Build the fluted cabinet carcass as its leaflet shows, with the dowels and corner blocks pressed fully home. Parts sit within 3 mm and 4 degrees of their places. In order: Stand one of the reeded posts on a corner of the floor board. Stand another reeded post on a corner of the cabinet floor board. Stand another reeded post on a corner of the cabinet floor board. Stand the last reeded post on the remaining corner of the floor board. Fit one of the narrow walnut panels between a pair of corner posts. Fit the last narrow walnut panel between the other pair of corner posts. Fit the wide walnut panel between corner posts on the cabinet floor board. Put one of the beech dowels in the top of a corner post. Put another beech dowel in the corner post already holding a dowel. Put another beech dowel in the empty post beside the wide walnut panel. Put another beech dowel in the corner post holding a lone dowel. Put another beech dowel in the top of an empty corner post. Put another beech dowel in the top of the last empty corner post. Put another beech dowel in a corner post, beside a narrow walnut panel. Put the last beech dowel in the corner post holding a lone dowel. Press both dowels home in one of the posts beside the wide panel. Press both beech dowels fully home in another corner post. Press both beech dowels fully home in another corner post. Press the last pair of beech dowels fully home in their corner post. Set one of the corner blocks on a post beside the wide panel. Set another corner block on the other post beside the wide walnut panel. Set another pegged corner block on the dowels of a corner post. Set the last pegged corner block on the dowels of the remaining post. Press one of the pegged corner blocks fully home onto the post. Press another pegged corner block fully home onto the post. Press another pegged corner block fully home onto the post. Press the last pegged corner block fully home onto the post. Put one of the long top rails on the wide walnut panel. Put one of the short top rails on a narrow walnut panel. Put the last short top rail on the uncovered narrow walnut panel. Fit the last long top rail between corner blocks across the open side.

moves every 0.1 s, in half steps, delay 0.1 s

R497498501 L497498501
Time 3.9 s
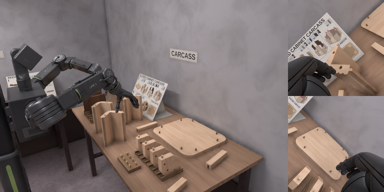C520 R473600492500600500585500553081t513490603i518589604m503590605r489590602l476588586e415567415 L440617602500600500415500447081t513510603i518411604m503410605r489410602l476412586e352564625

R497494501 L497494501
R497484501e502484501 L497484501e502488501
R496470500e502470501 L497470501e502472501
R496452500e502452501 L497452501e502454501
R496436500e501438503 L497438501e501442498
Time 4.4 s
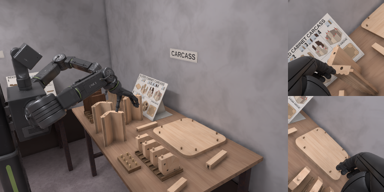C520 R473599492500600500585500553081t513490603i518589604m503590605r489590602l476588586e415566416 L440615602500600500415500447081t513510603i518411604m503410605r489410602l476412586e352563625

R497426501e500430504 L497428501e499436497
R497428501e500432504 L497430501e499438497
R497434501e501438503 L497434501e500442500
R497440501e502440501 L497440501e500444500
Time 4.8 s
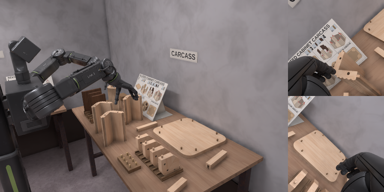C520 R473589492500600500585500553081t513490603i518589604m503590605r489590602l476588586e414556416 L440605602500600500415500447081t513510603i518411604m503410605r489410602l476412586e352553625

R497442501e502442501 L497442501e502444501
R497440501e502440501 L497440501e500442500
R496440500e501440503 L497440501e500442500
R496440500e501440503 L497440501e500444500
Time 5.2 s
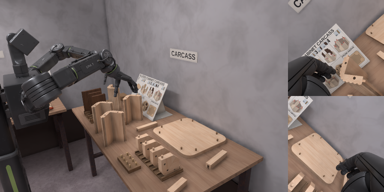C520 R473581492500600500585500553081t513490603i518589604m503590605r489590602l476588586e415547416 L440597602500600500415500447081t513510603i518411604m503410605r489410602l476412586e352544625

R496442500e501442503 L496444500e502446501
R497444501e502442501 L496446500e502446501
R497450501e503446499 L497452501e502446501
R497464501e503456499 L497464501e503456502
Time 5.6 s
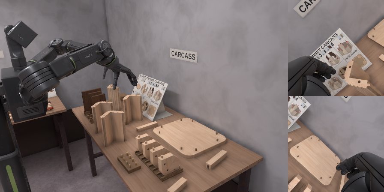C520 R473570492500600500585500553081t513490603i518589604m503590605r489590602l476588586e414538416 L440587602500600500415500447081t513510603i518411604m503410605r489410602l476412586e352536625

hold
hold
hold
hold
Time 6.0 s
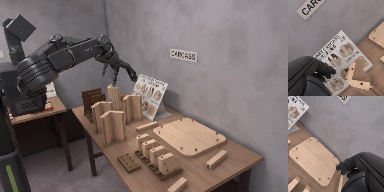C520 R473566492500600500585500553081t513490603i518589604m503590605r489590602l476588586e415533415 L440583602500600500415500447081t513510603i518411604m503410605r489410602l476412586e352530625

hold
B506496499
B517487497
B530477494
B539470492
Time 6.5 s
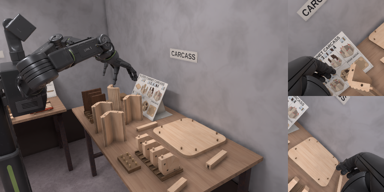C520 R475565492500600500585500553081t513490603i518589604m503590605r489590602l476588586e418533415 L442582602501600500415500447081t513510603i518411604m503410605r489410602l476412586e356530625

B543468491
B540470492
B531477494
B517487496
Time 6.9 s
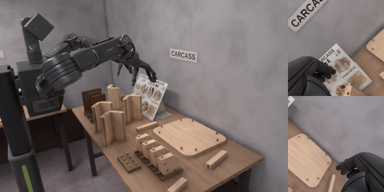C520 R498567486499600500586501551081t513490603i518589604m503590605r489590602l476588586e436533411 L468584597499600500414499449081t513510603i518411604m503410605r489410602l476412586e379530622

hold
hold
hold
hold
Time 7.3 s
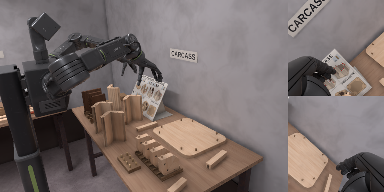C520 R501566484500600500587500550081t513490603i518589604m503590605r489590602l476588586e440533409 L471582596500600500413500450081t513510603i518411604m503410605r489410602l476412586e384530622

hold
hold
hold
hold
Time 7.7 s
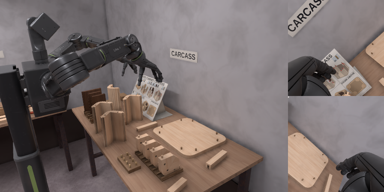C520 R502567484499600500587501550081t513490603i518589604m503590605r489590602l476588586e441533410 L473583596499600500413499450081t513510603i518411604m503410605r489410602l476412586e385530621

hold
hold
hold
R508518514506498494500t500503501i500497501m500497500r500497500l500498501 L485486517497508498500
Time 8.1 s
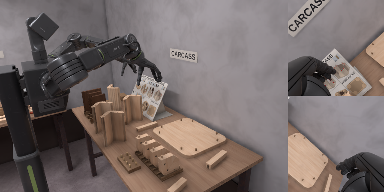C520 R501566484500600500587500550081t513490603i518589604m503590605r489590602l476588586e441533410 L472583596500600500413500450081t513510603i518411604m503410605r489410602l476412586e385530621

R515542525514494488500t500509501i500491501m500491500r500491500l500494503 L465474535493516496500
R524576538523490481500t500512501i500488501m500488500r500488500l500492504 L443468559489526496500
R529604545532488475500t500512500i500488500m500488500r500488500 L429472576485534493500
R530624555535486472500t500511500i500490500m500488500r500488500l501494503e532632486 L424482583483538494500
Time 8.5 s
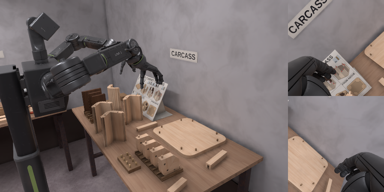C520 R504571487504600506585494552070t513498605i518580606m503581605r490581602l476582589e442537409 L469580599501600497410500456081t513510603i518411604m503410605r489410602l476412586e379531625

R527632563536484471500t500511500i500489500m500488500r500488500l501490502e529664494 L425490581483540494500
R523630574535484472500t500513500i500489500m500488500r500488500l500490501e528702512 L429498576484540495500
R520626582533486473500t500507500i500493500r500495500l500491500 L432504571485538493500
R519620593528488477500t501510498i500495499m500497499r500495500l500492499 L432508566485538493500
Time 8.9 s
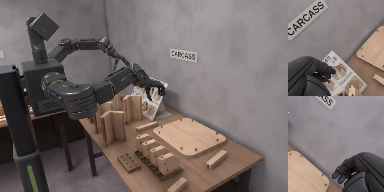C520 R510591497517596524579472555041t513512605i518566606m503566605r490566602l477571593e447561407 L457578612503599488403500475081t513510603i518411604m503410605r489410602l476412586e361539634

R516616605521492480500t500499500i500497500m500498500l500502499 L433514565485536493500
R514610613t500501500i500499500m500499500r500497500l500499500 L433520565487536494500
R511602621t501513497i500492498m500495499l500496500 L434528563487536494500
R511596626498502499500t500501500i500499500m500498500l500498500 L435536561487534494500
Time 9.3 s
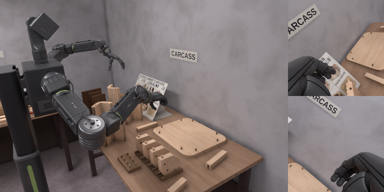C520 R514609512525589537572457554032t513517604i518561605m503562605r490561602l477567592e450592417 L447580621503598480400502495081t513510603i518411604m503410605r489410602l476412586e349547637

R510592630491504504500t500506499i500496500m500498500l500497500 L437544558487534494500
R508588633482508510500t499495502i500503501m500501501 L439554554488534493500
R507586635476512516500 L444560550488532493500
R505584636472514520500 L454560542490526494500e484522500
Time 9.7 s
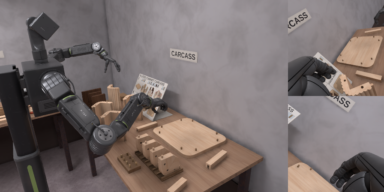C520 R515622528525590536573458554022t513523603i518557605m503559605r490560602l477563592e453610438 L439585630502596473401505511081t513510603i518411604m503410605r489410602l476412586e341554637

R504586633468516523500t500498500 L464552532493518496500
R501594622467516524500 L477536519
R500604605467516524500
R498610573472512520500 L496506500500502500500
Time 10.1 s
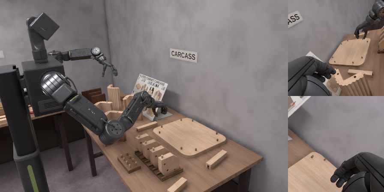C520 R517638551515597518582478553028t513519605i518560605m503560605r490560602l477562592e458616464 L431595637501595468403509525081t513510603i518411604m503410605r489410602l476412586e338557637

R497610540478508513500
R497598517
R498582503493502503500
R498554499
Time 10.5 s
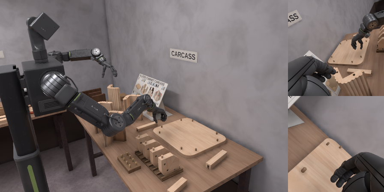C520 R516655560507600504586492551028t512519605i518560605m503560605r490560602l477562592e456616480 L431596637500595468404509525081t513510603i518411604m503410605r489410602l476412586e338558637

L498498496
hold
hold
hold
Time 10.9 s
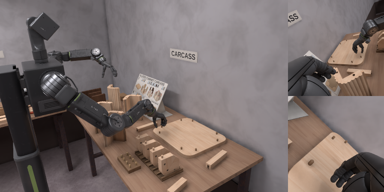C520 R516662560506600503586493550028t512519605i518560605m503560605r490560602l477562592e455617482 L431596637500595468404509525081t513510603i518411604m503410605r489410602l476412586e338558637

hold
hold
R498498496 L500496496
R499498495 L499496495
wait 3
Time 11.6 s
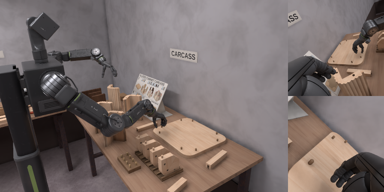C520 R516662560506600503586493550028t512519605i518560605m503560605r490560602l477562592e455617481 L431596637500595468404509525081t513510603i518411604m503410605r489410602l476412586e338558637

hold
R499514497
R499532497503502499500
R499546497
R499548497
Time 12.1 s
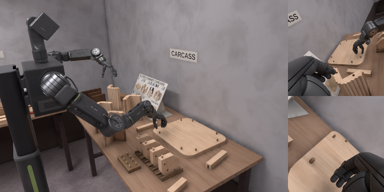C520 R516665560506600504586493550028t512519605i518560605m503560605r490560602l477562592e455618481 L431596637500595468404509525081t513510603i518411604m503410605r489410602l476412586e338558637

R499546497
R498538496500500500500
R498526496
hold
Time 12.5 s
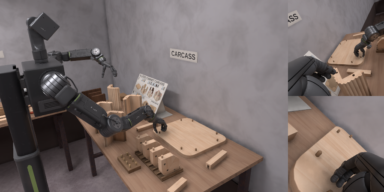C520 R516672560506600504587493550028t512519605i518560605m503560605r490560602l477562592e453619483 L431596637500595468404509525081t513510603i518411604m503410605r489410602l476412586e338558637

R499504497
hold
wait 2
Rt500505500i500495500m500495500r500495500l500495500
hold
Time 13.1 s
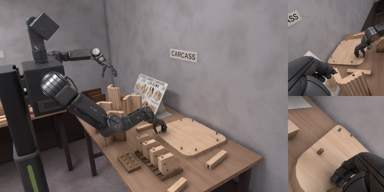C520 R516673560506600504587493550028t513519605i518560605m503560605r490560602l477562592e453619484 L431596637500595468404509525081t513510603i518411604m503410605r489410602l476412586e338558637

Rt500506500i500495500m500494500r500495500l500495500
Rt500505500i500495500m500494500r500495500l500495500
Rt500505500i500495500m500494500r500495500l500495500
Rt500505500i500494500m500494500r500494500l500495500
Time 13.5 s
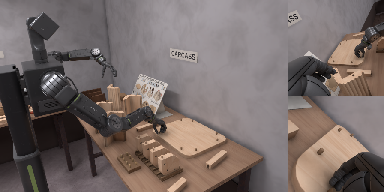C520 R516673560506600504587493550015t513525605i518553605m503552606r490553602l477554592e453619484 L431596637500595468404509525081t513510603i518411604m503410605r489410602l476412586e338558637

Rt500506500i500494500m500494500r500494500l500495500
Rt500506500i500494500m500494500r500494500l500495500
Rt500506500i500494500m500494500r500494500l500495500
Rt501509497i500495498m500498498r500493500l500493500
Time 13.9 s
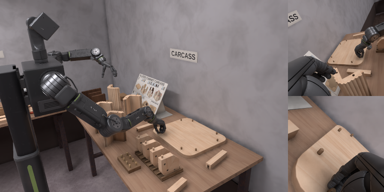C520 R516673560506600504587493550004t513529605i518546606m503545606r489546603l477548592e453619484 L431596637500595468404509525081t513510603i518411604m503410605r489410602l476412586e338558637

Rt503524489i499488494m501494496
Rt505536478i498481489m501490493
Rt506538475i498479488m501489493
Rt505537476i498479489m500487493r500499500l500498500
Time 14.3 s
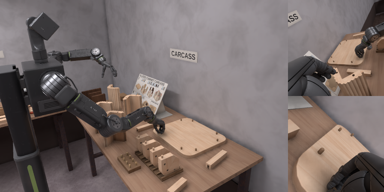C520 R516673560506600504587493550000t513534604i518543605m504546605r489540603l476542592e452619484 L431596637500595468404509525081t513510603i518411604m503410605r489410602l476412586e338558637

R498498496t505535477m500484491
R490498489t504535477i498481490
R481498481m499482490e499508474
R473498472t504532479i499483490r500499500
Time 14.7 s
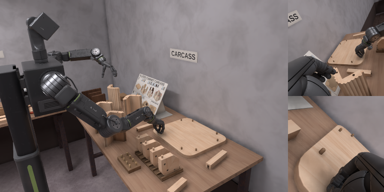C520 R515673560506600504586493550000t514536603i517540604m503547606r489539603l476540592e452620483 L431596637500595468404509525081t513510603i518411604m503410605r489410602l476412586e338558637

R466498468t506532478m503486493
R463498468t507528480r500501500
R464500474m502492496r500503499l501504500
R469498477t507527481i498481490
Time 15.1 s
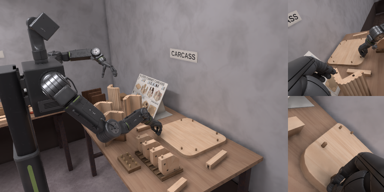C520 R510673555506600504587493549000t511543600i517541604m502540603r489539602l476540592e451622476 L431596637500595468404509525081t513510603i518411604m503410605r489410602l476412586e338558637

R477498484l500503500
hold
R494500494t507523483m502491495
Rt506519486i498485491m502492496
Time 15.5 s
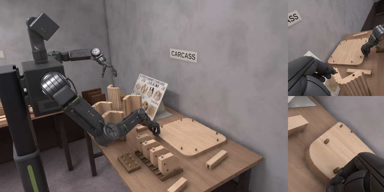C520 R507673553506600504587493550000t511548598i518538603m502540603r489541602l477544592e449624472 L431596637500595468404509525081t513510603i518411604m503410605r489410602l476412586e338558637

Rt504512494i499490494m501494498
Rt502504499i500495496m500496498
Rt501496504i501501499m500498500
R499484497t500493504i501503499m500501500r500503501l500502500
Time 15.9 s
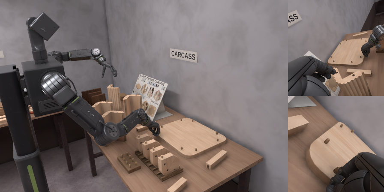C520 R507673553506600504587493550000t512548599i519537602m503540604r489542602l477544592e449624472 L431596637500595468404509525081t513510603i518411604m503410605r489410602l476412586e338558637

R499460497t498481506i500513502m499512502r500509501l498509501
R499440497t499471506i502524502m498525502r499523501l499522501
R499434497t499465506i501528502m500523501r500524500l501524500
R499444497t500470503m501516500l502515499
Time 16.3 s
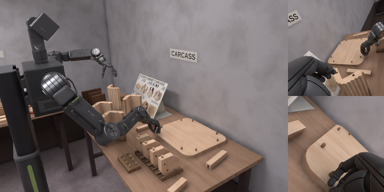C520 R507668553506600504587493550013t511530605i521555604m502557607r489557603l475560593e450623471 L431596637500595468404509525081t513510603i518411604m503410605r489410602l476412586e338558637

Ri498509500m502508499l502507498
Rt500494499
Rt501498499
R499496497
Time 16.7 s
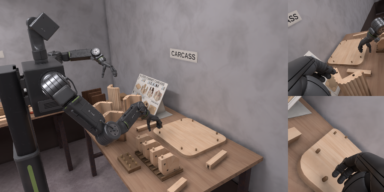C520 R507662553506600504587493550046t511510606i519569604m504568606r489569602l477571591e451622471 L431596637500595468404509525081t513510603i518411604m503410605r489410602l476412586e338558637

Ri499500501
Rt501500499i499499501
R499496497i499499501 L499494497
R499488497e504486500 L499486497e504486500
R499474497e503472502 L499474497e504472500
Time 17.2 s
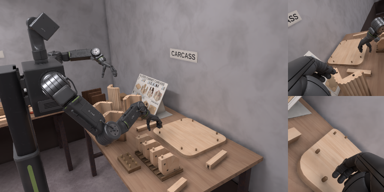C520 R507662553506600504587493550046t512510605i518569605m504568606r489569602l477571591e451622471 L431596637500595468404509525081t513510603i518411604m503410605r489410602l476412586e338558637

R499458497e502456501 L499458497e504456500
R499444497e502446501 L499444495e504448500
R499432497e503440502 L498430496e504442500
R499432497e503440502 L498430496e504440500
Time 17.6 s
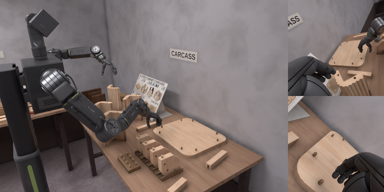C520 R507657553506600504587493550046t512510604i518568606m504568606r489569602l477571591e452617470 L431590637500595468404509525081t513510603i518411604m503410605r489410602l476412586e338553637

R499434497e503440502 L499434497e504440500
R499440497e501442503 L499440497e506442501
R499440497e501442503 L500440496e506442501
R499440497e501442503 L499440497e504442500
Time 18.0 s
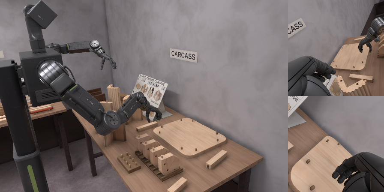C520 R507646553506600504587493550046t512510604i518568606m504568606r489569602l477571591e452608470 L431580637500595468404509525081t513510603i518411604m503410605r489410602l476412586e338543637

R498442499e501442503 L498442496e504442500
R499444497e501442503 L498442496e504444500
R499444497e501442503 L498442496e504444500
R499442497e501442503 L499440497e506442501
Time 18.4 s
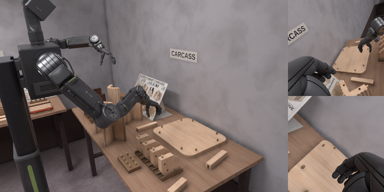C520 R507637553506600504587493550046t512510604i518568606m504568606r489569602l477571591e452599470 L431571637500595468404509525081t513510603i518411604m503410605r489410602l476412586e338534637

R499440497e501442503 L500440496e506442501
R499442497e501442503 L500442496e506442501
R499442497e501442503 L500442496e504442500
R499446497e501442503 L498446496e504444500
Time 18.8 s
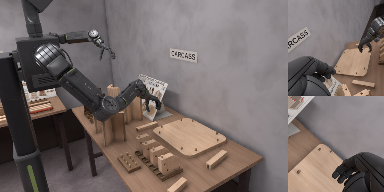C520 R507629553506600504587493550046t512510604i518568606m504568606r489569602l477571591e452590470 L431562637500595468404509525081t513510603i518411604m503410605r489410602l476412586e338526637

R498452496e498444503 L498452496e504446500
R498466496e498456503 L498464496e504456500
hold
R499492497
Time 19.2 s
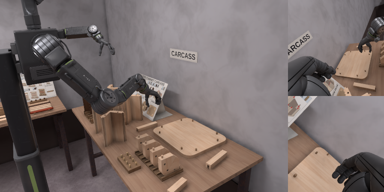C520 R507622553506600504586493550046t512510604i518568606m504568606r489569602l477571591e452581470 L431555637500595468404509525081t513510603i518411604m503410605r489410602l476412586e338517637

hold
hold
R473490498501494498500
R445484498503486499500
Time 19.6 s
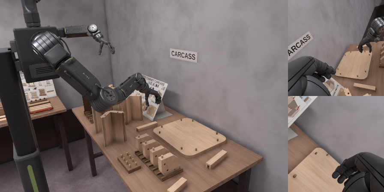C520 R507620553506600504587493550046t512510604i518568606m504568606r489569602l477571591e452580470 L431554637500595468404509525081t513510603i518411604m503410605r489410602l476412586e338516637

R410480497503474499500
R387480497504464500500
R373482498504456500500
R366486498503452502500 L499498497
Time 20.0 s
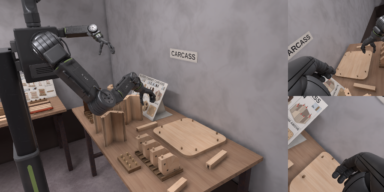C520 R496618553506600506581492558046t512510604i518568606m504568606r489569602l477571591e449582465 L431554637500595468404509525081t513510603i518411604m503410605r489410602l476412586e338516637

R365488503501450503500
R363490506497450505500
R362492508492450505500e498498485
R359492509491452504500
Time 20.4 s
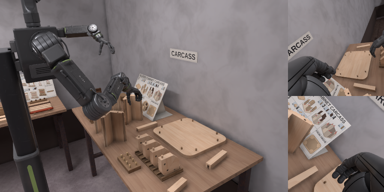C520 R476616554504600508563491577046t512510604i518568606m504568606r489569602l477571591e446583458 L431554637500595468404509525081t513510603i518411604m503410605r489410602l476412586e338516637

R364496509490456505500
R374504511490460505500
R402520508491470504500
R433536506493478503500
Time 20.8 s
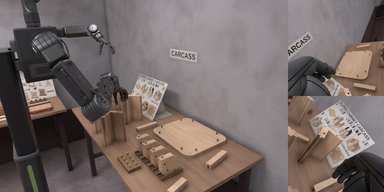C520 R455615555501600503543497590046t512510604i518568606m504568606r489569602l477571591e445584458 L431554637500595468404509525081t513510603i518411604m503410605r489410602l476412586e338516637

R461550502
R482554499
R492540498
hold
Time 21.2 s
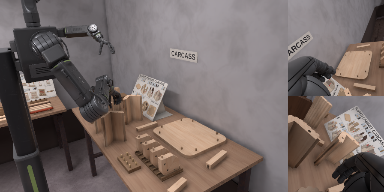C520 R447621556500600500535500594046t512510604i518568606m504568606r489569602l477571591e442586459 L431554637500595468404509525081t513510603i518411604m503410605r489410602l476412586e338516637

R499508497
hold
hold
hold
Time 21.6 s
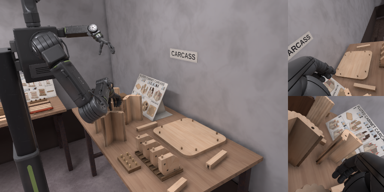C520 R446625556500600500535500594046t512510604i518568606m504568606r489569602l477571591e441586459 L431554637500595468404509525081t513510603i518411604m503410605r489410602l476412586e338516637

R499518497
R498538496
R498558496
R499564495501498498500
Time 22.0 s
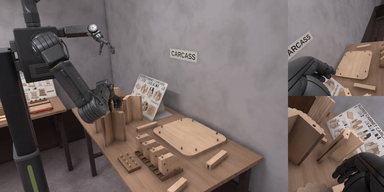C520 R446627556499600500535500594046t512510604i518568606m504568606r489569602l477571591e441586459 L431554637500595468404509525081t513510603i518411604m503410605r489410602l476412586e338516637

R499562495
R499552495
R499536495
hold
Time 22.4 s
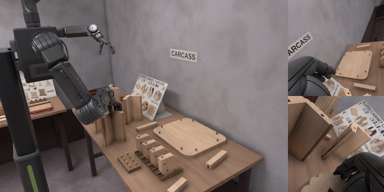C520 R446637556500600500534500594046t512510604i518568606m504568606r489569602l477571591e438588459 L431554637500595468404509525081t513510603i518411604m503410605r489410602l476412586e338516637

R499506497
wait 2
Rt500503500i500497500m500497500r500497500l500496500
Rt500505500i500495500m500495500r500495500l500494500
Rt500505500i500495500m500494500r500495500l500494500
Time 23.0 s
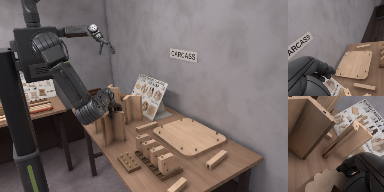C520 R446639556500600500534500594045t512510604i518568606m504568606r489568602l477570591e437588459 L431554637500595468404509525081t513510603i518411604m503410605r489410602l476412586e338516637

Rt500505500i500494500m500494500r500495500l500494500
Rt500504500i500494500m500494500r500495500l500494500
Rt500504500i500494500m500494500r500494500l500494500
Rt500504500i500494500m500494500r500494500l500495500
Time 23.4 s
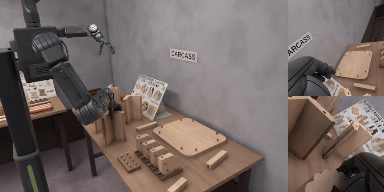C520 R446639556500600500534500594031t513516604i518560606m504560606r489562602l477562591e437588459 L431554637500595468404509525081t513510603i518411604m503410605r489410602l476412586e338516637

Rt500504500i500494500m500499500r500494500l500495500
Rt500504500i500499499m500500499r500494500l500495500
Rt500508498i500495498m500496498r500498499l500495500
Rt502524492i499487495m500491497r501495498l500499500
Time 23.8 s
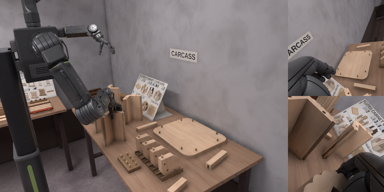C520 R446639556500600500534499594026t513519605i518556606m504558606r489556603l477556591e438588459 L431554637500595468404509525081t513510603i518411604m503410605r489410602l476412586e338516637

Rt504537483i499479492m500488496r501493498l501498500
R499496497t505540480i499478491r501494498
R498480499m500488495
R500458500l500498500
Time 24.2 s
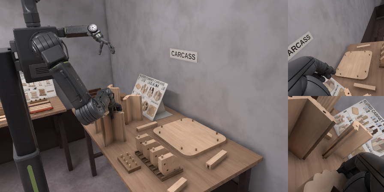C520 R446639556500600500534500594021t513521604i518554605m503555605r490555602l477554592e438588459 L431554637500595468404509525081t513510603i518411604m503410605r489410602l476412586e338516637

R500426500i498477491
R503402495r500496499l500498500e533482499
R515386483
R530388469
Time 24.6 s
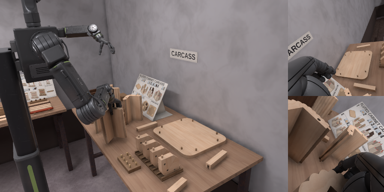C520 R446631556500600501534499594021t514520604i525553605m502554605r490554602l477553592e439587458 L431554637500595468404509525081t513510603i518411604m503410605r489410602l476412586e338516637

R548410454m501489496l501497499
R561438446
R557462448t504540479i490479490l502497499
R547474456
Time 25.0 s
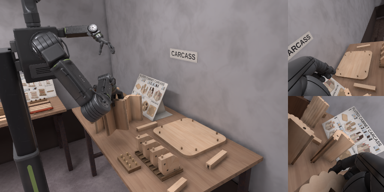C520 R453617551500600501534499594020t513520605i527552605m503554605r490554602l477552592e446582453 L431554637500595468404509525081t513510603i518411604m503410605r489410602l476412586e338516637

R529484471
Ri500477490l499500500
hold
hold
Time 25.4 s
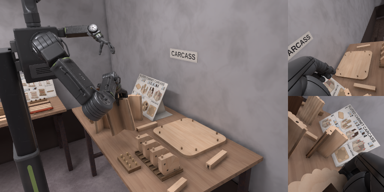C520 R459614545500600501534499594021t513521604i517555605m502554605r490551601l478550591e449578448 L431554637500595468404509525081t513510603i518411604m503410605r489410602l476412586e338516637

Ri494476489l500499500
hold
hold
Rt506539480i500477491m502488495 B505499503
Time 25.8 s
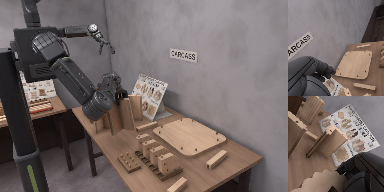C520 R459614545500600501534499594021t512521604i519555605m502555605r490553602l477551591e449578448 L431554637500595468404509525081t513510603i518411604m503410605r489410602l476412586e338516637

B514498508
R501498498497500501500 B524497514
R506500501 B533496520
B541495525
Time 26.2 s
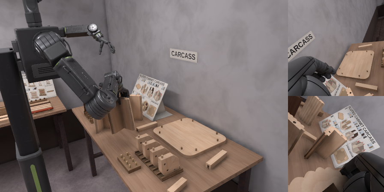C520 R462614549501600501532499595021t514522604i514556605m503554605r490551601l478550591e455578452 L432553639501595468403509523081t513510603i518411604m503410605r489410602l476412586e340516639

B548495529
R501496498500500500500 B552494531
Rt503538480i503476490r500500501 B555494533
B556494534
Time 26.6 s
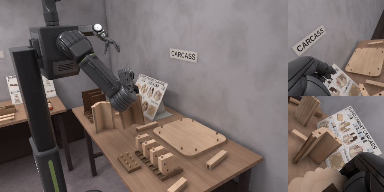C520 R474614563500600500525500597021t514522604i514556605m503554605r490551601l478550591e476578468 L439554651503595468402509517081t513510603i518411604m503410605r489410602l476412586e347516644

B556494533
Rt503538480i499475490r500497499 B553494531
R497496497 B548495529
B541496525
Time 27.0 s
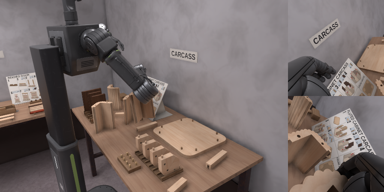C520 R491614585500600500515500599021t513522604i518555606m504555605r490552602l478550591e500578488 L446554669507595468401509506081t513510603i518411604m503410605r489410602l476412586e355516652

B532496520
B523497514
B513498508
hold
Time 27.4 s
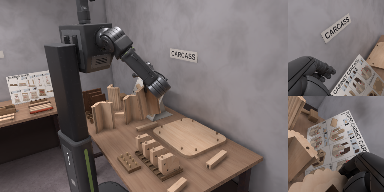C520 R499614599500600500509500600021t513522604i516556606m504555605r489551602l478550591e514578501 L449554680508595469400509500081t513510603i518411604m503410605r489410602l476412586e358516656

hold
hold
hold
hold
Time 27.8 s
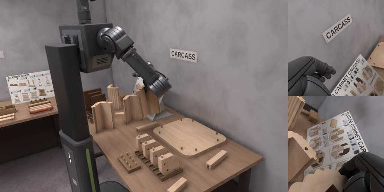C520 R499614599500600500509500600021t513522604i516556606m504555605r489551602l478550591e515578503 L449553680509595469400509500081t513510603i518411604m503410605r489410602l476412586e359516657

R517496492499504501500
R533494479499508501500
R557496464499516501500
R581500457499522501500
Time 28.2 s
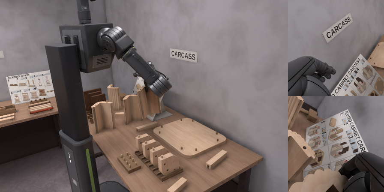C520 R501614599500600500510500599021t513522604i516556606m504555605r489551602l478550591e515577502 L449554681509595469400509500081t513510603i518411604m503410605r489410602l476412586e359516657

R605500459499530501500
R628498465497536503500
R640492478499542504500
R649488489499546504500
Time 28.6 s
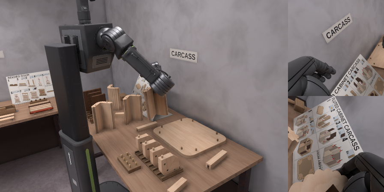C520 R515615593498600500524501597021t513522604i516556606m504555605r489551602l478550591e518573495 L449554680509595469400509500081t513510603i518411604m503410605r489410602l476412586e359516657

R648482501499548504500
R648478509497548503500
R645476518497548503500
R644474528497548503500
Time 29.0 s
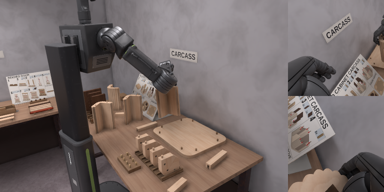C520 R539613592495600499547503588021t513522604i516556606m504555605r489551602l478550591e521570497 L449554681509595469400509500081t513510603i518411604m503410605r489410602l476412586e359516657

R640476535497548503500
R634478540499544501500t503538480i501475489m500487494r500498500
R617488540499538501500
R597498537499532501500
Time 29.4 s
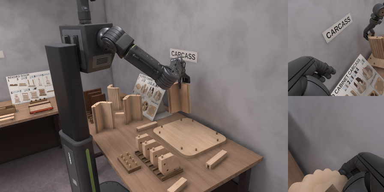C520 R561611597493600499567505574021t513522604i516556606m504555605r489552602l478550591e524569508 L449554681509595469400509500081t513510603i518411604m503410605r489410602l476412586e359516657

R566518528499524501500i499477490r500496499
R541534519500518500500
R520542509
R507540504i504475489
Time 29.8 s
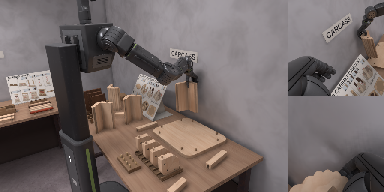C520 R574613602491600500578507563021t511522604i513555605m503555605r489551603l478550591e525568520 L449554681509595469400509500081t513510603i518411604m503410605r489410602l476412586e359516657

R500528500
hold
Ri499477490
hold
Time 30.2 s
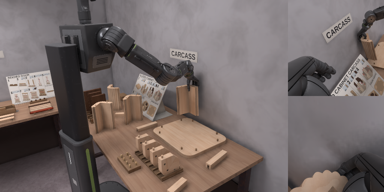C520 R575619603492600501579506561021t511521604i518554605m503555605r489552603l478550591e524569522 L449554681509595469400509500081t513510603i518411604m503410605r489410602l476412586e359516657

Ri496479491
Ri492483493r501495498l500499500
hold
Rt508539480i497480491
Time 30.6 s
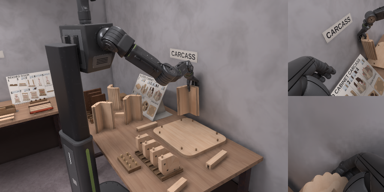C520 R575619603492600501579506561021t509521604i520553605m503555605r488553603l477550591e523569522 L449554681509595469400509500081t513510603i518411604m503410605r489410602l476412586e359516657

R497494497
hold
Rt509539480m501488495l500499500
R497494497
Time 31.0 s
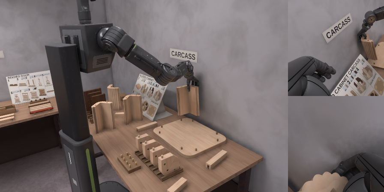C520 R575619603492600501579506561020t509521604i522553605m503555605r489552603l477550591e523569522 L449554681509595469400509500081t513510603i518411604m503410605r489410602l476412586e359516657

hold
hold
R497504497500498503500t508539480i495479491r501496499
R496512499501496504500
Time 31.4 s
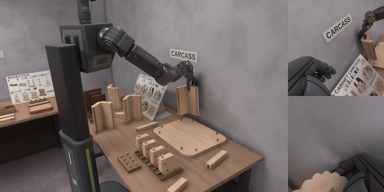C520 R575619603492600501579506561021t511521604i522553605m503555605r489552602l477549591e523569522 L449554681509595469400509500081t513510603i518411604m503410605r489410602l476412586e359516657

R496520499503494506500
R496524499506492506500
R496524499506492506500t508539480i496477490
R496524499506490506500
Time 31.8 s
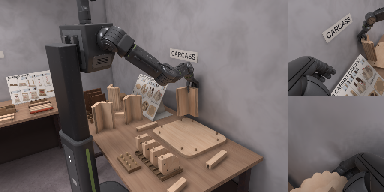C520 R575622604490599502577507563020t512521604i521554605m503555605r489552603l477549591e523570523 L449554681509595469400509500081t513510603i518411604m503410605r489410602l476412586e359516657

R496524499506492506500
R496522499506492506500t502537480i504478491m501488495r500497499
R496516499t498535482i504477491r500496498
hold
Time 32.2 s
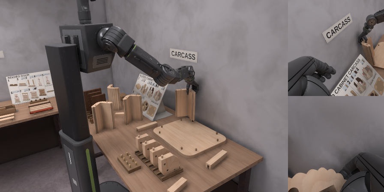C520 R574626604487599504574507567017t520524604i513555605m503554605r490549602l477549591e522570523 L449554681509595469400509500081t513510603i518411604m503410605r489410602l476412586e359516657

Rt497536481i495476489r501495498
hold
hold
R497494497500496500500
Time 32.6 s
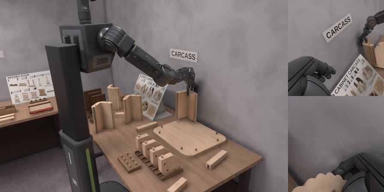C520 R574628604486599505573507568018t516523604i520554605m503554605r489550602l477549591e522571524 L449554681509595469400509500081t513510603i518411604m503410605r489410602l476412586e359516657

R499494499497494500500i498478490
R497492500497490500500
R497492500494490500500
R497492500494490500500
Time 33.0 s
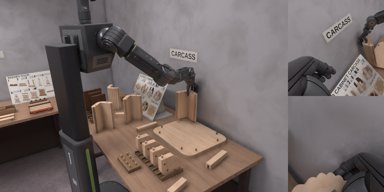C520 R574628604486599504571507570018t515523604i519553605m503554605r490550602l477549591e522570524 L449554681509595469400509500081t513510603i518411604m503410605r489410602l476412586e359516657

R497492500496490499500
R497492500496490499500
R497494500496490499500
Rt500536481r501494498
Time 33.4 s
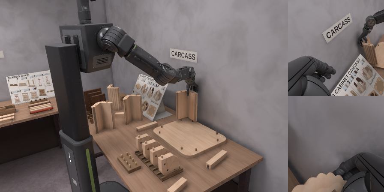C520 R574628604487599501568508573018t515523604i520553605m503554605r490550602l477549591e523569525 L449554681509595469400509500081t513510603i518411604m503410605r489410602l476412586e359516657

hold
R497494497
hold
hold
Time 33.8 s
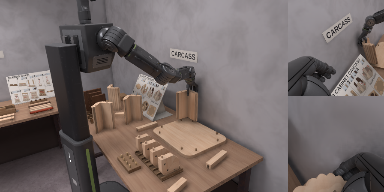C520 R574628605487599499565509575018t515523604i520553605m503554605r490550602l477549591e523569526 L449554681509595469400509500081t513510603i518411604m503410605r489410602l476412586e359516657

hold
R497494497499496501500
R497494500499492501500
R497494500500490500500t499536481r501493497
R497494500500490500500
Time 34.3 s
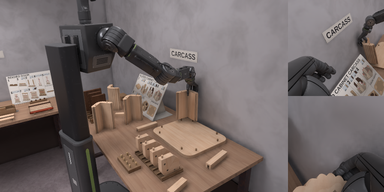C520 R574628605487599499564509576018t515523604i520553605m503554605r490550602l477549591e523569526 L449554681509595469400509500081t513510603i518411604m503410605r489410602l476412586e359516657

hold
hold
hold
hold
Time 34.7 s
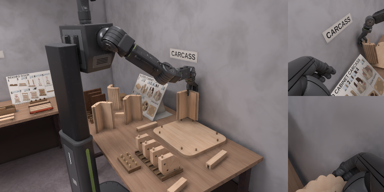C520 R573628605487599498561509579019t513522604i520553605m503554605r490551602l477549591e523569526 L449554681509595469400509500081t513510603i518411604m503410605r489410602l476412586e359516657

R497494497500502500500
R497494497500504500500
R497494497500506500500
R497492497499506501500e504492501
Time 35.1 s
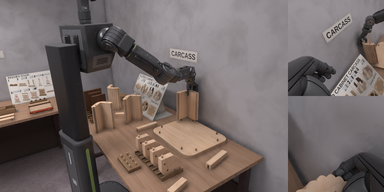C520 R573628605487599499561509579019t513522604i520553605m504554605r490551602l477549591e523569526 L449554681509595469400509500081t513510603i518411604m503410605r489410602l476412586e359516657

hold
hold
R500494497500502500500
hold
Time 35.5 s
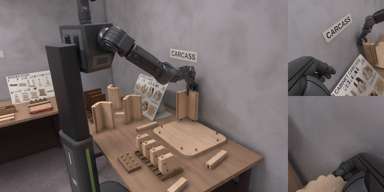C520 R573627605487599499563509577019t513522604i520553605m504554605r490551602l477549591e523568525 L449554681509595469400509500081t513510603i518411604m503410605r489410602l476412586e359516657

hold
hold
R497498497
hold
R496502496
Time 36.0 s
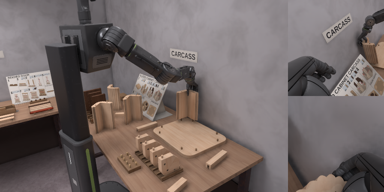C520 R573627605487599499564509577019t513522604i520553605m504554605r490551602l477549591e523568525 L449554681509595469400509500081t513510603i518411604m503410605r489410602l476412586e359516657

R496502496
R497506497
R497510497
R499514496
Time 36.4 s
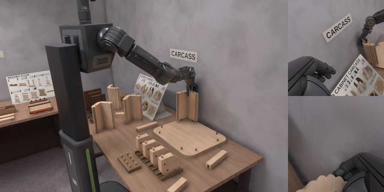C520 R573629605487599499564509577019t513522604i520553605m504554605r490551602l477549591e523569525 L449554681509595469400509500081t513510603i518411604m503410605r489410602l476412586e359516657

R499516496
R499516496i497479491r501492496
R497514497
R497508497
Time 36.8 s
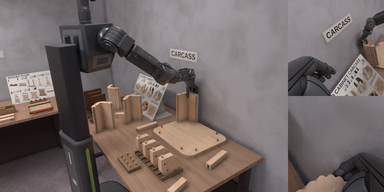C520 R573631605487599499564509577019t513522604i520553605m504554605r490551602l477549591e522569527 L449554681509595469400509500081t513510603i518411604m503410605r489410602l476412586e359516657

hold
R499500496i499480491r501493497
R499500496499502501500
hold
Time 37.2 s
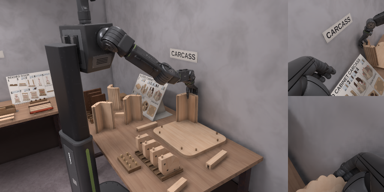C520 R573633605487599499563509577019t513522604i518553605m504554605r490551601l477549591e522569527 L449554681509595469400509500081t513510603i518411604m503410605r489410602l476412586e359516657

Ri496479490r500493497
hold
R499502496500500500500t501530488i497483493m501491497r500495498
R500502494t502511497i503493498m500497499r501498499
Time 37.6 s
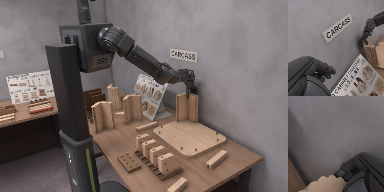C520 R573633605487599499564509576018t511522604i515552605m504554605r490551601l477549591e522569528 L449554681509595469400509500081t513510603i518411604m503410605r489410602l476412586e359516657

R502500493t503500500i506500500m500501500r501500500l500501500
R500498494500500500500t502499500i504501500m499502500r501501500l500502500
R499494496t501499500i503502500m500502500r500502500l500503500
R494474494t500498500i501502500m500502500r500502500l500503500
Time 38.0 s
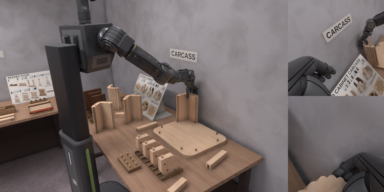C520 R573633605487599499564509576022t513520604i520554605m504556605r491552601l477550591e522569528 L449554681509595469400509500081t513510603i518411604m503410605r489410602l476412586e359516657

R492448491t500495500i501505500m500505500r500506500l500507500
R486418488t500493500i499509500m500509500r500510500l500510501
R476400487501498499500t500496500i497508500m500508500r499509500l500511500
R455402485504488493500i497504500m500503500r499505501l499508500
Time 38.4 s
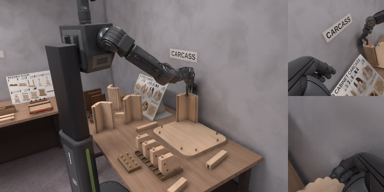C520 R572629604487599499564509576030t513517604i522558605m504560605r491557601l477555592e523569524 L449554681509595469400509500081t513510603i518411604m503410605r489410602l476412586e359516657

R429418485509478486500t500501500m500499500
R404442487513470482500i499500500
R387462490517464478500l500501500
R380474494519460479500
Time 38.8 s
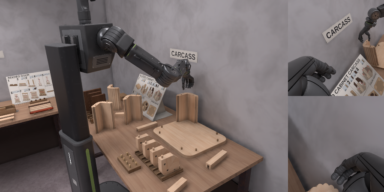C520 R564614602494600502558502581037t513515604i519564605m504565605r490564602l477565592e524569513 L449554681509595469400509500081t513510603i518411604m503410605r489410602l476412586e359516657

R380482497520458480500
R383490500521456482500
R384494501521454485500
R388496503521452488500
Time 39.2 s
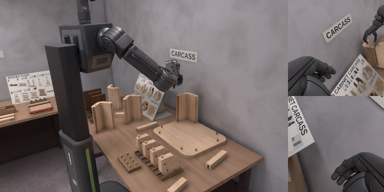C520 R546610602504599511539488591037t513515604i518564605m504564605r490564602l477566592e521571502 L449554681509595469400509500081t513510603i518411604m503410605r489410602l476412586e359516657

R391496503519452490500e495496469
R395498504517452492500e502492479
R397498506514450495500e507488487
R401500507511448497500
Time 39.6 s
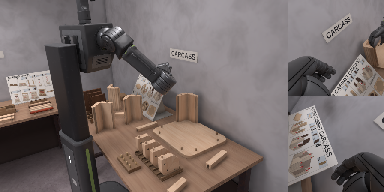C520 R530610603507597523514476596037t513515604i518564605m504564605r490564602l477566592e520572496 L449554681509595469400509500081t513510603i518411604m503410605r489410602l476412586e359516657

R402500508510448499500
R408500509506448500500
R409498510503448500500
R412498513500448500500
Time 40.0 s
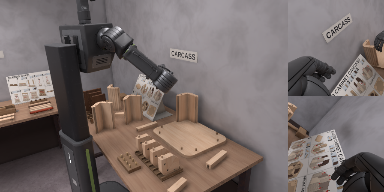C520 R514610605502596529487471595037t513515604i518564605m504564605r490564602l477566592e521570496 L449554681509595469400509500081t513510603i518411604m503410605r489410602l476412586e359516657

R414500514497448500500
R415500516496448499500
R418500516492448497500
R418500519490448496500
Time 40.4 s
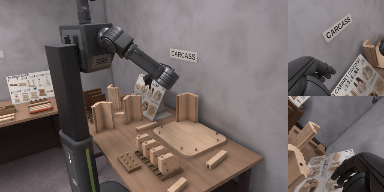C520 R501610607495596527462473588037t513515604i518564605m504564605r490564602l477566592e524568502 L449554681509595469400509500081t513510603i518411604m503410605r489410602l476412586e359516657

R421500519490448496500
R419500520489450494500
R420500521487450493500
R419502523486450491500
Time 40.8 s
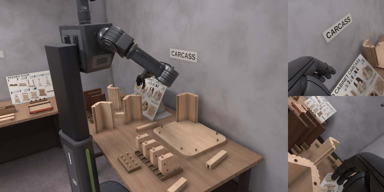C520 R488610610491597520438478576037t513515604i518564605m504564605r490564602l477566592e525568513 L449554681509595469400509500081t513510603i518411604m503410605r489410602l476412586e359516657

R420502524487450490500
R422504529487452490500
R422506531487452487500
R425514537487454487500
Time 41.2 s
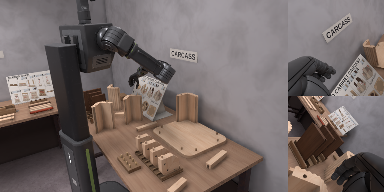C520 R476611614491599511419487558037t513515604i518564605m504564605r490564602l477566592e523568528 L449554681509595469400509500081t513510603i518411604m503410605r489410602l476412586e359516657

R433524540489456486500
R450540535490462487500
R469554522492470489500
R484562510496480493500
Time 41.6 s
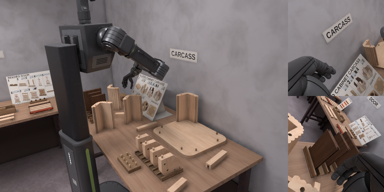C520 R465615620497600502407496537037t513515604i518564605m504564605r490564602l477566592e516568544 L449554681509595469400509500081t513510603i518411604m503410605r489410602l476412586e359516657

R493562501
R497544497
hold
hold
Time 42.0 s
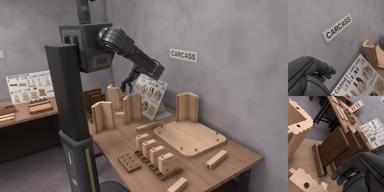C520 R463624622500600500404500529037t513515604i518564605m504564605r490564602l477566592e511570549 L449554681509595469400509500081t513510603i518411604m503410605r489410602l476412586e359516657

R500502497
hold
hold
hold
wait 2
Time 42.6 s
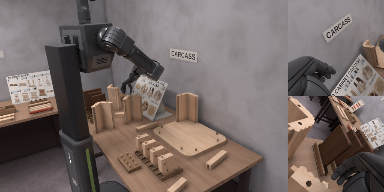C520 R463625622500600500404500529037t513515604i518564605m504564605r490564602l477566592e511570548 L449554681509595469400509500081t513510603i518411604m503410605r489410602l476412586e359516657

R501500496
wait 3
R500516497t500497500i499503500m500503500r500503500l500503500
R499536496t500495500i499505500m500504500r500505500l500505500
R499554496i500504500
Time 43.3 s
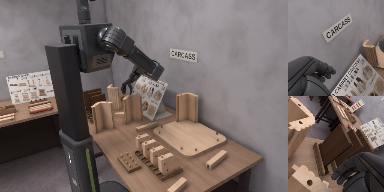C520 R464627622500600500404500529039t513514604i518566605m504566605r490566602l477568592e511570548 L449554681509595469400509500081t513510603i518411604m503410605r489410602l476412586e359516657

R499562496
R499560496
R499550496500500500500
R499534496
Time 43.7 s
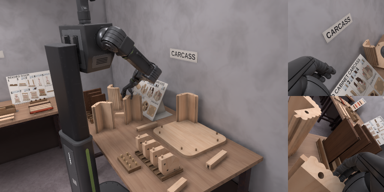C520 R463636622500600500404500529045t513510604i518568605m504568605r490569602l477571592e507573548 L449554681509595469400509500081t513510603i518411604m503410605r489410602l476412586e359516657

hold
hold
hold
hold
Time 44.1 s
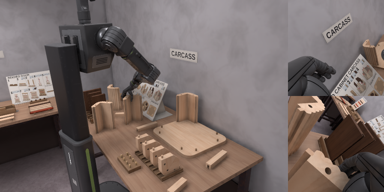C520 R463639621500600500404500529046t513510604i518568605m504568605r490569602l477571592e505575549 L449554681509595469400509500081t513510603i518411604m503410605r489410602l476412586e359516657

Rt500504500i500497500m500497500r500497500l500498500
Rt500506500i500495500m500495500r500495500l500496500
Ri500495500m500495500r500495500l500496500
Rt500504500i500495500m500495500r500495500l500496500
Rt500503500i500495500m500495500r500495500l500496500
Rt500503500i500495500m500495500r500494500l500496500
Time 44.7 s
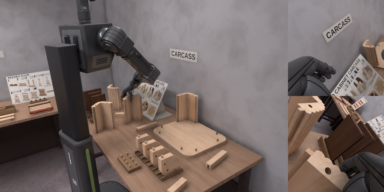C520 R463639621500600500404500529034t513516604i518563605m504563605r490564603l477566592e505575549 L449554681509595469400509500081t513510603i518411604m503410605r489410602l476412586e359516657

Rt500503500i500495500m500495500r500494500l500496500
Rt499503500i499500500m499495500r500494500l500496500
R500498497t499504500i500501500m499500500r500494500l500495500
Rr500494500l500495500
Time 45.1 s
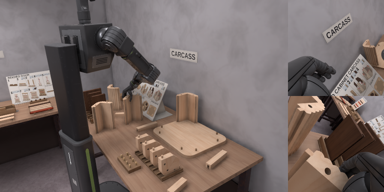C520 R463639621500600500404500529026t513519604i518559605m504558606r490556603l477561592e505575549 L449554681509595469400509500081t513510603i518411604m503410605r489410602l476412586e359516657

Rt500499500i500499500m500498499r500498500l500494500
Rt501514496i500491498m501493498r500498499
Rt503529488i499483495m501489496
Rt505538481i499478492m501487495r500496498
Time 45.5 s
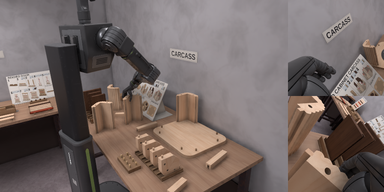C520 R463639621500600500404500529023t513522604i518558605m503557605r490552602l477554592e505575549 L449554681509595469400509500081t513510603i518411604m503410605r489410602l476412586e359516657

R500494497t504530487i499483494m500489496r500495498
R500480497t503527489i500484495
R500460497t504531486i500482494m500488496
R499436499t504535483i500480493m501488495r501497499e527476502
R500422497t503537481i500479492r501499500e533470502
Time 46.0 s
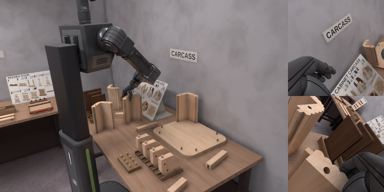C520 R463638621500600500404500529022t514523604i517558605m503556605r489550601l477554592e506574548 L449554681509595469400509500081t513510603i518411604m503410605r489410602l476412586e359516657

R499422496
R499434496m500488495
R500456497
hold
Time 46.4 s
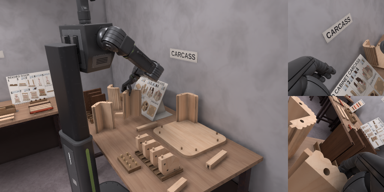C520 R463627621500600500404500529021t514523604i520557605m504556605r490551602l477554592e511570548 L449554681509595469400509500081t513510603i518411604m503410605r489410602l476412586e359516657

hold
hold
hold
R510482490499506499500
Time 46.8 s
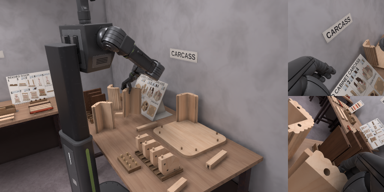C520 R463624622499600500404499529021t514523604i520557605m503556605r490551602l477554592e511570548 L449554681509595469400509500081t513510603i518411604m503410605r489410602l476412586e359516657

R523466481499512499500
R544448465499522499500
R560440450499530499500
R582436432499538499500
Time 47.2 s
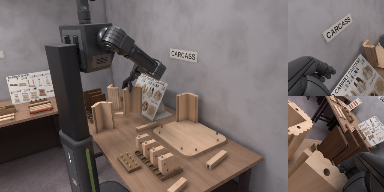C520 R465622620500600499405500532021t514523604i520557605m503556605r490551602l477554592e515569545 L449554681509595469400509500081t513510603i518411604m503410605r489410602l476412586e359516657

R595440419499546499500
R605446412499550499500
R609454408499552499500
R610462410497552500500
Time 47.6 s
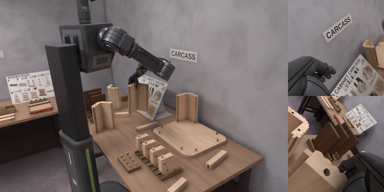C520 R480612609500600499416500554021t514523604i520557605m503556605r490551602l477554592e525565529 L449554681509595469400509500081t513510603i518411604m503410605r489410602l476412586e359516657

R609470411496552499500
R607476415496554499500e526452380
R606480417496554499500e517450386
R606482420499554499500e510448390
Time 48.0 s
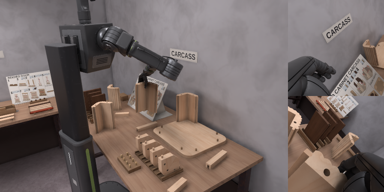C520 R497607596500600498434501575021t514523604i520557605m503556605r490551602l477554592e531559508 L449554681509595469400509500081t513510603i518411604m503410605r489410602l476412586e359516657

R606486422499552499500e503448400
R606488425499552499500
R606490428496552499500
R607490429496554499500
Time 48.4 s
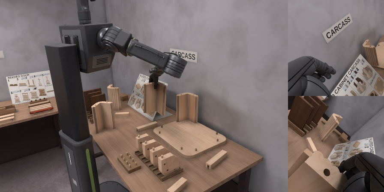C520 R513605584499600498459502591021t514523604i520557605m503556605r490551602l477554592e532551491 L449554681509595469400509500081t513510603i518411604m503410605r489410602l476412586e359516657

R606492431496554499500
R607494432497554497500
R607496435497554497500
R608496437497554497500
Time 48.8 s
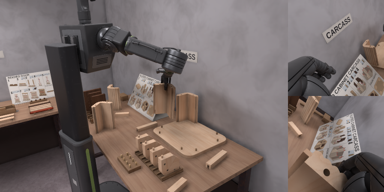C520 R530604573499600497487503599021t514523604i520557605m503556605r490551602l477554592e530543479 L449554681509595469400509500081t513510603i518411604m503410605r489410602l476412586e359516657

R611498437497554497500
R613498438499552499500
R614500439499552499500
R615500444499552499500
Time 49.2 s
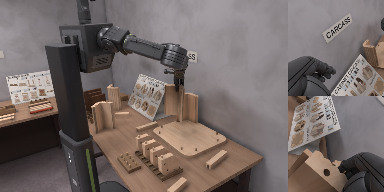C520 R547605564498600496516504599021t513523604i520557605m503556605r490551602l477554592e528538473 L449554680509595469400509500081t513510603i518411604m503410605r489410602l476412586e359516657

R618502444496554499500
R620504445496554499500
R624506447496554499500
R627508447497554497500
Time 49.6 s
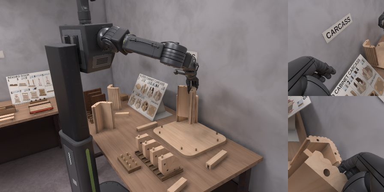C520 R566606555497600496543505590021t514523604i520557605m503556605r490551602l477554592e528536472 L449554680509595469400509500081t513510603i518411604m503410605r489410602l476412586e359516657

R631510451497554497500
R635512452497554497500e518528544
R638516455497552497500e522534560
R632520461497548497500
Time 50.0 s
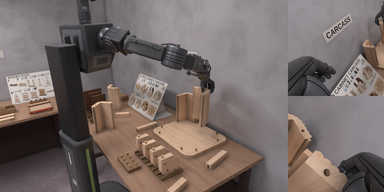C520 R587608547496600496567506574021t513523604i520557605m503556605r490551602l477554592e529539475 L450554680509595469400509500081t513510603i518411604m503410605r489410602l476412586e359516657

R619524468497542497500
R591532476497534497500
R561538485497526497500
R534542492
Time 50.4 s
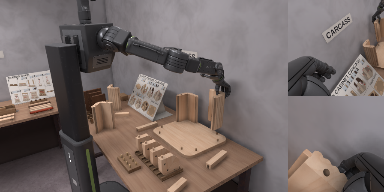C520 R606612542495600496583506556021t513523604i520557605m503556605r490551602l477553592e532545486 L450554680508595469400509500081t513510603i518411604m503410605r489410602l476412586e359516657

R514540497
R503528500
hold
hold
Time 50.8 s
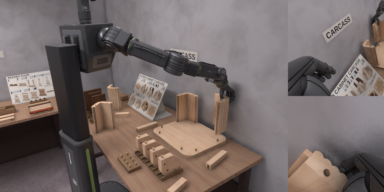C520 R611619540496600496586506550021t513523604i520557605m503556605r490551602l477554592e533549492 L450554680509595469400509500081t513510603i518411604m503410605r489410602l476412586e359516657

hold
hold
hold
Rt503537480i497479492m501487494
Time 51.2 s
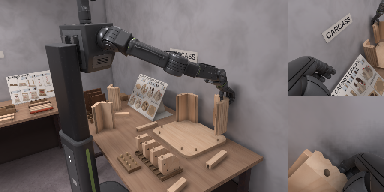C520 R611620541496600495586505550021t513523604i520557605m503556605r490551602l477553592e533550493 L450554680509595469400509500081t513510603i518411604m503410605r489410602l476412586e359516657

R494494500499500501500
R491492503
hold
hold
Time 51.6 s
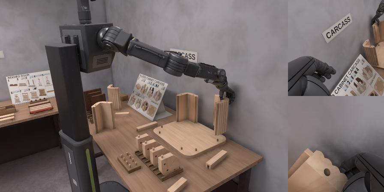C520 R611620541496600495586506550021t513523604i518557605m503556605r490551602l477553592e533550493 L450554680509595469400509500081t513510603i518411604m503410605r489410602l476412586e359516657

hold
hold
R496502499
R497512497
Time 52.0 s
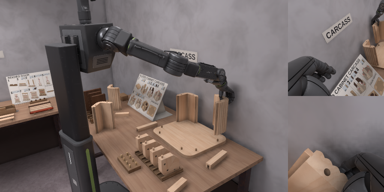C520 R611620541496600495586506550021t513523604i518557605m503556605r490551602l477553592e533550493 L450554680509595469400509500081t513510603i518411604m503410605r489410602l476412586e359516657

R496520496
R496522496
R496524496500502500500
R496524496
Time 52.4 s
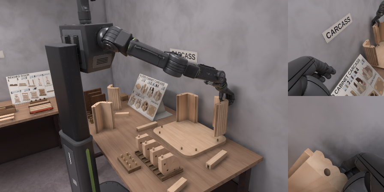C520 R611623541496600495586506550021t513523604i518557605m503556605r490551602l477553592e533551494 L450554680509595469400509500081t513510603i518411604m503410605r489410602l476412586e359516657

R496524496
R494522497
R494520497
R496518496
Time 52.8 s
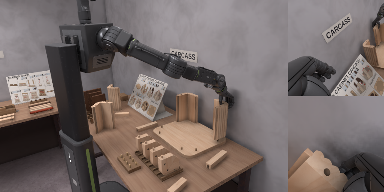C520 R610628540496600495587506550021t513523604i518557605m503556605r490551602l477554592e532554496 L450554680509595469400509500081t513510603i518411604m503410605r489410602l476412586e359516657

R496516499
R496516499
R497516500
R497514500
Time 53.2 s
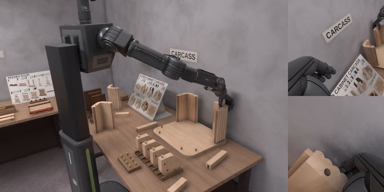C520 R610631540496600495587506550021t513523604i518557605m503556605r490551602l477553592e532556498 L450554680509595469400509500081t513510603i518411604m503410605r489410602l476412586e359516657

R497508500
Rt502537480m501487495
R496498499 L496498499
hold
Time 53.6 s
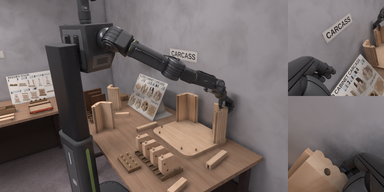C520 R610634540496600495587506550021t513523604i518557605m504556605r490551602l477553592e531557501 L449554681509595469400509500081t513510603i518411604m503410605r489410602l476412586e359516657

hold
hold
R496500499t500520493i499489497m500493498r500499500 L496524510504504501500t500495501i500505501m500506500r500506500l500504502
R496498499t500501500i500499500m500499500r500499500 L494552523508510503500t500489501i500511501m500511500r500511500l500508504
Rt500499500i500501500m500501500r500501500l500501500 L491590534515516504500t500489501i500513501m500512500r500512500l500508504
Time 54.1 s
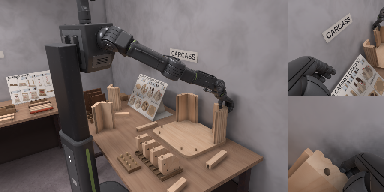C520 R610634540496600495587506550022t513523604i518558605m504556605r490551602l477553592e531557501 L449554681508595469400509500081t513509604i518413605m503412605r490412602l476413586e359516657

R497494497t500499500i500501500m500501500r500502500l500502500 L487616538523518506500t500488500i500511500m500512500r500512500l500506503
R494478497t500499500i500502500m500502500r500503500l500503500 L475634532527520507500t500494500i500502500m500504500r500506500l501506502
R492454494t500498500i500502500m500503500r500503500l500504500 L463640525531520506500t500488500i500505500m500503500r500505500l501507502
R485422490t500492500i500507500m500506500r500510500l500510500 L449640516531518503500t500498500i500501500m500502500r500502500l500502501e493528498
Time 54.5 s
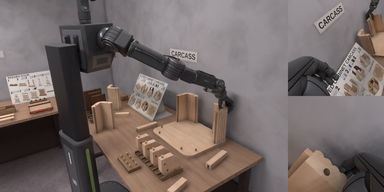C520 R610633540496600495587506550027t513520604i518560605m504559606r490553602l477555592e531557500 L448570687503597478401506510056t513495605i518426606m503426605r490426602l477423591e363519659

R478396486501498501500t499494500i500505500m500504500r500510500l500509500e505438419 L435638510531514503500t500497500i500504500m500505500r500504500l500503500
R465376481504492501500 L422634503527510502500t500497500i500501500m500501500l500503500
R454366478507482504500i499500500 L414628497523506500500t501480497i500510499m500504499l500503500
R444360477510472507500t500501500i499499500 L407624490516504499500t500500499i500501500m500502500
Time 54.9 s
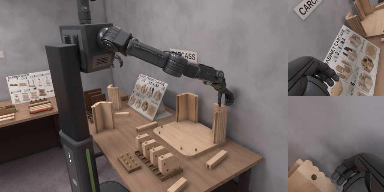C520 R608620538496600495586506550038t513514604i518566605m504564606r490564602l477565592e532548488 L439592690500600493402501519048t513490605i518429606m503429605r490430602l477428592e361524658

R439358481513462510500t500501500i500498500 L405618486t500505500i500500499
R434358489514454512500i500498500 L417612486i500497500
R432362499515450513500 L438602488
R429370513515448513500 L462590492t500502500
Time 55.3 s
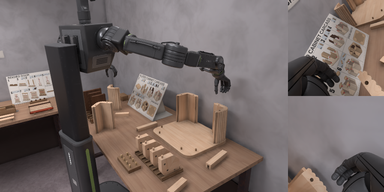C520 R599598536493600500576505564036t513515604i518564605m504564606r490564602l477566592e529535474 L425611688501600499402501521044t513488604i518432605m503431605r490431602l477429592e355529655

R429376527515448513500 L482576495
R427386540515448513500 L493552498
R426392553515448513500
R423402564517448514500
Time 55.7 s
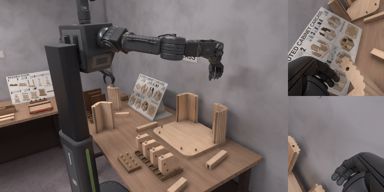C520 R588579539487599504556504583036t513515604i518564605m504564606r490564602l477566592e527528468 L421624688500600500402500521046t513490604i518431605m503431605r490431602l477429592e357534655

R420410575517448514500
R418418585515448513500
R417424595515450513500
R416432603515452513500e533526566
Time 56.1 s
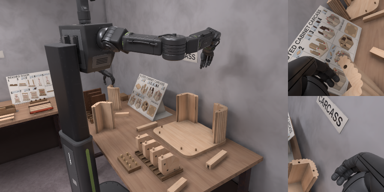C520 R576565550479597507532500595036t513515604i518564605m504564606r490564602l477566592e529528471 L421625688500600500402500521046t513490604i518431605m503431605r490431602l477429592e358535655

R418440605514456512500
R427456591511462509500
R440472570508472506500e522506551
R461486543507482504500e512500530
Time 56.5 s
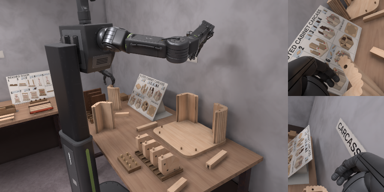C520 R564555566471595508508494600036t513515604i518564605m504564606r490564602l477566592e534532481 L421626688500600500402500521046t513490604i518431605m503431605r490431602l477429592e358535655

R478494521 L499498496
R491498506
hold
hold
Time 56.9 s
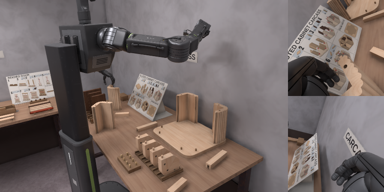C520 R559554572469595508500492600036t513515604i518564605m504564606r490564602l477566592e535532484 L421625688500600500402500521046t513490604i518431605m503431605r490431602l477429592e357535655

hold
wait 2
R500500497
R501502496 L497500500
hold
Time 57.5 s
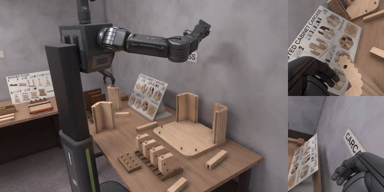C520 R559554572469595508500491600036t513515604i518564605m504564606r490564602l477566592e535532484 L421625688500600500402500521046t513490604i518431605m503431605r490431602l477429592e357535655

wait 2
L499498499
R497498497
hold
L499508499
L499526499
L497544497
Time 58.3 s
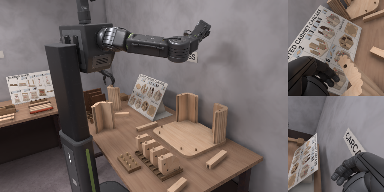C520 R559554571469595508500491600036t513515604i518564605m504564606r490564602l477566592e535532484 L420626688500600500402500521046t513490604i518431605m503431605r490431602l477429592e358535655

L497558497
L499560496501500501500
L499556496
L499542496
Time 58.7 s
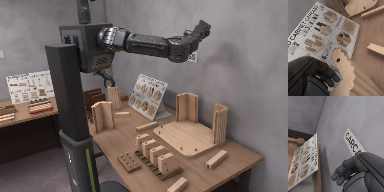C520 R559554571469595508500491600036t513515604i518564605m504564606r490564602l477566592e535532484 L420634688500600500402500521046t513490604i518431605m503431605r490431602l477429592e361540656

hold
L497510497
hold
hold
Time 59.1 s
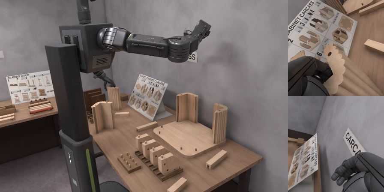C520 R559554571469595508500491600036t513515604i518564605m504564606r490564602l477566592e535532484 L420639687500600500402500521046t513490604i518431605m503431605r490431602l477429592e363543655

L499500499
hold
Lt500495500i500505500m500505500r500505500l500504500
hold
Lt500495500i500505500m500505500r500505500l500504500
Lt500496500i500505500m500505500r500505500l500504500
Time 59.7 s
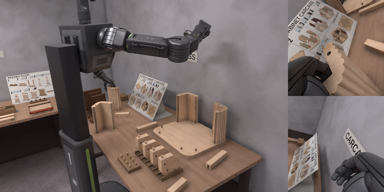C520 R559554571469595508500491600036t513515604i518564605m504564606r490564602l477566592e535532484 L420639687500600500402499521039t513487604i518435605m503435605r490434602l477432592e363543655

Lt500496500i500505500m500505500r500505500l500504500
Lt500496500i500505500m500505500r500505500l500504500
Lt500496500i500505500m500505500r500505500l500504500
Lt500496500i500505500m500505500r500505500l500505500
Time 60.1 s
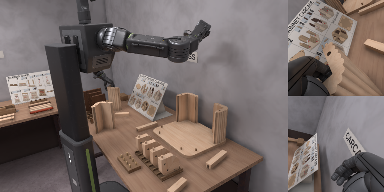C520 R559554571469595508500491600036t513515604i518564605m504564606r490564602l477566592e535532484 L420639687500600500402499521029t513482604i518441605m504441605r490440602l477437592e363543655

Lt500501500i500505500m500505500r500505500l500505500
Lt500492498i500504499m500502499r500501500l500507500
Lt502475492i500511496m500505497r500503499
Lt504461483i499517493m500508496r500505498
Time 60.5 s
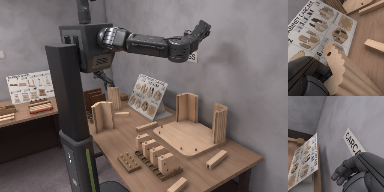C520 R559554571469595508500491600036t513515604i518564605m504564606r490564602l477566592e535532484 L420639687500600500402499521024t513481604i518444605m503444605r490444603l477445592e363543655

L499488499t505460481i499520492m500510496r500506498l501503499e493502496
L499472499t505460480i499521491m501512495l501504499e483494494
L499448499t504461480i500522491
L499428499i500524490l500502500
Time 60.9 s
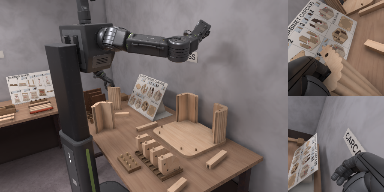C520 R559554572469595508500491600036t513515604i518564605m504564606r490564602l477566592e535532484 L420638687499600500402499521021t516477604i516443605m503444605r489446602l477447591e362543655

L500416497t500463481i500525490
L500424497
L500444497t499464481l500502500
L499466499
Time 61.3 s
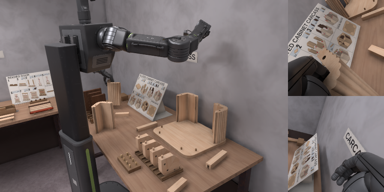C520 R559554571469595508500491600036t513515604i518564605m504564606r490564602l477566592e535532484 L420627687499600501402499521021t517477604i513443605m503444605r489447601l477449592e357537654

hold
Lt498464481i504526489m500513495
hold
L500494497
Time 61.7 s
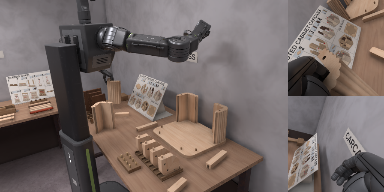C520 R559554572469595508500491600036t513515604i518564605m504564606r490564602l477566592e535532484 L420624688499600500402499521021t516477604i513443605m502445605r489447601l477449592e355535654

hold
L506488492499502499500t497464481i504527489l500499500
L512476483499504499500
L526460466499508499500
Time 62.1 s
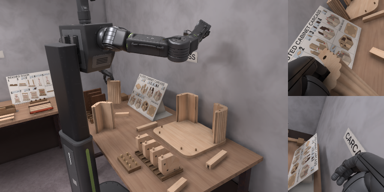C520 R559554571469595508500491600036t513515604i518564605m504564606r490564602l477566592e535532484 L420624687499600500402499521021t515477604i514443605m502445605r489447601l476449592e355535654

L539444448499512499500i500525490m502512495r501504499l501503499
L556438429500518497500
L572436411499522499500i496520492
L584440397499526499500t503458480i492512495m500508497l499505499
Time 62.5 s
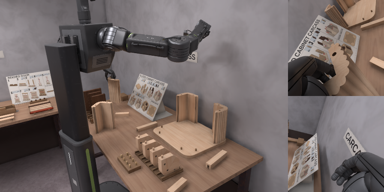C520 R559554572469595508500491600036t513515604i518564605m504564606r490564602l477566592e535532484 L427616680500600500404500528021t509482604i525450605m504447605r490445602l478444592e354533654

L592446388499528499500e529496516
L594454384499530499500t506459480i497517492e544498522
L595460383497530497500i498520492m500510496l502505499e555502525
L596464381497532497500e569504528
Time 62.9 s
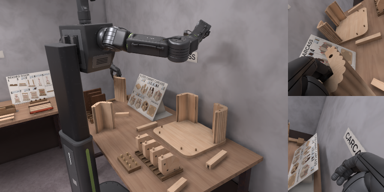C520 R559554571469595508500491600036t513515604i518564605m504564606r490564602l477566592e535532484 L441609663500600499409500542022t510479604i518445605m504445605r489445602l475445592e357532655

L598468380497532497500t505461481i498521491
L598472380497532497500
L598476380497532497500
L598478380497534497500t506461480i501523490m500511495
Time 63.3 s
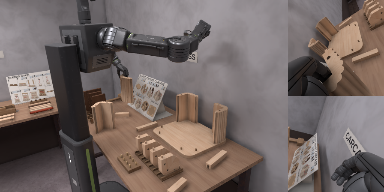C520 R559554571469595508500491600036t513515604i518564605m504564606r490564602l477566592e535532484 L456605645500600498418501557022t510479604i515444605m503445605r490446602l476447592e368533660

L598482380497534497500e623516515
L596484381497534497500e631516506
L596486381497534497500e637514498
L596490381497532497500e640518486
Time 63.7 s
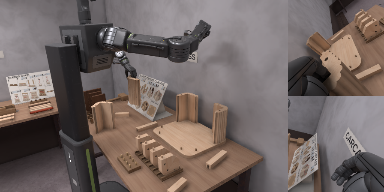C520 R560554571469595508500491600036t513515604i518564605m504564606r490564602l477566592e535532484 L472603627500600497429502571022t512479604i513444605m502445605r490447602l477449591e386535662

L598492380497532497500t503462481i504525490l500501500e643520475
L598498380497532497500e642526462
L598500380497532497500e641528450
L596508381497532497500e640530437
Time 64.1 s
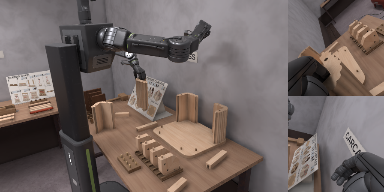C520 R560554571469595508500491600036t513515604i518564605m504564606r490564602l477566592e535532484 L488603608499600496443503582022t512478604i512444605m502445605r490447602l476449591e409538660

L596512381499530496500e635532424
L594524387499530496500e624540413
L589536391499528496500i504526489l500501500e615546400
L579552404497526497500e598552394
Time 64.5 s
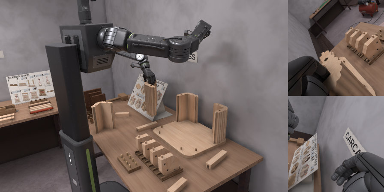C520 R560554571469595508500491600036t513515604i518564605m504564606r490564602l477566592e535532484 L504606590499600495458504590022t512478604i513443605m502445605r490447602l476449592e430543649

L565568420497522497500e579556395
L546578444499518496500i500524490r500503499e555562405
L526584466499514496500e531568417
L510580485499510496500
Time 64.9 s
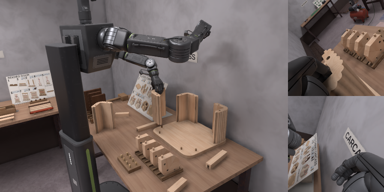C520 R560554571469595508500491600036t513515604i518564605m504564606r490564602l477566592e535532484 L514617578499600494469505595022t512479604i517444606m503445605r490446602l476448592e444551633

L500568494
L496548499
hold
hold
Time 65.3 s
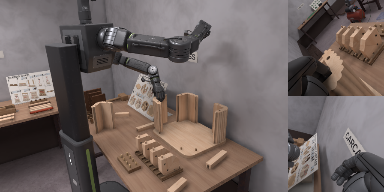C520 R560554571469595508500491600036t513515604i518564605m504564606r490564602l477566592e535532484 L515627577499600494472506596022t512479604i517443606m503445605r490446602l476448592e445560624

L496500501
hold
hold
hold
hold
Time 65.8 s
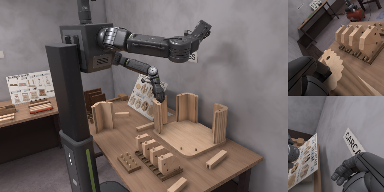C520 R560554571469595508500491600036t513515604i518564605m504564606r490564602l477566592e535532484 L515628577500600494472506596022t512479604i517444606m503445605r490446602l476448592e445561624

hold
hold
L494494500
hold
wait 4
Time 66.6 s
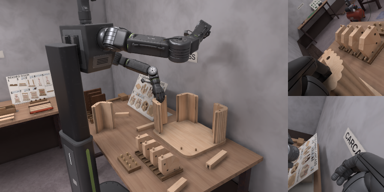C520 R560554571469595508500491600036t513515604i518564605m504564606r490564602l477566592e535532484 L515628577500600494472506596022t512479604i517443606m503445605r490446602l476448592e445561624

L497492500
L497488500
L496488499497498500500
L496490499496496501500
L494494497493494501500
L494496497493492501500
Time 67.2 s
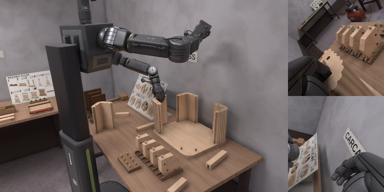C520 R560554571469595508500491600036t513515604i518564605m504564606r490564602l477566592e535532484 L515627577499600493472506596022t512479604i517443606m503445605r490446602l476448592e445560624

L494496497491492503500
L494496497491492503500
L494496497491492503500
L494498497493492501500
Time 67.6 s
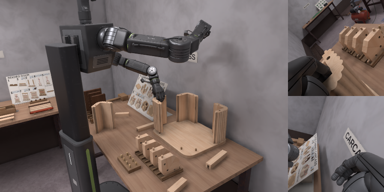C520 R560554571469595508500491600036t513515604i518564605m504564606r490564602l477566592e535532484 L515627576498599490468509594022t512479604i517443606m503445605r490446602l476448592e444561624

hold
L496496499497496500500t503462482m501511496r500503499l501503499
hold
hold
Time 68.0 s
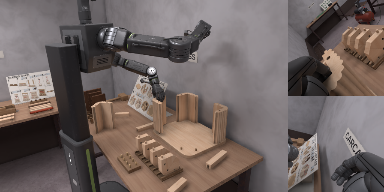C520 R560554571469595508500491600036t513515604i518564605m504564606r490564602l477566592e535532484 L514628576498599487464511593022t512479604i517443606m503445605r490446602l476448592e443562625

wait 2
L496498499
hold
L494500497
L494504497
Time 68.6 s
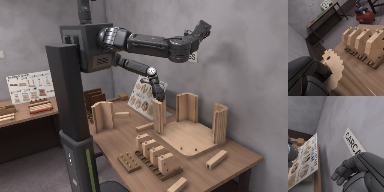C520 R560554571469595508500491600036t513515604i518564605m504564606r490564602l477566592e535532484 L514628576498599487464512593022t512479604i517444606m503445605r489446602l477448592e443563625

L494510500
L494514500
L496516501
L496516499
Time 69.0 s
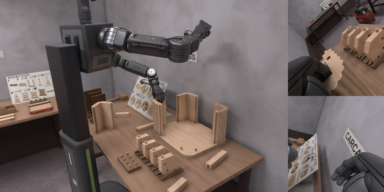C520 R560554571469595508500491600036t513515604i518564605m504564606r490564602l477566592e535532484 L514630575498599487464512593022t512479604i517444606m503445605r489446602l477448592e443563624

L497514500
L496510499
hold
hold
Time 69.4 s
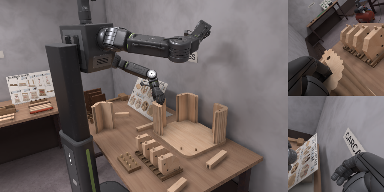C520 R560554571469595508500491600036t513515604i518564605m504564606r490564602l477566592e535532484 L514633575498599487464512593022t512479604i517444606m503445605r489446602l477448592e443565622

hold
Lt501470489i500519493m501508497r500502500
Lt500489497i500507498m500503499r500501500l500501500
Lt500501500i500499500m500499500r500499500l500499500
L497492500r500498500l500498500
L496472501t500501500i500498500m500498500r500498500l500498500
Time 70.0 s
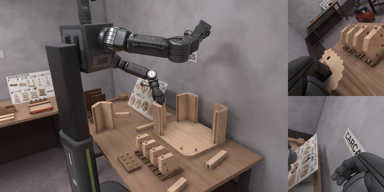C520 R560554571469595508500491600036t513515604i518564605m504564606r490564602l477566592e535532484 L514633575498599487464512592025t513481604i517443606m503444606r489446602l477448592e443565622

L496444501t500501500i500498500m500498500r500497500l500497500
L496408501500496500500t500505500i500495500m500495500r500494500l500493500e499454551
L493380504500492500500t500508500i500489500m500490500r500489500l500489500e496438565
L483366517500486500500t500508500m500490500r500489500l500486500e483426580
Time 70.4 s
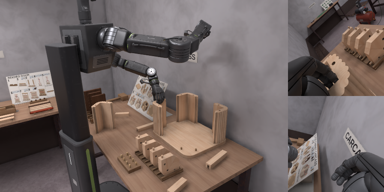C520 R560554571469595508500491600036t513515604i518564605m504564606r490564602l477566592e535532484 L514627575498599487463512592030t513483604i517439606m503441606r489442602l477443592e442562626

L471364534500478500500t500505500i500495499
L457372553500474503500t500502500
L444382568500470503500i500501500
L435396583499468504500
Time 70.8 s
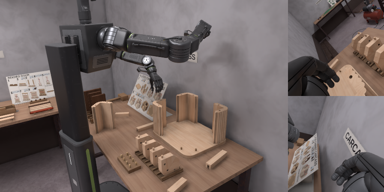C520 R560554571469595508500491600036t513515604i518564605m504564606r490564602l477566592e535532484 L511606579500599487455511588047t512491604i517431605m503431606r489431602l477430592e438551639

L428406592497466503500t500499500e407436585
L426414599497466503500
L425420604499464504500
L423426608497464506500
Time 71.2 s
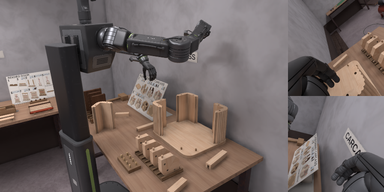C520 R560554571469595508500491600036t513515604i518564605m504564606r490564602l477566592e535532484 L501591593501599487440511579046t513490604i517432606m503431606r489431602l477429592e424540653

L423430611496464507500
L423434613496464507500e379454536
L423436616496462507500
L425438618494462506500
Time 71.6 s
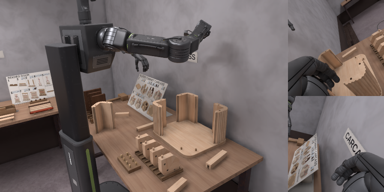C520 R560554571469595508500491600036t513515604i518564605m504564606r490564602l477566592e535532484 L490580609501599485425511566046t513490604i517432606m503431606r489431602l477429592e405533661

L425442618493462507500
L425444618491462506500
L425446621490462507500
L426446622491464506500
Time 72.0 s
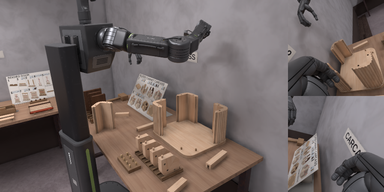C520 R560554571469595508500491600036t513515604i518564605m504564606r490564602l477566592e535532484 L479571627501598482413510549046t513490604i517432606m503431606r489431602l477429592e386528663

L426448625490464507500e414474486
L427450626489464505500
L429450628490464504500
L430452629490466504500
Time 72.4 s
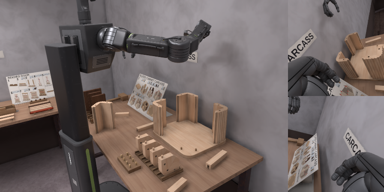C520 R559554571469595508500491600036t513515604i518564605m504564606r490564602l477566592e535532484 L468563646502597477405510530046t513490604i517432606m503431606r489431602l477429592e371524661

L432454628490468504500
L433460626489470503500
L437468622490472501500
L446482602493476501500
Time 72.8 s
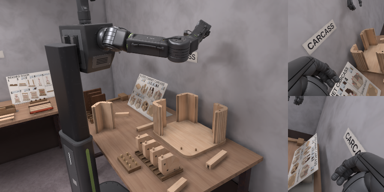C520 R559554571469595508500491600036t513515604i518564605m504564606r490564602l477566592e535532484 L458556666505596472401509512046t513490604i517432606m503431606r489431602l477429592e363522659

L458494580496482501500
L472502549
hold
hold
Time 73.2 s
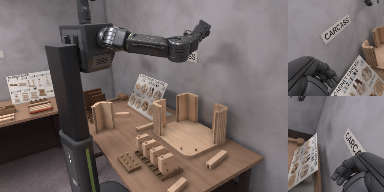C520 R559554571469595508500491600036t513515604i518564605m504564606r490564602l477566592e535532484 L451554680508595469400509501046t513490604i517432606m503431606r489431602l477429592e361522658

hold
hold
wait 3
L500500497
hold
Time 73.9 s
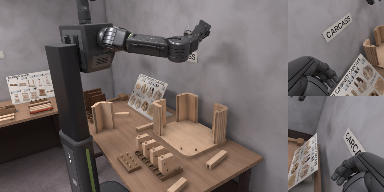C520 R559554571469595508500491600036t513515604i518564605m504564606r490564602l477566592e535532484 L450554681508595469400509500046t513490604i517432606m503431606r489431602l477429592e361522658

hold
B498502502
B491509509
B482520519
B472530528
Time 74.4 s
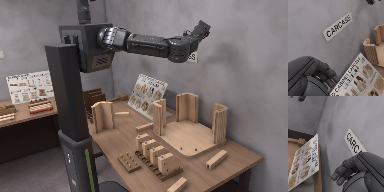C520 R558555573468594508499491600036t513515604i518564605m504564606r490564602l477566592e534532485 L447554681508595469400508499046t513490604i517432606m503431606r489431602l477429592e358522658

B464538535
B458543541
B455547544
B455547545
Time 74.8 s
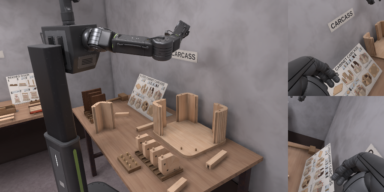C520 R529554588468595505488491599036t513515604i518564605m504564606r490564602l477566592e518532496 L407554685512595470401509488046t513490604i517432606m503431606r489431602l477429592e326522651

L508498497 B457544543
B462539538
B469533531
B477524523
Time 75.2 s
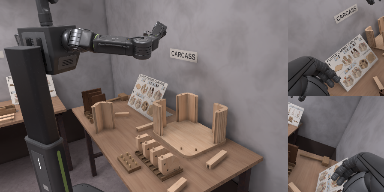C520 R497554601468595501477491597036t513515604i518564605m504564606r490564602l477566592e497532510 L366554683515595472403509477046t513490604i517432606m503431606r489431602l477429592e289522640

B487513513
hold
hold
hold
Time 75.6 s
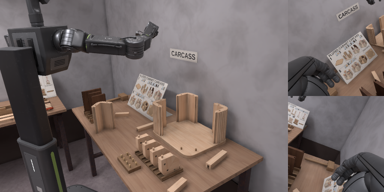C520 R489554604468595500474491596036t513515604i518564605m504564606r490564602l477566592e489532514 L354554681516595473404509474046t513490604i517432606m503431606r489431602l477429592e275522635

hold
hold
hold
hold
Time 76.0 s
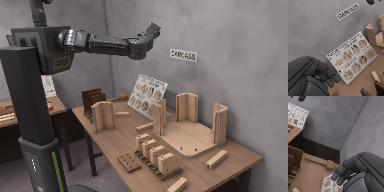C520 R490554604468595500474491596036t513515604i518564605m504564606r490564602l477566592e489532513 L356554681516595472404509474046t513490604i517432606m503431606r489431602l477429592e275522635

hold
hold
hold
hold
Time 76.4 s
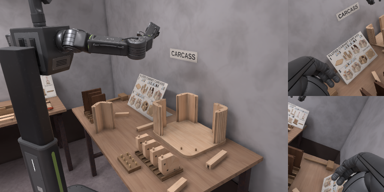C520 R490554604468595500474491596036t513515604i518564605m504564606r490564602l477566592e489532514 L356554681516595472404509474046t513490604i517432606m503431606r489431602l477429592e275522635

hold
R469506494501494497500t500497500i500503500m500503500r500503500l500503500
R443518492503486496500t500495500i500505500m500505500r500505500l500505500
R413536491503478494500
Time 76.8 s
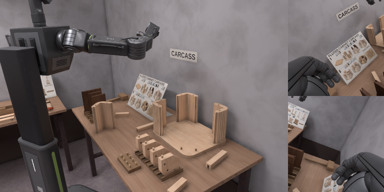C520 R489554604468595500473491596037t513515604i518564605m504564606r490565602l477566592e489532513 L355554681516595473404509474046t513490604i517432606m503431606r489431602l477429592e275522635

R391550489505470493500
R376560486504464491500
R368566484506460490500
R367570482506456490500
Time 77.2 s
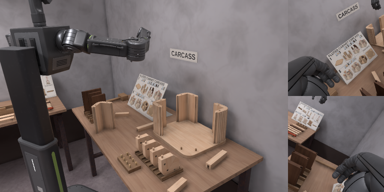C520 R475561603472596497460491591045t513511604i518568605m504569606r490569602l477570592e489534511 L356554681516595472404509474046t513490604i517432606m503431606r489431602l477429592e275522635

R367570482508456489500
R369572481508454489500
R369574481507454487500
R372578479508454486500e492542539
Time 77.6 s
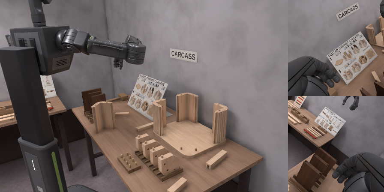C520 R452574600480598495437492577046t513510604i518568605m504569606r490569602l477570592e488538512 L355554681516595472404509474046t513490604i517432606m503431606r489431602l477429592e275522635

R374580478508454486500
R377584479508456486500
R381588479508456486500
R388596479508458486500
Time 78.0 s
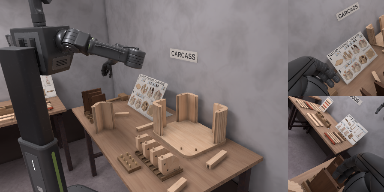C520 R433587597489599495420494559046t513510604i518568605m504569606r490569602l477570592e486545518 L355554681516595472404509474046t513490604i517432606m503431606r489431602l477429592e275522635

R398604481509460488500
R413614484509462488500
R431622486509466491500
R455620488507474492500
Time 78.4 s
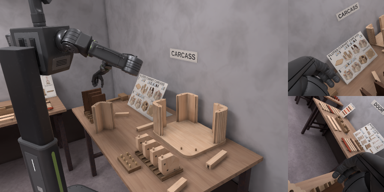C520 R418603595497600498409498541046t513510604i518568605m504569606r490569602l477570592e482556526 L355554681516595472404509474046t513490604i517432606m503431606r489431602l477429592e275522635

R475612491
R490594494503492496500
R497576495
R500548496
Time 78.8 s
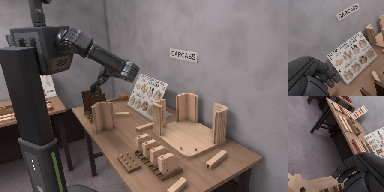C520 R413620594500600500405500532046t513510604i518568605m504569606r490569602l477570592e477564528 L355554681516595472404509474046t513490604i517432606m503431606r489431602l477429592e275522635

R500526496
hold
hold
hold
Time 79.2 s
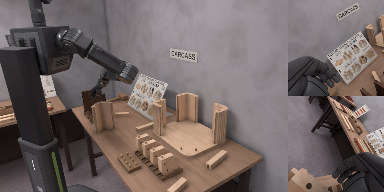C520 R413625594500600500405500532046t513510604i518568605m504569606r490569602l477570592e475566528 L355554681516595472404509474046t513490604i517432606m503431606r489431602l477429592e275522635

hold
R502518499
R502536499
R504556498
R504564498
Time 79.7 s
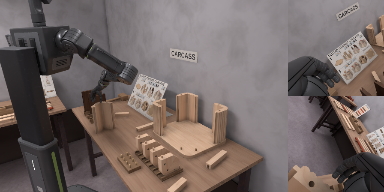C520 R413627594500600500405500532046t513510604i518568605m504569606r490569602l477570592e475567528 L355554681516595472404509474046t513490604i517432606m503431606r489431602l477429592e275522635

R504560498501500502500
R501552497
R501534497
hold
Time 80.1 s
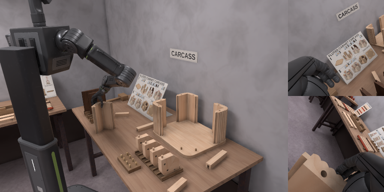C520 R414638594500600500405500532046t513510604i518568605m504569606r490569602l477570592e472570528 L355554681516595472404509474046t513490604i517432606m503431606r489431602l477429592e275522635

hold
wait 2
Rt500504500i500497500m500497500r500497500l500498500
Rt500506500i500495500m500495500r500495500l500496500
Rt500506500i500495500m500494500r500495500
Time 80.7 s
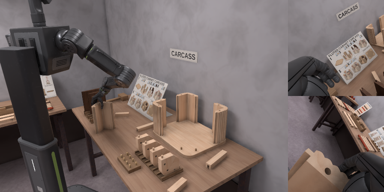C520 R414639594500600500405500532045t513511604i518568605m504569606r490569602l477570592e471571528 L355554681516595472404509474046t513490604i517432606m503431606r489431602l477429592e275522635

Rt500505500i500495500m500494500r500495500l499496500
Rt500504500i500495500m500494500r500495500l499496500
Rt500504500i500495500m499494500r500495500l500496500
Rt500504500i500495500m499494500r500495500l500495500
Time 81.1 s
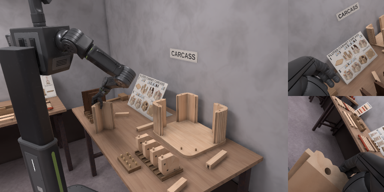C520 R414639594500600500405500532030t513518604i518561605m504560606r490562602l477564592e471571528 L355554681516595472404509474046t513490604i517432606m503431606r489431602l477429592e275522635

Rt500504500i500495500m500494500r500495500l500495500
Rt500501500i500501500m500499499r500495500l500495500
Rt501515496i500493498m500495498r500495500l500493500
Rt503530488i499485495m500491496l500495500
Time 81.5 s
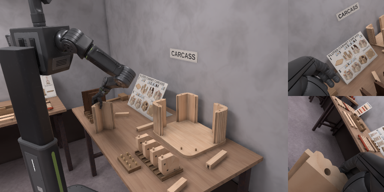C520 R413639594500600500405500532025t513520605i518558606m503557606r490556602l477558592e471571528 L355554681516595472404509474046t513490604i517432606m503431606r489431602l477429592e275522635

Rt505539480i499478492m501487495
R501496497t505537481m501487494
R499480498t505537481i500476491m501485494r500493497l500498500
R499462498e515482503
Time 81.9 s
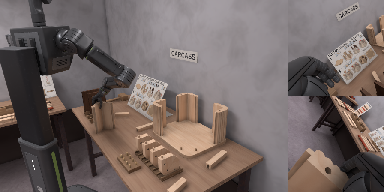C520 R414639594500600500405500532021t513524604i517558605m503557606r490553603l477554592e471571528 L355554681516595472404509474046t513490604i517432606m503431606r489431602l477429592e275522635

R499438498
R501424497t504538479i496478491r501497499
R501422497
R501434497
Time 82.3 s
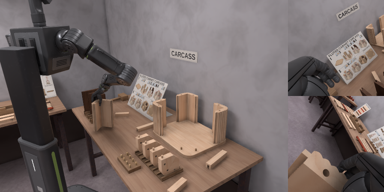C520 R414632594499600500405499532021t514523604i521556605m503556605r489550601l477552592e474568528 L355554681516595472404509474046t513490604i517432606m503431606r489431602l477429592e275522635

R499456498
hold
R499488498
hold
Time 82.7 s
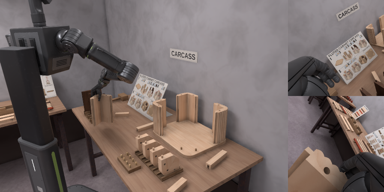C520 R414624594499600500405499532021t515523604i518557605m503556605r490550601l477552592e476565528 L355554681516595472404509474046t513490604i517432606m503431606r489431602l477429592e275522635

Rt502538479i498477491r500499500
hold
R503494496500502500500
R511482494500508500500
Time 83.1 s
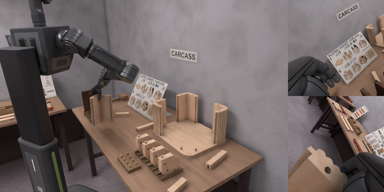C520 R414624594499600500405499532021t515523604i516557605m503555605r490550601l477552592e476565528 L355554681516595472404509474046t513490604i517432606m503431606r489431602l477429592e275522635

R525468491500514500500
R543448490500524500500t501538479r500498500
R560436490500532500500
R579424493500542500500
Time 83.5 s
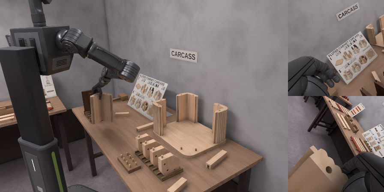C520 R416622594499600500407499536021t515523604i514557605m503555605r490550601l477552592e478563525 L355554681516595472404509474046t513490604i517432606m503431606r489431602l477429592e275522635

R591420496498546501500t500538480i503476491r500497499
R598418499498550501500
R601420501500552500500
R600424500500554500500i497479491r501497499
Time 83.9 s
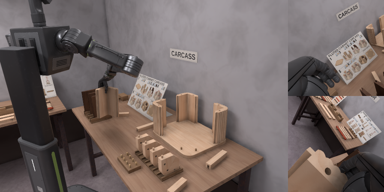C520 R430609593498600500418498558021t513523604i520556605m503556606r489550602l477552592e483554516 L355554681516595472404509474046t513490604i517432606m503431606r489431602l477429592e275522635

R599426498500554500500t504539479i495481492r501495498
R598430496500554500500
R597432494500552500500
R596434493500552500500
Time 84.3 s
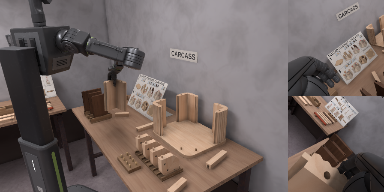C520 R445598593498600501439498579021t511522604i518556605m503556606r489551602l477552592e486543506 L356554681516595472404509474046t513490604i517432606m503431606r489431602l477429592e275522635

R595436491500552500500
R593438487500554500500
R593440486500554500500
R591444482500554500500
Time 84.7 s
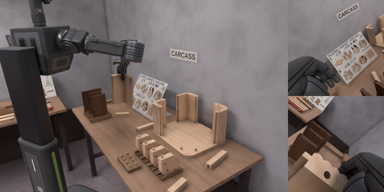C520 R460589593498600502463498593021t511522604i518556605m503556606r489551602l477552592e486533499 L356554681516595472404509474046t513490604i517432606m503431606r489431602l477429592e275522635

R591444479500554500500
R589446476500554500500
R589446474499554498500t506539479i499479492
R589448471499552498500
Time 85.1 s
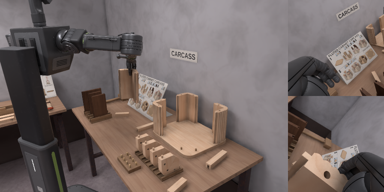C520 R475581590497600502492497600021t511522604i518556605m503556606r489551602l477552592e485525492 L356554681516595472404509474046t513490604i517432606m503431606r489431602l477429592e275522635

R587450468499552498500
R585452464500552500500
R584454463500554500500
R584458458497554499500
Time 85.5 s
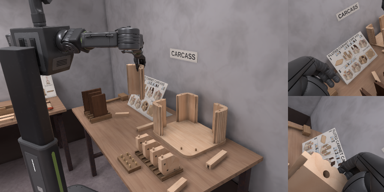C520 R489573586498600503520498598021t512522604i519556605m503556605r489551602l477552592e482518487 L356554681516595472404509474046t513490604i517432606m503431606r489431602l477429592e275522635

R584460454497554499500
R582462450497554499500
R581462449497554499500
R579466445497554499500
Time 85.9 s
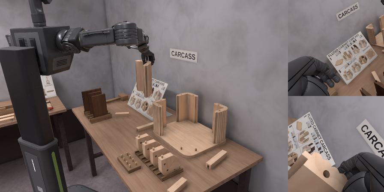C520 R503568579499600502547498588021t512522604i519556605m503556605r489551602l477552592e480513483 L356554681516595472404509474046t513490604i517432606m503431606r489431602l477429592e275522635

R575470445497550499500e491488487
R554478457499536498500e493494492
R529486475500522500500
R509490488
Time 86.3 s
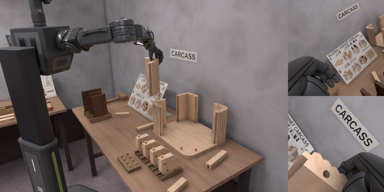C520 R515564571499600502569499572021t512522604i519556605m503556605r489551602l477552592e478510481 L356554681516595472404509474046t513490604i517432606m503431606r489431602l477429592e275522635

hold
hold
hold
hold
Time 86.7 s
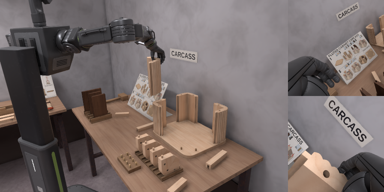C520 R516563570499600502572499569021t512522604i519556605m503556605r489550602l477552592e478510480 L356554681516595472404509474046t513490604i517432606m503431606r489431602l477429592e275522635

hold
hold
R495494498498500501500t506539478i498478491r501496499
hold
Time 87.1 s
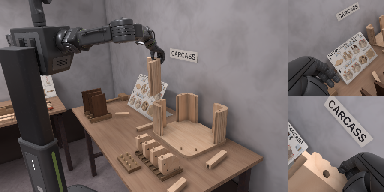C520 R516563570500600502572499569021t512522604i519556605m503556605r489550602l477552592e478510480 L356554681516595472404509474046t513490604i517432606m503431606r489431602l477429592e275522635

hold
hold
hold
R520490478500516500500
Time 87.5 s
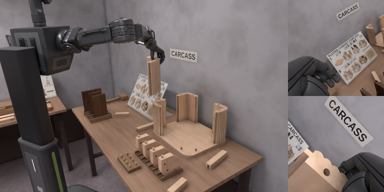C520 R516563570499600502572499569021t514523604i519557605m503556605r490550602l477552592e478510481 L356554681516595472404509474046t513490604i517432606m503431606r489431602l477429592e275522635

R543486458498532501500
R562482439498546501500
R568484428498550501500
R568486424498552501500
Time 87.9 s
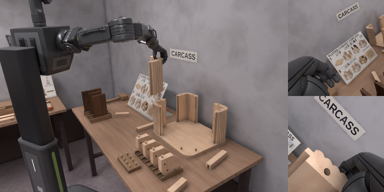C520 R521562566499600501580500560021t514523604i519557605m503556605r490550602l477552592e477509480 L356554681516595472404509474046t513490604i517432606m503431606r489431602l477429592e275522635

R566490420497554499500
R562494418496554500500
R560498414496554500500t503538479i498477491
R559504413498554501500
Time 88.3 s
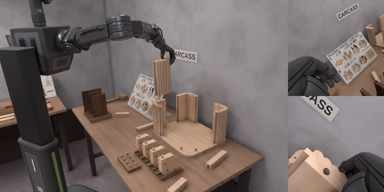C520 R531561555499600501592501538021t515523604i519557605m503556605r490550602l477552592e475507478 L356554681516595472404509474046t513490604i517432606m503431606r489431602l477429592e275522635

R556510410498554501500
R552516408498554501500
R549522407498554501500
R544528405498552501500
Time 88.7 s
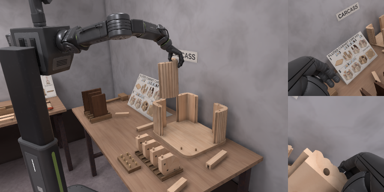C520 R540562542498600500599502510021t514523604i520557605m503556605r490550602l477552592e474505477 L356554681516595472404509474046t513490604i517432606m503431606r489431602l477429592e275522635

R541536404498552501500
R538544406498552501500
R534552408498554501500
R529564411498554501500
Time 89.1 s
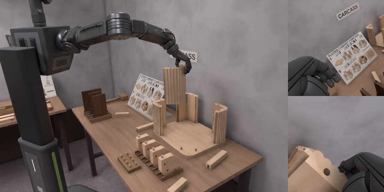C520 R549569526498600501598502478021t514523604i520557605m503556605r490550602l477552592e475505477 L356554681516595472404509474046t513490604i517432606m503431606r489431602l477429592e275522635

R525572413499554503500
R520584420499554503500t502538479i497476490
R516594425499554503500
R511604437498554501500
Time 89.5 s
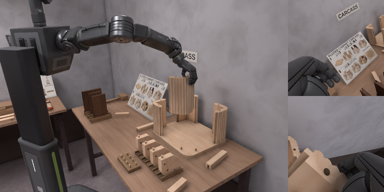C520 R554580512497600501587504451021t514523604i520557605m503556605r490550602l477552592e477509480 L356554681516595473404509474046t513490604i517432606m503431606r489431602l477429592e275522635

R508612448498554501500
R503620460498552501500
R500622470498550501500
R497614481500542500500
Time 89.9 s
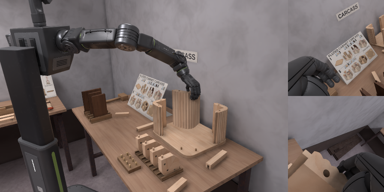C520 R556597503496600502570504428021t513522604i521556605m503556605r490550602l477552592e481519485 L356554681516595473404509474046t513490604i517432606m503431606r489431602l477429592e275522635

R495600491500534500500
R494578497
R493558499
R494534501500504500500i496476490m501487495r501495498
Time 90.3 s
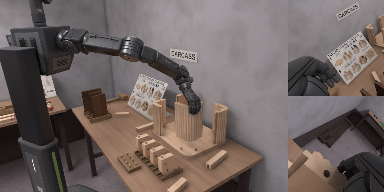C520 R557614501496600502554504416021t513522604i521556605m503556605r490550602l477552592e484531493 L356554681516595473404508474046t513490604i517432606m503431606r489431602l477429592e275522635

hold
Rt504539479i499477491
Ri504480493r501497499
Rt502539479i502478492
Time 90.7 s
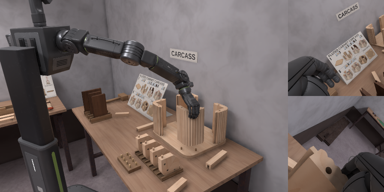C520 R556619501496600502552504415021t514522604i513557605m503555605r490549601l477552592e485535496 L356554681516595473404509474046t513490604i517432606m503431606r489431602l477429592e275522635

Ri499477491r500497499
hold
hold
Rt501539479i503478492
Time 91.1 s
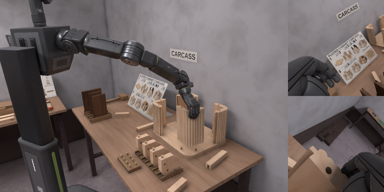C520 R556620501496600502552504415021t515523604i514557605m504555605r490549602l477552592e485535496 L356554681516595473404509474046t513490604i517432606m503431606r489431602l477429592e275522635

R496492500503500501500
hold
hold
hold
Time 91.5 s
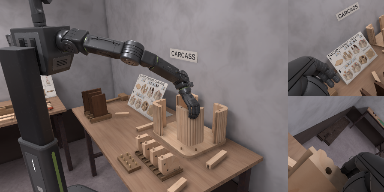C520 R556619501496600502552504415021t514523604i515557605m504555606r490549602l477552592e485535496 L356554681516595473404509474046t513490604i517432606m503431606r489431602l477429592e275522635

R497502499500498500500
R496510500500496500500
R496518500500494500500
R496522500502492499500t500539479
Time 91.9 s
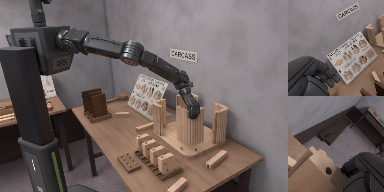C520 R556620501496600503553505415021t514523604i515557605m504555606r490549602l477552592e485536496 L356554681516595473404509474046t513490604i517432606m503431606r489431602l477429592e275522635

R497522499502492499500
R496522500502492499500
R495520498500492500500
R495520498500492500500
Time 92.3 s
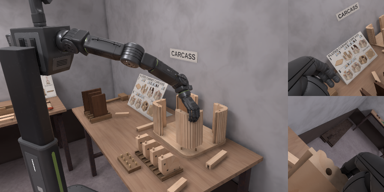C520 R556625502496600503556505417021t513523604i515557605m504555606r490550602l477552592e484538497 L356554681516595473404509474046t513490604i517432606m503431606r489431602l477429592e275522635

hold
hold
R497498499
hold
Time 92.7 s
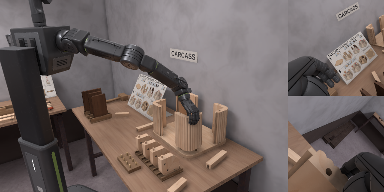C520 R556628501496600502559504419021t513523604i515557605m504556606r490550602l477552592e484540498 L356554681516595473404509474046t513490604i517432606m503431606r489431602l477429592e275522635

hold
hold
R496494500500502500500
R495492498500504500500
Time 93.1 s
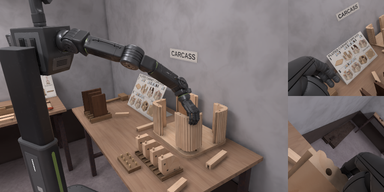C520 R556628501496600502559504419021t513523604i515557605m504556606r490550602l477552592e484540498 L356554681516595473404509474046t513490604i517432606m503431606r489431602l477429592e275522635

R495492498502506499500
R495492498502506499500
hold
R496494500501504502500
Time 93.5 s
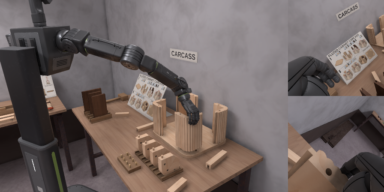C520 R556628501496600502557504418021t513523604i515557605m504556606r490550602l477552592e484540498 L356554681516595473404508474046t513490604i517432606m503431606r489431602l477429592e275522635

hold
hold
hold
hold
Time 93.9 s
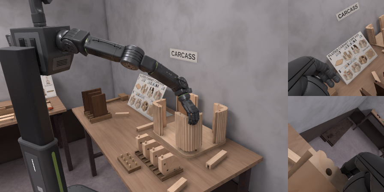C520 R556628501496600503556505417021t513523604i515557605m504556606r490550602l477552592e484541498 L356554681516595473404509474046t513490604i517432606m503431606r489431602l477429592e275522635

R496496497
hold
R495498496
R496500497
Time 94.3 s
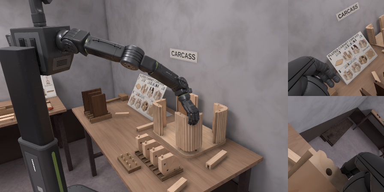C520 R556628501496600503556505417021t513523604i515557605m504556606r490550602l477552592e484541498 L356554681516595473404509474046t513490604i517432606m503431606r489431602l477429592e275522635

R496506497
R496510497t500538479i502477491m499487494
R497514499
R497514499
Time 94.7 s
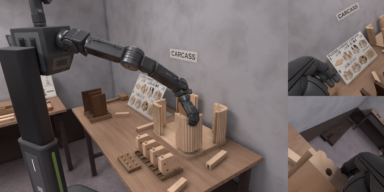C520 R556630501496600503556505417021t512523604i517557605m504556606r490550602l477552592e484542499 L356554681516595473404509474046t513490604i517432606m503431606r489431602l477429592e275522635

R496516500t503538480i496480493m501487495r501494498
R494520501
hold
Rt507537481i499479491m502485494r501491497
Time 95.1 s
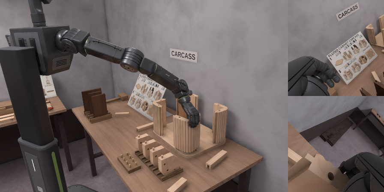C520 R556631500496600503555504417021t508523603i518556605m502557606r490554603l477552592e484544501 L355554681516595473404509474046t513490604i517432606m503431606r489431602l477429592e276522635

R496516505
hold
Rt507537481r500492497
hold
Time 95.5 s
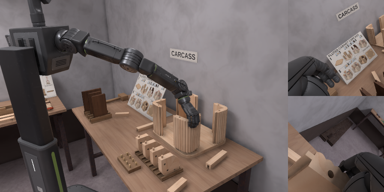C520 R556631500496600502555504417020t509524603i521556605m503557605r490553603l477552592e484545501 L355554681516595472404509474046t513490604i517432606m503431606r489431602l477429592e276522635

R497514504
R497502504t508537481i496479492
R497490504
R497482504
R496476500
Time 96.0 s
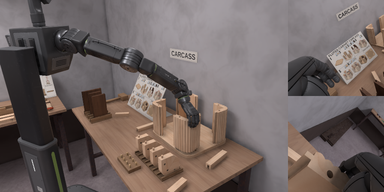C520 R556631501496600503555505417021t510523604i519556605m503557605r489553603l477552592e484544501 L355554681516595472404509474046t513490604i517432606m503431606r489431602l477429592e276523635

R496476497t508538480
hold
R495486498i499477491m501487495r501496499
hold
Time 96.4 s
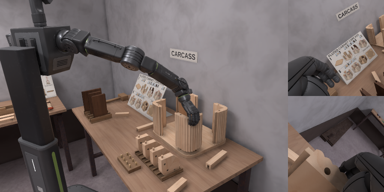C520 R556629501496600503556505417021t514523604i518557605m503555605r490549601l477552592e484541498 L356554681516595473404508474046t513490604i517432606m503431606r489431602l477429592e275522635

hold
hold
hold
hold
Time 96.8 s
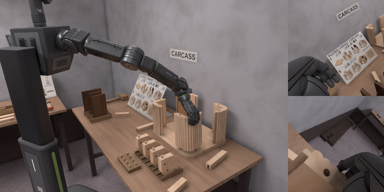C520 R556628501496600503556505417020t514523604i523556605m503555605r490550602l477552592e484541498 L356554681516595472404508474046t513490604i517432606m503431606r489431602l477429592e275522635

R496494500500504500500i494477490m501488495
R496494500499508503500
R496494502497512504500
R496494502497514504500t506540478i488478490r500495498
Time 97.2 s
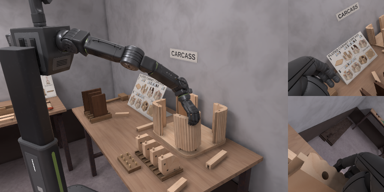C520 R556628501495600502554504416020t513522604i529553604m503555605r490551602l477552592e484541499 L356554681516595473404509474046t513490604i517432606m503431606r489431602l477429592e275522635

R496494502497514504500
R496494500497514504500
R496494500497514504500
R497492499497512504500t505539479i496476490
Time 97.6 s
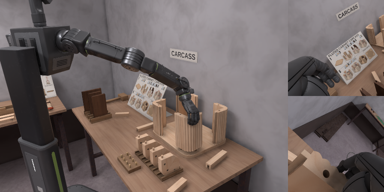C520 R556629501493600501548504412020t514522604i521556605m502554605r490549602l477552592e484544502 L356554681516595473404508474046t513490604i517432606m503431606r489431602l477429592e275522635

hold
R496494502499506503500i499477491
Rt501538479i504480493r501500500
Rt499537480m502490496r500499500
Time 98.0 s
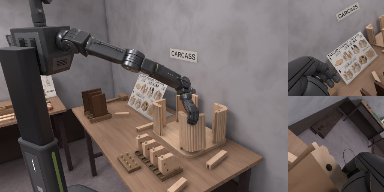C520 R556628501492600500543504410019t518524604i512557605m502553605r490547601l477552592e484546505 L356554681516595473404509474046t513490604i517432606m503431606r489431602l477429592e275522635

Rt498536480i504478492
R496494497
Rt496536480i503477491r500501500
R496494497502498499500
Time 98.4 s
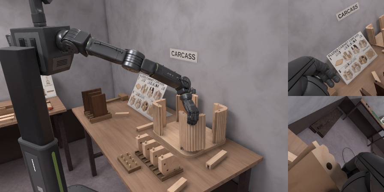C520 R556628501491600500542504409019t519524604i513558605m503554605r490546601l477552592e484546506 L356554681516595473404509474046t513490604i517432606m503431606r489431602l477429592e275522635

R496494500502494499500
R496492500502490499500t496536481i502476491m501488495r500497499
R494492501500488500500e503484489
R494492501500488500500e503484489
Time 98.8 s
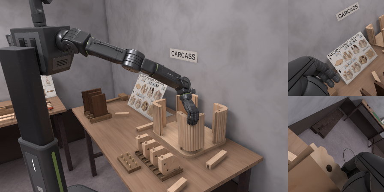C520 R555628501491600500544504410020t516524604i514558605m503555606r490549601l477552592e484546505 L356554681516595472404508474046t513490604i517432606m503431606r489431602l477429592e275522635

R495492498502488499500e504484486
R495492498502486499500t496536480e502486483
R495492498502486499500e502486483
R493492499500486500500
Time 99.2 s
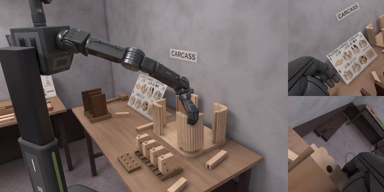C520 R555628501491600499550504414020t515524604i513558605m503555606r490548601l477552592e485543502 L356554681516595472404508474046t513490604i517432606m503431606r489431602l477429592e275522635

R494492501500486500500
R494492501501486502500
R496492500503486501500
R494494501503486501500t498537481r501495498
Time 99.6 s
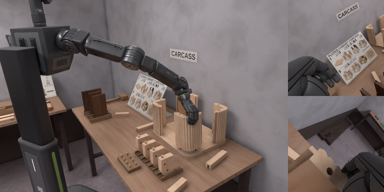C520 R555628501492600498557503418020t513524604i513557605m503555606r489549602l477552592e485541500 L356554681516595473404509474046t513490604i517432606m503431606r489431602l477429592e275522635

R493494499502486499500
R493492499500486500500
hold
Rr501493497
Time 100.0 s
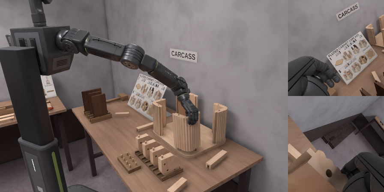C520 R554628501492600498563504422021t511523604i513556605m503555606r489549602l477552592e484539498 L356554681516595472404509474046t513490604i517432606m503431606r489431602l477429592e275522635

hold
hold
R499494498501504502500
R501494497501508502500
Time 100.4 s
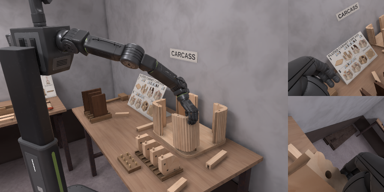C520 R554628502491600498565504424021t510522604i513556605m503555606r489549602l477552592e484539497 L356554681516595473404509474046t513490604i517432606m503431606r489431602l477429592e275522635

R502496499501514502500
R500496500501516502500
R502496499499516503500
R502496499499516503500
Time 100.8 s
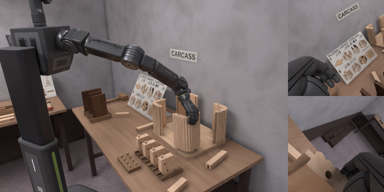C520 R555628501490600499560505420021t510522604i513556605m503555606r489549602l477552592e484541499 L356554681516595473404509474046t513490604i517432606m503431606r489431602l477429592e275522635

R502496499500516504500
R502496499502516504500
R501496497502516504500
R501494497499514503500
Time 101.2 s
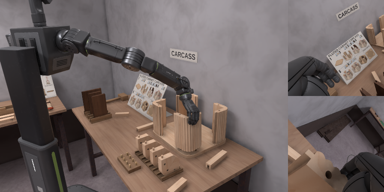C520 R556628501488599499553505415021t510522604i513556605m503555606r489549602l477552592e485544503 L356554681516595473404508474046t513490604i517432606m503431606r489431602l477429592e275522635

R501494497499516503500
R500496500499514503500
hold
hold
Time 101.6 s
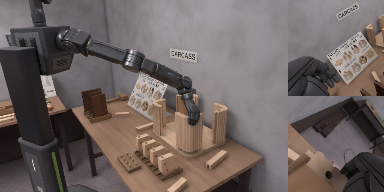C520 R556628501487599500545506411021t510522604i513556605m503555606r489549602l477552592e485547509 L356554681516595473404509474046t513490604i517432606m503431606r489431602l477429592e275522635

hold
hold
hold
R496494500502502499500
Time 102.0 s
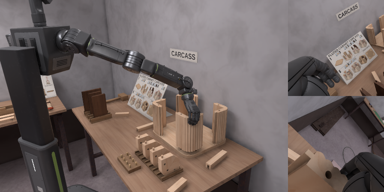C520 R556629501486599500544506410021t510522604i513556605m503555606r489549602l477552592e485548511 L356554681516595473404509474046t513490604i517432606m503431606r489431602l477429592e275522635

R494494501
R492496502t502538480m500489495
R491496500501502502500
R491502500
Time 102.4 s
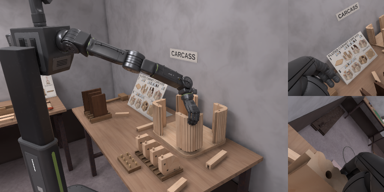C520 R556629502487599500543506410020t510523604i513556605m502555605r489549602l477552592e485548510 L356554681516595472404508474046t513490604i517432606m503431606r489431602l477429592e275522635

R494508501
R496512500
R497514499m502490496r501493496
R496516502
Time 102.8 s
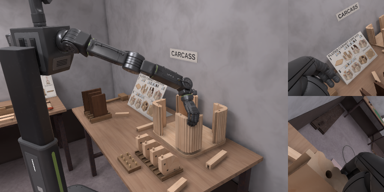C520 R556630501486599501542507410020t510523604i513556605m502555605r489549601l477552592e484550512 L356554681516595473404509474046t513490604i517432606m503431606r489431602l477429592e275522635

R495520503e487540571
R495520503500500500500r501494497e487536564
Re489526550
Rt508538480i504479492m501487495r501498500
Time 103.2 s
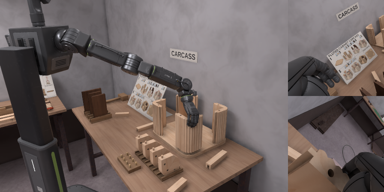C520 R555631500486599500542506409020t509523604i513557605m502556605r489550600l477552592e483554520 L355554681516595473404509474046t513490604i517432606m503431606r489431602l477429592e276522635

hold
hold
hold
R502504504e512472448
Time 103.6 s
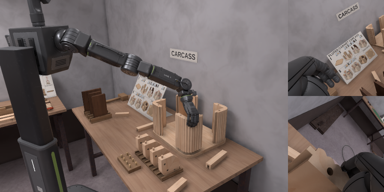C520 R555631501486599500542506409020t511524604i518557605m502555605r490551601l477552592e482555523 L355554681516595472404509474046t513490604i517432606m503431606r489431602l477429592e276522635

R502492504e519454426
R501482502e518446421
R499476498e512454443
R496476497e509468466
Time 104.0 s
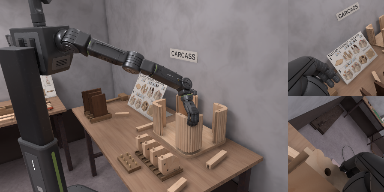C520 R556630502486599500542506409020t512524604i518557605m502555605r490550601l477552592e484550515 L356554681516595472404509474046t513490604i517432606m503431606r489431602l477429592e276522635

Re505480479
hold
hold
hold
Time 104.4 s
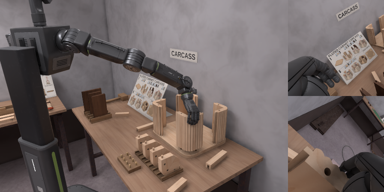C520 R555628502486599500542506409020t513524604i519557605m502555605r490550601l477552592e485546511 L356554681516595473404509474046t513490604i517432606m503431606r489431602l477429592e275522635

hold
hold
hold
R496496500
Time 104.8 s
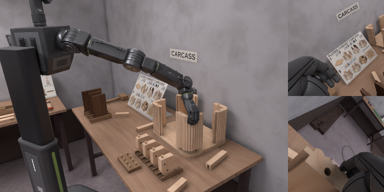C520 R555628502486599500542506409020t513524604i519557605m502555605r490550601l477552592e485546510 L356554681516595473404508474046t513490604i517432606m503431606r489431602l477429592e275522635

R494498501
R492500502502498499500
R492502502t503537480i498477491m502487495r500497499
R494506501
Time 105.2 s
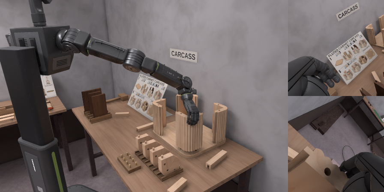C520 R555629502486599500542506410020t513524604i518557605m502555605r490550601l477552592e485546511 L356554681516595473404509474046t513490604i517432606m503431606r489431602l477429592e275522635

R496510500
R496514500
R496516500
R496518500
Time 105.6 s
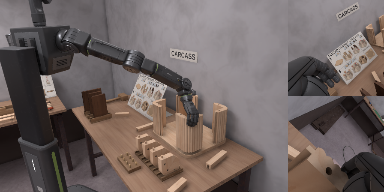C520 R555631502486599501543506410020t513524604i515557605m503555605r490549601l477552592e485548511 L356554681516595473404509474046t513490604i517432606m503431606r489431602l477429592e275522635

R496522502
hold
R497504499
hold
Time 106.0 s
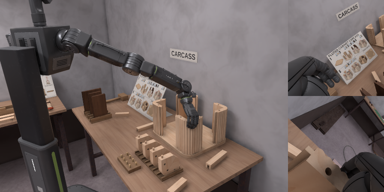C520 R555634502486599501543506410020t512524604i515557605m503555606r490550601l477552592e484552516 L356554681516595472404508474046t513490604i517432606m503431606r489431602l477429592e275522635

R494498501
Rt502537480
hold
hold
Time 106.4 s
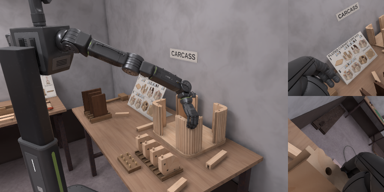C520 R555634502487599501543506410020t512524604i515557605m503555606r490550601l477552592e483552517 L356554681516595473404509474046t513490604i517432606m503431606r489431602l477429592e275522635

R496500502500500500500t501529488i501483495m501490496
Rt500511497i501494499m500496499r500499500
R496498500t500499500i500501500m500501500r500501500l500501500
Rt500499500i499501500m500501500r500501500l500502500
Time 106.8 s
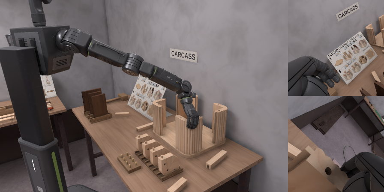C520 R555634502487599500543506410022t512523604i516558605m503556606r490550601l477552592e483553518 L356554681516595473404509474046t513490604i517432606m503431606r489431602l477429592e275522635

Rt500498500i499501500m500501500r500502500l500503500
R496500500t500498500i499501500m500502500r500502500l500503500
Rt500494500i500505500m500505500r500507500l500507500
Rt500489500i501512500m500511499r500513500l500513500
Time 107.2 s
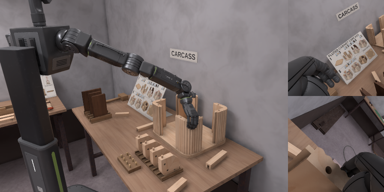C520 R555634502486599500543506410026t512521604i515561605m503559606r490552602l477555592e483553517 L356554681516595472404509474046t513490604i517432606m503431606r489431602l477429592e275522635

Rt500490500i502512500r500512501l500513500
Ri502506499r500510500l500510500
Ri502499500m500501500r500506500
Ri501496500
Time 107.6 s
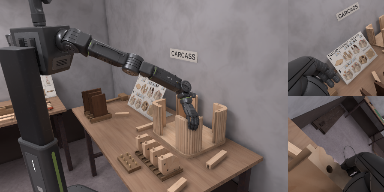C520 R555634502486599501543506410048t512510604i517572605m503569605r490567602l477570592e483553517 L356554681516595472404509474046t513490604i517432606m503431606r489431602l477429592e275522635

hold
hold
R497500504501498502500
R495500523506492506500
R489502563516478516500
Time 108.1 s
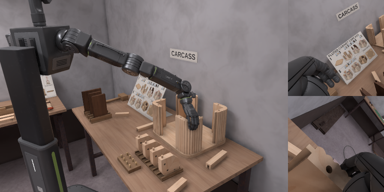C520 R555634502486599501543506410046t512510604i517569605m503569605r490569602l477571592e483553518 L356554681516595472404509474046t513490604i517432606m503431606r489431602l477429592e275522635

R481500615529458528500
R468492675542434539500
R453470729555408545500i500494500m501499500e518456504
R431438773567382547500t498506500i501495501r500497500l500497500e519446501
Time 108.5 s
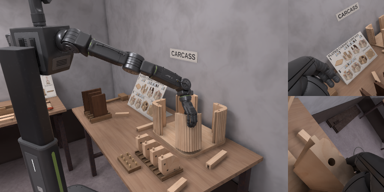C520 R553634516474596508556522420051t515509604i517575605m502571605r490569602l477571592e484551519 L356554681516595473404509474046t513490604i517432606m503431606r489431602l477429592e276522635

R409392792578360542500t500511499i500496500m501495499e522436495
R383346795586340532500t500513499i500498500e523434492
R362302777592326518500t499497500i500498500m500499500r500502500l500502500e521432488
R345268745595318503500e516434487
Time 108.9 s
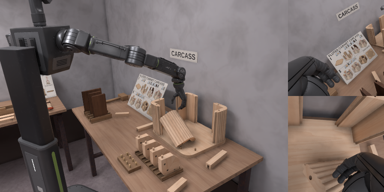C520 R542625554448584513580554472041t513516604i518570605m504568605r490567602l477568592e487542518 L356554681516595472404509474046t513490604i517432606m503431606r489431602l477429592e275522635

R330252701594318487500e510442485
R324252654592326477500e507446484
R329268608587342468500e505452484
R341296567579360466500e503456480
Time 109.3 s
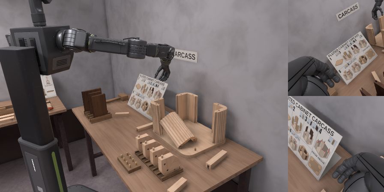C520 R519591591441581496556544570045t512511604i518568606m504568605r490569602l477571592e489532515 L356554681516595472404509474046t513490604i517432606m503431606r489431602l477429592e275522635

R363332537569384467500e502466487
R391374514554412473500e501476490
R425416505536440482500e500484491
R456454499520466491500
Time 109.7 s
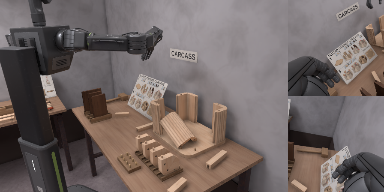C520 R494559603464593496489500599046t512510604i518568606m504568605r490569602l477571592e490526512 L355554681516595472404509474046t513490604i517432606m503431606r489431602l477429592e275522635

R480480497510484497500
hold
hold
hold
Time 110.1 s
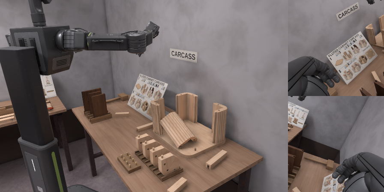C520 R489553603468595500474492596046t512510604i518568606m504568605r490569602l477571592e490525511 L356554681516595472404509474046t513490604i517432606m503431606r489431602l477429592e275522635

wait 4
R501500497
hold
hold
hold
L518498479502508499500t500498500i500502500m500503500r500502500l500502500
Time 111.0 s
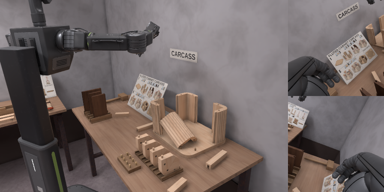C520 R489554603468595500474492596046t512510604i518568606m504568605r490569602l477571592e490525511 L356554681516595472404509474046t513490604i517432606m503431606r489431602l477429592e275522635

L538498456504516500500t500496500m500502499r500505500l500505500
L564502430508528498500t501482498i500509499m500505499
L583506411511536499500t500497500i500503500m500503500
L595512402512542498500t501488498i500508499m500506500
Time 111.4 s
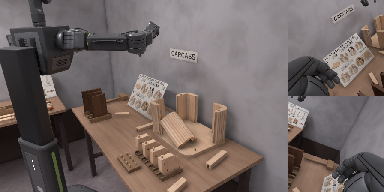C520 R489554603468595500474492596046t512510604i518568606m504568605r490569602l477571592e490525511 L360554677514595473402509481036t513484604i517435605m503434605r489435602l477434592e276523636

L595518400512546498500t500506501i500498500m500501500
L595522402511548496500i500498500e555510534
L592528406511550496500e566508537
L588534411511550496500
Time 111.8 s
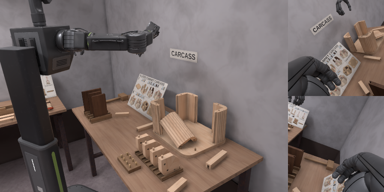C520 R490554603468595500474492596046t512510604i518568606m504568605r490569602l477571592e490525511 L375557662509597477401510504032t513482604i517438605m503437605r489436602l477434592e283524640

L584540413512550498500
L582550416512548498500
L577558421514548497500
L573568426514548497500
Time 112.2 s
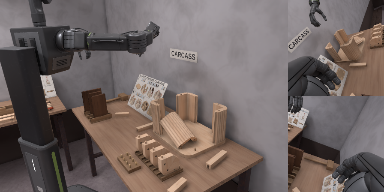C520 R490554603468595500474492596046t512510604i518568606m504568605r490569602l477571592e490525511 L388563649505598482406510532035t513485605i517437605m503437605r489436602l477434592e294526646

L567578431514548497500
L560592439512548498500
L551604447512548498500e588548506
L540616457512548498500e580550500
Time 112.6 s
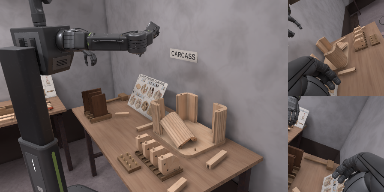C520 R490554603468595500474492596046t512510604i518568606m504568605r490569602l477571592e490525511 L399573639502599487415508553036t513485605i517437605m503437605r489436602l477434592e308533649

L531626465514548497500e577554494
L521634475514548497500e568560487
L513636482512544498500e564562483
L505628488511536499500e553560480
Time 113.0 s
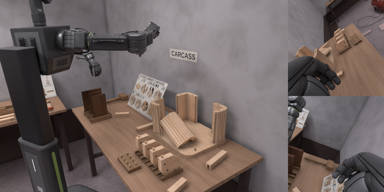C520 R490554603468595500474492596046t512510604i518568606m504568605r490569602l477571592e490525511 L406594633500600494435504576036t513485605i517437605m503437605r489436602l477434592e320541648

L502614492509526500500e541552480
L498594496506516499500e532542483
L496574497
L496548497
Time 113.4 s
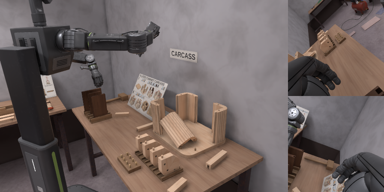C520 R490554603468595500474492596046t512510604i518568606m504568605r490569602l477571592e490525511 L407611631500600499448501585036t513485605i517437605m503437605r489436602l477434592e327549645

hold
L497508499
hold
hold
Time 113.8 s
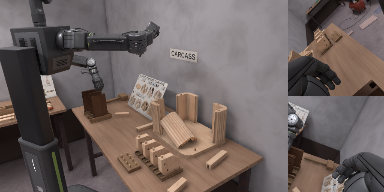C520 R490554603468595500474492596046t512510604i518568606m504568605r490569602l477571592e490525511 L407619631500600499449500586036t513485605i517437605m503437605r489436602l477434592e328552644

hold
hold
hold
L496498500
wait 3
L497524499
L499548498
L499574498500502500500
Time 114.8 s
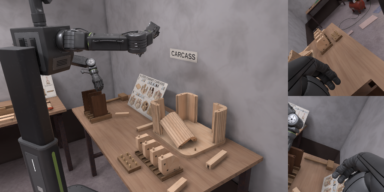C520 R490554603468595500474491596046t512510604i518568606m504568605r490569602l477571592e490525511 L407619632500600500449500586036t513485605i517437605m503437605r489436602l477434592e328552644

L502584499502502499500
L502582499
L500572500
L497548499
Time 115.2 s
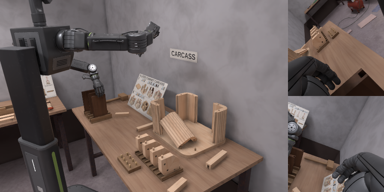C520 R490554603468595500474492596046t512510604i518568606m504568605r490569602l477571592e490525511 L407632632500600500450500587036t513485605i517437605m503437605r489436602l477434592e332559640

hold
hold
hold
hold
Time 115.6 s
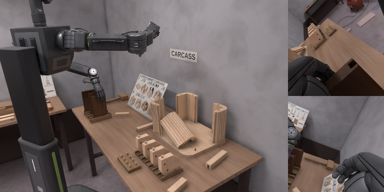C520 R490554603468595500474491596046t512510604i518568606m504568605r490569602l477571592e490525511 L408638632500600500450500587036t513485605i517437605m503437605r489436602l477434592e333562638

hold
Lt501486500i501508501m500510501r500511500
Lt501485500
Li500508501m500510500
Lt500494499i499510499
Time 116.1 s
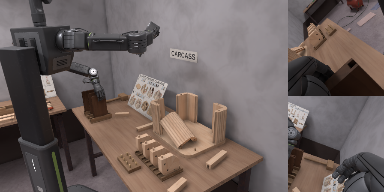C520 R490554603468595500474491596046t512510604i518568606m504568605r490569602l477571592e490525511 L408638632500600500450500587025t513478605i518440606m503442606r489442602l477434592e333562638

Lt500492499m501506498r501503499
Lt501488497i500510498m501508497r501505499
Lt501484495i500513497m501509496r500502500
Lt501481494m500510495
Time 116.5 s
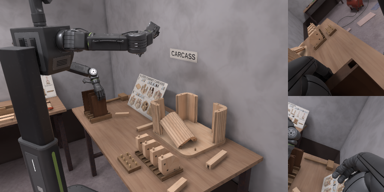C520 R490554603468595500474491596046t512510604i518568606m504568605r490569602l477571592e490525511 L407638632500600500450500587014t514474606i518448606m504448606r490447602l477434592e333562638

Lt500479493
Lt500477492m500509495
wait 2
L499482498
L499464498e496478514
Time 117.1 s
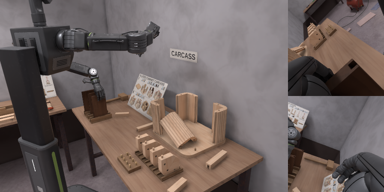C520 R490554603468595500474491596046t512510604i518568606m504568605r490569602l477571592e490525511 L407638632500600500450500587013t513474606i519449607m503449605r489448602l477434592e333562638

L497438499
L497416499
L497392499
L497376499
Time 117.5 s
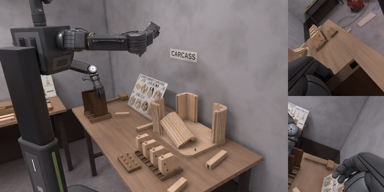C520 R490554603468595500474491596046t512510604i518568606m504568605r490569602l477571592e490525511 L408631632500600500450500587013t513474606i519449607m503449605r489448602l477434592e331558641

L497366499e479436532
L497362499e482432530
L497360499e485432527
L496360497e489434522
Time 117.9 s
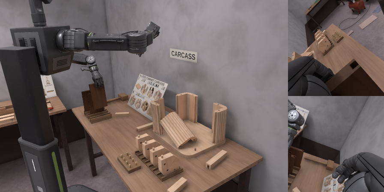C520 R490554603468595500474492596046t512510604i518568606m504568605r490569602l477571592e490525511 L408611632501600501450500587013t513474606i519449607m503449605r489448602l477434592e327549646

L496362497e492438518
L496366497e497442515
L496380500e498446513
L497396499e501446511
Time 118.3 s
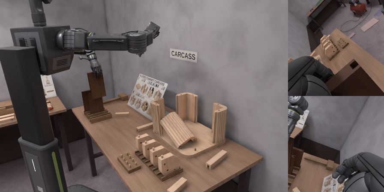C520 R490554603468595500474491596046t512510604i518568606m504568605r490569602l477571592e490525511 L408590632500600501450500587013t513474606i519449607m503449605r489448602l477434592e325539649

L497420499e500446509
L497440499e504452507
L497464499
hold
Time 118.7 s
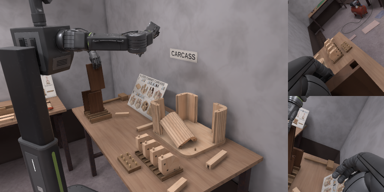C520 R490554603468595500474491596046t512510604i518568606m504568605r490569602l477571592e490525511 L408576632500600500450500587013t513474606i519449607m503449605r489448602l477434592e324530651

hold
hold
hold
B501499498
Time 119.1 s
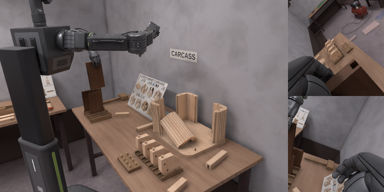C520 R490554603468595500474492596046t512510604i518568606m504568605r490569602l477571592e490525511 L408574632500600500450500587013t513474606i519449607m503449605r489448602l477434592e324528651

B503497492
B506493482
B509488472
B512484463
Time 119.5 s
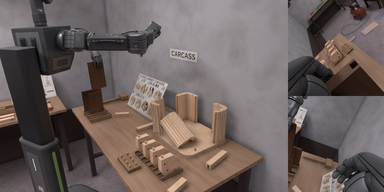C520 R493553599468595501477492597046t512510604i518568606m504568605r490569602l477571592e491525508 L412574631501600500453500588013t513474606i519449607m503449605r489448602l477434592e329528652

B515480455
B517476446
L499496496 B519473438
B521470432
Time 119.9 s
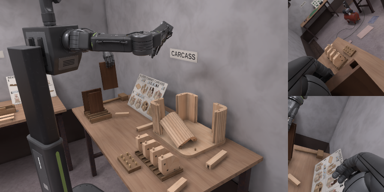C520 R513554581469595505491492599046t512510604i518568606m504568605r490569602l477571592e497525493 L437574623500600500466500594013t513474606i519449607m503449605r489448602l477434592e354528656

B523468426
B525465422
B526464418
B526462415
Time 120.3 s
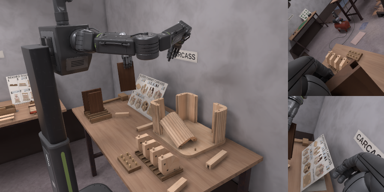C520 R536554549470595512512492599046t512510604i518568606m504568605r490569602l477571592e501525467 L470574606500600500486500599013t513474606i519449607m503449605r489448602l477434592e395528655

B526462413
B526462414
B526462415
B526463417
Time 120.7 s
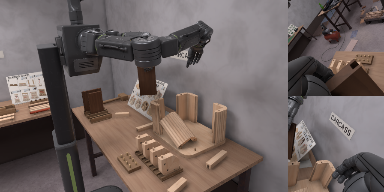C520 R552554511473595518533492594046t512510604i518568606m504568605r490569602l477571592e500525435 L500574581500600500508500600013t513474606i519449607m503449605r489448602l477434592e442528644

B525465419
B524467424
B522469429
B520471435
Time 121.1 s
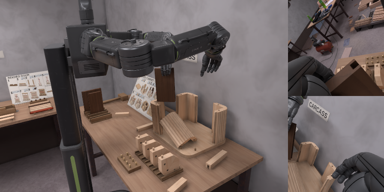C520 R560554463479595524556491583046t512510604i518568606m504568605r490569602l477571592e491525406 L528574544500600500533500594013t513474606i519449607m503449605r489448602l477434592e483528623

B518475442
B516478451
B514482459
B511486468
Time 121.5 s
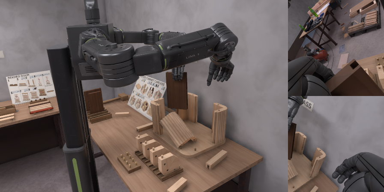C520 R558554433483595527568491573046t512510604i518568606m504568605r490569602l477571592e481525387 L539574518500600500548500588013t513474606i519449607m503449605r489448602l477434592e510528602

B507491477
B504495487
hold
hold
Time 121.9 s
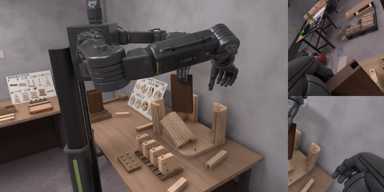C520 R557554422485595528572491569046t512510604i518568606m504568605r490569602l477571592e476525379 L543574508500600500553500585013t513474606i519449607m503449605r489448602l477434592e520528591

hold
hold
hold
hold
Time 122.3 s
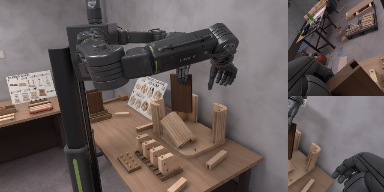C520 R557554423485595528572492569046t512510604i518568606m504568605r490569602l477571592e476525379 L543574509500600500552500585013t513474606i519449607m503449605r489448602l477434592e520528591

hold
hold
hold
L504488504500494500500
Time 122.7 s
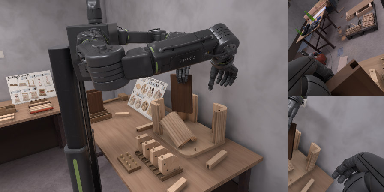C520 R557554423485595528572491569046t512510604i518568606m504568605r490569602l477571592e476525379 L543574508500600500552500585013t513474606i519449607m503449605r489448602l477434592e520528591

L514478506500486500500
L528466508500476500500
L538460512500468500500
L548456514500460502500
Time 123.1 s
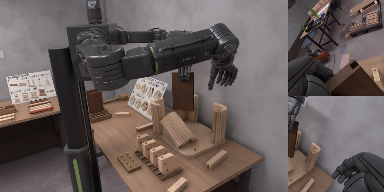C520 R557554423485595528572491569046t512510604i518568606m504568605r490569602l477571592e476525379 L546571509500600500546500589013t513474606i519449607m503449605r489448602l477434592e520527592

L556458516500454502500
L564466518500450502500
L568476518500450500500
L568490518500448500500e500482502
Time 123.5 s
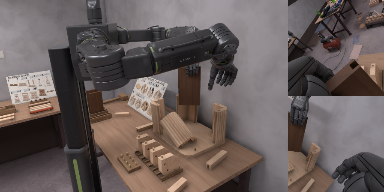C520 R557554423485595528572491569046t512510604i518568606m504568605r490569602l477571592e476525379 L555565511499600500523500597013t513474606i519449607m503449605r489448602l477434592e519524593

L568500518500448500500
L566510518500448500500
L566516518500448502500
L564526518500448502500
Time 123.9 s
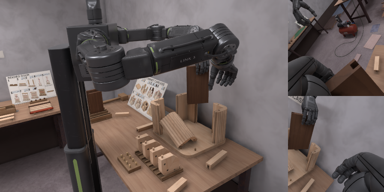C520 R557554423485595528572492569046t512510604i518568606m504568605r490569602l477571592e476525379 L564565513498600500499500600013t513474606i519449607m503449605r489448602l477434592e519522593

L564532518500448500500
L560538516500448500500
L556544516502452500500
L544546512500458500500
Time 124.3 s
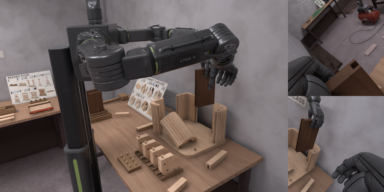C520 R557554423485595528572492569046t512510604i518568606m504568605r490569602l477571592e476525379 L575570516497600499471500596013t513474606i519449607m503449605r489448602l477434592e520523592

L532548510500464500500
L518548506500476498500e504514490
L508544504500486498500e504514490
L500530504e504510492
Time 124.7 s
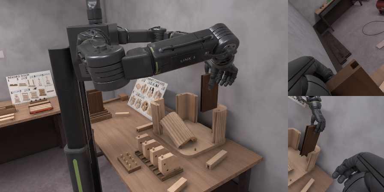C520 R557554423485595528572492569046t512510604i518568606m504568605r490569602l477571592e476525379 L582578517496600499451499587013t513474606i519449607m503449605r489448602l477434592e520525591

L498516502e502506494
hold
hold
hold
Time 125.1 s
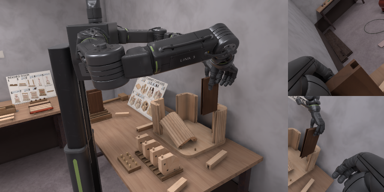C520 R557554423485595528572491569046t512510604i518568606m504568605r490569602l477571592e476524379 L582582517497600499450499587013t513474606i519449607m503449605r489448602l477434592e521526590

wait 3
L494498502
L494500502
L492502502
L492502502500502500500
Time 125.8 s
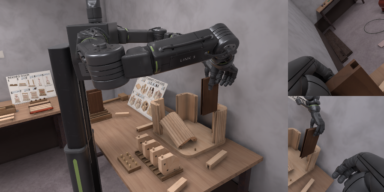C520 R557554423485595528572492569046t512510604i518568606m504568605r490569602l477571592e476524379 L582582517497600499450499587013t513474606i519449607m503449605r489448602l477434592e520526590

L490502500
L492502500
L492506500
L494510502
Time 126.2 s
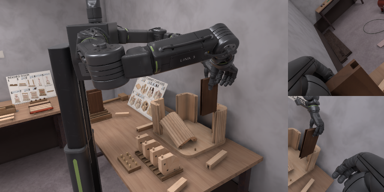C520 R557554423485595528572492569046t512510604i518568606m504568605r490569602l477571592e476524379 L581583517497600499451499587013t513474606i519449607m503449605r489448602l477434592e520526590

L496514502
L496514502
L498510502
hold
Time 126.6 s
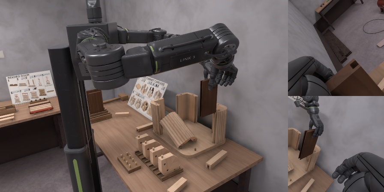C520 R557554423485595528572491569046t512510604i518568606m504568605r490569602l477571592e476524379 L581584517497600499451499587013t513474606i519449607m503449605r489448602l477434592e520527590

hold
L500506504
hold
hold
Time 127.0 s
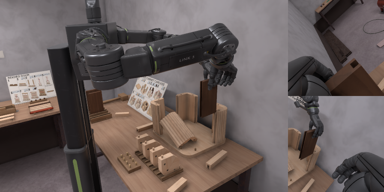C520 R556554423485595528572491569046t512510604i518568606m504568605r490569602l477571592e476524379 L580585516497600499451500587013t514474606i519449607m503449604r489448602l477434592e520528590

L498492504
L498480504
L500478504
hold
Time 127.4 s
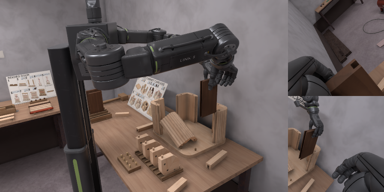C520 R557554423484595528572492569046t512510604i518568606m504568605r490569602l477571592e476524379 L581584517497600499451499587013t513474606i519449607m503449605r489448602l477434592e520528590

hold
hold
hold
hold
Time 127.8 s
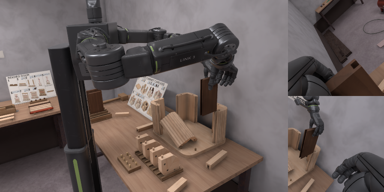C520 R557554423485595528572491569046t512510604i518568606m504568605r490569602l477571592e476524379 L581582517497600499451499587013t513474606i519449607m503449605r489448602l477434592e520527591

L496498502
L496500502500502500500
L494500502
L494500502
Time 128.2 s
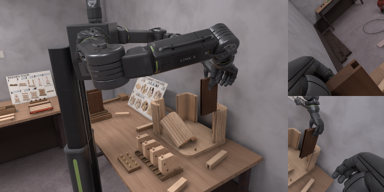C520 R557554423484595528572492569046t512510604i518568606m504568605r490569602l477571592e476524379 L581583517497600499451499587013t513474606i519449607m503449605r489448602l477434592e520527591

L494504502
L496510502
L496516502
L498516502
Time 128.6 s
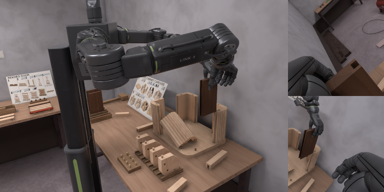C520 R557554423485595528572491569046t512510604i518568606m504568605r490569602l477571592e476524379 L580584517497600499451499587013t513474606i519449607m503449605r489448602l477434592e520527591

hold
hold
L498506504
hold
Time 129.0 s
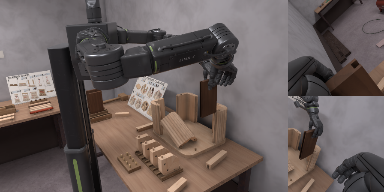C520 R556554423485595528572491569046t512510604i518568606m504568605r490569602l477571592e476524379 L580585516497600499451499587013t514474606i519449607m503449604r489448602l477434592e520528590

hold
L500490504
L498476504
L498474502
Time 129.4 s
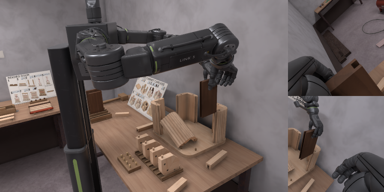C520 R557554423485595528572491569046t512510604i518568606m504568605r490569602l477571592e476524379 L580585517497600499451499587013t513474606i519449607m503449604r489448602l477434592e520528590

hold
hold
hold
hold
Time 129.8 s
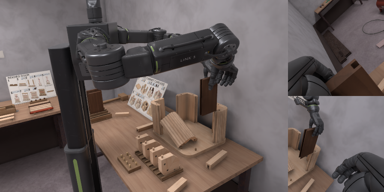C520 R557554423485595528572492569046t512510604i518568606m504568605r490569602l477571592e476524379 L580582517497600499452499587013t513474606i519449607m503449605r489448602l477434592e520527591

hold
L500500504
hold
L500502502
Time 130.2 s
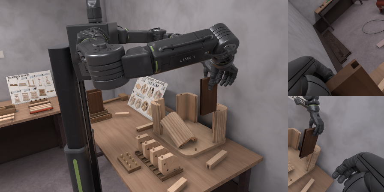C520 R557554423485595528572492569046t512510604i518568606m504568605r490569602l477571592e476524379 L580582517497600499451499587013t513474606i519449607m503449605r489448602l477434592e520527591

L498502502
L498506502
L498510502
L498516502
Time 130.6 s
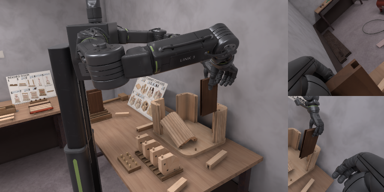C520 R557554423485595528572491569046t512510604i518568606m504568605r490569602l477571592e476524379 L581583517497600499451499587013t513474606i519449607m503449605r489448602l477434592e520527591

L498516502
L496512502
hold
hold
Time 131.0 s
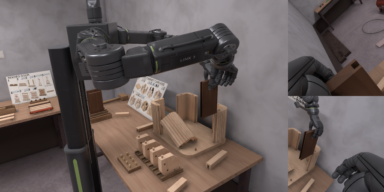C520 R557554423485595528572492569046t512510604i518568606m504568605r490569602l477571592e476524379 L581586517497600499452499587013t513474606i519449607m503449605r489448602l477434592e520529590

hold
hold
L498518502e504508492
L498542502e504520488
L500572502500500502500e506532480
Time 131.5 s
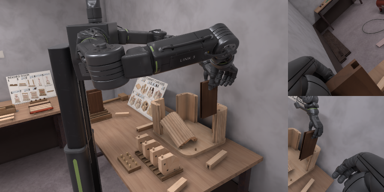C520 R557554423485595528572492569046t512510604i518568606m504568605r490569602l477571592e476524379 L581587517497600499452499587013t513474606i519449607m503449605r489448602l477434592e520529590

L500592502
L500606502
L500612504500500502500
L498614504
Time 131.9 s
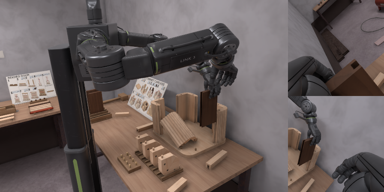C520 R557554423485595528572492569046t512510604i518568606m504568605r490569602l477571592e476525379 L581601517495600499452499588013t513474606i519449607m503449605r489448602l477434592e521535587

L498616504500498502500
L498614502
L498610502
L498594502e492558448
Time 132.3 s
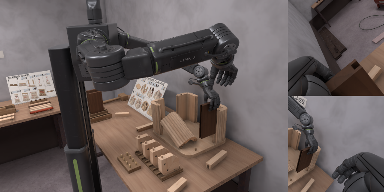C520 R557554423485595528572492569046t512510604i518568606m504568605r490569602l477571592e476525379 L582620517494600499451498587013t513474606i519449607m503449605r489448602l477434592e520546581

L498576502500500500500e492546450
L498556502e494534458
L496542502e496528466
L496526502
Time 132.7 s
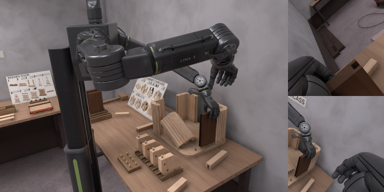C520 R557554423485595528572492569046t512510604i518568606m504568605r490569602l477571592e476525379 L582632517493600499451498587013t513474606i519449607m503449605r489448602l477434592e518554574

hold
hold
hold
hold
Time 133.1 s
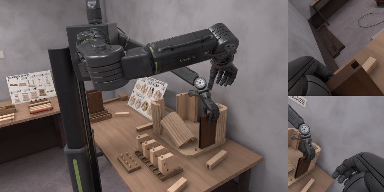C520 R557554423485595528572491569046t512510604i518568606m504568605r490569602l477571592e476525379 L582634517494600499451498587013t513474606i519449607m503449605r489448602l477434592e518556572

L498484502
L498466502
L498440502
L498420504
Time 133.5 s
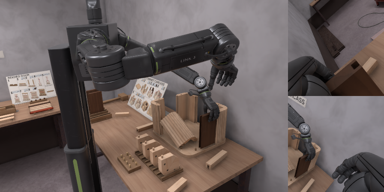C520 R557554423484595528572492569046t512510604i518568606m504568605r490569602l477571592e476525379 L582632517494600499451498587013t513474606i519449607m503449605r489448602l477434592e518556573

L496408502
L496402502e512442536
L496402502e512440532
L496402502
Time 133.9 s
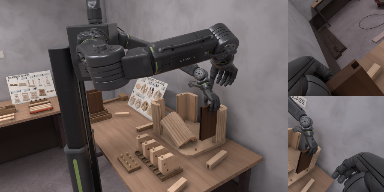C520 R557554423485595528572491569046t512510604i518568606m504568605r490569602l477571592e476525379 L582619517494600499451498587013t513474606i519449607m503449605r489448602l477434592e520548580

L496402502
L498402504
L496402502
L496402502
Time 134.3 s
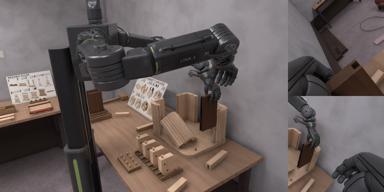C520 R557554423484595528572492569046t512510604i518568606m504568605r490569602l477571592e476525379 L582604517494600499451498587013t513474606i519449607m503449605r489448602l477434592e521539585

L496402502e504448514
L496402502
L498406502
L498410502
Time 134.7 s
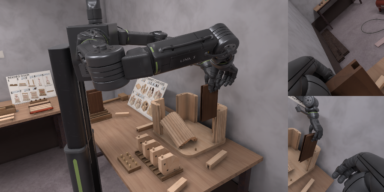C520 R557554423485595528572492569046t512510604i518568606m504568605r490569602l477571592e476525379 L582589517494600499451498587013t513474606i519449607m503449605r489448602l477434592e521531588

L498424502
L496440502
L496462502
hold
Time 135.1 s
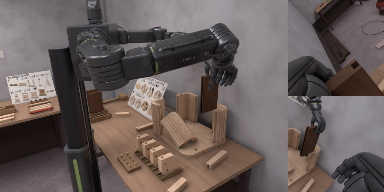C520 R557554423485595528572492569046t512510604i518568606m504568605r490569602l477571592e476525379 L582578517494600499451498587013t513474606i519449607m503449605r489448602l477434592e521525590

hold
hold
hold
L490486516
L484474532
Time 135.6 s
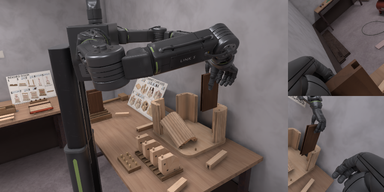C520 R557554423485595528572492569046t512510604i518568606m504568605r490569602l477571592e476525379 L582577517494600499451498587013t513474606i519449607m503449605r489448602l477434592e521524590

L472462558500496498500e474478550
L464456580500492498500e458472572
L455452604500488498500e443470586
L447448620500486498500
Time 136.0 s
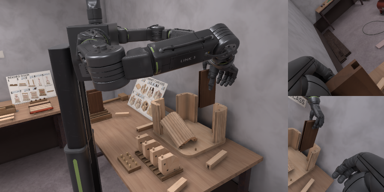C520 R557554423484595528572491569046t512510604i518568606m504568605r490569602l477571592e476525379 L580573522494600499450498587013t513474606i519449607m503449605r489448602l477434592e517522596

L443446630502486496500
L443444634502486496500
L443444636502486496500
L445444636502488496500
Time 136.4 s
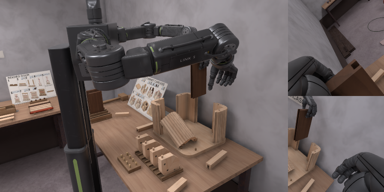C520 R557554423485595528572491569046t512510604i518568606m504568605r490569602l477571592e476525379 L571565542497600499443499582013t513474606i519449607m503449605r489448602l477434592e505518612

L447446632502490496500
L449448626
L457454614500496498500
L463460598
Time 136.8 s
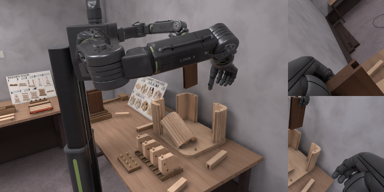C520 R557554423485595528572492569046t512510604i518568606m504568605r490569602l477571592e476525379 L563557563500600500439500579013t513474606i519449607m503449605r489448602l477434592e489517624

L472472578500498500500
L478482558
L486490536
hold
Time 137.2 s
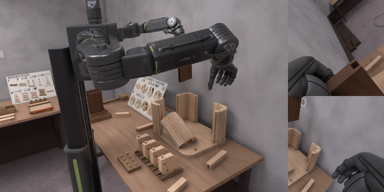C520 R557554423485595528572492569046t512510604i518568606m504568605r490569602l477571592e476525379 L559552576500600499438501578013t513474606i519449607m503449605r489448602l477434592e479518628

hold
hold
hold
hold
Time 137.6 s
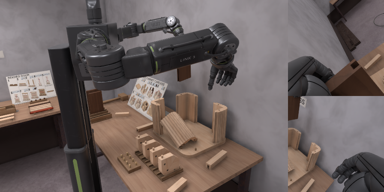C520 R557554423485595528572492569046t512510604i518568606m504568605r490569602l477571592e476525379 L558551579500600499438501578013t513474606i519449607m503449605r489448602l477434592e478518629

hold
L496498498
hold
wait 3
B500502506
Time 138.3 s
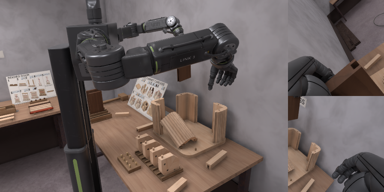C520 R557554423485595528572492569046t512510604i518568606m504568605r490569602l477571592e476525379 L558551578500600499438500578013t513474606i519449607m503449605r489448602l477434592e478518629

B499504517
B498508531
B497511543
B497514554
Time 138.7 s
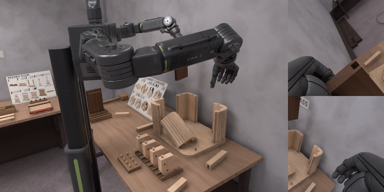C520 R561554432483595527568491573046t512510604i518568606m504568605r490569602l477571592e481525383 L553551587500600500433500574013t513474606i519449607m503449605r489448602l477434592e472518632

B496516563
B495518571
B494519576
L494496499 B494520580
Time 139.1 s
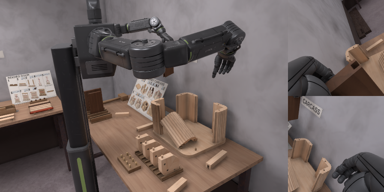C520 R570554464478595523553492584046t512510604i518568606m504568605r490569602l477571592e500525399 L534552615500600499420500561013t513474606i519449607m503449605r489448602l477434592e448518643

B494520581
B494520581
B494519578
B495518573
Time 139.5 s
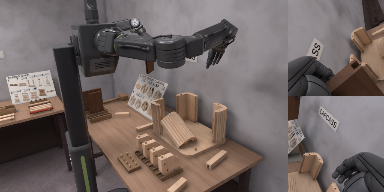C520 R573554505473595518533492594046t512510604i518568606m504568605r490569602l477571592e519525425 L503551644500600499409500541013t513474606i519449607m503449605r489448602l477434592e413518651

B496517565
B497514556
B497512546
B498508534
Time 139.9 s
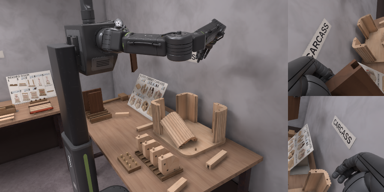C520 R568553537471595512515492598046t512510604i518568606m504568605r490569602l477571592e531525450 L475552661501600499403501524013t513474606i519449607m503449605r489448602l477434592e383518651

B498506521
B499502509
L502496494502500501500
hold
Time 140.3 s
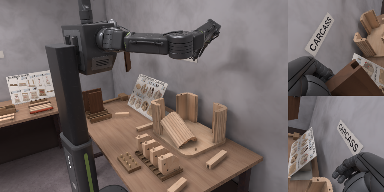C520 R566553546470595511510492599046t512510604i518568606m504568605r490569602l477571592e534525460 L465552664501600499402501519013t513474606i519449607m503449605r489448602l477434592e373518650

hold
hold
hold
hold
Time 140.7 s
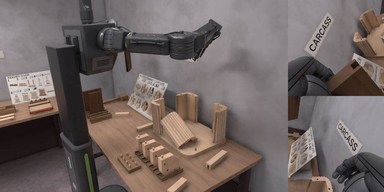C520 R567554545470595511510492599046t512510604i518568606m504568605r490569602l477571592e534525459 L466551664500600500402500519013t513474606i519449607m503449605r489448602l477434592e373518650

hold
hold
hold
R496504502500498500500
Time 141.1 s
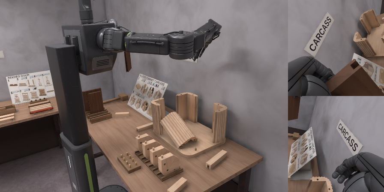C520 R566554545470595511510492599046t512510604i518568606m504568605r490569602l477571592e534525459 L466551664500600500402500519013t513474606i519449607m503449605r489448602l477434592e373518650

R486522517497488497500
R465554541490472494500e522510545
R439592569482450487500e535510577
R413630591471428481500e543510610
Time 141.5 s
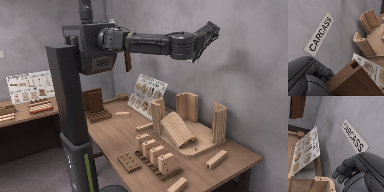C520 R564558548471595506502494600046t512510604i518568606m504568605r490569602l477571592e535526461 L466551664500600500402500519013t513474606i519449607m503449605r489448602l477434592e373518650

R388656599465406473500e544508637
R371672590460386466500e539502661
R368672566457372461500e529490682
R382662537454364458500e513480689
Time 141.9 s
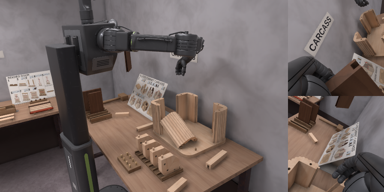C520 R548583563489597477454515588046t512510604i518568606m504568605r490569602l477571592e541527480 L466551664500600500402500519013t513474606i519449607m503449605r489448602l477434592e373518650

R410640508452364457500e498474679
R444612486454372458500e484466665
R475584474459388462500e476466642
R499554473465410470500e475470610
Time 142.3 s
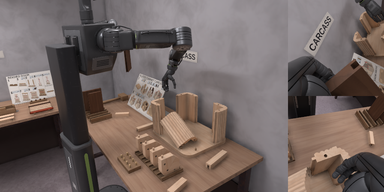C520 R536603565528588461418543538046t512510604i518568606m504568605r490569602l477571592e543524508 L466552664500600500402500519013t513474606i519449607m503449605r489448602l477434592e373518650

R509532477474438478500e477474577
R509516484485464487500
R506506490492484494500
hold
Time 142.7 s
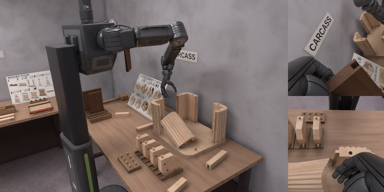C520 R537610562555576465418557494046t512510604i518568606m504568605r490569602l477571592e539519522 L466552664500600500402500519013t513474606i519449607m503449605r489448602l477434592e373517650

hold
hold
hold
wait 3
R500498494
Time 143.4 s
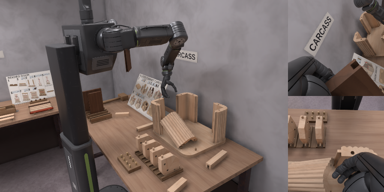C520 R537610562556575465419558493046t512510604i518568606m504568605r490569602l477571592e539519523 L466552664500600500402500519013t513474606i519449607m503449605r489448602l477434592e373517650

hold
hold
hold
R498528496t500501500i500499500m500499500r500499500l500501500
R500556494t501504500i500498500l500499500
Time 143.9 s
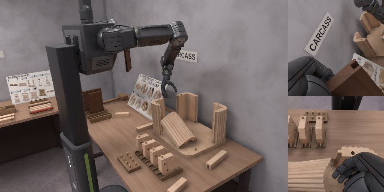C520 R537610561556575465419558493046t512510604i518568606m504568605r490569602l477571592e539519523 L466552664500600500402500519013t513474606i519449607m503449605r489448602l477434592e373517650

R498584493501498498500t500501500i500499500
R499594492
R501590490e489574507
R502582491
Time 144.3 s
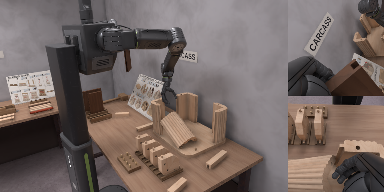C520 R538622561557575465419558493043t512512604i518567606m504568605r490568602l477570592e538526525 L466552664500600500402500519013t513474606i519449607m503449605r489448602l477434592e373517650

R504572493
R505566491e486560501
R506562492e485562496
R508560491
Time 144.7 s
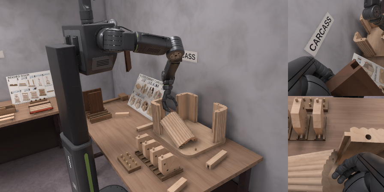C520 R538634560557575466419558493043t512512604i518567606m504568605r490568602l477570592e536537526 L466551664500600500402500519013t513474606i519449607m503449605r489448602l477434592e373518650

R513554488
R520548483
R524542481
R527538481
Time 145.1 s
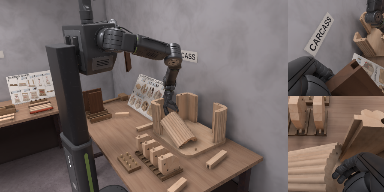C520 R541642559557575466419558493043t512512604i518567606m504568605r490568602l477570592e534545525 L466552664500600500402500519013t513474606i519449607m503449605r489448602l477434592e373518650

R527536481
R525534482
R517524486
hold
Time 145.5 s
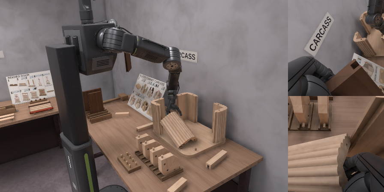C520 R545648556557575466419558493043t512512604i518567606m504568605r490568602l477570592e532549524 L466551664500600500402500519013t513474606i519449607m503449605r489448602l477434592e373518650

hold
hold
R501498496
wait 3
Rt500505500i500495500m500495500r500495500l500497500
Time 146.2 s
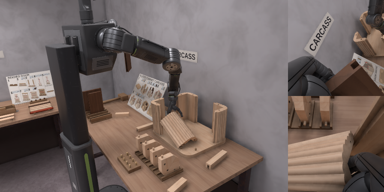C520 R546649556557575466419558493043t512512604i518567606m504568605r490568602l477570592e532551524 L466552664500600500402500519013t513474606i519449607m503449605r489448602l477434592e373518650

hold
Ri500494500m500495500r500495500l500497499
Rt500503500i500494500m500495500r500495500l500497499
Rt500503500i500494500m500495500r500495500l500496500
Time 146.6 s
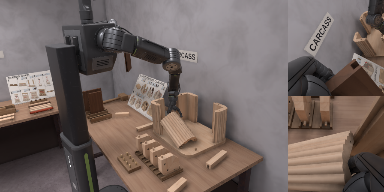C520 R546649556557575466419558493033t512516604i518561606m504562605r490563602l477566592e532551524 L466552664500600500402500519013t513474606i519449607m503449605r489448602l477434592e373518650

Rt500503500i500494500m500495500r500495500l500494500
Rt500503500i500494500m500495500r500495500
Rt500499500i500499499m500495500r500495500l500495500
Rt500501500i500497499m500499500r500495500l500494500
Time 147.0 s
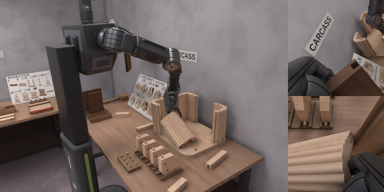C520 R546649556557575466419558493026t512518604i518556606m504557605r490557602l477560592e532551524 L466552664500600500402500519013t513474606i519449607m503449605r489448602l477434592e373518650

Rt501517496i499490497m500497498r500494500l500492500
Rt503533489i499483495m500494497r500497499
Rt505541480i499478491m500490495r500494498l500498500
Rm500491496r501493498l500497499
Rt505541480i500477490m500489496r501494498
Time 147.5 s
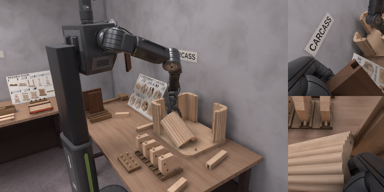C520 R546649555557575466419558492023t513519604i517554605m504555605r489554603l477554592e532551524 L466551664500600500402500519013t513474606i519449607m503449605r489448602l477434592e373518650

R501496496504502501500t505540480i500476490r501493498
R505488491510502506500l501497500
R510478485518502510500
R514466478525502513500
R518460473528504516500
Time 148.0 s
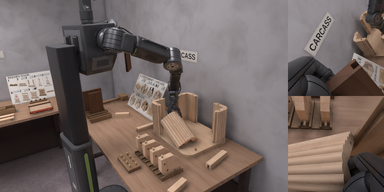C520 R546649555556576468418557494022t513520604i519554606m503554605r490554603l477554592e534549521 L466552664500600500402500519013t513474606i519449607m503449605r489448602l477434592e373518650

R519456471531504516500
R522456471533506517500e527464418
R522458471533506517500
R523456473533506517500
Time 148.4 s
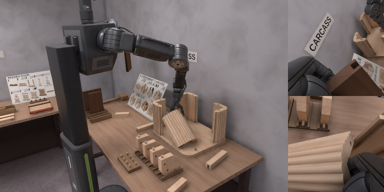C520 R549642551548585481413550504022t514520604i519554606m503554605r490554603l477554592e539544508 L466551664500600500402500519013t513474606i519449607m503449605r489448602l477434592e373518650

R525458471531508516500
R526460469531508516500
R526462469531510516500
R526464469531510516500
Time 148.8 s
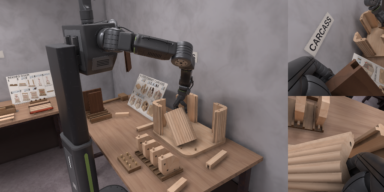C520 R553636548540592494410540515022t515520604i520554606m503554605r490553602l478553592e541540495 L466552664500600500402500519013t513474606i519449607m503449605r489448602l477434592e373518650

R526466469530510515500t501540480m501490496l500497499
R524468468530510515500
R523468470531512513500
R521470468531512513500
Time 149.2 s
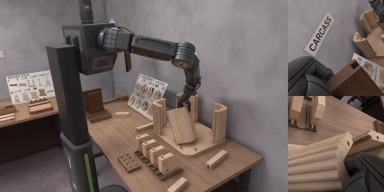C520 R557632544532594508408529526022t515520604i520554606m503554605r490553602l478552591e540539483 L466551664500600500402500519013t513474606i519449607m503449605r489448602l477434592e373518650

R521470468529514512500
R519472469529514512500
R517474467531516510500
R516474469531516510500t500540480i497474489l501499500
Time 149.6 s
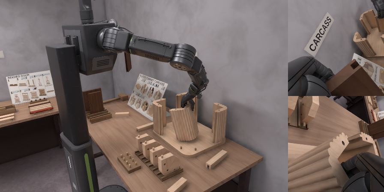C520 R560628540527594521408518536022t515520604i520555606m503554605r490552602l478552591e538539474 L466551664500600500402500519013t513474606i519449607m503449605r489448602l477434592e373518650

R513476469531516510500
R512478471529516509500
R509480471529516509500
R506482474526516506500
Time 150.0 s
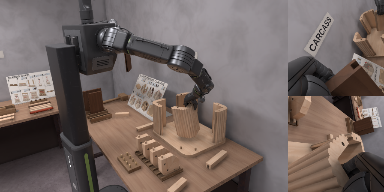C520 R563624536524591535411506546022t514520604i516555606m503554605r490552602l478552592e534540466 L466551664500600500402500519013t513474606i519449607m503449605r489448602l477434592e373518650

R505484478522514505500
R504486483516510503500t500540480l500499500
hold
hold
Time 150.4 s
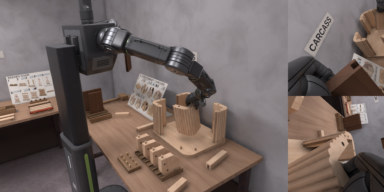C520 R564622533524586544415497553022t514520604i516555606m503554605r490553602l478553592e532540461 L466551664500600500402500519013t513474606i519449607m503449605r489448602l477434592e373518650

hold
hold
R490510494e494514498
R482524490e491524498
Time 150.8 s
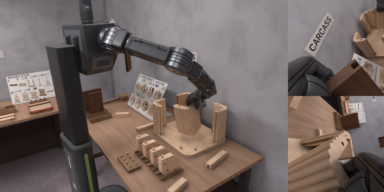C520 R564622532525586545416496554022t513520604i516554606m503554605r490553602l478553592e532540460 L466551664500600500402500519013t513474606i519449607m503449605r489448602l477434592e373518650

R476536488e488532498
R478540489e489532501
R485536493500500503500t500540480i500475488r501493497l499498499e492534509
R493530499497500503500e497530516
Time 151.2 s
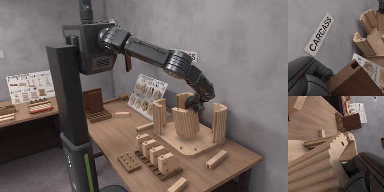C520 R562627531525586545416496554022t513520604i516554606m503554605r490553602l478553592e530544460 L466551664500600500402500519013t513474606i519449607m503449605r489448602l477434592e373518650

R502518504495500506500e500526521
R505508510492500506500i497477490m501491497r500494498
R508502512491500508500
R510500513491500508500
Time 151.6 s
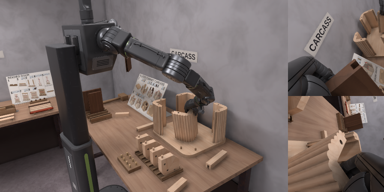C520 R562631531522587544416495554022t511519604i520553606m504554605r490554602l477554592e529548462 L466551664500600500402500519013t513474606i519449607m503449605r489448602l477434592e373517650

R510500516491500508500
R510498516491500508500
R510498516491500508500t504541480l501497500
R511498515491500508500
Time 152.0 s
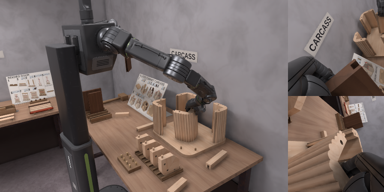C520 R564632534519590539416494554022t510519604i519553606m504554605r489554602l477555592e531550467 L466551664500600500402500519013t513474606i519449607m503449605r489448602l477434592e373517650

R511500515491500508500
R511500515489500507500
R511500515489500507500
R511500515489500507500
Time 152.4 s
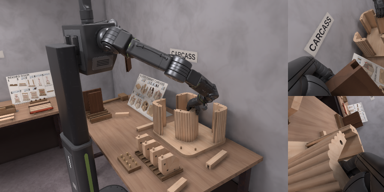C520 R566632536515593534416493554022t511519604i519553606m504554605r489554602l477555592e533551472 L466551664500600500402500519013t513474606i519449607m503449605r489448602l477434592e373517650

R511500515491500508500
R511502515491500508500
R510500513491500508500
R508500512492500506500t505541480r501493497l500496499
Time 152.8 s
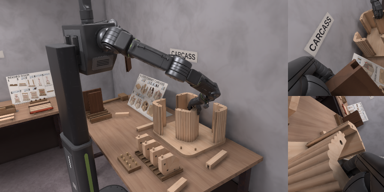C520 R568633539511595529416493554022t511519604i519553606m504554605r489554602l477555592e534553478 L466551664500600500402500519013t513474606i519449607m503449605r489448602l477434592e373517650

R504498508
hold
hold
Rr500495498
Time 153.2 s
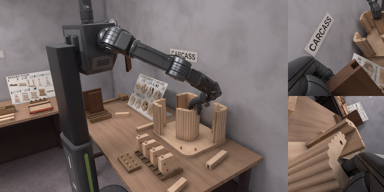C520 R569634540508596526416492554022t512519604i519553606m504554605r490554602l477554592e535553483 L466551664500600500402500519013t513474606i519449607m503449605r489448602l477434592e373517650

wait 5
R497498500
hold
hold
Rt505541480
hold
hold
R497500497t502523493i499488496m500496499r500497499l500498500
Rt499500500i500499500m500499500r500500501l499500500
Rt500499500i500501500m500501500r500501500l500501500
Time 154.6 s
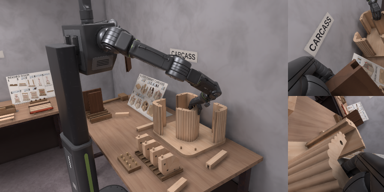C520 R569634541508596526416493554023t512519604i519554606m504554606r490554602l477554592e535554484 L466551664500600500402500519013t513474606i519449607m503449605r489448602l477434592e373517650

Rt500499500i500502500m500502500r500502500l500502500
Rt500499500i500502500m500503500r500503499l500503500
Rt500498500i500503500m500503500r500503500l500503500
R498498499t500495499i500508499m500508499r500508500l500509500
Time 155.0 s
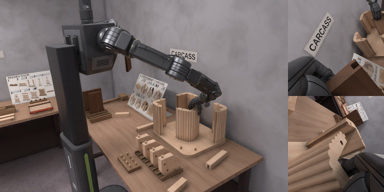C520 R569634540508596526416492554028t512516605i519556606m504557606r490557602l477557592e535554484 L466552664500600500402500519013t513474606i519449607m503449605r489448602l477434592e373517650

Rt501492500i499512499m500512500r500512500l500511500
Rt501495500m499509500r500509500l500509500
Rt500498500l500506500
Rt500501500i500501500
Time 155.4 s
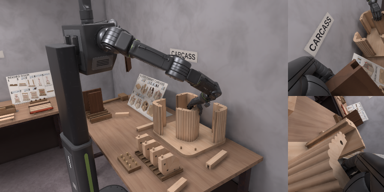C520 R569634541508596526416492554046t513509604i518568605m504568605r489568602l477568592e535554484 L466551664500600500402500519013t513474606i519449607m503449605r489448602l477434592e373517650

hold
R497498495493502502500
R492498491485502506500
R489498485475504508500
R486498483468504510500
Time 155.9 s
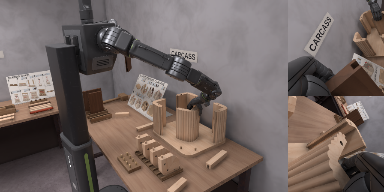C520 R568634540507597522417493555045t513510604i518568605m503568605r489568602l477570592e535553484 L466551664500600500402500519013t513474606i519449607m503449605r489448602l477434592e373517650

R486496483467504511500
R486496483468504510500
R489498485475502508500
hold
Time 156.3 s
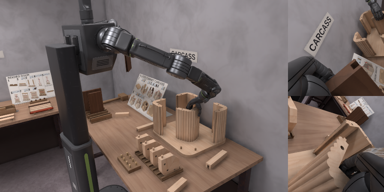C520 R566634537502600507418498558045t513510604i518568605m503568605r489568602l477570592e536552486 L466551664500600500402500519013t513474606i519449607m503449605r489448602l477434592e373517650

hold
hold
hold
Rt500503500i500497500m500497500r500497500l500498500
Rt500506500i500495500m500495500r500495500l500496500
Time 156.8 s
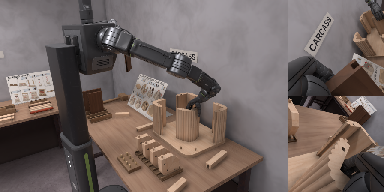C520 R566634536500600500419500558045t513510604i518568605m503568605r489568602l477570592e536551487 L466551664500600500402500519013t513474606i519449607m503449605r489448602l477434592e373517650

Ri500495500m500495500
Rt500505500i500495500m500495500r500495500l500496500
Rt500504500i500495500m500495500r500495500l500496500
Rt500504500i500495500m500495500r500495500l500496500
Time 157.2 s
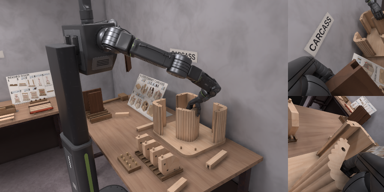C520 R566634536500600500419500558033t513517604i518562605m503562605r490562602l477565592e536551487 L466551664500600500402500519013t513474606i519449607m503449605r489448602l477434592e373517650

Rt500504500i500495500m500495500r500495500l500497500
Rt500499500i500495500m500495500r500496500l500496500
Rt500499500i500495500m500495500r500495500l500496500
Rt501509498i500496499m500498499r500495500l500493500
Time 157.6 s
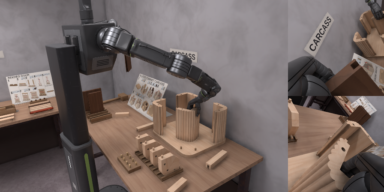C520 R566634536500600500418500558026t513518605i518556606m503556606r489556602l477560592e536551487 L466551664500600500402500519013t513474606i519449607m503449605r489448602l477434592e373517650

Rt502527492i499490497m500496498l500493500
Rt504540483i499483493m500492496r500496499
R498496499t505541480i499480492m500490496r501494498
R498482499t505541479i499478491m501488495r501493498l500497499
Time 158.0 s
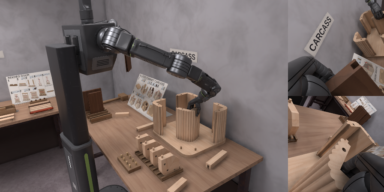C520 R566634536500600500418500558022t513520604i517555605m503555605r489555603l477554592e536551487 L466551664500600500402500519013t513474606i519449607m503449605r489448602l477434592e373517650

R498466499i499477490l500496499
R498446499
R497434497t502538480i503474489m500487495e512460471
R495432496
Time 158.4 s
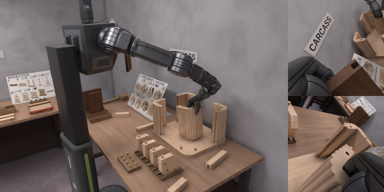C520 R566630536501600500418501558021t517523604i513557605m503555605r490552602l477551591e537549485 L466552664500600500402500519013t513474606i519449607m503449605r489448602l477434592e373518650

R496442499t499538480l500499500
R496462499
hold
R498490499t498538480m501488495r500495498l500499500
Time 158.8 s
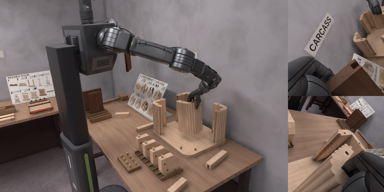C520 R566622536501600500419501558021t517522604i515557606m503555605r490552602l477550591e538544480 L466551664500600500402500519013t513474606i519449607m503449605r489448602l477434592e373518650

hold
hold
hold
R493482489502504501500t497538480l501498500
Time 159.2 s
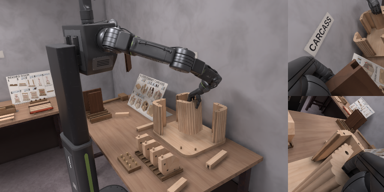C520 R566621536500600500418501558021t516522604i515557606m503555605r489552602l477551592e538544480 L466551664500600500402500519013t513474606i519449607m503449605r489448602l477434592e373518650

R491470477503506503500
R486452457502510504500
R482444438503512505500
R478446421503516505500
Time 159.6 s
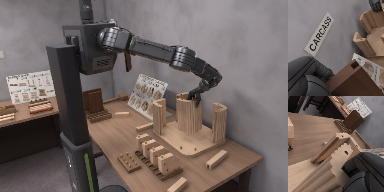C520 R565617532500600500421499561021t515522604i515557606m503555605r489553602l477551592e538542476 L466552664500600500402500519013t513474606i519449607m503449605r489448602l477434592e373518650

R472458409503518505500
R470482399503520505500
R470506393503520505500t497538481l501498499
R471532395502518507500
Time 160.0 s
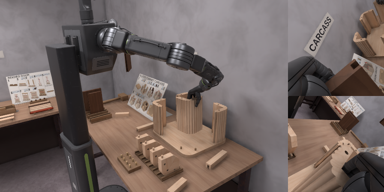C520 R561612518498600502427497568021t514522604i515557606m503555605r489553602l477551592e533536461 L466551664500600500402500519013t513474606i519449607m503449605r489448602l477434592e373518650

R475550406503516505500
R480562428
R485564453
R491558474t497539480e506522515
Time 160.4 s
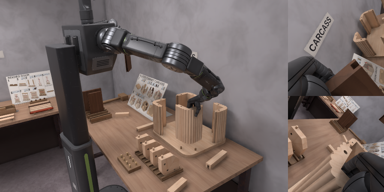C520 R558620505495600504433494574022t513521604i515556605m503555605r489553602l477552592e528535453 L466551664500600500402500519013t513474606i519449607m503449605r489448602l477434592e373518650

R493546489
R495528496
hold
Ri501476490
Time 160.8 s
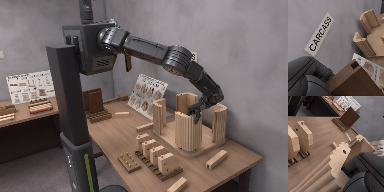C520 R557628503495600504433494574022t511521604i516556605m503555605r489554602l476553592e529539455 L466551664500600500402500519013t513474606i519449607m503449605r489448602l477434592e373518650

hold
hold
Rt501540480i498481492m501489495r501494498
hold
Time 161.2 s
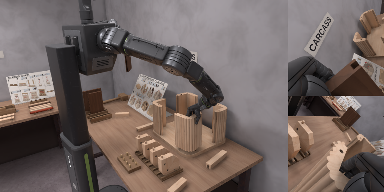C520 R557628502495600504433494574022t509519604i520553605m503554605r489554602l477554592e529539455 L466551664500600500402500519013t513474606i519449607m503449605r489448602l477434592e373518650

hold
R497494500
Rt504541480m500490496
hold
hold
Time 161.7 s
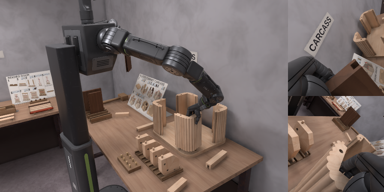C520 R557628503495600504433494574022t509520604i521554605m503554605r489554602l477554592e529539455 L466551664500600500402500519013t513474606i519449607m503449605r489448602l477434592e373518650

R497494500502504501500
R494494500502508501500
R493494499502512501500t505541480
R491494498500514500500
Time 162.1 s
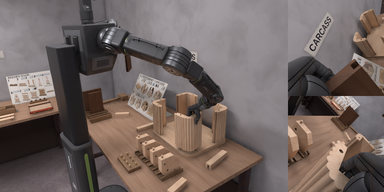C520 R557628503495600504435494575022t510520604i521554605m503554606r489554602l477554592e529539455 L466551664500600500402500519013t513474606i519449607m503449605r489448602l477434592e373518650

R491492498500514500500
R491492498500514500500
R493492499502514501500
R492494501502514501500
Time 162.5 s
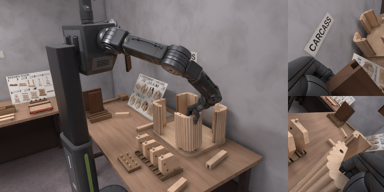C520 R556628503496600504440494580022t511520604i521554605m503554606r489554602l477554592e528538453 L466551664500600500402500519013t513474606i519449607m503449605r489448602l477434592e373518650

R493494499502514501500t505541480i496480492
R491494498500514500500
R491494498500514500500
R491494498500514500500t505541480i499478491
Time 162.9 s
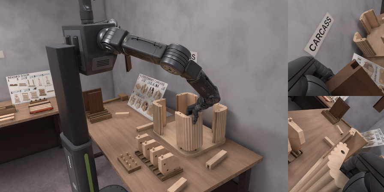C520 R555628503495600505447494584022t512520604i518555606m503554606r489554602l477553592e527537451 L466551664500600500402500519013t513474606i519449607m503449605r489448602l477434592e373518650

R493494499
hold
Ri492481492
hold
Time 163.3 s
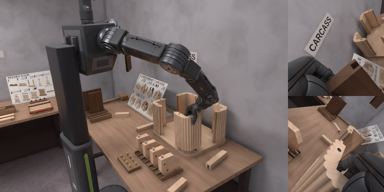C520 R555628503496600505451494587022t514519605i526553605m503554605r490554602l479554592e526536450 L466551664500600500402500519013t513474606i519449607m503449605r489448602l477434592e373518650

Rt503542479i493480491
hold
Ri499476490l501497499
R500496500502496501500
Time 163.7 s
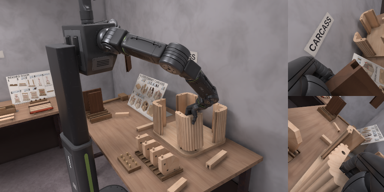C520 R555628503496600505451494587022t514521605i518556606m503554605r489553602l477551592e526536450 L466551664500600500402500519013t513474606i519449607m503449605r489448602l477434592e373518650

R502496501502492504500
R504496501500490506500
R504496501500488506500t501539480i504475489m501489495r500496498
R504496501500488506500
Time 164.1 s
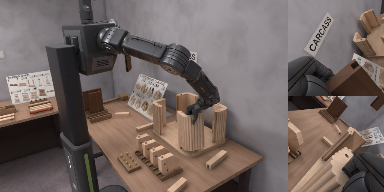C520 R555628503494600505448493585021t515521604i513556606m503554605r490552602l477549591e527537451 L466551664500600500402500519013t513474606i519449607m503449605r489448602l477434592e373518650

R504496501500486506500
R504496501500486506500
R504496501500488506500t500540480i498477490m501490496r501496499l499498500
R503494500500492506500
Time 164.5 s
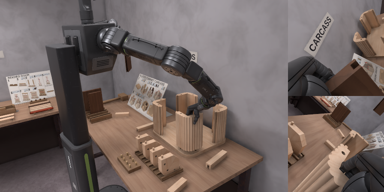C520 R556628503490599504442491581022t514520604i520555606m503554605r489552602l478551591e528539454 L466551664500600500402500519013t513474606i519449607m503449605r489448602l477434592e373518650

R500494500
Ri491483492m500492496l499494499
hold
hold
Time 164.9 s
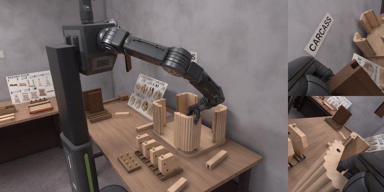C520 R557628503488599504440490580022t512518605i523553605m503553605r490554602l477554592e529540456 L466551664500600500402500519013t513474606i519449607m503449605r489448602l477434592e373518650

R498496499500504500500t503543479i495480491l502495499
R500496500500508500500
R500496500500512500500
R500494500500514500500t504540480i502477491m501490496r500495498l502497499
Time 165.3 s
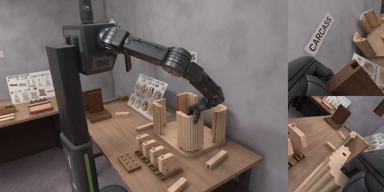C520 R557628503488599504442490581022t512521605i514556605m503554605r490552602l477551592e529540456 L466551664500600500402500519013t513474606i519449607m503449605r489448602l477434592e373518650

R500494500500514500500
R501494498501514498500
R500496500503514500500
R500496500503514500500t502540480i502475490l500498499
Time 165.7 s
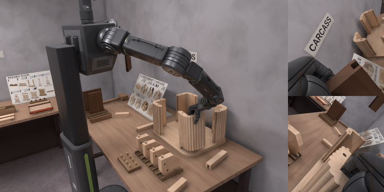C520 R557628503489599504448491585022t513521605i515556605m503554605r489552602l477550592e528539455 L466551664500600500402500519013t513474606i519449607m503449605r489448602l477434592e373518650

R500496500
R500494500500506500500
hold
hold
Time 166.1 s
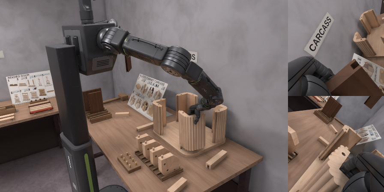C520 R558628503489599505453490588022t513521605i518556606m503554605r489552602l477551591e528539454 L466551664500600500402500519013t513474606i519449607m503449605r489448602l477434592e373518650

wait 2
R496494499501496498500
R494494498501492498500
R491494498500488500500
R491494498502486501500
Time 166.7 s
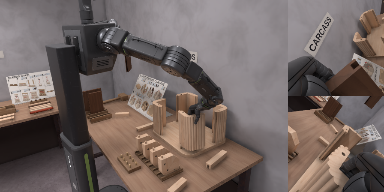C520 R558628503489599505452491587022t513521605i518556606m503554605r489552602l477551591e528539454 L466551664500600500402500519013t513474606i519449607m503449605r489448602l477434592e373518650

R491494498502484501500
R491494498502484501500
R490494499500484500500
R490494499500486500500
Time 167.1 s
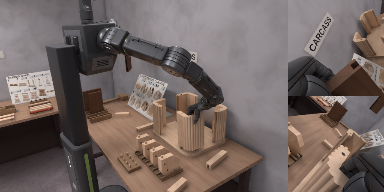C520 R557628503489599504445490583022t513521605i518556606m503554605r489552602l477551591e528539454 L466551664500600500402500519013t513474606i519449607m503449605r489448602l477434592e373518650

R490494499500486500500
R491494498500486500500
hold
hold
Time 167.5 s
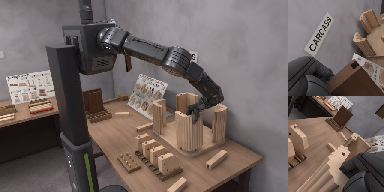C520 R556627503488599503439491579022t513521605i518556606m503554605r489552602l477551591e529540455 L466551664500600500402500519013t513474606i519449607m503449605r489448602l477434592e373518650

hold
hold
R497496500
R496498502
R496500502t501540480m501490497
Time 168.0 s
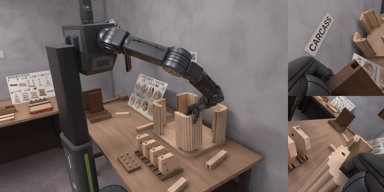C520 R555627503488599503437491577022t513521605i518556606m503554605r489552602l477551591e529540455 L466551664500600500402500519013t513474606i519449607m503449605r489448602l477434592e373518650

R496502502
R497506500
R497510500
R497514497
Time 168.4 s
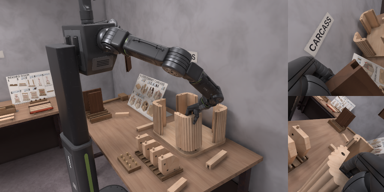C520 R555628503488599503437491577022t513521605i518556606m504554606r489552602l477551591e529540456 L466551664500600500402500519013t513474606i519449607m503449605r489448602l477434592e373518650

R497516497e508510515
R496518499
R497516500
hold
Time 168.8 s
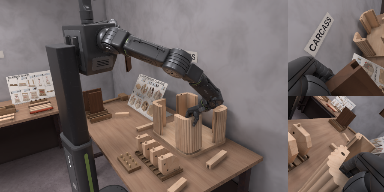C520 R555632503488599503437490577022t513521605i518556606m504554606r489552602l477551591e530542458 L466551664500600500402500519013t513474606i519449607m503449605r489448602l477434592e373518650

hold
R496500499500498500500
hold
R497500500
hold
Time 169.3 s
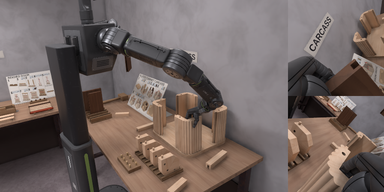C520 R555633503488599503437491577022t513520605i518556606m504554606r489552602l477551591e530542458 L466551664500600500402500519013t513474606i519449607m503449605r489448602l477434592e373518650

hold
R496502499t499531488i499481493m500493497r501497499l500498500
R496500499t499512497i500493498m500497499r500499500l500499500
Rt500499500i500501500m500501500r500501500l500501500
R497494500i501502500m500502500r500502500l500502500
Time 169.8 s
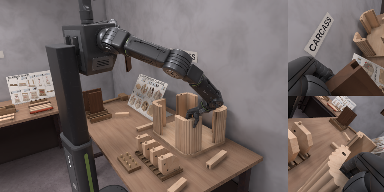C520 R555633503488599503437491577023t513519605i517556606m504554605r490552602l477550591e530543459 L466551664500600500402500519013t513474606i519449607m503449605r489448602l477434592e373518650

R497470500t500500499i500503500m500503500r500503500l500503500
R497440500t500500499i500503500m500503500r500503500l500503500
R497404500500504500500t500497499i500506500m500505500r500506500l500507500
R496376502500508500500t500493500i500511500m500509500r500511500l500511501
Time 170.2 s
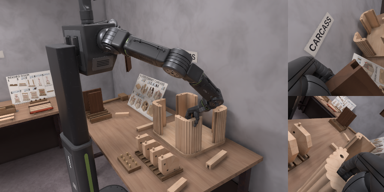C520 R555630503488599503437490577029t513516604i517558606m504557606r489555602l477553591e530541457 L466551664500600500402500519013t513474606i519449607m503449605r489448602l477434592e373518650

R495360512499518504500t500491500i500514499m500511500r500512500l500513500
R495354527498526506500t500495500i500507499
R498358546497534510500t500499500i500501500m499503500l500507500
R503364565495540512500i500497500
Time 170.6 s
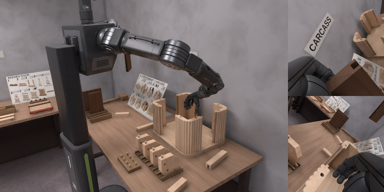C520 R555610505488599503442491581049t513508604i517571605m504568606r489567602l477567592e526531449 L466551664500600500402500519013t513474606i519449607m503449605r489448602l477434592e373518650

R507370579494544513500t500501500
R510374587496546515500
R515378591496548515500
R520380591498548514500t500501500
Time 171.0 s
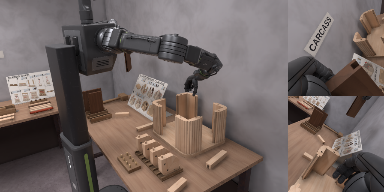C520 R556590516483598503462491592047t513509604i517569605m503568606r489568602l477571592e524526446 L466551664500600500402500519013t513474606i519449607m503449605r489448602l477434592e373518650

R525380592498546514500e527490530
R530382591500546516500e533490541
R534386589498542514500e537484547
R537392583498540514500e537490555
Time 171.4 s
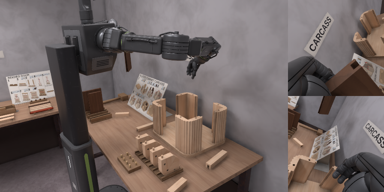C520 R560571531476597506487491599046t513510604i517569605m503568606r489568602l477571592e527525449 L466551664500600500402500519013t513474606i519449607m503449605r489448602l477434592e373518650

R535412574501532511500e536492554
R528432560501524508500e528494544
R517460538
hold
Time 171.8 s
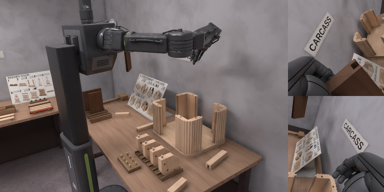C520 R565557543471595510506491599046t513510604i517569605m503568606r489569602l477571592e533523457 L466552664500600500402500519013t513474606i519449607m503449605r489448602l477434592e373518650

hold
hold
hold
R497500497500502500500
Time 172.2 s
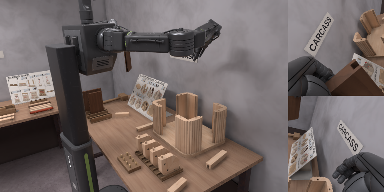C520 R566554546470595511509491599046t513510604i517569605m503568606r489569602l477571592e534523459 L466551664500600500402500519013t513474606i519449607m503449605r489448602l477434592e373518650

hold
B500499497
B501497489
R498498496 B501494476
B502490462
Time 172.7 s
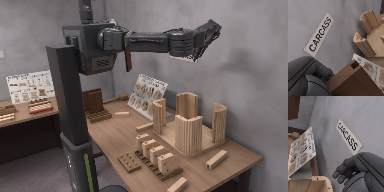C520 R567554544471595511511492599046t513510604i517569605m503568606r489569602l477571592e533523458 L468552664500600500402500520013t513474606i519449607m503449605r489448602l477434592e375518650

R503500492 B502487450
B503484440
B503482431
B503480425
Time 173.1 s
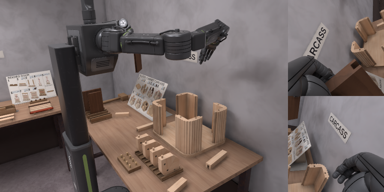C520 R572554521472595515524492597046t513510604i517569605m503568606r489569602l477571592e527523440 L489552653500600500405500533013t513474606i519449607m503449605r489448602l477434592e395518652

B503479421
B503479419
B503479419
B503480423
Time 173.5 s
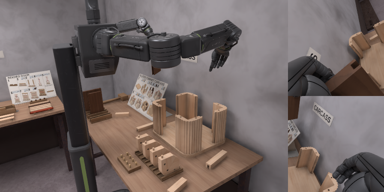C520 R573554481476595521545492589046t513510604i517569605m503568606r489569602l477571592e511522412 L522551628500600500415500553013t513474606i519449607m503449605r489448602l477434592e430518648

B503481428
B502483436
B502486445
B502489456
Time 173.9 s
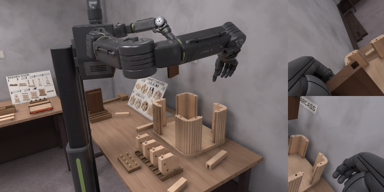C520 R566554445481595526562491578046t513510604i517569605m503568606r489569602l477571592e491522390 L546551598500600500428500569013t513474606i519449607m503449605r489448602l477434592e460518638

B502492468
B501495482
hold
hold
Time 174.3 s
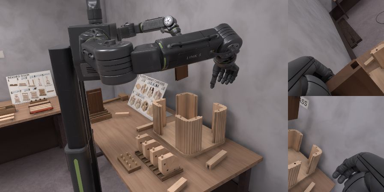C520 R560554428484595528570491571046t513510604i517569605m503568606r489569602l477571592e480523381 L555551583500600500435500576013t513474606i519449607m503449605r489448602l477434592e474518631

hold
hold
hold
hold
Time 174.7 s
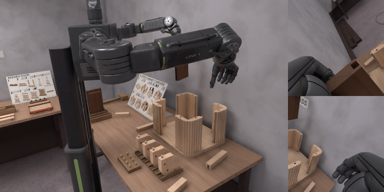C520 R560554429484595527570492571046t513510604i517569605m503568606r489569602l477571592e480523381 L555551584500600500435500576013t513474606i519449607m503449605r489448602l477434592e474518631

hold
hold
hold
L502498484500502500500
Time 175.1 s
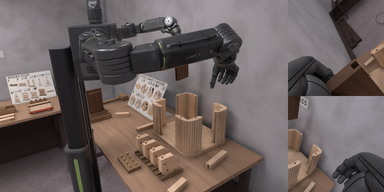C520 R560554429484595527570492571046t513510604i517569605m503568606r489569602l477571592e480523381 L555551584500600500435500576013t513474606i519449607m503449605r489448602l477434592e474518631

L509502464500504500500
L518512436500506502500
L526522415500508502500
L535532393498512502500
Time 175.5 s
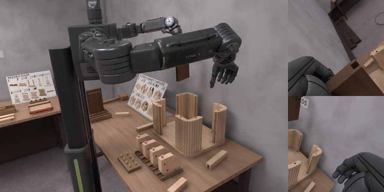C520 R560554429484595527570492571046t513510604i517569605m503568606r489569602l477571592e480523381 L557552580499600500436500577013t513474606i519449607m503449605r489448602l477434592e477518630

L541538379498514504500
L546542369498516504500e606506437
L550542365498516504500e608508427
L550540363498516502500e606506417
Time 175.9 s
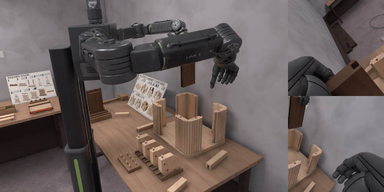C520 R560554429484595527570492571046t513510604i517569605m503568606r489569602l477571592e480522381 L562557565497600500441499580013t513474606i519449607m503449605r489448602l477434592e490519623

L552540363498516502500
L552540363498514500500
L552544365
L550546371
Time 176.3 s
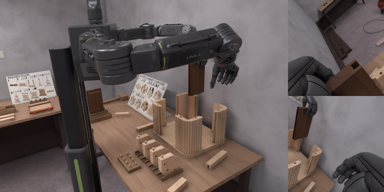C520 R560554429484595527570492571046t513510604i517569605m503568606r489569602l477571592e480523381 L572565541494600499449498586013t513474606i519449607m503449605r489448602l477434592e506520610

L545550383e567520398
L535554407
L524556433500500498500
L513554460
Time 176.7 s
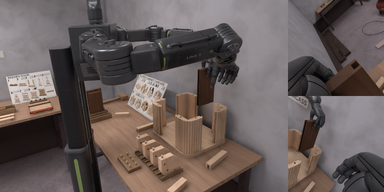C520 R560554428484595527570492571046t513510604i517569605m503568606r489569602l477571592e480523381 L579573522494600499451498587013t513474606i519449607m503449605r489448602l477434592e518524595

L507546482
L502532496
hold
hold
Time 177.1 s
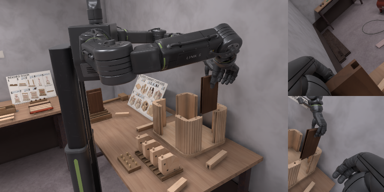C520 R560554428484595527570492571046t513510604i517569605m503568606r489569602l477571592e480523381 L582581517495600499451498587013t513474606i519449607m503449605r489448602l477434592e520528589

hold
hold
hold
L496496502
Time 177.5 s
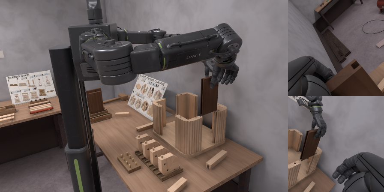C520 R560554428484595527570491571046t513510604i517569605m503568606r489569602l477571592e480523381 L582582517495600499451498587013t513474606i519449607m503449605r489448602l477434592e520528589

L496498502
L496500502
L494504502
L494506500500502500500
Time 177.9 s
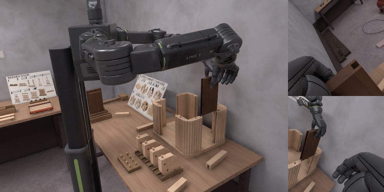C520 R560554428484595527570491571046t513510604i517569605m503568606r489569602l477571592e480523381 L582582517495600499451498587013t513474606i519449607m503449605r489448602l477434592e520528589

L494508500
L496510500
L496514502
L498516502
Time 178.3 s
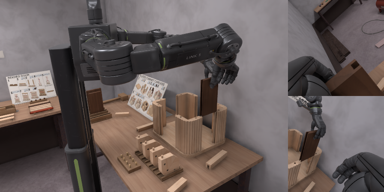C520 R560554428484595527570491571046t513510604i517569605m503568606r489569602l477571592e480523381 L581583517495600499451498587013t513474606i519449607m503449605r489448602l477434592e520529589

L496514504
hold
hold
hold
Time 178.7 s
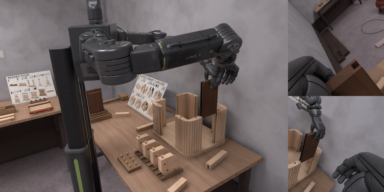C520 R560554428484595527570491571046t513510604i517569605m503568606r489569602l477571592e480523381 L581586517495600499451498587013t513474606i519449607m503449605r489448602l477434592e520531589

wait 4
L498496504
hold
hold
hold
L496518502
L498542502
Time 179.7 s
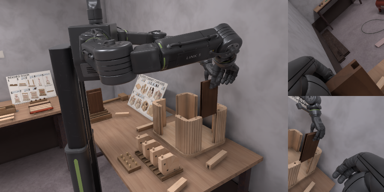C520 R560554428484595527570491571046t513510604i517569605m503568606r489569602l477571592e480523381 L581586517495600499451498587013t513474606i519449607m503449605r489448602l477434592e520531589

L498572502
L498592502e501548476
L498606502498500500500e499556472
L498612502e499558466
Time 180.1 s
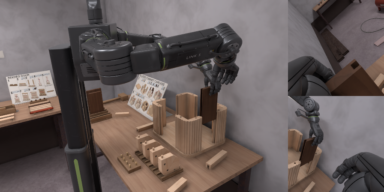C520 R560554428484595527570491571046t513510604i517569605m503568606r489569602l477571592e480523381 L581597517494600499451498587013t513474606i519449607m503449605r489448602l477434592e520536587

L498616502
L498616502500500500500
L498614502
L496610502
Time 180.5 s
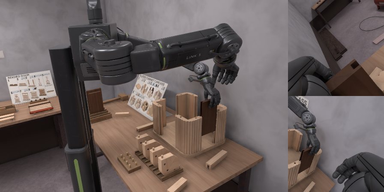C520 R560554428484595527570492571046t513510604i517569605m503568606r489569602l477571592e480523381 L582615517494600499452498588013t513474606i519449607m503449605r489448602l477434592e519545582

L496594502
L496576502
L498558502
L498542502
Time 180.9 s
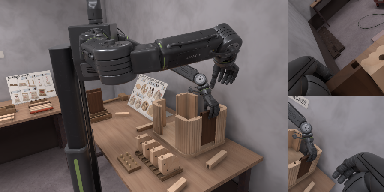C520 R560554428484595527570492571046t513510604i517569605m503568606r489569602l477571592e480523381 L582630517494600499452498588013t513474606i519449607m503449605r489448602l477434592e517555575

L498524502
L496512502
L496502502
hold
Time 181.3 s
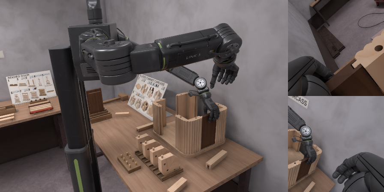C520 R560554428484595527570491571046t513510604i517569605m503568606r489569602l477571592e480523381 L582634517494600499452498587013t513474606i519449607m503449604r489448602l477434592e516558571

hold
Lt499497499i499506498m500500501r500499500
Lt499500500i500501500m500501500r500501500
L496500502t500501500i500499500m500499500r500499500l500499500
L496494502i500498500m500498499r500498500l500498500
L496472502t500501500i500497500m500497500r500497500l500497500
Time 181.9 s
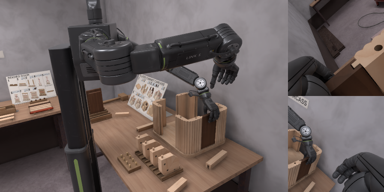C520 R560554428484595527570491571046t513510604i517569605m503568606r489569602l477571592e480523381 L582635517494600499452498587015t513477606i519449607m503449605r489448602l477434592e516558570

L496444502t500502500i500497500m500497500r500496500l500496500
L496410504t500506499i500491499m500492500r500492500l500492500e517444548
L494384510t500509498i499489498m500488500r500490500l500489498
L487372528496496500500t500507499i499492499m500491501l500493498
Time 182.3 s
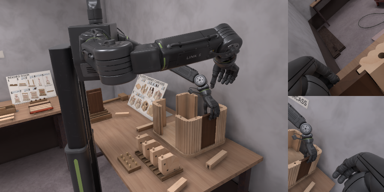C520 R560554428484595527570491571046t513510604i517569605m503568606r489569602l477571592e480523381 L582628517494600499452498588023t513479606i519444607m503443605r489442602l477428592e517555575

L479370549494494500500m500497500r500497500l500499499
L470378571490490500500t500501500m500501500l500502501
L464384587486488500500l500502501e459440615
L459390597484486502500t500499500i500501500l499499500
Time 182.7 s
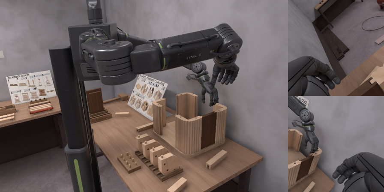C520 R560554428484595528570491571046t513510604i517569605m503568606r489569602l477571592e480522381 L580609522495600497449501586038t513486605i518436606m503436605r489435602l477424592e517543590

L457394603484486502500l499500500
L457398605484484504500l500502500
L459400607486484506500l501505500
L459402609486484510500l501506500
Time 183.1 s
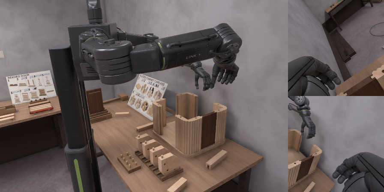C520 R560554428484595527570491571046t513510604i517569605m503568606r489569602l477571592e480522381 L574592537496599488443508582036t513485605i518436606m503436605r489435602l476425592e507535608

L461402609486486512500l500504500
L461402611486486514500l500504500
L461402611488488514500l500503500e433462552
L461404611488488516500
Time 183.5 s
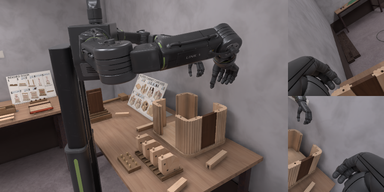C520 R560554429484595527570491571046t513510604i517569605m503568606r489569602l477571592e480522381 L568578553493598480436511576036t513485605i518436606m503436605r489435602l477432592e495530620

L463404611490490516500
L463408609492492514500
L465414605494494512500
L467434593
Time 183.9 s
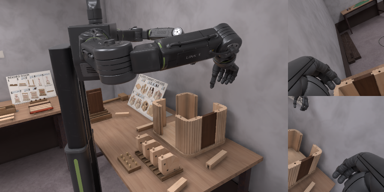C520 R560554429484595527570491571046t513510604i517569605m503568606r489569602l477571592e480523381 L563563570487596474430510571036t513485605i518436606m503436605r489435602l477434592e484524627

L474454575
L483474550498500502500
hold
hold
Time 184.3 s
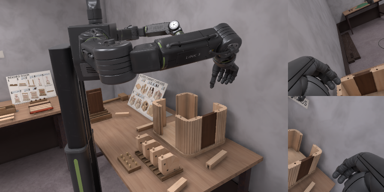C520 R560554429484595527570492571046t513510604i517569605m503568606r489569602l477571592e480523381 L559555582485595472429509570036t513485605i518436606m503436605r489435602l477434592e478522630

hold
hold
L496498500
hold
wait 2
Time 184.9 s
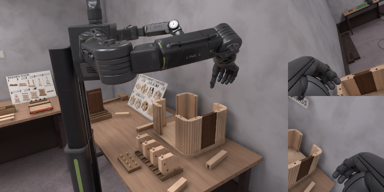C520 R560554429484595527570492571046t513510604i517569605m503568606r489569602l477571592e480523381 L558554584485595472429509570036t513485605i518436606m503436605r489435602l477434592e478522630

hold
L498500498
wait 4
B499502505
B498505513
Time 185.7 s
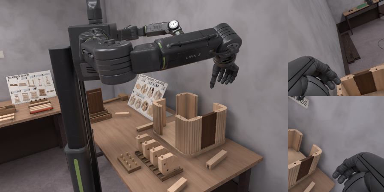C520 R560554429484595527570492571046t513510604i517569605m503568606r489569602l477571592e480523381 L558554584485595472429509570036t513485605i518436606m503436605r489435602l477434592e478522630

B496508523
B494511533
B491515543
B490518551
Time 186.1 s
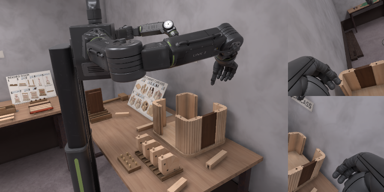C520 R564554441482595526564491576046t513510604i517569605m503568606r489569602l477571592e486523387 L550554596487595471424509564036t513485605i518436606m503436605r489435602l477434592e469522635

B488521559
B487523566
B485525572
B484526577
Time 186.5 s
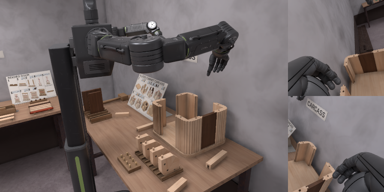C520 R567554469478595523552491585046t513510604i517569605m503568606r489569602l477571592e499523405 L531554620491595469415509552036t513485605i518436606m503436605r489435602l477434592e442522647

B483528581
B483529584
B482529586
B482529587
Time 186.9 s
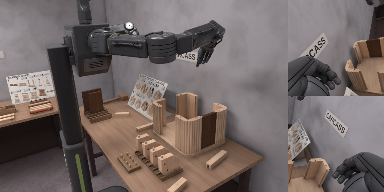C520 R563554517473595517529492595046t513510604i517569605m503568606r489569602l477571592e513523434 L489554653499595468405509529036t513485605i518436606m503436605r489435602l477434592e402522656

B482529586
B483529583
B484528580
B485526576
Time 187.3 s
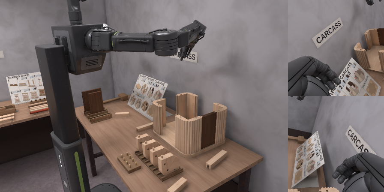C520 R548554559470595509505492600046t513510604i517569605m503568606r489569602l477571592e520523467 L444554674507595469401509505036t513485605i518436606m503436605r489435602l477434592e358522656

B486524570
B487522563
B489519556
B490516549
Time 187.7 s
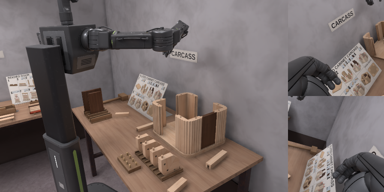C520 R529554590469595503486492599046t513510604i517569605m503568606r489569602l477571592e519523495 L405554683513595471401509486036t513485605i518436606m503436605r489435602l477434592e323522647

B492514540
B494511530
B497507520
L502498496 B498503510
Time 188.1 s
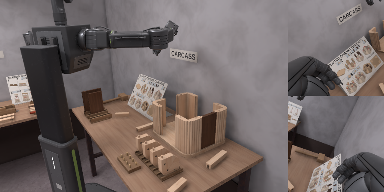C520 R516554605468595500475492596046t513510604i517569605m503568606r489569602l477571592e517523512 L383554684516595472404509475036t513485605i518436606m503436605r489435602l477434592e303522639

hold
hold
hold
hold
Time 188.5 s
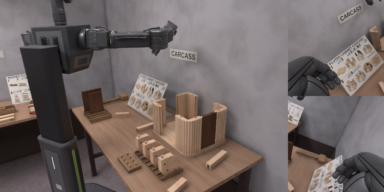C520 R516554606468595500474492596046t513510604i517569605m503568606r489569602l477571592e516523514 L381554683516595472404509474036t513485605i518436606m503436605r489435602l477434592e301522637

hold
hold
hold
hold
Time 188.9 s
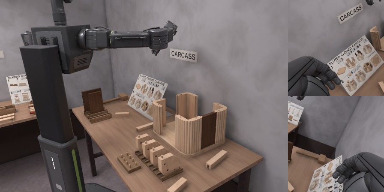C520 R516554606468595500474492596046t513510604i517569605m503568606r489569602l477571592e516523514 L381554683516595472404509474036t513485605i518436606m503436605r489435602l477434592e301522637

R474504507t500501500i500499500m500498499r500499501
R446508518501498497500m500499499r500496501l500495500
R411518533502496495500t500512499i500494500m500497499
R387528544501494493500t500502500i500498500m500498500r500498500l499500500
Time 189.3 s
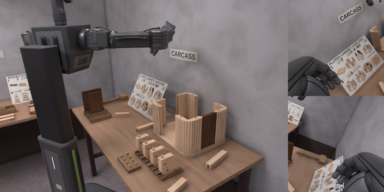C520 R513555607468595500474492596045t513510604i517568605m503567605r489567602l477570592e516523514 L381554683516595472404509474036t513485605i518436606m503436605r489435602l477434592e301522637

R372538550501494490500t500507499i500496500r500499500l499499500
R366544551501492490500t501519495i500489498m500494499
R366548551501492490500t500502500i500499500m500499500e503510563
R365548549502492492500t499493502m500500501e500510571
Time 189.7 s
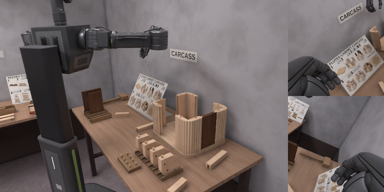C520 R493561616474597499470493595022t513526602i517559604m503562604r489565603l477566592e517524519 L381554683516595472404509474036t513485605i518436606m503436605r489435602l477434592e301522637

R367550548502492492500e497510582
R366550547503492489500t500494501e493512591
R366552547503490489500
R366552547503490489500
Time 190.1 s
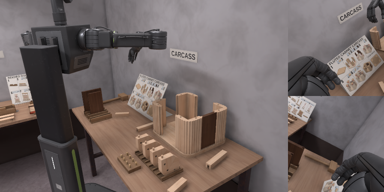C520 R472569624479598498466495594036t512516605i517563605m503564605r489564603l477566592e516526531 L381554683516595472404509474036t513485605i518436606m503436605r489435602l477434592e301522637

R365554545503490489500
R365554545503492489500
R367556544503492489500
R367556544503492489500
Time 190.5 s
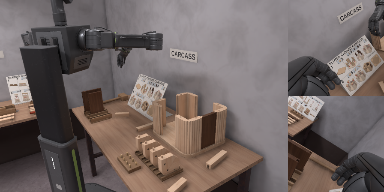C520 R452578631485599498460496592036t513515605i517564605m503564605r489564603l477566592e513530548 L381554683516595472404509474036t513485605i518436606m503436605r489435602l477434592e301523637

R367560541503490489500e431536616
R367560541505490488500
R369562540505492488500
R371564539505492488500
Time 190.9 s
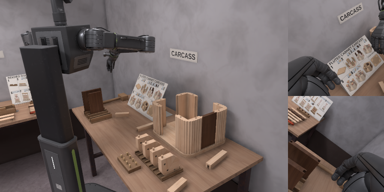C520 R431587639491600498455498589036t513515605i517564605m503564605r489564603l477566592e503535566 L381554683516595472404509474036t513485605i518436606m503436605r489435602l477434592e301522637

R372568537503492489500
R373570536503492489500
R377576534502494492500e387546572
R387582531503496494500
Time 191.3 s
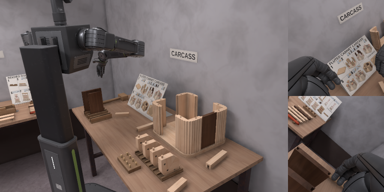C520 R411598645497600499451500587036t513515605i517564605m503564605r489564603l477566592e488543581 L381554683516595472404509474036t513485605i518436606m503436605r489435602l477434592e301522637

R411588522
R441588514503498496500
R471584505
R488572500
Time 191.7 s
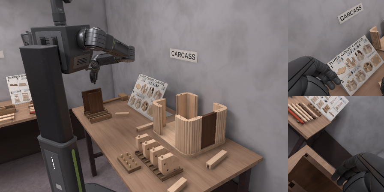C520 R397611649500600500450500586036t513515605i517564605m503564605r489564603l477566592e473550588 L381554684516595472404509474036t513485605i518436606m503436605r489435602l477434592e301522637

R499550498
hold
hold
hold
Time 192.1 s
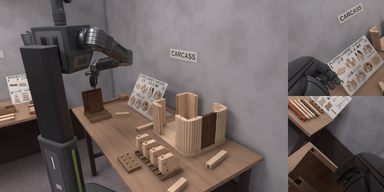C520 R397619649500600500450500586036t513515605i517564605m503564605r489564603l477566592e469555587 L381554683516595472404509474036t513485605i518436606m503436605r489435602l477434592e301522637

hold
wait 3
R504500495
hold
hold
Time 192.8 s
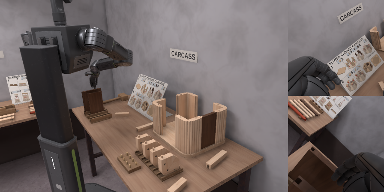C520 R397619649500600500450500586036t513515605i517564605m503564605r489564603l477566592e469556587 L381554683516595472404509474036t513485605i518436606m503436605r489435602l477434592e301522637

hold
hold
R500522496
R502548495
R502574495
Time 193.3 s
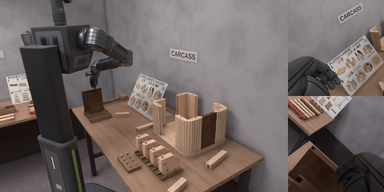C520 R397621649500600500450500586036t513515605i517564605m503564605r489564603l477566592e469556587 L381554683516595472404509474036t513485605i518436606m503436605r489435602l477434592e301522637

R503584496e471536489
R501580497
R501568497
R500548496
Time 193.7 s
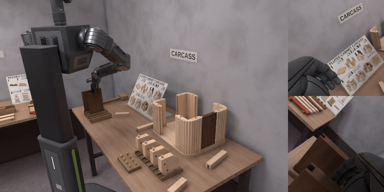C520 R397633649500600500450500586036t513515605i517564605m503564605r489564603l477566592e465562585 L381554683516595472404509474036t513485605i518436606m503436605r489435602l477434592e301522637

Re488520491
hold
hold
hold
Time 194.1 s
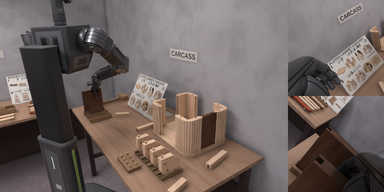C520 R397638649500600500450500586036t513515605i517564605m503564605r489564603l477566592e462565584 L381554683516595472404509474036t513485605i518436606m503436605r489435602l477434592e301522637

hold
R501498497
Rt501507500i500494500m500494500r500494500
Rt501515500i501492501m500489500r500488500
Rt501514500i501492501m500489500
Ri500492501
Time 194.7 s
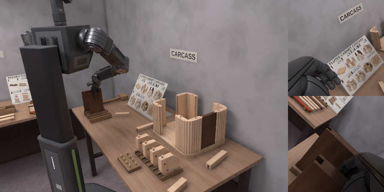C520 R397638649500600500450500586025t513522605i518559605m503558606r489559603l477566592e463565583 L381554683516595472404509474036t513485605i518436606m503436605r489435602l477434592e301522637

Rt501507499i499491499m500495499
Rt501510498i499492499m500493498r500497499
Rt501514496i499488497m501492497r500496498
Rt501519494m501491496r501496497
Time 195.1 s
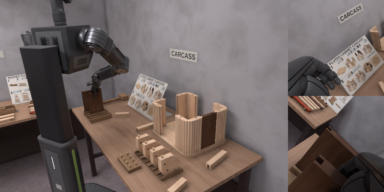C520 R397638649500600500450500586014t514526606i518552607m503552606r489553602l477566592e463565583 L381554683516595472404509474036t513485605i518436606m503436605r489435602l477434592e301522637

Rt501522493m501491496
Rt501524492m500491496r501498499
Rt501526491r500499500
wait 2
R501482497
R503464496
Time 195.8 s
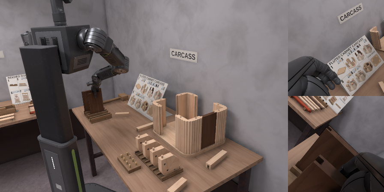C520 R397638649500600500449500586013t513527606i517552607m503552606r490553601l477566592e463565583 L381554683516595472404509474036t513485605i518436606m503436605r489435602l477434592e301522637

R501442497
R501430497
R501430497
R500442496
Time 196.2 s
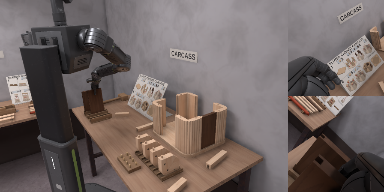C520 R398630649500600500450500586013t513527606i517552607m503552606r490553601l477566592e465563584 L381554684516595472404509474036t513485605i518436606m503436605r489435602l477434592e301522637

R501462497t497505498m500499499r500500501
R501480497t497508497m500498499r499501502
R501490497t497512495m501497498
Rt499517493m501496498
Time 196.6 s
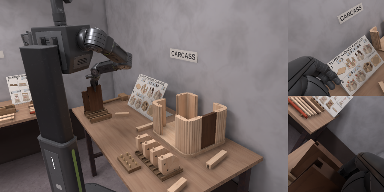C520 R397624649500600500450500586014t511524606i517550606m503552606r489554603l477566592e468560585 L381554683516595472404509474036t513485605i518436606m503436605r489435602l477434592e301522637

Rt501521492m501495497r500498499
Rt503525490m500494497r501496498
R503494496
R511482494
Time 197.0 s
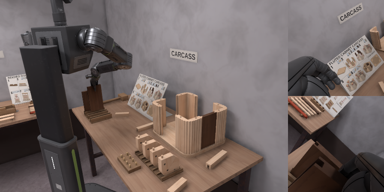C520 R397624649500600500450500586013t510526605i517551607m504553605r489554603l476566592e468560585 L381554683516595472404509474036t513485605i518436606m503436605r489435602l477434592e301522637

R521464488
R539440483e550464495
R554422474e567452488
R574406468e585438480
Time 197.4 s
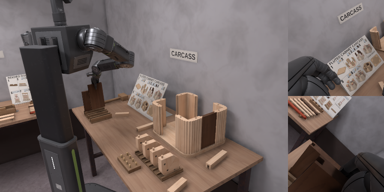C520 R401619648500600500450500586013t511527604i517552607m504553605r489554603l476566592e471558584 L381554684516595472404509474036t513485605i518436606m503436605r489435602l477434592e301522637

R589396462
R602394457498500501500
R612396454
R618404453498502501500
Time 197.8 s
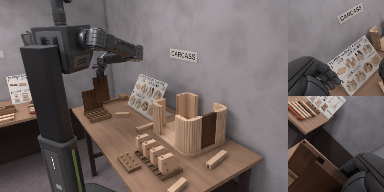C520 R414603642500600501450499587013t511527604i517552607m504553605r489554603l476566592e486549580 L381554683516595472404509474036t513485605i518436606m503436605r489435602l477434592e301522637

R624410452e595430420
R628418450500502500500e589432409
R631422448500504500500e579434404
R633430447e572440394
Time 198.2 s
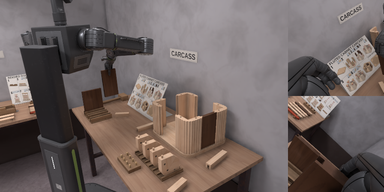C520 R434590636500600501451499587013t511527604i517552607m504553605r489554603l476566592e501538568 L381554683516595472404509474036t513485605i518436606m503436605r489435602l477434592e301522637

R635434446500504500500e563444387
R636440445502504499500
R638444444502504499500
R639448441502506499500
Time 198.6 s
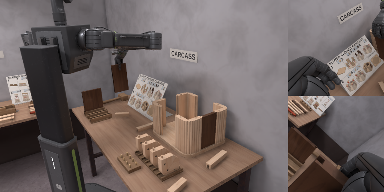C520 R454580628500600502453498588013t511527604i517552607m504553605r489554603l476566592e512530551 L381554683516595472404509474036t513485605i518436606m503436605r489435602l477434592e301522637

R642452442
R643458440499506498500
R643460440
R644466439502506499500
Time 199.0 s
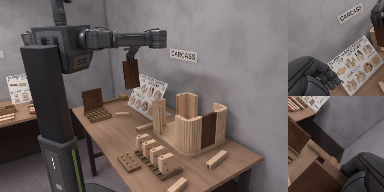C520 R476573619500600503455498589013t512527604i517552607m504553605r489554603l476566592e516525532 L381554683516595472404509474036t513485605i518436606m503436605r489435602l477434592e301522637

R644468439
R645474436502506499500e494486419
R645478436
R644484434502506499500
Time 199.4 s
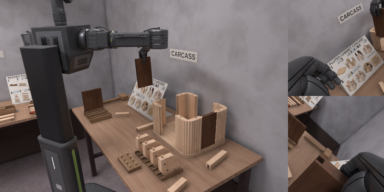C520 R498569610500600503457497590013t512527604i517552607m504553605r489554603l476566592e516523516 L381554683516595472404509474036t513485605i518436606m503436605r489435602l477434592e301522637

R642490435
R641498433502506499500
R637508433
R624520436501504497500
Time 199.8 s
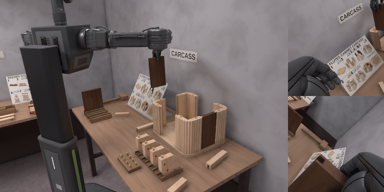C520 R521568600500600504460496591013t512527604i517552607m504553605r489554603l476566592e515522507 L381554683516595472404509474036t513485605i518436606m503436605r489435602l477434592e301522637

R608534443501504497500
R581550456
R556560469
R531560481
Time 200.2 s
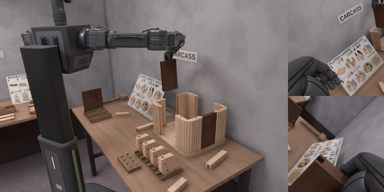C520 R537573592501600505461496592013t512527604i517552607m504553605r489554603l476566592e514523504 L381554683516595472404509474036t513485605i518436606m503436605r489435602l477434592e301522637

R513552491
R503534496
hold
hold
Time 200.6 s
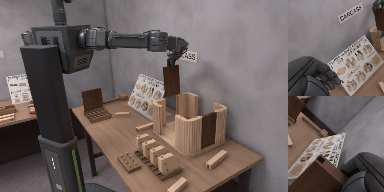C520 R540582591501600505461496592013t512527604i517552607m504553605r489554603l476566592e514525505 L381554683516595472404509474036t513485605i518436606m503436605r489435602l477434592e301522637

hold
R498498496
hold
hold
R496498497500498500500
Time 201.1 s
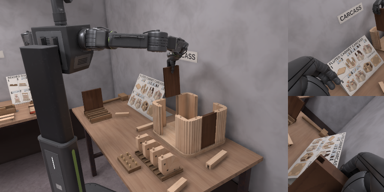C520 R540582591501600505461496592013t512527604i517552607m504553605r489554603l476566592e514526505 L381554683516595472404509474036t513485605i518436606m503436605r489435602l477434592e301522637

R495498498501494502500
R495498498502492504500
R496498500502490504500
R496498500502490504500
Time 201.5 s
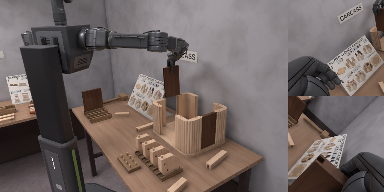C520 R540582591501600505459496591013t512527604i517552607m504553605r489554603l476566592e514526506 L381554683516595472404509474036t513485605i518436606m503436605r489435602l477434592e301522637

R494500501502490504500
R495500498502490504500
R495500498502490504500
hold
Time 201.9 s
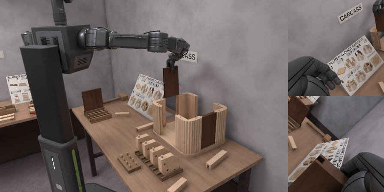C520 R539583591498600506454494589013t512527604i517552607m504553605r489554603l476566592e515526507 L381554683516595472404509474036t513485605i518436606m503436605r489435602l477434592e301522637

hold
R497496499
hold
hold
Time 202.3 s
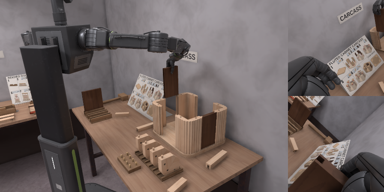C520 R539583591497600507452493587013t512527604i517552607m504553605r489554603l476566592e515527508 L381554683516595472404509474036t513485605i518436606m503436605r489435602l477434592e301522637

hold
hold
R495498498
hold
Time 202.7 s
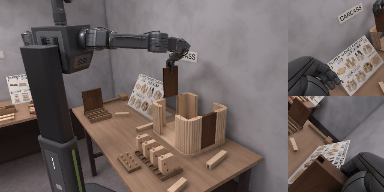C520 R539583591497600507452493587013t512527604i517552607m504553605r489554603l476566592e515527508 L381554683516595472404509474036t513485605i518436606m503436605r489435602l477434592e301522637

R495498498
hold
hold
hold
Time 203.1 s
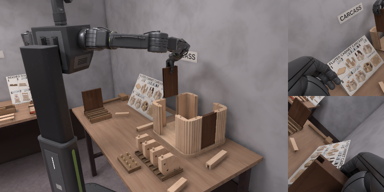C520 R539583591497600507452493587013t512527604i517552607m504553605r489554603l476566592e515527508 L381554683516595472404509474036t513485605i518436606m503436605r489435602l477434592e301522637

R499498498500498500500
Re502496508
R498500496
R496504497
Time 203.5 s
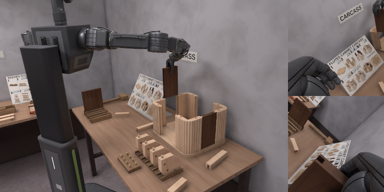C520 R539583591497600506451493587013t512527604i517552607m504553605r489554603l476566592e515527508 L381554683516595472404509474036t513485605i518436606m503436605r489435602l477434592e301522637

R496510497
R496514497
R497514499
R497510499
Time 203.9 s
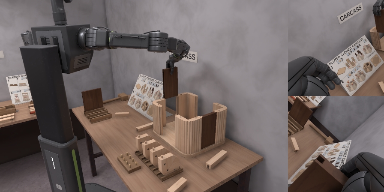C520 R539585591497600506451493587013t512527604i517552607m504553605r489554603l476566592e515526508 L381554683516595472404509474036t513485605i518436606m503436605r489435602l477434592e301522637

hold
hold
R498498496
hold
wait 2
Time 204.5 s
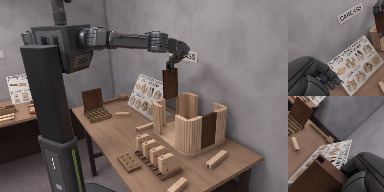C520 R539586591497600506451493587013t512527604i517552607m504553605r489554603l476566592e515527509 L381554683516595472404509474036t513485605i518436606m503436605r489435602l477434592e301522637

R499518498
R499540498
R499572498
R499592498
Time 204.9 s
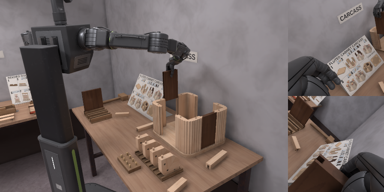C520 R539590591497600506451493587013t512527604i517552607m504553605r489554603l476566592e515528509 L381554683516595472404509474036t513485605i518436606m503436605r489435602l477434592e301522637

R497606499e502538537
R499612498500500500500e501542543
R499616498
R499616498500500500500
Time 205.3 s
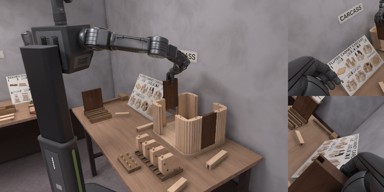C520 R539606591496600506451492587013t512527604i517552607m504553605r489554603l476566592e515533514 L381554683516595473404509474036t513485605i518436606m503436605r489435602l477434592e301522637

R499614498
R499608498
R499594498
R496576497
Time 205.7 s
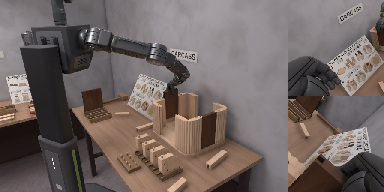C520 R539624591495600506451492587013t512527604i517552607m504553605r489554603l476566592e514542521 L381554683516595473404509474036t513485605i518436606m503436605r489435602l477434592e301522637

R496556497e482550530
R496540497e485542522
R498526496
hold
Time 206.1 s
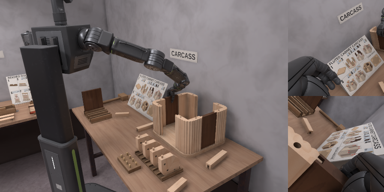C520 R539634591496600506451492587013t512527604i517552607m504553605r489554603l476566592e511550526 L381554683516595473404509474036t513485605i518436606m503436605r489435602l477434592e301522637

hold
hold
hold
hold
R499502498498500501500t499502500i500494499m500499500r500499500
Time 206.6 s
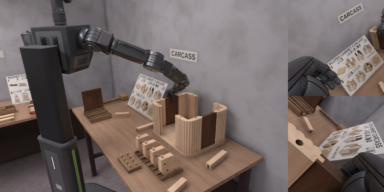C520 R539634591496600507451492587013t512527604i517552607m504553605r489554603l476566592e510552527 L381554683516595472404509474036t513485605i518436606m503436605r489435602l477434592e301522637

R499500498t499500500i500499500m500499500r500499500
Rt500499500i500501500m500501500r500501500l500501500
R499494498i500502500m500502500r500502500l500502500
R498476496t500499500i500503500m500503500r500503500l500503500
R498450496t500498500i500503500m500503500r500503500l500503500
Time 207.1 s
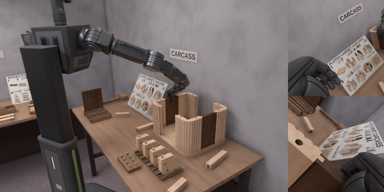C520 R539635591496600506451493587017t511525605i517554607m504554605r489555603l476567592e510552527 L381554683516595472404509474036t513485605i518436606m503436605r489435602l477434592e301522637

R498420496t501491500i500510499m500508500r500508500l500508499
R496400497t501490500i500510498m500509500r500509500l500510498
R494398501t501493500i500507499m500506500r500506499l500506499
R487410505i500502499m500502500
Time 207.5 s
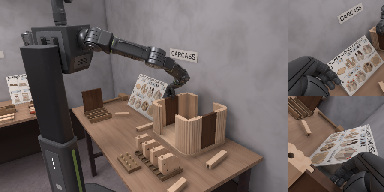C520 R539625591496600506451493587032t512518605i517562606m503562605r489562603l476576591e512546522 L381554683516595472404509474036t513485605i518436606m503436605r489435602l477434592e301522637

R468432517l501498501
R450450530l501497501
R440466533i500499500l500497501e505478493
R444476531l500496500
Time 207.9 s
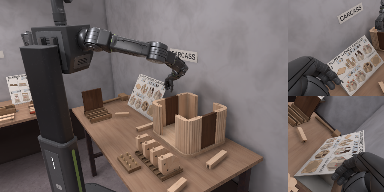C520 R536613593496600505451493587037t512515605i517564605m503564605r489565602l477576591e514539516 L381554683516595472404509474036t513485605i518436606m503436605r489435602l477434592e301522637

R461484520l500495500
R478490510l500498500
Rr500499500l500496500
hold
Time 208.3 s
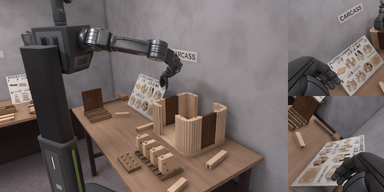C520 R529610598496600505451493587036t512515605i517563605m503564605r489565602l477571592e515537516 L381554683516595472404509474036t513485605i518436606m503436605r489435602l477434592e301522637

Rl500496500
hold
B501501500
B505508500
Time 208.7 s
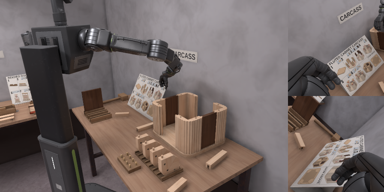C520 R528610598496600506451493587036t512515605i517563605m503564605r489564602l477566592e515537516 L381554683516595472404509474036t513485605i518436606m503436605r489435602l477434592e301522637

B513521500
B521534501
B525541501
B525540501
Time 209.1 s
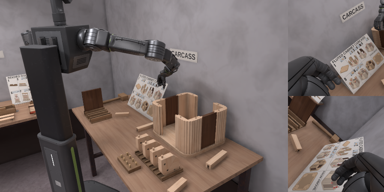C520 R524610607495600506451492587036t512515605i517563605m503564605r489564602l477566592e510537524 L377553692516595473404509474036t513485605i518436606m503436605r489435602l477434592e297522645

B520532500
B511518500
R507500480503500501500
hold
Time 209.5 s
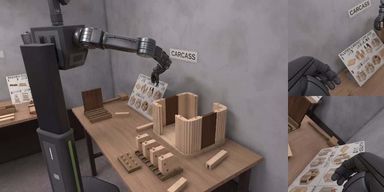C520 R515610622496600505451494587036t512515605i517563605m503564605r489564602l477566592e503537537 L368555707517594472404509474036t513485605i518436606m503436605r489435602l477434592e289522658

hold
hold
hold
hold
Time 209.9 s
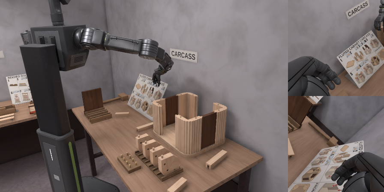C520 R517610618495600506451492587036t512515605i517563605m503564605r489564602l477566592e503537537 L370553703516595473404509474036t513485605i518436606m503436605r489435602l477434592e289522658

hold
R501498493
hold
hold
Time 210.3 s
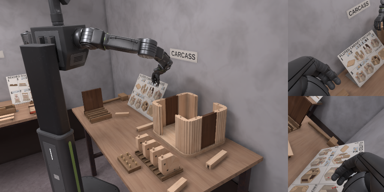C520 R517610619496600506451493587036t512515605i517563605m503564605r489564602l477566592e503537537 L369554705516595472404509474036t513485605i518436606m503436605r489435602l477434592e289522658

hold
hold
hold
R474488510
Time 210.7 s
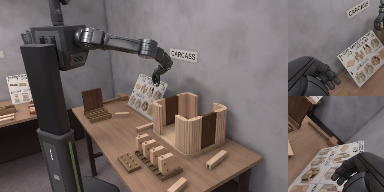C520 R517610619495600506451493587036t512515605i517563605m503564605r489564602l477566592e503537537 L370554705516595472404509474036t513485605i518436606m503436605r489435602l477434592e289522658

R446480523
R413470541498500501500
R388466555
R373466563496500502500
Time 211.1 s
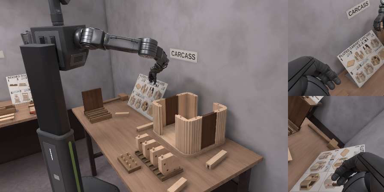C520 R509607623496600505451493587036t512515605i517563605m503564605r489564602l477566592e503536537 L370554704516595473404509474036t513485605i518436606m503436605r489435602l477434592e289522658

R364468564e505490543
R361472563496500502500
R357474560
R358476558496500502500
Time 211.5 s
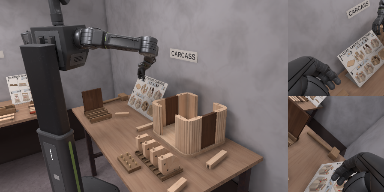C520 R488603633495600503451495587036t512515605i517563605m503564605r489564602l477566592e504535542 L369554705516595472404509474036t513485605i518436606m503436605r489435602l477434592e289522658

R357478556
R354482555
R354484553498498501500e486510595
R354486553e479510603
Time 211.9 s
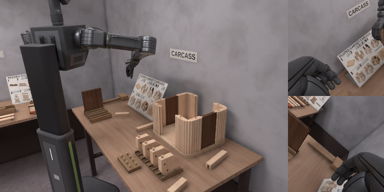C520 R469600641495600501451496587036t512515605i517563605m503564605r489564602l477566592e504535553 L369554704516595472404509474036t513485605i518436606m503436605r489435602l477434592e289522658

R353488551499498498500
R353492549
R352494547501500497500
R351498545501500497500
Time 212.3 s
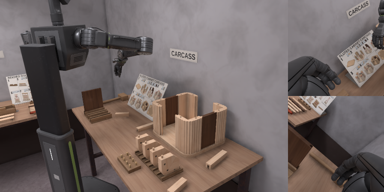C520 R444598651496600500450498587036t512515605i517563605m503564605r489564602l477566592e500537569 L369554705516595472404509474036t513485605i518436606m503436605r489435602l477434592e289522658

R350502544501500497500
R349506542501500497500e420532612
R351510541501500497500
R351516536500500496500
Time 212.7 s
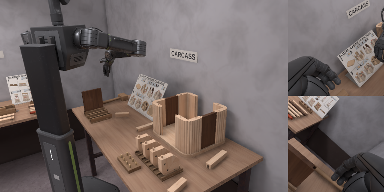C520 R420599658498600500450499587036t512515605i517563605m503564605r489564602l477566592e490543586 L369554705516595472404509474036t513485605i518436606m503436605r489435602l477434592e289522658

R355522534
R359534530501498497500
R369548527
R399564519e406544540
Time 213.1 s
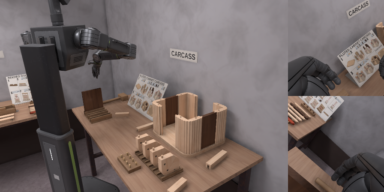C520 R398603664500600499450501586036t512515605i517563605m503564605r489564602l477566592e474548601 L369554705516595472404509474036t513485605i518436606m503436605r489435602l477434592e289522658

R432576510502500499500e427544522
R467578502e452542504
R487572498e470536496
R498552496
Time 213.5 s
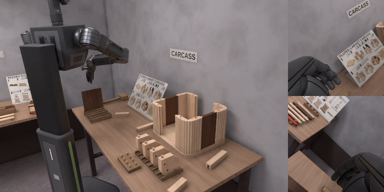C520 R387613667500600499450501586036t512515605i517563605m503564605r489564602l477566592e461555606 L369554705516595472404509474036t513485605i518436606m503436605r489435602l477434592e289522658

hold
hold
hold
hold
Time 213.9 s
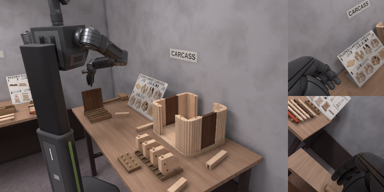C520 R386619667500600499450501586036t512515605i517563605m503564605r489564602l477566592e459558606 L369554705516595472404509474036t513485605i518436606m503436605r489435602l477434592e289522658

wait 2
R503498496
R504512495
R506534494503500501500
R508560493
R508578493
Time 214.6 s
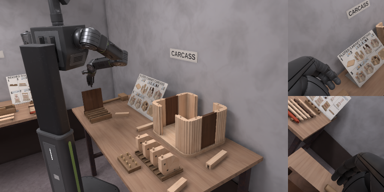C520 R387620667500600500450501586036t512515605i517563605m503564605r489564602l477566592e459559605 L369554705516595472404509474036t513485605i518436606m503436605r489435602l477434592e289522658

R506582494
R504576495
R503560496
hold
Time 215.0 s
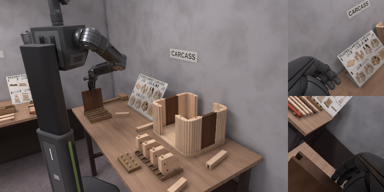C520 R388633666500600500449500586036t512515605i517563605m503564605r489564602l477566592e456565602 L369554705516595472404509474036t513485605i518436606m503436605r489435602l477434592e289522658

R501516497
hold
hold
hold
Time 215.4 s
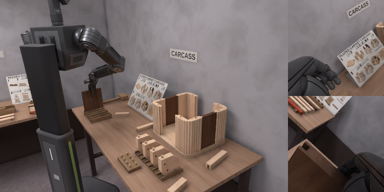C520 R388638666500600500450500586036t512515605i517563605m503564605r489564602l477566592e455567601 L369554705516595472404509474036t513485605i518436606m503436605r489435602l477434592e289522658

hold
hold
R503498496
R504498495
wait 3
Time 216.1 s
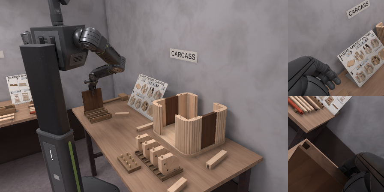C520 R388638666500600501450499586036t512515605i517563605m503564605r489564602l477566592e455568601 L369554705516595472404509474036t513485605i518436606m503436605r489435602l477434592e289522658

Rt501508500i500494500m500494500r500493500
Rt502516500i501492501m500490500r500490500
Ri501492501m500489500r500491500
Ri500491500m500492500
Rt500505499i499492499m500495499r500497500
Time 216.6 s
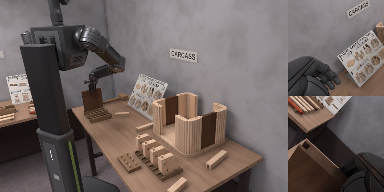C520 R388638666500600501450500586016t514527605i518556606m503555606r489555602l477566592e455568601 L369554705516595472404509474036t513485605i518436606m503436605r489435602l477434592e289522658

Rt500508498i499489498m500492498r500495500
Rt500512496i499487496m500491497r501495500
Rt500517495m500491497r501495500
Rt500520494m500492497r501497499
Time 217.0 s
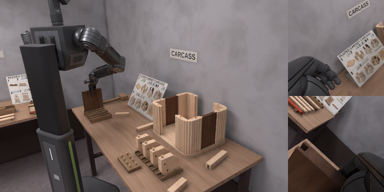C520 R388638666500600501450499586014t514525606i518551606m503551606r489551602l477566592e455567601 L369554705516595472404509474036t513485605i518436606m503436605r489435602l477434592e289522658

Rt501524492m501493496r500500499
Rt501527491i500490497m501494496r499502498
hold
Rt497507498m499500500r500501500
Rt497510497m500498500r500500501
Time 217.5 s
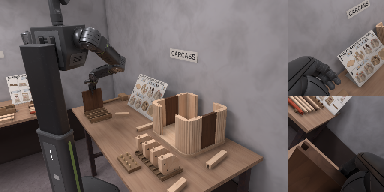C520 R388638666500600500450500586013t513527606i518552607m503552605r489553601l477566592e455567601 L369554705516595472404509474036t513485605i518436606m503436605r489435602l477434592e289522658

R501496497t498513495r501499502
R501484497t498519493m501496499r500499501
R501468497t499523491m501495498e512480509
R501442497t499526489m500494497r500500499
R500422496
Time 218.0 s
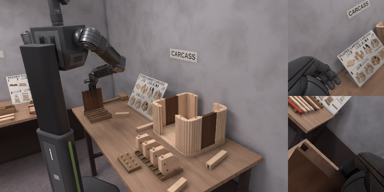C520 R388636666500600501450499586013t512526605i518551607m504552606r489553603l477566592e456567601 L369554705516595472404509474036t513485605i518436606m503436605r489435602l477434592e289522658

R496400489
R488394479t496506499m500498499r500498499
R474410453t497509498m500495498r500496499
R461436430t499513497m501493497r500494498e512490500
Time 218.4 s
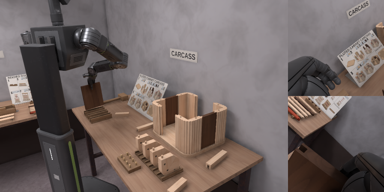C520 R387623665500600501450499586013t510527605i518552607m503554606r490555603l477566592e460561603 L369554705516595472404509474036t513485605i518436606m503436605r489435602l477434592e289522658

R456460419t502520495m501492498r500492498e502506495
R457474421t505527492m501493498r500492498e497510495
R466482434t506531489r501493498e495510496
R475488450
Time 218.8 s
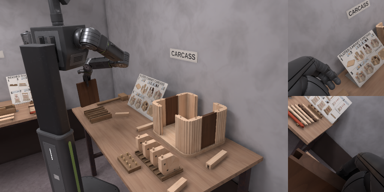C520 R381615655500600501450499586013t510524606i518549606m504551605r489552602l477566592e462561603 L369554705516595472404509474036t513485605i518436606m503436605r489435602l477434592e289522658

R485492469
hold
hold
R500496496
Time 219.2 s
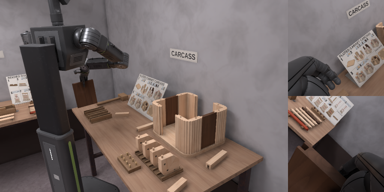C520 R378614649500600501450499586013t513527606i518552607m504551606r490551602l477566592e461562602 L369554705516595472404509474036t513485605i518436606m503436605r489435602l477434592e289522658

hold
hold
B501498497
B502492487
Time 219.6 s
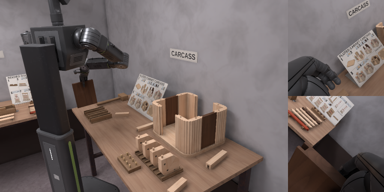C520 R378614649500600501450500586013t513527606i518552607m504551606r490551602l477566592e461562602 L369554705516595472404509474036t513485605i518436606m503436605r489435602l477434592e289522658

B505483472
B507474456
B510467444
B511460434
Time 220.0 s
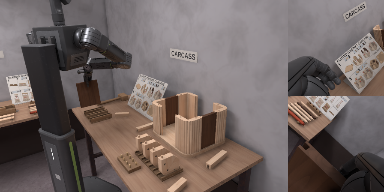C520 R389614647500600500456500590013t513527606i518552607m504552606r490551602l477566592e471562594 L384554703515595471402510481036t513485605i518436606m503436605r489435602l477434592e303522663

B512456427
B511454423
B511454423
B511456427
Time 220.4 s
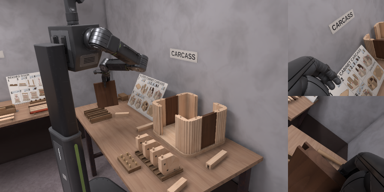C520 R422614638500600500472500596013t513527606i518552607m504552606r490551602l477566592e493562569 L427554695509595469400509498036t513485605i518436606m503436605r489435602l477434592e342522670

B511460434
B509466443
B507473455
B505482469
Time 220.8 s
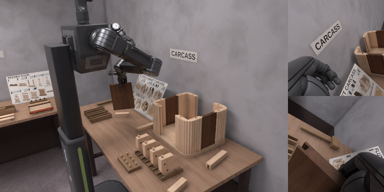C520 R457614620500600501494499600013t513527606i518552607m504552606r490550602l477566592e509562541 L474554673502595468402509520036t513485605i518436606m503436605r489435602l477434592e381522668

B503492485
hold
hold
hold
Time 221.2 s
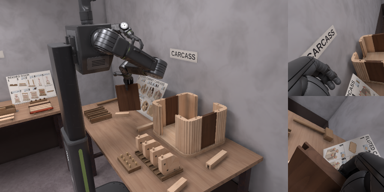C520 R465614613500600501499499600013t513527606i518552607m504552606r490550602l477566592e513562532 L485554666500595468404509526036t513485605i518436606m503436605r489435602l477434592e392522667

hold
hold
hold
hold
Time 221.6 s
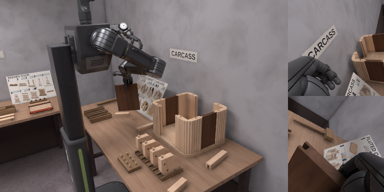C520 R464614614500600500499500600013t513527606i518552607m504552606r490550602l477566592e513562532 L484554667500595468404509525036t513485605i518436606m503436605r489435602l477434592e392522667

hold
hold
hold
hold
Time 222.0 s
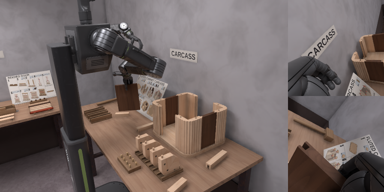C520 R464614614500600500499500600013t513527606i518552607m504552606r490550602l477566592e513562532 L484554667501595468404509525036t513485605i518436606m503436605r489435602l477434592e392522667

hold
R509482494
R518466490
R533442485
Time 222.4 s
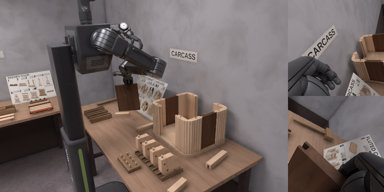C520 R464614614500600500499500600013t513527606i518552607m504552606r490550602l477566592e513562532 L484554667500595468404509525036t513485605i518436606m503436605r489435602l477434592e392522667

R546424479
R562408472
R575396466e557428457
R586392459e559418445
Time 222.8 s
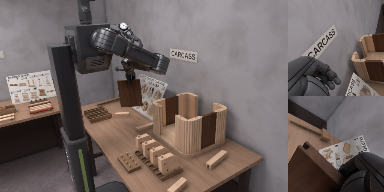C520 R471604612500600501499499600013t513527606i518552607m504552606r490550602l477566592e519557529 L484554667501595468404509525036t513485605i518436606m503436605r489435602l477434592e392522667

R592392453
R598400450
R603406446
R611416444500506500500
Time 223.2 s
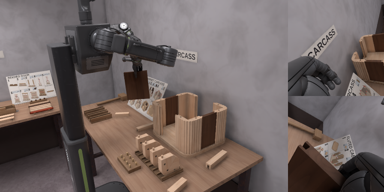C520 R484588606500600501499499600013t513527606i518552607m504552606r490550602l477566592e527545519 L484554667501595468404509525036t513485605i518436606m503436605r489435602l477434592e392522667

R618426441500512500500
R624438439499520502500
R626446439499528502500
R630454441501534503500e504464416
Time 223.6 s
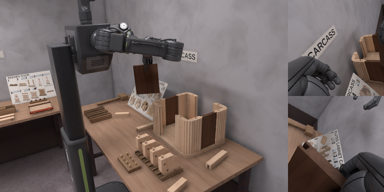C520 R502577597500600501504499600013t513527606i518552607m504552606r490550602l477566592e532536504 L484554667501595468404509525036t513485605i518436606m503436605r489435602l477434592e392522667

R633462443502540501500e500470423
R637470445502542501500e497476432
R637476448501544503500e495482443
R639482449501546503500e494486452
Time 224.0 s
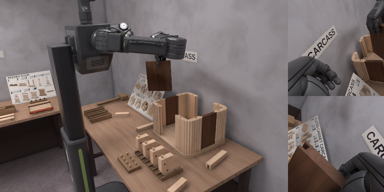C520 R523571589499600501523499597013t513527606i518552607m504552606r490550602l477566592e532531491 L484554667501595468404509525036t513485605i518436606m503436605r489435602l477434592e392522667

R640486451501546503500e495486462
R640490454502546501500
R641496457502546501500
R642500460502546501500
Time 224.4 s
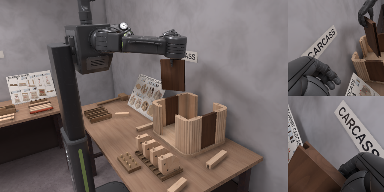C520 R545569582497600502546499589013t513527606i518552607m504552606r490550602l477566592e532529484 L484554667500595468404509525036t513485605i518436606m503436605r489435602l477434592e392523667

R642506462499546502500
R643510465499544502500
R641516469500542500500
R633522473500540500500
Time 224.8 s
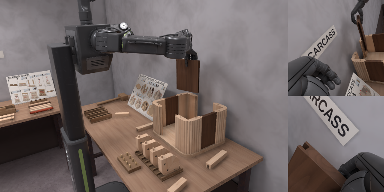C520 R564569577496600503564500577013t513527606i518552607m504552606r490550602l477566592e532529484 L484554667501595468404509525036t513485605i518436606m503436605r489435602l477434592e392523667

R618528478500536500500
R595536483500530500500
R570544489501522498500
R542546493501514498500
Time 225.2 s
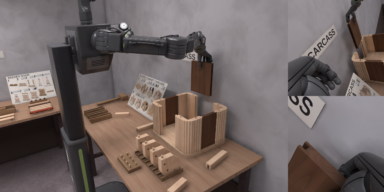C520 R587574573495600504580501560013t513527606i518552607m504552606r490550602l477566592e532531491 L485554667500595468404509525036t513485605i518436606m503436605r489435602l477434592e392523667

R518542497e499514521
R505528499
R498514499
hold
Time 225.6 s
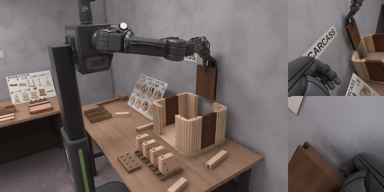C520 R593581572496600505583501555013t513527606i518552607m504552606r490550602l477566592e532533494 L485554667500595468404509525036t513485605i518436606m503436605r489435602l477434592e391522667

hold
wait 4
R495496497
hold
hold
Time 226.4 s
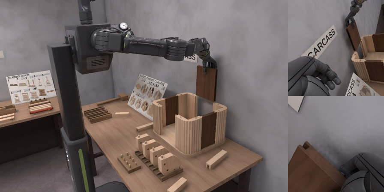C520 R593582572496600505583501555013t513527606i518552607m504552606r490550602l477566592e532533494 L484554667500595468404509525036t513485605i518436606m503436605r489435602l477434592e392522667

R497496498
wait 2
R498498499
R498500499500498500500
R498504499500496500500
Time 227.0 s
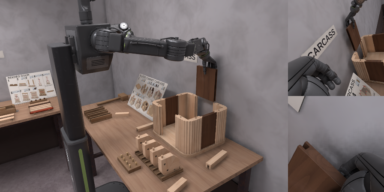C520 R592582572496600505583501555013t513527606i518552607m504552606r490550602l477566592e532533494 L484554667500595468404509525036t513485605i518436606m503436605r489435602l477434592e392522667

R498504499
R498508499500496500500
R497510498
R497512498
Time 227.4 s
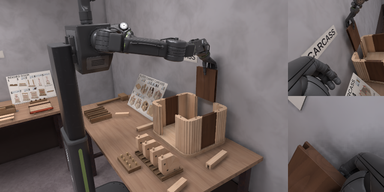C520 R593583572496600504582501557013t513527606i518552607m504552606r490550602l477566592e532534494 L484554667500595468404509525036t513485605i518436606m503436605r489435602l477434592e392522667

R498512496
R498510496
hold
hold
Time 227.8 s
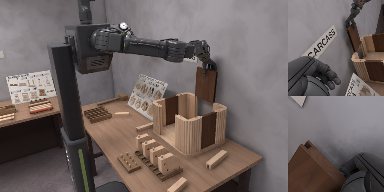C520 R593585572496600505582501557012t513527606i518552607m504552606r490550602l477566592e532535494 L484554667501595468404509525036t513485605i518436606m503436605r489435602l477434592e392522667

R497504501t497506497m499500499r500503500
Rt497509495m498499498r500506501
Rt497512494r500507501
R497498498t499518492r500502500
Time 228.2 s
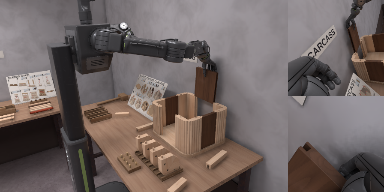C520 R593586572496600505582501557014t510524605i518550606m503552605r490554602l477566592e532535495 L485554667500595468404509525036t513485605i518436606m503436605r489435602l477434592e392522667

R497482498t504525491m500497500r500498500
R496468495t506529489m501496500
R497466498
Ri499488496m502496499r500495499
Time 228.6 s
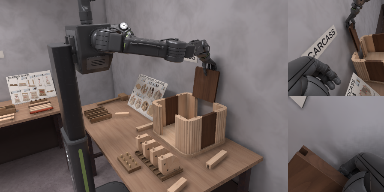C520 R593584572496600504582501557013t509528604i519552607m502555606r489556603l477566592e532535494 L484554667500595468404509525036t513485605i518436606m503436605r489435602l477434592e391522667

Rt504524490i499485495m502492497r500493498
Rt503523490
Ri498484495
Rt502524490
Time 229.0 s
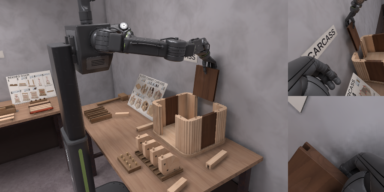C520 R592582572496600504582501557013t511529604i520553607m504555606r489555603l477566592e532534494 L484554667500595468404509525036t513485605i518436606m503436605r489435602l477434592e392522667

R498496496t501524490
R496496495499504497500
R495496497501508494500
R493496496500510493500
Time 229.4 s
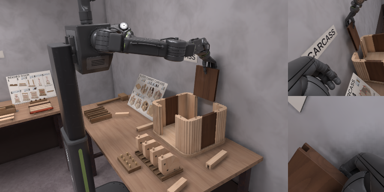C520 R593582572497600504582500557013t510528604i519553607m505554606r489555603l477566592e532534494 L484554667500595468404509525036t513485605i518436606m503436605r489435602l477434592e392522667

R492498498501512491500
R493498496499512490500
R492498498499512490500
R495498497499512490500
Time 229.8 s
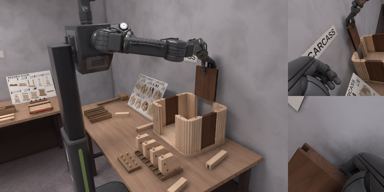C520 R592582572502600504586496551013t510528604i519553607m505554606r489555603l477566592e532534493 L484554667500595468404509525036t513485605i518436606m503436605r489435602l477434592e392522667

R495496497498510492500
R495496497499508495500
hold
hold
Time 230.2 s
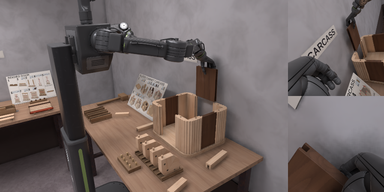C520 R592582572506600503588493547013t510528604i519553607m505554606r489555603l477566592e532534492 L484554667500595468404509525036t513485605i518436606m503436605r489435602l477434592e392522667

hold
hold
R498498496
R498500496
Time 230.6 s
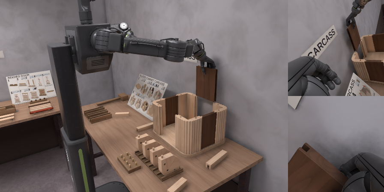C520 R592582572506600503588493546013t510528604i519553607m505554606r489555603l477566592e532534492 L484554667500595468404509525036t513485605i518436606m503436605r489435602l477434592e392522667

R498502496
R498502496
R498506496
R497510498
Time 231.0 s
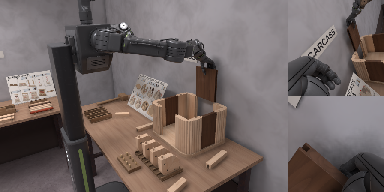C520 R592583572506600503588493546013t510528604i519553607m505554606r489555603l477566592e532535492 L484554667500595468404509525036t513485605i518436606m503436605r489435602l477434592e392522667

R497514498
R497514498
hold
hold
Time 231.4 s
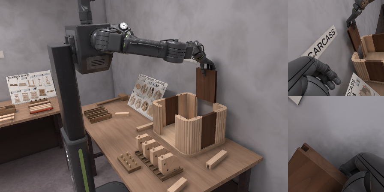C520 R591585572506600503588493547013t510528604i519553607m505554606r489555603l477566592e532536493 L484554667501595468404509525036t513485605i518436606m503436605r489435602l477434592e392522667

hold
hold
R501490494
R500476493e503484499
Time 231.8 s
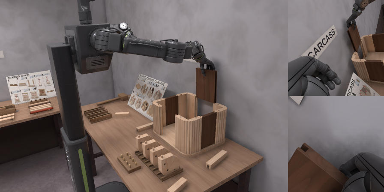C520 R591585572506600503588493547012t510528604i519553607m505554606r489555603l477566592e532536493 L484554667501595468404509525036t513485605i518436606m503436605r489435602l477434592e392522667

R499474495
R498476496
R497486498
hold
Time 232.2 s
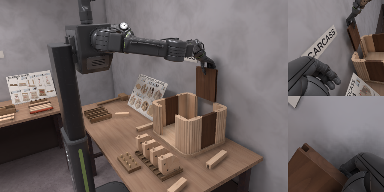C520 R592583572506600503588493546013t510528604i519553607m505554606r489555603l477566592e532534492 L485554667500595468404509525036t513485605i518436606m503436605r489435602l477434592e392522667

hold
hold
hold
hold
R497498498500498500500
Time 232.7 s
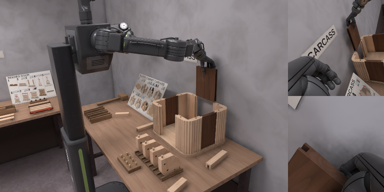C520 R592582572506600503588493546013t510528604i519553607m505554606r489555603l477566592e532534492 L485554667500595468404509525036t513485605i518436606m503436605r489435602l477434592e392522667

hold
R496500500
R496502500
R496506500
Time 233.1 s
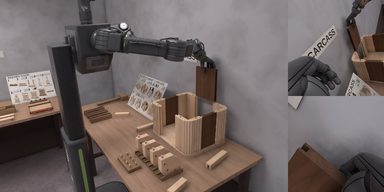C520 R591582572506600503588493547013t510528604i519553607m505554606r489555603l477566592e532534492 L484554667500595468404509525036t513485605i518436606m503436605r489435602l477434592e391522667

R497510498
R498514496
R499514497
R499510497
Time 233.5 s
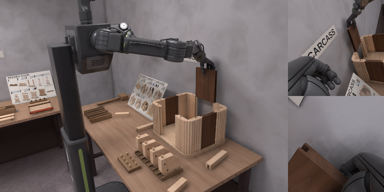C520 R591585572506600503588493547013t510528604i519553607m505554606r489555603l477566592e532535493 L484554667500595468404509525036t513485605i518436606m503436605r489435602l477434592e392522667

hold
R497500498
hold
hold
hold
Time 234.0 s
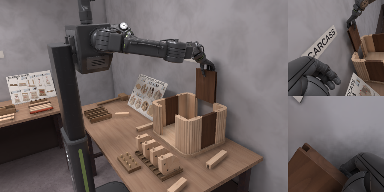C520 R591586572506600503588493547013t510528604i519553607m505554606r489555603l477566592e532536493 L484554667500595468404509525036t513485605i518436606m503436605r489435602l477434592e392522667

R498518496
R498540496
R498570496
R499590497
R499606497
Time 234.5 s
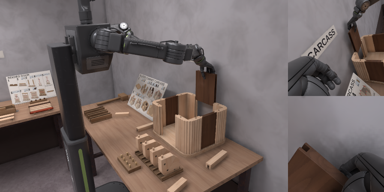C520 R591591572506600503588494547013t510528604i519553607m505554606r489555603l477566592e531538493 L484554667500595468404509525036t513485605i518436606m503436605r489435602l477434592e392522667

R499612497e487550532
R498614496503500499500e486548534
R498614496
R498612496
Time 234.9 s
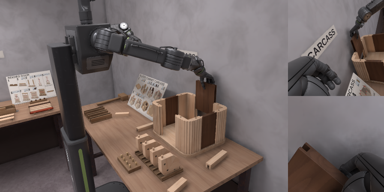C520 R592606572505600503588494547013t510528604i519553607m505554606r489555603l477566592e530546497 L485554667500595468404509525036t513485605i518436606m503436605r489435602l477434592e392522667

R498608496
R498592496
R498574496
R498554496
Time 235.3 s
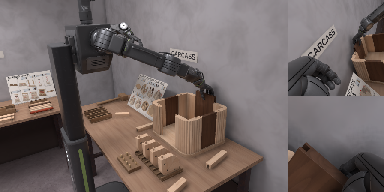C520 R592624572505600504588494547013t510528604i519553607m505554606r489555603l477566592e526554504 L484554667500595468404509525036t513485605i518436606m503436605r489435602l477434592e392522667

R498540496
R498522496
hold
hold
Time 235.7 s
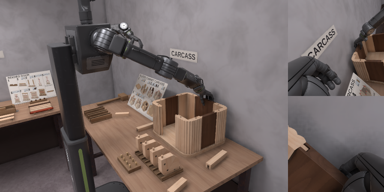C520 R592634572505600504588493547013t510528604i519553607m505554606r489555603l477566592e524558508 L484554667500595468404509525036t513485605i518436606m503436605r489435602l477434592e392522667

R497500498
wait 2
Rt501519493i499488497m500495498r500496499
Rt500507498i500496499m500498499r500499500
Rt500499500i500501500m500501500r500501500l500501500
R499494497t500499500i500501500m500501500r500501500l500502500
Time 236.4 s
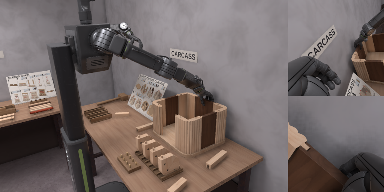C520 R592634572506600504588493547014t510528604i519554607m505555606r489555603l477566592e524558509 L484554667501595468404509525036t513485605i518436606m503436605r489435602l477434592e392522667

R498478496t500498500i500502500m500502500r500502500l500503500
R496456495t500498500i500502500m500502500r500503500l500503500
R492430493t501495500i500506499m500505500r500505499l500506500
R491416492t502493500i499507498m499505499r500505499l500506500e525456455
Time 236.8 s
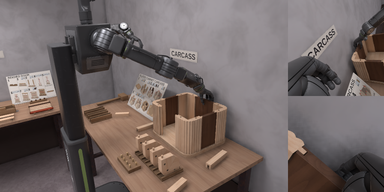C520 R592631572506600504588493547019t510525605i519556607m505557606r489558603l476570592e524557507 L484554667500595468404509525036t513485605i518436606m503436605r489435602l477434592e392522667

R486420489t502495500i499504498m499502499r501502499e523458455
R484434488i499501499l501499500
R486458489i500499500r500499500l501497500
Ri500499500l500499500
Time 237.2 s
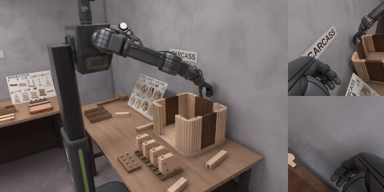C520 R590619571506600504588493547029t512519605i518561605m504560605r490561602l477572593e528551499 L484554667501595468404509525036t513485605i518436606m503436605r489435602l477434592e392522667

Rl499499499
R497496498l499498499
R497498498l500498499
Rl500498499
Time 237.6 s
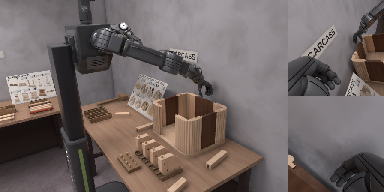C520 R589617570506600504588493547028t512519605i518560605m504560605r489560602l477567593e528549497 L484554667500595468404509525036t513485605i518436606m503436605r489435602l477434592e392522667

Rl499500499
Rt500497501i500504501m500501500r500499500l500499499
Rt500488502i501514502m500509502r501490496l500496500
Rt500478500i501520500m501519501r502476479l504478492
Rt501476498i502523498m501525500r502475462l506467474
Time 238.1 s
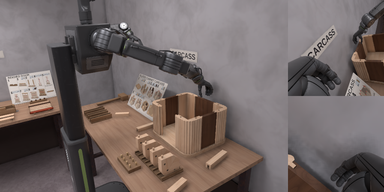C520 R589617570506600504588493547037t512515606i518566607m504563606r489557601l477565592e528549497 L484554667500595468404509525036t513485605i518436606m503436605r489435602l477434592e392522667

Rt501482497m501520498r502487465l505474462
Ri501508498r501498477l501491470
Rl500500484
Rr500500496l500501495
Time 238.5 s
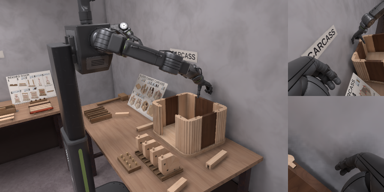C520 R589617570506600504588493547081t513491604i520588605m505587606r492534562l482531560e528549497 L484554667500595468404509525036t513485605i518436606m503436605r489435602l477434592e392522667

R496496495500498500500t500502501i500494501m500497500r500500498l501500498
R483480485501492503500t500508501i500489501m500491500l500500499
R465462469502484504500t500512501i500486501m500488500
R440442449503474507500t500511501i500488500m500488500
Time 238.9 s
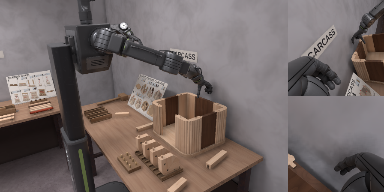C520 R589617570505600504587493548079t513492604i520582605m505585605r492534556l482533550e528549496 L484554667500595468404509525036t513485605i518436606m503436605r489435602l477434592e392522667

R416434430503464507500i500489500m500488500
R398438414504456509500t500504499i500489500m500488500
R387452405503452511500t500503498i500488500m501488500 L498498496
R382472402502450513500t500507499i500490500m501488500
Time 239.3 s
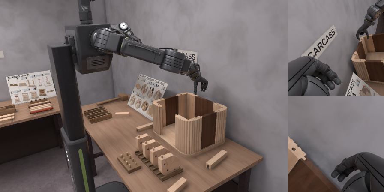C520 R578608562502600506579494561052t513504605i520567606m505569605r492534556l482533550e527543479 L484554667500595468404509525036t513485605i518436606m503436605r489435602l477434592e392522667

R381490404502448513500t500510500m500495500e457454390
R382506405502448513500t500512500m500495500
R386516410500448512500t500511500
R393522414498450511500t500504499i500497499m500496499
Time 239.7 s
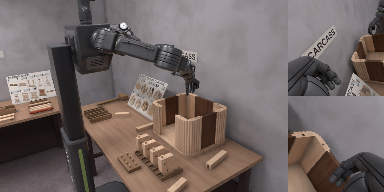C520 R560605547495600506560498580032t513514605i520557606m505559605r492534556l482533550e521536460 L484554667500595468404509525036t513485605i518436606m503436605r489435602l477434592e392522667

R397528419498450511500t501515496i499491498m499491497r500500498l500501498
R402530422498452508500t500503500i500501500m499500500r499500500l501500500
R405532426499452506500t500509498i500498499m500497499r500500499l501500499
R405536426497452505500t499496502i501505501m501504502r500500501l500500501
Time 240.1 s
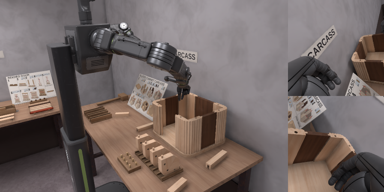C520 R544609534489599503536501593014t514526603i519552604m505552604r492534555l482533549e513533449 L484554667500595468404509525036t513485605i518436606m503436605r489435602l477434592e392522667

R403538425498450503500i500503501
R400542423496448502500m500503501
R398544422497446501500
R396546420497446501500
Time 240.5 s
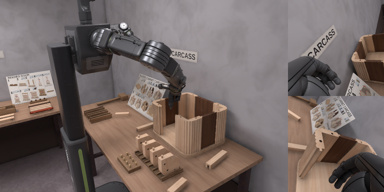C520 R529615522488599499511502599021t513523605i520556605m506556605r492534555l482533550e507531443 L484554667500595468404509525036t513485605i518436606m503436605r489435602l477434592e392522667

R394548419500446500500
R394550419501446498500
R394552419502446497500
R394552419502446497500
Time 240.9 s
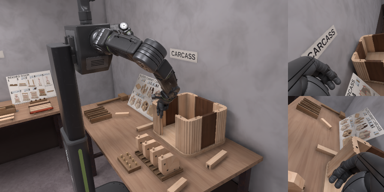C520 R516621512489599495486503599022t512522605i520557606m505556605r492534555l482533550e503530439 L484554667500595468404509525036t513485605i518436606m503436605r489435602l477434592e392522667

R393556418503446495500
R393558418503446495500
R391562417506446494500
R391566417506446494500
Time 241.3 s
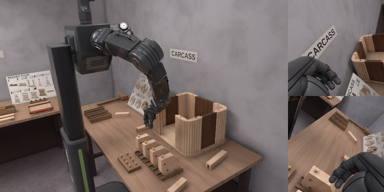C520 R498631498494600494455502589022t512522605i520557606m505556605r492534555l482533550e500529437 L484554667500595468404509525036t513485605i518436606m503436605r489435602l477434592e392522667

R393572418508448495500
R398582422508448495500
R406592427508452495500e515562525
R428600445507458497500
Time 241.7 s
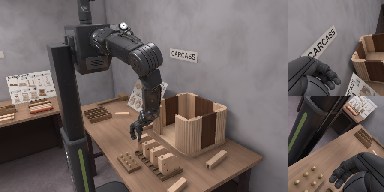C520 R481642485498600497432501573022t512522605i520557606m505556605r492534555l482533550e499533437 L484554667500595468404509525036t513485605i518436606m503436605r489435602l477434592e392522667

R455602463504468498500
R475594480503478499500
R489578491
R495552497
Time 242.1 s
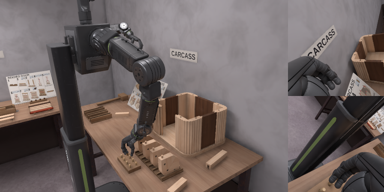C520 R472658479499600500419499559022t512522605i520557606m505556605r492534555l482533550e502545442 L484554667500595468404509525036t513485605i518436606m503436605r489435602l477434592e392522667

R497528498
hold
hold
hold
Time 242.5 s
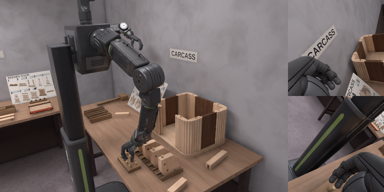C520 R472664478499600501418499557022t512522605i520557606m505556605r492534555l482533550e501551445 L484554667500595468404509525036t513485605i518436606m503436605r489435602l477434592e392522667

hold
hold
hold
R500500500
R503500499
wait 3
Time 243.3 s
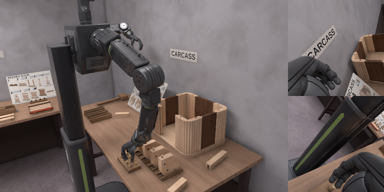C520 R472664478499600500418499557022t512522605i520557606m505556605r492534555l482533550e501551445 L484554667500595468404509525036t513485605i518436606m503436605r489435602l477434592e392522667

R498500499
hold
R498504499
R497522501
R499542502499500497500
R499554502
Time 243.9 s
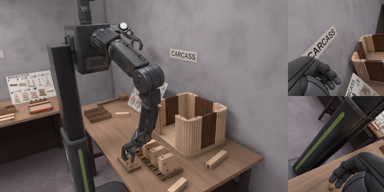C520 R472666478499600500418499557022t512522605i520557606m505556605r492534555l482533550e501552445 L484554667500595468404509525036t513485605i518436606m503436605r489435602l477434592e392522667

R500552500499502497500
R498536499
R498520499
hold
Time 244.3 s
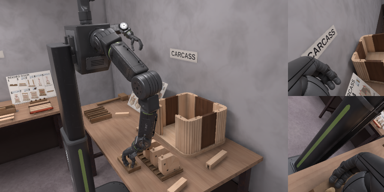C520 R472673479500600500418500558022t512522605i520557606m505556605r492534555l482533550e499559448 L484554667500595468404509525036t513485605i518436606m503436605r489435602l477434592e392522667

hold
hold
Rt500504500i500497500m500497500
Rt500507500i500494500m500495500
Rm500495500
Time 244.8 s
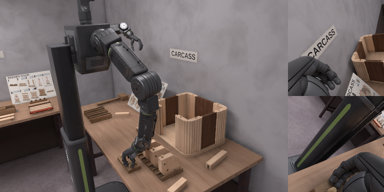C520 R472674479500600500418500558021t512523605i520556606m505556605r492534555l482533550e499559448 L484554667500595468404509525036t513485605i518436606m503436605r489435602l477434592e392522667

Rt500507500i500494500m500495500
Rt500508499i500494500m500495500
Rt500509499i500494500m500495500
Rt501509499i500493500m500495500
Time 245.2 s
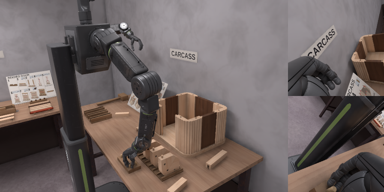C520 R473674478501600500418501558010t512527606i520549606m505549605r492534555l482533550e499559448 L484554667500595468404509525036t513485605i518436606m503436605r489435602l477434592e392522667

Rt501509499m500495500
Rt501507498i500497499m500499499
Rr500500499l500500499
Ri499499499r500500498
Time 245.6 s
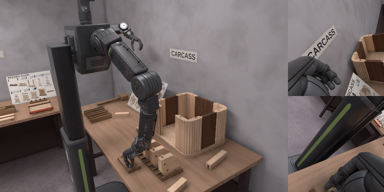C520 R473674478501600500418501558003t511529606i521544606m505546606r492534555l482533550e499559448 L484554667500595468404509525036t513485605i518436606m503436605r489435602l477434592e392522667

Rt502506498l501500498
hold
hold
hold
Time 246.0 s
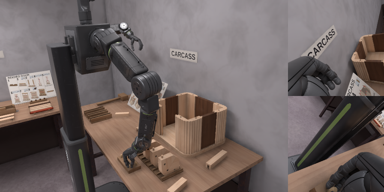C520 R473674478501600500418501558004t511529605i520545606m505547605r492534554l482533549e499559448 L484554667500595468404509525036t513485605i518436606m503436605r489435602l477434592e392522667

R496486500
R497470498
R498448499
R498438499
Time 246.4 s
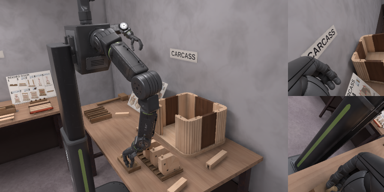C520 R472672479501600500418501558003t512530605i520546606m505547605r492534554l483533548e499558447 L484554667500595468404509525036t513485605i518436606m503436605r489435602l477434592e392522667

R498450499
hold
hold
hold
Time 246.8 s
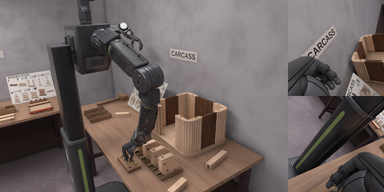C520 R472665478501600500418501558003t512530605i520546606m505547605r492534554l483533548e501551444 L484554667500595468404509525036t513485605i518436606m503436605r489435602l477434592e392522667

hold
hold
R516472505500508500500
R532444513500518500500
R553412521498530499500
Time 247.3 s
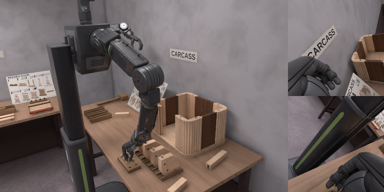C520 R473664479501600500419500558003t512530605i520546606m505547605r492534554l483533548e501550444 L484554667500595468404509525036t513485605i518436606m503436605r489435602l477434592e392522667

R564394525497538501500
R574382529497546501500
R582380531497550501500
R585384533500552500500
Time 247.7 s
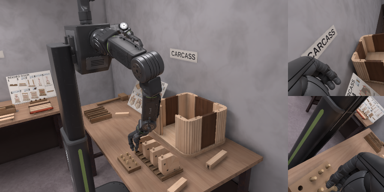C520 R482649482501600498430502572003t512530605i520546606m505547605r492534554l482533548e500537439 L484554667500595468404509525036t513485605i518436606m503436605r489435602l477434592e392522667

R589390535500552500500
R591398535500552500500
R595406537500552500500
R598414536500552500500
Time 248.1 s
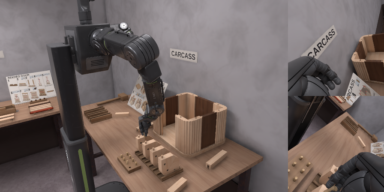C520 R494633486500600497450502586003t512530605i520546606m505547605r492534554l482533548e496524434 L484554667500595468404509525036t513485605i518436606m503436605r489435602l477434592e392522667

R601420538500552500500
R601428538500552500500
R603434539500552500500
R604442540500552500500
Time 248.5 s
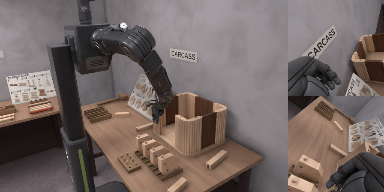C520 R511619493499600496479503598003t512531605i520546606m505547605r492534554l482533548e493518432 L484554667500595468404509525036t513485605i518436606m503436605r489435602l477434592e392522667

R607448539501552498500t500504499i499497499
R607456539501552498500
R604460540501550498500
R604466540503550499500
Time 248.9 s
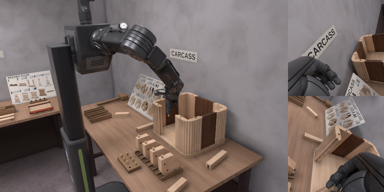C520 R526611498498600496503504600003t512530605i520546606m505547605r492534554l482533548e495518433 L484554667500595468404509525036t513485605i518436606m503436605r489435602l477434592e392522667

R603472539503548499500
R604478540501550498500
R606482541501550498500
R611488544500550496500
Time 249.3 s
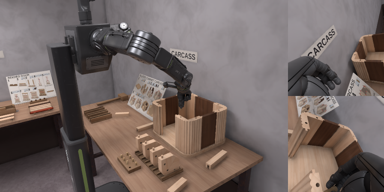C520 R544606505496600498532503595003t511530605i520546606m505547605r492534554l482533548e499523436 L484554667500595468404509525036t513485605i518436606m503436605r489435602l477434592e392522667

R616492545500552496500
R619498547500552496500e557552556
R623502549500552496500
R624510550500552496500
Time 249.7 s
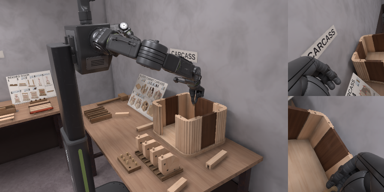C520 R562604512497600499557503582003t511530605i520546606m505547605r492534554l482533548e506531442 L484554667500595468404509525036t513485605i518436606m503436605r489435602l477434592e392522667

R628516552500552496500
R628524555500552496500
R627532554500552496500
R614544551499546495500
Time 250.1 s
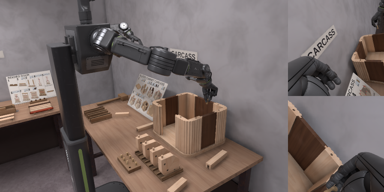C520 R582607520497600501577502564003t511530605i520546606m505547605r492534554l482533548e516539454 L484554667500595468404509525036t513485605i518436606m503436605r489435602l477434592e392522667

R596552542499540495500
R562560528498528496500
R533562515
R511548505
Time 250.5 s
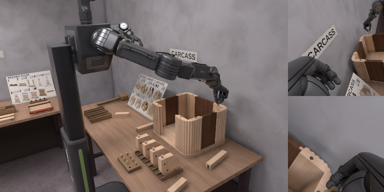C520 R599614528499600501589501545003t511530605i520546606m505547605r492534554l482533548e523548471 L485554667500595468404509525036t513485605i518436606m503436605r489435602l477434592e392522667

hold
hold
hold
hold
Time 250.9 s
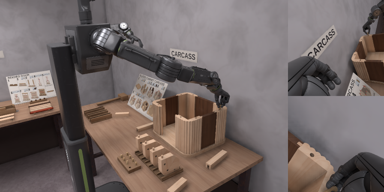C520 R600620528499600501591500542003t511530605i520546606m505547605r492534554l482533548e523551475 L484554667500595468404509525036t513485605i518436606m503436605r489435602l477434592e392522667

hold
R496498500
R493498500
R491496499
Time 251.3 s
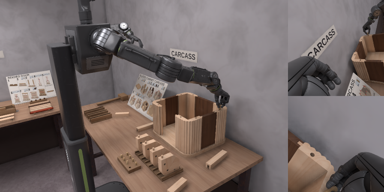C520 R600620528500600500591500542003t511530605i520546606m505547605r492534554l482533548e523551475 L484554667500595468404509525036t513485605i518436606m503436605r489435602l477434592e392522667

R491498499
R493500500
R496504500
R498508499
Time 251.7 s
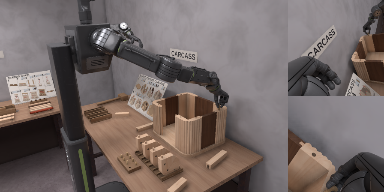C520 R599620529500600500591500542003t511530605i520546606m505547605r492534554l482533548e523551474 L484554667500595468404509525036t513485605i518436606m503436605r489435602l477434592e392522667

R498510499
R498508499
hold
hold
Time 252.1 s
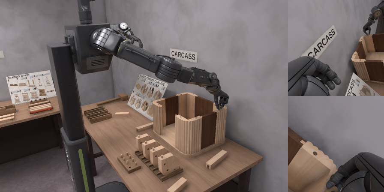C520 R599621529500600500591500542003t511530605i520545606m505547605r492534554l482533548e523552475 L484554667500595468404509525036t513485605i518436606m503436605r489435602l477434592e392522667

R498502499
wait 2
Rt501504499i500498499
Rt500501500i500499500
Rt500499500i500501500m500501500
Rt500499500i500502500m500502500
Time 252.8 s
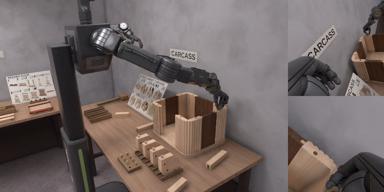C520 R599621529500600500591500542004t511529605i520545606m505547605r492534554l482533548e523552475 L484554667500595468404509525036t513485605i518436606m503436605r489435602l477434592e392522667

Rt500498500i500503500m500503500
Rt500498500i500503500m500503500
Rt501495499i500507500m500505500
Rt501493499i500509500m500508500r500500501l500500501
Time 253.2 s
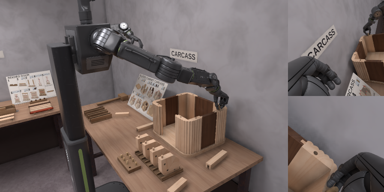C520 R599622529500600500591500542010t511527605i520548606m505550605r492534554l482533548e523552475 L484554667500595468404509525036t513485605i518436606m503436605r489435602l477434592e392522667

Rt501495500m500506501
Rt501498500m500503500r500500502l500500502
hold
hold
R498494499
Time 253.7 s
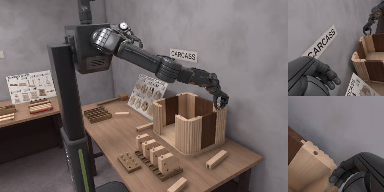C520 R599622529500600500591500542022t512522605i520557606m505556605r492534555l482533550e523552475 L484554667500595468404509525036t513485605i518436606m503436605r489435602l477434592e392522667

R498470499
R497438498500498500500e505470480
R491402495500488500500e504452463
R482378491500478500500e501442449
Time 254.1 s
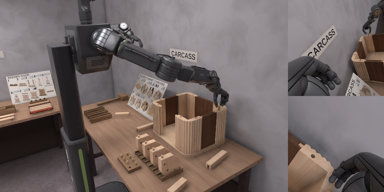C520 R599617529500600500591500543022t513522605i520557606m505556605r492534556l482533550e523550474 L484554667500595468404509525036t513485605i518436606m503436605r489435602l477434592e392522667

R457380483500466500500e488442432
R428396475500460500500e472442415
R397426465500454500500
R375456459502452501500
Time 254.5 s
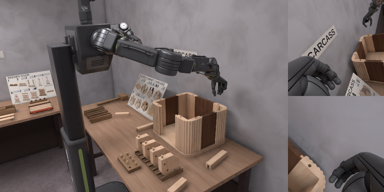C520 R593599526501600500582499557022t513522605i520557606m505556605r492534556l482533550e521541464 L484554667500595468404509525036t513485605i518436606m503436605r489435602l477434592e392522667

R362486454501448503500
R358506453501446503500
R359520454501446503500
R363528456501446503500
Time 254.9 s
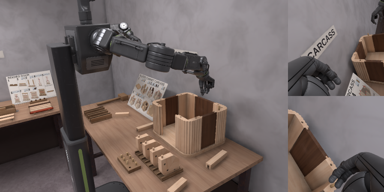C520 R576596521501600500567499575022t513522605i520557606m505556605r492534556l482533550e512534448 L484554667500595468404509525036t513485605i518436606m503436605r489435602l477434592e392522667

R367536457501446503500
R371538459501446503500
R375540459501448503500
R380542459501448503500
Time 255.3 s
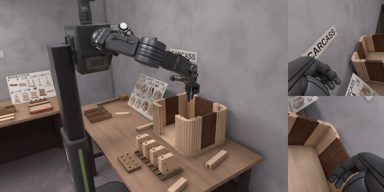C520 R553602513501600500539499592022t513522605i520557606m505556605r492534556l482533550e503527439 L484554667500595468404509525036t513485605i518436606m503436605r489435602l477434592e392522667

R384544460501450503500
R387546462499450502500
R387546462499450502500
R385548463500448500500
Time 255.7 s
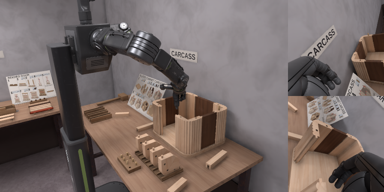C520 R537608508500600500517500599022t513522605i520557606m505556605r492534556l482533550e498523435 L484554667500595468404509525036t513485605i518436606m503436605r489435602l477434592e392522667

R383552462502448501500
R381554461502448501500
R381558461499446502500
R381560461499446502500
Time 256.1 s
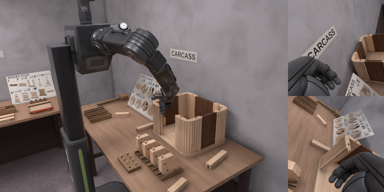C520 R517616502501600501486499599022t513522605i520557606m505556605r492534556l482533550e496521434 L484554667500595468404509525036t513485605i518436606m503436605r489435602l477434592e392522667

R381562461499446502500
R380564459499446502500
R380568459500446500500
R378572458500446500500
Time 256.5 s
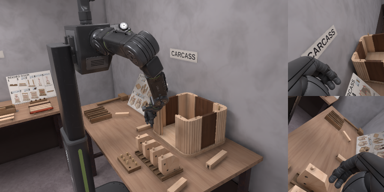C520 R499626496500600500458500591022t513522605i520557606m505556605r492534556l482533550e496523434 L484554667500595468404509525036t513485605i518436606m503436605r489435602l477434592e392522667

R380580459500448500500
R381586461500448500500
R389598463499450502500
R400606467499452502500e517592534
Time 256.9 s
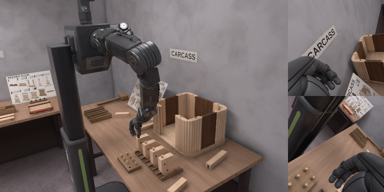C520 R481639490500600501434500575022t513522605i520557606m505556605r492534556l482533550e498530436 L484554667500595468404509525036t513485605i518436606m503436605r489435602l477434592e392522667

R426610476499460502500e516600543
R454606484500468500500
R476594490
R490578494
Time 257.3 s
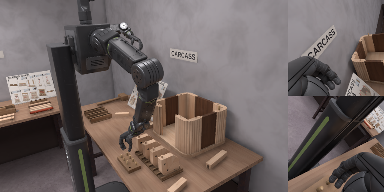C520 R469656486500600501420499560022t513522605i520557606m505556605r492534556l482533550e500545441 L484554667500595468404509525036t513485605i518436606m503436605r489435602l477434592e392522667

R495552497
hold
hold
hold
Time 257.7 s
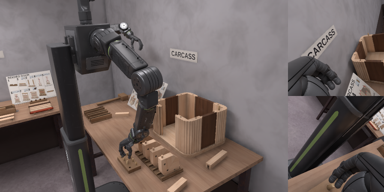C520 R468664486499600501418499558022t513522605i520557606m505556605r492534556l482533550e500554445 L484554667500595468404509525036t513485605i518436606m503436605r489435602l477434592e392522667

hold
R499504502493500503500
R501510503487500506500
R501514505480500509500
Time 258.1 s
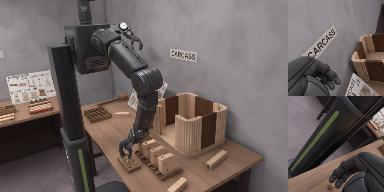C520 R468665486499600499418500558022t513522605i520557606m505556605r492534556l482533550e500554445 L484554667500595468404509525036t513485605i518436606m503436605r489435602l477434592e392522667

R501518505477498512500
R501522505477498512500
R501530505477500512500
R501538503480500509500
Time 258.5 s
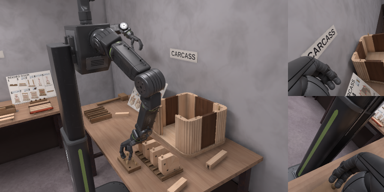C520 R469668486493599488418501557022t513522605i520557606m505556605r492534556l482533550e502558450 L484554667500595468404509525036t513485605i518436606m503436605r489435602l477434592e392522667

R501542503
R499534502
hold
Rm499504503
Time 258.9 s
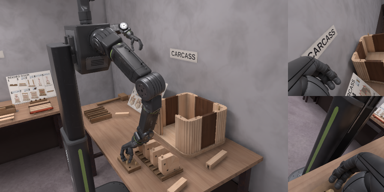C520 R468672487489598481418501557020t513522605i520557606m506553603r492534556l482533550e503562454 L484554667501595468404509525036t513485605i518436606m503436605r489435602l477434592e392522667

hold
Rm499507504
Rm499508505
Rt500503500i500496500m499504504
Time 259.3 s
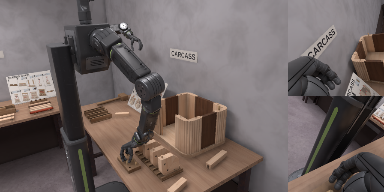C520 R468672487488598482418500557020t513522605i520557606m506552603r492534556l482533550e503563455 L484554667501595468404509525036t513485605i518436606m503436605r489435602l477434592e392522667

Rt500506500i500494500m499500503
Ri500494500m499499502
Rt500505500i500493500m499498502
Rt500505500i500493500m499498502
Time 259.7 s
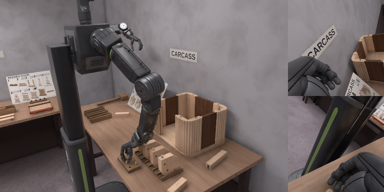C520 R468672487488598482418500557010t513527605i520551606m506549604r492534556l482533550e503563454 L484554667501595468404509525036t513485605i518436606m503436605r489435602l477434592e392522667

Rt500505500i500493500m500499502
Rt500500499i500494499m500499502
Ri499497499m499498502
Rt500500499
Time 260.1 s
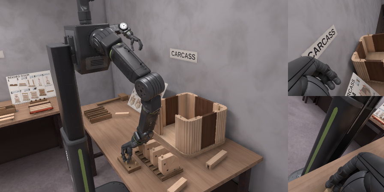C520 R468672488488598482418501557005t512528605i521544606m506546604r492534556l482533550e503563455 L484554667501595468404509525036t513485605i518436606m503436605r489435602l477434592e392522667

Rm499497501
Rt500501500m499496500
Rt501503500i500498499m499500500
Rr500500499l500500499
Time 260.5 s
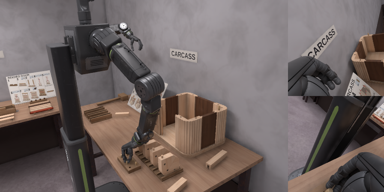C520 R468673487489598481418501557004t512527604i520545606m505543605r492534556l482533550e503563455 L484554667501595468404509525036t513485605i518436606m503436605r489435602l477434592e392523667

Rm500504501r500500498
Ri499497499l500500498
hold
hold
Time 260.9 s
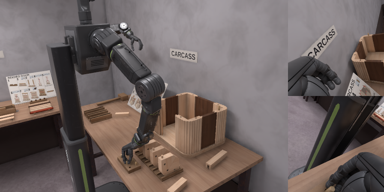C520 R469674487490598481418503557004t512528605i521545606m505544604r492534554l482533549e502564455 L484554667501595468404509525036t513485605i518436606m503436605r489435602l477434592e392522667

hold
R499486497e510488499
R499470497
R499448497
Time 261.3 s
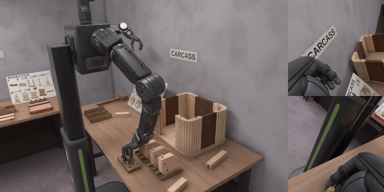C520 R469674487490598481418503557005t512528605i521545606m505545604r492534554l482533548e503564455 L484554667500595468404509525036t513485605i518436606m503436605r489435602l477434592e392522667

R498438499
R498450499t500503499i499497499m500498500
Ri500498500
R498488499
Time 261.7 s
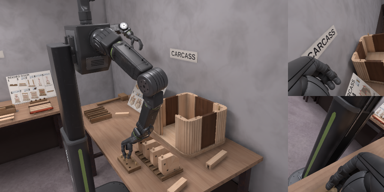C520 R469665487490598481418503557003t513529605i520543605m505546605r492534554l482533548e505557452 L484554667500595468404509525036t513485605i518436606m503436605r489435602l477434592e392522667

hold
hold
Rm500498499
R502496501500502500500
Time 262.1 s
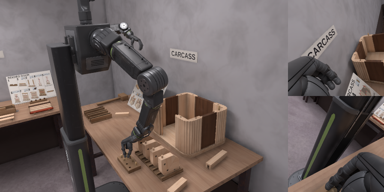C520 R469664487490598481418503557003t513529604i520542606m505546606r492534554l482533548e505556452 L484554667500595468404509525036t513485605i518436606m503436605r489435602l477434592e392522667

R515472507500510500500
R532442513499520497500
R550410521499532497500
R563390527500540496500
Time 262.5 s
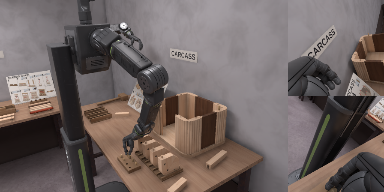C520 R472659488489598481421503562003t513529604i520542606m505546605r492534554l482533548e505554450 L484554667500595468404509525036t513485605i518436606m503436605r489435602l477434592e392522667

R573380530500548496500
R578378533501550494500
R581380533501552494500
R582386534503554495500
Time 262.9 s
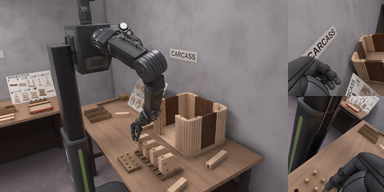C520 R481643492488598483436505577003t513529604i520542606m505546605r492534554l482533548e503539442 L484554667500595468404509525036t513485605i518436606m503436605r489435602l477434592e392522667

R584392535503554495500
R586398536503554495500
R588404537503554495500
R590410536501554494500
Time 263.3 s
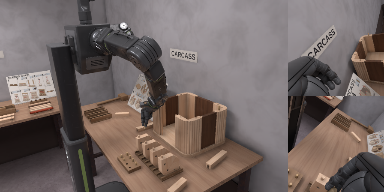C520 R496624498487598488463506593003t513529604i520542606m505546605r492534554l482533548e499527436 L484554667500595468404509525036t513485605i518436606m503436605r489435602l477434592e392522667

R592416537501554494500
R594420538501554494500
R597428540503554495500
R599432541503554495500
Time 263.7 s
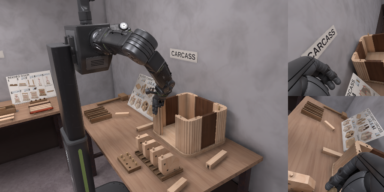C520 R511611505487599492492507599003t513529604i520542606m505546605r492534554l482533548e495521433 L484554667500595468404509525036t513485605i518436606m503436605r489435602l477434592e392522667

R602440541503552495500
R603446542502552492500
R604452545502552492500
R606456546502554492500
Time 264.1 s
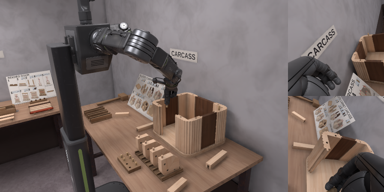C520 R527602511488599497520506598003t513529604i520542606m505546605r492534554l482533548e496521434 L484554667500595468404509525036t513485605i518436606m503436605r489435602l477434592e392522667

R607462547502554492500
R609466548502554492500
R611472549502554492500
R613476550501554491500e556528546
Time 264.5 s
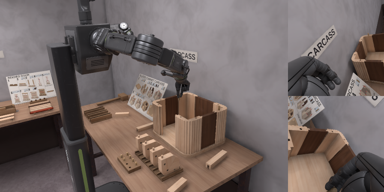C520 R542597518491600500544504590003t513529604i520542606m505546605r492534554l482533548e501524437 L484554667500595468404509525036t513485605i518436606m503436605r489435602l477434592e392522667

R614482551501554491500e558532554
R618486553501552491500e564530565
R618492556501552491500e562536571
R620496557501552491500
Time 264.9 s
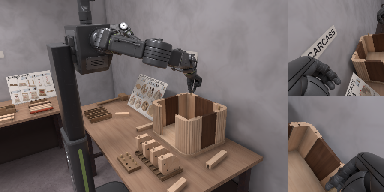C520 R562594527495600503570502571003t513529604i520542606m505546605r492534554l482533548e510529445 L484554667500595468404509525036t513485605i518436606m503436605r489435602l477434592e392522667

R622504558499554490500
R623510559500554488500
R624522561500554488500
R624532561499554490500
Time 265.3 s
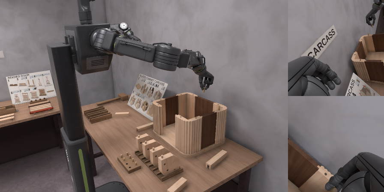C520 R582594536499600504587499549003t513529604i520542606m505546605r492534554l482533548e520535458 L484554667500595468404509525036t513485605i518436606m503436605r489435602l477434592e392522667

R618554560499552490500e546546640
R608572554499550490500
R580592542499546490500
R552602527498540492500
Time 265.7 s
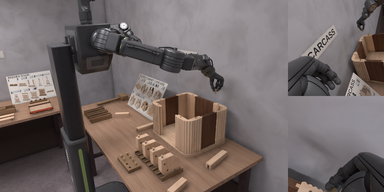C520 R599601544503600504596496526003t513529604i520542606m505546605r492534554l482533548e527543478 L484554667500595468404509525036t513485605i518436606m503436605r489435602l477434592e392522667

R524598515499528495500
R509584505
R500558500
hold
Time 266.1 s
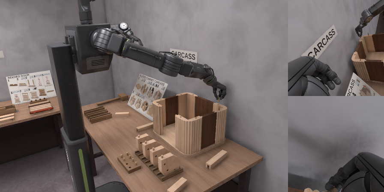C520 R606617548507600503599493508003t513529604i520542606m505546605r492534554l482533548e528550493 L484554667500595468404509525036t513485605i518436606m503436605r489435602l477434592e392522667

R498514496
hold
hold
R497500498
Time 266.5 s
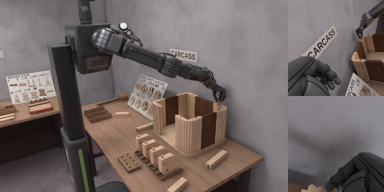C520 R606620548507600503599493508003t513529604i520542606m505546605r492534554l482533548e527552495 L484554667500595468404509525036t513485605i518436606m503436605r489435602l477434592e392522667

hold
R495498497
R493496496
R493498496
R495502497
R497508498
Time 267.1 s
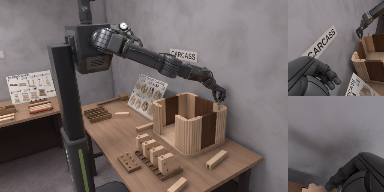C520 R605620548507600502599492508003t513529604i520542606m505546605r492534554l482533548e527552495 L484554667500595468404509525036t513485605i518436606m503436605r489435602l477434592e392522667

R498510499
R498508499
hold
hold
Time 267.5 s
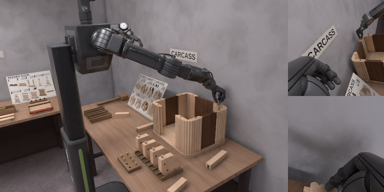C520 R605621548507600503599492508003t513528605i520542606m505546605r492534554l482533548e527553495 L484554667500595468404509525036t513485605i518436606m503436605r489435602l477434592e392522667

hold
Rt499502500
Rt500501500i500499500m500499500
Rt500499500i500501500m500501500
Ri500502500m500502500
Rt500498500i501505501m500503500
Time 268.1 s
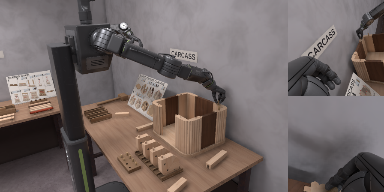C520 R605621548507600502599493508004t512528605i520542606m505546605r492534554l482533548e526553496 L484554667500595468404509525036t513485605i518436606m503436605r489435602l477434592e392522667

Rt500498500i500505501m500503500
Rt500495500i501510501m500506500
Rt500493500i500517499m500508500r500500501l500500501
Rt500496500i500517499
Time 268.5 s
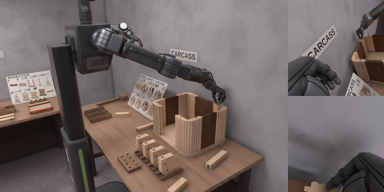C520 R605621548507600502599493508010t512525605i520544606m505550605r492534554l482533548e526553496 L484554667500595468404509525036t513485605i518436606m503436605r489435602l477434592e392522667

Rt500500499i500511499r500500501l500500501
Rt500501500i500501499r500500501l500500501
hold
R497494498
R497470498i500499500
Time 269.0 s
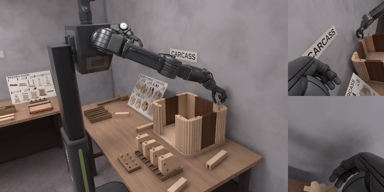C520 R605621548507600502599493508023t512521605i520557605m505556605r492534555l482533550e526553496 L484554667500595468404509525036t513485605i518436606m503436605r489435602l477434592e392522667

R495440497501498498500
R486412492500490500500e512458449
R473400483500482500500e509450428
R442412469500472500500e499450401
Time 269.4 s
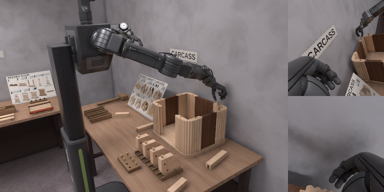C520 R605615548508600503599492509022t512521605i520557605m505556605r492534555l482533550e527550492 L484554667500595468404509525036t513485605i518436606m503436605r489435602l477434592e392522667

R411434458499464502500
R383462445499456502500
R366484440499450502500
R359502440499448502500
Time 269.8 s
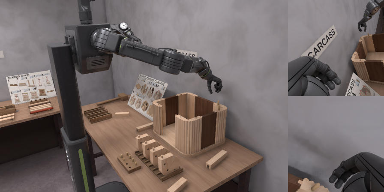C520 R594603543508600503596492526022t512522605i520557605m505556605r492534555l482533550e526543474 L484554667500595468404509525036t513485605i518436606m503436605r489435602l477434592e392522667

R358512442498446503500
R359520443498446503500
R363524445498444503500
R363528447498444503500
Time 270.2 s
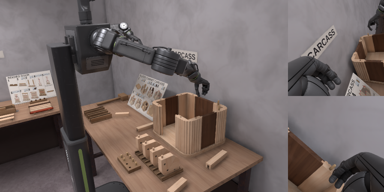C520 R573604534507600504586492551022t512522605i520557605m505556605r492534555l482533550e517539456 L484554667500595468404509525036t513485605i518436606m503436605r489435602l477434592e392522667

R367532449498444503500
R368534452498446503500
R369536453498446503500
R371538454499446502500
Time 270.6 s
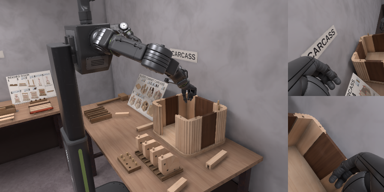C520 R553608526505600504567493574022t512522605i520557605m505556605r492534555l482533550e508533444 L484554667500595468404509525036t513485605i518436606m503436605r489435602l477434592e392522667

R373540455499446502500
R372542457499444502500
R372544457498444503500
R371546459498444503500
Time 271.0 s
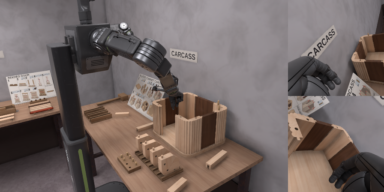C520 R533614519504600504543495590022t512522605i520557605m505556605r492534555l482533550e502529438 L484554667500595468404509525036t513485605i518436606m503436605r489435602l477434592e392522667

R370548460497446501500
R367550461497446501500
R367554461497446501500
R364556462496446502500
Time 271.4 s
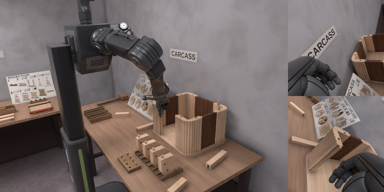C520 R514621513502600504515496599022t512522605i520557605m505556605r492534555l482533550e499527436 L484554667500595468404509525036t513485605i518436606m503436605r489435602l477434592e392522667

R363560464496446502500
R362564465497446501500
R361568467497446501500
R360572469499448502500
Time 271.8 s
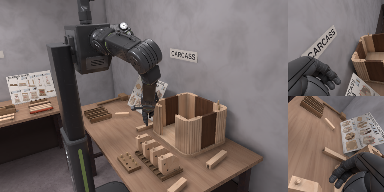C520 R494630507501600502487498599022t512522605i520557605m505556605r492534555l482533550e499530436 L484554667500595468404509525036t513485605i518436606m503436605r489435602l477434592e392522667

R362576470499450502500
R368586474497452501500
R378594477497454501500
R404600484497462501500
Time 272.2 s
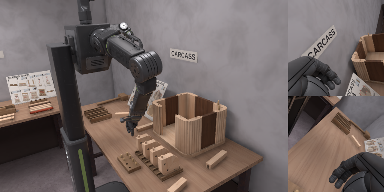C520 R473642503500600502460499592022t512522605i520557605m505556605r492534555l482533550e499540439 L484554667500595468404509525036t513485605i518436606m503436605r489435602l477434592e392522667

R435600488497470501500
R465590493
R483576497
R494550499500496500500
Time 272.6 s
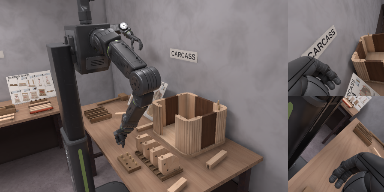C520 R461658501500600501444500583022t512522605i520557605m505556605r492534555l482533550e498555445 L484554667500595468404509525036t513485605i518436606m503436605r489435602l477434592e392522667

R496528500500498500500
R498510499
hold
hold
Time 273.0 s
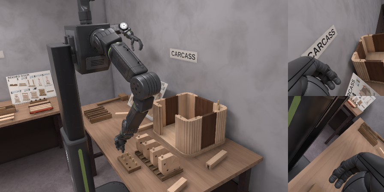C520 R460664501500600500443500582022t512522605i520557605m505556605r492534555l482533550e498560448 L484554667500595468404509525036t513485605i518436606m503436605r489435602l477434592e392522667

hold
R498520499
R498542499
R497556498
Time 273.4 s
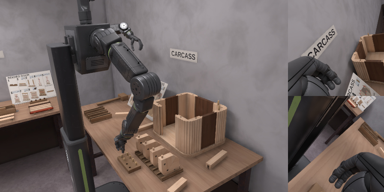C520 R460666501500600500443500582022t512522605i520557605m505556605r492534555l482533550e498560448 L484554667500595468404509525036t513485605i518436606m503436605r489435602l477434592e392522667

R497554498
R498538499
R498520499498500499500
hold
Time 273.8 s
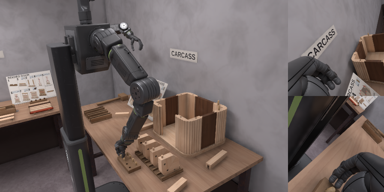C520 R460673501500600500443499582022t512522605i520557605m505556605r492534555l482533550e497566452 L484554667500595468404509525036t513485605i518436606m503436605r489435602l477434592e392522667

hold
hold
Rt501504500i500498500m500497500
Rt501506500i500496500m500495500
Rt500507500i500496500m500495500
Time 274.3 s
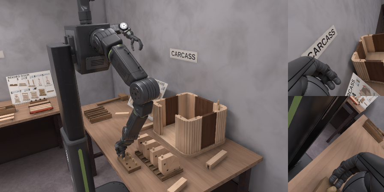C520 R460674501500600500443500582022t512522605i520556605m505556605r492534555l482533550e497566453 L484554667500595468404509525036t513485605i518436606m503436605r489435602l477434592e392522667

Rt500507500i500495500m500495500
Rt500507499i500495500m500495500
Rt500507499i500495500m500495500
Rt500506500i500495500m500495500
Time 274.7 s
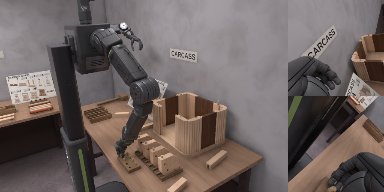C520 R460674500500600500443501582010t512528605i520551605m505550605r492534555l482533550e497566452 L484554667500595468404509525036t513485605i518436606m503436605r489435602l477434592e392522667

Rt500500499i500498500m500495500
Rt500503499m500499499
Rr500500499l501500499
hold
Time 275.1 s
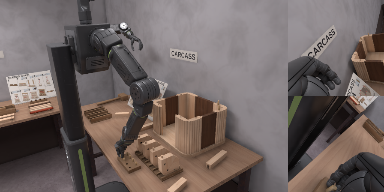C520 R460674501500600500443500582004t512530605i520548606m505545606r492534555l482533550e497566453 L484554667500595468404509525036t513485605i518436606m503436605r489435602l477434592e392522667

Rr500500498
hold
hold
R498486499
R499468497
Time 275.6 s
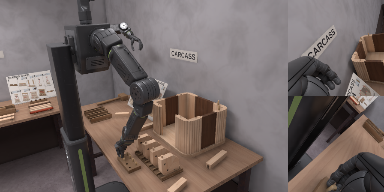C520 R460674501500600500443500582004t512531605i520548606m505546605r492534553l483533549e497566453 L484554667500595468404509525036t513485605i518436606m503436605r489435602l477434592e392522667

R499448497
R499438497
R498450499
hold
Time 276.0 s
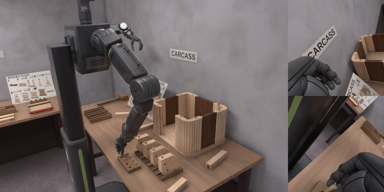C520 R460668500500600500443501582004t512531605i520548606m505546605r492534553l483533549e498562449 L484554667500595468404509525036t513485605i518436606m503436605r489435602l477434592e392522667

hold
hold
Rt501503499i499498499l500500499
hold
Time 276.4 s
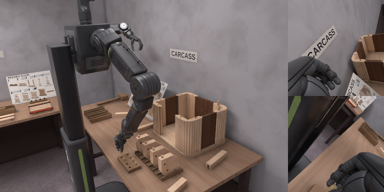C520 R460664500500600500443501582004t512531605i520548606m505546605r492534553l483533549e498559447 L484554667500595468404509525036t513485605i518436606m503436605r489435602l477434592e392522667

R500496500
R513474510502504501500
R526446523501510503500
R547418538502516504500
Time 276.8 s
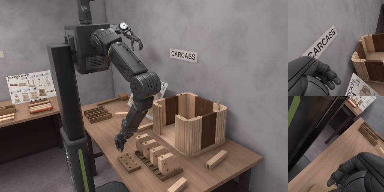C520 R460663501500600500443500582003t513531605i520549606m505546605r492534553l482533548e498559447 L484554667500595468404509525036t513485605i518436606m503436605r489435602l477434592e392522667

R561400549504520505500
R575394557503524507500
R583396564503526507500
R590402567503528507500e546428509
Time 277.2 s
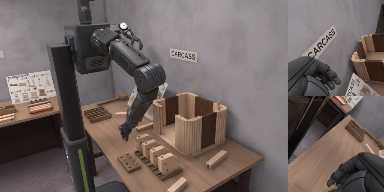C520 R469649508498600501451498587003t513531605i520549606m505546605r492534553l482533548e503549446 L484554667500595468404509525036t513485605i518436606m503436605r489435602l477434592e392522667

R593406571506528506500
R599412572506528506500
R600416575504530505500e524454510
R603420577504530505500e516468508
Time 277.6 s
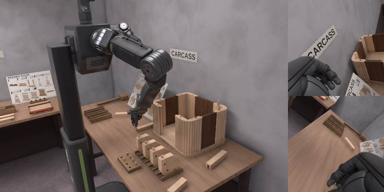C520 R483635518495600504464495593003t513531605i520549606m505546605r492534553l482533548e510539447 L484554667500595468404509525036t513485605i518436606m503436605r489435602l477434592e392523667

R603424581504530505500
R602428583505530503500
R602430586505530503500
R603434588505530503500
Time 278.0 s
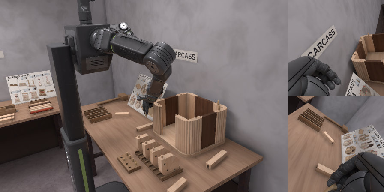C520 R499623531493600506480493598003t513531605i520549606m505546605r492534553l482533548e513534449 L484554667500595468404509525036t513485605i518436606m503436605r489435602l477434592e392523667

R602438590506530501500
R602442595504530500500
R599444595504530500500
R599446600503530499500
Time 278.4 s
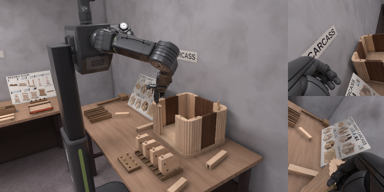C520 R515613545492599509496490599003t513531605i520549606m505546605r492534553l482533548e518533455 L484554667500595468404509525036t513485605i518436606m503436605r489435602l477434592e392523667

R597450601503530499500
R595456605501530498500e544502585
R595460609501530498500e543500594
R593466613502530497500
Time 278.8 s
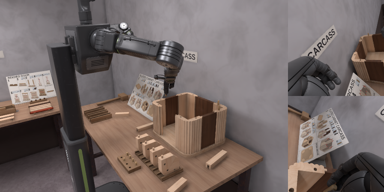C520 R529606559493599511510490599003t513531605i520549606m505546605r492534553l482533548e524534466 L484554667500595468404509525036t513485605i518436606m503436605r489435602l477434592e392523667

R592472614502528497500
R588482617502528497500
R584496619499526497500
R576518617499524497500
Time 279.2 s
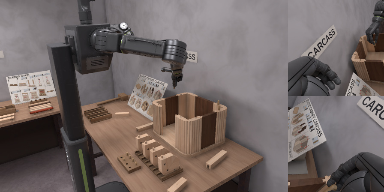C520 R545601579496599512526489596003t513531605i520549606m505546605r492534553l482533548e530535482 L484554667500595468404509525036t513485605i518436606m503436605r489435602l477434592e392522667

R567542609499524497500e502534632
R550568584500522496500e491544611
R532586555500518496500e484550588
R515590525500512496500
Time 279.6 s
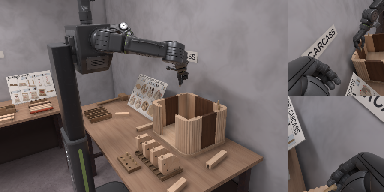C520 R556604595497599512537490592003t513531605i520549606m505546605r492534553l482533548e531539501 L484554667500595468404509525036t513485605i518436606m503436605r489435602l477434592e392522667

R506580509
R501556498
hold
hold
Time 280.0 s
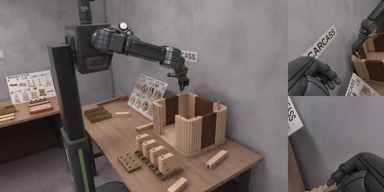C520 R559618600499599512543490590003t513531605i520549606m505546605r492534553l482533548e529546509 L484554667501595468404509525036t513485605i518436606m503436605r489435602l477434592e392522667

hold
hold
hold
hold
hold
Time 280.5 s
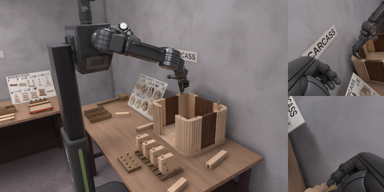C520 R559620600500599512543489590003t513531605i520549606m505546605r492534553l482533548e528547509 L484554667500595468404509525036t513485605i518436606m503436605r489435602l477434592e392522667

hold
R496498495
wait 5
R497498498
R497500498
R497504498
R499508497
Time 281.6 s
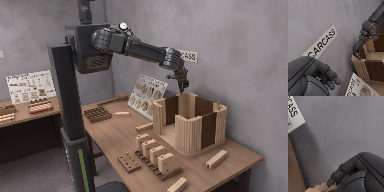C520 R559620600500599512543489590003t513531605i520549606m505546605r492534553l482533548e528547509 L484554667500595468404509525036t513485605i518436606m503436605r489435602l477434592e392522667

R499510497
hold
Rt499503499
hold
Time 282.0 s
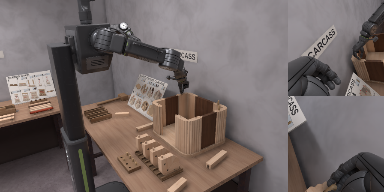C520 R559621600500599512543489590003t513531605i520549606m505546605r492534553l482533548e528548509 L484554667500595468404509525036t513485605i518436606m503436605r489435602l477434592e392522667

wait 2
Rt500501500i500499500
R498500496t501500500i500499500
Rt500499500i500501500m500501500
Rt500498500i500502500m500502500
Rt500497500i500503500m500503500
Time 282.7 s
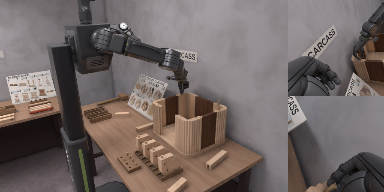C520 R559621600500599512543489590004t512531605i520549606m505546605r492534553l482533548e528548509 L484554667500595468404509525036t513485605i518436606m503436605r489435602l477434592e392522667

Rt500497500i500503500m500504500
Rt501493500i500507500m500509501r500500501l500500501
Ri500505500r500500502
Rm500505500l500500502
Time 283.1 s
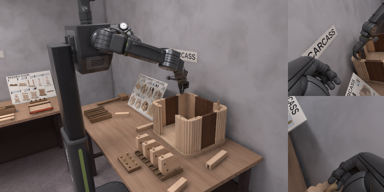C520 R559621600500599512543489590013t512527605i520554606m505551605r492534553l482533548e528548509 L484554667500595468404509525036t513485605i518436606m503436605r489435602l477434592e392522667

hold
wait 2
R498482496
R498456496
R495430490500498500500
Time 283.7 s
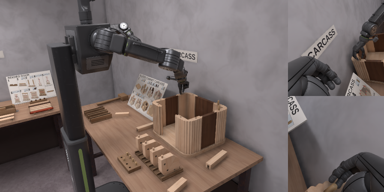C520 R559621600500599512543489590022t513523605i520557606m505556605r492534555l482533550e528548509 L484554667500595468404509525036t513485605i518436606m503436605r489435602l477434592e392522667

R487416478501492503500
R473420453501484505500e520444440
R455432424502476508500e515448413
R437454399503470511500
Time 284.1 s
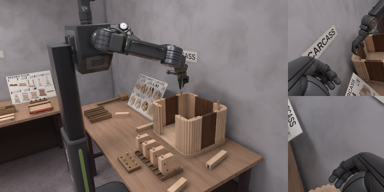C520 R558612599499599512541489590022t513523605i520557606m505556605r492534555l482533550e531542503 L484554667500595468404509525036t513485605i518436606m503436605r489435602l477434592e392522667

R425472382503466514500
R417488375503462514500
R415498374502460513500
R414508375500458512500
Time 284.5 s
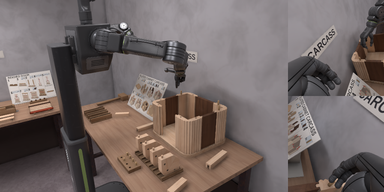C520 R547604582491599513525489596022t513522605i520557606m505556605r492534555l482533550e531537485 L484554667501595468404509525036t513485605i518436606m503436605r489435602l477434592e392522667

R413514377500456512500
R411520378498456511500
R409524379498456511500e459500417
R408530381498454508500
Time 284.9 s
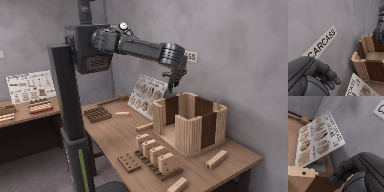C520 R536606565485598511507490599022t513522605i520557606m505556605r492534555l482533550e525537469 L484554667500595468404509525036t513485605i518436606m503436605r489435602l477434592e392522667

R407534383497454505500
R406538385496454502500
R405542386496454500500
R404546388497454498500
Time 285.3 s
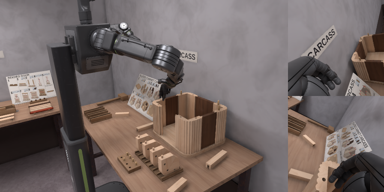C520 R520611545480598504481491598022t513522605i520557606m505556605r492534555l482533550e518537457 L484554667500595468404509525036t513485605i518436606m503436605r489435602l477434592e392522667

R403552390496454495500
R402556391498456492500
R401560393499456490500
R399562396502456489500
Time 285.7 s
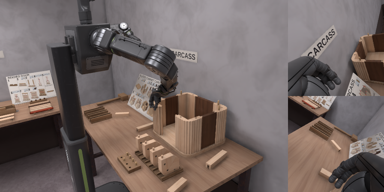C520 R506619528482598498458494590022t513522605i520557606m505556605r492534555l482533550e512536449 L484554667500595468404509525036t513485605i518436606m503436605r489435602l477434592e392522667

R400566402503458488500
R400570406503458488500
R401576409506460487500
R399580415506462487500e489520495
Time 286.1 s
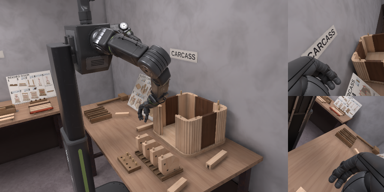C520 R491629512489599496438496578022t513522605i520557606m505556605r492534555l482533550e507536443 L484554667500595468404509525036t513485605i518436606m503436605r489435602l477434592e392522667

R402586419507464488500e495528504
R404592427507466488500
R405598433506472490500
R417600447504480493500
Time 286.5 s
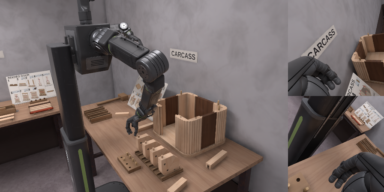C520 R476642500497600499424498564022t513522605i520557606m505556605r492534555l482533550e505541443 L484554667500595468404509525036t513485605i518436606m503436605r489435602l477434592e392522667

R436596463
R460586481
R478572489
R491552495
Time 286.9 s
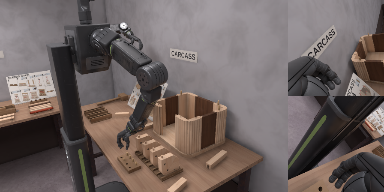C520 R465658493499600501418499558022t513522605i520557606m505556605r492534555l482533550e505551448 L484554667500595468404509525036t513485605i518436606m503436605r489435602l477434592e392522667

hold
R498514499
hold
hold
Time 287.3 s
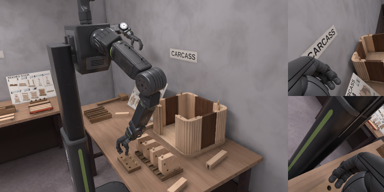C520 R464664493500600500418499558022t513522605i520557606m505556605r492534555l482533550e503556450 L484554667500595468404509525036t513485605i518436606m503436605r489435602l477434592e392522667

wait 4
R500500500
hold
hold
R500522500
R500542500
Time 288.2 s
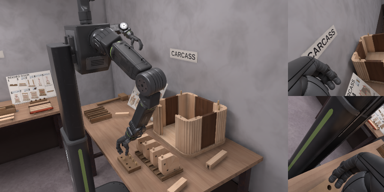C520 R464664493500600500418500558022t513522605i520557606m505556605r492534555l482533550e503557450 L484554667500595468404509525036t513485605i518436606m503436605r489435602l477434592e392522667

R497556501
R498554499
R498538499
hold
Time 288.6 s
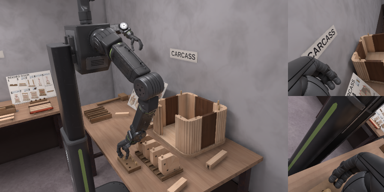C520 R464671493499600500418499558022t513522605i520557606m505556605r492534555l482533550e501562452 L484554667500595468404509525036t513485605i518436606m503436605r489435602l477434592e392522667

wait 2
Ri500500499
hold
Rt500503500i500496500m500498500
Rt500505500m500495500
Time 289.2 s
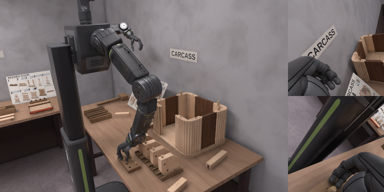C520 R464674493500600500418500558021t513523605i520557605m505556605r492534555l482533550e499564453 L484554667500595468404509525036t513485605i518436606m503436605r489435602l477434592e392522667

Ri500496500
Rt500506500i500494500m500495500
R497502501500498500500t500507500i500494500m500495500
Rt500507499i500494500m500495500
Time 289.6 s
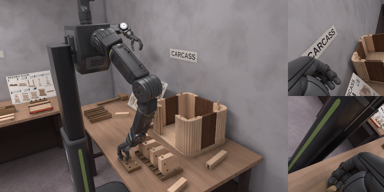C520 R464674493500600500418500558015t513524605i520552605m505551605r492534555l482533550e500564453 L484554667500595468404509525036t513485605i518436606m503436605r489435602l477434592e392522667

Rt500509499i500494500m500495500
Rt500510499i500494500m500495500
Rm500495500
Rt500506498i499497499m500499499
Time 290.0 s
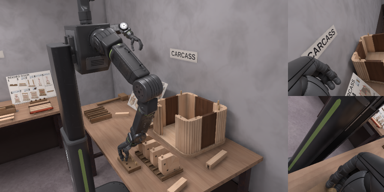C520 R464674493500600500418500557005t513528606i521545606m505545606r492534555l482533550e500564453 L484554667500595468404509525036t513485605i518436606m503436605r489435602l477434592e392522667

Rt500507498r500500499l500500499
hold
hold
R499486502t501507498m500499500r500500499l500500499
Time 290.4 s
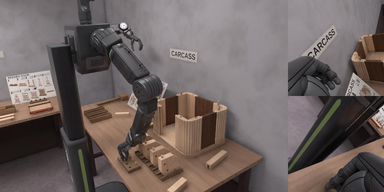C520 R464674493500600500418500557004t512528606i520543606m505545605r492534554l482533549e500564453 L484554667500595468404509525036t513485605i518436606m503436605r489435602l477434592e392522667

R499470502e518476497
R499448502e527460493
R498438499e530452490
R498450499
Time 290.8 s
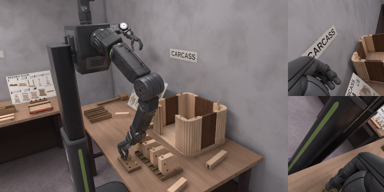C520 R464670493500600500418500557002t512529605i520542606m505546606r492534554l482533548e502561453 L484554667500595468404509525036t513485605i518436606m503436605r489435602l477434592e392522667

hold
hold
R498496499
hold
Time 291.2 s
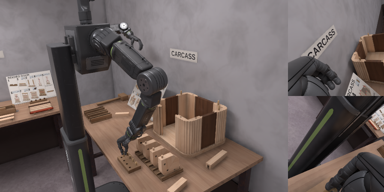C520 R464664493500600500418500557002t512529605i520542606m505546606r492534554l482533548e505556451 L484554667500595468404509525036t513485605i518436606m503436605r489435602l477434592e392522667

hold
R511472509500504500500
R526444523500510500500
R544410536500522500500
R557392544499532502500
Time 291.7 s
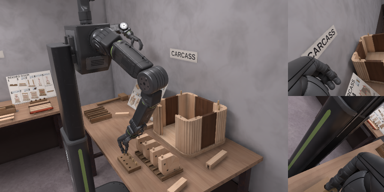C520 R466661494500600500419500558002t512529605i520542606m505546606r492534554l482533548e506554451 L484554667500595468404509525036t513485605i518436606m503436605r489435602l477434592e392522667

R569380549499538502500
R577378551499542502500
R585382552499546502500
R593388552500548500500
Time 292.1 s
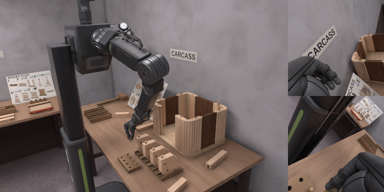C520 R476644501499600499430500572002t512529605i520542606m505546606r492534554l482533548e505541444 L484554667500595468404509525036t513485605i518436606m503436605r489435602l477434592e392522667

R602396552500550500500
R608404554500552500500
R613414557500554500500
R615424561500554500500
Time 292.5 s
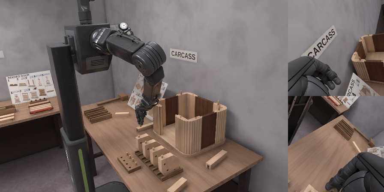C520 R491627510499600498451501587002t512529605i520542606m505546606r492534554l482533548e502531439 L484554667500595468404509525036t513485605i518436606m503436605r489435602l477434592e392522667

R618434565498554499500
R614444567498554499500
R610454569499552497500
R607460570499552497500e541510537
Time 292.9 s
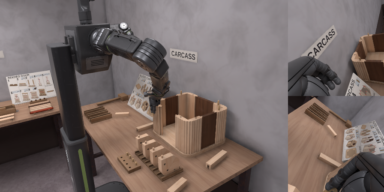C520 R509617519498600498478502598002t512529605i520542606m505546606r492534554l482533548e503530439 L484554667500595468404509525036t513485605i518436606m503436605r489435602l477434592e392522667

R601466573499550497500
R600470575498550496500
R598476578498550496500
R597478583498552496500
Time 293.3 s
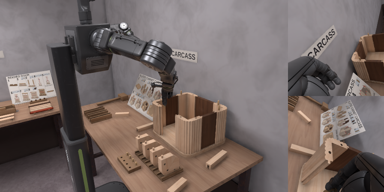C520 R523612529498600497502503600002t512529605i520542606m505546606r492534554l482533548e510531445 L484554667500595468404509525036t513485605i518436606m503436605r489435602l477434592e392522667

R596482589498552496500
R595484593496554495500
R595488598496554495500
R592488603496554495500
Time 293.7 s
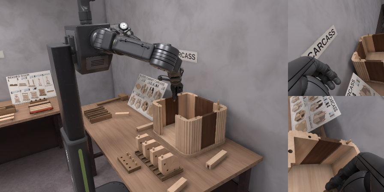C520 R541608544498600495532505595002t512529605i520542606m505546606r492534554l482533548e518536456 L484554667500595468404509525036t513485605i518436606m503436605r489435602l477434592e392522667

R590492606496554495500e551528620
R588494610496554495500e547526631
R587496614493554496500
R584500619493554496500
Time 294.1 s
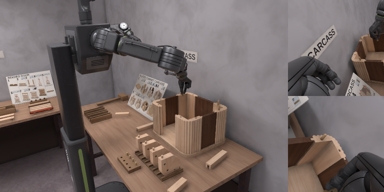C520 R555607560497600493558507581002t512529605i520542606m505546606r492534554l482533548e526540473 L484554667500595468404509525036t513485605i518436606m503436605r489435602l477434592e392522667

R582504623493552496500
R577510624493550496500
R569516617495546497500
R558520605495540497500
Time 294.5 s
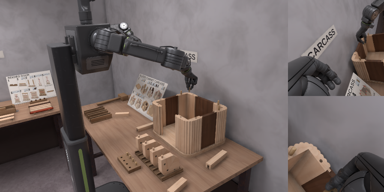C520 R569608579495599490578509562002t512529605i520542606m505546606r492534554l482533548e530544498 L484554667500595468404509525036t513485605i518436606m503436605r489435602l477434592e392522667

R543532583498534496500
R530542563498526496500
R516554535498518496500
R507558516
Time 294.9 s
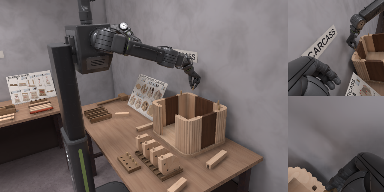C520 R577612594494599489589510544002t512529605i520542606m505546606r492534554l482533548e526547521 L484554667500595468404509525036t513485605i518436606m503436605r489435602l477434592e392522667

R501546503
hold
hold
hold
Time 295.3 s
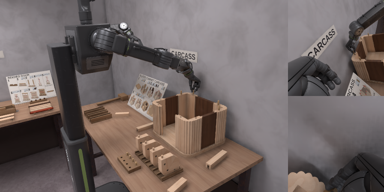C520 R578619596494599489591510541002t512529605i520542606m505546606r492534554l482533548e521550529 L484554667500595468404509525036t513485605i518436606m503436605r489435602l477434592e392522667

hold
hold
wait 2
R497498493
hold
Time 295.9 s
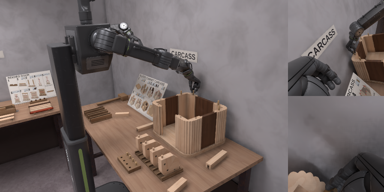C520 R578620596495599489591510541002t512529605i520542606m505546606r492534554l482533548e521551530 L484554667500595468404509525036t513485605i518436606m503436605r489435602l477434592e392522667

hold
hold
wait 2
R497498493
R497502493
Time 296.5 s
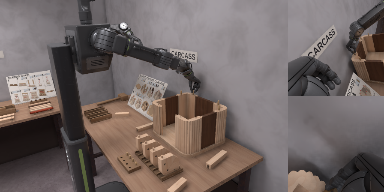C520 R578620596495599489591510541002t512529605i520542606m505546606r492534554l482533548e521551529 L484554667500595468404509525036t513485605i518436606m503436605r489435602l477434592e392522667

R497504493
R498508496
R498510496
hold
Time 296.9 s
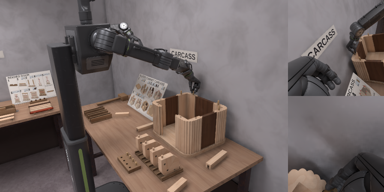C520 R578620596495599489591510541002t512529605i520542606m505546606r492534554l482533548e521551529 L484554667500595468404509525036t513485605i518436606m503436605r489435602l477434592e392522667

hold
hold
hold
Rt501503499
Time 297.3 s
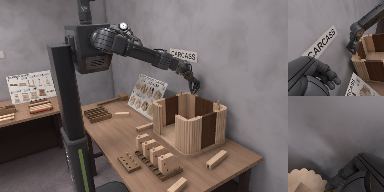C520 R578621596495599489591510541002t512529605i520542605m505545606r492534554l482533548e521551530 L484554667501595468404509525036t513485605i518436606m503436605r489435602l477434592e392522667

Rt499500500m500500501
Rt500499500i500501501m500501500
Rt500499500i500503501m500502500
Rt500498500i500504501m500503500
Rt500498500i500503501m500503500
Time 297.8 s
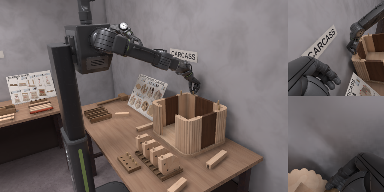C520 R578622596495599489591510541006t512527605i520544606m505547606r492534554l482533548e521551530 L484554667500595468404509525036t513485605i518436606m503436605r489435602l477434592e392522667

Rt501494499i500512499m500508499r500500501l500500501
Rt501495499i500515499
Rt501498500i500511499r500500501
Rt500501500i500503500r500500501
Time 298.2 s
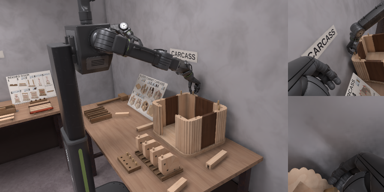C520 R578622596495599489591510541021t512522605i520556606m505554605r492534554l482533549e521551529 L484554667501595468404509525036t513485605i518436606m503436605r489435602l477434592e392522667

R495484497i500498500
R494458494l501500501
R487434487502500501500e530468458
R475418475505496503500e539462428
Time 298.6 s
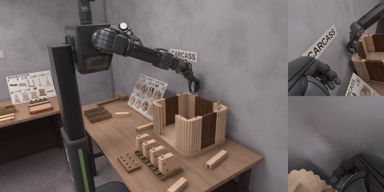C520 R578619596495599489591509541020t512523605i520556606m505555605r492533555l482533550e522551528 L484554667500595468404509525036t513485605i518436606m503436605r489435602l477434592e392522667

R463416454510492506500e545462396
R453422427516484512500
R449436399523478516500
R446452373525472520500
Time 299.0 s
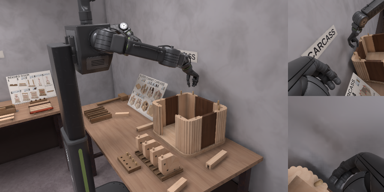C520 R573606589493600494589509546020t512523605i520556606m505555605r492534555l483533550e528545514 L484554667501595468404509525036t513485605i518436606m503436605r489435602l477434592e392522667

R444466358529470522500
R441480351530468523500
R436490351529466525500
R435498353528466524500e450474343
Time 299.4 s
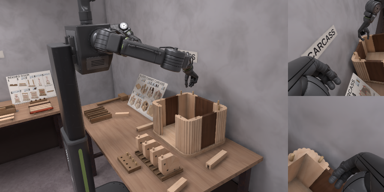C520 R564601569482598507579510560020t512523605i520556606m505555605r492534555l483533550e529543485 L484554667501595468404509525036t513485605i518436606m503436605r489435602l477434592e392523667

R433506356524466522500e442468357
R430512361524468519500
R425518365520470517500
R421522368515472514500
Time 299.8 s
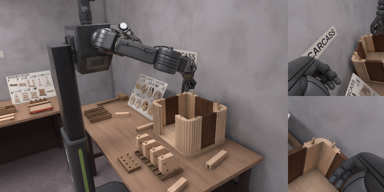C520 R554602550471595514567509573020t512523605i520556606m505555605r492534555l483533550e520539461 L484554667500595468404509525036t513485605i518436606m503436605r489435602l477434592e392522667

R416524372511474509500
R413530374507474504500
R408534378504476500500
R403538382500480496500
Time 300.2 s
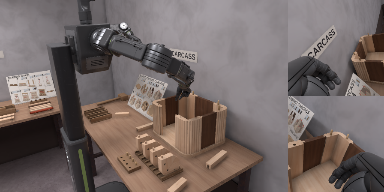C520 R540606528464592516554507584020t512523605i520556606m505555605r492534555l483533550e510534446 L484554667500595468404509525036t513485605i518436606m503436605r489435602l477434592e392522667

R398542387498482492500
R395546392495486485500
R390552396493488481500
R389556402490490478500
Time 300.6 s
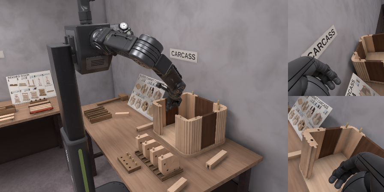C520 R525613511468594512546505589020t512523605i520556606m505555605r492534555l483533550e500526436 L484554667500595468404509525036t513485605i518436606m503436605r489435602l477434592e392522667

R386560410490492475500
R390560419490494475500
R390564426491496473500
R390570431492496471500
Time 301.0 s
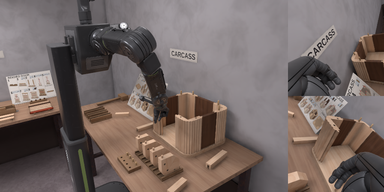C520 R508623497480598506543503590020t512523605i520556606m505555605r492534555l483533550e494519433 L484554667500595468404509525036t513485605i518436606m503436605r489435602l477434592e392522667

R390578435492496471500
R390586442493498473500
R399598450495498478500
R409612461495500485500
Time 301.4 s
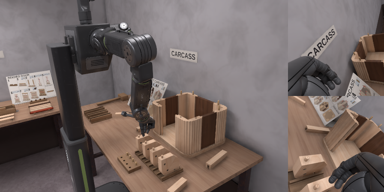C520 R492635487495600502542500591020t512523605i520556606m505555605r492534555l483533550e495523433 L484554667500595468404509525036t513485605i518436606m503436605r489435602l477434592e392522667

R428620472
R449618483e512620542
R470608491
R486590496
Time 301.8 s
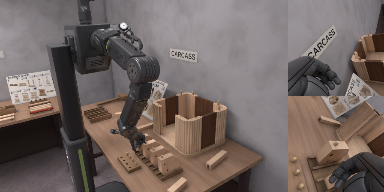C520 R481654483500600501543499590020t512523605i520556606m505555605r492534555l483533550e497541437 L484554667500595468404509525036t513485605i518436606m503436605r489435602l477434592e392522667

R496566500
R498538499
R498518499
hold
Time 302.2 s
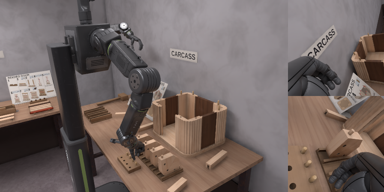C520 R481664483500600500542500591020t512523605i520556606m505555605r492534555l483533550e497553443 L484554667500595468404509525036t513485605i518436606m503436605r489435602l477434592e392522667

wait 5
R500500500
hold
hold
R499522502
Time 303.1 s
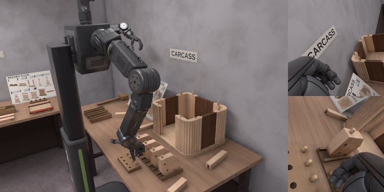C520 R481664483500600500542500591020t512523605i520556606m505555605r492534555l483533550e497553443 L484554667500595468404509525036t513485605i518436606m503436605r489435602l477434592e392522667

R497542501
R497556501
R498554499
R500538500
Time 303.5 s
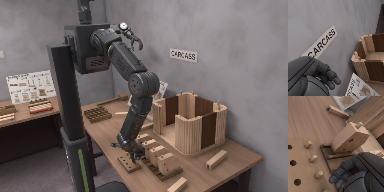C520 R480669483500600500542500591020t512523605i520556606m505555605r492534555l483533550e497558445 L484554667500595468404509525036t513485605i518436606m503436605r489435602l477434592e392522667

hold
hold
hold
hold
Rt501503500i500496500m500498501
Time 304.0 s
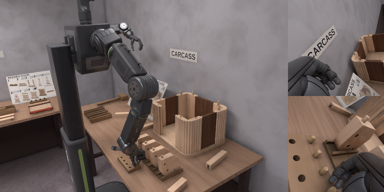C520 R481674483500600500542500591020t512523605i520556606m505555605r492534555l483533550e496561447 L484554667500595468404509525036t513485605i518436606m503436605r489435602l477434592e392522667

Rt501506500i500494500m500496501
Ri500494500m500495500
Rt500507499i500493499m500494499
Rt500507499i500493499m500494499
Ri500494500m500495500
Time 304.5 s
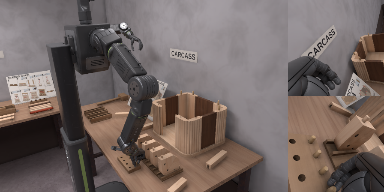C520 R481674483500600500542500591010t512527605i520549606m505550605r492534555l483533550e496561447 L484554667500595468404509525036t513485605i518436606m503436605r489435602l477434592e392522667

Rt500505500i500495500m500496500
Rt500503499i499499499m500500499
Ri499500499m500500499r500500499l500500499
hold
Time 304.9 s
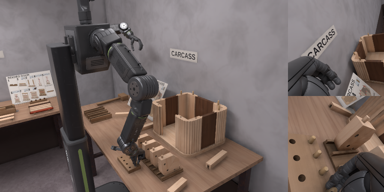C520 R481674483500600500542500591004t512529605i520544606m505546605r492534555l483533550e496561447 L484554667500595468404509525036t513485605i518436606m503436605r489435602l477434592e392522667

Rt501503499r500501498l500500498
hold
hold
R499486502
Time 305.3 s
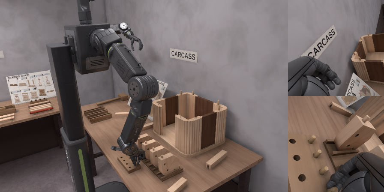C520 R481674483500600500542500591005t512529605i520545605m505547605r492534553l482533548e496561447 L484554667500595468404509525036t513485605i518436606m503436605r489435602l477434592e392522667

R497468501
R498448499
R498438499
R498450499
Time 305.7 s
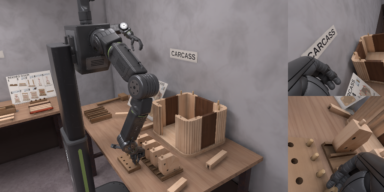C520 R481671483500600500542500591004t513529604i520546605m505547605r492534553l482533548e496558446 L484554667500595468404509525036t513485605i518436606m503436605r489435602l477434592e392522667

hold
hold
hold
hold
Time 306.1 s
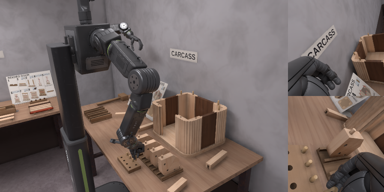C520 R480664483500600500542500591004t513529604i520546605m505547605r492534553l482533548e497553443 L484554667500595468404509525036t513485605i518436606m503436605r489435602l477434592e392522667

R512472503
R526442507
R545408511t499502500
R555388513501498498500
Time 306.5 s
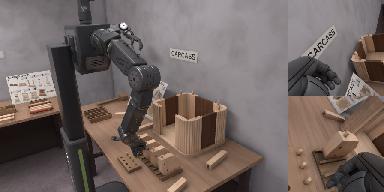C520 R483659484500600500542500591004t513530605i520546605m505547605r492534553l482533548e497550441 L484554667500595468404509525036t513485605i518436606m503436605r489435602l477434592e392522667

R564378513501498494500
R570374512502498489500
R574374512503498488500
R578376510501498487500
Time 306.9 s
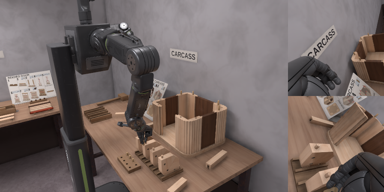C520 R493641485503600500542499591004t512529605i520546605m505547605r492534553l482533548e497533435 L484554667500595468404509525036t513485605i518436606m503436605r489435602l477434592e392522667

R584380509501496487500e455396475
R590384506501498487500e451404480
R597390505503498488500e449418483
R603394504502498489500e455432489
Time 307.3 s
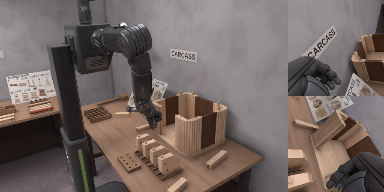C520 R507623487510600500540496591004t512529605i520546605m505547605r492534553l482533548e491516431 L484554667500595468404509525036t513485605i518436606m503436605r489435602l477434592e392522667

R609402505e462450493
R613410506500500493500
R620420510
R626428516499502497500e513498506
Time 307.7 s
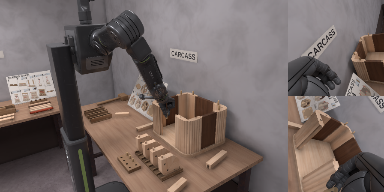C520 R524608488514599500539494592004t512529605i520546605m505547605r492534553l482533548e485507430 L484554667500595468404509525036t513485605i518436606m503436605r489435602l477434592e392522667

R632440526500502500500e538512514
R631454538499504502500e559528522
R628476555500504504500
R620498568500504504500
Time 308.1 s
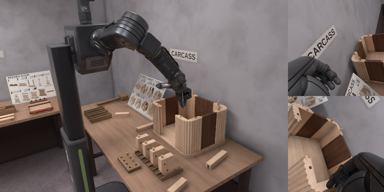C520 R544599492513599499540495592004t512529605i520546605m505547605r492534553l482533548e488508431 L484554667500595468404509525036t513485605i518436606m503436605r489435602l477434592e392523667

R600530575500504504500t501503499
R576562575500504504500
R548586560500506504500
R526596542500504504500
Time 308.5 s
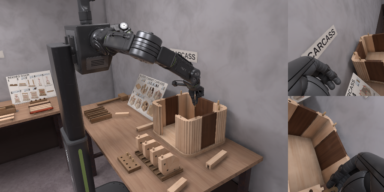C520 R559602502510600499541497591004t512530605i520546605m505547605r492534553l482533548e499522436 L485554667500595468404509525036t513485605i518436606m503436605r489435602l477434592e392522667

R510592522
R499580509
R497556501498500499500
hold
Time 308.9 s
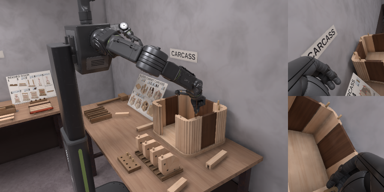C520 R562617507507600499543498590004t512530605i520546605m505547605r492534553l482533548e505535441 L484554667500595468404509525036t513485605i518436606m503436605r489435602l477434592e392522667

R497512498
hold
hold
hold
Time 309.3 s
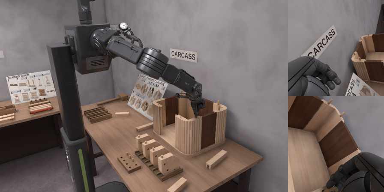C520 R562620507507600498543498590004t512530605i520546605m505547605r492534553l482533548e505537442 L484554667500595468404509525036t513485605i518436606m503436605r489435602l477434592e392522667

R499498502
hold
R498500503
R499504502
R497508501
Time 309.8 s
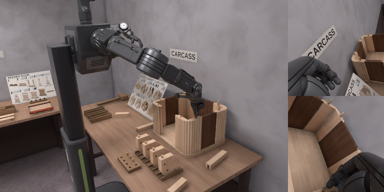C520 R562620508508600498543498590004t512530605i520546605m505547605r492534553l482533548e505537443 L484554667500595468404509525036t513485605i518436606m503436605r489435602l477434592e392522667

R498510499
R498508499
hold
R498502499
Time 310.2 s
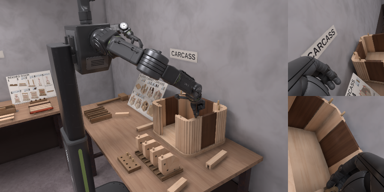C520 R562621508508600498543498590004t512530605i520546605m505547605r492534553l482533548e505538443 L484554667500595468404509525036t513485605i518436606m503436605r489435602l477434592e392522667

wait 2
Rt500501500
Rt499500500i500499500m500499500
Rt500499500i500501500m500501500
Rt500498500i500502500m500502500
Rt500498500i500503500m500503500
Rt500497500i500504500m500504500
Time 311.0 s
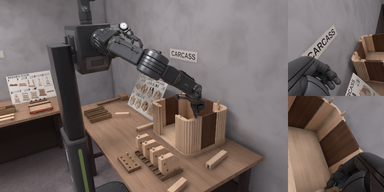C520 R562622508508600498543498590007t512528605i520547605m505548605r492534553l482533548e505539443 L484554667500595468404509525036t513485605i518436606m503436605r489435602l477434592e392522667

Rt500494500i500509500m500507500r500500501l500500501
Rm500506500
Rr500500502l500500501
Rl500500501
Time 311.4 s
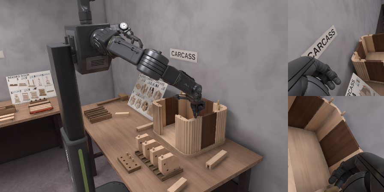C520 R562622508508600498543498590020t512522605i520555605m505555605r492534554l482533549e505539443 L484554667500595468404509525036t513485605i518436606m503436605r489435602l477434592e392522667

Rm500501500
Rt501500500
R498484499
R498458499
R494434499
R483422497500498500500
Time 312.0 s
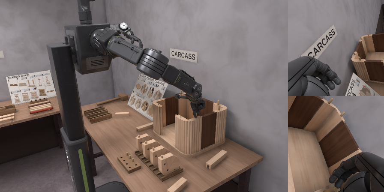C520 R562620508508600498543498590022t513522605i520556605m505557605r492534555l482533550e505537443 L484554667500595468404509525036t513485605i518436606m503436605r489435602l477434592e392522667

R460432492499492502500
R430454488498484503500
R401484482497474505500
R378510477494468506500
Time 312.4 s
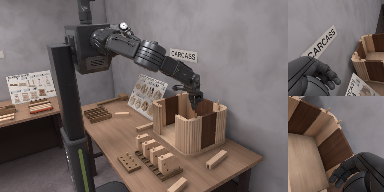C520 R558609507508600498540499592022t513522605i520556605m505557605r492534555l482533550e503529439 L484554667500595468404509525036t513485605i518436606m503436605r489435602l477434592e392522667

R366528475493462508500
R361538474493460508500
R360544473495456509500
R360548473496454507500
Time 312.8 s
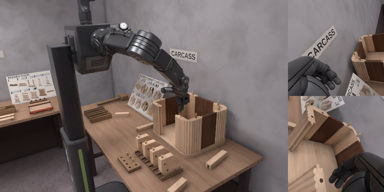C520 R539612503505600496523503597022t513522605i520556605m505557605r492534555l482533550e498521435 L484554667500595468404509525036t513485605i518436606m503436605r489435602l477434592e392522667

R361552471496454507500
R362554472497454505500
R365558472497454505500
R368560471500452504500
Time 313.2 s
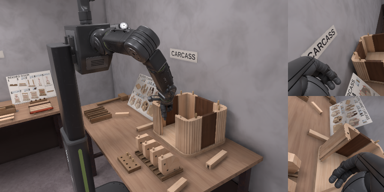C520 R518620499504600494499506600022t513522605i520556605m505557605r492534555l482533550e497519434 L484554667500595468404509525036t513485605i518436606m503436605r489435602l477434592e392522667

R368564471501452505500
R371568470502454504500
R377574472504456505500
R383584473504458505500
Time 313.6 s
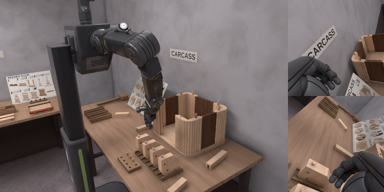C520 R497629495503600495474505596022t513522605i520556605m505557605r492534555l482533550e497523434 L484554667500595468404509525036t513485605i518436606m503436605r489435602l477434592e392522667

R398594475504460505500
R417608478504462505500
R442612484504468505500
R464610490504474505500
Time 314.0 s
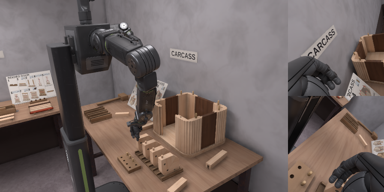C520 R481644491502600498453502588022t513522605i520556605m505557605r492534555l482533550e497535436 L484554667500595468404509525036t513485605i518436606m503436605r489435602l477434592e392522667

R481598493503482502500e488588528
R490582497
R497560498
R498536499
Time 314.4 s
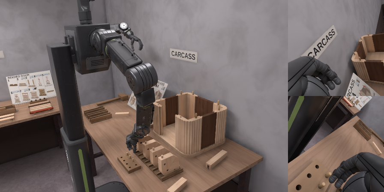C520 R476660490500600501443499582022t513522605i520556605m505557605r492534555l482533550e495550440 L484554667500595468404509525036t513485605i518436606m503436605r489435602l477434592e392522667

hold
hold
hold
hold
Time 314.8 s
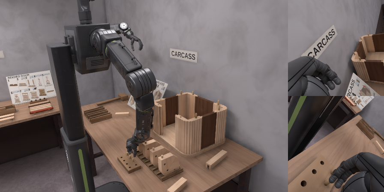C520 R476664490500600501443499582022t513522605i520556605m505557605r492534555l482533550e494554441 L484554667500595468404509525036t513485605i518436606m503436605r489435602l477434592e392522667

R498522499498500499500
R497542498
R497556498
R497552498
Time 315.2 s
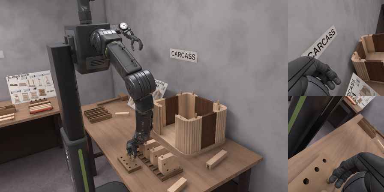C520 R476668490500600500443500582022t513522605i520556605m505557605r492534555l482533550e493556442 L484554667500595468404509525036t513485605i518436606m503436605r489435602l477434592e392522667

R498538499
hold
R498508499
hold
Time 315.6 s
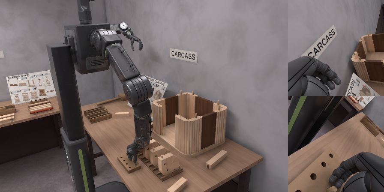C520 R476674490500600500443500582022t513522605i520556605m505556605r492534555l482533550e490562444 L484554667500595468404509525036t513485605i518436606m503436605r489435602l477434592e392522667

hold
hold
Rt500506500i500496500m500496501
Ri500495500
Rt500507500i500495500m500495500
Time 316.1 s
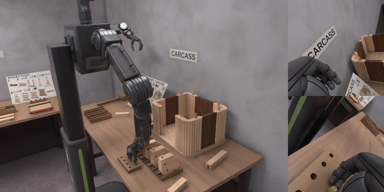C520 R476674490500600500443500582021t513522605i520556605m505556605r492534555l482533550e490562444 L484554667500595468404509525036t513485605i518436606m503436605r489435602l477434592e392522667

Rt500508499i500495500m500494499
Rt500509499i500495500m500494500
Rt500508499i500495500m500495500
Rt500507499i500494500m500495500
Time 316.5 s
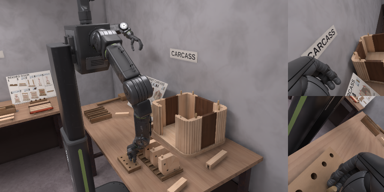C520 R476674490500600500443501582009t512528605i520549606m505548605r492534555l482533550e491562444 L484554667500595468404509525036t513485605i518436606m503436605r489435602l477434592e392522667

Ri500494500m500495500
Ri499499499m500499499
Ri499500499r500500499l500500499
Ri499500499
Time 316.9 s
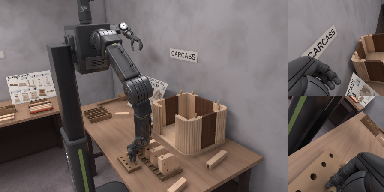C520 R476674490500600500443500582003t512529605i520545606m506545606r492534555l482533550e490562444 L484554667500595468404509525036t513485605i518436606m503436605r489435602l477434592e392522667

Ri500501499r499500498
hold
hold
R500486500
R500470500
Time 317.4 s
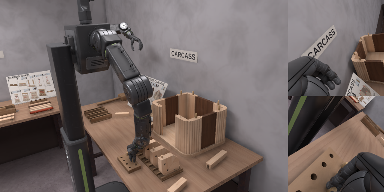C520 R476674490500600500443500582003t512529605i520545606m506546605r491534553l482533549e490562444 L484554667500595468404509525036t513485605i518436606m503436605r489435602l477434592e392522667

R498448499
R498438499
R498450499t502504499i500501499l500500499
hold
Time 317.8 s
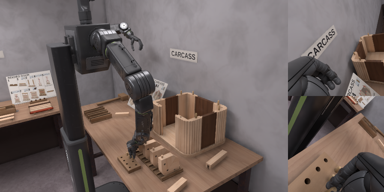C520 R476668490500600500443501582003t512530605i520545606m506546605r491534553l482533549e493557442 L484554667500595468404509525036t513485605i518436606m503436605r489435602l477434592e392522667

R498488499
hold
hold
hold
R505472510
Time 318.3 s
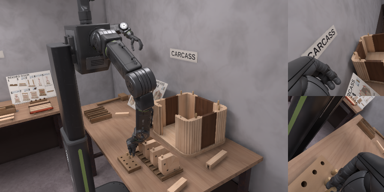C520 R476664490500600500443500582004t512529605i520545606m506546605r491534553l482533548e494554441 L484554667500595468404509525036t513485605i518436606m503436605r489435602l477434592e392522667

R513442524501500503500
R524410541504498505500
R532390552505496508500
R535382561505496508500
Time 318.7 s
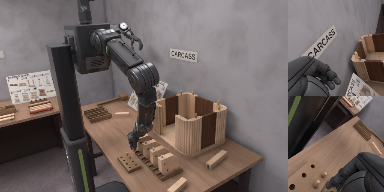C520 R478655494499600501442499582004t512529605i520545606m506546605r491534553l482533548e496549440 L484554667500595468404509525036t513485605i518436606m503436605r489435602l477434592e392522667

R538378568505496508500
R541382574506498506500
R544386581504498505500
R549394588504498505500
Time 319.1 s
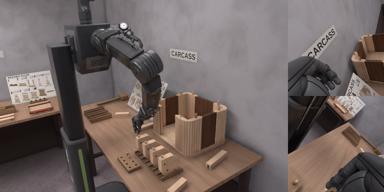C520 R484639503496600503441495581004t512529605i520545606m506546605r491534553l482533548e500539439 L484554667500595468404509525036t513485605i518436606m503436605r489435602l477434592e392522667

R553400593
R558410601e533508527
R559418606
R563428611499502497500
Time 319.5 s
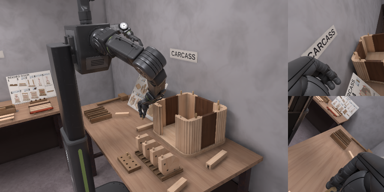C520 R492623517494600504440493580004t512529605i520545606m506546605r491534553l482533548e503537440 L484554667500595468404509525036t513485605i518436606m503436605r489435602l477434592e392522667

R563438616
R565448619499504495500
R566458622497504493500
R568472623497504493500
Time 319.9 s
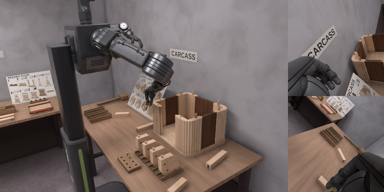C520 R503612537495600503441495581004t512529605i520545606m506546605r491534553l482533548e510543449 L484554667500595468404509525036t513485605i518436606m503436605r489435602l477434592e392522667

R566488622495504492500
R558510605497504493500
R543532583497504493500e530536586
R525550551
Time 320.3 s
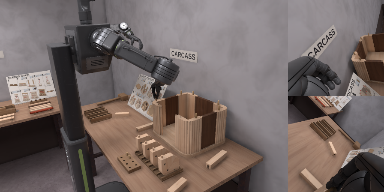C520 R513611554498600501442498582004t512529605i520545606m506546605r491534553l482533548e518551465 L484554667500595468404509525036t513485605i518436606m503436605r489435602l477434592e392522667

R512556523
R501546505
hold
hold
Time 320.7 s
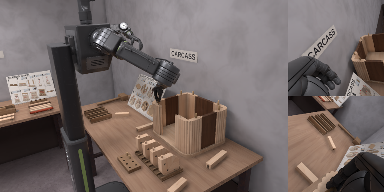C520 R516619561499600500443500582004t512529605i520545606m506546605r491534553l482533548e520555472 L484554667501595468404509525036t513485605i518436606m503436605r489435602l477434592e392522667

hold
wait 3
R498498499
R498502499
R498504499
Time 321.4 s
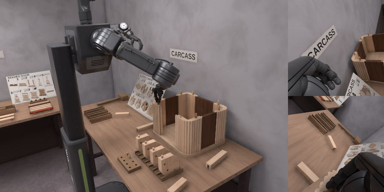C520 R516620561500600500443500582004t512529605i520545606m506546605r491534553l482533548e520556473 L484554667500595468404509525036t513485605i518436606m503436605r489435602l477434592e392522667

R498508499
R498510499
hold
R499506497
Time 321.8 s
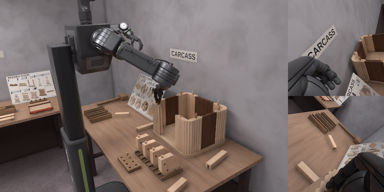C520 R516621561500600500443500582004t512529605i520545606m506546605r491534553l482533548e520556473 L484554667500595468404509525036t513485605i518436606m503436605r489435602l477434592e392522667

hold
R499502497
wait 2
Rt500502499
Rt499500500m500499500
Rt500499500m500501500
Rt500498500i500502501m500502500
Rt500498500i500504501m500503500
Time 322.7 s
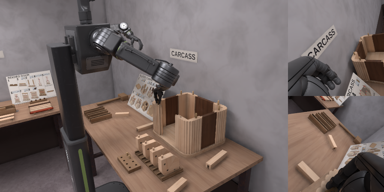C520 R516621561500600500443500582004t512528605i519544606m506546605r491534553l482533548e519557473 L484554667500595468404509525036t513485605i518436606m503436605r489435602l477434592e392522667

Rt500497500i499505501m500503500
Rt500493500i500512499m500508500r500500501l500500501
Rt500494499i500513499m500508500
Rt500497499i501508499r500500502
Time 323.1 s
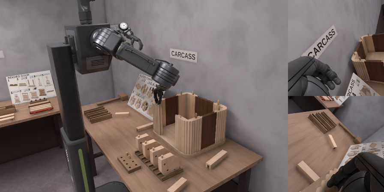C520 R516622561500600500443500582014t512525605i519550607m506551605r491534553l482533548e519557473 L484554667500595468404509525036t513485605i518436606m503436605r489435602l477434592e392522667

Ri500501499m500502500l501500501
Ri500498499
hold
R498484499
R498460499
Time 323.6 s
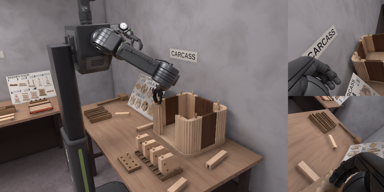C520 R516621561500600500443500582023t512522604i519557605m506557605r491534555l482533550e519557473 L484554667500595468404509525036t513485605i518436606m503436605r489435602l477434592e392522667

R495436492
R490424485502498501500
R477430465503494502500
R456452441502490504500
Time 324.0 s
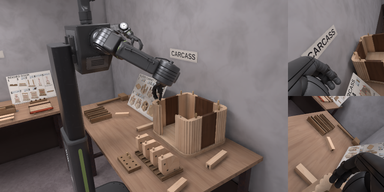C520 R516614560500600500443500582023t512521604i519557605m506557605r491534555l482533550e520553471 L484554667500595468404509525036t513485605i518436606m503436605r489435602l477434592e392522667

R439478416503484507500
R426502399503482507500
R419524390505480508500
R415538390503480507500
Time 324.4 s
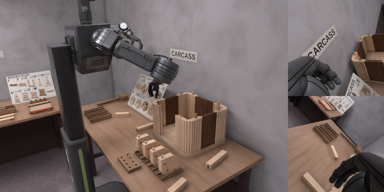C520 R508608550498600502438497578023t512521604i519557605m506557605r491534555l482533550e517549461 L484554667500595468404509525036t513485605i518436606m503436605r489435602l477434592e392522667

R416550392503480507500
R416558395501480505500
R417566398500480504500
R419572402499482502500
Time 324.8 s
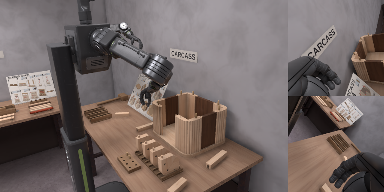C520 R495615533495600504430494571023t512521604i519557605m506557605r491534555l482533550e510544449 L484554667500595468404509525036t513485605i518436606m503436605r489435602l477434592e392522667

R421578407498484499500
R422586413499484497500
R423592418498486496500e484514492
R426600425496488495500
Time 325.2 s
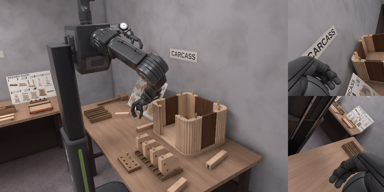C520 R483627519494600503424494565023t512521604i519557605m506557605r491534555l482533550e504543444 L484554667500595468404509525036t513485605i518436606m503436605r489435602l477434592e392522667

R433608433497490493500
R438616444497490493500
R449616457498492492500
R463610473497492493500
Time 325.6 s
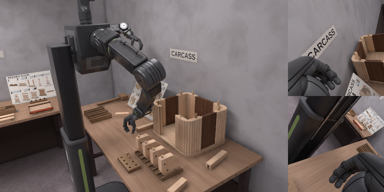C520 R473644508497600501420496560023t512521604i519557605m506557605r491534555l482533550e502549444 L484554667500595468404509525036t513485605i518436606m503436605r489435602l477434592e392522667

R476596485499496495500
R489580495
R494558499
R498534499
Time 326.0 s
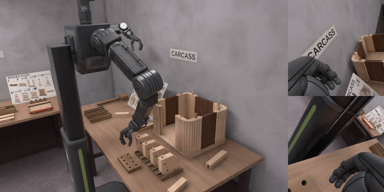C520 R468659505499600501418499558023t512521604i519557605m506557605r491534555l482533550e500559449 L484554667500595468404509525036t513485605i518436606m503436605r489435602l477434592e392522667

hold
hold
hold
hold
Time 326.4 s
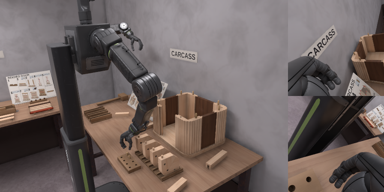C520 R468664505500600501418500558023t512521604i519557605m506557605r491534555l482533550e499562450 L484554667500595468404509525036t513485605i518436606m503436605r489435602l477434592e392522667

R498522499
R497542498
R496556500498498499500
R496554500
R497538501
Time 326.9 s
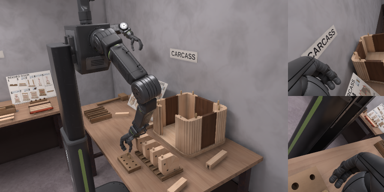C520 R468669505500600500418500557023t512521604i519557605m506557605r491534555l482533550e498565452 L484554667500595468404509525036t513485605i518436606m503436605r489435602l477434592e392522667

R498522499
hold
hold
hold
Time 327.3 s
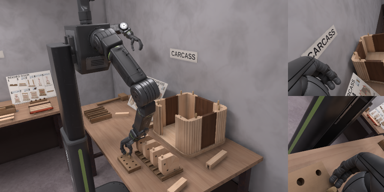C520 R467674505500600500418500557023t512521604i519557605m506557605r491534555l482533550e497568455 L484554667500595468404509525036t513485605i518436606m503436605r489435602l477434592e392522667

Rt501501500i501500500
Rt501503500i501498500m500497500
Rt501505500i500496500m500495500
Ri500496500
Rt500505500i500496500m500495500
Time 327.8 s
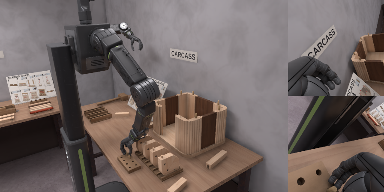C520 R468674505500600499418501557018t512523605i520554605m506553605r491534555l482533550e497568455 L484554667500595468404509525036t513485605i518436606m503436605r489435602l477434592e392522667

Rt500506500i500496500m500495500
Rt500507499i500496500m500495500
Rt501508499i500495500m500495500
Rt501508499i500495500m500495500
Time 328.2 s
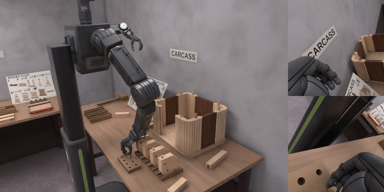C520 R468674505501600499418501557012t512524605i520550605m506548605r491534555l482533550e497568455 L484554667500595468404509525036t513485605i518436606m503436605r489435602l477434592e392522667

Rt501507500i500495500m500495500
Rt501508499i500495500m500499500
Rt500509499i500499500
Rt501508498i499498499m499497499
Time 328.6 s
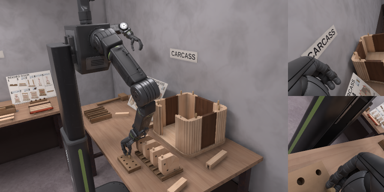C520 R468674505501600499418501557005t512527606i521545606m506544606r491534555l482533550e497568455 L484554667500595468404509525036t513485605i518436606m503436605r489435602l477434592e392522667

Rr500500499
Rl500500499
Rm500498499
Rr500500499
hold
R498500499
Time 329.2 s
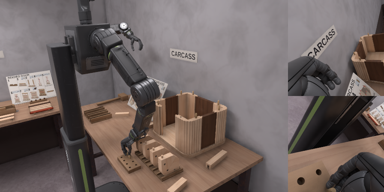C520 R468674505501600499418501557004t512527606i520545606m505543606r491534554l482533549e497568455 L484554667500595468404509525036t513485605i518436606m503436605r489435602l477434592e392522667

R498486499
R498470499
R498450499
R498440499
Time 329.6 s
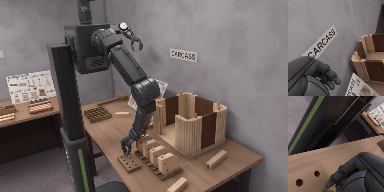C520 R468671505500600500418501557002t512529605i520546606m505543606r491534554l482533549e497567454 L484554667500595468404509525036t513485605i518436606m503436605r489435602l477434592e392522667

R498450499
Rt500505499r500500499
hold
hold
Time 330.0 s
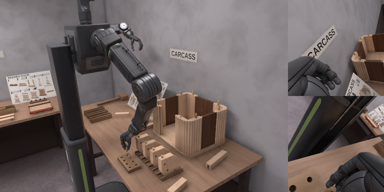C520 R468664505500600500418501557002t512529605i520546606m505543606r491534553l482533549e499562451 L484554667500595468404509525036t513485605i518436606m503436605r489435602l477434592e392522667

hold
hold
R502472513
R506442529
R510412553501500503500
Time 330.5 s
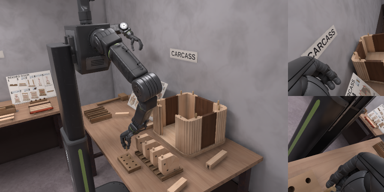C520 R468662506500600500418500557002t512530605i520546606m505543606r491534553l482533549e499562450 L484554667500595468404509525036t513485605i518436606m503436605r489435602l477434592e392522667

R513398571501500505500
R521392585502500508500
R529394595501500510500e537486525
R542398600501502510500
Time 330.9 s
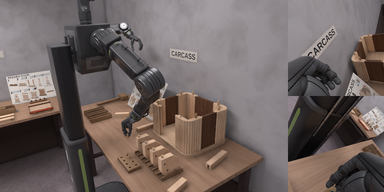C520 R470647517498600500418498557002t512530605i520546606m505543606r491534553l482533549e502557449 L484554667500595468404509525036t513485605i518436606m503436605r489435602l477434592e392522667

R551404601501502510500
R560410602500504507500
R567414602500506507500
R571418602500510504500
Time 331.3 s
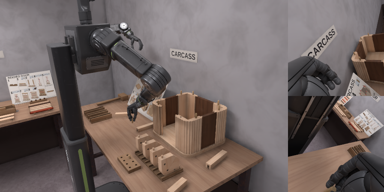C520 R477634530493600500419494558002t512530605i520546606m505543606r491534553l482533549e508556455 L484554667500595468404509525036t513485605i518436606m503436605r489435602l477434592e392522667

R577422601498512503500
R581426601497516501500
R584430600497518498500
R587434600494520494500
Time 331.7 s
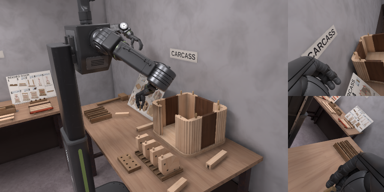C520 R489622546491600499422494562002t512530605i520546606m505543606r491534553l482533549e515557464 L484554667500595468404509525036t513485605i518436606m503436605r489435602l477434592e392522667

R590438599494522491500e542490582
R593444601493524489500e541486586
R596452600491526488500
R598468597491526488500
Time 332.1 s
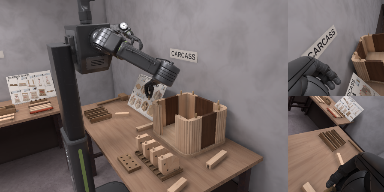C520 R503612562494600497429498571002t512530605i520546606m505543606r491534553l482533549e521556476 L484554667500595468404509525036t513485605i518436606m503436605r489435602l477434592e392522667

R594486592491524488500
R577516573493520489500
R556542550495516490500
R533560527
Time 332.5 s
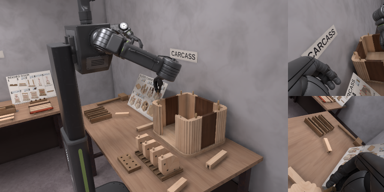C520 R519610578499600491440507580002t512530605i520546606m505543606r491534553l482533549e525555490 L484554667500595468404509525036t513485605i518436606m503436605r489435602l477434592e392522667

R514564511
R504550500
hold
hold
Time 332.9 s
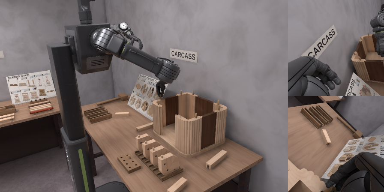C520 R522619581501599490443509582002t512530605i520546606m505543606r491534553l482533549e524558496 L484554667501595468404509525036t513485605i518436606m503436605r489435602l477434592e392522667

hold
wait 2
R497500498
R496500500
R496502500
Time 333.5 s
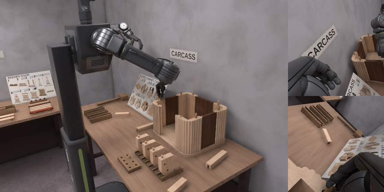C520 R522620581502600490443509582002t512530605i520546606m505543606r491534553l482533549e523559496 L484554667500595468404509525036t513485605i518436606m503436605r489435602l477434592e392522667

R497506498
R499510497
R499512497
hold
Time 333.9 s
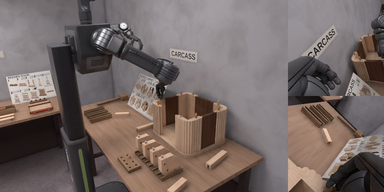C520 R521621581502600490443509582002t512530605i520546606m505543606r491534553l482533549e523560496 L484554667500595468404509525036t513485605i518436606m503436605r489435602l477434592e392522667

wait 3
Rt500502499i500498499
Rt501500500i500499500
Rt500499500i500501500m500501500
Rt500499500i500502500m500503500
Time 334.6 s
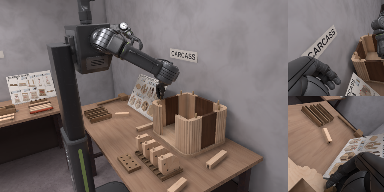C520 R522622581502600490443509582003t512528605i521546606m505542605r491534553l482533549e523560496 L484554667500595468404509525036t513485605i518436606m503436605r489435602l477434592e392522667

Rt500498500i500503500m500504500
Rt500497500i500504500m500504500
Rt501494500i499508500m500510501r500500501l500500501
Rt501494499i499508499m500511500
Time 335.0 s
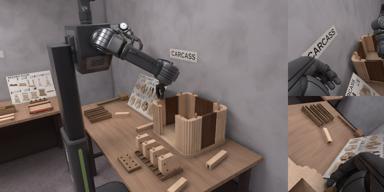C520 R522622581502600490443509582010t512526605i521550606m505546605r491534553l482533549e523560496 L484554667500595468404509525036t513485605i518436606m503436605r489435602l477434592e392522667

Rt501497499r500500502
Ri500503500m500504500
hold
hold
R499484497
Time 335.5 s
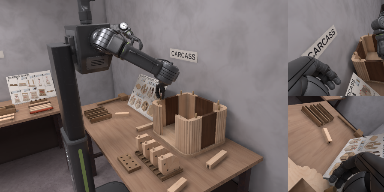C520 R522622581502600490443509582022t513522604i520557605m505556605r491534555l482533550e523560496 L484554667500595468404509525036t513485605i518436606m503436605r489435602l477434592e392522667

R499456497
R495430490e518466483
R488418477
R473426448502500504500
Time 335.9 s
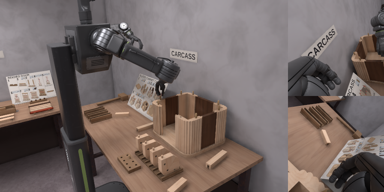C520 R521615580502600491443509582023t513522604i520557605m505556605r491534555l482533550e524558495 L484554667500595468404509525036t513485605i518436606m503436605r489435602l477434592e392522667

R458446416505498508500
R443468386508498510500
R435490369509496512500
R428510360511496513500
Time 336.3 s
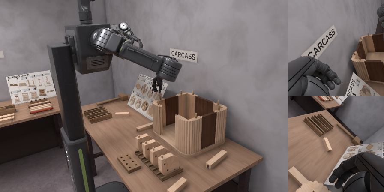C520 R515607568500600493442505582023t513522604i520557605m505556605r491534555l482533550e524553483 L484554667501595468404509525036t513485605i518436606m503436605r489435602l477434592e392522667

R425522361511496513500
R424534363511496513500
R425540365509496512500
R424550367508496510500
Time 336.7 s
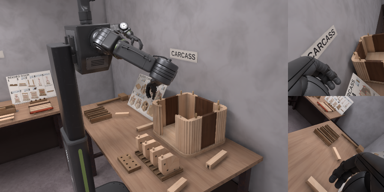C520 R504610547493600499441496580023t513522604i520557605m505556605r491534555l482533550e517550462 L484554667500595468404509525036t513485605i518436606m503436605r489435602l477434592e392522667

R425556370508498507500
R425562373
R425568377
R426576383501500498500
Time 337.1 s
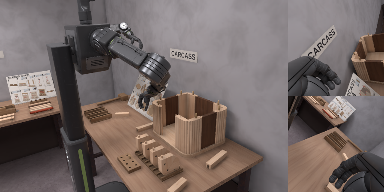C520 R492619528490599504440491580023t513522604i520557605m505556605r491534555l482533550e507543446 L484554667500595468404509525036t513485605i518436606m503436605r489435602l477434592e392522667

R426582387499502495500
R430590392498502492500
R433598398496504491500
R437610410495504490500
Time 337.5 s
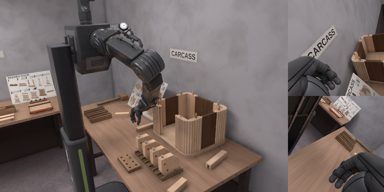C520 R483630513492600504441492580023t513522604i520557605m505556605r491534555l482533550e501539440 L484554667500595468404509525036t513485605i518436606m503436605r489435602l477434592e392522667

R444620424495504490500e488552509
R455624440495502490500
R470616461496502491500
R483602478
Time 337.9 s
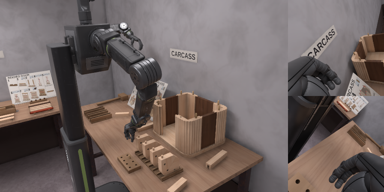C520 R473651499497600502442497582023t513522604i520557605m505556605r491534555l482533550e498545440 L484554667500595468404509525036t513485605i518436606m503436605r489435602l477434592e392523667

R493582489
R497558493
R498534496
hold
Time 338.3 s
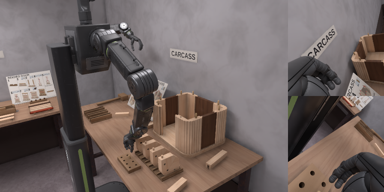C520 R472663498499600501442499582023t513522604i520557605m505556605r491534555l482533550e495556443 L484554667500595468404509525036t513485605i518436606m503436605r489435602l477434592e392523667

hold
hold
hold
R498504499497500493500
R497508498494500487500
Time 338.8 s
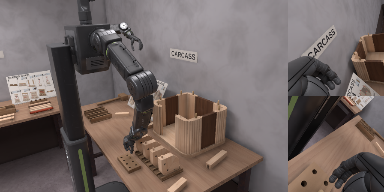C520 R472665498499600501443499582023t513522604i520557605m505556605r491534555l482533550e495557443 L484554667500595468404509525036t513485605i518436606m503436605r489435602l477434592e392523667

R493508503494500482500
R490510505495500478500e471512490
R490512505494500475500e429524471
R489520503492500471500e406530466
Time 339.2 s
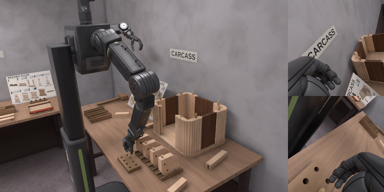C520 R472666498507600498442506582023t513522604i520557605m505556605r491534555l482533550e496558445 L485554667500595468404509525036t513485605i518436606m503436605r489435602l477434592e392523667

R495528497490502470500e406534473
R499540495492502474500
R500546496493502481500
R501536498
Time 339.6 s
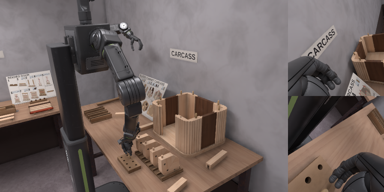C520 R470670498520598494444517581023t513522604i520557605m505556605r491534555l482533550e483563441 L484554667501595468404509525036t513485605i518436606m503436605r489435602l477434592e392523667

hold
hold
hold
hold
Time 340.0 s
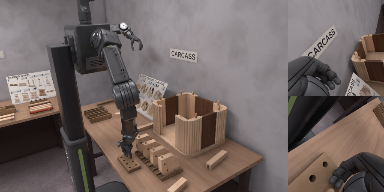C520 R470673499524597492445520581021t513522604i520554604m505556605r491534555l482533550e479566441 L484554667501595468404509525036t513485605i518436606m503436605r489435602l477434592e392523667

Rt500502500m500499500
Rt500506500i500498501m500495500
hold
Rt500505500i500498501m500495500
Rt500499500i501497501m500495500
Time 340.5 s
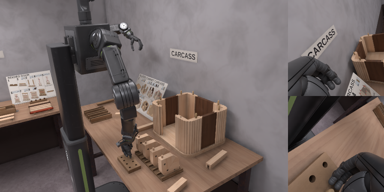C520 R470673499524597492445520581014t513525605i519552605m505553605r491534555l482533550e479566441 L484554667501595468404509525036t513485605i518436606m503436605r489435602l477434592e392523667

Rt500499500i501497501m500495500
Ri501497501m500495500
Ri500496501m500495500
Ri500496501m500495500
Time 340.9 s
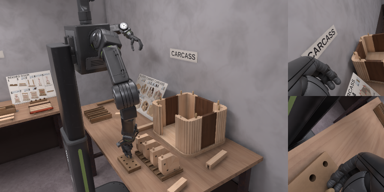C520 R471673499524597492445521581009t513525605i520546605m505547605r491534555l482533550e479566441 L484554667500595468404509525036t513485605i518436606m503436605r489435602l477434592e392523667

Rt500505499i500500499m500499499
Ri500502499r500500499
Rt501507499i500500499m500500499l501500499
Rt501505499m500499500
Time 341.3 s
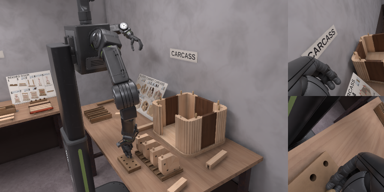C520 R471674499525597492445521581005t512526605i519543605m505544605r491534555l482533550e479566441 L484554667501595468404509525036t513485605i518436606m503436605r489435602l477434592e392523667

Rm500498500r500500499
hold
hold
R500488496
R500470496
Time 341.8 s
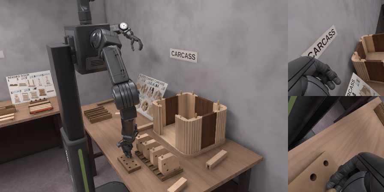C520 R471674499525597492445521581004t512527605i520543605m505543605r492534554l482533549e479566441 L484554667501595468404509525036t513485605i518436606m503436605r489435602l477434592e392523667

R500450496
R499438497
R498450499
hold
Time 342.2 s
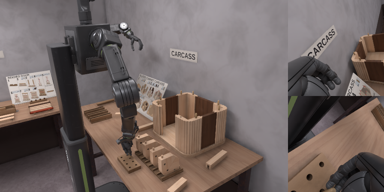C520 R471668498525597491445521581004t513528604i520544605m505543605r492534554l482533549e479562439 L484554667500595468404509525036t513485605i518436606m503436605r489435602l477434592e392523667

hold
hold
hold
hold
R512472500
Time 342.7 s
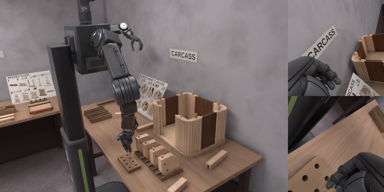C520 R471664498525597492445521581004t513528604i520544605m505543605r492534554l482533549e480560437 L484554667500595468404509525036t513485605i518436606m503436605r489435602l477434592e392523667

R527444505
R545410511501506503500
R556394515503512507500
R564388518503522514500
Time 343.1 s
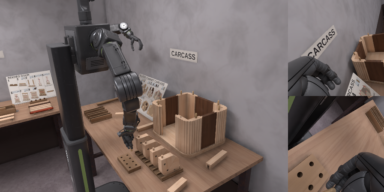C520 R474658499525597491446521581004t513528604i520544605m505543605r492534554l482533549e483555436 L484554667501595468404509525036t513485605i518436606m503436605r489435602l477434592e392523667

R569392521505530519500
R570402524506536525500
R572412528509540524500
R576422530509540524500
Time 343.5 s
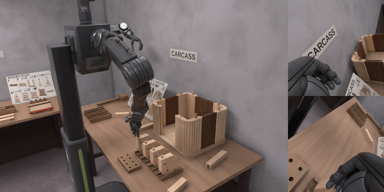C520 R484641502515598491456515588004t513528604i520544605m505543605r492534554l482533549e493541435 L484554667500595468404509525036t513485605i518436606m503436605r489435602l477434592e392523667

R577430531510542522500
R584436532511542521500
R591442535511544516500
R600446532511546513500
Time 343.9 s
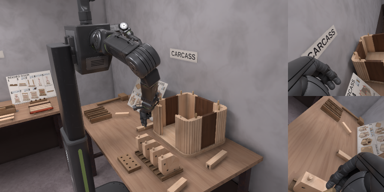C520 R496630507501600493475507597004t513528604i520544605m505543605r492534554l482533549e497532436 L484554667500595468404509525036t513485605i518436606m503436605r489435602l477434592e392523667

R607448532511548509500
R612448528510550506500
R616448524509550501500
R622446518505550496500
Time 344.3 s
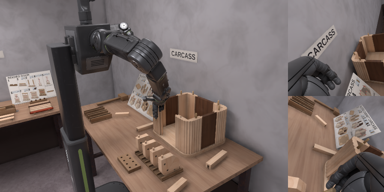C520 R512621512493600500499500600004t513528604i520544605m505543605r492534554l482533549e499529436 L484554667500595468404509525036t513485605i518436606m503436605r489435602l477434592e392523667

R625446510501548494500
R624452503498546492500
R618462495496542491500
R594490492496536491500
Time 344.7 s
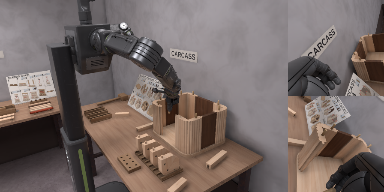C520 R531613515495600503525499597004t513528604i520544605m505543605r492534554l482533549e500528437 L484554667500595468404509525036t513485605i518436606m503436605r489435602l477434592e392523667

R566520491495528492500
R536544494
R515556495
R502544497
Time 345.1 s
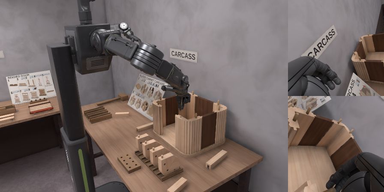C520 R544614514499600501541500591004t513528604i520544605m505543605r492534554l482533549e500533438 L484554667500595468404509525036t513485605i518436606m503436605r489435602l477434592e392523667

hold
R498510499
hold
hold
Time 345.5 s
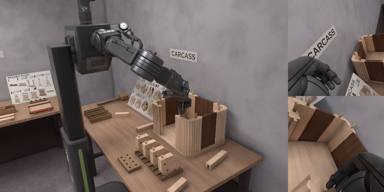C520 R545620514500600501542500591004t513528604i520544605m505543605r492534554l482533549e500538439 L484554667500595468404509525036t513485605i518436606m503436605r489435602l477434592e392523667

hold
R495498497
hold
R493502496
R494504499
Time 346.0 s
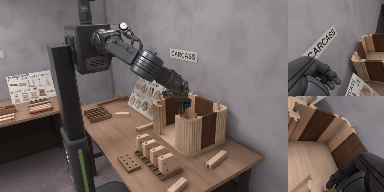C520 R544620514500600500542500591004t513528604i520544605m505543605r492534554l482533549e500538439 L484554667500595468404509525036t513485605i518436606m503436605r489435602l477434592e392523667

R496508500
R498510499
R498510499
hold
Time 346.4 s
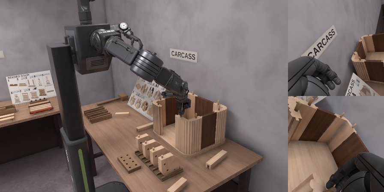C520 R544621513500600500542500591003t513528604i520544605m505543605r492534554l482533549e500539439 L484554667500595468404509525036t513485605i518436606m503436605r489435602l477434592e392523667

hold
hold
hold
R498492499
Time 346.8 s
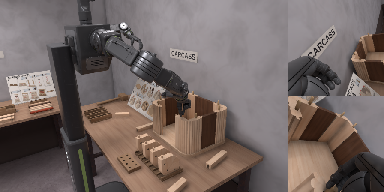C520 R544621513500600500542500591003t513528604i520545605m505543605r492534554l482533549e500539439 L484554667500595468404509525036t513485605i518436606m503436605r489435602l477434592e392523667

R498484499
R498484499
R498488499
hold
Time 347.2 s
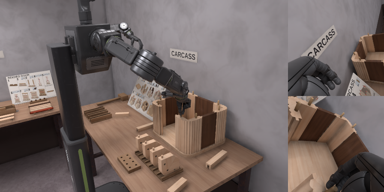C520 R544620513500600500542500591003t513528604i520545605m505543605r492534554l482533549e500538439 L484554667500595468404509525036t513485605i518436606m503436605r489435602l477434592e392523667

hold
hold
R498504499
R496508500
R496512500
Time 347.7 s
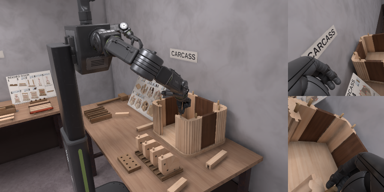C520 R544619513500600500542500591003t513528604i520545605m505543605r492534554l482533549e500538439 L484554667500595468404509525036t513485605i518436606m503436605r489435602l477434592e392523667

R496512500
R498512499
R498510499
R498508499
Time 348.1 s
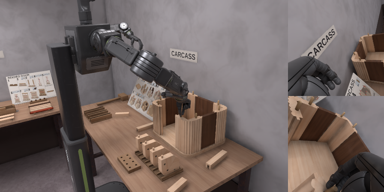C520 R544621514500600500542500591003t513528604i520545605m505543605r492534554l482533549e500539439 L484554667500595468404509525036t513485605i518436606m503436605r489435602l477434592e392523667

hold
hold
hold
hold
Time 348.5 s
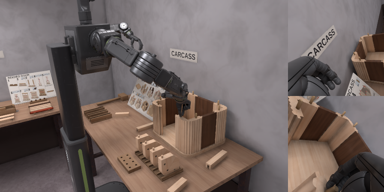C520 R544622513500600500542500591003t513528604i520545605m505542605r492534554l482533549e500540439 L484554667501595468404509525036t513485605i518436606m503436605r489435602l477434592e392523667

Rt500502500
Rt500501500i500499500
Rt500499500i500501500m500501500
Ri500502500m500502500
Rt500498500i500503500m500503500
Rt500498500i500503500m500503500
Rt500495500i500507500m500507500
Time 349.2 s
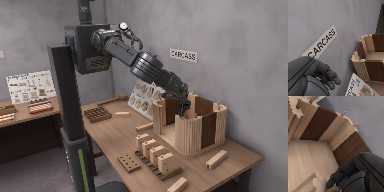C520 R544623513500600500542500591007t512526605i520547605m505544605r492534554l482533549e500540439 L484554667500595468404509525036t513485605i518436606m503436605r489435602l477434592e392523667

Rt500495500i500509500m500511501r500500501l500500501
Rt500497500
Rt501500500r500500501
Rt500501500m500502500r500500501
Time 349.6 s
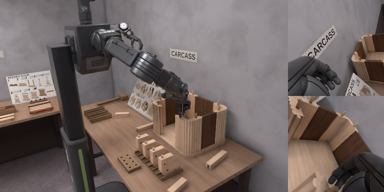C520 R544623514500600500542500591021t512521605i520555605m505554605r492534554l482533549e500540439 L484554667500595468404509525036t513485605i518436606m503436605r489435602l477434592e392523667

hold
R498496499
R498480499
R498460499
R498450499
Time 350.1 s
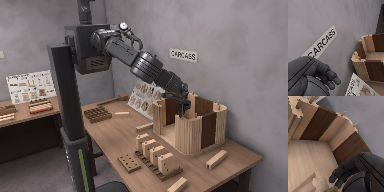C520 R544622513500600500542500591022t512522605i520556605m505556605r492534555l482533550e500540439 L484554667500595468404509525036t513485605i518436606m503436605r489435602l477434592e392523667

R498450499
R496464500
hold
hold
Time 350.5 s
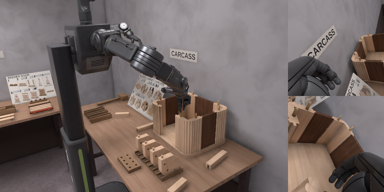C520 R544615513500600500542500591022t512522605i520556605m505556605r492534555l482533550e500534438 L484554667500595468404509525036t513485605i518436606m503436605r489435602l477434592e392523667

R498496499
hold
hold
Li500499500
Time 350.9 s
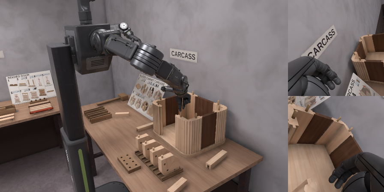C520 R544614514500600500542500591022t512522605i520556605m505556605r492534555l482533550e500533438 L484554667500595468404509525036t513485605i518436606m503436605r489435602l477434592e392523667

Lt513494500i500492500m500496501
Lt534478494i502473496m500482503r499490501l499497500
Lt543460481i504456485m500460498r498469497l496487497
Lt530448468i504458480m500450487r497454487l493478492
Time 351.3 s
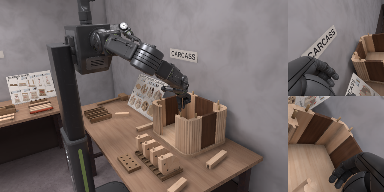C520 R544614513500600500542500591022t512522605i520556605m505556605r492534555l482533550e500533438 L484554667500595468404509525039t538473603i519418604m503424608r489429603l476432592e392523667

Lt500447462m501461483r497458481l491470483
Lt487465475r498479487l494479486
Lt491487491i501494494m500491492r499492493
Lt499501502i497505505m500501501l499496496
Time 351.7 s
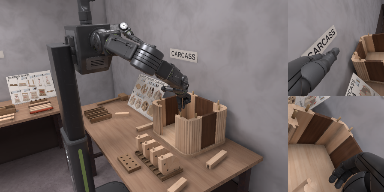C520 R544614513500600500542500591022t512522605i520556605m505556605r492534555l482533550e500533438 L484554667500595468404509525022t551415564i522384586m504377592r486383587l467401576e392523667

Lt497512508i492530520m499532514r501518511l500504503
Lt489523510i492559523m500573504r503557513l504532513
Lt479533505i496562513m501577473r505579484l511561499
Lt475535496i500546501m502549458r505559460l513558473
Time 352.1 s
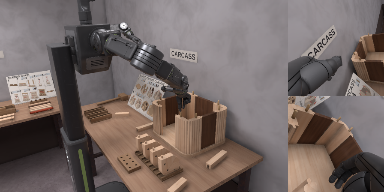C520 R544614513500600500542500591022t512522605i520556605m505556605r492534555l482533550e500533438 L484554667500595468404509525000t542431574i514425607m503433602r488424601l471421586e392523667

Li501523497r503525459l505533465
Lt489512495r501504480l504508478
Lt495503497i500504499m500500497r500500494l502500492
Ri500501500 Lt498502498i500501500r500500498l501500497
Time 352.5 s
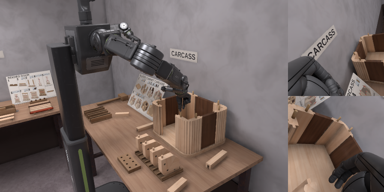C520 R544614514500600500542500591022t512522605i520556605m505556605r492534555l482533550e500533438 L484554667500595468404509525000t520460569i514457605m505463563r492466557l480468553e392523667

Rt513506500i500509501m500505501r500500501 Lt499502499i500502500m500500499
Rt533520493i502528499m500524504r500500514l501498504 Lt499502499
Rt541536480i502547489m500550496r497522541l497505524 Lt499501500
Rt529547468i501548479m499560483r494566538l490534537
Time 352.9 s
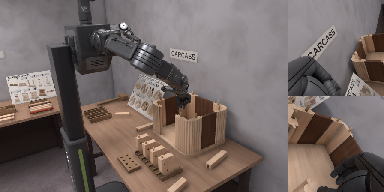C520 R544614514500600500542500591028t537533602i521576606m505573609r492533565l483532553e500533438 L484554667500595468404509525000t519462567i514460605m505463562r492466555l481468551e392523667

Rt502548463m498541482r494582512l481564520
Rt491531476i500514489m499518487r497563486l486562497
Rt490512491i500506494m499505494r500520490l495530491
Rt498499502i497494506m500499500r500503497l499508494
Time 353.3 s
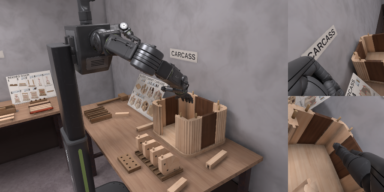C520 R544614514500600500542500591023t551585563i522617586m504623591r485616588l465596579e500533438 L484554667500595468404509525000t518463567i514460605m505463562r492466555l481468551e392523667

Rt497489508i492469520m499464515r501480511l500496503
Rt491478510i493441522m500426503r503440507l506469510
Rt481468506i496437512m502422471r506423477l514441495
Rt473463498i499458501m502453461r505446459l514446472
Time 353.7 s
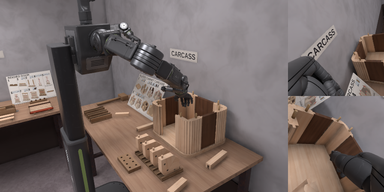C520 R544614513500600500542500591000t543570573i514574608m503565601r487571600l470576587e500533438 L484554667500595468404509525000t518463567i514460605m505463562r492466555l481468551e392523667

Rt479473494r503480464l504470464
Rt487486495i500492498
Rt496496498m500499495r500499495
R499498502t499499499i501497499m500500496r500500497l501500497 L500500496
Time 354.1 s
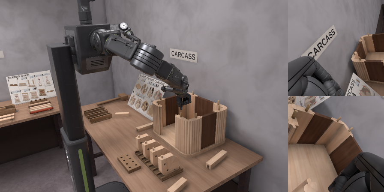C520 R544614513500600500542500591000t519539569i514543605m505537566r492534558l480533552e500533438 L484554667500595468404509525000t518463567i514460605m505463562r492466555l481468551e392523667

R503484514503502499500t499499499 L518504483501500498500
R512470531 L540512466502498497500
R521458555508504498500t499499499r500500499 L564526445504496493500
R530456574511504497500i500499500 L582540431505496491500
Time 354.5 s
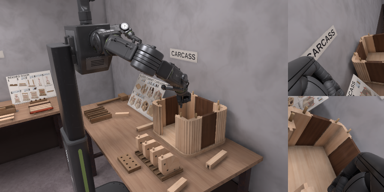C520 R545611516500600501543499590000t518538568i515541605m505537563r492534556l481533550e501533438 L488555664501595469404510525000t518463567i514460605m505463562r492466555l481468550e393523667

R535458589513504498500 L593550421506496490500
R539462598514506497500 L597556414507496488500e567518501
R542468605514506497500 L596558411507494485500e571516499
R541474609514506497500 L596560411507494485500
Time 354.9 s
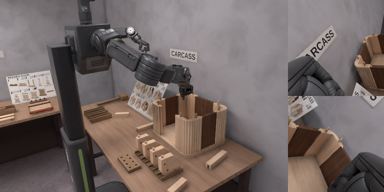C520 R550605530501600508545493589000t518537568i515540605m505537563r492534555l481533550e503544442 L502563652506596472404513523000t518463567i514460605m505463562r492466555l481468550e402526668

R543478610515506495500 L593562412507492485500i500501500
R543484610515506495500 L593562412508494486500
R545488611515506495500 L593564409508494486500
R545490611516506496500 L593566409508494486500
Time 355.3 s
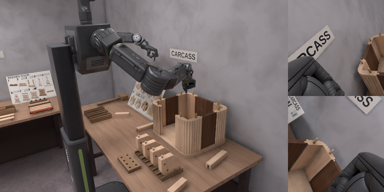C520 R558602547503599515547486587000t518537568i515540604m505537563r492534555l481533550e507557454 L518573639513596476404519521000t518463567i514460605m505463562r492466555l481468550e414528667

R545494611516506493500 L592568411507494485500
R545498611516508493500 L592568411507492485500
R545502611516508493500 L589570411507492485500e597544452
R546506610515508495500i500501500 L587572410508492486500
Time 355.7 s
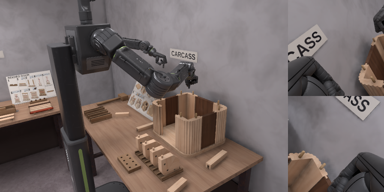C520 R565601565505597523550478584000t518537568i515540604m505537563r492534555l481533550e512566470 L533583626520596480405524518000t518463568i515460604m505463562r492466555l481468550e429534662

R546512610513506494500 L586574412507494488500
R545518607511506493500 L586578412506494490500
R543526599510504495500i499501500 L582582414505494489500
R538534588508504495500i499500500 L578584418505494489500
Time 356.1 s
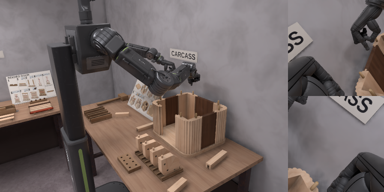C520 R573603582508595529552471580000t518537567i515538604m505537563r492534555l481533550e515570487 L547595613526595484406529517000t518463568i515460604m505463562r492466555l481468550e444542653

R528544569505504496500 L562586432
R519550549i500501501 L547584449
R511554528502502497500i500502501 L527578467
R503552514 L512568484
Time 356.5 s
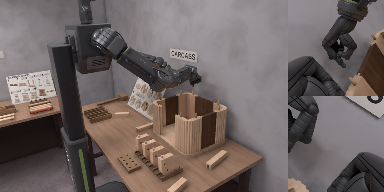C520 R578610594510594532553468579000t518537567i515539604m505537563r492534555l481533550e516570502 L557608603530594485406532515000t518463568i515460604m505463562r492466555l481468550e454553639

R501536503 L501546494
R497520501
hold
hold
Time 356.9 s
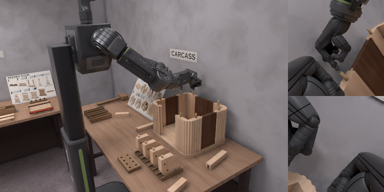C520 R579616595510594532553467578000t518537567i515540605m505537563r492534555l481533550e515571506 L558615601530594486407532515000t518463568i515460604m505463562r492466555l481468550e456557634

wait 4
R496496500
hold
R496496500
hold
hold
R495500501 L495502501
R493504500 L493506503501498498500
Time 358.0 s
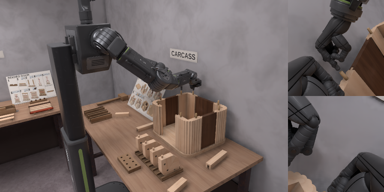C520 R578616595511594532553467578000t518537567i515540605m505537563r492534555l481533550e514571506 L558616601530594486407532515000t518463568i515460604m505463562r492466555l481468550e456558633

R493512500498500499500 L493514503
R493522500 L495522501
R495530501 L496530500
R496536500 L496538500i500499500
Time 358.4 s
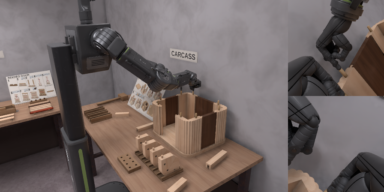C520 R578618595511594532553467579000t518537567i515540605m505537563r492534555l481533550e514572506 L558618602531594487407533514000t518463568i515460604m505463562r492466555l481468550e456559633

R496546500 L497546501
R498554499 L497554501
R500550500 L500550500i500498501
hold
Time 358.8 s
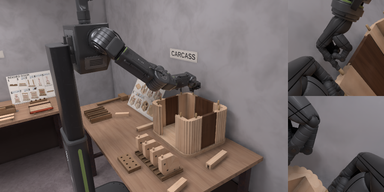C520 R578620595512594533552466578000t518537567i515541605m505537563r492534555l481533550e513572509 L558620602533594486407535514000t518463567i514459605m505463562r492466555l481468550e457560630

R502542501i500498499
Ri500497499 L505540503i500503499
hold
Li501504499
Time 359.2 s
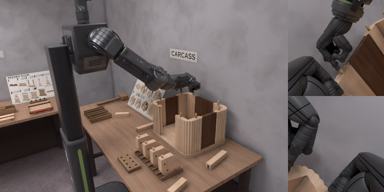C520 R577621595513593533552465578000t518537567i514542605m505537563r492534555l481533550e513572510 L557621602534593486408535514000t518463568i514456606m505463562r492466555l481468550e457560629

hold
Ri500497499 Li501504499
Li501506498
hold
R503534499i500497499 L503534502i501507498
R501508498499500502500i500496499 L501508498501500503500
R498480499500500500500 L500480496i501507497
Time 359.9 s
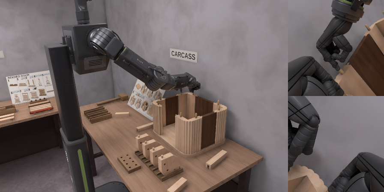C520 R577621595512594533552465578000t518537567i514541605m505537563r492534555l481533550e513572510 L557621602533593486408535514000t518463568i514458605m505463562r492466555l481468550e457560629

R502462501499500502500 L501462498
R502452501496500502500i501496498 L502452501502500504500
R497454498i500498499 L495454501501500503500i501503499e504468521
R490468497i500502501 Li500499500e509474512
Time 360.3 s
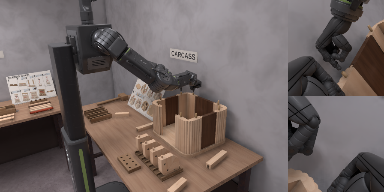C520 R579617595511594532553467578000t518537567i515537603m505537563r492534555l481533550e514572506 L559617602532594487407533514000t518463568i515464603m505463562r492466555l481468550e455560633

L491486499
hold
Ri500501500 Li500499501
Li500499500
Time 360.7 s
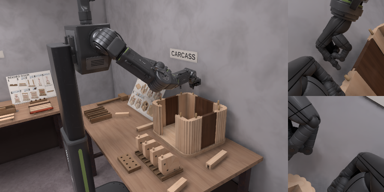C520 R578614595511594532553467579000t518537567i515540604m505537563r492534555l481533550e514572505 L558614602531594487407533514000t518463568i515463603m505463562r492466555l481468550e455557635

Li500499500
Li499497501
R492498498i499500500
R494498499 L494500499
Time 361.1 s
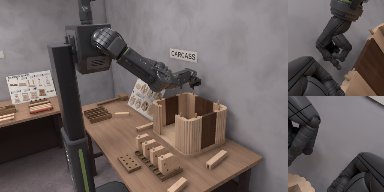C520 R578614595511594532553467579000t518537567i515538604m505537563r492534555l481533550e514572505 L558614602531594487407533514000t518463568i515461604m505463562r492466555l481468550e455557635

Ri500501500
Ri500502501 L496500500
Ri500501500
hold
Ri500501500
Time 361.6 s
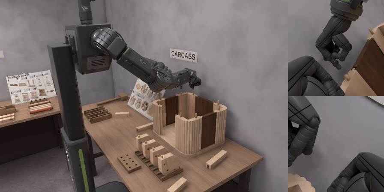C520 R578614595511594532553467579000t518537567i515538604m505537563r492534555l481533550e514572505 L558614602531594486407533514000t518463568i514460605m505463562r492466555l481468550e455557635

hold
R497508498 L497508498
R498528499 L497526498
R498542499502500501500 L497542498
R498550499 L497548498
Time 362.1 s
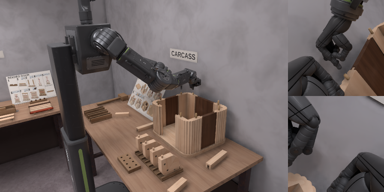C520 R578615595511594532553467579000t518537568i515538604m505537563r492534555l481533550e514572505 L558615602531594486407533514000t518463568i514460605m505463562r492466555l481468550e455558634

R496550500 L497550501
R496548500 L497548498
R495548497i499502501 L495544501502500501500i500501500
R497550501i499502501 L497544501
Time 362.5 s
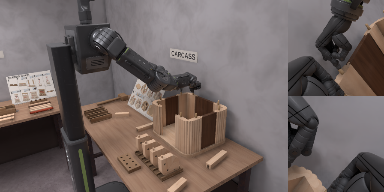C520 R578620595511594533553466578000t518536568i515537603m505537563r492534555l481533550e513572508 L558621602532594486407533514000t518463568i514460604m505463562r492466555l481468550e457560631

Ri499502501 L503544502i500502500
Ri500501500 Li501504499
Li501505499
Li501506498
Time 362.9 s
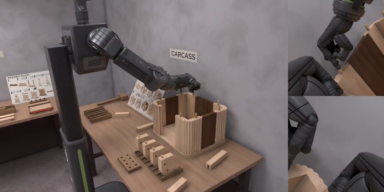C520 R577621594513593535552464577000t518537567i514542605m505537563r492534555l481533550e513572510 L557621601533593487408535515000t518463568i514456606m505463562r492466555l481468550e458560629

L505542503i501506498
Li501505498
hold
Li501506498
Li501507498
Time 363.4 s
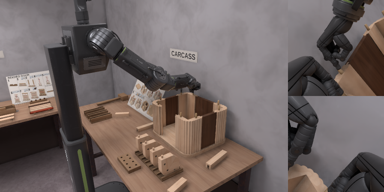C520 R577621594513593535552464577000t518537567i514540605m505537563r492534555l481533550e513572510 L557621601533593487408535515000t518463568i514456605m505463562r492466555l481468550e458560629

R501526503495500504500 L503526499500500504500i501508498
R498494499499500502500 L498494496501500503500
R498470499 L499470497i502509497
R502454504496500502500 L502454501501500503500
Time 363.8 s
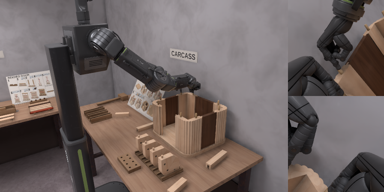C520 R577621594512593534553465577000t518537567i514541605m505537563r492534555l481533550e513573508 L557621601533594487407534515000t518463568i514458605m505463562r492466555l481468550e457560630

R501448503495500501500 L501450503501500503500
Ri500502501 L493458500i500501499
Li499499500
R494492499i500501500
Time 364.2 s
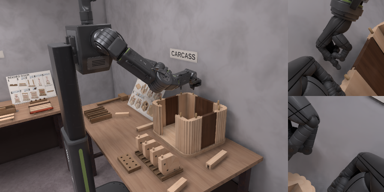C520 R578615595511594532553467578000t518537567i515540605m505537563r492534555l481533550e514572505 L558615602531594487407533515000t518463567i515464603m505463562r492466555l481468550e455559634

Li499498501
Li500499500
Li500499501
hold
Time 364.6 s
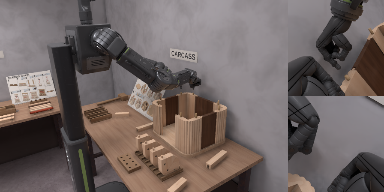C520 R578614595511594532553467578000t518537567i515540604m505537563r492534555l481533550e514572505 L558614602531594487407533515000t518463568i515463604m505463562r492466555l481468550e455558634

R494500499 L495502497500500500500i500498501
R494516499499498502500 L495516497i499498501
R495536501 L497534498
R497548501 L496548500
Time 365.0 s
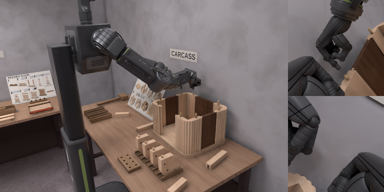C520 R578615595511594532553467578000t518537567i515541604m505537563r492534555l481533550e514572505 L558615602531594487407533515000t518463568i515460604m505463562r492466555l481468550e455558634

R497550501 L497550501
R496548500 L497550498
R496544500i499502501 L497544498500500500500
R495542497i499503501 L494544499i500498501
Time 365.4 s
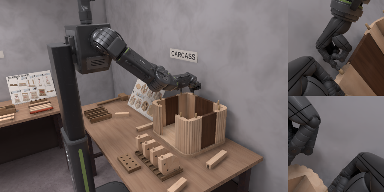C520 R578621595511594533552467579000t518537567i515541604m505537563r492534555l481533550e513572508 L558621602532594486407534515000t518463568i515461604m505463562r492466555l481468550e456560631

hold
R503542502i501496499 L503542502
Ri501495499
Ri501494498
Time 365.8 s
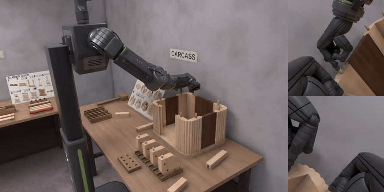C520 R577621595512593534552465578000t518537567i514543606m505537563r492534555l481533550e513572510 L557621602533593486407535515000t518463568i514456606m505463562r492466555l481468550e457560629

Li501504499
hold
Ri501493498 Li501505498
Ri501492497 Li501506498
hold
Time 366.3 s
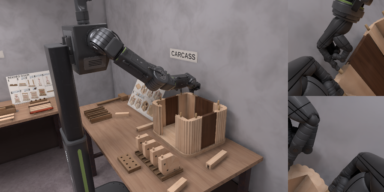C520 R577621595512593534552465578000t518537567i514543605m505537563r492534555l481533550e513572510 L557621602533593486407535515000t518463568i514457605m505463562r492466555l481468550e458560629

R502536501i501494498 L503536499i500504499
R498510499499500502500i501496499 L499510497501500503500i500506498
R497480498i501495498 L498480496i501507498
R500462500i501493498 L501462498
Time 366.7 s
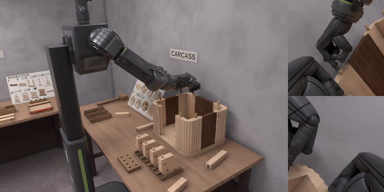C520 R577621595512593533552465578000t518537567i514542605m505537563r492534555l481533550e513572510 L557621601533593486407535515000t518463568i514457605m505463562r492466555l481468550e457560630

R502448501496500502500 L502450501500500504500i501508497
R497450498i500497499 L497452501i500502499
Ri499503501 Li500498501
hold
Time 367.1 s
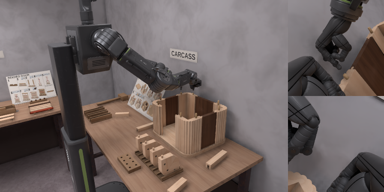C520 R578615595511594532553467578000t518537567i515537603m505537563r492534555l481533550e514572505 L558615602531594486407533515000t518463568i515464603m505463562r492466555l481468550e455560634

Li499497501
hold
hold
R497500501
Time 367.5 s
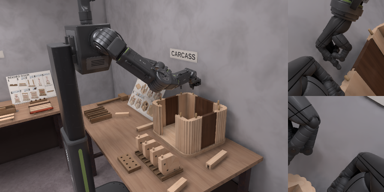C520 R578614595511594532553467579000t518537567i515538604m505537563r492534555l481533550e514572505 L558614602531594486407532515000t518463567i515461604m505463562r492466555l481468550e455559634

L494498499
R492484498500498500500 L492490498
R490462497500494500500 L490476497500502500500
R476442485502488501500e513486463 L484462492500504500500
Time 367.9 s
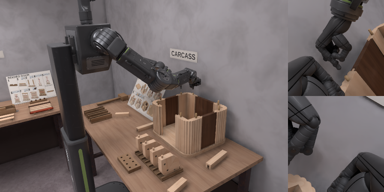C520 R578613595510594532552468579000t518537567i515538604m505537563r492534555l481533550e514572505 L558614602531594486407533515000t518463568i515461604m505463562r492466555l481468550e455559634

R450434470503480499500e509490435 L473456486498506499500
R421440452504472500500e502494408 L458458477498508499500
R395452438504464500500 L443462467496510500500
R379464429506458501500 L431470460496512500500e464496536
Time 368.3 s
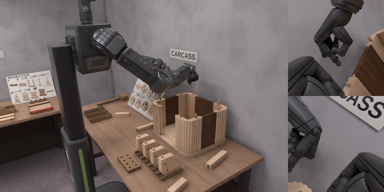C520 R571604590508594534544466583000t518537567i515538604m505537563r492534555l481533550e515571496 L554608600530594485407533517000t518463568i515461604m505463562r492466555l481468550e452557638

R371474427506454501500 L419478456496514500500e460500534
R370484425503450502500 L412490451497518501500e458504531
R369492427501450503500 L409500449499518502500e456512527
R367498426499450502500 L409506449499520502500
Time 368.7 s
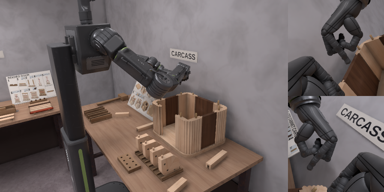C520 R551600579500593537523464590000t518537567i515538604m505537563r492534555l481533550e512569478 L542604593529594481409533524000t518463568i515461604m505463562r492466555l481468550e445558644

R366504428499452502500 L409512449502520501500
R368514429497454501500 L414518452502518501500
R369526434497456501500 L424526459503516499500
R384542444496460500500 L438534467503514499500
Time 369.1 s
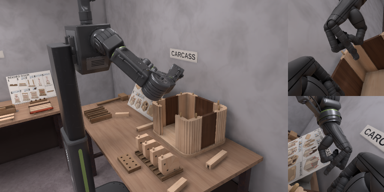C520 R531601568491593535500465594000t518537567i515538604m505537563r492534555l481533550e508566464 L529606585527594479411533533000t518463568i515461604m505463562r492466555l481468550e438561647

R411558458496466500500 L452540475
R441568474496474500500 L465542484502508501500
R469570486 L478544489
R484558495 L489536495
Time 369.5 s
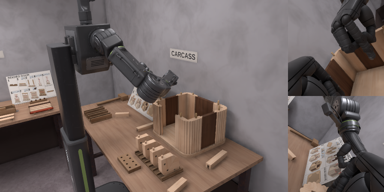C520 R518610561486594531484467593000t518537567i515538604m505537563r492534555l481533550e504566458 L522612581526594479413533538000t518463568i515461604m505463562r492466555l481468550e434565647

R492536498
L497510501
hold
hold
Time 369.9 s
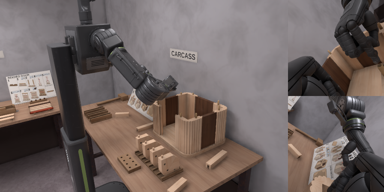C520 R517616561485594530482467593000t518537567i515538604m505537563r492534555l481533550e502569459 L521616581526594479414532539000t518463568i515461604m505463562r492466555l481468550e433566646

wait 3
R499500502
R501500503 L500498500
hold
hold
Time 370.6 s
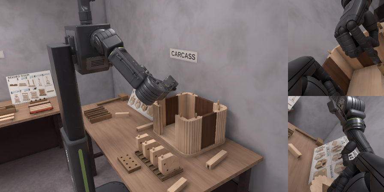C520 R517616561485594530482467593000t518537567i515538604m505537563r492534555l481533550e502569459 L521616581526594479414532539000t518463568i515461604m505463562r492466555l481468550e433566646

L499500502
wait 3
R498500499 L497502501
R498504496 L496506500
R498512496 L496514500
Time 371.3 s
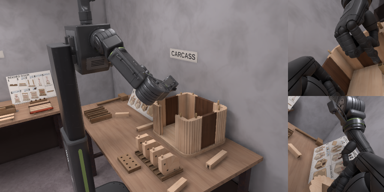C520 R517616561485594530482467593000t518537567i515538604m505537563r492534555l481533550e502569460 L522616581526594479414532539000t518463568i515461604m505463562r492466555l481468550e433566646

R497522498501500498500 L496522500
R497532501 L497532501
R497540501 L497540501
R498550499 L497550501
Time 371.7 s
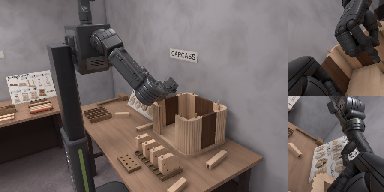C520 R517618561485594531482467593000t518537567i515538604m505537563r492534555l481533550e501570460 L521618581526594479414533539000t518463568i515461604m505463562r492466555l481468550e433567645

R498558499 L498558499i500498501
R498554499i500503501 L500556500
Li500498501
R499544502
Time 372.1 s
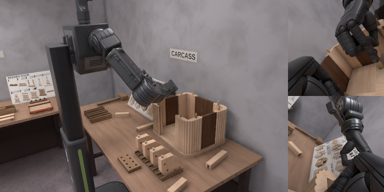C520 R517621561486594532482466592000t518536568i515537604m505537563r492534555l481533550e500572461 L521621581528594478414535538000t518463568i514459605m505463562r492466555l481468550e433569644

R499544502i499504501
R511506502499500502500 L510506503499500502500i500502499
Ri499504502
Ri499505502
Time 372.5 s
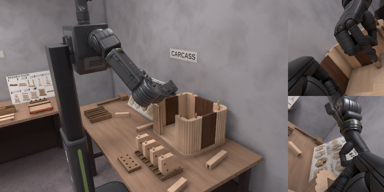C520 R517621560486594533482465592000t518537568i515539604m505537563r492534555l481533550e500572461 L521621581528593478415535539000t518463568i514458605m505463562r492466555l481468550e433569643

R509506505 Li500502499
Li500501500
Ri500501500 L498506503
R496488500 L496496502
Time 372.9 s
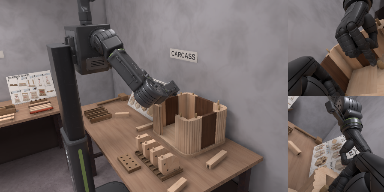C520 R519622561485593532482465592000t518537567i514543605m505537563r492534555l481533550e500572461 L522621581528593477415535538000t518463568i515462603m505463562r492466555l481468550e432569644

R496476500 L496486502i500500501
R492462502498500499500 L495472504503498502500
R486454503496498500500i500502501 L493460503502498504500i500499501
R485462502i500501501 L492462502502498504500
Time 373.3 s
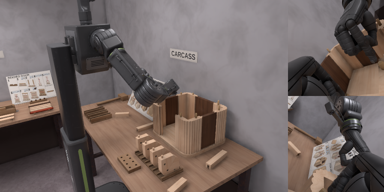C520 R519619561486594532482466592000t518537567i515540605m505537563r492534555l481533550e501571460 L522620582527594478414534538000t518463568i515462604m505463562r492466555l481468550e432568644

Ri499500500
R493490500i500499500 L496490500502500501500
hold
hold
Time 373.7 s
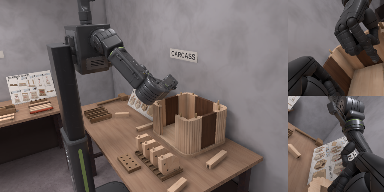C520 R517614561486594530482467593000t518537567i514540605m505537563r492534555l481533550e502569459 L521615582526594479413532538000t518463568i515460604m505463562r492466555l481468550e432566646

L497500501
R497498501 L497498501
R496488500 L501488503
R496478500 L509478508
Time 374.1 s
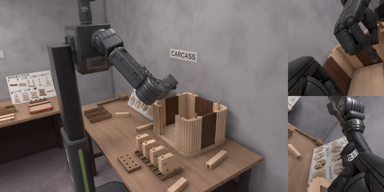C520 R517614561485594530482467593000t518537567i515540605m505537563r492534555l481533550e502569459 L521615582526594480413532538000t518463568i515460604m505463562r492466555l481468550e433566646

R497478501 L529478518
L550484530
R498494499 L568494539
L575498546
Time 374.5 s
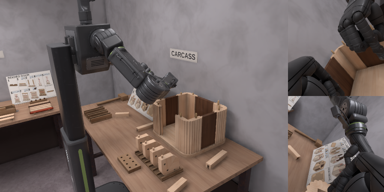C520 R517612561486594530482467593000t518537567i515540605m505537563r492534555l481533550e503567459 L524613583526594479413532538000t518463568i515460604m505463562r492466555l481468550e436563647

L568498542e560446494
L555496536
L535496524
hold
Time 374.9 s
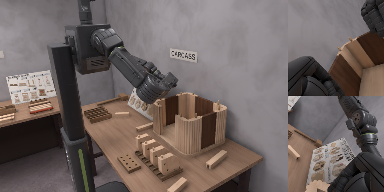C520 R517611561486594530482467593000t518537567i515540605m505537563r492534555l481533550e503567459 L535613590526594479413532538000t518463568i515460604m505463562r492466555l481468550e444555646

hold
hold
hold
hold
B501494495
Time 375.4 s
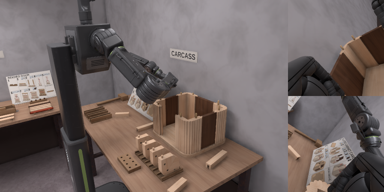C520 R517611561485594530482467593000t518537567i515540605m505537563r492534555l481533550e503567459 L539612592526594479413532538000t518463568i515460604m505463562r492466555l481468550e447553646

B502483486
B503470475
B504459466
B504449458
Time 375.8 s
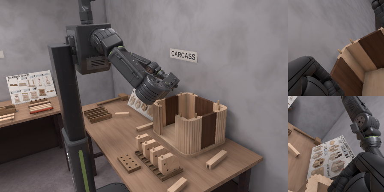C520 R520611554487594530485468594000t518537567i515540605m505537563r492534555l481533550e503567451 L543612584525594478415533541000t518463568i515460604m505463562r492466555l481468550e454553640

B505443454
B505442452
B505444454
B504449458
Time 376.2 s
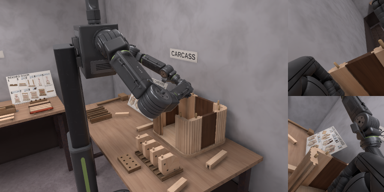C520 R535612520490594532497467594000t518537567i515540605m505537563r492534555l481533550e504567422 L562612547522594476421532552000t518463568i515460604m505463562r492466555l481468550e479553616

B503458465
B503469473
B502482484
hold
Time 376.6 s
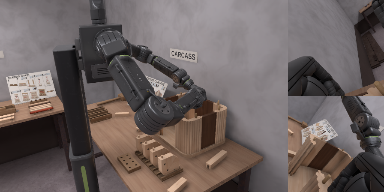C520 R543612492494594533507467594000t518537567i515540605m505537563r492534555l481533550e502567398 L572612517519595474426532560000t518463568i515460604m505463562r492466555l481468550e497553594

hold
hold
hold
hold
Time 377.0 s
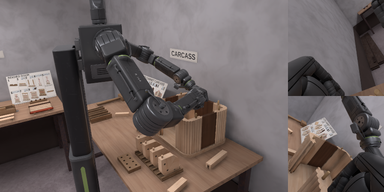C520 R543611492494594533507468594000t518537567i515540605m505537563r492534555l481533550e502567396 L572612516519594473427532560000t518463568i515460604m505463562r492466555l481468550e498553592

hold
hold
hold
hold
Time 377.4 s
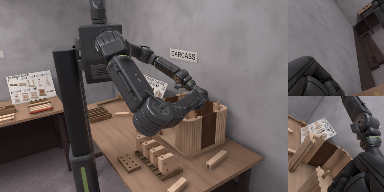C520 R543612490494594533508467594000t518537567i515540605m505537563r492534555l481533550e501567396 L573612514519594473427532561000t518463568i515460604m505463562r492466555l481468550e499553592

hold
hold
hold
R509480511500504500500 L480480499
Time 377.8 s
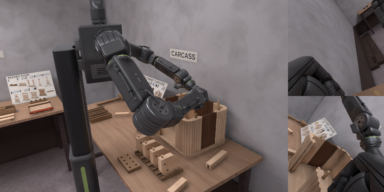C520 R543611491494594533508467594000t518537567i515540605m505537563r492534555l481533550e502567396 L573612515519594473427532560000t518463568i515460604m505463562r492466555l481468550e499553592

R525462523500510500500 L459462497500502500500
R545448541500518500500 L427450494500508500500
R562448554500524500500 L400450493500518500500
R574472564500528500500 L380472492498528499500
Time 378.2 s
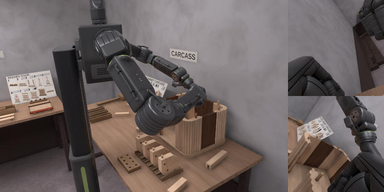C520 R546607493495594533511468594000t518537567i515540605m505537563r492534555l481533550e504567398 L568608514519594473428532561000t518463568i515460604m505463562r492466555l481468550e496554595

R579502567500528500500 L373498494498534499500
R571532559501526498500 L388528498498534499500
R556552547501522498500 L412546505499530502500
R533560530501516498500 L445556505499520502500
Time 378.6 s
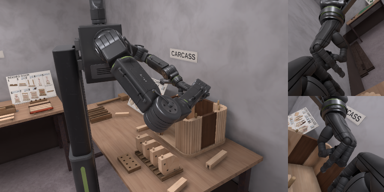C520 R557605502499594533523468592000t518537567i515540605m505537563r492534555l481533550e510571408 L552605513516594471436533570000t518463568i515460604m505463562r492466555l481468550e489552603

R515558514 L470556504499512502500
R503542505 L485542502
R498524499
L494510498
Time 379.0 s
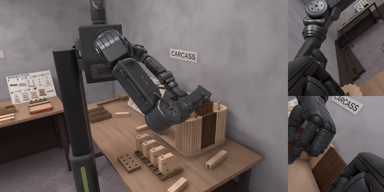C520 R563614507502594534531467589000t518537567i515540605m505537563r492534555l481533550e510575413 L544614514512594469444533576000t518463568i515460604m505463562r492466555l481468550e489552603

hold
hold
hold
L498498499
hold
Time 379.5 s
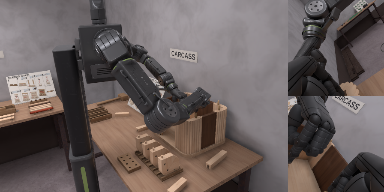C520 R563616507502594534531467589000t518537567i515540605m505537563r492534555l481533550e510576413 L543616514512594469444533576000t518463568i515460604m505463562r492466555l481468550e489552603

hold
hold
L498498499
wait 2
R499502502 L498502499
R499506502 L498506499
R499514502 L498514499
R499522502 L498522499
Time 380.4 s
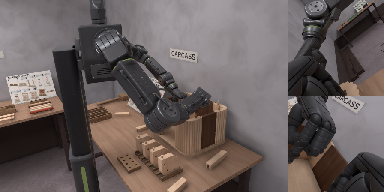C520 R563616507502594534531467589000t518537567i515540605m505537563r492534555l481533550e510576414 L543616514512594469444533576000t518463568i515460604m505463562r492466555l481468550e489552603

R498532499 L498532499
R498540499 L498540499i500499500
R498550499 L498548501
R498556499 L499556502i499498501
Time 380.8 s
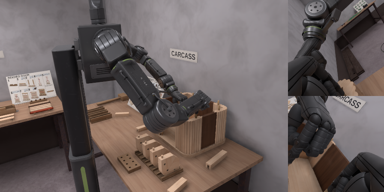C520 R563619507503594534531466589000t518537567i515540605m505537563r492534555l481533550e509577415 L543619514513594468445533576000t518463568i515460604m505463562r492466555l481468550e489554602

R500552500 L499552502i500501500
R500548500 Li499498501
Li500499500
R502542501495498503500
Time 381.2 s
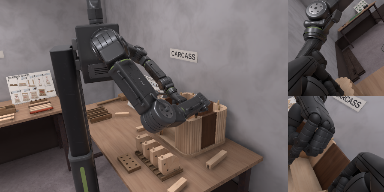C520 R563621507504594535531465589000t518537567i514540605m505537563r492534555l481533550e509578416 L543621514514593467445535576000t518463568i514459605m505463562r492466555l481468550e490554600

hold
Li500502500
Li500503500
Li499498501
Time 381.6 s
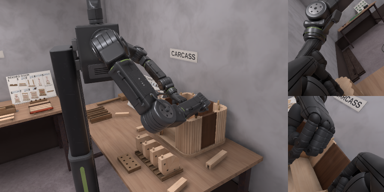C520 R563621507504594535530466589000t518537567i514540605m505537563r492534555l481533550e509578416 L543622514514593467445535576000t518463568i514459605m505463562r492466555l481468550e490555600

Ri500499500 Li500501499
Li500503499
R500536500 L504534501
R500508500498500501500 L500508500501500502500
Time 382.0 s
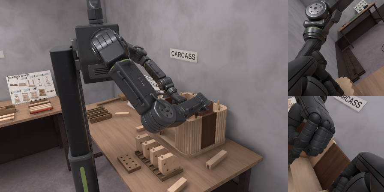C520 R563621507504594535530466589000t518537567i514540605m505537563r492534555l481533550e509578416 L543622514514593467445535576000t518463568i514459605m505463562r492466555l481468550e490555600

R498480499500500500500 L498478499500500500500i500503498
R500460500499500502500 L500460500502500501500
R500448500498500501500 L502448501503500503500i501504498
R496452501 L498452501i500500501
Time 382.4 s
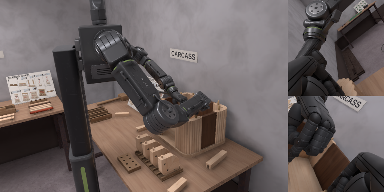C520 R564619507503594534531467589000t518537567i515539604m505537563r492534555l481533550e509578415 L544619514513594468445534576000t518463568i515462603m505463562r492466555l481468550e488555602

Ri500501500 Li499498502
hold
hold
hold
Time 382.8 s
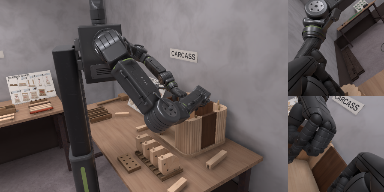C520 R563614507503594533530467590000t518537567i515538604m505537563r492534555l481533550e510576413 L543614514512594469444532576000t518463568i515461604m505463562r492466555l481468550e489552603

Ri500501501
hold
hold
R494500498i499502501 L496502499
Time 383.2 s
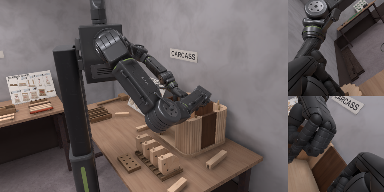C520 R563614507503594533531468590000t518537567i515539604m505537563r492534555l481533550e510576413 L544614514512594469444532577000t518463568i515461604m505463562r492466555l481468550e489552603

hold
hold
hold
R498500499
hold
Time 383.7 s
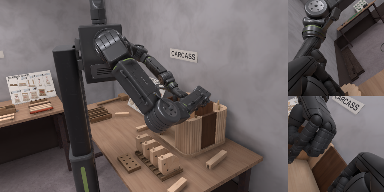C520 R563614507503594533531468590000t518537567i514540604m505537563r492534555l481533550e510576413 L544614514512594469444532577000t518463568i515461604m505463562r492466555l481468550e489552603

hold
R501486502 L498474499500496500500
R505470504 L500444500500490500500
R512460510 L513410506500478500500e481498517
R519456514 L530392512500468500500
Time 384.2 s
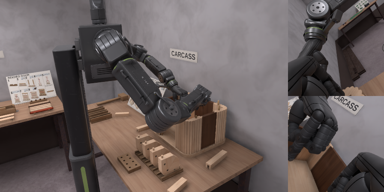C520 R564612507503594533531468590000t518537567i514540604m505537563r492534555l481533550e511575413 L544610514513594469442532575000t518463568i515461604m505463562r492466555l481468550e488552604

R533460522499502502500 L560392525501458498500
R548464530499504502500 L584408534501452498500
R563472536499508502500 L604434543501450498500
R570478540502510501500 L615460550500448500500
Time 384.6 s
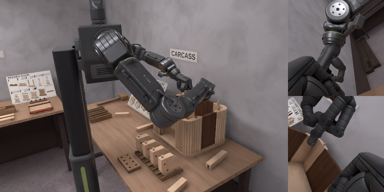C520 R569606511502594533532468589000t518537567i514540604m505537563r492534555l481533550e515574416 L553594517519594473428532561000t518463568i515461604m505463562r492466555l481468550e486551606

R575484544502514501500 L617482555500448500500
R575488544500516500500 L616498559500448500500e529514464
R576496546500518500500 L613514563501448498500e530518459
R575504544501520498500 L611526564501448498500
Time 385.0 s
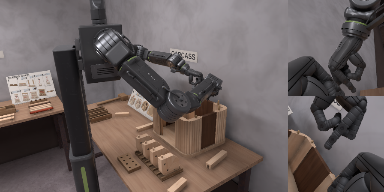C520 R581604517503594533538468587000t518537567i514540604m505537563r492534555l481533550e521573426 L572591526525595479414531539000t518463568i515461604m505463562r492466555l481468550e490553602

R573514543501520498500 L610540568501448498500
R568520540499520498500 L607550569501448498500
R561526535499518496500 L603562570501450498500
R550532528499518496500 L597570570501452496500
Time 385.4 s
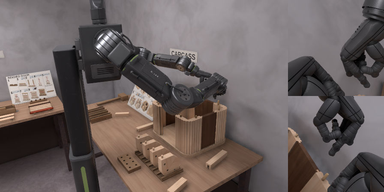C520 R593606524507594533547468583000t518537567i514540604m505537563r492534555l481533550e526571437 L590597537529595486406531514000t518463568i515461604m505463562r492466555l481468550e495556594

R536536520499514496500 L580576564501458496500
R523538513499510498500 L560578552503466497500
R510538507 L537576533502476499500
R503536503501504498500 L516568517
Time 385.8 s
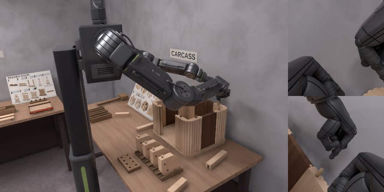C520 R599612527510594532552468579000t518537567i514540604m505537563r492534555l481533550e527571446 L603608547533594493405532494000t518463568i515461604m505463562r492466555l481468550e499561584

R499526502 L505548505e507512467
Le505504483
hold
hold
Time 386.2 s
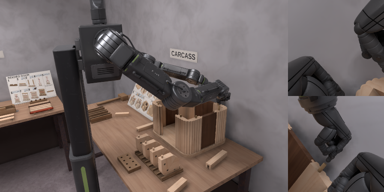C520 R600616528511594532553467579000t518537567i514540604m505537563r492534555l481533550e527572448 L604616548533594495406532490000t518463568i515461604m505463562r492466555l481468550e500564578

hold
R496498499
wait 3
R496496499 L496496501
hold
hold
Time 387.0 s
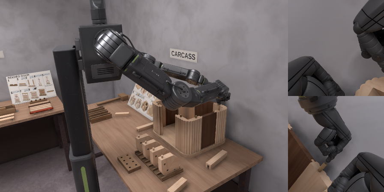C520 R600616528511594532553467578000t518537567i514540604m505537563r492534555l481533550e527572448 L604616548533594495406532490000t518463568i515461604m505463562r492466555l481468550e500564578

hold
R496498499
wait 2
R496502501 L498504499
R498506501 L498508501
R498516501 L498516501
R498522501498502499500 L498524501
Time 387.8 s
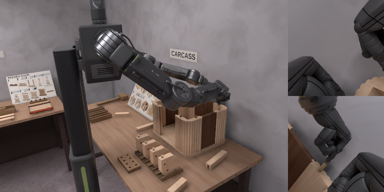C520 R600616528511594532553467579000t518537567i514540604m505537563r492534555l481533550e527572449 L604616548533594495406532490000t518463568i515461604m505463562r492466555l481468550e500564578

R496532501 L498532501
R496540499 L496540499
R496550499499500502500 L496550499i500498501
R498558499 L498558501500500500500i500498501
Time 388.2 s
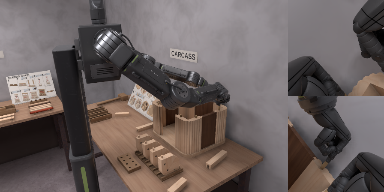C520 R600619528512594532553467578000t518537567i514540605m505537563r492534555l481533550e526572451 L604619548534594495406533490000t518463568i515461604m505463562r492466555l481468550e500565575

R500556500 L501556502
L503550503i500501500
Li500503499
hold
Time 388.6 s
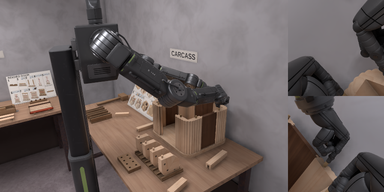C520 R599621528513593533553465578000t518537567i514543605m505537563r492534555l481533550e526572454 L603621548536593494407535490000t518463568i514456606m505463562r492466555l481468550e501566572

Ri501497499 Li501504499
hold
Li501504499
Ri500497499 Li501506498
Li501506498
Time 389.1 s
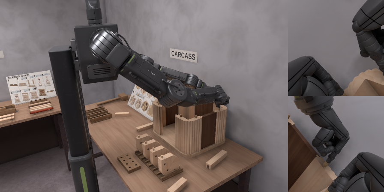C520 R599621528513593533553465578000t518537567i514541605m505537563r492534555l481533550e526572454 L603621548536593494407535490000t518463568i514456606m505463562r492466555l481468550e501566572

Li501507498
R502538501 L505538504i501506498
R498510499498500501500 L502510501501500502500i501507498
R497478497 L498478499500500500500i501507498
R498462499 L502460501499500502500
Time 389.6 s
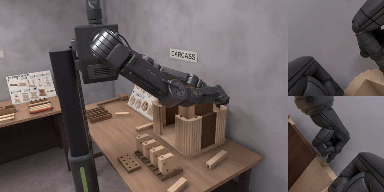C520 R599621528512594533553466578000t518537567i514541605m505537563r492534555l481533550e526572454 L603621548536593494407535490000t518463568i514457605m505463562r492466555l481468550e501566573

R500450500497500503500 L503450503501500504500i501507497e504474532
R496454501 L498452501501500504500i500503499
Li499497501
hold
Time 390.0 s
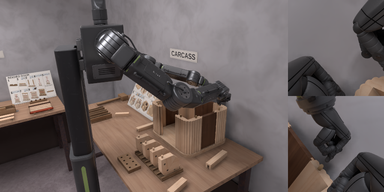C520 R601616528511594532553468578000t518537567i515538604m505537563r492534555l481533550e527572448 L605616549534594495406534490000t518463568i515464603m505463562r492466555l481468550e500565578

Ri500501500 Li500499501
R500500500 Li500499500
Li500498501
hold
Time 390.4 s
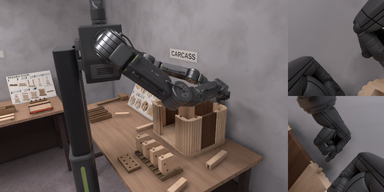C520 R600614528511594531553468578000t518537568i515538604m505537563r492534555l481533550e527571448 L604614549533594495406533490000t518463568i515462604m505463562r492466555l481468550e500563579

R494496498 L494494498i500499500
R494486500 L490474499500502500500
R496478501 L482450503498506501500
R498478501 L459432512496514505500
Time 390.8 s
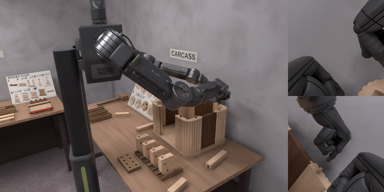C520 R600614528511594531553468578000t518537568i515537604m505537563r492534555l481533550e527572448 L604614548533594495406533490000t518463568i515460604m505463562r492466555l481468550e500563579

R498486499 L428426520494522507500
L400424532493532510500e442450621
L382428544490536512500e429438628
L380430552490540514500e429422621
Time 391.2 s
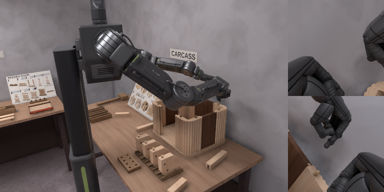C520 R600612528511594531553468578000t518537568i515537604m505537563r492534555l481533550e527571447 L596603551530595490405530498000t518463568i515460604m505463562r492466555l481468550e495559592

L387432556490538514500
L400434555492536514500
L410436554492534514500
L419438554492532514500
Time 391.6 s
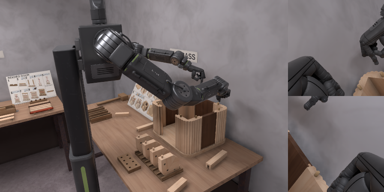C520 R600611528511594531553468578000t518537568i515537604m505537563r492534555l481533550e527571447 L578592559522596481404525516000t518463568i515460604m505463562r492466555l481468550e483548610

L424436558492530514500
L424432564491530516500
L424424570491530516500
L424416579491530516500
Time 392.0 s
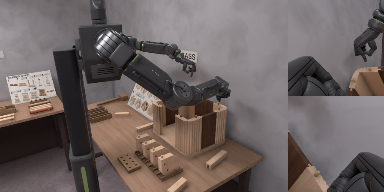C520 R600611528511594531553468578000t518537568i515537604m505537563r492534555l481533550e527571447 L566583568511596475407519530000t518463568i515460604m505463562r492466555l481468550e473538619

L425410585493530517500
L427406590493530517500
L430404595494526515500
L436406596495518511500
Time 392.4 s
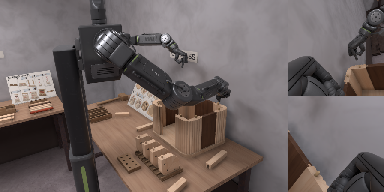C520 R600611528511594531553468578000t518537568i515537604m505537563r492534555l481533550e527571447 L554570581498596471411512544000t518463568i515460604m505463562r492466555l481468550e463532624

L438414597
L445436585499506504500
L454458570
L469478543
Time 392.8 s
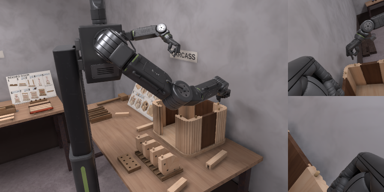C520 R600612528511594531553468578000t518537568i515537604m505537563r492534555l481533550e527571447 L546558594492595469414509550000t518463568i515460604m505463562r492466555l481468550e456527626

hold
hold
hold
hold
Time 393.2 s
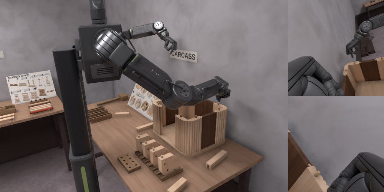C520 R600611528511594531553468578000t518537568i515537604m505537563r492534555l481533550e527571447 L541554602491595469414509551000t518463568i515460604m505463562r492466555l481468550e453526626

hold
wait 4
Rt500501501i499504501
Rt499500512i499516504m500501509r500499504l500499501
Rt497486531i497533504m499509526r499501521l501498512
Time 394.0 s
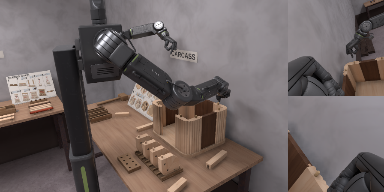C520 R600612528511594531553468578000t518537568i515538604m505537563r492534555l481533550e527571447 L541554602491595469414509551000t518463568i515460604m505463562r492466555l481468550e453526626

Rt496462535i501542501m498532539r498523542l499509533
Rt496455521i503536497m499549530r498546541l495537539
Rt498467505i504523496m500543514r499553522l494554522
Rt499484498i503511497m500521501r500531504l496543502
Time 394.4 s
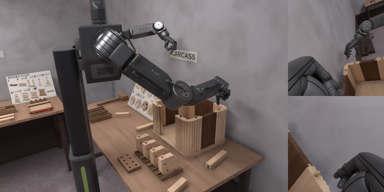C520 R600612528511594531553468578054t514505605i515578607m503566603r490554598l480542585e527571447 L541554602491595469414509551000t518463568i515460604m505463562r492466555l481468550e453526626

Rm500508500r500516498l501518495
Rl501508496
R497498497t501500500i500501500m500499500r500502500l500503498
R486490490501498498500t500506501i500495500m500491500r500492500l499493503e502496484
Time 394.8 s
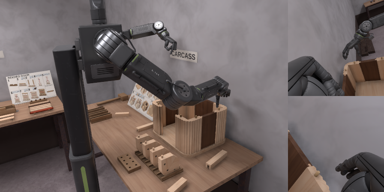C520 R600611528511594531553468578081t513489603i518586605m503589605r490589602l477583588e527571447 L541554602491595469414509551000t518463568i515460604m505463562r492466555l481468550e453526626

R471476477499494498500t500511501i500489500m500488500r500488500l500492504e497500460
R444468455499486496500t500515501i500489500m500488500r500489500e487506426
R417468431498474493500t500513500i500489500m500488500r500489500l500494502 L497498495
R395478413496464493500t500506500i500495500m500495500r500495500l500496501
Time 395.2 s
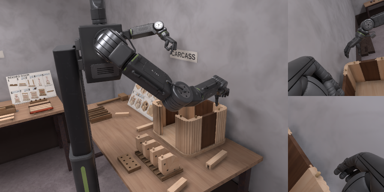C520 R597609526511594531551468580064t513500605i517576605m503577605r490578602l477578591e527571442 L541555602491595469414509551000t518463568i515460604m505463562r492466555l481468550e453526626

R384488403494458490500t500505500i500496500m500495500r500495500l500495501 L497498495
R378500402494454490500t500506500m500499500r500496500l500497500
R376512401492450490500t501516499i500493500m500496500r500497500
R373520403492448490500t500502500i500498500m500499500
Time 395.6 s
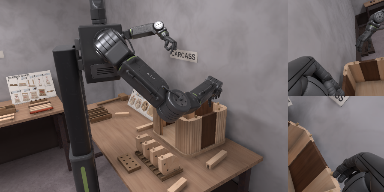C520 R580606512511595531533468589048t513509605i517570605m503570605r490571602l477572592e520572422 L541554602491595469414509551000t518463568i515460604m505463562r492466555l481468550e453526626

R375524403492448490500t499496500
R375530403493448488500t499493500i500502500
R377534404493448488500
R377540406493448488500i500501500
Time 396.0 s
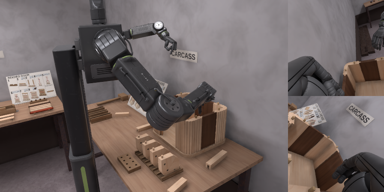C520 R561610498509595529506470595044t513511604i517568605m503569605r490569602l477571592e510570406 L541554602491595469414509551000t518463568i515460604m505463562r492466555l481468550e453526626

R378544408491448487500
R378550410491450487500
R379556413491452487500
R384566416492456490500
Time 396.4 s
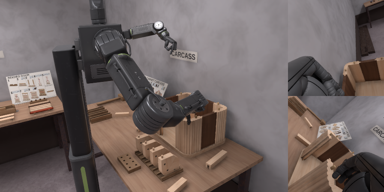C520 R543617483509596527478475594046t512510604i517568605m503569605r490569602l477571592e501564394 L541554601491595469414509551000t518463568i515460604m505463562r492466555l481468550e453526626

R391578422492458490500
R410590436494464490500
R436598453494470492500
R462596473495480495500e489532518
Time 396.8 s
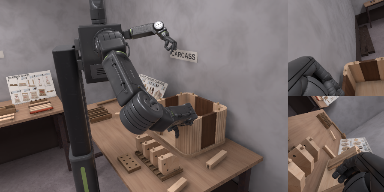C520 R526628471509596526456481588046t512510604i517568605m503569605r490569602l477571592e493560387 L541554601491595469414509551000t518463568i515460604m505463562r492466555l481468550e453526626

R481586486
R491562495
R497536497
hold
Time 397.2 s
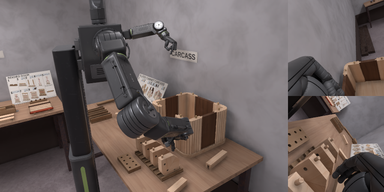C520 R521642468509596525448483584046t512510604i517568605m503569605r490569602l477571592e491565390 L541554602491595469414509551000t518463568i515460604m505463562r492466555l481468550e453526626

hold
hold
hold
hold
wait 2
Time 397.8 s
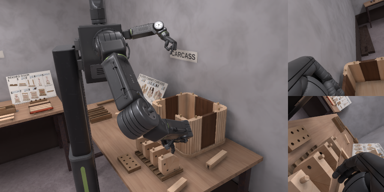C520 R521644468509596525448483584046t512510604i517568605m503569605r490569602l477571592e491566391 L541554601491595469414509551000t518463568i515460604m505463562r492466555l481468550e453526626

R500500500
hold
hold
R500500500
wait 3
R502524501502500501500
R503548503502498501500
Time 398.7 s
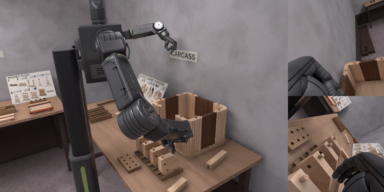C520 R522644468509596525448483584046t512510604i517568605m503569605r490569602l477571592e491567391 L541554601491595469414509551000t518463568i515460604m505463562r492466555l481468550e453526626

R505574504
R503584503
R501582502
R498570499
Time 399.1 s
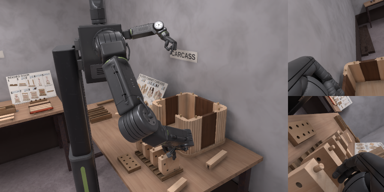C520 R523655469508596526447482583046t512510604i517568605m503569605r490569602l477571592e491573396 L541554602491595469414509551000t518463568i515460604m505463562r492466555l481468550e453526626

R498548499
hold
R498510499500500500500
hold
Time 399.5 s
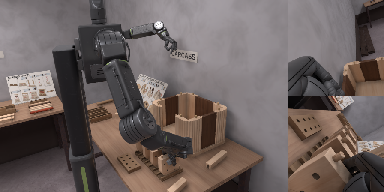C520 R523663469509596526447482583046t512510604i517568605m503569605r490569602l477571592e490578401 L541554602491595469414509551000t518463568i515460604m505463562r492466555l481468550e453526626

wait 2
Rt500503500i500497500m500497500r500497500l500498500
Rt500505500i500495500m500495500r500495500l500496500
Rt500505500i500495500m500495500r500495500l500496500
Rt500504500i500495500m500495500r500495500l500496500
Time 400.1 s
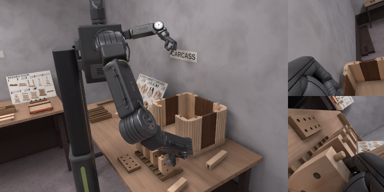C520 R523663469508596526447482583041t513512604i517566606m503566605r490567602l477569592e490578402 L541554602491595469414509551000t518463568i515460604m505463562r492466555l481468550e453526626

Rt500504500i500495500m500495500r500495500l500496500
Rt500504500i500494500m500495500r500495500l500496500
Rt500504500i500494500m500495500r500495500l500496500
Rt500504500i500494500m500495500r500494500l500496500
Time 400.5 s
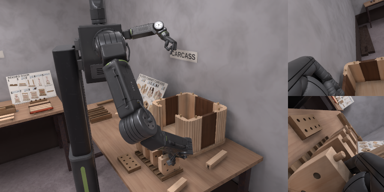C520 R523663469508596526447482583030t513517604i517559606m503560605r490560602l477564592e490578402 L541554602491595469414509551000t518463568i515460604m505463562r492466555l481468550e453526626

Rt500499500i500498500m500495500r500494500l500495500
Rt500501500i500498500m500499500l500494500
Rt501518495i500491497m500497498r500498499l500493500
Rt503534487i499483494m500494497r500496499
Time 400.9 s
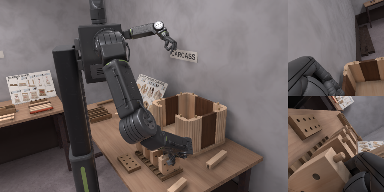C520 R523663469509596526447482583027t513517605i517556606m503556606r490555603l476558592e490578402 L541554602491595469414509551000t518463568i515460604m505463562r492466555l481468550e453526626

R499496498t505542480i499478491m500490496r500494498l501497499
R498478499l502496499
R498456499i501477490m501490496
R498428499l501497500
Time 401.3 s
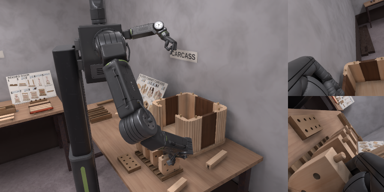C520 R523662469509596526447482583022t512520604i515554605m503555605r489555602l476555592e490578401 L541554601491595469414508551000t518463568i515460604m505463562r492466555l481468550e453526626

R498412501i503478491
R498416499i504476490l500498500
R498430499
R498456499t501540480l500498500
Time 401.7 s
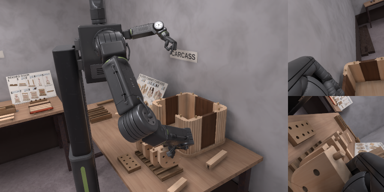C520 R523651469509596526447483583022t516521604i515555605m504554604r489552602l477552592e491572395 L541554602491595469414509551000t518463568i515460604m505463562r492466555l481468550e453526626

R498476499
hold
hold
Rt499540480i499477490l501498499
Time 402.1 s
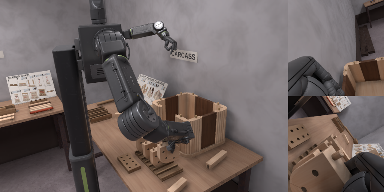C520 R523645469509596526447482583022t516520604i517555605m504554604r489553602l477552592e491569393 L541554601491595469414509551000t518463568i515460604m505463562r492466555l481468550e453526626

R499498498
R500496500
R505482505498496493500i491482492m499491497l502498500e514490495
R513464514495494486500
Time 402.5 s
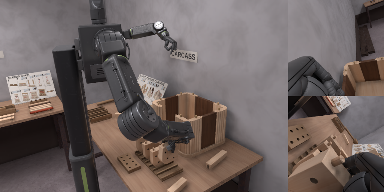C520 R523645469508596526447482583022t512518605i527551605m504554604r489556603l476552592e491569393 L541554601491595469414509551000t518463568i515460604m505463562r492466555l481468550e453526626

R525440521494488478500t505542479i493481492m500491497r501493498l504497499
R536422529492484471500
R547412532490480462500i496479491m501490496l506498499
R557412533489478458500
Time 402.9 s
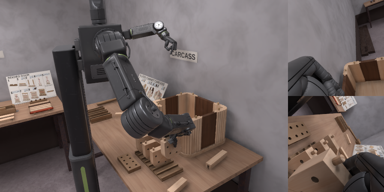C520 R526638472517596524442490581022t512519604i525552605m503555605r490556603l476552592e495566391 L541554601491595469414509551000t518463568i515460604m505463562r492466555l481468550e453527626

R567416529488476455500i492479491l504499499
R574424527488476455500
R578434524488474455500t505541479i494478490l505500499
R581444522488474455500l505501499
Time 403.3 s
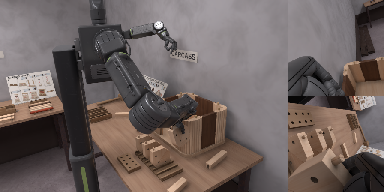C520 R537625476535591521432510573022t512519604i525552605m504555605r490556603l477553591e501563392 L541554602491595469414509551000t518463568i515460604m505463562r492466555l481468550e453527626

R582454525489474456500
R584462527489474456500i498478490l506503500
R583468529488472455500
R582472533488472455500
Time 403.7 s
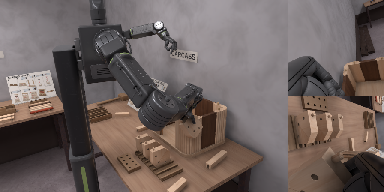C520 R550617480553582522427531561022t513520604i520554605m503555605r490556603l477553591e507563396 L541554602491595469414509551000t518463568i515460604m505463562r492466555l481468550e453527626

R579476538487470457500i491477489l503503500
R575478544487470457500
R570478548485470456500
R566480554485470456500t506540480i498478491r501491497
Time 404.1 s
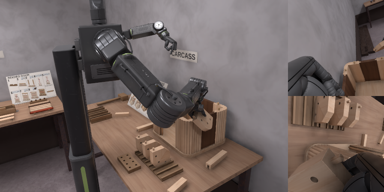C520 R564613486567570526428551547022t512520604i519553605m503555605r490557603l477555591e513565404 L541554602491595469414508551000t518463568i515460604m505463562r492466555l481468550e453527626

R561480556485470456500
R558482560485470458500i501478491r501494498l497502500
R555482563485470458500
R552482568485470458500t499538481i504476490r500497499l498501500
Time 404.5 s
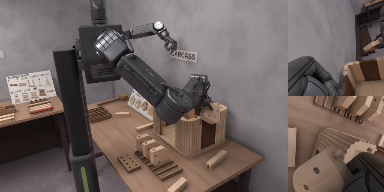C520 R575610495577555533436570531021t517522604i512556606m503554605r490552601l480557591e520566412 L541554602491595469414509551000t518463568i515460604m505463562r492466555l481468550e453527626

R549482572483470458500i505475490m501490496l500499500
R546482575483472458500t497537481i501473488l500498500
R543482578483472458500
R540484580483472458500
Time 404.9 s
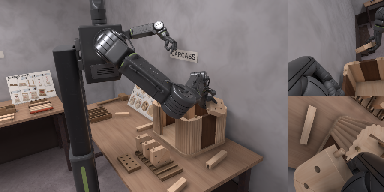C520 R584607507581541541450585515021t517522604i513557606m503555605r490552602l477558591e525566422 L541554602491595469414508551000t518463568i515460604m505463562r492466555l481468550e453527626

R537484583483470458500
R534486586481472457500t498538481l500498500
R531492592480472459500
R528498593480474459500
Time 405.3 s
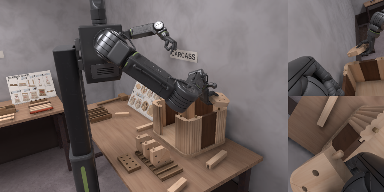C520 R590604520582527550469595500021t515521604i518556606m503555605r490554602l477556591e530566433 L541555602491595469414509551000t518463568i515460604m505463562r492466555l481468550e453527626

R524512586482474462500
R517528573484478467500
R509548550489482472500
R503564528491486479500
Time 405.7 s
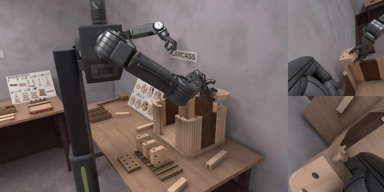C520 R595605534579516559490599487022t513521604i518555606m503555605r490555602l477556591e532566446 L541555602491595469414509551000t518463568i515460604m505463562r492466555l481468550e453526626

R499568510
R496560501
R495542496
R495524496
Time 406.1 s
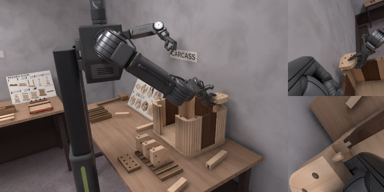C520 R596614538577511563500598483022t513521604i518555606m503555605r490555602l477556591e529569452 L541554602491595469414509551000t518463568i515460604m505463562r492466555l481468550e453526626

Rt501539480i498476489l501498500
hold
hold
hold
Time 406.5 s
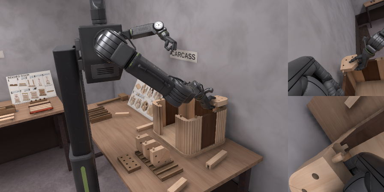C520 R596617538577511563500598482022t512521604i520555605m503555605r490555602l477556592e528570453 L541555602491595469414509551000t518463568i515460604m505463562r492466555l481468550e453526626

hold
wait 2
R497496495
hold
hold
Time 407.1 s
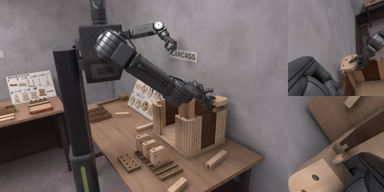C520 R596617538577511563500598482022t512520604i521554605m503555605r490555602l477556592e528570453 L541555602491595469414509551000t518463568i515460604m505463562r492466555l481468550e453526626

hold
R499498498504500501500
R499500498508500502500t504540480i496476489l502498499
R499500498512498503500
R499502498512498503500
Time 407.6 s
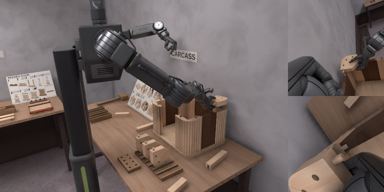C520 R596617538577511563500599484022t512520604i520554605m503555605r490555602l477556592e528570452 L541555602491595469414509551000t518463568i515460604m505463562r492466555l481468550e453526626

R499502498512498503500i498476490l500499500
R499502498511498505500
R499500498513498506500
R499500498513498506500
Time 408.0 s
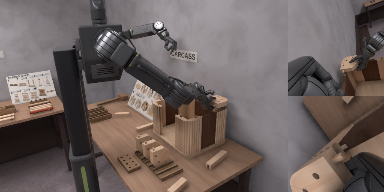C520 R596618538576509564498599489022t512521604i517555605m503555605r490555602l478556591e528570451 L541555602491595469414509551000t518463568i515460604m505463562r492466555l481468550e453526626

R499500498510498503500
hold
hold
hold
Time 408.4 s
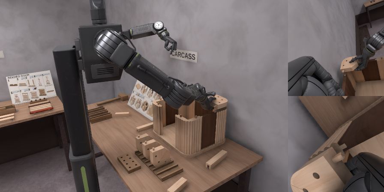C520 R596618538575507566495600495022t512521604i516555605m503555605r490555602l478555591e528570450 L541555602491595469414509551000t518463568i515460604m505463562r492466555l481468550e453526626

Rt504539480i501476490l499499500
hold
Ri503477491
R499496498497502497500
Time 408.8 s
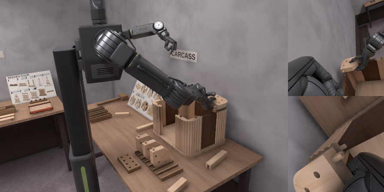C520 R596618538575506566495600495022t512521604i512555605m503555605r490553602l477555591e528570450 L541555602491595469414509551000t518463568i515460604m505463562r492466555l481468550e453526626

R499496498493504496500
R499496498491504495500i496474488l500498500
R499496498491504493500
R499496498493502496500
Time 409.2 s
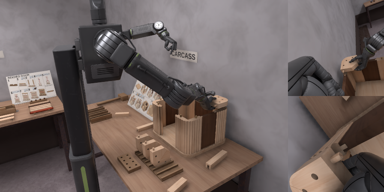C520 R596618538576507565497600493022t513521604i522555606m503555605r490555602l477555591e528571451 L541555602491595469414509551000t518463568i515460604m505463562r492466555l481468550e453527626

hold
hold
Rl501498500
hold
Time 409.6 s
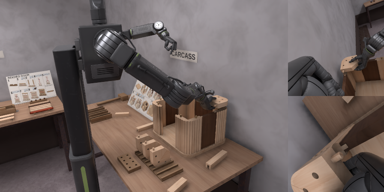C520 R596618538577508564498599489022t513521604i519555606m503555605r490554602l477554592e528570452 L541555602491595469414509551000t518463568i515460604m505463562r492466555l481468550e453526626

hold
R497500497501502498500
R496502499501504496500
R496504499
R496506499504504495500
R497510497
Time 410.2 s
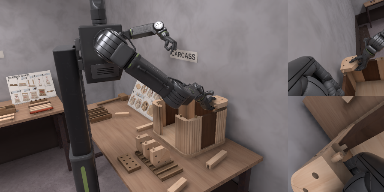C520 R596618538578507563499599490022t513521604i519555606m503555605r490554602l477554592e527571452 L541555602491595469414509551000t518463568i515460604m505463562r492466555l481468550e453526626

R497514497
R497516497l502497499
R499516498
hold
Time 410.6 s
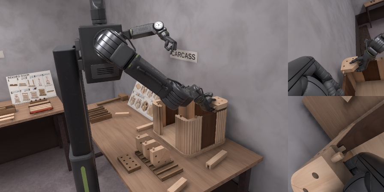C520 R596620538578505562501600491022t513521604i519555606m503555605r490554602l477554592e526573453 L541555602491595469414509551000t518463568i515460604m505463562r492466555l481468550e453526626

Ri498476489m501491496l501499500
hold
Ri499478491m501492497r501496499
Ri502481493l500499500
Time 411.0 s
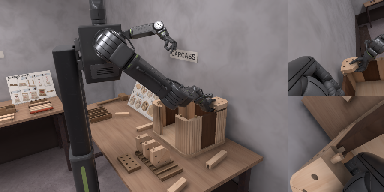C520 R596621538578504562501600491022t512519604i515553605m504554605r490553602l478553591e526573454 L541554602491595469414509551000t518463568i515460604m505463562r492466555l481468550e453527626

hold
Rt502532488i501485495m500494498r500497499l499500500
Rt500512497i499495498m500498499r500499500l500499500
Rt500499500i499500500m500501500r500501500l500501500
Rt500499500i499501500
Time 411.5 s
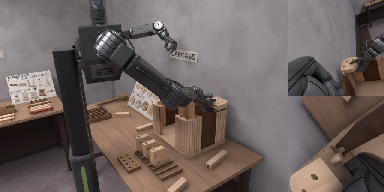C520 R596621538578504562501600491024t513518605i515554605m504554605r490553602l478553592e526573454 L541554602491595469414509551000t518463568i515460604m505463562r492466555l481468550e453527626

Rt500500499i499502500m500502500r500503500l500503500
Rt500500499i499503500m500503500r500503500l500503500
R497500497t500498499i500506500m500506500r500507500l500508500
Rt499494500i501511500m500511500r500511500l500511500
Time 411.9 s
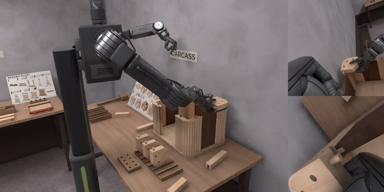C520 R596622538578505562501600491030t513514604i515556605m504556605r490556602l478556592e525573454 L541555602491595469414509551000t518463568i515460604m505463562r492466555l481468550e453527626

Rt499493500i501511500m500511500r499511500l499513500
Rt500496500
Rt500500501i502503500m499503500
hold
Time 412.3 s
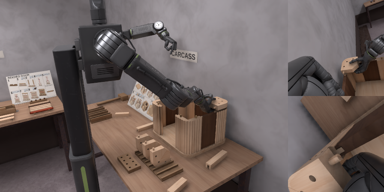C520 R596622538578505562501600491048t512508604i516568605m504568605r490568602l477570592e525573454 L541554602491595469414509551000t518463568i515460604m505463562r492466555l481468550e453527626

R494498498t500502500r500501500
R470498502
R443498509
R422494512
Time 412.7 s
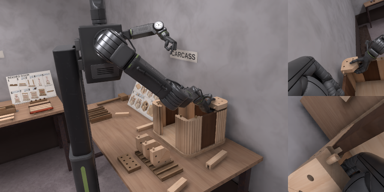C520 R594622539578505562501600491046t513510604i517568605m503568605r490569602l477571592e525573454 L541555602491595469414509551000t518463568i515460604m505463562r492466555l481468550e453526626

R418486512
R435454509e486512482
R457422505
R474390495500500500500
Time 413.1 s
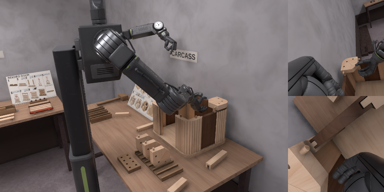C520 R583618541578505562501600491046t513510604i517568605m503568605r490569602l477571592e522577451 L541554602491595469414509551000t518463568i515460604m505463562r492466555l481468550e453526626

R481374484501502502500
R489382458503506511500
R495402428507514521500
R502436395510520530500
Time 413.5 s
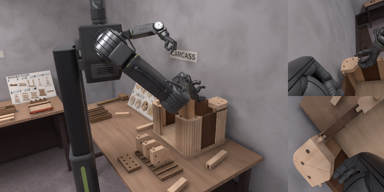C520 R580601538579507561497600491046t513510604i517568605m503568605r490569602l477571592e525573445 L541555602491595469414509551000t518463568i515460604m505463562r492466555l481468550e453526626

R507466371513524537500
R507492361514526539500
R506510358515528542500e476486398
R501522363515528542500e470488405
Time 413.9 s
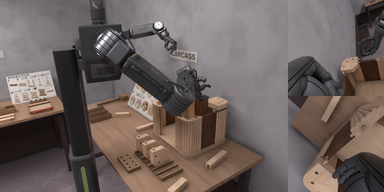C520 R581596521583518553481598498046t513510604i517568605m503568605r490569602l477571592e526569431 L541554602491595469414509551000t518463568i515460604m505463562r492466555l481468550e453526626

R497530368515530544500
R492536373515528544500
R486540378515530544500
R479544382515528544500
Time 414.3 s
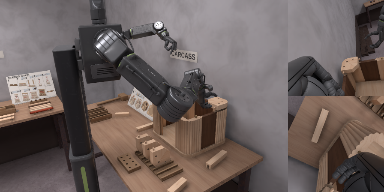C520 R580601498584535541457590512046t513510604i517568605m503568605r490569602l477571592e521567416 L541554602491595469414509551000t518463568i515460604m505463562r492466555l481468550e453526626

R473546389513530543500
R462548396513528543500
R451550406513528543500
R438552416515528544500
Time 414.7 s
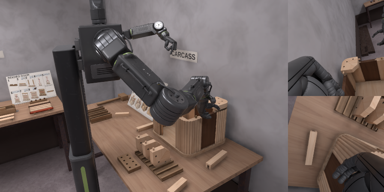C520 R577608483581550532442578524046t513510604i517568605m503568605r490569602l477571592e515564404 L541554602491595469414509551000t518463568i515460604m505463562r492466555l481468550e453526626

R424550429515528544500
R411548446515528544500
R401544466512528545500
R394540487512528545500
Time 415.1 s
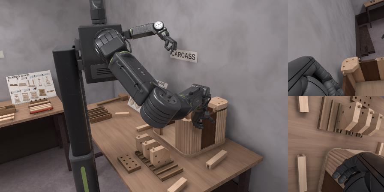C520 R566617471572565525431561539046t513510604i517568605m503568605r490569602l477571592e508560395 L541554601491595469414509551000t518463568i515460604m505463562r492466555l481468550e453526626

R389534504512528545500
R386528522515528544500
R387522535515528544500
R388518546515528544500
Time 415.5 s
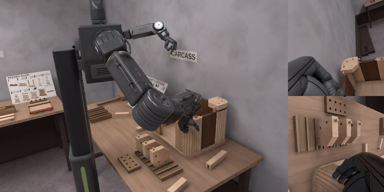C520 R549623470558579521426540554046t513510604i517568605m503568605r490569602l477571592e502560391 L541554601491595469414509551000t518463568i515460604m505463562r492466555l481468550e453526626

R389514554515528544500
R389512563515528544500
R389512571515526544500
R389512577515526544500
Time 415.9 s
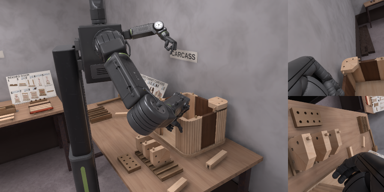C520 R529626479539590519430516569046t513510604i517568605m503568605r490569602l477571592e498564392 L541554601491595469414509551000t518463568i515460604m505463562r492466555l481468550e453526626

R388514583515526544500e464562540
R391522586513526543500
R400532582512526541500
R424550566510522532500
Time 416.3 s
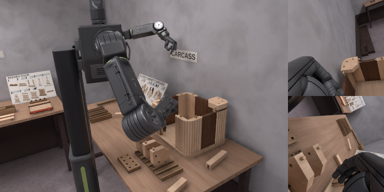C520 R512629493521595522439495579046t513510604i517568605m503568605r490569602l477571592e493573397 L541554602491595469414509551000t518463568i515460604m505463562r492466555l481468550e453526626

R448564546510516525500
R471570523
R487568509
R496548501
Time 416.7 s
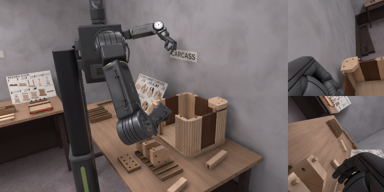C520 R503639500509596525447484583046t513510604i517568605m503568605r490569602l477571592e488581404 L541554602491595469414509551000t518463568i515460604m505463562r492466555l481468550e453526626

hold
hold
hold
hold
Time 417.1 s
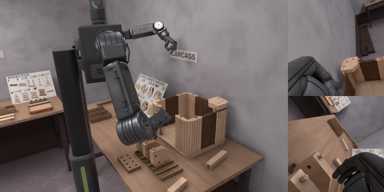C520 R503644500509596525448483583046t513510604i517568605m503568605r490569602l477571592e487582406 L541554602491595469414509551000t518463568i515460604m505463562r492466555l481468550e453526626

hold
hold
hold
R500500500
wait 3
R500524500
R502550501
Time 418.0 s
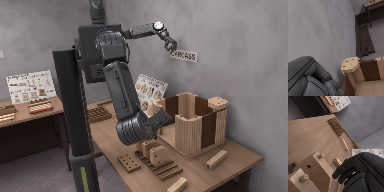C520 R503644501509596525448483583046t513510604i517568605m503568605r490569602l477571592e487583406 L541554602491595469414509551000t518463568i515460604m505463562r492466555l481468550e453526626

R503574503
R504584501
R502582501
R499572498
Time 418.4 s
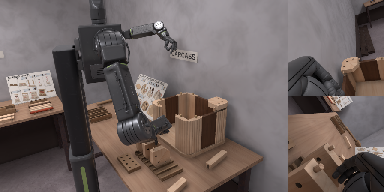C520 R504655501509596525448483583046t513510604i517568605m503568605r490569602l477571592e487585410 L541554602491595469414509551000t518463568i515460604m505463562r492466555l481468550e453526626

R499548498500500500500
hold
hold
hold
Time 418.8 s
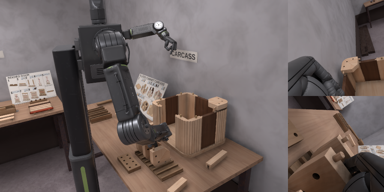C520 R504663501509596526448483583046t513510604i517568605m503568605r490569602l477571592e486588414 L541554602491595469414509551000t518463568i515460604m505463562r492466555l481468550e453526626

hold
Rt500503500i500497500m500498500r500497500l500497500
Rt500505500i500495500m500495500r500495500l500495500
Rt500505500i500495500r500495500l500495500
Rt500504500i500495500m500496500r500495500l500495500
Rt500504500i500495500m500496500r500495500l500495500
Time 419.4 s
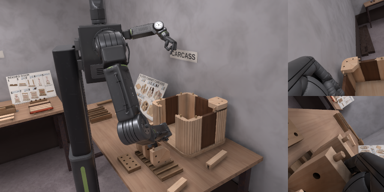C520 R504663501509596525448483583039t513513604i517565605m503565605r490566602l477567592e486588414 L541555602491595469414509551000t518463568i515460604m505463562r492466555l481468550e453526626

Rt500504500i500495500m500496500r500495500l500495500
Rt500504500i500495500m500496500r500495500l500495500
Rt500504500i500495500m500496500r500495500l500495500
Rt500501500i500495500m500496500r500495500l500495500
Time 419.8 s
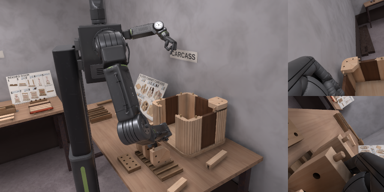C520 R504663501509596525448483583028t513518604i517558605m503559605r490559602l477560592e486588414 L541554602491595469414509551000t518463568i515460604m505463562r492466555l481468550e453526626

Rt500499500i500501500m500496500r500501500l500495500
Rm500496500r500501500l500501500
Rm500496500l500502500
Rt501510499i500494499m500499500r500499500l500499500
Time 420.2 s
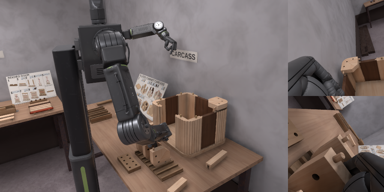C520 R504663501509596525448483583027t513516605i517557605m503555605r489557602l477556592e486588414 L541554602491595469414509551000t518463568i515460604m505463562r492466555l481468550e453526626

Rt502526493i500485496m501495498r500497499l500499500
Rt503531489i500483494m501492496r500496499l500498500
Rr500496499l500497499
R498496499t503530489i499483494m500490496
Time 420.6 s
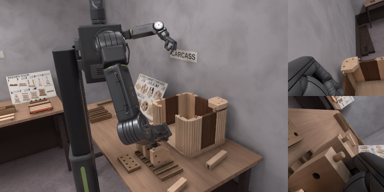C520 R504663501509596525448483583023t513520604i518555605m504555605r489556602l477557592e486588414 L541555602491595469414509551000t518463568i515460604m505463562r492466555l481468550e453526626

R498480499t503532488i499482494l501497500
R498458499t503535485i499480493m500489496r501496499l501498500
R498428499t504539481i498478491m500488495r501496499
R499400498t504541479l501498500
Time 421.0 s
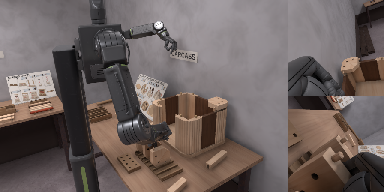C520 R504662501509596525447483583023t513519605i519554605m503555605r489555602l477555592e487587413 L541555602491595469414509551000t518463568i515460604m505463562r492466555l481468550e453526626

R499380498i500477490r500496499
R499368498t503539480i504475490m502488495l500498500
R497372497e512472466
R496382499t501538481i503474489l500498500
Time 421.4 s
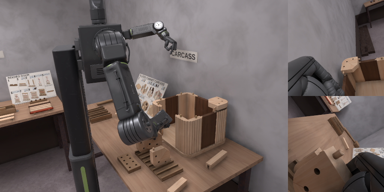C520 R504647501509596525448483583021t515521604i512556605m502554605r490553601l478553592e488583407 L541554602491595469414509551000t518463568i515460604m505463562r492466555l481468550e453526626

R498406499
R498430499
R499458498
R499478498t500539480l501498499
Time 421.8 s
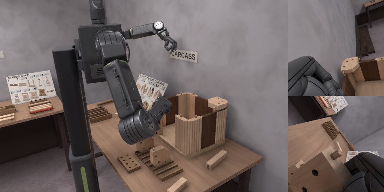C520 R504628501509596525448483583022t515521604i516555606m504554605r490553602l477552592e490579403 L541554602491595469414509551000t518463568i515460604m505463562r492466555l481468550e453526626

hold
hold
hold
hold
Rt499539480l501499500 B500500506
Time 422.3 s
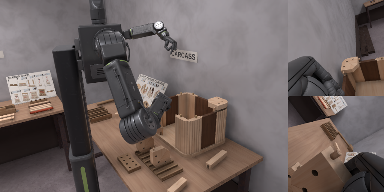C520 R504625501509596525448483583022t515521604i516555606m504554605r490553602l477552591e490579402 L541554602491595469414509551000t518463568i515460604m505463562r492466555l481468550e453526626

B500500516
B500500529
B500499540
B500499550
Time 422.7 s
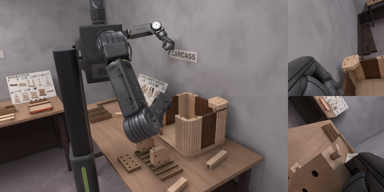C520 R504625504508596526444483581022t514521604i516555606m504554605r490554602l478553592e494579405 L537554606492595469412508547000t518463568i515460604m505463562r492466555l481468550e448526627

B500499560
B500500568
B500500575
R498498499 B500499579
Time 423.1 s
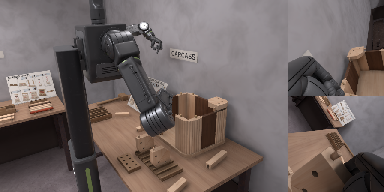C520 R501625514503596527432483571022t514521604i516555606m504554605r490554602l478553592e508579415 L518554620498595468406508532000t518463568i515460604m505463562r492466555l481468550e426526626

Rt499539480m500487494 B500499582
B500499583
B500499582
B500499579
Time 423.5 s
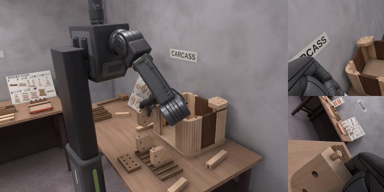C520 R496625526498596527419483556022t513521604i516555606m503554605r490554602l477553592e525579433 L491555633504595468401509513000t518463568i515460604m505463562r492466555l481468550e396526620

B500499575
B500500569
B500500561
B500500551
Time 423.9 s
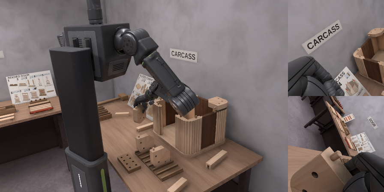C520 R487625539492596525408483534022t513520604i516555605m503554605r490554602l477553592e537579452 L456555641512595470401509488000t518463568i515460604m505463562r492466555l481468550e371526607

B500499541
B500499529
B500500517
hold
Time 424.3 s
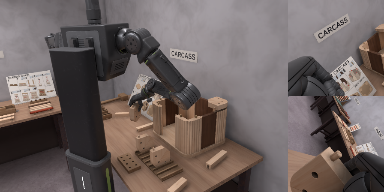C520 R481625544489596524404483523022t513520604i516555605m503554605r490554602l477553592e541579465 L437555642516595472403509476000t518463568i515460604m505463562r492466555l481468550e357526598

hold
hold
hold
R507488501497504504500
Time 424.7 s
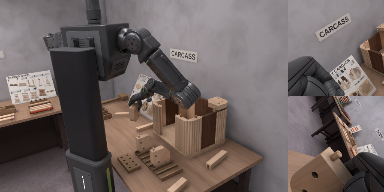C520 R481625545488596524404483522022t513520604i516555605m503554605r490554602l477553592e541579466 L436555642516595472404509475000t518463568i515460604m505463562r492466555l481468550e356526597

R514478504493510508500
R524464510487518514500
R530454513480522518500
R537448516476528523500t499539480r500498500
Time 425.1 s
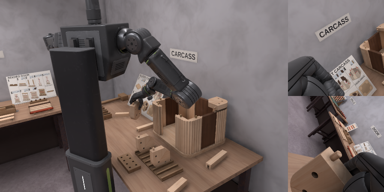C520 R483622546485597521406479528022t513520604i516555605m503554605r490554602l477553592e542578466 L436554642516595472404509475000t518463568i515460604m505463562r492466555l481468550e356526597

R542442518473530525500
R545442518472534527500
R546442516472534527500
R547446515472534527500t502540481i501477490m500488495r500496499l501497499
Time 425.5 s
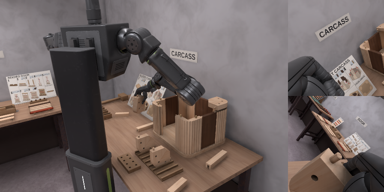C520 R489613549475596510415473546022t510520604i516554605m503554605r489555602l477554592e546575466 L436555642516595472404509475000t518463568i515460604m505463562r492466555l481468550e356526597

R547448515472534527500
R547452515472534527500
R547454515472534527500t503540480i503476489m502489495l500498500
R549456514472534527500
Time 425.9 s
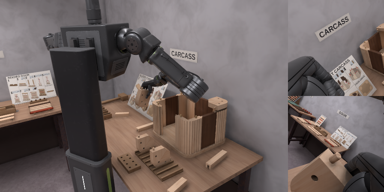C520 R495606551464593502428470563022t510519604i514554605m502554605r489554602l477554592e549572466 L436554642516595472404509475000t518463568i515460604m505463562r492466555l481468550e356526597

R551458513472534527500
R551460513472534527500
R551464513472534527500t504540481i501477490l500496499
R551466513472534527500
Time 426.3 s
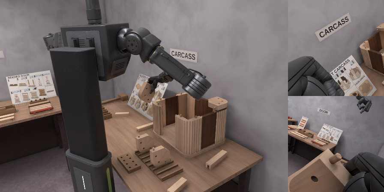C520 R503599553448586496448473581022t510519604i516553605m503554605r489554602l477555592e551568465 L436554642516595472404509475000t518463568i515460604m505463562r492466555l481468550e356526597

R550468515472534527500i500479490
R550470515472534527500t505541480i497482492
R551472517472534527500
R552474514472534527500
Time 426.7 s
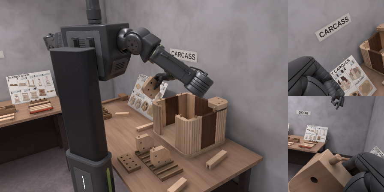C520 R509594555437577494465479591022t510519604i519553605m504554604r489554602l477554592e553566464 L436554642516595472404509475000t518463568i515460604m505463562r492466555l481468550e356526597

R553474516472534527500
R553476516472536527500t506541480i497481492
R551478517472536527500
R551480517472534527500
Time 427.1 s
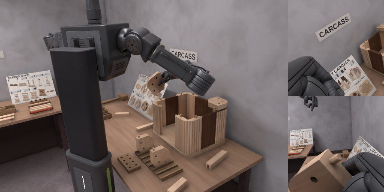C520 R518590559424565496487491599022t510519604i519553605m504554604r489554602l477554592e555564464 L436554642516595472404509475000t518463568i515460604m505463562r492466555l481468550e356526597

R552482519472534527500
R552484519472534527500t506541480i499479491
R549488518474532526500
R535490513480524518500t506541480i495482493m500490496
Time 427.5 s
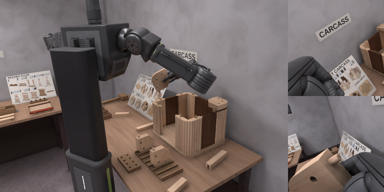C520 R526587562415552502506506600022t511518604i525552605m504553604r489554602l477554592e556562464 L436554642516595472404509475000t518463568i515460604m505463562r492466555l481468550e356526597

R520494507t507542480i490487495
Rt508543479i492484493r501496499
Rt508541480i497477490
Rt506539480i497475489m501488495l501498500
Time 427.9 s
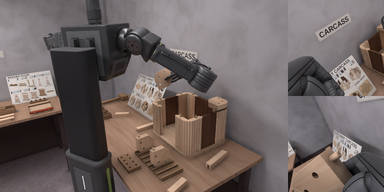C520 R530586564412547505513514598022t513521604i518556606m503554605r489553602l477552591e557561464 L436554642516595472404509475000t518463568i515460604m505463562r492466555l481468550e356526597

Ri500473488
hold
Ri496475489l500498500
R498498497
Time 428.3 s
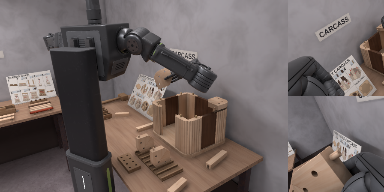C520 R530586564412547505513514598022t515521604i520556606m503554605r490553602l477552592e557561464 L436554642516595472404509475000t518463568i515460604m505463562r492466555l481468550e356526597

R496498497
hold
Rt502539480l500497499
hold
hold
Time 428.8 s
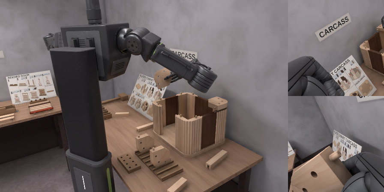C520 R529586564412547505513514598022t515520604i521555606m504554605r490553602l477552592e557561464 L436554642516595472404509475000t518463568i515460604m505463562r492466555l481468550e356526597

R515496506492510509500
R530494513483520519500
R545494518475530525500l501497499
R548494521474534526500
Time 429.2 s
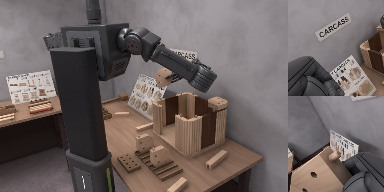C520 R531586565411544507516518597022t514520604i521555606m504554605r490553602l477552592e557560465 L436554642516595472404509475000t518463568i515460604m505463562r492466555l481468550e356526597

R549496523472534527500
R550496524472534527500m500489496r500496499l501498500
R549498525472534527500
R549500525472534527500
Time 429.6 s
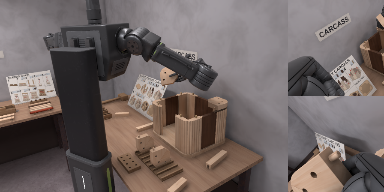C520 R539585569407533518529535589022t514520604i521555606m503554605r490553602l478552591e558559466 L436554642516595472404509475000t518463568i515460604m505463562r492466555l481468550e356526597

R549502525472536527500
R550504527472534527500
R548508528472534527500
R548508528471534526500
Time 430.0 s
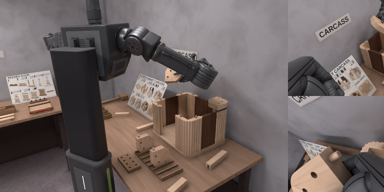C520 R546585574407522531538553576022t514520604i521555606m503554605r490553602l478552592e559559469 L436554642516595472404509475000t518463568i515460604m505463562r492466555l481468550e356526597

R546512529471536526500
R544514530471536526500
R543520531472536527500i495475488
R543522531472534527500
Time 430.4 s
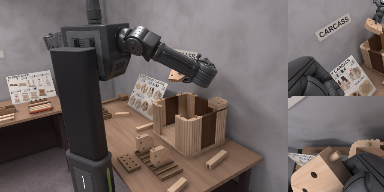C520 R555587580412514546541571556022t514520604i521555606m503554605r490553602l478552592e560558473 L436554642516595472404508475000t518463568i515460604m505463562r492466555l481468550e356526597

R543528531472534527500
R542532529472534527500
R537538530471536526500
R534544527471536526500
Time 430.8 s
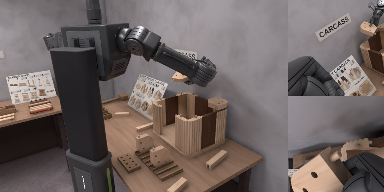C520 R562591586420509560538585537022t514520604i520555605m503554605r490553602l478552592e560559479 L436554642516595472404508475000t518463568i515460604m505463562r492466555l481468550e356526597

R527554524471536526500
R523558521472534527500
R517564514474534526500
R510568510474532524500
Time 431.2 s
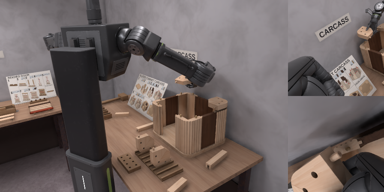C520 R567600590431509572530594517022t514520604i520555605m503554605r490553602l478552592e559561485 L436554642516595472404508475000t518463568i515460604m505463562r492466555l481468550e356526597

R505572504479526519500
R500570500483520514500
R499564498e486516524
R498554497
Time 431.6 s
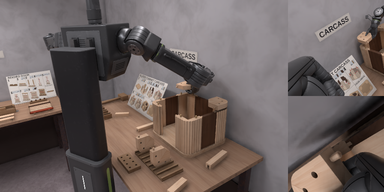C520 R568611592441511580521598502022t514520604i520555605m503554605r490553602l478552592e557564489 L436554642516595472404509475000t518463568i515460604m505463562r492466555l481468550e356526597

R499534498
R498518497
hold
Rt501539481i497474488r501495499
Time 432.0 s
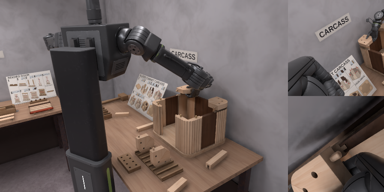C520 R568617592442511580520598500022t514520604i520555605m503554605r490553602l478552592e555566491 L436554642516595472404509475000t518463568i515460604m505463562r492466555l481468550e356526597

hold
hold
R497500499502500503500i501475490l501498499
R498502501504500507500
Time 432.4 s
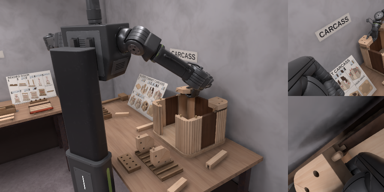C520 R568617592442512580520598500021t514520604i515555605m502554605r490552602l479550592e555566491 L436554642516595472404509475000t518463568i515460604m505463562r492466555l481468550e356526597

R497506502506500510500
R497506502506498510500i501474489l499500500
R496504500
hold
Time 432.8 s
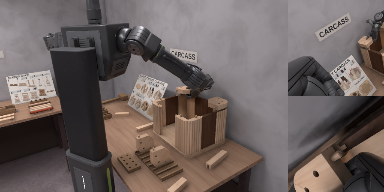C520 R568618592441507580515599503022t514521604i515556605m502554605r490552603l478551591e554567493 L436554642516595472404509475000t518463568i515460604m505463562r492466555l481468550e356526597

hold
hold
R499498498503502496500
R499496498505502493500
R499496498508504491500
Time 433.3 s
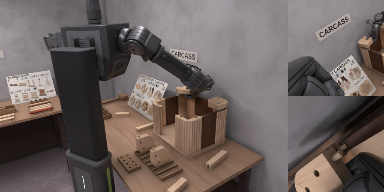C520 R568618592441506580514599504021t513521604i514556605m502554605r490552603l478551591e554568493 L436554642516595472404509475000t518463568i515460604m505463562r492466555l481468550e356526597

R499496498510504490500
Rt500539481i503475489l499499500
R500498496504502495500
R501496497
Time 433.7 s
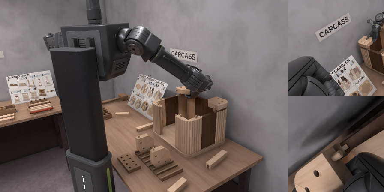C520 R568618593442505582519598507022t513521604i514556605m502554605r490552603l477550591e553568491 L436554642516595472404509475000t518463568i515460604m505463562r492466555l481468550e356526597

hold
hold
R499500498
R499502498498498501500
R500504500497498504500
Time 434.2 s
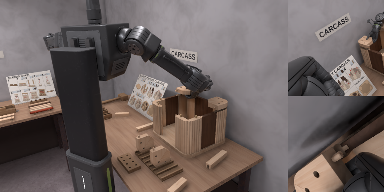C520 R568618593443505582520598508022t512521604i515555605m502554605r490552603l477550591e553568491 L436554642516595472404509475000t518463568i515460604m505463562r492466555l481468550e356526597

R502504499
R500508500497498504500r500495498l501498500
R499512498
R498516497
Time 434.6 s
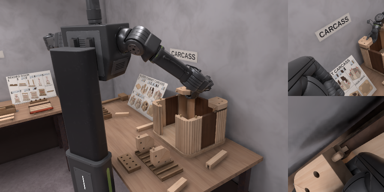C520 R568619593442505581519598507022t512521604i515555605m502554605r490552603l477550592e553569493 L436554642516595472404509475000t518463568i515460604m505463562r492466555l481468550e356526597

R500516496
hold
hold
R499506498
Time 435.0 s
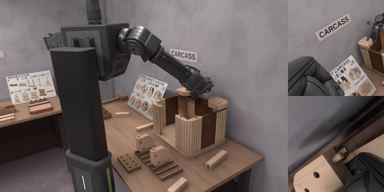C520 R568621593441505581518598507022t512520604i515555605m502553605r490552602l477550592e552569494 L436554642516595472404509475000t518463568i515460604m505463562r492466555l481468550e356526597

hold
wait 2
Rt499522493i501488496m501495498r500498500l500499500
Rt500501500i500500501m500499500r500501500l500501500
Rt500499500i500501500m500501500
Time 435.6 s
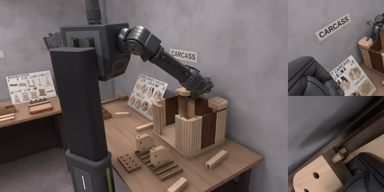C520 R568621593442505581518598507023t512518604i515554605m503553605r490551602l477549592e552569495 L436554642516595472404509475000t518463568i515460604m505463562r492466555l481468550e356526597

R498504497i500502500m500502500r500502500l500502500
Rt500500499i500503499m500503500r500503500l500503500
Rt500500499i500503500m500504500r500503500l500503500
Rt500497499i500509500m500509500r500510500l501510500
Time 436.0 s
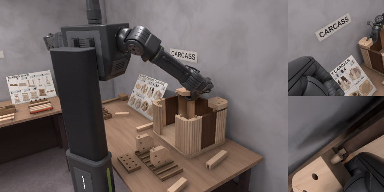C520 R568622593441505581518598506030t513514604i515557605m503555605r490554602l477552592e552570494 L436554642516595472404509475000t518463568i515460604m505463562r492466555l481468550e356526597

Rt500493499i501512500m500513500r500513500l500513500
Rt500494500i502509500r500512500l500513500
Rt500497500i502504500l500509500
Rt500501501m501502500l500506500
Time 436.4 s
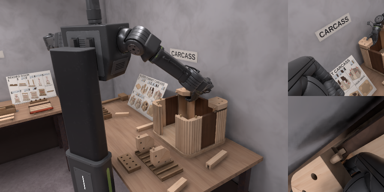C520 R568622593441506581518598506048t513508604i516568605m503568605r490567602l477566592e552570494 L436554642516595472404509475000t518463568i515460604m505463562r492466555l481468550e356526597

Ri501500500
R496498484
R492498457t500501500
R487496432
R485492417
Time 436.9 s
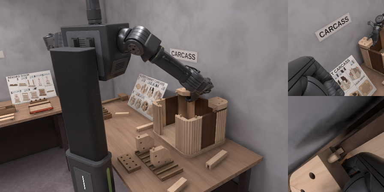C520 R568622591442506581518598506047t513509605i517568605m504569605r490569602l477571592e552570492 L436555642516595472404509475000t518463568i515460604m505463562r492466555l481468550e356526597

R485472424
R489440444
R489408467503498498500e533448440
R487386485506492494500
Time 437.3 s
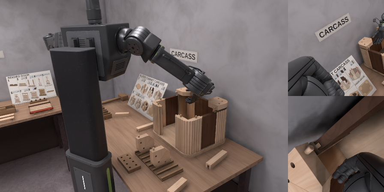C520 R566619580442506581518598506046t513510604i517568605m504569605r490569602l477571592e555567478 L436554642516595472404509475000t518463568i515460604m505463562r492466555l481468550e356526597

R471384505508486491500
R446392530512478484500
R420410554516474480500
R401430572520470478500
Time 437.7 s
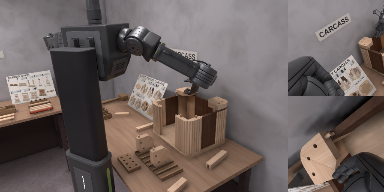C520 R562602579438506578522597510046t513510604i517568605m504569605r490569602l477571592e560559472 L436554642516595472404509475000t518463568i515460604m505463562r492466555l481468550e356526597

R388450582520468475500
R381462586522466474500
R376472586521466472500
R373478585523464471500
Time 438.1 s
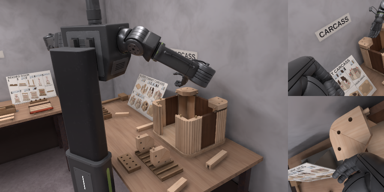C520 R548593589428507569531592522046t513510604i517568605m504569605r490569602l477571592e559561480 L436554642516595472404508475000t518463568i515460604m505463562r492466555l481468550e356526597

R371484581523464471500e474524593
R371488577525464470500
R370492571524464468500
R368498563524464468500
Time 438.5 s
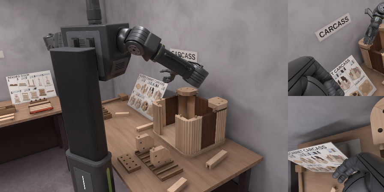C520 R526590604416512553539582542046t513510604i517568605m504569605r490569602l477571592e556565494 L436554642516595472404508475000t518463568i515460604m505463562r492466555l481468550e356526597

R366502555524466468500
R365506546525466470500
R366510532525466470500
R367516513525464470500
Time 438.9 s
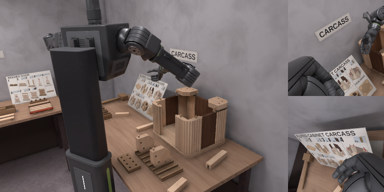C520 R505591613410521539542568559046t513510604i517568605m504569605r490569602l477571592e549568507 L436555642516595472404508475000t518463568i515460604m505463562r492466555l481468550e356526597

R388516501522470474500e467512539
R428512495
hold
R490500494
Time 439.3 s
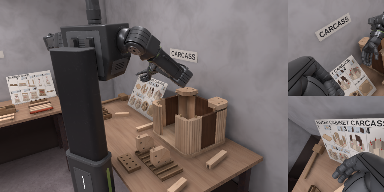C520 R488593615409530527540556573046t513510604i517568605m504569605r490569602l477571592e543571514 L436555642516595472404509475000t518463568i515460604m505463562r492466555l481468550e356526597

hold
hold
hold
R469510474508488491500
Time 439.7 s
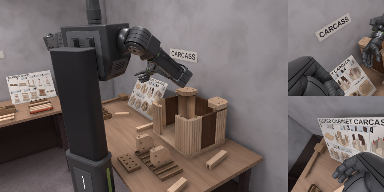C520 R485594615409531526540553575046t513510604i517568605m504569605r490569602l477571592e543571514 L436554642516595472404509475000t518463568i515460604m505463562r492466555l481468550e356526597

R442522450514478480500
R430534420522470474500
R439536399525466470500
R457536382525464470500
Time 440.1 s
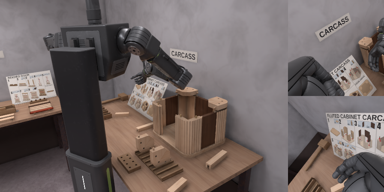C520 R477598607410538519536544582046t513510604i517568605m504569605r490569602l477571592e542573512 L436555642516595472404509475000t518463568i515460604m505463562r492466555l481468550e356526597

R473534375525464470500
R488534369525462472500e541486422
R499534368525462472500e546476419
R510534366525462472500e550466417
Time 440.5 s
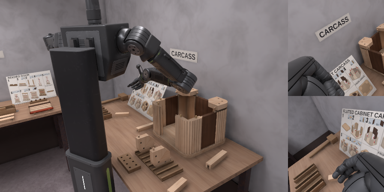C520 R473603588415551509525527593046t513510604i517568605m504569605r490569602l477571592e546574501 L436554642516595472404509475000t518463568i515460604m505463562r492466555l481468550e356526597

R516534365525462472500
R523534365525462472500
R526534363524462473500
R533536362523462471500
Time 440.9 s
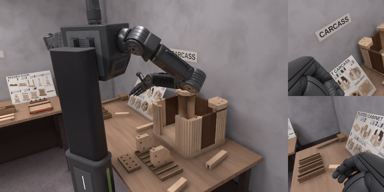C520 R476609568423563501509510599046t513510604i517568605m504569605r490569602l477571592e553569487 L436555642516595472404509475000t518463568i515460604m505463562r492466555l481468550e356526597

R536538360523462471500
R539540361525462472500
R542544362524462473500
R544548363524462473500
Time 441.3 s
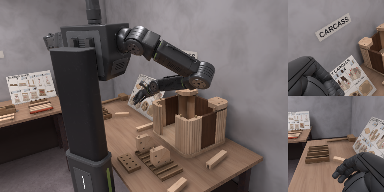C520 R481616546434575495490497599046t513510604i517568605m504569605r490569602l477571592e559560474 L436554642516595472404509475000t518463568i515460604m505463562r492466555l481468550e356526597

R547556363522464474500
R545566372522466474500
R543580384520468475500
R533590412518472479500
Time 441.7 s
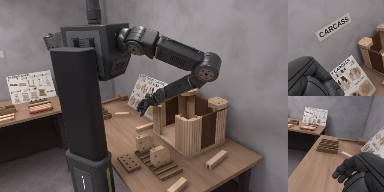C520 R489625526446584494470487595046t513510604i517568605m504569605r490569602l477571592e563549465 L436554642516595472404509475000t518463568i515460604m505463562r492466555l481468550e356526597

R522596442514478483500
R510590469508486489500
R506576485
R501550493
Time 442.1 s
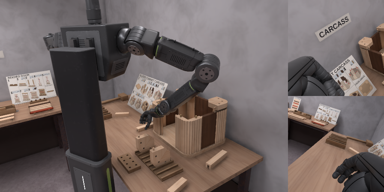C520 R493639517454589495458484589046t513510604i517568605m504569605r490569602l477571592e562550466 L436554642516595472404509475000t518463568i515460604m505463562r492466555l481468550e356526597

hold
hold
hold
hold
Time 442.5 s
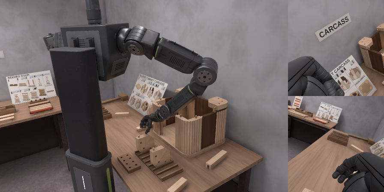C520 R493644516455589495458484589046t513510604i517568605m504569605r490569602l477571592e561554468 L436554642516595472404509475000t518463568i515460604m505463562r492466555l481468550e356526597

R500500500
hold
R502514499
R504536500
R507562501500498500500
R507580501
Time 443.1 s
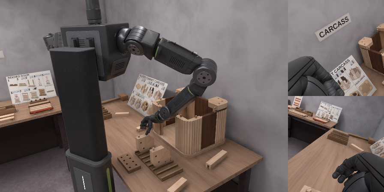C520 R493647517455589495458484589046t513510604i517568605m504569605r490569602l477571592e561555469 L436554642516595472404509475000t518463568i515460604m505463562r492466555l481468550e356526597

R505584502
R503580501500500500500
R502562499
R499538498
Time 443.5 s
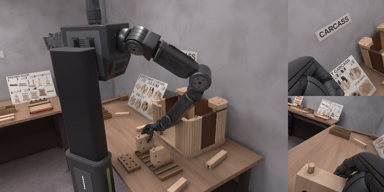C520 R494660517455589494457484589046t513510604i517568605m504569605r490569602l477571592e558563475 L436554642516595472404508475000t518463568i515460604m505463562r492466555l481468550e356526597

hold
hold
hold
hold
Rt500505500i500495500m500495500r500495500l500496500
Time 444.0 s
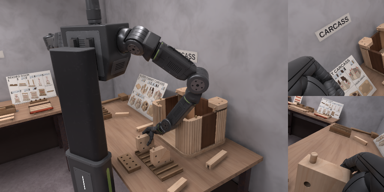C520 R494663517455589494457484589046t513510604i517568605m504569605r490569602l477571592e556566477 L436554642516595472404509475000t518463568i515460604m505463562r492466555l481468550e356526597

hold
Rt500505500i500495500m500495500r500495500
Rt500504500i500496500m500495500r500495500l500497500
Rt500504500i500496500m500495500r500495500l500497500
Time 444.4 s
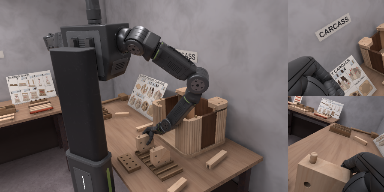C520 R494663517455589494457484589036t513515604i517563605m504563605r490563602l477567592e556566477 L436554642516595472404509475000t518463568i515460604m505463562r492466555l481468550e356526597

Rt500504500i500496500m500495500r500494500l500497500
Rt500504500i500496500m500496500r500494500l500497500
Rt500504500i500496500m500495500r500494500l500496500
Rt500499500i500496500m500495500r500499500
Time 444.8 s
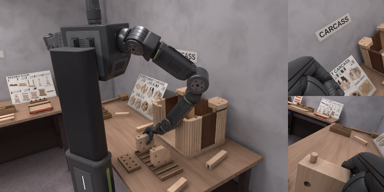C520 R494663517455589494457484589027t513518605i517558605m504558605r490557603l477563592e556566477 L436554642516595472404509475000t518463568i515460604m505463562r492466555l481468550e356526597

Ri500498500m499500500l500496500
Rt501517496i500494499m500498499r500497499l500493500
R501500497t503534488i500487496m500494497r500495498
Rt505542480i499480492m501489496r500493498l500496499
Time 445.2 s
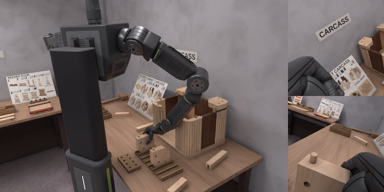C520 R494663517455589494457484589024t513519604i517556605m503556605r489556603l477557592e556566477 L436554642516595472404509475000t518463568i515460604m505463562r492466555l481468550e356526597

Rt504540480m501489495l500496499
R499488498t505540480i500478491m500487495r501493498
R500468500t505540480
R500442500
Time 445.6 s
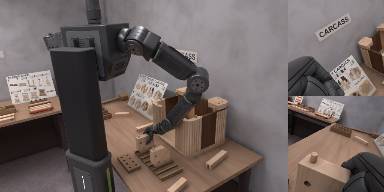C520 R494663517455589494457484589022t513520605i520555605m503555605r489556602l477557592e556566477 L436554642516595472404509475000t518463568i515460604m505463562r492466555l481468550e356526597

R502418499t504541479m501489496
R499414498
R498422497
R499442498
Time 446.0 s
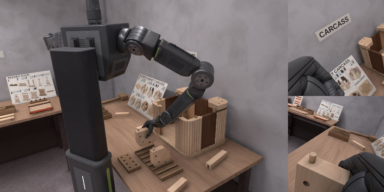C520 R494653517455589494457484589022t514520605i522554605m504554605r490555602l477555592e559559473 L436554642516595472404509475000t518463568i515460604m505463562r492466555l481468550e356526597

hold
R499484498t504542478l501498500
hold
hold
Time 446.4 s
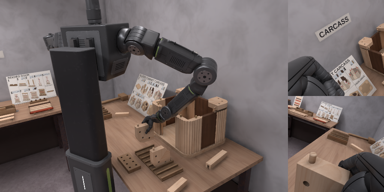C520 R494646517455589494457484589022t514520605i522554605m504554605r490555602l478555592e561554470 L436554642516595472404509475000t518463568i515460604m505463562r492466555l481468550e356526597

hold
R502488503495504503500i494478490
R505474509489510504500
R510458517480516505500
R514446524471522505500i490478490l501498499
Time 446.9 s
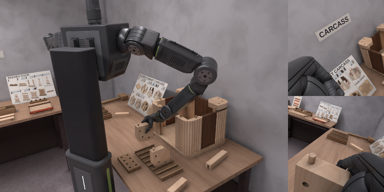C520 R494644518454589493459485590022t514519605i526553604m504554605r490555602l478556592e562553470 L436554642516595472404509475000t518463568i515460604m505463562r492466555l481468550e356526597

R514438529464526506500
R515434531461530508500
R514432533459530509500i495477490l500501500
R514432533459532509500
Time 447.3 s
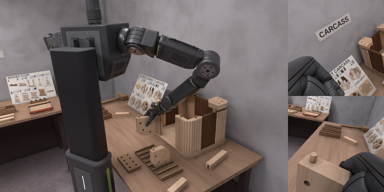C520 R496636522450585484471500596022t514520605i520555605m503554605r490554602l479554591e565547471 L436554642516595472404509475000t518463568i515460604m505463562r492466555l481468550e356526597

R512434534458530510500
R512438534457530508500t505542478i495476489l498500500
R511440535457530508500e510470517
R509442536458530510500e507476517
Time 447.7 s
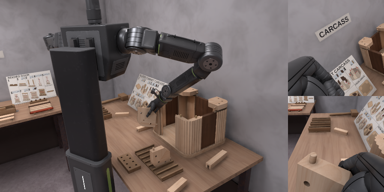C520 R499625527442578475487522597022t514520605i520555605m503554605r490554602l478556591e567540474 L436554642516595472404509475000t518463568i515460604m505463562r492466555l481468550e356526597

R510442538458530510500i501478491l500499500e506478519
R508444539456528511500e507480528
R510446542456528511500t503540479i503478492m501489495r500498500
R509448545457528513500
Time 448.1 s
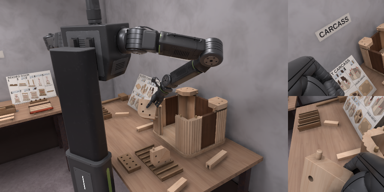C520 R500617532435569469499541591021t516522604i513556605m503554605r490551601l477555591e569536477 L436554642516595472404509475000t518463568i515460604m505463562r492466555l481468550e356526597

R512452546457528513500t501539480i503476491l500499500
R512454550458530515500t500538480i502475490r500496499
R515458551458530515500
R518462556459530514500
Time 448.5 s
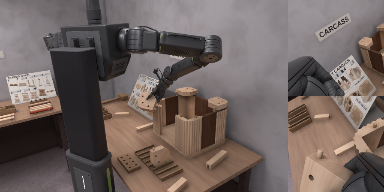C520 R502608540425555464510564576021t516522604i513557605m503555605r490551602l478554591e569534482 L436554642516595472404509475000t518463568i515460604m505463562r492466555l481468550e356526597

R523468558459530514500
R527474560459530514500
R533480562459530516500t499538480l500499500
R537486562459530516500e492502555
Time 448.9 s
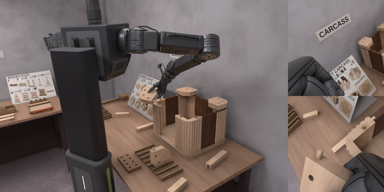C520 R505603549415541466516580558021t516522604i514557605m503555605r489551602l478554591e569533489 L436554642516595472404509475000t518463568i515460604m505463562r492466555l481468550e356526597

R546494561460530515500e491504553
R552500560460532515500
R557510557462532514500
R561518555463534516500t499538480
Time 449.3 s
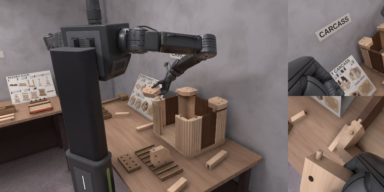C520 R511601560407526473516592536021t515522604i514557605m503555605r489552602l478553591e568533497 L436555642516595472404509475000t518463568i515460604m505463562r492466555l481468550e356526597

R561530548465532515500
R558540541467530514500
R543554528474524510500
R529566516481518506500
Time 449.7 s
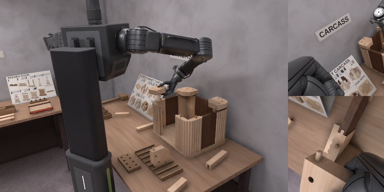C520 R520605569402514486512598514021t513522604i514557605m503555605r489553602l478553591e565538504 L436554642516595472404509475000t518463568i515460604m505463562r492466555l481468550e356526597

R514566504
R504558500t499538480m501487494l500499500
R499538498497502499500
hold
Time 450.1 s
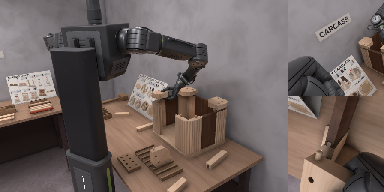C520 R524614571401510492509599505021t513522604i514557605m503555605r489553602l478553591e562545509 L436554642516595472404509475000t518463568i515460604m505463562r492466555l481468550e356526597

hold
R500502496
hold
hold
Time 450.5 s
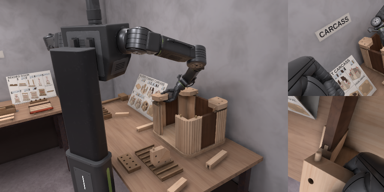C520 R524617571401510493510599504022t512522604i514557605m504556605r489554603l477553591e561546510 L436554642516595472404509475000t518463568i515460604m505463562r492466555l481468550e356526597

hold
Rr501494498l499499500
R499498498503502501500e499496507
R500498500507502501500e500496500
R500498500510502501500
R501498497513502502500i503475490l500498500
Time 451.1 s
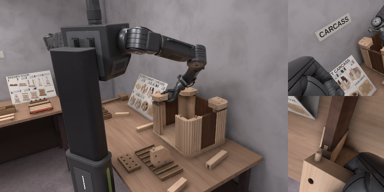C520 R524617571401510493510599505022t512522604i514557605m504556605r489554603l476553592e561546510 L436554642516595472404509475000t518463568i515460604m505463562r492466555l481468550e356526597

R501500497514504501500
R501500497514504501500
R499498498514504501500
R502498499514504501500
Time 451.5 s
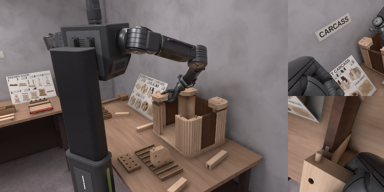C520 R524617571401510495509599512022t512522604i513557605m503555605r489553602l476552592e562546507 L436554642516595472404509475000t518463568i515460604m505463562r492466555l481468550e356526597

hold
R499500498507502501500
Rt500538481i503474489
hold
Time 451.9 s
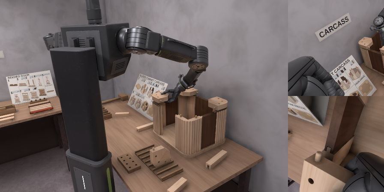C520 R524617572400510498509598518022t512522604i513557605m504555605r489553602l476552592e562547505 L436554642516595472404509475000t518463568i515460604m505463562r492466555l481468550e356526597

Ri501475490r500495498
Rt503541480i497481492m500489496l500496499
hold
R501496497
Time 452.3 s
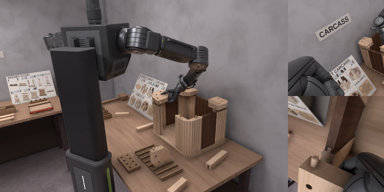C520 R524617572400510498509598519022t508520604i519554605m504554604r489554602l476554592e562547505 L436554642516595472404509475000t518463568i515460604m505463562r492466555l481468550e356526597

R501492497t506541479r501495499
R501492497498500501500
R499494498495498503500
R499498498490498503500
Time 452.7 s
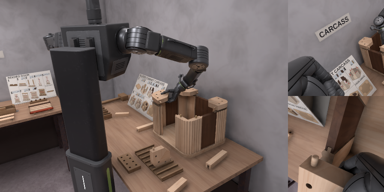C520 R524617572400510498509598518022t509520604i520554605m504554605r490554603l476554592e562547505 L436554642516595472404509475000t518463568i515460604m505463562r492466555l481468550e356526597

R499502498489496504500t506541480i497480492l501496499
R499504498489496504500
R498504497489496504500
R498502497488498502500t506541479i499479491
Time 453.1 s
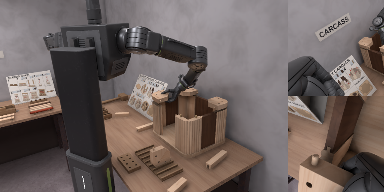C520 R524617572400508496507599514022t510520604i518555605m504554605r490554603l477553592e561547507 L436554642516595472404509475000t518463568i515460604m505463562r492466555l481468550e356526597

R499502498486498503500
R499502498486496503500
R499504498487496505500
R499502498490496503500t506541479m499490496l501497499
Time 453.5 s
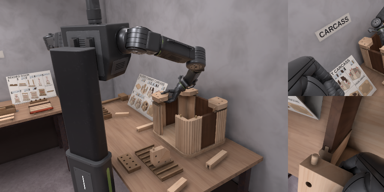C520 R524618572400505494505600506022t511520604i520555605m504554605r490554603l477553592e560548510 L436554642516595472404509475000t518463568i515460604m505463562r492466555l481468550e356526597

hold
R499500498
hold
Rt506541479l500499500
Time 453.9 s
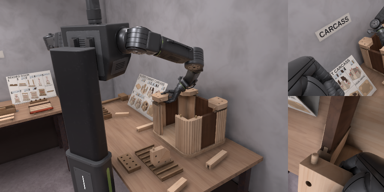C520 R524618572400504492503600502022t512520604i521555605m503554605r490553603l478553591e559549512 L436555642516595472404509475000t518463568i515460604m505463562r492466555l481468550e356526597

hold
hold
R500498496504502500500
R499496494507504501500
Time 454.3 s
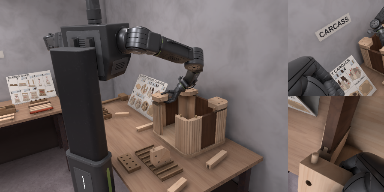C520 R524618572400504492503600502022t513520604i521555605m503554605r490554603l478553591e559549512 L436554642516595472404509475000t518463568i515460604m505463562r492466555l481468550e356526597

R501496493512504500500
R501496493513504499500t506541479i496477490r500495498
hold
hold
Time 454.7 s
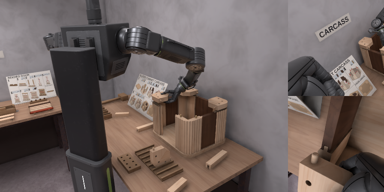C520 R524618571400504494504600508022t513520604i521555605m503554605r490553602l478553591e560549510 L436554642516595472404509475000t518463568i515460604m505463562r492466555l481468550e356526597

R500498496503502501500
hold
hold
hold
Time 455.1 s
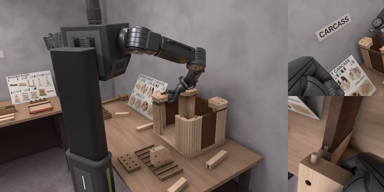C520 R524618571400504495504599509022t514520605i521555605m503554605r489553602l478553591e560549508 L436555642516595472404509475000t518463568i515460604m505463562r492466555l481468550e356526597

R499500498
R499502498
R499504498
R498506497
R498508497
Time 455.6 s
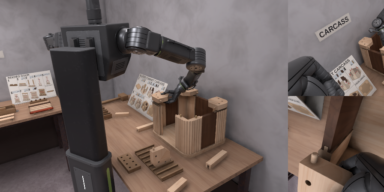C520 R524618571400504496504599509022t514520605i521555605m503554605r489553602l478553591e560549508 L436554642516595472404509475000t518463568i515460604m505463562r492466555l481468550e356526597

R498512497
R501516497i496476489m501490496l500498500
R501516497
R499512498
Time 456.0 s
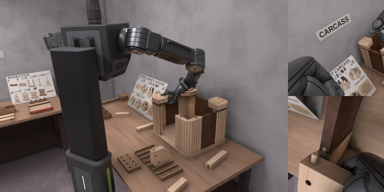C520 R524620571400504495504600509022t514520604i519555605m503554605r489553602l478552591e559550509 L436554642516595472404509475000t518463568i515460604m505463562r492466555l481468550e356526597

Ri502480492r501496499
hold
hold
Ri498479491m500492497l500498499
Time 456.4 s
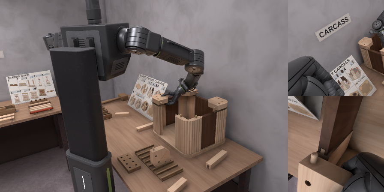C520 R524621571400504496503599510022t514519605i518554605m504553604r490552602l478552592e559551509 L436554642516595472404509475000t518463568i515460604m505463562r492466555l481468550e356526597

hold
R499504498i500481492
Rt503529490i503487496m501495498r500498500l500499500
Rt501508499i501497500m501499500r500499500l501500500
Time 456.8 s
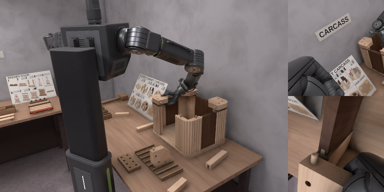C520 R524621571400504496503599510022t514519605i513553604m503553604r490552602l478551591e559551509 L436554642516595472404509475000t518463568i515460604m505463562r492466555l481468550e356526597

Rt501500500i500501500m500501500r500501500l500501500
Rt500500499i499502500m500502500r500502500l500502500
Rt500500499i499503500m500503500r500503500l500503500
Rt500500499i499503500m500503500r500503500l500503500
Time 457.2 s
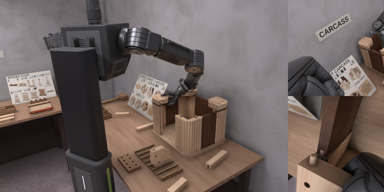C520 R524622571400504496503599509027t514515605i513555604m503555605r490553602l478553591e559552509 L436555642516595472404509475000t518463568i515460604m505463562r492466555l481468550e356526597

R498500497t500497499i500508500m500507500r500509500l500510501
Rt500493500i501513501m500512501r500510500l499515501
Rr500511500
Rt499497500i503506500m500506500r500508500l500508500
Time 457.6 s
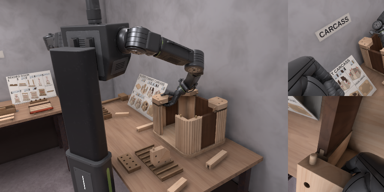C520 R524622571400504495504599509043t513510604i514565605m503565605r490563602l477566592e559552509 L436554642516595472404509475000t518463568i515460604m505463562r492466555l481468550e356526597

Rt499501500
Ri503500500
R509498495499502498500
R534498490502508495500i501500500e509488492
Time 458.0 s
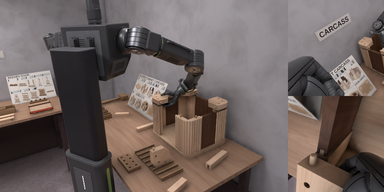C520 R524622571400504496504600509046t513509604i517568605m503568605r490569602l477571592e559552509 L436554642516595472404509475000t518463568i515460604m505463562r492466555l481468550e356526597

R560496485501512490500
R577494482502516487500
R579480481500518484500
R557450484501522481500
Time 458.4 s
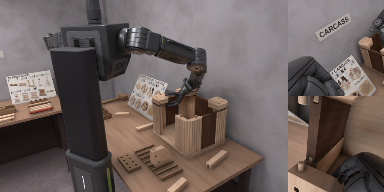C520 R532622570400509502509599509046t512510604i518568605m503568605r490569602l477571592e561549507 L436554642516595472404509475000t518463568i515460604m505463562r492466555l481468550e356526597

R536414487503524480500
R517384490503524480500
R509372492503520485500e532410431
R504384495501512490500
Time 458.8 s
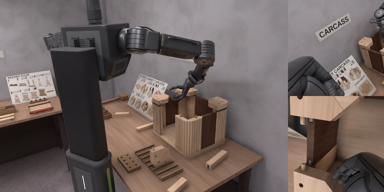C520 R539610568403520514521597508046t512510604i518568605m503568605r490569602l477571592e567540497 L436554642516595472404509475000t518463568i515460604m505463562r492466555l481468550e356526597

R503410496
R501446497
R499474498500500500500
R499490498
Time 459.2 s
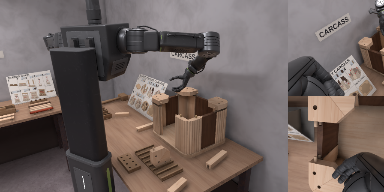C520 R539596568404523518525597508046t512510604i518568605m503568605r490569602l477571592e569530490 L436554642516595472404509475000t518463568i515460604m505463562r492466555l481468550e356526597

hold
hold
hold
B500500499
B499502491
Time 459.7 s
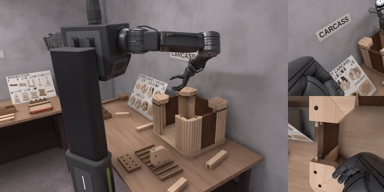C520 R539596568404523518525597508046t512510604i518568605m503568605r490569602l477571592e569529489 L436554642516595472404509475000t518463568i515460604m505463562r492466555l481468550e356526597

B497505476
B495508460
B494511447
B493513437
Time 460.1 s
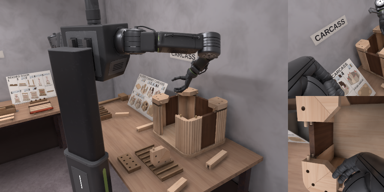C520 R542596560406523526525597506046t512510604i518568605m503568605r490569602l477571592e567529481 L445555642513595471402509483000t518463568i515460604m505463562r492466555l481468550e360526602

B492515429
B492516424
B492516423
B492516425
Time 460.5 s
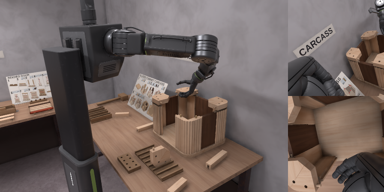C520 R547596538413523544526597501046t512510604i518568605m503568605r490569602l477571592e555529457 L468554638507595469400509503000t518463568i515460604m505463562r492466555l481468550e376526616

B492514431
B493513439
B495510451
B496507465
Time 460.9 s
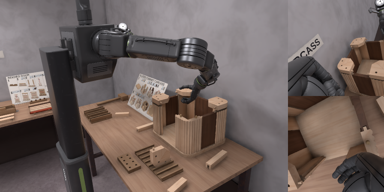C520 R547596520422523558525597496046t512510604i518568605m503568605r490569602l477571592e539530436 L486554632502595468402508520000t518463568i515460604m505463562r492466555l481468550e395526626

B498504481
hold
hold
hold
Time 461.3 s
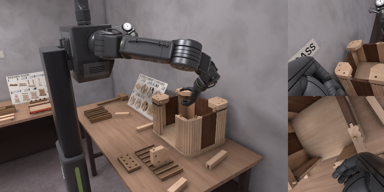C520 R546596513426523564525597494046t512510604i518568605m503568605r490569602l477571592e533530429 L494554628499595468404508527000t518463568i515460604m505463562r492466555l481468550e402526629

hold
hold
R491500492504494493500
R485502486506486485500
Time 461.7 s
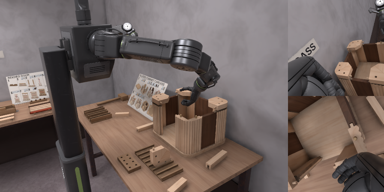C520 R546596513426523564525597494046t512510604i518568605m503568605r490569602l477571592e533529429 L493554628500595468404509527000t518463568i515460604m505463562r492466555l481468550e402526629

R477506480512476477500
R475512476515470471500
R471516474518466466500
R473520475519464465500
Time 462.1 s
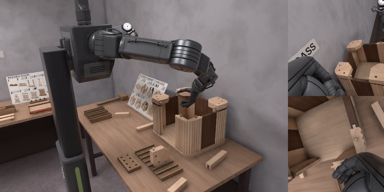C520 R543597510422528556537593504046t512510604i518568605m503568605r490569602l477571592e531529426 L493554628500595468404509527000t518463568i515460604m505463562r492466555l481468550e402526629

R472520476519464465500
R474520477519464465500
R474520477520464466500
R473520479520464466500
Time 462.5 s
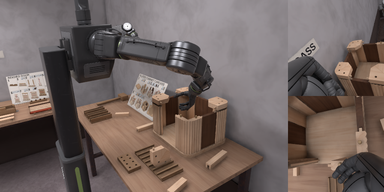C520 R539601506419539544551583521046t512510604i518568605m503568605r490569602l477571592e529530422 L493554628500595468404509527000t518463568i515460604m505463562r492466555l481468550e402526629

R473520479520464466500
R475520480520464466500
R476520481520464466500
R476518481520464466500
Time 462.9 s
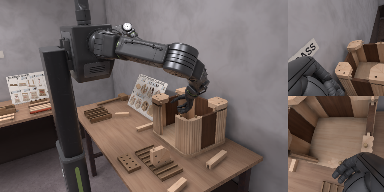C520 R535605502420549533559569541046t512510604i518568605m503568605r490569602l477571592e526532419 L493554628500595468404509527000t518463568i515460604m505463562r492466555l481468550e402526629

R476518481519464467500
R475518480519462467500
R474518482519462467500
R474518482519462467500e491498488
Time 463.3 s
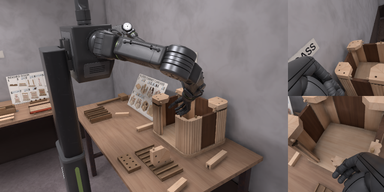C520 R532608499424561523560553560046t512510604i518568605m503568605r490569602l477571592e524533415 L493554628500595468404509527000t518463568i515460604m505463562r492466555l481468550e402526629

R475520483519462467500e491498488
R475518483519462467500e490504489
R475520483519462467500e488508488
R475520483519462467500
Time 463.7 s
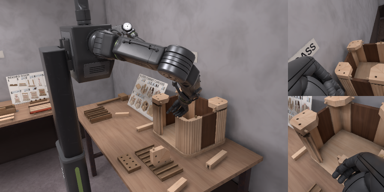C520 R528611497432572515554536576046t512510604i518568605m503568605r490569602l477571592e522533413 L493554628500595468404509527000t518463568i515460604m505463562r492466555l481468550e402526629

R474520482519462467500
R474518482519462467500
R475518483518462466500
R475520483517462468500
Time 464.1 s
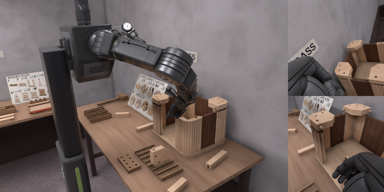C520 R525615494443581510542518589046t512510604i518568605m503568605r490569602l477571592e520534411 L493554628500595468404509527000t518463568i515460604m505463562r492466555l481468550e402526629

R474520485517462468500
R474522482517460468500
R474522482518460466500
R474522482518460466500
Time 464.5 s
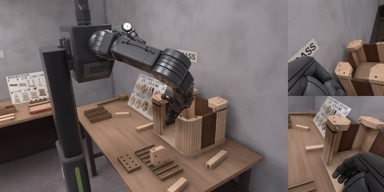C520 R521619491456590507524504597046t512510604i518568605m503568605r490569602l477571592e518535409 L493554628500595468404509527000t518463568i515460604m505463562r492466555l481468550e402526629

R474522482518462466500
R472524484517462468500
R475526483516462465500
R474526485516462465500
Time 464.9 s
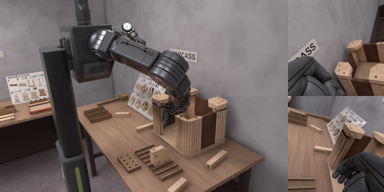C520 R518622489471595509503492600046t512510604i518568605m503568605r490569602l477571592e516536407 L493554628500595468404509527000t518463568i515460604m505463562r492466555l481468550e402526629

R475528483516462465500
R475528483516462465500
R475532483516462465500
R477534484516462465500
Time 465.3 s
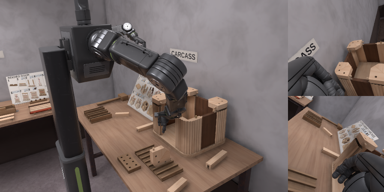C520 R515627487487598513480485597046t512510604i518568605m503568605r490569602l477571592e514538406 L493554628500595468404509527000t518463568i515460604m505463562r492466555l481468550e402526629

R479538485516462465500
R482542487516464465500
R486546492514468469500
R490552494513474475500
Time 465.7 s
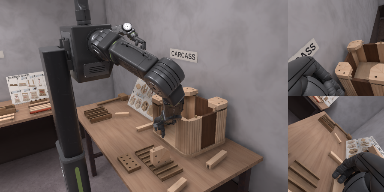C520 R513632485501598519461482590046t512510604i518568605m503568605r490569602l477571592e512541405 L493554628500595468404509527000t518463568i515460604m505463562r492466555l481468550e402526629

R494556494507482484500
R496558495e499540518
R498544496
hold
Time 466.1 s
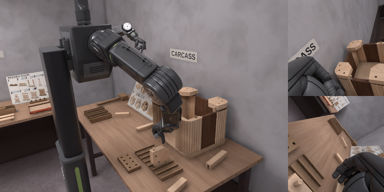C520 R512642485509596525449483584046t512510604i518568605m503568605r490569602l477571592e511547407 L493554628500595468404509527000t518463568i515460604m505463562r492466555l481468550e402526629

R498510499
hold
hold
hold
R502524501
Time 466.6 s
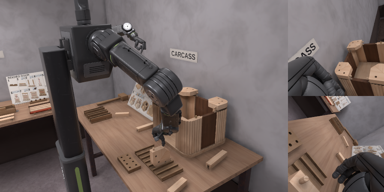C520 R512644485509596525448483584046t512510604i518568605m503568605r490569602l477571592e511549408 L493554628500595468404509527000t518463568i515460604m505463562r492466555l481468550e402526629

R506548501
R508574502
R506584501
R502582501
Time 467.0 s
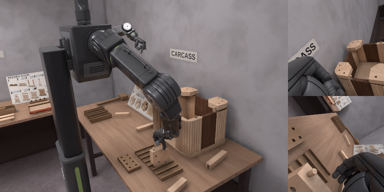C520 R513651485509596525448483584046t512510604i518568605m503568605r490569602l477571592e511554410 L493554628500595468404509527000t518463568i515460604m505463562r492466555l481468550e402526629

R500572500
R498548499e480544518
hold
hold
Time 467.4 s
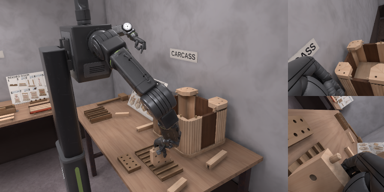C520 R513662485509596525448483584046t512510604i518568605m503568605r490569602l477571592e508564415 L493554628500595468404509527000t518463568i515460604m505463562r492466555l481468550e402526629

R499502497
hold
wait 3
Rt500506500i500495500m500495500r500495500l499497499
hold
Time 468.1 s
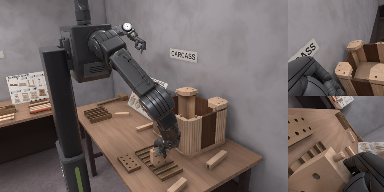C520 R513663485509596525448483584046t512510604i518568605m503568605r490569602l477571592e506565415 L493554628500595468404509527000t518463568i515460604m505463562r492466555l481468550e402526629

Ri500495500m500495500r500495500l500497500
Rt500504500i500495500m500495500r500495500l500494500
Rt500504500i500495500m500495500r500495500
Ri500496500m500495500r500495500
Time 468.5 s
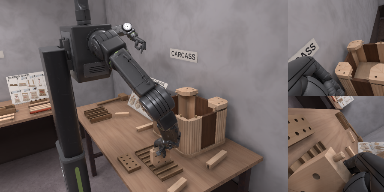C520 R513663485509596525448483584032t513516604i518561605m503561605r490562602l477564592e506565415 L493554628500595468404509527000t518463568i515460604m505463562r492466555l481468550e402526629

Rt500504500i500496500m500495500r500495500l500495500
Rt500504500i500496500m500495500r500495500l500495500
Rt500499500i500496500m501500500r500494500l500495500
Rt500507499m500498499r500498499l500494500
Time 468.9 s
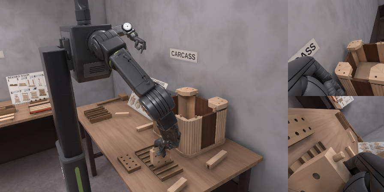C520 R513663485509596525448483584026t513518605i518557605m503556606r490557603l477558592e506565415 L493554628500595468404509527000t518463568i515460604m505463562r492466555l481468550e402526629

Rt502524493i499490497m500494498r500497499
Rt504538483i499483493m500490496r500495498l501498500
R498488499t505541480i499481492m500489496l501497499
R498468499i500479492m501488496
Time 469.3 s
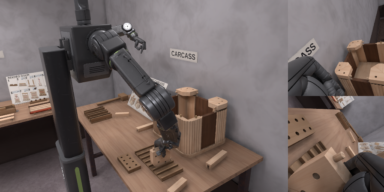C520 R513663485509596525448483584022t513520604i517555605m503555605r490556602l476556592e507565415 L493554628500595468404509527000t518463568i515460604m505463562r492466555l481468550e402526629

R497442501t505540480m501488495
R497418501
R500414500502500501500i497479491
R498422499
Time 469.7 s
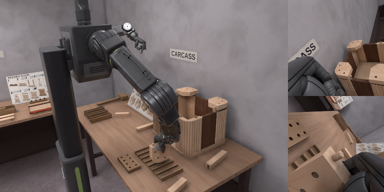C520 R513654485509596525448483584022t514521604i520555605m504555605r490556602l476553591e508560412 L493554628500595468404509527000t518463568i515460604m505463562r492466555l481468550e402526629

R500442500
R498466499t502539480i499478491m500488495l502500500
hold
hold
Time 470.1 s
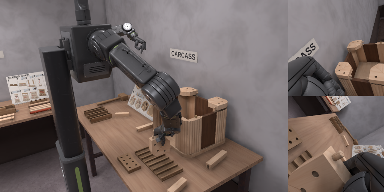C520 R513645485509596525448483584022t515521604i521555605m504555605r489555602l476553591e510552408 L493554628500595468404509527000t518463568i515460604m505463562r492466555l481468550e402526629

hold
hold
R498498499 B500502500
Rl502500500 B500507500
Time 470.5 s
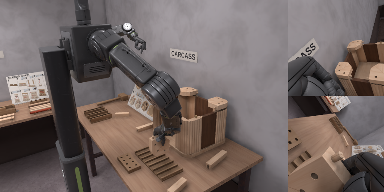C520 R513645485509596526448483584022t514520604i523555605m504555605r490556602l477554591e510552408 L493554628500595468404509527000t518463568i515460604m505463562r492466555l481468550e402526629

B500515500
B500523500
Ri494478490r501494498l502500500 B500532500
B500539500
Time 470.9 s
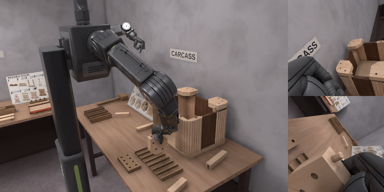C520 R510645491509596526448482584022t514520604i523554605m504555605r490556602l478554591e507552413 L491554633499595468404508527000t518463568i515460604m505463562r492466555l481468550e399526634

B501546499
B501551499
Ri490479490r500494498l501500500 B501557500
B500561500
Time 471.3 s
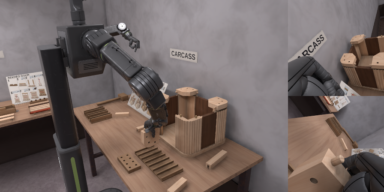C520 R501645508509596526448482584022t512519604i526552604m504555605r491557602l478555591e498552429 L481554651499595468404508527000t518463568i515460604m505463562r492466555l481468550e391526650

Rt505542479l502500500 B500565500
B500567500
B501568500
B501568499
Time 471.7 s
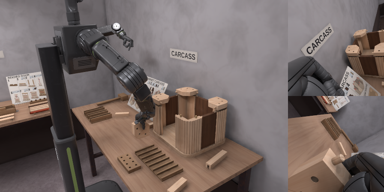C520 R487645531509596526448482584022t512520604i522553605m504555605r490556602l477555592e485552451 L468554674500595468404509527000t518463568i515460604m505463562r492466555l481468550e378526672

B501568499
B500566500
B500564500
Rt506541479i495478490l503500499 B500560500
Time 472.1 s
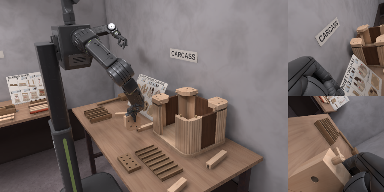C520 R476645553509596525448483584022t512520604i522553605m504555605r490556602l477555592e472552475 L456555696499595468404509527000t518463568i515460604m505463562r492466555l481468550e365526697

B501555500
Rt506541479i497479491l504501500 B501549500
Ri502481493r500498500l498501501 B500543500
B500536500
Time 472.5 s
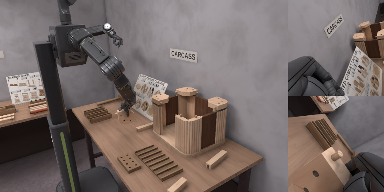C520 R463645575509596525448483584021t514521604i514555605m503554605r490553601l480556591e460552496 L443555718500595468404509527000t518463568i515460604m505463562r492466555l481468550e353526717

B500529500
Rt503539480i501477491r500497499l499498500 B500521500
B500513500
hold
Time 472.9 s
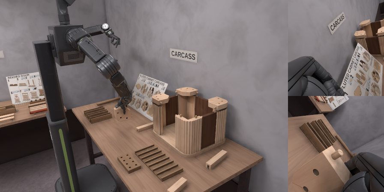C520 R458645585509596525448483584021t515521604i516556605m504555605r490553601l477555592e454552506 L438555728500595468404509527000t518463568i515460604m505463562r492466555l481468550e347526728

Rt502539480l500497499
hold
hold
hold
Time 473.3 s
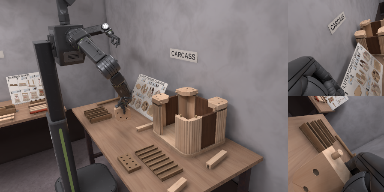C520 R458645584509596526448482584021t515521604i515556605m504555605r490553601l477552591e454552508 L439554727499595468404508527000t518463568i515460604m505463562r492466555l481468550e347526729

Rt501539480m500488495r500498500
hold
hold
Rt501539481r500496499
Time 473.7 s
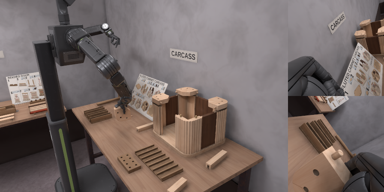C520 R457645585509596525448483584021t514521604i515556605m503555605r490553602l476552591e454552508 L438555728499595468404509527000t518463568i515460604m505463562r492466555l481468550e346526729

hold
hold
hold
R503486495497500498500t500539480
R511472490493500496500
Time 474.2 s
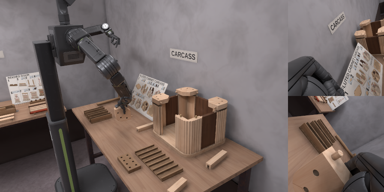C520 R458645585509596526448482584022t514521604i515556605m503555605r490553602l476552591e454552508 L438554728499595468404509527000t518463568i515460604m505463562r492466555l481468550e347526729

R521456480488500493500
R528444472484500491500
R537434461478500490500
R544426449473500486500
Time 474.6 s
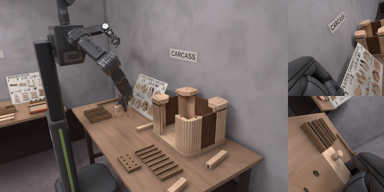C520 R460640582512597520448488585022t513521604i515556605m503555605r490553602l476553591e455546506 L438554728499595468404509527000t518463568i515460604m505463562r492466555l481468550e347526729

R553420434468502483500
R560418422463502480500
R566422411459502478500
R571428407456502476500
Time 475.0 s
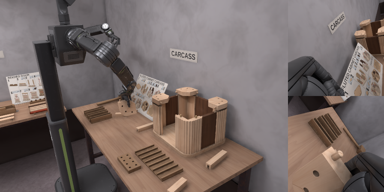C520 R467630574518598508448503585022t513521604i515556605m503555605r490553602l476553591e454534501 L438554728499595468404509527000t518463568i515460604m505463562r492466555l481468550e346526729

R575434408456502476500
R580440408454502475500
R582446412454500475500t500539480l500499500
R586452414455500474500
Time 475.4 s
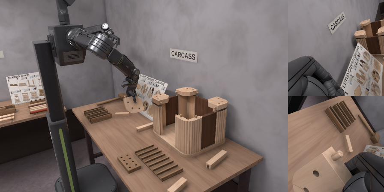C520 R480618558532593483451532581022t513521604i515556605m503555605r490553602l476553591e450525497 L438554728499595468404509527000t518463568i515460604m505463562r492466555l481468550e347526729

R588456417455500474500
R591460421455500474500
R594464423454500475500
R597468427455500474500
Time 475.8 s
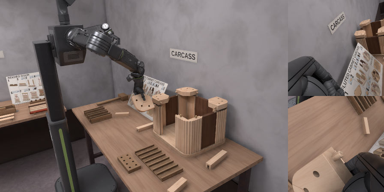C520 R494611544544582462457556571022t512521604i515556605m503555605r490554602l476553591e449523496 L438554728499595468404509527000t518463568i515460604m505463562r492466555l481468550e347526729

R602472430455498474500
R606474435455498474500
R611478438454498475500
R615480443454498475500
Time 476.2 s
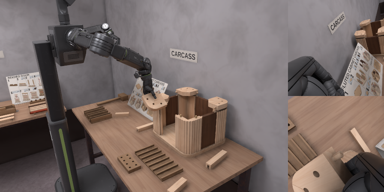C520 R510606532554564445466576555022t512521604i515556605m503555605r490554602l476553591e452525498 L438554728499595468404508527000t518463568i515460604m505463562r492466555l481468550e347526729

R622486447454498475500t500538480i501477490m501487494r501496499l500498500
R628492452455496474500e554546555
R630502461457496475500
R628510469459496476500
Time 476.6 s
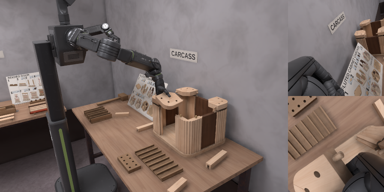C520 R530603523561541433477591535022t511521604i512556605m502555605r490554602l475552591e458532504 L438554728499595468404508527000t518463568i515460604m505463562r492466555l481468550e346526729

R611522477463496480500i504477491l501497500
R589536487470496484500
R557552494477496489500
R531566499483496493500r500497499l500499500
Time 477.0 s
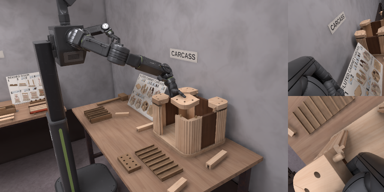C520 R549605518565520427487598515022t511521604i512556605m502555605r490554602l475552592e467540516 L438554728499595468404508527000t518463568i515460604m505463562r492466555l481468550e346527729

R512566500
R502558501497498498500
R497540501
hold
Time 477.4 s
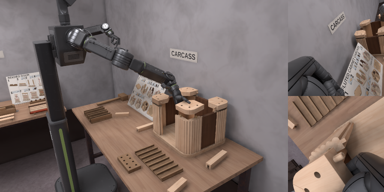C520 R554614518567512427491599508022t511521604i513556605m502555605r490554602l475552592e470547524 L438554728499595468404508527000t518463568i515460604m505463562r492466555l481468550e346527729

hold
hold
hold
hold
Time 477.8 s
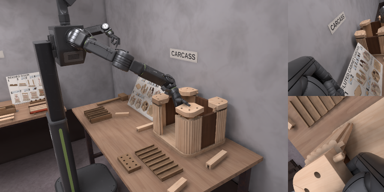C520 R553617518567512427491599508022t511521604i513556605m502555605r490554602l475552592e470549526 L438554728499595468404508527000t518463568i515460604m505463562r492466555l481468550e346527729

R495500497496502502500
R495500497494504503500
R493500496490506506500
R493500496490506506500t501539481i504476490m502488495r500497499
R493500496489506507500
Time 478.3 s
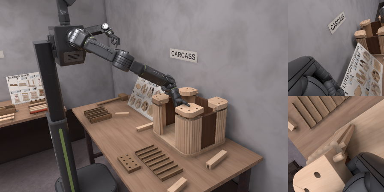C520 R553617517566511425489599506022t511521604i513556605m502555605r490554602l475552592e471549527 L438554728499595468404508527000t518463568i515460604m505463562r492466555l481468550e346527729

R494500494489506507500
R496500495489506507500
R495500497490506506500
R495500497i502477491m500488495
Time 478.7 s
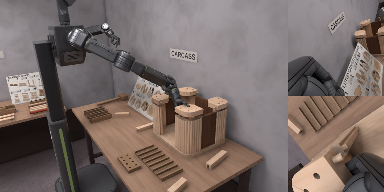C520 R552617517563509423485599500022t510521604i514555605m504555605r490554602l475553592e472551530 L438554728499595468404508527000t518463568i515460604m505463562r492466555l481468550e346527729

R496500500496504502500
R497498498
hold
hold
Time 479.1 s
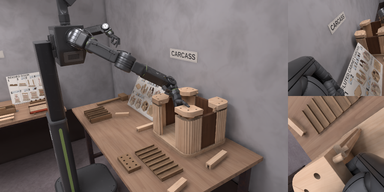C520 R552618516561508421483599498022t510521604i513555605m503555605r490554602l475553592e472552532 L438554728499595468404508527000t518463568i515460604m505463562r492466555l481468550e346527729

hold
R497500501501500498500
R498502499502498497500
R497504498503498495500
R497504498504498493500
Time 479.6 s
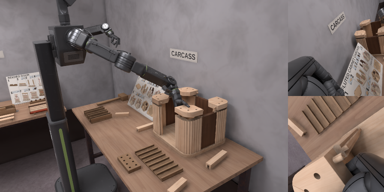C520 R552618516561508421484599498022t510521604i513555605m503555605r490554602l475553592e472552533 L438554728499595468404508527000t518463568i515460604m505463562r492466555l481468550e346527729

R497508498t503539481i504476490r499497500l500497499
R497512501
R497514501
R497516501
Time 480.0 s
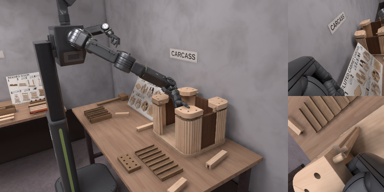C520 R552619516562508422487599500022t510521604i512555605m503555605r489554603l474552592e472552532 L438554728499595468404508527000t518463568i515460604m505463562r492466555l481468550e346527729

Ri504476490r500496499
hold
Ri502479491
Ri499482493m500490496
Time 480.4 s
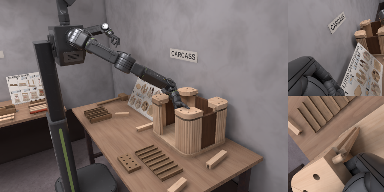C520 R552621516562508422487599499022t510520604i517555605m504554605r488553603l474552592e472554534 L438554728500595468404509527000t518463568i515460604m505463562r492466555l481468550e346527729

hold
Ri502480492l501498499
R497504498t502532488i500485495m500493497r501498500l500498500
Rt500512497i499495498m500497499r500499500l500499500
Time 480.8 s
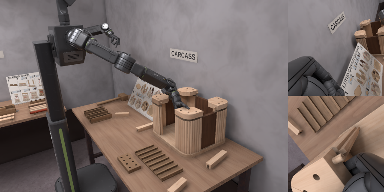C520 R552621516562507422487599499022t510519604i518554605m503554605r488553603l475552592e472554534 L438554728499595468404509527000t518463568i515460604m505463562r492466555l481468550e346527729

Rt499500500i499501500m500501500r500501500l500501500
Rt499500500i499502500m500502500r500502500l500502500
Rt500500499i499503500m500503500r500503500l500503500
R498500499t500500499i499503500m500503500r500503500l499503500
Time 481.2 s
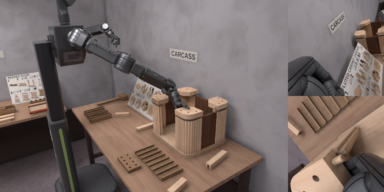C520 R552621516562508422487599500026t510516605i518555605m503554605r488553603l475552592e472554534 L438554728499595468404509527000t518463568i515460604m505463562r492466555l481468550e346527729

Rt501497499i500506500m500506500r500507499l500507500
Rt502494500i500511501m500511501r501510499l501513500
Rt502493500i501510500m500510500r501510500l501512500
Rt502497500r501508500l501509500
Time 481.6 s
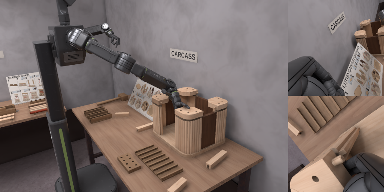C520 R552622516562508422487599500035t511513604i517560605m503560605r488559602l474559592e472554534 L438554728499595468404509527000t518463568i515460604m505463562r492466555l481468550e346527729

Rt501500500l502505500
hold
R498498503
R504498525
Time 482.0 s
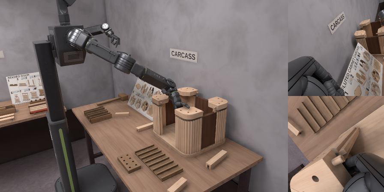C520 R552622516562508422487599500047t513509604i518569605m503568605r489569602l477571592e472554534 L438554728499595468404509527000t518463568i515460604m505463562r492466555l481468550e346527729

R509498552t500501500
R513496573m501501500
R512490582
R508464565
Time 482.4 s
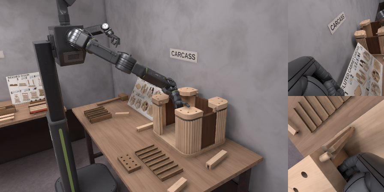C520 R553622522562508422487599500046t513510604i518569605m503568605r489569602l477571592e473555538 L438554728499595468404508527000t518463568i515460604m505463562r492466555l481468550e346527729

R505432542
R503408523
R507396516e511446469
R527398521
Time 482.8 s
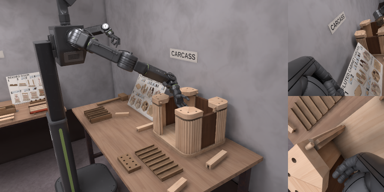C520 R555614531562508422487599500046t513510604i518569605m504569605r489569602l477571592e475552538 L438555728499595468404509527000t518463568i515460604m505463562r492466555l481468550e346527729

R552404530
R571410542
R579414547
R571424544
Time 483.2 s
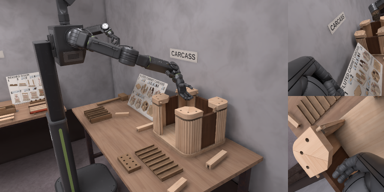C520 R561599535562508422487599500046t513510604i518569605m504569605r489569602l477571592e478545541 L438554727499595468404508527000t518463568i515460604m505463562r492466555l481468550e346526729

R554438534
R532460521
hold
hold
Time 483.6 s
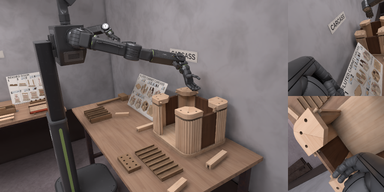C520 R572589541562508422486599500046t513510604i518569605m504569605r489569602l477571592e482542558 L438555728499595468404508527000t518463568i515460604m505463562r492466555l481468550e346526729

hold
hold
hold
hold
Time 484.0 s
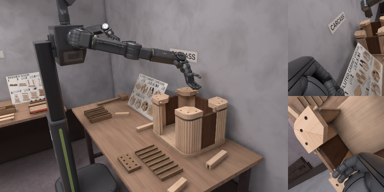C520 R573588541562508422487599500046t513510604i518569605m504569605r489569602l477571592e482541560 L438554728499595468404509527000t518463568i515460604m505463562r492466555l481468550e346526729

hold
R492496498
hold
hold
R493498496
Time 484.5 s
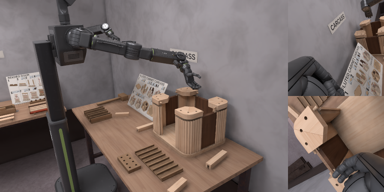C520 R572588542562508422487599500046t513510604i518569605m504569605r489569602l477571592e482541559 L438554728499595468404509527000t518463568i515460604m505463562r492466555l481468550e346526729

hold
hold
hold
hold
B500498500
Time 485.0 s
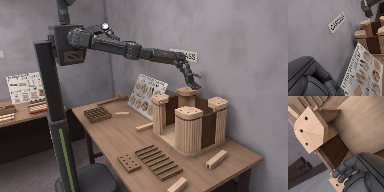C520 R572588541562508422487599500046t513510604i518569605m504569605r489569602l477571592e482541558 L438554728499595468404509527000t518463568i515460604m505463562r492466555l481468550e346526729

B501493500
B501486500
B502478500
B503469500
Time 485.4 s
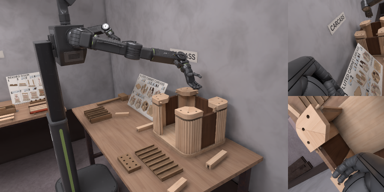C520 R574587539562508422487599499046t513510604i518569605m504569605r489569602l477571592e483541556 L440555726500595468404509527000t518463568i515460604m505463562r492466555l481468550e348526727

B504462501
B504455501
B504450501
B505444500
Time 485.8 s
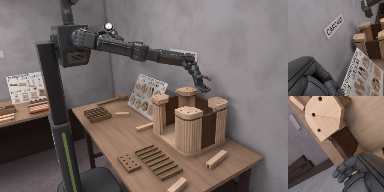C520 R584588525562508422487599499046t513510604i518569605m504569605r489569602l477571592e492542544 L449555711500595468404509527000t518463568i515460604m505463562r492466555l481468550e356526715

B506440500
B506435500
B506433501
B506430501
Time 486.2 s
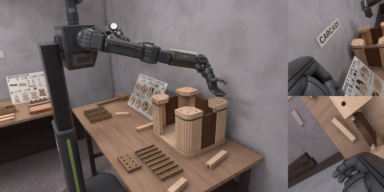C520 R596588508562508422487599499046t513510604i518569605m504569605r489569602l477571592e506541524 L461555694500595468404509527000t518463568i515460604m505463562r492466555l481468550e370526694

B507429501
B507429501
B507430501
B506432500
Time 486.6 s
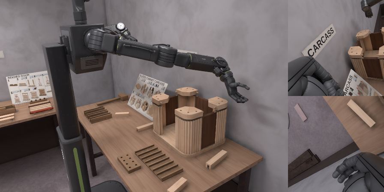C520 R615588481562508422487599500046t513510604i518569605m504569605r489569602l477571592e523541501 L480554667500595468404508526000t518463568i515460604m505463562r492466555l481468550e386526671

B506434500
B506438501
B505442501
B505447501
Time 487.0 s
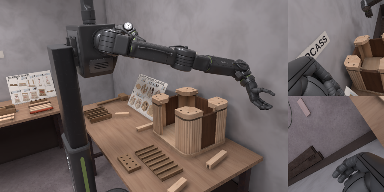C520 R631588460562508422487599500046t513510604i518569605m504569605r489569602l477571592e538541479 L495554645500595468404508526000t518463568i515460604m505463562r492466555l481468550e402526648

B504453500
B504459500
B503466500
B503474501
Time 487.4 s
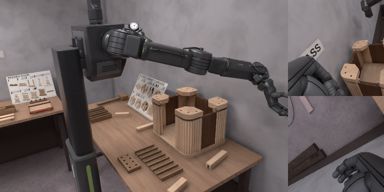C520 R642588444562508422487599500046t513510604i518569605m504569605r489569602l477571592e550541462 L506554629500595468404508526000t518463568i515460604m505463562r492466555l481468550e413526632

B502482500
B501489500
hold
hold
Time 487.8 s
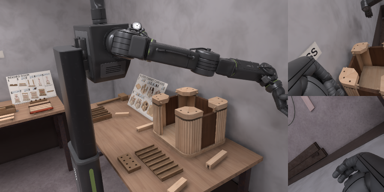C520 R646588439562508422487599500046t513510604i518569605m504569605r489569602l477571592e555541456 L510554624500595468404508526000t518463568i515460604m505463562r492466555l481468550e418526625

hold
hold
hold
hold
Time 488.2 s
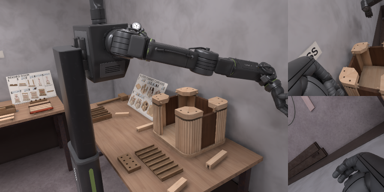C520 R645588440563508422487599499046t513510604i518569605m504569605r489569602l477571592e555541456 L510554625500595468404509526000t518463568i515460604m505463562r492466555l481468550e418526625

hold
hold
hold
hold
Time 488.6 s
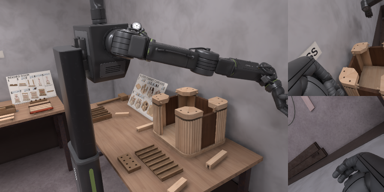C520 R646588439562508422487599499046t513510604i518569605m504569605r489569602l477571592e555541456 L510554625500595468404508526000t518463568i515460604m505463562r492466555l481468550e418526625

Rt511504501i500507500m500503501
Rt534523496i501521497m499514502r500508500l499502499
Rt544542483i503540486m500534499r499523498l497507498
Rt532556468i504538482m500546488r497539490l492521490
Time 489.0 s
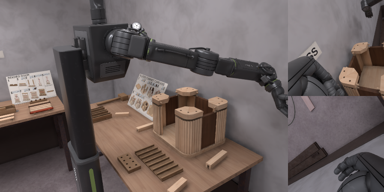C520 R646588440562508422487599499047t537522604i518584604m503579607r489574603l477572591e555541456 L510554625500595468404509526000t518463568i515460604m505463562r492466555l481468550e418526625

Rt499558462i503527482m500538483r496540481l491526484
Rt489538473i502512489r497527483l494520485
Rt489516489l497510491
Rt496501500i498496505m500497502r500503497
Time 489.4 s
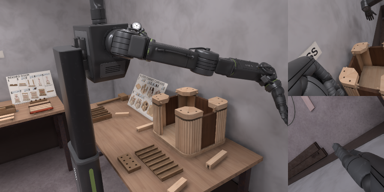C520 R646588440562508422487599499023t552585563i522618584m503623591r485619585l468599576e555541456 L510554625500595468404509526000t518463568i515460604m505463562r492466555l481468550e418526625

Rt498489508i493471520m500471514r501484512l500496504
Rt491477511i492443524m500430504r503445516l504470514
Rt482467507i495435514m501424475r505420489l511440501
Rt472463496i499454501m502450460r505436460l512441474
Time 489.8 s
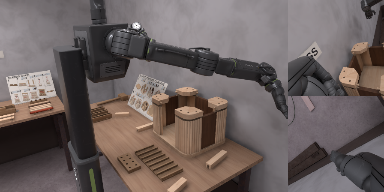C520 R646588440562508422487599499000t543570573i514575608m503569603r487581601l471581586e555541456 L510554625500595468404509526000t518463568i515460604m505463562r492466555l481468550e418526625

Rt479474494m501483471l505465466
Rt488486496l505492475
Rt496496498m500499495r501499494l503500491
R496498500t499499499i500497499r500500496l501500496 L498500496
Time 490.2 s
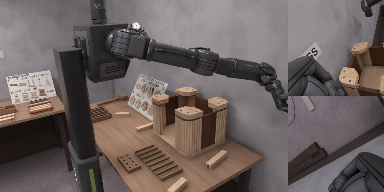C520 R646588440562508422487599499000t520539569i514543606m505537566r491534559l481533553e555541456 L510554625500595468404509526000t518463568i515460604m505463562r492466555l481468550e418526625

R488504509503500502500t499498499 L502504480501502498500
R479512523509498505500t498498499 L508510460502504497500
R470538542517498510500 L514518438501506494500
R464564560527496514500t499500500 L516526423502508492500
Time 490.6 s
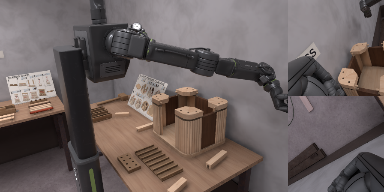C520 R644589442563511423485599502000t518537567i514541605m505537563r491534555l481532550e555542454 L511556622500595469404509527000t518463568i515460604m505463562r492466555l481468550e418526625

R456586574534496518500 L519534414501510491500
R450596582540494519500 L522542408502512489500
R443596587544496520500 L524544402502514489500
R439592589550496518500 L526546399503514488500
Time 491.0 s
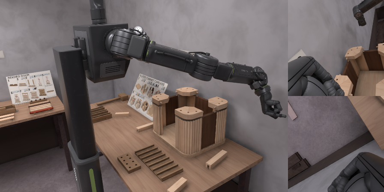C520 R638603453563529428476595518000t518537568i514541605m505537563r491534555l481532550e554545454 L514561609503595470406513532000t518463568i515460604m505463562r492466555l481468550e418528625

R432580590552500518500 L525544396503514488500
R426568588552502518500 L527544397504514486500e531524500
R421554585552504515500 L527542397502516485500e538522499
R417542583552506515500 L526542399502516485500
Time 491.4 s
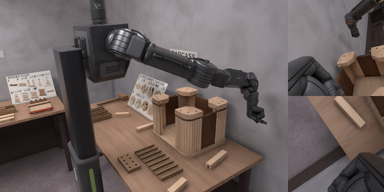C520 R628616468559553439468585542000t518537568i514541605m505537563r491534555l481532550e551551450 L519568593507596471410518540000t518463568i515460604m505463562r492466555l481468550e421532625

R415526579552510515500 L528542400501516487500
R412512576552514515500e483516447 L528542400503514488500
R412498568549516516500 L529542398503514488500
R411490563549518516500 L529540398504514486500
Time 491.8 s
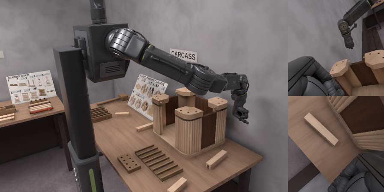C520 R615621481552571453465568565000t518537568i514541605m505537563r491534555l481532550e548555443 L524575578511595472415524547000t518463568i515460604m505463562r492466555l481468550e428536624

R412480557548520517500 L529540398504514486500
R414472553547522519500 L529538398503514488500
R417464548546522521500 L529540398503514488500
R419460545546524521500 L529540398503512488500e572538473
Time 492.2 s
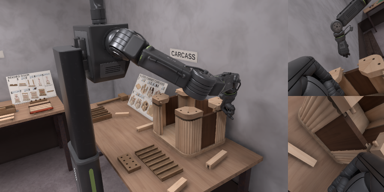C520 R601619491541585468468546583000t518537568i514541605m505537563r491534555l481532550e545556433 L529582562515595472421528554000t518463568i515460604m505463562r492466555l481468550e437542622

R420456540543524521500 L530540399502510489500
R422454537542526523500 L530540399502508492500
R422450532541524525500 L530540399501506494500
R423448531543524526500 L530540399
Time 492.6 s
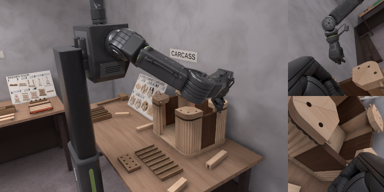C520 R588613498528595484476523594000t518537568i514541605m505537563r491534555l481532550e541556425 L534588547518594473426531559000t518463568i515460604m505463562r492466555l481468550e448549618

R422446528542524528500 L530540399500502496500
R421446527542524528500 L531542402
R419446526539524528500 L530544404
R416452524539522528500 L531548406
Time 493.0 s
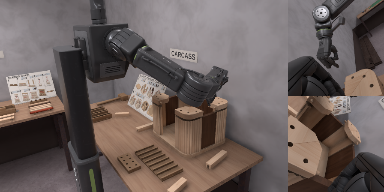C520 R576605503514599503487499599000t518537568i514541605m505537563r491534555l481532550e537555417 L539595531519594473427533560000t518463568i515460604m505463562r492466555l481468550e459557609

R418470520537520527500 L528550414500500500500
R424494517536518526500 L524554426
R442526512532516524500e471508475 L518554443
R464552506529516522500 L513556459
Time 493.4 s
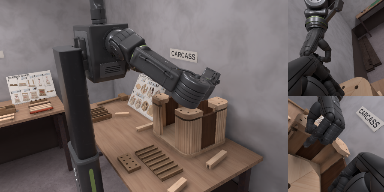C520 R564601507501598522499478598000t518537568i514541605m505537563r491534555l481532550e532553410 L544603518519594472427532560000t518463568i515460604m505463562r492466555l481468550e466565599

R480564502520512517500 L508554475
R490566501513508510500 L503550488
R496548500 L499536495
hold
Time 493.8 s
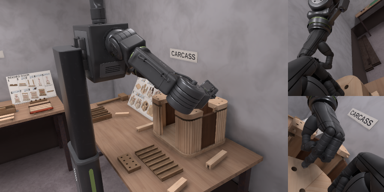C520 R561610508494594532507468594000t518537568i514541605m505537563r491534555l481532550e528557409 L546611513519594472427532560000t518463568i515460604m505463562r492466555l481468550e468570592

hold
hold
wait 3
R498498503 L498498503
R500498504 L497498505
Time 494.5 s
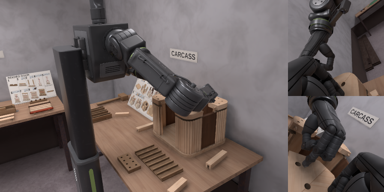C520 R561613507494594533508468594000t518537568i514541605m505537563r491534555l481532550e527559410 L546613513519594473427532560000t518463568i515460604m505463562r492466555l481468550e468571591

hold
hold
hold
hold
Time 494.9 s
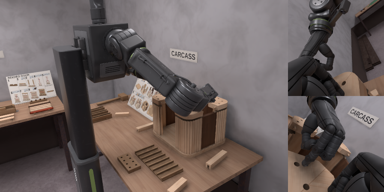C520 R561613508494594533508468594000t518537568i514541605m505537563r491534555l481532550e528559410 L546613513519594473427532560000t518463568i515460604m505463562r492466555l481468550e468571592

R496502500 L495502501
R495508501502498501500 L495508501
R495516501 L495516501
R496522502 L496524502
R497530501500500500500 L497532501
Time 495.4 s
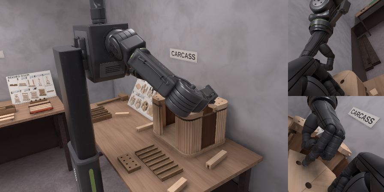C520 R561614508493594533507467594000t518537568i514541605m505537563r491534555l481532550e527560411 L546614514519594473427533560000t518463568i515460604m505463562r492466555l481468550e467571592

R497538501 L497538501i499497501
R497548501 L497548501
R497556501i500498500 L497556501502500501500i500501500
R497552501 L500552500i500501500
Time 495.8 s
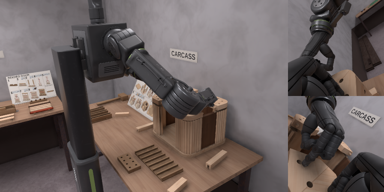C520 R561617508494594534507466594000t518537568i514540605m505537563r491534555l481532550e526562412 L545617514521594472428534560000t518463568i514459604m505463562r492466555l481468550e467572591

Ri500499500 L500548500
hold
R511506502499500502500 L511506502499500502500i500503499
Ri500499500
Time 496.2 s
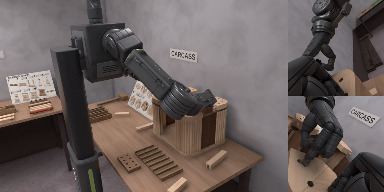C520 R560618508495593535507465593000t518537568i514541605m505537563r491534555l481532550e526564413 L545617514522593471428536560000t518463568i514458605m505463562r492466555l481468550e467572591

Ri500499500 Li501505498
Ri500499500 L509506501502500501500
Ri500499500 Li500503499
R503506499 L501504503i500501500
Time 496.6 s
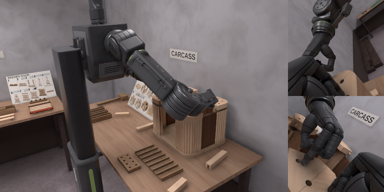C520 R561617508494593535508465593000t518537568i514541605m505537563r491534555l481532550e526564412 L546617514522593470428536559000t518463568i515461604m505463562r492466555l481468550e467572591

R502496501 L501496503i500502499
R502484501i500498499 L501484503502500501500i500499500
R497472501497500501500 L498472499505500503500
R492466498496500500500 L496464495507500504500i500499501
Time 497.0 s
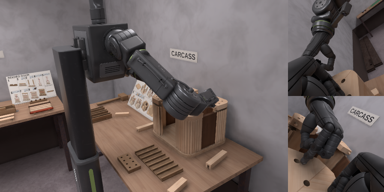C520 R562617508494594535508466594000t518537568i515539604m505537563r491534555l481532550e526563412 L547617514521593471428535560000t518463568i515462604m505463562r492466555l481468550e467572591

R488472497i500501501 L491470495
hold
R496492500 L496494500502500501500i500499500
hold
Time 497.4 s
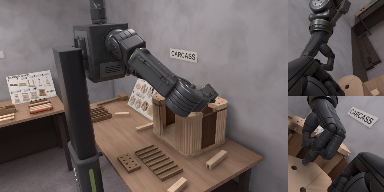C520 R561613508494594533508467594000t518537568i515540605m505537563r491534555l481532550e527560410 L546612513520594474427532561000t518463568i515461604m505463562r492466555l481468550e468571591

hold
Li500501500
R497496501 L496494500
R501486494 L496468500i500501500
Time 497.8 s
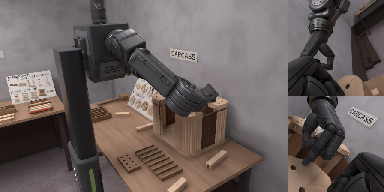C520 R562613508494594533508467594000t518537568i515540605m505537563r491534555l481532550e527560410 L546612514519595474427531561000t518463568i515460604m505463562r492466555l481468550e468571591

R508476484 L496438500i500499500
R523478458 L497404501
R536486433 L499386502
R548494412 L500394516
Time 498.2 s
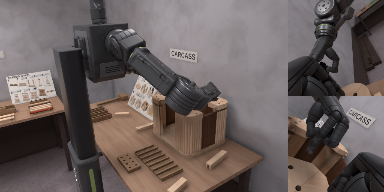C520 R563610505494594533508467594000t518537568i515540605m505537563r491534555l481532550e527558409 L546605513519595474427532561000t518463568i515462604m505463562r492466555l481468550e469569593

R551496404 L502412539i500499500
R547498414 L508430575
R536498433e496482488 L513440606i499500500
R520498459 L516444629i499498501
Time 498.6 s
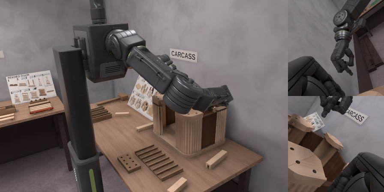C520 R572609490494594533508467594000t518537568i515540605m505537563r491534555l481532550e525554404 L547589520519595474427531561000t518463567i515462604m505463562r492466555l481468550e470562598

R510498480 L517446634i500499500
L513452618i500498501
L510460592
L505474557i500499500
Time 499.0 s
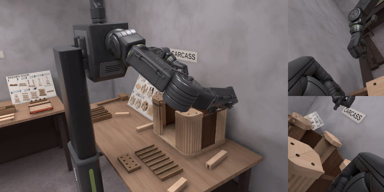C520 R574609486494594533508467594000t518537568i515540605m505537563r491534555l481532550e525552403 L550581540519595474427532561000t518463568i515461604m505463562r492466555l481468550e465552608

Li500499500
hold
hold
hold
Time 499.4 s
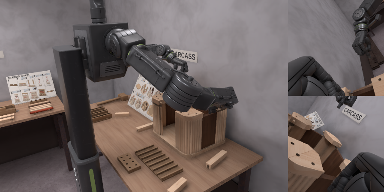C520 R574609486494594533508467594000t518537568i515540605m505537563r491534555l481532550e525552403 L551579545519595474427532561000t518463568i515462604m505463562r492466555l481468550e464549611

hold
hold
L497500501
L497502501
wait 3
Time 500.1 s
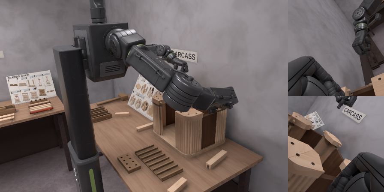C520 R574609486494594533508467594000t518537568i515540605m505537563r491534555l481532550e525552403 L551579545519595474427532561000t518463568i515462604m505463562r492466555l481468550e464549611

hold
R496502500 L495502501
R496510500e502514501 L495510501e501506503
R496524500e502528501 L495524501e503518502
R497538501e502544501 L497538501e503536502
R497552501e502558504 L497554501e503552499
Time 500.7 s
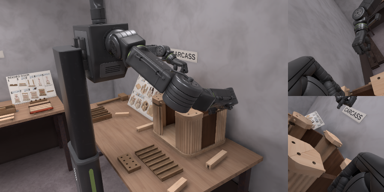C520 R574611486494594533508467594000t518537568i515540605m505537563r491534555l481532550e525553403 L551581545519595474427531561000t518463568i515462604m505463562r492466555l481468550e463550611

R497566501e500568507 L497566501e501564498
R497570501e500570507 L497570501e499566497
R497566501e501566505 L497566501e499564497
R497560501e502562504 L497560501e501560498
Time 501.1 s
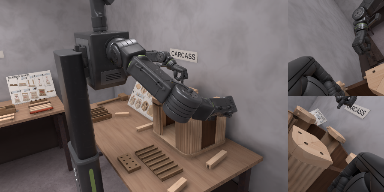C520 R574620486494594533508467594000t518537568i515540605m505537563r491534555l481532550e525563403 L551590545519595474427532561000t518463568i515462604m505463562r492466555l481468550e463559611

R497558501e501562503 L496558500e501560498
R497554501e502560501 L496554500e503558499
R497558501e501562503 L497558501e501560498
R497554501e502558501 L497554501e503556499
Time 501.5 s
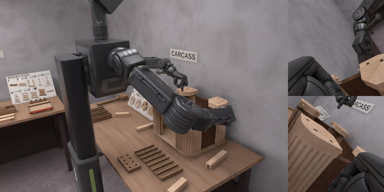C520 R574630486494594533508467594000t518537568i515540605m505537563r491534555l481532550e525572404 L551600545519595474427532561000t518463568i515462604m505463562r492466555l481468550e463568611

R497556501e501560503 L497558501e501558498
R497554501e501558503 L497556501e501556498
R497552501e501556503 L497554501e501556498
R496552500e502556501 L497552501e501554498
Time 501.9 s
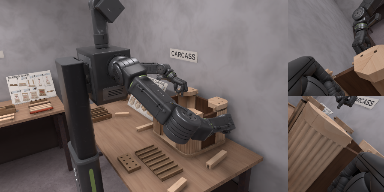C520 R574639486494594533508467594000t518537568i515540605m505537563r491534555l481532550e525581404 L551609545519595474427532561000t518463568i515462604m505463562r492466555l481468550e463577611

R496552500e502556501 L497552501e502554501
R497550501e502556501 L496550500e502554501
R497544501e503552499 L496544500e502552501
R497532501e503540499 L497532501e502542501
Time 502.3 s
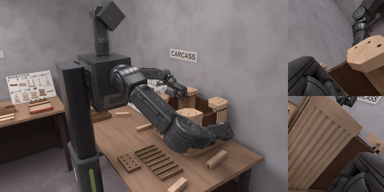C520 R574647486494594533508467594000t518537568i515540605m505537563r491534555l481532550e525589404 L551617545519595474427532561000t518463568i515462604m505463562r492466555l481468550e463585611

L497518501
hold
hold
hold
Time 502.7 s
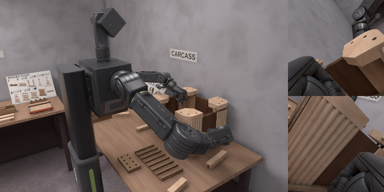C520 R574651486494594533508467594000t518537568i515540605m505537563r491534555l481532550e525594403 L551621545519595474427531561000t518463568i515462604m505463562r492466555l481468550e464591611

R502476508 L511482502500496500500
R508450519500502500500 L525462501500490500500
R516416531501506498500 L543442502501484503500
R523394539503508499500 L556430501501480503500
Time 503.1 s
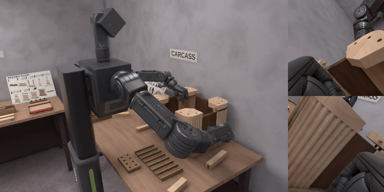C520 R575647488494594533508468594000t518537568i515540605m505537563r491534555l481532550e525593403 L553618545520595475425531559000t518463568i515462604m505463562r492466555l481468550e465590611

R525378548504510498500 L569426502501474503500
R529374553504510498500 L580426499501472503500
R530374558504512498500 L591434501500470500500
R535376563503514499500 L599442502500468500500
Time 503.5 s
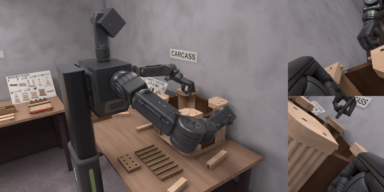C520 R579629495497594534513466593000t518537568i515540605m505537563r491534555l481532550e529588404 L564607545521595477418529549000t518463568i515462604m505463562r492466555l481468550e473584607

R539382570503514499500 L606456503499468497500
R544390578500516500500 L610470503499468497500
R551406589500516500500 L610490503500468496500i499499501e568474429
R557422600500516500500 L610504503500470496500
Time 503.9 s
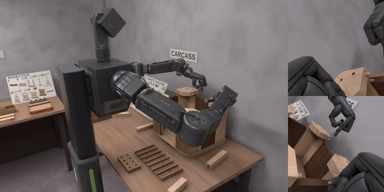C520 R586612506499594535520466592000t518537568i515540605m505537563r491534555l481532550e536587410 L581601545524595480411529534000t518463568i515462604m505463562r492466555l481468550e484579599

R562450610500516500500 L600520504500472496500
R562476614497516501500e559508619 L590530505501476494500i500499501
R553508602497514501500 L572540504501480494500
R539530582498512499500 L553546504501484494500
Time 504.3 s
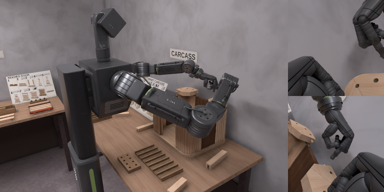C520 R596604522501594534528467590000t518537568i515540605m505537563r491534555l481532550e546590427 L598604546528595484407531521000t518463568i514460605m505463562r492466555l481468550e493577587

R523546551 L531548502
R510552527 L516546500
R501542510 L504534500
hold
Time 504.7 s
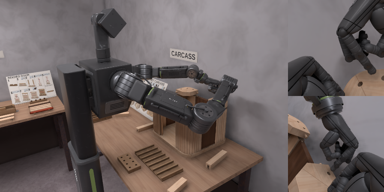C520 R601611530502594534531467589000t518537568i515540605m505537563r491534555l481532550e549592437 L604611546530594486407532517000t518463567i515461604m505463562r492466555l481468550e497579580

R497510501
hold
L495500501500498500500
hold
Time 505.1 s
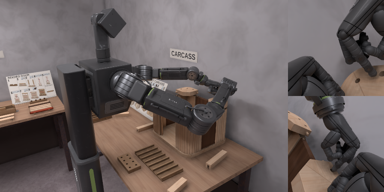C520 R601613531503594534531467589000t518537568i515540605m505537563r491534555l481532550e549593437 L604613547531594486407533516000t518463567i515461604m505463562r492466555l481468550e497580579

hold
hold
R498510499500502500500 L496510500
R498524499 L496524500e502504492
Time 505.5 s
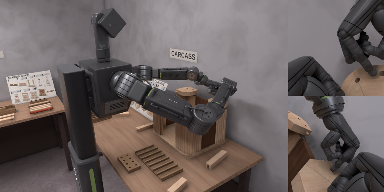C520 R601613531503594534531467589000t518537568i515540605m505537563r491534555l481532550e549593437 L604613547530594486407532516000t518463567i515461604m505463562r492466555l481468550e497580579

R498536499 L496536500e502502492
R497542501 L497540501e502498492
R497550501 L497550501e503500490
R501558503 L500556500i499498501e503508488
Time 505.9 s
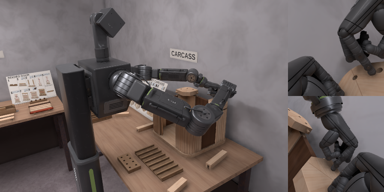C520 R600616530504594535532466588000t518537568i514542605m505537563r491534555l481532550e548594437 L603616546532594486407534516000t518463568i515460605m505463562r492466555l481468550e497580578

R501556505 L502554501
L504550500
Li500503499
hold
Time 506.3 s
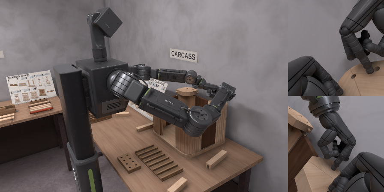C520 R600617529505593536532464588000t518537568i514545606m505537563r491534555l481532550e547596437 L602617546533593486408535515000t518463568i514455606m505463562r492466555l481468550e497580578

Ri501494498
R504544509i501494498 Li501505499
hold
Ri501494498 Li501506498
Ri501493498 Li501507498
Li501507498
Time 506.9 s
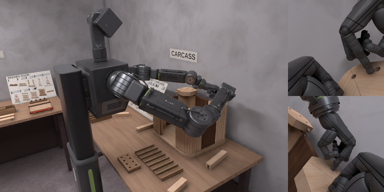C520 R600618530505593536532464588000t518537568i514544606m505537563r491534555l481532550e547596438 L602618546533593486408536515000t518463568i514456605m505463562r492466555l481468550e497580578

Ri501492497 Li501507497
R503534507i502491497 L506534501501500505500i501508497
R500504504496500502500 L502504501501500503500
R499476502497500501500i502490497 L499478502i501507497
R500460504496498502500i501490496 L503462502i501507498
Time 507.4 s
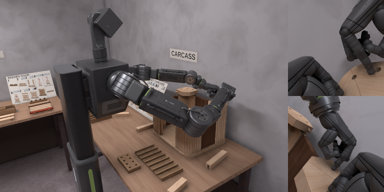C520 R600618530505593536532465588000t518537568i514543605m505537563r491534555l481532550e547596437 L602617546534593486408536515000t518463568i514457605m505463562r492466555l481468550e497580579

R500452504496498502500 L503454499500502504500
R493458503496498502500i500501500 L498456496501502503500i500501500
Ri499506502 Li500498501
Ri499506503
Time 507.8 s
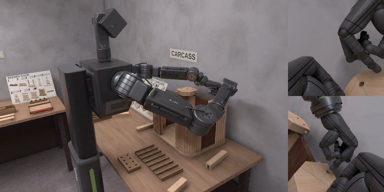C520 R601612530503594534532467589000t518537568i516534602m505537563r491534555l481532550e548593437 L604613547531594486407533516000t518463568i515463604m505463562r492466555l481468550e497577580

Li500498501
hold
hold
R496498500
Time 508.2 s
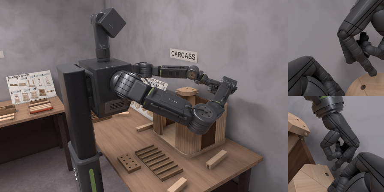C520 R601611530503594533532468589000t518537568i515540605m505537563r491534555l481532550e549593437 L604611546531594486407533516000t518463568i515460604m505463562r492466555l481468550e497576580

hold
L493498500
R496500500
hold
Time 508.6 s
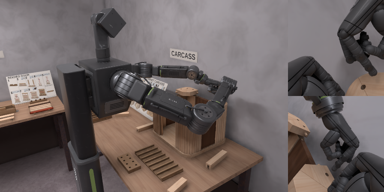C520 R601611530503594533532468589000t518537568i515540605m505537563r491534555l481532550e549592437 L604611546531594486407533516000t518463568i515460605m505463562r492466555l481468550e497576580

hold
hold
R492478505500502500500 L489476503
R487456513499502502500 L479456511
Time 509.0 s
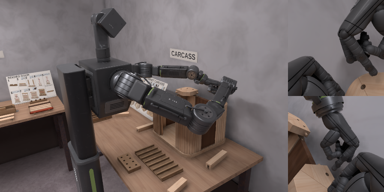C520 R601611530503594533532468589000t518537568i515540605m505537563r491534555l481532550e549593437 L604611547531594486407533516000t518463568i515460605m505463562r492466555l481468550e497576580

R472442539500506504500 L455440531e473470561
R455440566500508507500 L432440555
R443448594500512507500 L411446577501500498500
R435456612500512507500 L400456592501500498500
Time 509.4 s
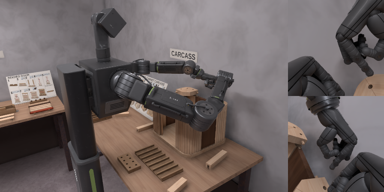C520 R597604536501594533536469588000t518537568i515540605m505537563r491534555l481532550e550590440 L598603551531594486407533516000t518463568i515460605m505463562r492466555l481468550e494572588

R436468622501514505500 L396464603502500497500
R437476628502516504500 L397472609502500497500e401492599
R439488632502518501500 L401480613e398494588
R441494633499518497500 L404486617e394492579
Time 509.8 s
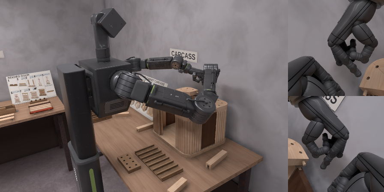C520 R587599555501594533543470585000t518537568i515540605m505537563r491534555l481532550e553590452 L583597567534593487408535516000t518463568i515460605m505463562r492466555l481468550e480571605

R446504633500518493500 L409494620e397496566
R449514635499518490500 L414504623e401502555
R456524635499516490500 L421520623498500503500e408504545
R461534631499514490500 L427536617497500505500e419516533
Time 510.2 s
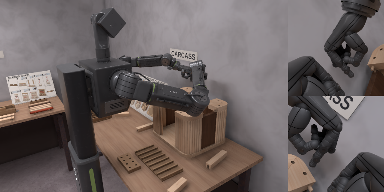C520 R580599576506594532551469581000t518537568i515540605m505537563r491534555l481532550e552590470 L569596586534593488408536516000t518463568i515460605m505463562r492466555l481468550e463570617

R470544612 L444556593499500506500e441522520
R478554587 L461570565499500506500e462528510
R487558553 L478574536
R494558525 L491566515
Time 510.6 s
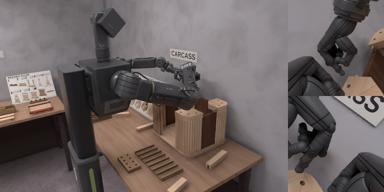C520 R575606594511595531553468578000t518537568i515540605m505537563r491534555l481532550e546590488 L561605600532594486407534516000t518463568i515460605m505463562r492466555l481468550e452573621

R499542506 L496546502
hold
L498510496
hold
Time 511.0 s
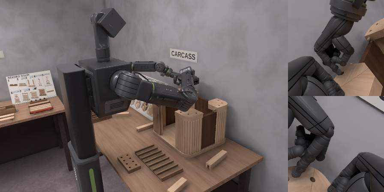C520 R575613596511594531553468578000t518537568i515540605m505537563r491534555l481532550e544592491 L560612602531594486407533516000t518463568i515460605m505463562r492466555l481468550e451576621

hold
R499500497
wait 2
L500498496
L504498493
hold
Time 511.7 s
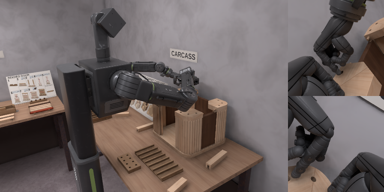C520 R575613596511594531553468578000t518537568i515540605m505537563r491534555l481532550e543593491 L560613602531594486407533516000t518463568i515460605m505463562r492466555l481468550e451576621

hold
L500498496
hold
hold
R501500494 L498500496
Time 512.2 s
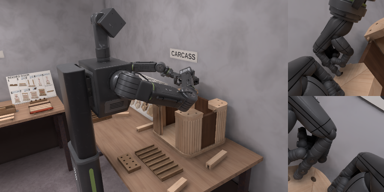C520 R575613596511594531553468578000t518537568i515540605m505537563r491534555l481532550e543593491 L561613601531594486407533516000t518463568i515460605m505463562r492466555l481468550e452576621

R504504493503502499500 L498506496500502500500
R504514493 L498514496
R501522494 L498522496
R500532496 L499532497
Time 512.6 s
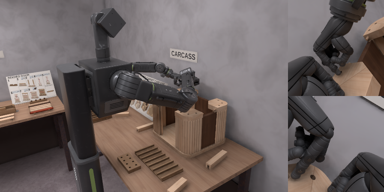C520 R575614596511594532554467578000t518537568i515540605m505537563r491534555l481532550e543593490 L560614601531594486407533516000t518463568i515460605m505463562r492466555l481468550e452577621

R499540497 L499538497
R501550498 L499550497
R503558499 L501556498
R503556502496500502500i500497499 L503554499i500501500
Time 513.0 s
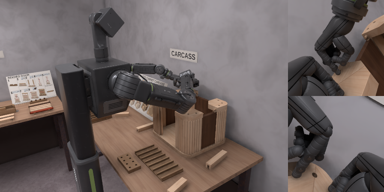C520 R575616595512593533553465577000t518537568i514543605m505537563r491534555l481532550e543595490 L560616601532594486407534516000t518463568i514459605m505463562r492466555l481468550e452579620

L505550499
Li500503499
hold
Ri501493498 Li501505498
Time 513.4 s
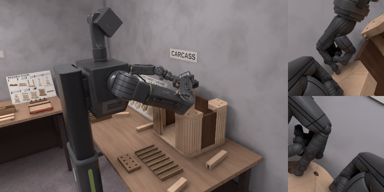C520 R574618594513593534553464577000t518537568i513546606m505537563r491534555l481532550e542596490 L559617601534593486408536516000t518463568i514455606m505463562r492466555l481468550e451580620

hold
Ri501492498
Ri501491497 Li501507498
Ri502489497 Li501507498
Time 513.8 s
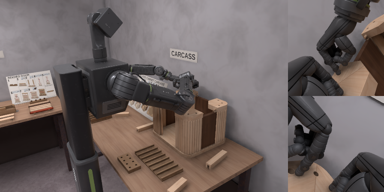C520 R574618594513593535553464577000t518537568i514545606m505537563r491534555l481532550e542596490 L559617601534593486408536516000t518463568i514456606m505463562r492466555l481468550e452580620

Ri502488496 Li501507498
Li501508497
R505534503i502488496 L507534500i501508497
R499506502497500501500i502487495e507498492 L503502499501500503500
R496478500 L501476498i502509497
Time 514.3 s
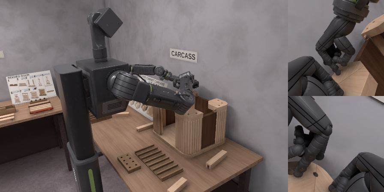C520 R574618595513593535553464577000t518537568i514544606m505537563r491534555l481532550e542596490 L559618601534593486408536516000t518463568i514457605m505463562r492466555l481468550e452580620

R502462501496500502500i503486495 L503460499501500503500e498470508
R504452500495500504500 L504452500500500504500i501508497e507468504
R502456497i500498499 L498458496500500504500i500501500
Ri498503501 Li499497501
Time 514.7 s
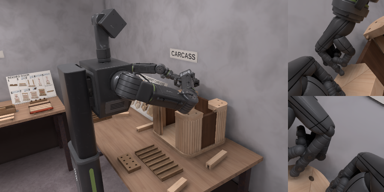C520 R576615596512594533554466577000t517537567i518534602m505537563r491534555l481532550e544594489 L561614602532594486407534516000t518463567i515464603m505463562r492466555l481468550e451577621

R499490497i497504501 Li499496501
hold
Ri499503501 Li500499501
R499500497i500501500
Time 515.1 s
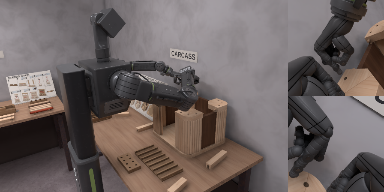C520 R575611595511594532554467578000t517536568i516537603m505537563r491534555l481532550e544592490 L560611601531594486407533516000t518463567i515462604m505463562r492466555l481468550e451576621

Ri499501501 Li500499501
Li500498501
R500500493
Ri500502501 L498500496
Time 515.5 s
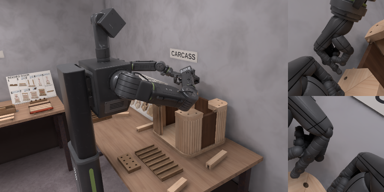C520 R575611596511594532554467578000t518537568i515538604m505537563r491534555l481532550e544592490 L560611601530594486407533516000t518463568i515460604m505463562r492466555l481468550e451575621

R501500494
hold
hold
hold
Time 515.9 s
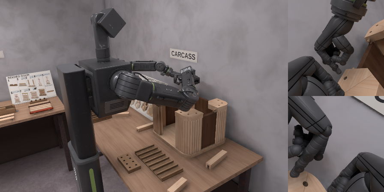C520 R576611595511594532554467578000t518537568i515540605m505537563r491534555l481532550e544592490 L560611601530594486407533516000t518463568i515459605m505463562r492466555l481468550e451575621

R499474495500496500500 L498482496500502500500
R493446491500490500500 L494466494500506500500
R478422475501480498500 L486454489498508499500
R456412457499470497500 L474452482498512499500
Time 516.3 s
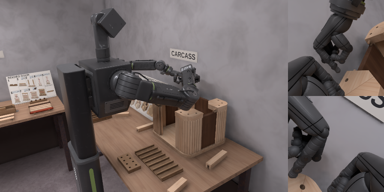C520 R576607595511594532552467579000t518537568i515540605m505537563r491534555l481532550e545591489 L560609601530594485407533517000t518463568i515459605m505463562r492466555l481468550e451575621

R432422438499460497500 L461454472498516499500
R416436426499454497500 L449458465498520499500
R406454420499450497500 L437468457496524500500
R402470422501448498500e519502425 L426478453496528500500
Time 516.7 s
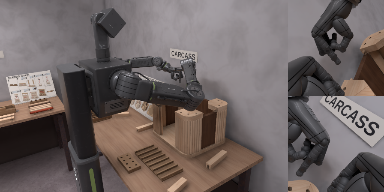C520 R567596588507594534537466586000t518537568i515540605m505537563r491534555l481532550e549588482 L555602598530594482409533523000t518463568i515459605m505463562r492466555l481468550e447573623

R398484425500448500500 L419488449497530501500
R398494429499448502500 L414496448498532499500
R396504433499448502500 L414502448500532500500
R396510437498448503500 L413508450500532500500
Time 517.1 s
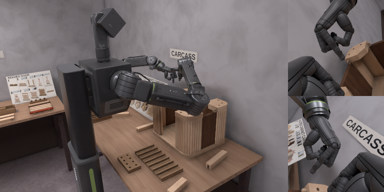C520 R550593575498594535510466593000t518537568i515540605m505537563r491534555l481532550e552589470 L542600590527593476414534538000t518463568i515459605m505463562r492466555l481468550e439573624

R394520443498448503500 L413514450502532501500
R393528449496448502500 L416520454502530501500e452502502
R390542457496448502500 L426528460502528501500e460500501
R391554464496448502500 L440536468502524501500e468506499
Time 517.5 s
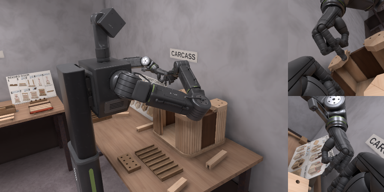C520 R534596567488594532484466593000t518537568i515540605m505537563r491534555l481532550e552592464 L529602583523594474421534551000t518463568i515459605m505463562r492466555l481468550e430574625

R405568475497454505500 L456540476502518501500
R425572485498460503500 L468544483502514501500
R451574492498472503500 L478544489
R473566495 L488540493
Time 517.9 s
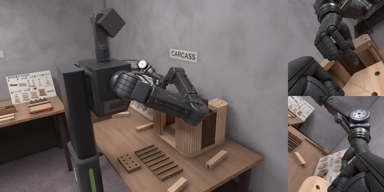C520 R519606563480594527463468587000t518537568i515540605m505537563r491534555l481532550e549597463 L522608579520594473427533559000t518463568i515459605m505463562r492466555l481468550e426575625

R488546497 L495528497
L498516496
hold
hold
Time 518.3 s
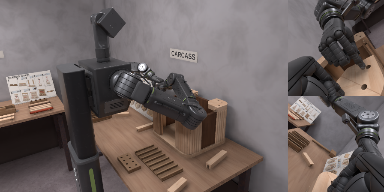C520 R517613563478594525459468585000t518537568i515540605m505537563r491534555l481532550e547601463 L521613579520594472427533560000t518463568i515459605m505463562r492466555l481468550e425577624

hold
hold
hold
hold
R500498500 L501498498
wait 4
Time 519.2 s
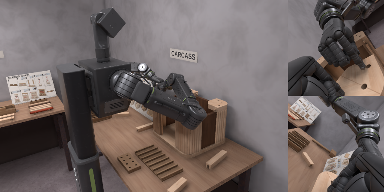C520 R517613563478594525459468585000t518537568i515540605m505537563r491534555l481532550e547601463 L521613579520594472427533560000t518463568i515459605m505463562r492466555l481468550e425577624

R499502497 L499502497
R500506496501502498500 L498508496502500501500
R502514497 L498516496
R500522496 L498524496
R499530497 L499532497
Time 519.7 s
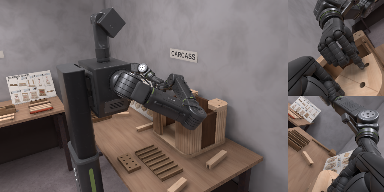C520 R518614563479594526460468586000t518537568i515540605m505537563r491534555l481532550e547602462 L521614579519594473427532560000t518463568i515459605m505463562r492466555l481468550e425577624

R499538497 L499538497
R498550499 L499548497
R500556500 L501556498
R500552500 L501552498i499501500
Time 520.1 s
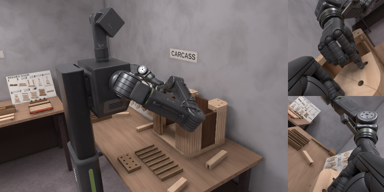C520 R518617563479594527460466585000t518537568i515541605m505537563r491534555l481532550e546603461 L521617579521594473427533560000t518463568i515460605m505463562r492466555l481468550e425578624

R499546502i499500500 Li499500500
hold
hold
hold
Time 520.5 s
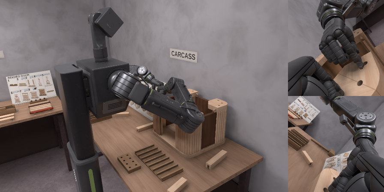C520 R518618562479593529460465585000t518537568i514543605m505537563r491534555l481532550e545604461 L520618579522594473428534560000t518463568i514459605m505463562r492466555l481468550e425579624

Ri500498499 Li500499500
Ri500497499
Ri501495498
Ri500496499
hold
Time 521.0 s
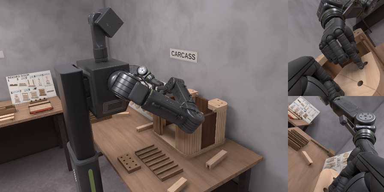C520 R518618562479593529460465585000t518537568i514544606m505537563r491534555l481532550e545604461 L520618578522594473428534560000t518463567i514460604m505463562r492466555l481468550e425580624

R500540507i501495498 L502540501
R499512502496498500500i501494498 L501512498501500503500
R498482499498500499500i501493498 L501480498500500500500
R499466502498500499500i501494498 L501464498501500503500
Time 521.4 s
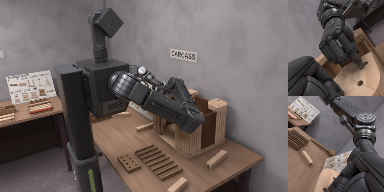C520 R518617562478593529460465585000t518537568i514544606m505537563r491534555l481532550e545604461 L520618578521594473428534560000t518463568i514460605m505463562r492466555l481468550e425580624

R499454506496500500500i501492497 L503454499502500504500e504476505
R496458502i500498499 L498458496i499498501e507476504
R494474499i499503501 L494474494i500499501
R497490498498500499500i499504502
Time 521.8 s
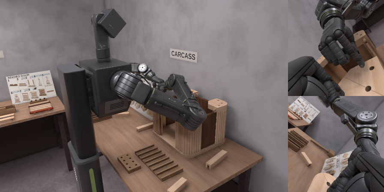C520 R518613563478594527460466585000t518537567i515537603m505537563r491534555l481532550e547602462 L521612579520594473427533560000t518463568i515460604m505463562r492466555l481468550e425577624

hold
hold
hold
hold
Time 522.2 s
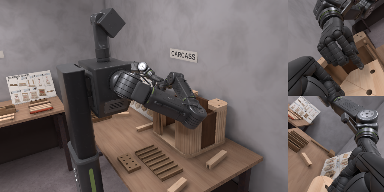C520 R518611563479594526460467586000t518537568i514540605m505537563r491534555l481532550e547601463 L521611579519594473427532560000t518463568i515461604m505463562r492466555l481468550e425576624

hold
hold
R499502497 L499502497
hold
hold
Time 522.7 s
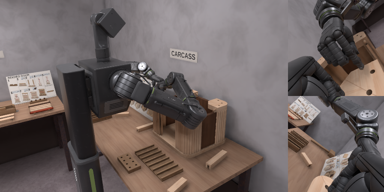C520 R518611563479594526460467586000t518537568i514541605m505537563r491534555l481532550e547601463 L521611579519594473427532560000t518463568i515461604m505463562r492466555l481468550e425576624

hold
R499474495 L499488497
R503450490 L499478497
R516436477498502496500 L499478497
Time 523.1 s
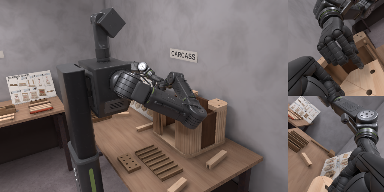C520 R518610563479594526460467586000t518537568i514541605m505537563r491534555l481532550e547601463 L521611579519594473427532560000t518463568i515461604m505463562r492466555l481468550e425576624

R532444459495506492500
R552466433491512483500
R570490411487518476500
R583506398483522471500
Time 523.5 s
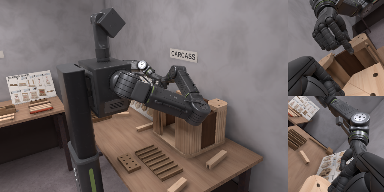C520 R523602557485596524461472588000t518537568i514541605m505537563r491534555l481532550e550596460 L521609579519594473427532560000t518463568i515461604m505463562r492466555l481468550e425575625

R591514391478524470500
R596518392477526472500e502454401
R598516391475528476500
R600512392477530484500
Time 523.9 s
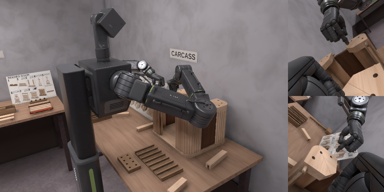C520 R538604540502599515470486594000t518537568i514541605m505537563r491534555l481532550e552590445 L521609579519594473427532560000t518463568i515461604m505463562r492466555l481468550e425575625

R601506390478530494500
R604500390482530503500
R604496390487532513500
R606490391494534522500
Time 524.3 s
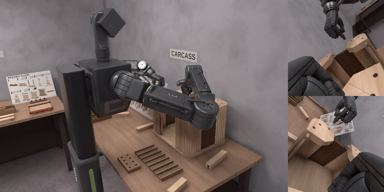C520 R552605525507600504483497599000t518537568i514541605m505537563r491534555l481532550e549583430 L521609579519594473427532560000t518463568i515461604m505463562r492466555l481468550e425575625

R604482392500534528500
R602476396504534533500
R600470399510534534500
R596468403512532535500
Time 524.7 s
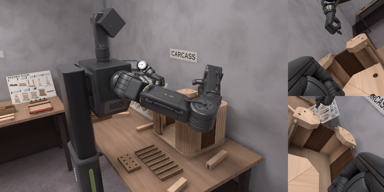C520 R568603509494600502502498600000t518537568i514541605m505537563r491534555l481532550e545579418 L521609579519594473427532560000t518463568i515461604m505463562r492466555l481468550e425575625

R591464410514532532500
R577466423511526528500
R560474438511522521500e496482488
R537484462
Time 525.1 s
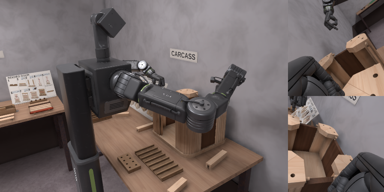C520 R583598494476596512521493598000t518537568i514541605m505537563r491534555l481532550e542576413 L521609578519594473427532560000t518463568i515461604m505463562r492466555l481468550e425575625

hold
R505496491501502503500
hold
hold
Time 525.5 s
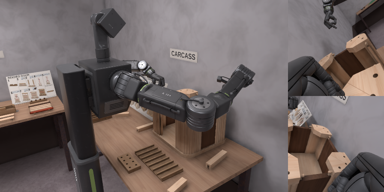C520 R587596490473595516525491596000t518537568i514541605m505537563r491534555l481532550e542575412 L521609578519594473427532560000t518463568i515461604m505463562r492466555l481468550e425575625

hold
hold
hold
R497498501 L497498501
R498496503 L496498502
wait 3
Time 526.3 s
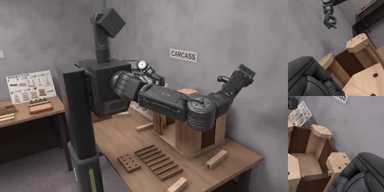C520 R587596490472595516525492596000t518537568i514541605m505537563r491534555l481532550e542575412 L521609579519594473427532560000t518463568i515461604m505463562r492466555l481468550e425575625

hold
Lt499500502i499496501m500500501
Lt499501513i499484504m500499510r500501504
Lt497515531i499472504m499492527r499500521l501502512
Lt496538534i501460501m498468539r498477542l499491532
Lt496542521i504465496m499450530r498454541l495463538
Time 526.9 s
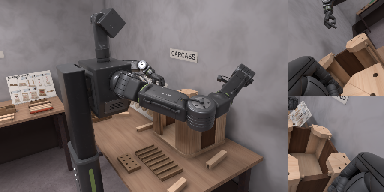C520 R587596490472595516525492596000t518537568i514541605m505537563r491534555l481532550e542575413 L521609579519594473427532560000t517465583i514447608m505463575r491468563l482469553e425575625

Lt498533505i504477496m500463515r499447522l494447522
Lt499516498m500479501r500469505l496456502
Lm500491499r500486498l500479495
Lm500494499r500494499l501493497
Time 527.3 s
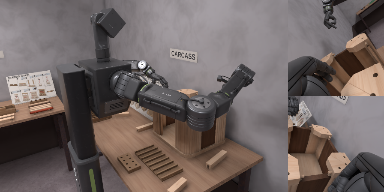C520 R587596490472595516525492596000t518537568i514541605m505537563r491534555l481532550e542575413 L521609579519594473427532560081t513508604i518411604m503417606r490416603l476421589e425575625

hold
L488496504t500491501i500508501m500506500r500505500l500507503
L469490516t500485501i500514501m500512500r500512500
L444492534500502500500t500486501i500514501m500512500r500511500l500506503
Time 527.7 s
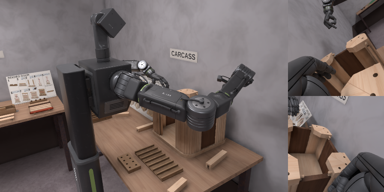C520 R587596490472595516525492596000t518537568i514541605m505537563r491534555l481532550e542575413 L521608579519594473427532560081t513508604i518413605m503412605r490412602l477416587e425575625

L420504555500504500500t500488500i500512500m500512500r500511500l500507503
R496498500 L408524571502506501500t500495500i500505500m500505500r500506500l500508502
L402548577506510501500t500496500i500504500m500505500r500504500l500507501
L406568574510514503500t500497500i500501500m500501500r500504500
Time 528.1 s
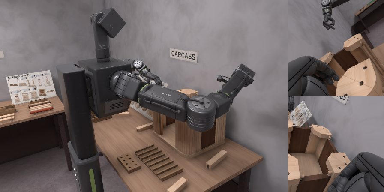C520 R587596490472595516525491596000t518537568i514541605m505537563r491534555l481532550e542575413 L511609586519594473428532561051t513492605i518429605m503427605r490427602l477426592e414573624

L414586565511518504500t500488499i500506500m500503500
L427602544515522507500t500501500i500501500m500501500
L444618520518524509500t500503500m500502500
L463626492522524511500t500505500
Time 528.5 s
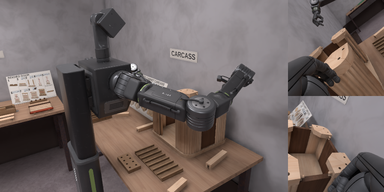C520 R587596491472595516525492596000t518537568i514541605m505537563r491534555l481532550e542575413 L497621596516596477433527569041t513485604i518433605m503430605r490431602l477429592e404571621

L484628465525524513500e545540506
L503626448527524514500m500501500
L515626441528524512500
L518620448525522513500
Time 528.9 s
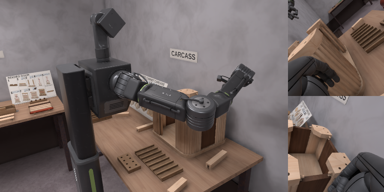C520 R587596491472595516525492596000t518537568i514541605m505537563r491534555l481532550e542575413 L493641594507599487441515579046t513490604i518431605m503431605r490431602l477429592e409576622

L513612463521518508500
L505598480515512507500
L501582491
L499560495
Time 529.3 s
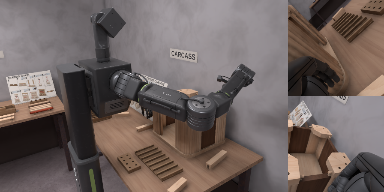C520 R587596491472595516525492596000t518537568i514541605m505537563r491534555l481532550e542574412 L495659588501600498449502586046t513490604i518431605m503431605r490431602l477429592e419585622

L498536499
L498516499
hold
hold
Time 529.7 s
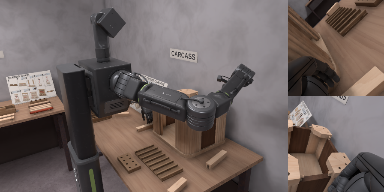C520 R587596491472595516525492596000t518537568i514541605m505537563r491534555l481532550e542574412 L495667587500600500450500587046t513490604i518431605m503431605r490431602l477429592e422589621

hold
L503522499
L505544499
L505560499
L503560499e522528490
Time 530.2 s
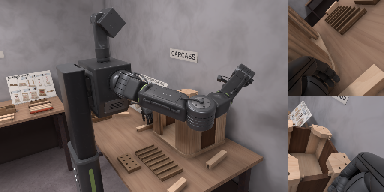C520 R587596490472595516525492596000t518537568i514541605m505537563r491534555l481532550e542574412 L496669587500600500450500587046t513490604i518431605m503431605r490431602l477429592e423591620

L499544497
L498524499
hold
hold
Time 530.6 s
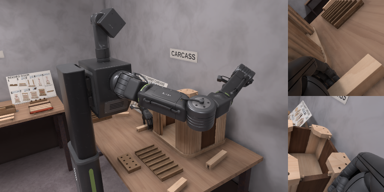C520 R587596491472595516525492596000t518537568i514541605m505537563r491534555l481532550e542575412 L496678587500600500450500587046t513490604i518431605m503431605r490431602l477429592e425595619

hold
Lt501494500i500505500m500505500r500506500
Lt502484500i500510500m500511500r500513500
Li500510500m500511500
Li500510500m500509500
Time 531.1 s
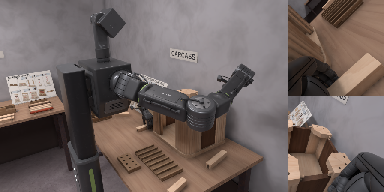C520 R587596490472595516525492596000t518537568i514541605m505537563r491534555l481532550e542575413 L496678587500600500450500587040t513487604i518434606m503434605r490434603l477429592e425595619

Lt501490499i500510499m500507499r500505499
Lt501486498i500510499m500510498r500506498
Lt501480496i500511499m500512497r500507498
Lt501475493i499511498m500513496
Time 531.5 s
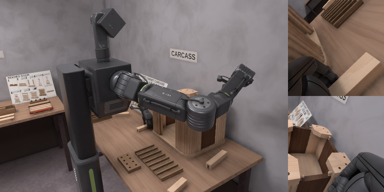C520 R587596490472595516525492596000t518537568i514541605m505537563r491534555l481532550e542575412 L496678587500600500450500587024t515480606i518443606m503443606r490444602l477429592e426595619

Lt500473493m501514495r500505499
Lt500471492m501514494r500503499
hold
hold
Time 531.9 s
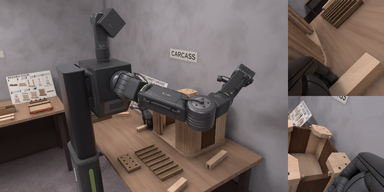C520 R587596490472595516525492596000t518537568i514541605m505537563r491534555l481532550e542575413 L496678587500600500450500587023t515480606i517444607m503445606r489445602l477429592e426594619

L497486501
L497468501
L498450499
L498438499t496489495m501501498r501497501
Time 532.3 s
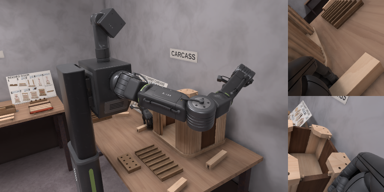C520 R587596491472595516525492596000t518537568i514541605m505537563r491534555l481532550e542575413 L496676587500600500450500587023t515480607i517443607m503445606r489446602l477429592e425594619

L498440499t495487494m501501497r501495501
L500450500t495487493r501495501
L498468499t498480492m501504497
Lt502474491m500507497r500502500
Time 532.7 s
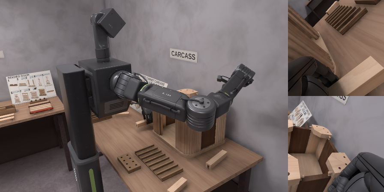C520 R587596490472595516525492596000t518537568i514541605m505537563r491534555l481532550e542575412 L496667587500600500450500587025t510481604i517444607m504442605r490441603l477429592e422589621

Lm500511497r500507499
hold
hold
Lm499506500r500505499
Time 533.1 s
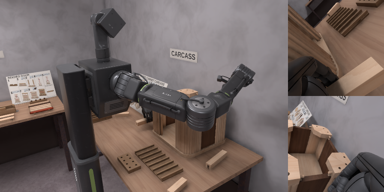C520 R587596491472595516525492596000t518537568i514541605m505537563r491534555l481532550e542575413 L496665587500600500450500587024t509479603i517444607m504442605r490440603l477429592e422589621

L497494501m499508499
L489476503m500511498
L477452503m501513496
L462420505t501476491m501513496
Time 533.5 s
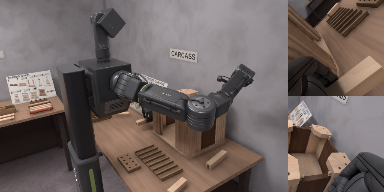C520 R587596491472595516525492596000t518537568i514541605m505537563r491534555l481532550e542575413 L496665587500600500450500587024t510479604i517443607m502442607r490441603l477429592e422588621

L450394505
L448374506
L452362506500500500500
L465354504
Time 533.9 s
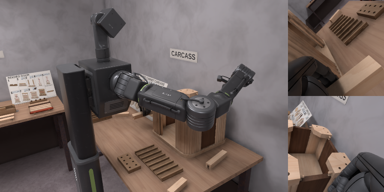C520 R587596491472595516525492596000t518537568i514541605m505537563r491534555l481532550e542575412 L490650588500600500450500587023t510479604i517443607m503443607r490441603l477429592e413580622

L480350502
L498350499
L516352496496496502500
L532366494492484505500
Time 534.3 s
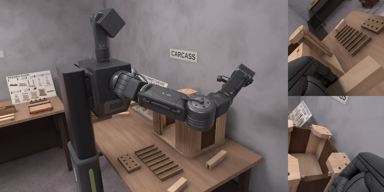C520 R587596491472595516525492596000t518537568i514541605m505537563r491534555l481532550e542575413 L486628589501600501450500587023t510479604i517443607m503443607r490441603l477429592e405570622

L545380492486472508500e535484512
L554398493480462509500
L561410492478456510500
L565422493476454509500
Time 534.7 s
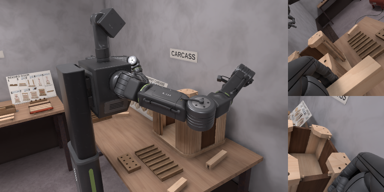C520 R587596491472595516525492596000t518537568i514541605m505537563r491534555l481532550e542575413 L492608588498600495440503580023t510479604i517443607m503443607r490441603l477429592e408568623

L569430490474454508500
L573436491475454506500
L576442490476454504500
L579448489477452503500
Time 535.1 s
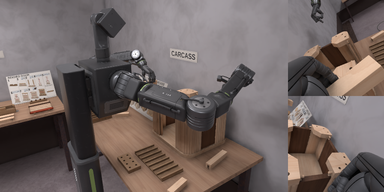C520 R587596491472595516525492596000t518537568i514541605m505537563r491534555l481532550e542575413 L503597586495598481422508562023t510479604i517443607m503443607r490441603l477429592e416567625

L582454488477452503500
L584460488478452501500
L587462487479450499500
L593466486482450499500
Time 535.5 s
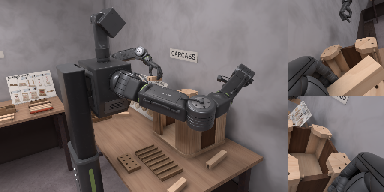C520 R587596491472595516525492596000t518537568i514541605m505537563r491534555l481532550e542575412 L516589584499595468409512540023t510479604i517443607m503443607r490441603l477429592e425567625

L596470483485450498500
L604474483488448497500
L609478482491448495500e582484491
L617484480496446495500
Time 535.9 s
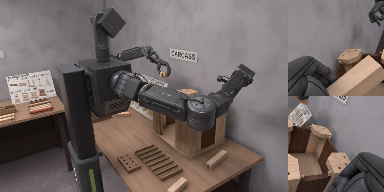C520 R587596491472595516525492596000t518537568i514541605m505537563r491534555l481532550e542575412 L531584582509592461402515513023t510479604i517443607m503443607r490441603l477429592e436567625

L624488477500448496500
L632496475507448497500
L639502474512448500500
L643514472519450504500
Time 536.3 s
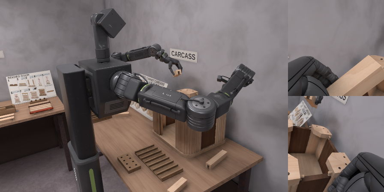C520 R587596491472595516525492596000t518537568i514541605m505537563r491534555l481532550e542575412 L550583579520591463402515485023t510479604i517443607m503443607r490441603l477429592e452564622

L643526472521454508500
L641542471525458513500
L633558473526462515500
L618578475526464518500e626500373
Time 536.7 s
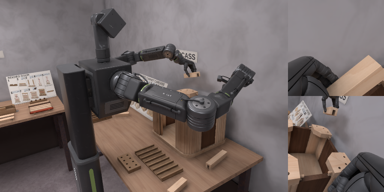C520 R587596490472595516525492596000t518537568i514541605m505537563r491534555l481532550e542575412 L570585576523594475407513465023t510479603i517443607m503443607r490441603l477429592e474562610

L596596481525468520500e607510373
L567604486524472519500
L540602491518478516500
L518590497513486510500
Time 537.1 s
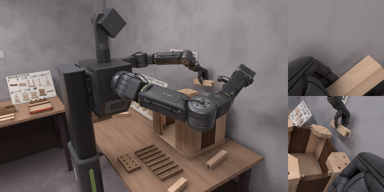C520 R587596490472595516525492596000t518537568i514541605m505537563r491534555l481532550e542574412 L590600572514599492415508449023t510479603i517443607m503443607r490441603l477429592e492562591

L504574500
L498550503
hold
hold
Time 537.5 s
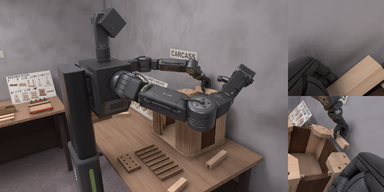C520 R587596490472595516525492596000t518537568i514541605m505537563r491534555l481532550e542574412 L593611572510599498418507444023t510479603i517443607m503443607r490441603l477429592e496567584

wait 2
L496498500
hold
L496498500502502501500
L494498499504502500500
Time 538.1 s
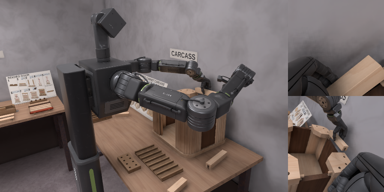C520 R587596490472595516525492596000t518537568i514541605m505537563r491534555l481532550e542574412 L593614572510599498418507444023t510479604i517443607m503443607r490441603l477429592e496568584

L494498499504504500500
L494498499505504499500
L493496500505506499500
L494496499
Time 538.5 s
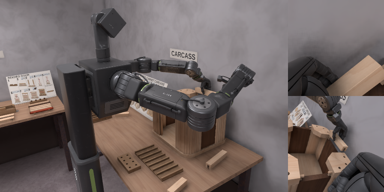C520 R587596490472595516525491596000t518537568i514541605m505537563r491534555l481532550e542574412 L593614572510600500417508445023t510479604i517443607m503443607r490441603l477429592e496568584

L494496499503504499500
hold
L496498500
hold
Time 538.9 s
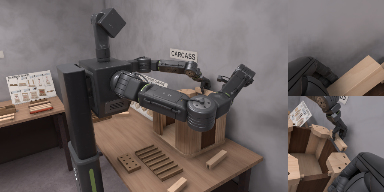C520 R587596490472595516525491596000t518537568i514541605m505537563r491534555l481532550e542574412 L592613571510599502415510447023t510479604i517443607m503443607r490441603l477429592e496568585

hold
hold
hold
L495498501
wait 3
L496498500503500502500
L496498500505500503500
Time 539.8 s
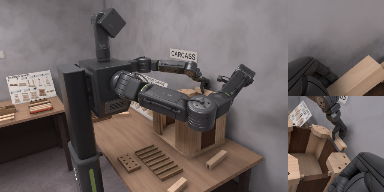C520 R587596490472595516525491596000t518537568i514541605m505537563r491534555l481532550e542574412 L592614572510599502415510448023t510479603i517443607m503443607r490441603l477429592e496568585

L497498501507500504500
L497498501507500504500
L497504501
L497510501503500502500
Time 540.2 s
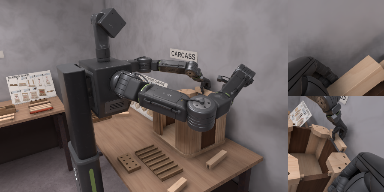C520 R587596490472595516525491596000t518537568i514541605m505537563r491534555l481532550e542574412 L592614572508600505415510448023t510479603i517443607m503443607r490441603l477429592e496568584

L497512498
L498508496
L498506496499500497500
L498506499496500495500
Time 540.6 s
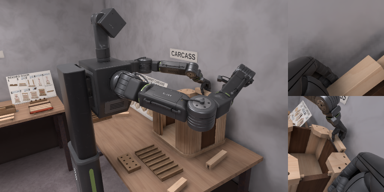C520 R587596490472595516525492596000t518537568i514541605m505537563r491534555l481532550e542574412 L592615571507600506415510448023t510479604i517443607m503443607r490441603l477429592e497568583

L496508502493500496500
L495510504493500496500
L493508503495500497500
hold
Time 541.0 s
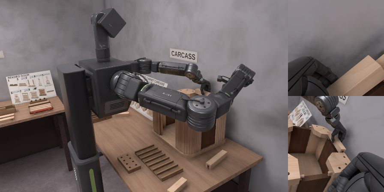C520 R587596490472595516525491596000t518537568i514541605m505537563r491534555l481532550e542574412 L592617571509599503415510448023t510479603i517443607m503443607r490441603l477429592e496570584

hold
L496498502498500499500
hold
hold
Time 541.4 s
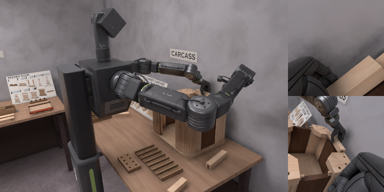C520 R587596490472595516525491596000t518537568i514541605m505537563r491534555l481532550e542574412 L592618571510599503415510448023t510479603i517443607m503443607r490441603l477429592e496570585

L496510502498500499500
L496522502497500498500
L496530502
L496530502
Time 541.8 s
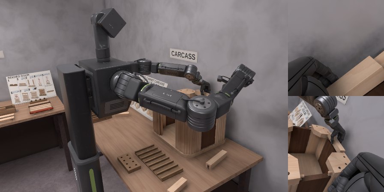C520 R587596490472595516525491596000t518537568i514541605m505537563r491534555l481532550e542574412 L592619571511599502415510448023t510479603i517443607m503443607r490441603l477429592e496571585

L496522502
hold
hold
hold
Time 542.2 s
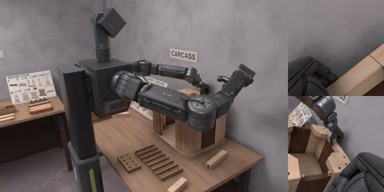C520 R587596490472595516525491596000t518537568i514541605m505537563r491534555l481532550e542574412 L592622571511599501415510448023t510479603i517443607m503443607r490441603l477429592e495573585

hold
Rt500500502i500502501
Rt499498515i499514503m500500509r500499504l500500501
Rt497484532i500531503m499511528r500500521l501498512
Rt496464533i502540499m499531538r498522542l499509532
Rt496456519i503531498m499548530r498552540l495536538
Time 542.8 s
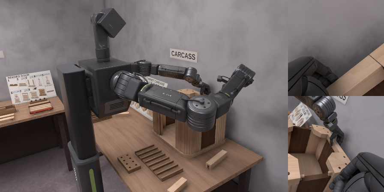C520 R587596490472595516525491596000t516535584i514554608m505537576r492532563l482531554e542575412 L592622571511599501415510448023t510479603i517443607m503443607r490441603l477429592e496573584

Rt498469505i504521496m500536514r498550523l494553522
Rt500485499i502511497m500524502r500534504l496544503
Rt500494498r500514498l500520495
Rt500497499r500506499l501508496
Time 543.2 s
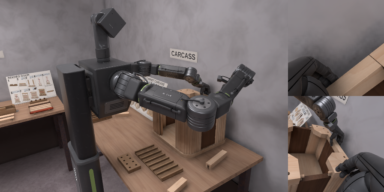C520 R587596490472595516525491596081t513492604i517587605m504584606r489584603l476580590e542575412 L592622571511599501415510448023t510479603i517443607m503443607r490441603l477429592e496573584

Lt501478492i500510497m501511496r500504499
Lt500490497i500504499m500505498r500502500
Lt500501500i500499500m499500500r500499500
Li500499500m500499500l500499500
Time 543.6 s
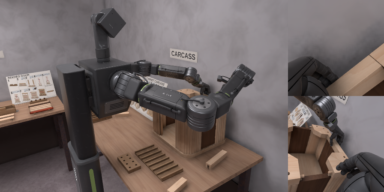C520 R587596490472595516525491596081t513489603i518589604m504589605r489590602l477587586e542575412 L592623572511599501415510448024t510479603i517443607m503443607r490441603l477429592e496573584

Lt500501500i500498500m500498500r500498500l500498500
Lt500501500i500498500m500498500r500497500
Lt500503500i500496500m500496500r500496500l500496500
Lt501507501i500492499m501494499r500495499l500495499
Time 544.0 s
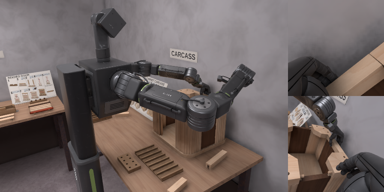C520 R587596490472595516525492596081t513489603i518589604m504589605r489590602l477588586e542575412 L592623572511599501415510448029t510482603i517441607m502440607r490439603l477428592e495574584

Lt502505501i500495499m501496499r500497499l500498500
Lt502502501i500498499r500499499
Lt501498500i500501499m500500499r500501500l500501500
Lm500501499r500501500
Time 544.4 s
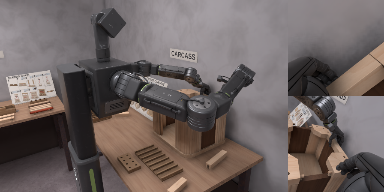C520 R587596490472595516525491596081t513489603i518589604m504589605r489590602l477588586e542574412 L592623572511599501415510448039t512487605i517435606m503435606r489435602l477424592e495573584

Li500501500l500502500
L496478500l500504500e503484499
L494450499l500503500e502472504
L484422495l500505500e498454515
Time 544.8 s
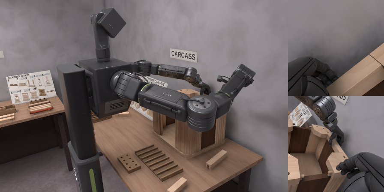C520 R587596490472595516525491596081t513489603i518589604m504589605r489590602l477588586e542574412 L592622572511599501415510448036t512485604i517436605m503436605r490436602l477429592e495573585

L473406491500502500500l500504500
L451408503497510501500l500504500
L427422524495520501500
L403436549493530500500
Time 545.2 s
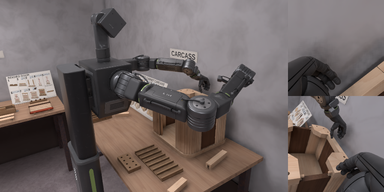C520 R587596490472595516525491596081t513489603i518589604m504589605r489590602l477588586e542574412 L588609571511599500414510449036t512485604i517436605m503436605r490436602l477433592e494566589

L385448566490538501500
L374454578487544502500e374490620
L371460583486546501500e362494608
L370464585486548501500
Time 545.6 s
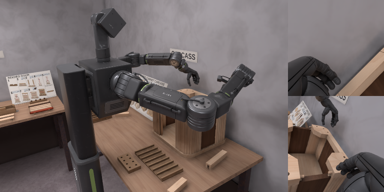C520 R587596491472595516525491596081t513489603i518589604m504589605r489590602l477588586e542575412 L572601580511599493406508467036t512485604i517436605m503436605r489436602l477434592e479563607

L370468588486548501500
L371472590486546501500
L373476591484544500500
L373480591484540500500
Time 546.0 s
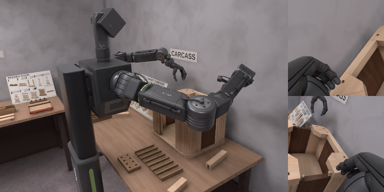C520 R587596490472595516525491596081t513489603i518589604m504589605r489590602l477588586e542574412 L552596593508598484401506490036t512485604i517436605m503436605r489436602l477434592e457563620

L373482591485538498500
L372486593487536499500
L372488593487532499500e392500509
L374494592488530500500
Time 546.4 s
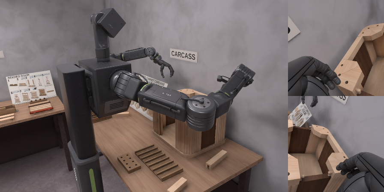C520 R587596490472595516525491596081t513489603i518589604m504589605r489590602l477588586e542574412 L533593607505597476401507510036t512485604i517436605m503436605r489436602l477434592e436566625

L376502589488526500500
L392510578490522501500
L413518562493516500500
L443518540495510501500
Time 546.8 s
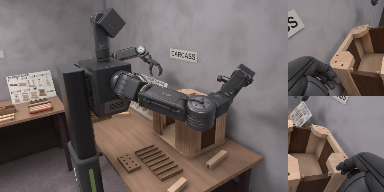C520 R587596491472595516525491596081t513489603i518589604m504589605r489590602l477588586e542575412 L515594620502595470403509523036t512485604i517436605m503436605r489436602l477434592e422566625

L468512523
L486506508
hold
hold
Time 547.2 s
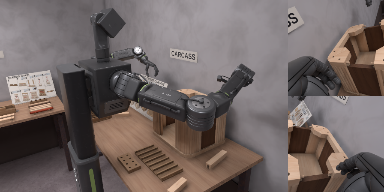C520 R587596491472595516525492596081t513489603i518589604m504589605r489590602l477588586e542575413 L510596624500595468404509526036t512485604i517436605m503436605r489436602l477434592e417566625

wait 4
L499500497
hold
hold
hold
L498496499
R498490499e502492501 L498490499e503490499
R498478499e500478500 L498478499e503478499
R498462499e500462500 L498462499e503462499
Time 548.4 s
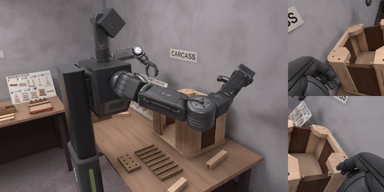C520 R587596491472595516525492596081t513489603i518589604m504589605r489590602l477588586e542575412 L510596624500595468404509526036t512485604i517436605m503436605r489436602l477434592e417566625

R497448498e501452503 L498448499e504452500
R497434498e502444504 L497434498e504444500
R498432499e502442504 L498432499e504442500
R498434499e502442504 L498434499e504442500
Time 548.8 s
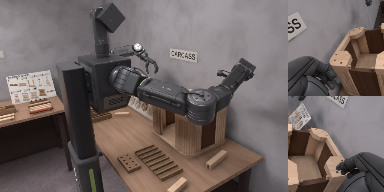C520 R587589491472595516525492596081t513489603i518589604m504589605r489590602l477588586e542568412 L510589624500595468404509526036t512485604i517436605m503436605r489436602l477434592e417559625

R498436499e502442504 L498434499e504442500
R498436499e501442503 L498436499e503440499
R498438499e501440503 L498438499e503438499
R497436498e501438503 L497436498e503438499
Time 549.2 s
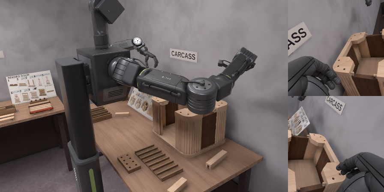C520 R587579491472595516525492596081t513489603i518589604m504589605r489590602l477588586e542558413 L510578624500595468404509526036t512485604i517436605m503436605r489436602l477434592e418550625

R497438498e502438501 L497438498e503438499
R498442499e502442501 L498442499e503442499
R498448499e501450503 L498448499e504448500
R498444499e501448503 L498444499e504446500
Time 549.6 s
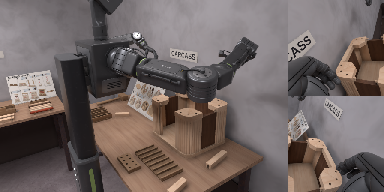C520 R587570491472595516525492596081t513489603i518589604m504589605r489590602l477588586e542549412 L510570624500595468404509526036t512485604i517436605m503436605r489436602l477434592e417540625

R498442499e501444503 L498442499e503444499
R498436499e501440503 L498438499e503438499
R497442498e502440501 L497442498e503438499
R497452498e500446500 L497450498e502446501
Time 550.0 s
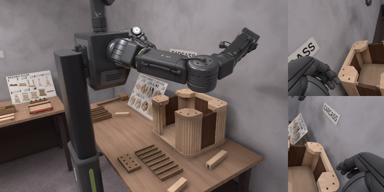C520 R587560491472595516525492596081t513489603i518589604m504589605r489590602l477588586e542540413 L510560624500595468404509526036t512485604i517436605m503436605r489436602l477434592e418532625

R497466498e500460500 L497464498e502458501
hold
L498492499
hold
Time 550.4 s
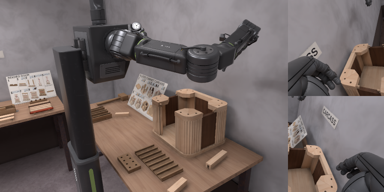C520 R587554490472595516525492596081t513489603i518589604m504589605r489590602l477588586e542533412 L510554624500595468404509526036t512485604i517436605m503436605r489436602l477434592e417524625

hold
hold
hold
R479510480499496497500t500509501i500496501m500496500r500496500l500497502
R461528460501490494500t500515501i500490501m500490500r500490500l500493504
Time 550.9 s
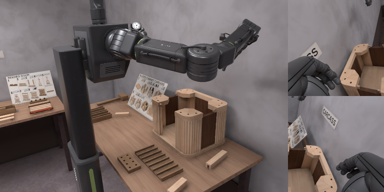C520 R587554490472595516525492596081t513489603i518589604m504589605r489590602l477588586e542532412 L510554624500595468404509526036t512485604i517436605m503436605r489436602l477434592e417524625

R441554439501482491500t500515501i500488501m500488500r500489500l500491504
R427574423502476489500t500513500i500491499m500488500r500489500l500490504
R421590418502472489500t500506500i500491499m500488500r500489500l500491502
R417598417502468489500t500504500i500497500m500495500r500496500l500493501
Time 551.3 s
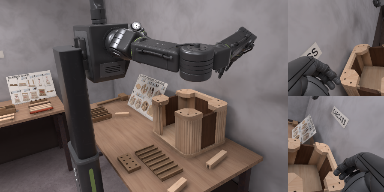C520 R579562482475596514516490598055t513507604i517575605m504575605r489576602l477576591e535530404 L510554624500595468404509526036t512485604i517436605m503436605r489436602l477434592e417524625

R416604422500466488500i500495500m500496500r500495500
R414608425500464488500t500507500i500498500m500500499
R417610429501464487500t500501500m500498500r500498500
R417612429501464487500t500503500i500498500r500499500
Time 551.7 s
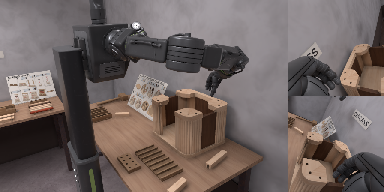C520 R566579470480597510497489599045t513512604i517570605m504570605r489570602l477571592e525523395 L510554624500595468404509526036t512485604i517436605m503436605r489436602l477434592e417524625

R417614432501464487500t500497500i500499500
R416616433500464488500t500498500
R416618438498462487500
R417620440498462487500
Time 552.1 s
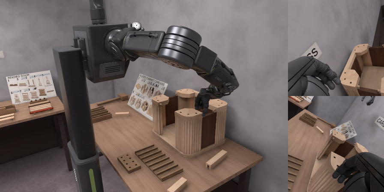C520 R554597459485599508478489597045t513511604i517568605m504569605r489569602l477571592e521518392 L510554624500595468404509526036t512485604i517436605m503436605r489436602l477434592e418524625

R419622444498462487500
R422624448498464487500
R424626452497464489500
R425628455497466489500
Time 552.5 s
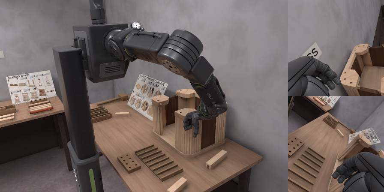C520 R542616451490599505458491590046t513510604i517568605m504569605r489569602l477571592e522521392 L510554624500595468404509526036t512485604i517436605m503436605r489436602l477434592e418524625

R429632459497466489500
R435636465497468489500
R443640470496470488500
R453642477495472490500
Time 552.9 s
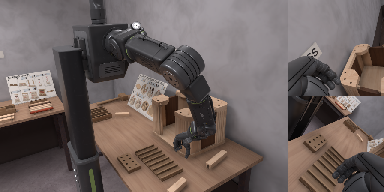C520 R532637444495600503442495582046t513510604i517568605m504569605r489569602l477571592e524532394 L510554624500595468404509526036t512485604i517436605m503436605r489436602l477434592e418524625

R467634485496476491500
R479622492497480493500e501596545
R489602496
R494582499
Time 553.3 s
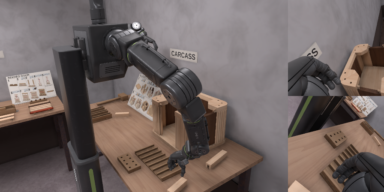C520 R527658442499600501432499574046t513510604i517568605m504569605r489569602l477571592e524548400 L510554624500595468404509526036t512485604i517436605m503436605r489436602l477434592e418524625

R496552500
R498528499
hold
hold
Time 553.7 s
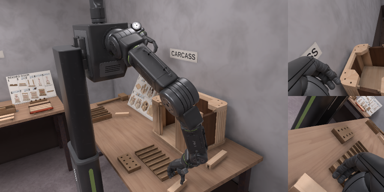C520 R526667442500600500431499572046t513510604i517568605m504569605r489569602l477571592e523556405 L510554624500595468404509526036t512485604i517436605m503436605r489436602l477434592e417523625

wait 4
R501498498
hold
hold
hold
R500522500
R500546500
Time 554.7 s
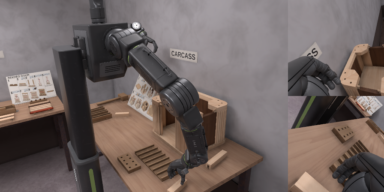C520 R527667442500600500431500573046t513510604i517568605m504569605r489569602l477571592e523557405 L510554624500595468404509526036t512485604i517436605m503436605r489436602l477434592e417523625

R500562500
R500560500
R500542500
hold
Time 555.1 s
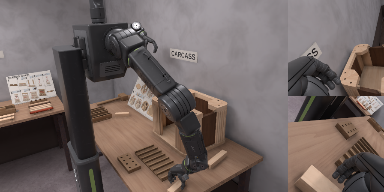C520 R527674442499600500431499573046t513510604i517568605m504569605r489569602l477571592e522564409 L510554624500595468404509526036t512485604i517436605m503436605r489436602l477434592e417523625

hold
hold
hold
Rt501506500i500494500m500494500r500494500
Rt502516500i501490501m500489500r500487500
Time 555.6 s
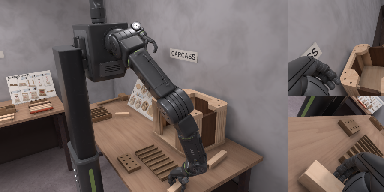C520 R527678442500600500431500573046t513510604i517568605m504569605r489569602l477571592e521567411 L510554624500595468404509526036t512485604i517436605m503436605r489436602l477434592e417523625

Ri501490501m500489500
Ri500489500m500492500
Rt500509499i499490498m500492499r500495499
Rt500513498i499487497m500489498r501494498
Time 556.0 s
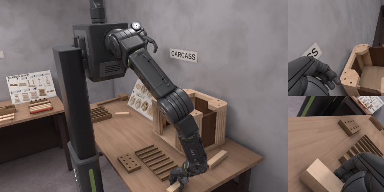C520 R527678442500600500431500573026t515521605i518559607m504559606r489558603l477571592e521567411 L510554624500595468404509526036t512485604i517436605m503436605r489436602l477434592e417523625

Rt500519496m500488497r501494498
Rt501525493m500487496
R499502497t500527493
Rt499529492m501489495r500499500
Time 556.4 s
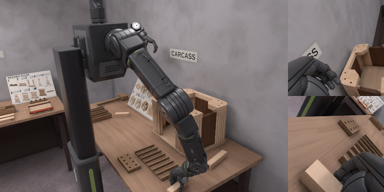C520 R527678442500600500431500573024t515519606i517556606m503555606r490554601l477571592e521566411 L510554624500595468404509526036t512485604i517436605m503436605r489436602l477434592e417523625

hold
hold
R498486499
R498468499
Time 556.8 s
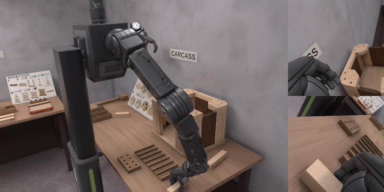C520 R527678442500600500431500572023t515520606i517557606m503555606r490555602l477571592e521566411 L510554624500595468404509526036t512485604i517436605m503436605r489436602l477434592e417523625

R498450499
R498438499
R498442499
R498450499e513456478
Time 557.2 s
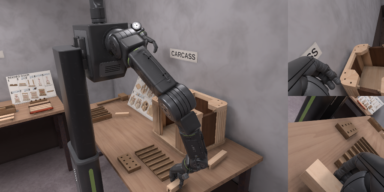C520 R527672442500600500431500573023t515520606i517557606m503555606r490555602l477571592e522561407 L510554624500595468404509526036t512485604i517436605m503436605r489436602l477434592e417523625

R497468501
R497482501500500500500
R498494499
hold
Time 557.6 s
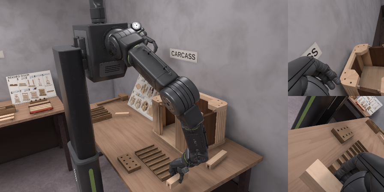C520 R527666442500600500431500573023t515520606i517557606m503555606r490555602l477571592e524555404 L510554624500595468404509526036t512485604i517436605m503436605r489436602l477434592e418523625

hold
hold
R507476509505502503500
R515452518509506508500
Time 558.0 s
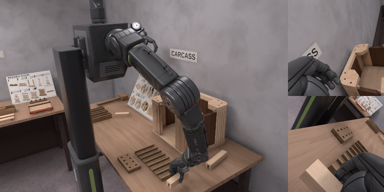C520 R527665442500600500431500572023t515520606i517557606m503555606r490555602l477571592e524555404 L510554624500595468404509526036t512485604i517436605m503436605r489436602l477434592e417523625

R530420532516510512500
R542400542520514517500
R555388552523516521500
R564382560526518523500
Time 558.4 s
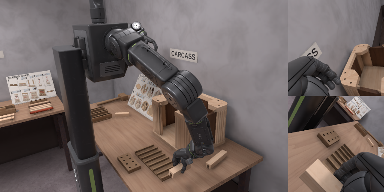C520 R532654447494600508435490576023t515520606i517557606m503555606r490555602l477571592e525550402 L510554624500595468404509526036t512485604i517436605m503436605r489436602l477434592e417523625

R569382567527518521500
R573386572525518520500
R575390578522516518500
R576394583518514513500e526486515
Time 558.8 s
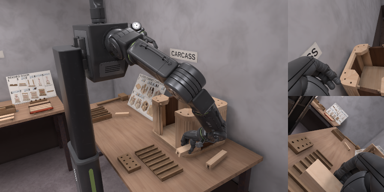C520 R542636458485596522445473579023t515520606i517557606m503555606r490555602l477571592e527545401 L510554624500595468404509526036t512485604i517436605m503436605r489436602l477434592e417523625

R576400590511512509500
R578404596505510503500
R577412600497506498500
R576418606492504493500
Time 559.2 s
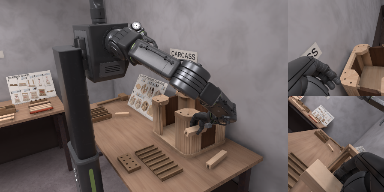C520 R555620472482594528451467581023t515520606i517557606m503555606r490555602l477571592e531543403 L510554624500595468404509526036t512485604i517436605m503436605r489436602l477434592e417524625

R575424613486500489500
R573430619482498484500
R572440625476496481500
R569450630473496479500e568504611
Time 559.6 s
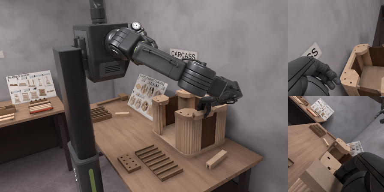C520 R566609489487597520449476583023t515520606i517557606m503555606r490555602l477571592e538545412 L510554624500595468404509526036t512485604i517436605m503436605r489436602l477434592e417524625

R565466633471496478500e570500628
R560482629471494478500
R545506611475494480500
R531528584480494483500
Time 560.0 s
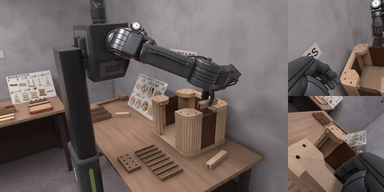C520 R577605509497600505445494583023t515520606i517557606m503555606r490555602l477571592e548546430 L510554624500595468404509526036t512485604i517436605m503436605r489436602l477434592e417523625

R516544551486496489500
R506550525492498493500
R500540507
hold
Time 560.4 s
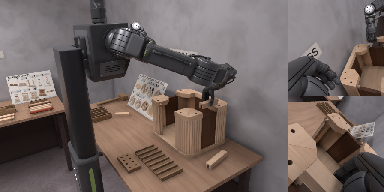C520 R581611518502600497443504582023t515520606i517557606m503555606r490555602l477571592e551548444 L510554625500595468404509526036t512485604i517436605m503436605r489436602l477434592e417523625

hold
hold
hold
hold
hold
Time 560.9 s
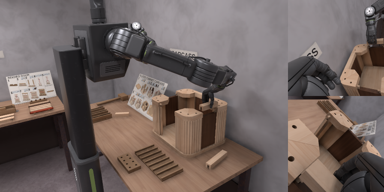C520 R581613518503600497443504582023t515520606i517557606m503555606r490555602l477571592e551549445 L510554624500595468404509526036t512485604i517436605m503436605r489436602l477434592e417523625

hold
R498498496
hold
R498498496
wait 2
R498500496502500497500
R496500495504500493500
R496500495506500490500
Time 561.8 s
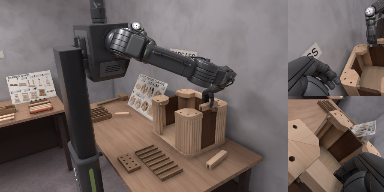C520 R581613518503600497443504582023t515520606i517557606m503555606r490555602l477571592e551549445 L510554624500595468404509526036t512485604i517436605m503436605r489436602l477434592e417523625

R496502495507498488500
R498508496
R498514496
R496512495
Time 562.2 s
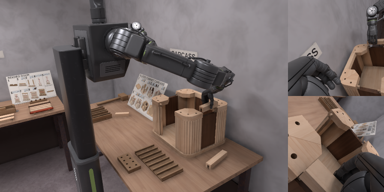C520 R581614517509600500443505582023t515520606i517557606m503555606r490555602l477571592e550549442 L510554624500595468404509526036t512485604i517436605m503436605r489436602l477434592e417523625

R495508497
R497506498498500503500
R498506499495500509500
R500510500494500510500
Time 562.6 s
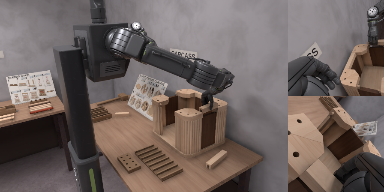C520 R580616517508600500443505582023t515520606i517557606m503555606r490555602l477571592e550550442 L510554624500595468404509526036t512485604i517436605m503436605r489436602l477434592e417523625

R501510498494500510500
R500508500
hold
hold
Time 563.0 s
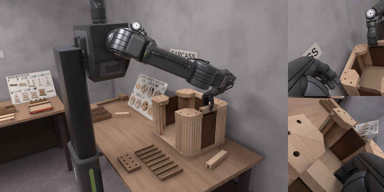C520 R581617517503600497443504582023t515520606i517557606m503555606r490555602l477571592e550551445 L510554624500595468404509526036t512485604i517436605m503436605r489436602l477434592e417523625

hold
hold
R499510497
R499522497
R499530497
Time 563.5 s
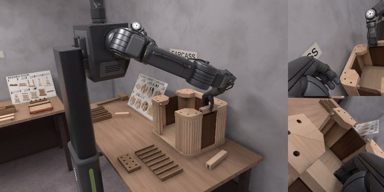C520 R581618517503600497443504582023t515520606i517557606m503555606r490555602l477571592e550551446 L510554624500595468404509526036t512485604i517436605m503436605r489436602l477434592e417523625

R498530499
hold
R498510499
hold
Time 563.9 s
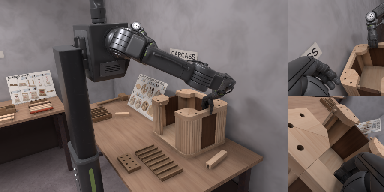C520 R581622517503600497443504582023t515520606i517557606m503555606r490555602l477571592e550553448 L510554624500595468404509526036t512485604i517436605m503436605r489436602l477434592e417523625

hold
hold
R499504497t497505498i500492498m500499499r500501500 L481516489503492502500t500503500i500497500m500497500r500497500l500497500
Rt499502500i500497500m500499500 L460536481507482504500t500505500i500495500m500495500r500495500l500495500
Rt500501500i500501500m500501500 L438564472511470509500
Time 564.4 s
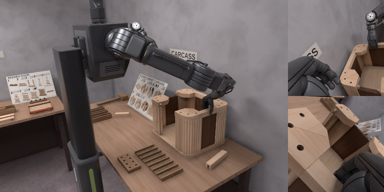C520 R581622517503600497443504582023t515520606i517557606m503555606r490555602l477571592e550554448 L509554624500595468404509526036t512485604i517436605m503436605r489436602l477434592e417523625

Rt501500500i500502500r500501500l500502500 L425584466514462511500
Rt501500500i500502500m500502500r500502500l500503500 L421598469517456515500
R498494496t500498500i500502500m500502500r500503500 L420602473517454515500
R499472497t500495499i500505500m500505500r500506500l500505499 L423600481514454515500
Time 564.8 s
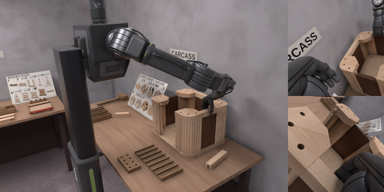C520 R581623517503600497443504582028t515518606i518559607m503557606r490557602l476573592e549554448 L499566620500597475400502507045t512489604i517432605m503431605r489431602l477429592e403523621

R499442497502502501500t499493498i500508499m500509499r500510500l500508498e512472484 L425598490514454515500
R501408498502508504500t498492498i500510499m500511499r500512500l500510496e515456472 L424596498511452516500
R499382497503514507500t498495499i500506499m500507499r500508500l500506498 L425592504511452516500
R501372491504524512500t499498500r500502500l500501499 L427590509511452513500
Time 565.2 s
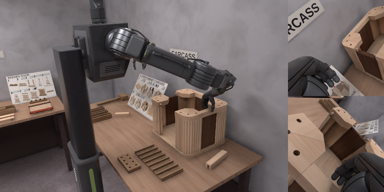C520 R581616517503600497443504582043t514511605i518567606m503566605r490567602l476581589e551550445 L487582619497598482402493482046t512490604i517432605m503431605r489431602l477429592e393521617

R502372485506534518500l500498501 L428588515511452513500
R505380477508540521500t500501500i500499500l500497501 L430588523509450512500
R507386469507544523500m500499500l500498501 L431586529509450512500
R509394461507546523500l500498501 L431586533508448510500
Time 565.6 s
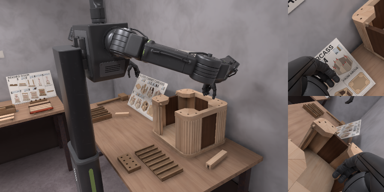C520 R581599516497600500454499589048t513509605i518569605m503569605r490569602l477581590e552543437 L477595621494599486409488459046t512490604i517432605m503431605r489431602l477429592e389520615

R510400452505546522500l500498501e487458436 L433586537509448508500
R512406442505546522500l500497501e481454430 L434586540508448507500
R514408434505546519500l500498501e477456430 L436586543507448504500
R516410428505546519500l500498500 L439588547508448502500
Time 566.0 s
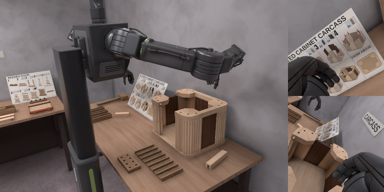C520 R582581510485599506481491598046t513510605i518568605m503568605r490569602l477576591e550537427 L466610627492599488427486433046t512490604i517432605m503431605r489431602l477429592e389521615

R516408423502546520500l500498500 L441590548509448501500
R516404423500546519500 L445594549509448501500
R516402428499544518500l500497500 L448598548510446499500
R515412441498536515500 L454606545511446497500
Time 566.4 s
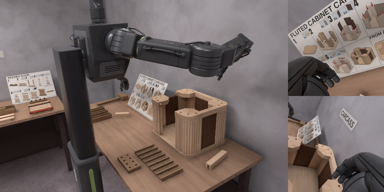C520 R585566498477597512507489599046t513510605i518568605m503568605r490569602l477574592e545530416 L457624635495599489448488415046t512490604i517432605m503431605r489431602l477429592e393525617

R511430455499528513500 L461614542513448498500
R505456473 L468622534514448497500
R502476485 L477630526514450497500e583596506
L485626517514456497500
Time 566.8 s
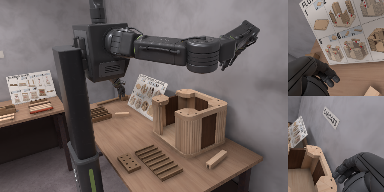C520 R587554491473595516525491596046t513510605i518568605m503568605r490569602l477571592e542526411 L450642642498600493474493404046t512490604i517432605m503431605r489431602l477429592e401535619

L492616509511466497500
L496598502507478500500
L498580499
R497500498 L499552497
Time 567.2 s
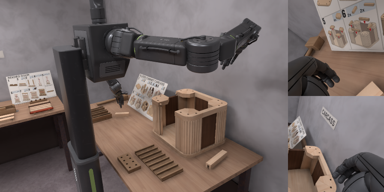C520 R587553490472595516526491596046t513510605i518568605m503568605r490569602l477571592e541526410 L449658644501600498493498400046t512490604i517432605m503431605r489431602l477429592e413549618

hold
hold
hold
hold
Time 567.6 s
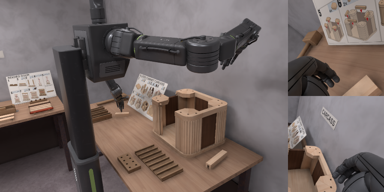C520 R587553490472595516526491596046t513510605i518568605m503568605r490569602l477571592e541526410 L448667644500600499496499400046t512490604i517432605m503431605r489431602l477429592e416555617

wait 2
L498522499
L498546499502500501500
L498562499
L499562497
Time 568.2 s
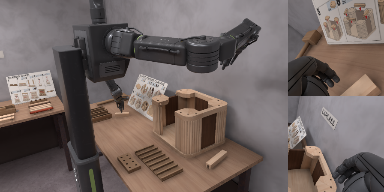C520 R587553490472595516526491596046t513510605i518568605m503568605r490569602l477571592e541526410 L448670644500600500496500400046t512490604i517432605m503431605r489431602l477429592e417557616

L499542497
hold
L497508498503498499500
hold
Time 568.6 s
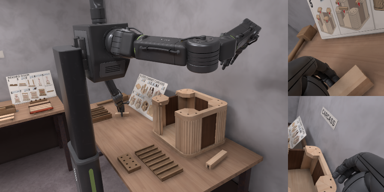C520 R587553490472595516526491596046t513510605i518568605m503568605r490569602l477571592e541526410 L449677644500600500496500400046t512490604i517432605m503431605r489431602l477429592e421564612

hold
L498498499500500500500
hold
hold
Lt502491500i500506500m500507500r500506500
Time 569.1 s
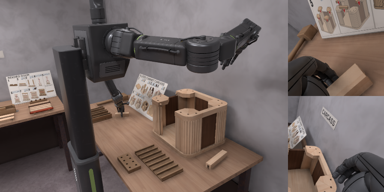C520 R587553490472595516526491596046t513510605i518568605m503568605r490569602l477571592e541526410 L448678644500600501497501400046t512490604i517432605m503431605r489431602l477429592e421565611

Lt502484501i501511501m500511501r500512500
Lt502486500i500510500m500511500r500512500
Li500511500m500508500
L500500500t501491499i499512498m500508499r500505499
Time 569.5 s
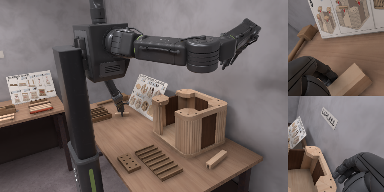C520 R587553490472595516526491596046t513510605i518568605m503568605r490569602l477571592e541526410 L448678644500600500497500400026t514479605i518440606m503440606r489441603l477429592e421565611

Lt501488498i500513498m500511498r500506499
Lt500486498i500513497r500506498
Lt500485497i500511497m501507498
Lt500483496r501502499
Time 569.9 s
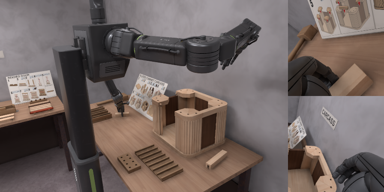C520 R587553490472595516526491596046t513510605i518568605m503568605r490569602l477571592e541526410 L448678644500600501497501400024t515482606i518445606m503445606r489446602l477429592e421565611

Lr501499500
hold
hold
L498484499r499498501e501486510
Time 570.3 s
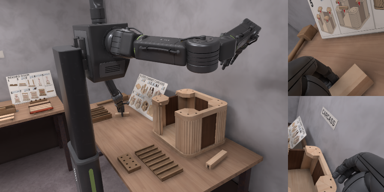C520 R587553490472595516526491596046t513510605i518568605m503568605r490569602l477571592e541526410 L448678644500600500497500400024t515482606i518445606m504445606r490445602l477429592e421565611

L498468499r498497501
L497448501r499498501
L497438501
L498442499r501501500
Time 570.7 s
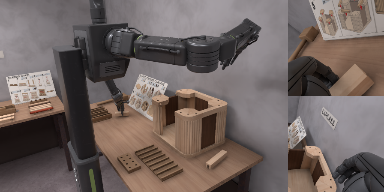C520 R587553490472595516526491596046t513510605i518568605m503568605r490569602l477571592e541526410 L449674644500600501497501400024t515482606i518445606m504445606r489443603l477429592e420561614

L498452499
L498468499
hold
hold
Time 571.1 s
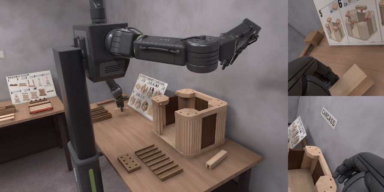C520 R587553490472595516526491596046t513510605i518568605m503568605r490569602l477571592e541526410 L448666644500600501497501400024t515482606i518445606m504445606r490444603l477429592e416555617

hold
hold
L507478492500508500500
L518454485500518500500
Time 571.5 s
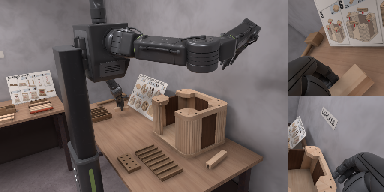C520 R587553490472595516526491596046t513510605i518568605m503568605r490569602l477571592e541526410 L448665644500600500497500400024t515482606i518445606m504445606r490444603l477429592e416554617

L531424479500532500500
L542406474500542500500
L548394471500548500500
L552392468500552500500
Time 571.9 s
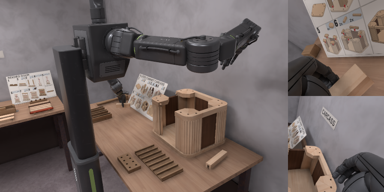C520 R587553490472595516526491596046t513510605i518568605m503568605r490569602l477571592e541526410 L453654641500600501481501402024t515482606i518445606m504445606r490444603l477429592e411547619

L553394466500554500500
L553396466500556500500
L554400465500556500500
L554404465500556500500
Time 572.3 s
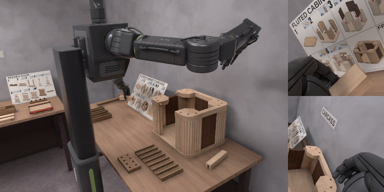C520 R587553490472595516526491596046t513510605i518568605m503568605r490569602l477571592e541526410 L461640637499600501457501410024t515482606i518445606m504445606r490444603l477429592e404537620

L555408463500554500500
L557410464501554498500
L558414462499554497500
L558418462500556500500
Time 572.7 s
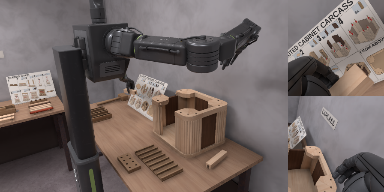C520 R587553490472595516526491596046t513510605i518568605m503568605r490569602l477571592e541526410 L471624631499600502430501428024t515482606i518445606m504445606r490444603l477429592e399530619

L559420463500554500500
L560422462500554500500
L560426462498554499500
L560430462500554500500
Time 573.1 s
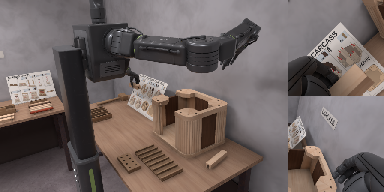C520 R587553490472595516526491596046t513510605i518568605m503568605r490569602l477571592e541526410 L480612625499600502413500451024t515482606i518445606m504445606r490444603l477429592e397527619

L561432460500554500500
L564434459500554500500
L565436458500554500500
L568436457500554500500e547498519
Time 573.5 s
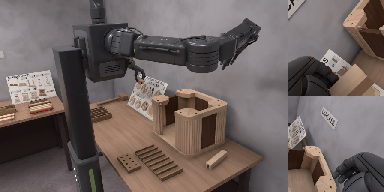C520 R587553490472595516526491596046t513510605i518568605m503568605r490569602l477571592e541526410 L490601619499600502402500478024t515482606i518445606m504445606r490444603l477429592e399526620

L570438453500554500500
L572440455500554500500
L575444454500554500500
L576448452500554500500
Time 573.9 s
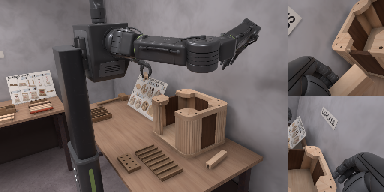C520 R587553490472595516526491596046t513510605i518568605m503568605r490569602l477571592e541526410 L501592612500600502400500507024t515482606i518445606m504445606r490444603l477429592e406526622

L579452450500554500500
L582456449500554500500
L586462447500554500500
L590470444500554500500
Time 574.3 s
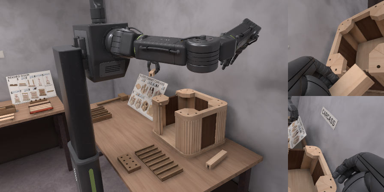C520 R587553490472595516526491596046t513510605i518568605m503568605r490569602l477571592e541526410 L514585605500600502407499535024t515482606i518445606m504445606r490444603l477429592e419526625

L591486443500554500500e624508495
L592504444500554500500e627512488
L586532447500554500500
L575560454500554500500
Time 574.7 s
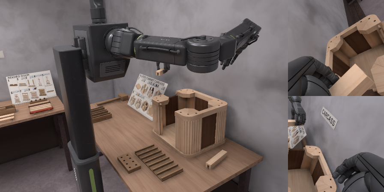C520 R587553490472595516526491596046t513510605i518568605m503568605r490569602l477571592e541526410 L528583597500600502421498561024t515482606i518445606m504445606r490444603l477429592e437527625

L557588464501554498500
L539608474501552498500
L521612485501548498500
L508608491501540498500
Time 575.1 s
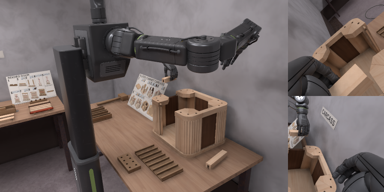C520 R587553490472595516526491596046t513510605i518568605m503568605r490569602l477571592e541526410 L538596591500600502442498581024t515482606i518445606m504445606r490444603l477429592e453534620

L500592496501528498500e539548470
L497574498
L497548501
hold
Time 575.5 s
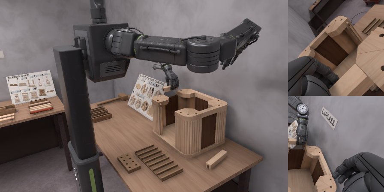C520 R587553490472595516526491596046t513510605i518568605m503568605r490569602l477571592e541526410 L539611590501600502455498589024t515482606i518445606m504445606r490444603l477429592e460543615

hold
hold
hold
hold
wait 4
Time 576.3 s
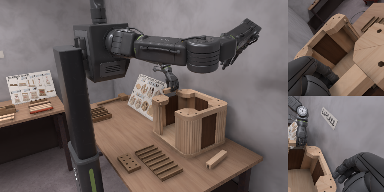C520 R587553490472595516526491596046t513510605i518568605m503568605r490569602l477571592e541526410 L539613590501600503455498589024t515482606i518445606m504445606r490444603l477429592e460545614

L497498501502500497500
L497498501504500493500
L497500501506500490500
L498502499506500490500
L498508499505500491500
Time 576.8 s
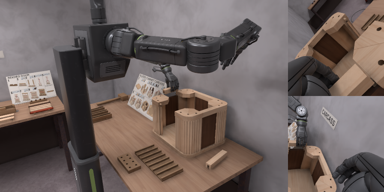C520 R587553490472595516526491596046t513510605i518568605m503568605r490569602l477571592e541526410 L539613591504600505455498589024t515482606i518445606m504445606r490444603l477429592e459544615

L497512501
L494512499
L494508499
L494506499498500503500
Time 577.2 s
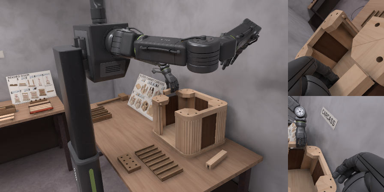C520 R587553490472595516526491596046t513510605i518568605m503568605r490569602l477571592e541526410 L539615591507600507455497589024t515482606i518445606m504445606r490444603l477429592e458545615

L497508501495500509500
L500510500494500510500
L502510501494500510500
hold
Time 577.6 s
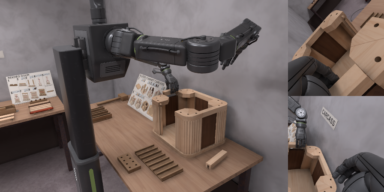C520 R587553490472595516526491596046t513510605i518568605m503568605r490569602l477571592e541526410 L539616590503600504455498589024t515482606i518445606m504445606r490444603l477429592e460546614

hold
hold
hold
hold
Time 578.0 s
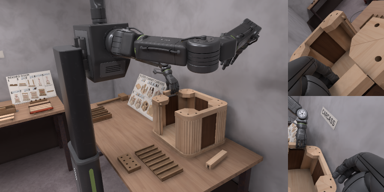C520 R587553490472595516526491596046t513510605i518568605m503568605r490569602l477571592e541526410 L539617591501600503455498589024t515482606i518445606m504445606r490444603l477429592e461547613

L500512500499500502500
L500526500498500503500
L500534500
L499532502
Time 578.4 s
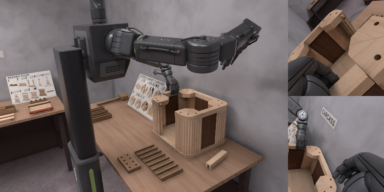C520 R587553490472595516526491596046t513510605i518568605m503568605r490569602l477571592e541526410 L539619590500600502455498589024t515482606i518445606m504445606r490444603l477429592e462548612

L497522501
hold
hold
hold
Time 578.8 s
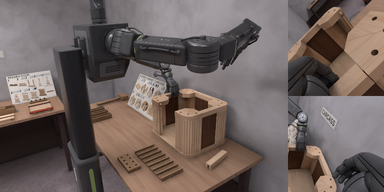C520 R587553490472595516526491596046t513510605i518568605m503568605r490569602l477571592e541526410 L539622590499600502455498589024t515482606i518445606m504445606r490444603l477429592e463550611

hold
Lt500491499i500505499m500503499
L497504501t500499500i500499500m500500501
Lt500501500m500499500r500499500l500499500
L497498501t500501500i500498500m500498500r500498500l500498500
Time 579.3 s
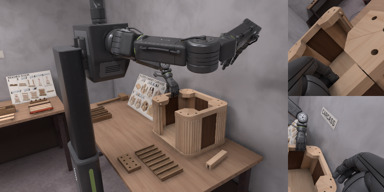C520 R587553490472595516526491596046t513510605i518568605m503568605r490569602l477571592e541526410 L539623590499600502455498589026t515483606i519444606m504444607r490444603l477429592e463550610

L497472501t500502500i500498500m500498500r500497500l500497500
L497438501t500502500i500497500m500497500r500496500l501499500e494466517
L497400501497496501500t499505499i500492499m500493499r500492500l500493498e488448528
L495374501495490501500t499508499i499489499m500488499r500489500l500490496e479436534
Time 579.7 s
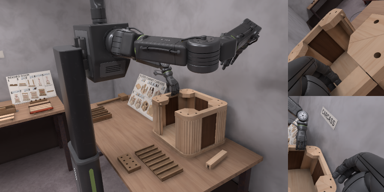C520 R587553490472595516526491596046t513510605i518568605m503568605r490569602l477571592e541526410 L540618591499600502455498589032t515485606i519441606m504442607r490440603l477426592e463549612

L492358505489478503500t498505499m500491499r500492499l500492497e468432537
L489352510485470505500l500498499
L482350517482462506500t499500499i500499500l499500500
L475352527481458508500l500502501
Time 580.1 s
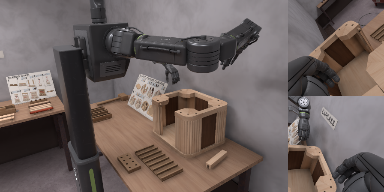C520 R587553490472595516526491596046t513510605i518568605m503568605r490569602l477571592e541526410 L539597591498600497445501584047t513491605i518431605m504431605r490430602l477418589e458538617

L465358539480454506500t500499500r500501500l500503501
L454366549480452506500l501504502e424446529
L441378563480452506500l500504501e415450526
L432390574480452506500l500504501e410454521
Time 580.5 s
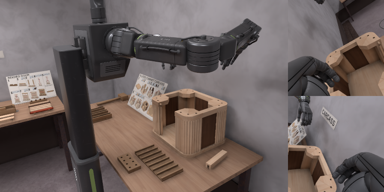C520 R587553490472595516526491596046t513510605i518568605m503568605r490569602l477571592e541526410 L534575597497599487426507567046t513490605i518431605m504431605r490431602l477422590e447529623

L422404586480452509500l500504501e405462515
L415416594481452508500l500503501
L411430598481456508500l500504500
L411442598484460507500
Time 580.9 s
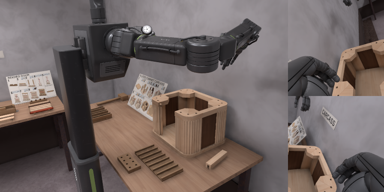C520 R587553490472595516526491596046t513510605i518568605m503568605r490569602l477571592e541526410 L523560610498597476411509545046t513490605i518431605m504431605r490431602l477427592e432523626

L421462585487468506500
L436476567490476505500
L458490542493484503500
hold
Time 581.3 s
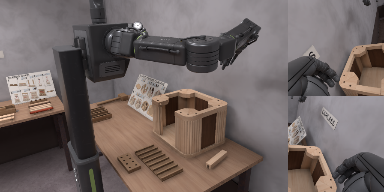C520 R587553490472595516526491596046t513510605i518568605m503568605r490569602l477571592e541526410 L511554623500595469404510528046t513490605i518431605m504431605r490431602l477429591e419521625

hold
hold
hold
hold
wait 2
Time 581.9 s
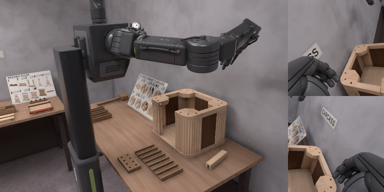C520 R587553490472595516526491596046t513510605i518568605m503568605r490569602l477571592e541526410 L509553624501595468404509526046t513490605i518431605m504431605r490431602l477429591e416521625

L498500496
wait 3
L498498499
hold
hold
R498502499 L498502499
R498510499e502508501 L498510499e504508500
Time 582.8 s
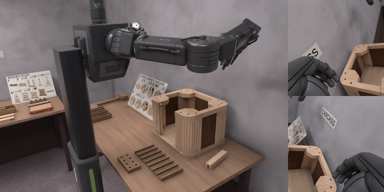C520 R587553490472595516526491596046t513510605i518568605m503568605r490569602l477571592e541526410 L509554624501595468404509526046t513490605i518431605m504431605r490431602l477429591e416521625

R498524499e502522501 L498524499e505520503
R497538498e502538501 L498538499e505538503
R497552498e502556501 L498552499e504556500
R498566499e502566501 L497566498e504566500
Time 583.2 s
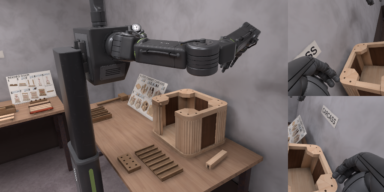C520 R587557490472595516526491596046t513510605i518568605m503568605r490569602l477571592e541528410 L509558624501595468404509526046t513490605i518431605m504431605r490431602l477429591e417523625

R498576499e501570503 L497576498e504568500
R498568499e501562503 L497570498e503562502
R497556498e502554501 L498556499e504552500
R497554498e502554501 L497554498e504554500
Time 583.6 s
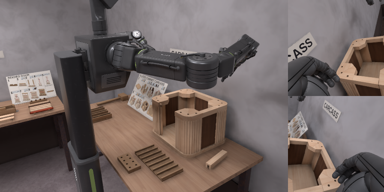C520 R587569490472595516526491596046t513510605i518568605m503568605r490569602l477571592e541538410 L509569624501595468404509526046t513490605i518431605m504431605r490431602l477429591e416533625

R497556498e502558501 L497556498e504558500
R498562499e502564504 L497560498e504562500
R498560499e502562504 L498560499e504560500
R498554499e502556504 L498554499e504556500
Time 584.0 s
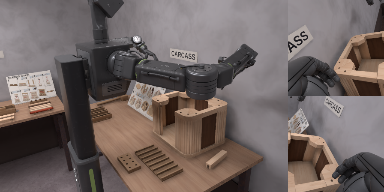C520 R587577490472595516526491596046t513510605i518568605m503568605r490569602l477571592e541547410 L509578624501595468404509526046t513490605i518431605m504431605r490431602l477429591e416542625

R498546499e502550501 L498546499e504550500
R498548499e502552501 L498550499e504552500
R497554498e502558501 L498554499e504558500
R498560499e501562503 L498560499e505564503
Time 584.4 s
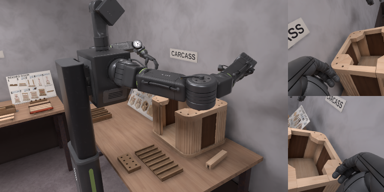C520 R587586490472595516526491596046t513510605i518568605m503568605r490569602l477571592e541555410 L509586624501595468404509526046t513490605i518431605m504431605r490431602l477429591e416550625

R498556499e501560503 L498554499e505560503
R498544499e502552504 L498544499e505552503
R498528499e502540504 L497528498e505538503
hold
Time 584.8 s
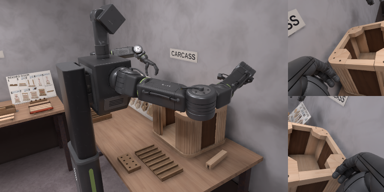C520 R587594490472595516526491596046t513510605i518568605m503568605r490569602l477571592e541564410 L509594624500595468404509526046t513490605i518431605m504431605r490431602l477429591e417560625

L497504498500500500500
hold
hold
R489522487500492496500
R483546474501482491500
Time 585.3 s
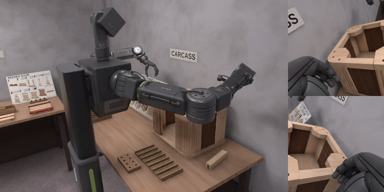C520 R587595490472595516526491596046t513510605i518568605m503568605r490569602l477571592e541567410 L509595624500595468404509526046t513490605i518431605m504431605r490431602l477429591e416562625

R477576461499470486500
R473594456500460484500
R475604457499454483500
R478608463499452483500
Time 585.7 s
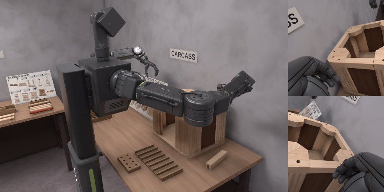C520 R585602486475596514516490598046t513510605i518568605m503568605r490569602l477571592e539569407 L509595624500595468404509526046t513490605i518431605m504431605r490431602l477429591e416562625

R483610474499452483500
R487610483500450481500
R491608495500450481500
R499608506498450480500e527538544
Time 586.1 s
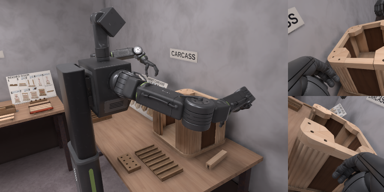C520 R582622480482598508486490598046t513510605i518568605m503568605r490569602l477571592e539573408 L509595624500595468404509526046t513490605i518431605m504431605r490431602l477429591e417562625

R504608521497450482500
R511610532497452482500
R515612537497452482500
R513618536497452482500
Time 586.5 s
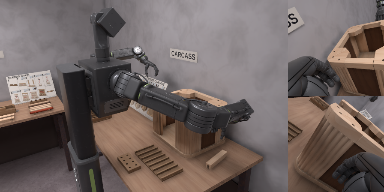C520 R583639482490599503459493591046t513510605i518568605m503568605r490569602l477571592e543580416 L509595624500595468404509526046t513490605i518431605m504431605r490431602l477429591e417563625

R508616526496458484500
R502610515497468486500
R499596506498480492500
R497578501
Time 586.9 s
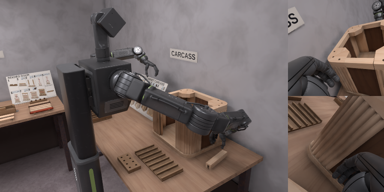C520 R585655487497600501440498580046t513510605i518568605m503568605r490569602l477571592e547589428 L509595624500595468404509526046t513490605i518431605m504431605r490431602l477429591e416563625

R498550499499496497500
hold
R498510499
hold
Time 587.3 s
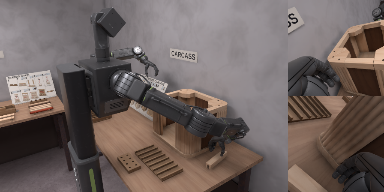C520 R585666487500600500435500576046t513510605i518568605m503568605r490569602l477571592e547594433 L509595624500595468404509526046t513490605i518431605m504431605r490431602l477429591e416563625

hold
hold
R503522499500498500500
R506544501e506518541
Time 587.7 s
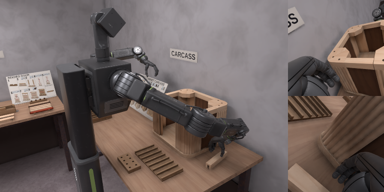C520 R585667487500600500435500576046t513510605i518568605m503568605r490569602l477571592e547594433 L509595624500595468404509526046t513490605i518431605m504431605r490431602l477429591e416563625

R506558501
R503558502
R500540500
hold
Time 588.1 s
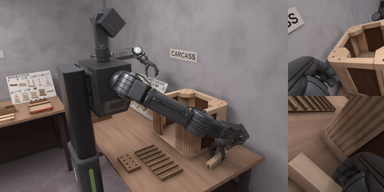C520 R586676488500600500435500576046t513510605i518568605m503568605r490569602l477571592e547597439 L509595624500595468404509526046t513490605i518431605m504431605r490431602l477429591e416563625

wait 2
R498500499
hold
Rt500505500i500494500m500494500r500493500
Rt501516500i500490501m500489501r500488500
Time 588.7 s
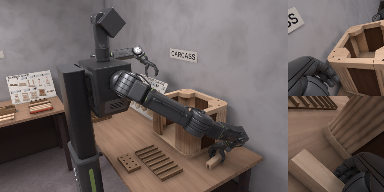C520 R586678488500600500435500576046t513510605i518568605m503568605r490569602l477571592e547599441 L509595624500595468404509526046t513490605i518431605m504431605r490431602l477429591e416563625

Ri500490501m500489501r500489500
Ri500489500m500492500
Rt501509499i500491499m500493499r500496500
Rt502514497i500488497m500492498r500494499
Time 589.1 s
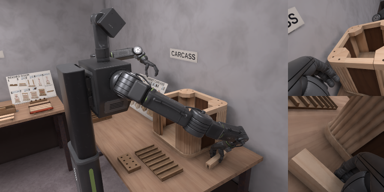C520 R586678488500600500435500576026t514520605i518559607m503558606r490558602l477571592e547599441 L509595624500595468404509526046t513490605i518431605m504431605r490431602l477429591e416563625

Rt502520495r500493499
Rt502524494r500493498
Rt501526493m501494498r500495498
Rt501528492
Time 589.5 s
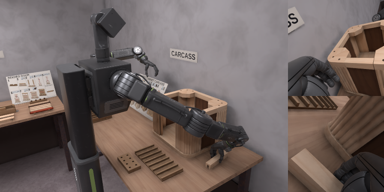C520 R586678488500600500435500576024t514519606i518556606m503556606r489555602l477571592e547599441 L509595624500595468404509526046t513490605i518431605m504431605r490431602l477429591e416563625

hold
hold
hold
R498484499
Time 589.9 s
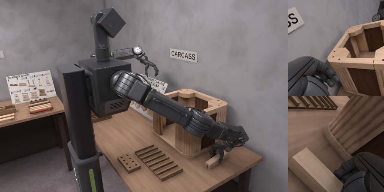C520 R586678488500600500435500576023t515521606i518557606m503557606r489556602l477571592e547599441 L509595624500595468404509526046t513490605i518431605m504431605r490431602l477429591e416563625

R498466499
R498448499
R497438498
R497440498
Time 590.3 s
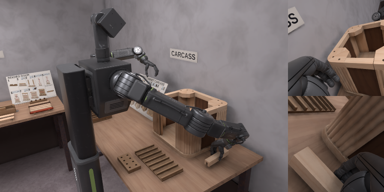C520 R586673488500600500435501576023t516522606i518558607m503557606r489555602l477571592e547597439 L509595624500595468404509526046t513490605i518431605m504431605r490431602l477429591e416563625

R498450499
R498466499
hold
hold
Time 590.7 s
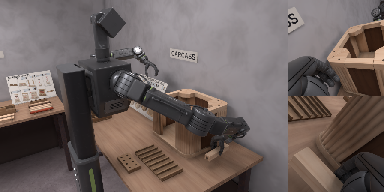C520 R586666488501600500435501576023t516522606i518558607m503557606r489555602l477571592e547593434 L509595624500595468404509526046t513490605i518431605m504431605r490431602l477429591e416563625

hold
hold
R498476499
R498456499
R498440499
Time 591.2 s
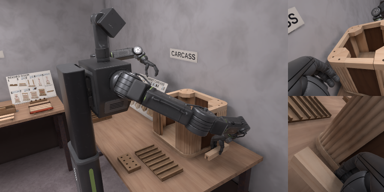C520 R586665488500600500435500576023t516522606i518558607m503557606r489555602l477571592e547593433 L509595624500595468404509526046t513490605i518431605m504431605r490431602l477429591e416563625

R498442499
R498456499
hold
hold
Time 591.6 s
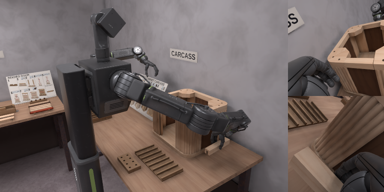C520 R586656488501600500435500576023t516522606i518558607m503557606r489555602l477571592e548589430 L509595624500595468404509526046t513490605i518431605m504431605r490431602l477429591e416563625

hold
hold
hold
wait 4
B497500500
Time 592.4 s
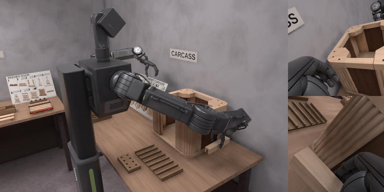C520 R586655488500600500435500576023t516522606i518558607m503557606r489555602l477571592e548588430 L509595624500595468404509526046t513490605i518431605m504431605r490431602l477429591e416563625

B487500500
B472500500
B458500500
R490492494 B447500500
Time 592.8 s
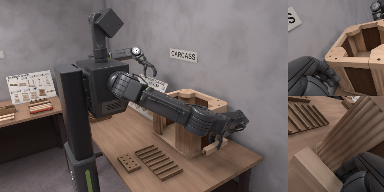C520 R581656485500600500435500576023t516522606i518558607m503557606r489555602l477571592e543588427 L504596621500595468404509526046t513490605i518431605m504431605r490431602l477429591e412563622

B440500500
B436500500
B437501500
L504502500 B443501500
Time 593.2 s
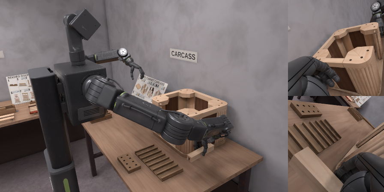C520 R561655473500600500435500576023t516522606i518558607m503557606r489555602l477571592e523588415 L484595610501595468404509526046t513490605i518431605m504431605r490431602l477429591e391563610

B452500500
B464500500
B478500500
hold
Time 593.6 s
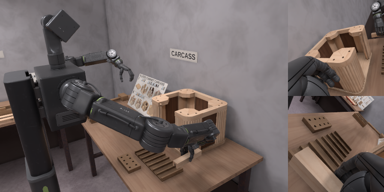C520 R542655463501600500435500576023t516522606i518558607m503557606r489555602l477571592e505589406 L465595599501595468404509526046t513490605i518431605m504431605r490431602l477429591e375563601

hold
R503502502
hold
hold
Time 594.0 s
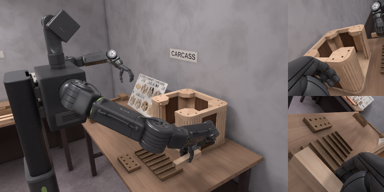C520 R542656463500600500435500576023t516522606i518558607m503557606r489555602l477571592e504589405 L466596599500595468404509526046t513490605i518431605m504431605r490431602l477429591e373563599

hold
hold
hold
R498476508498508503500 L500500500
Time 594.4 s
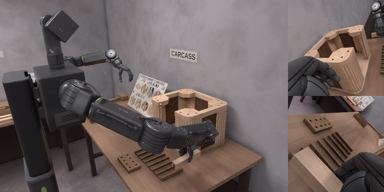C520 R542655462500600500435500576023t516522606i518558607m503557606r489555602l477571592e503589404 L465595599500595468404509526046t513490605i518431605m504431605r490431602l477429591e372563599

R492450514495516504500e507468488
R486416520492528509500e506454478
R480394525488536512500e506448475
R479382532488544516500e503450476
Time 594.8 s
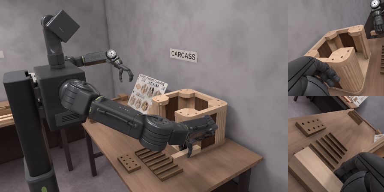C520 R541648465498600497442501581023t516522606i518558607m503557606r489555602l477571592e504585403 L465595599500595468404509526046t513490605i518431605m504431605r490431602l477429591e372563599

R478378536488548516500
R479380539490550517500
R477382542492550516500
R478386548492550516500
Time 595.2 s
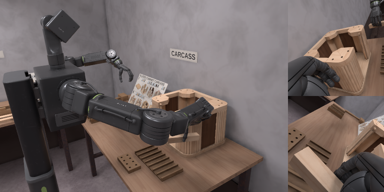C520 R537629470488599492464503593023t516522606i518558607m503557606r489555602l477571592e504577399 L465595599500595468404509526046t513490605i518431605m504431605r490431602l477429591e372563599

R477390554495550516500
R480396560496552514500
R480400568498552511500e511464513
R481404575499554509500
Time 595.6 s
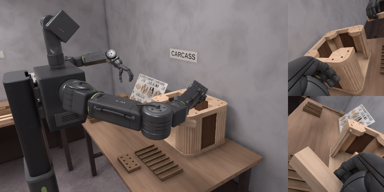C520 R534614477479598493487504599023t516522606i518558607m503557606r489555602l477571592e505572398 L465595599500595468404509526046t513490605i518431605m504431605r490431602l477429591e372563599

R479408581500554504500
R481414586501554503500
R483422595501554498500
R485432603500552496500
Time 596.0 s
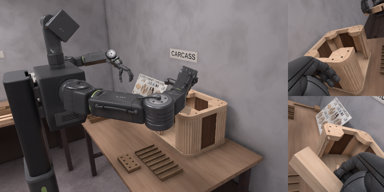C520 R531598492475597499519505598023t516522606i518558607m503557606r489555602l477571592e507567402 L465595599500595468404509526046t513490605i518431605m504431605r490431602l477429591e372563599

R484442612498552492500
R484456619497552489500e526462593
R487472626495552485500e523460609 Le504502500
R489496631494550482500e518464625
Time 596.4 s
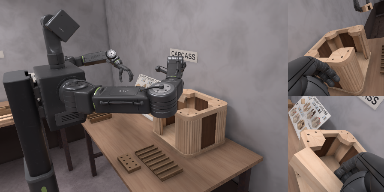C520 R530590509479598504545506589023t516522606i518558607m503557606r489555602l477571592e511561413 L465595599500595468404509526046t513490605i518431605m504431605r490431602l477429591e372563599

R492520630492550481500
R494552618490548482500
R494580599490546482500
R496598568489540484500
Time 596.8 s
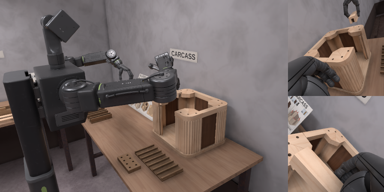C520 R529594529489599503568505574023t517522606i518558607m503557606r489555602l477571592e513557432 L465595599500595468404509526046t513490605i518431605m504431605r490431602l477429591e372563599

R497602540490534485500
R499592518493524489500
R500576504e496528526
R498550499
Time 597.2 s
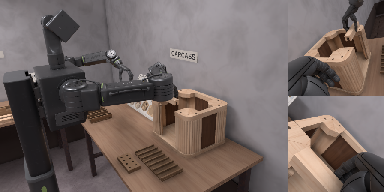C520 R529608537496600499580504560023t517522606i518558607m503557606r489555602l477571592e512561445 L465595599500595468404509526046t513490605i518431605m504431605r490431602l477429591e372563599

R498528496
R498510496500500500500
hold
hold
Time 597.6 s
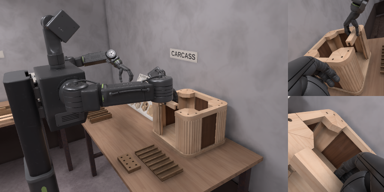C520 R529613537497600499581503559023t517522606i518558607m503557606r489555602l477571592e512563447 L465595599500595468404509526046t513490605i518431605m504431605r490431602l477429591e372563599

hold
hold
hold
R500498496
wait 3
R498498496498500499500
R498498496495498497500
R498498496493498496500
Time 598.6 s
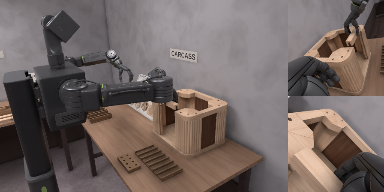C520 R529614536497600499580503559023t517522606i518558607m503557606r489555602l477571592e512563446 L465595599500595468404509526046t513490605i518431605m504431605r490431602l477429591e372563599

R498500496493498496500
R498506496495498497500
R498510496
R497510498
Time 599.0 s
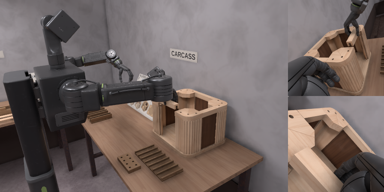C520 R529614536499600495580504560023t517522606i518558607m503557606r489555602l477571592e512563448 L465595599500595468404509526046t513490605i518431605m504431605r490431602l477429591e372563599

R496508500
R497506501503500502500
R499508497505500503500
R500508496507500504500
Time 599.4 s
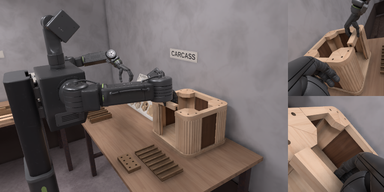C520 R528616536499600495580504560023t517522606i518558607m503557606r489555602l477571592e512564448 L465595599500595468404509526046t513490605i518431605m504431605r490431602l477429591e372563599

R501510494507500504500
hold
hold
hold
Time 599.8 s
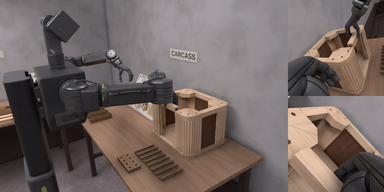C520 R529617536497600498580504561023t517522606i518558607m503557606r489555602l477571592e512565446 L465595599500595468404509526046t513490605i518431605m504431605r490431602l477429591e372563599

R498500496
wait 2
R499510497503500499500
R499522497
R499530497
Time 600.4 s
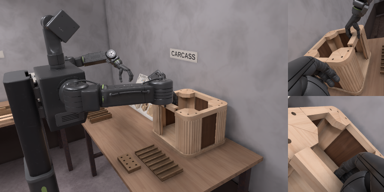C520 R529618536497600499580504561023t517522606i518558607m503557606r489555602l477571592e512566446 L465595599500595468404509526046t513490605i518431605m504431605r490431602l477429591e372563599

R499530497
R499522497
hold
hold
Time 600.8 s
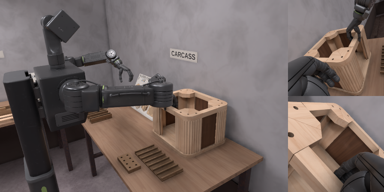C520 R529622536497600499579503561023t517522606i518558607m503557606r489555602l477571592e512568446 L465595599500595468404509526046t513490605i518431605m504431605r490431602l477429591e372563599

hold
hold
Rt497503499i500494499m500496499r500501500
Rt500501500i500500501m500500501r500500501
Rt500499500i500501500m500501500r500501500l500501500
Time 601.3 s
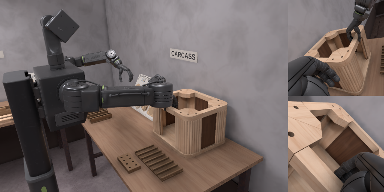C520 R529622536497600500579503561024t516521606i518558607m503557606r489555602l477571592e512569446 L465595599500595468404509526046t513490605i518431605m504431605r490431602l477429591e372563599

Rt501500500i500502500m500502500r500501500l500502500
Rt500499499i500502499m500503499r500502499l500503500
Rt500498499i500503499r500503500l500503500
R501502498t498493499i500506499m500507499r500509500l500506498
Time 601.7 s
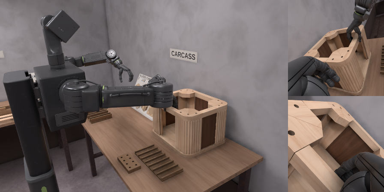C520 R529623536497600499579503561028t517519606i518561607m503559606r489557602l477573592e512569446 L465595599500595468404509526046t513490605i518431605m504431605r490431602l477429591e372563599

R504506500t497490499i500509499m500511499r500512500l500509496
R506512501i500506499m500508499r500510500l500508497
R508514502t498496500m500503500r500504500l500503499
R511512502t499499500l500499501
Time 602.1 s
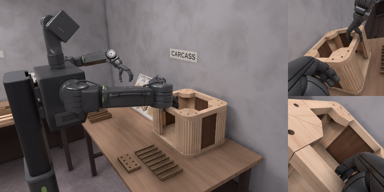C520 R529624537497600499579503561046t514510605i518569605m503569605r489568602l476583588e512569446 L465595599500595468404509526046t513490605i518431605m504431605r490431602l477429591e372563599

R511508502l500497502
R511502502l500497502
R508500502t499501500l500496502
Rl501496502
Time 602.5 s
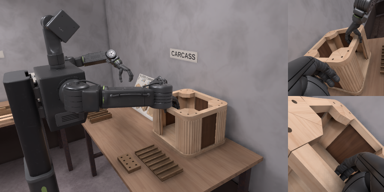C520 R531626537497600499579503561047t513509605i518569605m503569605r489569602l476581590e512570447 L465595599500595468404509526046t513490605i518431605m504431605r490431602l477429591e372563599

Rl500497501
R499498497l500497501
R498498496l500497501
R497498498t500502499l500496500
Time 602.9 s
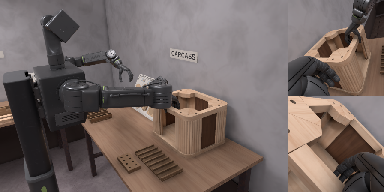C520 R531626538497600499579503561048t513509605i518569605m503569605r489569602l476575592e512570448 L465595599500595468404509526046t513490605i518431605m504431605r490431602l477429591e372563599

R495498501
R492498505
R492498505t500502500l500499500
R492498505
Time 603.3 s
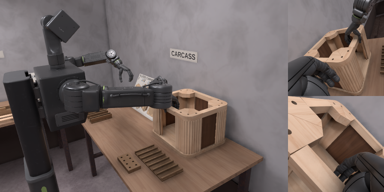C520 R531626538497600499580503561047t513510604i518569605m503569605r489569602l477571592e511571448 L465595599500595468404509526046t513490605i518431605m504431605r490431602l477429591e372563599

R492498505
R492500505
R492500505
R492500505t500499500
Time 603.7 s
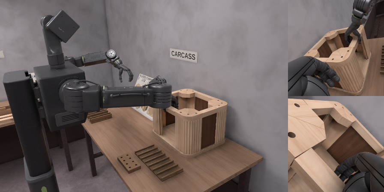C520 R530626540497600499579503561045t513511604i518569605m503569605r489569602l477571592e511571449 L465595599500595468404509526046t513490605i518431605m504431605r490431602l477429591e372563599

R492498505
R492498505e497496512
R491498507e497494512
R491498507
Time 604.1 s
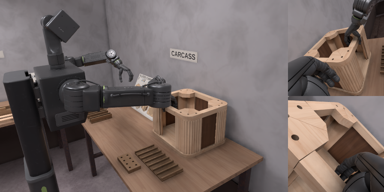C520 R529626541497600499580503561046t513510604i518569605m503569605r489569602l477571592e511571450 L465595599500595468404509526046t513490605i518431605m504431605r490431602l477429591e372563599

R491498504
R492498505
R492498505
R491500504
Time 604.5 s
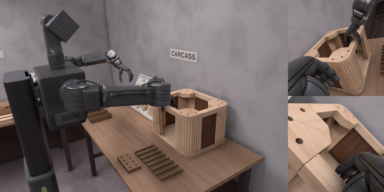C520 R527626542497600499580503561046t513510604i518569605m503569605r489569602l477571592e511570452 L465595599500595468404509526046t513490605i518431605m504431605r490431602l477429591e372563599

R491496504
R490480501
R492460498
R491438495
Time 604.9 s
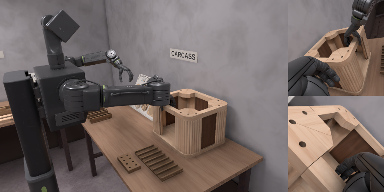C520 R526624543497600499580503561046t513510604i518569605m503569605r489569602l477571592e510570453 L465595599500595468404509526046t513490605i518431605m504431605r490431602l477429591e372563599

R492426493
R494428494
R496442495
R498462496
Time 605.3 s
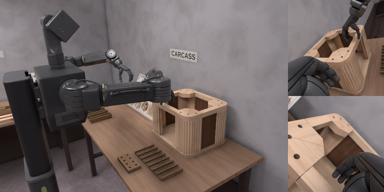C520 R525614543497600500580503561046t513510604i518569605m503569605r489569602l477571592e511565452 L465595599500595468404509526046t513490605i518431605m504431605r490431602l477429591e372563599

R499480497
hold
hold
hold
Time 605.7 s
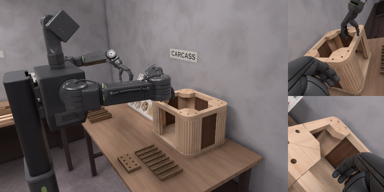C520 R525611543497600499580503561046t513510604i518569605m503569605r489569602l477571592e511563452 L465595599500595468404509526046t513490605i518431605m504431605r490431602l477429591e372563599

R498492496507496497500e503494488
R499488495516490493500
R499482495525484489500
R500478493532480486500
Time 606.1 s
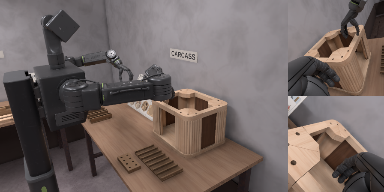C520 R525610543499600504578499563046t513510604i518569605m503569605r489569602l477571592e511563450 L465595599500595468404509526046t513490605i518431605m504431605r490431602l477429591e372563599

R500476493537478485500
R501474494538476483500
R501474494541476483500
R503472495541474483500
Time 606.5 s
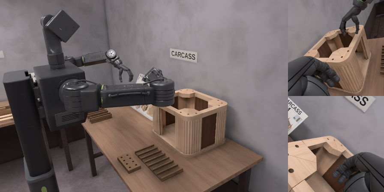C520 R526606543506597522569480570046t513510604i518569605m503569605r489569602l477571592e513565441 L465595599500595468404509526046t513490605i518431605m504431605r490431602l477429591e372563599

R503468495541476483500
R501464494537476485500
R500452496
R499442497509494496500e502474489
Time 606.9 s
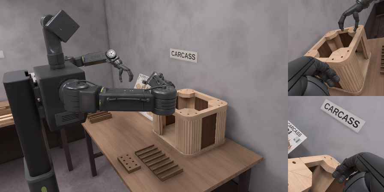C520 R526602543510591541558462571046t513510604i518569605m503569605r489569602l477571592e513569432 L465595599500595468404509526046t513490605i518431605m504431605r490431602l477429591e372563599

R500442500491506504500e503448518
R500448500477516512500e502432536 Le503498502
R497458501467522515500
R497464501462524517500
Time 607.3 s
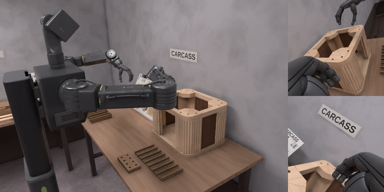C520 R527594543509591541558461572046t513510604i518569605m503569605r489569602l477571592e514564432 L465595599500595468404509526046t513490605i518431605m504431605r490431602l477429591e372563599

R496466500460524516500
R496468500459524517500
R494470499460524516500
R494474499462522517500e480444565
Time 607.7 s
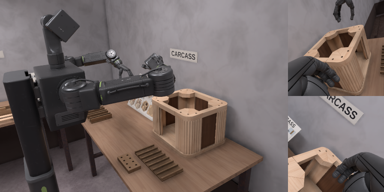C520 R526588543504598518572485568046t513510604i518569605m503569605r489569602l477571592e513554441 L465595599500595468404509526046t513490605i518431605m504431605r490431602l477429591e372563599

R495482497468518514500e479448558
R495490497475514511500e481456540
R496496495485510505500
R498498496
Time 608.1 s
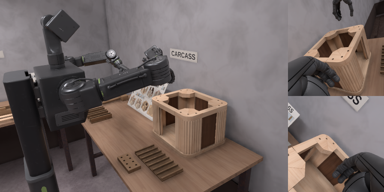C520 R525586543498600503578500563046t513510604i518569605m503569605r489569602l477571592e510546450 L465596599500595468404509526046t513490605i518431605m504431605r490431602l477429591e372563599

hold
hold
hold
hold
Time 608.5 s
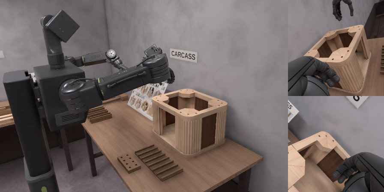C520 R525586543497600499580503561046t513510604i518569605m503569605r489569602l477571592e509545452 L465595599500595468404509526046t513490605i518431605m504431605r490431602l477429591e372563599

hold
hold
hold
hold
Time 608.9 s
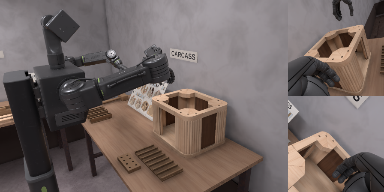C520 R525586543497600499580503561046t513510604i518569605m503569605r489569602l477571592e509545452 L465595599500595468404509526046t513490605i518431605m504431605r490431602l477429591e372563599

hold
hold
hold
hold
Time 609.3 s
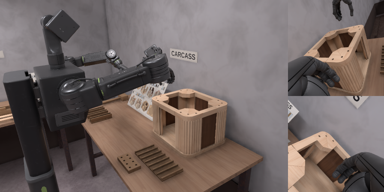C520 R525586543497600499579503561046t513510604i518569605m503569605r489569602l477571592e509545452 L465595599500595468404509526046t513490605i518431605m504431605r490431602l477429591e372563599

done
